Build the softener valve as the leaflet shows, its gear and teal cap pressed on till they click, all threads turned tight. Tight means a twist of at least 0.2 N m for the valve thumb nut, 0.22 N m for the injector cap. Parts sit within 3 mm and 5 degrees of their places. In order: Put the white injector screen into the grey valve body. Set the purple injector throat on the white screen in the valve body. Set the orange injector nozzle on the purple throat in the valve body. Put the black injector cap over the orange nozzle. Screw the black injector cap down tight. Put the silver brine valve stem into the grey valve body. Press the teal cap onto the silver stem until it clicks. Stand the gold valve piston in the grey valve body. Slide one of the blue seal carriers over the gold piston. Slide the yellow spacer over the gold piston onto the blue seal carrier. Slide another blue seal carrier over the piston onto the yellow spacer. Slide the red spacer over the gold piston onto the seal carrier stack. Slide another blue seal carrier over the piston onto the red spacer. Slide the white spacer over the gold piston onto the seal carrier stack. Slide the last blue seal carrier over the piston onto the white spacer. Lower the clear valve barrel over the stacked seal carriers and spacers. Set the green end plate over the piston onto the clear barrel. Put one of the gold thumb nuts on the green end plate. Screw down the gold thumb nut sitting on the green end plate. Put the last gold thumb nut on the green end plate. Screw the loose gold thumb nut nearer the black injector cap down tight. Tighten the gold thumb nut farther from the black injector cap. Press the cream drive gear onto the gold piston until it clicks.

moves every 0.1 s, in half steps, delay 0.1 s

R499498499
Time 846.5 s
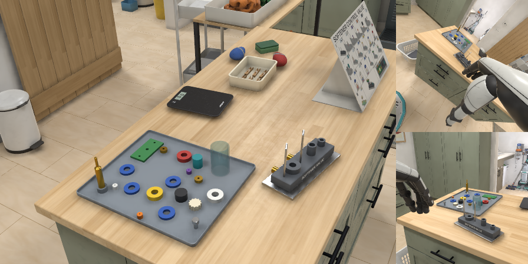C535 R675657459500600500409500542136t521485675i530648677m506649678r482650673l460647646e678584351

hold
Ri501500500m501500500r500485502l500497502
Ri503500500m502500500r501441491l502469509
Rm503500500r502417458l509424494
Ri502501500r503432425l510415454
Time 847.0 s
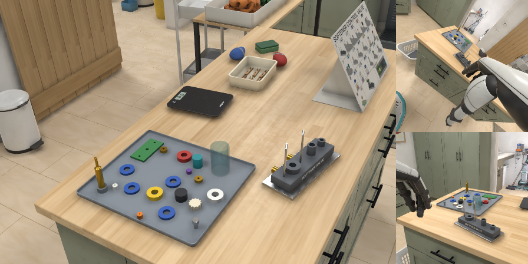C535 R674657459500600499409500542136t521485675i532648677m508649678r483586659l464606654e678584351

Rr502471436l506448436
Ri501500500r501495468l501487452
Rr501500493l500502483
Rr501500497l501501496
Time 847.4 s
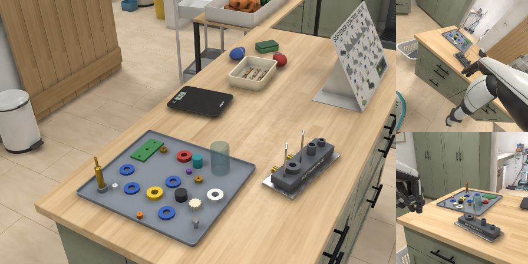C535 R674657459500600500409500542136t521484675i534647678m509649678r486556596l469554589e678584351

R499494499l501500497
R499480499l501500497e500482500
R500464500e500464500
R500456500l500501498e500456500
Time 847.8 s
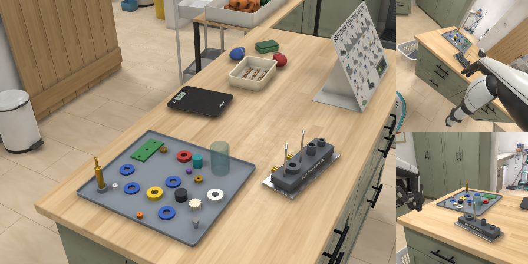C535 R674652459500600500409500542136t521484675i534647678m509649678r486557594l470554586e678580351

R500462497e500458500
R499474499e500468500
R499490499
hold
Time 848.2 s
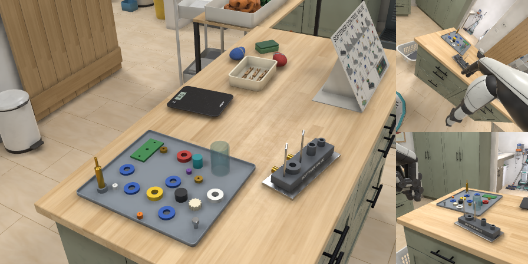C535 R675647459500600500409500542136t521484675i534647678m509649678r486557594l470555585e678573351

hold
hold
hold
B502500500
B509501498
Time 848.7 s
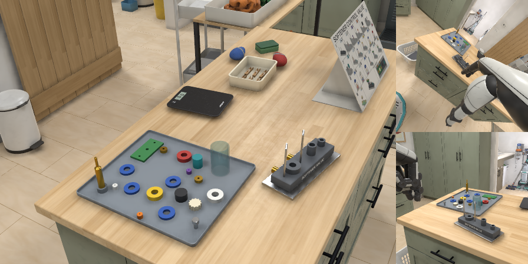C535 R674647459500600500409500542136t521484675i534647678m509649678r486557594l470555585e678574351

B521503495
B533504492
B544505489
B553506487
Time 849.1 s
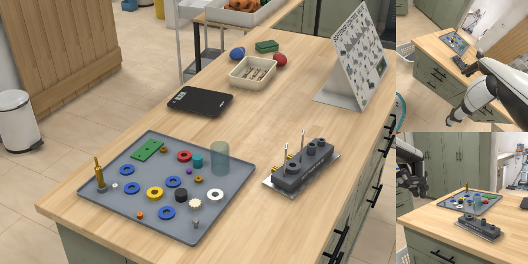C535 R665647463500600500410500544136t521484675i534647678m509649678r486557594l470555585e665574355

R497500500 B559507486
B563507485
B563507485
B562507485
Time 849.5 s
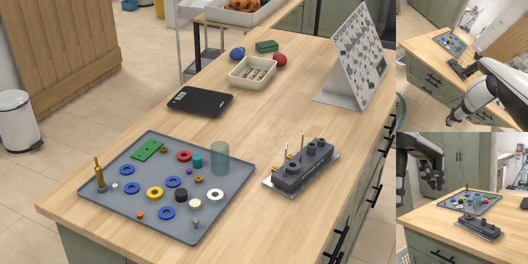C535 R645647473500600500412500548136t521484675i534647678m509649678r486557594l470555585e641574365

B558506486
B552505487
B544505489
B533504492
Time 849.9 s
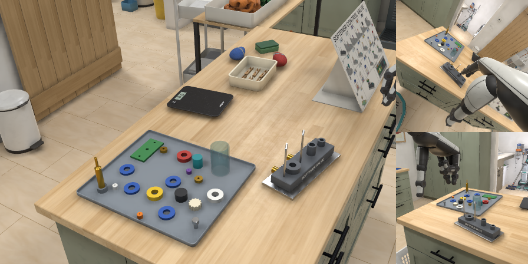C535 R628647482500600499414501551136t521484675i534647678m509649678r486557594l470555585e620574374

B523503495
B510501497
hold
hold
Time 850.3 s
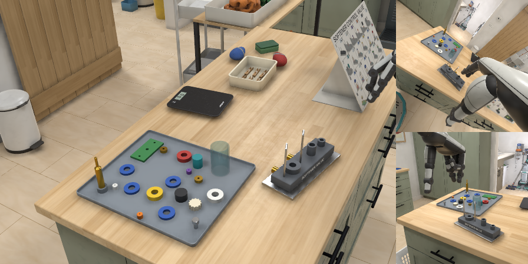C535 R624647484500600499415501552136t521484675i534647678m509649678r486557594l470555585e614574377

hold
hold
hold
hold
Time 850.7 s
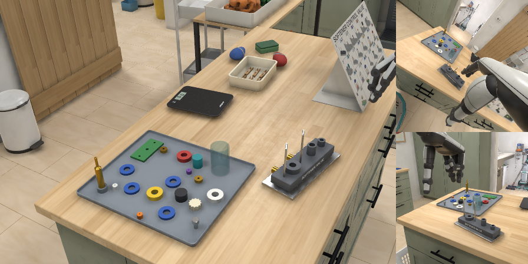C535 R624647484500600499415500552136t521484675i534647678m509649678r486557594l470555585e615574377

hold
Ri500502499
Ri497502499m499482499
Ri493503499m498444485
Ri490504498m499422452
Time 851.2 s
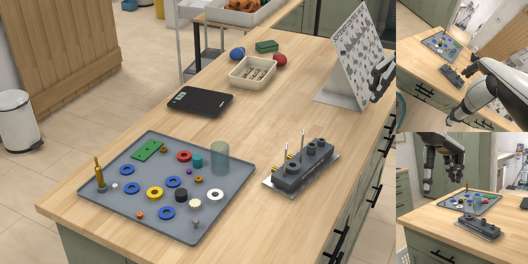C535 R624647484500600500415500552129t521484675i530646678m508622675r486557594l470555585e615574377

Ri492503498m501440433
Rm502474449
Ri498500500
Rm500499494
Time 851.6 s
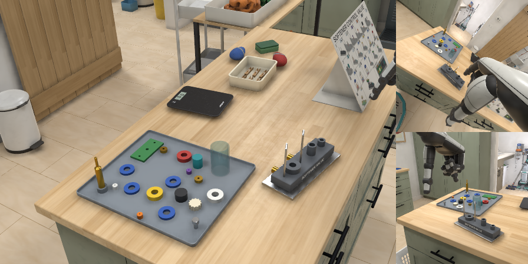C535 R624647484500600500415500552100t521484675i522649676m509562608r486557594l470555585e615574377

hold
hold
R503500503489500517500t500503501i500497501
R507500504479498532500t500509502i500492502
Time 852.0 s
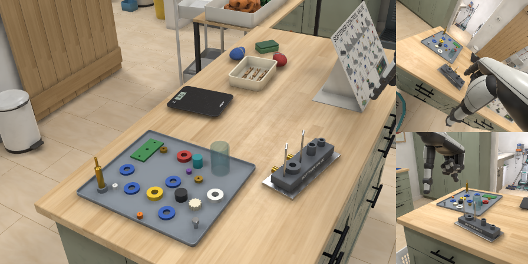C535 R624647484495600497415498552099t521485675i521648676m508562606r486557594l470555585e616574380

R509502505484498526500t500511501i500489501
Rt500512500i500489500
Rt500510500i500489500
Rt500511500i500487500
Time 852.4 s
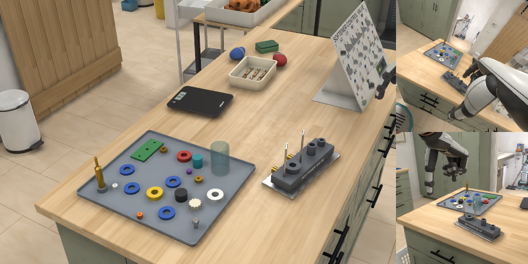C535 R624647484484598490415492552076t522500677i522632678m508562606r486557594l470555585e620575386

Rt500512500i500487500
Rt500511500i500488500
Rt500510500i500487500
R497498497t500510500i500488500
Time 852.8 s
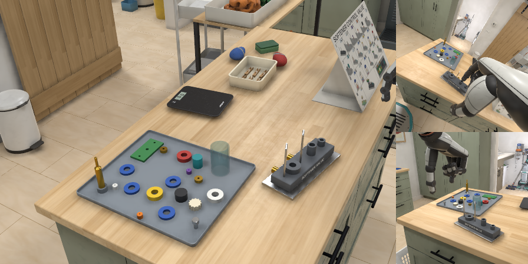C535 R624647484484598490415492552054t522514677i522615678m508562606r486557594l470555585e620575386

Rt500509500i500488500
Rt500510500i500488500
Rt500510500i500488500
Rt500510500i500488500
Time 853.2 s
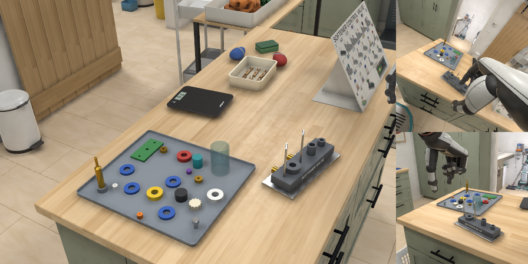C535 R624647484484598490415492552033t522526677i522600678m508562606r486557594l470555585e620575386

Rt500511500i500489500 B501502500
Rt500511500i500495500 B505510500
Rt500511500i500496500 B510520500
Rt501508498i501490498m500500498r499501499l501500499 B511522500
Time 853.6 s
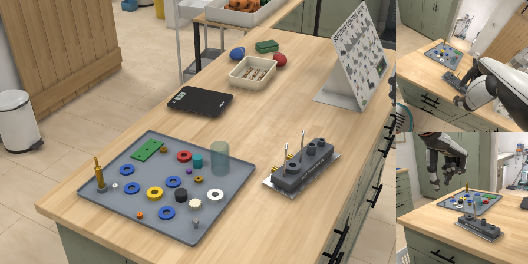C535 R621647482484598489415492552015t522540677i522591678m508562606r486557594l470555585e616575383

Rt500501500i500498500m501500500r499500500 B507513500
Rt500503499i500497499
Rt501515496i502488496m500500497r500500498l500501497
Rt499501500i499503500m499500500r500500501l500500501
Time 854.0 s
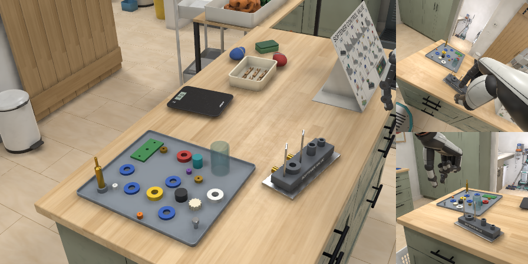C535 R617647480484598490415492552003t522548675i523582676m509562604r486557593l470556584e612575381

Rl500500501
Rm500500502
Rt500497501
hold
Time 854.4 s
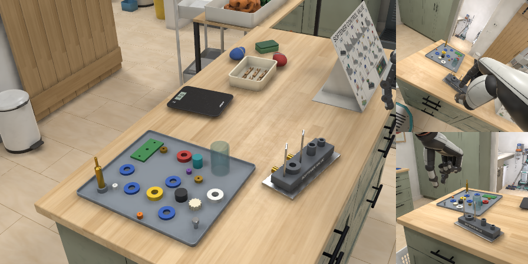C535 R617647480484598490415492552010t521544677i522588678m509562605r486557594l469556585e612575382

hold
R487500500500502500500
R470502501
R451506503500504500500
R437508505500506500500
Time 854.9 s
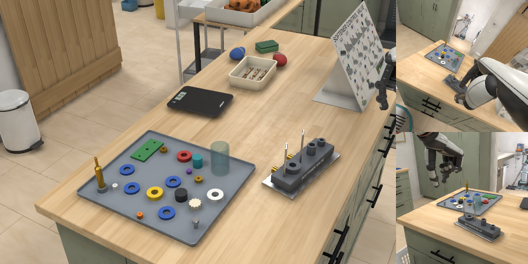C535 R611648481484598489416492553011t521544677i522588678m509562605r486557594l469556585e611575380

R418514508500510500500m499500500
R401522510503510500500
R390528511503512500500i500501501
R383530510502514501500
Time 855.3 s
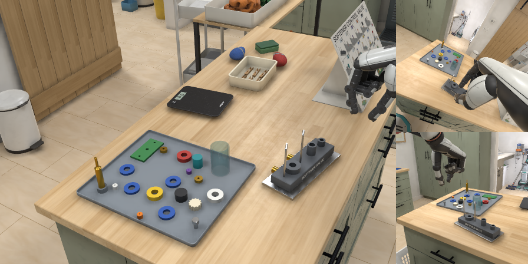C535 R591653483484598490420493560011t521544677i522589678m508562606r486557594l469556585e607574375

R382530512503514503500i501500500
R378532513504512501500
R379532512504512501500
R379534512503514503500
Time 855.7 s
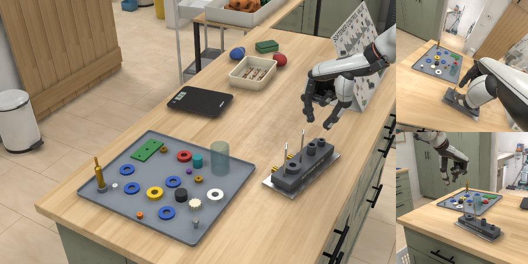C535 R565660487484598491426494566010t521544677i523588678m508562606r486557594l469556585e604574374

R377534511503514503500m499500500
R379532512503514503500
R379532512503514503500
R379532512503514503500
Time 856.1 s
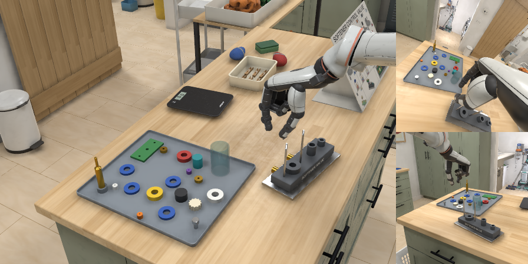C535 R539667490483598493432494574010t521544677i523588678m507562606r486557594l469556585e600574378

R379534512503514503500i500501500m499500500
R381532513503514503500
R381530513505514504500
R379532512505514504500i501501500
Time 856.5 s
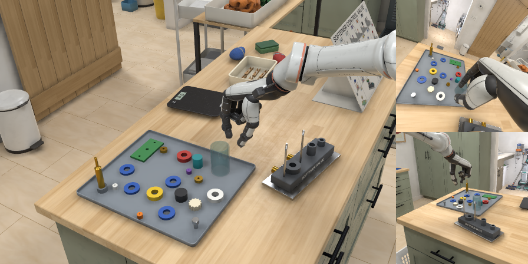C535 R513675493483598495440494580011t521544677i524588678m507562606r486557594l469556585e592577387

R379532512503514503500
R378532513503514503500
R378532513503512503500i501501501m499499500
R379532512503512503500
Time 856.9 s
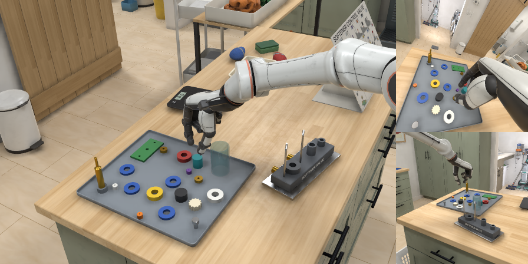C535 R487683496482598497448493585011t521544677i525589678m506562606r486557594l469556585e578583397

R380532510503514503500
R382532512503514503500m499500499
R381532513503514503500
R384534516503514503500i500501500
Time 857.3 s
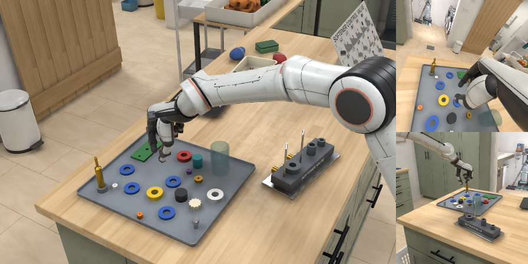C535 R461690499482598498456494590011t521544677i526589679m505562606r486557594l469556585e562595405

R390538514503512503500i501501500
R403542511504510501500
R419542511503510503500m499500500
R433540509503508503500
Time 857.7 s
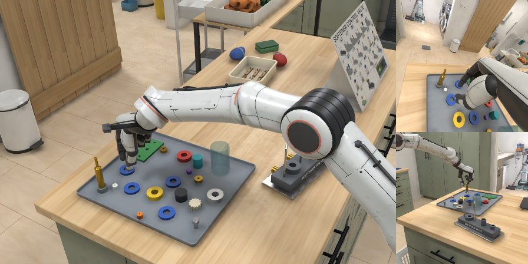C535 R439700502482598500463493593011t521544677i527589678m505562606r486557594l469556585e546613410

R448532507503506503500
R462524505503506503500
R475514505
R485510503502502501500i501500500m499500500
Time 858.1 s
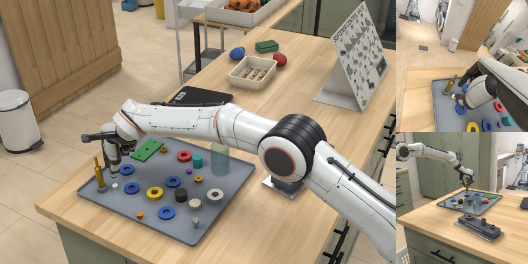C535 R429706503482598502467492594011t521544677i527589678m505562606r486557594l469556585e539625412

R493504502
R497502500
R500500500m499500500
hold
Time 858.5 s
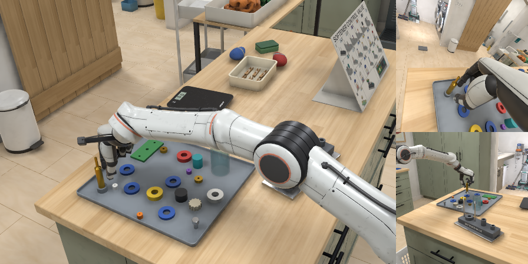C535 R428707504482598502467492594011t521544677i529589678m504562606r486557594l469556585e538627412

Ri500501500
Ri501501500m499499500
hold
Rm498500500
R503496500
R506496499i501501500
hold
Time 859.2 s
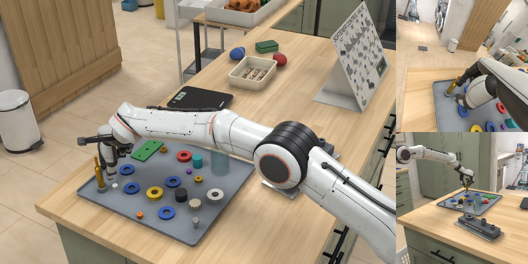C535 R428706504481598502467492594011t521544677i530589678m502562606r486557594l469556585e538627412

hold
hold
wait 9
R503486500
R503472500
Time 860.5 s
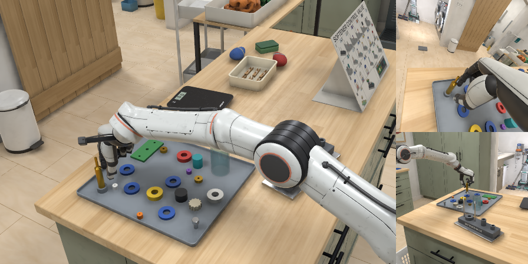C535 R428706504482598502467492594011t521544677i531589678m502562606r486557594l469556585e538626412

R503454500499500502500
R504444498
R503434500
R501434498
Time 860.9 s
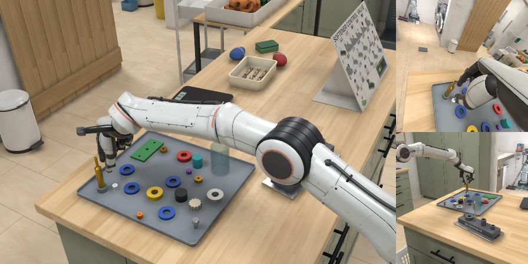C535 R429696504481598502468492594011t521544677i531589678m502562606r486557594l469556585e539623411

R503444497
R503456497
R501470498
R501480498
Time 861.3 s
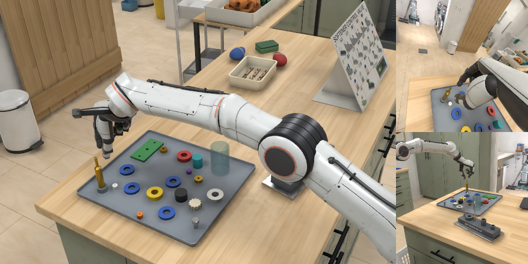C535 R428685504481598502468492594011t521544677i531589678m502562606r486557594l469556585e540623411

R503488500
hold
hold
hold
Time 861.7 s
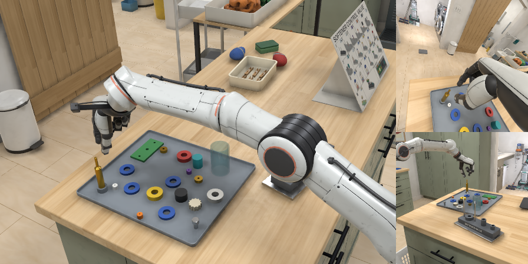C535 R428683504481598502467492594011t521544677i531589678m502562606r486557594l469556585e540623411

hold
R504516498
R504536498
R506560499
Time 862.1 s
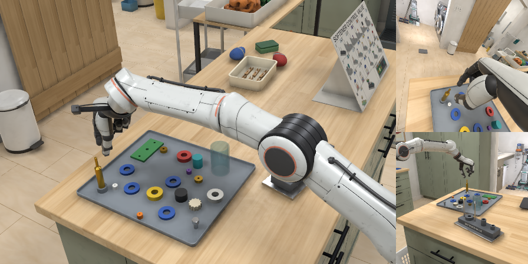C535 R429687504481598501467492594011t521544677i531589678m502562606r486557594l469556585e540623411

R507578501
R509598502
R509608502
R507596501500502500500
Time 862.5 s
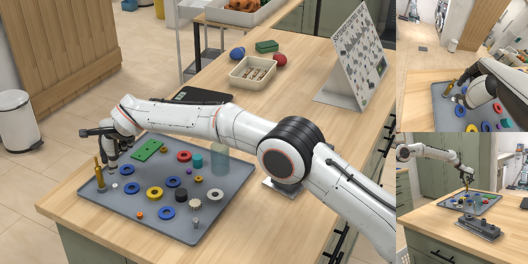C535 R430708504481598501467493594011t521544677i531589678m502562606r486557594l469556585e539626413

R506572499
R503542500
R503526500
R501516498
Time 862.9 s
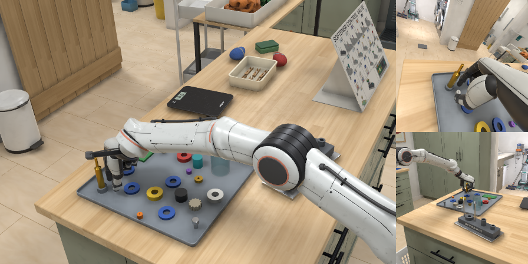C535 R430720504481598501468493594011t521544677i531589678m502562606r486557594l469556585e537630414

R501508498
hold
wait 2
R501500496t500503500i498503500
R499500492t500505500i498500500
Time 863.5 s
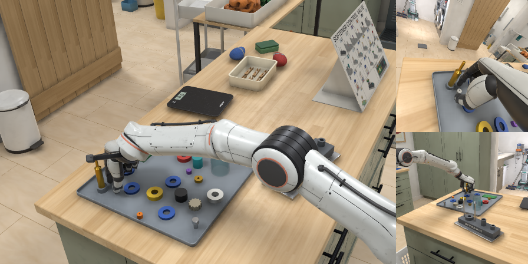C535 R430721504481598501468493594010t521545676i531590678m502562606r486557594l469556585e537631414

Ri499500500
R501500496t501504500i499500500
Rt501504500i499500500
Rt501504500
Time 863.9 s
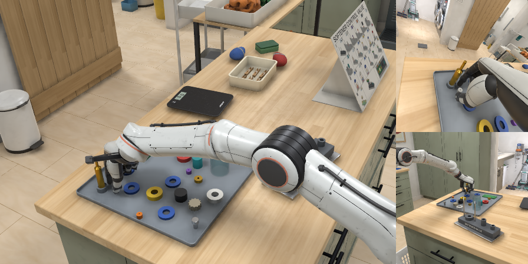C535 R430721503481598501468493594005t521550677i530590678m502562606r486557594l469556585e537630413

Rt500504500
Rt500505500
Rt500505500m499500500
Rt500505500
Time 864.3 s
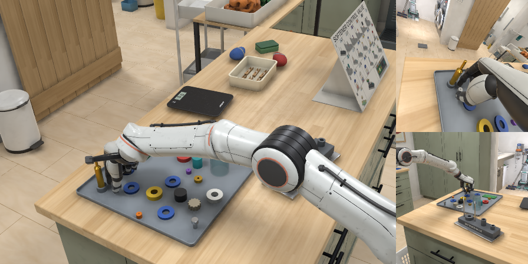C535 R430721503481598501468493594001t521553677i530590678m502562606r486557594l469556585e537630413

Rt501506500i499504500
Rt501503499i500502499m499500499r500500499
Rt501506497i500497498m499500496r500501496l501500497
Rt501506497i500494498m499499495r500500496l501501496
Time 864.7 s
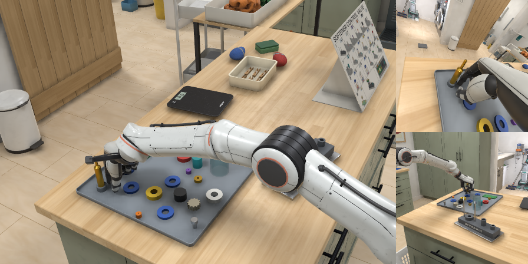C535 R430721503481598501468493594000t522558676i531591677m501562604r485557593l470556584e537630413

Rt500503499i498497500m501499495r500500496
Rt500501500i496499500m503499495r500500496l501501496
Ri496499500m503500495r500501496
Ri497499500m503501497r500501496l500501497
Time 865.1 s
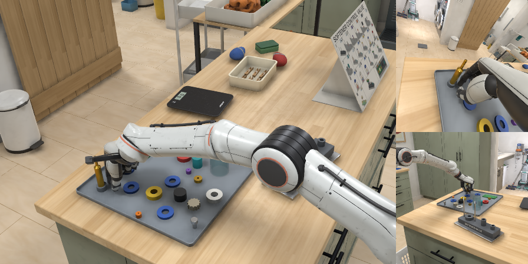C535 R430721503481598501468492594000t521559676i527590677m504561598r486558587l470557579e537630413

R503488500t500501500i497499500m502501498r500501497
R506474499m502501499r500501499
R517458501500498500500i498500500
R532450503500496500500i498499500m501501500
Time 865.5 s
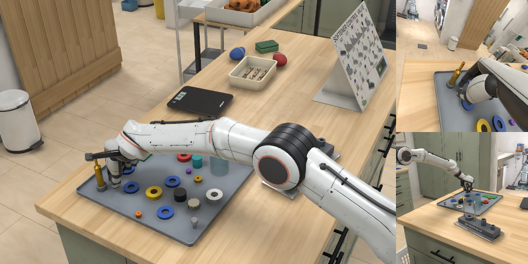C535 R431717503481598501468492594000t521560676i524590678m507562596r486558585l469558577e538627413

R558446509500494500500t500500501i498500501m501500510r500499509l501498508
R582448510500492500500i499498500
R601448513500492500500i500495500
R611444513498490499500i500494500
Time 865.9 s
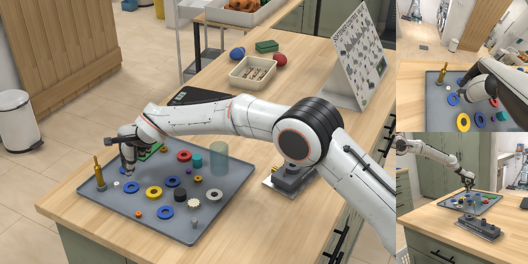C535 R447706506481598502463491592000t521560677i523588678m508562605r486557594l470556585e550610411

R585458510498492499500
R537480505i500495500
R504500498i500494500
Ri500494500m501500500
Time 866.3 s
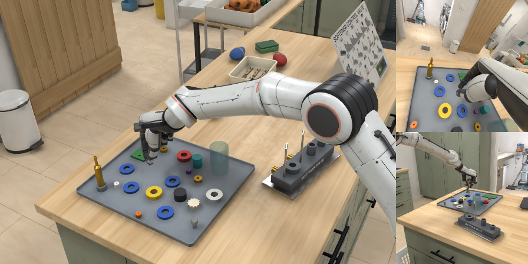C535 R458700507481598500460492591000t521560677i523581679m508562605r486557594l470556585e557603410

Ri500494500
Ri500494500
Rt500499500m500500501
Rt500486503i500513503m499500514
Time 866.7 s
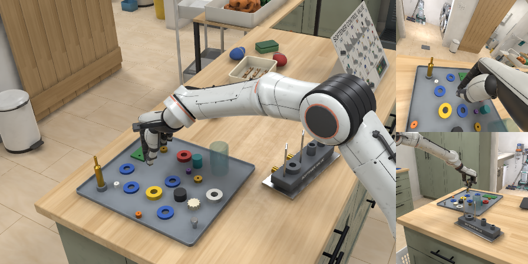C535 R458700507481598500460492591000t521558677i523576679m509562606r486557594l470556585e557603410

Rt499465504i500539504m498510541
Rt500439500i504560500m497548564
Rt502452498i508549497m498575553
Rt501465495i508531495m502564526
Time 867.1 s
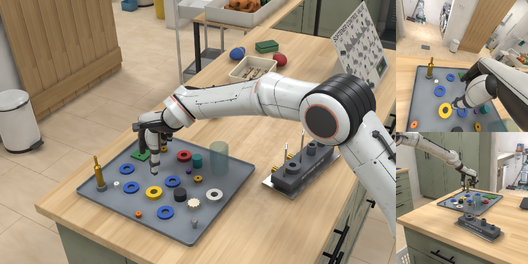C535 R458700507481598500460492591098t521502680i527634681m505608674r486557594l470556585e557603410

Rt500482495i507515496m503533504
Rm503518500
hold
Rt500506501i500496501m500498500
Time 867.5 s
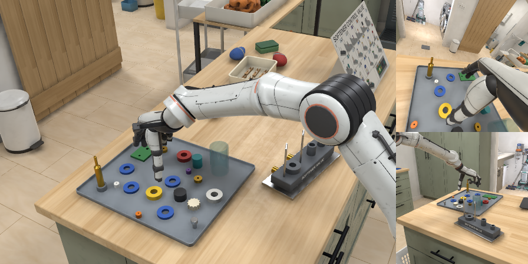C535 R458700507481598500460492591136t521484675i534649677m509648678r486557594l470556585e557603410

R494494498t500513502i500490501m500489499
R484486497500502500500t500517502i500486501m500489500
R467480496501504498500t500514501i500489500m500489500
R451480493503506497500t500511500i500489500m500488500
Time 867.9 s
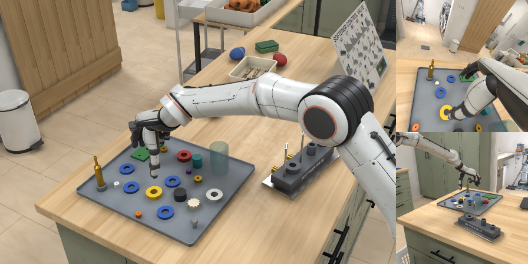C535 R454698507482598501461492592111t521502677i533634678m509635678r486557594l470556585e555604410

R433496494502510494500t500510500i500489500m500488500
R421518492504510493500t500510500i500489500m500488500
R423532493504510493500t500510500i500489500m500488500
R434534495504508493500t500509500i500489500m500488500
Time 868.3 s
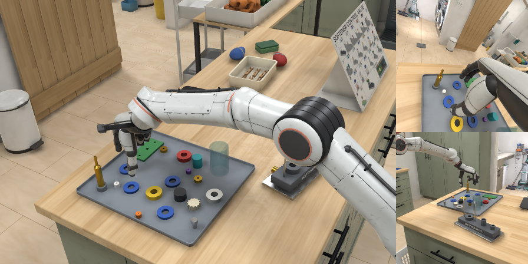C535 R438701506487599503467493594083t521515677i533619678m509618678r486557594l470556585e542619412

R454532496504506493500t500508500i500489500m500488500
R473534496505504494500t500509500i500488500m500488500
R488526498504502495500t500509500i500488500m500488500
R497518497504500495500t500510500i500487500m500488500
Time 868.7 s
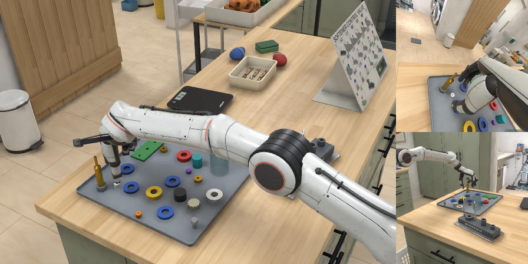C535 R431708505493600505470493595056t521526677i533604678m509602678r486557594l470556585e535634412

R501508498503500497500t500511500i500487500m500488500
R501504498t500511500i500493500m500494500
Rt500512500i500494500m500495500
Rt500503499i500496499m500497499r500500499l500500499
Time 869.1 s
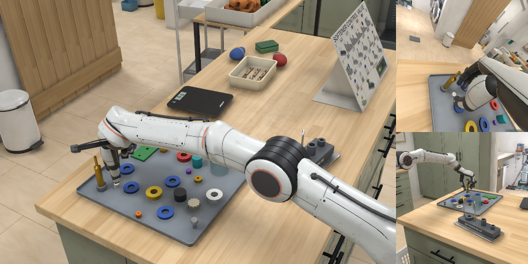C535 R431710505495600506470492595031t522539677i534592679m509591678r486557594l470556585e534636412

Rt500501500i500497500m500498500r500499500
Rt500502500i500498500m500499500
Rt500501500i501500500l501500500
Rt500503500i500501500
Ri500501500r500501500
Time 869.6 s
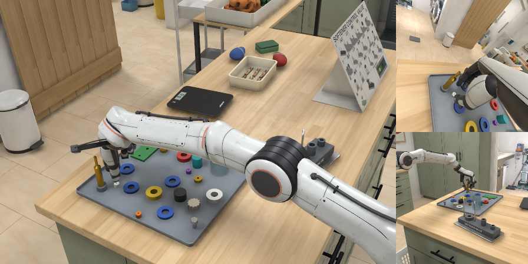C535 R431710505495600506470492595025t522543677i534589678m509589678r486557594l470556584e534635412

hold
hold
R503512500
R502528501
R503542503
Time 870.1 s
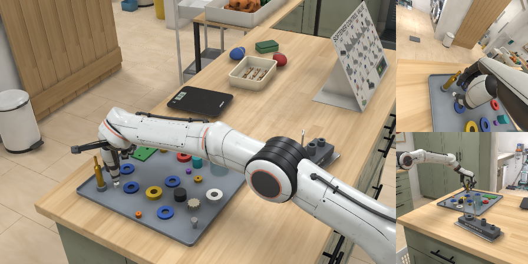C535 R431713506495600506470492595024t522544677i534589678m509589678r486557594l470556584e534637412

R503542503
R503536500
R501522498
R501510498
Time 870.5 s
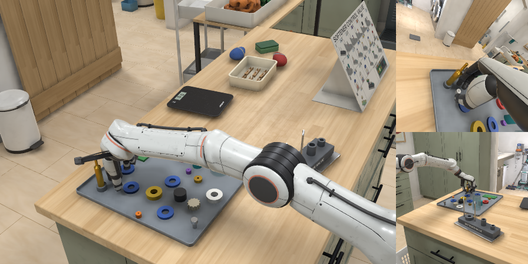C535 R431721506495600506470492595024t522544677i534589678m509589678r486557594l470556584e533640413

R503506500
hold
hold
R503500497t500506500i500494500m500495500
R502496494
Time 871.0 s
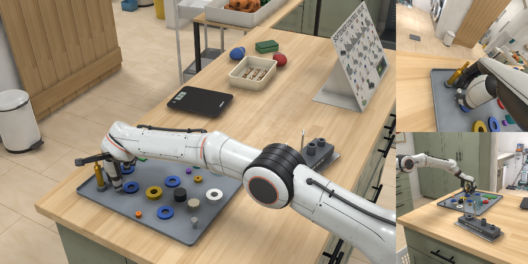C535 R431721506494600506470493595022t522545677i534588678m509588678r486557594l470556584e533640413

R501496496t500506500i500494500m500495500
Rt500506500i500494500m500495500
R501496498t500505500i500494500m500495500
Rt499501500i500494500m500499500
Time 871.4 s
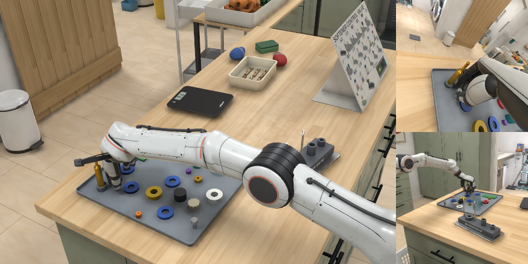C535 R431721506494600506470492595008t522551678i534580679m509582679r486557594l470556584e533640413

Rt499503499i500498499m500498499
Rt500507498i499498499m500497499r500500499l500500499
Rt501512497i499497499m500495498r500500496l500500496
Rt501510497i499497499l501500496
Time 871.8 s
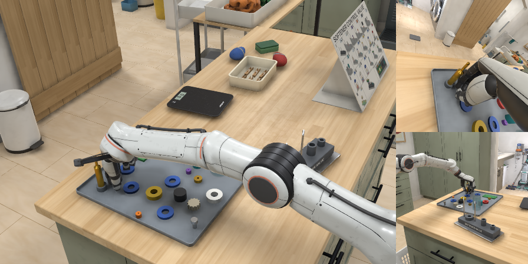C535 R431721505494600506470492595006t521553677i534578678m509582679r486557592l470556583e533640413

R503496500r500500496l501501496
R504486498r500500496l501501496
R507472498r500500496
R520460501500498500500t500504499i499497499m500496498r500501496l500501497
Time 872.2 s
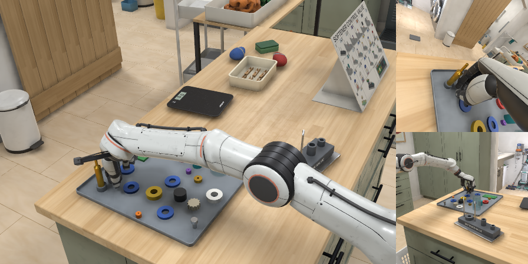C535 R431718505495600506470492595000t522560675i533576677m509578677r486557587l470557578e533638413

R536448506500496500500i500499500m500499500r500501496l500501497
R563444508500494500500t500501500i500498500r499501496l500501497
R583450509500492500500t499500502i501497501m500498502r499499509l500498509
R601448513499492502500m500497501
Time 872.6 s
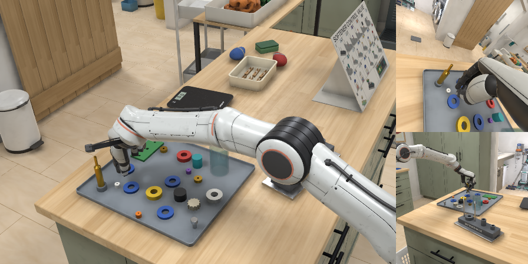C535 R443707507494600507466491594000t522559676i534575678m509577677r486557585l470557577e542619411

R611444513497490500500t500498500i500499499m500501500
R612442515498490499500t500504499i499497499m500498499r500501501l501500501
R588456510498492499500t501509497i499496498m500495498r500501497l501500498
R542480503t501511497i499495498m500494498r500500496l501501496
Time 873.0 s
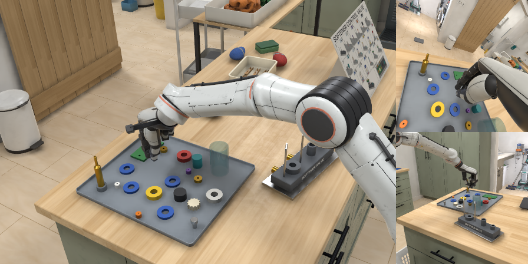C535 R465696510492600506459491591000t521560676i534573678m509574677r486557592l470556583e558601409

Rt500504498i499498499m500498499r500500496
Rt500503499r500500496l501501496
Rm499499500r500501496l500501497
Rl500501497
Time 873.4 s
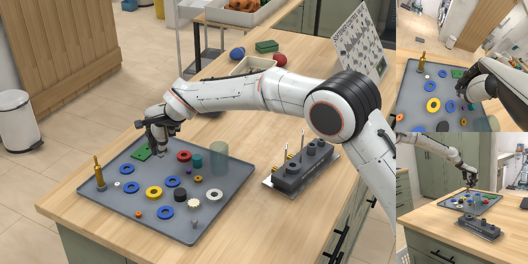C535 R466696510493600506459492591000t521560676i533573678m509574677r486557587l470557578e558600409

R501498498498500499500t500503500i500499500m500499500r500501499l500500499
R500498500495500491500t500496500i500504500m500505500r500500502l501499502
R499498502493500489500t500488500i502514501m500512500r500498504l501498504
R498498499495500493500t500485500i501511499m500514500r500497505l501498505
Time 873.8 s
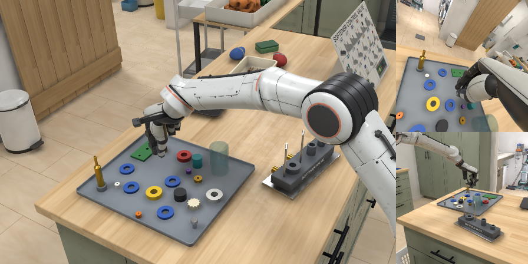C535 R466696510498600502459497591002t521556676i534579678m509579678r486557588l470556580e556603410

Rt500488500i500510500r500499504
Ri499505500l500500503
Rr500501502
Rr500501502
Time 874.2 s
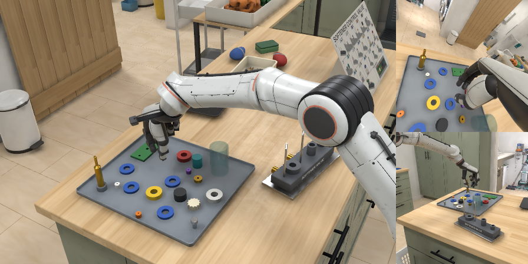C535 R466696510499600502459498591024t521544676i534589678m509589678r486556593l470555584e556603411

hold
R501500498
hold
R500498497
hold
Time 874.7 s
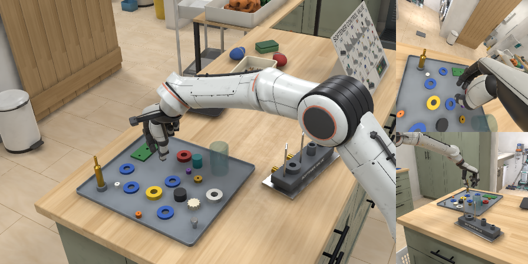C535 R466696510499600502459498591024t521544676i534589678m509589678r486557594l470555584e556603411

hold
hold
R503498500 B503494500
B508485500
B511478500
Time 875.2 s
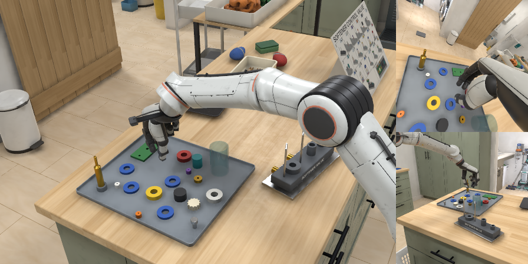C535 R466696511499600502459498591024t521544676i534589678m509589678r486557594l470555584e556603414

B509482500
hold
hold
hold
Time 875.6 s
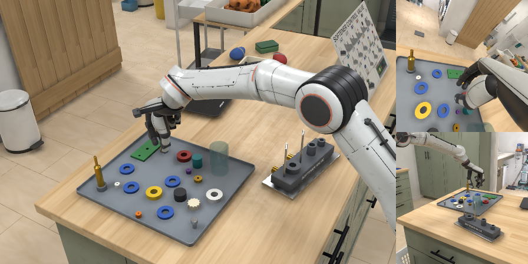C535 R466696519499600501459499591024t521544676i534589678m509589678r486557594l470555584e557603419

hold
hold
hold
hold
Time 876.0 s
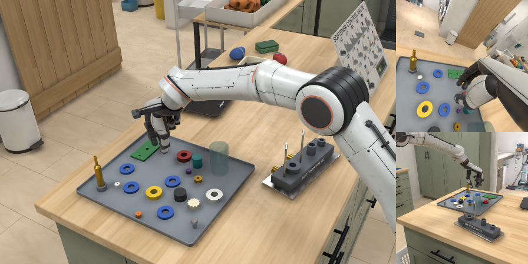C535 R466696518499600502459498591024t521544676i534589678m509589678r486557594l470555584e556603419

R494492495500502500500
R482486490500504500500
R464480484500506500500
R451480481500508500500
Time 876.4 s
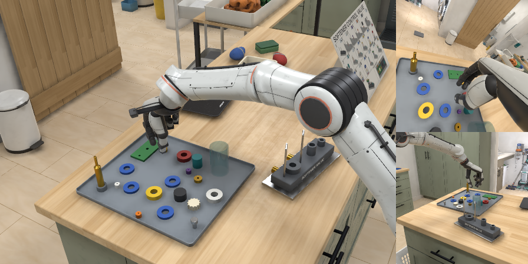C535 R463695517499600501461498592024t521544676i534589678m509589678r486557594l470555584e554605418

R436496474500510500500
R425518469500512500500
R420532468500512500500
R420538468503512500500
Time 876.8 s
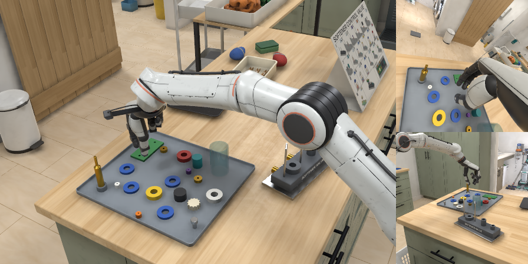C535 R448696511499600501468499595024t521544676i534589678m509589678r486557594l470555584e543616418

R432538473503512500500
R445536476502510501500
R466534485
R481532492499502502500
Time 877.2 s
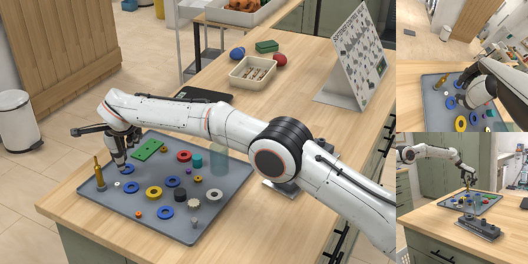C535 R434704506500600502476498597024t521544676i534589678m509589678r486557594l470555584e534633417

R494524498
R498516499
R501506498502500501500
R503502500
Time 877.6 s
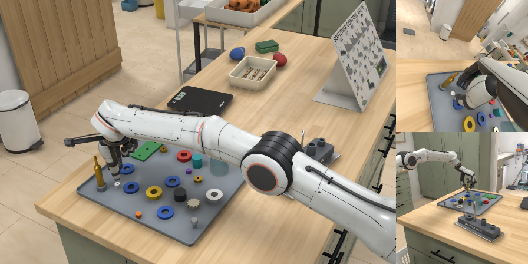C535 R432709505500600501477499597024t521544676i534589678m509589678r486557594l470555584e532636417

R503500500
hold
hold
hold
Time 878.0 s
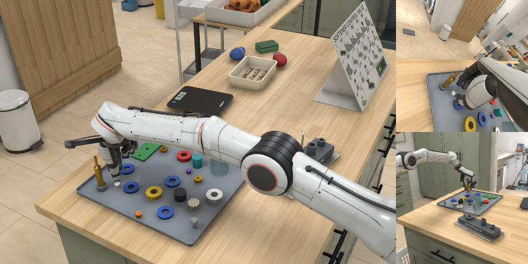C535 R432710505499600502477498597024t521544676i534589678m509589678r486557594l470555584e532636417

hold
hold
R506496499
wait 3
R500514500
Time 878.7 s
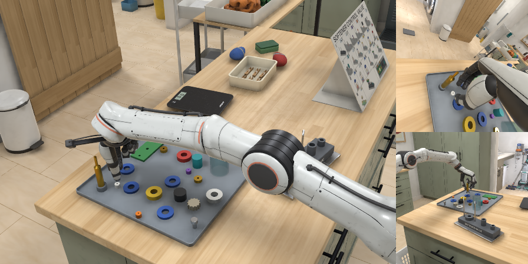C535 R432709505499600502477498597024t521544676i534589678m509589678r486557594l470555584e533635417

R500528500
R500542500
R502544501500498500500
R502538501
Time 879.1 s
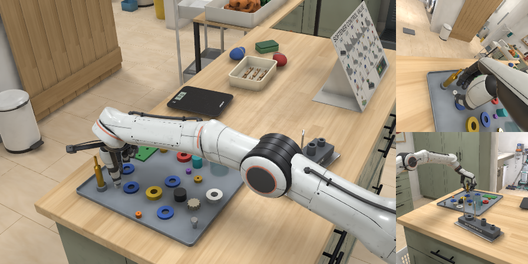C535 R432717506500600502477498597024t521544676i534589678m509589678r486557594l470555584e532639418

R502522501
R503512500
R504504498
hold
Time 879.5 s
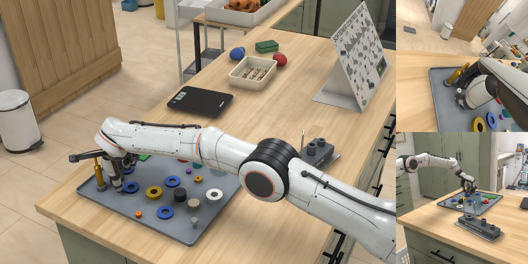C535 R432721506500600502476498597024t521544676i534589678m509589678r486557594l470555584e531641418

R503502500
hold
hold
hold
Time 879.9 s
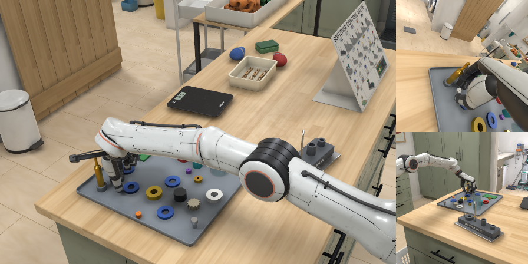C535 R432721506500600501476499597024t521544676i534589678m509589678r486557594l470555584e531641418

hold
Rt500500501
R501500498t500503500i500495500m500496500
R500498497t500504500m500495500
R500498497t500505500i500494500m500495500
Rt501505500i500494500m500495500
R501496498t501505500i500494500m500495500
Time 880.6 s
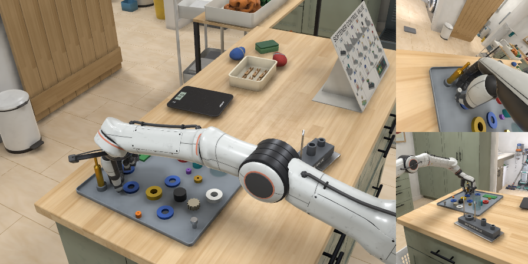C535 R432721506500600501476499597015t521548677i534583678m509584678r486557594l470555584e531641418

Rt501505500i500494500m500495500
Rt501500500i500499500m500495500
Rt501504499i499497499m500499499
Rt501510497i499496498m500498498r500501497l500501498
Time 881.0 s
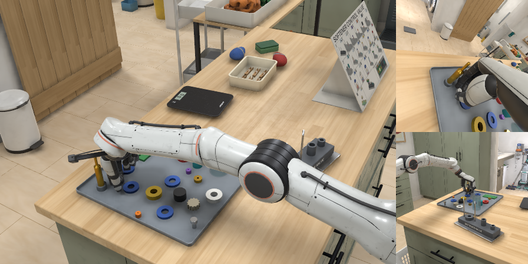C535 R432721506500600502476498597009t522549677i534579679m509579679r486557594l470555584e531641418

Rt500512496i499495498m500498498r500500496l501501496
R503498500t500510497r500500496
R503494500t501510497i498494498m500495498r500500496l501501496
R503482500r500500496l501501497
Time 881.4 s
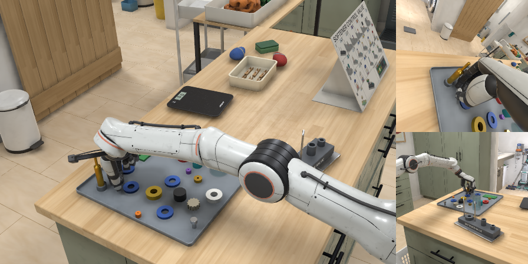C535 R432721506500600502476498597007t521551676i534579678m509580678r486557589l470556581e531641418

R510466500r500501496l500501497
R524454502500498500500m499495498r500501496l500501497
R543448504500496500500r500501496l500501497
R565450506500494500500r499501496l500501497
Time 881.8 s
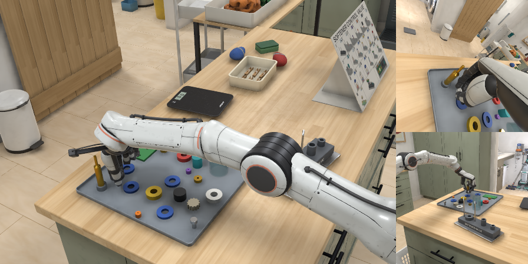C535 R435714506500600502475498597007t521551676i534579678m509580678r486558584l470558576e535630418

R583454509500492500500
R598452513500490500500t501512497i499493498m500495498r499502498l500501498
R607446515498488499500i499492497r500502498
R612444515498488499500t502513496
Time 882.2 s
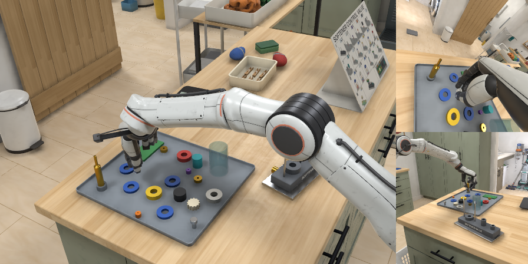C535 R453703509499600503469497595007t521551677i534579678m509580678r486559581l469559573e550607415

R612446512498488499500m500494497r500502499l500500499
R614450513498488499500
R617456516497488497500
R619466515497486497500
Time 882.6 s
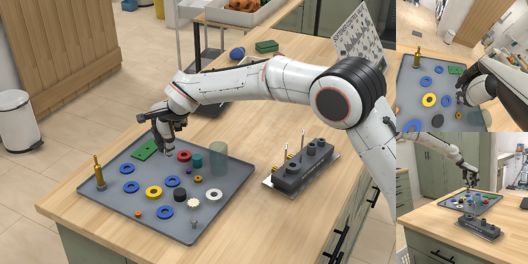C535 R477692511499600503460497592006t521552676i535578678m509579677r486561579l469560572e567592411

R619476515498486499500
R619480515498488499500
R621482517498488499500
R621482517498486499500
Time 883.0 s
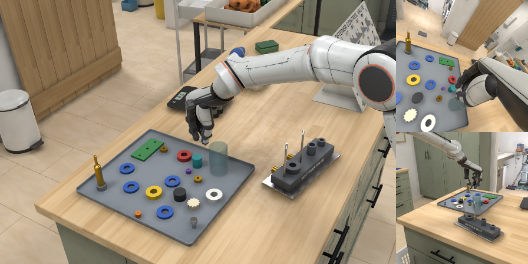C535 R503687515499600502451497587006t521552676i535578678m509579677r486561579l469560572e581584407

R622482515498486499500
R619482515498486499500
R619484515498486499500
R622484515498486499500
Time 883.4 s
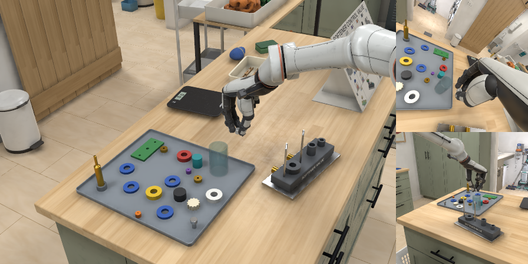C535 R530683518498600502442497581006t521552676i535578678m509579677r486561579l469560572e592580404

R622484515498486499500
R619482515498486499500
R617488516498486499500
R612502515500488497500
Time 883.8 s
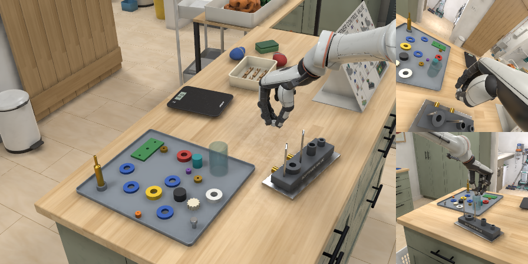C535 R556680522498600502434497575006t521552676i535578678m509579677r486561579l469560572e600579404

R601520513500490497500
R585532510498490499500
R566538508498492499500
R542540506
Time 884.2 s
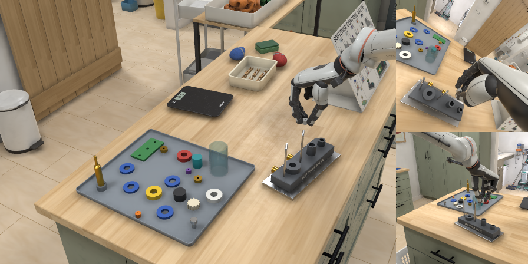C535 R577684525498600502428497570006t521552676i535578678m509579677r486561579l469560572e605581409

R522536502500498497500
R508528499
R503516497
R500508497500500500500
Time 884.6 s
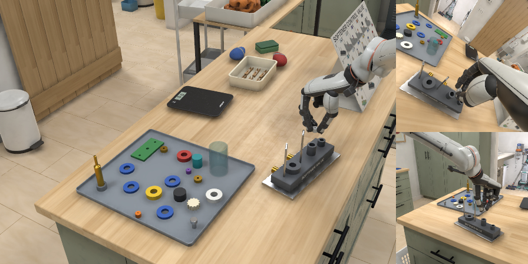C535 R582692525499600501427498568006t521552676i535578678m509579677r486561579l469560572e606583412

R500504497
hold
hold
hold
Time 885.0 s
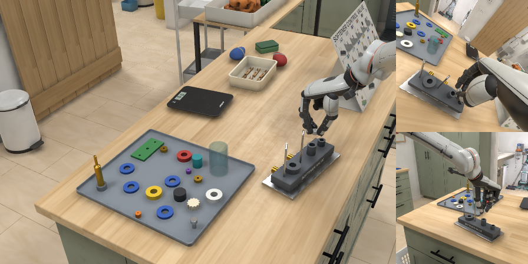C535 R582693525499600501427498568006t521552676i535578678m509579677r486561579l469560572e606583413

hold
hold
R497498497
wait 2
R500500497
R498510499
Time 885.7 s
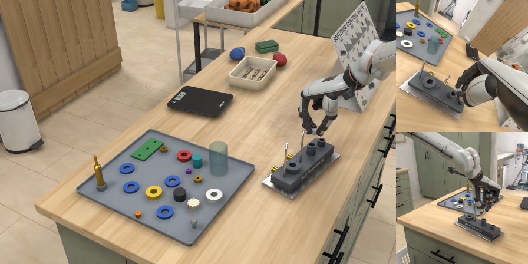C535 R581693525499600501427498568006t521552676i535578678m509579677r486561579l469560572e606583413

R498520499
R496528499t503513496i498493498
R494530501
R497524500
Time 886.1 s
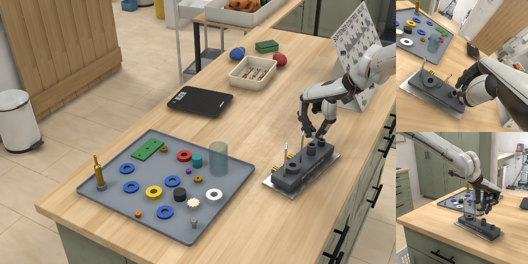C535 R580698525499600501427499568006t521552676i535579678m509579677r486561579l469560572e606584416

R498514499
R500506497
R500504497
hold
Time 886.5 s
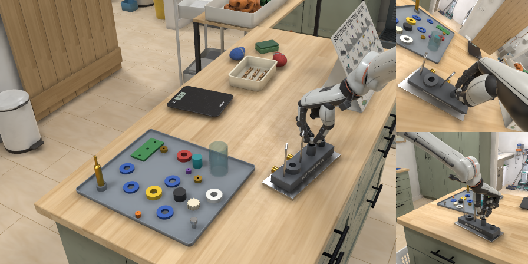C535 R580701526499600501427499568006t521552676i534579678m509579677r486561579l469560572e606585417

R498498499
hold
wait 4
R501502498
R503506500
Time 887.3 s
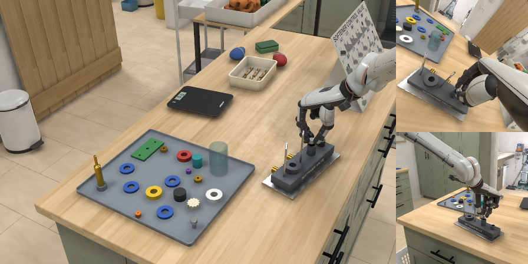C535 R580701526499600501427498568006t521552676i534579678m509579677r486561579l469560572e606585417

R503508500
R501508498
R500508497
R500508497
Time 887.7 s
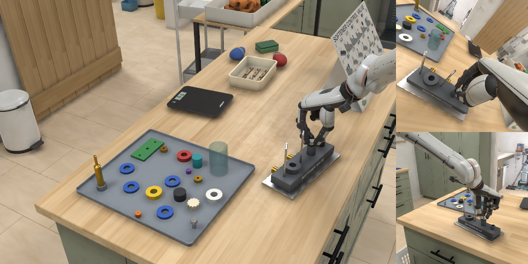C535 R580703526499600501427498568006t521551676i534578678m509579677r486561579l469560572e606586418

R500508497
hold
hold
R500500497m499496499
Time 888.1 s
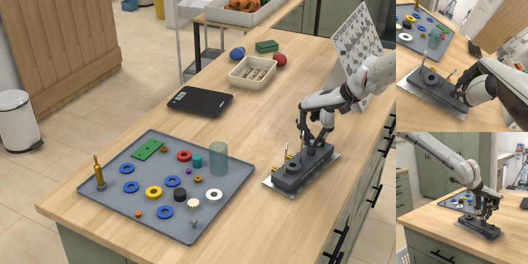C535 R581704526499600501427498568006t521551677i534578678m509579677r486561579l469560572e606586418

R500494497
R500490497
R500488497
R500490497
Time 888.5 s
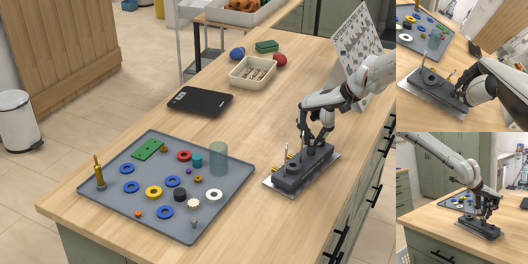C535 R581702526499600501427498568006t521551676i534578678m508579678r486561579l469560572e606585417

hold
hold
hold
R500500497
R501504496
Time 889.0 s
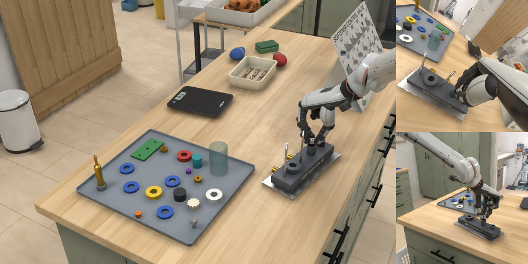C535 R580702526499600501427498568006t521551676i534578678m508579678r486561579l469560572e606585417

R501506496
R500506497
R501508498
R500508497
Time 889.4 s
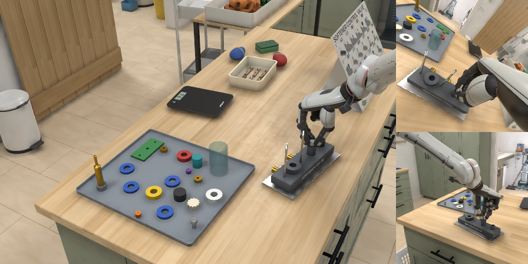C535 R581704525499600501427498568006t521551676i534578678m508579678r486561579l469560572e606586418

R500504497
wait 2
R500498497
R500492497
R500488497t502513496i498492497
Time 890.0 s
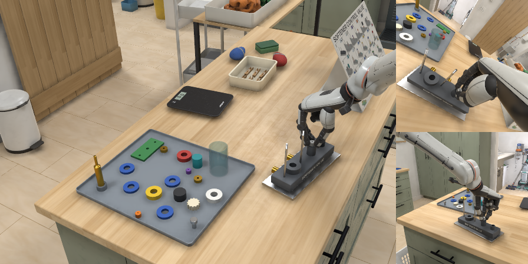C535 R581704525499600501427498568006t521552676i534578678m508579677r486561579l469560572e606585417

R500486500
R500490500
hold
R500496497
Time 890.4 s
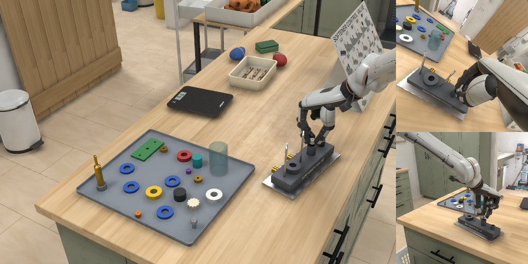C535 R581702526499600501427498568006t521552676i534578678m508579677r486561579l469560572e606585417

hold
R500498497
hold
hold
R501502498
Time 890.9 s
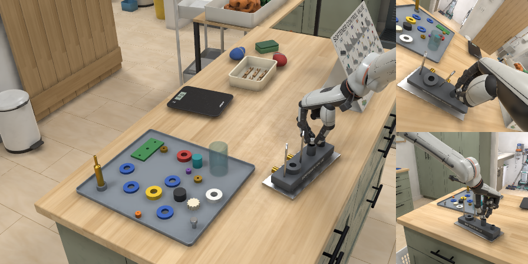C535 R581702526499600501427498568006t521552676i534578678m508579677r486561579l469560572e606585417

R500504500
R500506500
R501506498
R501508498
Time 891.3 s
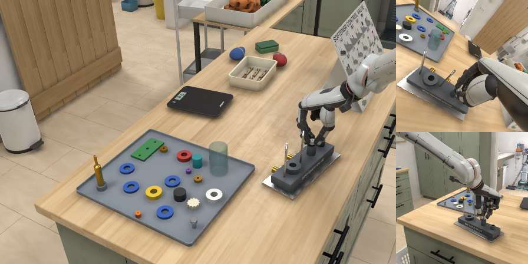C535 R581703526499600501427498568006t521552676i534578678m508579677r486561579l469560572e606586418

R500508497
R500506497
hold
hold
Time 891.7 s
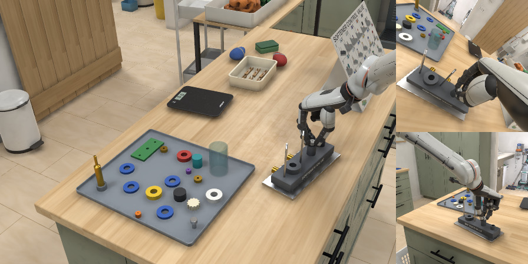C535 R581704526499600501427498568005t521552676i534578678m508578677r486561579l469560572e606586418

R500498497500500500500
R500492497
R498490496
R498488496
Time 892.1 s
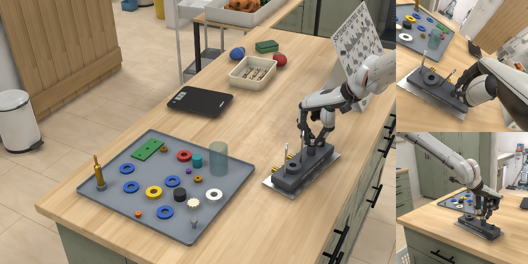C535 R581703526499600501427498568005t521552676i534578678m508579677r486561579l469560572e606585417

hold
R500494497
hold
Ri497491497
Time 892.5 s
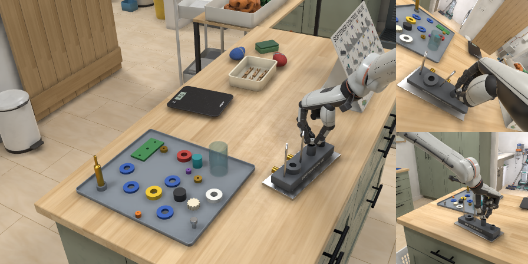C535 R581702526499600501427498568005t521552676i534578678m508579677r486561579l469560572e606585417

hold
hold
R501502496
R501506496
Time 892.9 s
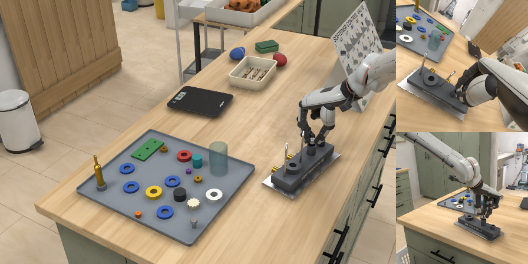C535 R581702525499600501427498568006t521552676i534578679m508579677r486561579l469560572e606585417

R503506497
R501506498
R500508497
R500508497
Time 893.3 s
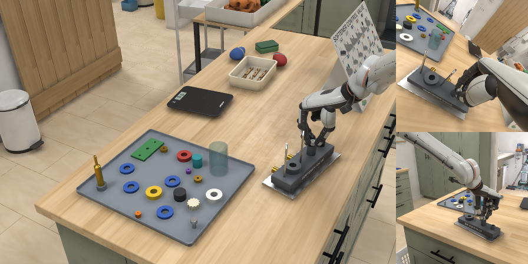C535 R581704525499600501427498568006t521552676i534578679m508579677r486561579l469560572e606585417

R500504497
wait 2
R500498497
R500492497
R500488497
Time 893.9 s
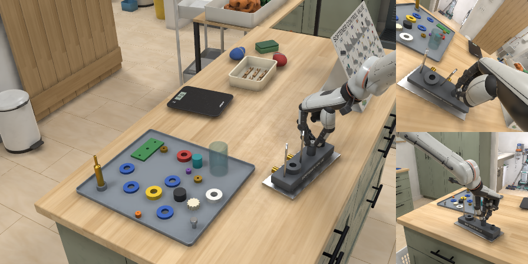C535 R581704525499600501427498568006t521552676i534578679m508578677r486561579l469560572e606585417

R498486499
hold
R500494500
hold
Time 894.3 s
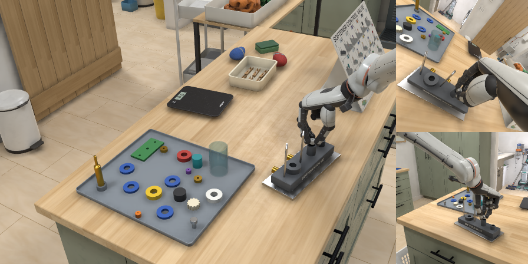C535 R581702525499600501427498568006t521552676i534578679m508579677r486561579l469560572e606585417

hold
R500498497
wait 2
R501502498
R503506497
R503506497
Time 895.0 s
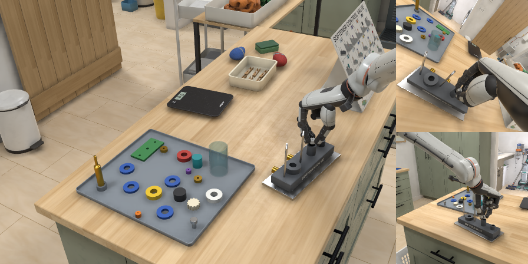C535 R581702526499600501427498568006t521552676i534578679m508579677r486561579l469560572e606585417

R501506498
R500508497
R500508497
R500506497
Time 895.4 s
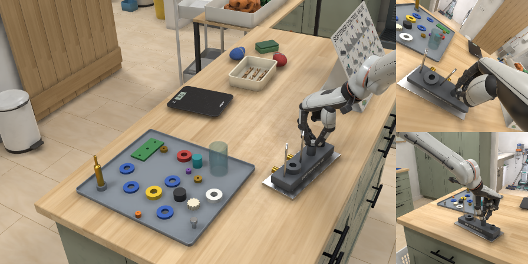C535 R581704526499600501427498568005t521552676i534578679m508578677r486561579l469560572e606585418

hold
hold
R500500497
R500494497
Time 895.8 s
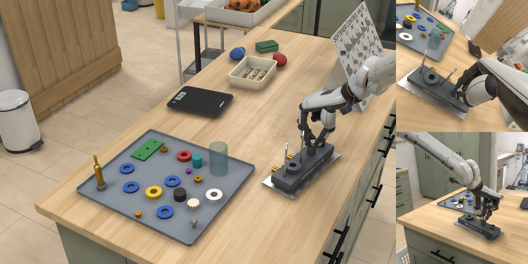C535 R581704526499600502427498568005t521552676i534578679m508578677r486561579l469560572e606585417

R498490496
R497488497
R497490497
R500494497t502512497i498490496m501497499
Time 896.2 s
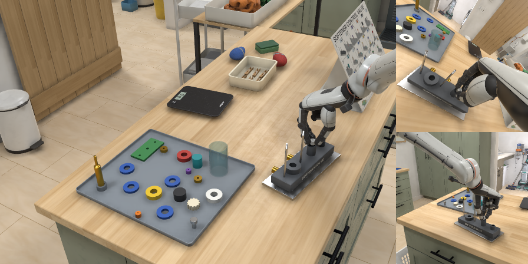C535 R581702525499600501427498568006t521552676i534578679m508579677r486561579l469560572e606585417

hold
hold
hold
R500502497
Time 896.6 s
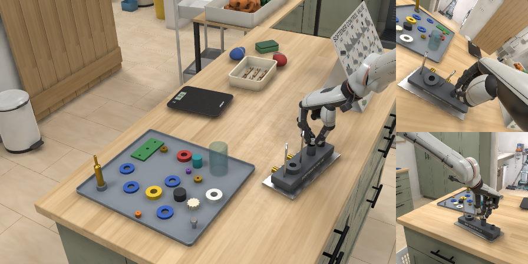C535 R581702525499600501427498568006t520552677i534578678m509579678r486561579l469560572e606585417

R499504494
R499506494
R500506497
R500508497
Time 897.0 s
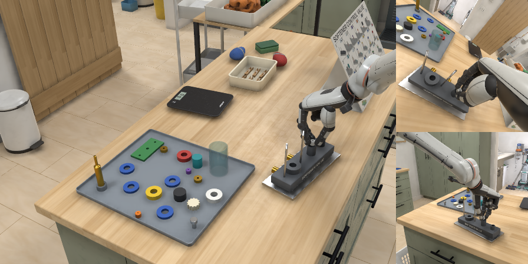C535 R581703525499600501427498568006t520552677i534578678m509579678r486561579l469560572e606585417

R500508497
R500506497
hold
hold
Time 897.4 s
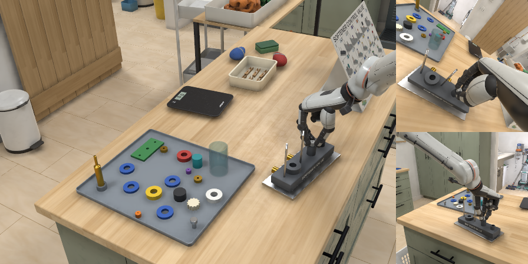C535 R581704525499600502427498568006t520552677i534578678m509579678r486561579l469560572e606585417

R501498496t504512496
R501492496
R500488497
R500488500
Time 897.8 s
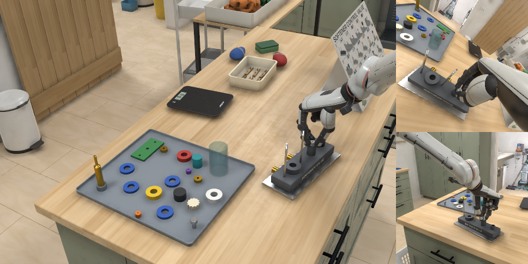C535 R581703525499600501427498568006t521552676i534578678m509579678r486561579l469560572e606585417

R499490502
hold
hold
hold
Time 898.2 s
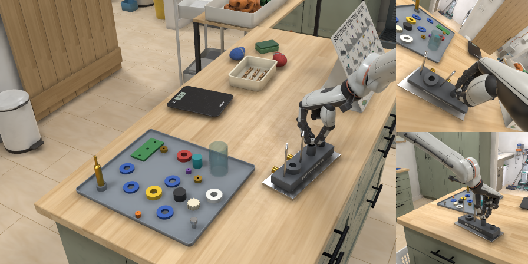C535 R581702525499600501427498568006t521552676i534578678m509579678r486561579l469560572e606585417

R499500502
R497504503
R497506503
R500506500
R501508498
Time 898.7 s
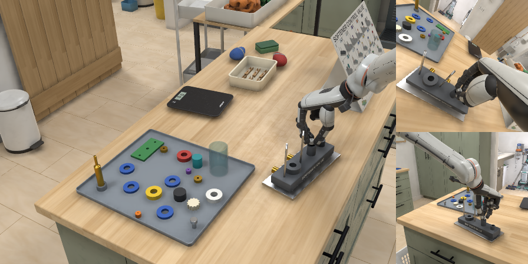C535 R580703526499600501427498568006t521552676i534578678m509579678r486561579l469560572e606586418

R500508497
R500506497
hold
hold
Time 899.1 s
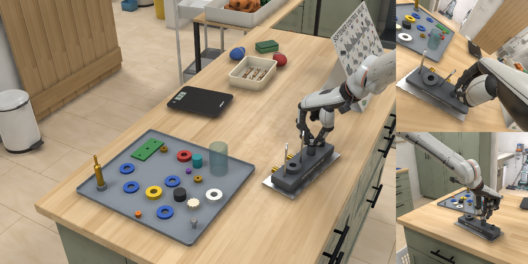C535 R580704526499600502427498568005t521552676i534577678m509579678r486561579l469560572e606586418

R500498497
R501492496t505512497m500496498
R501490496
R502488494
R501492493
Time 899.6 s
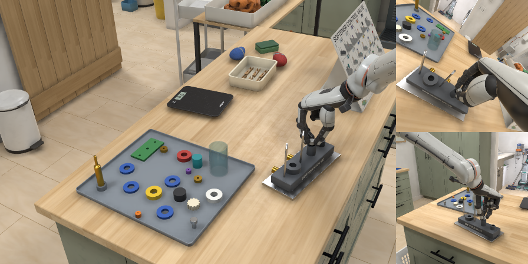C535 R581702526499600501427498568006t521551677i534578678m509579677r486561579l469560572e606585417

R501494496
hold
hold
hold
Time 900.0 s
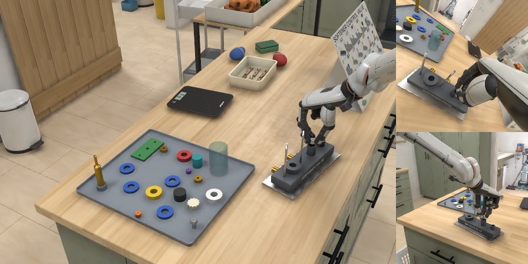C535 R581702526499600501427498568006t521551677i534578678m509579677r486561579l469560572e606585417

R500502500
R500504503
R502506501
R501506498
R500508497
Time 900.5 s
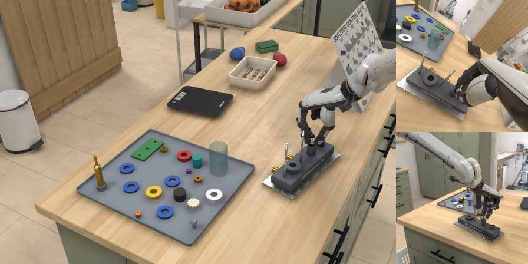C535 R581703526499600501427498568006t521551677i534578678m509579677r486561579l469560572e606586418

R500508497
R500506497
hold
hold
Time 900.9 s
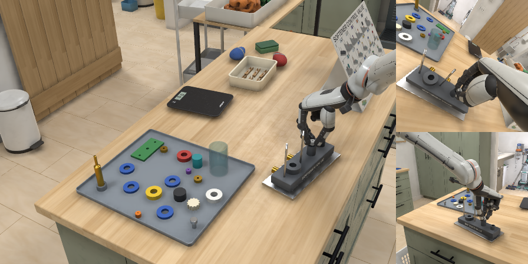C535 R581704526499600502427498568006t522551677i534578678m509578677r486561579l469560572e606586418

R500498497
R500492497
R498490496
R499488494
R499492494
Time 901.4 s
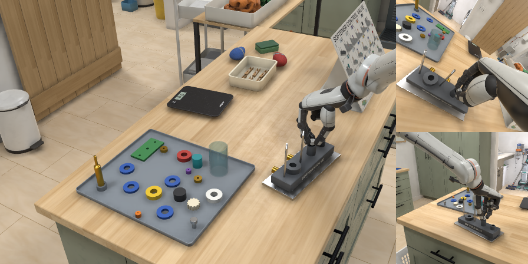C535 R581702526499600501427498568006t522551677i534578678m509579677r486561579l469560572e606585417

R500494497
hold
hold
hold
R497502497
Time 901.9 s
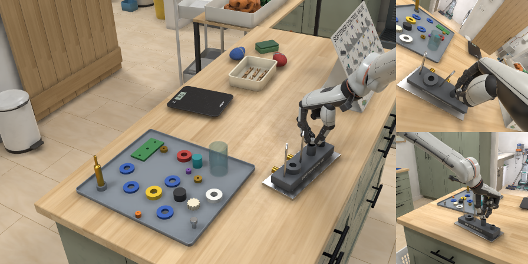C535 R581702526499600501427498568006t522551677i534578678m509579677r486561579l469560572e606585417

R495504496
R495506496
R498506496
R500508497
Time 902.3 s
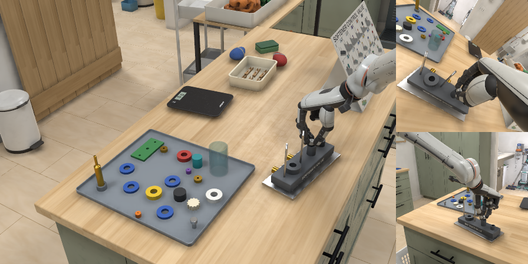C535 R580703525499600501427498568006t522551677i534578678m509579677r486561579l469560572e606585417

R501508498
R500506497
Rt503513496
hold
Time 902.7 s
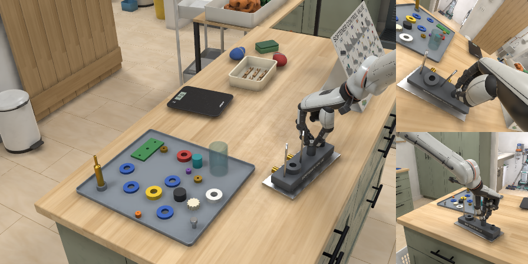C535 R580704525499600501427498568006t522551677i534578678m509579677r486561579l469560572e606585418

hold
R500500497
R500494497
R501490498
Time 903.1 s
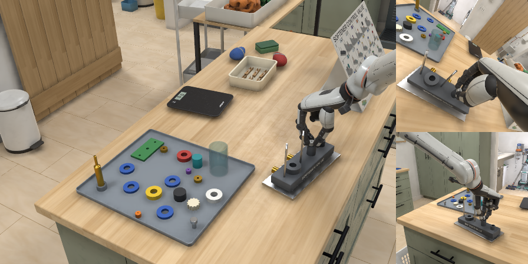C535 R580703525499600501427498568006t521551677i534578678m509579677r486561579l469560572e606585417

R504488498
R504490498
hold
hold
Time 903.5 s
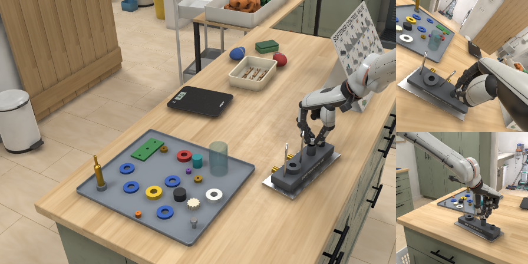C535 R581702525499600501427498568006t521551677i534578678m509579677r486561579l469560572e606585417

hold
R500500503
R501504506
R500506503
R498506499
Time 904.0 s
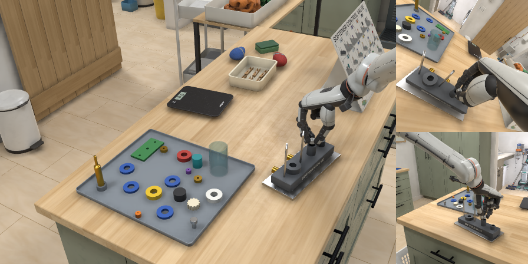C535 R581703527499600501427498568006t521551677i534578678m509579677r486561579l469560572e606586418

R500506497
R500508497
hold
hold
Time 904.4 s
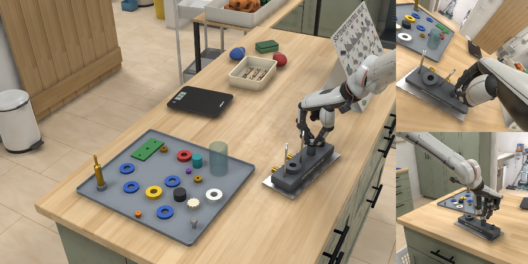C535 R581704527499600501427498568006t521551677i534578678m509579677r486561579l469560572e606586418

R500498497
R500492497
R499488494
R501488493
R501492493
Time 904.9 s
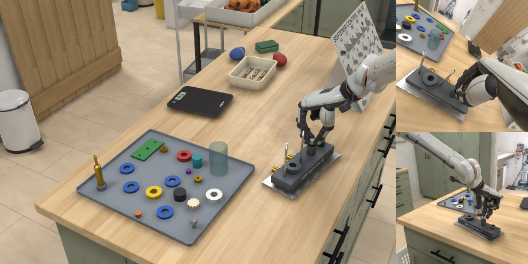C535 R581702526499600501427498568006t521551677i534578678m509579677r486561579l469560572e606585417

hold
R500496497
hold
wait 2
R497502500
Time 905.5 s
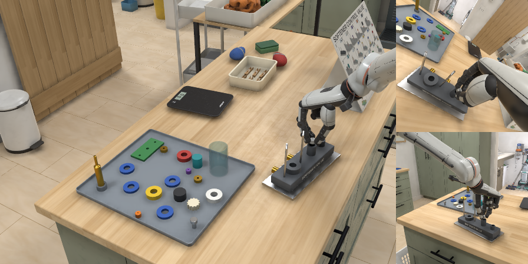C535 R581702526499600501427498568006t521551677i534578678m509579677r486561579l469560572e606585417

R494504501
R496506499
R498506499
R500508497
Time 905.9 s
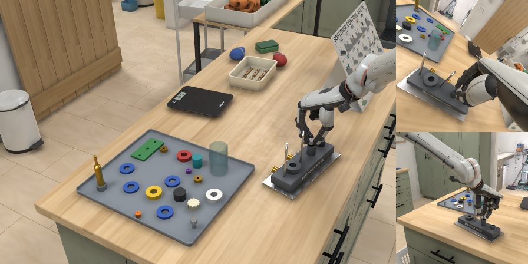C535 R580703526499600501427498568006t521551677i534578678m509579677r486561579l469560572e606586418

R500508497
hold
hold
R500498497
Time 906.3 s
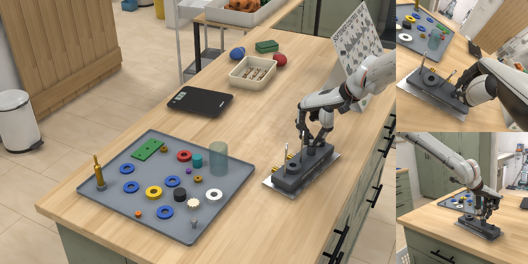C535 R580704526499600501427498568006t521551677i534578678m509579677r486561579l469560572e606586418

R501492496
R503490497
R504488495
R503492497
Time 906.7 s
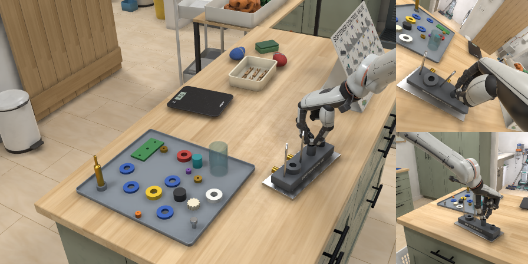C535 R580702526499600501427498568006t521551677i534578678m509579677r486561579l469560572e606585417

R503494497
hold
hold
R498498499
hold
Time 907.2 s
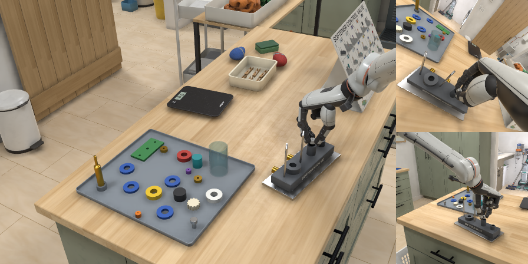C535 R581702526499600501427498568006t521551677i534578678m509579677r486561579l469560572e606585417

hold
R500502497
R500506497
R500506497
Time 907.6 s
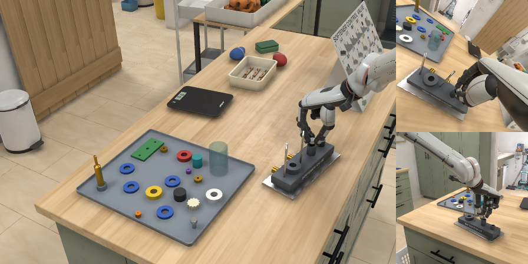C535 R581702526499600501427498568006t521551677i534578678m509579677r486561579l469560572e606585417

R500506497
R500506497
R500506497
hold
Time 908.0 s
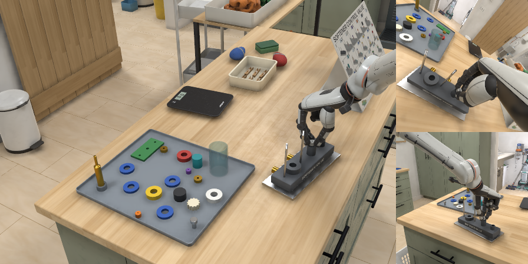C535 R581704526499600501427498568006t521551677i534578678m509579677r486561579l469560572e606586418

hold
Rt502510497i498494498m500498499
R500498497t501503499i499498499m500499500
Rt500499500i500501500m500501500
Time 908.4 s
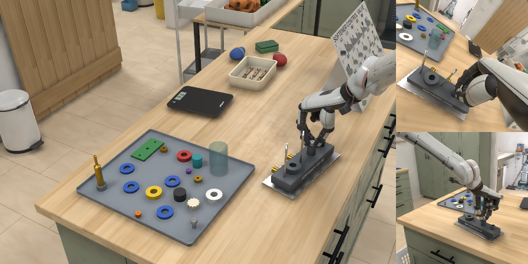C535 R581704526499600501427498568006t521551677i534578678m509579677r486561579l469560572e606586418

Rt500499500i500501500m500501500
Rt500498500i500502500m500502500
R500496497t500498500i500502500m500503500
Rt500495499i500507499m500507500r500499502l500499502
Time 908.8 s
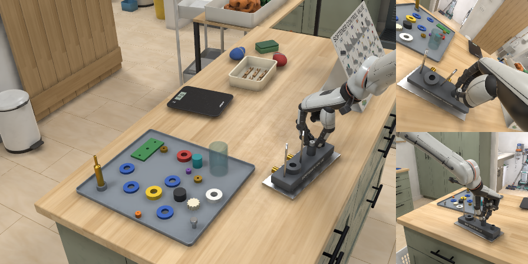C535 R581704525499600501427498568012t521548677i535581678m509581677r486561579l469560572e606585417

Rt500492500i499511500m500511501r500500505
Rt500495500i499509500m500508501r500499506l501497507
Ri499504500r500499504l502496506
R500496500t500502500i500498500m500499500r500496506l501498507
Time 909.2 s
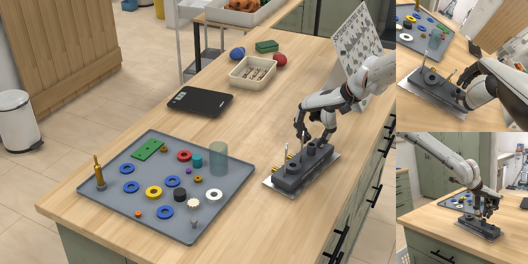C535 R581704525499600501427498568028t521542677i534591678m509591678r486560586l469556578e606585417

R498484499i500498500r500498506l501500505
R496472499r500499506
R485458506500498500500r500500503l501500502
R469450513500496500500r500499502
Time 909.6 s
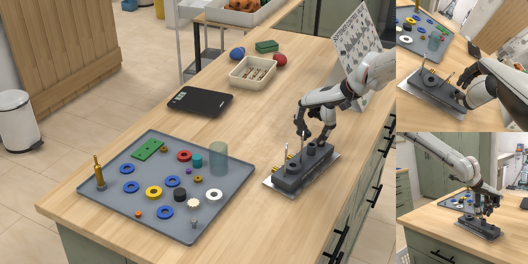C535 R579698526498600501427498568025t521544677i534589678m509589678r486558593l470556584e605585416

R441454524500494500500l500500501
R416466532500490500500r500500501
R397482534500488500500
R384490531500488500500
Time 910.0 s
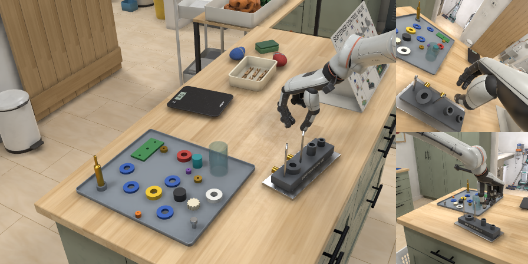C535 R563691533499600501422499563025t521544677i534589678m509589678r486557594l470556585e600587420

R377492523500486500500
R375492514502486501500
R374492502503486503500
R373492491503486503500
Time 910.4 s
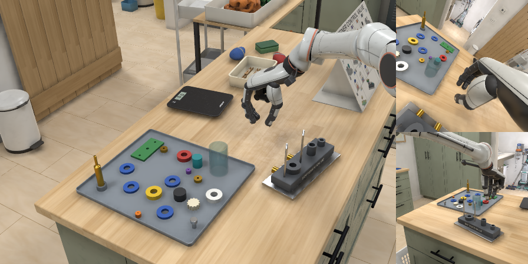C535 R535690537500600500416500554025t521544677i534589678m509589678r486557594l470556585e590594428

R377492479502486501500
R379494471502486501500
R382500460502486501500
R387510451502486501500
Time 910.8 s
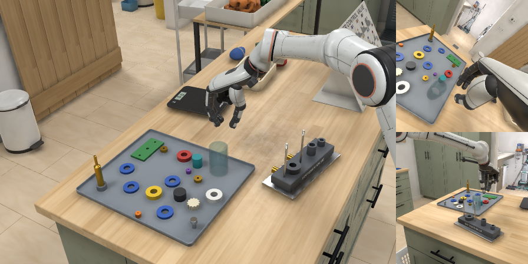C535 R509689532500600500411500545025t521544677i534589678m509589678r486557594l470556585e580598429

R400528449502488501500
R416544451500490503500
R438556459500492503500
R457556467500494503500
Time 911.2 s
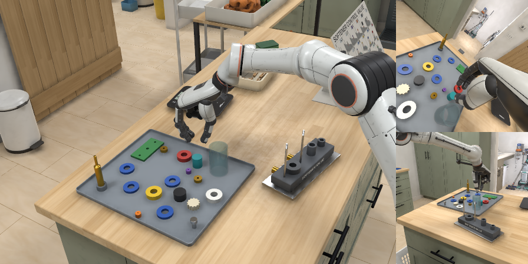C535 R490698522501600500407501538024t521544677i534589678m509589678r486557594l470556585e571602429

R474552478
R488542490
R497530495
R501518496
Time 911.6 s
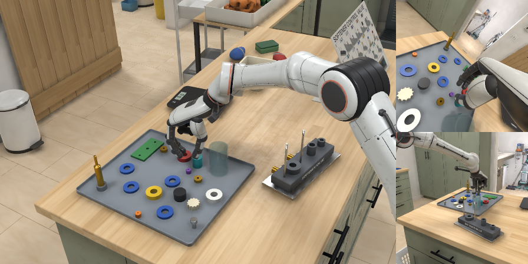C535 R486708519500600500407500536024t521544677i534589678m509589678r486557594l470556585e569605430

R500508497
R501504498
R501502498
hold
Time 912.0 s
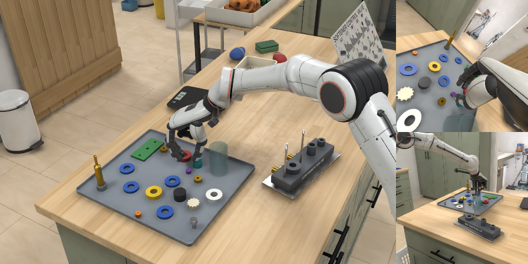C535 R485710519500600500407500536024t521544677i534589678m509589678r486557594l470556585e569605430

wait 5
R503496497
hold
hold
hold
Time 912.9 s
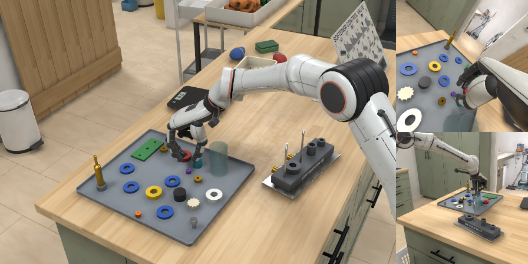C535 R486709519500600500407500537024t521544677i534589678m509589678r486557594l470556585e569605430

hold
R501498498
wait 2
R501514498
R501530498
R500542497
R500544497501498498500
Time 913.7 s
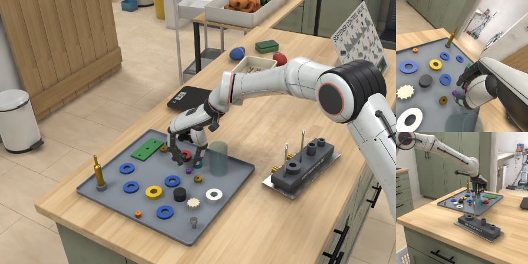C535 R486715519500600500407500537024t521544677i534589678m509589678r486557594l470556585e568607432

R500536497
R501524498
R503510500
R501506498
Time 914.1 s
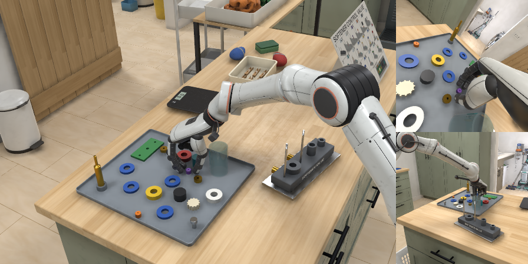C535 R486721519500600500407500536024t521544677i534589678m509589678r486557594l470556585e567610433

hold
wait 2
R503498497t500502500i500497500m500497500
R503494497t500505500i500495500m500495500
Ri500495500m500494500
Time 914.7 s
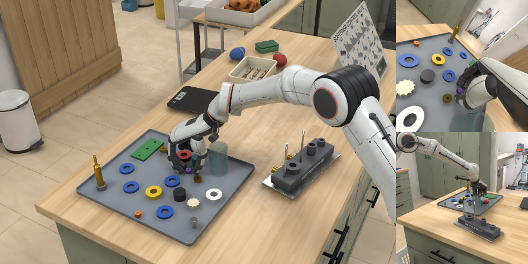C535 R486721519501600500407501536022t521545676i534588678m509588678r486557594l470556585e567610433

Rt500504500i500495500m500494500
Rt500504500i500495500m500494500
Rt500504500i500495500m500494500
Rt500499500i500495500m500498500
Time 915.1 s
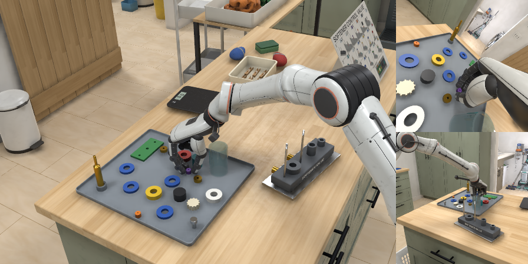C535 R486721519500600500407500536010t521550677i534581678m509580679r486557594l470556585e567609433

Rt500502499i500499499m500498499
Rt501507498i499498499m499497498r500500498l501500498
Rt501511497i499498499m499496498r500500496l501501496
Rt501508498m500497498r500500496
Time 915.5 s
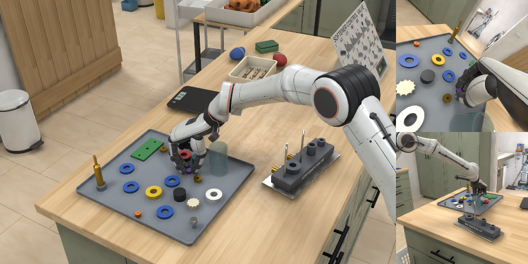C535 R486721519500600500407500536008t522550676i534580678m509579678r486557593l470556583e567609433

Rt500507498r500500496l501501496
Ri499496499m500497499r500500496l501501497
Rr500500496l500501497
Rr500501496l500500497
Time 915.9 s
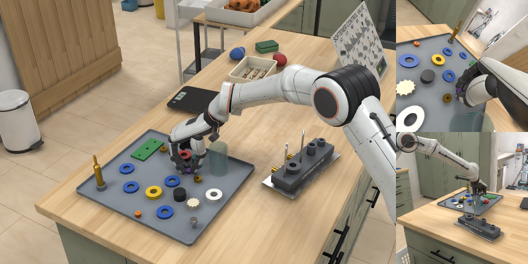C535 R486721519500600500407500536007t522551676i534580678m509579678r486557587l470557579e567609433

Rr500501496l500501497
hold
R500496497r499501497l500501497
R501492498
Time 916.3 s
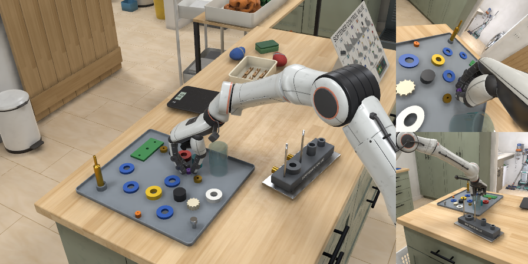C535 R486721519500600500407500536007t522551676i534580678m509579678r486558583l470558575e567609433

R501486498r499502498
R501476498
R503468500
R507454504500502500500
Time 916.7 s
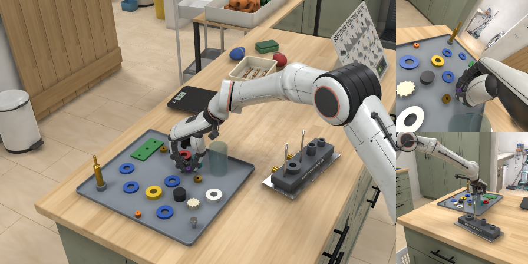C535 R486718519500600500407500536007t522551676i534580678m509579678r486560581l469559573e567608432

R515442507
R525428513500502500500
R533420519500504500500
R550414528500506500500
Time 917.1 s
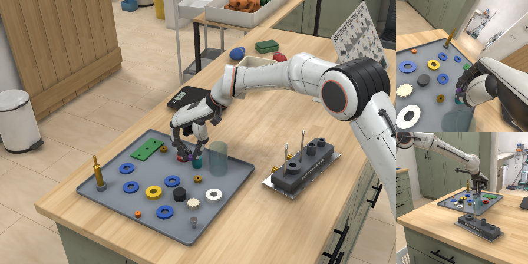C535 R489704522500600501407500537007t522551676i534580678m509579678r486560581l469559573e572602429

R566418536500508500500t500508498i499495498r500502499
R587440543498510499500t500509497m500496498l500501499
R601464544498512499500t500510497i499495498
R611486542498512499500
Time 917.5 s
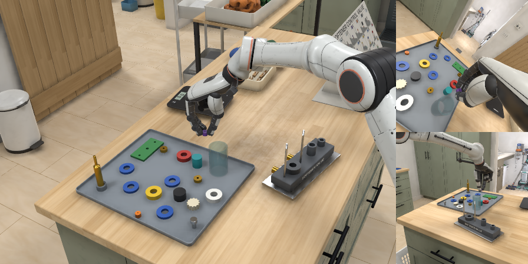C535 R505690530500600501410500544007t521551676i534580678m509579678r486561580l469559573e580598429

R613496533500512500500
R616502523500514500500
R621502514500514497500
R621502504500514497500
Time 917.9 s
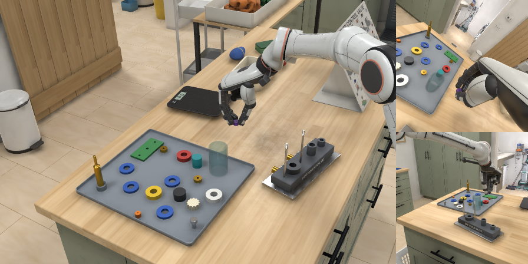C535 R530689537499600500415499553007t521551676i534580678m509579678r486561580l469560572e590594428

R617502493500514500500
R616502482500514500500
R617502474500512497500
R608506467500512497500
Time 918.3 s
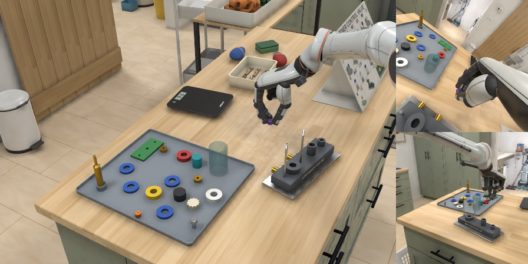C535 R556690535499600501421499561007t521551676i534580678m509579678r486561580l469560572e599588421

R597510464500510497500
R580520465500508497500
R564528470497506497500
R542532477497504497500
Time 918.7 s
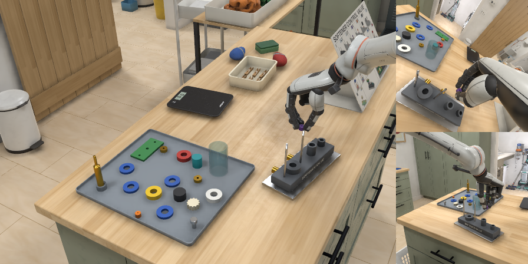C535 R576693528499600501426499567007t521551676i534580678m509579678r486561580l469560572e605584416

R524532486498504499500
R509526492
R504518495
R503508497
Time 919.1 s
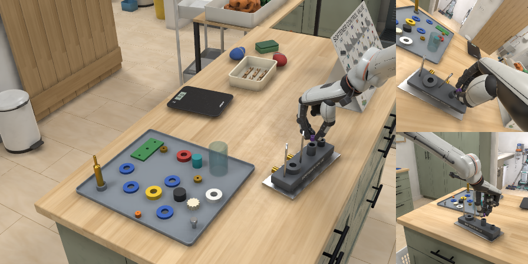C535 R581700526499600500427499569007t521551676i534580678m509579678r486561580l469560572e606585416

R500504497
hold
R500500497
hold
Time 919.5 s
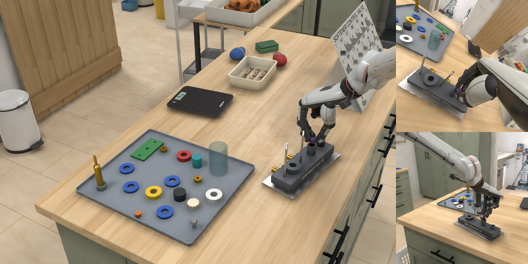C535 R581701526500600500427500569007t521551676i534580678m509579678r486561580l469560572e606585417

hold
hold
hold
hold
R497498497
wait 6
R501502498
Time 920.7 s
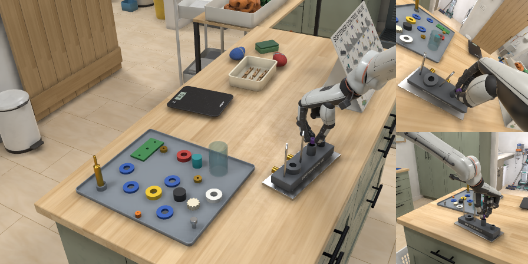C535 R581701526500600500427500569007t521551676i534580678m509579678r486561580l469560572e606585417

R501506498
R500508497
R500508497
R500510497
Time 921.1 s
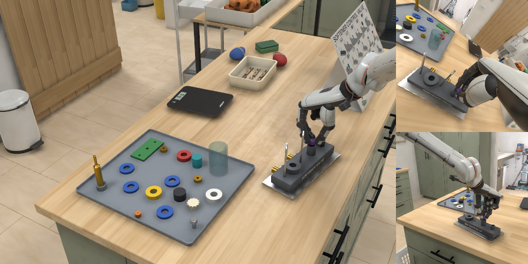C535 R581703526500600500427500569007t521551676i534580678m509579678r486561580l469560572e606585418

R501510498
hold
hold
Rt500507498i499496499m500498500
R501500498t500502500i500499500m500499500
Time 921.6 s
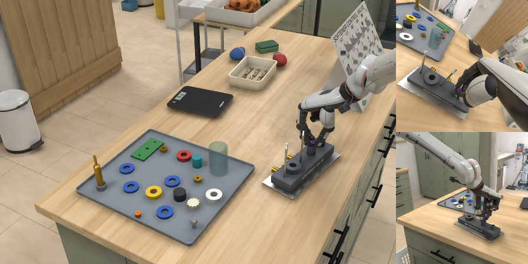C535 R581704526500600500427500569007t521551676i534580678m509578677r486561580l469560572e606586418

Rt500499500i500501500m500501500
Rt500499500
R498498499t500499500i500502500m500502500
Rt500498500i500503500m500503501
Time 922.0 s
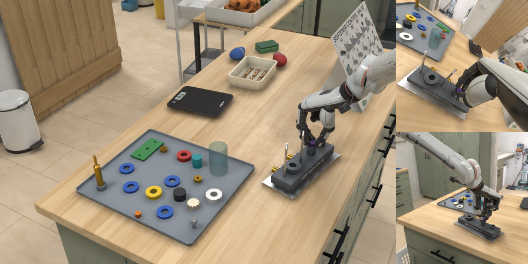C535 R581704526500600500427500569010t521549677i534581678m509579677r486561580l469560572e606586418

Rt500495500i500507500m500509501r500499502l500499502
Rt500492500i500509500m500514500r500500505l500500504
Rt500495500m500514500r500499506l500498505
Rm500505500r500499504l501497508
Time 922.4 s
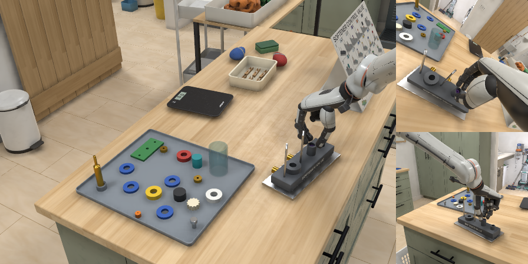C535 R581704526500600500427500569026t521543677i534589678m509590677r486561583l468559575e606586418

R500496497t500501500i500499500m500497501r500496506
R494486498501498498500r500497505l501500502
R488474498501496498500m500497500r500498505l501500502
R476458498500494500500r500500503l501500502
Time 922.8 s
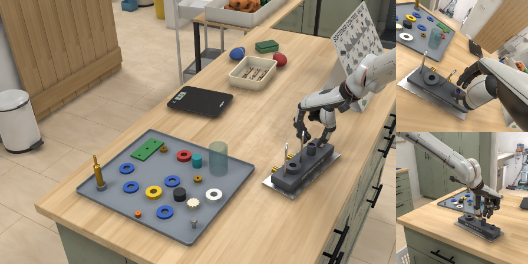C535 R580702526500600500427500568026t521543677i534590678m509590678r486557590l469557581e605585417

R466444498500492500500r500500503l501499503
R453428498500488500500
R441420496500486500500
R421430495500480500500
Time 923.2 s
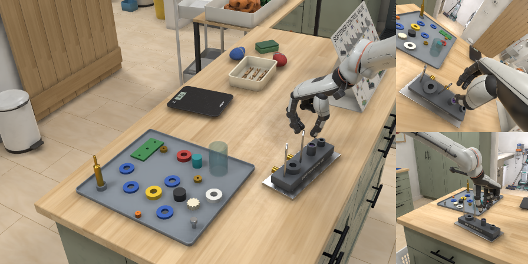C535 R572689526500600501422500562026t521543677i534589678m509590678r486557594l470556585e603583413

R403448492500476500500
R387480490499472502500
R381502485499470502500
R379516481499468502500
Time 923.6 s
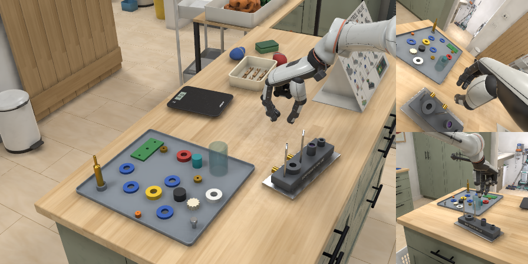C535 R550681525501600500411500546026t521543677i534589678m509590678r486557594l470556585e596586417

R381516475500468503500
R383516469500468503500
R383516463500468503500
R384516459500468503500
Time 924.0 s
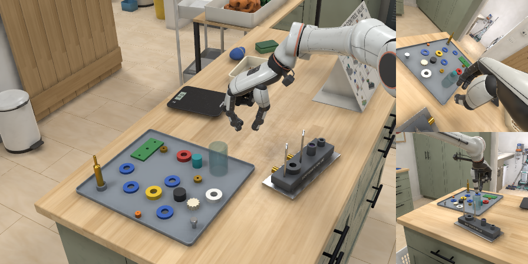C535 R523684519501600500403501523026t521543677i534589678m509590678r486557594l470556585e586591423

R383516453500468503500
R389516450500468503500
R392516445500468503500
R393516438500468503500
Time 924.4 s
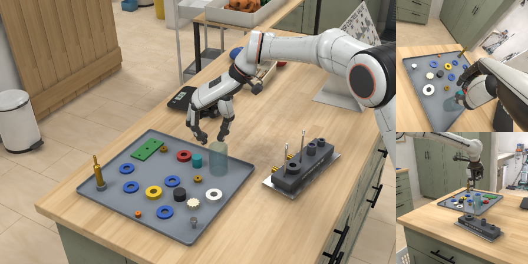C535 R498688510501600500400501499026t521543677i534589678m509590678r486557594l470556585e575598426

R396518435500468503500
R400526433499468502500
R407536434499470502500
R415542433500474503500
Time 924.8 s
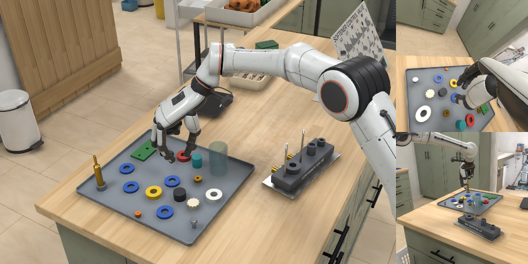C535 R475693496501600500403501475026t521543677i534589678m509590678r486557594l470556585e563606427

R426546436500476503500
R439544445500480503500
R452542455499484502500
R464532465497488503500
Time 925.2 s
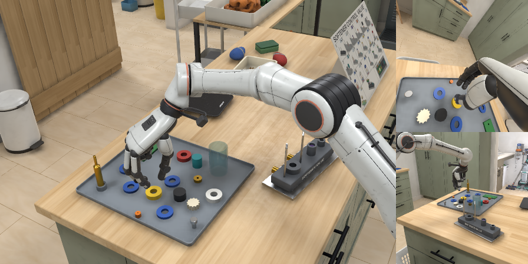C535 R460703483501600501409501458026t521543677i534589678m509590678r486557594l470556585e554614427

R473524473499490504500
R482514480500494503500
R490508487502496501500
R495504493
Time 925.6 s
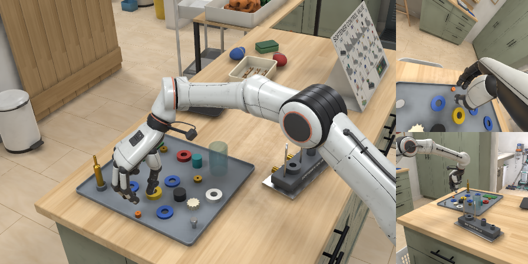C535 R454708478500600500412500452026t521543677i534589678m509590678r486557594l470556585e550617426

R500502497
R501500498
hold
hold
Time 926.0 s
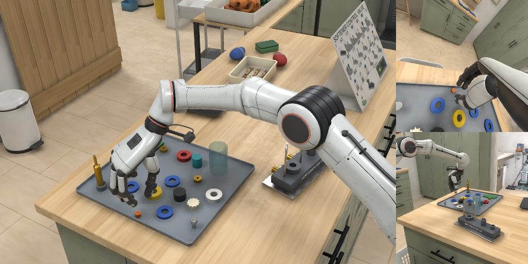C535 R453709477500600501412500452026t521543677i534589678m509590678r486557594l470556585e550617426

hold
hold
R504498501
hold
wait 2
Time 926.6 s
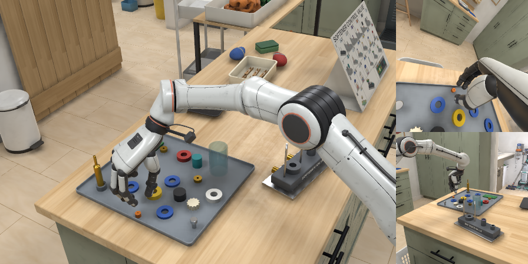C535 R453709477500600501412500452026t521543677i534589678m509590678r486557594l470556585e550617426

R503506500
R503516500498500499500
R502528501
R502534501
R502530501
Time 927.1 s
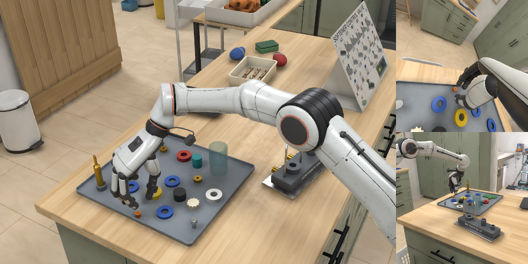C535 R454714478501600500412500452026t521543677i534589678m509590678r486557594l470556585e549620428

R503522500
R501510498
R501506498
R501504498
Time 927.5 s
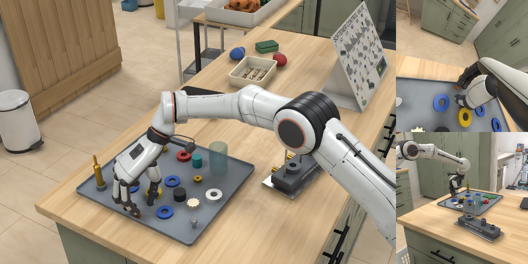C535 R454718478500600500412500452026t521543677i534589678m509590678r486557594l470556585e549621428

R503504500i500501500
R504504501
R503504503
R506504505
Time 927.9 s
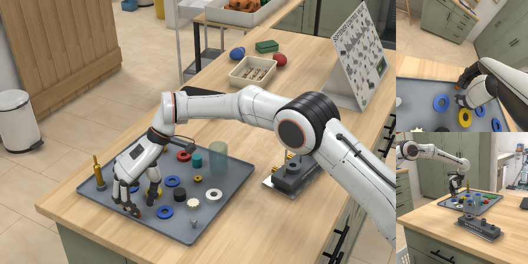C535 R454718478500600500412500452026t521543677i534589678m509590678r486557594l470556585e549621428

R506504508i500501501
R510504513
R511504515
R513506519
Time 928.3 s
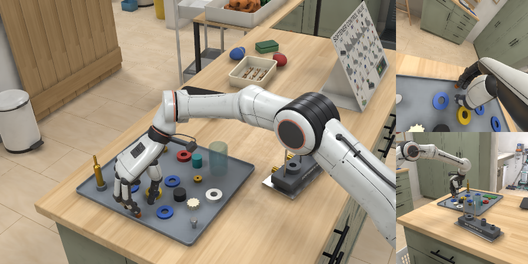C535 R455718480500600499412500452026t521543677i534590679m509590678r486557594l470556585e549622430

R512506517
R510506513
R506504508i500501500
R503496503
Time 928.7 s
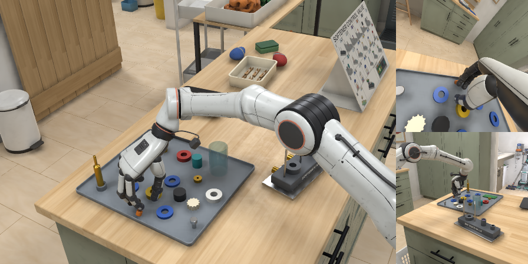C535 R456719483500600499412500452025t521543677i533588678m509590678r486557594l470556585e550624431

R503486500
R503472497
R501462498
R501460498
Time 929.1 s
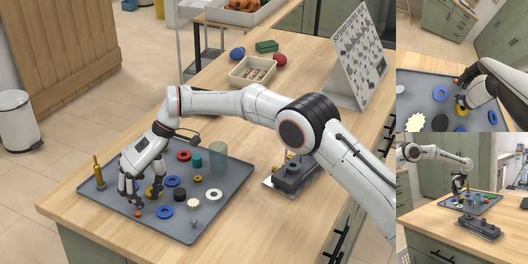C535 R457715484500600500412500452026t521543677i534590678m509590678r486557594l470556585e551622430

R501464498i500499500
R501474498
R501482498
R503490500
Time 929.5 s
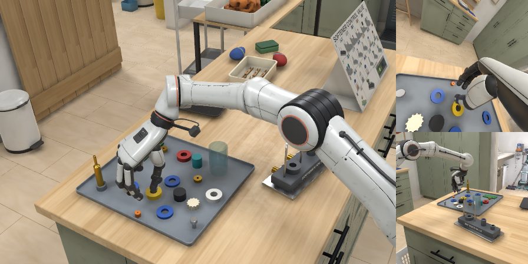C535 R456709484500600500412500452026t521543677i534589678m509590678r486557594l470556585e551620430

R503494500
hold
hold
R501498496499504502500t500501500i500499500
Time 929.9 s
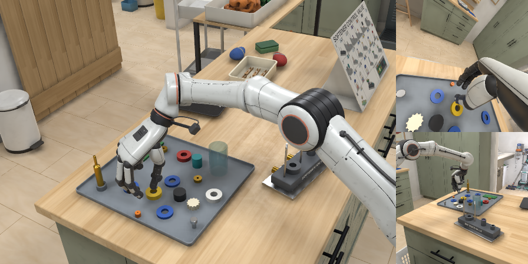C535 R457708484500600500412500452026t521543677i534589678m509590678r486557594l470556585e551620430

R501496496500512503500t501505499i500497499m500498499r500500499l500500499
R499496494502520501500t500502500i500499500m500499500r500501500l500499500
R498496493500528500500m500499500l501500500
R496498492500536500500r500500501
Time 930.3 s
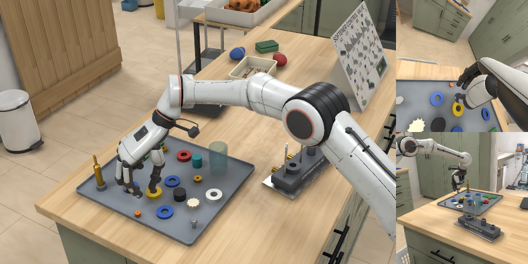C535 R456708483500600499406500465022t521545677i534588678m509589678r486557594l470555584e553614427

R498498490502542501500
R496500486502548501500
R496502486500552500500
R495504488501554498500
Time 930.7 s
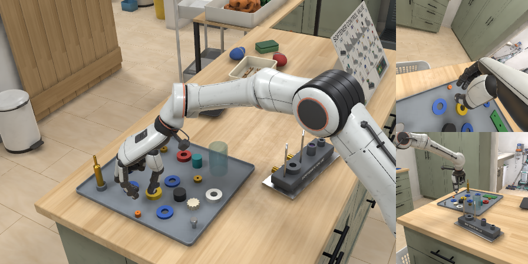C535 R455708481500600499400500500022t521545677i534588678m509588678r486557594l470556585e556604419

R495504488503554500500
R495504488503548500500
R496504489503542500500
R496504492503540500500
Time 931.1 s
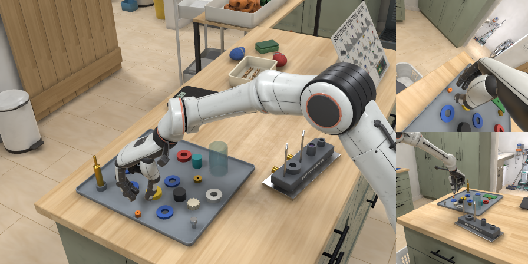C535 R454710479500600499407500536022t521545677i534588678m509588678r486557594l470556585e557598412

R498504490503536500500
R496502492503530500500
R496502492501530498500
R498504493501530498500
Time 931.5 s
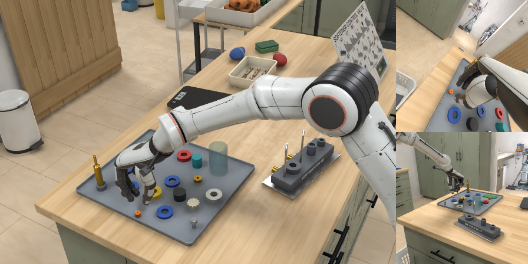C535 R453711477500600499419500559022t521545677i534588678m509588678r486557594l470556585e556597408

R498502493503530500500
R498500496503526500500
R498500496501520498500
R500500497501514498500
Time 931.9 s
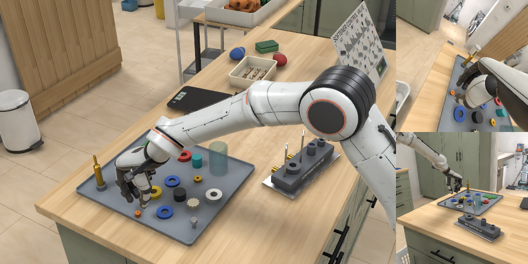C535 R452711476500600500432500573022t521545677i534588678m509588678r486557594l470556585e554597405

R500500497501508498500
R501498498501504498500
R503500500500502500500
hold
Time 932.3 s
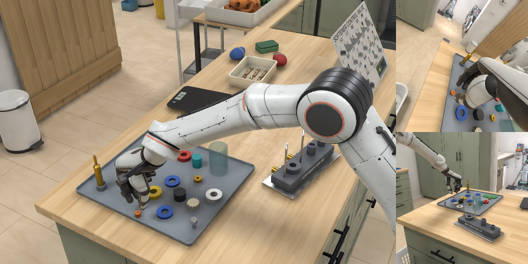C535 R451712476500600500435500576022t521545677i534588678m509588678r486557594l470556585e553597405

R503498500
hold
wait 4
R500510497
R498524496
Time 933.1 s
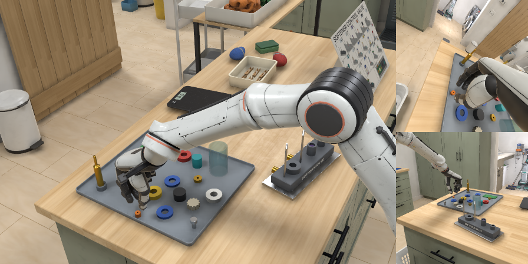C535 R451712475500600500435500576022t521545677i534588678m509588678r486557594l470556585e553597405

R498536496
R500538497
R500530497
R501518498
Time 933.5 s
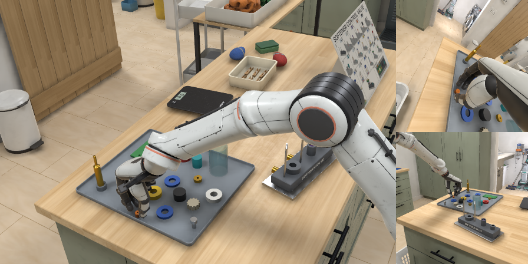C535 R451720475500600500435500576022t521545677i534588678m509588678r486557594l470556585e550600406

R503508500
R503504500
hold
hold
hold
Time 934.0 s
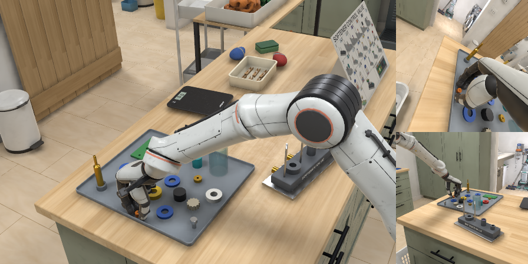C535 R451721475500600500435500576022t521545677i534588678m509588678r486557594l470556585e550601406

hold
R503498500t500504500i500495500m500496500
R504494498t500505500i500494500m500495500
Rt500505500i500494500m500495500
R501494498t500505500i500494500m500495500
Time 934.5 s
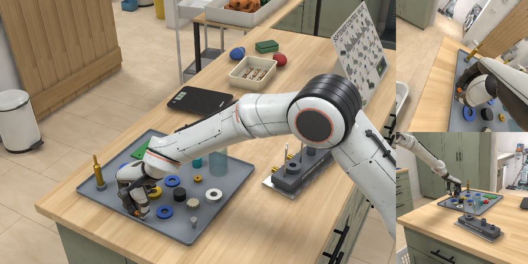C535 R451721475500600500435500576012t521550677i534583679m509584678r486557594l470556585e550600406

Rt500505500i500493500m500495500
Rt500499500i500499499m500495500
Rm500495500
Rt501504499i499495499m500500499
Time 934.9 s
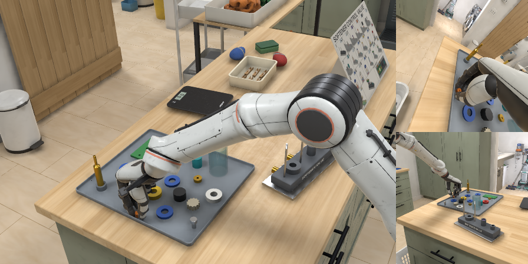C535 R451721475500600500435500576009t521549677i534581678m509578678r486557594l470556585e550600406

Rt501510498i499493499m500500499r500500498l500500499
Rt501512497i499493499m500499499r500500496l500500496
Rr500500496
R503494500i498493498m500497499r500500496l501501496
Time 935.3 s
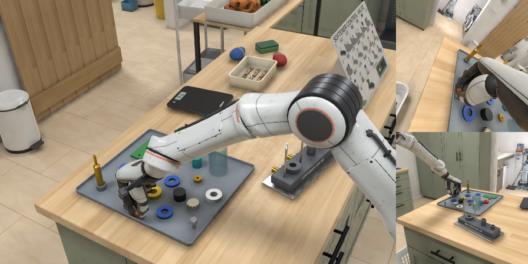C535 R451721475500600500435500576006t520552677i535579679m509579678r486557591l470556581e550600406

R503486500r500500496l501501496
R504476501i498492497r500500496
R507468504r500501496l500501497
R519462515t503509498r499501496l500501497
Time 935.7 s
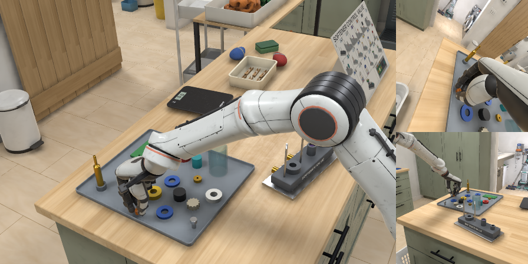C535 R451716475500600500435500576006t520552677i534579679m509578678r487557586l470557577e552598405

R533456529
R551452545r499501497l500501497
R564452555500498500500
R577448563r500502498l500501498
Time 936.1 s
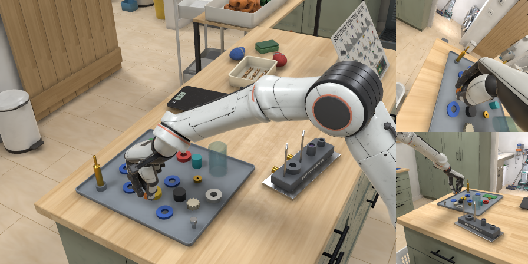C535 R461707484500600500435499576006t520551677i534579679m509578678r486558582l469558573e560593406

R588444570500498500500t503511497i498492497r500502498
R595440570498496499500i498491497
R598442567498496499500t503512497m499497499r499502498
R600450561
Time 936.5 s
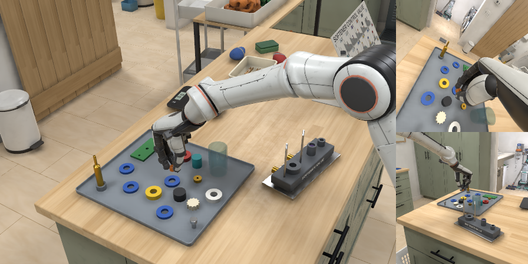C535 R481694499499600500433500575006t520552677i535579679m509578678r486560580l469559572e571588408

R607456559501498498500
R611464557501496498500m500498499
R613472554498496499500
R619482551498496499500
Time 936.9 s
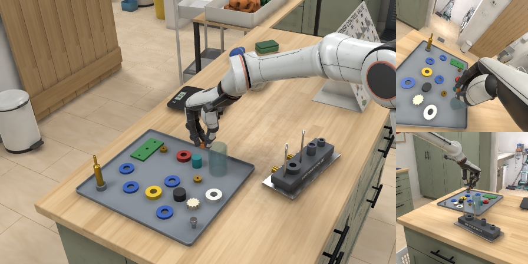C535 R504687511499600500432500573005t520552677i535579679m508577677r485561579l469559572e582584409

R622488546i497490496m500499499
R623492539501496498500
R623490533
R625492528500496497500
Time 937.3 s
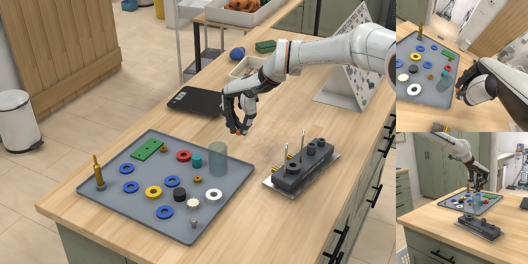C535 R531685521499600500430499571005t520552677i534579679m508577677r485561579l469559572e591582409

R627492525
R627492519
R628494514501498498500
R617514508500496497500
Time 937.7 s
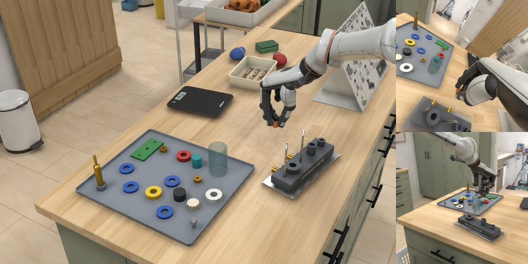C535 R559683525499600501429499570005t520552677i534579679m508577677r485561579l469559572e599581409

R600536504498496499500
R580550501
R562552500
R541548497t504511496i497489496m500499500
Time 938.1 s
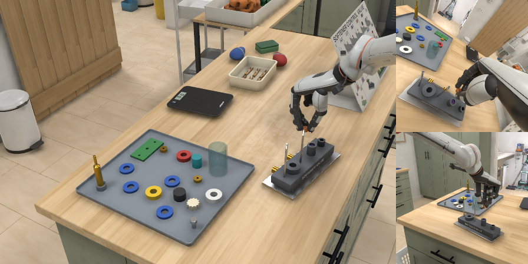C535 R577693526499600500427499569005t520552677i534579679m508577677r485561579l469559572e605583414

R525542498t504510497i498490497m500500501
R511530499t504508498i498491497m500501501
R504518498
R500510497r500501500
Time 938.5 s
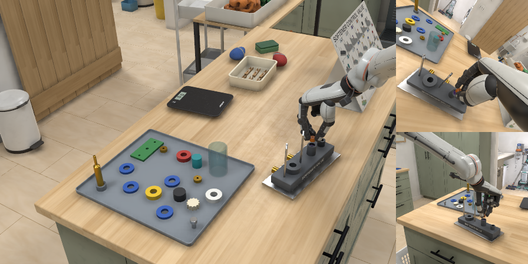C535 R581700526499600500428500569005t520552677i535579679m508577678r485561579l469559572e606585417

R500504497
hold
R500498497
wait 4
R498498496
hold
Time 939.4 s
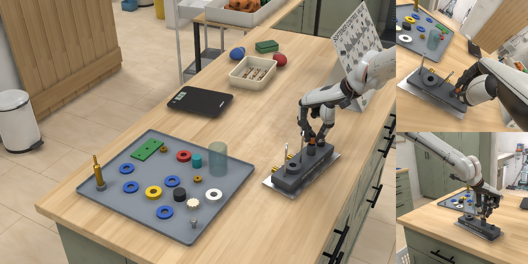C535 R581701526500600500428500569006t520552677i535579679m508578678r485561580l469559572e606585417

hold
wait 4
R500502500
R500508500
R501510498
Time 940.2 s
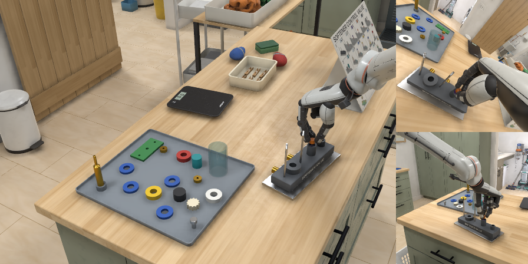C535 R581701526500600500428500569006t520552677i535579679m508578678r485561580l469559572e606585417

R500508497
R500508497
R500508497
hold
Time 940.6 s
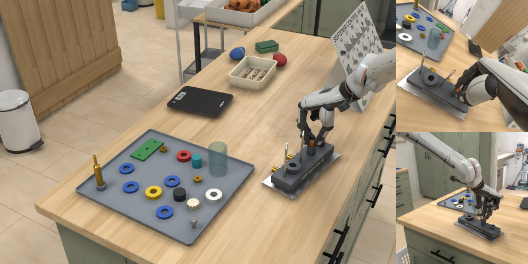C535 R581704526500600500428500569006t520552677i535579679m508578678r485561580l469559572e606586418

hold
Rt503507498i498493498
Rt501502499i499498499m501500500
R501498498t500499500i500501500m500501500
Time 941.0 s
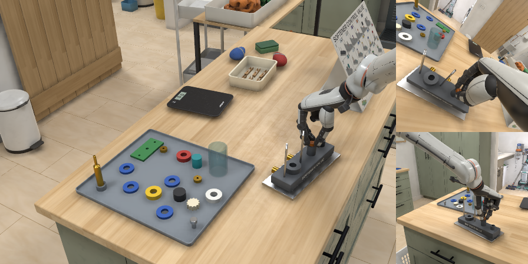C535 R581704526500600500428500569006t520551677i534579679m508577677r485561580l469559572e606586418

Rt500499500i500501500m500502500
Rt500498500i500502500m500503500
R498496499t500498500i500502500m500503500
Rt500495500i500506500m500506501r500499502l500499502
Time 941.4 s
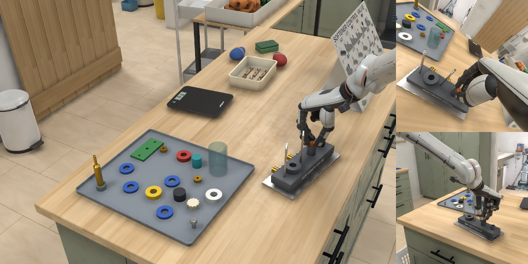C535 R581704526500600500428500569010t520549677i535582679m509580677r485561580l469559572e606586418

Rt501491499i499510499m500511500r500500505
Rt501494499m500509500r500497508l501498507
Rt501497500r500499504l501499504
R500496497m500502501r500496506l502497505
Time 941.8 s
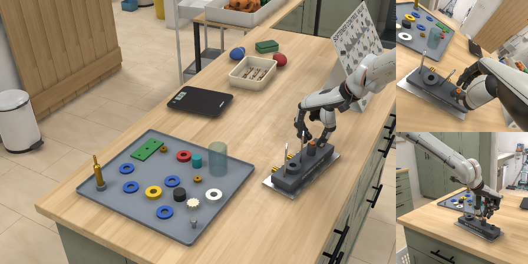C535 R581704526500600500428500569028t521542676i534591678m509590677r486559586l469557577e606586418

R500484497t500494500i500506500m500507500r500497505l501498504
R498470496t500490500i500509500m500510500l501498504
R492452494501502498500r500500503
R482436490500504500500r500501502l500501502
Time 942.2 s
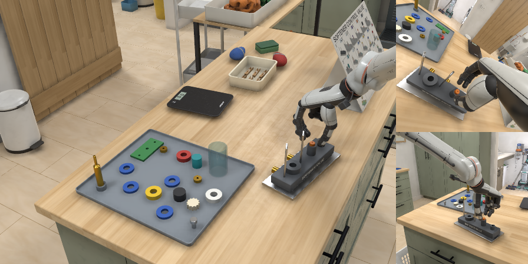C535 R580699526500600500428500569043t521534677i534599678m509599678r486556592l470554582e605584415

R466420485500508500500
R451414481500514500500
R429416473498520499500l501500501
R413428467498524499500
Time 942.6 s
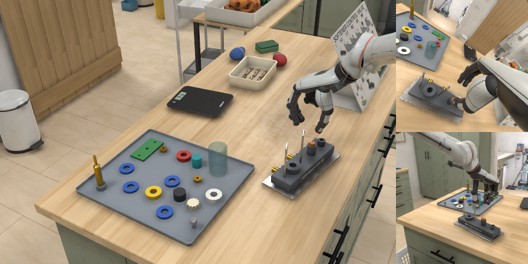C535 R572682523500600500434499575048t521532677i534601678m509601678r486557594l469555584e602579404

R407458465500526500500
R409486466500526500500
R410504468500526500500
R416510470500524500500
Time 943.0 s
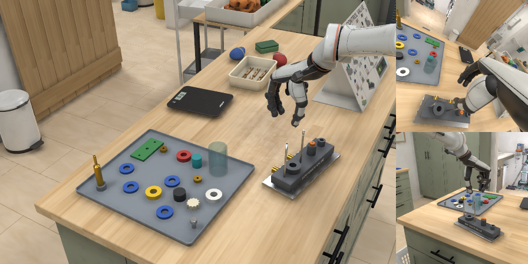C535 R552675516501600500450500586048t521531677i534601678m509601678r486557594l470555585e598576395

R420518471500522503500
R422520472502522501500
R423524471500522500500
R423524471500522500500
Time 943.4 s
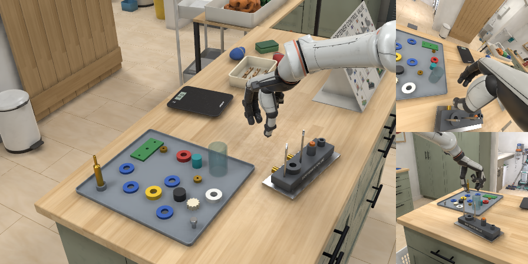C535 R534679510501600500465500594048t521531677i534601678m509601678r486557594l470555585e593577395

R420526471500524500500
R412528469502526501500
R404534465502528501500
R396540463500530503500
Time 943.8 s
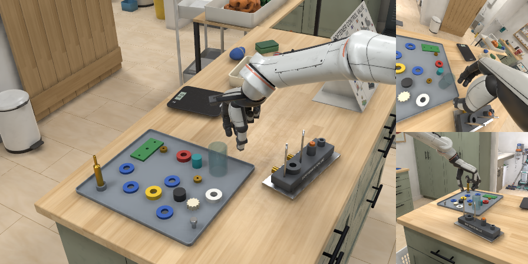C535 R516686504501600500483500599048t521531677i534601678m509601678r486557594l470555585e583580398

R394544462499530502500
R397548462500530500500
R406546467500526500500
R419544470502522501500
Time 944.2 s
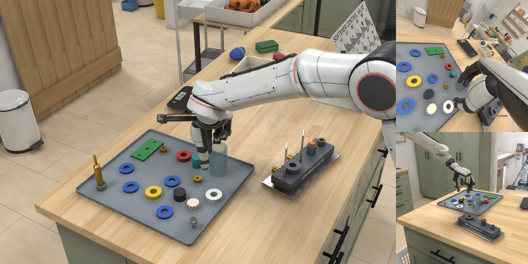C535 R493696496501600500506500600048t521531677i534601678m509601678r486557594l470555585e565588403

R435538475502518501500
R457536483499512502500
R476534491499506502500
R493528496
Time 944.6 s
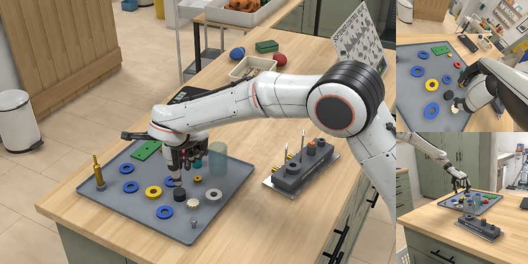C535 R480705491501600500518500598048t521531677i534601678m509601678r486557594l470555585e555596405

R498518499
R501510498
R501504498500502500500
hold
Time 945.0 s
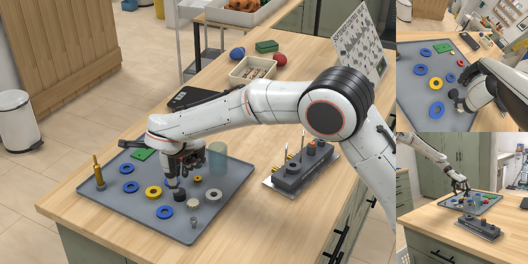C535 R479709491501600500519500598048t521531677i534601678m509601678r486557594l470555585e554597406

hold
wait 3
R504500501
hold
R504498501
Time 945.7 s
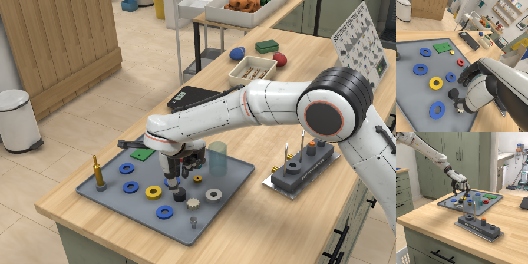C535 R479709491501600500520500598048t521531677i534601678m509601678r486557594l470555585e554597406

hold
hold
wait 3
R501510498
R500524500
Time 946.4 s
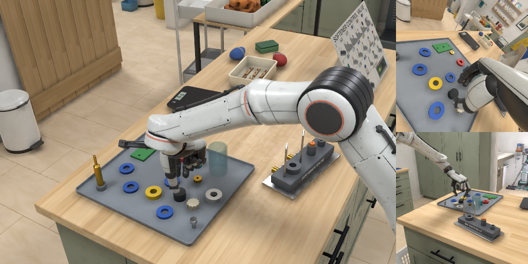C535 R479709491501600500520500598048t521531677i534601678m509601678r486557594l470555585e554597406

R500538500
R500538500
R501532498
R501520498500498503500
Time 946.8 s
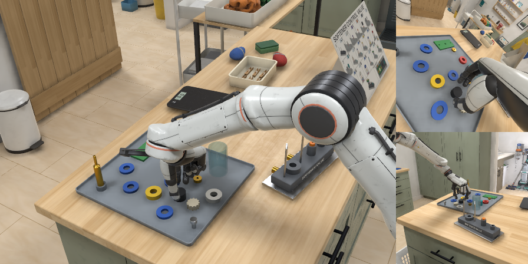C535 R479717491501600500520500598048t521531677i534601678m509601678r486557594l470555585e551600408

R501510498
R503504500
hold
hold
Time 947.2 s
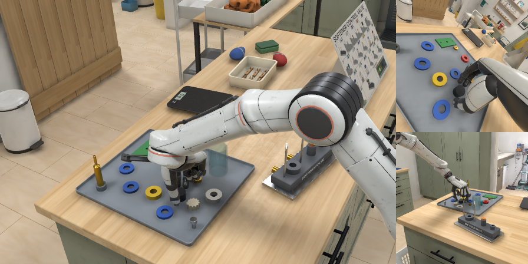C535 R479720491500600500519500598048t521531677i534601678m509601678r486557594l470555585e551601408

hold
R501500498t500506500i500495500m500495500
R501502498
Rt500505500i500495500m500495500
Rt500505500i500494500m500495500
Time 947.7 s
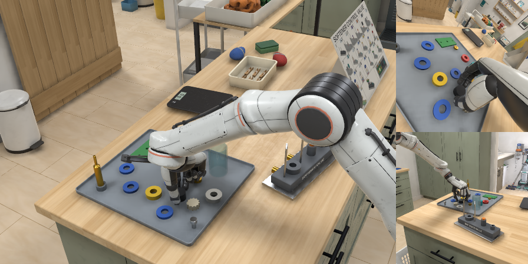C535 R479720491500600500519500598038t521537677i534596678m509596678r486557594l470555585e551601408

Rt500504500m500495500
Rt500504500i500494500m500495500
Rt500500499i500494500m500501500
Rt500505499i500498499m500499499
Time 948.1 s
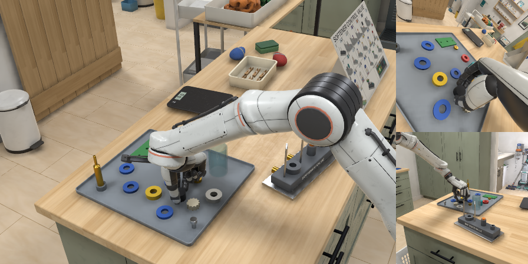C535 R479720491500600500519500598032t521538677i534590679m509592678r486557594l470555585e551601408

Rt501511497i499497498m500496498r500501497l500501497
Rt501513497i499497498m500495498r500500496l501500496
Rt501510498m500496499r500500496l501501496
Rt501510498i499495499m500495499r500500496l501501496
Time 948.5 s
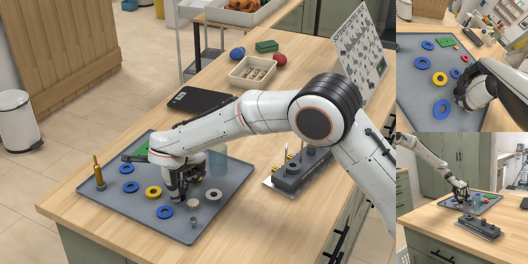C535 R479720491500600500519500598030t521541676i534591678m509592678r486557590l470556581e551601408

R501496498i499494499r500500496
R503484500r500501496l500501497
R506470499t501511498m500494498r500501496l500501497
R517452504500496500500r500501496l500501497
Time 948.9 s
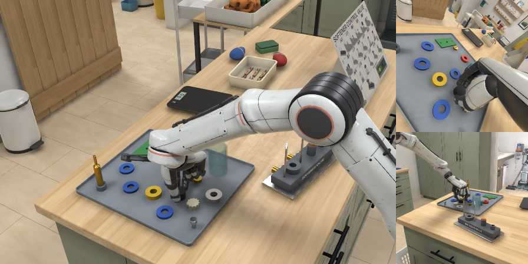C535 R479717491500600500519500598029t521541676i534591678m509592678r486558585l470558576e552600407

R531440510500492500500t501512497r500501496l500501497
R554430519500486500500i499494498l500501497
R576428524500480500500t501513497i499493498r499501497l500501498
R590422530500476500500t501514496m500493497r499502498
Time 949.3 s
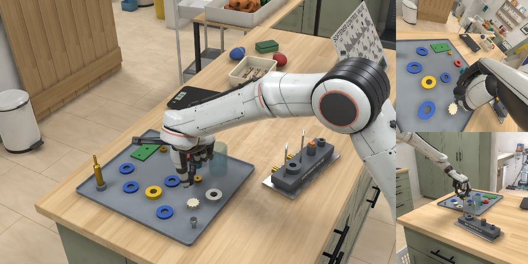C535 R490703495500600500508500600029t521541676i534591678m509592678r486559581l469559573e564590404

R598420532498472499500
R607428534498470499500r500502499
R610442536500470500500
R606456535500472500500
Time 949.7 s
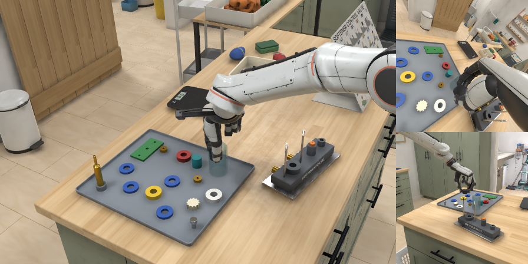C535 R512688502500600500486500599029t521541676i534591678m509592678r486561579l469559572e582580398

R598466532500474500500
R590472530501474498500
R582474526501476498500
R578476525498478499500
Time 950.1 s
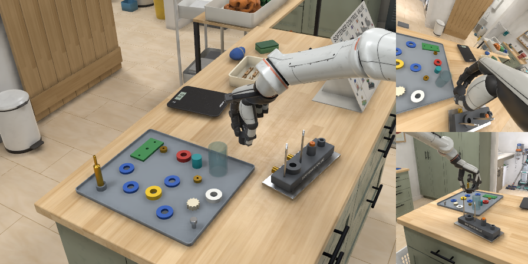C535 R532682509500600500467500595029t521541676i534591678m509592678r486561579l469559572e592577395

R576476524498480499500
R576478524500478500500
R579480524500476500500
R581482525500476500500
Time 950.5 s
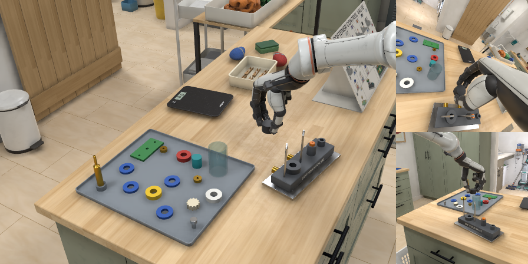C535 R549677515500600500452500588029t521541676i534591678m509592678r486561579l469559572e597576395

R588486528500476500500
R595490532500472500500
R592514529500474500500
R581550528501478498500
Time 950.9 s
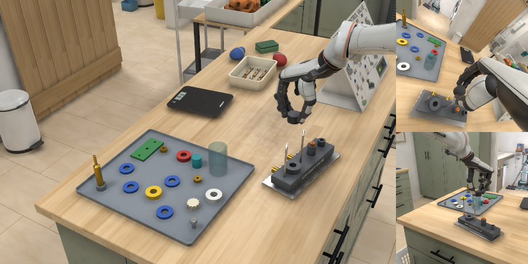C535 R568677521499600500436500577029t521541676i534591678m509592677r486561579l469559572e602578401

R563576521500482497500
R545578514498486499500
R531568507500490500500
R517556504
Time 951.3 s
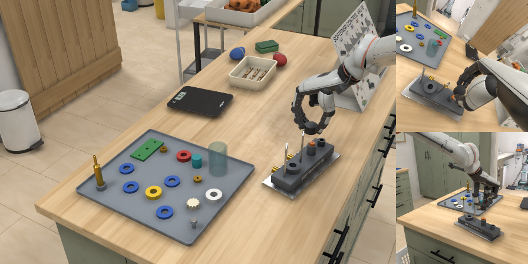C535 R579693525500600499428500569029t521541676i534591678m509592677r486561579l469559572e605583413

R507538501503498500500
R504524498
R503514497
R500508497
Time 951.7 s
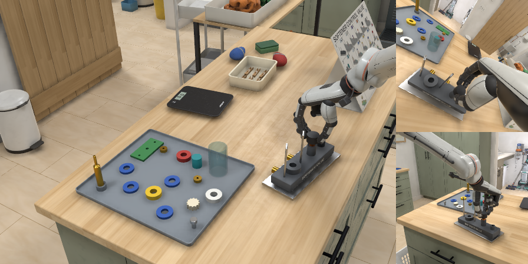C535 R580700525500600500427500569029t521541676i534591678m509592677r486561579l469559572e606585416

hold
hold
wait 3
R498498496
hold
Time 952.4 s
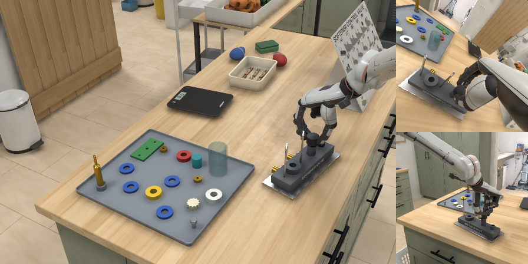C535 R580700525500600500427500569029t521541676i534591678m509592677r486561579l469559572e606585416

hold
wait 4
R500502500
R500506500
R501508498
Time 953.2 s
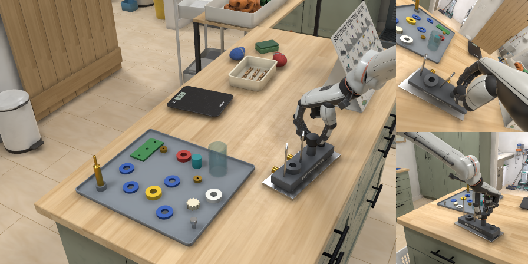C535 R580701525500600500427500569029t521541676i534591678m509592677r486561579l469559572e606585416

R500508497
R500510497
R500514497
hold
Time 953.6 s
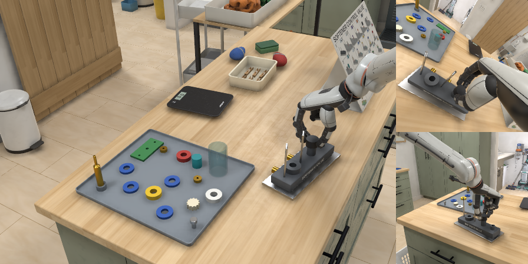C535 R580704525500600500427500569029t521541676i534590678m509592677r486561579l469559572e606586418

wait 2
R500498497t501510498i499495499m500495498
Rt500503499i500498499m500498499
R501496498t500499500i500501500m500501500
Rt500499500i500501500m500501500
Rt500498500i500502500m500502500
Rt500498500i500502500m500502500
R498498499t500495500i500507500m500505500r500499502l500499502
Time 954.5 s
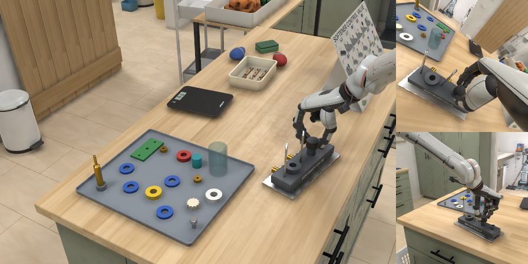C535 R580704525500600500427500569034t521538676i534593678m509594678r486561579l469559572e606586418

hold
Rr500497508l501497507
Rm500501500r500498506l501499504
Rl502497505
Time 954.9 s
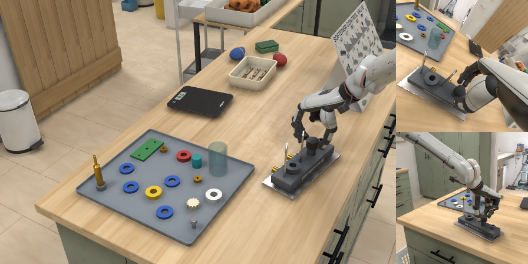C535 R580704525500600500427500569044t521534676i534599678m509599678r486558585l469557577e606586418

R501496506r500500503l501498504
R495496512
R480498502r500500503l500500503
R463498488r500500503
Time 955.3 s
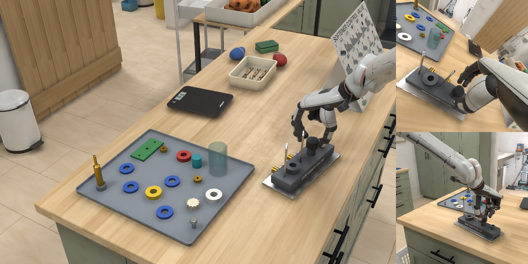C535 R580704527500600500427500569045t521532677i534599678m509599678r486558589l470554582e605586419

R458498489r500500503l500501502
R460498498t502506500r500500503
R466498510t501508499
R474496520t500510499
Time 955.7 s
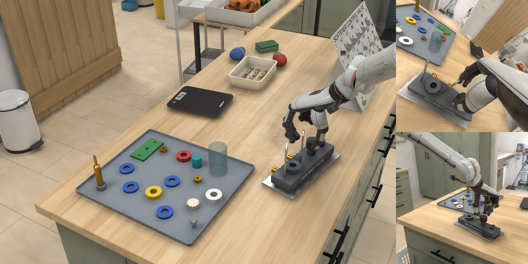C535 R572704526500600500427500569050t523528677i534599678m509599678r486558593l469555584e602586419

R483498527t498510499
R492498532
R505498532t494504499
R514498530t493501499
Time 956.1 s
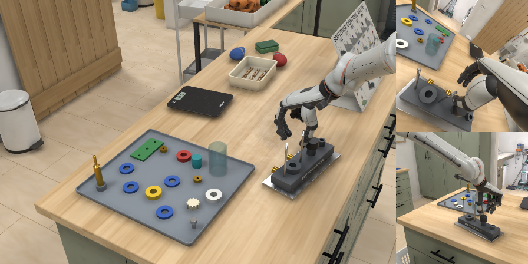C535 R568704532500600500428500569039t526539676i534599678m509599678r486558594l469555584e601589423

R525498523t493498500
R533500517t494495500
R535500505t496492501
R535502495t497489502
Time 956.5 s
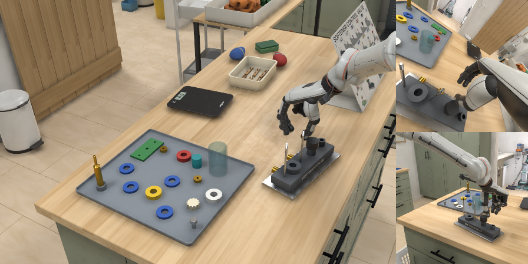C535 R573704537500600500427500569035t520543675i534599678m509599678r486558594l469555584e603591426

R534502484t499487502
R527502473t501487502
R518500466t504489501
R508500465t506493501
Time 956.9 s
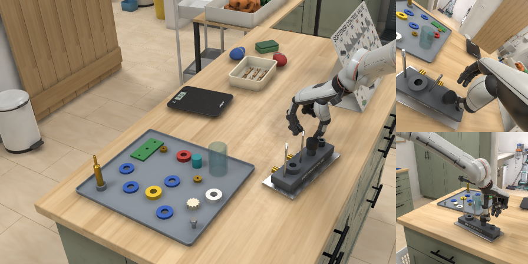C535 R579704534500600500427499569046t515532676i534599678m509599678r486558594l469555584e605589423

R498500465498500499500t507497501
R488498467t505501501
R478498474t503503500
R472498480t502505500
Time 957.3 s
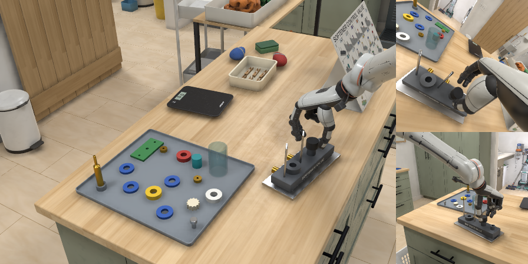C535 R578704527500600500427500569051t522527678i534599678m509599678r486558594l469555584e604586419

R471500491t501505499
R469498500t501506499
R471498510t500506499
R475498518t499508499
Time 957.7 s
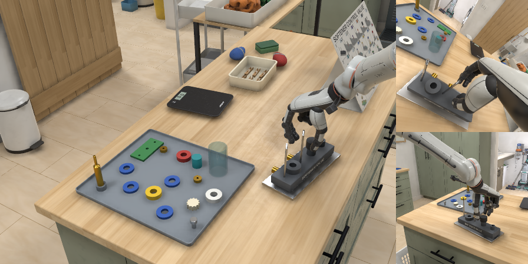C535 R572704526500600500427501569049t524529677i534599678m509599678r486558594l469555584e602586419

R483498527t498508499
R492498532t496507499
R506498534t495505499
R514500530t493501500
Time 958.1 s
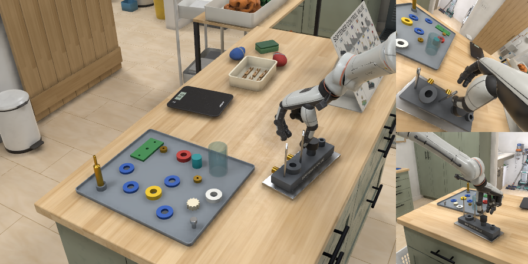C535 R568704532500600499427501569040t526538676i534599678m509599678r486558594l469555584e601589424

R511500527t493498500
R507500526t493495501
R519498521t496494501
R535498514t501496500
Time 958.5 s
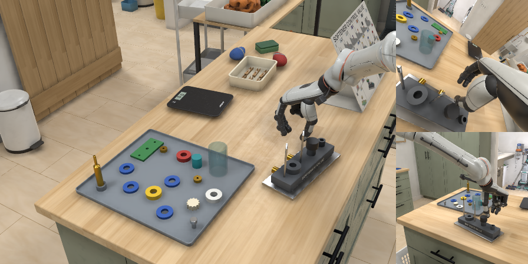C535 R570704538500600499427501569041t519537676i534599678m509599678r486558594l469555584e602593428

R548498498t503498500
R552496481t503499500
R543496463
R528498450
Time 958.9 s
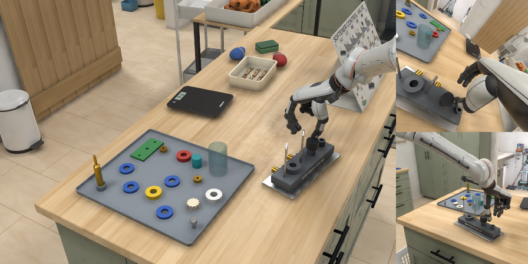C535 R580704537500600500427500569044t521534676i534599678m509599678r486558594l469555584e606591425

R508498447
R493496452
R488496467
R494498482
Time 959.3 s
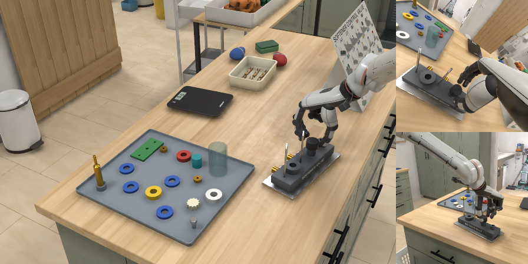C535 R581704527500600500427500569044t521534677i534599678m509599678r486558594l469555584e606586418

R498498493
R498498496
hold
hold
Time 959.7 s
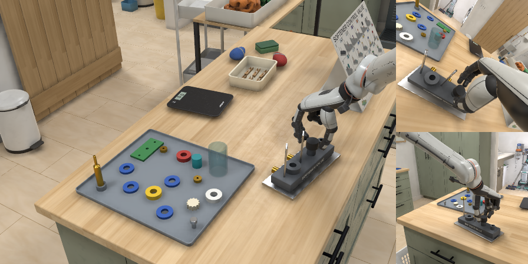C535 R580704525500600500427500569044t521534677i534599678m509599678r486558594l469555584e606586418

hold
R499498507
R495500512
R480500502
R463500488
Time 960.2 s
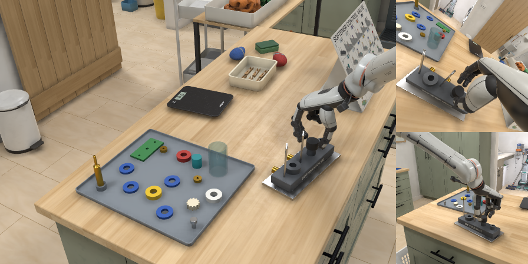C535 R580704527500600499427501569045t521533677i534599678m509599678r486558594l469555584e605586419

R458498489
R463498498t502506499
R468496510t501507499
R473496517t500509499
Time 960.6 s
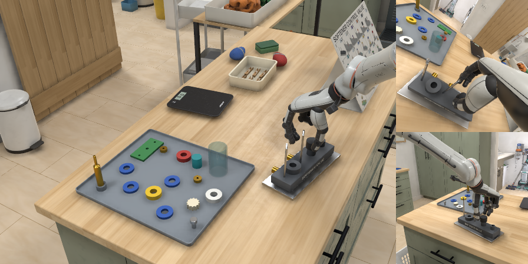C535 R572704526500600499427501569049t523529677i534599678m509599678r486558594l469555584e602586419

R482496524t498509499
R490496531t497508499
R503498531t496504499
R511500530t494501500
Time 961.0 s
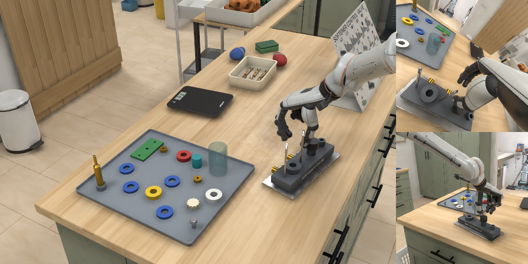C535 R568704531500600499427501569039t525538676i534599678m509599678r486558594l469555584e601589423

R522500526t493498500
R529500519t494495501
R535500508t495492501
R535500498t496489502
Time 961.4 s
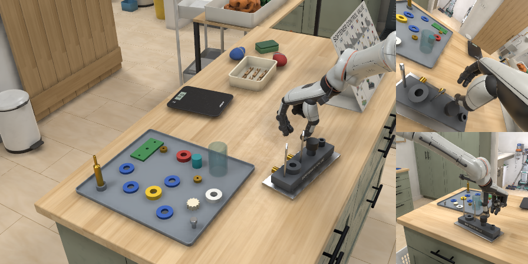C535 R572704537500600499427501569035t520543675i534599678m509599678r486558594l469555584e603591426

R534500487t498487502
R529500477t501486502
R520500470t503488501
R512500466t505491501
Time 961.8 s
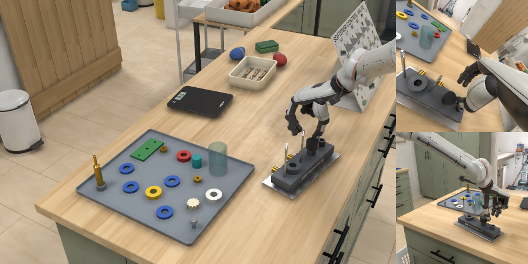C535 R579704535500600500427500569045t515533676i534599678m509599678r486558594l469555584e605590424

R502500466t506495501
R494500466t506500501
R486500470t504503500
R478498477t502505500
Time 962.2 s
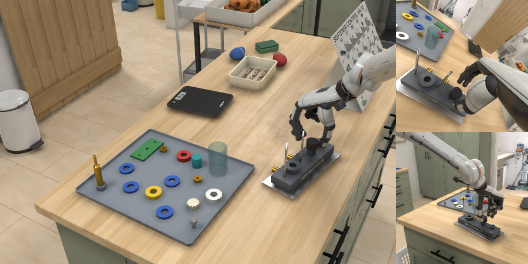C535 R579704528500600500427500569051t522527678i534599678m509599678r486558594l469555584e605587419

R473498486t500506499
R469498493t499506499
R469498503t499506499
R471498513t499507499
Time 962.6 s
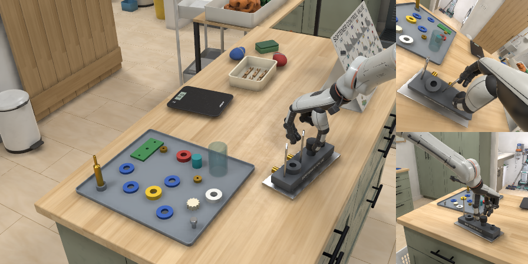C535 R573705525500600500427500569049t522529677i534599678m509599678r486558594l469555584e603586418

R478498523t499508499
R484498529t497508499
R496496533t496507499
R507496532t495504499
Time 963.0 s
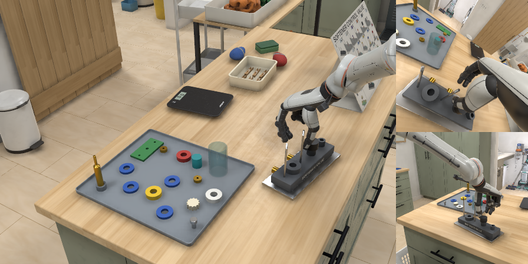C535 R568705530500600499427501569042t525536677i534599678m509599678r486558594l469555584e601589422

R518498528t494500499
R527500524t493497500
R533500517t494494501
R535502505t495491502
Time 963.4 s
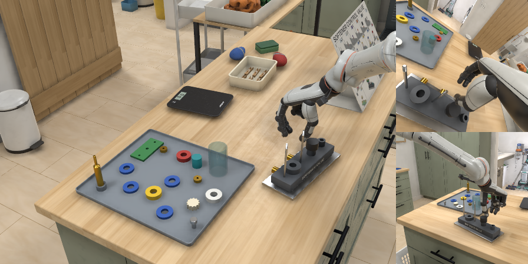C535 R571704536500600499427501569035t521543675i534599678m509599678r486558594l469555584e602591426

R535502492t497489502
R534502487t499487502
R532502490t502487502
R529500493t504490501
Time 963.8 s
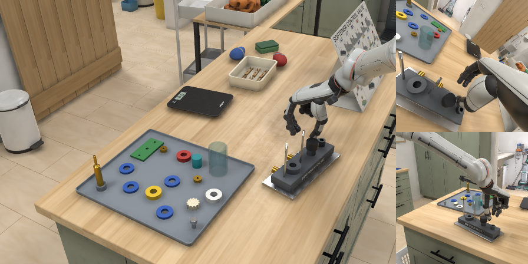C535 R578705536500600500427500568043t515535676i534599678m509599678r486558594l469555584e605591426

R524498483t504496501
R516496464t503503500
R502494453t502505500
R491494454
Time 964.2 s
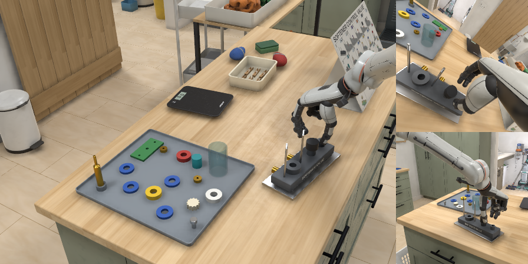C535 R582704531500600500427500569048t520530677i534599678m509599678r486558594l469555584e606588421

R488494467
R494496482
Rt500501500
hold
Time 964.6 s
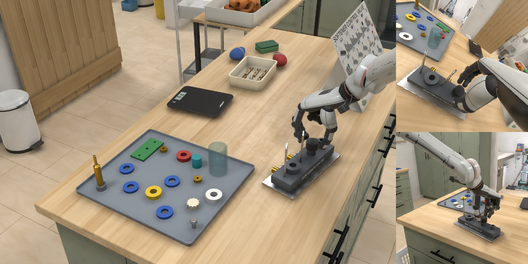C535 R580704525500600500427500569045t521533677i534599678m509599678r486558594l469555584e606585417

hold
hold
hold
R501506498500468500500t500501499i500499500m500499500
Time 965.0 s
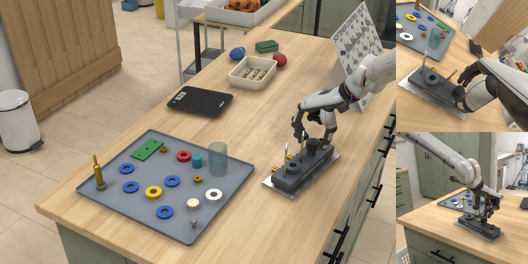C535 R580704525500600500427500569045t521533677i534599678m509599678r486558594l469555584e606586418

R501510498500438500500
R502508501500428500500t500501500
R501502498500426500500
R501500498499426502500
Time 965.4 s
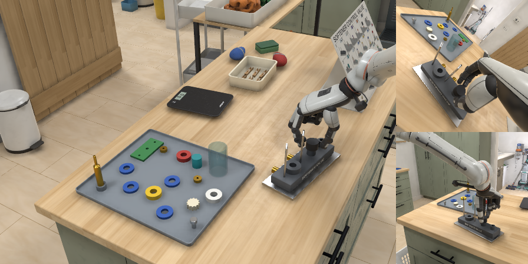C535 R581705525501600501403501525042t521535677i534598678m509598678r486558594l469555584e608594429

R501500498499432502500
R501500498497454500500
R500498497497478500500
hold
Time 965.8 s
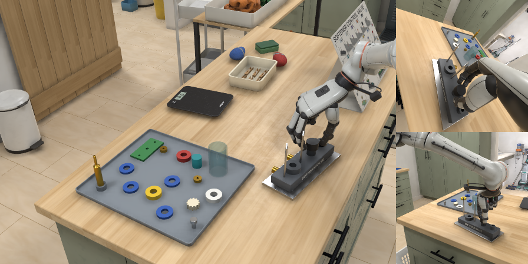C535 R581705526500600500401500489042t521535677i534598678m509598678r486558594l469555584e608602438

hold
R497498497500500500500t500503500i500497500m500498500
Rt500505500i500495500m500495500
Rt500505500i500495500
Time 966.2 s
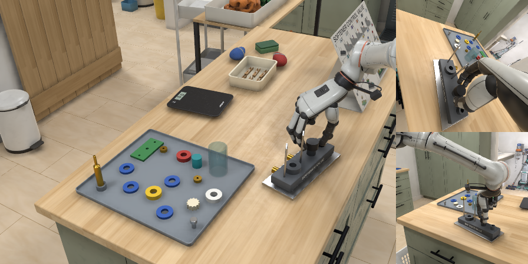C535 R580706525500600500401500489037t521537677i534596678m509596678r486558594l469555584e608602438

Rt500505500i500495500m500495500
Rt500499500i500495500m500495500
R500498497500504500500i500495500m500501500
R500498497500522500500t500507498i499498499m500498499
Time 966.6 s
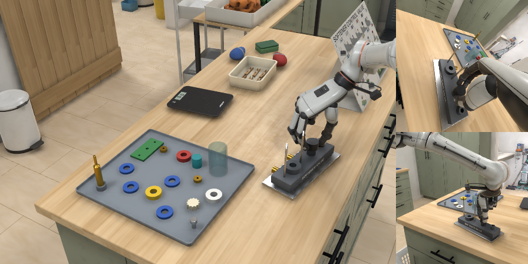C535 R580705525500600500401500490033t521537677i534590678m509592678r486558594l469555584e608602438

R501498496500544500500t502521495i498494498m499493497r500500497l501501497
R501498496500556500500t503530491i498489496m499488495r500500496l501501496
R500496497502554501500t505532490i498486496m499486495r500500496
R500496497502536501500m500486495r500500496l501501496
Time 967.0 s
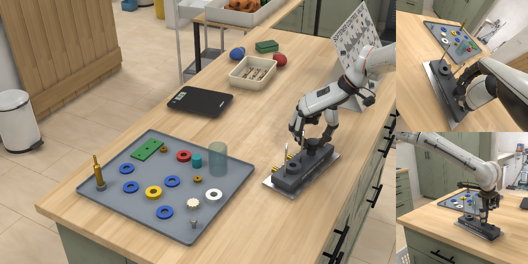C535 R580706525500600499403500526028t520541676i534590678m508591677r486558590l470556581e608594430

R498496496503518500500r500500496
R498496496501508498500i498486495r499500496l500501497
Rr499501496l500501497
hold
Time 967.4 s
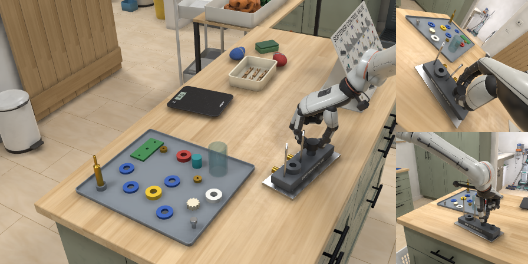C535 R580706525500600500406500535028t520541676i534589678m509591677r486558585l470558576e608592427

R500496497r500501496l500501497
R500496497500502500500
R500496497500522500500r500501497l500501497
R500496497500546500500
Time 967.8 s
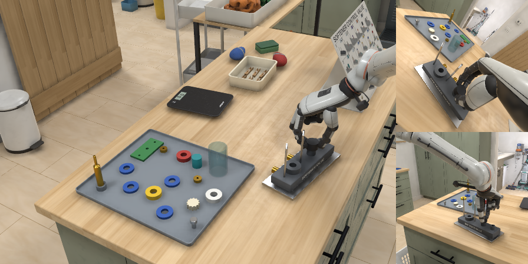C535 R580706525500600499409500541028t520541676i534589677m509591677r486559581l469559573e607591426

R498496496502556501500t506531490m499486494r500502498
R498496496503554500500
R498496496501538498500
R498496496501520498500
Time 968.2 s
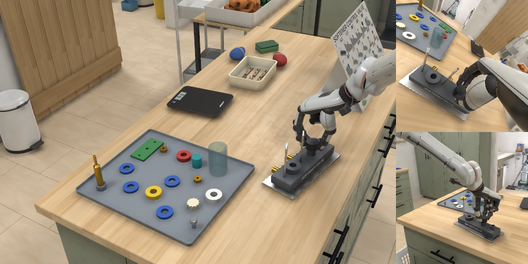C535 R580706525500600500429500571028t520542676i534590678m508591677r486560579l469560572e605586418

hold
hold
R498496499500524500500
R498496499500546500500
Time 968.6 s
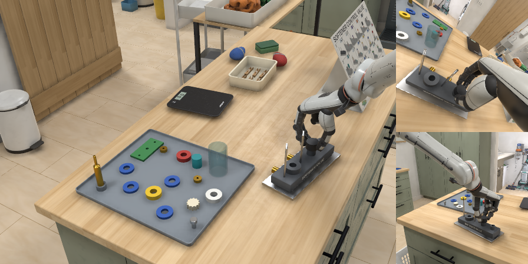C535 R580706525500600500437500577028t521542676i534590678m508591677r486560579l469560572e605585416

R500496497500548500500
R500498497500542500500
R500498497501536498500
R500496497501526498500
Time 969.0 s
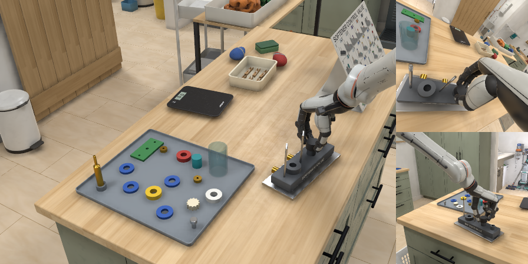C535 R580706525499600500465500594028t521542676i534590678m508591677r486560579l469560572e602582411

R500496497501514498500
R500496497501506498500
hold
hold
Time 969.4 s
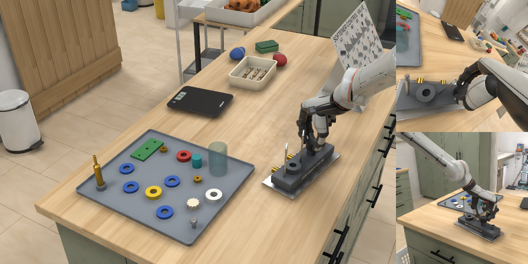C535 R580706525500600500471500596028t521542676i534590678m508591677r486560579l469560572e601582410

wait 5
Rt503517495i498492497m500492497
R500494497t500502500i500499500m500499500
Rt500499500i500501500m500501500
R500494497500498500500t500499500i500501500m500501500
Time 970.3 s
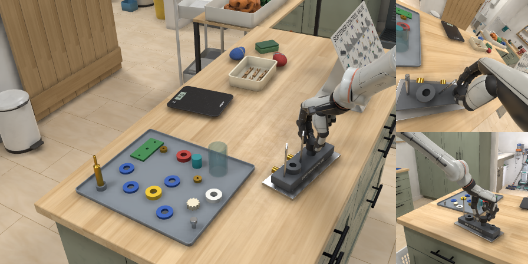C535 R580705525500600500471500596031t521540677i535591678m509593678r486560579l469560572e601582410

R500496497500486500500t500499500i500502500m500501500
R501498498500474500500t500498500i500502500m500502500
R501500498500468500500t500495500i500505500m500505500r500498503l500499502
R501500498500466500500t501495499r500497509l501497508
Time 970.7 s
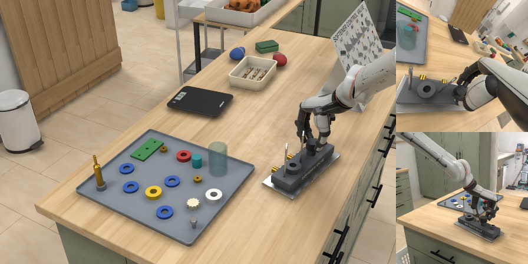C535 R580705525501600500455500590037t520537677i534595678m509596678r486560580l469559572e603583412

R501498498500466503500t501497500i499503500m500502500r500499507l501498505
R503500497499452502500r500499504l501497505
R501498498500432500500r500500503l501498504
R501500498500420500500t500501500l501498504
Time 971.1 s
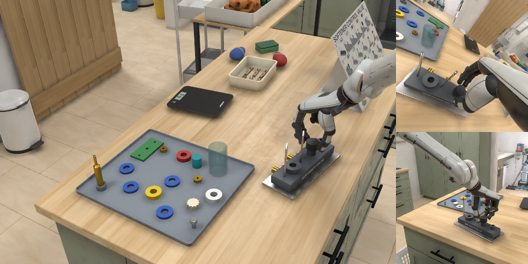C535 R580705525501600501425500567043t521534677i534598678m509598678r486557588l470555580e606586419

R501500498499414502500r500500503
R503500497497410500500r500500503l500500502
R503500497497412500500r500500503
R503500497497430500500r500500503l500501502
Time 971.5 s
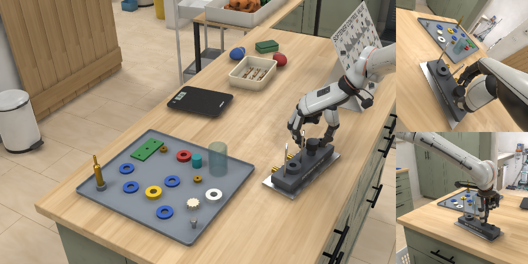C535 R580705525501600502400500507042t521535677i534598678m509598678r486558592l470555583e608597433

R501502498496462502500
R500500497496486499500
R501500496
hold
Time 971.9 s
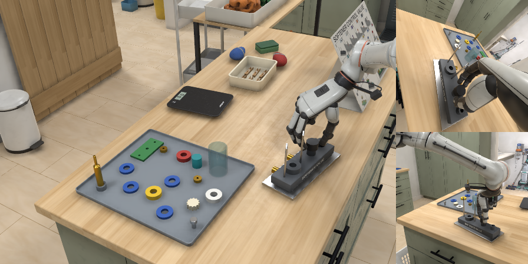C535 R580705525500600500401500488042t521535677i534598678m509598678r486557594l470555585e608602438

hold
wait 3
R498500499
hold
hold
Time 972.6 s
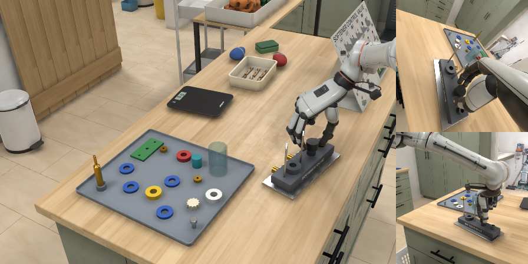C535 R580706525500600500401500488042t521535677i534598678m509598678r486557594l470555585e607603438

hold
R501498498t500505500i500496500m500495500
R502498501
Rt500505500i500496500m500495500
Rt500504500i500496500m500495500
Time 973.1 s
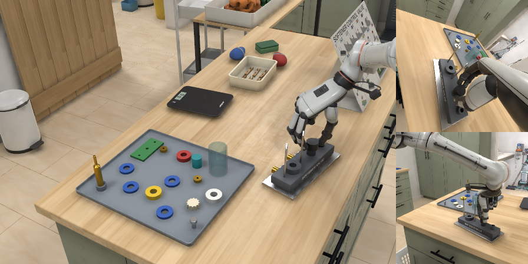C535 R581706526500600500401500488033t522539677i534594678m509593678r486557594l470555585e608603439

R500498497t500499500i500495500m500495500
R500498497500504500500t500501500i500499500m500499500
R500498497500524500500t501513497i499496499m500495498r500500498l501500498
R500498497502546501500t502525493i498491497m500491496r499500496l501501496
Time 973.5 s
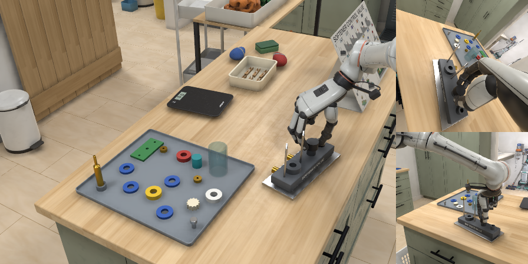C535 R580706526501600499400501496031t521539677i534592678m509591678r486558594l470555584e608601437

R500498497502556501500t503533489i498486495m500486494r499500496
R500496497502554501500t503531490r500500496l501501496
R498496496502538501500t503531490i498485496m499486494r500500496l501501497
R498496496503518500500r500501496l501501497
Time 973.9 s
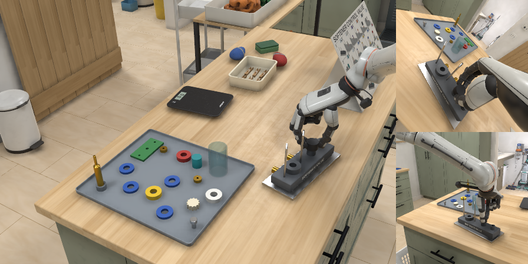C535 R581706526500600499405500532028t521542676i534591678m509590678r486557588l470557579e608594429

Ri498486496r500501496l500501497
hold
R498496499500500500500r500501496l500501497
hold
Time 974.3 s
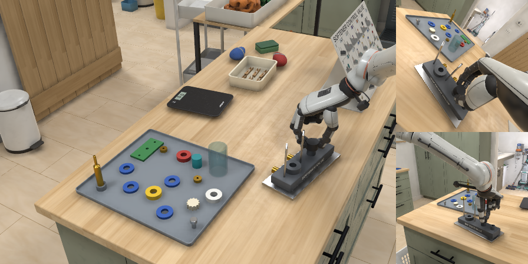C535 R581706526500600500406500534028t521541676i534591678m508590678r486558584l470558575e608593428

Rt504531490r499501496l500501497
R498496499500504500500
R498496496500524500500r499502498
R498496496502546501500
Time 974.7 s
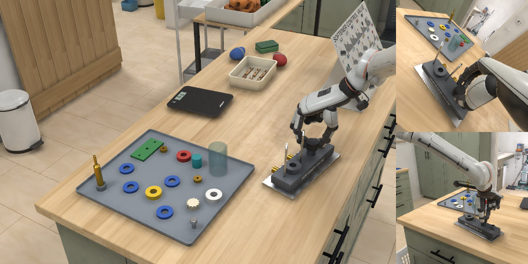C535 R581706526500600499409501541028t521541676i534591678m508590678r485559580l469559573e607591426

R498496496502556501500
R497496497500554500500
R497496497501536498500
R497496497503518500500
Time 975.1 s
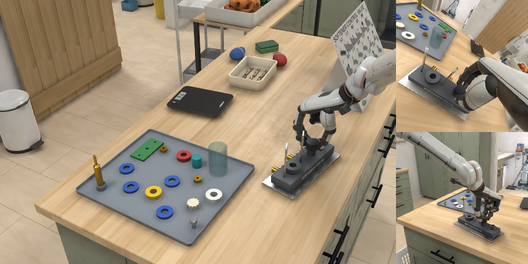C535 R581706526500600499429501570028t521541676i534591678m508590678r485560580l469559572e606586419

hold
hold
R497496497500524500500
R497496497500548500500
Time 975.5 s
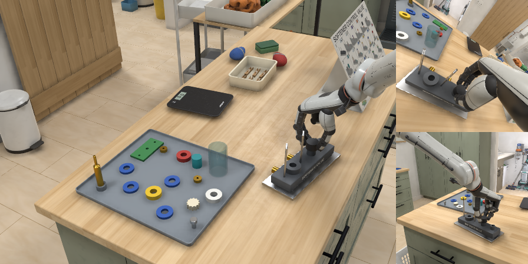C535 R581706526500600499436500577028t521541676i534591678m508590678r485560580l469559572e605585417

R497496497501550498500
R497498497501540498500
R497498497501536498500
R497496497500526500500
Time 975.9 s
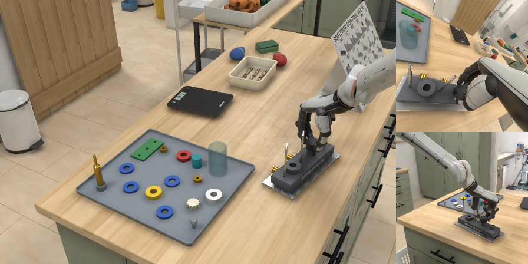C535 R581706526500600500465500594028t521542676i534591678m508590678r485560580l469559572e602582411

R497496497500516500500
hold
hold
hold
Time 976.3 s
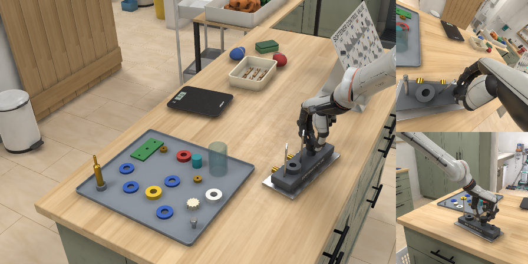C535 R581706526500600499471500596028t521542676i534591678m508590678r485560580l469559572e601582411

Rt503518495i499492498m500492497
R500494497t500502500i500499500m500499500
Rt500499500i500501500m500501500
R500496497500498500500t500499500i500501500m500501500
R500498497500486500500t500498499i500502499m500501499
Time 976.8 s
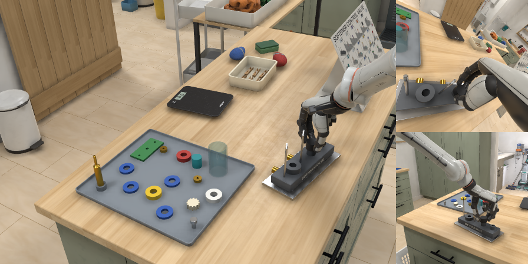C535 R580705525500600500471500596032t521539677i534593678m508592678r485560580l469559572e601582410

R500498497500474500500t500498500i500502500m500502500
R498498499500466500500t500495500i500505500m500506500r500498503l500499502
R498498499502466501500m501507500r500499505l500499505
R500500500502466501500t501498500i499503500m501504500r500499505l501496506
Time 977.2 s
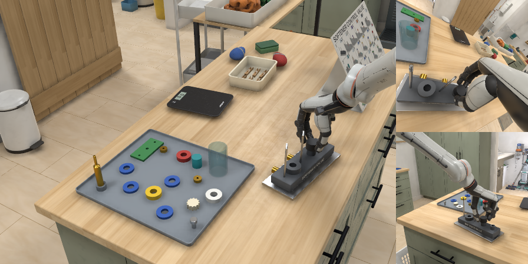C535 R580705525501600500453501588040t521536677i534597678m508597678r485559582l469558574e603583413

R501500498500452500500r500498509l501498507
R501498498500432500500m500499500l500500504
R503498500499420502500r500499506l501501504
R503500500499414502500
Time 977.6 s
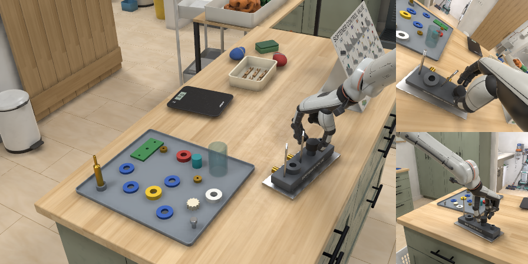C535 R580705526501600501421500561043t521535677i533598678m509599678r486557591l469556581e606588422

R503500500499410502500r500500502
R501500498497410500500l500499501
R501500498497430500500l500499501
R501502498497464500500
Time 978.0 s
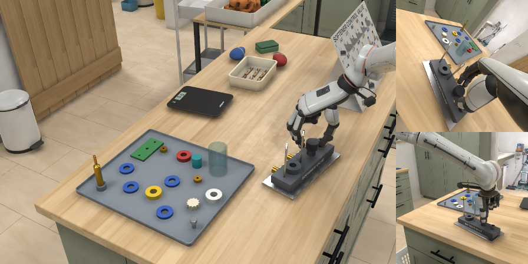C535 R580705526500600502400500499042t521535677i533598678m509598678r486557594l469556584e608601436

R501500496496486499500l501500501
R501500496
hold
hold
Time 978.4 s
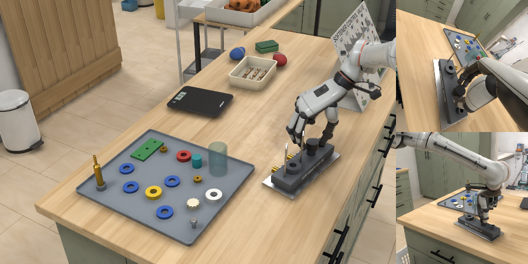C535 R580705526500600500401500488042t521535677i533598678m509598678r486557594l470556584e608603439

hold
Rt500505500i500495500m500495500
R501498496
Rt500505500i500495500m500495500
Rt500499500i500495500m500495500
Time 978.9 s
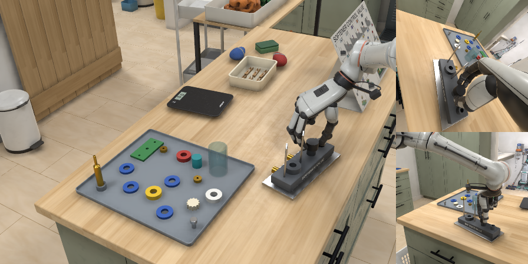C535 R581706526500600500401500489034t521538677i533594678m509594678r486557594l470556585e608603439

Ri500495500m500499500
R500498497502504501500t501506499i500498500m500498499
R503498497502524501500t502519496i499493498m500492497r500501496l500500497
R501498496500544500500t503529492i498488496m499487495r500500496l501500496
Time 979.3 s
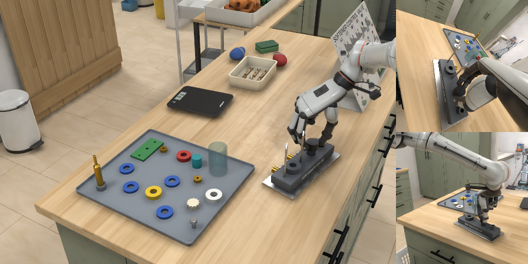C535 R580706526500600500400500492032t521539677i534591678m509592678r486557594l470556584e608601437

R500498497500554500500t503530490i498486495m499485494r500500496l501501496
R500496497500554500500t504531490i498485495m499484494r500500496l501501496
R500496497503538500500r500500496
R500496497503518500500r500501496l500501497
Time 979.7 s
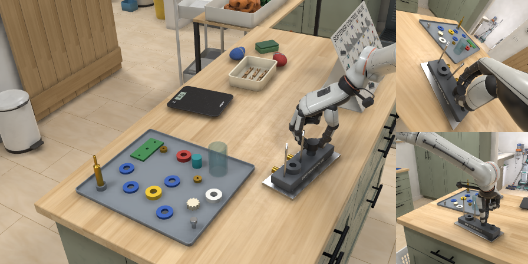C535 R581706525500600499404500529028t520541676i534590678m508591678r486557588l470557579e608593429

Rr500501496l500501497
hold
Rr500501496l500501497
R500496497500502500500
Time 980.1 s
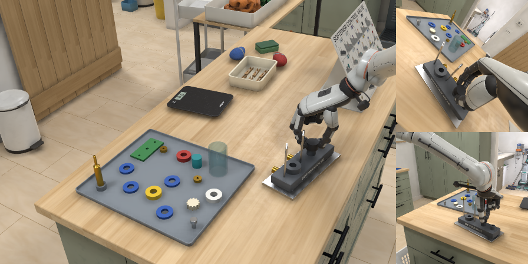C535 R581706525500600500406500534028t520541676i534590678m508591678r486558583l469558575e608593428

hold
Rt506530490i497485495r499502498l500501498
hold
hold
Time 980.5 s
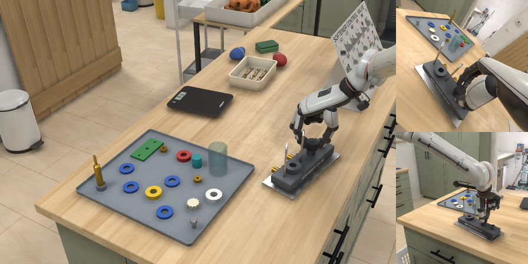C535 R581706525500600500406500534028t520541676i534590678m508591678r486560580l469559573e608593428

hold
R500494497
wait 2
R498494499500524500500
R500494500500548500500
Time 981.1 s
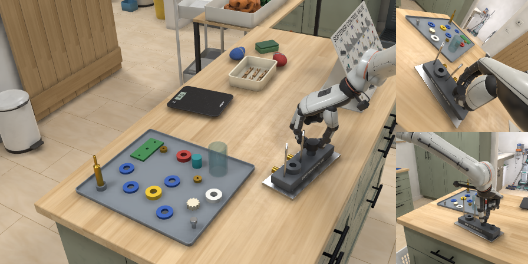C535 R580706526500600499409500541028t521541676i533590678m508590678r485560580l469560572e607591426

R498494499503556500500
R498494499503554500500
R498494499501538498500
R498494499501518498500
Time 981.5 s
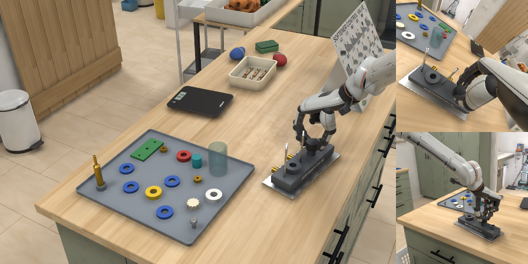C535 R580706526500600499430500571028t521541676i533590678m508590678r485560580l469560572e605586418

hold
hold
R498496499500524500500
R498496499500546500500
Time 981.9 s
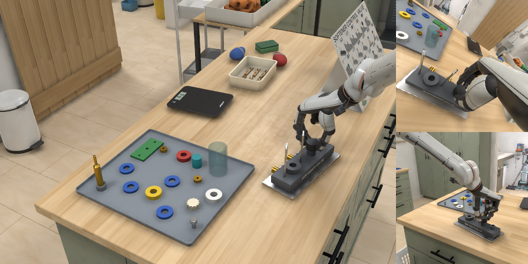C535 R580706526500600499436501577028t521541676i533590678m508590678r485560580l469560572e605585417

R500496497501548498500
R500496497501542498500
R500496497501536498500t503531490m500486494r500501499
R498496499501526498500
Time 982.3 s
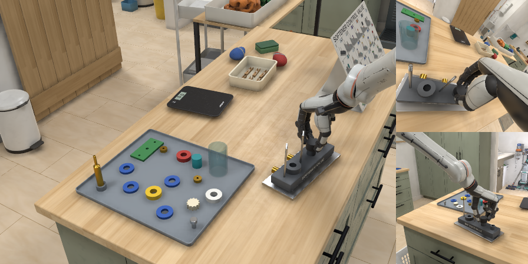C535 R580706526500600499465500594028t521541676i533590678m508590678r486560579l469560572e602582411

R498494499501516498500
hold
hold
hold
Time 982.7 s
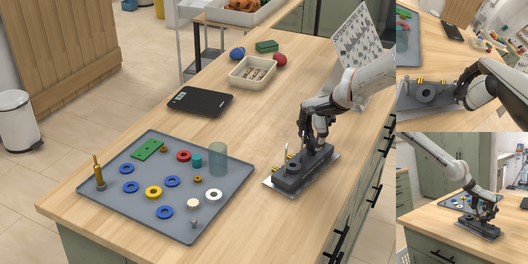C535 R580706525500600500471500596028t519541676i533590678m508591678r486561579l469560572e601582410

Rt503518496i499492498m500492497
Rt500502500i500499500m500499500
R500494497t500499500i500501500m500501500
R500494497500498500500t500499500i500502500m500501500
R500496497500486500500t500499499i500502499m500502499
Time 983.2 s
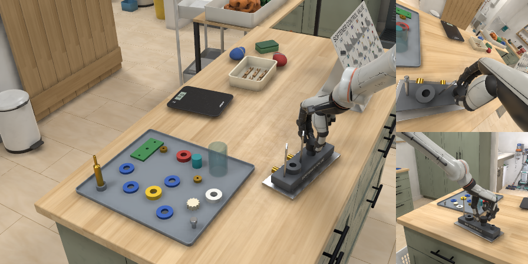C535 R580705526500600500471500596033t519538677i534591678m508593678r486561579l469560572e601582410

R501500496500474500500t500499500i500503500m500502500
R501502498499468502500t501496499i500505500m500506499r500499502l500499502
R501500498499466502500m500504500r500497509l501497508
R501498498502464501500t502498500i500503500r500499507l501498505
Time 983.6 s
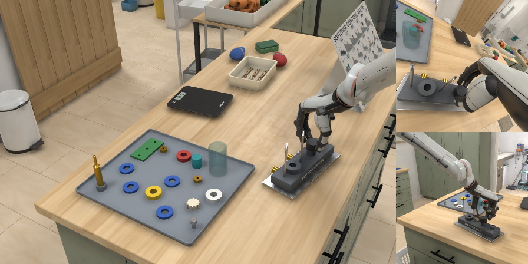C535 R580705526501600500450501587041t520535676i534596678m508598677r486559583l469558575e603583413

R503500497502452501500r500499504l501498507
R503498500499436502500r500500503l501499506
R503500500499424502500
R501500498499416502500r500500503
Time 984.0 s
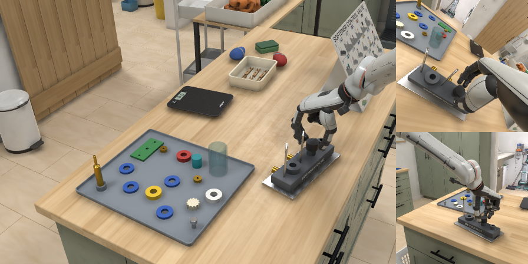C535 R580705526501600501417500555042t521534677i534598678m508598678r486558589l469556583e606588422

R503500497497412500500r500500503l501500501
R503502497497412500500r500500503
R501502496497426500500
R501502496497458500500r500499502
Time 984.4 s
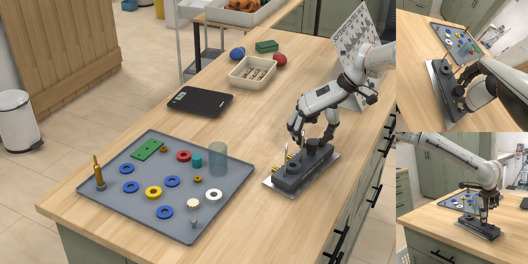C535 R580705526500600502400500495042t521534677i534598678m508598678r486558592l470556584e608600436

R501500496497486500500
R501500496497496500500
hold
hold
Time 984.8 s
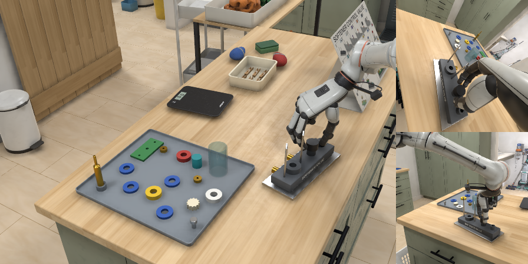C535 R581705526500600501401500488042t521534677i534598678m508598678r486557594l470556584e608603438

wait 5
R500500500t500505500i500496500m501495500
hold
R500498500t500505500i500496500m500495500
Rt500504500i500496500m500495500
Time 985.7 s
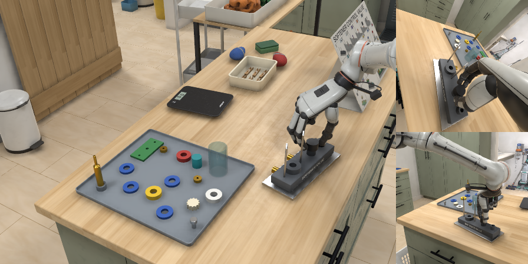C535 R581706526500600500401500488034t521539677i534594678m509593678r486557594l470556584e608603439

R500498497t500499500i500496500m500495500
R500498497500504500500t500501500i499500500m500499500
R500498497500524500500t501513497i499496499m500496498r500500498l500500499
R503498497500546500500t502525493i499491497m499491496r500500496l500500496
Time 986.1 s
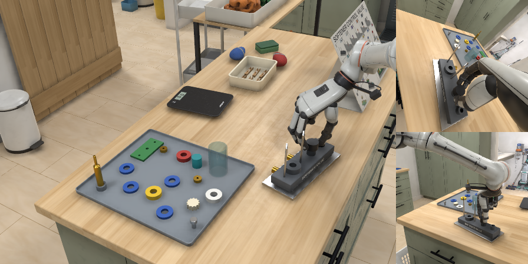C535 R580706526500600500400500491032t521538677i533592678m509591678r486557594l470556584e608601437

R501498496500556500500t504532490i498486496m499487494r500500496l501500496
R500496497500554500500m499486494r500500496l501501496
R500496497503538500500t505531490i498486496m499486494r500500496l501501496
R500496497503520500500r500501496
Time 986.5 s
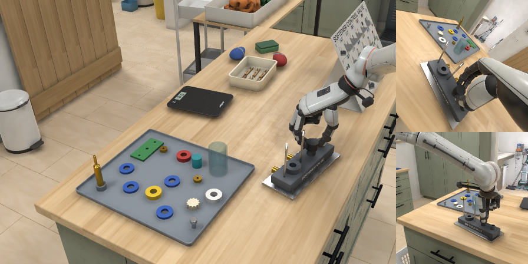C535 R581706526500600499404500529028t519542676i533591678m509590677r486557588l470556579e608594429

Rt506531490r500501496l500501497
Rt507531490r500501496l500501497
hold
Rr499501497l500501497
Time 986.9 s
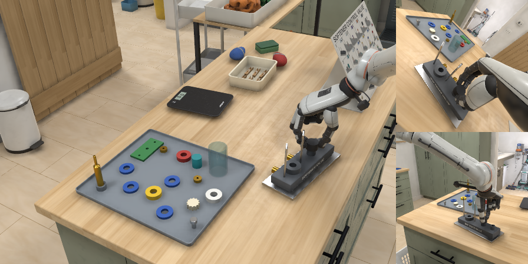C535 R581706526500600500406500534028t519542676i534591678m508590677r486558583l470558575e608593428

R498496499500506500500
R498496499500526500500t508531490r499502498l500501498
R498496496500546500500
R498496496501556498500
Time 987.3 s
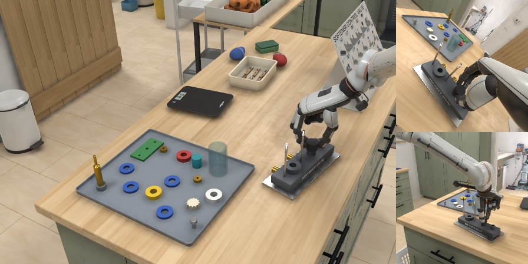C535 R581706526500600499411500545028t519541676i534591678m508590677r486559580l469559572e607590424

R498496496501556498500i497486496r500502499
R498496496503540500500
R497496497503520500500t512531490
hold
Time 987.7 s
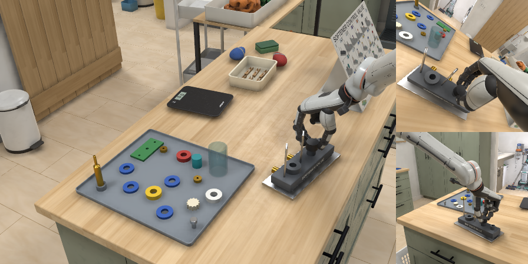C535 R581706525500600500430500571027t515542676i534590678m508590677r486561580l469559572e605586418

hold
R498496499500520500500t515531490
R498496499500538500500
R497496497500546500500
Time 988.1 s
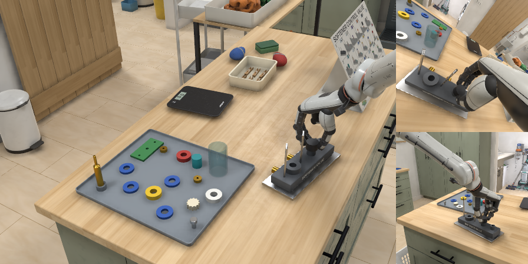C535 R581706526500600500438500578027t516542676i534590678m508590677r486561580l469559572e604584416

R497498497501546498500
R497498497501540498500t516531490
R497496497501528498500
R497496500501516498500t519531490i497486496
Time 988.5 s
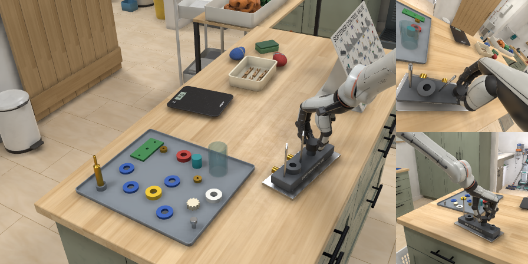C535 R581706526500600500463500593027t514542676i534590678m508590677r486561579l469559572e602582411

hold
R498496499500504500500t521532489m500487495
hold
hold
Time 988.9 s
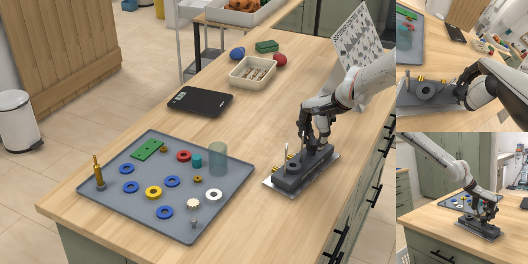C535 R581706526500600500466500594026t514542676i535590678m508590677r486561580l469559572e602582411

R497496497500494500500t514520495i497491497m500492497
R497496497500484500500t502503500i499498500m500498500
R497494497500484500500t500499500i500501500m500501500
R497494497500488500500t500499500i500501500m500502500
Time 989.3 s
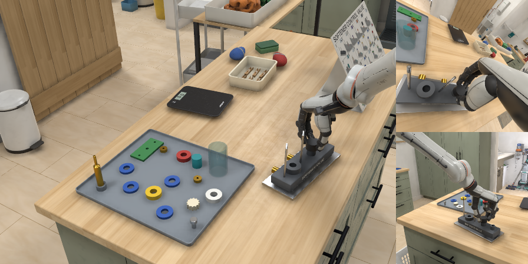C535 R581705526500600500458500591029t514541676i534591678m509590678r486561580l469559572e603583412

Rt500499499i500502499m500502499
Rt501499500i500502500m500502500
R500498497500500500500t503494500i500507500m500508500r500498503l501498503
Rt506493500i500507500m500508500r500496505l500498505
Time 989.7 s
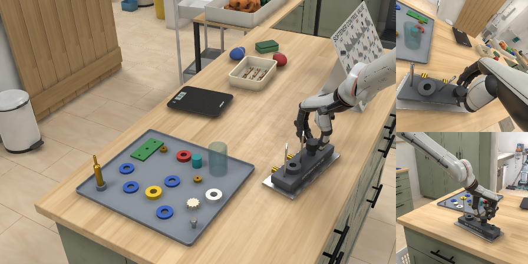C535 R580705526500600500454500589034t514538676i535593678m509593677r486561580l469559572e603583413

Rt506495500m500505500r500497509l501496506
Rt505504500i499499500m500499500r500498511l501498510
R501490498i499496501m500496501
R500476497t501505500
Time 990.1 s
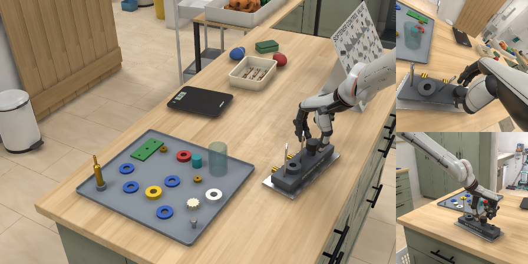C535 R580705526500600500454500589042t521535676i534598678m509599677r486557591l470555582e603583412

R497456495t500504500i500496500m500496500
R492440491500502500500t500504499i500497499l501500500
R481422485500506500500t500499501i500498500
R471414476500508500500t500501500i500498500m500498500
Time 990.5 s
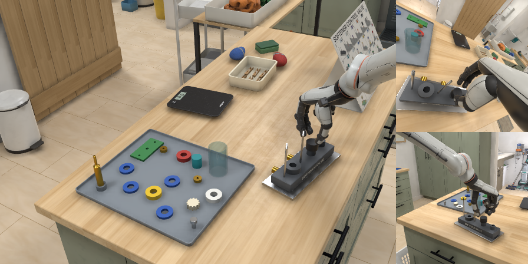C535 R579695525500600500456500590032t521540676i534593678m509594678r486557594l470555585e603579405

R454414465500512500500t501512497i499493498m500493498r500501497l500501497
R438418452498516499500t500501500i500501500m501500500r500501500l500501500
R428438446498518499500r500500501l500500501
R422460444498520499500m500503501
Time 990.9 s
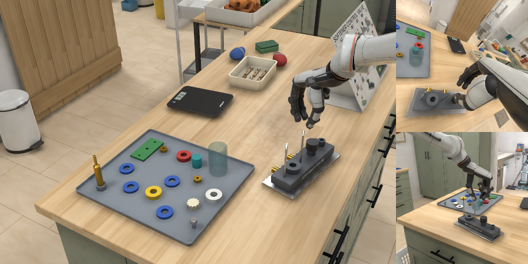C535 R568677517500600500465500594026t522544675i533591677m509591677r486558593l470556584e601575390

R420482442498522499500i500501500
R420496442500522500500
R419508441499520502500
R417520440499522502500
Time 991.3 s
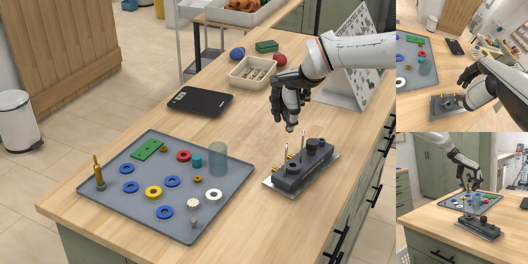C535 R550674504500600501481499598032t521540676i533593678m509593678r486557594l470555585e600574382

R417530440497522500500
R413536436497524500500
R408538435500524500500
R408538435500524500500
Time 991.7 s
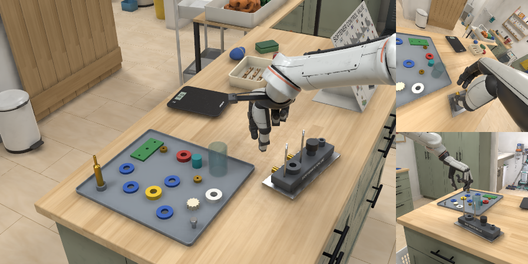C535 R532680491500600500498500600032t521540676i533593678m509593678r486557594l470555585e595574384

R407540434499524502500
R407540434499524502500
R408540432499524502500
R413540436497524500500
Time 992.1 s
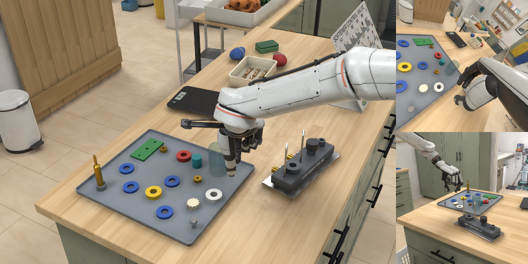C535 R511689477501600501517499599032t521540676i533593678m509593678r486557594l470555585e582577388

R422540444497520500500
R434540451497518503500
R445538457497514503500
R462536471499510502500
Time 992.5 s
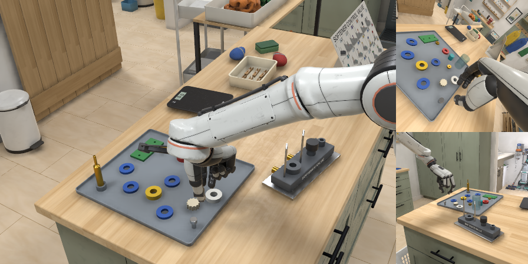C535 R494698465500600501532499595032t521540676i533593678m509593678r486557594l470555585e567583390

R479534485499506502500
R492528494
R498518499
R501512498
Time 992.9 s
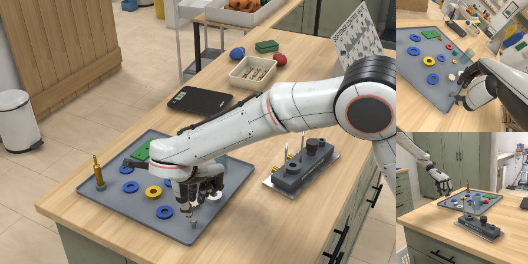C535 R489705461500600500536500593032t521540676i533593678m509593678r486557594l470555585e562586391

R503504500
R503500500
hold
hold
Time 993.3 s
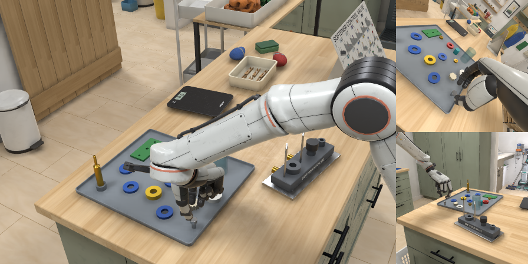C535 R489706461500600500536500593032t521540676i533593678m509593678r486557594l470555585e562586392

hold
hold
R503498503
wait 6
R503512500
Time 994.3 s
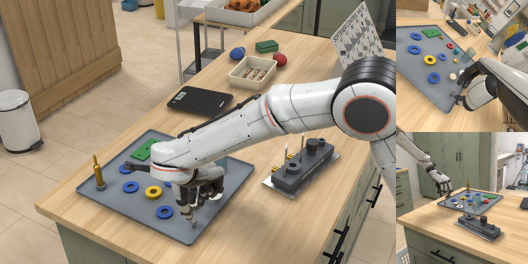C535 R490706462500600500536500593032t521540676i533593678m509593678r486557594l470555585e562586392

R502526501
R502538501
R503538500
R503530500
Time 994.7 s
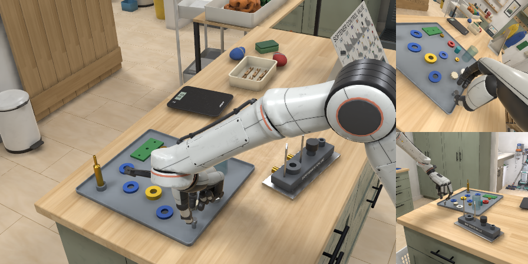C535 R489713462500600500536500593032t521540676i533593678m509593678r486557594l470555585e559589393

R503520500
R503510500
R503506500
hold
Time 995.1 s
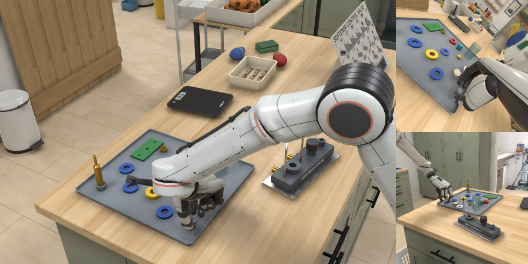C535 R490717462500600500536500593032t521540676i533593678m509593678r486557594l470555585e557590394

hold
hold
R501500498t500505500i500496500m500495500
R500502497
Rt500505500i500495500m500495500
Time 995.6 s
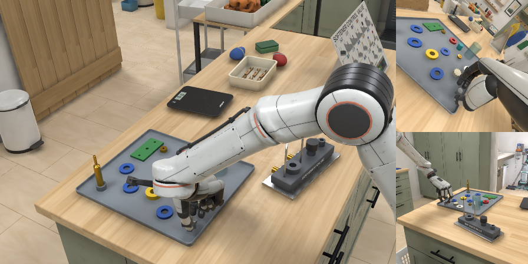C535 R489717462500600500536500593027t521542677i533591678m509590678r486557594l470555585e557590394

Rt500504500i500495500m500495500
Rt500504500i500495500m500495500
Rt500504500i500495500m500495500
Rt500504500i500495500m500495500
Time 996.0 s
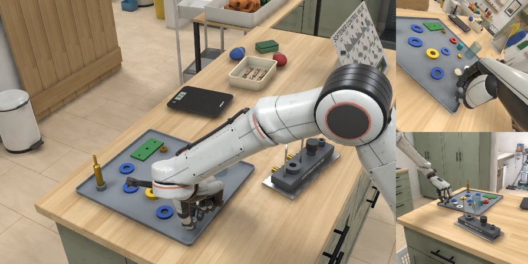C535 R489718462500600500536500593016t521548677i534585678m509584678r486557594l470555585e557590394

Rt500499500i500495500m501500500
Ri500497500m500501500
Rt500507498i500498499m500497498r500500499l500500499
Rt501513497i499497499m499494498r500500496l501500496
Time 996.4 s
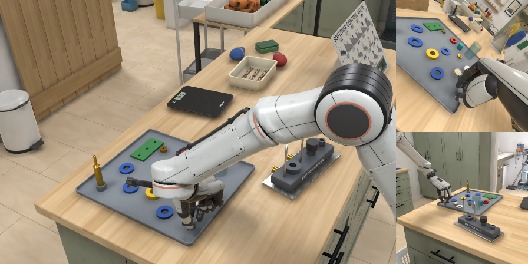C535 R489718462500600500536500593014t521547677i534581678m509583678r486557594l470555585e557590394

Rt501509498i499499499m500496499l501501496
R503496500t501509497i499497498m500495498r500500496l501501496
R503486500t501510497i499495498m500494498r500500496l501501496
R503472503r500500496
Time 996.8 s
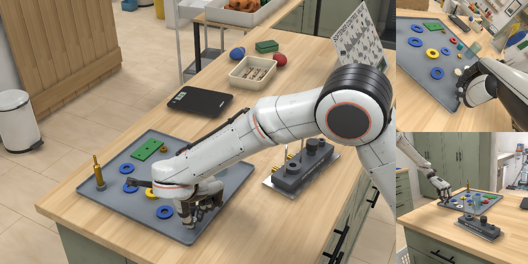C535 R489717462500600500536500593011t522550676i534582678m509582678r486557589l470556580e557590394

R510456516500496500500r500501496l500501497
R520446532500490500500r500501496l500501497
R537446556500484500500
R547448575500480500500t501511497i499494498m499494497r499501496l500501497
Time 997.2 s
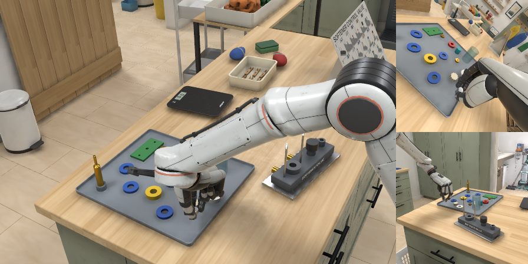C535 R492708467500600500531500595011t522550676i534582678m509582678r486558584l470558575e565585394

R558446587500474500500t501512497m499493497
R566442590500472500500t501514496i499493498m500492496r499502498l500501498
R573440591502472501500r500502499l500501499
R577440589502470501500r500502499
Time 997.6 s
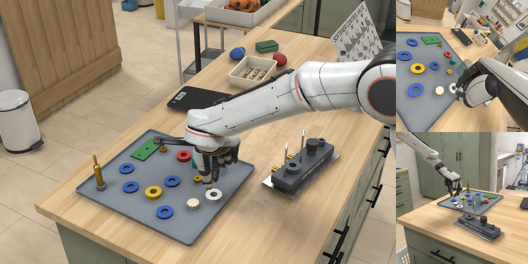C535 R505696485500600499512501599010t522550676i534581678m509582678r486559580l469559573e578580395

R584448587503468500500r500502499
R588458582503468500500
R585472573502470501500
R579480565502474501500
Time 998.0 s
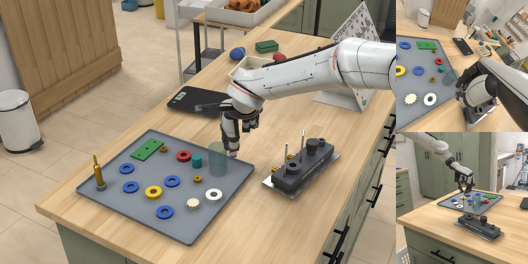C535 R523687504500600499487501599010t522550676i534581678m509582678r486561580l469560572e588578396

R575486557503476500500
R572488548503478500500
R569488542502478501500
R568488540502478501500
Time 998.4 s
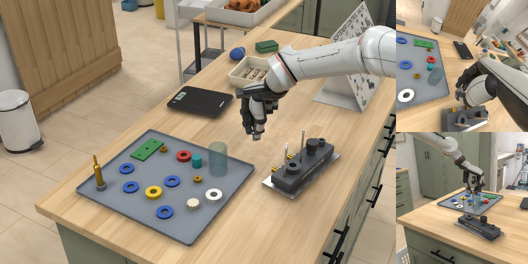C535 R538684516500600499470501595010t522550676i534581678m509582678r486561580l469560572e593578400

R572488538501478498500
R575490535501478498500
R575490535502478501500
R584504536502476501500
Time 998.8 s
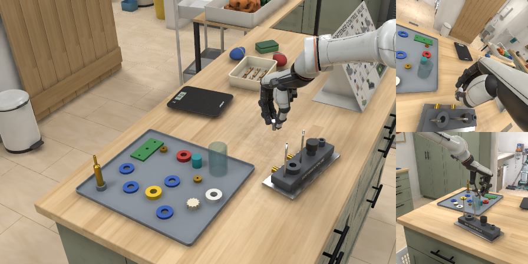C535 R554682525500600500454500589010t522550676i534581678m509582678r486561580l469560572e597579405

R594518536500474500500
R597534533500474500500
R597544530500474500500
R586546521501476498500
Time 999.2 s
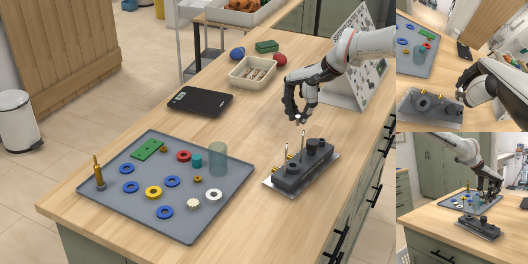C535 R575687532500600499438500579010t522550676i534581678m509582678r486561580l469560572e604584415

R575542515501480498500
R556538510500486500500
R536536506500492500500
R519530502501496498500
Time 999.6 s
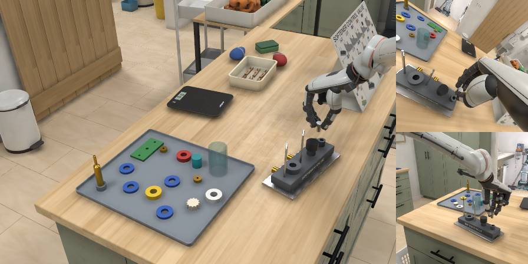C535 R589697536499600499428500570010t522550676i534581678m509582678r486561580l469560572e609590424

R506520499t501513496m499493497
R501510498t501511497i498495498
R500506497t501509497i498496498m499495497
hold
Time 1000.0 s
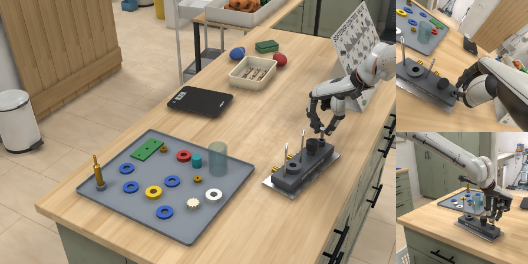C535 R591701536500600500427500569010t522550676i534581678m509582678r486561580l469560572e609591425

Rm500495498
hold
hold
R501498498500498500500
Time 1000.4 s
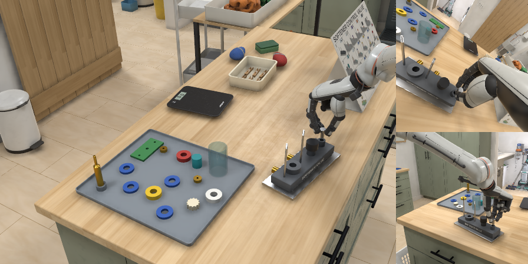C535 R591701536500600500427500569010t522550676i533581678m509582678r486561580l469560572e609591425

hold
hold
hold
hold
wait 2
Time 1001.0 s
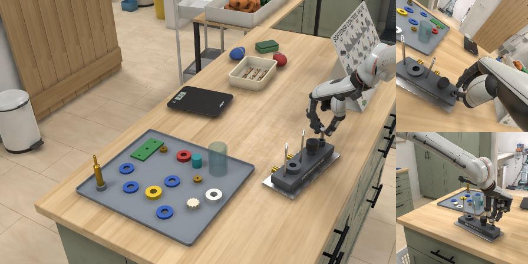C535 R591701536500600500427500568010t522550676i533581678m509582678r486561580l469560572e609591425

R498498496
R497498495
hold
hold
R498502496
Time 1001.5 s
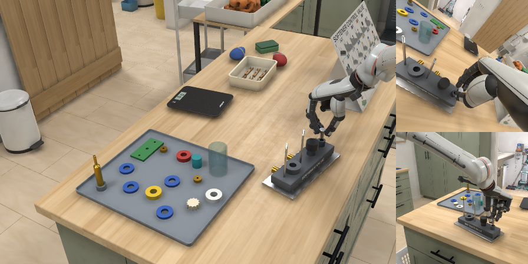C535 R590701536500600500427500568010t522550676i533581678m509582678r486561580l469560572e609591425

R497506495
R497508495
R500508497
R500508497
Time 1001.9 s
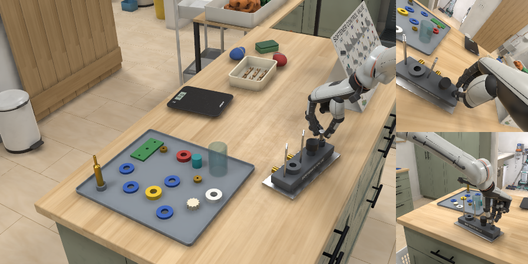C535 R590703536500600500427500568010t522550676i533581678m509582678r486561580l469560572e609591425

R500508497
Rt500511497m500494497
Rt500512497i499494499
Rt500514496i499494498m500493497
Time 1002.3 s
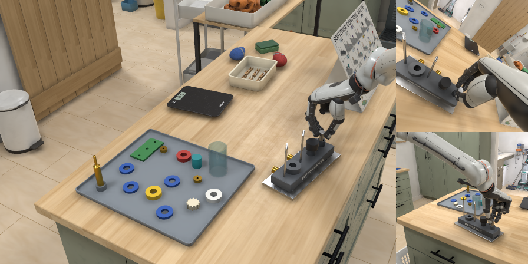C535 R590704536500600500427500568010t521550676i533581678m509581677r486561580l469560572e609591426

hold
hold
R500498497
R500492497
R498488496
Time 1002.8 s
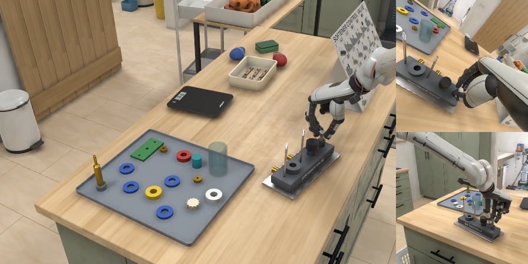C535 R590704536500600500427500568010t521550676i533581677m509581677r486561580l469560572e609591425

R498486496t500509497i499497499m500495498
hold
R500496497
Ri499496499
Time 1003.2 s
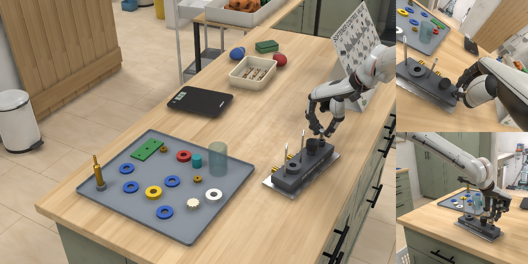C535 R590702535500600500427500568011t521550676i533581677m509582678r486561580l469560572e609590425

hold
R500496497
hold
R501498498
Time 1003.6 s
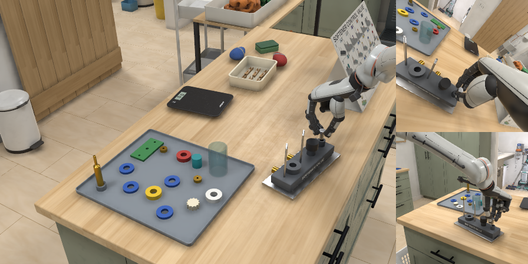C535 R590702535500600500427500568011t521550676i533581678m509582678r486561580l469560572e609590425

R501502498
R502504501
R500504500
R498504499
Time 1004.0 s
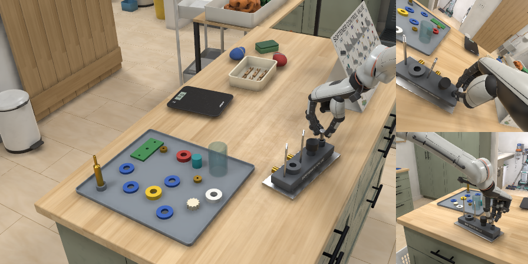C535 R590703536500600500427500568011t521550676i533581678m509582678r486561580l469560572e609591425

R500506497
R500508497
hold
Rt501511498i499496499m499494498
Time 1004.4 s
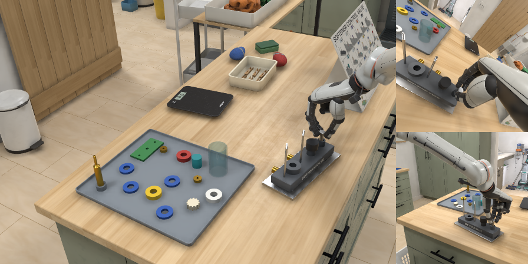C535 R590704536500600500427500568011t521549676i533581678m509581677r486561580l469560572e609591426

Rt501513497i499495499
Rt501514496i499494498m499493497
hold
R500498497
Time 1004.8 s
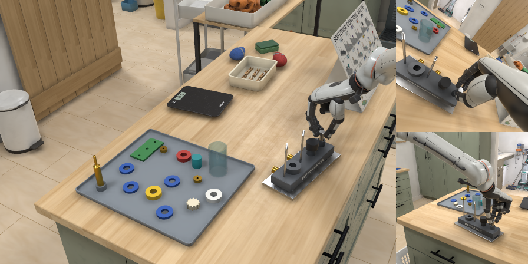C535 R590704536500600500427500568010t521550676i533580678m508581678r486561580l469560572e609591426

R500492497
R500488497
R499488494t501509498i499496499m500495498
R499490494
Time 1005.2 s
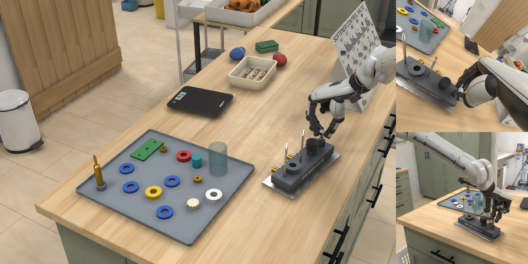C535 R590702536500600500427500568010t521550676i534581678m508581678r486561580l469560572e609591425

hold
hold
hold
R500500497
R500504497
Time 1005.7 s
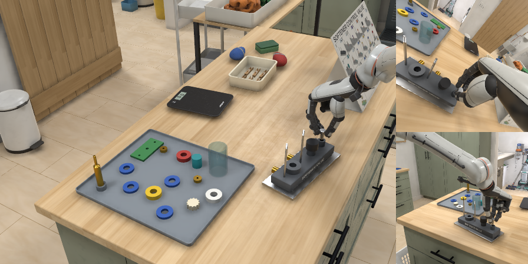C535 R590702536500600500427500568010t521550677i534581678m508581678r486561580l469560572e609590425

R500506497
R500506497
R500506497
R500506497
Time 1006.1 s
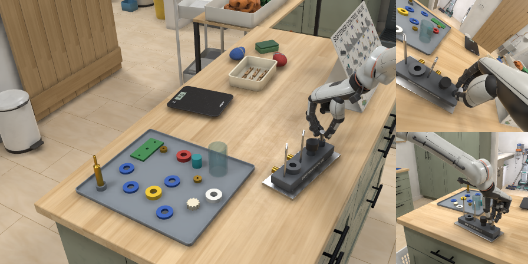C535 R590703535500600500427500568010t521550677i534581678m508581678r486561580l469560572e609591425

Rt500510497
Rt500512496i499495498m500494497
R500504497t501513496i499494498
Rt501514496m500493497
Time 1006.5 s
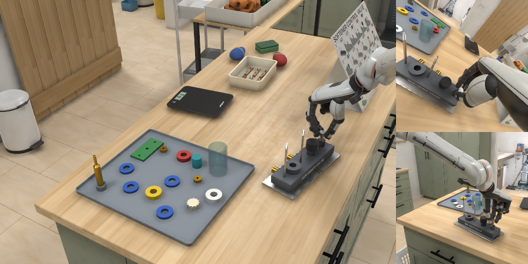C535 R590704536500600500427500568010t521550676i534580678m509581677r486561580l469560572e609591425

hold
R500498497
R500492497
R500490497
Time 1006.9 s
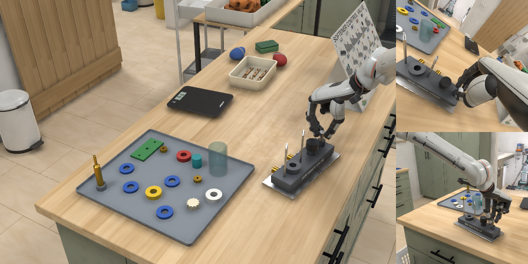C535 R590703536500600500427500568010t521550676i534581678m509582678r486561580l469560572e609591425

R498486499t500509497i499496498m500495498
hold
R498494499
hold
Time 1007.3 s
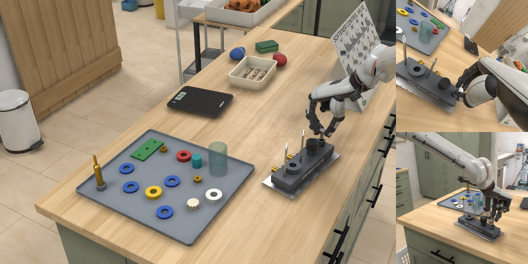C535 R590702536500600500427500568010t521550676i534581677m509582678r486561580l469560572e609591425

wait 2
R503500497
R504502498502500501500
R503504497
R501506496
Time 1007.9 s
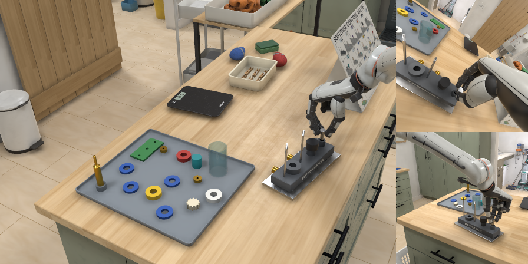C535 R591703536500600500427499568010t521550676i534581677m509582678r486561580l469560572e610591425

R500508497
R501508498
hold
Rt501511497i499495499m500494497
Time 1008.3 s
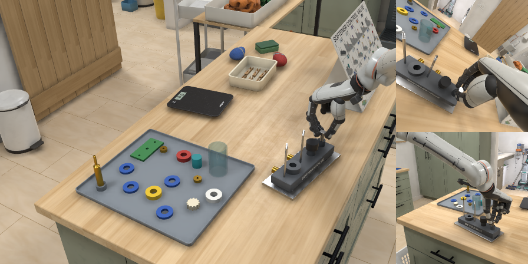C535 R591704536500600500427499568010t521550676i534581677m509582678r486561580l469560572e610591426

R498502496t501512496m500493497
Rt501514496i498494498
hold
R500498497m499492497
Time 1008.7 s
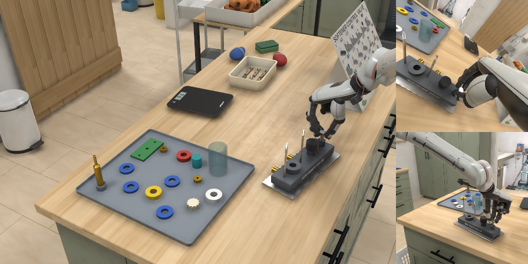C535 R591704536500600501427499568010t521550676i533581678m509582678r486561580l469560572e610591426

R500494497
R501494498t501511497i499495498m500493497
R501494498t501509498i499496499m500495498
hold
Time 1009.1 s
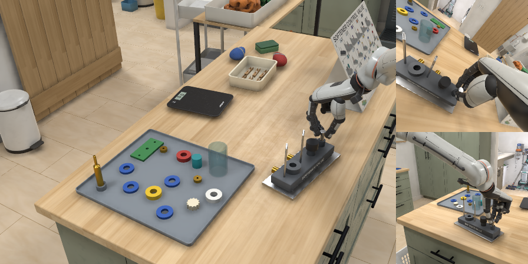C535 R591703536500600500427500568010t521550676i533581678m509582678r486561580l469560572e610591425

R501496498
hold
hold
R500498497
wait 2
R500500497
R500502497
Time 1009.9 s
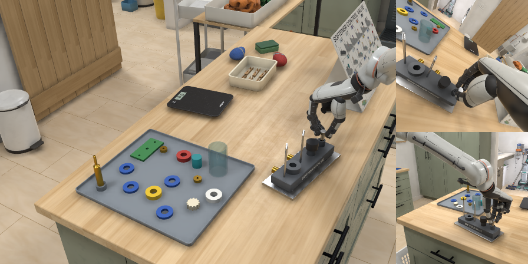C535 R591703536500600500427499568010t522550677i533581678m509582678r486561580l469560572e610591425

R500504497
R500504497
R500504497
hold
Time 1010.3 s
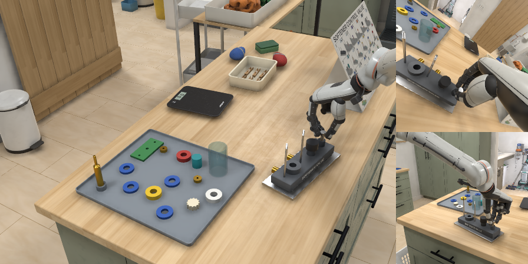C535 R591704536500600500427499568010t522550677i533581678m509582678r486561580l469560572e610591426

R500498497
hold
R500498497
R500504497
R500510497
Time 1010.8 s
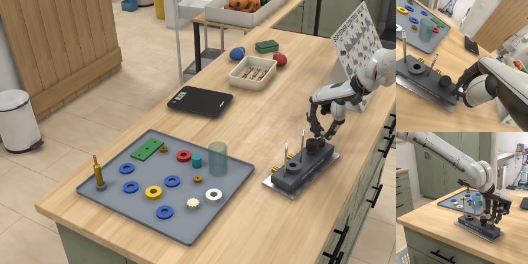C535 R591705536500600500427499568010t522550677i533581678m509582678r486561580l469560572e610591426

R500514497
R500512497
R500508497
R500504497t500510497i499495498
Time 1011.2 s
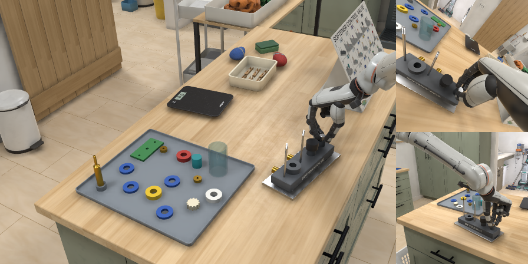C535 R591707536499600500427499568010t522550677i533581678m509581678r486561580l469560572e610592427

Rt500512496i499494498m500494497
Rt500513496
R503504497t500514496i499494498m500493498
hold
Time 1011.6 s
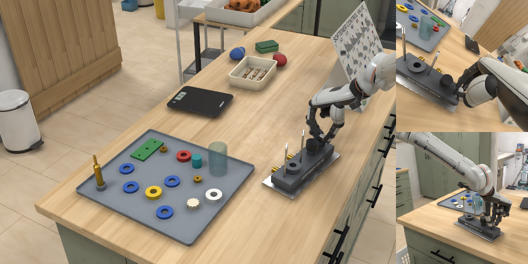C535 R591707536499600501427499568010t522550677i533581678m509581677r486561580l469560572e610592427

Rt500510497i499495498m500495498
R500502497t500503499i500498499m500498499
R500500497t500499500i500501500m500500499
Rt500499500i500502500m500501500
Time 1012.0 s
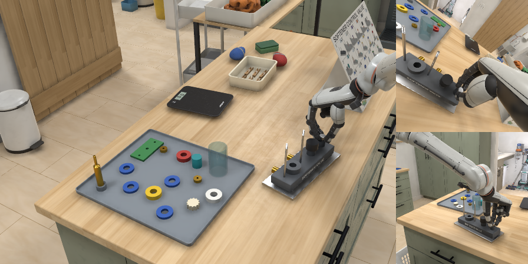C535 R591707536499600501427499568011t522549677i534581677m509581677r486561580l469560572e610592427

Rt500499500i500502500m500502500
R500498497t500498500i500503500m500503500
Rt500495499i500507500m500507500r500499502l500499502
Rt500492500i500509500m500511501r500500505l500500504
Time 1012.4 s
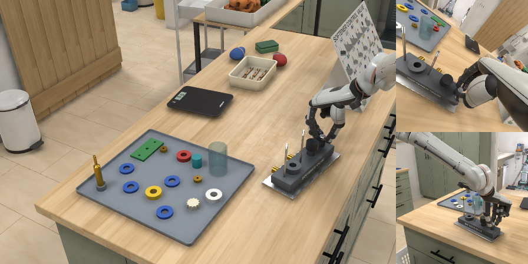C535 R591708536500600500427499568017t522547677i534584678m509584677r486561580l469560572e610592427

Rt500494500m500508501r500498505l500498505
Rr500495506l501497508
R500490497t500496500i500504500m500503500r500497506
R500478497t500495500i500506500m500505500r500498505l501498504
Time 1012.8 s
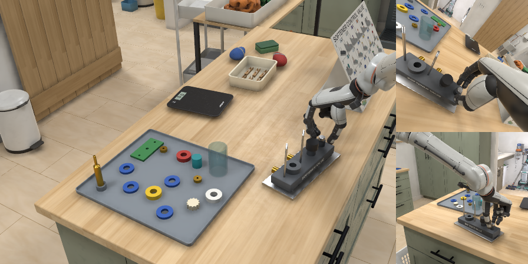C535 R591707536500600500427500568032t521540677i534593678m509593678r486557587l469556580e610592427

R490464497500502500500l501500502
R475452495500504500500r500500503l501500502
R451446493500506500500t500499500
R427448492500510500500r500501502
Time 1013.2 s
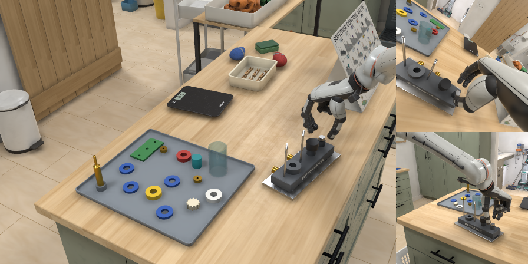C535 R587699536500600501428499570042t521535676i534598678m509598678r486556592l470556584e607588422

R407448491500514500500r500501502
R395444489500514500500
R386452487500514500500
R379472486500516500500
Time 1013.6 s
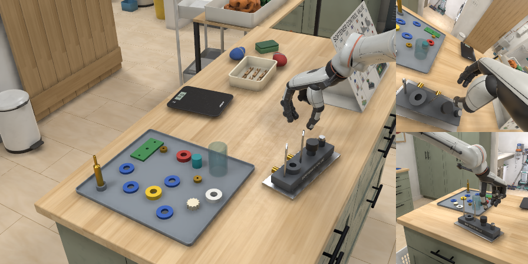C535 R567688534500600500436500577042t521535676i534598678m509598678r486557594l470556584e599584415

R374492487500518500500
R374504487500518500500
R374508487502518501500
R375510488502518501500
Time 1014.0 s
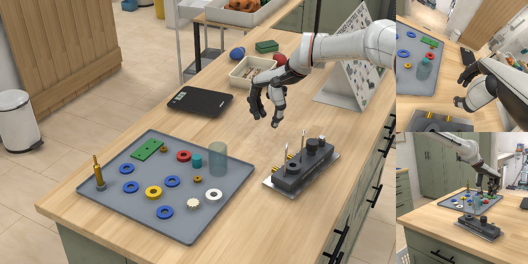C535 R539687532501600499446501584042t521535676i534598678m509598678r486557594l470556584e589585415

R375512488502518501500
R378512488502518501500
R379514486502518501500
R388520488502516501500
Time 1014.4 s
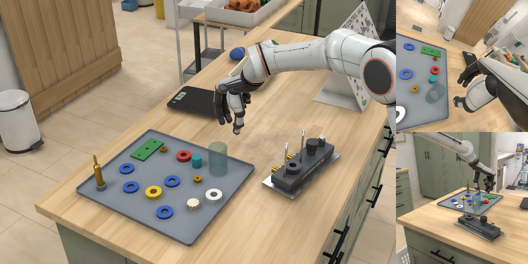C535 R512690530501600500458501591042t521535676i534598678m509598678r486557594l470556584e577591418

R407530491502514501500
R430542491502510501500
R455548494502506501500
R478546498502504504500
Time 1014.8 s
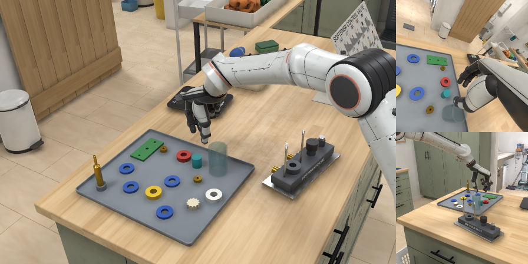C535 R493698528501600500467501594042t521535676i534598678m509598678r486557594l470556584e566598421

R493536499
R498524499
R501514498
R501506498
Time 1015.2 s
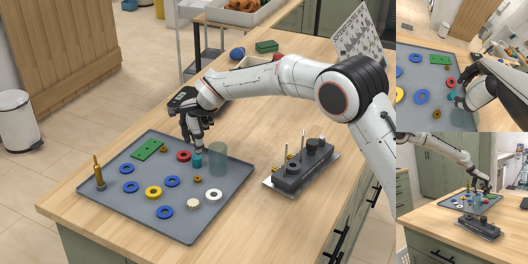C535 R490705528500600500468500595042t521535676i534598678m509598678r486557594l470556584e565600423

R501502498
hold
hold
hold
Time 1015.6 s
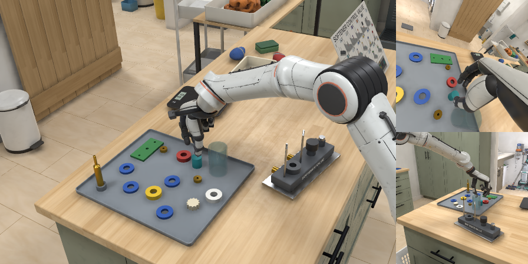C535 R490706528499600500468500595042t521535676i534598678m509598678r486557594l470556584e565601423

hold
hold
R504496498
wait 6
R504512498
R505526497500500497500
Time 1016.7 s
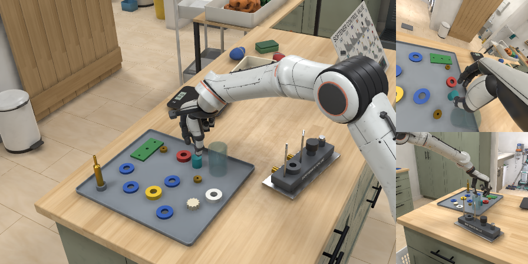C535 R491706528499600500468499595042t521535676i534598678m509598678r486557594l470556584e565601423

R507536495
R504538495500500500500
R504532495
R503520497
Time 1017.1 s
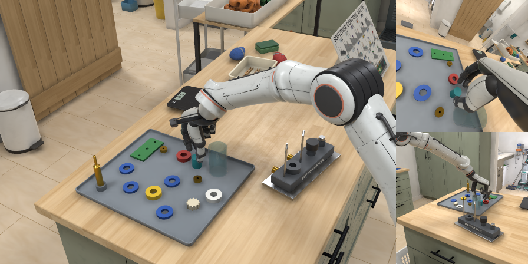C535 R492714527500600500468501595042t521535676i534598678m509598678r486557594l470556584e564603425

R501510498
R501506498
hold
hold
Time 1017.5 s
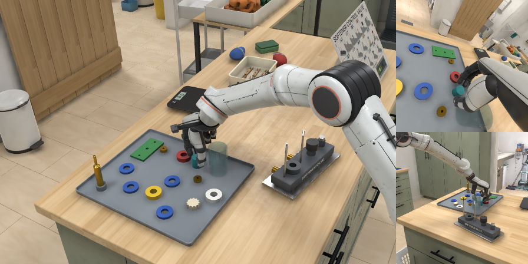C535 R492717527500600500468500595042t521535676i534598678m509598678r486557594l470556584e563604425

hold
R500500497t500505500i500496500m500496500
hold
R501500496i500496500m500496500
Rt500504500i500496500m500496500
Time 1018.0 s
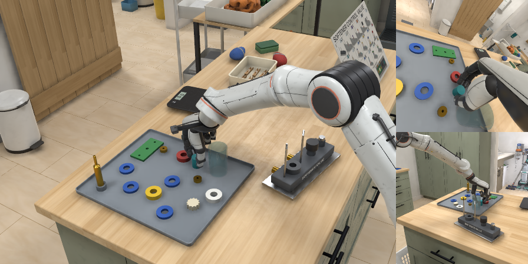C535 R492717527500600500468500595033t521540676i534594678m509594678r486557594l470556584e563604425

R501498498i500496500m500496500
Rt500504500i500496500m500496500
Rt500504500i500496500m500496500
Rt500499500i500496500m500501500
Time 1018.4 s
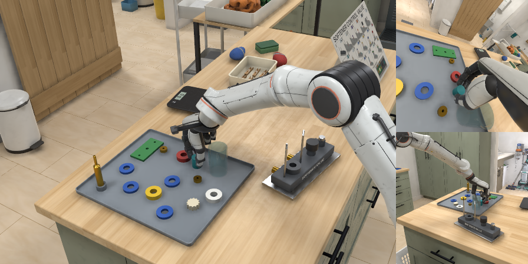C535 R492717527500600500468500595026t522543677i534590678m509590678r486557594l470556584e563604425

Ri500499500m500501500
Rt500506498m500497499r500500499
Rt501511498i499498499m500495499r500500496l501500496
Rt500508498i499498499m500497499
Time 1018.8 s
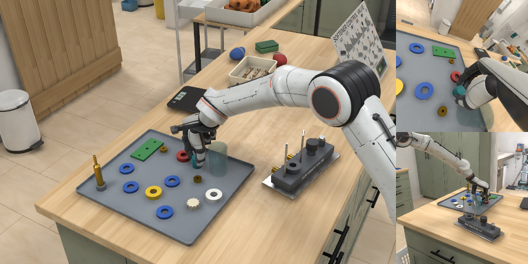C535 R492717527500600500468500595024t522544676i534589678m509590678r486557593l470556583e563604425

Rt500507499i499497499m500496499r500500496l501501496
Rt500508498i499496499m500495498r500500496l501501496
Rt501509498i499495499r500500496
Rt501510497r500501496l500501497
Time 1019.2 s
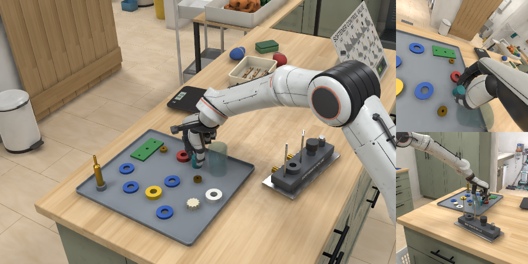C535 R492717527500600500468500595024t522544676i533589678m509589678r486557587l471557578e563604425

Rr499501496l500501497
R501496498m499495498r499501496l500501497
R501486498
R503470497t500510498r500501497l500501498
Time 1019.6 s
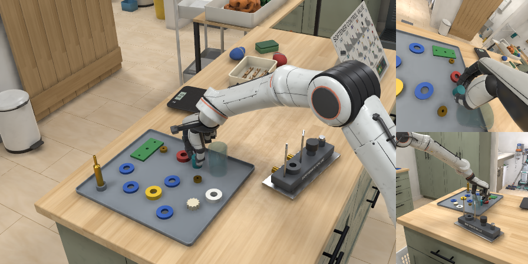C535 R492717527500600500468500595023t522545676i533589678m508589677r486558582l470558574e563603425

R504452498
R510436498r500502498l500501498
R517418501500498500500i499494498m500494498
R528408500500496500500r499502499
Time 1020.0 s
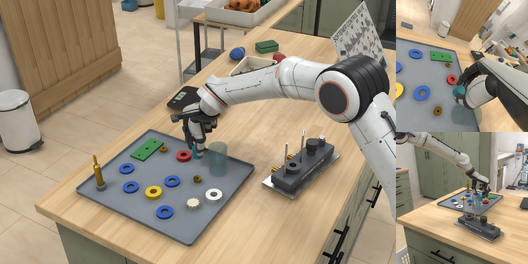C535 R493703527500600500467500595023t522545676i533589678m508589677r486559580l469559572e567598421

R550408502500492500500t500512497r499502499
R571414504500490500500t501514496i499494498m500493498
R597440508497486500500
R612468509497484500500
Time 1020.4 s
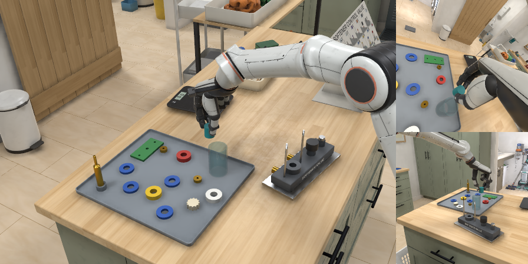C535 R508686529500600501460499592023t522545676i533589677m508589678r485561579l469559572e578589416

R622490509498484499500t500513496
R625498509498482499500
R623502511500482500500
R620504511500484500500
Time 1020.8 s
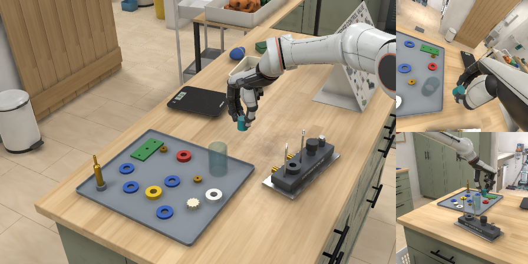C535 R534685531500600501449499586023t521545676i533589677m508589678r485561579l469559572e589585413

R622504509498484499500
R623502511498482499500
R622502509498482499500
R622504509498482499500
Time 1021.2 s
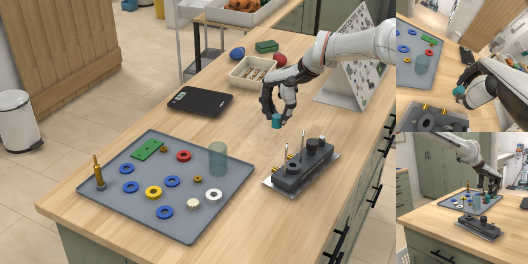C535 R561686533500600501438499579023t521545676i533589677m508589678r485561579l469559572e599584414

R613508507498484499500
R603514507500486500500
R587522507501488498500
R570530506500490497500
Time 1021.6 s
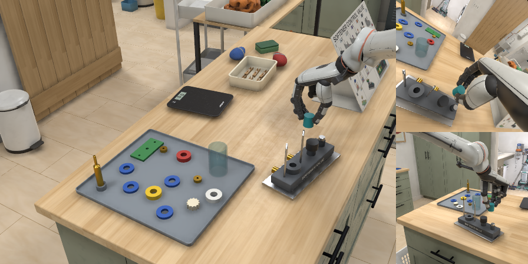C535 R583689535499600501430499571023t521545676i533589677m508589678r485561579l469559572e606586419

R547534503498494499500
R528532500498496499500
R511524499
R504518498
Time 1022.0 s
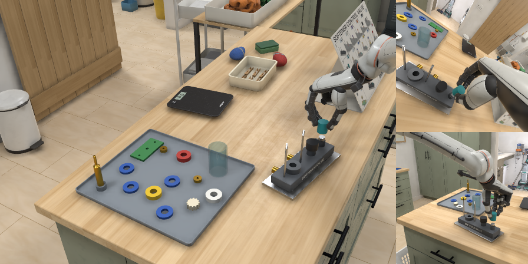C535 R590696536500600500427500569023t521545676i533589677m508589678r485561579l469559572e609589423

R503510497
R501504498
hold
hold
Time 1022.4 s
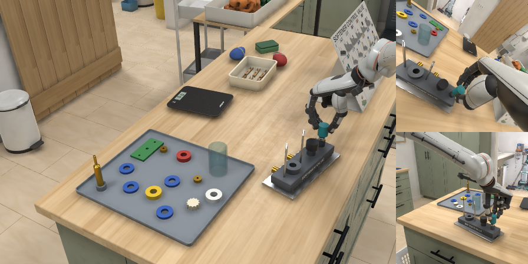C535 R591698536500600500427500569023t521545676i533589677m508589678r485561579l469559572e609590424

hold
hold
R500498497
R498498496
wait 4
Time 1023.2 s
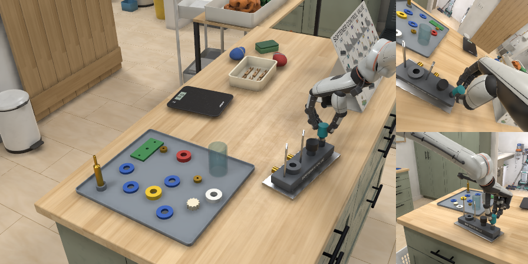C535 R591698536500600500427500569023t521545676i533589677m508589678r485561579l469559572e609589423

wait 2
R498502499
R498506499
R500508497m500492497
R500508497
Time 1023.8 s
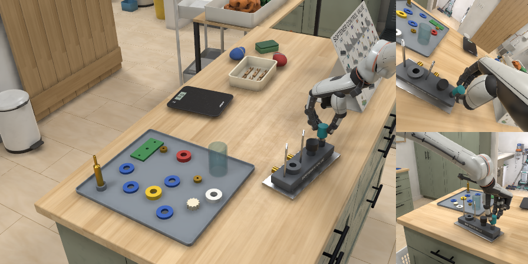C535 R590699536500600500427500569023t521545676i533589677m509589678r485561579l469559572e609590424

R500508497
R500508497
R500506497
hold
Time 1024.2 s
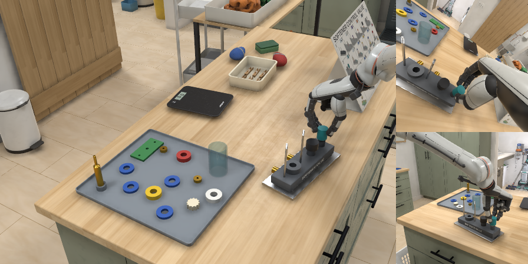C535 R591701536500600500427500569023t521545676i533589677m509589678r485561579l469559572e609590425

hold
hold
R500502497t502524492i499489497m499487494r500500501l501499502
R500510497t504540484i497481494m499479490
R500518497t505545480i497478492m499477488l500500501
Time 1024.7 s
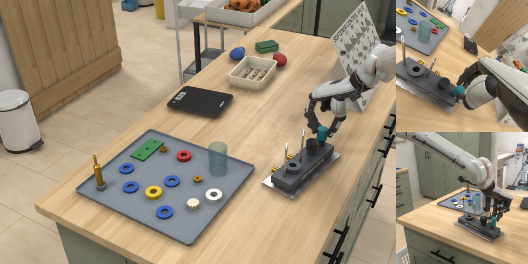C535 R591703536500600500427500569021t521546676i534588677m508588677r486561580l469559573e609591425

R500522497m499477489r500500499
R500524497i497478492l500501499
R500524497t504544481i496478492
R498520499r500501499
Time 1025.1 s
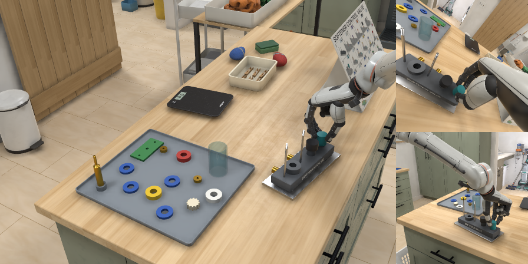C535 R591708536500600500427500569020t521547676i534587677m507588677r486561580l468560572e610592427

R498518499
R498524499
R498528499t506546480m500479491
R500534500500500500500
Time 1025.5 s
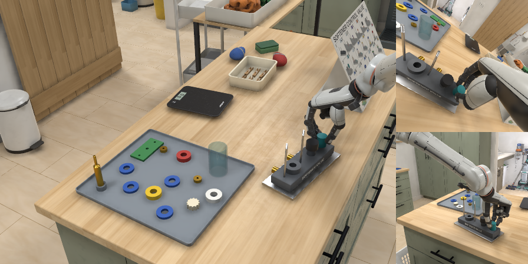C535 R591708536500600501428500569020t522546676i534587677m507587677r486561580l468560572e610593428

R500538500
R498542499
R498544499
R498544499
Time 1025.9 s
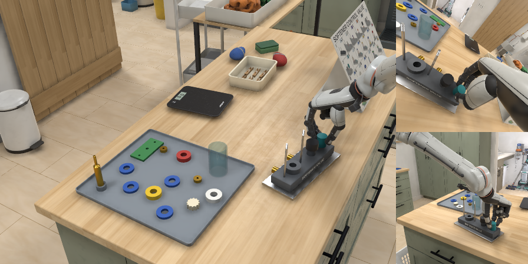C535 R591709536499600501428498569020t522546676i534587677m508586676r486561580l468560572e610593428

R498542499
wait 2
R498538499
R498532499
R498514499
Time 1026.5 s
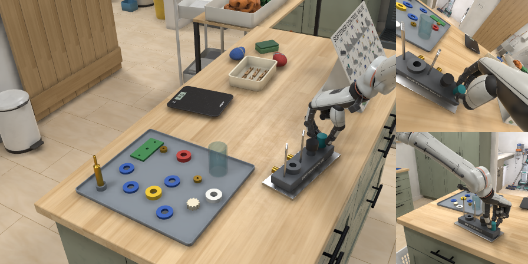C535 R591709536499600501428499569020t522546676i534587677m507586676r486561580l468560572e610593428

R498496499
R498492499
R498490499
hold
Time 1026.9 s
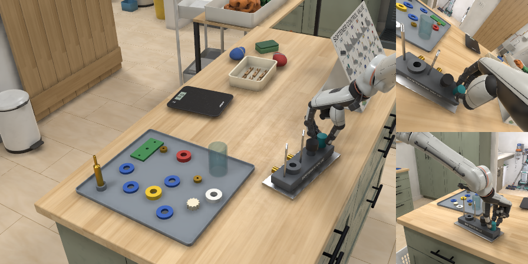C535 R591709536500600500427500569020t522546676i534587677m507586677r486561580l468560572e610592427

R498490499
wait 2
R498494499t502525492i498489497m500489496
R498496499t500501500i500500501m500499500
Rt500499500i500501500m500501500
R500498497i500502500m500502500
Rt500500499i500502499m500502499
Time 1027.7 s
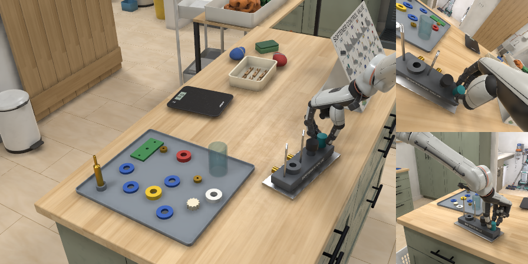C535 R590708536500600500428499569025t522542677i535588678m507588677r486561580l468560572e610592427

Rt500499499i500503499m500503499
Rt500492499i500509500m500510500r500497504l501497503
Rt500490500i499508501m501510502r500496505l500498504
Rt500494500m501505501r500497509l501497508
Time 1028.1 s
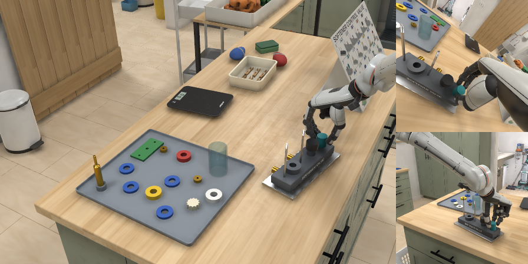C535 R590708536500600500428500569037t522538676i535595677m507595677r486559582l469558574e610592427

Rr500499507l501499505
R501500498t499501500m501500500r500500506
Rr500500503l501500502
Rr500500503l500500502
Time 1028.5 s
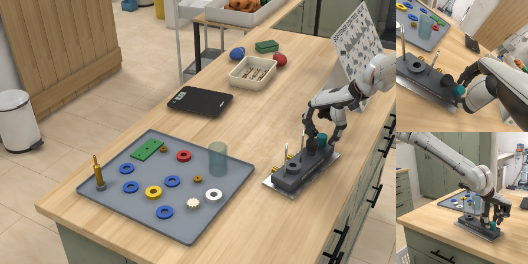C535 R591709536500600500428500569043t521534676i534598678m509598678r486557591l469556580e610593427

Rr500500503l500500502
Rl500500503
hold
R500492497t500504500i500495500m500495500l501499502
R500480497
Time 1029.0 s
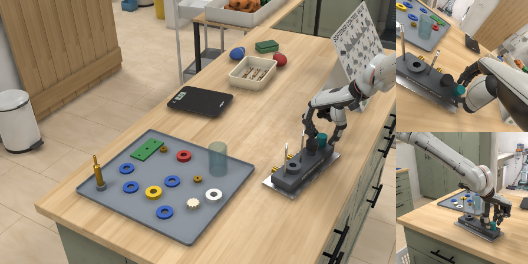C535 R591709536500600500428500569042t521534676i534598678m509598678r486557594l469556584e610592427

R494462498t500504500
R486446499i500498500
R460440501t501511497i499494498m500495498r500500497l500501497
R429448504t501500500i500499500m500499500r500500499l500501500
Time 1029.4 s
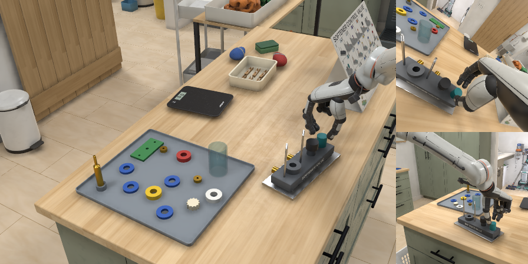C535 R588700536500600501428499569032t521539676i534592678m509593678r486557594l470555585e608589423

R401458507t501507499i500497499m500496499r500500498l500500498
R384462508t499496502i501504501m500503501r500500502l500499501
R377472505502500501500
R375482501503500503500i500503501m500503501
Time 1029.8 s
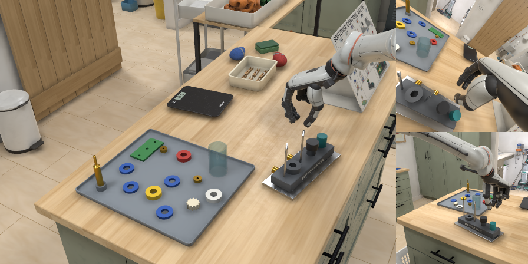C535 R566691538500600500428500569027t522543676i534591678m509591677r486557593l469555584e599589423

R373488497505500504500t500498500
R373490494503500505500
R374490490503500505500
R374490487505500504500
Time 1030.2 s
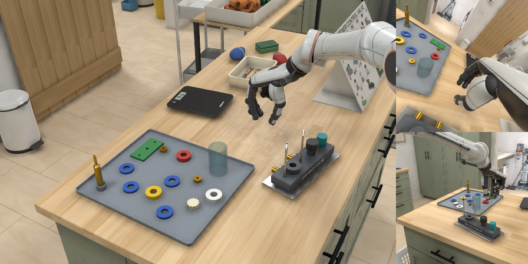C535 R539689539498600501428498569032t521540676i534593678m509593678r486557594l469555584e590591423

R373490484505498504500
R376492481503500505500
R376492478505500507500
R375490472
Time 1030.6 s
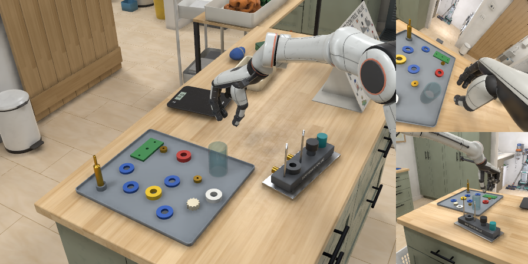C535 R511687536496600503428495569032t521540676i534593678m509593678r486557594l469555584e580594424

R378490469505500504500
R377490467505500504500
R380490463503500505500
R380490461503500505500
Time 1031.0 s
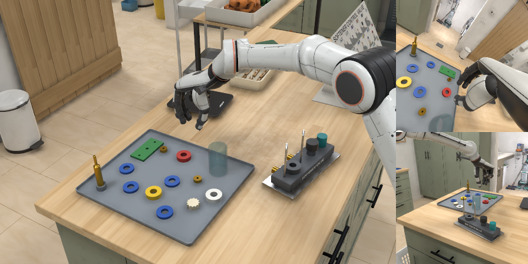C535 R483685530494600506428492569032t521540676i534593678m509593678r486557594l469555584e569598423

R382490458505500504500
R383492453505500504500
R383492450503500505500
R384490449503500505500
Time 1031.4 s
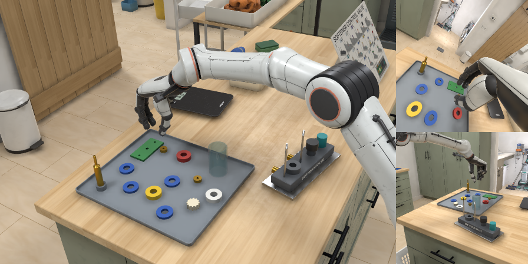C535 R457684521492599508428489568032t521540676i534593678m509593678r486557594l469555584e557605421

R388490447505500504500
R397490446505500504500
R410492452503500505500
R423494458
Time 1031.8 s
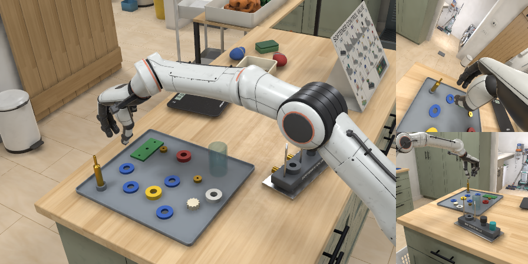C535 R432682510490599510428486568032t521540676i534593678m509593678r486557594l469555584e545615419

R443502466
R462514477
R479520488
R492520494
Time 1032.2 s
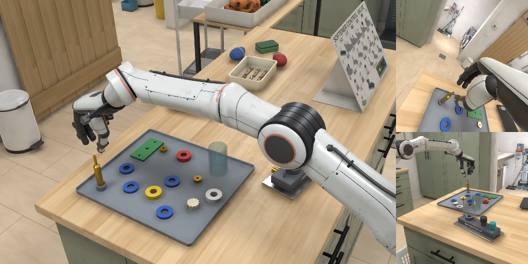C535 R420684503490599511428485568032t521540676i534593678m509593678r486557594l469555584e539622418

R500514497
R503506500
R503500500502500501500
R503498500
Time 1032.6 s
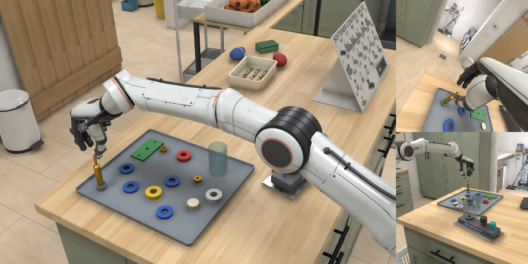C535 R420687503489599511428485568032t521540676i534593678m509593678r486557594l469555584e539622417

hold
hold
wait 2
R504498501
hold
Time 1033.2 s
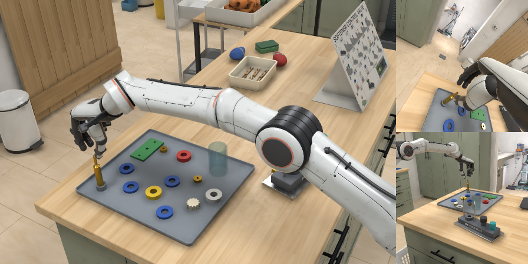C535 R420687503489599511428484568032t521540676i534593678m509593678r486557594l469555584e539622417

R504496501
hold
hold
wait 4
R502510501
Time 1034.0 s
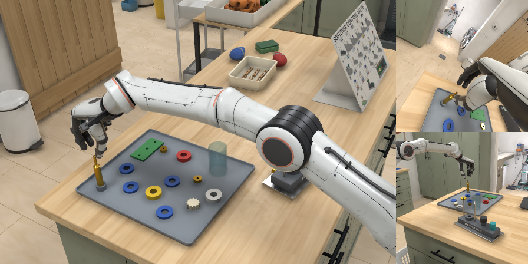C535 R420687503489599511428484568032t521540676i534593678m509593678r486557594l469555584e539622417

R501524506
R502542507
R502550504
R503552500
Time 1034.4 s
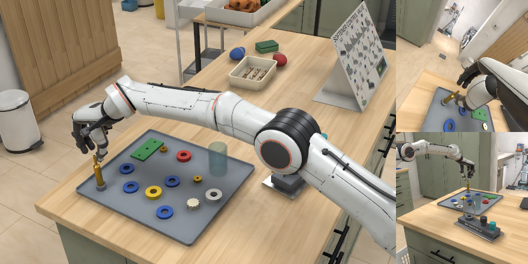C535 R420693504489599511428484568032t521540676i534593678m509593678r486557594l469555584e538625419

R501546498
R501530498
R503520500
R503510500
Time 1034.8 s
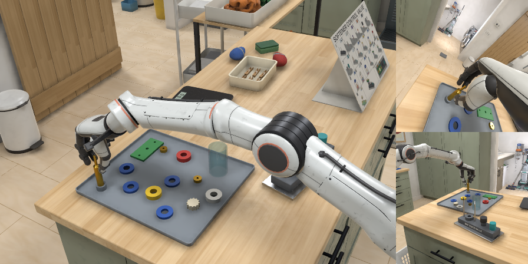C535 R420703504489599511428484568032t521540676i534593678m509593678r486557594l469555584e538627419

R503504500
hold
hold
hold
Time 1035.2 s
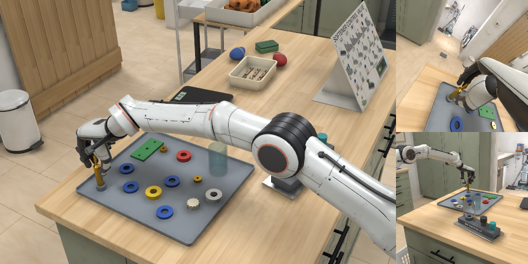C535 R420704505489599511428484568032t521540676i534593678m509593678r486557594l469555584e538627419

R500498503t500505500i500494500m500495500
R499500507
R501502506i500494500m500495500
Rt500504500i500494500m500495500
Ri500494500m500495500
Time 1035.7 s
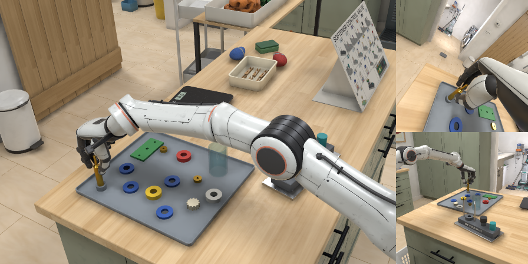C535 R419704506489599511428484568021t521545676i534586678m509588678r486557594l469555584e537629420

Rt500504500i500494499m500495500
Rt500499500i500493499m500495500
Ri500499500m500495500
Rm500495500
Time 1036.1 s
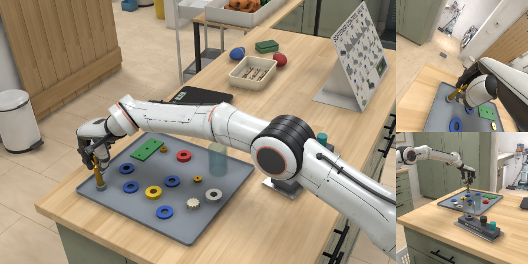C535 R419704506489599511428484568014t521545677i534580678m509581678r486557594l469555584e537629420

R503498500t500501500m500495500
Ri500498500m500499500
Rt500507499i499495499m500498499r500500498l501501499
Rt501512497i499494498m500497498r500500496l501501497
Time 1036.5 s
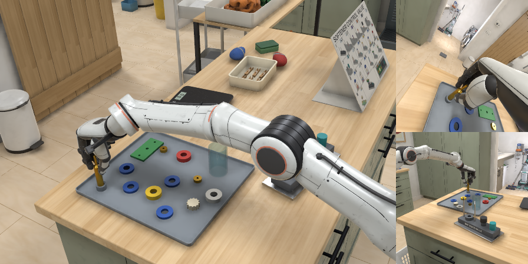C535 R419704506489599511428484568013t521545677i534580679m509578678r486557594l469555584e537629420

Rt501512497m499496498r500500496l501501496
Rt501513497i499493498m499494498r500500496l501501496
Rt501512497r500500496l501501496
Ri498492497r500500496l501501497
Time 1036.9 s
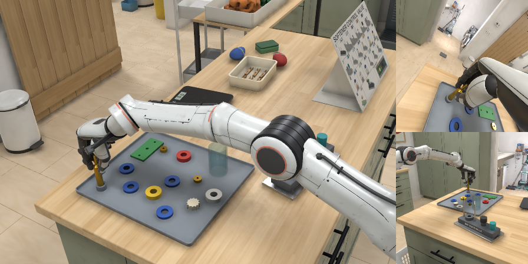C535 R419704506489599511428484568009t521548677i535580679m508576678r486557589l470557579e537629420

Rr500501496l500501497
Rr500501496l500501497
R501494498
R501484498r499501496l500501497
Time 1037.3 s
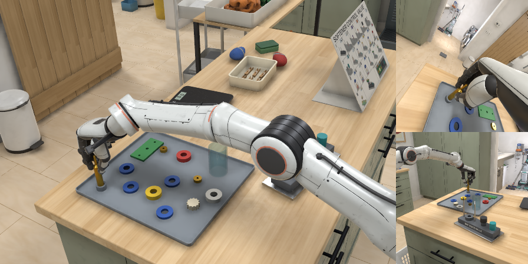C535 R419704506489599511428484568009t521547677i534580678m508576678r486558584l470558575e537629420

R503468500
R512448502i498492498r499502498
R525434508t502514496i498491497m500495497r500502499l500501499
R553436520t502515496i498490497r500502499
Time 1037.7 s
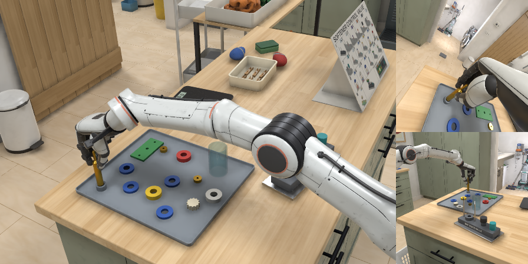C535 R420697506489599511428484568009t521547677i534580679m508576678r486559581l469559573e539624419

R581442530m500494497r500502499
R603444535t502516495
R613440536
R617438534
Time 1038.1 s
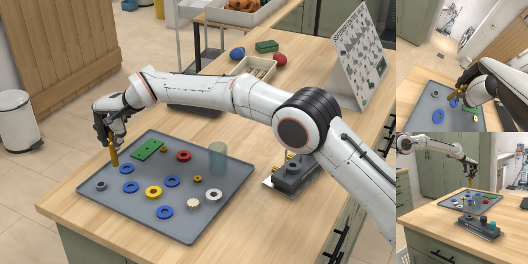C535 R438684513488599512429483568009t521548677i535579679m509576678r486561580l469560572e552607419

R618442530
R622456525
R630470521
R633480518
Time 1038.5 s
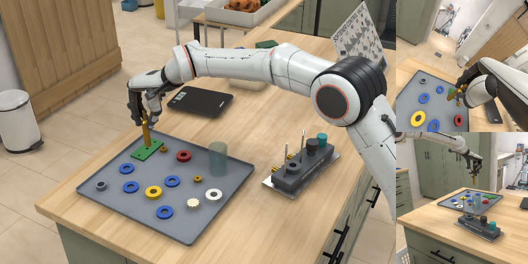C535 R464674519488599512429483568009t521548677i535579679m509576678r486561580l469560572e568593415

R634484514
R634486507497498497500
R634486501i497489496
R633492496
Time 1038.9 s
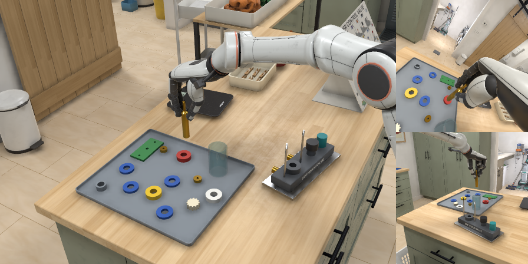C535 R493670521488599512428483568009t521548677i535579679m509576678r486561580l469560572e583584409

R634498491498500499500
R635504484
R630510480
R631518473
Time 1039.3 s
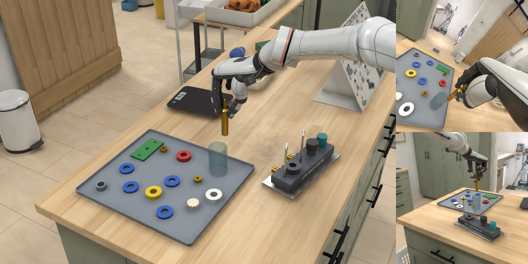C535 R522670519487598512429483568009t521548677i535579679m509576678r486561580l469560572e594578400

R628522470
R616528469
R606536468
R588538471
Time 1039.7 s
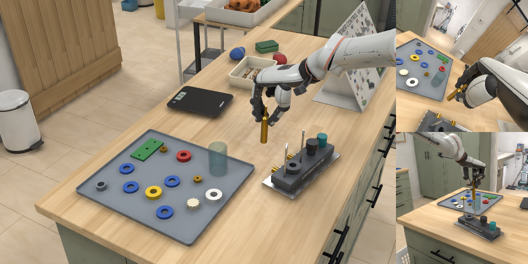C535 R548675513487598512429483568009t521548677i535579679m509576678r486561580l469560572e601575393

R573540474
R552538481
R531536487
R514530493
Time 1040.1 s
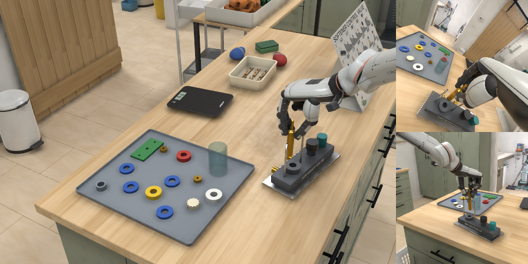C535 R562684508488599511429483568009t521548677i535579679m509576678r486561580l469560572e603575392

R505522497
R501510498
R501504498
hold
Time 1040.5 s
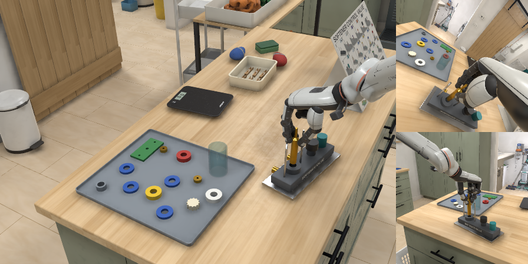C535 R563688507488599511428484568009t521548677i535579679m509576678r486561580l469560572e603576394

hold
hold
Rt503516496m500495498
hold
R497498497
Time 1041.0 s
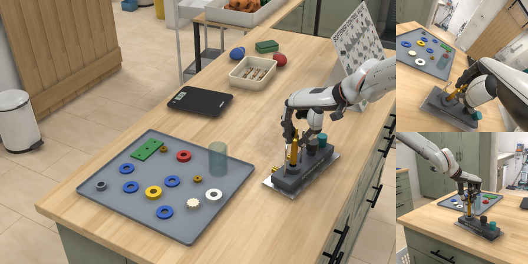C535 R563688507488599511428484568009t521548677i535579679m509576678r486561580l469560572e603576394

hold
hold
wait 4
R503502497
R504506498
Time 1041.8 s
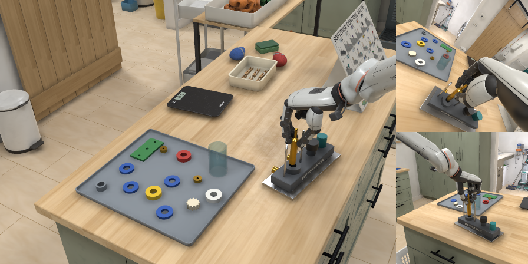C535 R563688507488599511428484568009t521548677i535579679m509576678r486561580l469560572e603576394

R504508498
R501506498
R501508498
R500508500i496488496m500496498
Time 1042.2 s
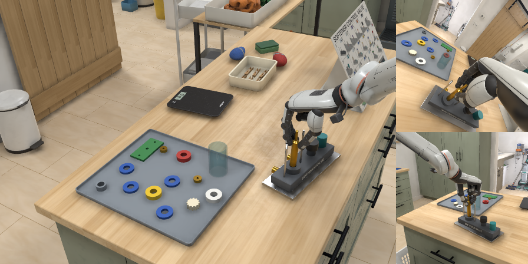C535 R564690507488599511428484568009t521548677i535579679m509576678r486561580l469560572e603576395

hold
hold
hold
R500504497
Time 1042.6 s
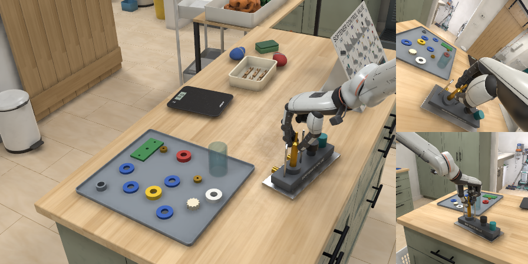C535 R564691507488599510428484568009t522548677i534580679m509576678r486561580l469560572e603576395

R500512497
R501514498
R501512498
R501508498
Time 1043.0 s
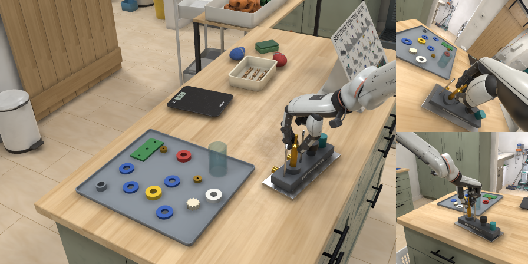C535 R564694507489599510428484568009t522548677i534580679m509576678r486561580l469560572e603577397

R498504499
hold
R500502497
hold
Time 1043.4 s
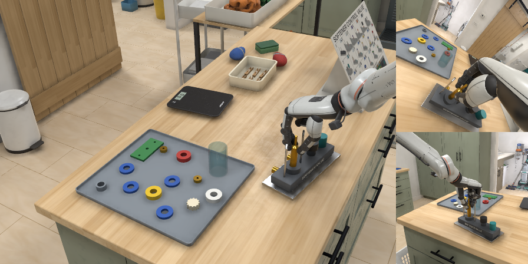C535 R564695507488599511428484568009t522548677i534580679m509576678r486561580l469560572e603577397

hold
Rt501508498i499494498m500498499
R501500498t499500500i500499500m500499500
R500498497t500499500i500501500m500501500
Rt500499500i499502500m500502500
Rt500498500i499502500m500503500
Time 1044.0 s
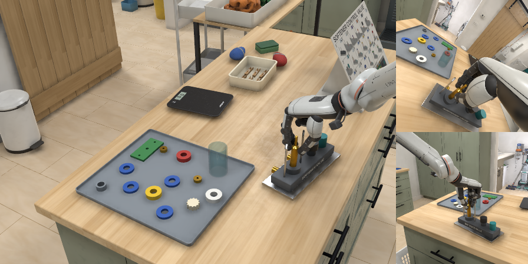C535 R564694507489599510428484568013t521546677i534582679m509577678r486561580l469560572e603577397

Rt500498500i500502500m500503500
Rt500493500i500510499m500512500r500497504l501497503
Rt500490500i500512499m500515500r500496505l500498504
Rt500494499i500509499r500498509l501497508
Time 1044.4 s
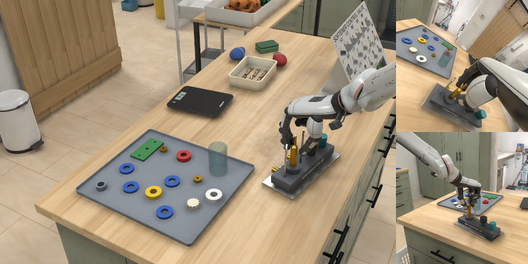C535 R564694507489599510428484568030t521539677i534591679m509589678r486558583l469557575e603577397

Rt500500499r500499507l500499505
Rr500500504
Rr500500503l500500502
Rr500500503l501500502
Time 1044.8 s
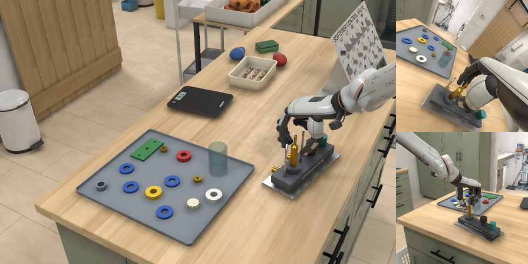C535 R564694507488599510428484568035t521538676i534594678m509594678r486557590l469556580e603577397

Rr500500503l501500502
Rr500500502l501500502
Rl500500502
R501496498
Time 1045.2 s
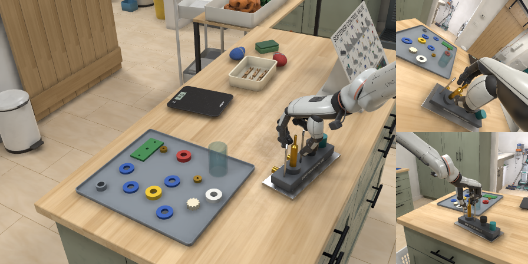C535 R564694507488599510428484568035t521539676i534594678m509594678r486557593l470556583e603577397

R501486498l500499501
R501470498l501499501
R498454499
R498446499
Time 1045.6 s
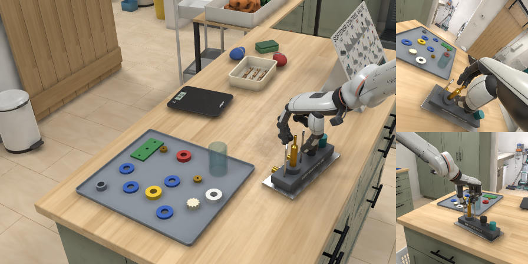C535 R564689507488599511428484568034t521539676i534594678m509594678r486557593l470555585e603576394

R501450498
R501458498
R501472498
R498484499
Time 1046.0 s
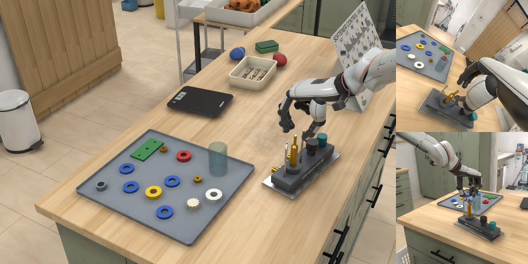C535 R564680507488599511428484568034t521539676i534594678m509594678r486557593l470555585e604575389

hold
R501498498
hold
hold
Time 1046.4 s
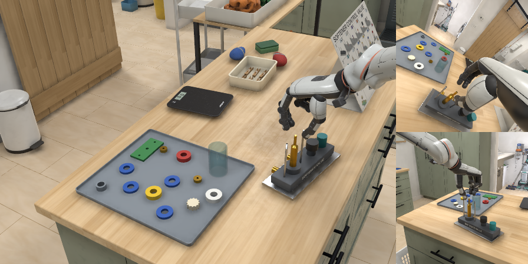C535 R564679507488599511428484568034t521539676i534594678m509594678r486557593l470555585e604575389

Rt500499500i500501500
R498500499t500491502i499512503m499491493
Rt500472503i496531503m498474472
Rt500458501i492542500m499472451
Rt501461498i493537496m500481443
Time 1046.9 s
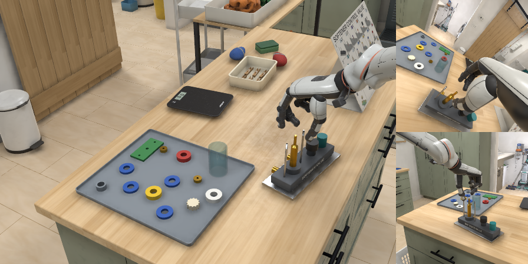C535 R564679507488599511428484568065t521511680i530627682m507568647r486557593l470555585e604575389

Rt500473496i492522495m501494464
Rm501498485
Rm501500493
Rt500499500
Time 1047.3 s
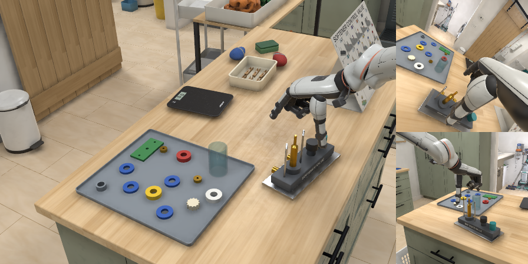C535 R564679507488599511428484568099t521485675i522648676m509561609r486557593l470555585e604575389

hold
Rm500500499
R501498498t500503501i500492502
R500488497t500509501i500486502
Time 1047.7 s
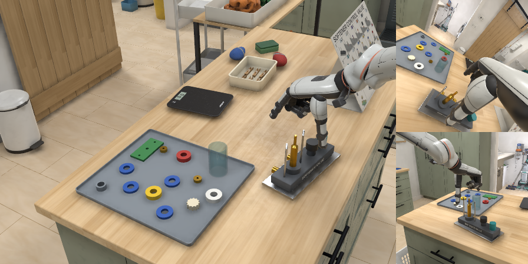C535 R564679507488599511428484568098t521485675i522646677m509562606r486557593l470555585e604575389

R497476497t500512501i500483501
R482474493501496498500t500511500i500488500
R462478487501492498500t500511500i500489500
R437496479500490500500t500512500i500487500
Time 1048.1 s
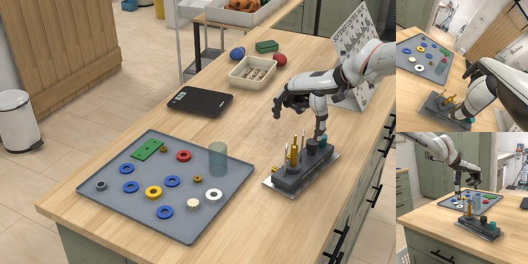C535 R560675506489599511426484566073t521500677i522627678m509562606r486557593l470555585e603574387

R418516471498486499500t500513500i500488500
R401530466497482497500t500512500i500488494
R393532466497482497500t500511500i500488486
R387534464498482499500t500510497i501489482
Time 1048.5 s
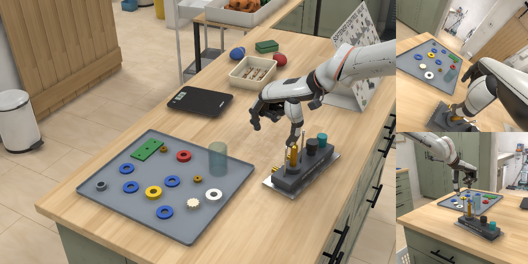C535 R539680499490599507419488557048t521516677i522608671m509562606r486557593l470555585e600575390

R388534463498480499500t500509491i500496491
R388534463497480497500t501510482i501498494
R390534464497482497500
R388538463498482499500t500504490
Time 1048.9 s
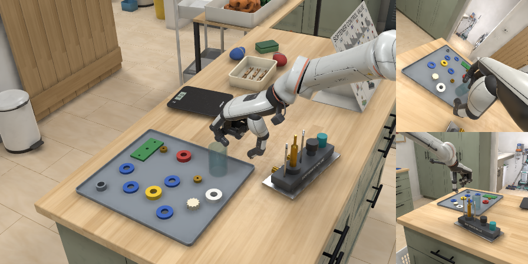C535 R515688492493600504411492545031t523529660i523602658m509562606r486557594l470555585e592577397

R391540462498482499500t499502501i500498499m500500499l500500499
R394544465498482499500t501501498i500501500l500501500
R394550465500482497500i500501500l500500501
R399550466500482497500t501500497l500500501
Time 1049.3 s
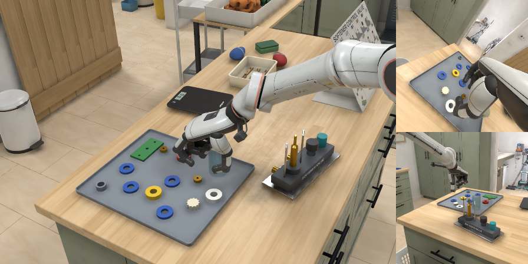C535 R491698484497600502405496532030t523531657i523602658m509562605r486557594l470556585e580583405

R407546468498484499500m500500501
R421540474498486499500
R433538478500488500500
R453534485500492500500
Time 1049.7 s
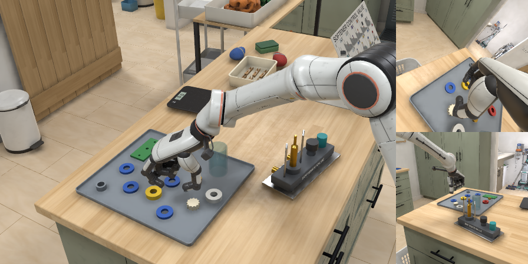C535 R473708478500600500402500521030t523531656i523602658m509562606r486557593l470555585e568591411

R474534491500496500500
R490526497
R497520497
R500510500
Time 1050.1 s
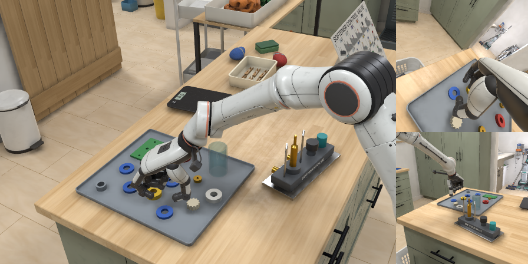C535 R469714477500600500402500519030t523531656i523602658m509562606r486557593l470555585e564594413

R502504501
R503500500
hold
hold
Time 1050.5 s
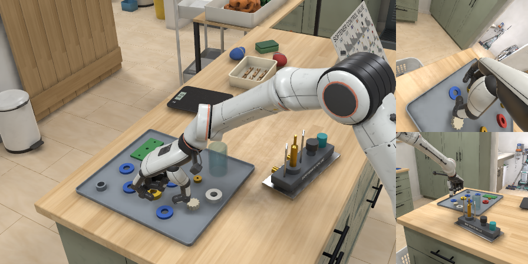C535 R469715477500600500402500519030t523531656i523602658m509562606r486557593l470555585e564594413

hold
hold
hold
R503498500
hold
R503498500
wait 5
R501512498
R500528500
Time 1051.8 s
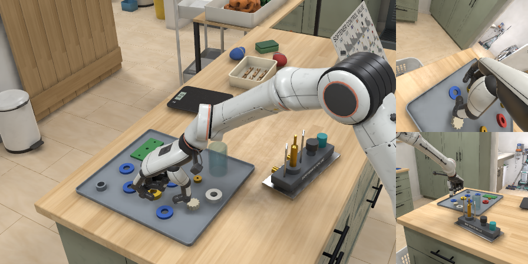C535 R469715477500600500402500519030t523531656i523602658m509562606r486557593l470555585e564595414

R500540500
R500544500
R501534498
R503522497
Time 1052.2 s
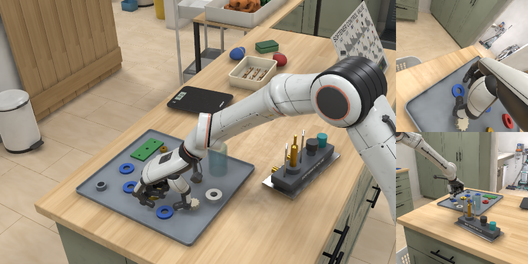C535 R469724477500600500402500519030t523531656i523602658m509562606r486557594l470555585e561598416

R503510500
R503506500
hold
R501500498
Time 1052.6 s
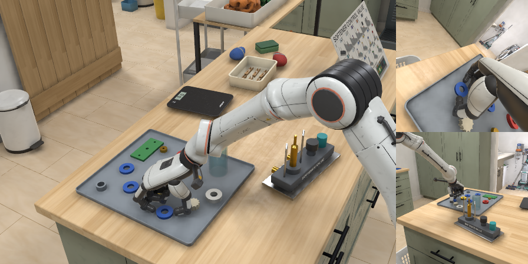C535 R469727477500600500402500519030t523531656i523602657m509562606r486557593l470555585e560599417

hold
Ri500500501
Ri499500501
R501502498
R503504500i499501501
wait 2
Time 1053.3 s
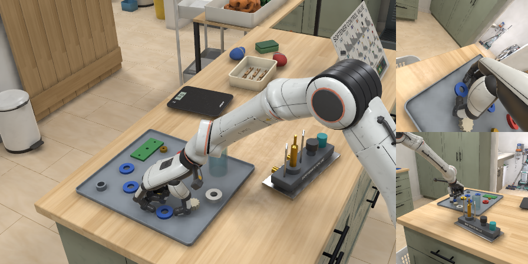C535 R469727477500600500402500519030t523531656i523601658m509562606r486557593l470555585e560599417

Ri499502502
R503504497
Rt501505499i501496499
hold
hold
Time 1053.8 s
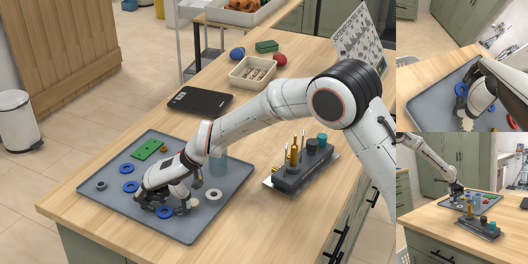C535 R469727477499600500402499520025t524534655i523600657m509562606r486557593l470555585e560599417

Rt500499500i501495500
Ri500498499m500500499l500500499
Rt499501500i500496499m500500496r500500497l501501497
Rt500505499i501495498m500499495r500500496l501501496
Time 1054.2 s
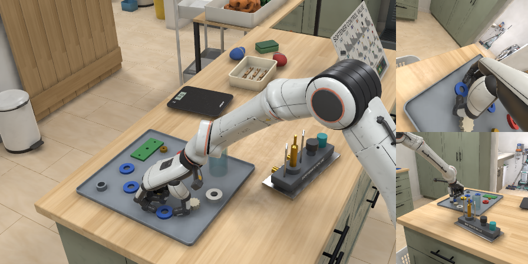C535 R469727477500600500402500520025t523533655i524597656m509562604r486557593l470556584e560599417

Rm500500495r500500496l501501496
Rt501507498i501494499m500500495r500500496l501501496
Rm500500495r500500496l501501497
Rm500500496r500501496l500501497
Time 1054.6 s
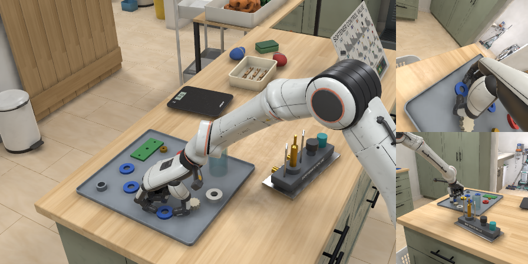C535 R469727477500600500402500519023t523535655i524596656m509561597r486557587l470557579e560599417

Rm500500496r499501496l500500497
Rm500500496r499501496l500501497
Rm500500496r499501496l500501497
R503496500
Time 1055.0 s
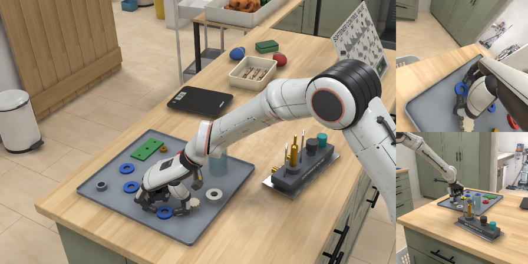C535 R469727477500600500402500519023t523535655i524596656m509562592r486558582l469559575e560599417

R503488500m500502498r500502498l500501498
R503476500
R509466502
R523458506m500501499r500502499
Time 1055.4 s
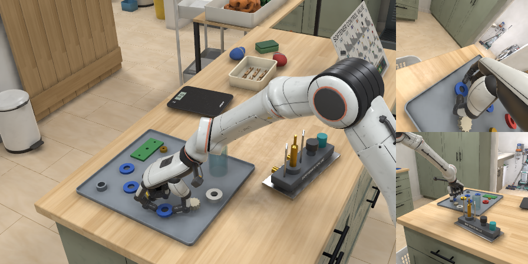C535 R470723477500600500402500519024t523535655i524596657m509563590r486560580l469560573e562597416

R540454512
R560450518500498500500
R578448525
R592442529
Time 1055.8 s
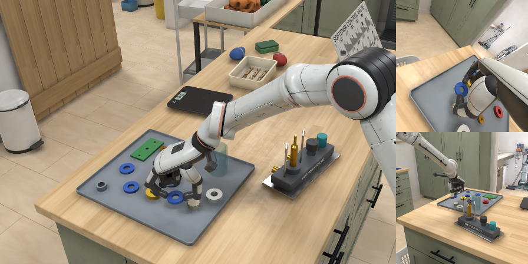C535 R482713481499600501402499519024t523535655i524596657m509564589r486561580l469560573e571591413

R603436533498498499500
R604434534
R606434535
R607436534498498496500
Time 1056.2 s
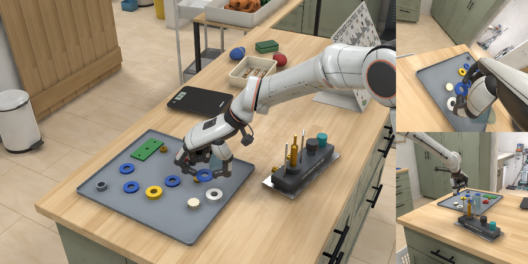C535 R504699488499600501402498518024t523535655i524596657m509564589r486561580l469560573e583584409

R605436532
R605436532
R605436532498498499500
R607442534498496499500
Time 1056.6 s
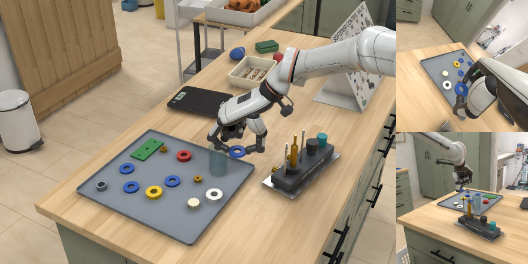C535 R526685495499600501401498517024t523535655i524596657m509564589r486561580l469560573e593580405

R610454536t502506498
R607474536498498496500
R604490534
R592498529
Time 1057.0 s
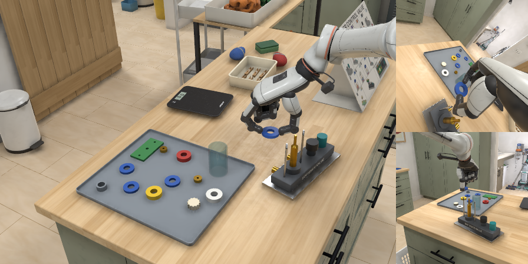C535 R549679503499600501401499515024t524535655i524596657m509564589r486561580l469560573e599580406

R576502524
R554512516
R535520511498498499500
R518520507
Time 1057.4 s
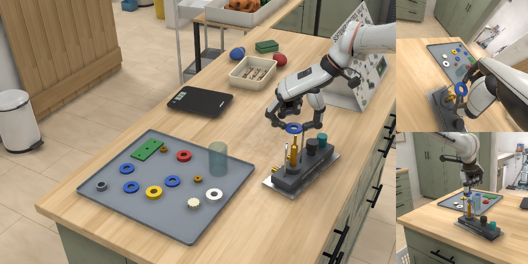C535 R562681507499600500401499515024t524535655i524596657m509564589r486561580l469560573e602582410

R509516502
R501510498
R500504497501500498500
hold
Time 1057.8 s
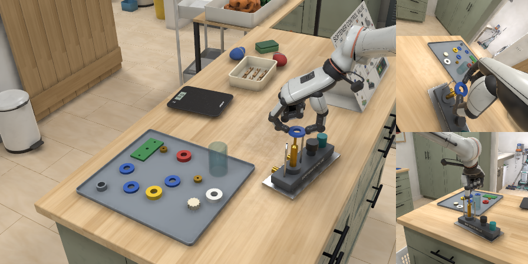C535 R563684507500600500401500514024t524535655i524596657m509564589r486561580l469560573e602582411

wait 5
R500498497
hold
hold
R498500499
R498508499
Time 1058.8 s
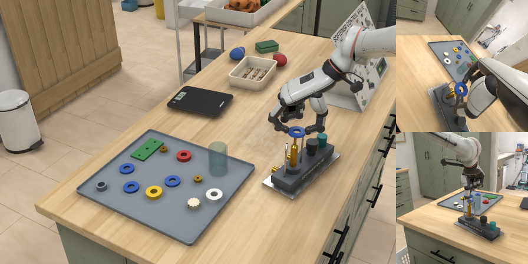C535 R563684507500600500401500514024t524535655i524596657m509564589r486561580l469560573e602582411

R500518500
R500530500
R500540500
R500548500
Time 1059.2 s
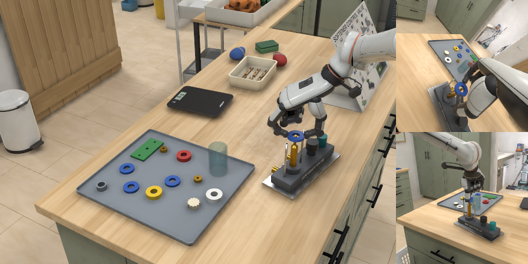C535 R563690508500600500401500514024t524535655i524596657m509564589r486561580l469560573e602584414

R501550498
R501546498
R501538498
R500526497
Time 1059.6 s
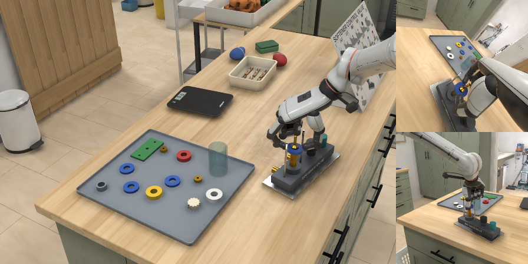C535 R563701508500600500401500514024t524535655i524596657m509564589r486561580l469560573e602586418

R500518497
R500510497t500505498
R501506498
hold
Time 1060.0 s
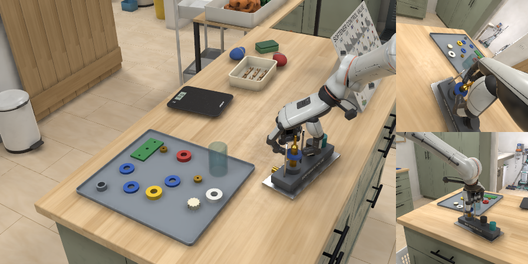C535 R563704508500600500401500514024t524535655i524596656m509564589r486561580l469560573e602587419

hold
Rt501506498
R500498497
Rt501505499i500496499
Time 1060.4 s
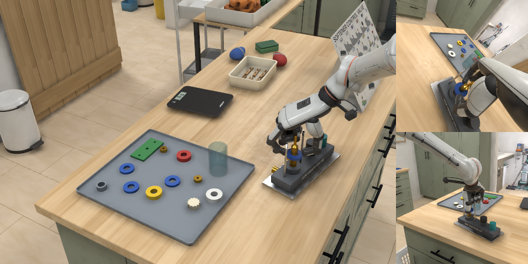C535 R563704508500600500401500514024t524535655i524596656m509564589r486561580l469560573e602587419

R500496497t500502500i500499500
Rt500499500i500501500
Rt500499500
Rt500498500i500502500
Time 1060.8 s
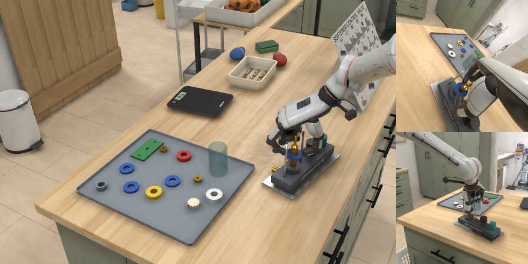C535 R563704508500600500401500514025t524534655i524597657m509564589r486561580l469560573e602587419

Rt500497500i500503500
Rt499494505i499506504m500499502r500499502l500499502
Rt496496505i498507507m500499508r500500505l500500504
Rt496498504m500497511r500497508l500498505
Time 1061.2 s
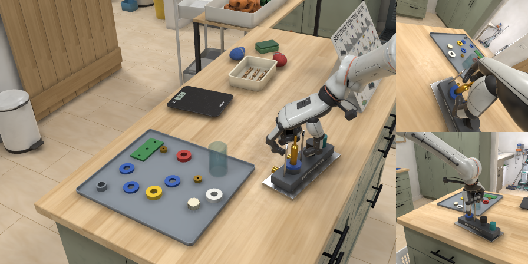C535 R563704508500600500401500514034t523528659i523603661m509563592r486561582l469559575e602587419

R501496498t500501499i500500499m500498510r500498504l501497508
R501484498m500500507r500496506l501497505
R500470497m500501505r500497505l501498504
R498452496l501500502
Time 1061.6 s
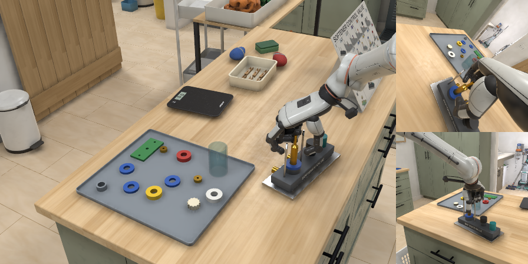C535 R563701508500600500401500514032t523529658i523603660m509562604r486556590l469556582e602586418

R494436495r500500503l501500502
R481420495r500501502
R461414494500498500500l500500501
R426434489498494499500
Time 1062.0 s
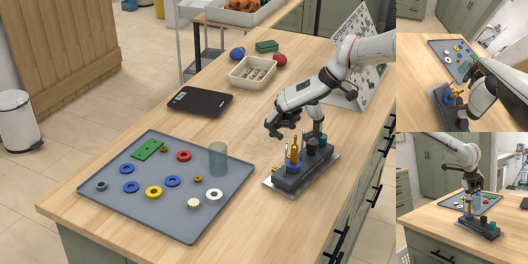C535 R559685507500600501401500514032t522529658i523603660m509562605r486556593l470556584e601582412

R396464485498490499500
R381496485500490500500
R381516485499490502500
R381528485500490503500
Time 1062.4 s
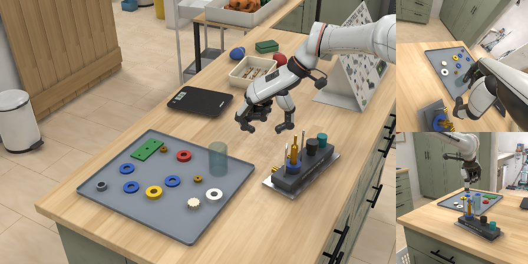C535 R534682505501600499400501506032t523529658i523603660m509562605r486557593l470556584e593584413

R381534485502490501500
R380534482500490503500
R382534483502490504500
R381534485502490504500
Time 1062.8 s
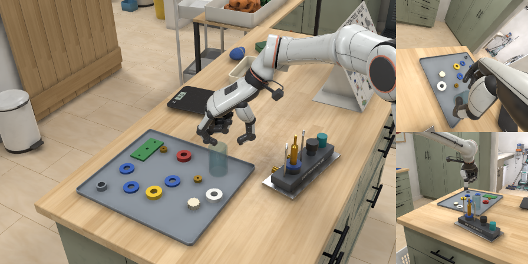C535 R508689502501600499400501499032t523529658i523603660m509562605r486557593l470556584e582590419

R381534485502490504500
R383538484502490504500
R386540484502492504500
R395544486503492503500
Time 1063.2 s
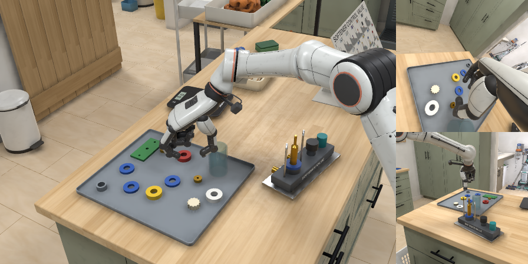C535 R482697499501600499400501491032t523529658i523603660m509562605r486557593l470556584e569600425

R402546487503492503500
R416544488500494503500
R432540491500494503500
R455538494502496504500
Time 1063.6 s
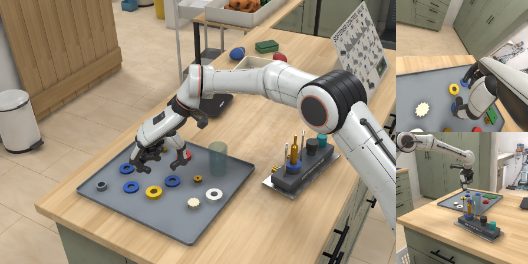C535 R463707497502600499401502486032t523529658i523603660m509562605r486557593l470556584e557613430

R476536498
R490528500
R497520500
R501512498
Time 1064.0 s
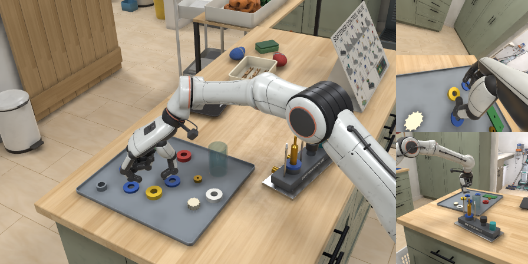C535 R459713496501600500401501485032t523529658i523603660m509562605r486557593l470556584e555617431

R503506500
hold
hold
hold
R501498498
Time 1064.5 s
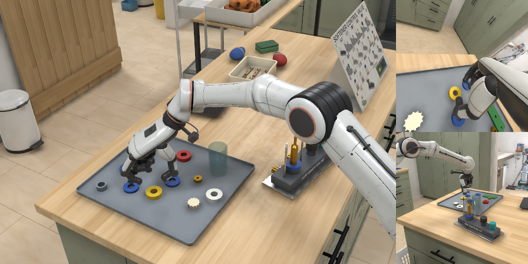C535 R460714496500600500401500485032t523529658i523603660m509562605r486557593l470556584e555617431

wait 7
R504498498
hold
hold
hold
R501512498
R504528498
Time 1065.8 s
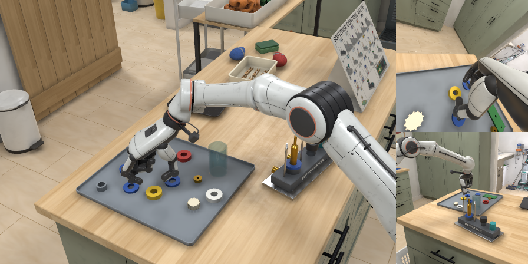C535 R460714496500600500401500485032t523529658i523603660m509562605r486557593l470556584e555617431

R504542498
R504544498
R501538498
R501524498
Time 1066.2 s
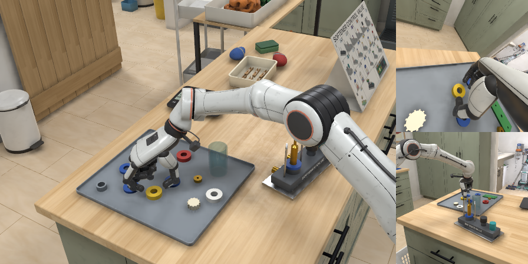C535 R460724496500600500401500485032t523529658i523603660m509562605r486557593l470556584e554621433

R501510498
R501506498
hold
hold
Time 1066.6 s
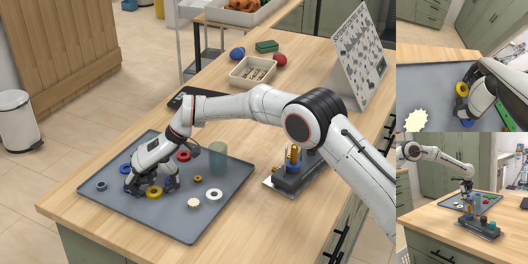C535 R460726496500600500401500485032t523529658i523603660m509562605r486557593l470556584e553622433

hold
Rt501506497i501495497
hold
Rt501504497
Ri500497499
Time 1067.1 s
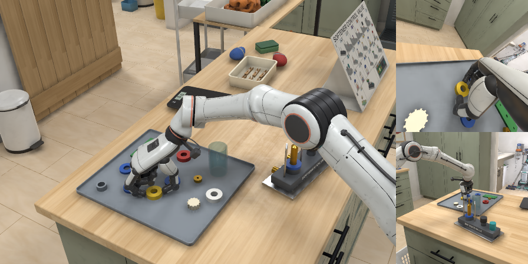C535 R460727496500600500401500485025t523534655i524598657m509562605r486557593l470556584e553622433

Rt499498502
Rt499500502i500496498m500500497r500501498l501500498
Rt500504501i501495498m500499495r500500496l501501496
Rt501505499r500500496
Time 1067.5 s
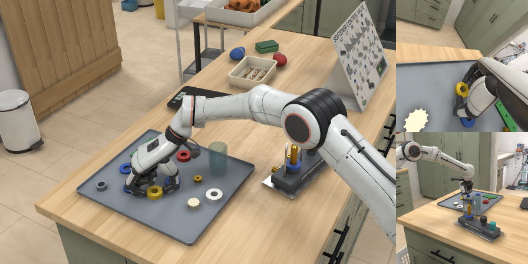C535 R460727496500600500401500485024t523533657i524596656m509562602r486557591l470556582e553622433

Rt501506497i501496499m500500495r500500496l501501496
Rm500500495r499500496l501501497
Rt501507496i501494499m500500496r499500496l500501497
Rm500500496r500501496l500501497
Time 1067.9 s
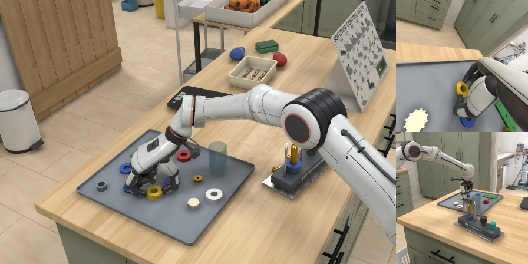C535 R460727496500600500401500485023t523535655i524596656m509561596r486557586l470557578e553622433

Rt501506498i501493499m500500496r500501496l500501497
R503490500m500500496r500501496l500501497
R504478498m500501497l500501497
R511462499m500501497r500502498
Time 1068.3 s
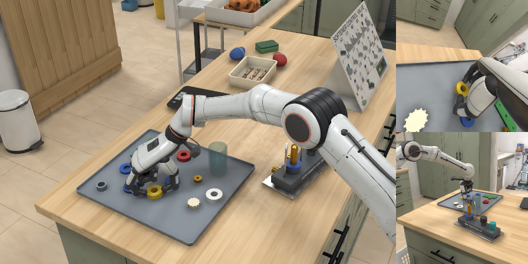C535 R460725496500600500401500485023t524535654i524596657m509562591r486558581l469559574e554621432

R527450502
R550444505m500502498r499502499l500500499
R575444507
R595442511i501493497m500501500r499502499
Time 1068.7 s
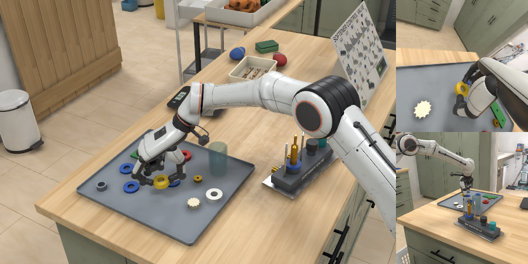C535 R470714497500600501401500485024t524535654i524596657m509564589r486560580l469559572e561611430

R608438511
R613438510
R615440512498502499500
R616442513
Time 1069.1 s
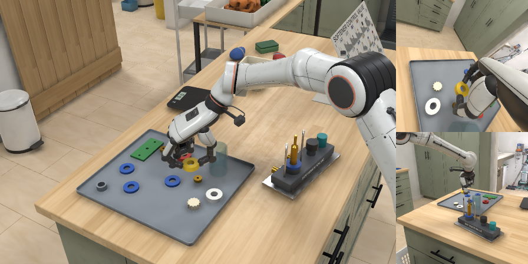C535 R494701500498600501401499486024t524535654i524595657m509564589r485561580l469559572e574597425

R616444513
R619444513
R619446513
R619446513498502496500
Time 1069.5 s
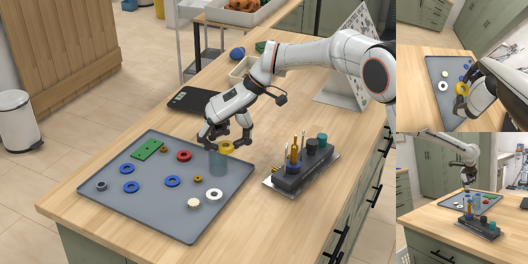C535 R519689503498600501401498486024t524535654i524595657m509564589r485561580l469559572e587589420

R619448513
R616458510
R613472510497500497500
R605484511
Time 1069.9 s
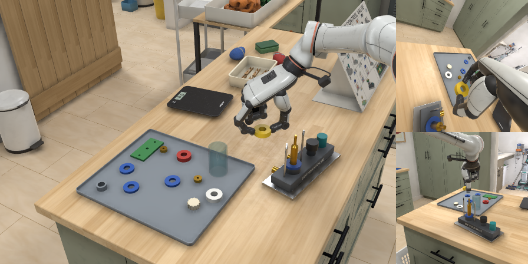C535 R545680505498600501401499488024t524535654i524595657m509564589r485561580l468559572e596585417

R592492511
R573502508498502496500
R553514505
R532520503
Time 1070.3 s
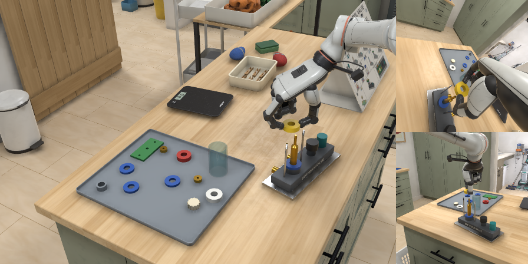C535 R561680507499600501401499489024t524535654i524595657m509564589r485561580l468559572e601585417

R516520500
R504514498
R501506498
R500502497
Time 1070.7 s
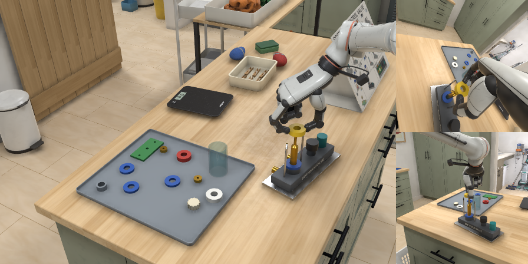C535 R563684508500600500401500488024t524535654i524595657m509564589r485561580l468559572e601586419

hold
R500498497
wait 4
R500498497
hold
hold
R500508497
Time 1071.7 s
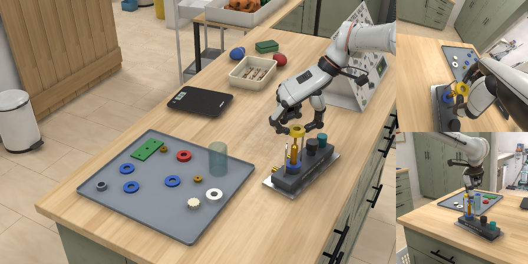C535 R563684508500600500401500488024t524535654i524595657m509564589r485561580l468559572e601586418

R500518497
R498530499t501505499
R500540500
R501548498
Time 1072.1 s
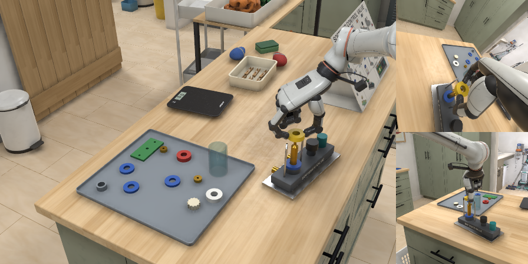C535 R563690508500600500401500488024t524534655i524595656m509564589r485561580l468559572e601588421

R501550498
R500544497
R500536497
R500524497
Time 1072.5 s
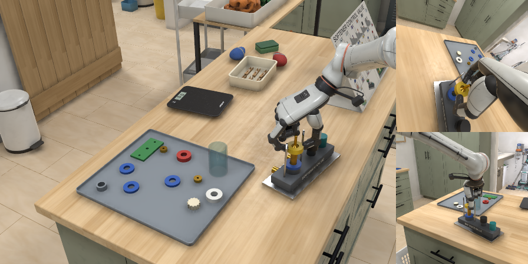C535 R563700508500600500401500488024t524534655i524595656m509564589r485561580l468559572e601590424

R501520496
R501512498
R501504498
hold
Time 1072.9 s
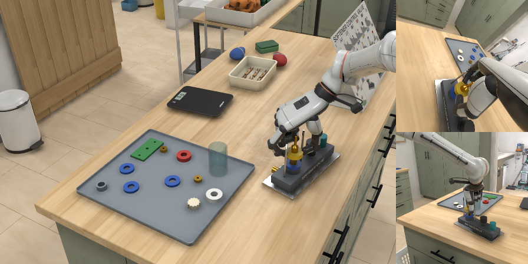C535 R563704508500600500401500488024t524534655i524595656m509564589r485561580l468559572e601591425

R500498497
hold
hold
Rt500503499i500497499
R501500498t500501500i500499500
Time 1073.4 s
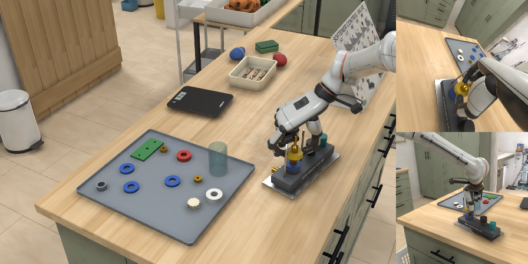C535 R563704508500600500401500488024t524534655i524595656m509564589r485561580l468559572e601591425

Rt500499500i500501500
Rt500498500i500502500
R500498497t500498500i500502500
Rt500497500i500502499
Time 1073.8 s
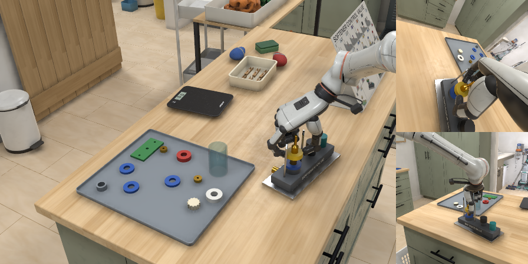C535 R563704508500600500401500488028t524532655i524598657m509564589r485561580l468559572e601591425

Rt496495507i498508506m500498506r500497504l501498504
Rt498496507i498507507m500499508r501496505
Rt498498504m500500508r500497509l501497508
R500496497t501503496i500498496m500499511r500499511l501498509
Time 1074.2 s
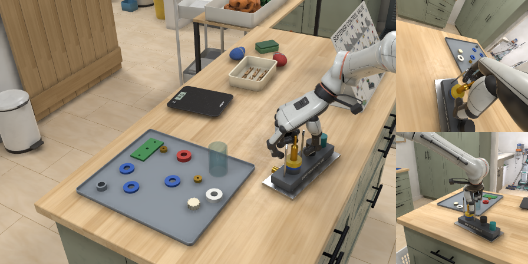C535 R563704508500600500401500488036t522527661i522605663m509563597r486557586l469557577e601591425

R500484497t501505495i500497498m500499508r500500508
R500470497t501503496i500498497m500499505
R500450497t500502500i500499501m500500501
R497434497t500503500i500497499m500500498r500500497l501501498
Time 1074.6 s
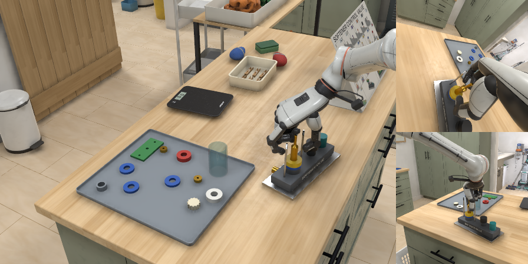C535 R563698508500600500401500489029t523532657i523602660m509561605r486557594l470555584e601589423

R481416498500502500500t501505499i501495499m500500495r500500496l501501496
R460414495497506500500t500498500i500501498m500500501r500500501l500500501
R425434493497512500500t500496500
R394466493500516500500t500496500
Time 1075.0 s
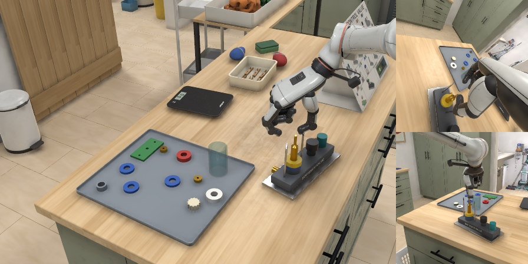C535 R554682507500600500400500493028t523532657i523601658m509561604r486557593l470556584e599586417

R376496494500518500500
R376518494500520500500
R374526492502520501500
R374526492503520503500
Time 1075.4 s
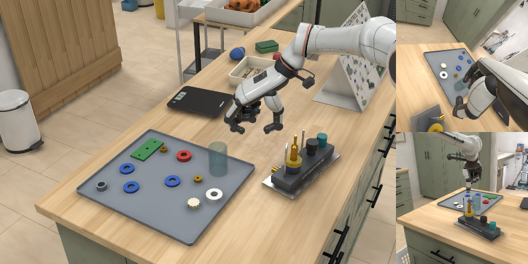C535 R527684507501600498400501508030t523531656i523602658m509562605r486557594l470556585e590586417

R376526494503520503500
R374528492503520503500
R376526494505520504500
R374526492505520504500
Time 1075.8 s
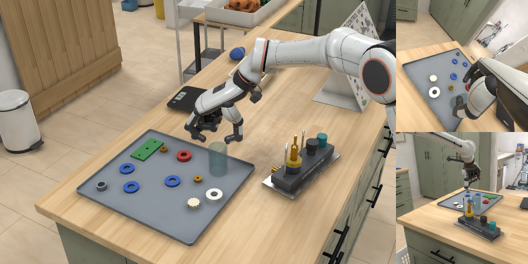C535 R499689506501600499403502523030t523531656i523602658m509562605r486557594l470556585e579590418

R376526494503520503500
R376528494502520504500
R377532495502520504500
R379540493503520503500
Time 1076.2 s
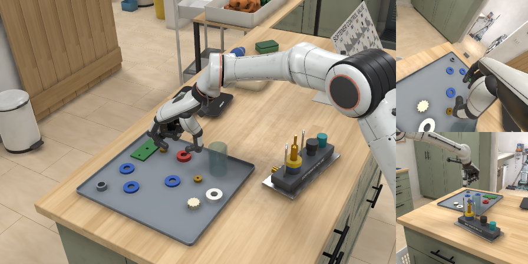C535 R473696505501600498407502537030t523531656i523602658m509562605r486557594l470556585e566599421

R387546493505518504500
R400548496505516504500
R414544497503514503500
R429540496503512503500
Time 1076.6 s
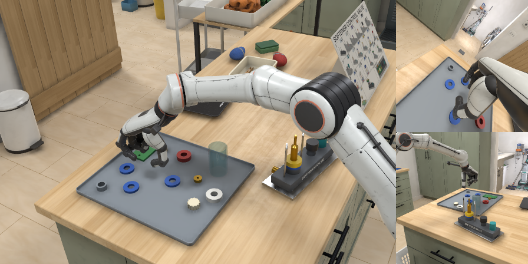C535 R450705504501600499412502548030t523531656i523602658m509562605r486557594l470556585e552612424

R453540498503508503500
R473538498503504503500
R489530501
R497520500
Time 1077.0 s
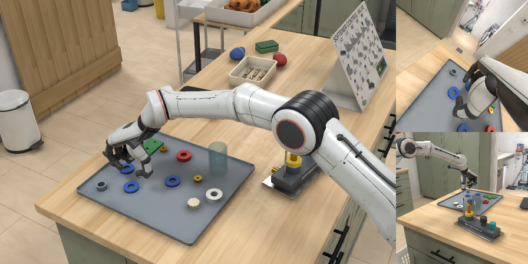C535 R443713504501600499414501551030t523531656i523602658m509562605r486557594l470556585e547619424

R500510500
R501506498
R501502498
hold
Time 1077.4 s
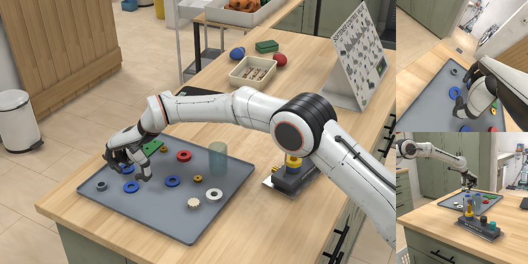C535 R442715504500600500414500551030t523531656i523602658m509562605r486557594l470556585e547620425

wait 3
R503498500
R504498501
hold
hold
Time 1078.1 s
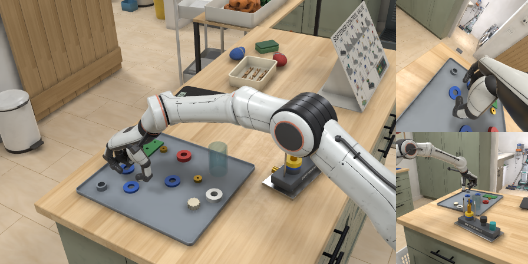C535 R443715504500600500414500551030t523531656i523602658m509562605r486557594l470556585e547619425

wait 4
R501512498
R500526500
R498540499
R500542500
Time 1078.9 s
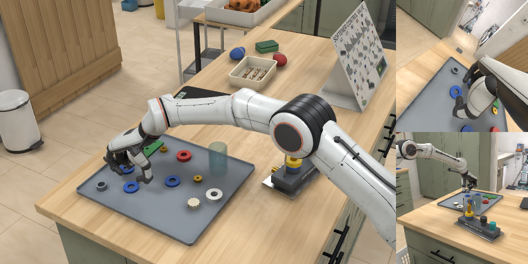C535 R442719505500600500414500551030t523531656i523602658m509562605r486557594l470556585e546622426

R501536498
R501524498
R501512498
R501506498
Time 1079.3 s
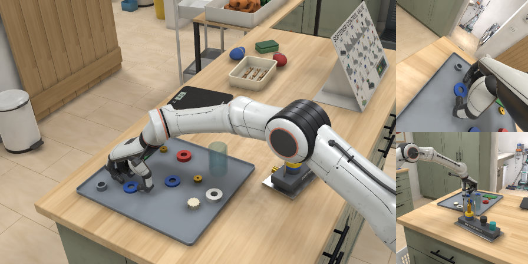C535 R442727505500600500414500551030t523531656i523602658m509562605r486557594l470556585e545625426

R503502500500502500500
hold
hold
hold
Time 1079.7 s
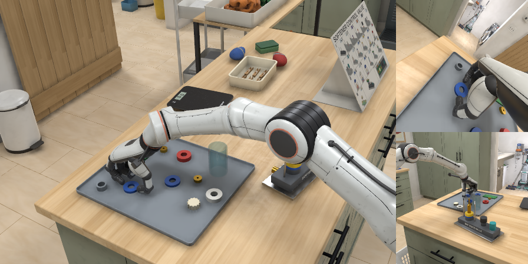C535 R442727505500600500415500552030t523531656i523602658m509562605r486557594l470556585e545625426

Rt501504498i501497499
R503502497t501505498i501495498
Ri501496499
Rt500505500i500495500
Rt500501500i500499500
Rt500503499i500498499m500500498r500500498l501500499
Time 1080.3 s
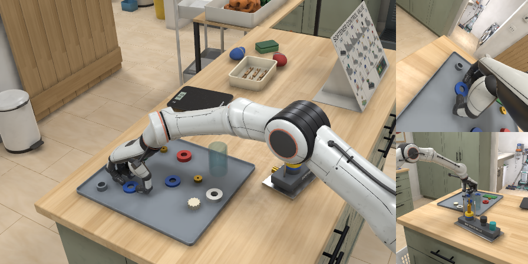C535 R442727505500600500415500552023t524536655i524598657m509562605r486557594l470556585e545625426

Rt500504498i500497498m500500496r500500496l501500496
Rt500504499m500500495r500500496
Rm500500495r500500496l500500496
Rm500500496r500501496l500501497
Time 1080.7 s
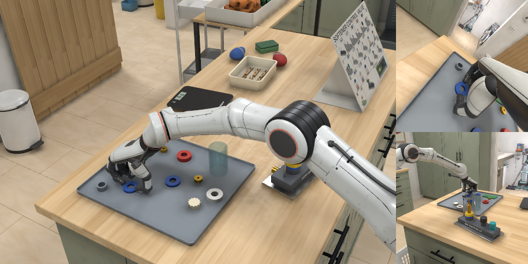C535 R442727505500600500415500552022t524536654i524598656m509562600r486557589l470556580e545625426

Rm500501496l500501497
R503496500r500501497l500501498
R503490500
R503482500
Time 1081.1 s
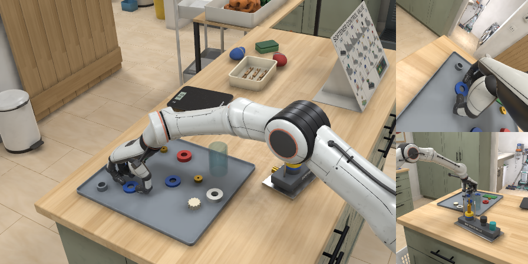C535 R442727505500600500415500552022t524537654i524597656m509563596r486558585l469557577e545624426

R504474498
R511466499500498500500t500503499i500496500m500500499r499501499l501501499
R528458500500496500500t501504499m500500498r499501498l500501498
R548454501500496500500t501505499i501495499m500500497r499501497l500501498
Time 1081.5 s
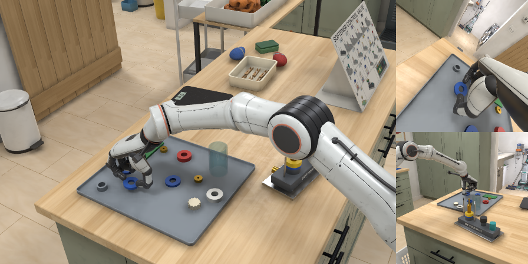C535 R445720505500600500414500551022t524537655i524596656m509563595r486559584l469558576e547619425

R572452500500494500500t501506498i501494498m500501496r500501497l500501497
R591450502500492500500t500507498m500501496r500501497
R607446502498490499500r500502498
R617442503498488499500r500502498l500500499
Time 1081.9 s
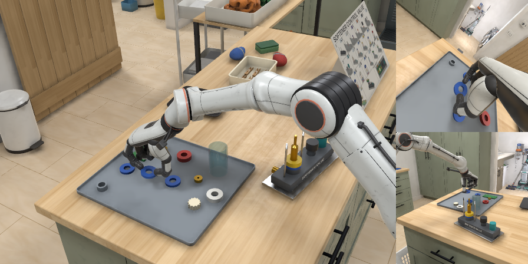C535 R463710505499600501411499546022t524537655i524596656m509564590r486560581l469559573e559604422

R620440503498488499500
R618440504497488497500
R621444504497488497500
R622450502497488497500
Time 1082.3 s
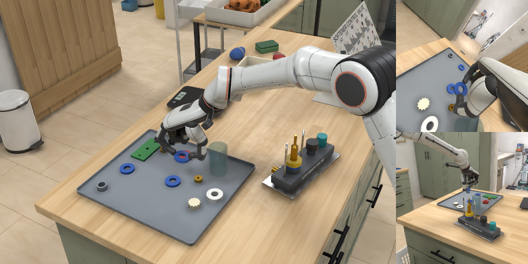C535 R489697506499600502408498538022t524537655i524596656m509564590r486561580l468559573e575591417

R624452504497488497500
R626454505497488497500
R627454503497488497500
R625454502497488497500
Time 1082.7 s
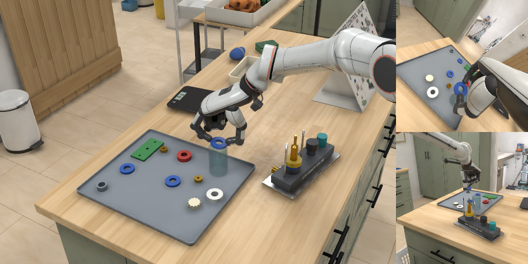C535 R516687507499600502405498530022t524537655i524596656m509564590r486561580l468559573e587584412

R627456503497488497500
R627462503497488497500
R622476502495488496500
R612490502495490496500
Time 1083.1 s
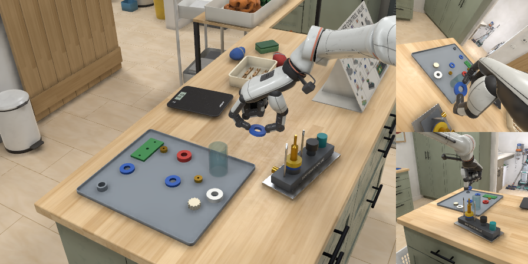C535 R542679507499600501402498521022t524537655i524596656m509564590r486561580l468559573e597581409

R598498503497490497500
R581500502498492496500
R561508501498494496500
R541518500
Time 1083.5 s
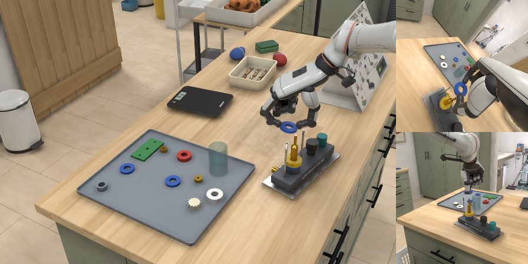C535 R560680508499600501401499516022t524537655i524596656m509564590r486561580l468559573e602581409

R520520501
R507516498
R501510498
R501504498
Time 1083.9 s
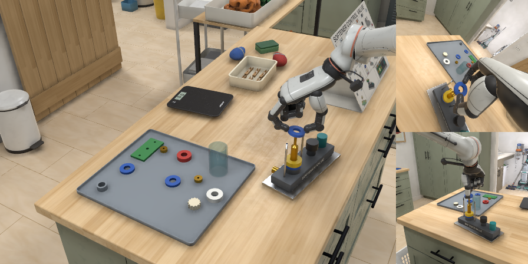C535 R563684508500600500401500515022t524537655i524596656m509564590r486561580l468559573e602582411

hold
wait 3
R498498496
hold
hold
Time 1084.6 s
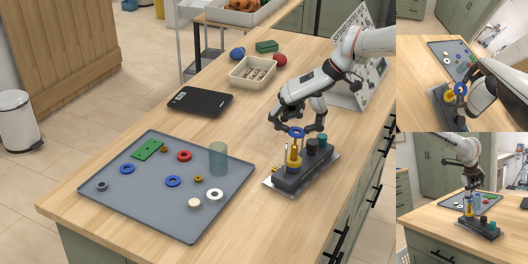C535 R563684508500600500401500515022t524537655i524596656m509564590r486561580l468559573e602582411

hold
R498508499
R498518499
R500532500
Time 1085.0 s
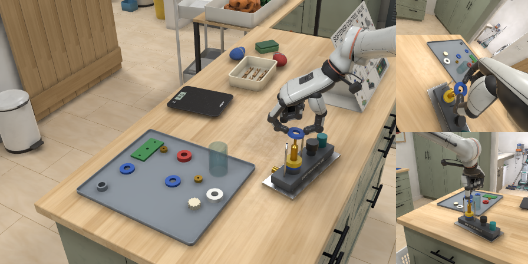C535 R563686508500600500401500515022t524537655i524596656m509564590r486561580l468559573e602583412

R500540500
R500548500
R500550500502498501500
R501546498
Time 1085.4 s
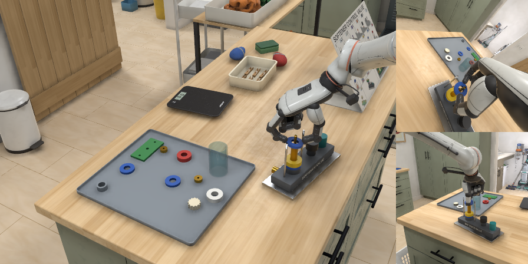C535 R563696508500600500401500514022t524537655i524596656m509564590r486561580l468559573e602585416

R501536498
R500526497
R500518497
R500510497
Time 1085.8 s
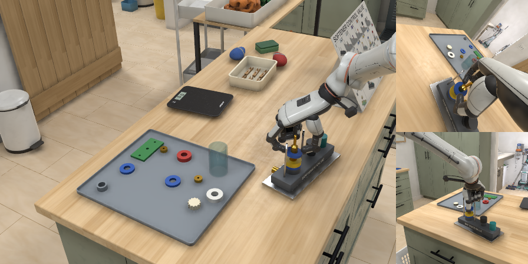C535 R563703508500600500401500514022t524537655i524596656m509564590r486561580l468559573e602586419

R500506497
hold
hold
hold
R501498498t501504499i501497499
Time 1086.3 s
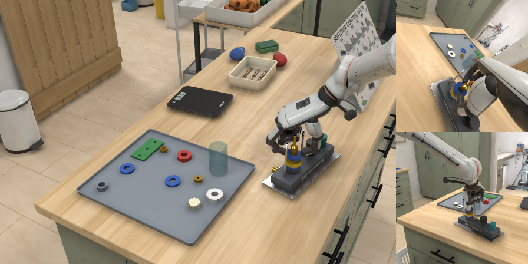C535 R563704508500600500401500514022t524537655i524596656m509564590r486561580l468559573e602587419

R501500498t500500499i500499500
Rt500499500i500501500
Rt499498500i499502500
Rt500498500i500503500
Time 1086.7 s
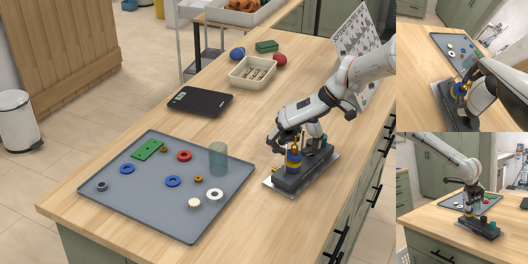C535 R563704508500600500401500514023t524536655i524597656m509564590r486561580l468559573e602587419

Rt499495502i499505502m500499504r500499502l500499502
Rt496494506i498507507m500499508r500500505l500500504
Rm500500508r500499506l501498504
Rm500500508r500499504l502498507
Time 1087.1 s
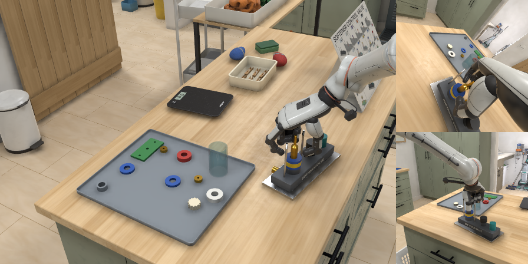C535 R563704508500600500401500514033t520529660i522605663m509563597r486561584l468558576e602587419

R500496497t502500498i500498497m500499507r500496506l501498506
R500486497i501498497m500499506r500498507l500501504
R500470497r500498505l500500503
R500450497500502500500r500500503
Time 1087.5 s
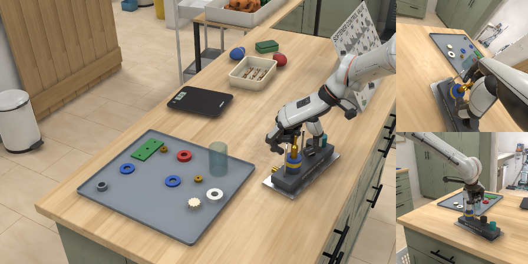C535 R563701508500600500401500514032t522530658i523603660m509562605r486557592l469557583e602586418

R496434499r500500502
R483420504500506500500l501499501
R464414512498512499500
R431430524498522499500
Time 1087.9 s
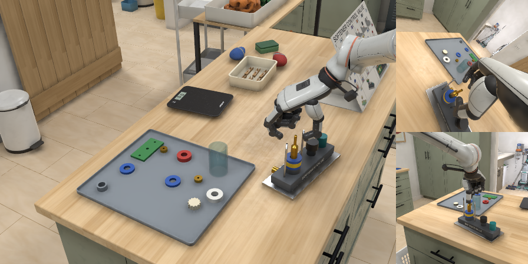C535 R559685510500600500402500520032t522530658i523603660m509562605r486557594l470555584e601583412

R402460534500530500500
R389496538500534500500
R387520539502536501500
R385534540503538503500
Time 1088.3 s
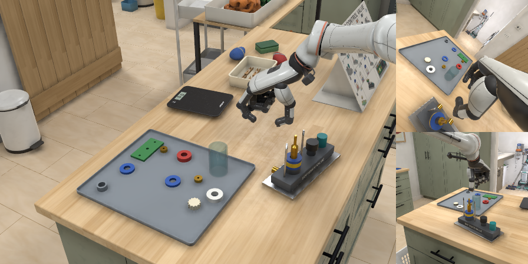C535 R536682518501600498410501543032t522530658i523603660m509562605r486557594l470555584e593585414

R386536541503538503500
R386536541504536501500
R386536541504536501500
R387536539506536502500
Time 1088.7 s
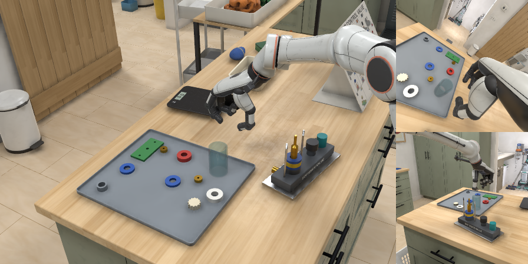C535 R512690528501600498425502566032t522529658i523603660m509562605r486557594l470555584e581592422

R391538538506536502500
R401544535504532501500
R412550531504528501500
R427558526504524501500
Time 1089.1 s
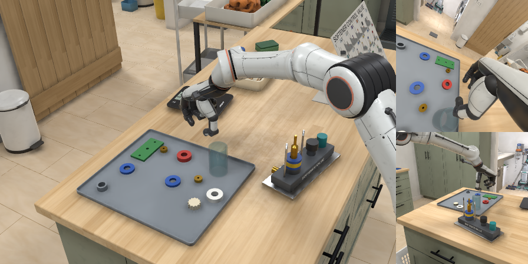C535 R490699536501600498443502582032t522529658i523603660m509562605r486557594l470555584e567605429

R446558518504518501500
R467554512504510501500
R482546506504506501500
R496534502
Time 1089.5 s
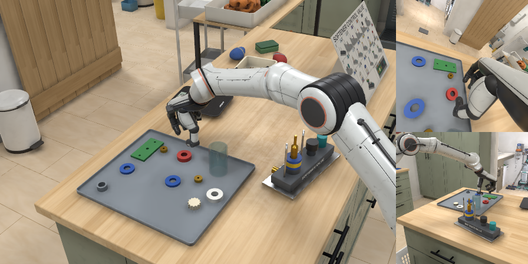C535 R481711539500600499452501587032t522529658i523603660m509562605r486557594l470555584e560615433

R500522500
R501510498
R501506498
hold
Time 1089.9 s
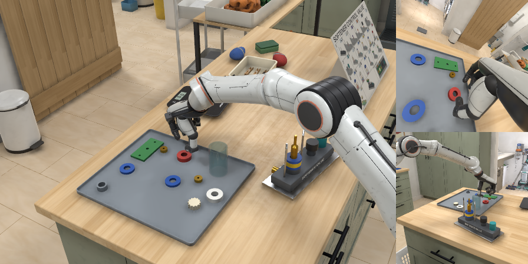C535 R481714540500600500452500588032t522529658i523603660m509562605r486557594l470555584e559616433

hold
hold
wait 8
R504512495
R505528494
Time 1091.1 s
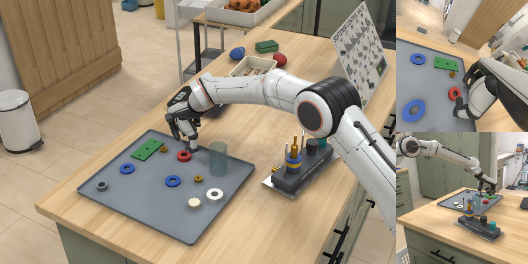C535 R481715540500600500452500588032t522529658i523603660m509562605r486557594l470555584e559616433

R504542495
R503542497
R503536497
R501522498
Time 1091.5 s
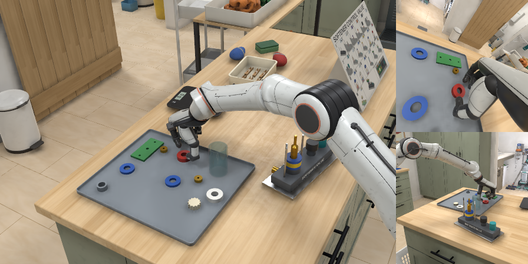C535 R482724539500600500452500588032t522529658i523603660m509562605r486557594l470555585e558619435

R501512498
R501506498
hold
hold
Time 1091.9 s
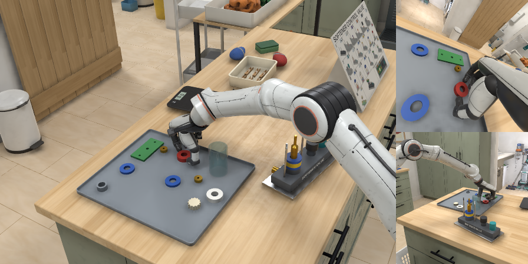C535 R482726539500600500452500588032t522529658i523603660m509562605r486557594l470555585e558620435

Rt502505497i501496497
hold
Ri501496497
Rt499498501i499502500
Rt499500501i499500500m500500499r500500499l500500499
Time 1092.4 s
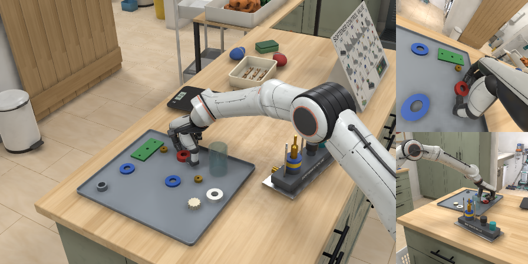C535 R482727539500600500452500588026t524533655i524599657m509562605r486557594l470555585e558620435

Rt499503500i500497499m500500496r500500496l501501497
Rt501507496i501493497m500499495r500500496l501501496
Rm500500495r500500496l501501496
Rt501507497i501493498m500500495r500500496l501501496
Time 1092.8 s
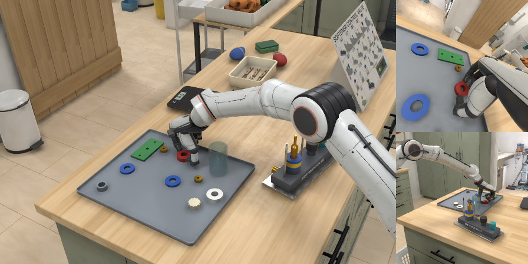C535 R482727539500600500452500588024t523535655i524598656m509561601r486557590l470556581e558620435

Rt500506499i501494499m500500496r500500496
Rm500500496r500501496l500501497
R501492498m500500496r500501496l500500497
R501482498m500500496r499501496l500501497
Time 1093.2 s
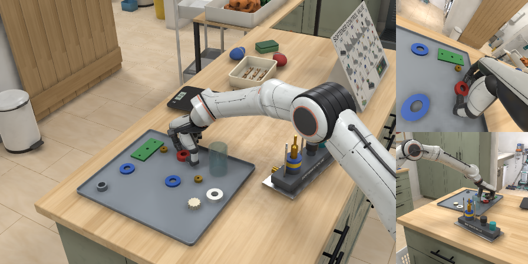C535 R482727539500600500452500588024t523535655i524598656m509562595r486558585l470558577e558620435

R503466497m500500496r499501496l500501497
R508448494500498500500
R516432493500496500500i501494498m500502498r500502498l500501498
R526416490500492500500
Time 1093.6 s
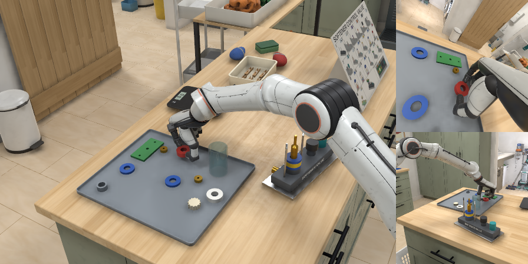C535 R482718538500600500451500587024t523535655i524598656m509562591r486558581l469559573e561614433

R540408483500488500500
R556406476500482500500m500501499r499502499
R574418470497476500500
R590440466497470500500
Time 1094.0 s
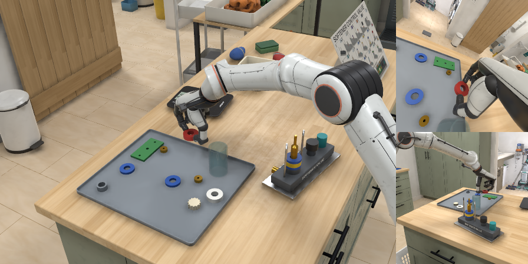C535 R492699535500600502442498581025t523535655i524598656m509564589r486561580l469559572e571600426

R601456462497466500500
R607462458497466500500
R610462458496464499500
R610462458497464497500
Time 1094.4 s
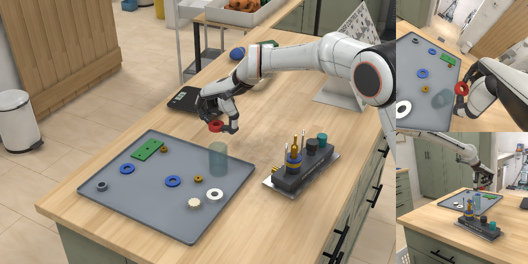C535 R514690526499600502424498565025t523535655i524598656m509564589r485561580l469559572e585589418

R610462458497464497500
R608462457496464499500
R610466458496464499500
R605476460496466499500
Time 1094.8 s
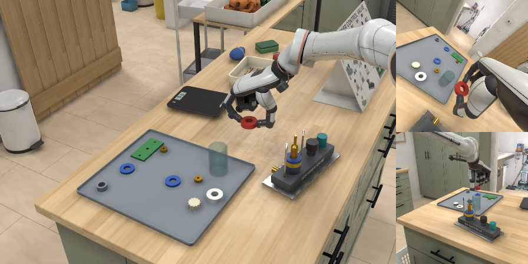C535 R537681518499600502409498542025t523535655i524598656m509564589r485561580l469559572e595583411

R597486464496468499500
R586496467496472499500
R568502473495478496500
R551514479495484496500
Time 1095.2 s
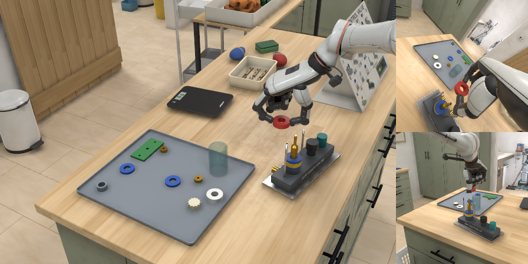C535 R557679510498600502402498521025t523535655i524598656m509564589r485561580l469559572e601581409

R533520485497490497500
R518522491497494497500
R507516495
R501508498
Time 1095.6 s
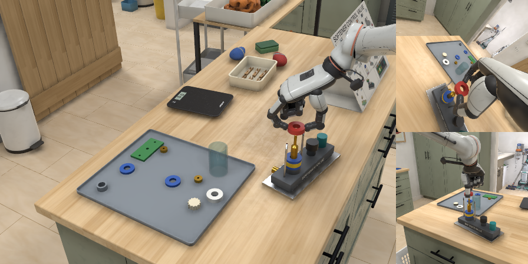C535 R563683508500600501401499515025t523535655i524598656m509564589r485561580l469559572e602582411

R501502498
R501500498
hold
hold
R500508497
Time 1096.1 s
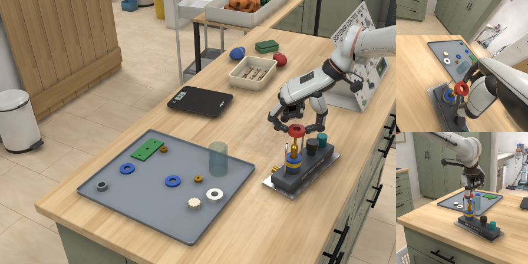C535 R563684508500600500401500515025t523535655i524598656m509564589r485561580l469559572e602582412

R501518498
R501530498
R501540498
R501548498
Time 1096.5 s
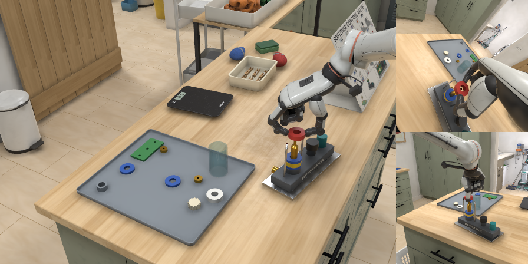C535 R563689508500600500401500515025t523535655i524598656m509564589r485561580l469559572e602583414

R501550498
R501544498
R501536498
R500526497
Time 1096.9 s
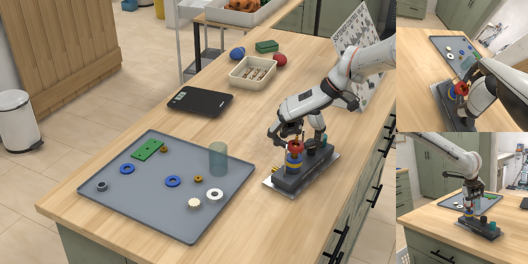C535 R563699508500600500401500515025t523535655i524598656m509564589r485561580l469559572e602586418

R500520497
R500510497
R501506498
hold
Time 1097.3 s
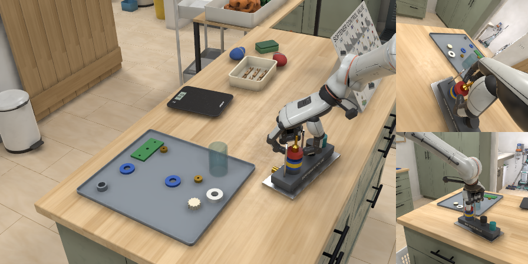C535 R563703508500600500401500514025t523535655i524598656m509564589r485561579l469559572e602587419

hold
hold
Rt500503500i500497499
R500500497t499500500i500499500
Rt500499500i500501500
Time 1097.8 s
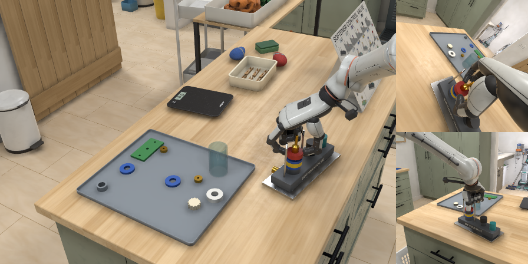C535 R563704508500600500401500514026t523534655i524598656m509564589r485561580l469559572e602587419

Rt500498500i500502500
Rt500498500i500502500
Rt499497501i499503502
Rt498495506i498505507m500498506r500497504l501498504
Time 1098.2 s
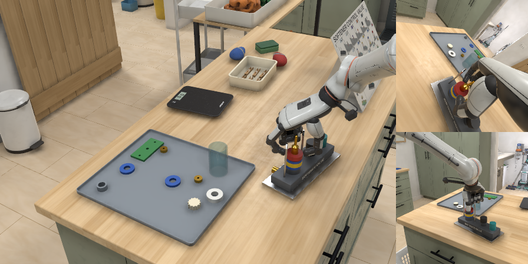C535 R563704508500600500401500515029t523532655i524600656m509564589r485561580l469559572e602587419

Rm500497510r500498504l500498504
Rt499498504m500498511r500497509l501497508
R501496498t501503496i501497495m500500511r500498511l501498509
R501484498t502505496i501497499m500501506r500499508
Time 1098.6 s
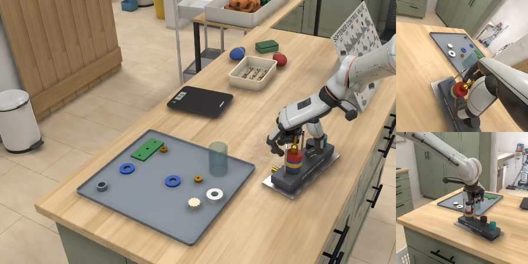C535 R563704508500600500401500515034t521528661i522605663m509561600r486558587l469556579e602587419

R500470497t501507496i500496500m500501500r500500501l501500501
R500452497t501507497i501495500m500500495r500500496l501501496
R495434496r500500496
R481418498500502500500t500495503i500503500m500500504r500500503l500500503
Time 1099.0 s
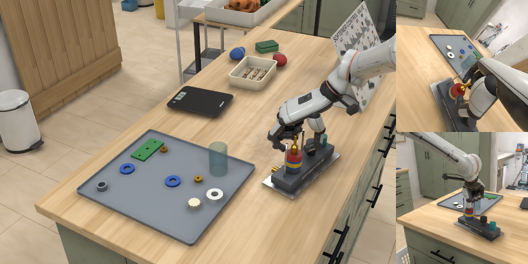C535 R563696508500600500401500515023t523536655i523599661m509562601r486557590l470556581e602584415

R460412498500504500500t500497502i500502499m500500503r500500503l500499503
R426434499500510500500t500495501i500503498m500500504r500500503
R393466498499514502500t500498499r500500502l501500501
R378500498499514502500
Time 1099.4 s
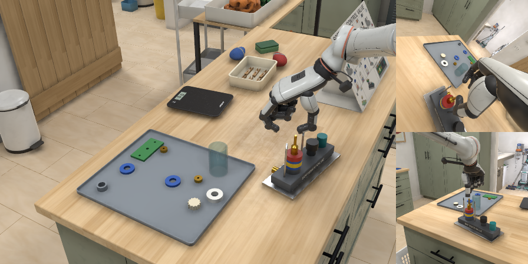C535 R552681508500600500402500520028t523532657i523601659m509562605r486557593l469555583e598582410

R376522499500514500500r500500501
R379538499502516501500
R382544499502516501500
R382548499503516503500
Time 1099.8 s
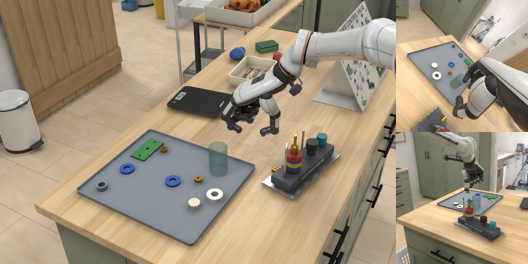C535 R525686509501600499405501531030t523531656i523602658m509562605r486557594l470555584e589585413

R382546499503516503500
R383548497503514503500
R385550498503514503500
R392550499503514503500
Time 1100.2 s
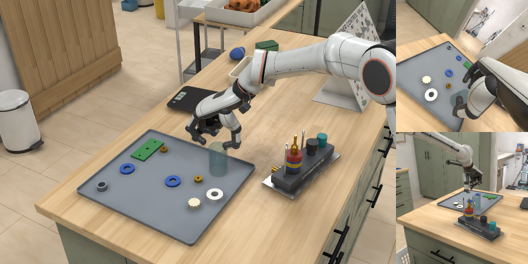C535 R500697509501600499409502541030t523531656i523602658m509562605r486557594l470555584e577591419

R399548500503514503500
R416544498503512503500
R432540498505508504500
R452538499503506503500
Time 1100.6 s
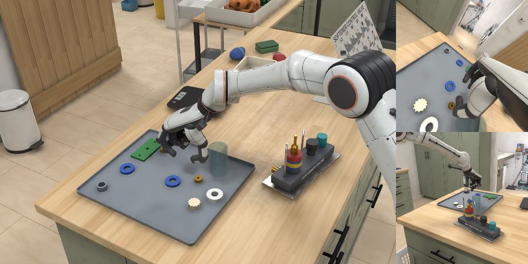C535 R479707509501600499413502550030t523531656i523602658m509562605r486557594l470555584e566600422

R473536498
R488530498502502504500
R496522499
R500512500502500501500
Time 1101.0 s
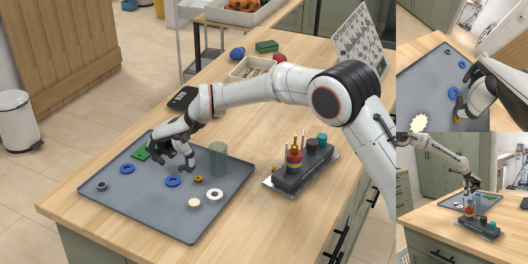C535 R473714509500600500414500552030t523531656i523602658m509562605r486557594l470555584e563603424

R501506498
hold
hold
hold
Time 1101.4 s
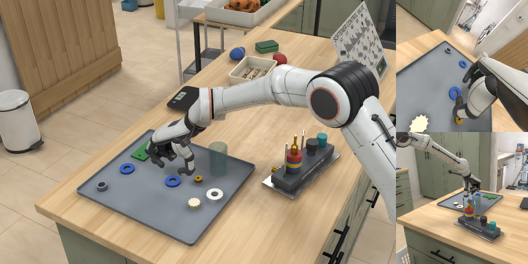C535 R473715509500600500414500552030t523531656i523602658m509562605r486557594l470555584e562604424

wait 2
R503514500
R503530500
R503542500
R501542498
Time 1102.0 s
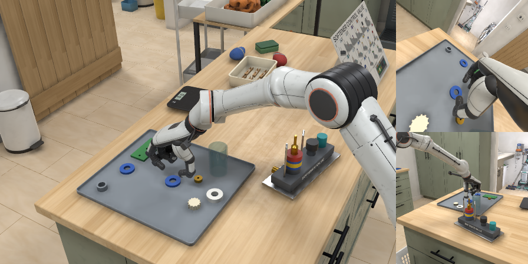C535 R473720510500600500414500552030t523531656i523602658m509562605r486557594l470555584e561606426

R501536498
R501524498
R501512498
R501504498
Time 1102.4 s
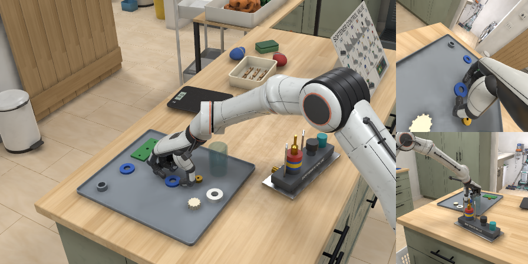C535 R473727510500600500414500552030t523531656i523601658m509562605r486557594l470555584e560608428

hold
Ri499501500
hold
Ri499502501
Rt500503498i500498499
Rt501505498i501496499
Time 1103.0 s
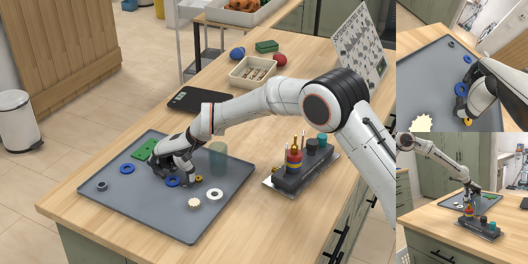C535 R473727510500600500414500552029t523532656i523601657m509562605r486557594l470555584e560609428

hold
Rt501504500i501495500
Rt500502500i500498500
Rt500504499i500497499m500500497r500500497l500500498
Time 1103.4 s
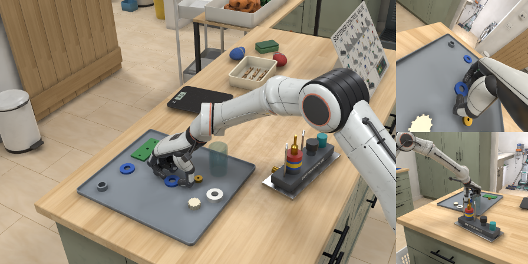C535 R473727510500600500414500552024t524535655i524599657m509562605r486557594l470555584e560609428

Rm500499495r500500496l500500496
Rt500504499i500496499r500500496
Rm500500495r500500496l501501496
Rr500501496
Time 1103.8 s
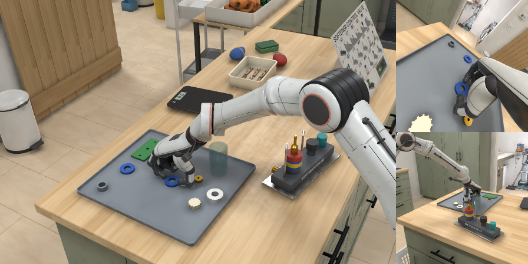C535 R473727510500600500414500552023t524536655i524599656m509561600r486557589l470556580e560609428

Rm500501497l501501497
hold
R501494498m500501498r500501498l500501499
R501488498
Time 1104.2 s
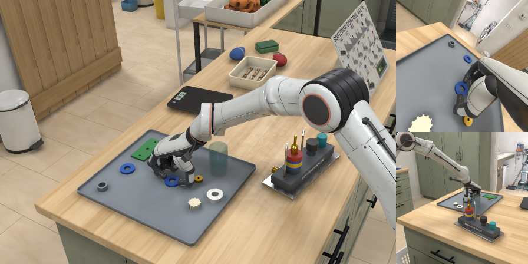C535 R474727510500600500414500552023t523536655i524598657m509562596r486558586l470557577e560608428

R503476497
R507466495t501504499i501496499
R516454487500496500500t501505499i501496499m500500499r499501498l500500499
R529448477500494500500m500500497r499501497l500500498
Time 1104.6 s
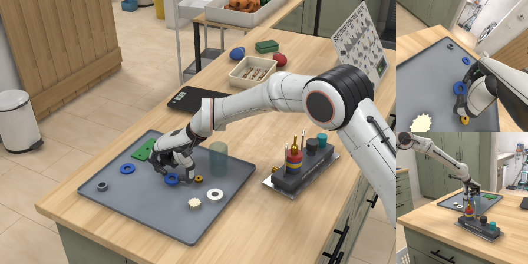C535 R475720508500600500414500551021t524537655i524597656m509563595r486559585l469558577e562604425

R546444463500490500500t500506498i500495498m500500496l500501498
R559440450500486500500t500506498m500501496r500501497l501501498
R567436444498484499500i501494498l501501498
R568436442498482499500m500501498r500502498
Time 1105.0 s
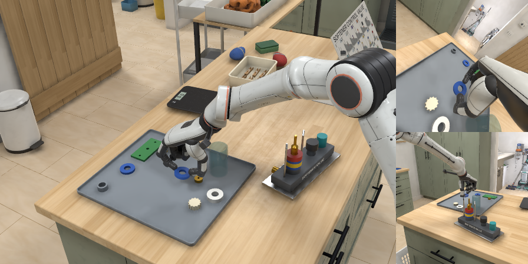C535 R486708499499600501410499543021t524538655i524596656m509564590r486560581l469559574e572592416

R564444447498484499500
R555454455497486497500
R546466463497488497500
R536474472497492497500
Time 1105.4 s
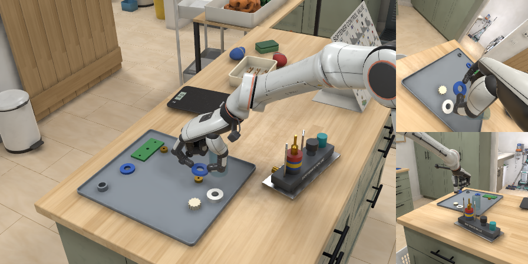C535 R498698489499600502406499533021t524538655i524596656m509564589r486561580l469559573e582583406

R525482479497494497500
R516488487
R509494492498498499500
R507496495
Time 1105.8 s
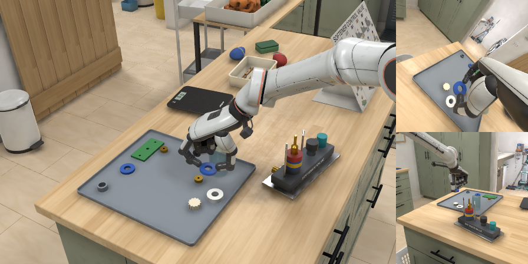C535 R502695486500600501405499530021t524538655i524596656m509564589r486561580l469559573e584581403

hold
hold
hold
B500497500
B499488500
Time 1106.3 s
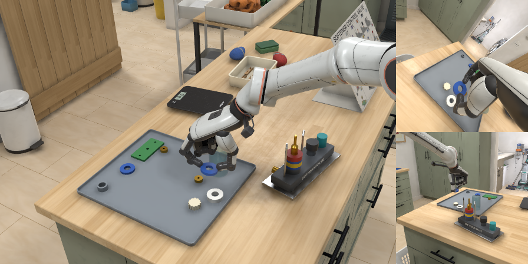C535 R502695486500600501405500530021t524538655i524596656m509564589r486561580l469559573e585581404

B498474500
B497460500
B496450500
B496444500
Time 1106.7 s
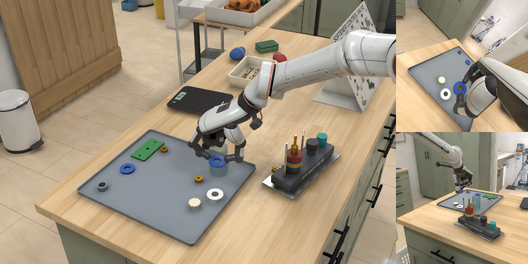C535 R511695499500600501405500530021t524538655i524596656m509564589r486561580l469559573e594581416

B495441500
R500498497499498502500 B495439500
R503498500 B496442500
B497448500
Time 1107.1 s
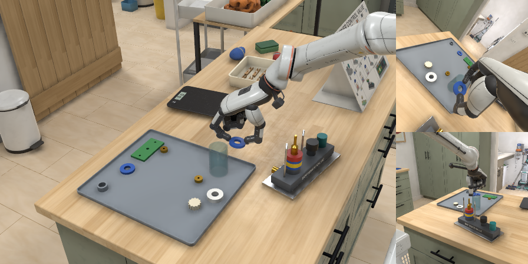C535 R527695520499600500404499529021t524538655i524596656m509564589r486561580l469559573e609581438

B497458500
B497469500
B498481500
hold
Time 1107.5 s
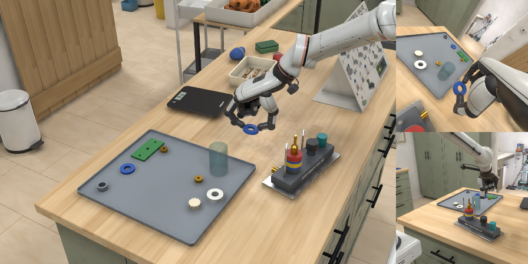C535 R535695532499600500404499529021t524538655i524596656m509564589r486561580l469559573e617581450

hold
hold
hold
hold
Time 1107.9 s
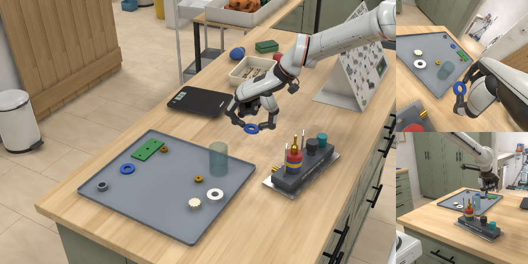C535 R535695531500600500404500529021t524538655i524596656m509564589r486561580l469559573e617581450

hold
hold
R509492492500498500500
R517484486500496500500
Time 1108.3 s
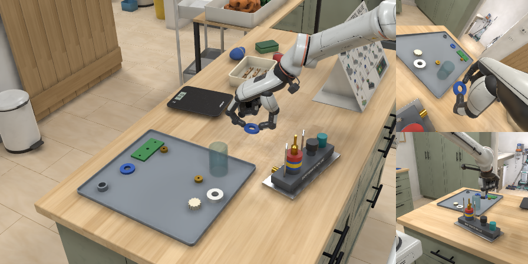C535 R535694531500600500404500529021t524538655i524596656m509564589r486561580l469559573e618581449

R526472478500494500500
R535462470500492500500
R547456458500488500500
R555452452500486500500t501507497i501495499r500500499l500500499
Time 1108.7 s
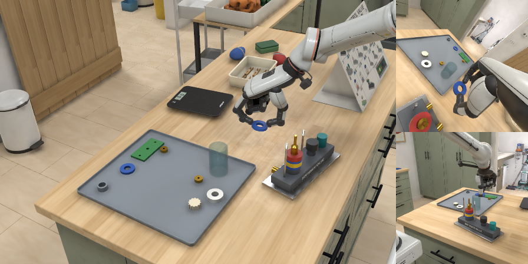C535 R543687525499600501403499523021t524538655i524596656m509564589r486561580l469559573e624577442

R564458447498484499500
R568468442498482499500
R563480446497482497500
R554490454497486497500
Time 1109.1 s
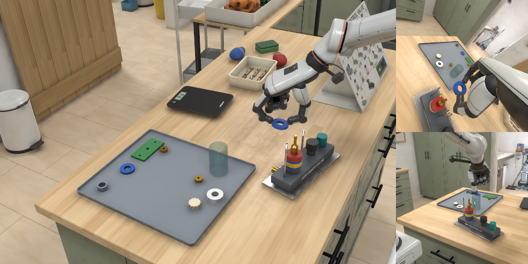C535 R556680513498600501401498511021t524538655i524597657m509564589r486561580l469559572e632574429

R541504466497490497500
R526514478497492497500
R515518489
R507516495
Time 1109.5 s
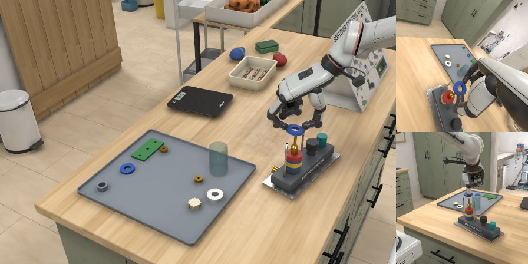C535 R562682508499600500400499505021t524538655i524597657m509564589r486561580l469559572e634573426

R501510498
R501506498
hold
hold
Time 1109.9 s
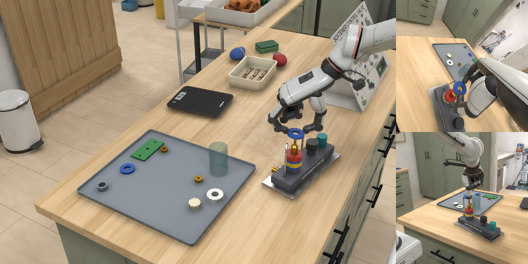C535 R563684508499600500400499505021t524538655i524597657m509564589r486561580l469559572e634574427

hold
R500506503
R501516506
R501528506
R502538504
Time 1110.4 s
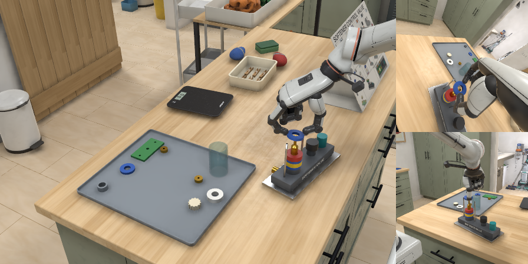C535 R563687509499600500400500505021t524538655i524597657m509564589r486561580l469559572e633574429

R502546504
R503546503
R502540501
R501534498
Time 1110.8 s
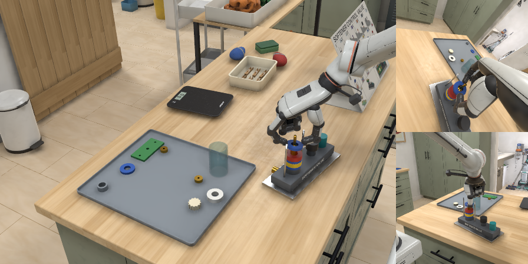C535 R563697509500600499400500505021t524538654i524597657m509564589r486561580l469559572e630575435

R501526498
R501518498
R501510498
R501506498
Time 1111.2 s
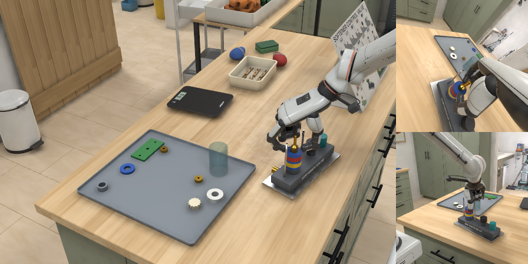C535 R563701509499600500400499505021t524538654i524597657m509564589r486561580l469559572e629575437

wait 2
R501504498t500503499i500497499
Rt500500501i500499500
R501502498t500499500i500501500
Rt500498500i500502500
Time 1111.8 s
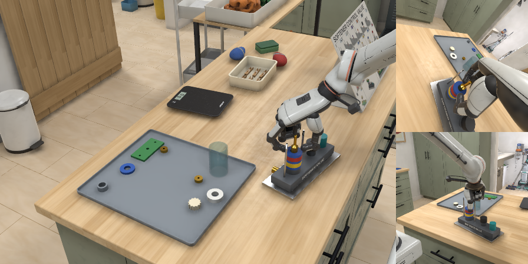C535 R563701509499600500400499505022t524538654i524597656m509564589r486561580l469559572e629575437

Rt500497500i500503500
Rt500497500i500503500
Rt497493507i498507508m500498506r500500504l501498504
Rt496494506i498505507m500499508r500498505
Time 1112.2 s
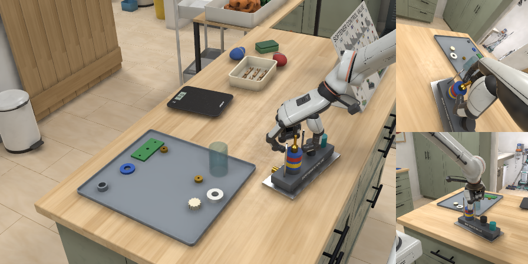C535 R563702509500600500400500505029t523533656i523602659m509563591r486561581l469558573e629575437

Rt496496505m500500508r500497510l501498508
R500492500t501500499i500498497m500500508
R500480500m500499507r500500505l500500504
R498464499m500499505r500500503l500500502
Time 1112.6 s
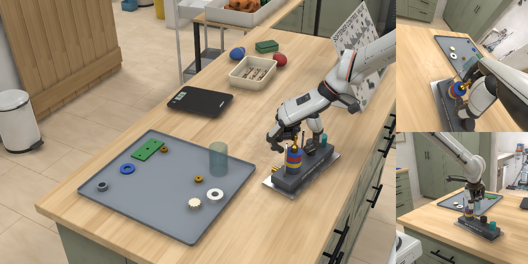C535 R563700509499600500400499505032t522530659i522603660m509562602r486558590l469556581e630575436

R495444496501496498500m500500503r500500503l500500502
R485428493500490500500l501500502
R468416489500482500500r500499502
R444426480498470499500l501499501
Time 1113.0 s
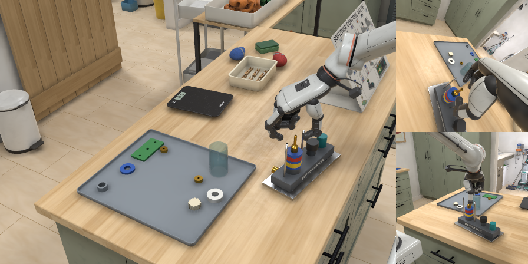C535 R559685508499600501400499498032t522530658i522603660m509562605r486557593l470556583e632574430

R416454473498456499500l500499501
R397492467498444499500
R391528465498440499500
R393556466499442502500
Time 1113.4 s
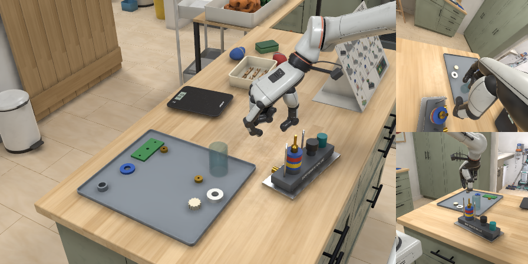C535 R539682502501600501408501461032t522530658i522603660m509562605r486557594l469555584e621578441

R399572469497446503500
R406576469497450503500
R410576470497452503500
R422568472500458503500
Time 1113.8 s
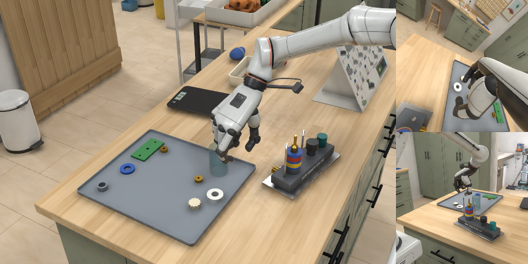C535 R518698496501600500430501429032t522530658i522603660m509562605r486557594l469555584e601590455

R432562475500464503500
R450552482500472503500
R469544490500484503500
R485536493500492503500
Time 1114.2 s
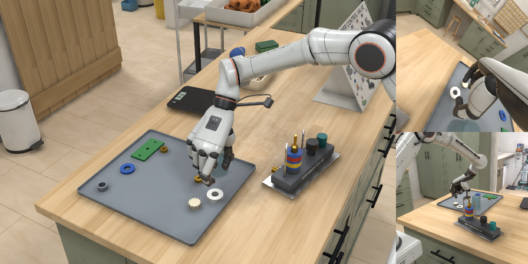C535 R506710492501600500447501415032t522530658i522603660m509562605r486557594l469555584e589601461

R496524499
R500516500
R501508498499500502500
hold
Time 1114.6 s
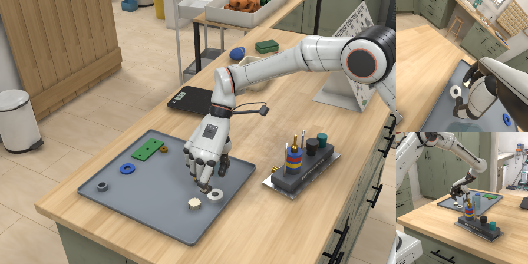C535 R505714492500600500448500414032t522530658i522603660m509562605r486557594l469555584e587603462

hold
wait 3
R502500501
hold
hold
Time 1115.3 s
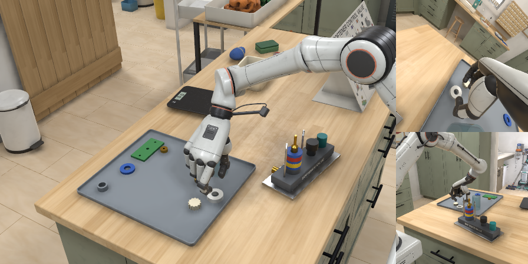C535 R505715492500600500448500414032t522530658i522603660m509562605r486557594l469555584e587604462

hold
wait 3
R500512497
R497528495502500501500
R497542495
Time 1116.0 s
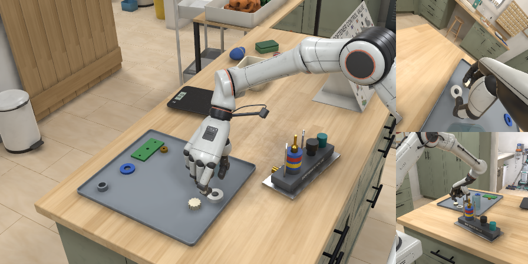C535 R504718491500600500448500414032t522530658i522603660m509562605r486557594l469555584e586605463

R499542494
R501536496
R501524498
R502512501
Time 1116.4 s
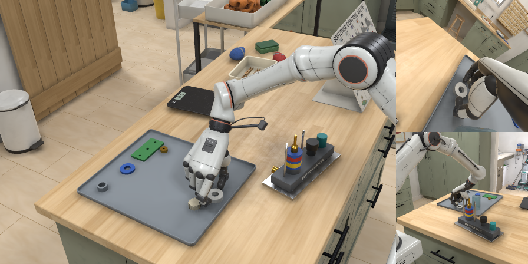C535 R504726491500600500449500414032t522530658i522603660m509562605r486557594l469555584e584608464

R503506500
hold
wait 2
Rt501501497i501498497
Rt501505496i501495497
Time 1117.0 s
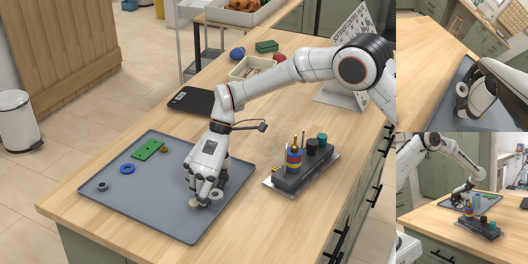C535 R504726491500600500448500414031t522530658i523603659m509562605r486557594l469555584e584608464

Rt501505497
Ri501496499
Rt500498502i500499500
Rt500500502i500497499m500500499r500501498l501500499
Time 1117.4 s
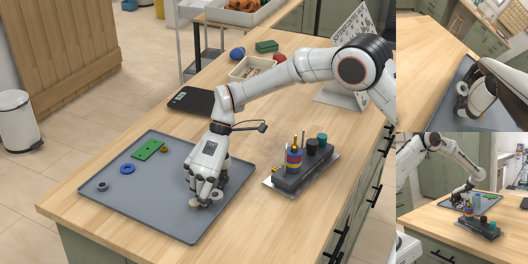C535 R504727491500600500448500414025t523534655i524599656m509562605r486557594l469555584e584608464

Rt500503500i500495498m500499495r500500496l501501496
Rt500505499i501495498r500500496
Rm500500495r500500496l501501496
Rt501505497i501496499m500500495r500500496l501501497
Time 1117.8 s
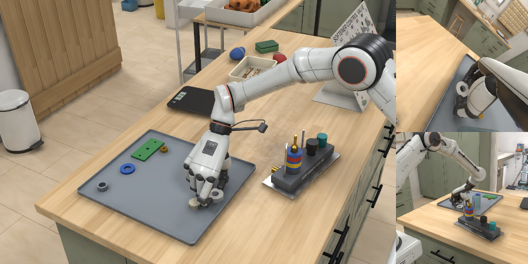C535 R504727491500600500448500414024t523533656i524596655m509561601r486557590l470556581e584608464

Rr500500496l501501497
Rt501507497i500494499m500500496r500501496l500501497
Rt501506498m500500496r499501496l500501497
Ri501493499m500500496r499501496l500501497
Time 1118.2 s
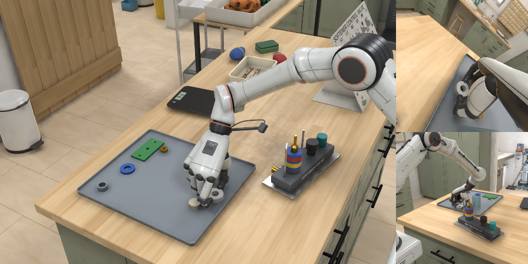C535 R504727491500600500448500414024t523534654i524596656m509562595r486557585l470558576e584608464

R503488500i501493498m500501496r499501496l500501497
R503476500
R509460502500504500500m500502498r500502498l500501498
R522446505500506500500
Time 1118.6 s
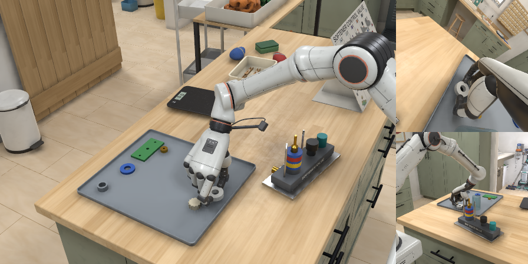C535 R504724491500600500448500414024t523534654i524596656m509563590r486558581l469559573e585606463

R541436510500512500500
R558432517500518500500t501506499m500500499r499502499
R573428521498522499500
R582420523498524499500
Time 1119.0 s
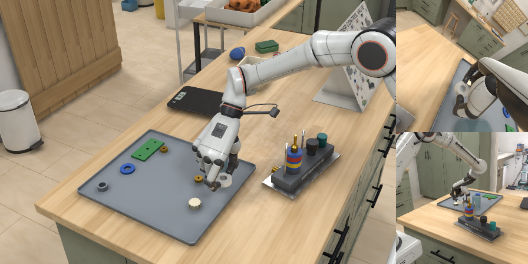C535 R514710494499600501439500421025t523534655i524596656m509564589r486561580l469560572e597594458

R585418523498526499500
R585418523498526499500
R583420525500526497500
R583422525498526496500
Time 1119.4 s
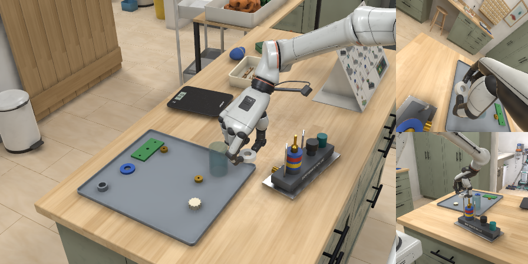C535 R532692499498600501425499434025t523534655i524596656m509564589r485561579l469560572e614582449

R588436526498526496500
R591456525500528497500
R585476523500526497500
R576488521500522497500
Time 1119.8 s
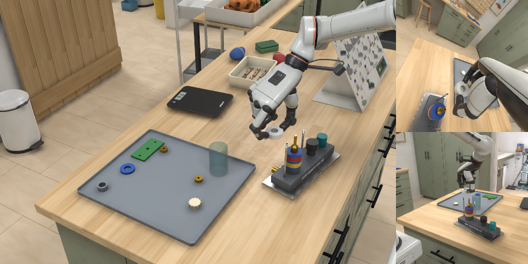C535 R551680504499600501413499451025t523534655i524596656m509564589r485561579l469560572e626577440

R558504517500518497500
R540516512500512497500
R521520507500506497500
R509516502
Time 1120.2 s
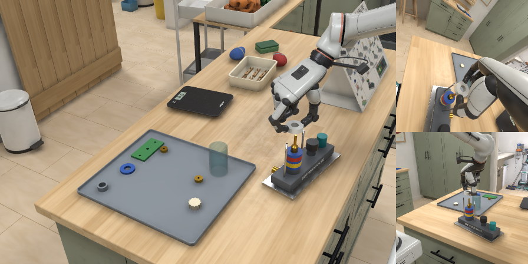C535 R562682508499600500407499462025t523534655i524596656m509564589r485561579l469560572e629576438

R503510500
R503506500
hold
R501500498
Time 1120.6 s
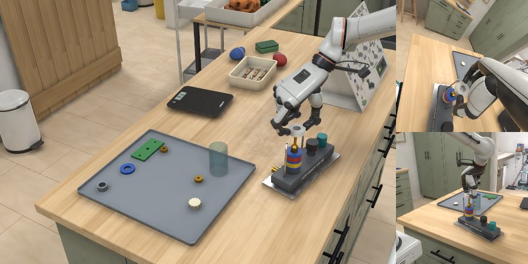C535 R562684508500600500407500462025t523534655i524596656m509564589r485561579l469560572e629576439

hold
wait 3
R500510500500502500500
R500522500
R500538500
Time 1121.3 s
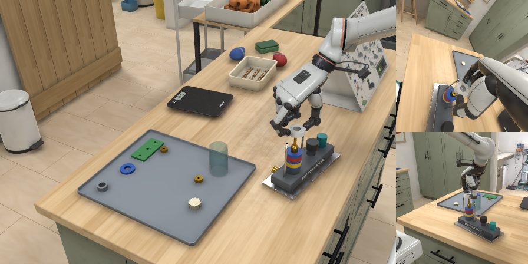C535 R562685508500600500407500463025t523534655i524596656m509564589r485561579l469560572e628576440

R502546501500500500500
R500548500
R500540500
R501532498
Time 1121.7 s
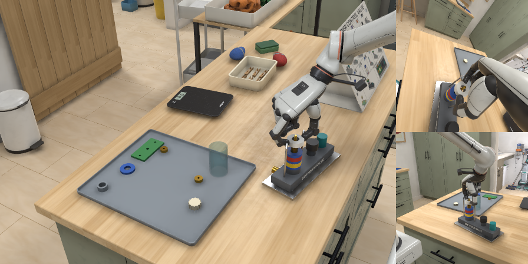C535 R562695508500600500407500463025t523534655i524596656m509564589r485561579l469560572e626578445

R501522498
R501514498
R501506498
R501502498
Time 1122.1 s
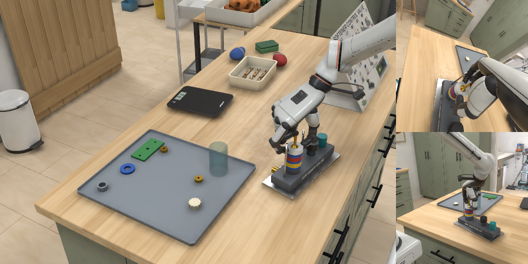C535 R562700508500600500407500463025t523534655i524596656m509564589r485561579l469560572e625578446

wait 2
Rt500503500i500497499
R501498498t501500500i500499500
Rt500499500i500501500
Rt500498500i500502500
Ri500502500
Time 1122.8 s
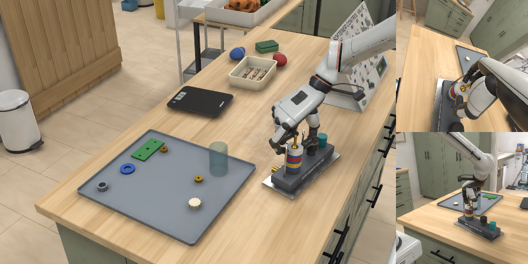C535 R562700508500600500407500463027t524532655i524597656m509564589r485561579l469560572e625578446

Rt499497501i499503500
Rt496496507i498507507m500499506r500497504l501498504
Rt496498505m500499508r501496505l500498504
Rm500499508r500500507l501497508
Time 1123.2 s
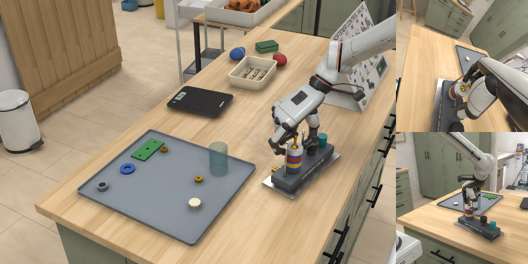C535 R562700508500600500407500463034t520528660i522604662m509563594r486558583l469558575e625578446

Rt501501500m500500509r500499505l500499505
R503496500t501499503i500501503m500500508l500500504
R501486498t500494511i500507513m500500506r500500503l501500502
R500470500t503492514r500500503l501500502
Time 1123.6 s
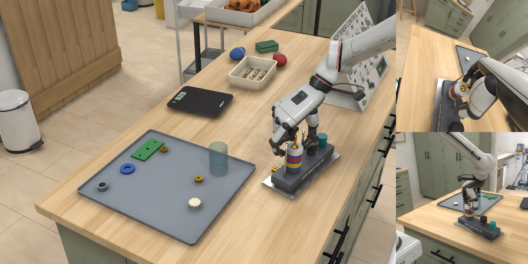C535 R562699508500600500407500463038t521526665i521608669m509562604r486557589l469557581e626578445

R501450498t502494510r500500503l501500502
R500432500t500498504i500500501r500500503l500500502
R490416500t499499501r500500503l500499502
R474408500t499500500
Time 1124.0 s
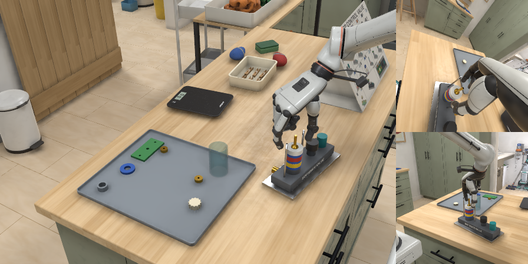C535 R561685508500600501407500463046t522520676i522612676m509562605r486558593l469556584e628576440

R438428503500500503500l501499501
R398458507502502507500
R379492509504502511500
R376510509504502514500
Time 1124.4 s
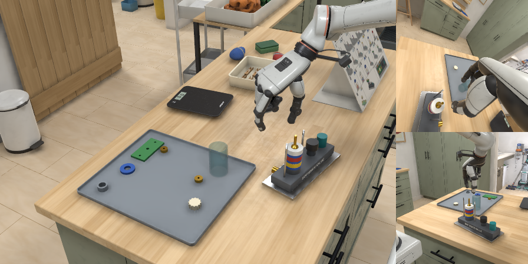C535 R542675510496600502407497464046t522520675i522612676m509562605r486557594l470555585e624577442

R376520509506502515500
R375522511507502516500
R376522509507502516500
R377520508507502516500
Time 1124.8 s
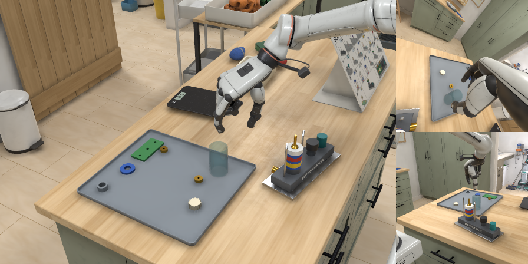C535 R515679513488599506407491465046t522520675i522612676m509562605r486557594l470555585e612583450

R374520508508504519500
R376522509509504518500
R377522511507504516500
R376520509507504516500
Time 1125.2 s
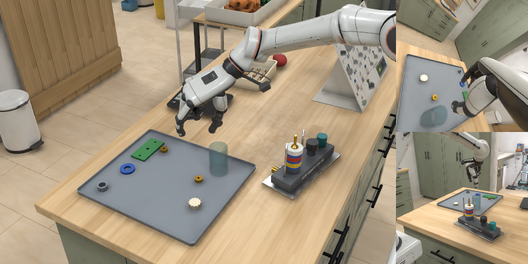C535 R487684516479597510407483466046t522520675i522612676m509562605r486557594l470555585e599592456

R377522511509504518500
R376524509509504518500
R379534509509504518500
R381544509508504519500
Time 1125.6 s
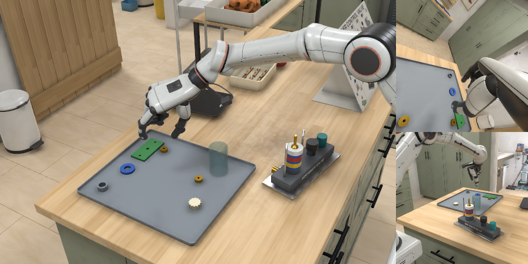C535 R459689518470594515408476467046t522520675i522612676m509562605r486557594l470555585e584605461

R394552509506506518500
R403552508507506516500
R415548505507504516500
R431544505506504515500
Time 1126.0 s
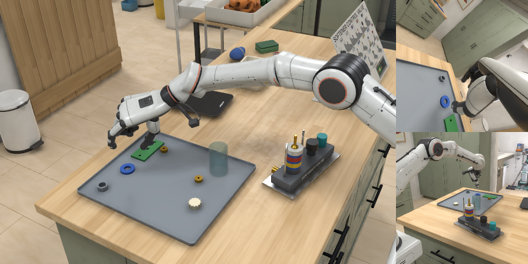C535 R438700520462591519410469469046t522520675i522612676m509562605r486557594l470555585e572623465

R445536507
R458528504505502507500
R473518504
R485512503
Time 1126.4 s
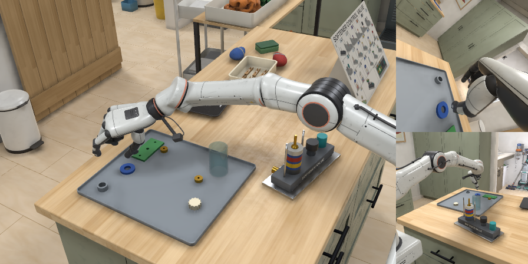C535 R428706521459589522411467470046t522520675i522612676m509562605r486557594l470555585e567636465

R492506501
R496504499
hold
hold
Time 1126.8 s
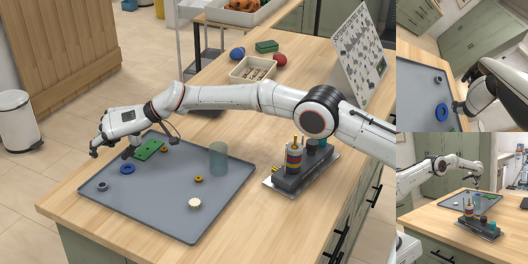C535 R426708522459588522411466470046t522520675i522612676m509562605r486557594l470555585e566639466

hold
R503508503
R505516504
R505528504
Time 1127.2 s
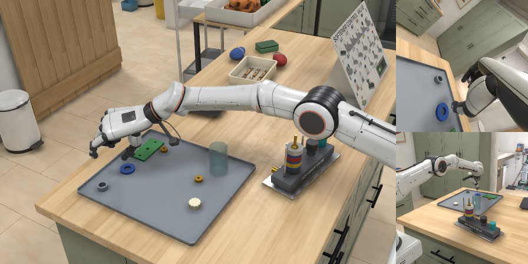C535 R426710522459588522411466470046t522520675i522612676m509562605r486557594l470555585e566640466

R504532501
R504530501
R504520501
R503512500
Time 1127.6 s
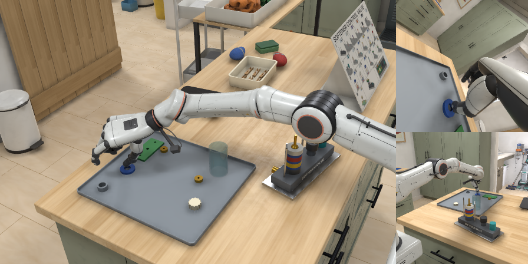C535 R427716522459588522411466470046t522520675i522612676m509562605r486557594l470555585e565643467

R503508500
hold
R503502500t496501500
Rt496500500
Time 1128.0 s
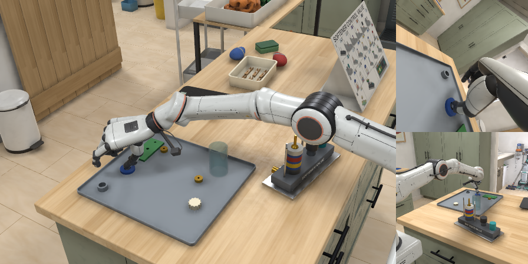C535 R427717522459588523411466470045t521521675i522612676m509562605r486557594l470555585e565644467

Rt496500500
hold
Rt499499499
Rt500500499
R503498500t505500499
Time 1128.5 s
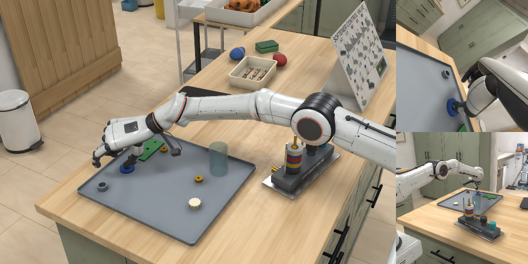C535 R427718522459588523411466470045t517521675i522612676m509562605r486557594l470555585e565645467

R503500500t505500500
Rt503499501
Rt498499501
hold
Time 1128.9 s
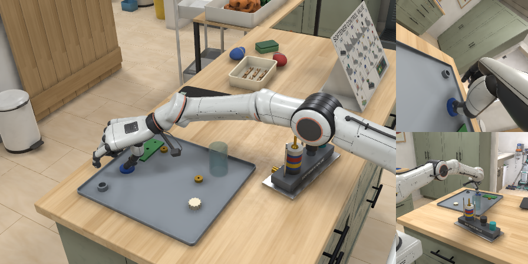C535 R427718523459588522411466470045t520521675i522612676m509562605r486557594l470555585e565645467

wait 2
R503500500
hold
Rt500501499
Rt501502499
Rt501502499
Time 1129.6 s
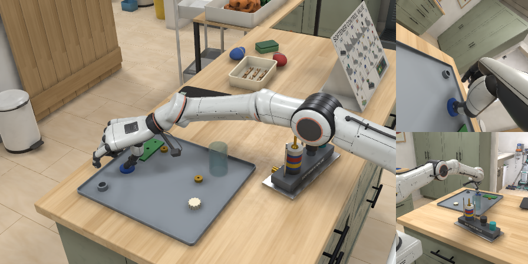C535 R427718523459588523411466470044t519522675i522612676m509562605r486557594l470555585e565645467

Rt501503499
R503498497t503499500
R503500497t502497501
Rt501497501
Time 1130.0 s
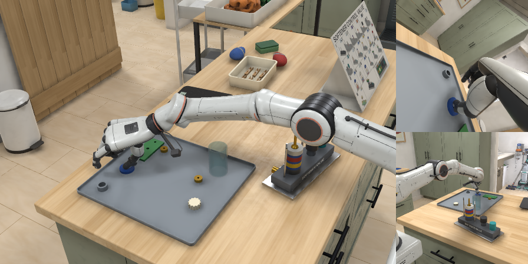C535 R427718522458588523411466470043t521523674i522612676m509562605r486557594l470555585e565645467

R505500497t499497501
R509500495t499497501
R511500493t500496501
R513500490t500495501
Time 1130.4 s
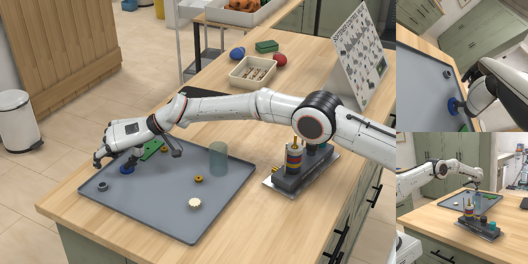C535 R428718522458588523411466470043t519523675i522612676m509562605r486557594l470555585e565642466

R517500486t501497500
R518500484
R520500485t504498500
R520500485t504499500
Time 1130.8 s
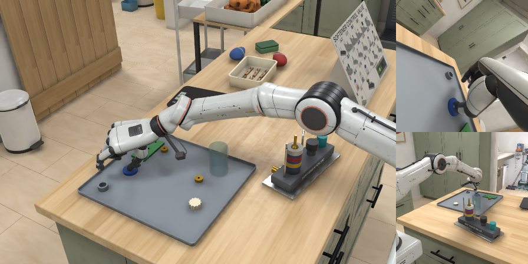C535 R431718519458588523411466470044t518522675i522612676m509562605r486557594l470555585e567635465

R518500484t504500499
R514500486
R509498492t503500499
R505494497497500500500t502501499
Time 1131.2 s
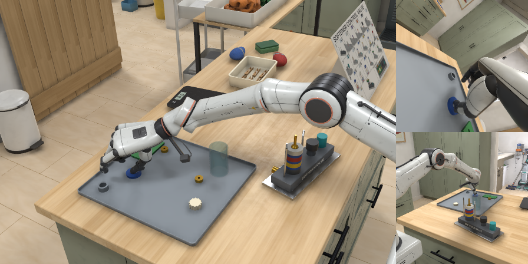C535 R433719516459588523411466470042t520524674i522612676m509562605r486557594l470555585e568630464

R504486498t501502500
R503472500t501499501
R503460500t500497502
R503458500t500496502
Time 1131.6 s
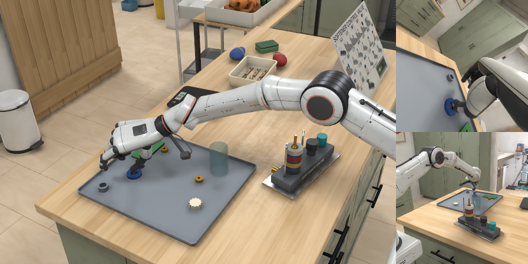C535 R434714516458588522411465470043t522523674i522612676m509562605r486557594l470555585e569628463

R503464500
R503474500
R503482500
hold
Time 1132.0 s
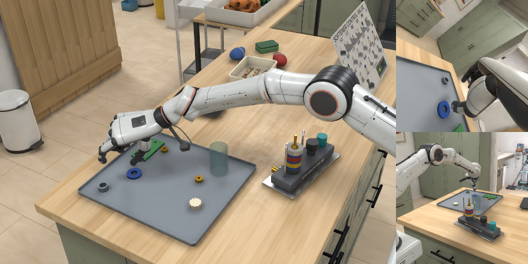C535 R434708516458588522411466470046t522520675i522612676m509562605r486557594l470555585e570625463

R503492500
hold
hold
hold
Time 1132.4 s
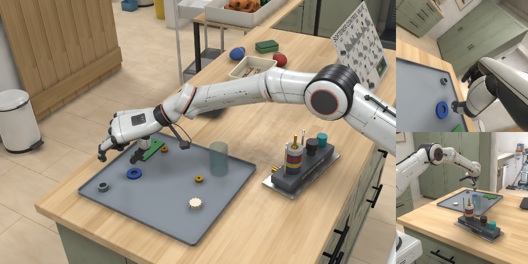C535 R434707516458588522411465470046t522520676i522612676m509562605r486557594l470555585e570625463

R501486498t500503496i500495491
R503474500500504500500t500508489
R506468499500512500500t501509482i500496491
R508476499501522498500t500504488i501496491
R507488501498526493500t500503492i500498498
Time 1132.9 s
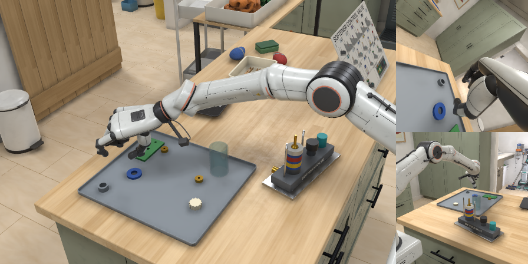C535 R434703516460588524409465476033t523530661i522606665m509562605r486557594l470555585e572619460

R509500502493526489500t500501498i501497493
R509504505493526489500i501499496
R507502504495526491500t502499499
R507502504494524492500t501499499
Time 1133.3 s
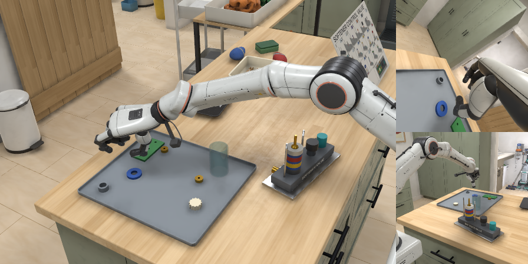C535 R436703517471592527404471496030t523531657i523602658m509562605r486557594l470555585e571617456

R509504502494522492500t500499500
R510504503494522492500t499500500
R509504505494524492500
R509506505492526494500
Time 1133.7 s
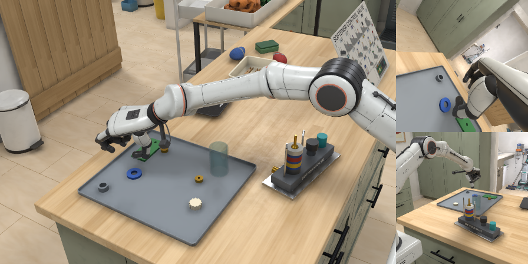C535 R438705518481595525404477514031t523530656i523602658m509562605r486557594l470555585e569618455

R509506505492528494500
R509504505492528494500
R511508509488534493500
R514512511482540493500
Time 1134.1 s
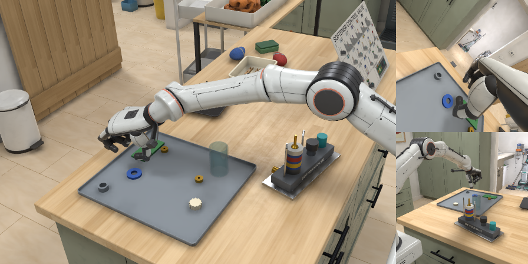C535 R440706519490597521408483535031t523530656i523602658m509562605r486557594l470555585e567620453

R514514511481538492500
R511512509481534495500
R509520508480526496500
R508526506480518496500
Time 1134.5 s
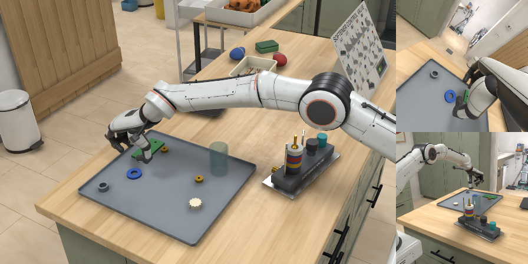C535 R442710520498600508420494560031t523530656i523602658m509562605r486557594l470555585e564628455

R507526504487510497500
R504516501496504499500
R504508498
R503504500
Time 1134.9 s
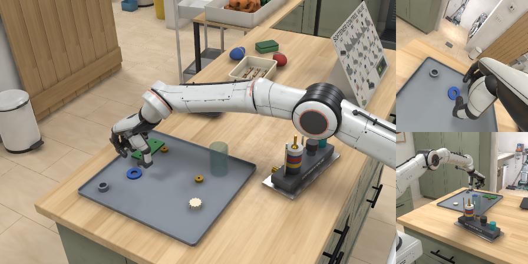C535 R443715521500600500425500566031t523530656i523602658m509562605r486557594l470555585e563633456

hold
R503498500
hold
hold
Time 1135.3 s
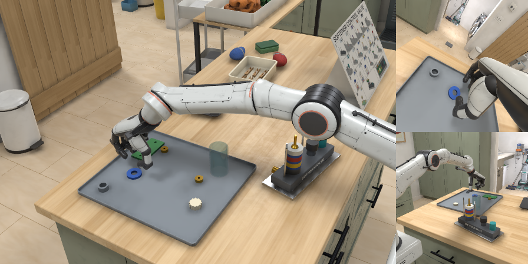C535 R443715521500600500425500566031t523530656i523602658m509562605r486557594l470555585e563633456

R501512498
R500528497
R501540498
R501542498
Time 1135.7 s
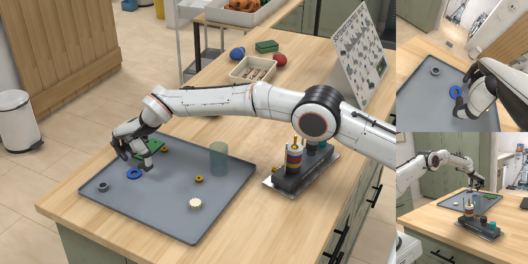C535 R442720520500600500424500566031t523530656i523602658m509562605r486557594l470555585e562635456

R503536500
R503522500
R503510500
R503504500
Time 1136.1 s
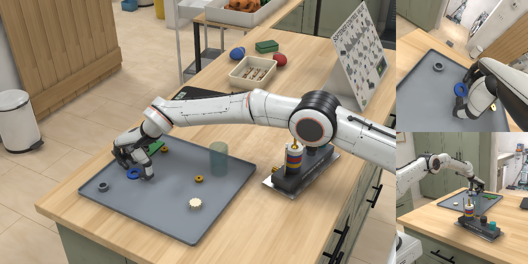C535 R443727520500600500425500566031t523530656i523602658m509562605r486557594l470555585e561638457

R503502500
hold
Ri499500501
hold
Rt500503498i500497499
Rt501505499i501496499
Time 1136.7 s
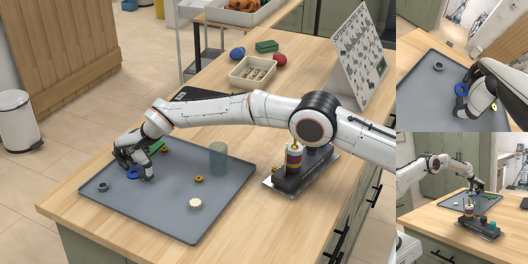C535 R442727520499600500425499566030t523531656i523601658m509562605r486557594l470555585e561638457

Rt501505499i501496499
Ri501495500
Rt500498500i501495500
Rt500500499i500496499r500500499
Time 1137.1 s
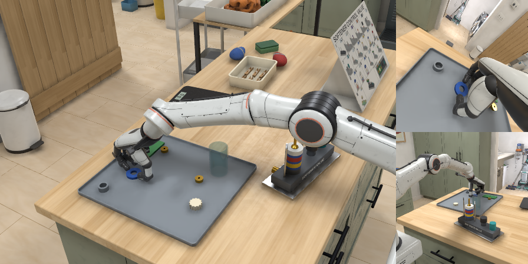C535 R442727520500600500425500566024t524534655i524597657m509562605r486557594l470555585e561638457

Rt500504498i500495498m500500497r500500497l500501497
Rt500507498i500495498m500499495r500500496l501500496
Rt500505499i500496499r500500496l501501496
Rt501506499i501495499m500500495r500500496l501501496
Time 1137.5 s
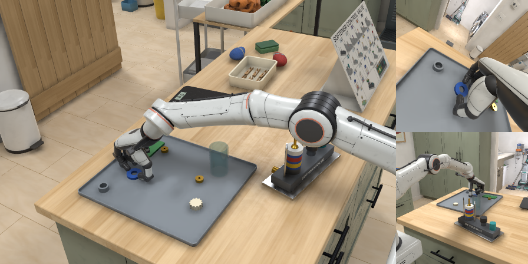C535 R443727520500600500425500566023t523534654i524596656m509561601r486557590l470556581e561638457

Rt501507499m500500495r500500496
Ri501494499m500500496r500501496l500501497
Rt501507498i501494498m500500496r500501496l500501497
R503498500m500500496r500501496l500501497
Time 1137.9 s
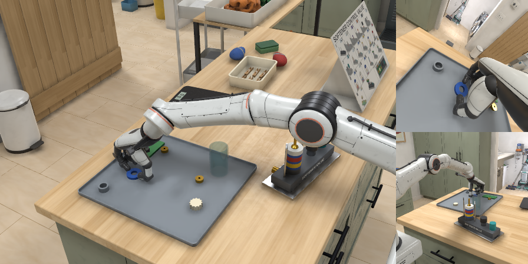C535 R443727520500600500425500566023t523535655i524595656m509562595r486558585l470558577e561638457

R503494500m500500496r500501496l500501497
R503486500m500501497l500501497
R504474498m500501497r499502498
R508464499
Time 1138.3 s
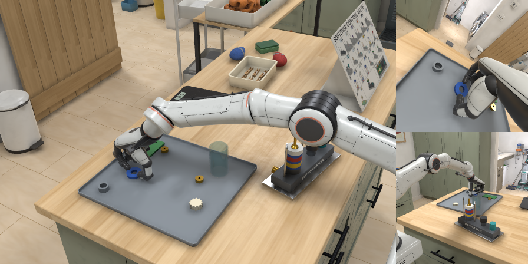C535 R443725520500600500425500566023t523535655i524595656m509563590r486559581l469559573e561636456

R525458498m500501499r499502498
R547454497500502500500
R568452493
R582452492
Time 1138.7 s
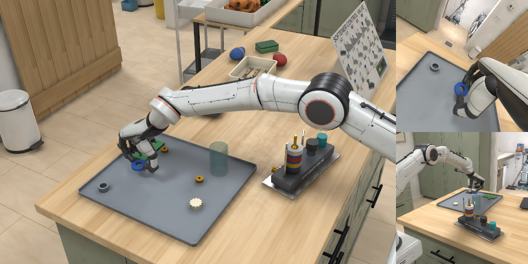C535 R451716519499600500425499566023t523535655i524595656m509563589r485561580l469559572e568620455

R596448491
R609444491
R614440490
R617438490498502496500
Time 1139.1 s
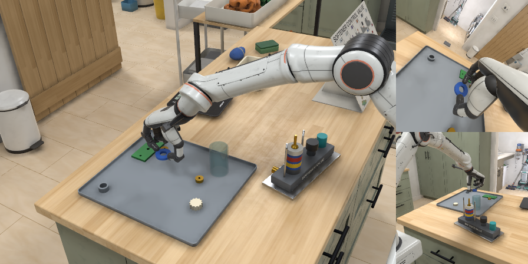C535 R474704517498600501425498566023t523535655i524595656m509564589r485561580l469559572e585598450

R618440488
R621442488
R624450488
R625458489
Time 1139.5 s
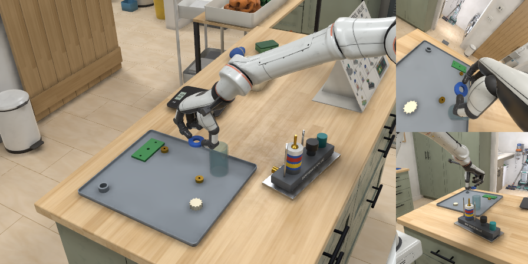C535 R499691514498600501426498567023t523535655i524595656m509564589r485561580l469559572e605583441

R627464488498502496500
R628462489
R628462489
R625464489
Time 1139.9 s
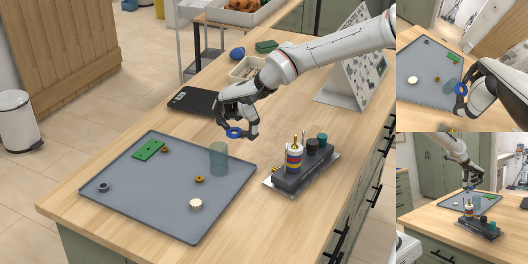C535 R527684512498600501427498568023t523535655i524595656m509564589r485561579l469559572e625575430

R624472488
R615482489497502497500
R604490490
R586494493
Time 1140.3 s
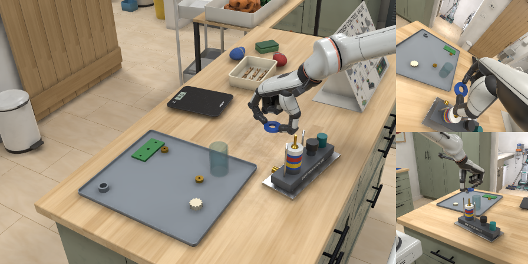C535 R552679509498600501428498569023t523535655i524595656m509564589r485561579l469559572e640573416

R565504496
R548514498
R527518499
R513518500
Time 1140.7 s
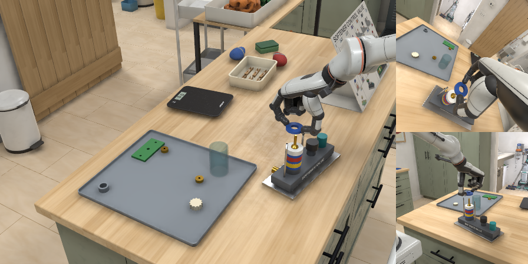C535 R563682508499600500427499569023t523535655i524595656m509564589r485561579l469559572e643574411

R503512503
R502508501
hold
Rt502507498
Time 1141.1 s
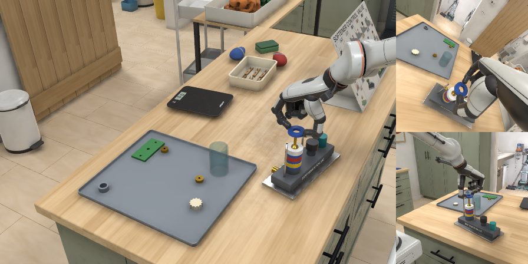C535 R563684508500600500427500569023t523535655i524595656m509564589r485561579l469559572e642573412

hold
hold
R500508500
R500518500
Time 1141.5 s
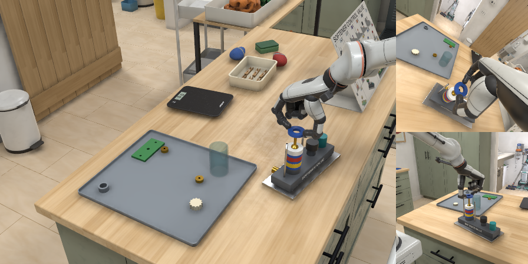C535 R563684508500600500427500569024t524535655i524595656m509564589r485561579l469559572e642573412

R500530500
R500536500
R501538498
R503532500
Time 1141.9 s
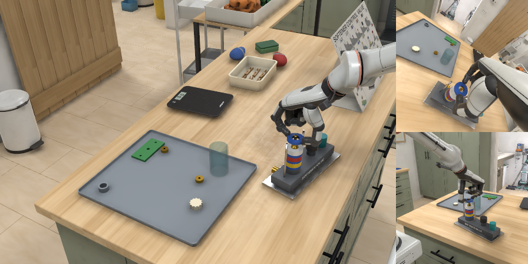C535 R563692508500600500427500569024t524535655i524595656m509564589r485561579l469559572e639573416

R503524500
R500518500
R500510500
R500506500
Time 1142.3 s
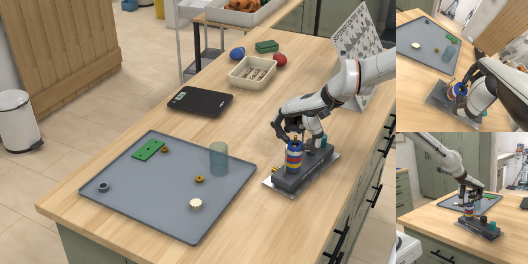C535 R563696508500600500427500569024t524535655i524595656m509564589r485561579l469559572e638573418

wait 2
R501500498t500505498i500496499
R501498498t500502500i500499500
Rt500499500i500501500
Rt500498500i500501500
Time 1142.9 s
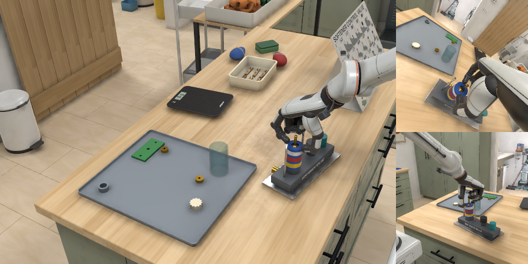C535 R563696508500600500427500569025t524534655i524597657m509564589r485561579l469559572e638573418

Rt500498500i500502500
Rt500497500i500502500
Rt499495505i499506503m500499502r500499502l500499502
Rt496496506i498507507m500499508r501496504
Rm500499508r500497509l501497507
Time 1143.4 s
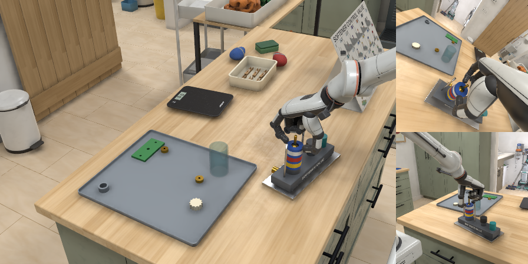C535 R563696508500600500427500569032t523529658i523601659m509563591r486560581l469558573e638573418

R500498500m500500509r500499506l501499504
R500488500t499500501m500500508r500500504l502497505
R500474500t500500501r500500503l501498504
R503456500t502499501m500500504
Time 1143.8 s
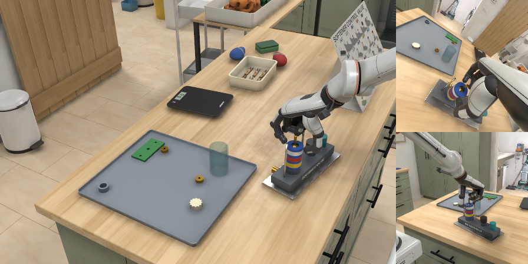C535 R563695508500600500427500569034t520528661i522605664m509562603r486557588l470555580e639573417

R503444500r500500503l500500502
R501442498t501500500r500500503l500501502
R500450500r500500503
R500464500l501501502
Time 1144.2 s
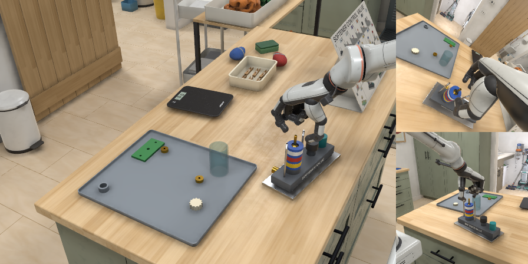C535 R563683508499600500427499569035t522528662i522605664m509562605r486557592l469555583e642573411

R500480500
R500490500
hold
hold
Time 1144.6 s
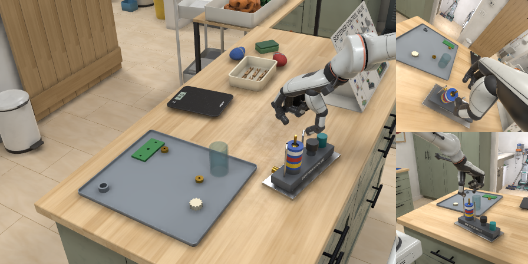C535 R563679508500600500427500569034t522528662i522605664m509562605r486557594l470556585e643574410

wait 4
R500500500
hold
hold
hold
Rt501496504i500506505m499500506
Rt503483512i503519513m498506531
Rt500471514i506533513m498537560
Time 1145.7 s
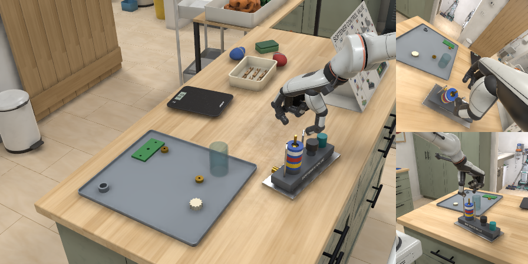C535 R563679508500600500427500569040t522525665i522610668m509562610r486557594l470556585e643574410

Rt493465508i506530507m500572561
Rt499476501i508520500m502575535
Rt501487498i507509499m502548509
Rt502496499m501520500
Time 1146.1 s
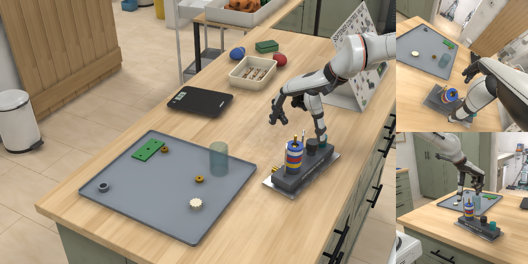C535 R563679508500600500427500569134t521487676i531646678m508638679r486557594l470556585e643574410

hold
hold
R500488500t500509501i500495500m500495499
R497476500t500515501i500490500m500489499
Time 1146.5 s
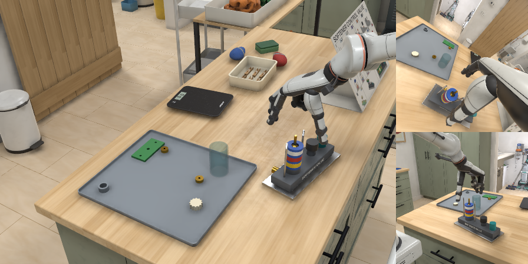C535 R563679508500600500427500569136t521485675i534646678m509649678r486557594l470556585e643574410

R483468502500502500500t500515501i500491500m500488500
R464468506t500512500i500495498m500487500
R440482513500504500500t500513500i500493499m500487500
R418496518500506500500t500513500i500489500m500488500
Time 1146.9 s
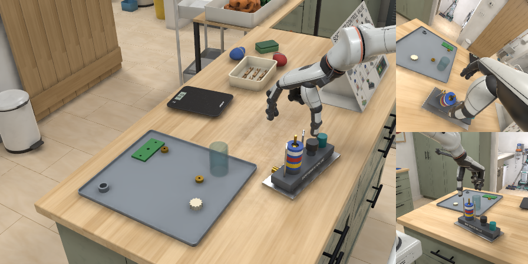C535 R557673509500600500428500570108t521504677i534634678m509632678r486557594l470556585e642573413

R403508521500508500500t500513500i500488500m500488500
R394512522500508500500t500509500i500488500m500488500
R394524522502508501500t500502500i500489500m500495500
R399536518503506503500t500502500i500495500m500495500
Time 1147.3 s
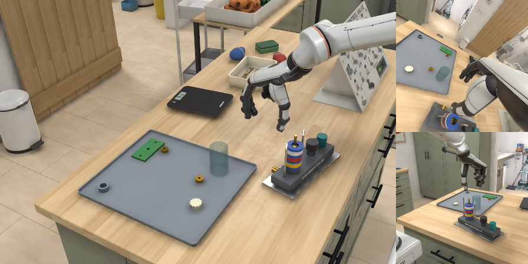C535 R536675514501600499432502574078t521519677i533619678m509616678r486557594l470556585e628574427

R406542516502506504500t500499500i500501500m500499500
R416540517502506504500t500504500i500499500m500497500r500500498l500500499
R428538516503506503500t500501500i500497500r499500500l500499500
R440536513t500502500i500498500r499500500l500499500
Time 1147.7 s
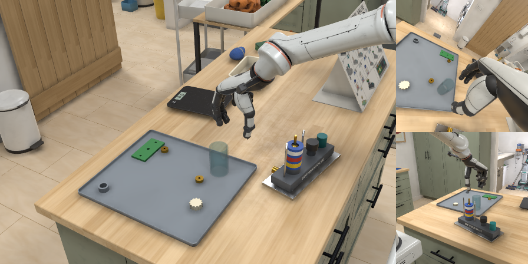C535 R516684518501600499436501577073t521520677i533615678m509614678r486557593l470556584e613579437

R461534507500502503500t500499500i500499500r500500501l500500501
R483530504500502503500
R495524503
R499516502
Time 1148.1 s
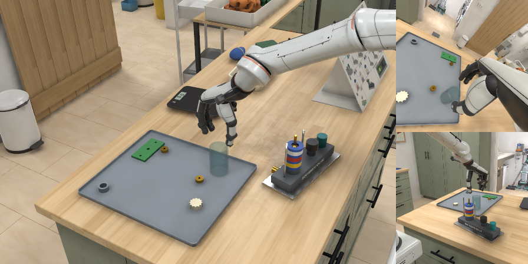C535 R508691520501600500437501578072t521520677i533614678m509613678r486557594l470555585e607582441

R503510500
R503504500
hold
hold
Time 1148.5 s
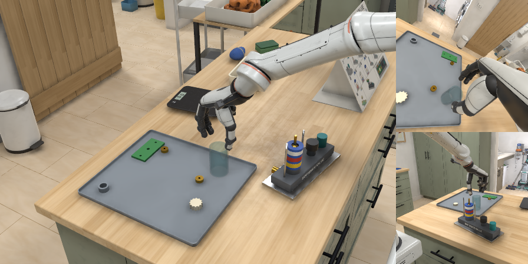C535 R508694520500600500437500578073t521520677i533614678m509613678r486557594l470555585e606582441

hold
hold
hold
R504496498
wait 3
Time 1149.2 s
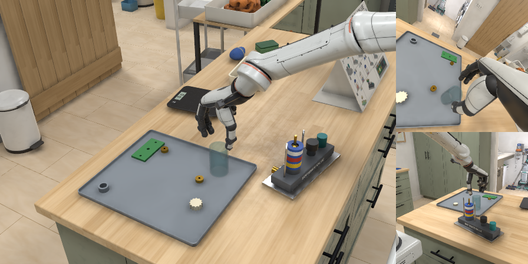C535 R508693520500600500437500578073t521520677i533614678m509613678r486557594l470555585e607582441

hold
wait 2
R503512500
R503526500
R506538499
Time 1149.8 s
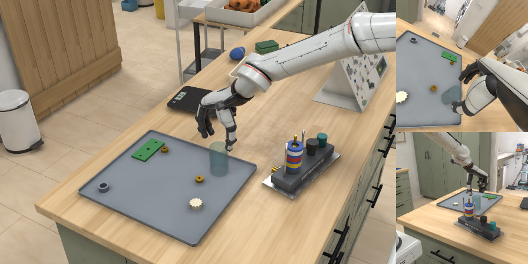C535 R508696520500600500437500578073t521520677i533614678m509613678r486557594l470555585e606582442

R503538500
R503532500
R503520500
R503510500
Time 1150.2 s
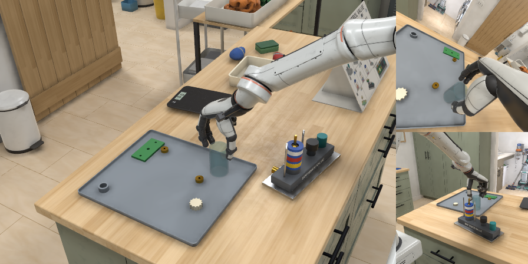C535 R509703520500600500437500578073t521519677i533613678m509613678r486557594l470555585e603584444

hold
R501502498
hold
hold
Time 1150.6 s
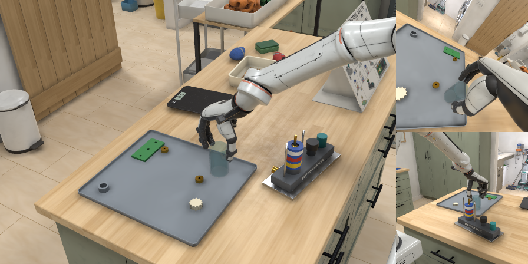C535 R509704520500600500437500578073t521519677i533613678m509613678r486557594l470555585e603584444

hold
Rt500505500i500495500m500495500
R503500497
Rt500505500i500495500m500495500
R501500498t500504500i500495500m500496500
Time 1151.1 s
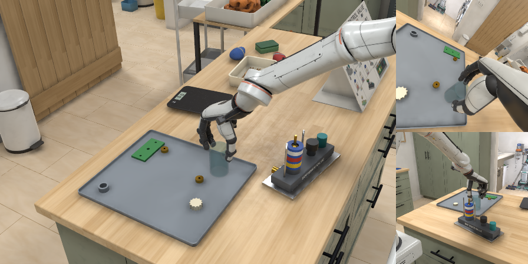C535 R509705519500600500437500578063t521524677i533609678m509608678r486557594l470555585e603584444

Rt500504500i500495500m500496500
Rt500504500i500495500m500496500
Rt500504500i500495500m500496500
Rt500504500i500495500m500496500
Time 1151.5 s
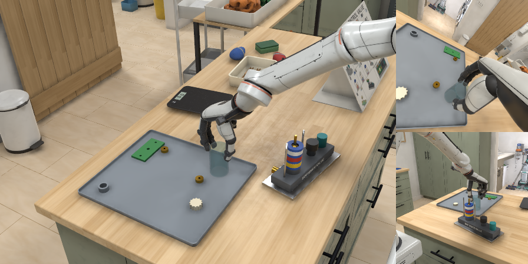C535 R508705519500600500437500578054t522528677i533603678m509603678r486557594l470555585e603584444

Rt500501500i500499500m501500500
Rt500506499i500498499m500499499r500500498l501500498
Rt501511498i500496499m500496499r500500496l501501496
Rt501513498i499494499m500494499r500500496
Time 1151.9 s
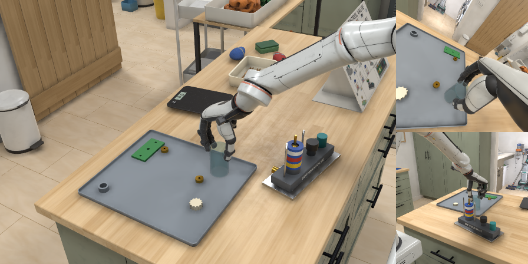C535 R508705519500600500437500578052t522529677i534602678m509603678r486557592l470556583e603584444

R503496500r500500496l501501496
R503486500t501512498i499492499m500493498r500500496l501501496
R504474498r500501496
R514456496r500501496l500501497
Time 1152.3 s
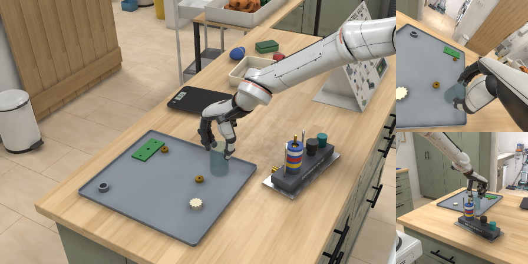C535 R509702519500600500437500578051t522530677i534601678m509602678r486557587l470557578e604584443

R526444493t501513498r500501496l500501497
R544438490500496500500
R564436485500494500500i499493499r500501496l500501497
R579432482500494500500
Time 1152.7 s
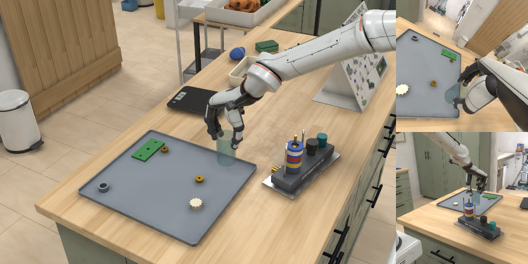C535 R518690517500600501435499576051t522530677i534601678m509602678r486558582l470558575e615578437

R586426480498494499500
R586426480498494499500r499502499l500501499
R586426480498494499500
R589424480497494497500
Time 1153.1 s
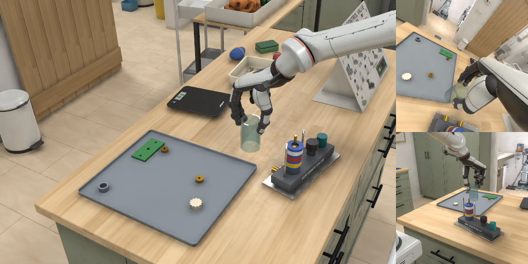C535 R536674513499600501432498574051t522530677i534601678m509602678r486560580l469560573e632573423

R589424480497492497500
R585436482497492497500
R582452482498494496500
R571488483500496497500
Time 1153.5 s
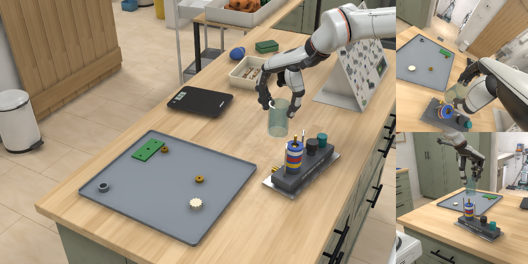C535 R554660509499600501429499570051t522530677i534601678m509602678r486560580l469560573e645574409

R557524487498496499500
R534540494
R514538499
R506530499
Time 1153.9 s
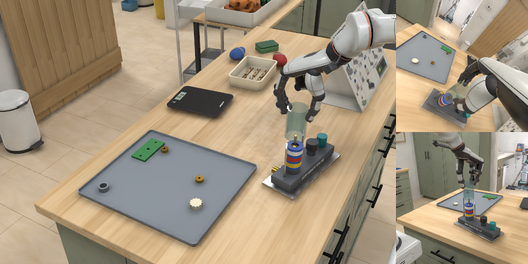C535 R562667507499600500427499569051t522530677i534601678m509602678r486560580l469560573e646574405

R502520501500500497500
R500510500
R500504500
hold
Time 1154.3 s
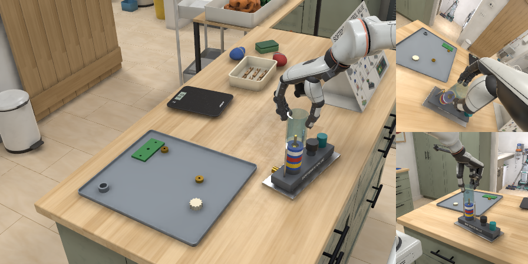C535 R562670507500600500427500569051t522530677i534601678m509602678r486560580l469560573e646574406

hold
hold
hold
R500500500
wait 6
R502504501
R500508503
R499508502
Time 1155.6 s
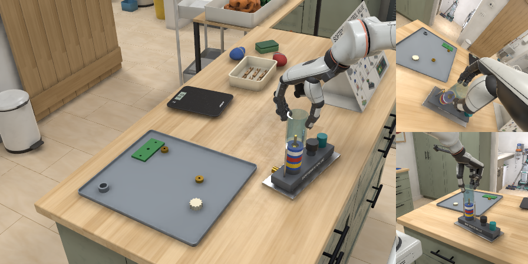C535 R562671507500600500427500569051t522530677i534601678m509602678r486560580l469560573e645574407

R500508500
R501510498
R503510500
hold
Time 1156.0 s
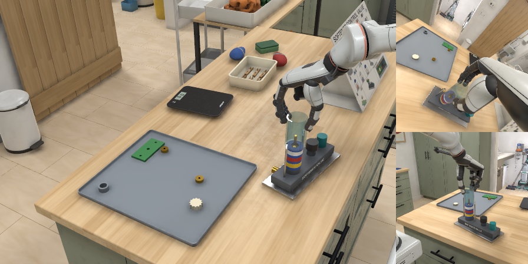C535 R562673507500600500427500569051t522530677i534601678m509602678r486560580l469560573e645574408

R500500500
hold
hold
R501508498
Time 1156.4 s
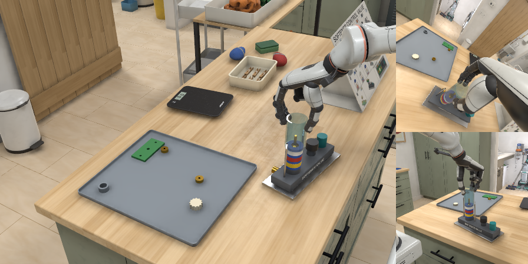C535 R562673507500600500427500569051t522530677i534601678m509602678r486560580l469560573e645574408

R503518500
R502534501t502513498m499494499r500501499
R499546502
R500558500
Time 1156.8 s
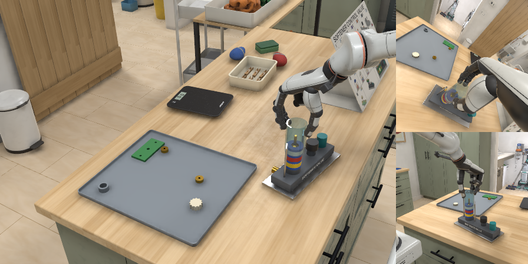C535 R562680507500600500427500569051t522530677i534601678m508602678r486561580l469560572e643574410

R500560500
R502554501
R500544500
R501530498
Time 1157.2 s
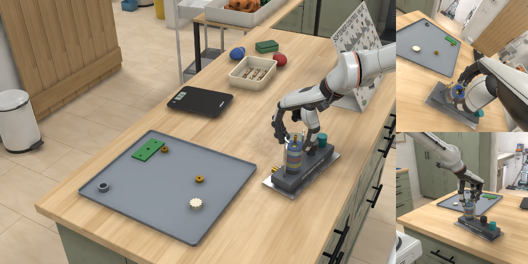C535 R562692508501600500427500569051t522530677i534601678m508602678r486561579l469560572e639573416

R501518498
R503510500
R500504500
R500502500
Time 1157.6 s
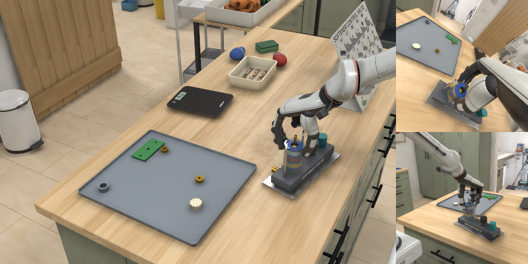C535 R562695508500600500427500569051t522530677i534601678m508602678r486561579l469560572e638573417

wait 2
Rt500507499i500497499m500497499
R501500498t500499500i500499500m500499500
Ri500501500m500501500
Rt500499500i500502500m500502500
Rt500499500i500503500m500503500
Rt500497500i500503500m500503500
Rt500492500i500509500m500507500r500500504l501497503
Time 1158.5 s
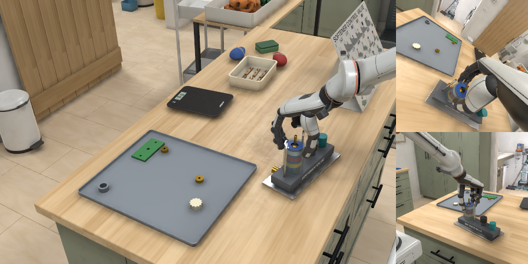C535 R562695507500600500427500569056t522527677i534604678m508605678r486561579l469560572e638573417

Rt500494500i500507500r500499506l500498504
Rt499497500r500495507l501497508
R500498500r500497508l500499505
R500488500t499501500r500501505
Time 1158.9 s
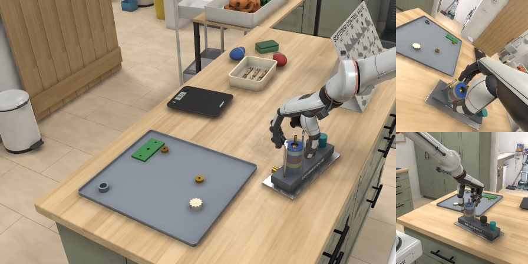C535 R562695507500600500427500569069t522521677i534611678m508611678r486557587l469556579e638573417

R500476500t500501500r500501505l501500502
R503460500m501500500l501500502
R503448500l501500502
R501446498r500499501l500500502
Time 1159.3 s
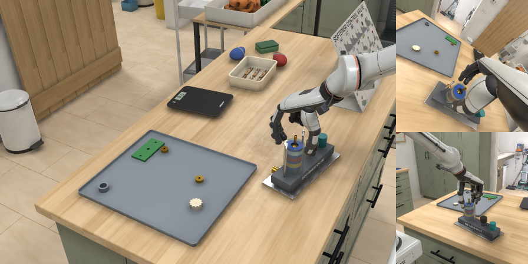C535 R562689507500600500427500569068t521522677i534611678m509611678r486558593l470556582e641573413

R500452500
R500466500l500499502
R502480501l501499501
R500490500
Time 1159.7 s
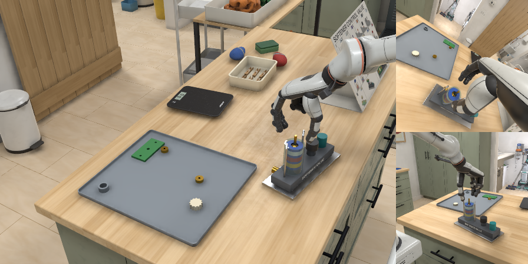C535 R562680507500600500427500569068t521522677i534611678m509611678r486557594l469556584e643574410

hold
hold
hold
Rt500499500i500501500
Rt500492501i498510501m499488496
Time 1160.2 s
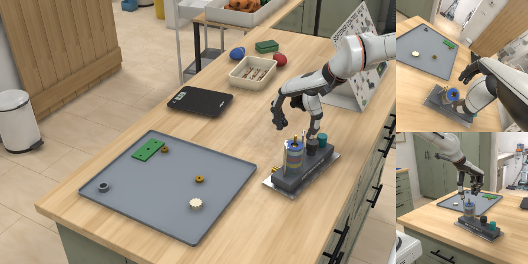C535 R562679508500600500427500569068t521522677i534611678m509611678r486557594l470555584e643574410

Rt500479502i494523502m498467475
Rt500470500i490530499m499456448
Rt500473497i491523496m500467442
Ri494512496m502487458
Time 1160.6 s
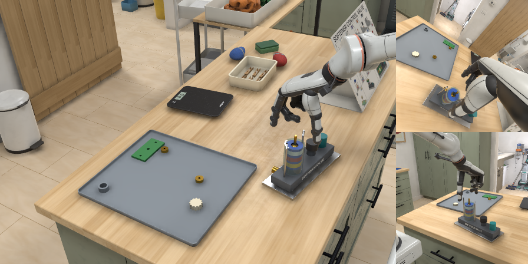C535 R562679508500600500427500569092t521491677i524644678m508564626r486557594l470555584e643574410

hold
Rm500500493
Rm500500498
Rm500500499
hold
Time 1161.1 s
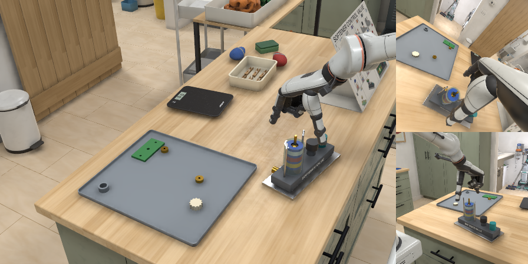C535 R562679508500600500427500569097t521485675i522643678m509562606r486557594l470555584e643574410

hold
R492494504t500507501i499499500
R481486508499498502500t500513501i499493500
R463476514t500515501i500491500
R449468518500498500500t500512500i500492499
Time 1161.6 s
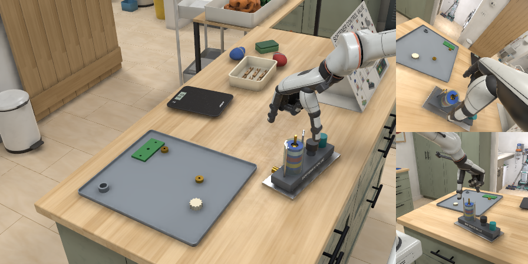C535 R558677509500600500427500568080t521498677i521635679m509562606r486557594l470555584e642573413

R434462526500496500500t500512500i500491499
R422462529502496501500t500512500i500489500
R405476536507496501500t500512500i500488500
R397496537513494503500t500511500i500488500
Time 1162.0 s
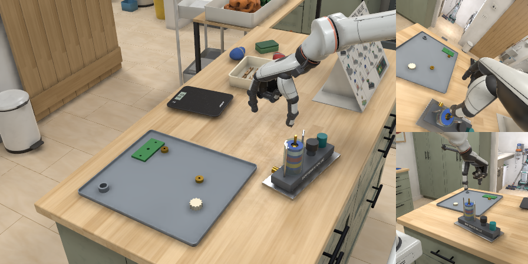C535 R541670516501600501425500566058t521513677i521621678m509562606r486557594l470555584e633573423

R390514539516494503500t500503500i500499500
R391526538516496503500t500503500i500496500m500500498r500500499l500500499
R391532538516496506500t500499500m500500499r500500501l500500501
R393532536516494506500t500503498i500495499m500500501l500500501
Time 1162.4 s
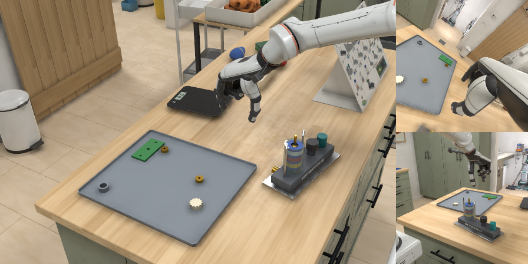C535 R517675525500599511422493563049t521518677i521615678m509562604r486557593l470555584e618577436

R393530536518494507500t500503500i500497500m500500501r500501500l500500501
R394530537518496507500t500509500i501493500m500500497r500501497l500501497
R395530540518496507500t500501500i501500500m500500499r499500500l501500500
R395530540516496506500i500501498m500500501r500500501
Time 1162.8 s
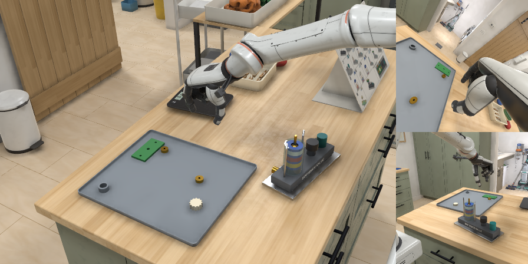C535 R493681534498598522420485559040t521524676i522609678m509562603r486557592l470556583e601586446

R393532539516496506500t498498499l500500501
R393534539518496507500
R399542538518498507500t499500499i500501500
R401548538518498507500
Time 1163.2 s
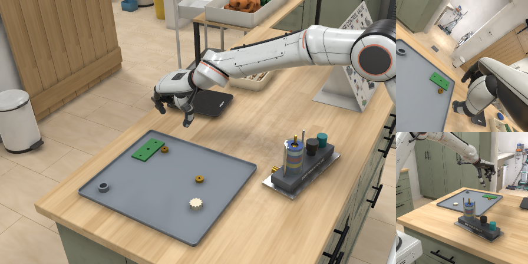C535 R470690543496595532419478555044t520522675i521612676m509562605r486557594l470556584e584601454

R407548537518498507500
R415546534518498507500t501500500
R427542528516498508500t502500500
R438538524516498508500
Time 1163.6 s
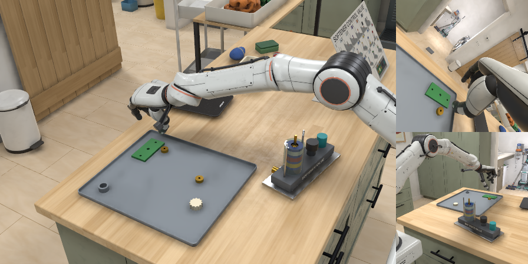C535 R451701550493591541419471551044t521522675i521612676m509562606r486557594l470556584e570620459

R452528520
R465522515
R477514512503498503500
R485508509503498503500
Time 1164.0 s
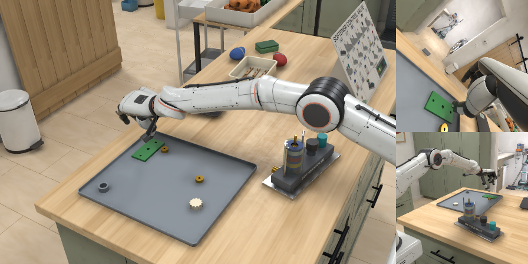C535 R442706553491589545419467549044t522522675i521612676m509562606r486557594l470556584e565633461

R492502506
R497500503
R502500501
hold
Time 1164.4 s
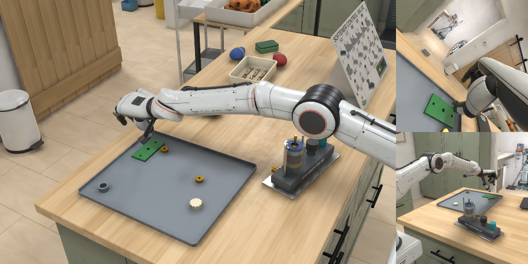C535 R441707554490588546420466549044t522522675i521612676m509562606r486557594l470556584e564636461

hold
hold
hold
R504496498
hold
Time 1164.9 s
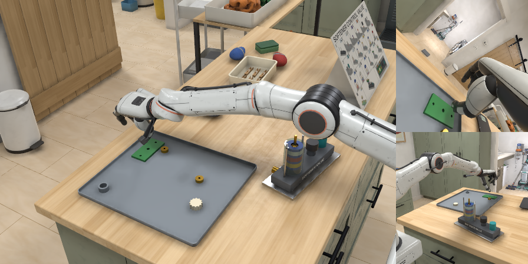C535 R441707554490588546420466549044t522522675i521612676m509562606r486557594l470556584e564636461

hold
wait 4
R504506501
R506516502
R506528502
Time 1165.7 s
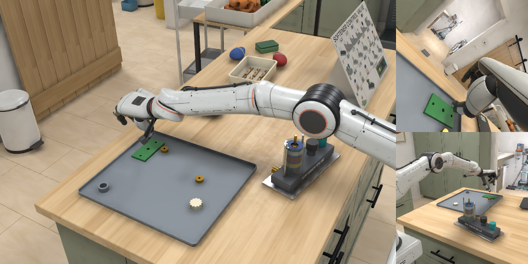C535 R441708555490588546420466549044t522522675i521612676m509562606r486557594l470556584e564636461

R504532501
R504530501
R503522500
R503512500
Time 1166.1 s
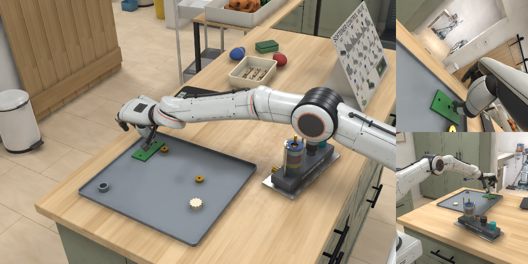C535 R442715555490588546420466549044t522522675i521612676m509562606r486557594l470556584e563639462

R503508500
R503504500
hold
R504500498t498501500
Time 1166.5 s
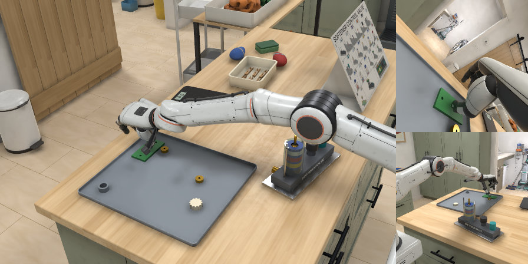C535 R442717555490588546420466549044t522522675i521612676m509562606r486557594l470556584e563640462

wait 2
Rt498500500
Rt498500500
R503500500
hold
R501500498
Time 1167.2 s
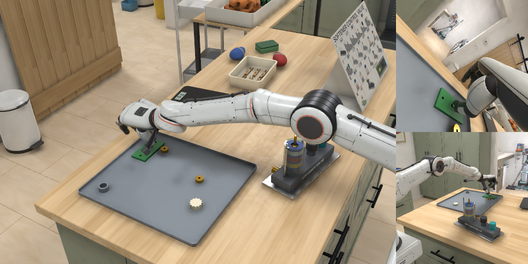C535 R442717555490588546420466549042t519524675i521612676m509562606r486557594l470556584e563640462

R500500497t499500499
R498500493t500501499
R496500489
R494498482t503499500
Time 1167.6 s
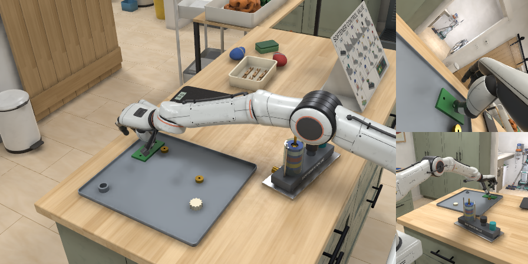C535 R441717554490588546420466549042t519524674i521612676m509562606r486557594l470556584e563640461

R491496477t501499501
R490496474
R490498474t502498501
R492498475t501497501
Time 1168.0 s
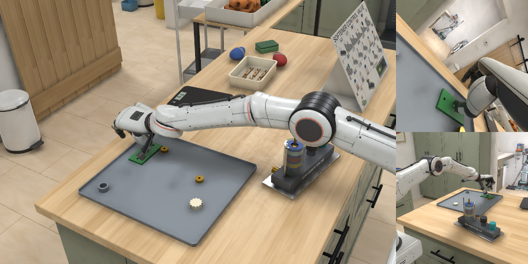C535 R438717549490588546420466549043t519523675i521612676m509562606r486557594l470556584e562640459

R492498475
R496498473
R500498472
R506498474t502499500
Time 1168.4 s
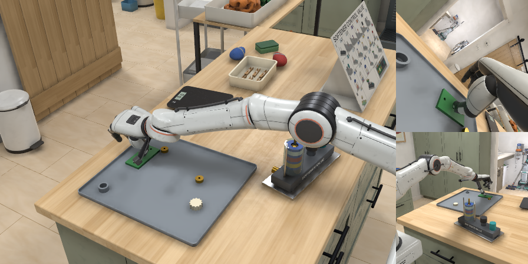C535 R437717543490588546419466548044t518522675i521612676m509562606r486557594l470556584e561638457

R512498476t503500500
R515498479
R519498480t503501499
R522500482t502502498
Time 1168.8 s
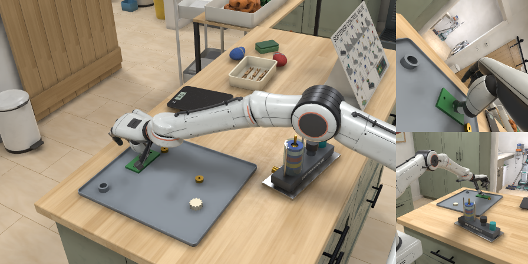C535 R439717538490588546420466548042t521524675i521612676m509562606r486557594l470556584e562631454

R522500482
R519498487t500500499
R512498492
R508494496t499499500
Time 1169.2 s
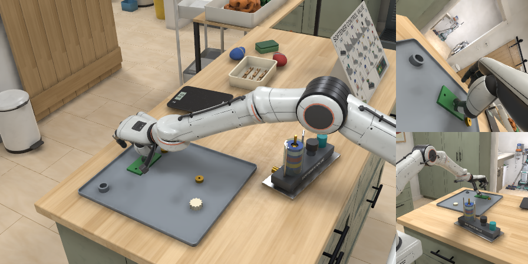C535 R442717535490588546420466548039t521527673i521612676m509562606r486557594l470556584e564626453

R506486499t498499500
R504472501t500498501
R503462500t501496502
R503460500t502496502
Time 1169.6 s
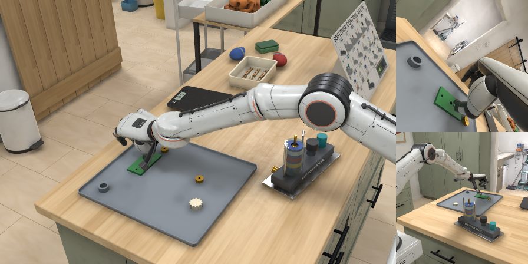C535 R443712535490588546420466549042t521524674i521612676m509562606r486557594l470556584e565624452

R503464500
R504472501t500498501
R504482501
R503492500
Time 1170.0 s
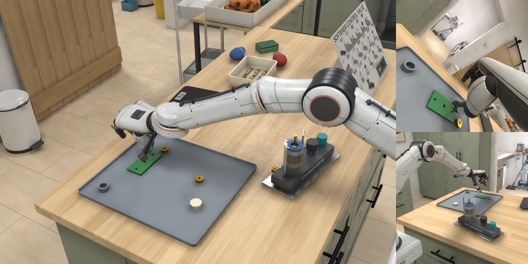C535 R443707535490588546420466549045t521521675i521612676m509562606r486557594l470556584e566621452

R503494500
R503494500
R503496500
hold
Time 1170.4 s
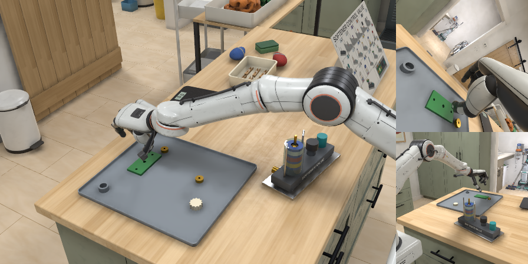C535 R443706535490588546420466549045t521521675i521612676m509562606r486557594l470556584e566621452

hold
R508504496491498498500t501503496i500495491
R514510496481496495500t500505492
R517512496477496494500t500503493i500496492
R516516493477496494500t500499499i500499497
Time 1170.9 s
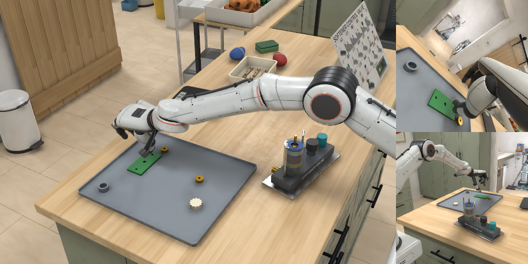C535 R444708535492592538418472550038t522525670i522607668m509562606r486557594l470556584e567621454

R518520491475496495500t500501496
R516520493471496494500t497502496
R511514496469496493500t500502496
R507508501467498493500
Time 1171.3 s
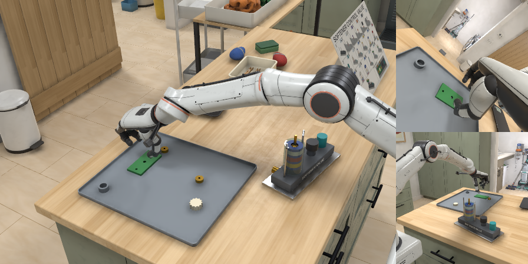C535 R447713532496598520416486552036t520527665i522606666m509562606r486557594l470556584e567625458

R504504501467498493500t501500499
R503500500475498495500
hold
hold
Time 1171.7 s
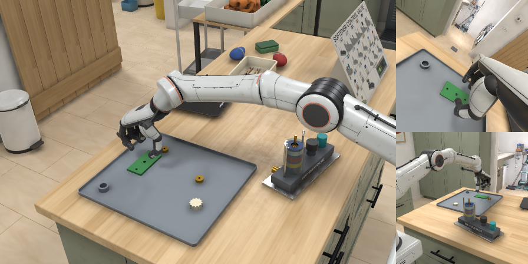C535 R448714531500600500415500552036t521527664i522606666m509562606r486557594l470556584e566634463

hold
hold
hold
R502512501
R503528503
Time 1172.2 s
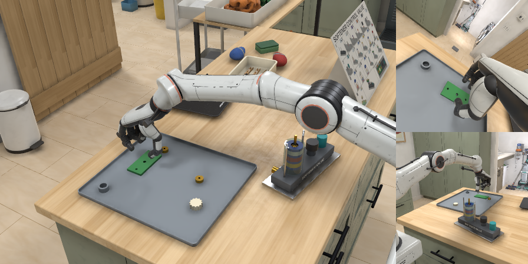C535 R448714531500600500415500552036t521527664i522606666m509562606r486557594l470556584e566635463

R503544503
R502546501
R503538500
R503524500
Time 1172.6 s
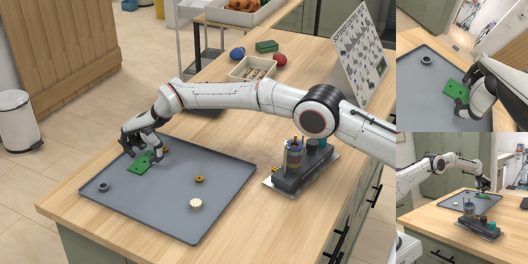C535 R448724532500600500415500552036t521527664i522606666m509562606r486557594l470556584e565639464

R503510500
R503510500
hold
hold
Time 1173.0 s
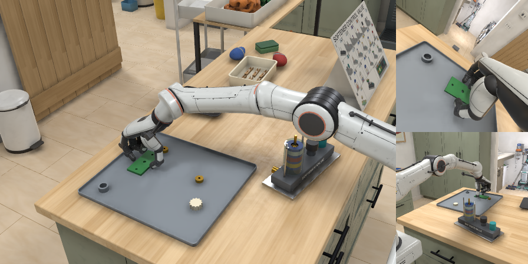C535 R448725532500600500415500553036t521527663i522606665m509562606r486557594l470556584e565640464

Rt502505491i501496491
R503508497
Rt502504493i502496493
Rt499500504i500499502
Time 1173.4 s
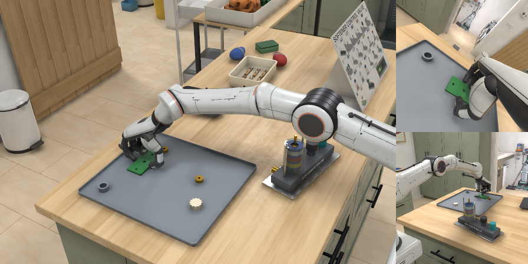C535 R448727532500600500415500553030t523531655i523603657m509562606r486557594l470556584e565640464

Rt499502505i500497503m500500497r500500497l501500498
Rt500503500i500496499m500499495r500500496l501500496
Rt501504497r500500496
Rm500500496r500500496l500501497
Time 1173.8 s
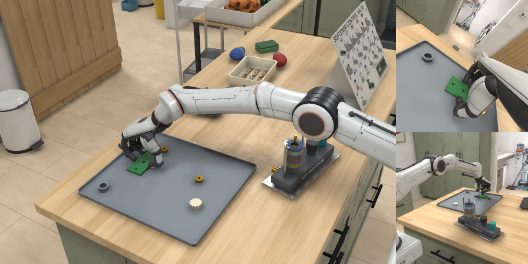C535 R448726532500600500415500552028t523532658i523601658m509561602r486557591l470556581e565639464

Rm500501497r499501497l500501497
Rt500504499m500501497r499501497
R503496500t500505499m500501497r500501497l500501498
R503492500i501495498m500500496r500501497l500501498
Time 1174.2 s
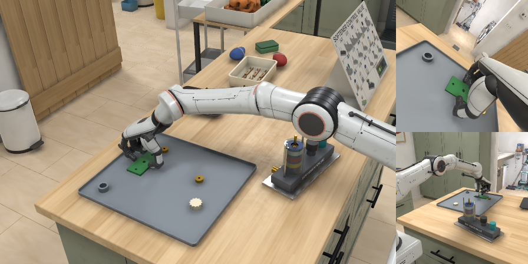C535 R448726532500600500415500552029t523532657i523601657m509562598r486558587l470557578e565639464

R503486500t501506498m500500496r500501497l500501497
R504474498
R508466499t501508498i501493498m500501497r500501497l501501498
R524458496
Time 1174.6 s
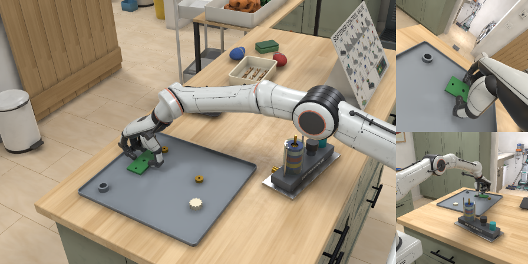C535 R448723531500600500415500553029t523532657i523601657m509563593r486559583l469558575e566636464

R543456492500502500500t500508498m500501497r500501497l500501498
R564452485500504500500
R581452481498504499500r499502498
R595450479498504499500
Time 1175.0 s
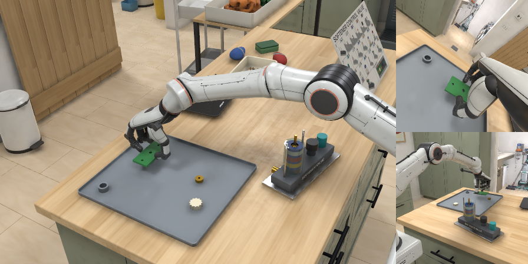C535 R459713529499600501416499554029t523532657i523601657m509564590r486560580l469559573e574615460

R604446477498504499500
R608444475500506497500
R613444476498506496500
R611446475498504496500
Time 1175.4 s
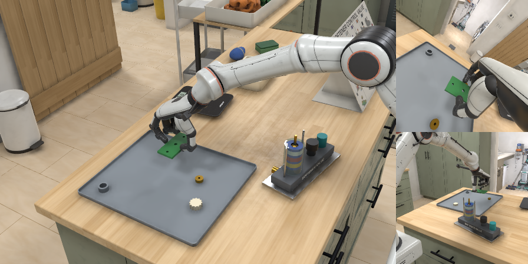C535 R481702524498600501418498558029t523532657i523601657m509564590r485561580l469559573e592594452

R614450477497504497500
R617456474495506496500
R620460474497506495500
R617462474498504496500
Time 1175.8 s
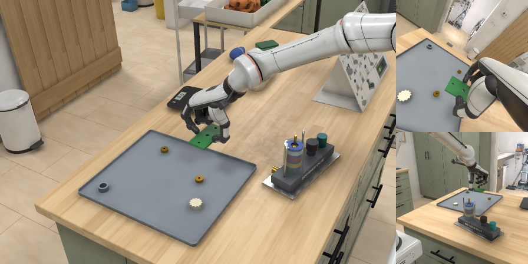C535 R506691519498600501421498561029t523532657i523601657m509564590r485561580l469559573e610580441

R618462476498504496500
R620462474498506496500
R617464474498506496500
R613468476498504496500
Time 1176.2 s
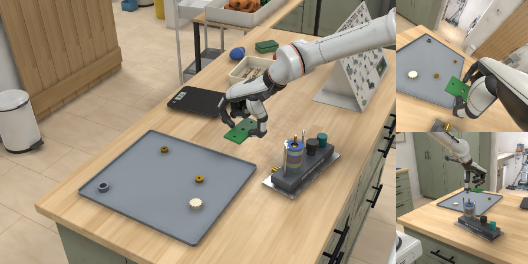C535 R532684513498600501424498564029t523532657i523601657m509564590r485561580l469559573e629574427

R609474478498504496500
R593482481
R578488484497502497500
R561500488497502497500
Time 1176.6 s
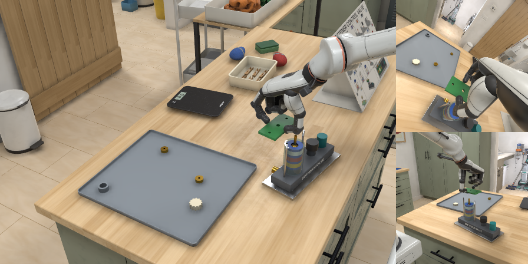C535 R553679508498600501425498567029t523532657i523601657m509564590r485561580l469559573e642573413

R543510492498502496500
R521516497
R508516499
R503512503
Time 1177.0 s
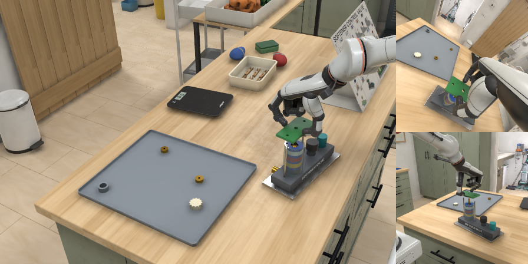C535 R561681506499600500426499568029t523532657i523601657m509564590r485561580l469559573e643574410

R502506501
hold
hold
hold
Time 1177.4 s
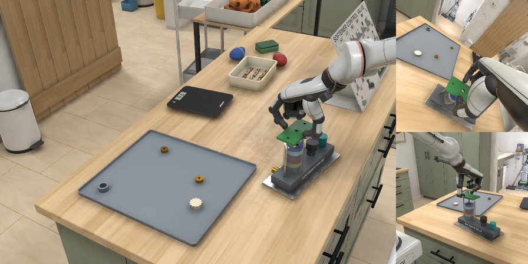C535 R562683506500600500426500568029t523532657i523601657m509564590r485561580l469559573e643574411

hold
R500500500
R499500502
hold
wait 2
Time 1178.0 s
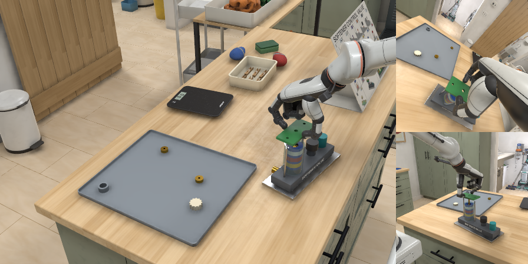C535 R561683506500600500426500568029t523532657i523601657m509564590r485561580l469559573e642573411

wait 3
R501504498500502500500
R501508498
R501508498
R500508500
R500514500
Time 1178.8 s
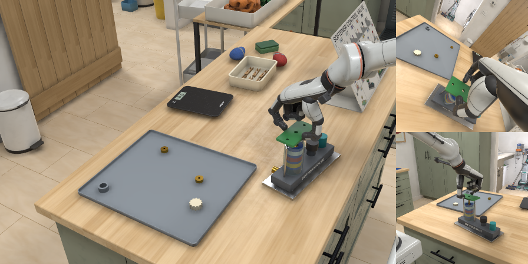C535 R561684506500600500427500568029t523532657i523601657m509564590r485561580l469559573e642573412

R502518501
R503512500
hold
hold
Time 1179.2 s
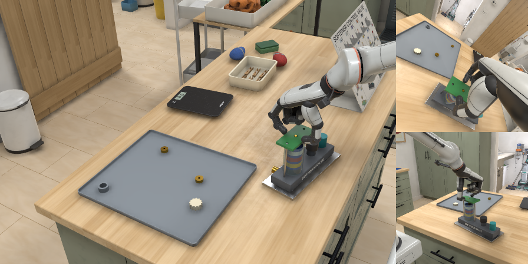C535 R562687506500600500427500568029t523532657i523601657m509564590r485561580l469559573e641573413

R500498500
R500500500
R500508500
R500518500
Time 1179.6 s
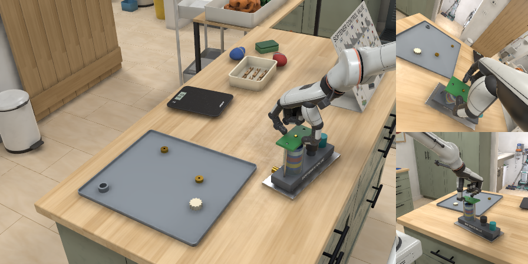C535 R562688506500600500427500568029t523532657i523601657m509564590r485561580l469559573e641573413

R500522500
R501518498
R501512498
R501506498
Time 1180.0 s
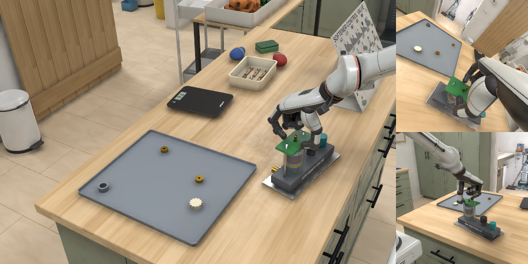C535 R561692506500600500427500568029t523532657i523601657m509564590r485561580l469559573e640573415

R500502500
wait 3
Rt500504499i501497499
R501500498t500500501i500499500
Rt500499502i500501502
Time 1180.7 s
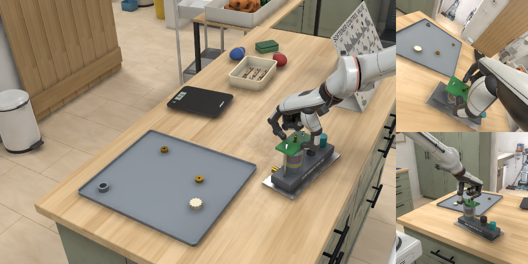C535 R561692506500600500427500568029t523532657i523601658m509564590r485561580l469559573e639573415

Rt498498503i499502504
Rt500498504i499503505
R502500501t500497506i499503506
Rt500496509i499504509m500499506r500497504l501498503
Rt499496506i499504507m500498510r501496505l500498504
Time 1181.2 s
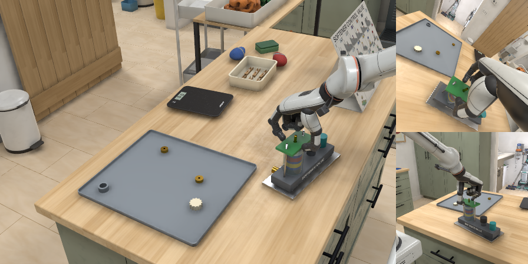C535 R562692506500600500427500568035t523528663i522605665m509564590r485561580l469559573e639573415

Rt496498503i499502503m500498511r500498509l501497507
R500494500t498499500i500500499m500500508r500499507l501499505
R500486500t500500499m500500505r500500506l501500504
R501474498m500500503l501500502
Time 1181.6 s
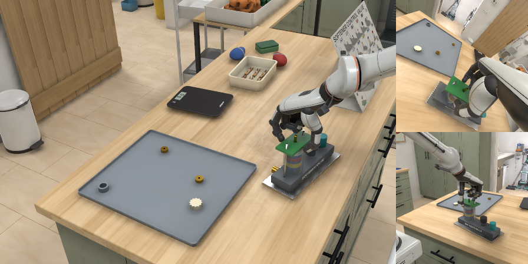C535 R561691507500600500427500568039t520525668i521608669m509562603r486557590l469556580e640573415

R501462498r500500503l500500502
R501456498l500500502
R500458500r500500502l500500502
R500466500
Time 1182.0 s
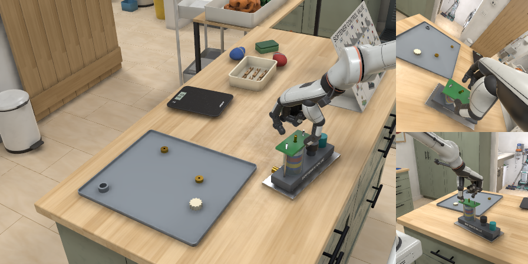C535 R561683506500600500427499568038t521525667i521608669m509561605r486557593l469556583e643574411

R500480500m500500501l501499501
R502488501
hold
hold
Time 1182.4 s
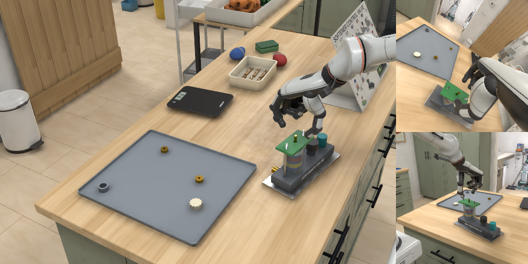C535 R561679506500600500427500568038t521525667i521608669m509561606r486557594l470555584e644574410

hold
Rt501498501i500502502m500500501
Rt501490506i502512507m499502516
Rt504477509i505526509m498515544
Rt499468507i506533505m499555564
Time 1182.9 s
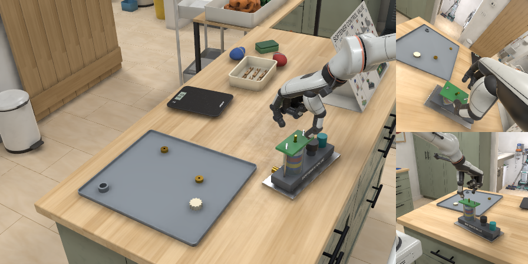C535 R562679506500600500427500568051t522518672i522618675m508562617r486557594l470555584e643574410

Rt498472502i508525501m501581551
Rt499484499i508511499m502559523
Rt500494498i505503499m502533502
Ri502501500m501513499
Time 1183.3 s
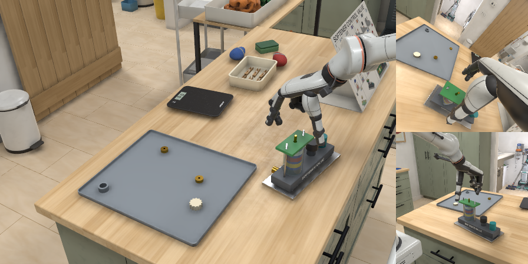C535 R562679506500600500427500568136t522486676i532646678m509639679r486557594l470555584e643574410

hold
Rt500499500m500503500
R500496500t500510502i501498500m500496500
R498486499t500516502i500491500m500490500
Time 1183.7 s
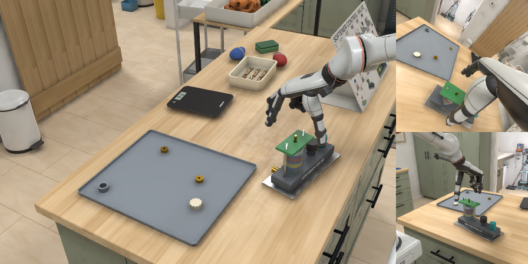C535 R562679506500600500427500568136t521484675i533647678m509649678r486557594l470555584e644574410

R496476499t500516501i500490500m500488500
R477472499500502500500t500511500m500488500
R455476502t500511500i500492499m500488500
R431492503500504500500t500513500i500490500m500488500
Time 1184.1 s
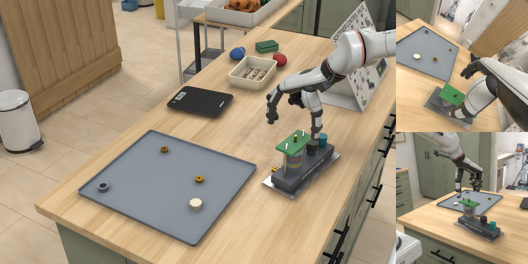C535 R558674507500600500427499569109t522504677i533634678m509634678r486557594l470555584e643574411

R411510504500506500500t500512500i500489500m500488500
R398524504500506500500t500510500i501488500m500488500
R391536504499506502500t500509500i500489500m500488500
R395550502500506503500t500508500i500489500m500488500
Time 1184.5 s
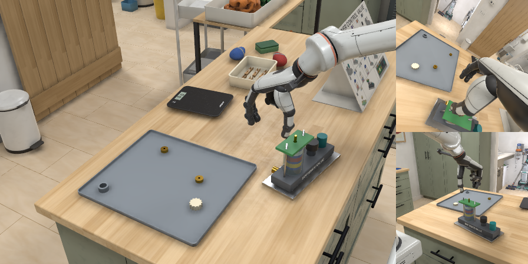C535 R538677508501600500430501572079t522519677i534619678m509618678r486557594l470555584e632573424

R399558503502506504500t500508500i500488500m500488500
R399562503502506504500t500508500i500488500m500488500
R402562502503506503500t500509500i500488500m500488500
R408560502503506503500t500510500i500489500m500494500
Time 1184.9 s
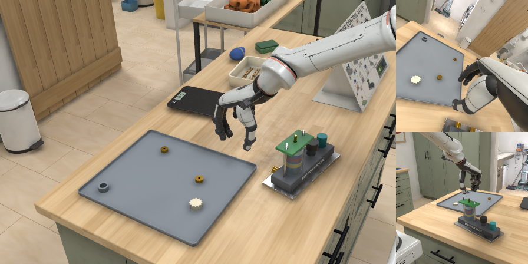C535 R515690508501600499434501575053t522529677i534604678m509602678r486557594l470555584e613578435

R415554503502506504500t500508500i500494500m500495500
R431548503502506504500t500504500i500496500m500497500
R443542503m500499500
R463538501500502503500t500505498i500496499m500497499r500500498l500500499
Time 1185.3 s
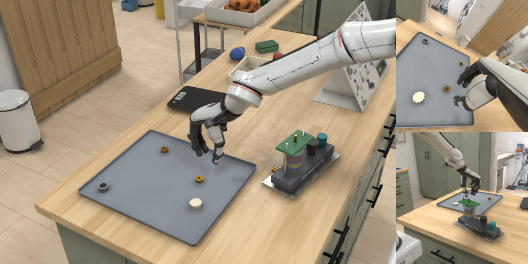C535 R498702509501600500437501578036t522537677i534595678m509595678r486557594l470555584e598586441

R482534503t500501500i500499500m500499500r499500500l500500501
R496526502r500500501l500500501
R500516500r500500501
R503508500
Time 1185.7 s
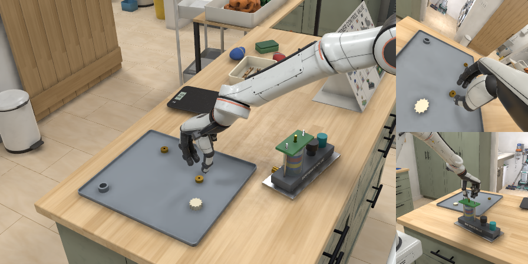C535 R494709509500600499437501578034t522539677i534594678m509594678r486557594l470555585e594589443

R502504501
hold
hold
hold
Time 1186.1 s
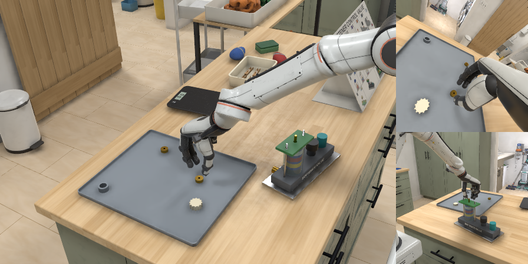C535 R493710509500600500437500578034t522538677i534594678m509594678r486557594l470555585e594589443

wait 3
R504496498
hold
R503498500
hold
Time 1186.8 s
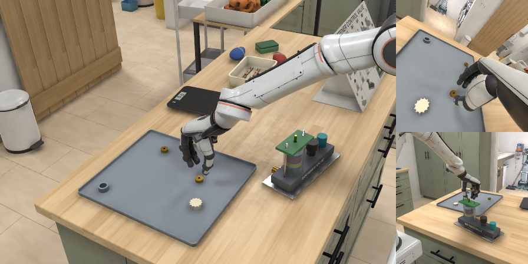C535 R494710509500600500437500578034t522538677i534594678m509594678r486557594l470555585e594589443

hold
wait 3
R501512498
R500526497
R500540497
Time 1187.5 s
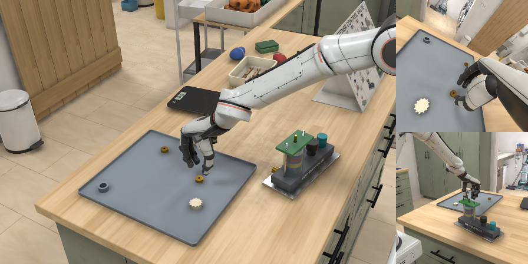C535 R494712509500600500437500578034t522538677i534594678m509594678r486557594l470555585e592590444

R500542497502500501500
R501536498
R501522498
R503512500
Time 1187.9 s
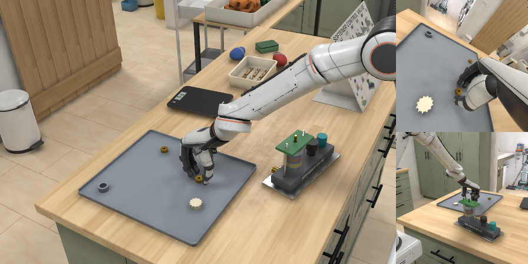C535 R493720508500600500437500578034t522538677i534594678m509594678r486557594l470555585e589592445

R503504500
hold
hold
R503500500t500506500i500494500m500495500
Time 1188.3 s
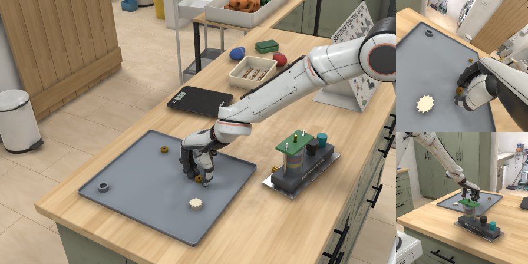C535 R493721508500600500437500578034t521539677i534594678m509594678r486557594l470555585e589593446

R503496497
Rt500507500i500494500m500495500
Rt500506500i500494500m500495500
Rt500505500i500494500m500495500
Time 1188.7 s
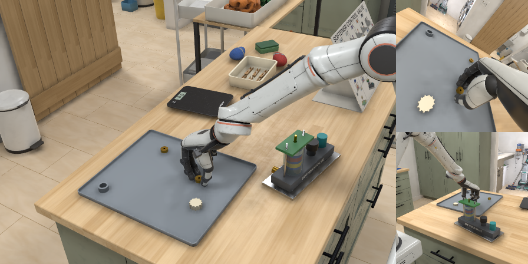C535 R493721508500600500437500578022t521545677i534587678m509589678r486557594l470555585e589592445

Rt500506500i500494500m500495500
R503498500t500503499i500498499m500499499
Rt500507498i499497499m500498499r500500498l501500499
Rt501511497i499496498m500496498r500500496l501500496
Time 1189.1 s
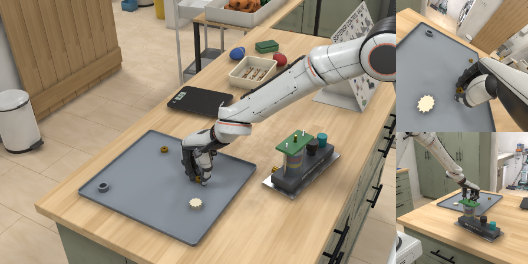C535 R493721508500600500437500578017t521546678i534583679m509587678r486557594l470555585e589592445

Rt501512496i499495498m500494497r500500496
R503496500r500500496l501501496
R503486500t501510497r500500496l501501496
R506474499m499495498r500500496
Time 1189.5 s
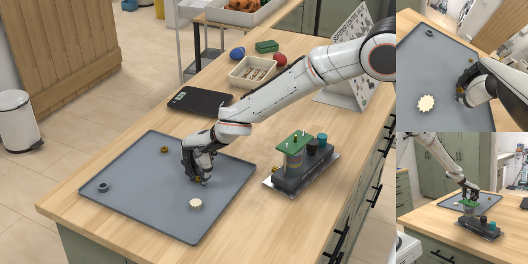C535 R493721508500600500437500578016t522548677i534583678m509586678r486557589l470556580e590592445

R514458499r500501496l500501497
R527448496500498500500r500501496l500501497
R549442494500496500500
R571444489498496499500r499501496l500501497
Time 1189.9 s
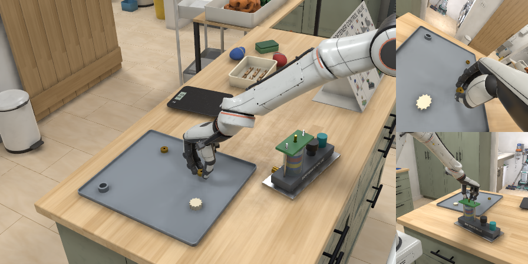C535 R497711507499600501437499577015t522548677i534583678m508586678r486558584l470558576e598586441

R585442487498496499500
R593438488498494499500
R597436486498494499500t500510497r500502498l500501499
R597436486498494499500
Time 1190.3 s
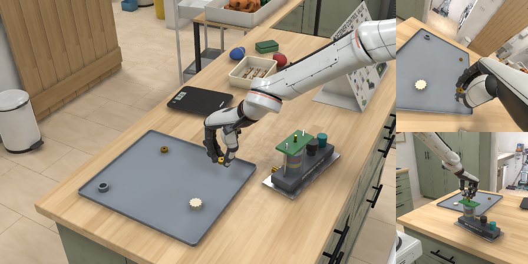C535 R516698505499600501434499575015t522548677i534583678m508586678r486558581l469559573e617577433

R594436487498494496500
R594436487498494496500
R591440487498492499500
R588446487498494499500
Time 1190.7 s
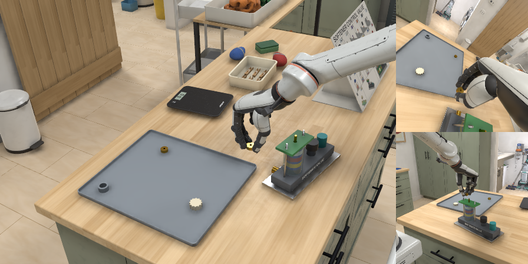C535 R536685502499600501431498572015t521548676i534583678m508586678r486560580l469559573e636573420

R579458489497494497500
R567470491
R551488495498496496500
R537504496
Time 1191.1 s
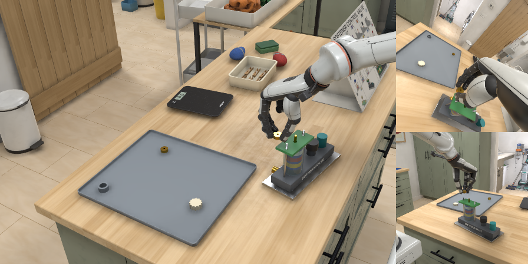C535 R552676500499600501428498569015t521548676i534583678m508586678r486560580l469559573e646574409

R521512499
R508514499
R503510500
R502506501
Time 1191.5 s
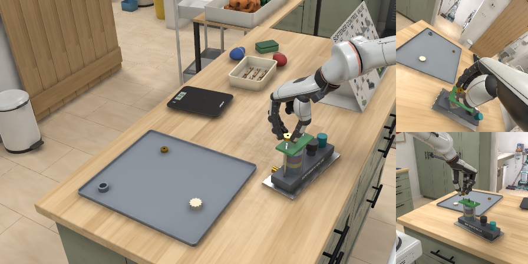C535 R555679499500600500427500569015t521548676i534583678m508586678r486560580l469559573e646574409

hold
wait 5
R501500498
hold
R500502500
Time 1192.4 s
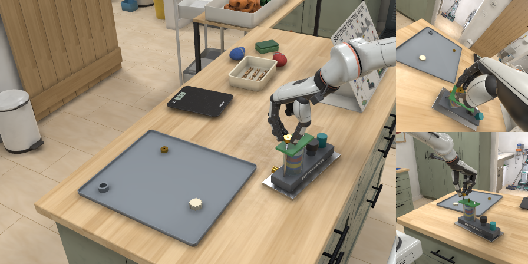C535 R556680499500600500427500569015t521548676i534583678m508586678r486560580l469559573e646574409

R500506503
R502508501
R500508500
R500508500
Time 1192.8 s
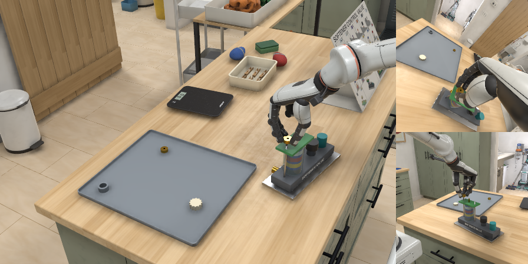C535 R555681500500600500427500569015t521548676i534583678m508586678r486560580l469559573e645574410

R501510498
R503508500
hold
Ri499494498r499501499
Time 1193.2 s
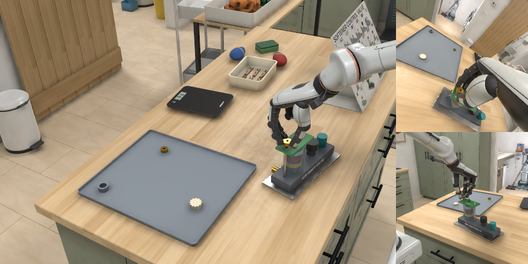C535 R555683499500600500427500569015t521548676i534583678m508586678r486560580l469559573e645574410

hold
Rt500508498i499495499
R500506500t500506499i499496499m501496499r500501500
R500512500
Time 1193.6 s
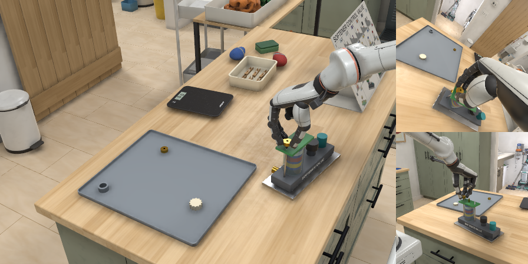C535 R555683499500600500427500569016t521548677i534583678m509586678r485561579l469559572e644574410

R502512501t500507498
R503506500
R503502500
Rt501509497i499495498
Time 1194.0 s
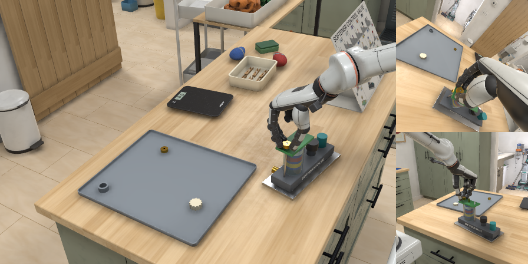C535 R555685499500600500427500569016t521548676i534582678m509586678r486561580l469559573e644574411

Rt501510497m499495498
Ri498495498
Rt500508498i499496499m500496498
Rt500502500i500499500m500499500
R503500503t500499500i501500500m501501500
Rt500499500i500501500m500502500
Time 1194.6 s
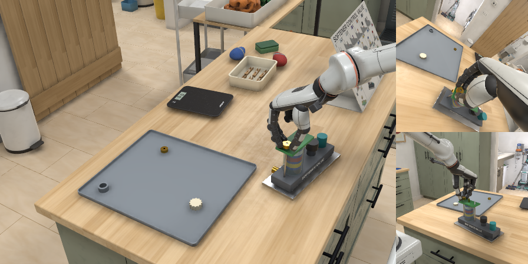C535 R555685499500600500427500569017t521547677i534583678m509586678r486561580l469559573e644574411

R503500503t500498500i500502500m500502500
Rt500498500i499502500m500503500
Rt500494500i499507500m500505500r500499502l500499502
Rt500489500i500514499m500510500r500500505l500500504
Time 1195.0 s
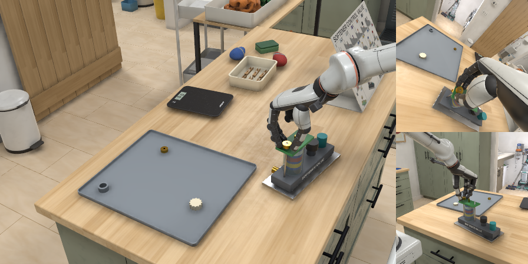C535 R556685500500600500427500569022t521544677i534586678m509589678r486561580l469559573e644574411

Ri499516499m500509500r500499506l501497507
Ri500508500r501495506l501499504
Ri500501501r500496506l501497505
Rr500499507l501498504
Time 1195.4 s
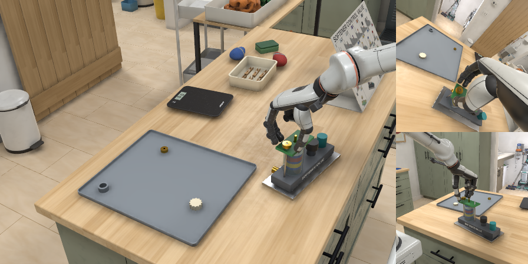C535 R556685500500600500427500569045t521534677i534601678m509599678r486557588l469557579e644574411

Rl501498504
Rr500500502l501500503
Rr500500501
hold
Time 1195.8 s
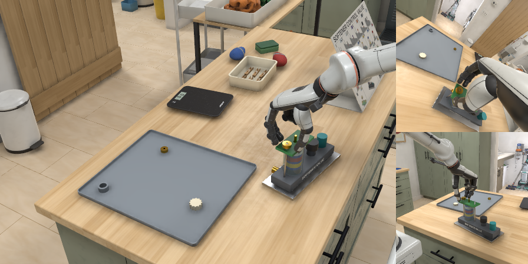C535 R556685500500600500427500569044t521534677i534600678m509599678r486557594l470555584e644574411

R498500499
hold
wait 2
R497500510
R488502518
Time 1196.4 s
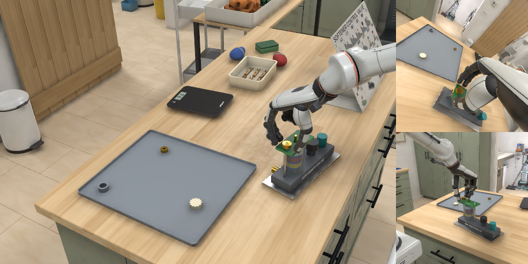C535 R555685500500600500427500569044t521534677i534600678m509599678r486557594l470555585e643573412

R474502510
R464502494
R464498496
R468498507
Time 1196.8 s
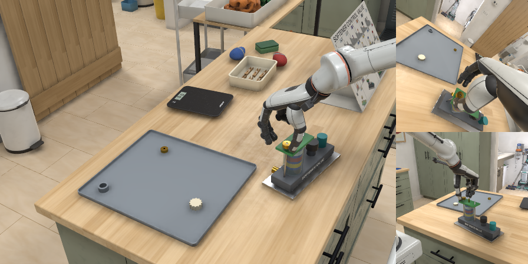C535 R549686501501600500427501569049t520530677i534600678m509599678r486557594l470555585e639573416

R475498521t501506499
R484498529t499507499
R497498532t497507499
R510498532t495506499
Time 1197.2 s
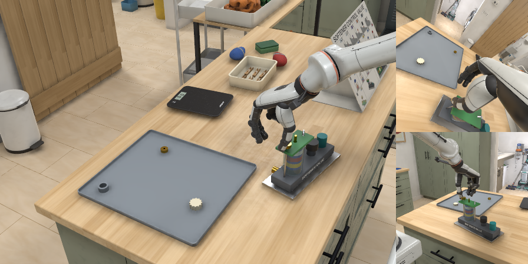C535 R545686505501600500428501569046t527533677i534600678m509599678r486557594l470555585e635573420

R522500526502498501500t491504499
R530500517t491499500
R534502502t492495500
R534502490t495493501
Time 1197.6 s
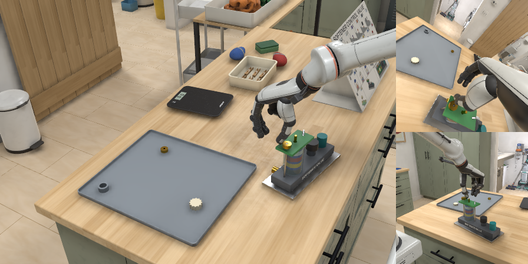C535 R548685510500600500427500569036t520542675i534600678m509599678r486557594l470555585e636573420

R528502479t498491501
R518502471t501490502
R507502467t503490502
R495500468t506493502
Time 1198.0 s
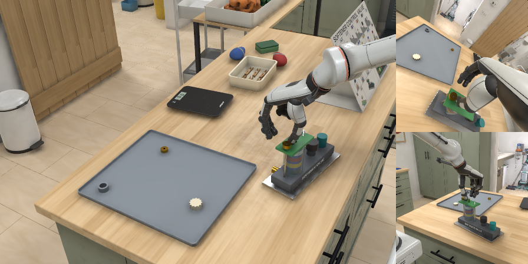C535 R553686506500600500427500568044t514534676i534600678m509599678r486557594l470555585e640573416

R483500473t508497501
R474500484t507501500
R471500497t504502500
R472500508t502504499
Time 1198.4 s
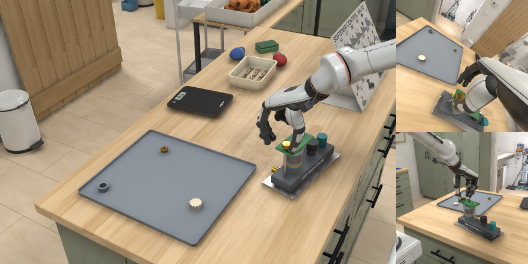C535 R549686501500600500427500569050t522528677i534600678m509599678r486557594l470555585e639573416

R479500516t501505499
R487498525t499506499
R499498530t498505499
R509498530t495505499
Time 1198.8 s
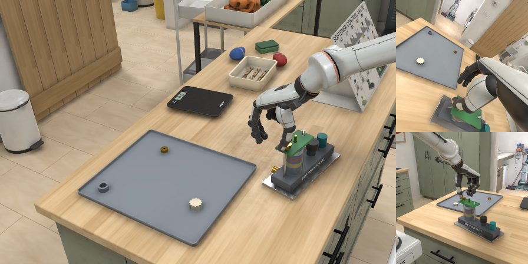C535 R545686505500600500427500569047t527531677i534600678m509599678r486557594l470555585e635573420

R522500526t492503500
R532500518t490500500
R537502502t491495501
R536502491t493492501
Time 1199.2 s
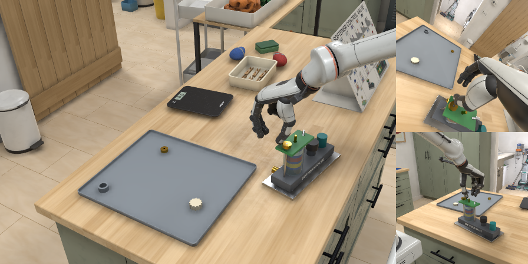C535 R548685510500600500428500569036t522542675i534600678m509599678r486557594l470555585e636573420

R529502477t497490502
R520502470t500489502
R507502467t503491502
R494502466t505494501
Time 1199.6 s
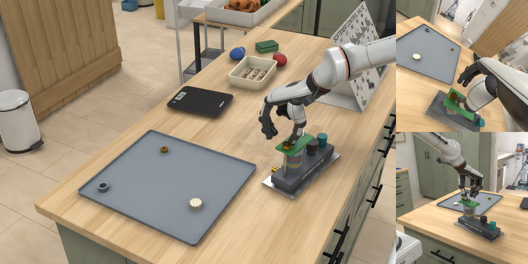C535 R553686506500600500427500569046t514533677i534600678m509599678r486557594l470555585e640573415

R482500475t506498500
R476500485t505501500
R471500497t504503500
R472500508t503504500
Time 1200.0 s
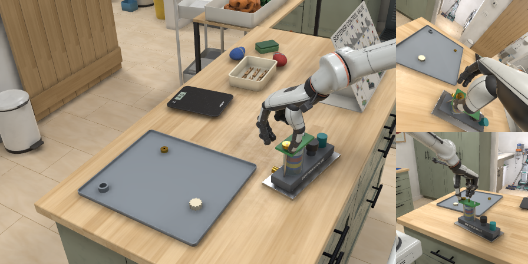C535 R549686501500600500427500569051t521527677i534600678m509599678r486557594l470555585e639573416

R479500519t501506499
R487498525t500506499
R499498530t498507499
R509498530t495506499
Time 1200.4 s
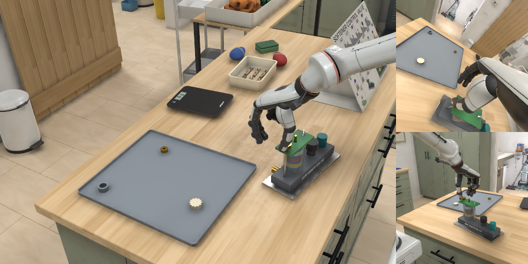C535 R545686505500600500427500569047t527531677i534600678m509599678r486557594l470555585e635573420

R522500526t491505499
R532500518t490500500
R536502504t490495500
R535502490t493492501
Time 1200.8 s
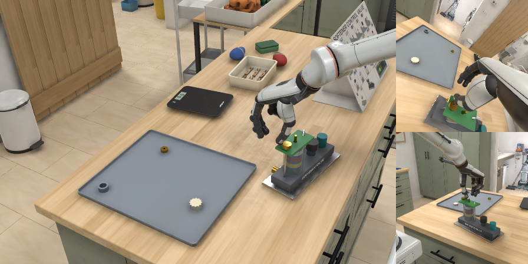C535 R549686510500600500428500569036t522542675i534600678m509599678r486557594l470555585e636573420

R528502479t496490501
R520502470t500489502
R507502467t503491502
R498500467t506493502
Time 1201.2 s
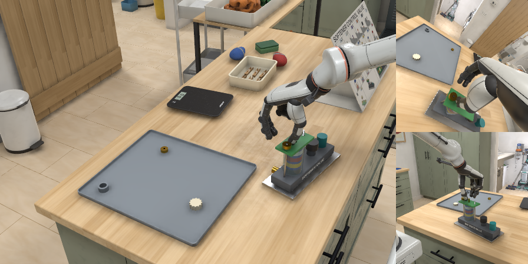C535 R553686506500600500427500569045t514533676i534600678m509599678r486557594l470555585e640573416

R506498471t508498501
R518496478t506500500
R517494488t502504499
R511496493t500504499
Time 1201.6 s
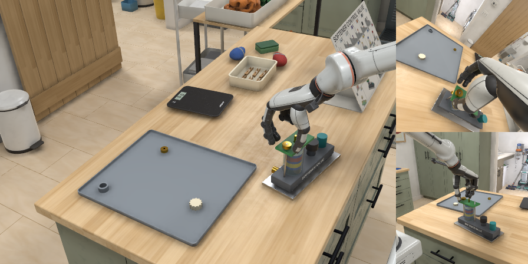C535 R555685500500600500427500569049t522529677i534600678m509599678r486557594l470555585e643573412

hold
Rt500502500
Rt500501500
hold
hold
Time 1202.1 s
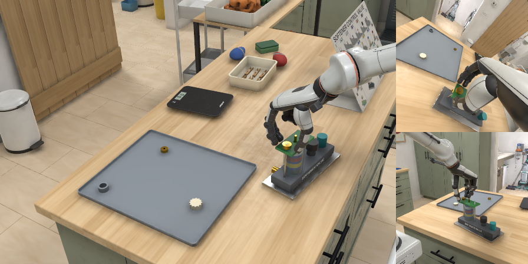C535 R555685500500600500427500569045t522533676i534600678m509599678r486557594l470555585e644574411

R495502512
R488504518
R474504510
R465502495
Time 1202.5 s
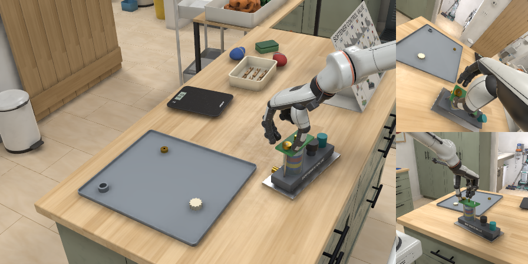C535 R553686502500600500427500569047t521532677i534600678m509599678r486557594l470555585e641573414

R464500496
R468498507t501505500
R476498519t500507500
R484498529t499509499
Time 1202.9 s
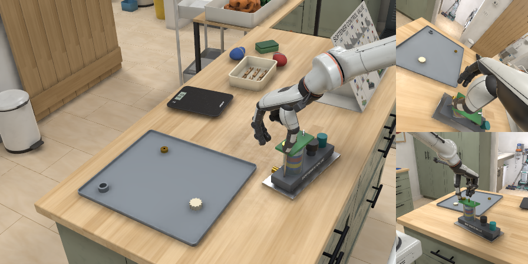C535 R546686503500600500427501569049t524529678i534600678m509599678r486557594l470555585e637573419

R497498532t497509499
R510498532t494506499
R524498528t490504499
R532498518t490499499
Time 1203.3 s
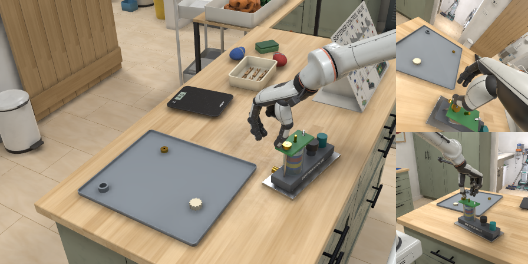C535 R546686509500600500428500569037t524541676i534600678m509599678r486557594l470555585e635573421

R534500502t493495500
R533502491t496493501
R526500480t499493501
R517500473t501492501
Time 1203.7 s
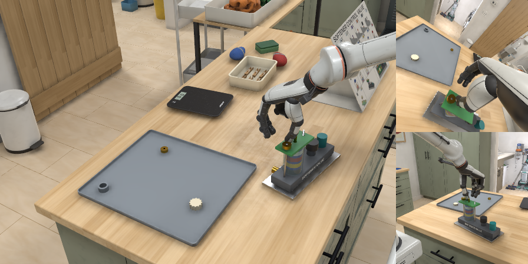C535 R553686508500600500427500569042t516537676i534600678m509599678r486557594l470555585e638573418

R504500470t503494501
R493500471t505496501
R482500475t506499501
R474498484t505501500
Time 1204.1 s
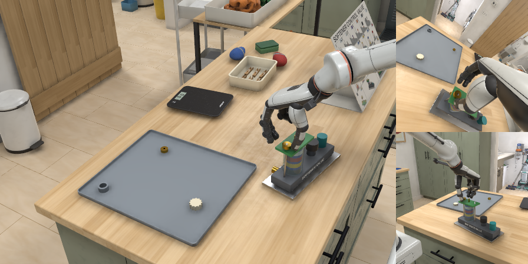C535 R552686502500600500427500569049t519529677i534600678m509599678r486557594l470555585e641573415

R470498499t504503500
R471500510t503504499
R476500519t501506499
R486498527t499507499
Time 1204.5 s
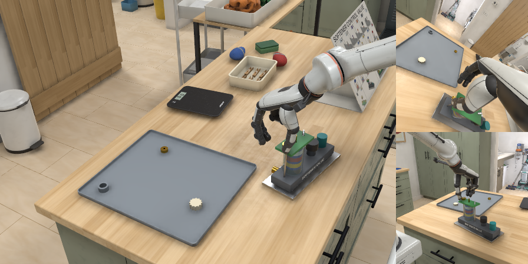C535 R546686503500600500427500569049t525529677i534600678m509599678r486557594l470555585e637573419

R499498530t497507499
R510498532t494507499
R521500528t491505499
R532498521t488500500
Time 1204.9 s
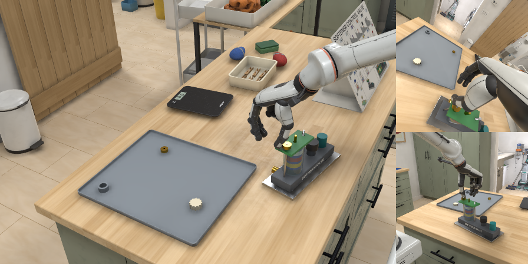C535 R546686509500600500428500569038t526541675i534600678m509599678r486557594l470555585e635573421

R536498504t490496501
R536500491t493493501
R528502479t497491502
R517502473t500491501
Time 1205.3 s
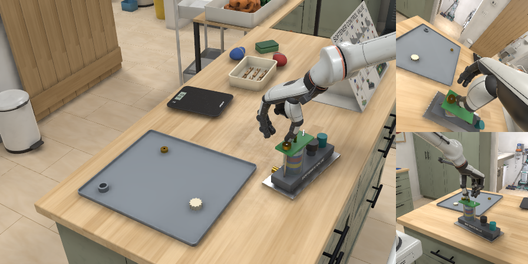C535 R553686508500600500427500569042t515537676i534600678m509599678r486557594l470555585e638573418

R504500470t502494501
R493500471t504495501
R482500478t505498501
R474500484t506500500
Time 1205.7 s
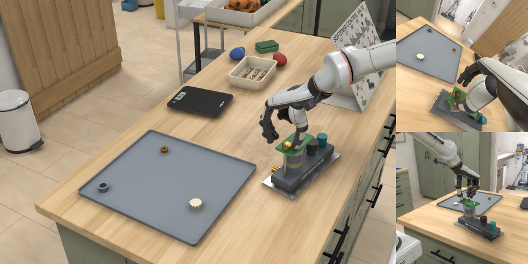C535 R552686502500600500427500569049t517529677i534600678m509599678r486557594l470555585e641573415

R471500497t505503500
R471498510t504505499
R478498521t502506499
R486498527t500507499
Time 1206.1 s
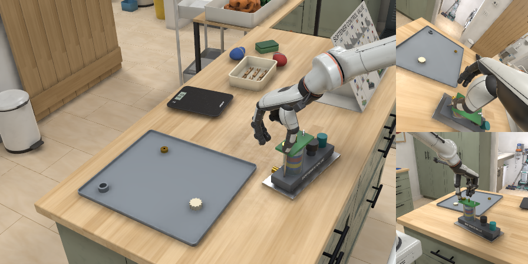C535 R546686503500600500427500569050t525529677i534600678m509599678r486557594l470555585e637573419

R497498532t497507499
R510498532t495507499
R522500526t491505499
R530498520t488501500
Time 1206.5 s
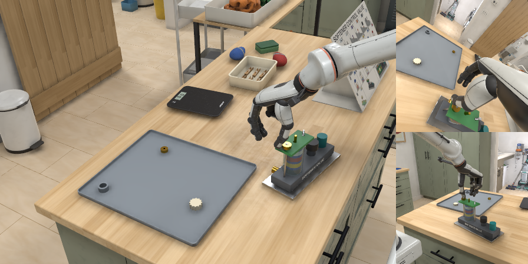C535 R546686509500600500428500569038t527541676i534600678m509599678r486557594l470555585e635573421

R536500504t490496500
R536502491t493493501
R529500480t496490501
R518500471t500490502
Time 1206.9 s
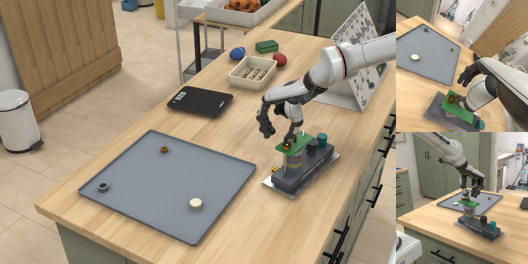C535 R553686508500600500427500569041t515538676i534600678m509599678r486557594l470555585e638573418

R505500468t502493501
R496500471t504496501
R503498474t505498501
R515494479t505500500
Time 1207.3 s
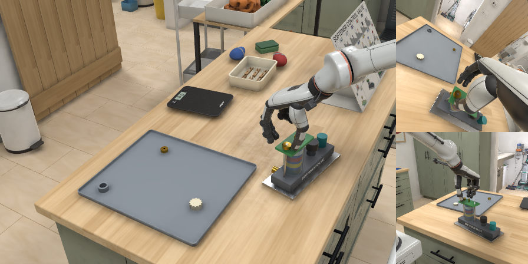C535 R553686502500600500427500569048t519530677i534600678m509599678r486557594l470555585e642573414

R516494487t503503500
R509498495
R504500498t500503500
hold
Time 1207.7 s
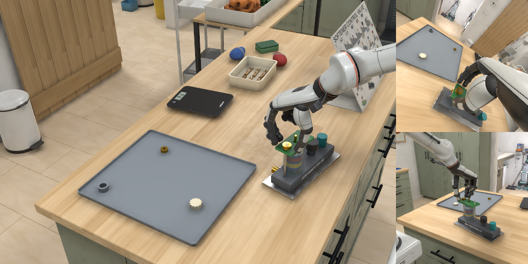C535 R556685500500600500427500569045t521533677i534600678m509599678r486557594l470555585e644574411

hold
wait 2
R495502512
R489504520
R475504508
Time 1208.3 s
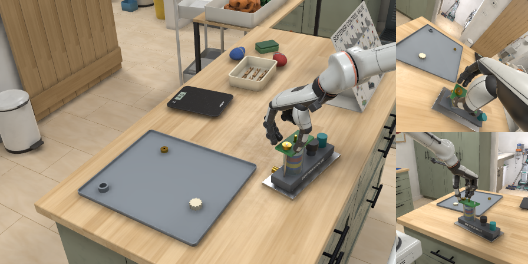C535 R554686502500600500427500569045t521534677i534600678m509599678r486557594l470555585e642573413

R464500494
R464498496
R468498507
R476500519t501506499
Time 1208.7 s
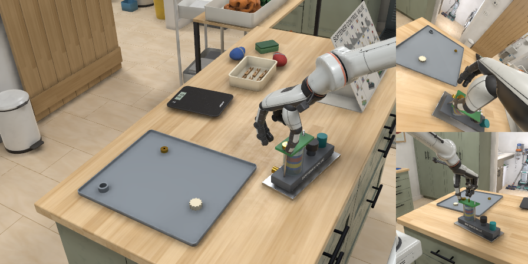C535 R547686502500600500427501569050t522528678i534600678m509599678r486557594l470555585e638573417

R484498529t500508498
R497498532t497509498
R509498533t494508498
R521498528t490506499
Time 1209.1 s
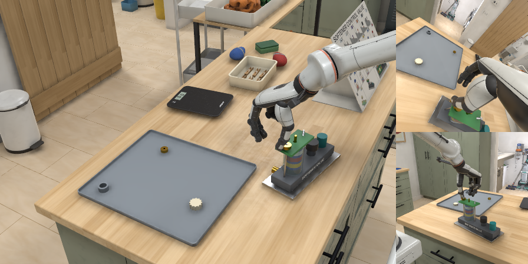C535 R545686507500600499428500569041t530538676i534600678m509599678r486557594l470555585e635573421

R532498521t488501500
R536498504t492496501
R534500490t495493501
R525500479t499493501
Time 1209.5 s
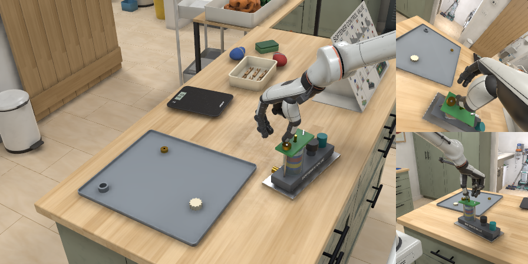C535 R552686509500600500427500569039t517539675i534600678m509599678r486557594l470555585e637573419

R517500473t501493501
R504500470t503494501
R496500471t505496501
R503498474t505499501
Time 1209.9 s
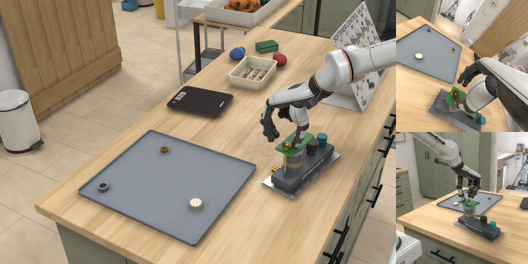C535 R553686503500600500427500569047t517531677i534600678m509599678r486557594l470555585e641573415

R514494480t504501500
R516494487t502502500
R508496494t501502500
hold
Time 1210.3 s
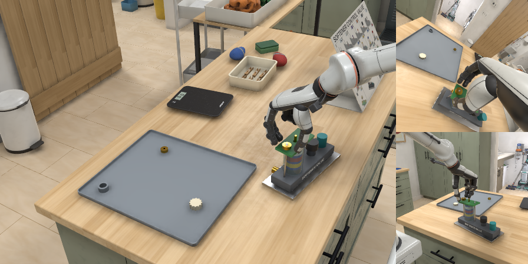C535 R555685500500600500427500569046t521533677i534600678m509599678r486557594l470555585e644574411

R501500498
hold
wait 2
R489502504
R481506510
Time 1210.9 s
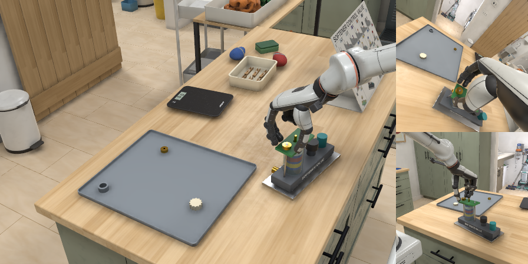C535 R555685500500600500427500569045t521533677i534599678m509599678r486557594l470555585e643573412

R490504525
R504500537
R502498535
R490498531t499504499
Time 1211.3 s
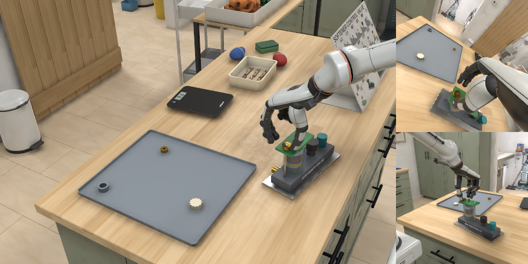C535 R554686505500600500427500569049t522529677i534600678m509599678r486557594l470555585e639573416

R480500525t499507499
R472500516t501510498
R467500502t503512498
R468500489t507511499
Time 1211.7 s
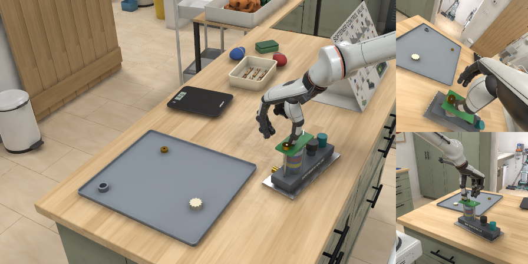C535 R550686510501600500427501568048t515531676i534600678m509599678r486557594l470555585e635573421

R476500475t509507500
R485500467t511502501
R501500464t508497501
R512500466t504494501
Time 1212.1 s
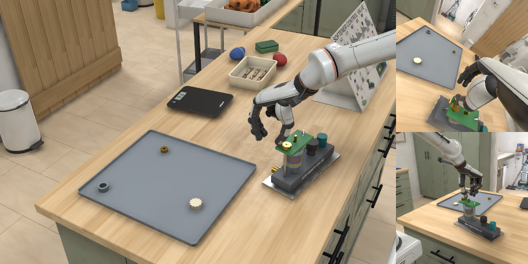C535 R545686505500600500427500568036t524542675i534600678m509599678r486557594l470555585e636573419

R522500477t501493501
R527498486t498493501
R530498499t497494501
R531498507t496495501
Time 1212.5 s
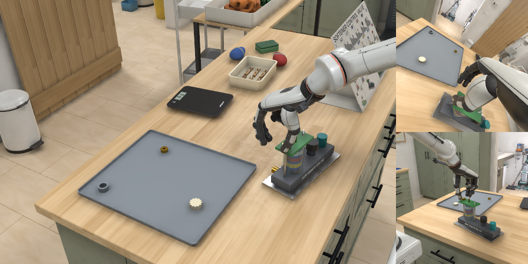C535 R549686501500600500427499569043t527535676i534600678m509599678r486557594l470555585e641573415

R527496502t495497500
R522494489t495500500
R516496487t498501500
R511498493t500502500
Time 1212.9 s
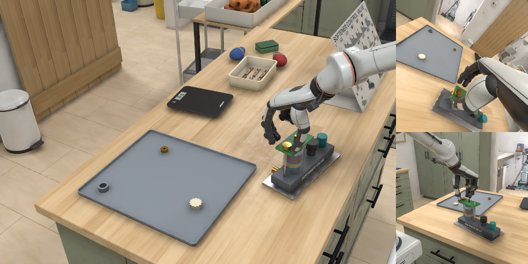C535 R555685500500600500427500569047t521532677i534599678m509599678r486557594l470555585e643573411

hold
hold
hold
R500486500t500506500i500495500m500495500
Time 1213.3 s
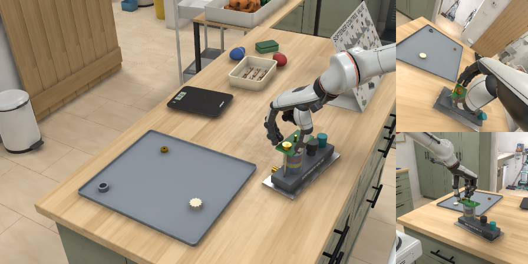C535 R556685500500600500427500569045t521533677i534600678m509599678r486557594l470555585e644574411

R496472502
R482462509t500502500i500498500m499500500
R464462519t500509498i499495499m499496499r500500498l500500498
R438478532t500501500i500499500m500499500r499500500l500500501
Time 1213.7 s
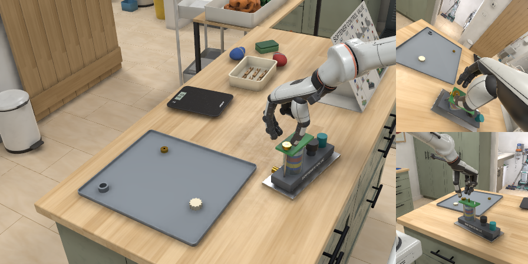C535 R552678502500600500427500569035t522539676i534595678m509596678r486557593l470555584e643573412

R416496542500498500500r500500501l500500501
R403514549r500500501
R393524554
R393528555
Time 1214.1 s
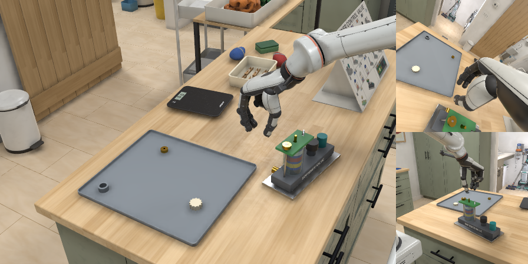C535 R531680512501600499427501568034t521539677i534594678m509594678r486557594l470555585e627574428

R390528555
R392528556502498504500
R392528556
R392528556
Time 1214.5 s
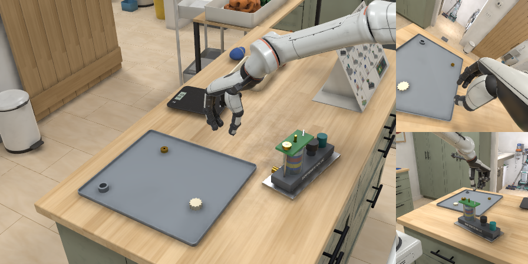C535 R507686525502600499426502567034t521539677i534594678m509594678r486557594l470555585e607582444

R394528553
R396532551
R397536553502498504500
R403542549
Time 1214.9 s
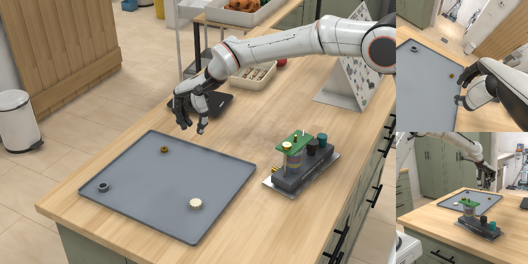C535 R484694537502600498425502567034t521539677i534594678m509594678r486557594l470555585e589598457

R413544545
R425542537
R439538533505500504500
R459536521
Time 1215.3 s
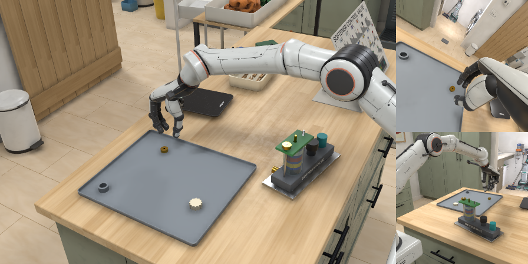C535 R468703545502600499425502566034t521539677i534594678m509594678r486557594l470555585e576618465

R476534514
R491528505
R499518502
R500510500
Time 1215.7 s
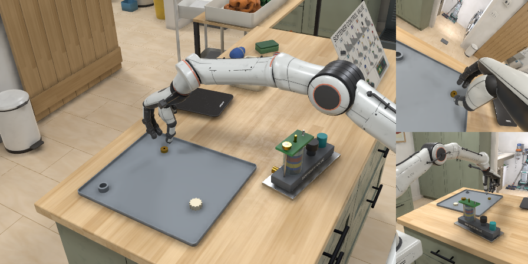C535 R464709547501600500425500566034t521539677i534594678m509594678r486557594l470555585e573625467

hold
R503500500
R503498500
hold
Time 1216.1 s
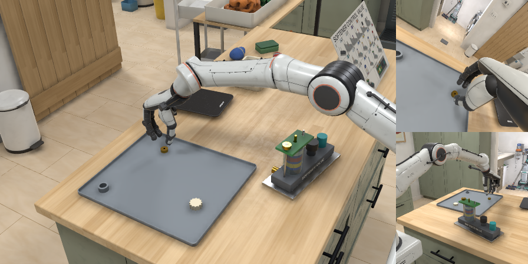C535 R464710547500600500425500566034t521539677i534594678m509594678r486557594l470555585e573625467

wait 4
R504496498
hold
hold
hold
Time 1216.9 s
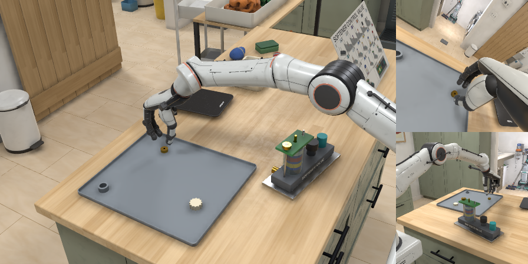C535 R464710547500600500425500566034t521539677i534594678m509594678r486557594l470555585e573624467

hold
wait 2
R503512500
R502528501500498500500
R503542503
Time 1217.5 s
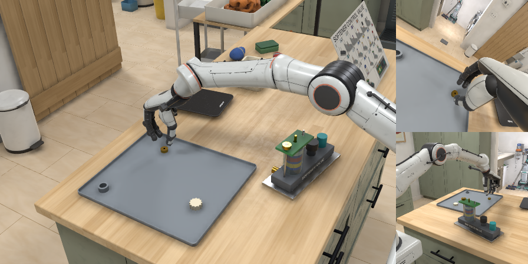C535 R464713547500600500425500566034t521539677i534594678m509594678r486557594l470555585e573626467

R503542503
R503534500
R503522500
R503512500
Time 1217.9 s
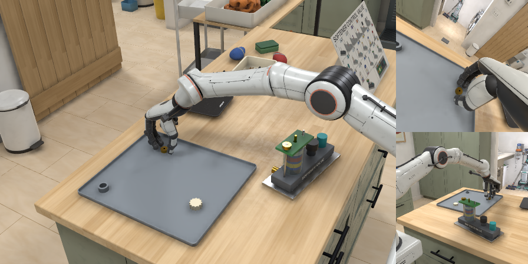C535 R464721548500600500424500566034t521539677i534594678m509594678r486557594l470555585e572629468

hold
R501504498
hold
hold
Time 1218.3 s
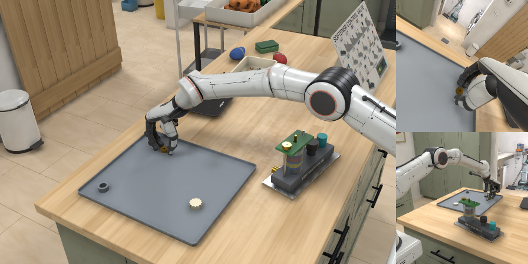C535 R464721548500600500425500566034t521539677i534594678m509594678r486557594l470555585e572629468

R504500498t500504500i500496500m500498500
R503498497t500506500i500494500m500495500
R501496498i500494500
Rt500506500i500493500m500495500
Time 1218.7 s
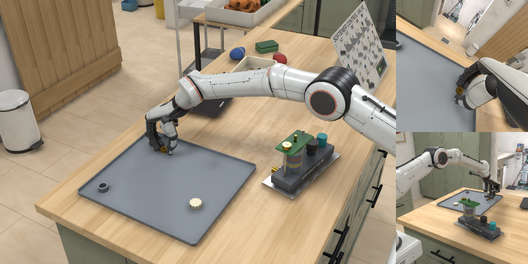C535 R464721547500600500425500566024t522544677i534589678m509590678r486557594l470555585e572629468

Rt500505500i500494500m500495500
Rt500501500i500493500m500495500
Rt500499499i499499499m500495500
Rt500505499i499497499m500499500l501500499
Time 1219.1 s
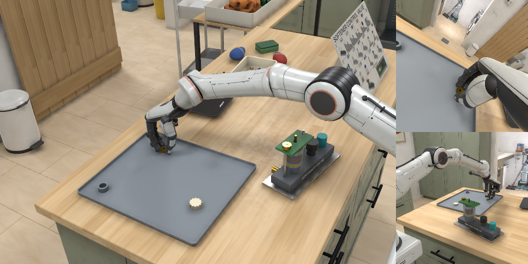C535 R464721548500600500425500566018t521544677i534583679m509585678r486557594l470555585e572629468

Rt501511498i499497499m500500499r500501497l501501497
Rt501514496i499494498m500498498r500500496l501501496
R503496500t500512497m500496498r500500496l501501496
R504486498i499492498m500494498r500500496l501501496
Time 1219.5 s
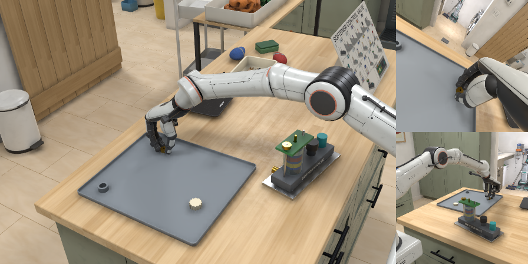C535 R464721548500600500425500566016t522548676i534584678m509586678r486557590l470556581e572629468

R507472498r500500496l501501497
R518458494r500501496l500501497
R532448490t501511497i498494498r500501496l500500497
R558446483r500501496l500501497
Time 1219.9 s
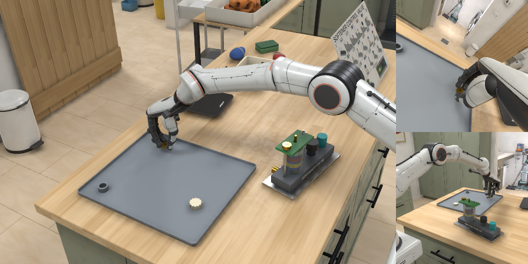C535 R468713546500600500425500566016t521548677i534583679m509586678r486558585l470558577e575621466

R579450477
R595448472498502499500r499501497l500501497
R602446467498502499500
R606444468r499502498l500501498
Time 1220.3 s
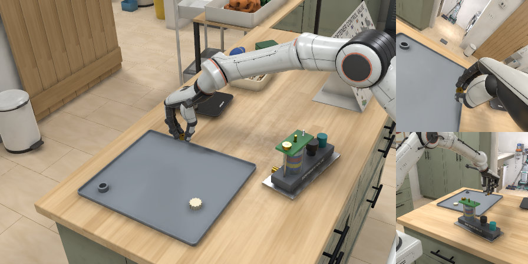C535 R487702541499600501425498566016t521548677i534583679m509586678r486559581l469559573e589600459

R606446468
R606448468497500497500
R608450467r500502499
R609456465
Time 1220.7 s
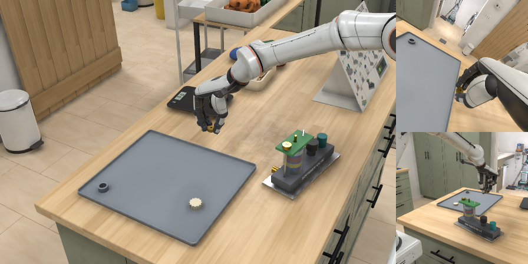C535 R510691534498600501426498567016t521548677i534583679m509586678r486560580l469560572e606584448

R610466466497502497500
R613470466
R614468465
R614468465
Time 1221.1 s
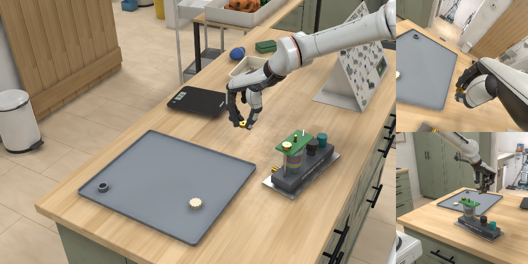C535 R533684526498600501426498568016t521548677i534583679m509585678r486561580l469560572e623576435

R614470465498500496500
R606472468
R599474470
R586476475
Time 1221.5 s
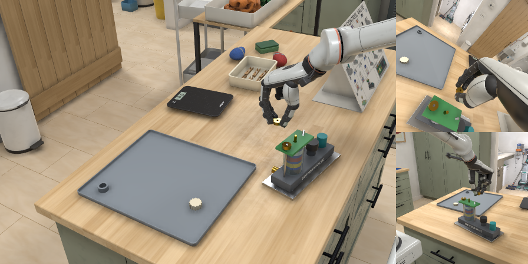C535 R557678519498600501427498568016t521548677i534583679m509585678r486561580l469560572e637573419

R572482479
R554496485
R537508489497502497500
R521514497
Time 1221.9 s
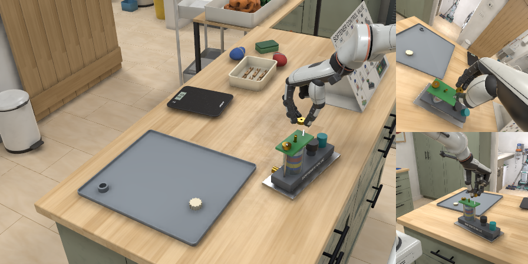C535 R569677515499600500427499568016t521548677i534583679m509585678r486561580l469560572e641573411

R508514499
R503512500
hold
hold
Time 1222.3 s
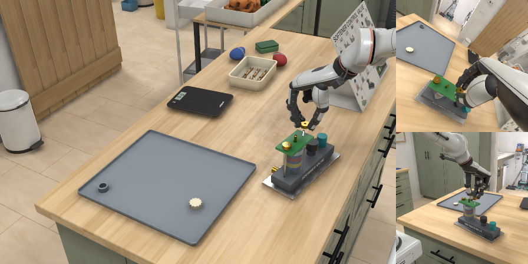C535 R570679515500600500427500569016t521548677i534583679m509585678r486561580l469560572e641573411

R500500500
hold
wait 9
R497504500
R496508499
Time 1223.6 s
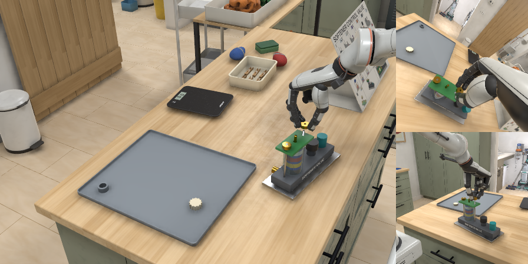C535 R570680515500600500427500569016t521548677i534583679m509585678r486561580l469560572e641573412

R498508499
R500506500
R500508500
R500510500
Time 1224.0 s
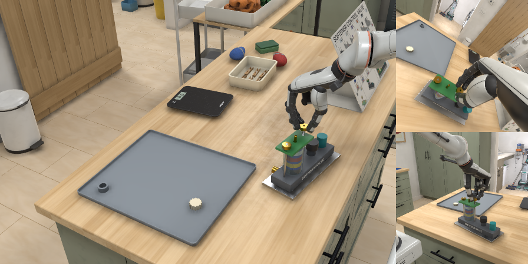C535 R570682515500600500427500569016t521548677i534583679m509585678r486561580l469560572e640573413

hold
R501502498
hold
hold
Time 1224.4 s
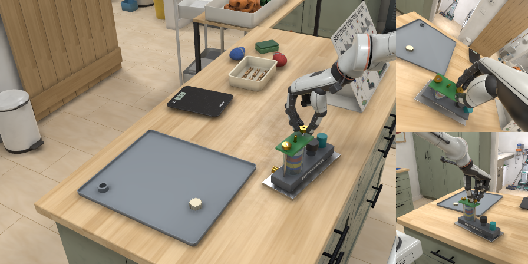C535 R570683515500600500427500569016t521548677i534583679m509585678r486561580l469560572e640573413

R500506500
R500512500
R500512500
R500506500
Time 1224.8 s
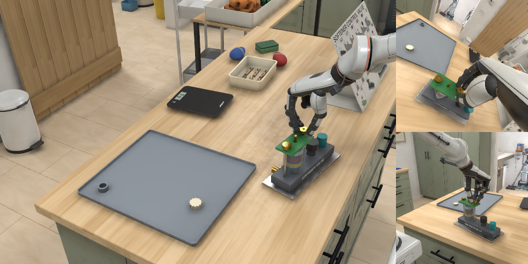C535 R570685515500600500427500569016t521547677i534583679m509585678r486561580l469560572e640573414

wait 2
Rt500506499i500498499m500498499
R502500501t500501500i500500501m500499500
Rt500499500i500501500m500501500
Rt500499500i500502500m500502500
Rt500498500m500503500
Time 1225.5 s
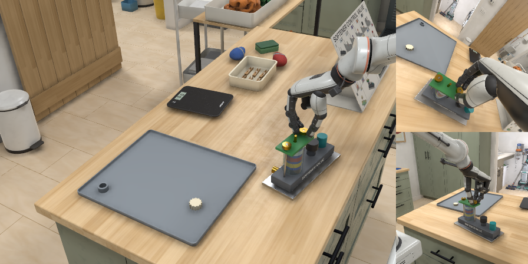C535 R570685515500600500427500569019t521545677i534584679m509586678r486561580l469560572e640573414

R501500498t500498500i500503500m500503500
Rt500492499i500511499m500508500r500497504l501498504
Rt500489499i499515499m500512500r500498504l500498504
Ri499511499m500509500r500497509l501497508
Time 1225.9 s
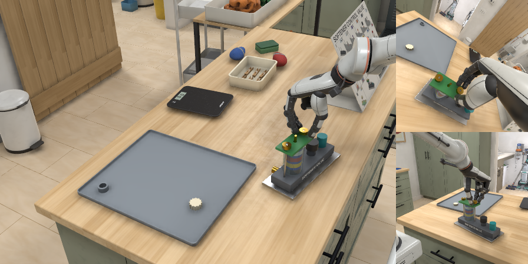C535 R570685515500600500427500569036t521538677i534595678m509595678r486559583l469558575e640573414

Rt500496500i500505500r500499506l500499505
Rl500500504
Rr500500503l501500502
R500500503i500499500r500500503l501500502
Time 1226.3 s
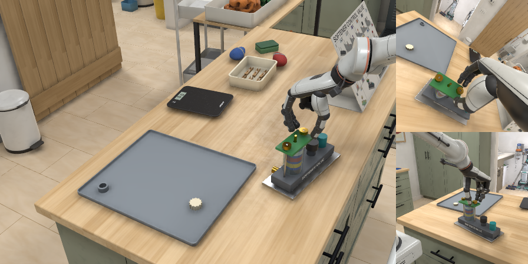C535 R570685515500600500427500569045t521533677i534600678m509599678r486558590l469557581e640573414

R495500512r500500503l501500502
R488502518r500500503l500500502
R475502508r500499502l500499502
R464500494
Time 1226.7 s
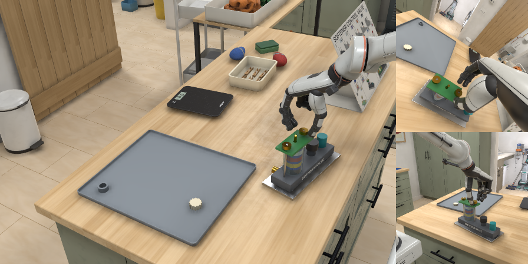C535 R567686517500600499427500569046t520532677i534599678m509599678r486558593l469556584e638573418

R463498495
R468498507t502505499l501500500
R476498519t501507499
R484498529t500508499
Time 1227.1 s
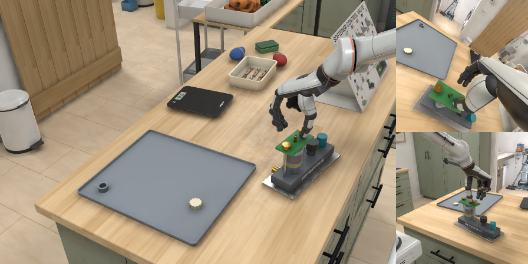C535 R560686518500600499427501569048t524530677i534599678m509599678r486557594l470556584e636573421

R496498533t498508499
R510498532t495506499
R522498526503498500500t491504499
R530500517t491499500
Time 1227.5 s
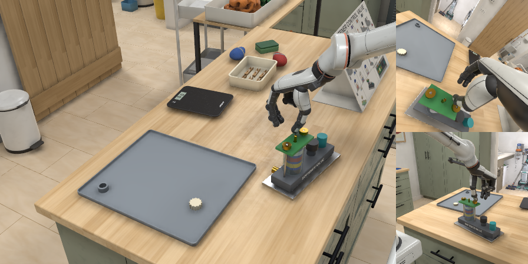C535 R561685524500600500427500569036t525542675i534599678m509599678r486557594l470556584e634573425

R533500504t493494501
R533500491t495492501
R526500478t498491501
R517502470t501490502
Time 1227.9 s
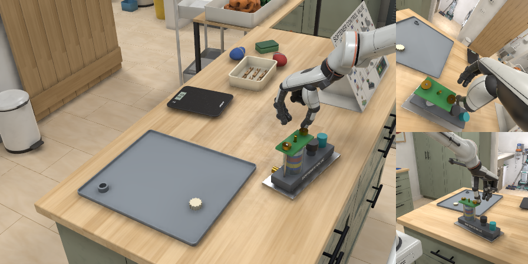C535 R567685523500600500427500568039t516539675i534599678m509599678r486557594l470556584e636573422

R505502468t503491502
R494500466t505494501
R482500472t506498501
R474498484t505501500
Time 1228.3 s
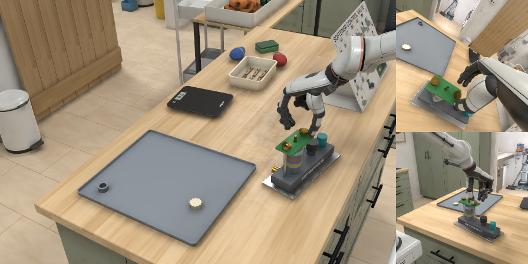C535 R566685517500600500427500568050t519528677i534599678m509599678r486557594l470556584e638573418

R471500497t504503500
R471500507t502504499
R478500518t501505499
R486498527t499506499
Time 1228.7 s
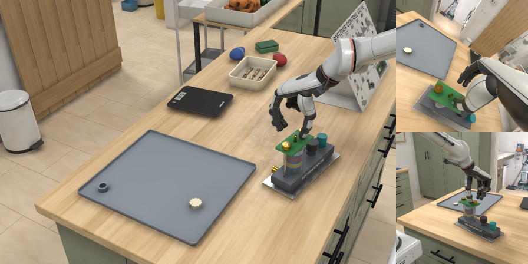C535 R560686518501600500427500568048t525530677i534599678m509599678r486557594l470556584e636573421

R499498530
R510498532t495506499
R521498528t491505499
R532498521t488501500
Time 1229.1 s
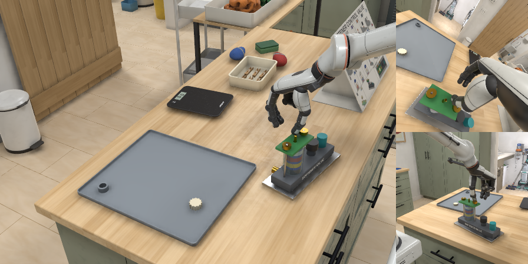C535 R560686524500600500428500569038t527540675i534599678m509599678r486557594l470556584e634573425

R536498504t490496501
R535502490t493493501
R526502478t496491501
R520502470t500490501
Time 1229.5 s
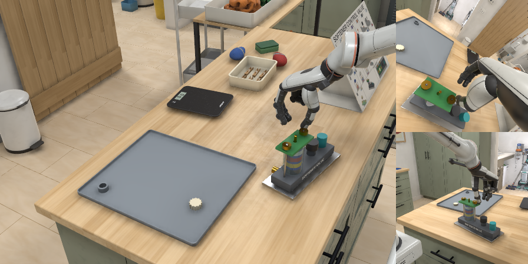C535 R567685523500600500427500568040t515538676i534599678m509599678r486557594l470556584e636573422

R507500467t503492501
R494500469t505496501
R482500475t506499501
R474500484t505501501
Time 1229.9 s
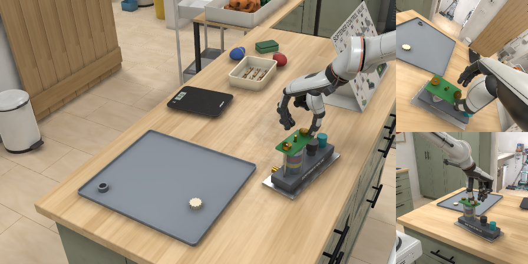C535 R566686517500600500427500568050t518528677i534599678m509599678r486557594l470556584e638573418

R471500497t504503500
R472500508t502505500
R478500521t501507499
R486500527t500507499
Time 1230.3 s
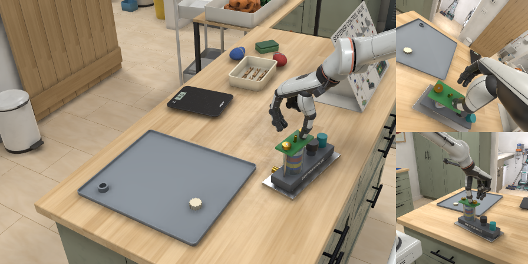C535 R560686518501600500427501569050t524528678i534599678m509599678r486557594l470556584e636573421

R499498530t498509499
R510498532t495508499
R521498528t491506499
R530498520t488501499
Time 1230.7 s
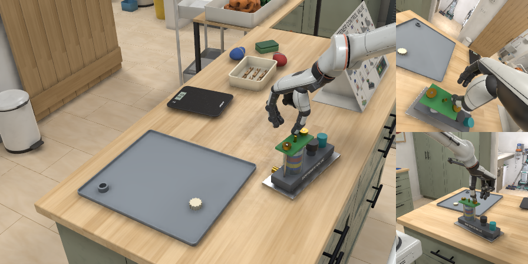C535 R561686524500600500428500569037t527541676i534599678m509599678r486557594l470556584e634573425

R536498504t490496500
R536500491t493493500
R528502479t497491501
R517502473t500490501
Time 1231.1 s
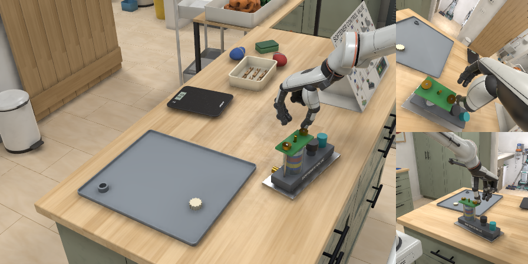C535 R567686523500600500427500568040t515538675i534599678m509599678r486557594l470556584e636573422

R504500467t503493501
R495498468t505495501
R504496473t506498501
R515494479t505501501
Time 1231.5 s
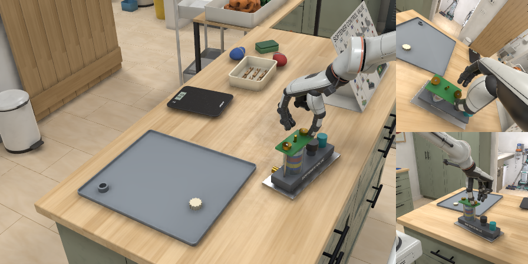C535 R568686517500600500427500568048t519530677i534599678m509599678r486557594l470556584e638573417

R516496487t502503500
R508498494t501504500
hold
R501498498
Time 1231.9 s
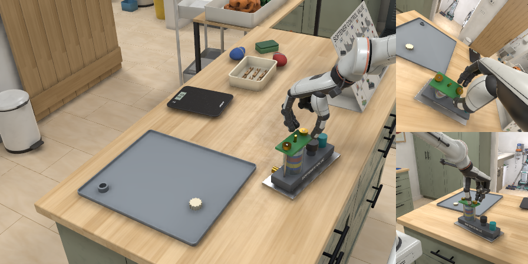C535 R570685515500600500427500568045t522533677i534599678m509599678r486557594l470556584e640573414

hold
hold
hold
R495504512
R489506520
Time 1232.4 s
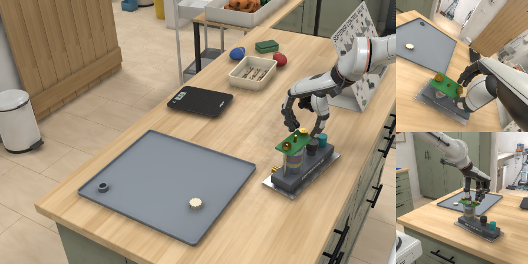C535 R570685515500600500427500568044t522534677i534599678m509599678r486557594l470556584e639573415

R477504509
R465500495
R463498495
R466498506
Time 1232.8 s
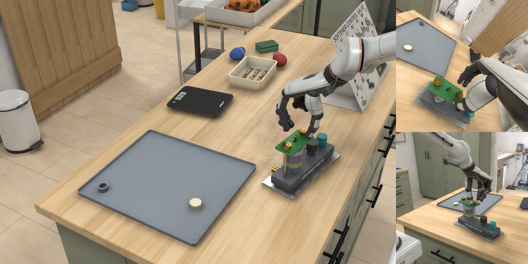C535 R564686516501600500427501568048t521530677i534599678m509599678r486557594l470556584e637573419

R475498521t500506499
R484498529t499507498
R497498532t497508498
R510498532t494507498
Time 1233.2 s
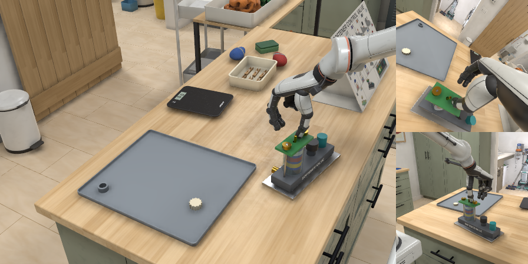C535 R559686520501600499427501569045t527533677i534599678m509599678r486557594l470556584e634573424

R523498529t491504499
R530498520t489499500
R534500502t492495501
R533500491t495493502
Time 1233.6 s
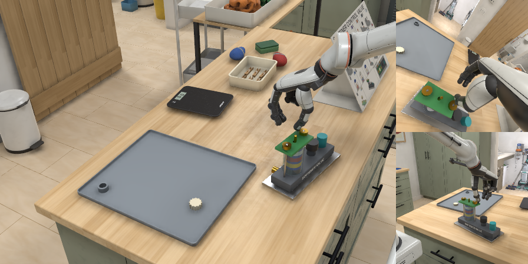C535 R563686525500600500427500569036t520542674i534599678m509599678r486557594l470556584e634573424

R528500479t498491502
R517500473t501493501
R505500468t504494501
R493498471t505497501
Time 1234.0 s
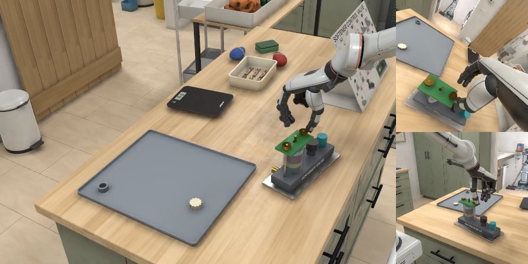C535 R568686521500600500427500568045t515533676i534599678m509599678r486557594l470556584e637573419

R482500475t506499501
R474500484t505501500
R471500497t504504500
R472500508
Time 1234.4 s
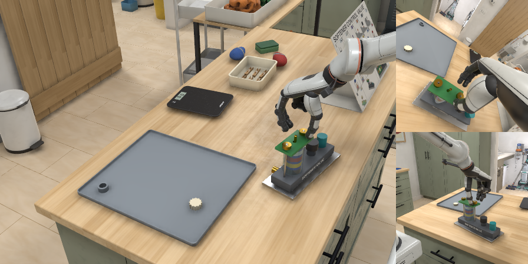C535 R564686516500600500427500568049t521529677i534599678m509599678r486557594l470556584e637573419

R478498521t501506499
R483500527t500508499
R496498533t498509498
R510498532t496508499
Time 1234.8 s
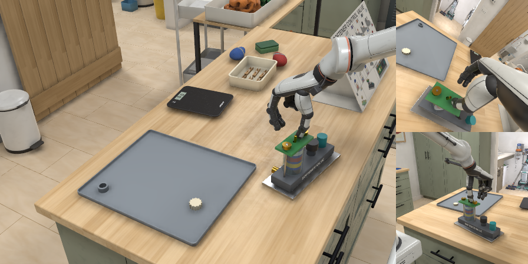C535 R559686520501600499427501569047t527531677i534599678m509599678r486557594l470556584e634573424

R521498528t492506499
R532498521t489501500
R535498505t491496500
R535500492t493493501
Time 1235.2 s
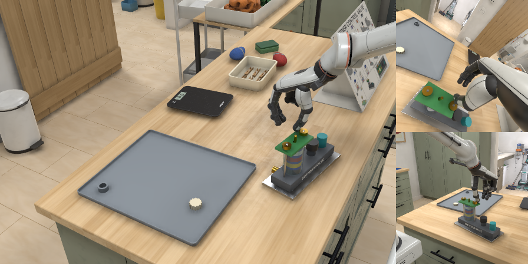C535 R563686525500600500427500569035t522543675i534599678m509599678r486557594l470556584e634573425

R528500479t496490501
R518500471t499490501
R507500467t502491501
R494500469t504495501
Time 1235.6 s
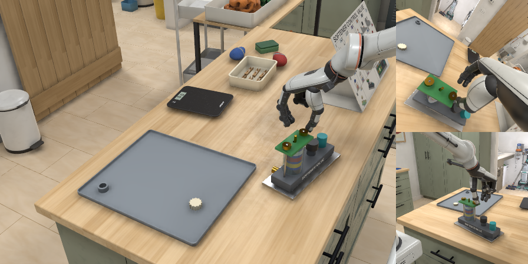C535 R568686521500600500427500568044t515533676i534599678m509599678r486557594l470556584e637573419

R482500475t506498501
R473498486t505500501
R471500497t504502500
R472500508t503504500
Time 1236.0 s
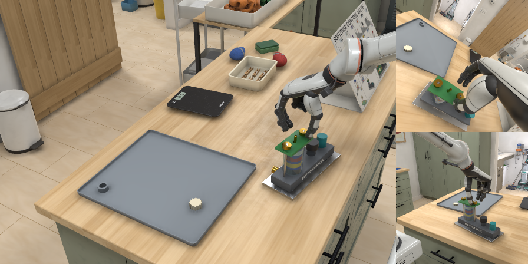C535 R564686516500600500427500568050t521528677i534599678m509599678r486557594l470556584e637573419

R478498521t501506499
R486498527t500507499
R497498532t497508499
R507498532t495507499
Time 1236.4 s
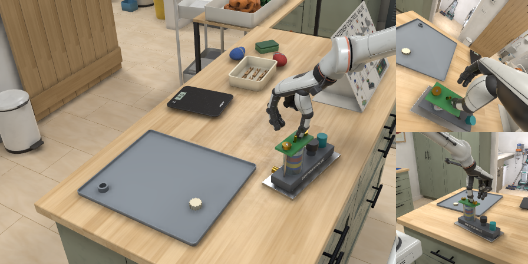C535 R559686520501600500427501569047t528531677i534599678m509599678r486557594l470556584e634573424

R506498531t491505499
R506498528t489501500
R515498520t493499500
R530498511t500497500
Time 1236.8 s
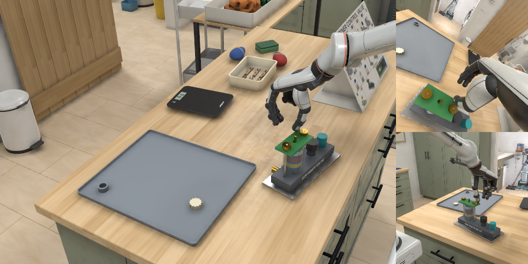C535 R560686526500600500427500568041t520537676i534599678m509599678r486557594l470556584e633574427

R541498500
R543500486
R537500471
R526500459
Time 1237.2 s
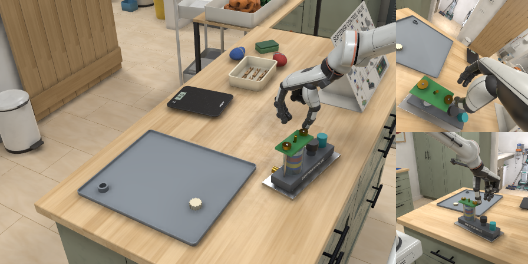C535 R568686525500600500427500568043t520535676i534599678m509599678r486557594l470556584e636573422

R511496455
R500494456
R495496468
R497498485
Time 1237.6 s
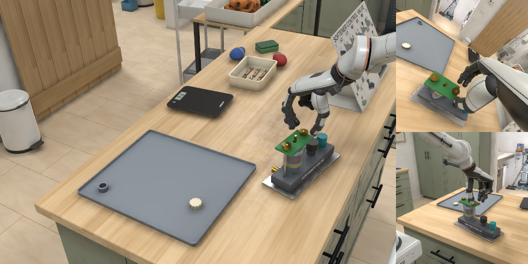C535 R570685516500600501427499568043t521534676i534599678m509599678r486557594l470556584e640573414

hold
hold
hold
hold
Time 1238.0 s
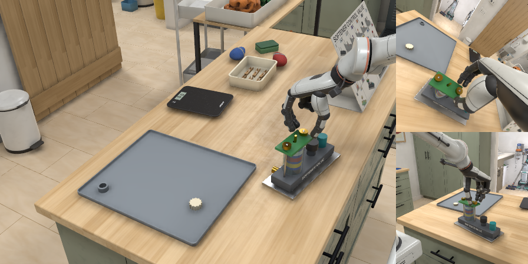C535 R570685515500600500427500568043t521534676i534599678m509599678r486557594l470556584e640573414

hold
R501500498500482500500t501504500i500496500m500495500
R501502498500466500500
R502504501499460502500i500496500m500495500
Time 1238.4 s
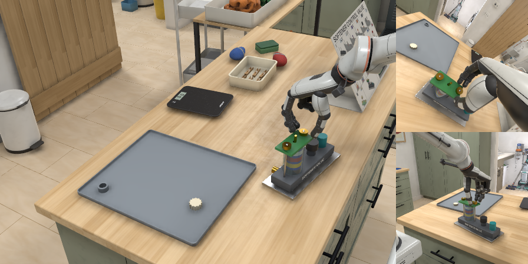C535 R570685515501600500419500559037t521537676i534596678m509595678r486557594l470556584e639573416

R500502503500458503500t500502500i500496500m500497500
R499502502500460503500t500502500
R500502500499472502500t500501500i500499500
R503504500499484502500t501511498i499495499m499494498r500500498l500500498
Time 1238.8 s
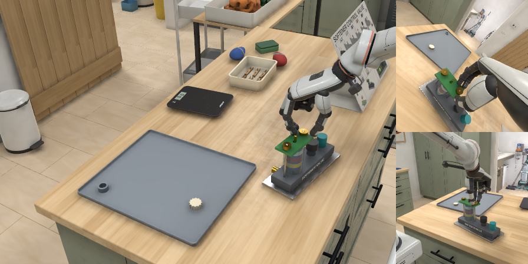C535 R570686515499600500406499534032t521539676i534592678m509593678r486557594l470556584e636573423

Rt500501500i500500501m500499500r499500500l500500501
R501500498500498500500t501508499i499496499m500496499r500500499l500500499
Rt499496501i500502500m500503501r500500501l500500501
Rt499495502
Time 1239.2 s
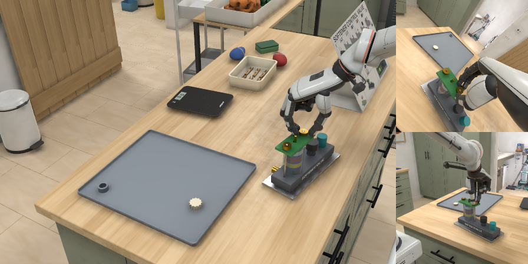C535 R570686515499600500405499531022t522545675i533589677m509589677r486557593l469556584e635573424

R500500500i501500501m500500501
Rt500497501i501497501m500496501
R503500500i500496500m500495500
Ri500494500m500495500
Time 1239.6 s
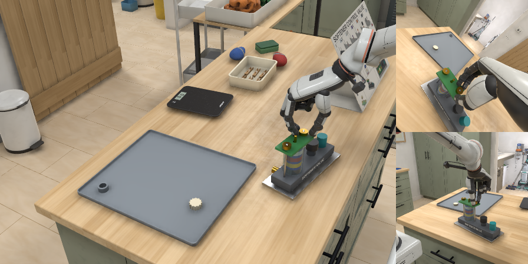C535 R570686515499600500405499531025t522542677i534588678m509588678r486557594l469556584e635573424

Ri500494500m500494500
R501500498i500499500m500495500
R501500498500502500500t500504499i499497499m500499499
R503500497500520500500t501517496i498492497m500494496r500501498l501500498
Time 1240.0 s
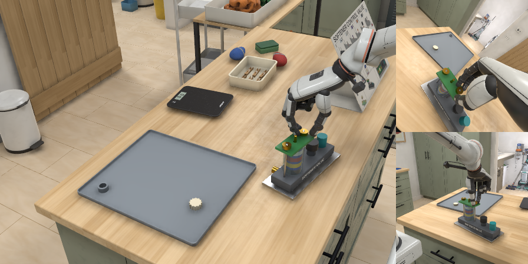C535 R570686515499600500405499532022t522542677i534586678m509584679r486557594l469556584e635573424

R503500497500540500500t503529490i497485494m499487493r500500496l501501496
R503500497500550500500t504533487i497481493m499483492r500500496
R501500498500546500500t504531488r500500496l501501496
R501500498501536498500r500500496l501501497
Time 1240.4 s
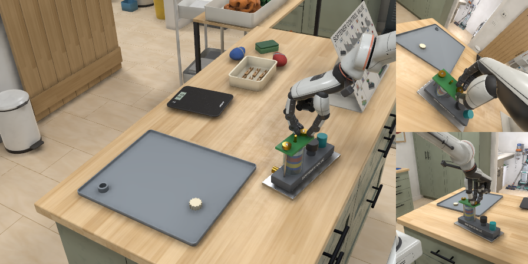C535 R570686515499600500420499560013t522549675i534583678m508583677r486557589l470557580e638573417

R501500498501530498500m499483492r500501496l501501497
R501500498501530498500r500501496l500501497
R501500498501530498500
R503500500501528498500r500501496l500501497
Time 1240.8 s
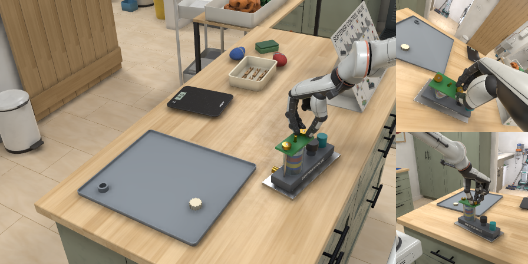C535 R570686515499600500436499576013t522549675i535582678m508583677r486558584l470558576e640573413

R503500500500522500500
R503500500500514500500t502530488r499501497l500501497
hold
R503498500501502498500r499502498
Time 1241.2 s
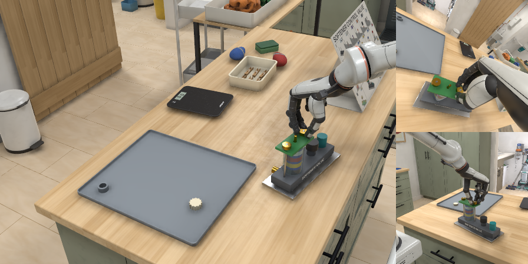C535 R570686515499600501445499583012t522549675i535583678m508582677r486559581l469559573e641573412

hold
hold
R503500500500512500500
R503500500498522499500
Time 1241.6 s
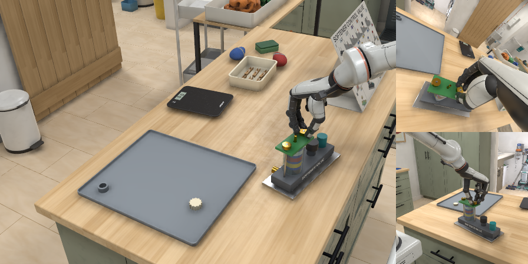C535 R570686515499600501448499585012t522549675i535583678m508582677r485560580l469559572e642573412

R501500498498526499500
R500500500500528500500
R502500501501528498500
R502500501500528497500
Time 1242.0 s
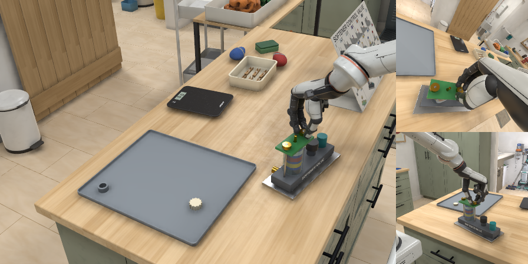C535 R570686515499600501466499594012t522549675i535582678m508582677r485560580l469559572e642573412

R500500500498536499500
R502500501500548500500
R502500501501552498500
R502498501501540498500
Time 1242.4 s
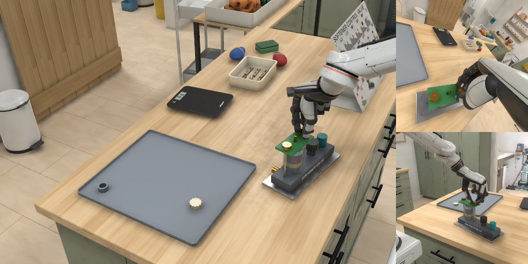C535 R570686515500600501498499600012t522549675i535582678m508582677r485560580l469559572e640573416

R502498501500524500500
hold
R502498501498502499500t502531488i496482493m500485493r500501499
hold
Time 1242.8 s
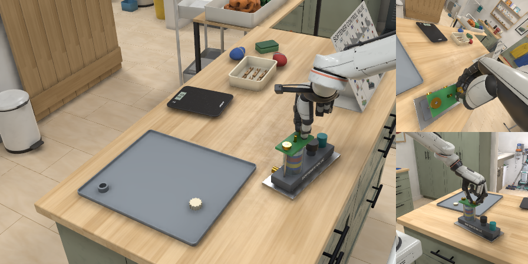C535 R570686515500600501509499600012t522549675i535582678m508582677r486560580l469559572e638573418

hold
R503500500500534500500
R502500501500570500500
R500500500498582499500
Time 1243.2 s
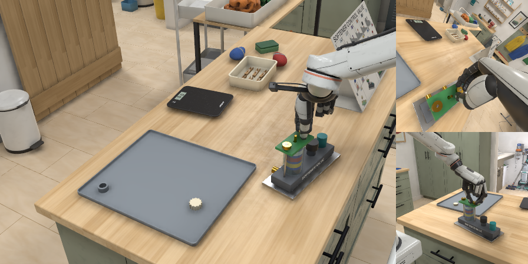C535 R570686515500600502534499594012t522548675i535582677m508582677r486561579l469559572e633573422

R500500500497578500500
R501500498498552499500
R501500498498524499500
Rt502528489i495484494m500486493
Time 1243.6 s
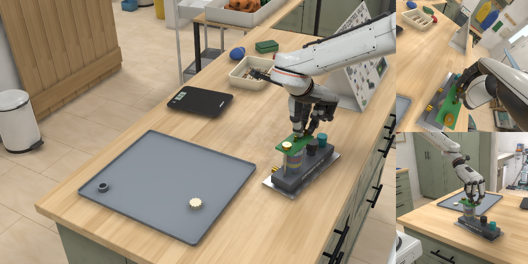C535 R569686515501600501568498573012t521549675i535582677m508583677r486561579l469559572e623575429

Rt501521493i496488495m500489495l500500499
Rt502524492i496486495m500488495
Rt502528490i497484494m500486494
Rt502523492i497487495m500488495l500500501
R503500500t500508498i499496499m500496499
R502500501t500499500i500501500m499500500l501500500
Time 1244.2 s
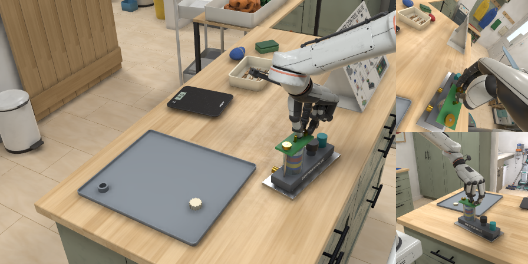C535 R569686515501600501568499573014t521548676i534583678m509583678r486561579l468559572e623575430

R500500500t500499500i500501500m500501500l501500500
R500500500500494500500t500499500i500502500m500502500
R503498500500458500500t500498500i500502500m500503500
R504496498500418500500t500494500i499507500m500507499r500499502l500499502
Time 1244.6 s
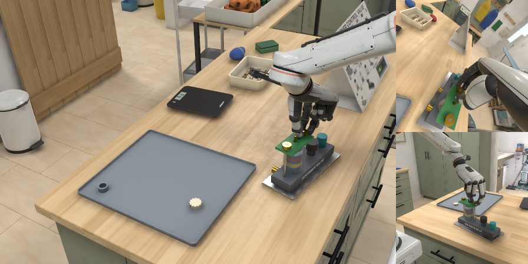C535 R569686515501600500558499582019t521546676i534585678m508586678r486561579l468559572e626574427

R505496497502402501500t500493500m501507499
R505496497502404501500t500495501m501505500r500497508l501497507
R504496498502426501500t500499501m501501501r500498506l501499504
R501496498500448503500t500501501r500496506l502498507
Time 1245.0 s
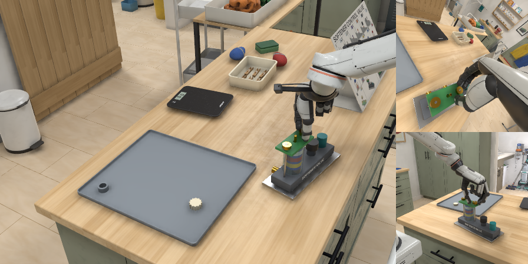C535 R570686515501600500495500600032t521539676i533591678m509593678r486558586l469557578e640573416

R500498500500462503500r500499507l501499506
R502498501500464503500l501499506
R502498501500464503500t500501500r500500503l500500503
R501498498502466501500r500500502
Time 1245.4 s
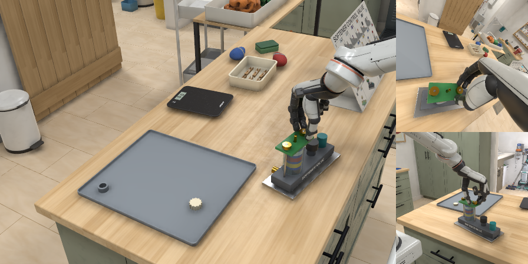C535 R570686515500600500467500594030t521540677i533592678m509592678r486557593l470556584e642573413

R501498498502468501500
R502498501500472503500l501500500
R502498501499472502500
R500498500499472502500
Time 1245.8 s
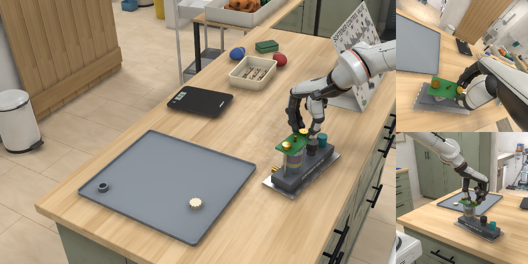C535 R570686515500600501446500584030t521541677i533592678m509592678r486557594l470556585e642573412

R500498500499472502500
R502500501500472500500
R502500501502472501500
R501500498499470502500
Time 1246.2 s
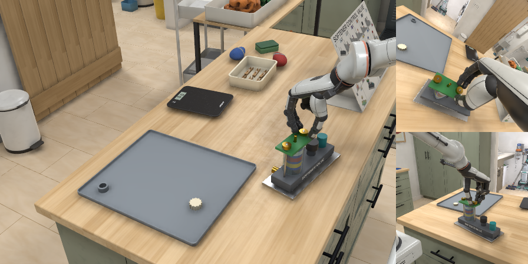C535 R570686515500600501430499571030t521541677i533592678m509592678r486557594l470556585e640573413

R500500500499464502500
R502500501500460500500
R502502501500460500500
R500500500500458503500
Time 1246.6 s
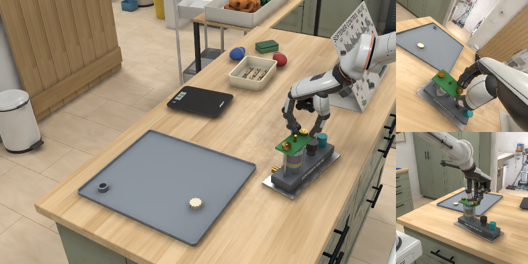C535 R570686515500600501413499549030t521541677i533592678m509592678r486557594l470556585e637573419

R502502501499464502500
R503502500500478500500
R501502498500490500500
hold
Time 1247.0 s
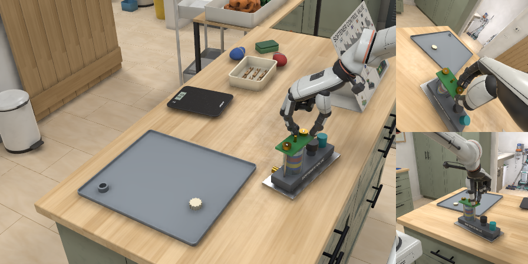C535 R570686515499600501405499532029t521541677i533592678m509592678r486557594l470556585e636573423

Rt500499500
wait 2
Rt500505500i500495500m500494500
R501500498
R498500499t500505500i500495500m500494500
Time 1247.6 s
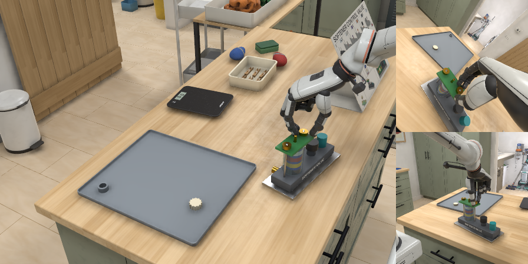C535 R570686515499600501405499532023t521543677i533588678m509588678r486557594l470556585e636573423

R498500499t500506500i500495500m500498500
Rt500506500i500495500
R500500500500504500500t500502499i500499500m500498499
R500502500500522500500t501515495i499494497m499491496r500501498l500500498
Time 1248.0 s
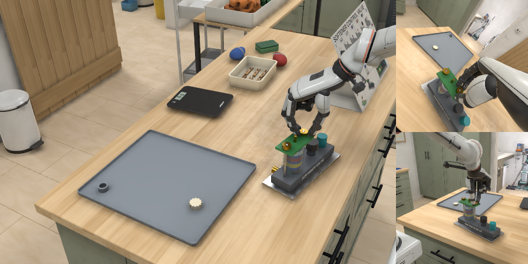C535 R570686515499600500405499533019t521545678i534585679m509587679r486557594l470556585e636573423

R501502498500540500500t503528490i498487495m499485494r500500496l500500496
R501500496500550500500t505538485i497482493m499482492r500500496l501500496
R500500497500544500500i497483494r500500496l501501496
R498500499502536501500m499482491r500500496l501501496
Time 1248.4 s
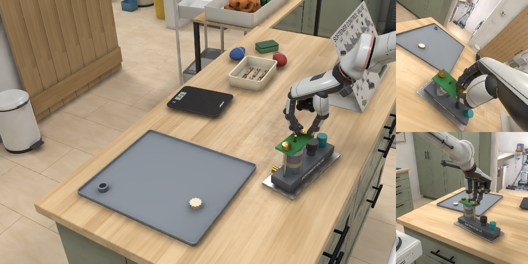C535 R570686515499600500421500561013t518549676i534582677m509585678r486557589l470556580e638573416

R500500500503530500500t509534486r500501496
R501500498501530498500r500501496l500501497
R500500500500530500500r500501496l500501497
R500500500500528500500
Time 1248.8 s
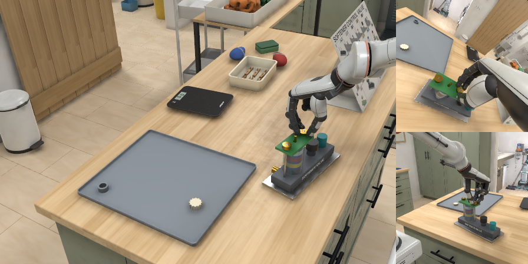C535 R570686515499600500437499577013t517550676i535582677m509585678r486558584l470558576e641573413

R500498500501520498500t510534487r499501497l500501497
R500498500501512498500
Rt511534486i496484493m499481491r499502498l500501498
R502498501500502500500
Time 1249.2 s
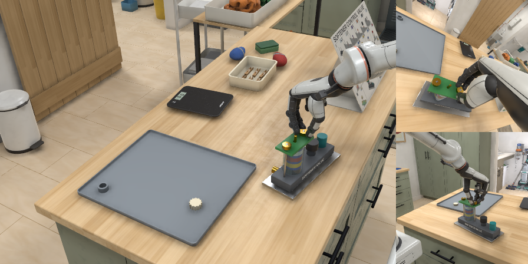C535 R570686515500600501444499583013t518550676i535582677m509585678r486559581l469559573e641573412

hold
Rt511534486r500502499
R500498500500502500500
R500500500500512500500
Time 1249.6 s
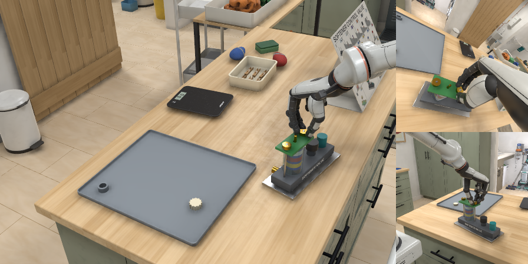C535 R570686515500600501445499584013t519549676i535582677m510585678r486561580l469559572e641573412

R501500498500522500500
R501500498500528500500
R500500500500530500500t512534486i495483493
R500500500501530498500
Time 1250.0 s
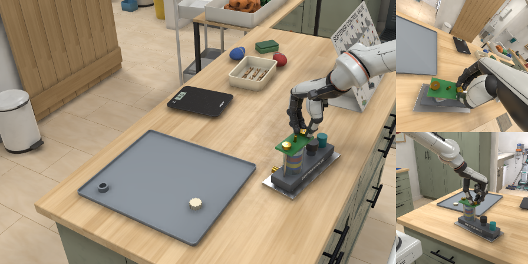C535 R570686515499600500461499592013t519550676i535583677m510585678r486561580l469559572e642573412

R502498501501526498500
R502498501500518500500
R502498501500510500500
hold
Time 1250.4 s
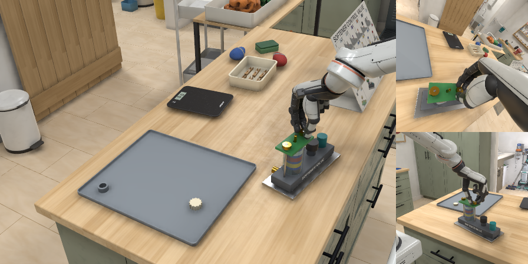C535 R570686515499600501475499597013t521549676i534583677m510584678r486561580l469559572e642573413

hold
R501500498500526500500
R500500500500550500500
R500498500501550498500
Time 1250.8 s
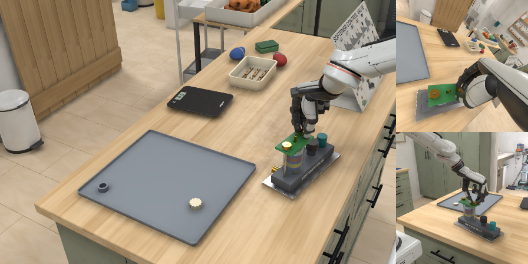C535 R570686515499600501493499600013t522549676i534583677m510584678r486561580l469559572e640573415

R502498501501532498500
R502498501500514500500
R503498500500506500500
hold
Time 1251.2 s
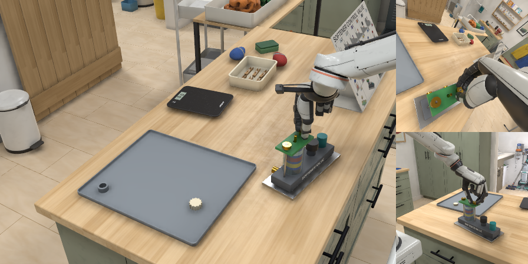C535 R570686515500600501508499600013t521549676i534583677m510584678r486561580l469559572e639573417

hold
R503500500500536500500
R503500500500572500500
R500498500498586499500
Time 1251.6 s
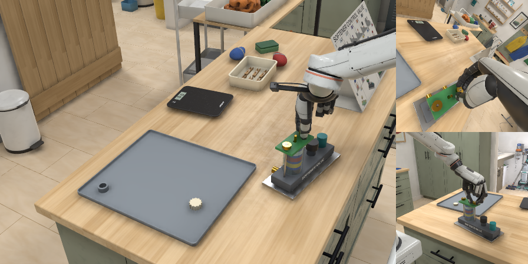C535 R570686515499600502533499595013t521549676i534583677m510584678r486561580l469559572e634573421

R501500498498582499500
R501500498498554499500
R503500500498524499500
hold
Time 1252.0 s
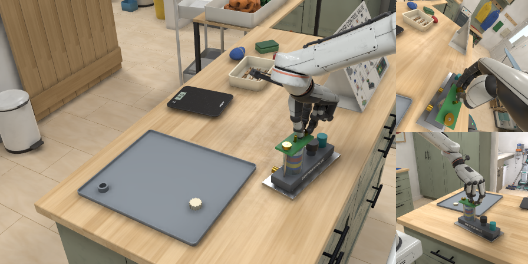C535 R569686515500600502567499574013t518549676i534582677m510585678r486561580l469559572e623575429

R505498497498504499500t514535486
hold
hold
R503500500t512526490i497487495m498485493
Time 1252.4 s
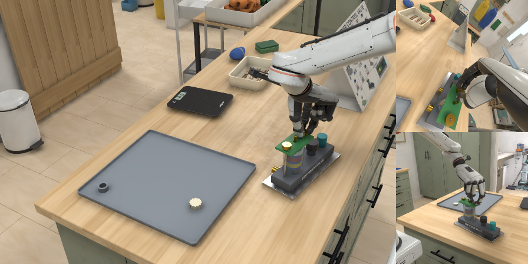C535 R569686515501600501568498573013t518549676i534583677m510585678r486561580l469559572e623575429

R500500500t504509498i499495499m499495498
Rt500499500i500501500m501500500
R503498500499494502500t500499500i500502500m501501500
R504498498500458500500t501499500i500502500m500501500
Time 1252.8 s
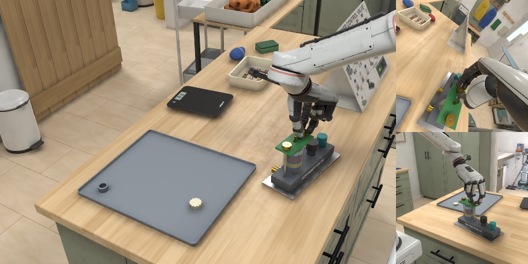C535 R569686515501600501567499574017t517547676i534584677m510587678r486561580l469559572e623575429

R505496497500418500500t501498500i500502500m500502500
R507494498500402500500t501494500i500506500m500505500r500499502l500499502
R507496498502404501500t502493500i500507500m500506499r500498506
R504498498502426501500t502495500m499503499r500498504l501497507
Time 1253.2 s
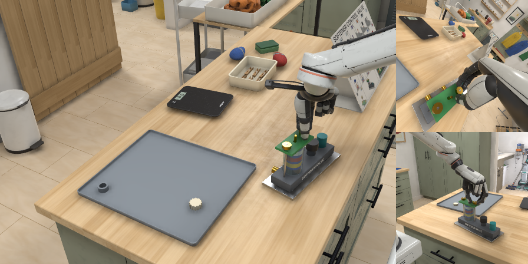C535 R570686515501600500507500600028t519542676i534590677m510592678r486560582l469558574e638573418

R501496498502450504500t502499501i499502501r500498509l501498505
R500496500500462503500t501501500m499499500
R501498498502464501500t501501500r500499506l501500502
R500500500502464501500r500500503l501500502
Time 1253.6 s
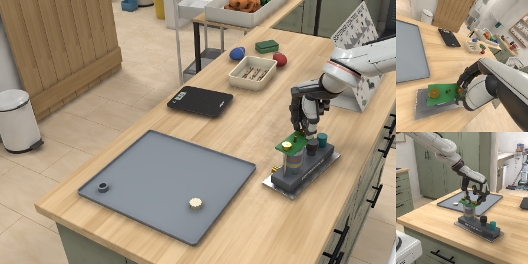C535 R570685514501600501474500596030t521541676i533592678m509592678r486557591l469556579e642573413

R502500501500466503500r500500502l500500502
R502498501500468503500l500500502
R502498501499470502500r500500501l500500503
R502498501500472500500
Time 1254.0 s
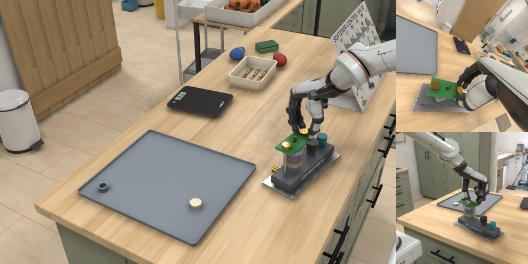C535 R570686515500600501451500587030t521541676i533592678m509592678r486557593l469556582e642573412

R500498500500474500500l501500502
R501498498499472502500
R500498500500472503500
R500498500500472503500
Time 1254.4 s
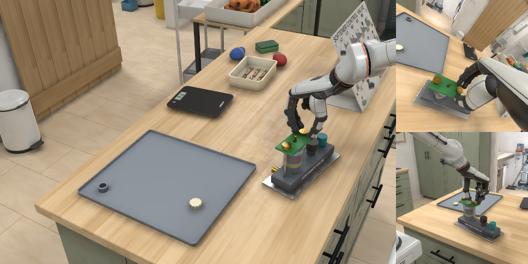C535 R570685515500600501434499575030t521541676i533592678m509592678r486557594l470556584e641573413

R501500498499468502500
R502502501500464500500
R500502503500460500500
R500502500499458502500
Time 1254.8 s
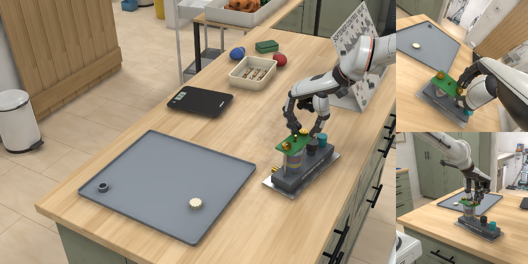C535 R570686515500600501416499555030t521541676i533592678m509592678r486557594l470556584e638573417

R500500500499458502500
R502502501500466500500
R502502501500478500500
R501502498
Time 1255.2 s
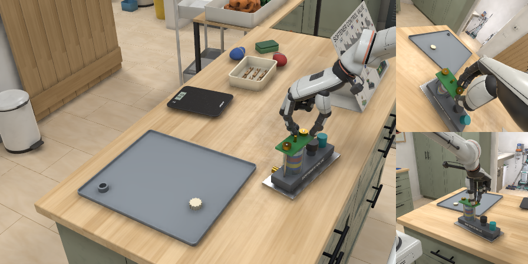C535 R570686515499600501405499532030t521541676i533592678m509592678r486557594l470556584e636573423

hold
hold
hold
R501500498500498500500
Rt500502500i500496499m500498500
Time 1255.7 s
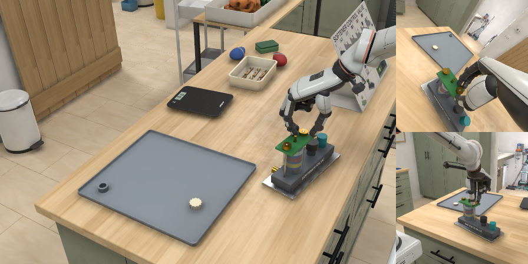C535 R570686515499600501405499531030t521541676i533592678m509592678r486557594l470556584e636573424

Rt500504500i500494499m500496500
R501498498i500495500m500496500
Rt500505500i500497500m500496500
Rt500504500i500496500m500496500
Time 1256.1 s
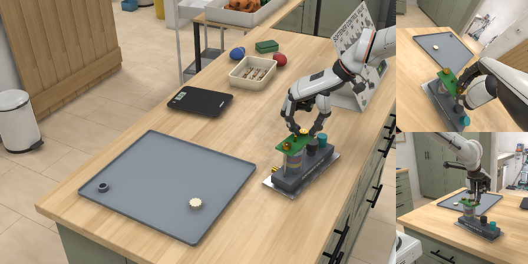C535 R570686515499600501405499531021t521545676i533586678m509588678r486557594l470556584e636573423

Rt500504500i500496500m500499500
R500500500500504500500t500501500i500501500m500501500
R501500498500526500500t501512496i499495498m500494497r500500498l500500499
R501500498500548500500t502525492i498489496m500488495r500500496l500500496
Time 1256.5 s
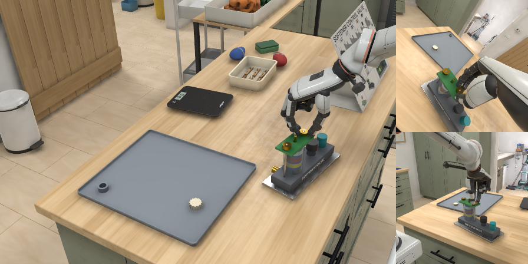C535 R570686515499600500408499539018t521547676i533585678m509587677r486557593l470556584e636573422

R500500497500552500500t503528489i498486495m499486494r500500496l501500496
R501500498500544500500t505530489i497485495m499485494r500500496l501501496
R500500500500538500500t508532487i497484494m499483493r500500496l501501497
R502498501503532500500r500500496l501501497
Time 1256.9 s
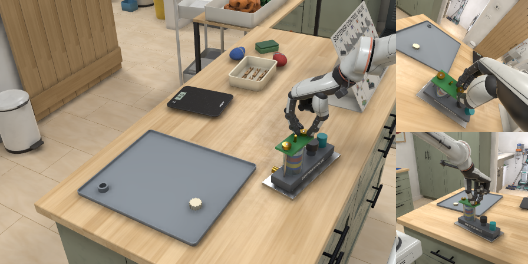C535 R570686514499600499426500567013t516550675i534582677m509586677r486557588l470557579e639573415

R502498501503520500500t511532487r500501496l500501497
R500498503503512500500m499483492r500501496l500501497
hold
Rt513532487r499501496l500501497
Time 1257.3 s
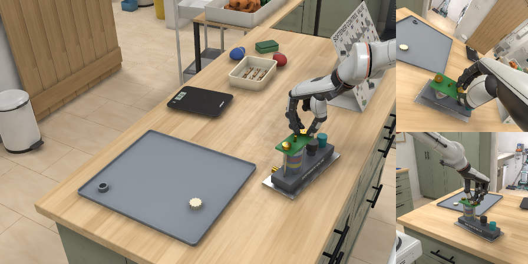C535 R570686514499600501433499574012t516550675i534582677m508586677r486558583l470558575e641573413

hold
hold
R503500503498512499500t514532487r500502499l500501499
R503500503498524499500
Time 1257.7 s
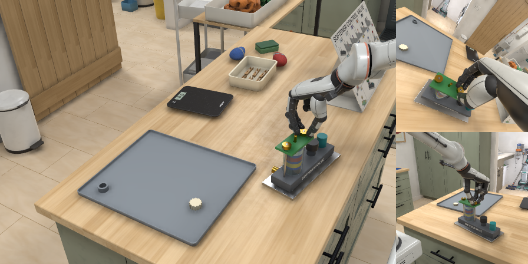C535 R570686514499600501435499576012t516551675i535582677m508586677r486559580l469559573e641573413

R503500503500530500500
R503500503500530500500t516532487m499482492r499502499
R505500504501530498500
R506498505501528498500
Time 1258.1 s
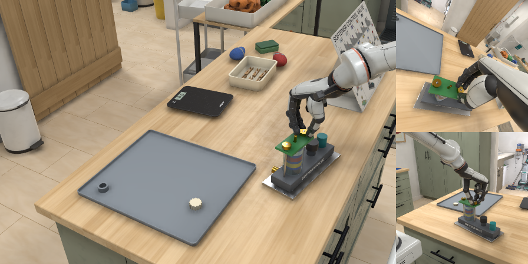C535 R570686514499600501452499588012t515551675i535581677m508586677r485561579l469560572e642573412

R506498505500520500500t519532487
R506498505500514500500
hold
Rt520532487i495485494
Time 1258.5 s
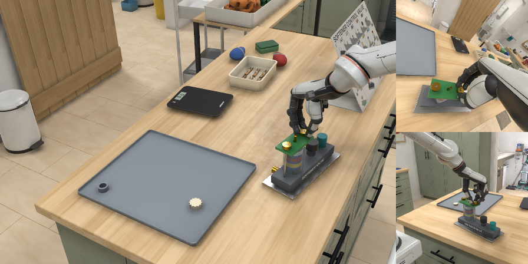C535 R569686514499600501460498592012t515551675i535581677m508586677r485561579l469560572e642573412

hold
hold
R507498504498494499500t513520493i497490496m500489495
R506498502498484499500t502504499i500498499m500498499
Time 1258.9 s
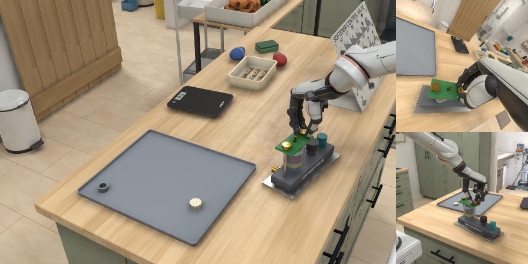C535 R570686514499600501457499590013t516550675i534582677m508586677r485561579l469560572e642573412

R506496502498484499500t499499500i501500500m500501500
R506496502500488500500t499499500i500501500m500501500
Rt499498500i499501500m500502500
R503496503500498500500t499498500i499502500m500502500
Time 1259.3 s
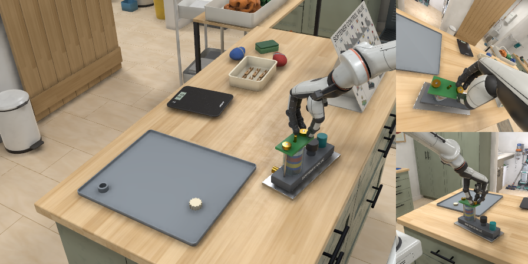C535 R570686514499600501449499586017t516548675i535585678m508588678r485561579l469560572e642573411

R503498503t501492500i499508500m500507500r500498503l501498503
Rt504492501i499509500m501506500r501496505l500498504
Rt505494501i499509500m501503500r500497509l501497508
Ri499503500r500500506l500499505
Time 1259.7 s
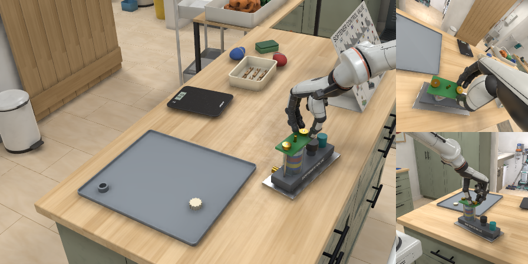C535 R570686515499600501449499586033t519540676i534594678m509594678r486558585l469557577e642573412

R501494498t502498500m500501500r500500504
R501484498m500501500r500500503l501500502
R500474497500496500500r500500503l501500502
R495466493500486500500r500500503l501500502
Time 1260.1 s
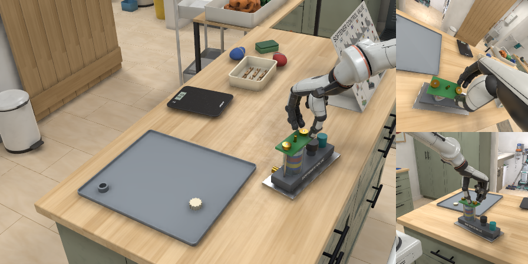C535 R570683514499600501448499585036t521538676i533595678m509595678r486558591l469557581e643574410

R490468490500476500500r500500503l500500502
R486478486500468500500r500499502
R484488484500462500500l500499502
R484492482499456502500l501499501
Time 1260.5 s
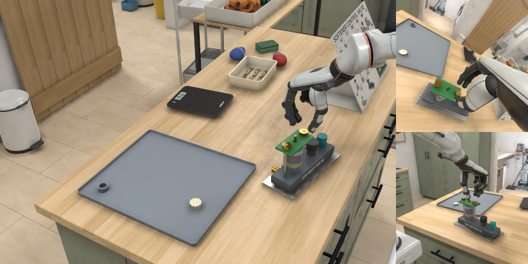C535 R567678512500600501430499571036t521538676i533595678m509595678r486557593l469556583e643574409

R482494480499454502500l501499501
R480496481499452502500
R478500479499450502500
R480506481499448502500
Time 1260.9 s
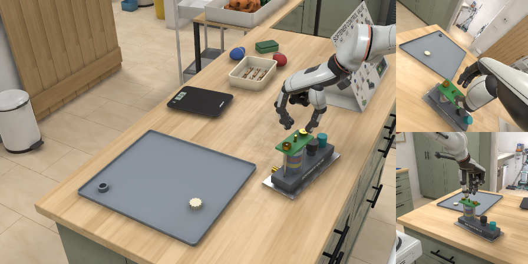C535 R563677507500600501409499542036t521538676i533595678m509595678r486557594l470555584e640573413

R481508479499448502500
R481510479497452500500
R482510480497456500500
R486510483497462500500
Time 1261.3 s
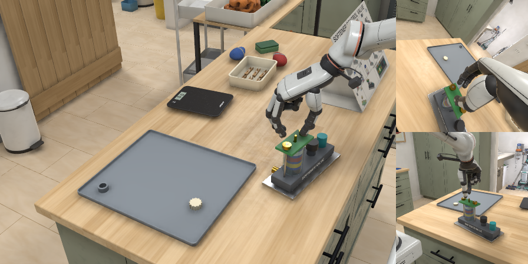C535 R559679503499600501400499506036t521538676i533595678m509595678r486557594l470555584e636573421

R487510484497466500500
R489508488497472500500
R494506492499480502500
R497502495499488502500
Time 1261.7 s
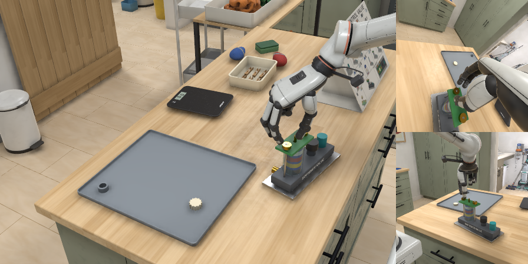C535 R556680501499600500401499485036t521538676i533595678m509595678r486557594l470555584e633574427

R498502493500492500500
R498502496500494500500
hold
hold
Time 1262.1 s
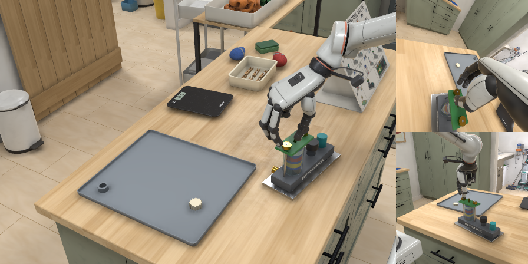C535 R556681500499600500402499480036t521538676i533595678m509595678r486557594l470555584e632574428

R501510498t500501500i500499500m500498500
R501522498498500499500t501503500
R501524498t502513497i499495499m500494498r500501497l500501498
R500518500t501502500i500499500m500499500r499500500l501500500
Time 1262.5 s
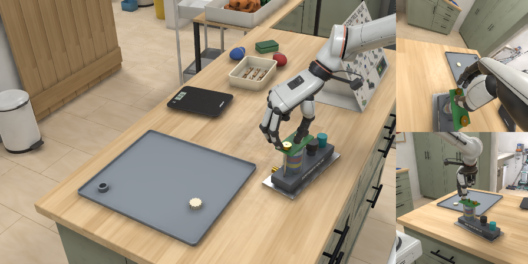C535 R556684500500600499402499480028t522543676i533593677m509592677r486557593l470556584e631574430

R501512498t501510498i500495499m500495498r500500498l500500498
R501508498t499493502i501502501m500503501r500500502l500499501
Rl500500501
Rt499492502
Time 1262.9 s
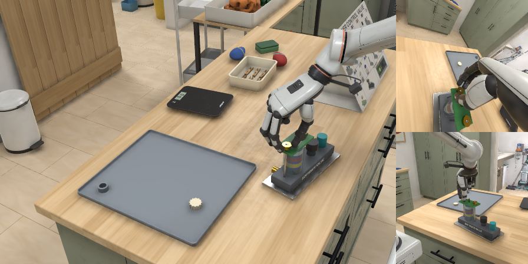C535 R556686500500600499402499480027t522545676i534592678m509592677r486557593l470555584e631574431

Rt499492501
Rt499492501
Rt499499501i500497500m500498500
R502500501t500502501i500495500m500496500
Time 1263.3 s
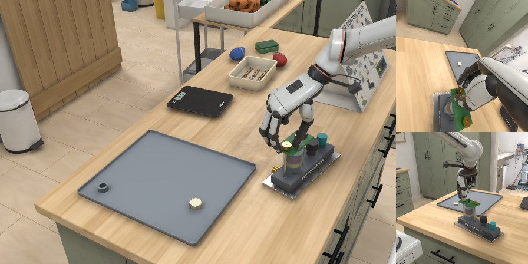C535 R555686499500600499402500480031t521541676i534593678m509593678r486557594l470556584e631574431

R500500503t500503501i500495500m500496500
R500500503t500505500i500495500m500496500
Rt499506500i500495500m500496500
Rt499506500i500495500m500496500
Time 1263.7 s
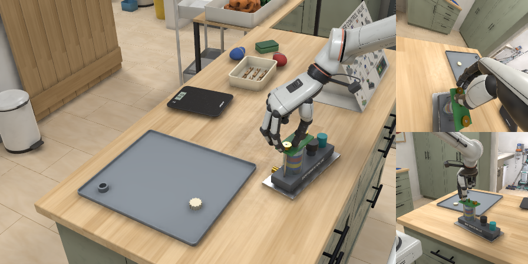C535 R555686500500600499402500480021t522545677i534586678m509587678r486557594l470556584e631574431

R501500498502506501500t499501499i500494500m500496500
R501502498502532501500i500499500m500495500
R500502497499558502500t500504499i499498499m501500500
R501500498499568502500t503518496i498493498m500496498r500500498l501500498
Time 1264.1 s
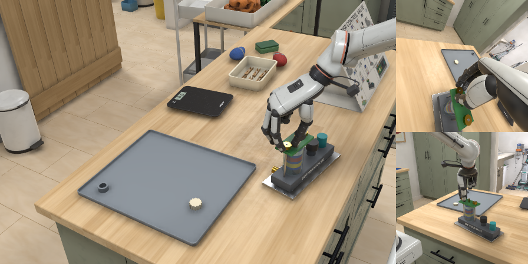C535 R555686500500600499400500503018t519545677i534583678m509584678r486557594l470556584e634573425

R501500498502566501500t506531490i497486495m499489494r500500496l501500496
R500500497502550501500t508539485i496480493m499483492r500500496
R498500499502526501500t510538485i496480492r500500496l501501496
R500500500503512500500t512537485r500500496l501501496
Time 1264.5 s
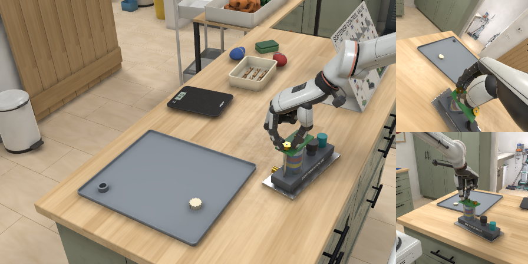C535 R556686500499600499407500538014t516548676i534582678m509584678r486557589l470556580e639573416

Rr500501496
Rt513537485m498483491r500501496l500501497
Rr500501496l500501497
hold
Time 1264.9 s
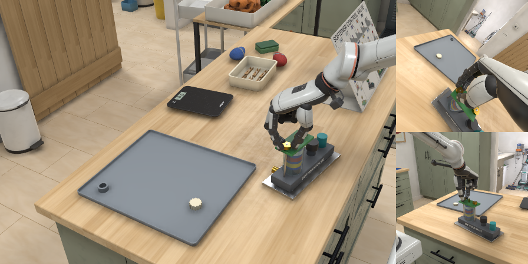C535 R556686500499600500408499539013t516549676i535582678m509584677r486558584l470558576e639573416

R500500500500510500500t514537485m499483492r499501496l500501497
R500500500500522500500
R500500500500530500500
R500500500500534500500t514537485i495480492r500502499l500501499
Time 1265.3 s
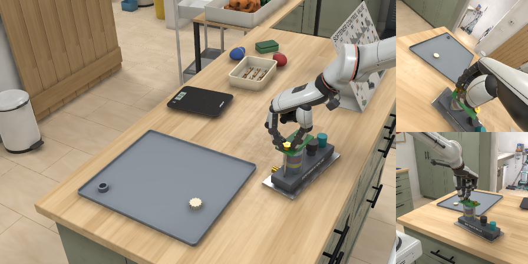C535 R556686500500600500414500551013t518549676i535582678m508584677r486559580l469559573e641573414

R503500500500534500500
R501500498502526501500
R500500500503516500500
R500500500501510498500
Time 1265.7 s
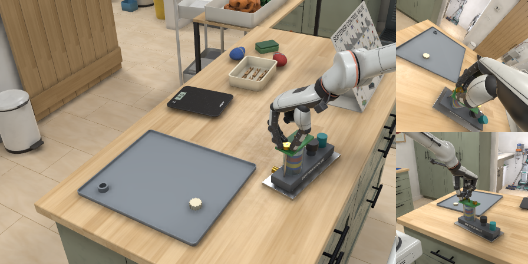C535 R556686500499600500425499566013t519549676i534583678m508584677r486560580l469560572e643573411

hold
hold
R503502500500512500500
R503502500500524500500
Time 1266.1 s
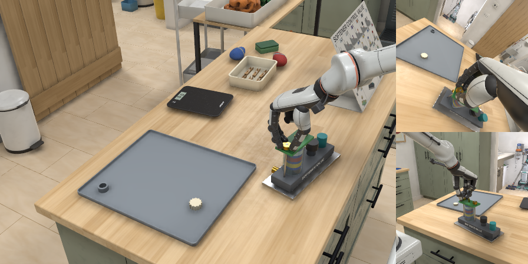C535 R555686500499600500428499569013t519549676i534583678m508584677r486560580l469560572e644574411

R503502500501528498500
R503502500501530498500
R503502500500530500500
R502500501500526500500t514537485r499501499
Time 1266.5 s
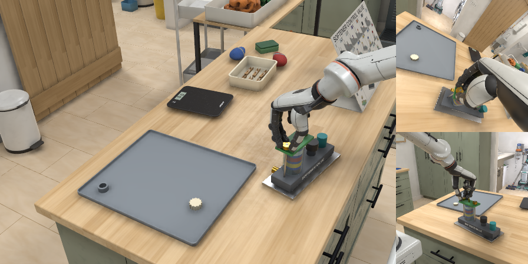C535 R555686499499600500444499583013t519549676i534583678m508584677r486560580l469560572e645574411

R502500501501518498500
R502500501501512498500
hold
hold
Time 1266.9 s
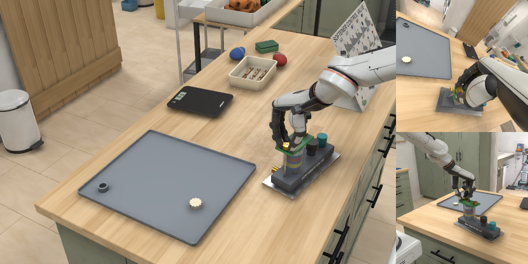C535 R555686499499600500451499587013t520549676i534583678m508583677r485561579l469560572e645574412

R501502498500522500500
R500500500500538500500i495478491
R500500500501532498500
R500500500501520498500
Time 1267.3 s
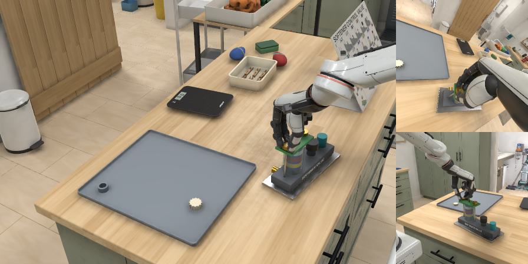C535 R555686499499600501467499594013t520549676i534583678m508583677r485561579l469560572e644573413

hold
hold
hold
R500498500500492500500t507519494i498489496m500492496
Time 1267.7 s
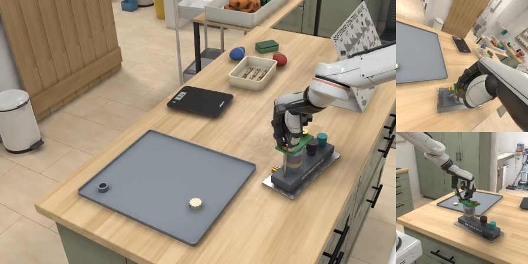C535 R555686499499600501470499595013t520549676i534583678m508583677r485561579l469560572e644573414

R500498500500482500500t499500500i500499500m500499500
R500498500500482500500t500499500i500501500m500501500
R500498500500488500500t500499500i499501500m500502500
R501498498500494500500t500499500i499502500m500502500
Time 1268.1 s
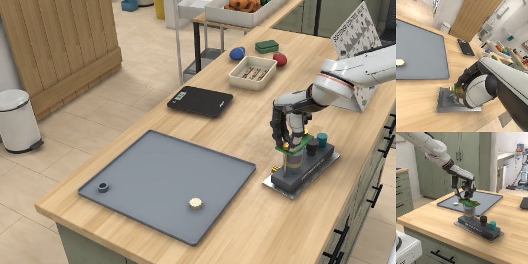C535 R555686499499600501459499591018t520546677i534585679m508585678r485561579l469560572e645574412

Rt500498500i500502500m500503500
Rt501492500i500509499m500509500r500498505l501498504
R502498501500500500500i500510499m501511500l500498504
Rt501495500i500506499m501506500r501496506l501497508
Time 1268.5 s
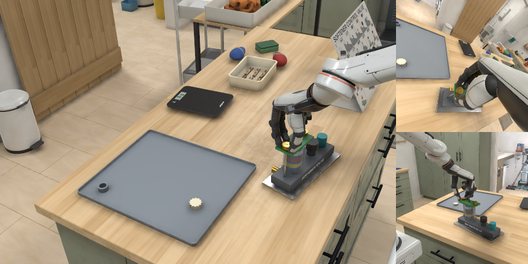C535 R555685499499600501458499591033t521540677i534593678m508594678r485559583l469558575e645574412

Rt500499500i500501500m501500500r500499507l501499505
R501500498500498500500t500502500i500497500r500499509l501498508
R501500498500488500500t500505499i500499500m499500500l501499505
R502500501500478500500t501513497i499496499m499497499r500500501l501500501
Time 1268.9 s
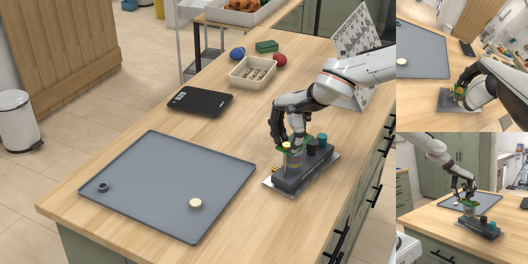C535 R555686499500600501455499589032t521541677i534593678m509595678r486557593l469555584e645574412

R500500503500472500500t500502500i500499500m500499500r500500501l501500500
R502498501500472500500t501506499i500496499m500496499r500500498l500500498
R502498501499472502500t501512496i499493498m500493498r500500496l501500496
R500498503499472502500t500495501i500501501m500500501r500500501l500500501
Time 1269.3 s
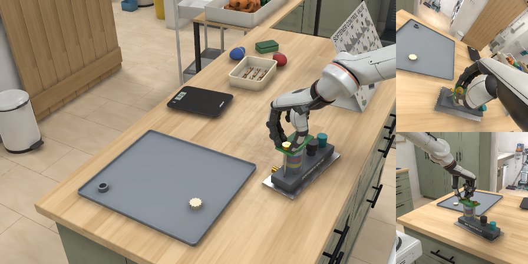C535 R555686499500600500437500578020t522548675i533588677m509590676r486557591l470555582e645574411

R499498504500472500500t499491502
R500498503500472500500t498490502r500500503
R502500501499472502500t499496501
R500498500500472503500t500501500
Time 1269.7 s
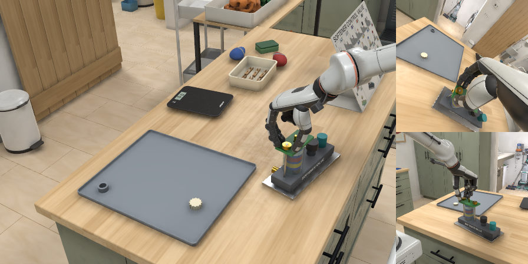C535 R555686500500600500422500563032t521539677i533592678m509592678r486557593l469555584e643573412

R500498500499472502500
R500498500500472500500
R502500501500466500500
R503500500500456500500
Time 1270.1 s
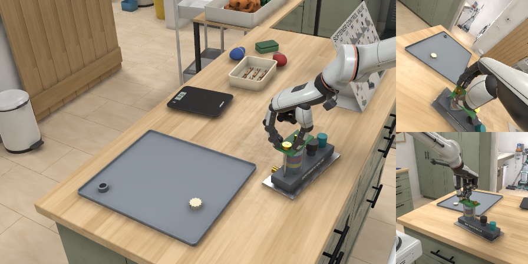C535 R555685500500600501410500544030t521541677i533592678m509592678r486557593l469555584e640573415

R502498501499450502500
R502500501499444502500
R502504501500432500500
R502506501498432499500
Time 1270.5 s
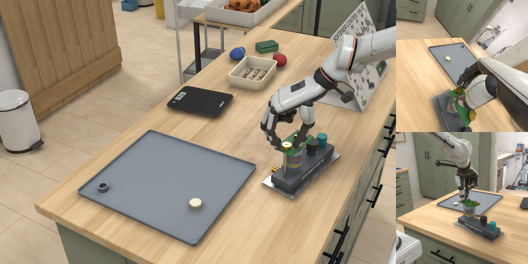C535 R555685500499600501400499501030t521541677i533592678m509592678r486557593l469555584e634573424

R502504501497456500500
R502504501497482500500
R503504497498494499500
hold
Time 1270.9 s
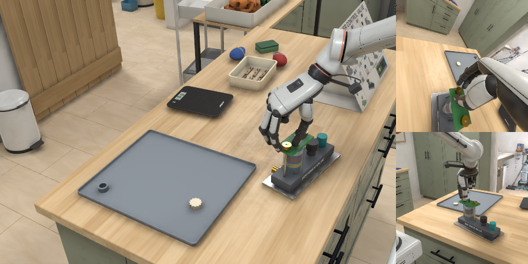C535 R555686500499600500402499480030t522541677i533592678m509592678r486557593l469555584e631574431

Rt499499500
hold
R503502500t500504500i500495500m500496500
R504500498t500505500i500494500m500495500
R505500497i500493500m500495500
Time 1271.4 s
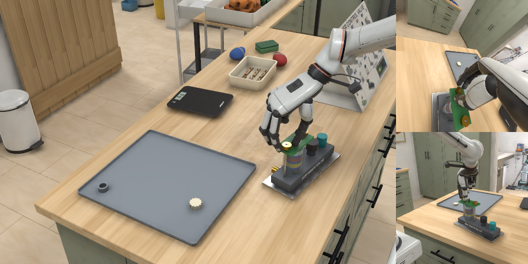C535 R555686500499600500402499480023t522544677i533588679m509589678r486557593l469555584e631574431

R504500495t500505500i500493500m500495500
Rt500499500i500498499m500495500
Rm500495500
R501500498500508500500t501510497i499492498m500496498l501500499
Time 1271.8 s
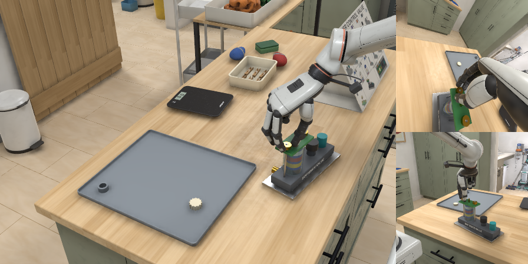C535 R556686500499600500402499480019t521544677i534586678m509584679r486557593l469555584e631574431

R501500498500532500500t503525492i498485496m500491495r500501496l501501497
R503500500500554500500t505537486i497480493m499485492r500500496l501501496
R503498497500564500500t506538485i496481493m499484492r500500496l501501496
R501498498502560501500t508537486m499483492r500500496l501501496
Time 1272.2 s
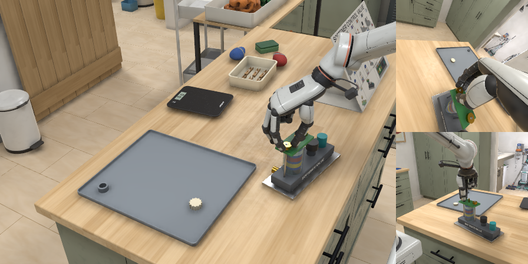C535 R556686500499600499401500514014t517548676i535581678m509584678r486557589l470556580e635573422

R501498498502538501500t510536486r500501496
R502498501503518500500r500501496l500501497
R502498501t512535486m499482491r500501496l500501497
hold
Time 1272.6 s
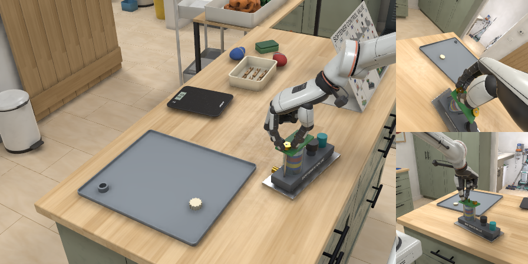C535 R556686500499600500405499532012t516549675i534581678m509585678r486558584l470558576e638573417

Rt513535486r499501496l500501497
hold
R502498501500504500500
R502498501500520500500m499481491r500502498l500501499
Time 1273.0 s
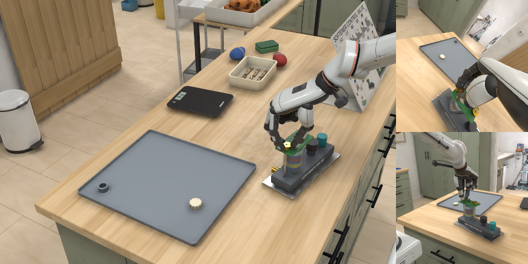C535 R556686500499600500405499532012t518549676i534581678m509585678r486559581l469559573e638573417

R502498501500534500500
R503500500500538500500
R503500500500536500500
R502498501501526498500t512534486r500501500
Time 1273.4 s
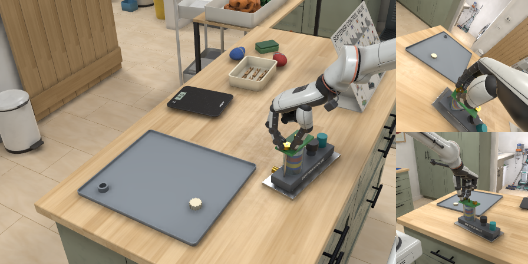C535 R556686499499600500417499556012t518550676i535581678m509585678r486560579l469560573e642573412

R502498501501514498500
hold
hold
R502500501500502500500
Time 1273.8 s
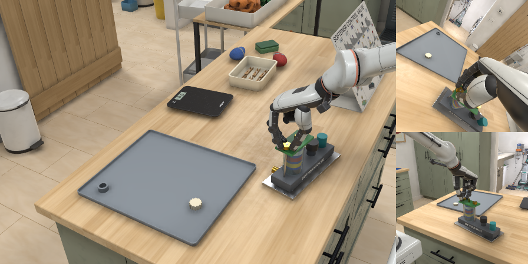C535 R556686499499600500420499560012t520549676i535581678m509585678r486561580l469560573e643573412

R504500501500512500500
R504500501500524500500
R504500501501528498500
R504500501500528497500
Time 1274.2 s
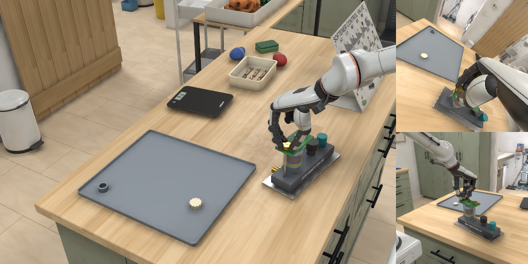C535 R556686499499600501429499571012t520550676i535581678m509585678r486561580l469560573e644574411

R503500503498530499500t511534486i495481492m499481490
R505500504500526500500
R505498504501518498500
R505498504501512498500
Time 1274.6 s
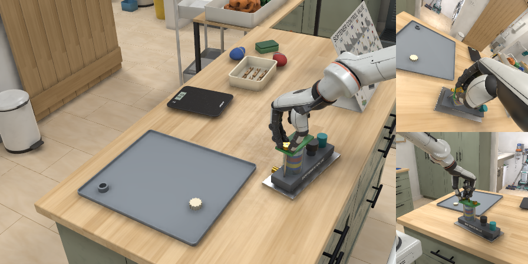C535 R555686499499600500443499582012t521549676i535581678m509584677r486561580l469560573e645574411

hold
hold
hold
R504500501498516499500
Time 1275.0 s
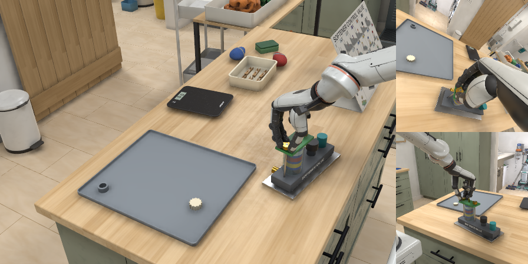C535 R555686499499600501444499583012t521549676i534581678m509584677r486561580l469560573e645574411

R504500501498532499500
R504500501501538498500
R504500501501538498500
R504498501500532500500
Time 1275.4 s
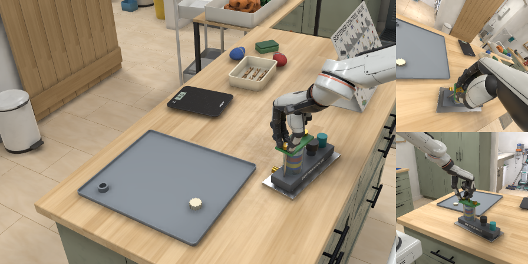C535 R555686499499600501466499594012t521549676i534581678m509584677r486561580l469560573e644573413

R505498504498520499500
R505498504500510497500
hold
R506498502
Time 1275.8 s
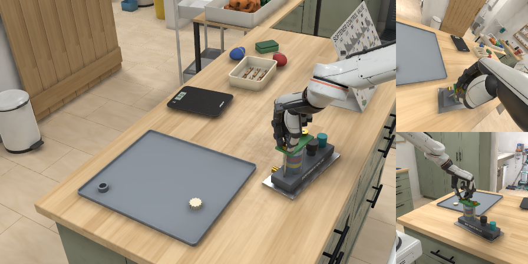C535 R555686499499600501474499596012t521549676i534581678m509584677r486561580l469560573e643573414

hold
R506498502500504500500
R504498501500524500500
R503498500498554499500
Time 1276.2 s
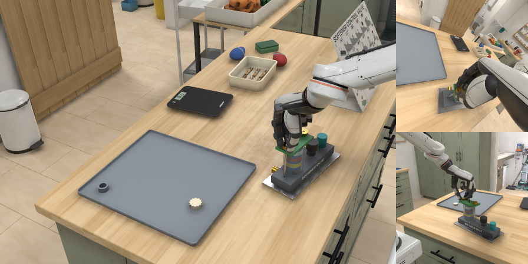C535 R555686499499600501480499598012t521549676i534581678m509584677r486561580l469560573e642573415

R503498500498552499500
R503498500500532500500
hold
hold
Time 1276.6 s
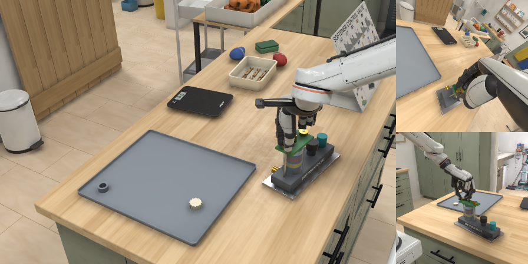C535 R555686499499600501505499600012t520549676i534581678m509585677r486561580l469560573e638573418

R503498500t510531488i496484494m499482492
R500498500t505514496i498493498m500492497
R500498500498502499500t500499500i500501500m501500500
R503498500498498499500m500501500
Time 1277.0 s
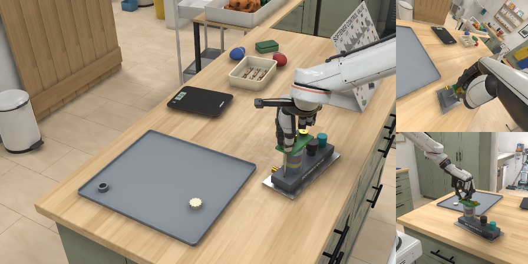C535 R555686499500600501505499600014t519548676i534581678m509586678r486561580l469560573e637573419

R504498501500472500500t501499500i500502500m500501500
R506498499500446500500t501499500i500502500m500501500
R507496498500436500500t501497499i500504499m500503499
R506496499500446500500t501493500i500509499m500507499r500499502l501497504
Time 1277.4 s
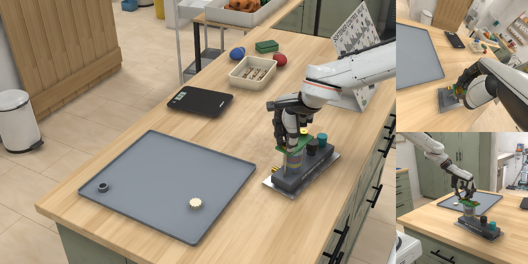C535 R555686499500600500473500596020t520546676i535586678m509588678r486561580l469560573e643573414

R504496501502462501500t501495500i499509499m500508499r500497509l500498504
R502498501500470503500t501497501m500503500r500498506l500499506
R502500501499472502500t501500501i499501501m500499501l500499503
R502500501499472502500i500498501m500497501r500500503l500500502
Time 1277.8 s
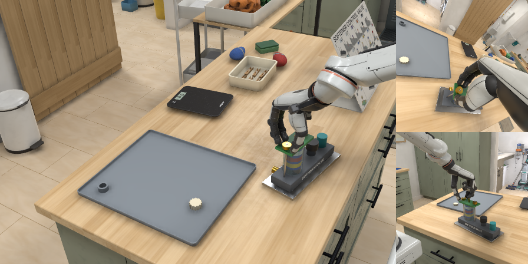C535 R556685499500600500449500586033t521540676i534594678m509594678r486558587l469557579e645574411

R503498500499472502500l501500502
R503498500502472501500r500500503l501500502
R502500501502472501500r500500503l500500502
R500500500499472502500r500500503l500500502
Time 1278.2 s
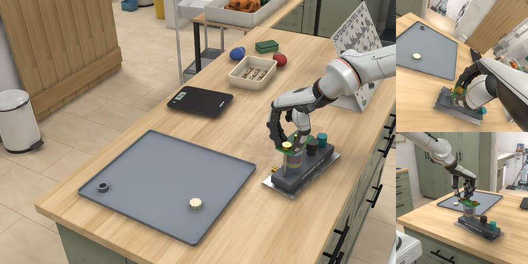C535 R556685500500600501432499573030t521541677i534592678m509592678r486558590l469557581e645574411

R500500500499472502500r500500503l500500502
R500500500500472500500r500499502
R500500500500472500500l501499501
R502500501499472502500l501499501
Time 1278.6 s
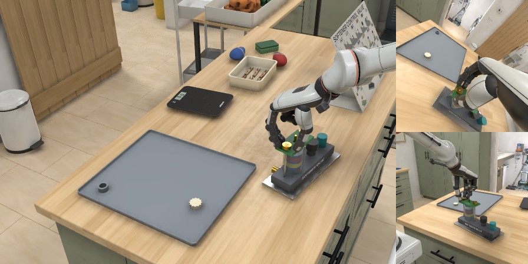C535 R556686500500600501418499557030t521541677i534592678m509592678r486557593l469557583e642573412

R502502501499472502500
R501502498499474502500l500499501
R501502498500482500500
R500500500500490500500
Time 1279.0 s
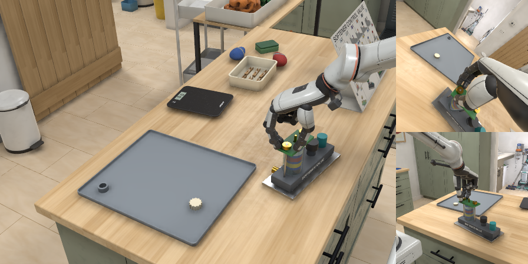C535 R556686500499600500409499542030t521541677i534592678m509592678r486557594l469555584e640573415

hold
R502500501
hold
hold
hold
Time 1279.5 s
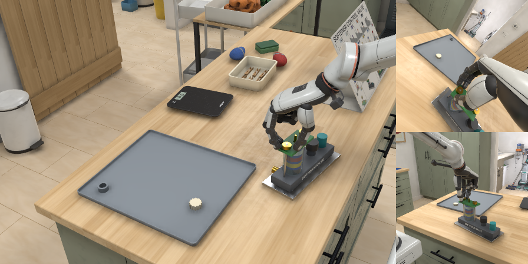C535 R556686500499600500408499540030t521541677i534592678m509592678r486557594l469555584e639573415

hold
R501502498t500499500
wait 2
R500500500t500501500i500497500m500498500
Rt500504500i500494500m500495500
Rt500505500i500494500m500495500
Rt500505500i500494500m500495500
Rt500505500i500494500m500498500
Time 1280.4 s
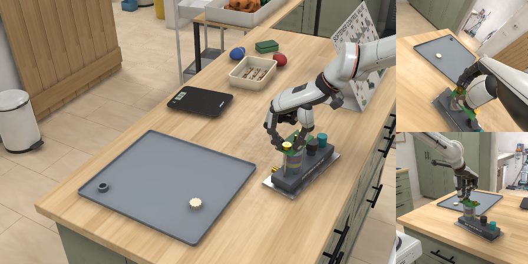C535 R556686500499600500408499540022t521544677i534586678m509588678r486557594l469555584e639573415

R500500500500502500500t500505500i499498500m500500499
R502502501500514500500t501506498i499495498m500496498l501500500
R503502500500528500500t502519494i498489496m500489496r500501497l501501498
R501502498500534500500t504532487i497482493m499484493r500500496l501501496
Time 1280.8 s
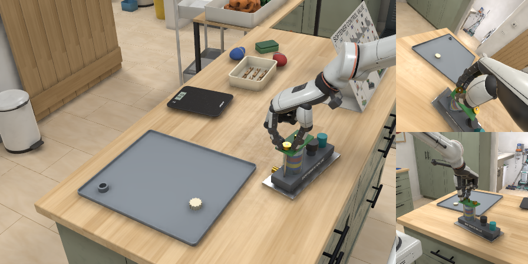C535 R556686500500600500411500547017t521547677i534584678m509586678r486557594l470555584e641573414

R501502498502534501500t504535486i496480492m499482492r500500496
R501502498503530500500t505534486r500500496l501501496
R502500501501528498500t507533487r499500496l501501497
R502500501500528500500i495482493r499500496l500501497
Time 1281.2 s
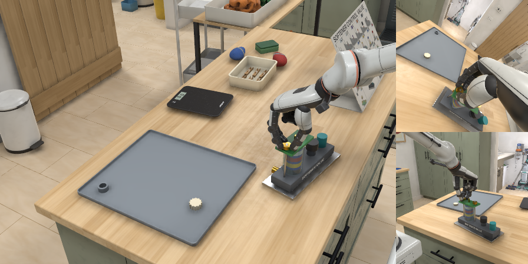C535 R556686499499600500425499566012t518550675i535582678m509585677r486557588l470557579e644574411

R502500501500528500500t509533487r500501496l500501497
R503500503501524498500
R502500504501516498500t512533487m499482492r500501496l500501497
R503500505500508500500
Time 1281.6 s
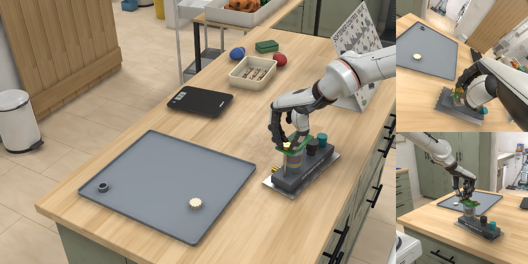C535 R555686499499600500438499579012t515550675i535581677m509585677r486558584l470558575e645574411

R505500504500504500500t514534487r499501497l500501497
hold
Rt515534487r500502499
hold
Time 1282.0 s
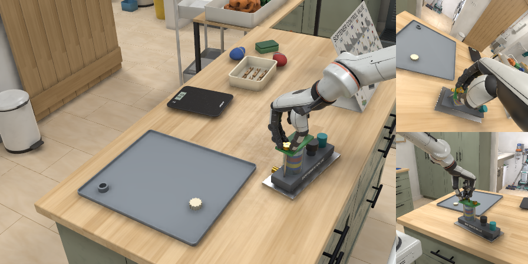C535 R555686499499600501440499580012t515550675i534580677m509585678r486559580l469559572e645574411

R505500504500510500500t516534486r500502499
R505500504500524500500
R506500502500532500500
R505500504500528500500t518534486m499481491
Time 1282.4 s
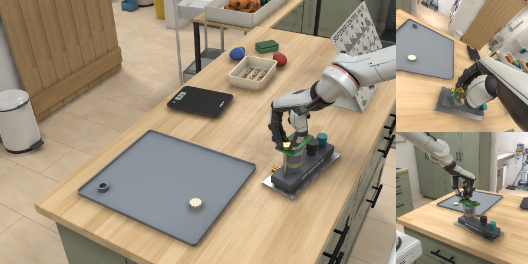C535 R555686499499600501448499585011t514550675i535580677m509585678r486561579l469559572e645574412

R505500504500520500500
R506500505500512500500t520534486m498480491
hold
Rt522534486
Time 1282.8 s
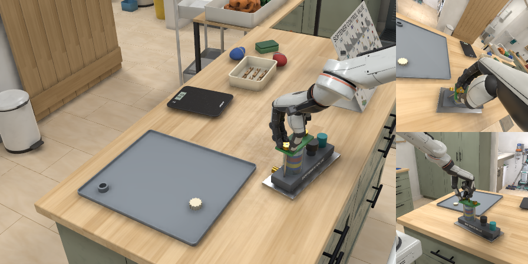C535 R555686499499600501457499590011t514550675i535579677m508586678r486561579l469559572e645574412

hold
Rt518531488i496485494m500482492
R507498504498498499500t510514496i498493498m500492497
R507498504498488499500t500499500i500501500m499500500
R506498502500484500500m500501500
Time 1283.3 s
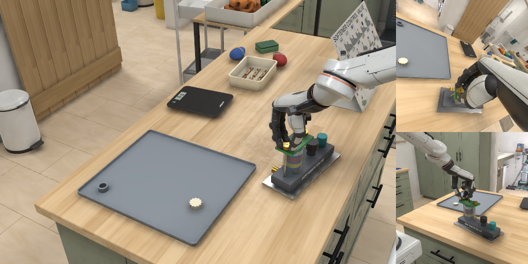C535 R555686499499600501454499589012t514550675i535580678m508586678r486561579l469559572e645574412

R506496502500486500500t500499500i499502500m500502500
Rt500498500i499502500m500502500
R505498504500498500500t500496500i499503500m500503500
R505498504t503491501i500510500m501508500r500500504l501498505
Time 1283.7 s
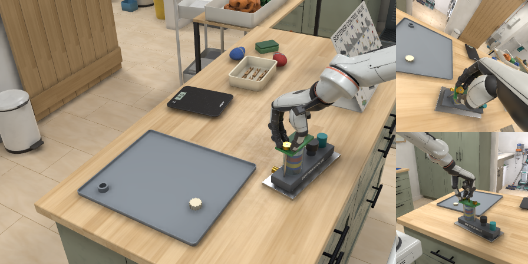C535 R555686499499600501446499584018t514547675i535584678m507589678r486561579l469559572e645574411

Rt505492501i499511499m501505500r500498506l500498504
Rt506495501i498510500r500497510l501497508
R500496500i499503500l500499505
R500486500t502495501i500504501m501505500r499501505l500500504
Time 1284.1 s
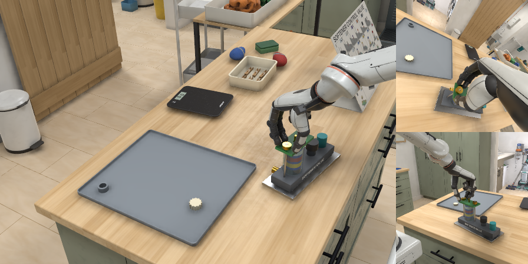C535 R556686500500600501446499584035t519539676i534596678m508594678r486558588l469556579e645574411

R496476499t501495500r500500503l500500502
R479472493500504500500t501496500l501500502
R456480487500510500500r500499502l501500502
R428500480500514500500r500499502l501500502
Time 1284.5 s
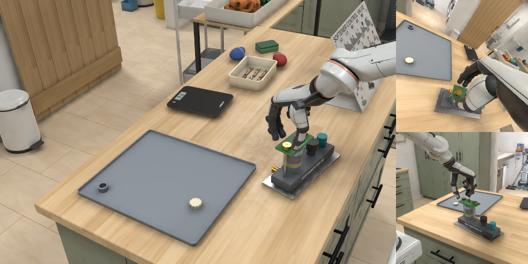C535 R553681499499600501448499585044t521534677i534599678m509599678r486558592l469556582e645574412

R407524475498516499500
R392538471498518499500l500499501
R383542469499522502500
R380544466500522503500
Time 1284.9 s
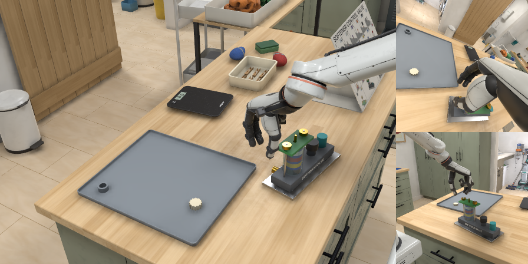C535 R532686493501600500460500592044t521534677i534599678m509599678r486557594l470556584e627574423

R380546466500522503500
R390546470500520503500
R404546472500518503500
R417544475499514502500
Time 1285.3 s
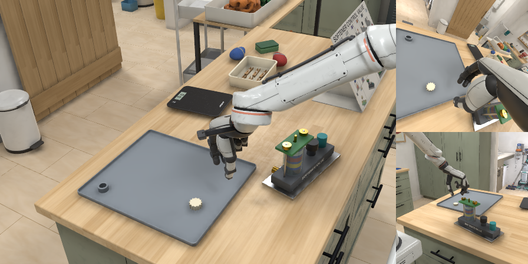C535 R506697486501600500476500597044t521534677i534599678m509599678r486557594l469555584e602581429

R431540480499512502500
R452536486500508503500
R472534493500504503500
R490528497
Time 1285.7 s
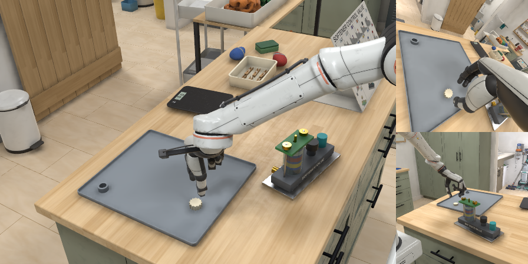C535 R492706482501600500484500599044t521534677i534599678m509599678r486557594l469555584e588589430

R497520500
R502510501
R504504501
hold
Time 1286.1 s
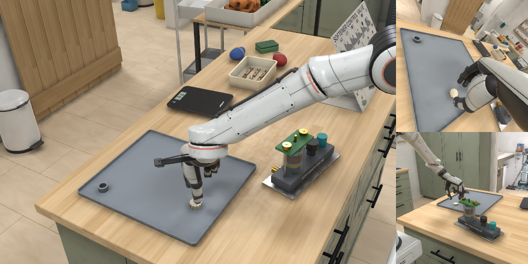C535 R491710482500600500484500599044t521534677i534599678m509599678r486557594l469555584e587590430

hold
R502498501
hold
R502498501500502500500
R503498500
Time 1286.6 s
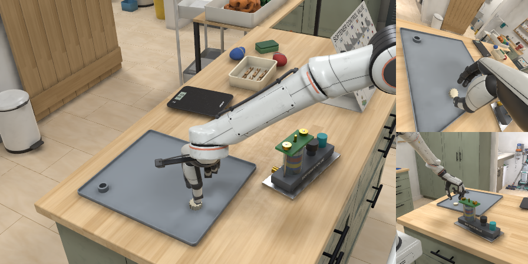C535 R491710482500600500484500599044t521534677i534599678m509599678r486557594l469555584e586590430

hold
hold
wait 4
R503496503
hold
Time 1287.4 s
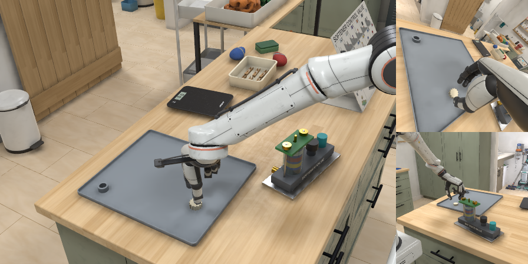C535 R491710482500600500485500599044t521534677i534599678m509599678r486557594l469555584e586590430

hold
R503498500
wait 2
R503510500
R500524500
R500538500
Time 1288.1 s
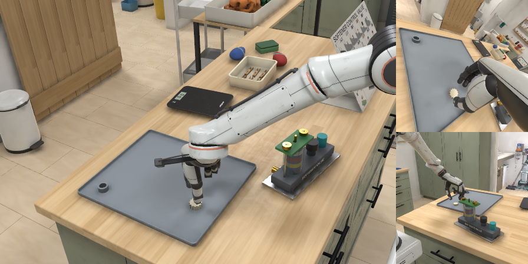C535 R491712482500600500485500599044t521534677i534599678m509599678r486557594l469555584e585591430

R500542500
R503536500
R502522501
R503512503
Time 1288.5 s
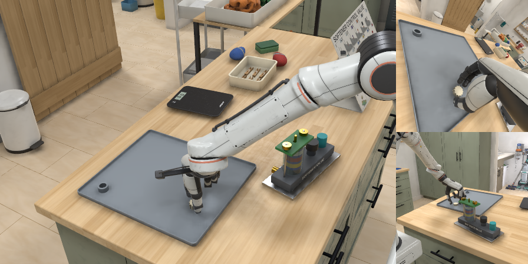C535 R491720482500600500485500599044t521534677i534599678m509599678r486557594l469555584e582594431

hold
R503502500
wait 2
R503498500t500505500i500494500m500494500
R502496501
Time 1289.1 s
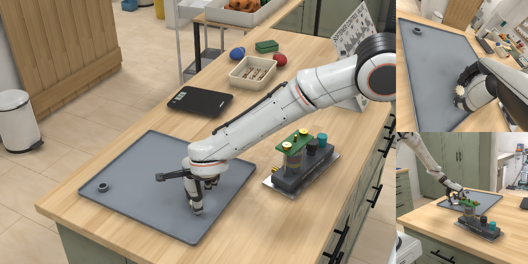C535 R491721482500600500485500599044t521534677i534599678m509599678r486557594l469555584e581594431

Rt500505500i500493500m500494500
R503496500t500504500i500493500m500494500
Rt500504500i500493500m500494500
Rt500499500i499498500m500494500
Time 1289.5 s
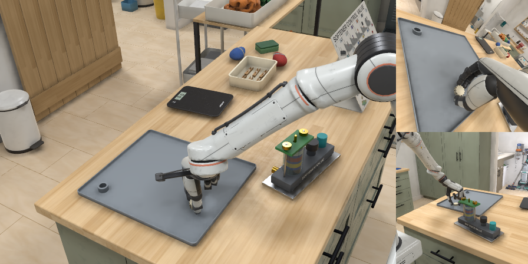C535 R491721482500600500485500599031t521539677i534591679m509591679r486557594l469555584e581594431

Rt500505499i499497499m500498499r500500499
Rt501511497i499496498m500498498r500500496l501501497
Rt501512497l501501496
Rt501510498r500500496
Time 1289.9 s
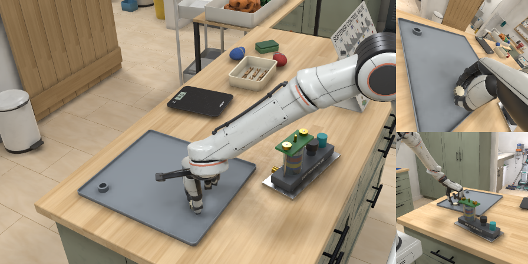C535 R491721482500600500485500599029t521540676i534590678m509590678r486557592l470556583e581594431

R502496501i499494498m500496498r500500496l501501496
R502486501r500500496
R504472501r500501496l501501497
R515458504499496502500t501510498i499495499r500501496l500501497
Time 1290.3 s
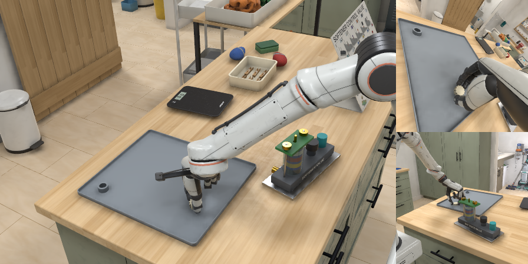C535 R490719482500600500485500599029t521540677i534589678m509590678r486557587l470557578e583593431

R531448510500492500500r500501496l500501497
R552444519500488500500r499501496l500501497
R569444523500484500500t500511497i499494498m499495498l500501497
R584440530500480500500t500512497i499493498r499502498
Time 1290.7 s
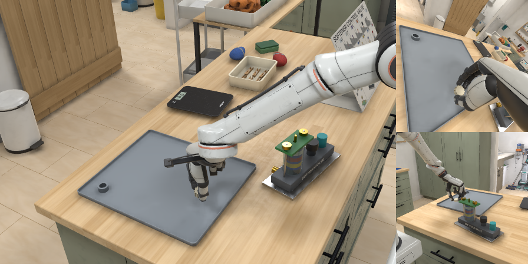C535 R498708485500600500478500597029t522540677i534590678m509590678r486558582l470559574e596584430

R590434532500476500500
R594434533498476499500t501512497r500502499l500500499
R594434533498478499500r500502499
R593434532498478499500
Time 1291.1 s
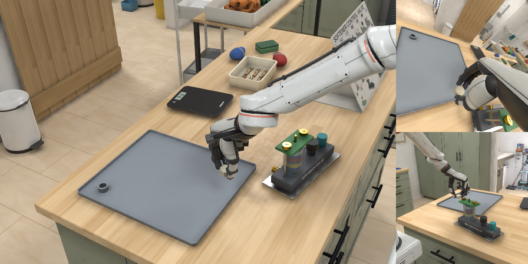C535 R518695492499600500461500592028t521540676i534589678m508590677r486560580l469559572e619575427

R593434532501476498500
R587440530501478498500
R581444528498480499500
R575456525498482499500
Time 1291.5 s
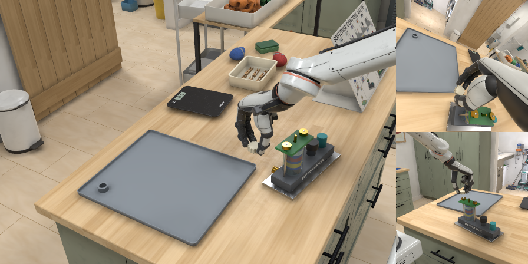C535 R537681498499600500446499584028t521541676i534589678m508590677r486561580l469559572e638573418

R574466527500482497500
R572478526500480497500
R571484524500480497500
R566494523500482497500
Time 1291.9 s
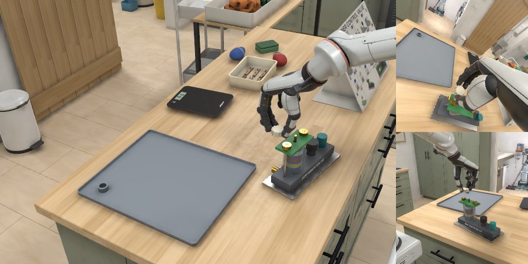C535 R553674504499600500434499575028t521541676i534589678m508590677r486561580l469559572e645574410

R549506519500488500500
R532516511500492500500
R519518505
R507516504500498497500
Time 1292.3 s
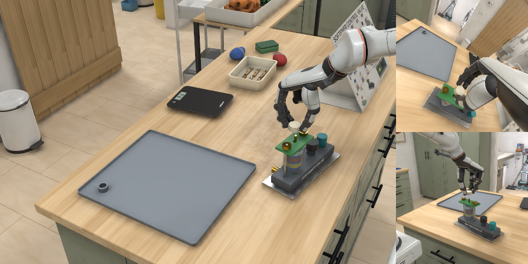C535 R562676507499600500428499570028t521541676i534589678m508590677r486561580l469559572e644574408

R502510501
R500504500
hold
hold
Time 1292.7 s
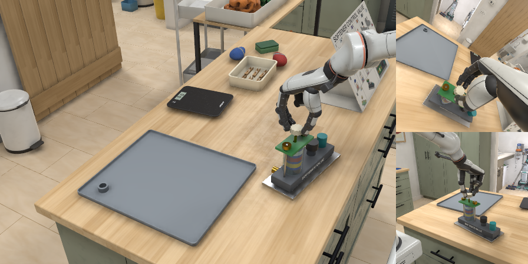C535 R563678508500600500428500569028t521541676i534589678m508590677r486561580l469559572e643574409

R500500500
hold
R500500500
R498500499
hold
R500500500
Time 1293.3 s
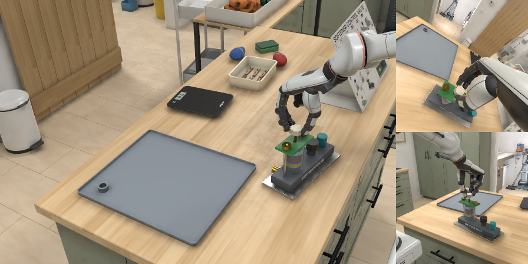C535 R562678508500600500428500569028t521541676i534589678m508590677r486561580l469559572e643574410

hold
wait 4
R500504500
R500508500
R500508500
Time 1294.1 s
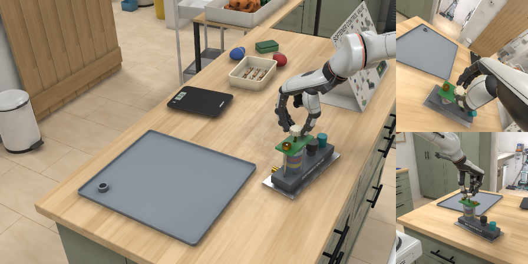C535 R562679508500600500428500569028t521541676i534589678m508590677r486561580l469559572e643574410

R501508498
R501510498
R500510500
hold
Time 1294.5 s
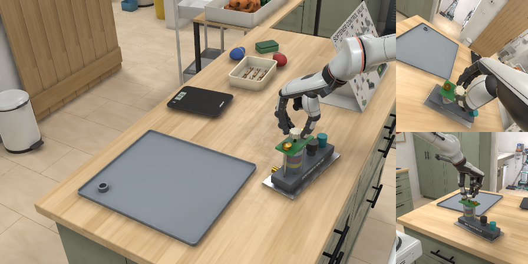C535 R562681508500600500428500569028t521541676i534589678m508590677r486561580l469559572e642573411

hold
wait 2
R503504500t501517496i498491498m500493498l501500501
R501508498t502531490i497484495m500487495r500499502l501499502
R500514500t505546481i496476491m499479491r500499501
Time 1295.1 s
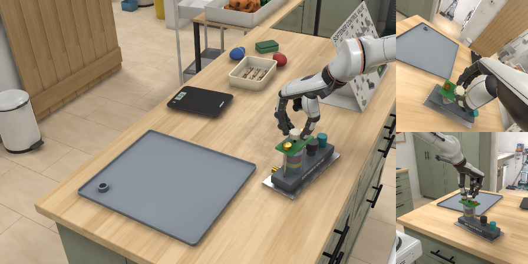C535 R562682508500600500428500569027t521541676i534589678m508590678r486561580l469559572e642573411

R500516500t505546480
R502516501t506546480i496474490m499477490r500501498l500501499
R503522500500500500500
R501526498
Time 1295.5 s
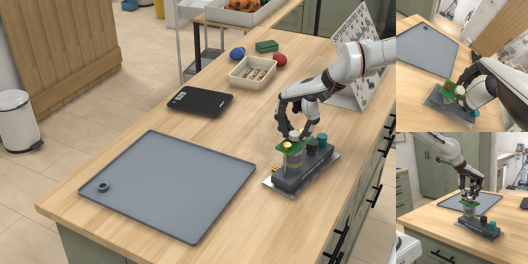C535 R562684508500600500428499569025t520543676i534589678m508589677r486561580l469559573e642573412

R501530498
R503534497
R503536497
R501538496
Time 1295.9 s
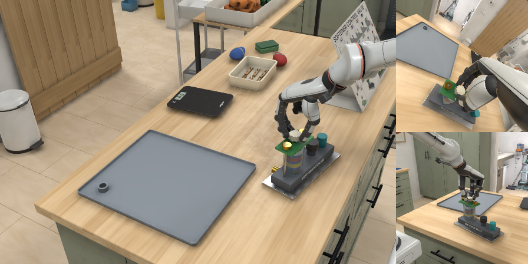C535 R562684508499600501428499569025t520542676i534588678m508589677r486561580l469559572e641573412

R501538496
R501536496
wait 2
R501530496
R501524496
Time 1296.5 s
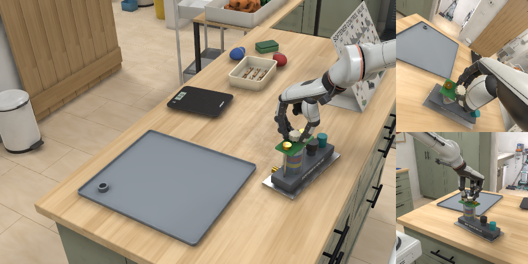C535 R562685508499600501428499569025t520542676i534588677m508588677r486561580l469559572e641573413

R501508496
R501490496
R501488498
R500488500
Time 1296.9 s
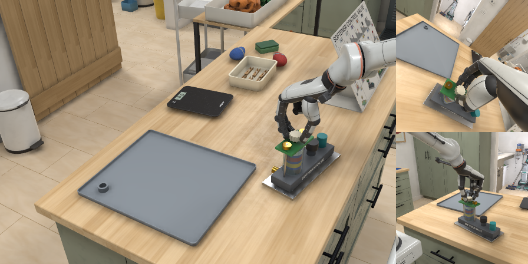C535 R562684508500600500428500569025t520542676i534588678m508588677r486561580l469559572e642574411

R500492500
hold
hold
R503500500
R503504500
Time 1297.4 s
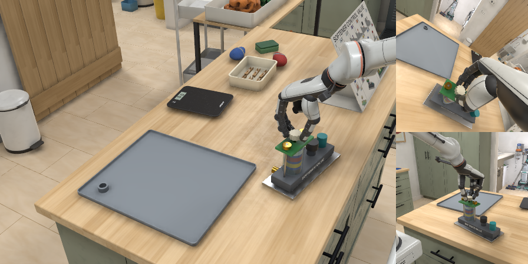C535 R562683508500600500428500569025t520542676i534588678m508588677r486561580l469559572e642573412

R501506498
R501508498
hold
hold
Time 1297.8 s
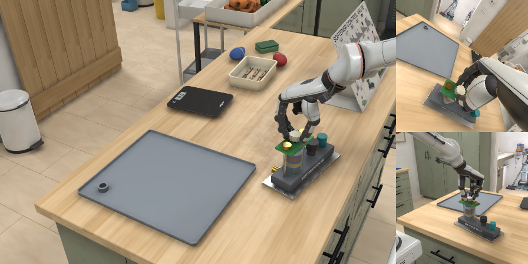C535 R562684508500600500428500569025t520542676i534588678m508588677r486561580l469559572e642573412

Rt505536487i497482494m500483493
R500500500t501513497i499494498m500494498
Rt500499500i500501500m500501500
Rt500499500i500501500
Rt500499500i500502500m500502500
Rt500499500i500502500m500502500
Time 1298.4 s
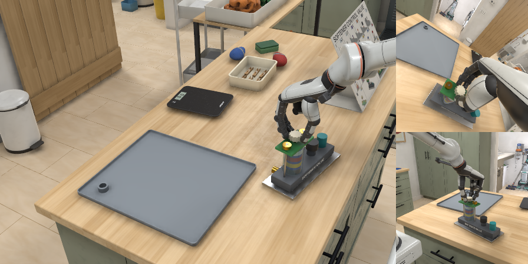C535 R562684508500600500428500569030t520539676i535590678m508590677r486561580l469559572e642573412

Rt500496500i499506500m500506500r500499502l500499502
Rt501494500i499508500m501508500r500498506l500500504
Rt501496500i499506500m501506500r500498505l500499505
R501496498t501499500m501502500r500498509l502496506
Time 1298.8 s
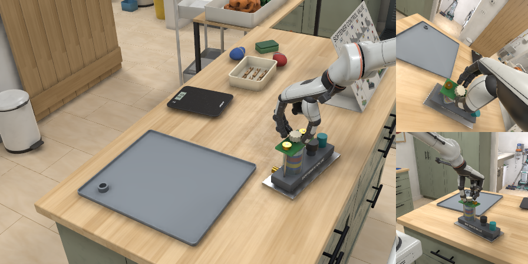C535 R562684508500600500428500569043t521534676i534598678m508598678r486559585l468559576e642573412

R501486498l501497507
R503474500r500499506l501499505
R502460501t500501500l501500503
R500446500r500500502l501500502
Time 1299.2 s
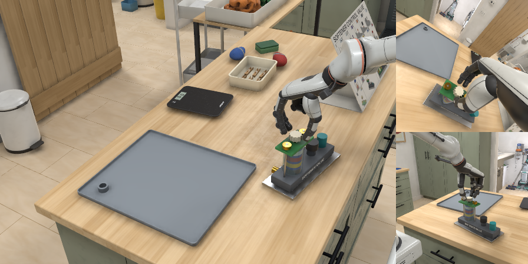C535 R563679508500600500428500569043t521534676i533598678m509598677r486557592l470556583e643574410

R500430500
R501422498
R501426498
R500440500
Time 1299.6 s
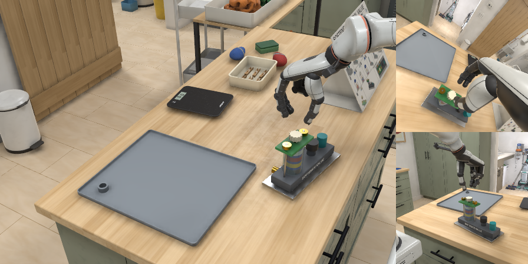C535 R563664508500600500428499569042t521535676i533598678m509598677r486557594l470555584e647574405

R500452500
R500464500
R502476501
R500486500
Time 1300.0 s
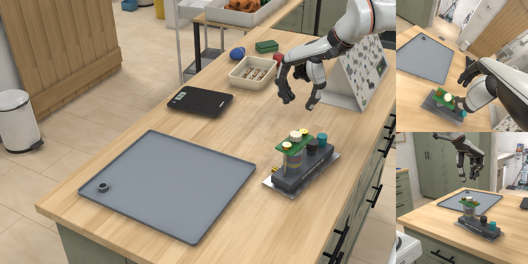C535 R562655508500600500428500569042t521535676i533598678m509598677r486557594l470555584e647575404

R500492500
R500494500
hold
hold
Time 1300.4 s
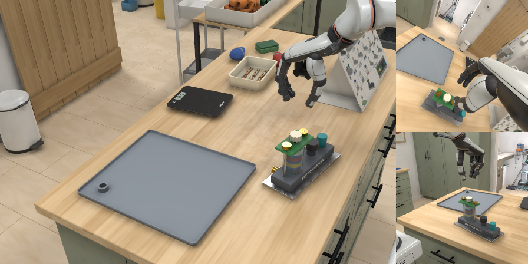C535 R562654508500600500428500569042t521535676i533598678m509598677r486557594l470555584e647575404

hold
hold
hold
hold
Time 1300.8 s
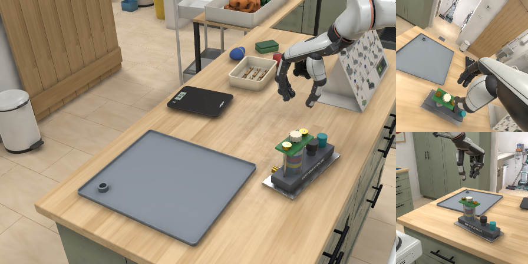C535 R562654508500600500428500569042t521535676i533598678m509598677r486557594l470555584e647575404

hold
hold
hold
hold
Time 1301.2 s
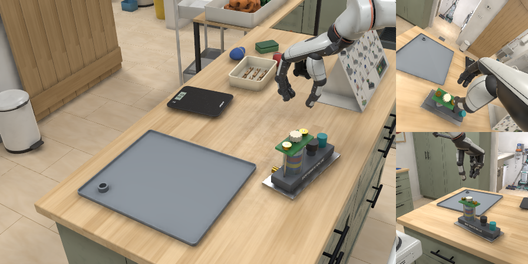C535 R562654508500600500428500569042t521535676i533598678m509598677r486557594l470555584e647575404

done
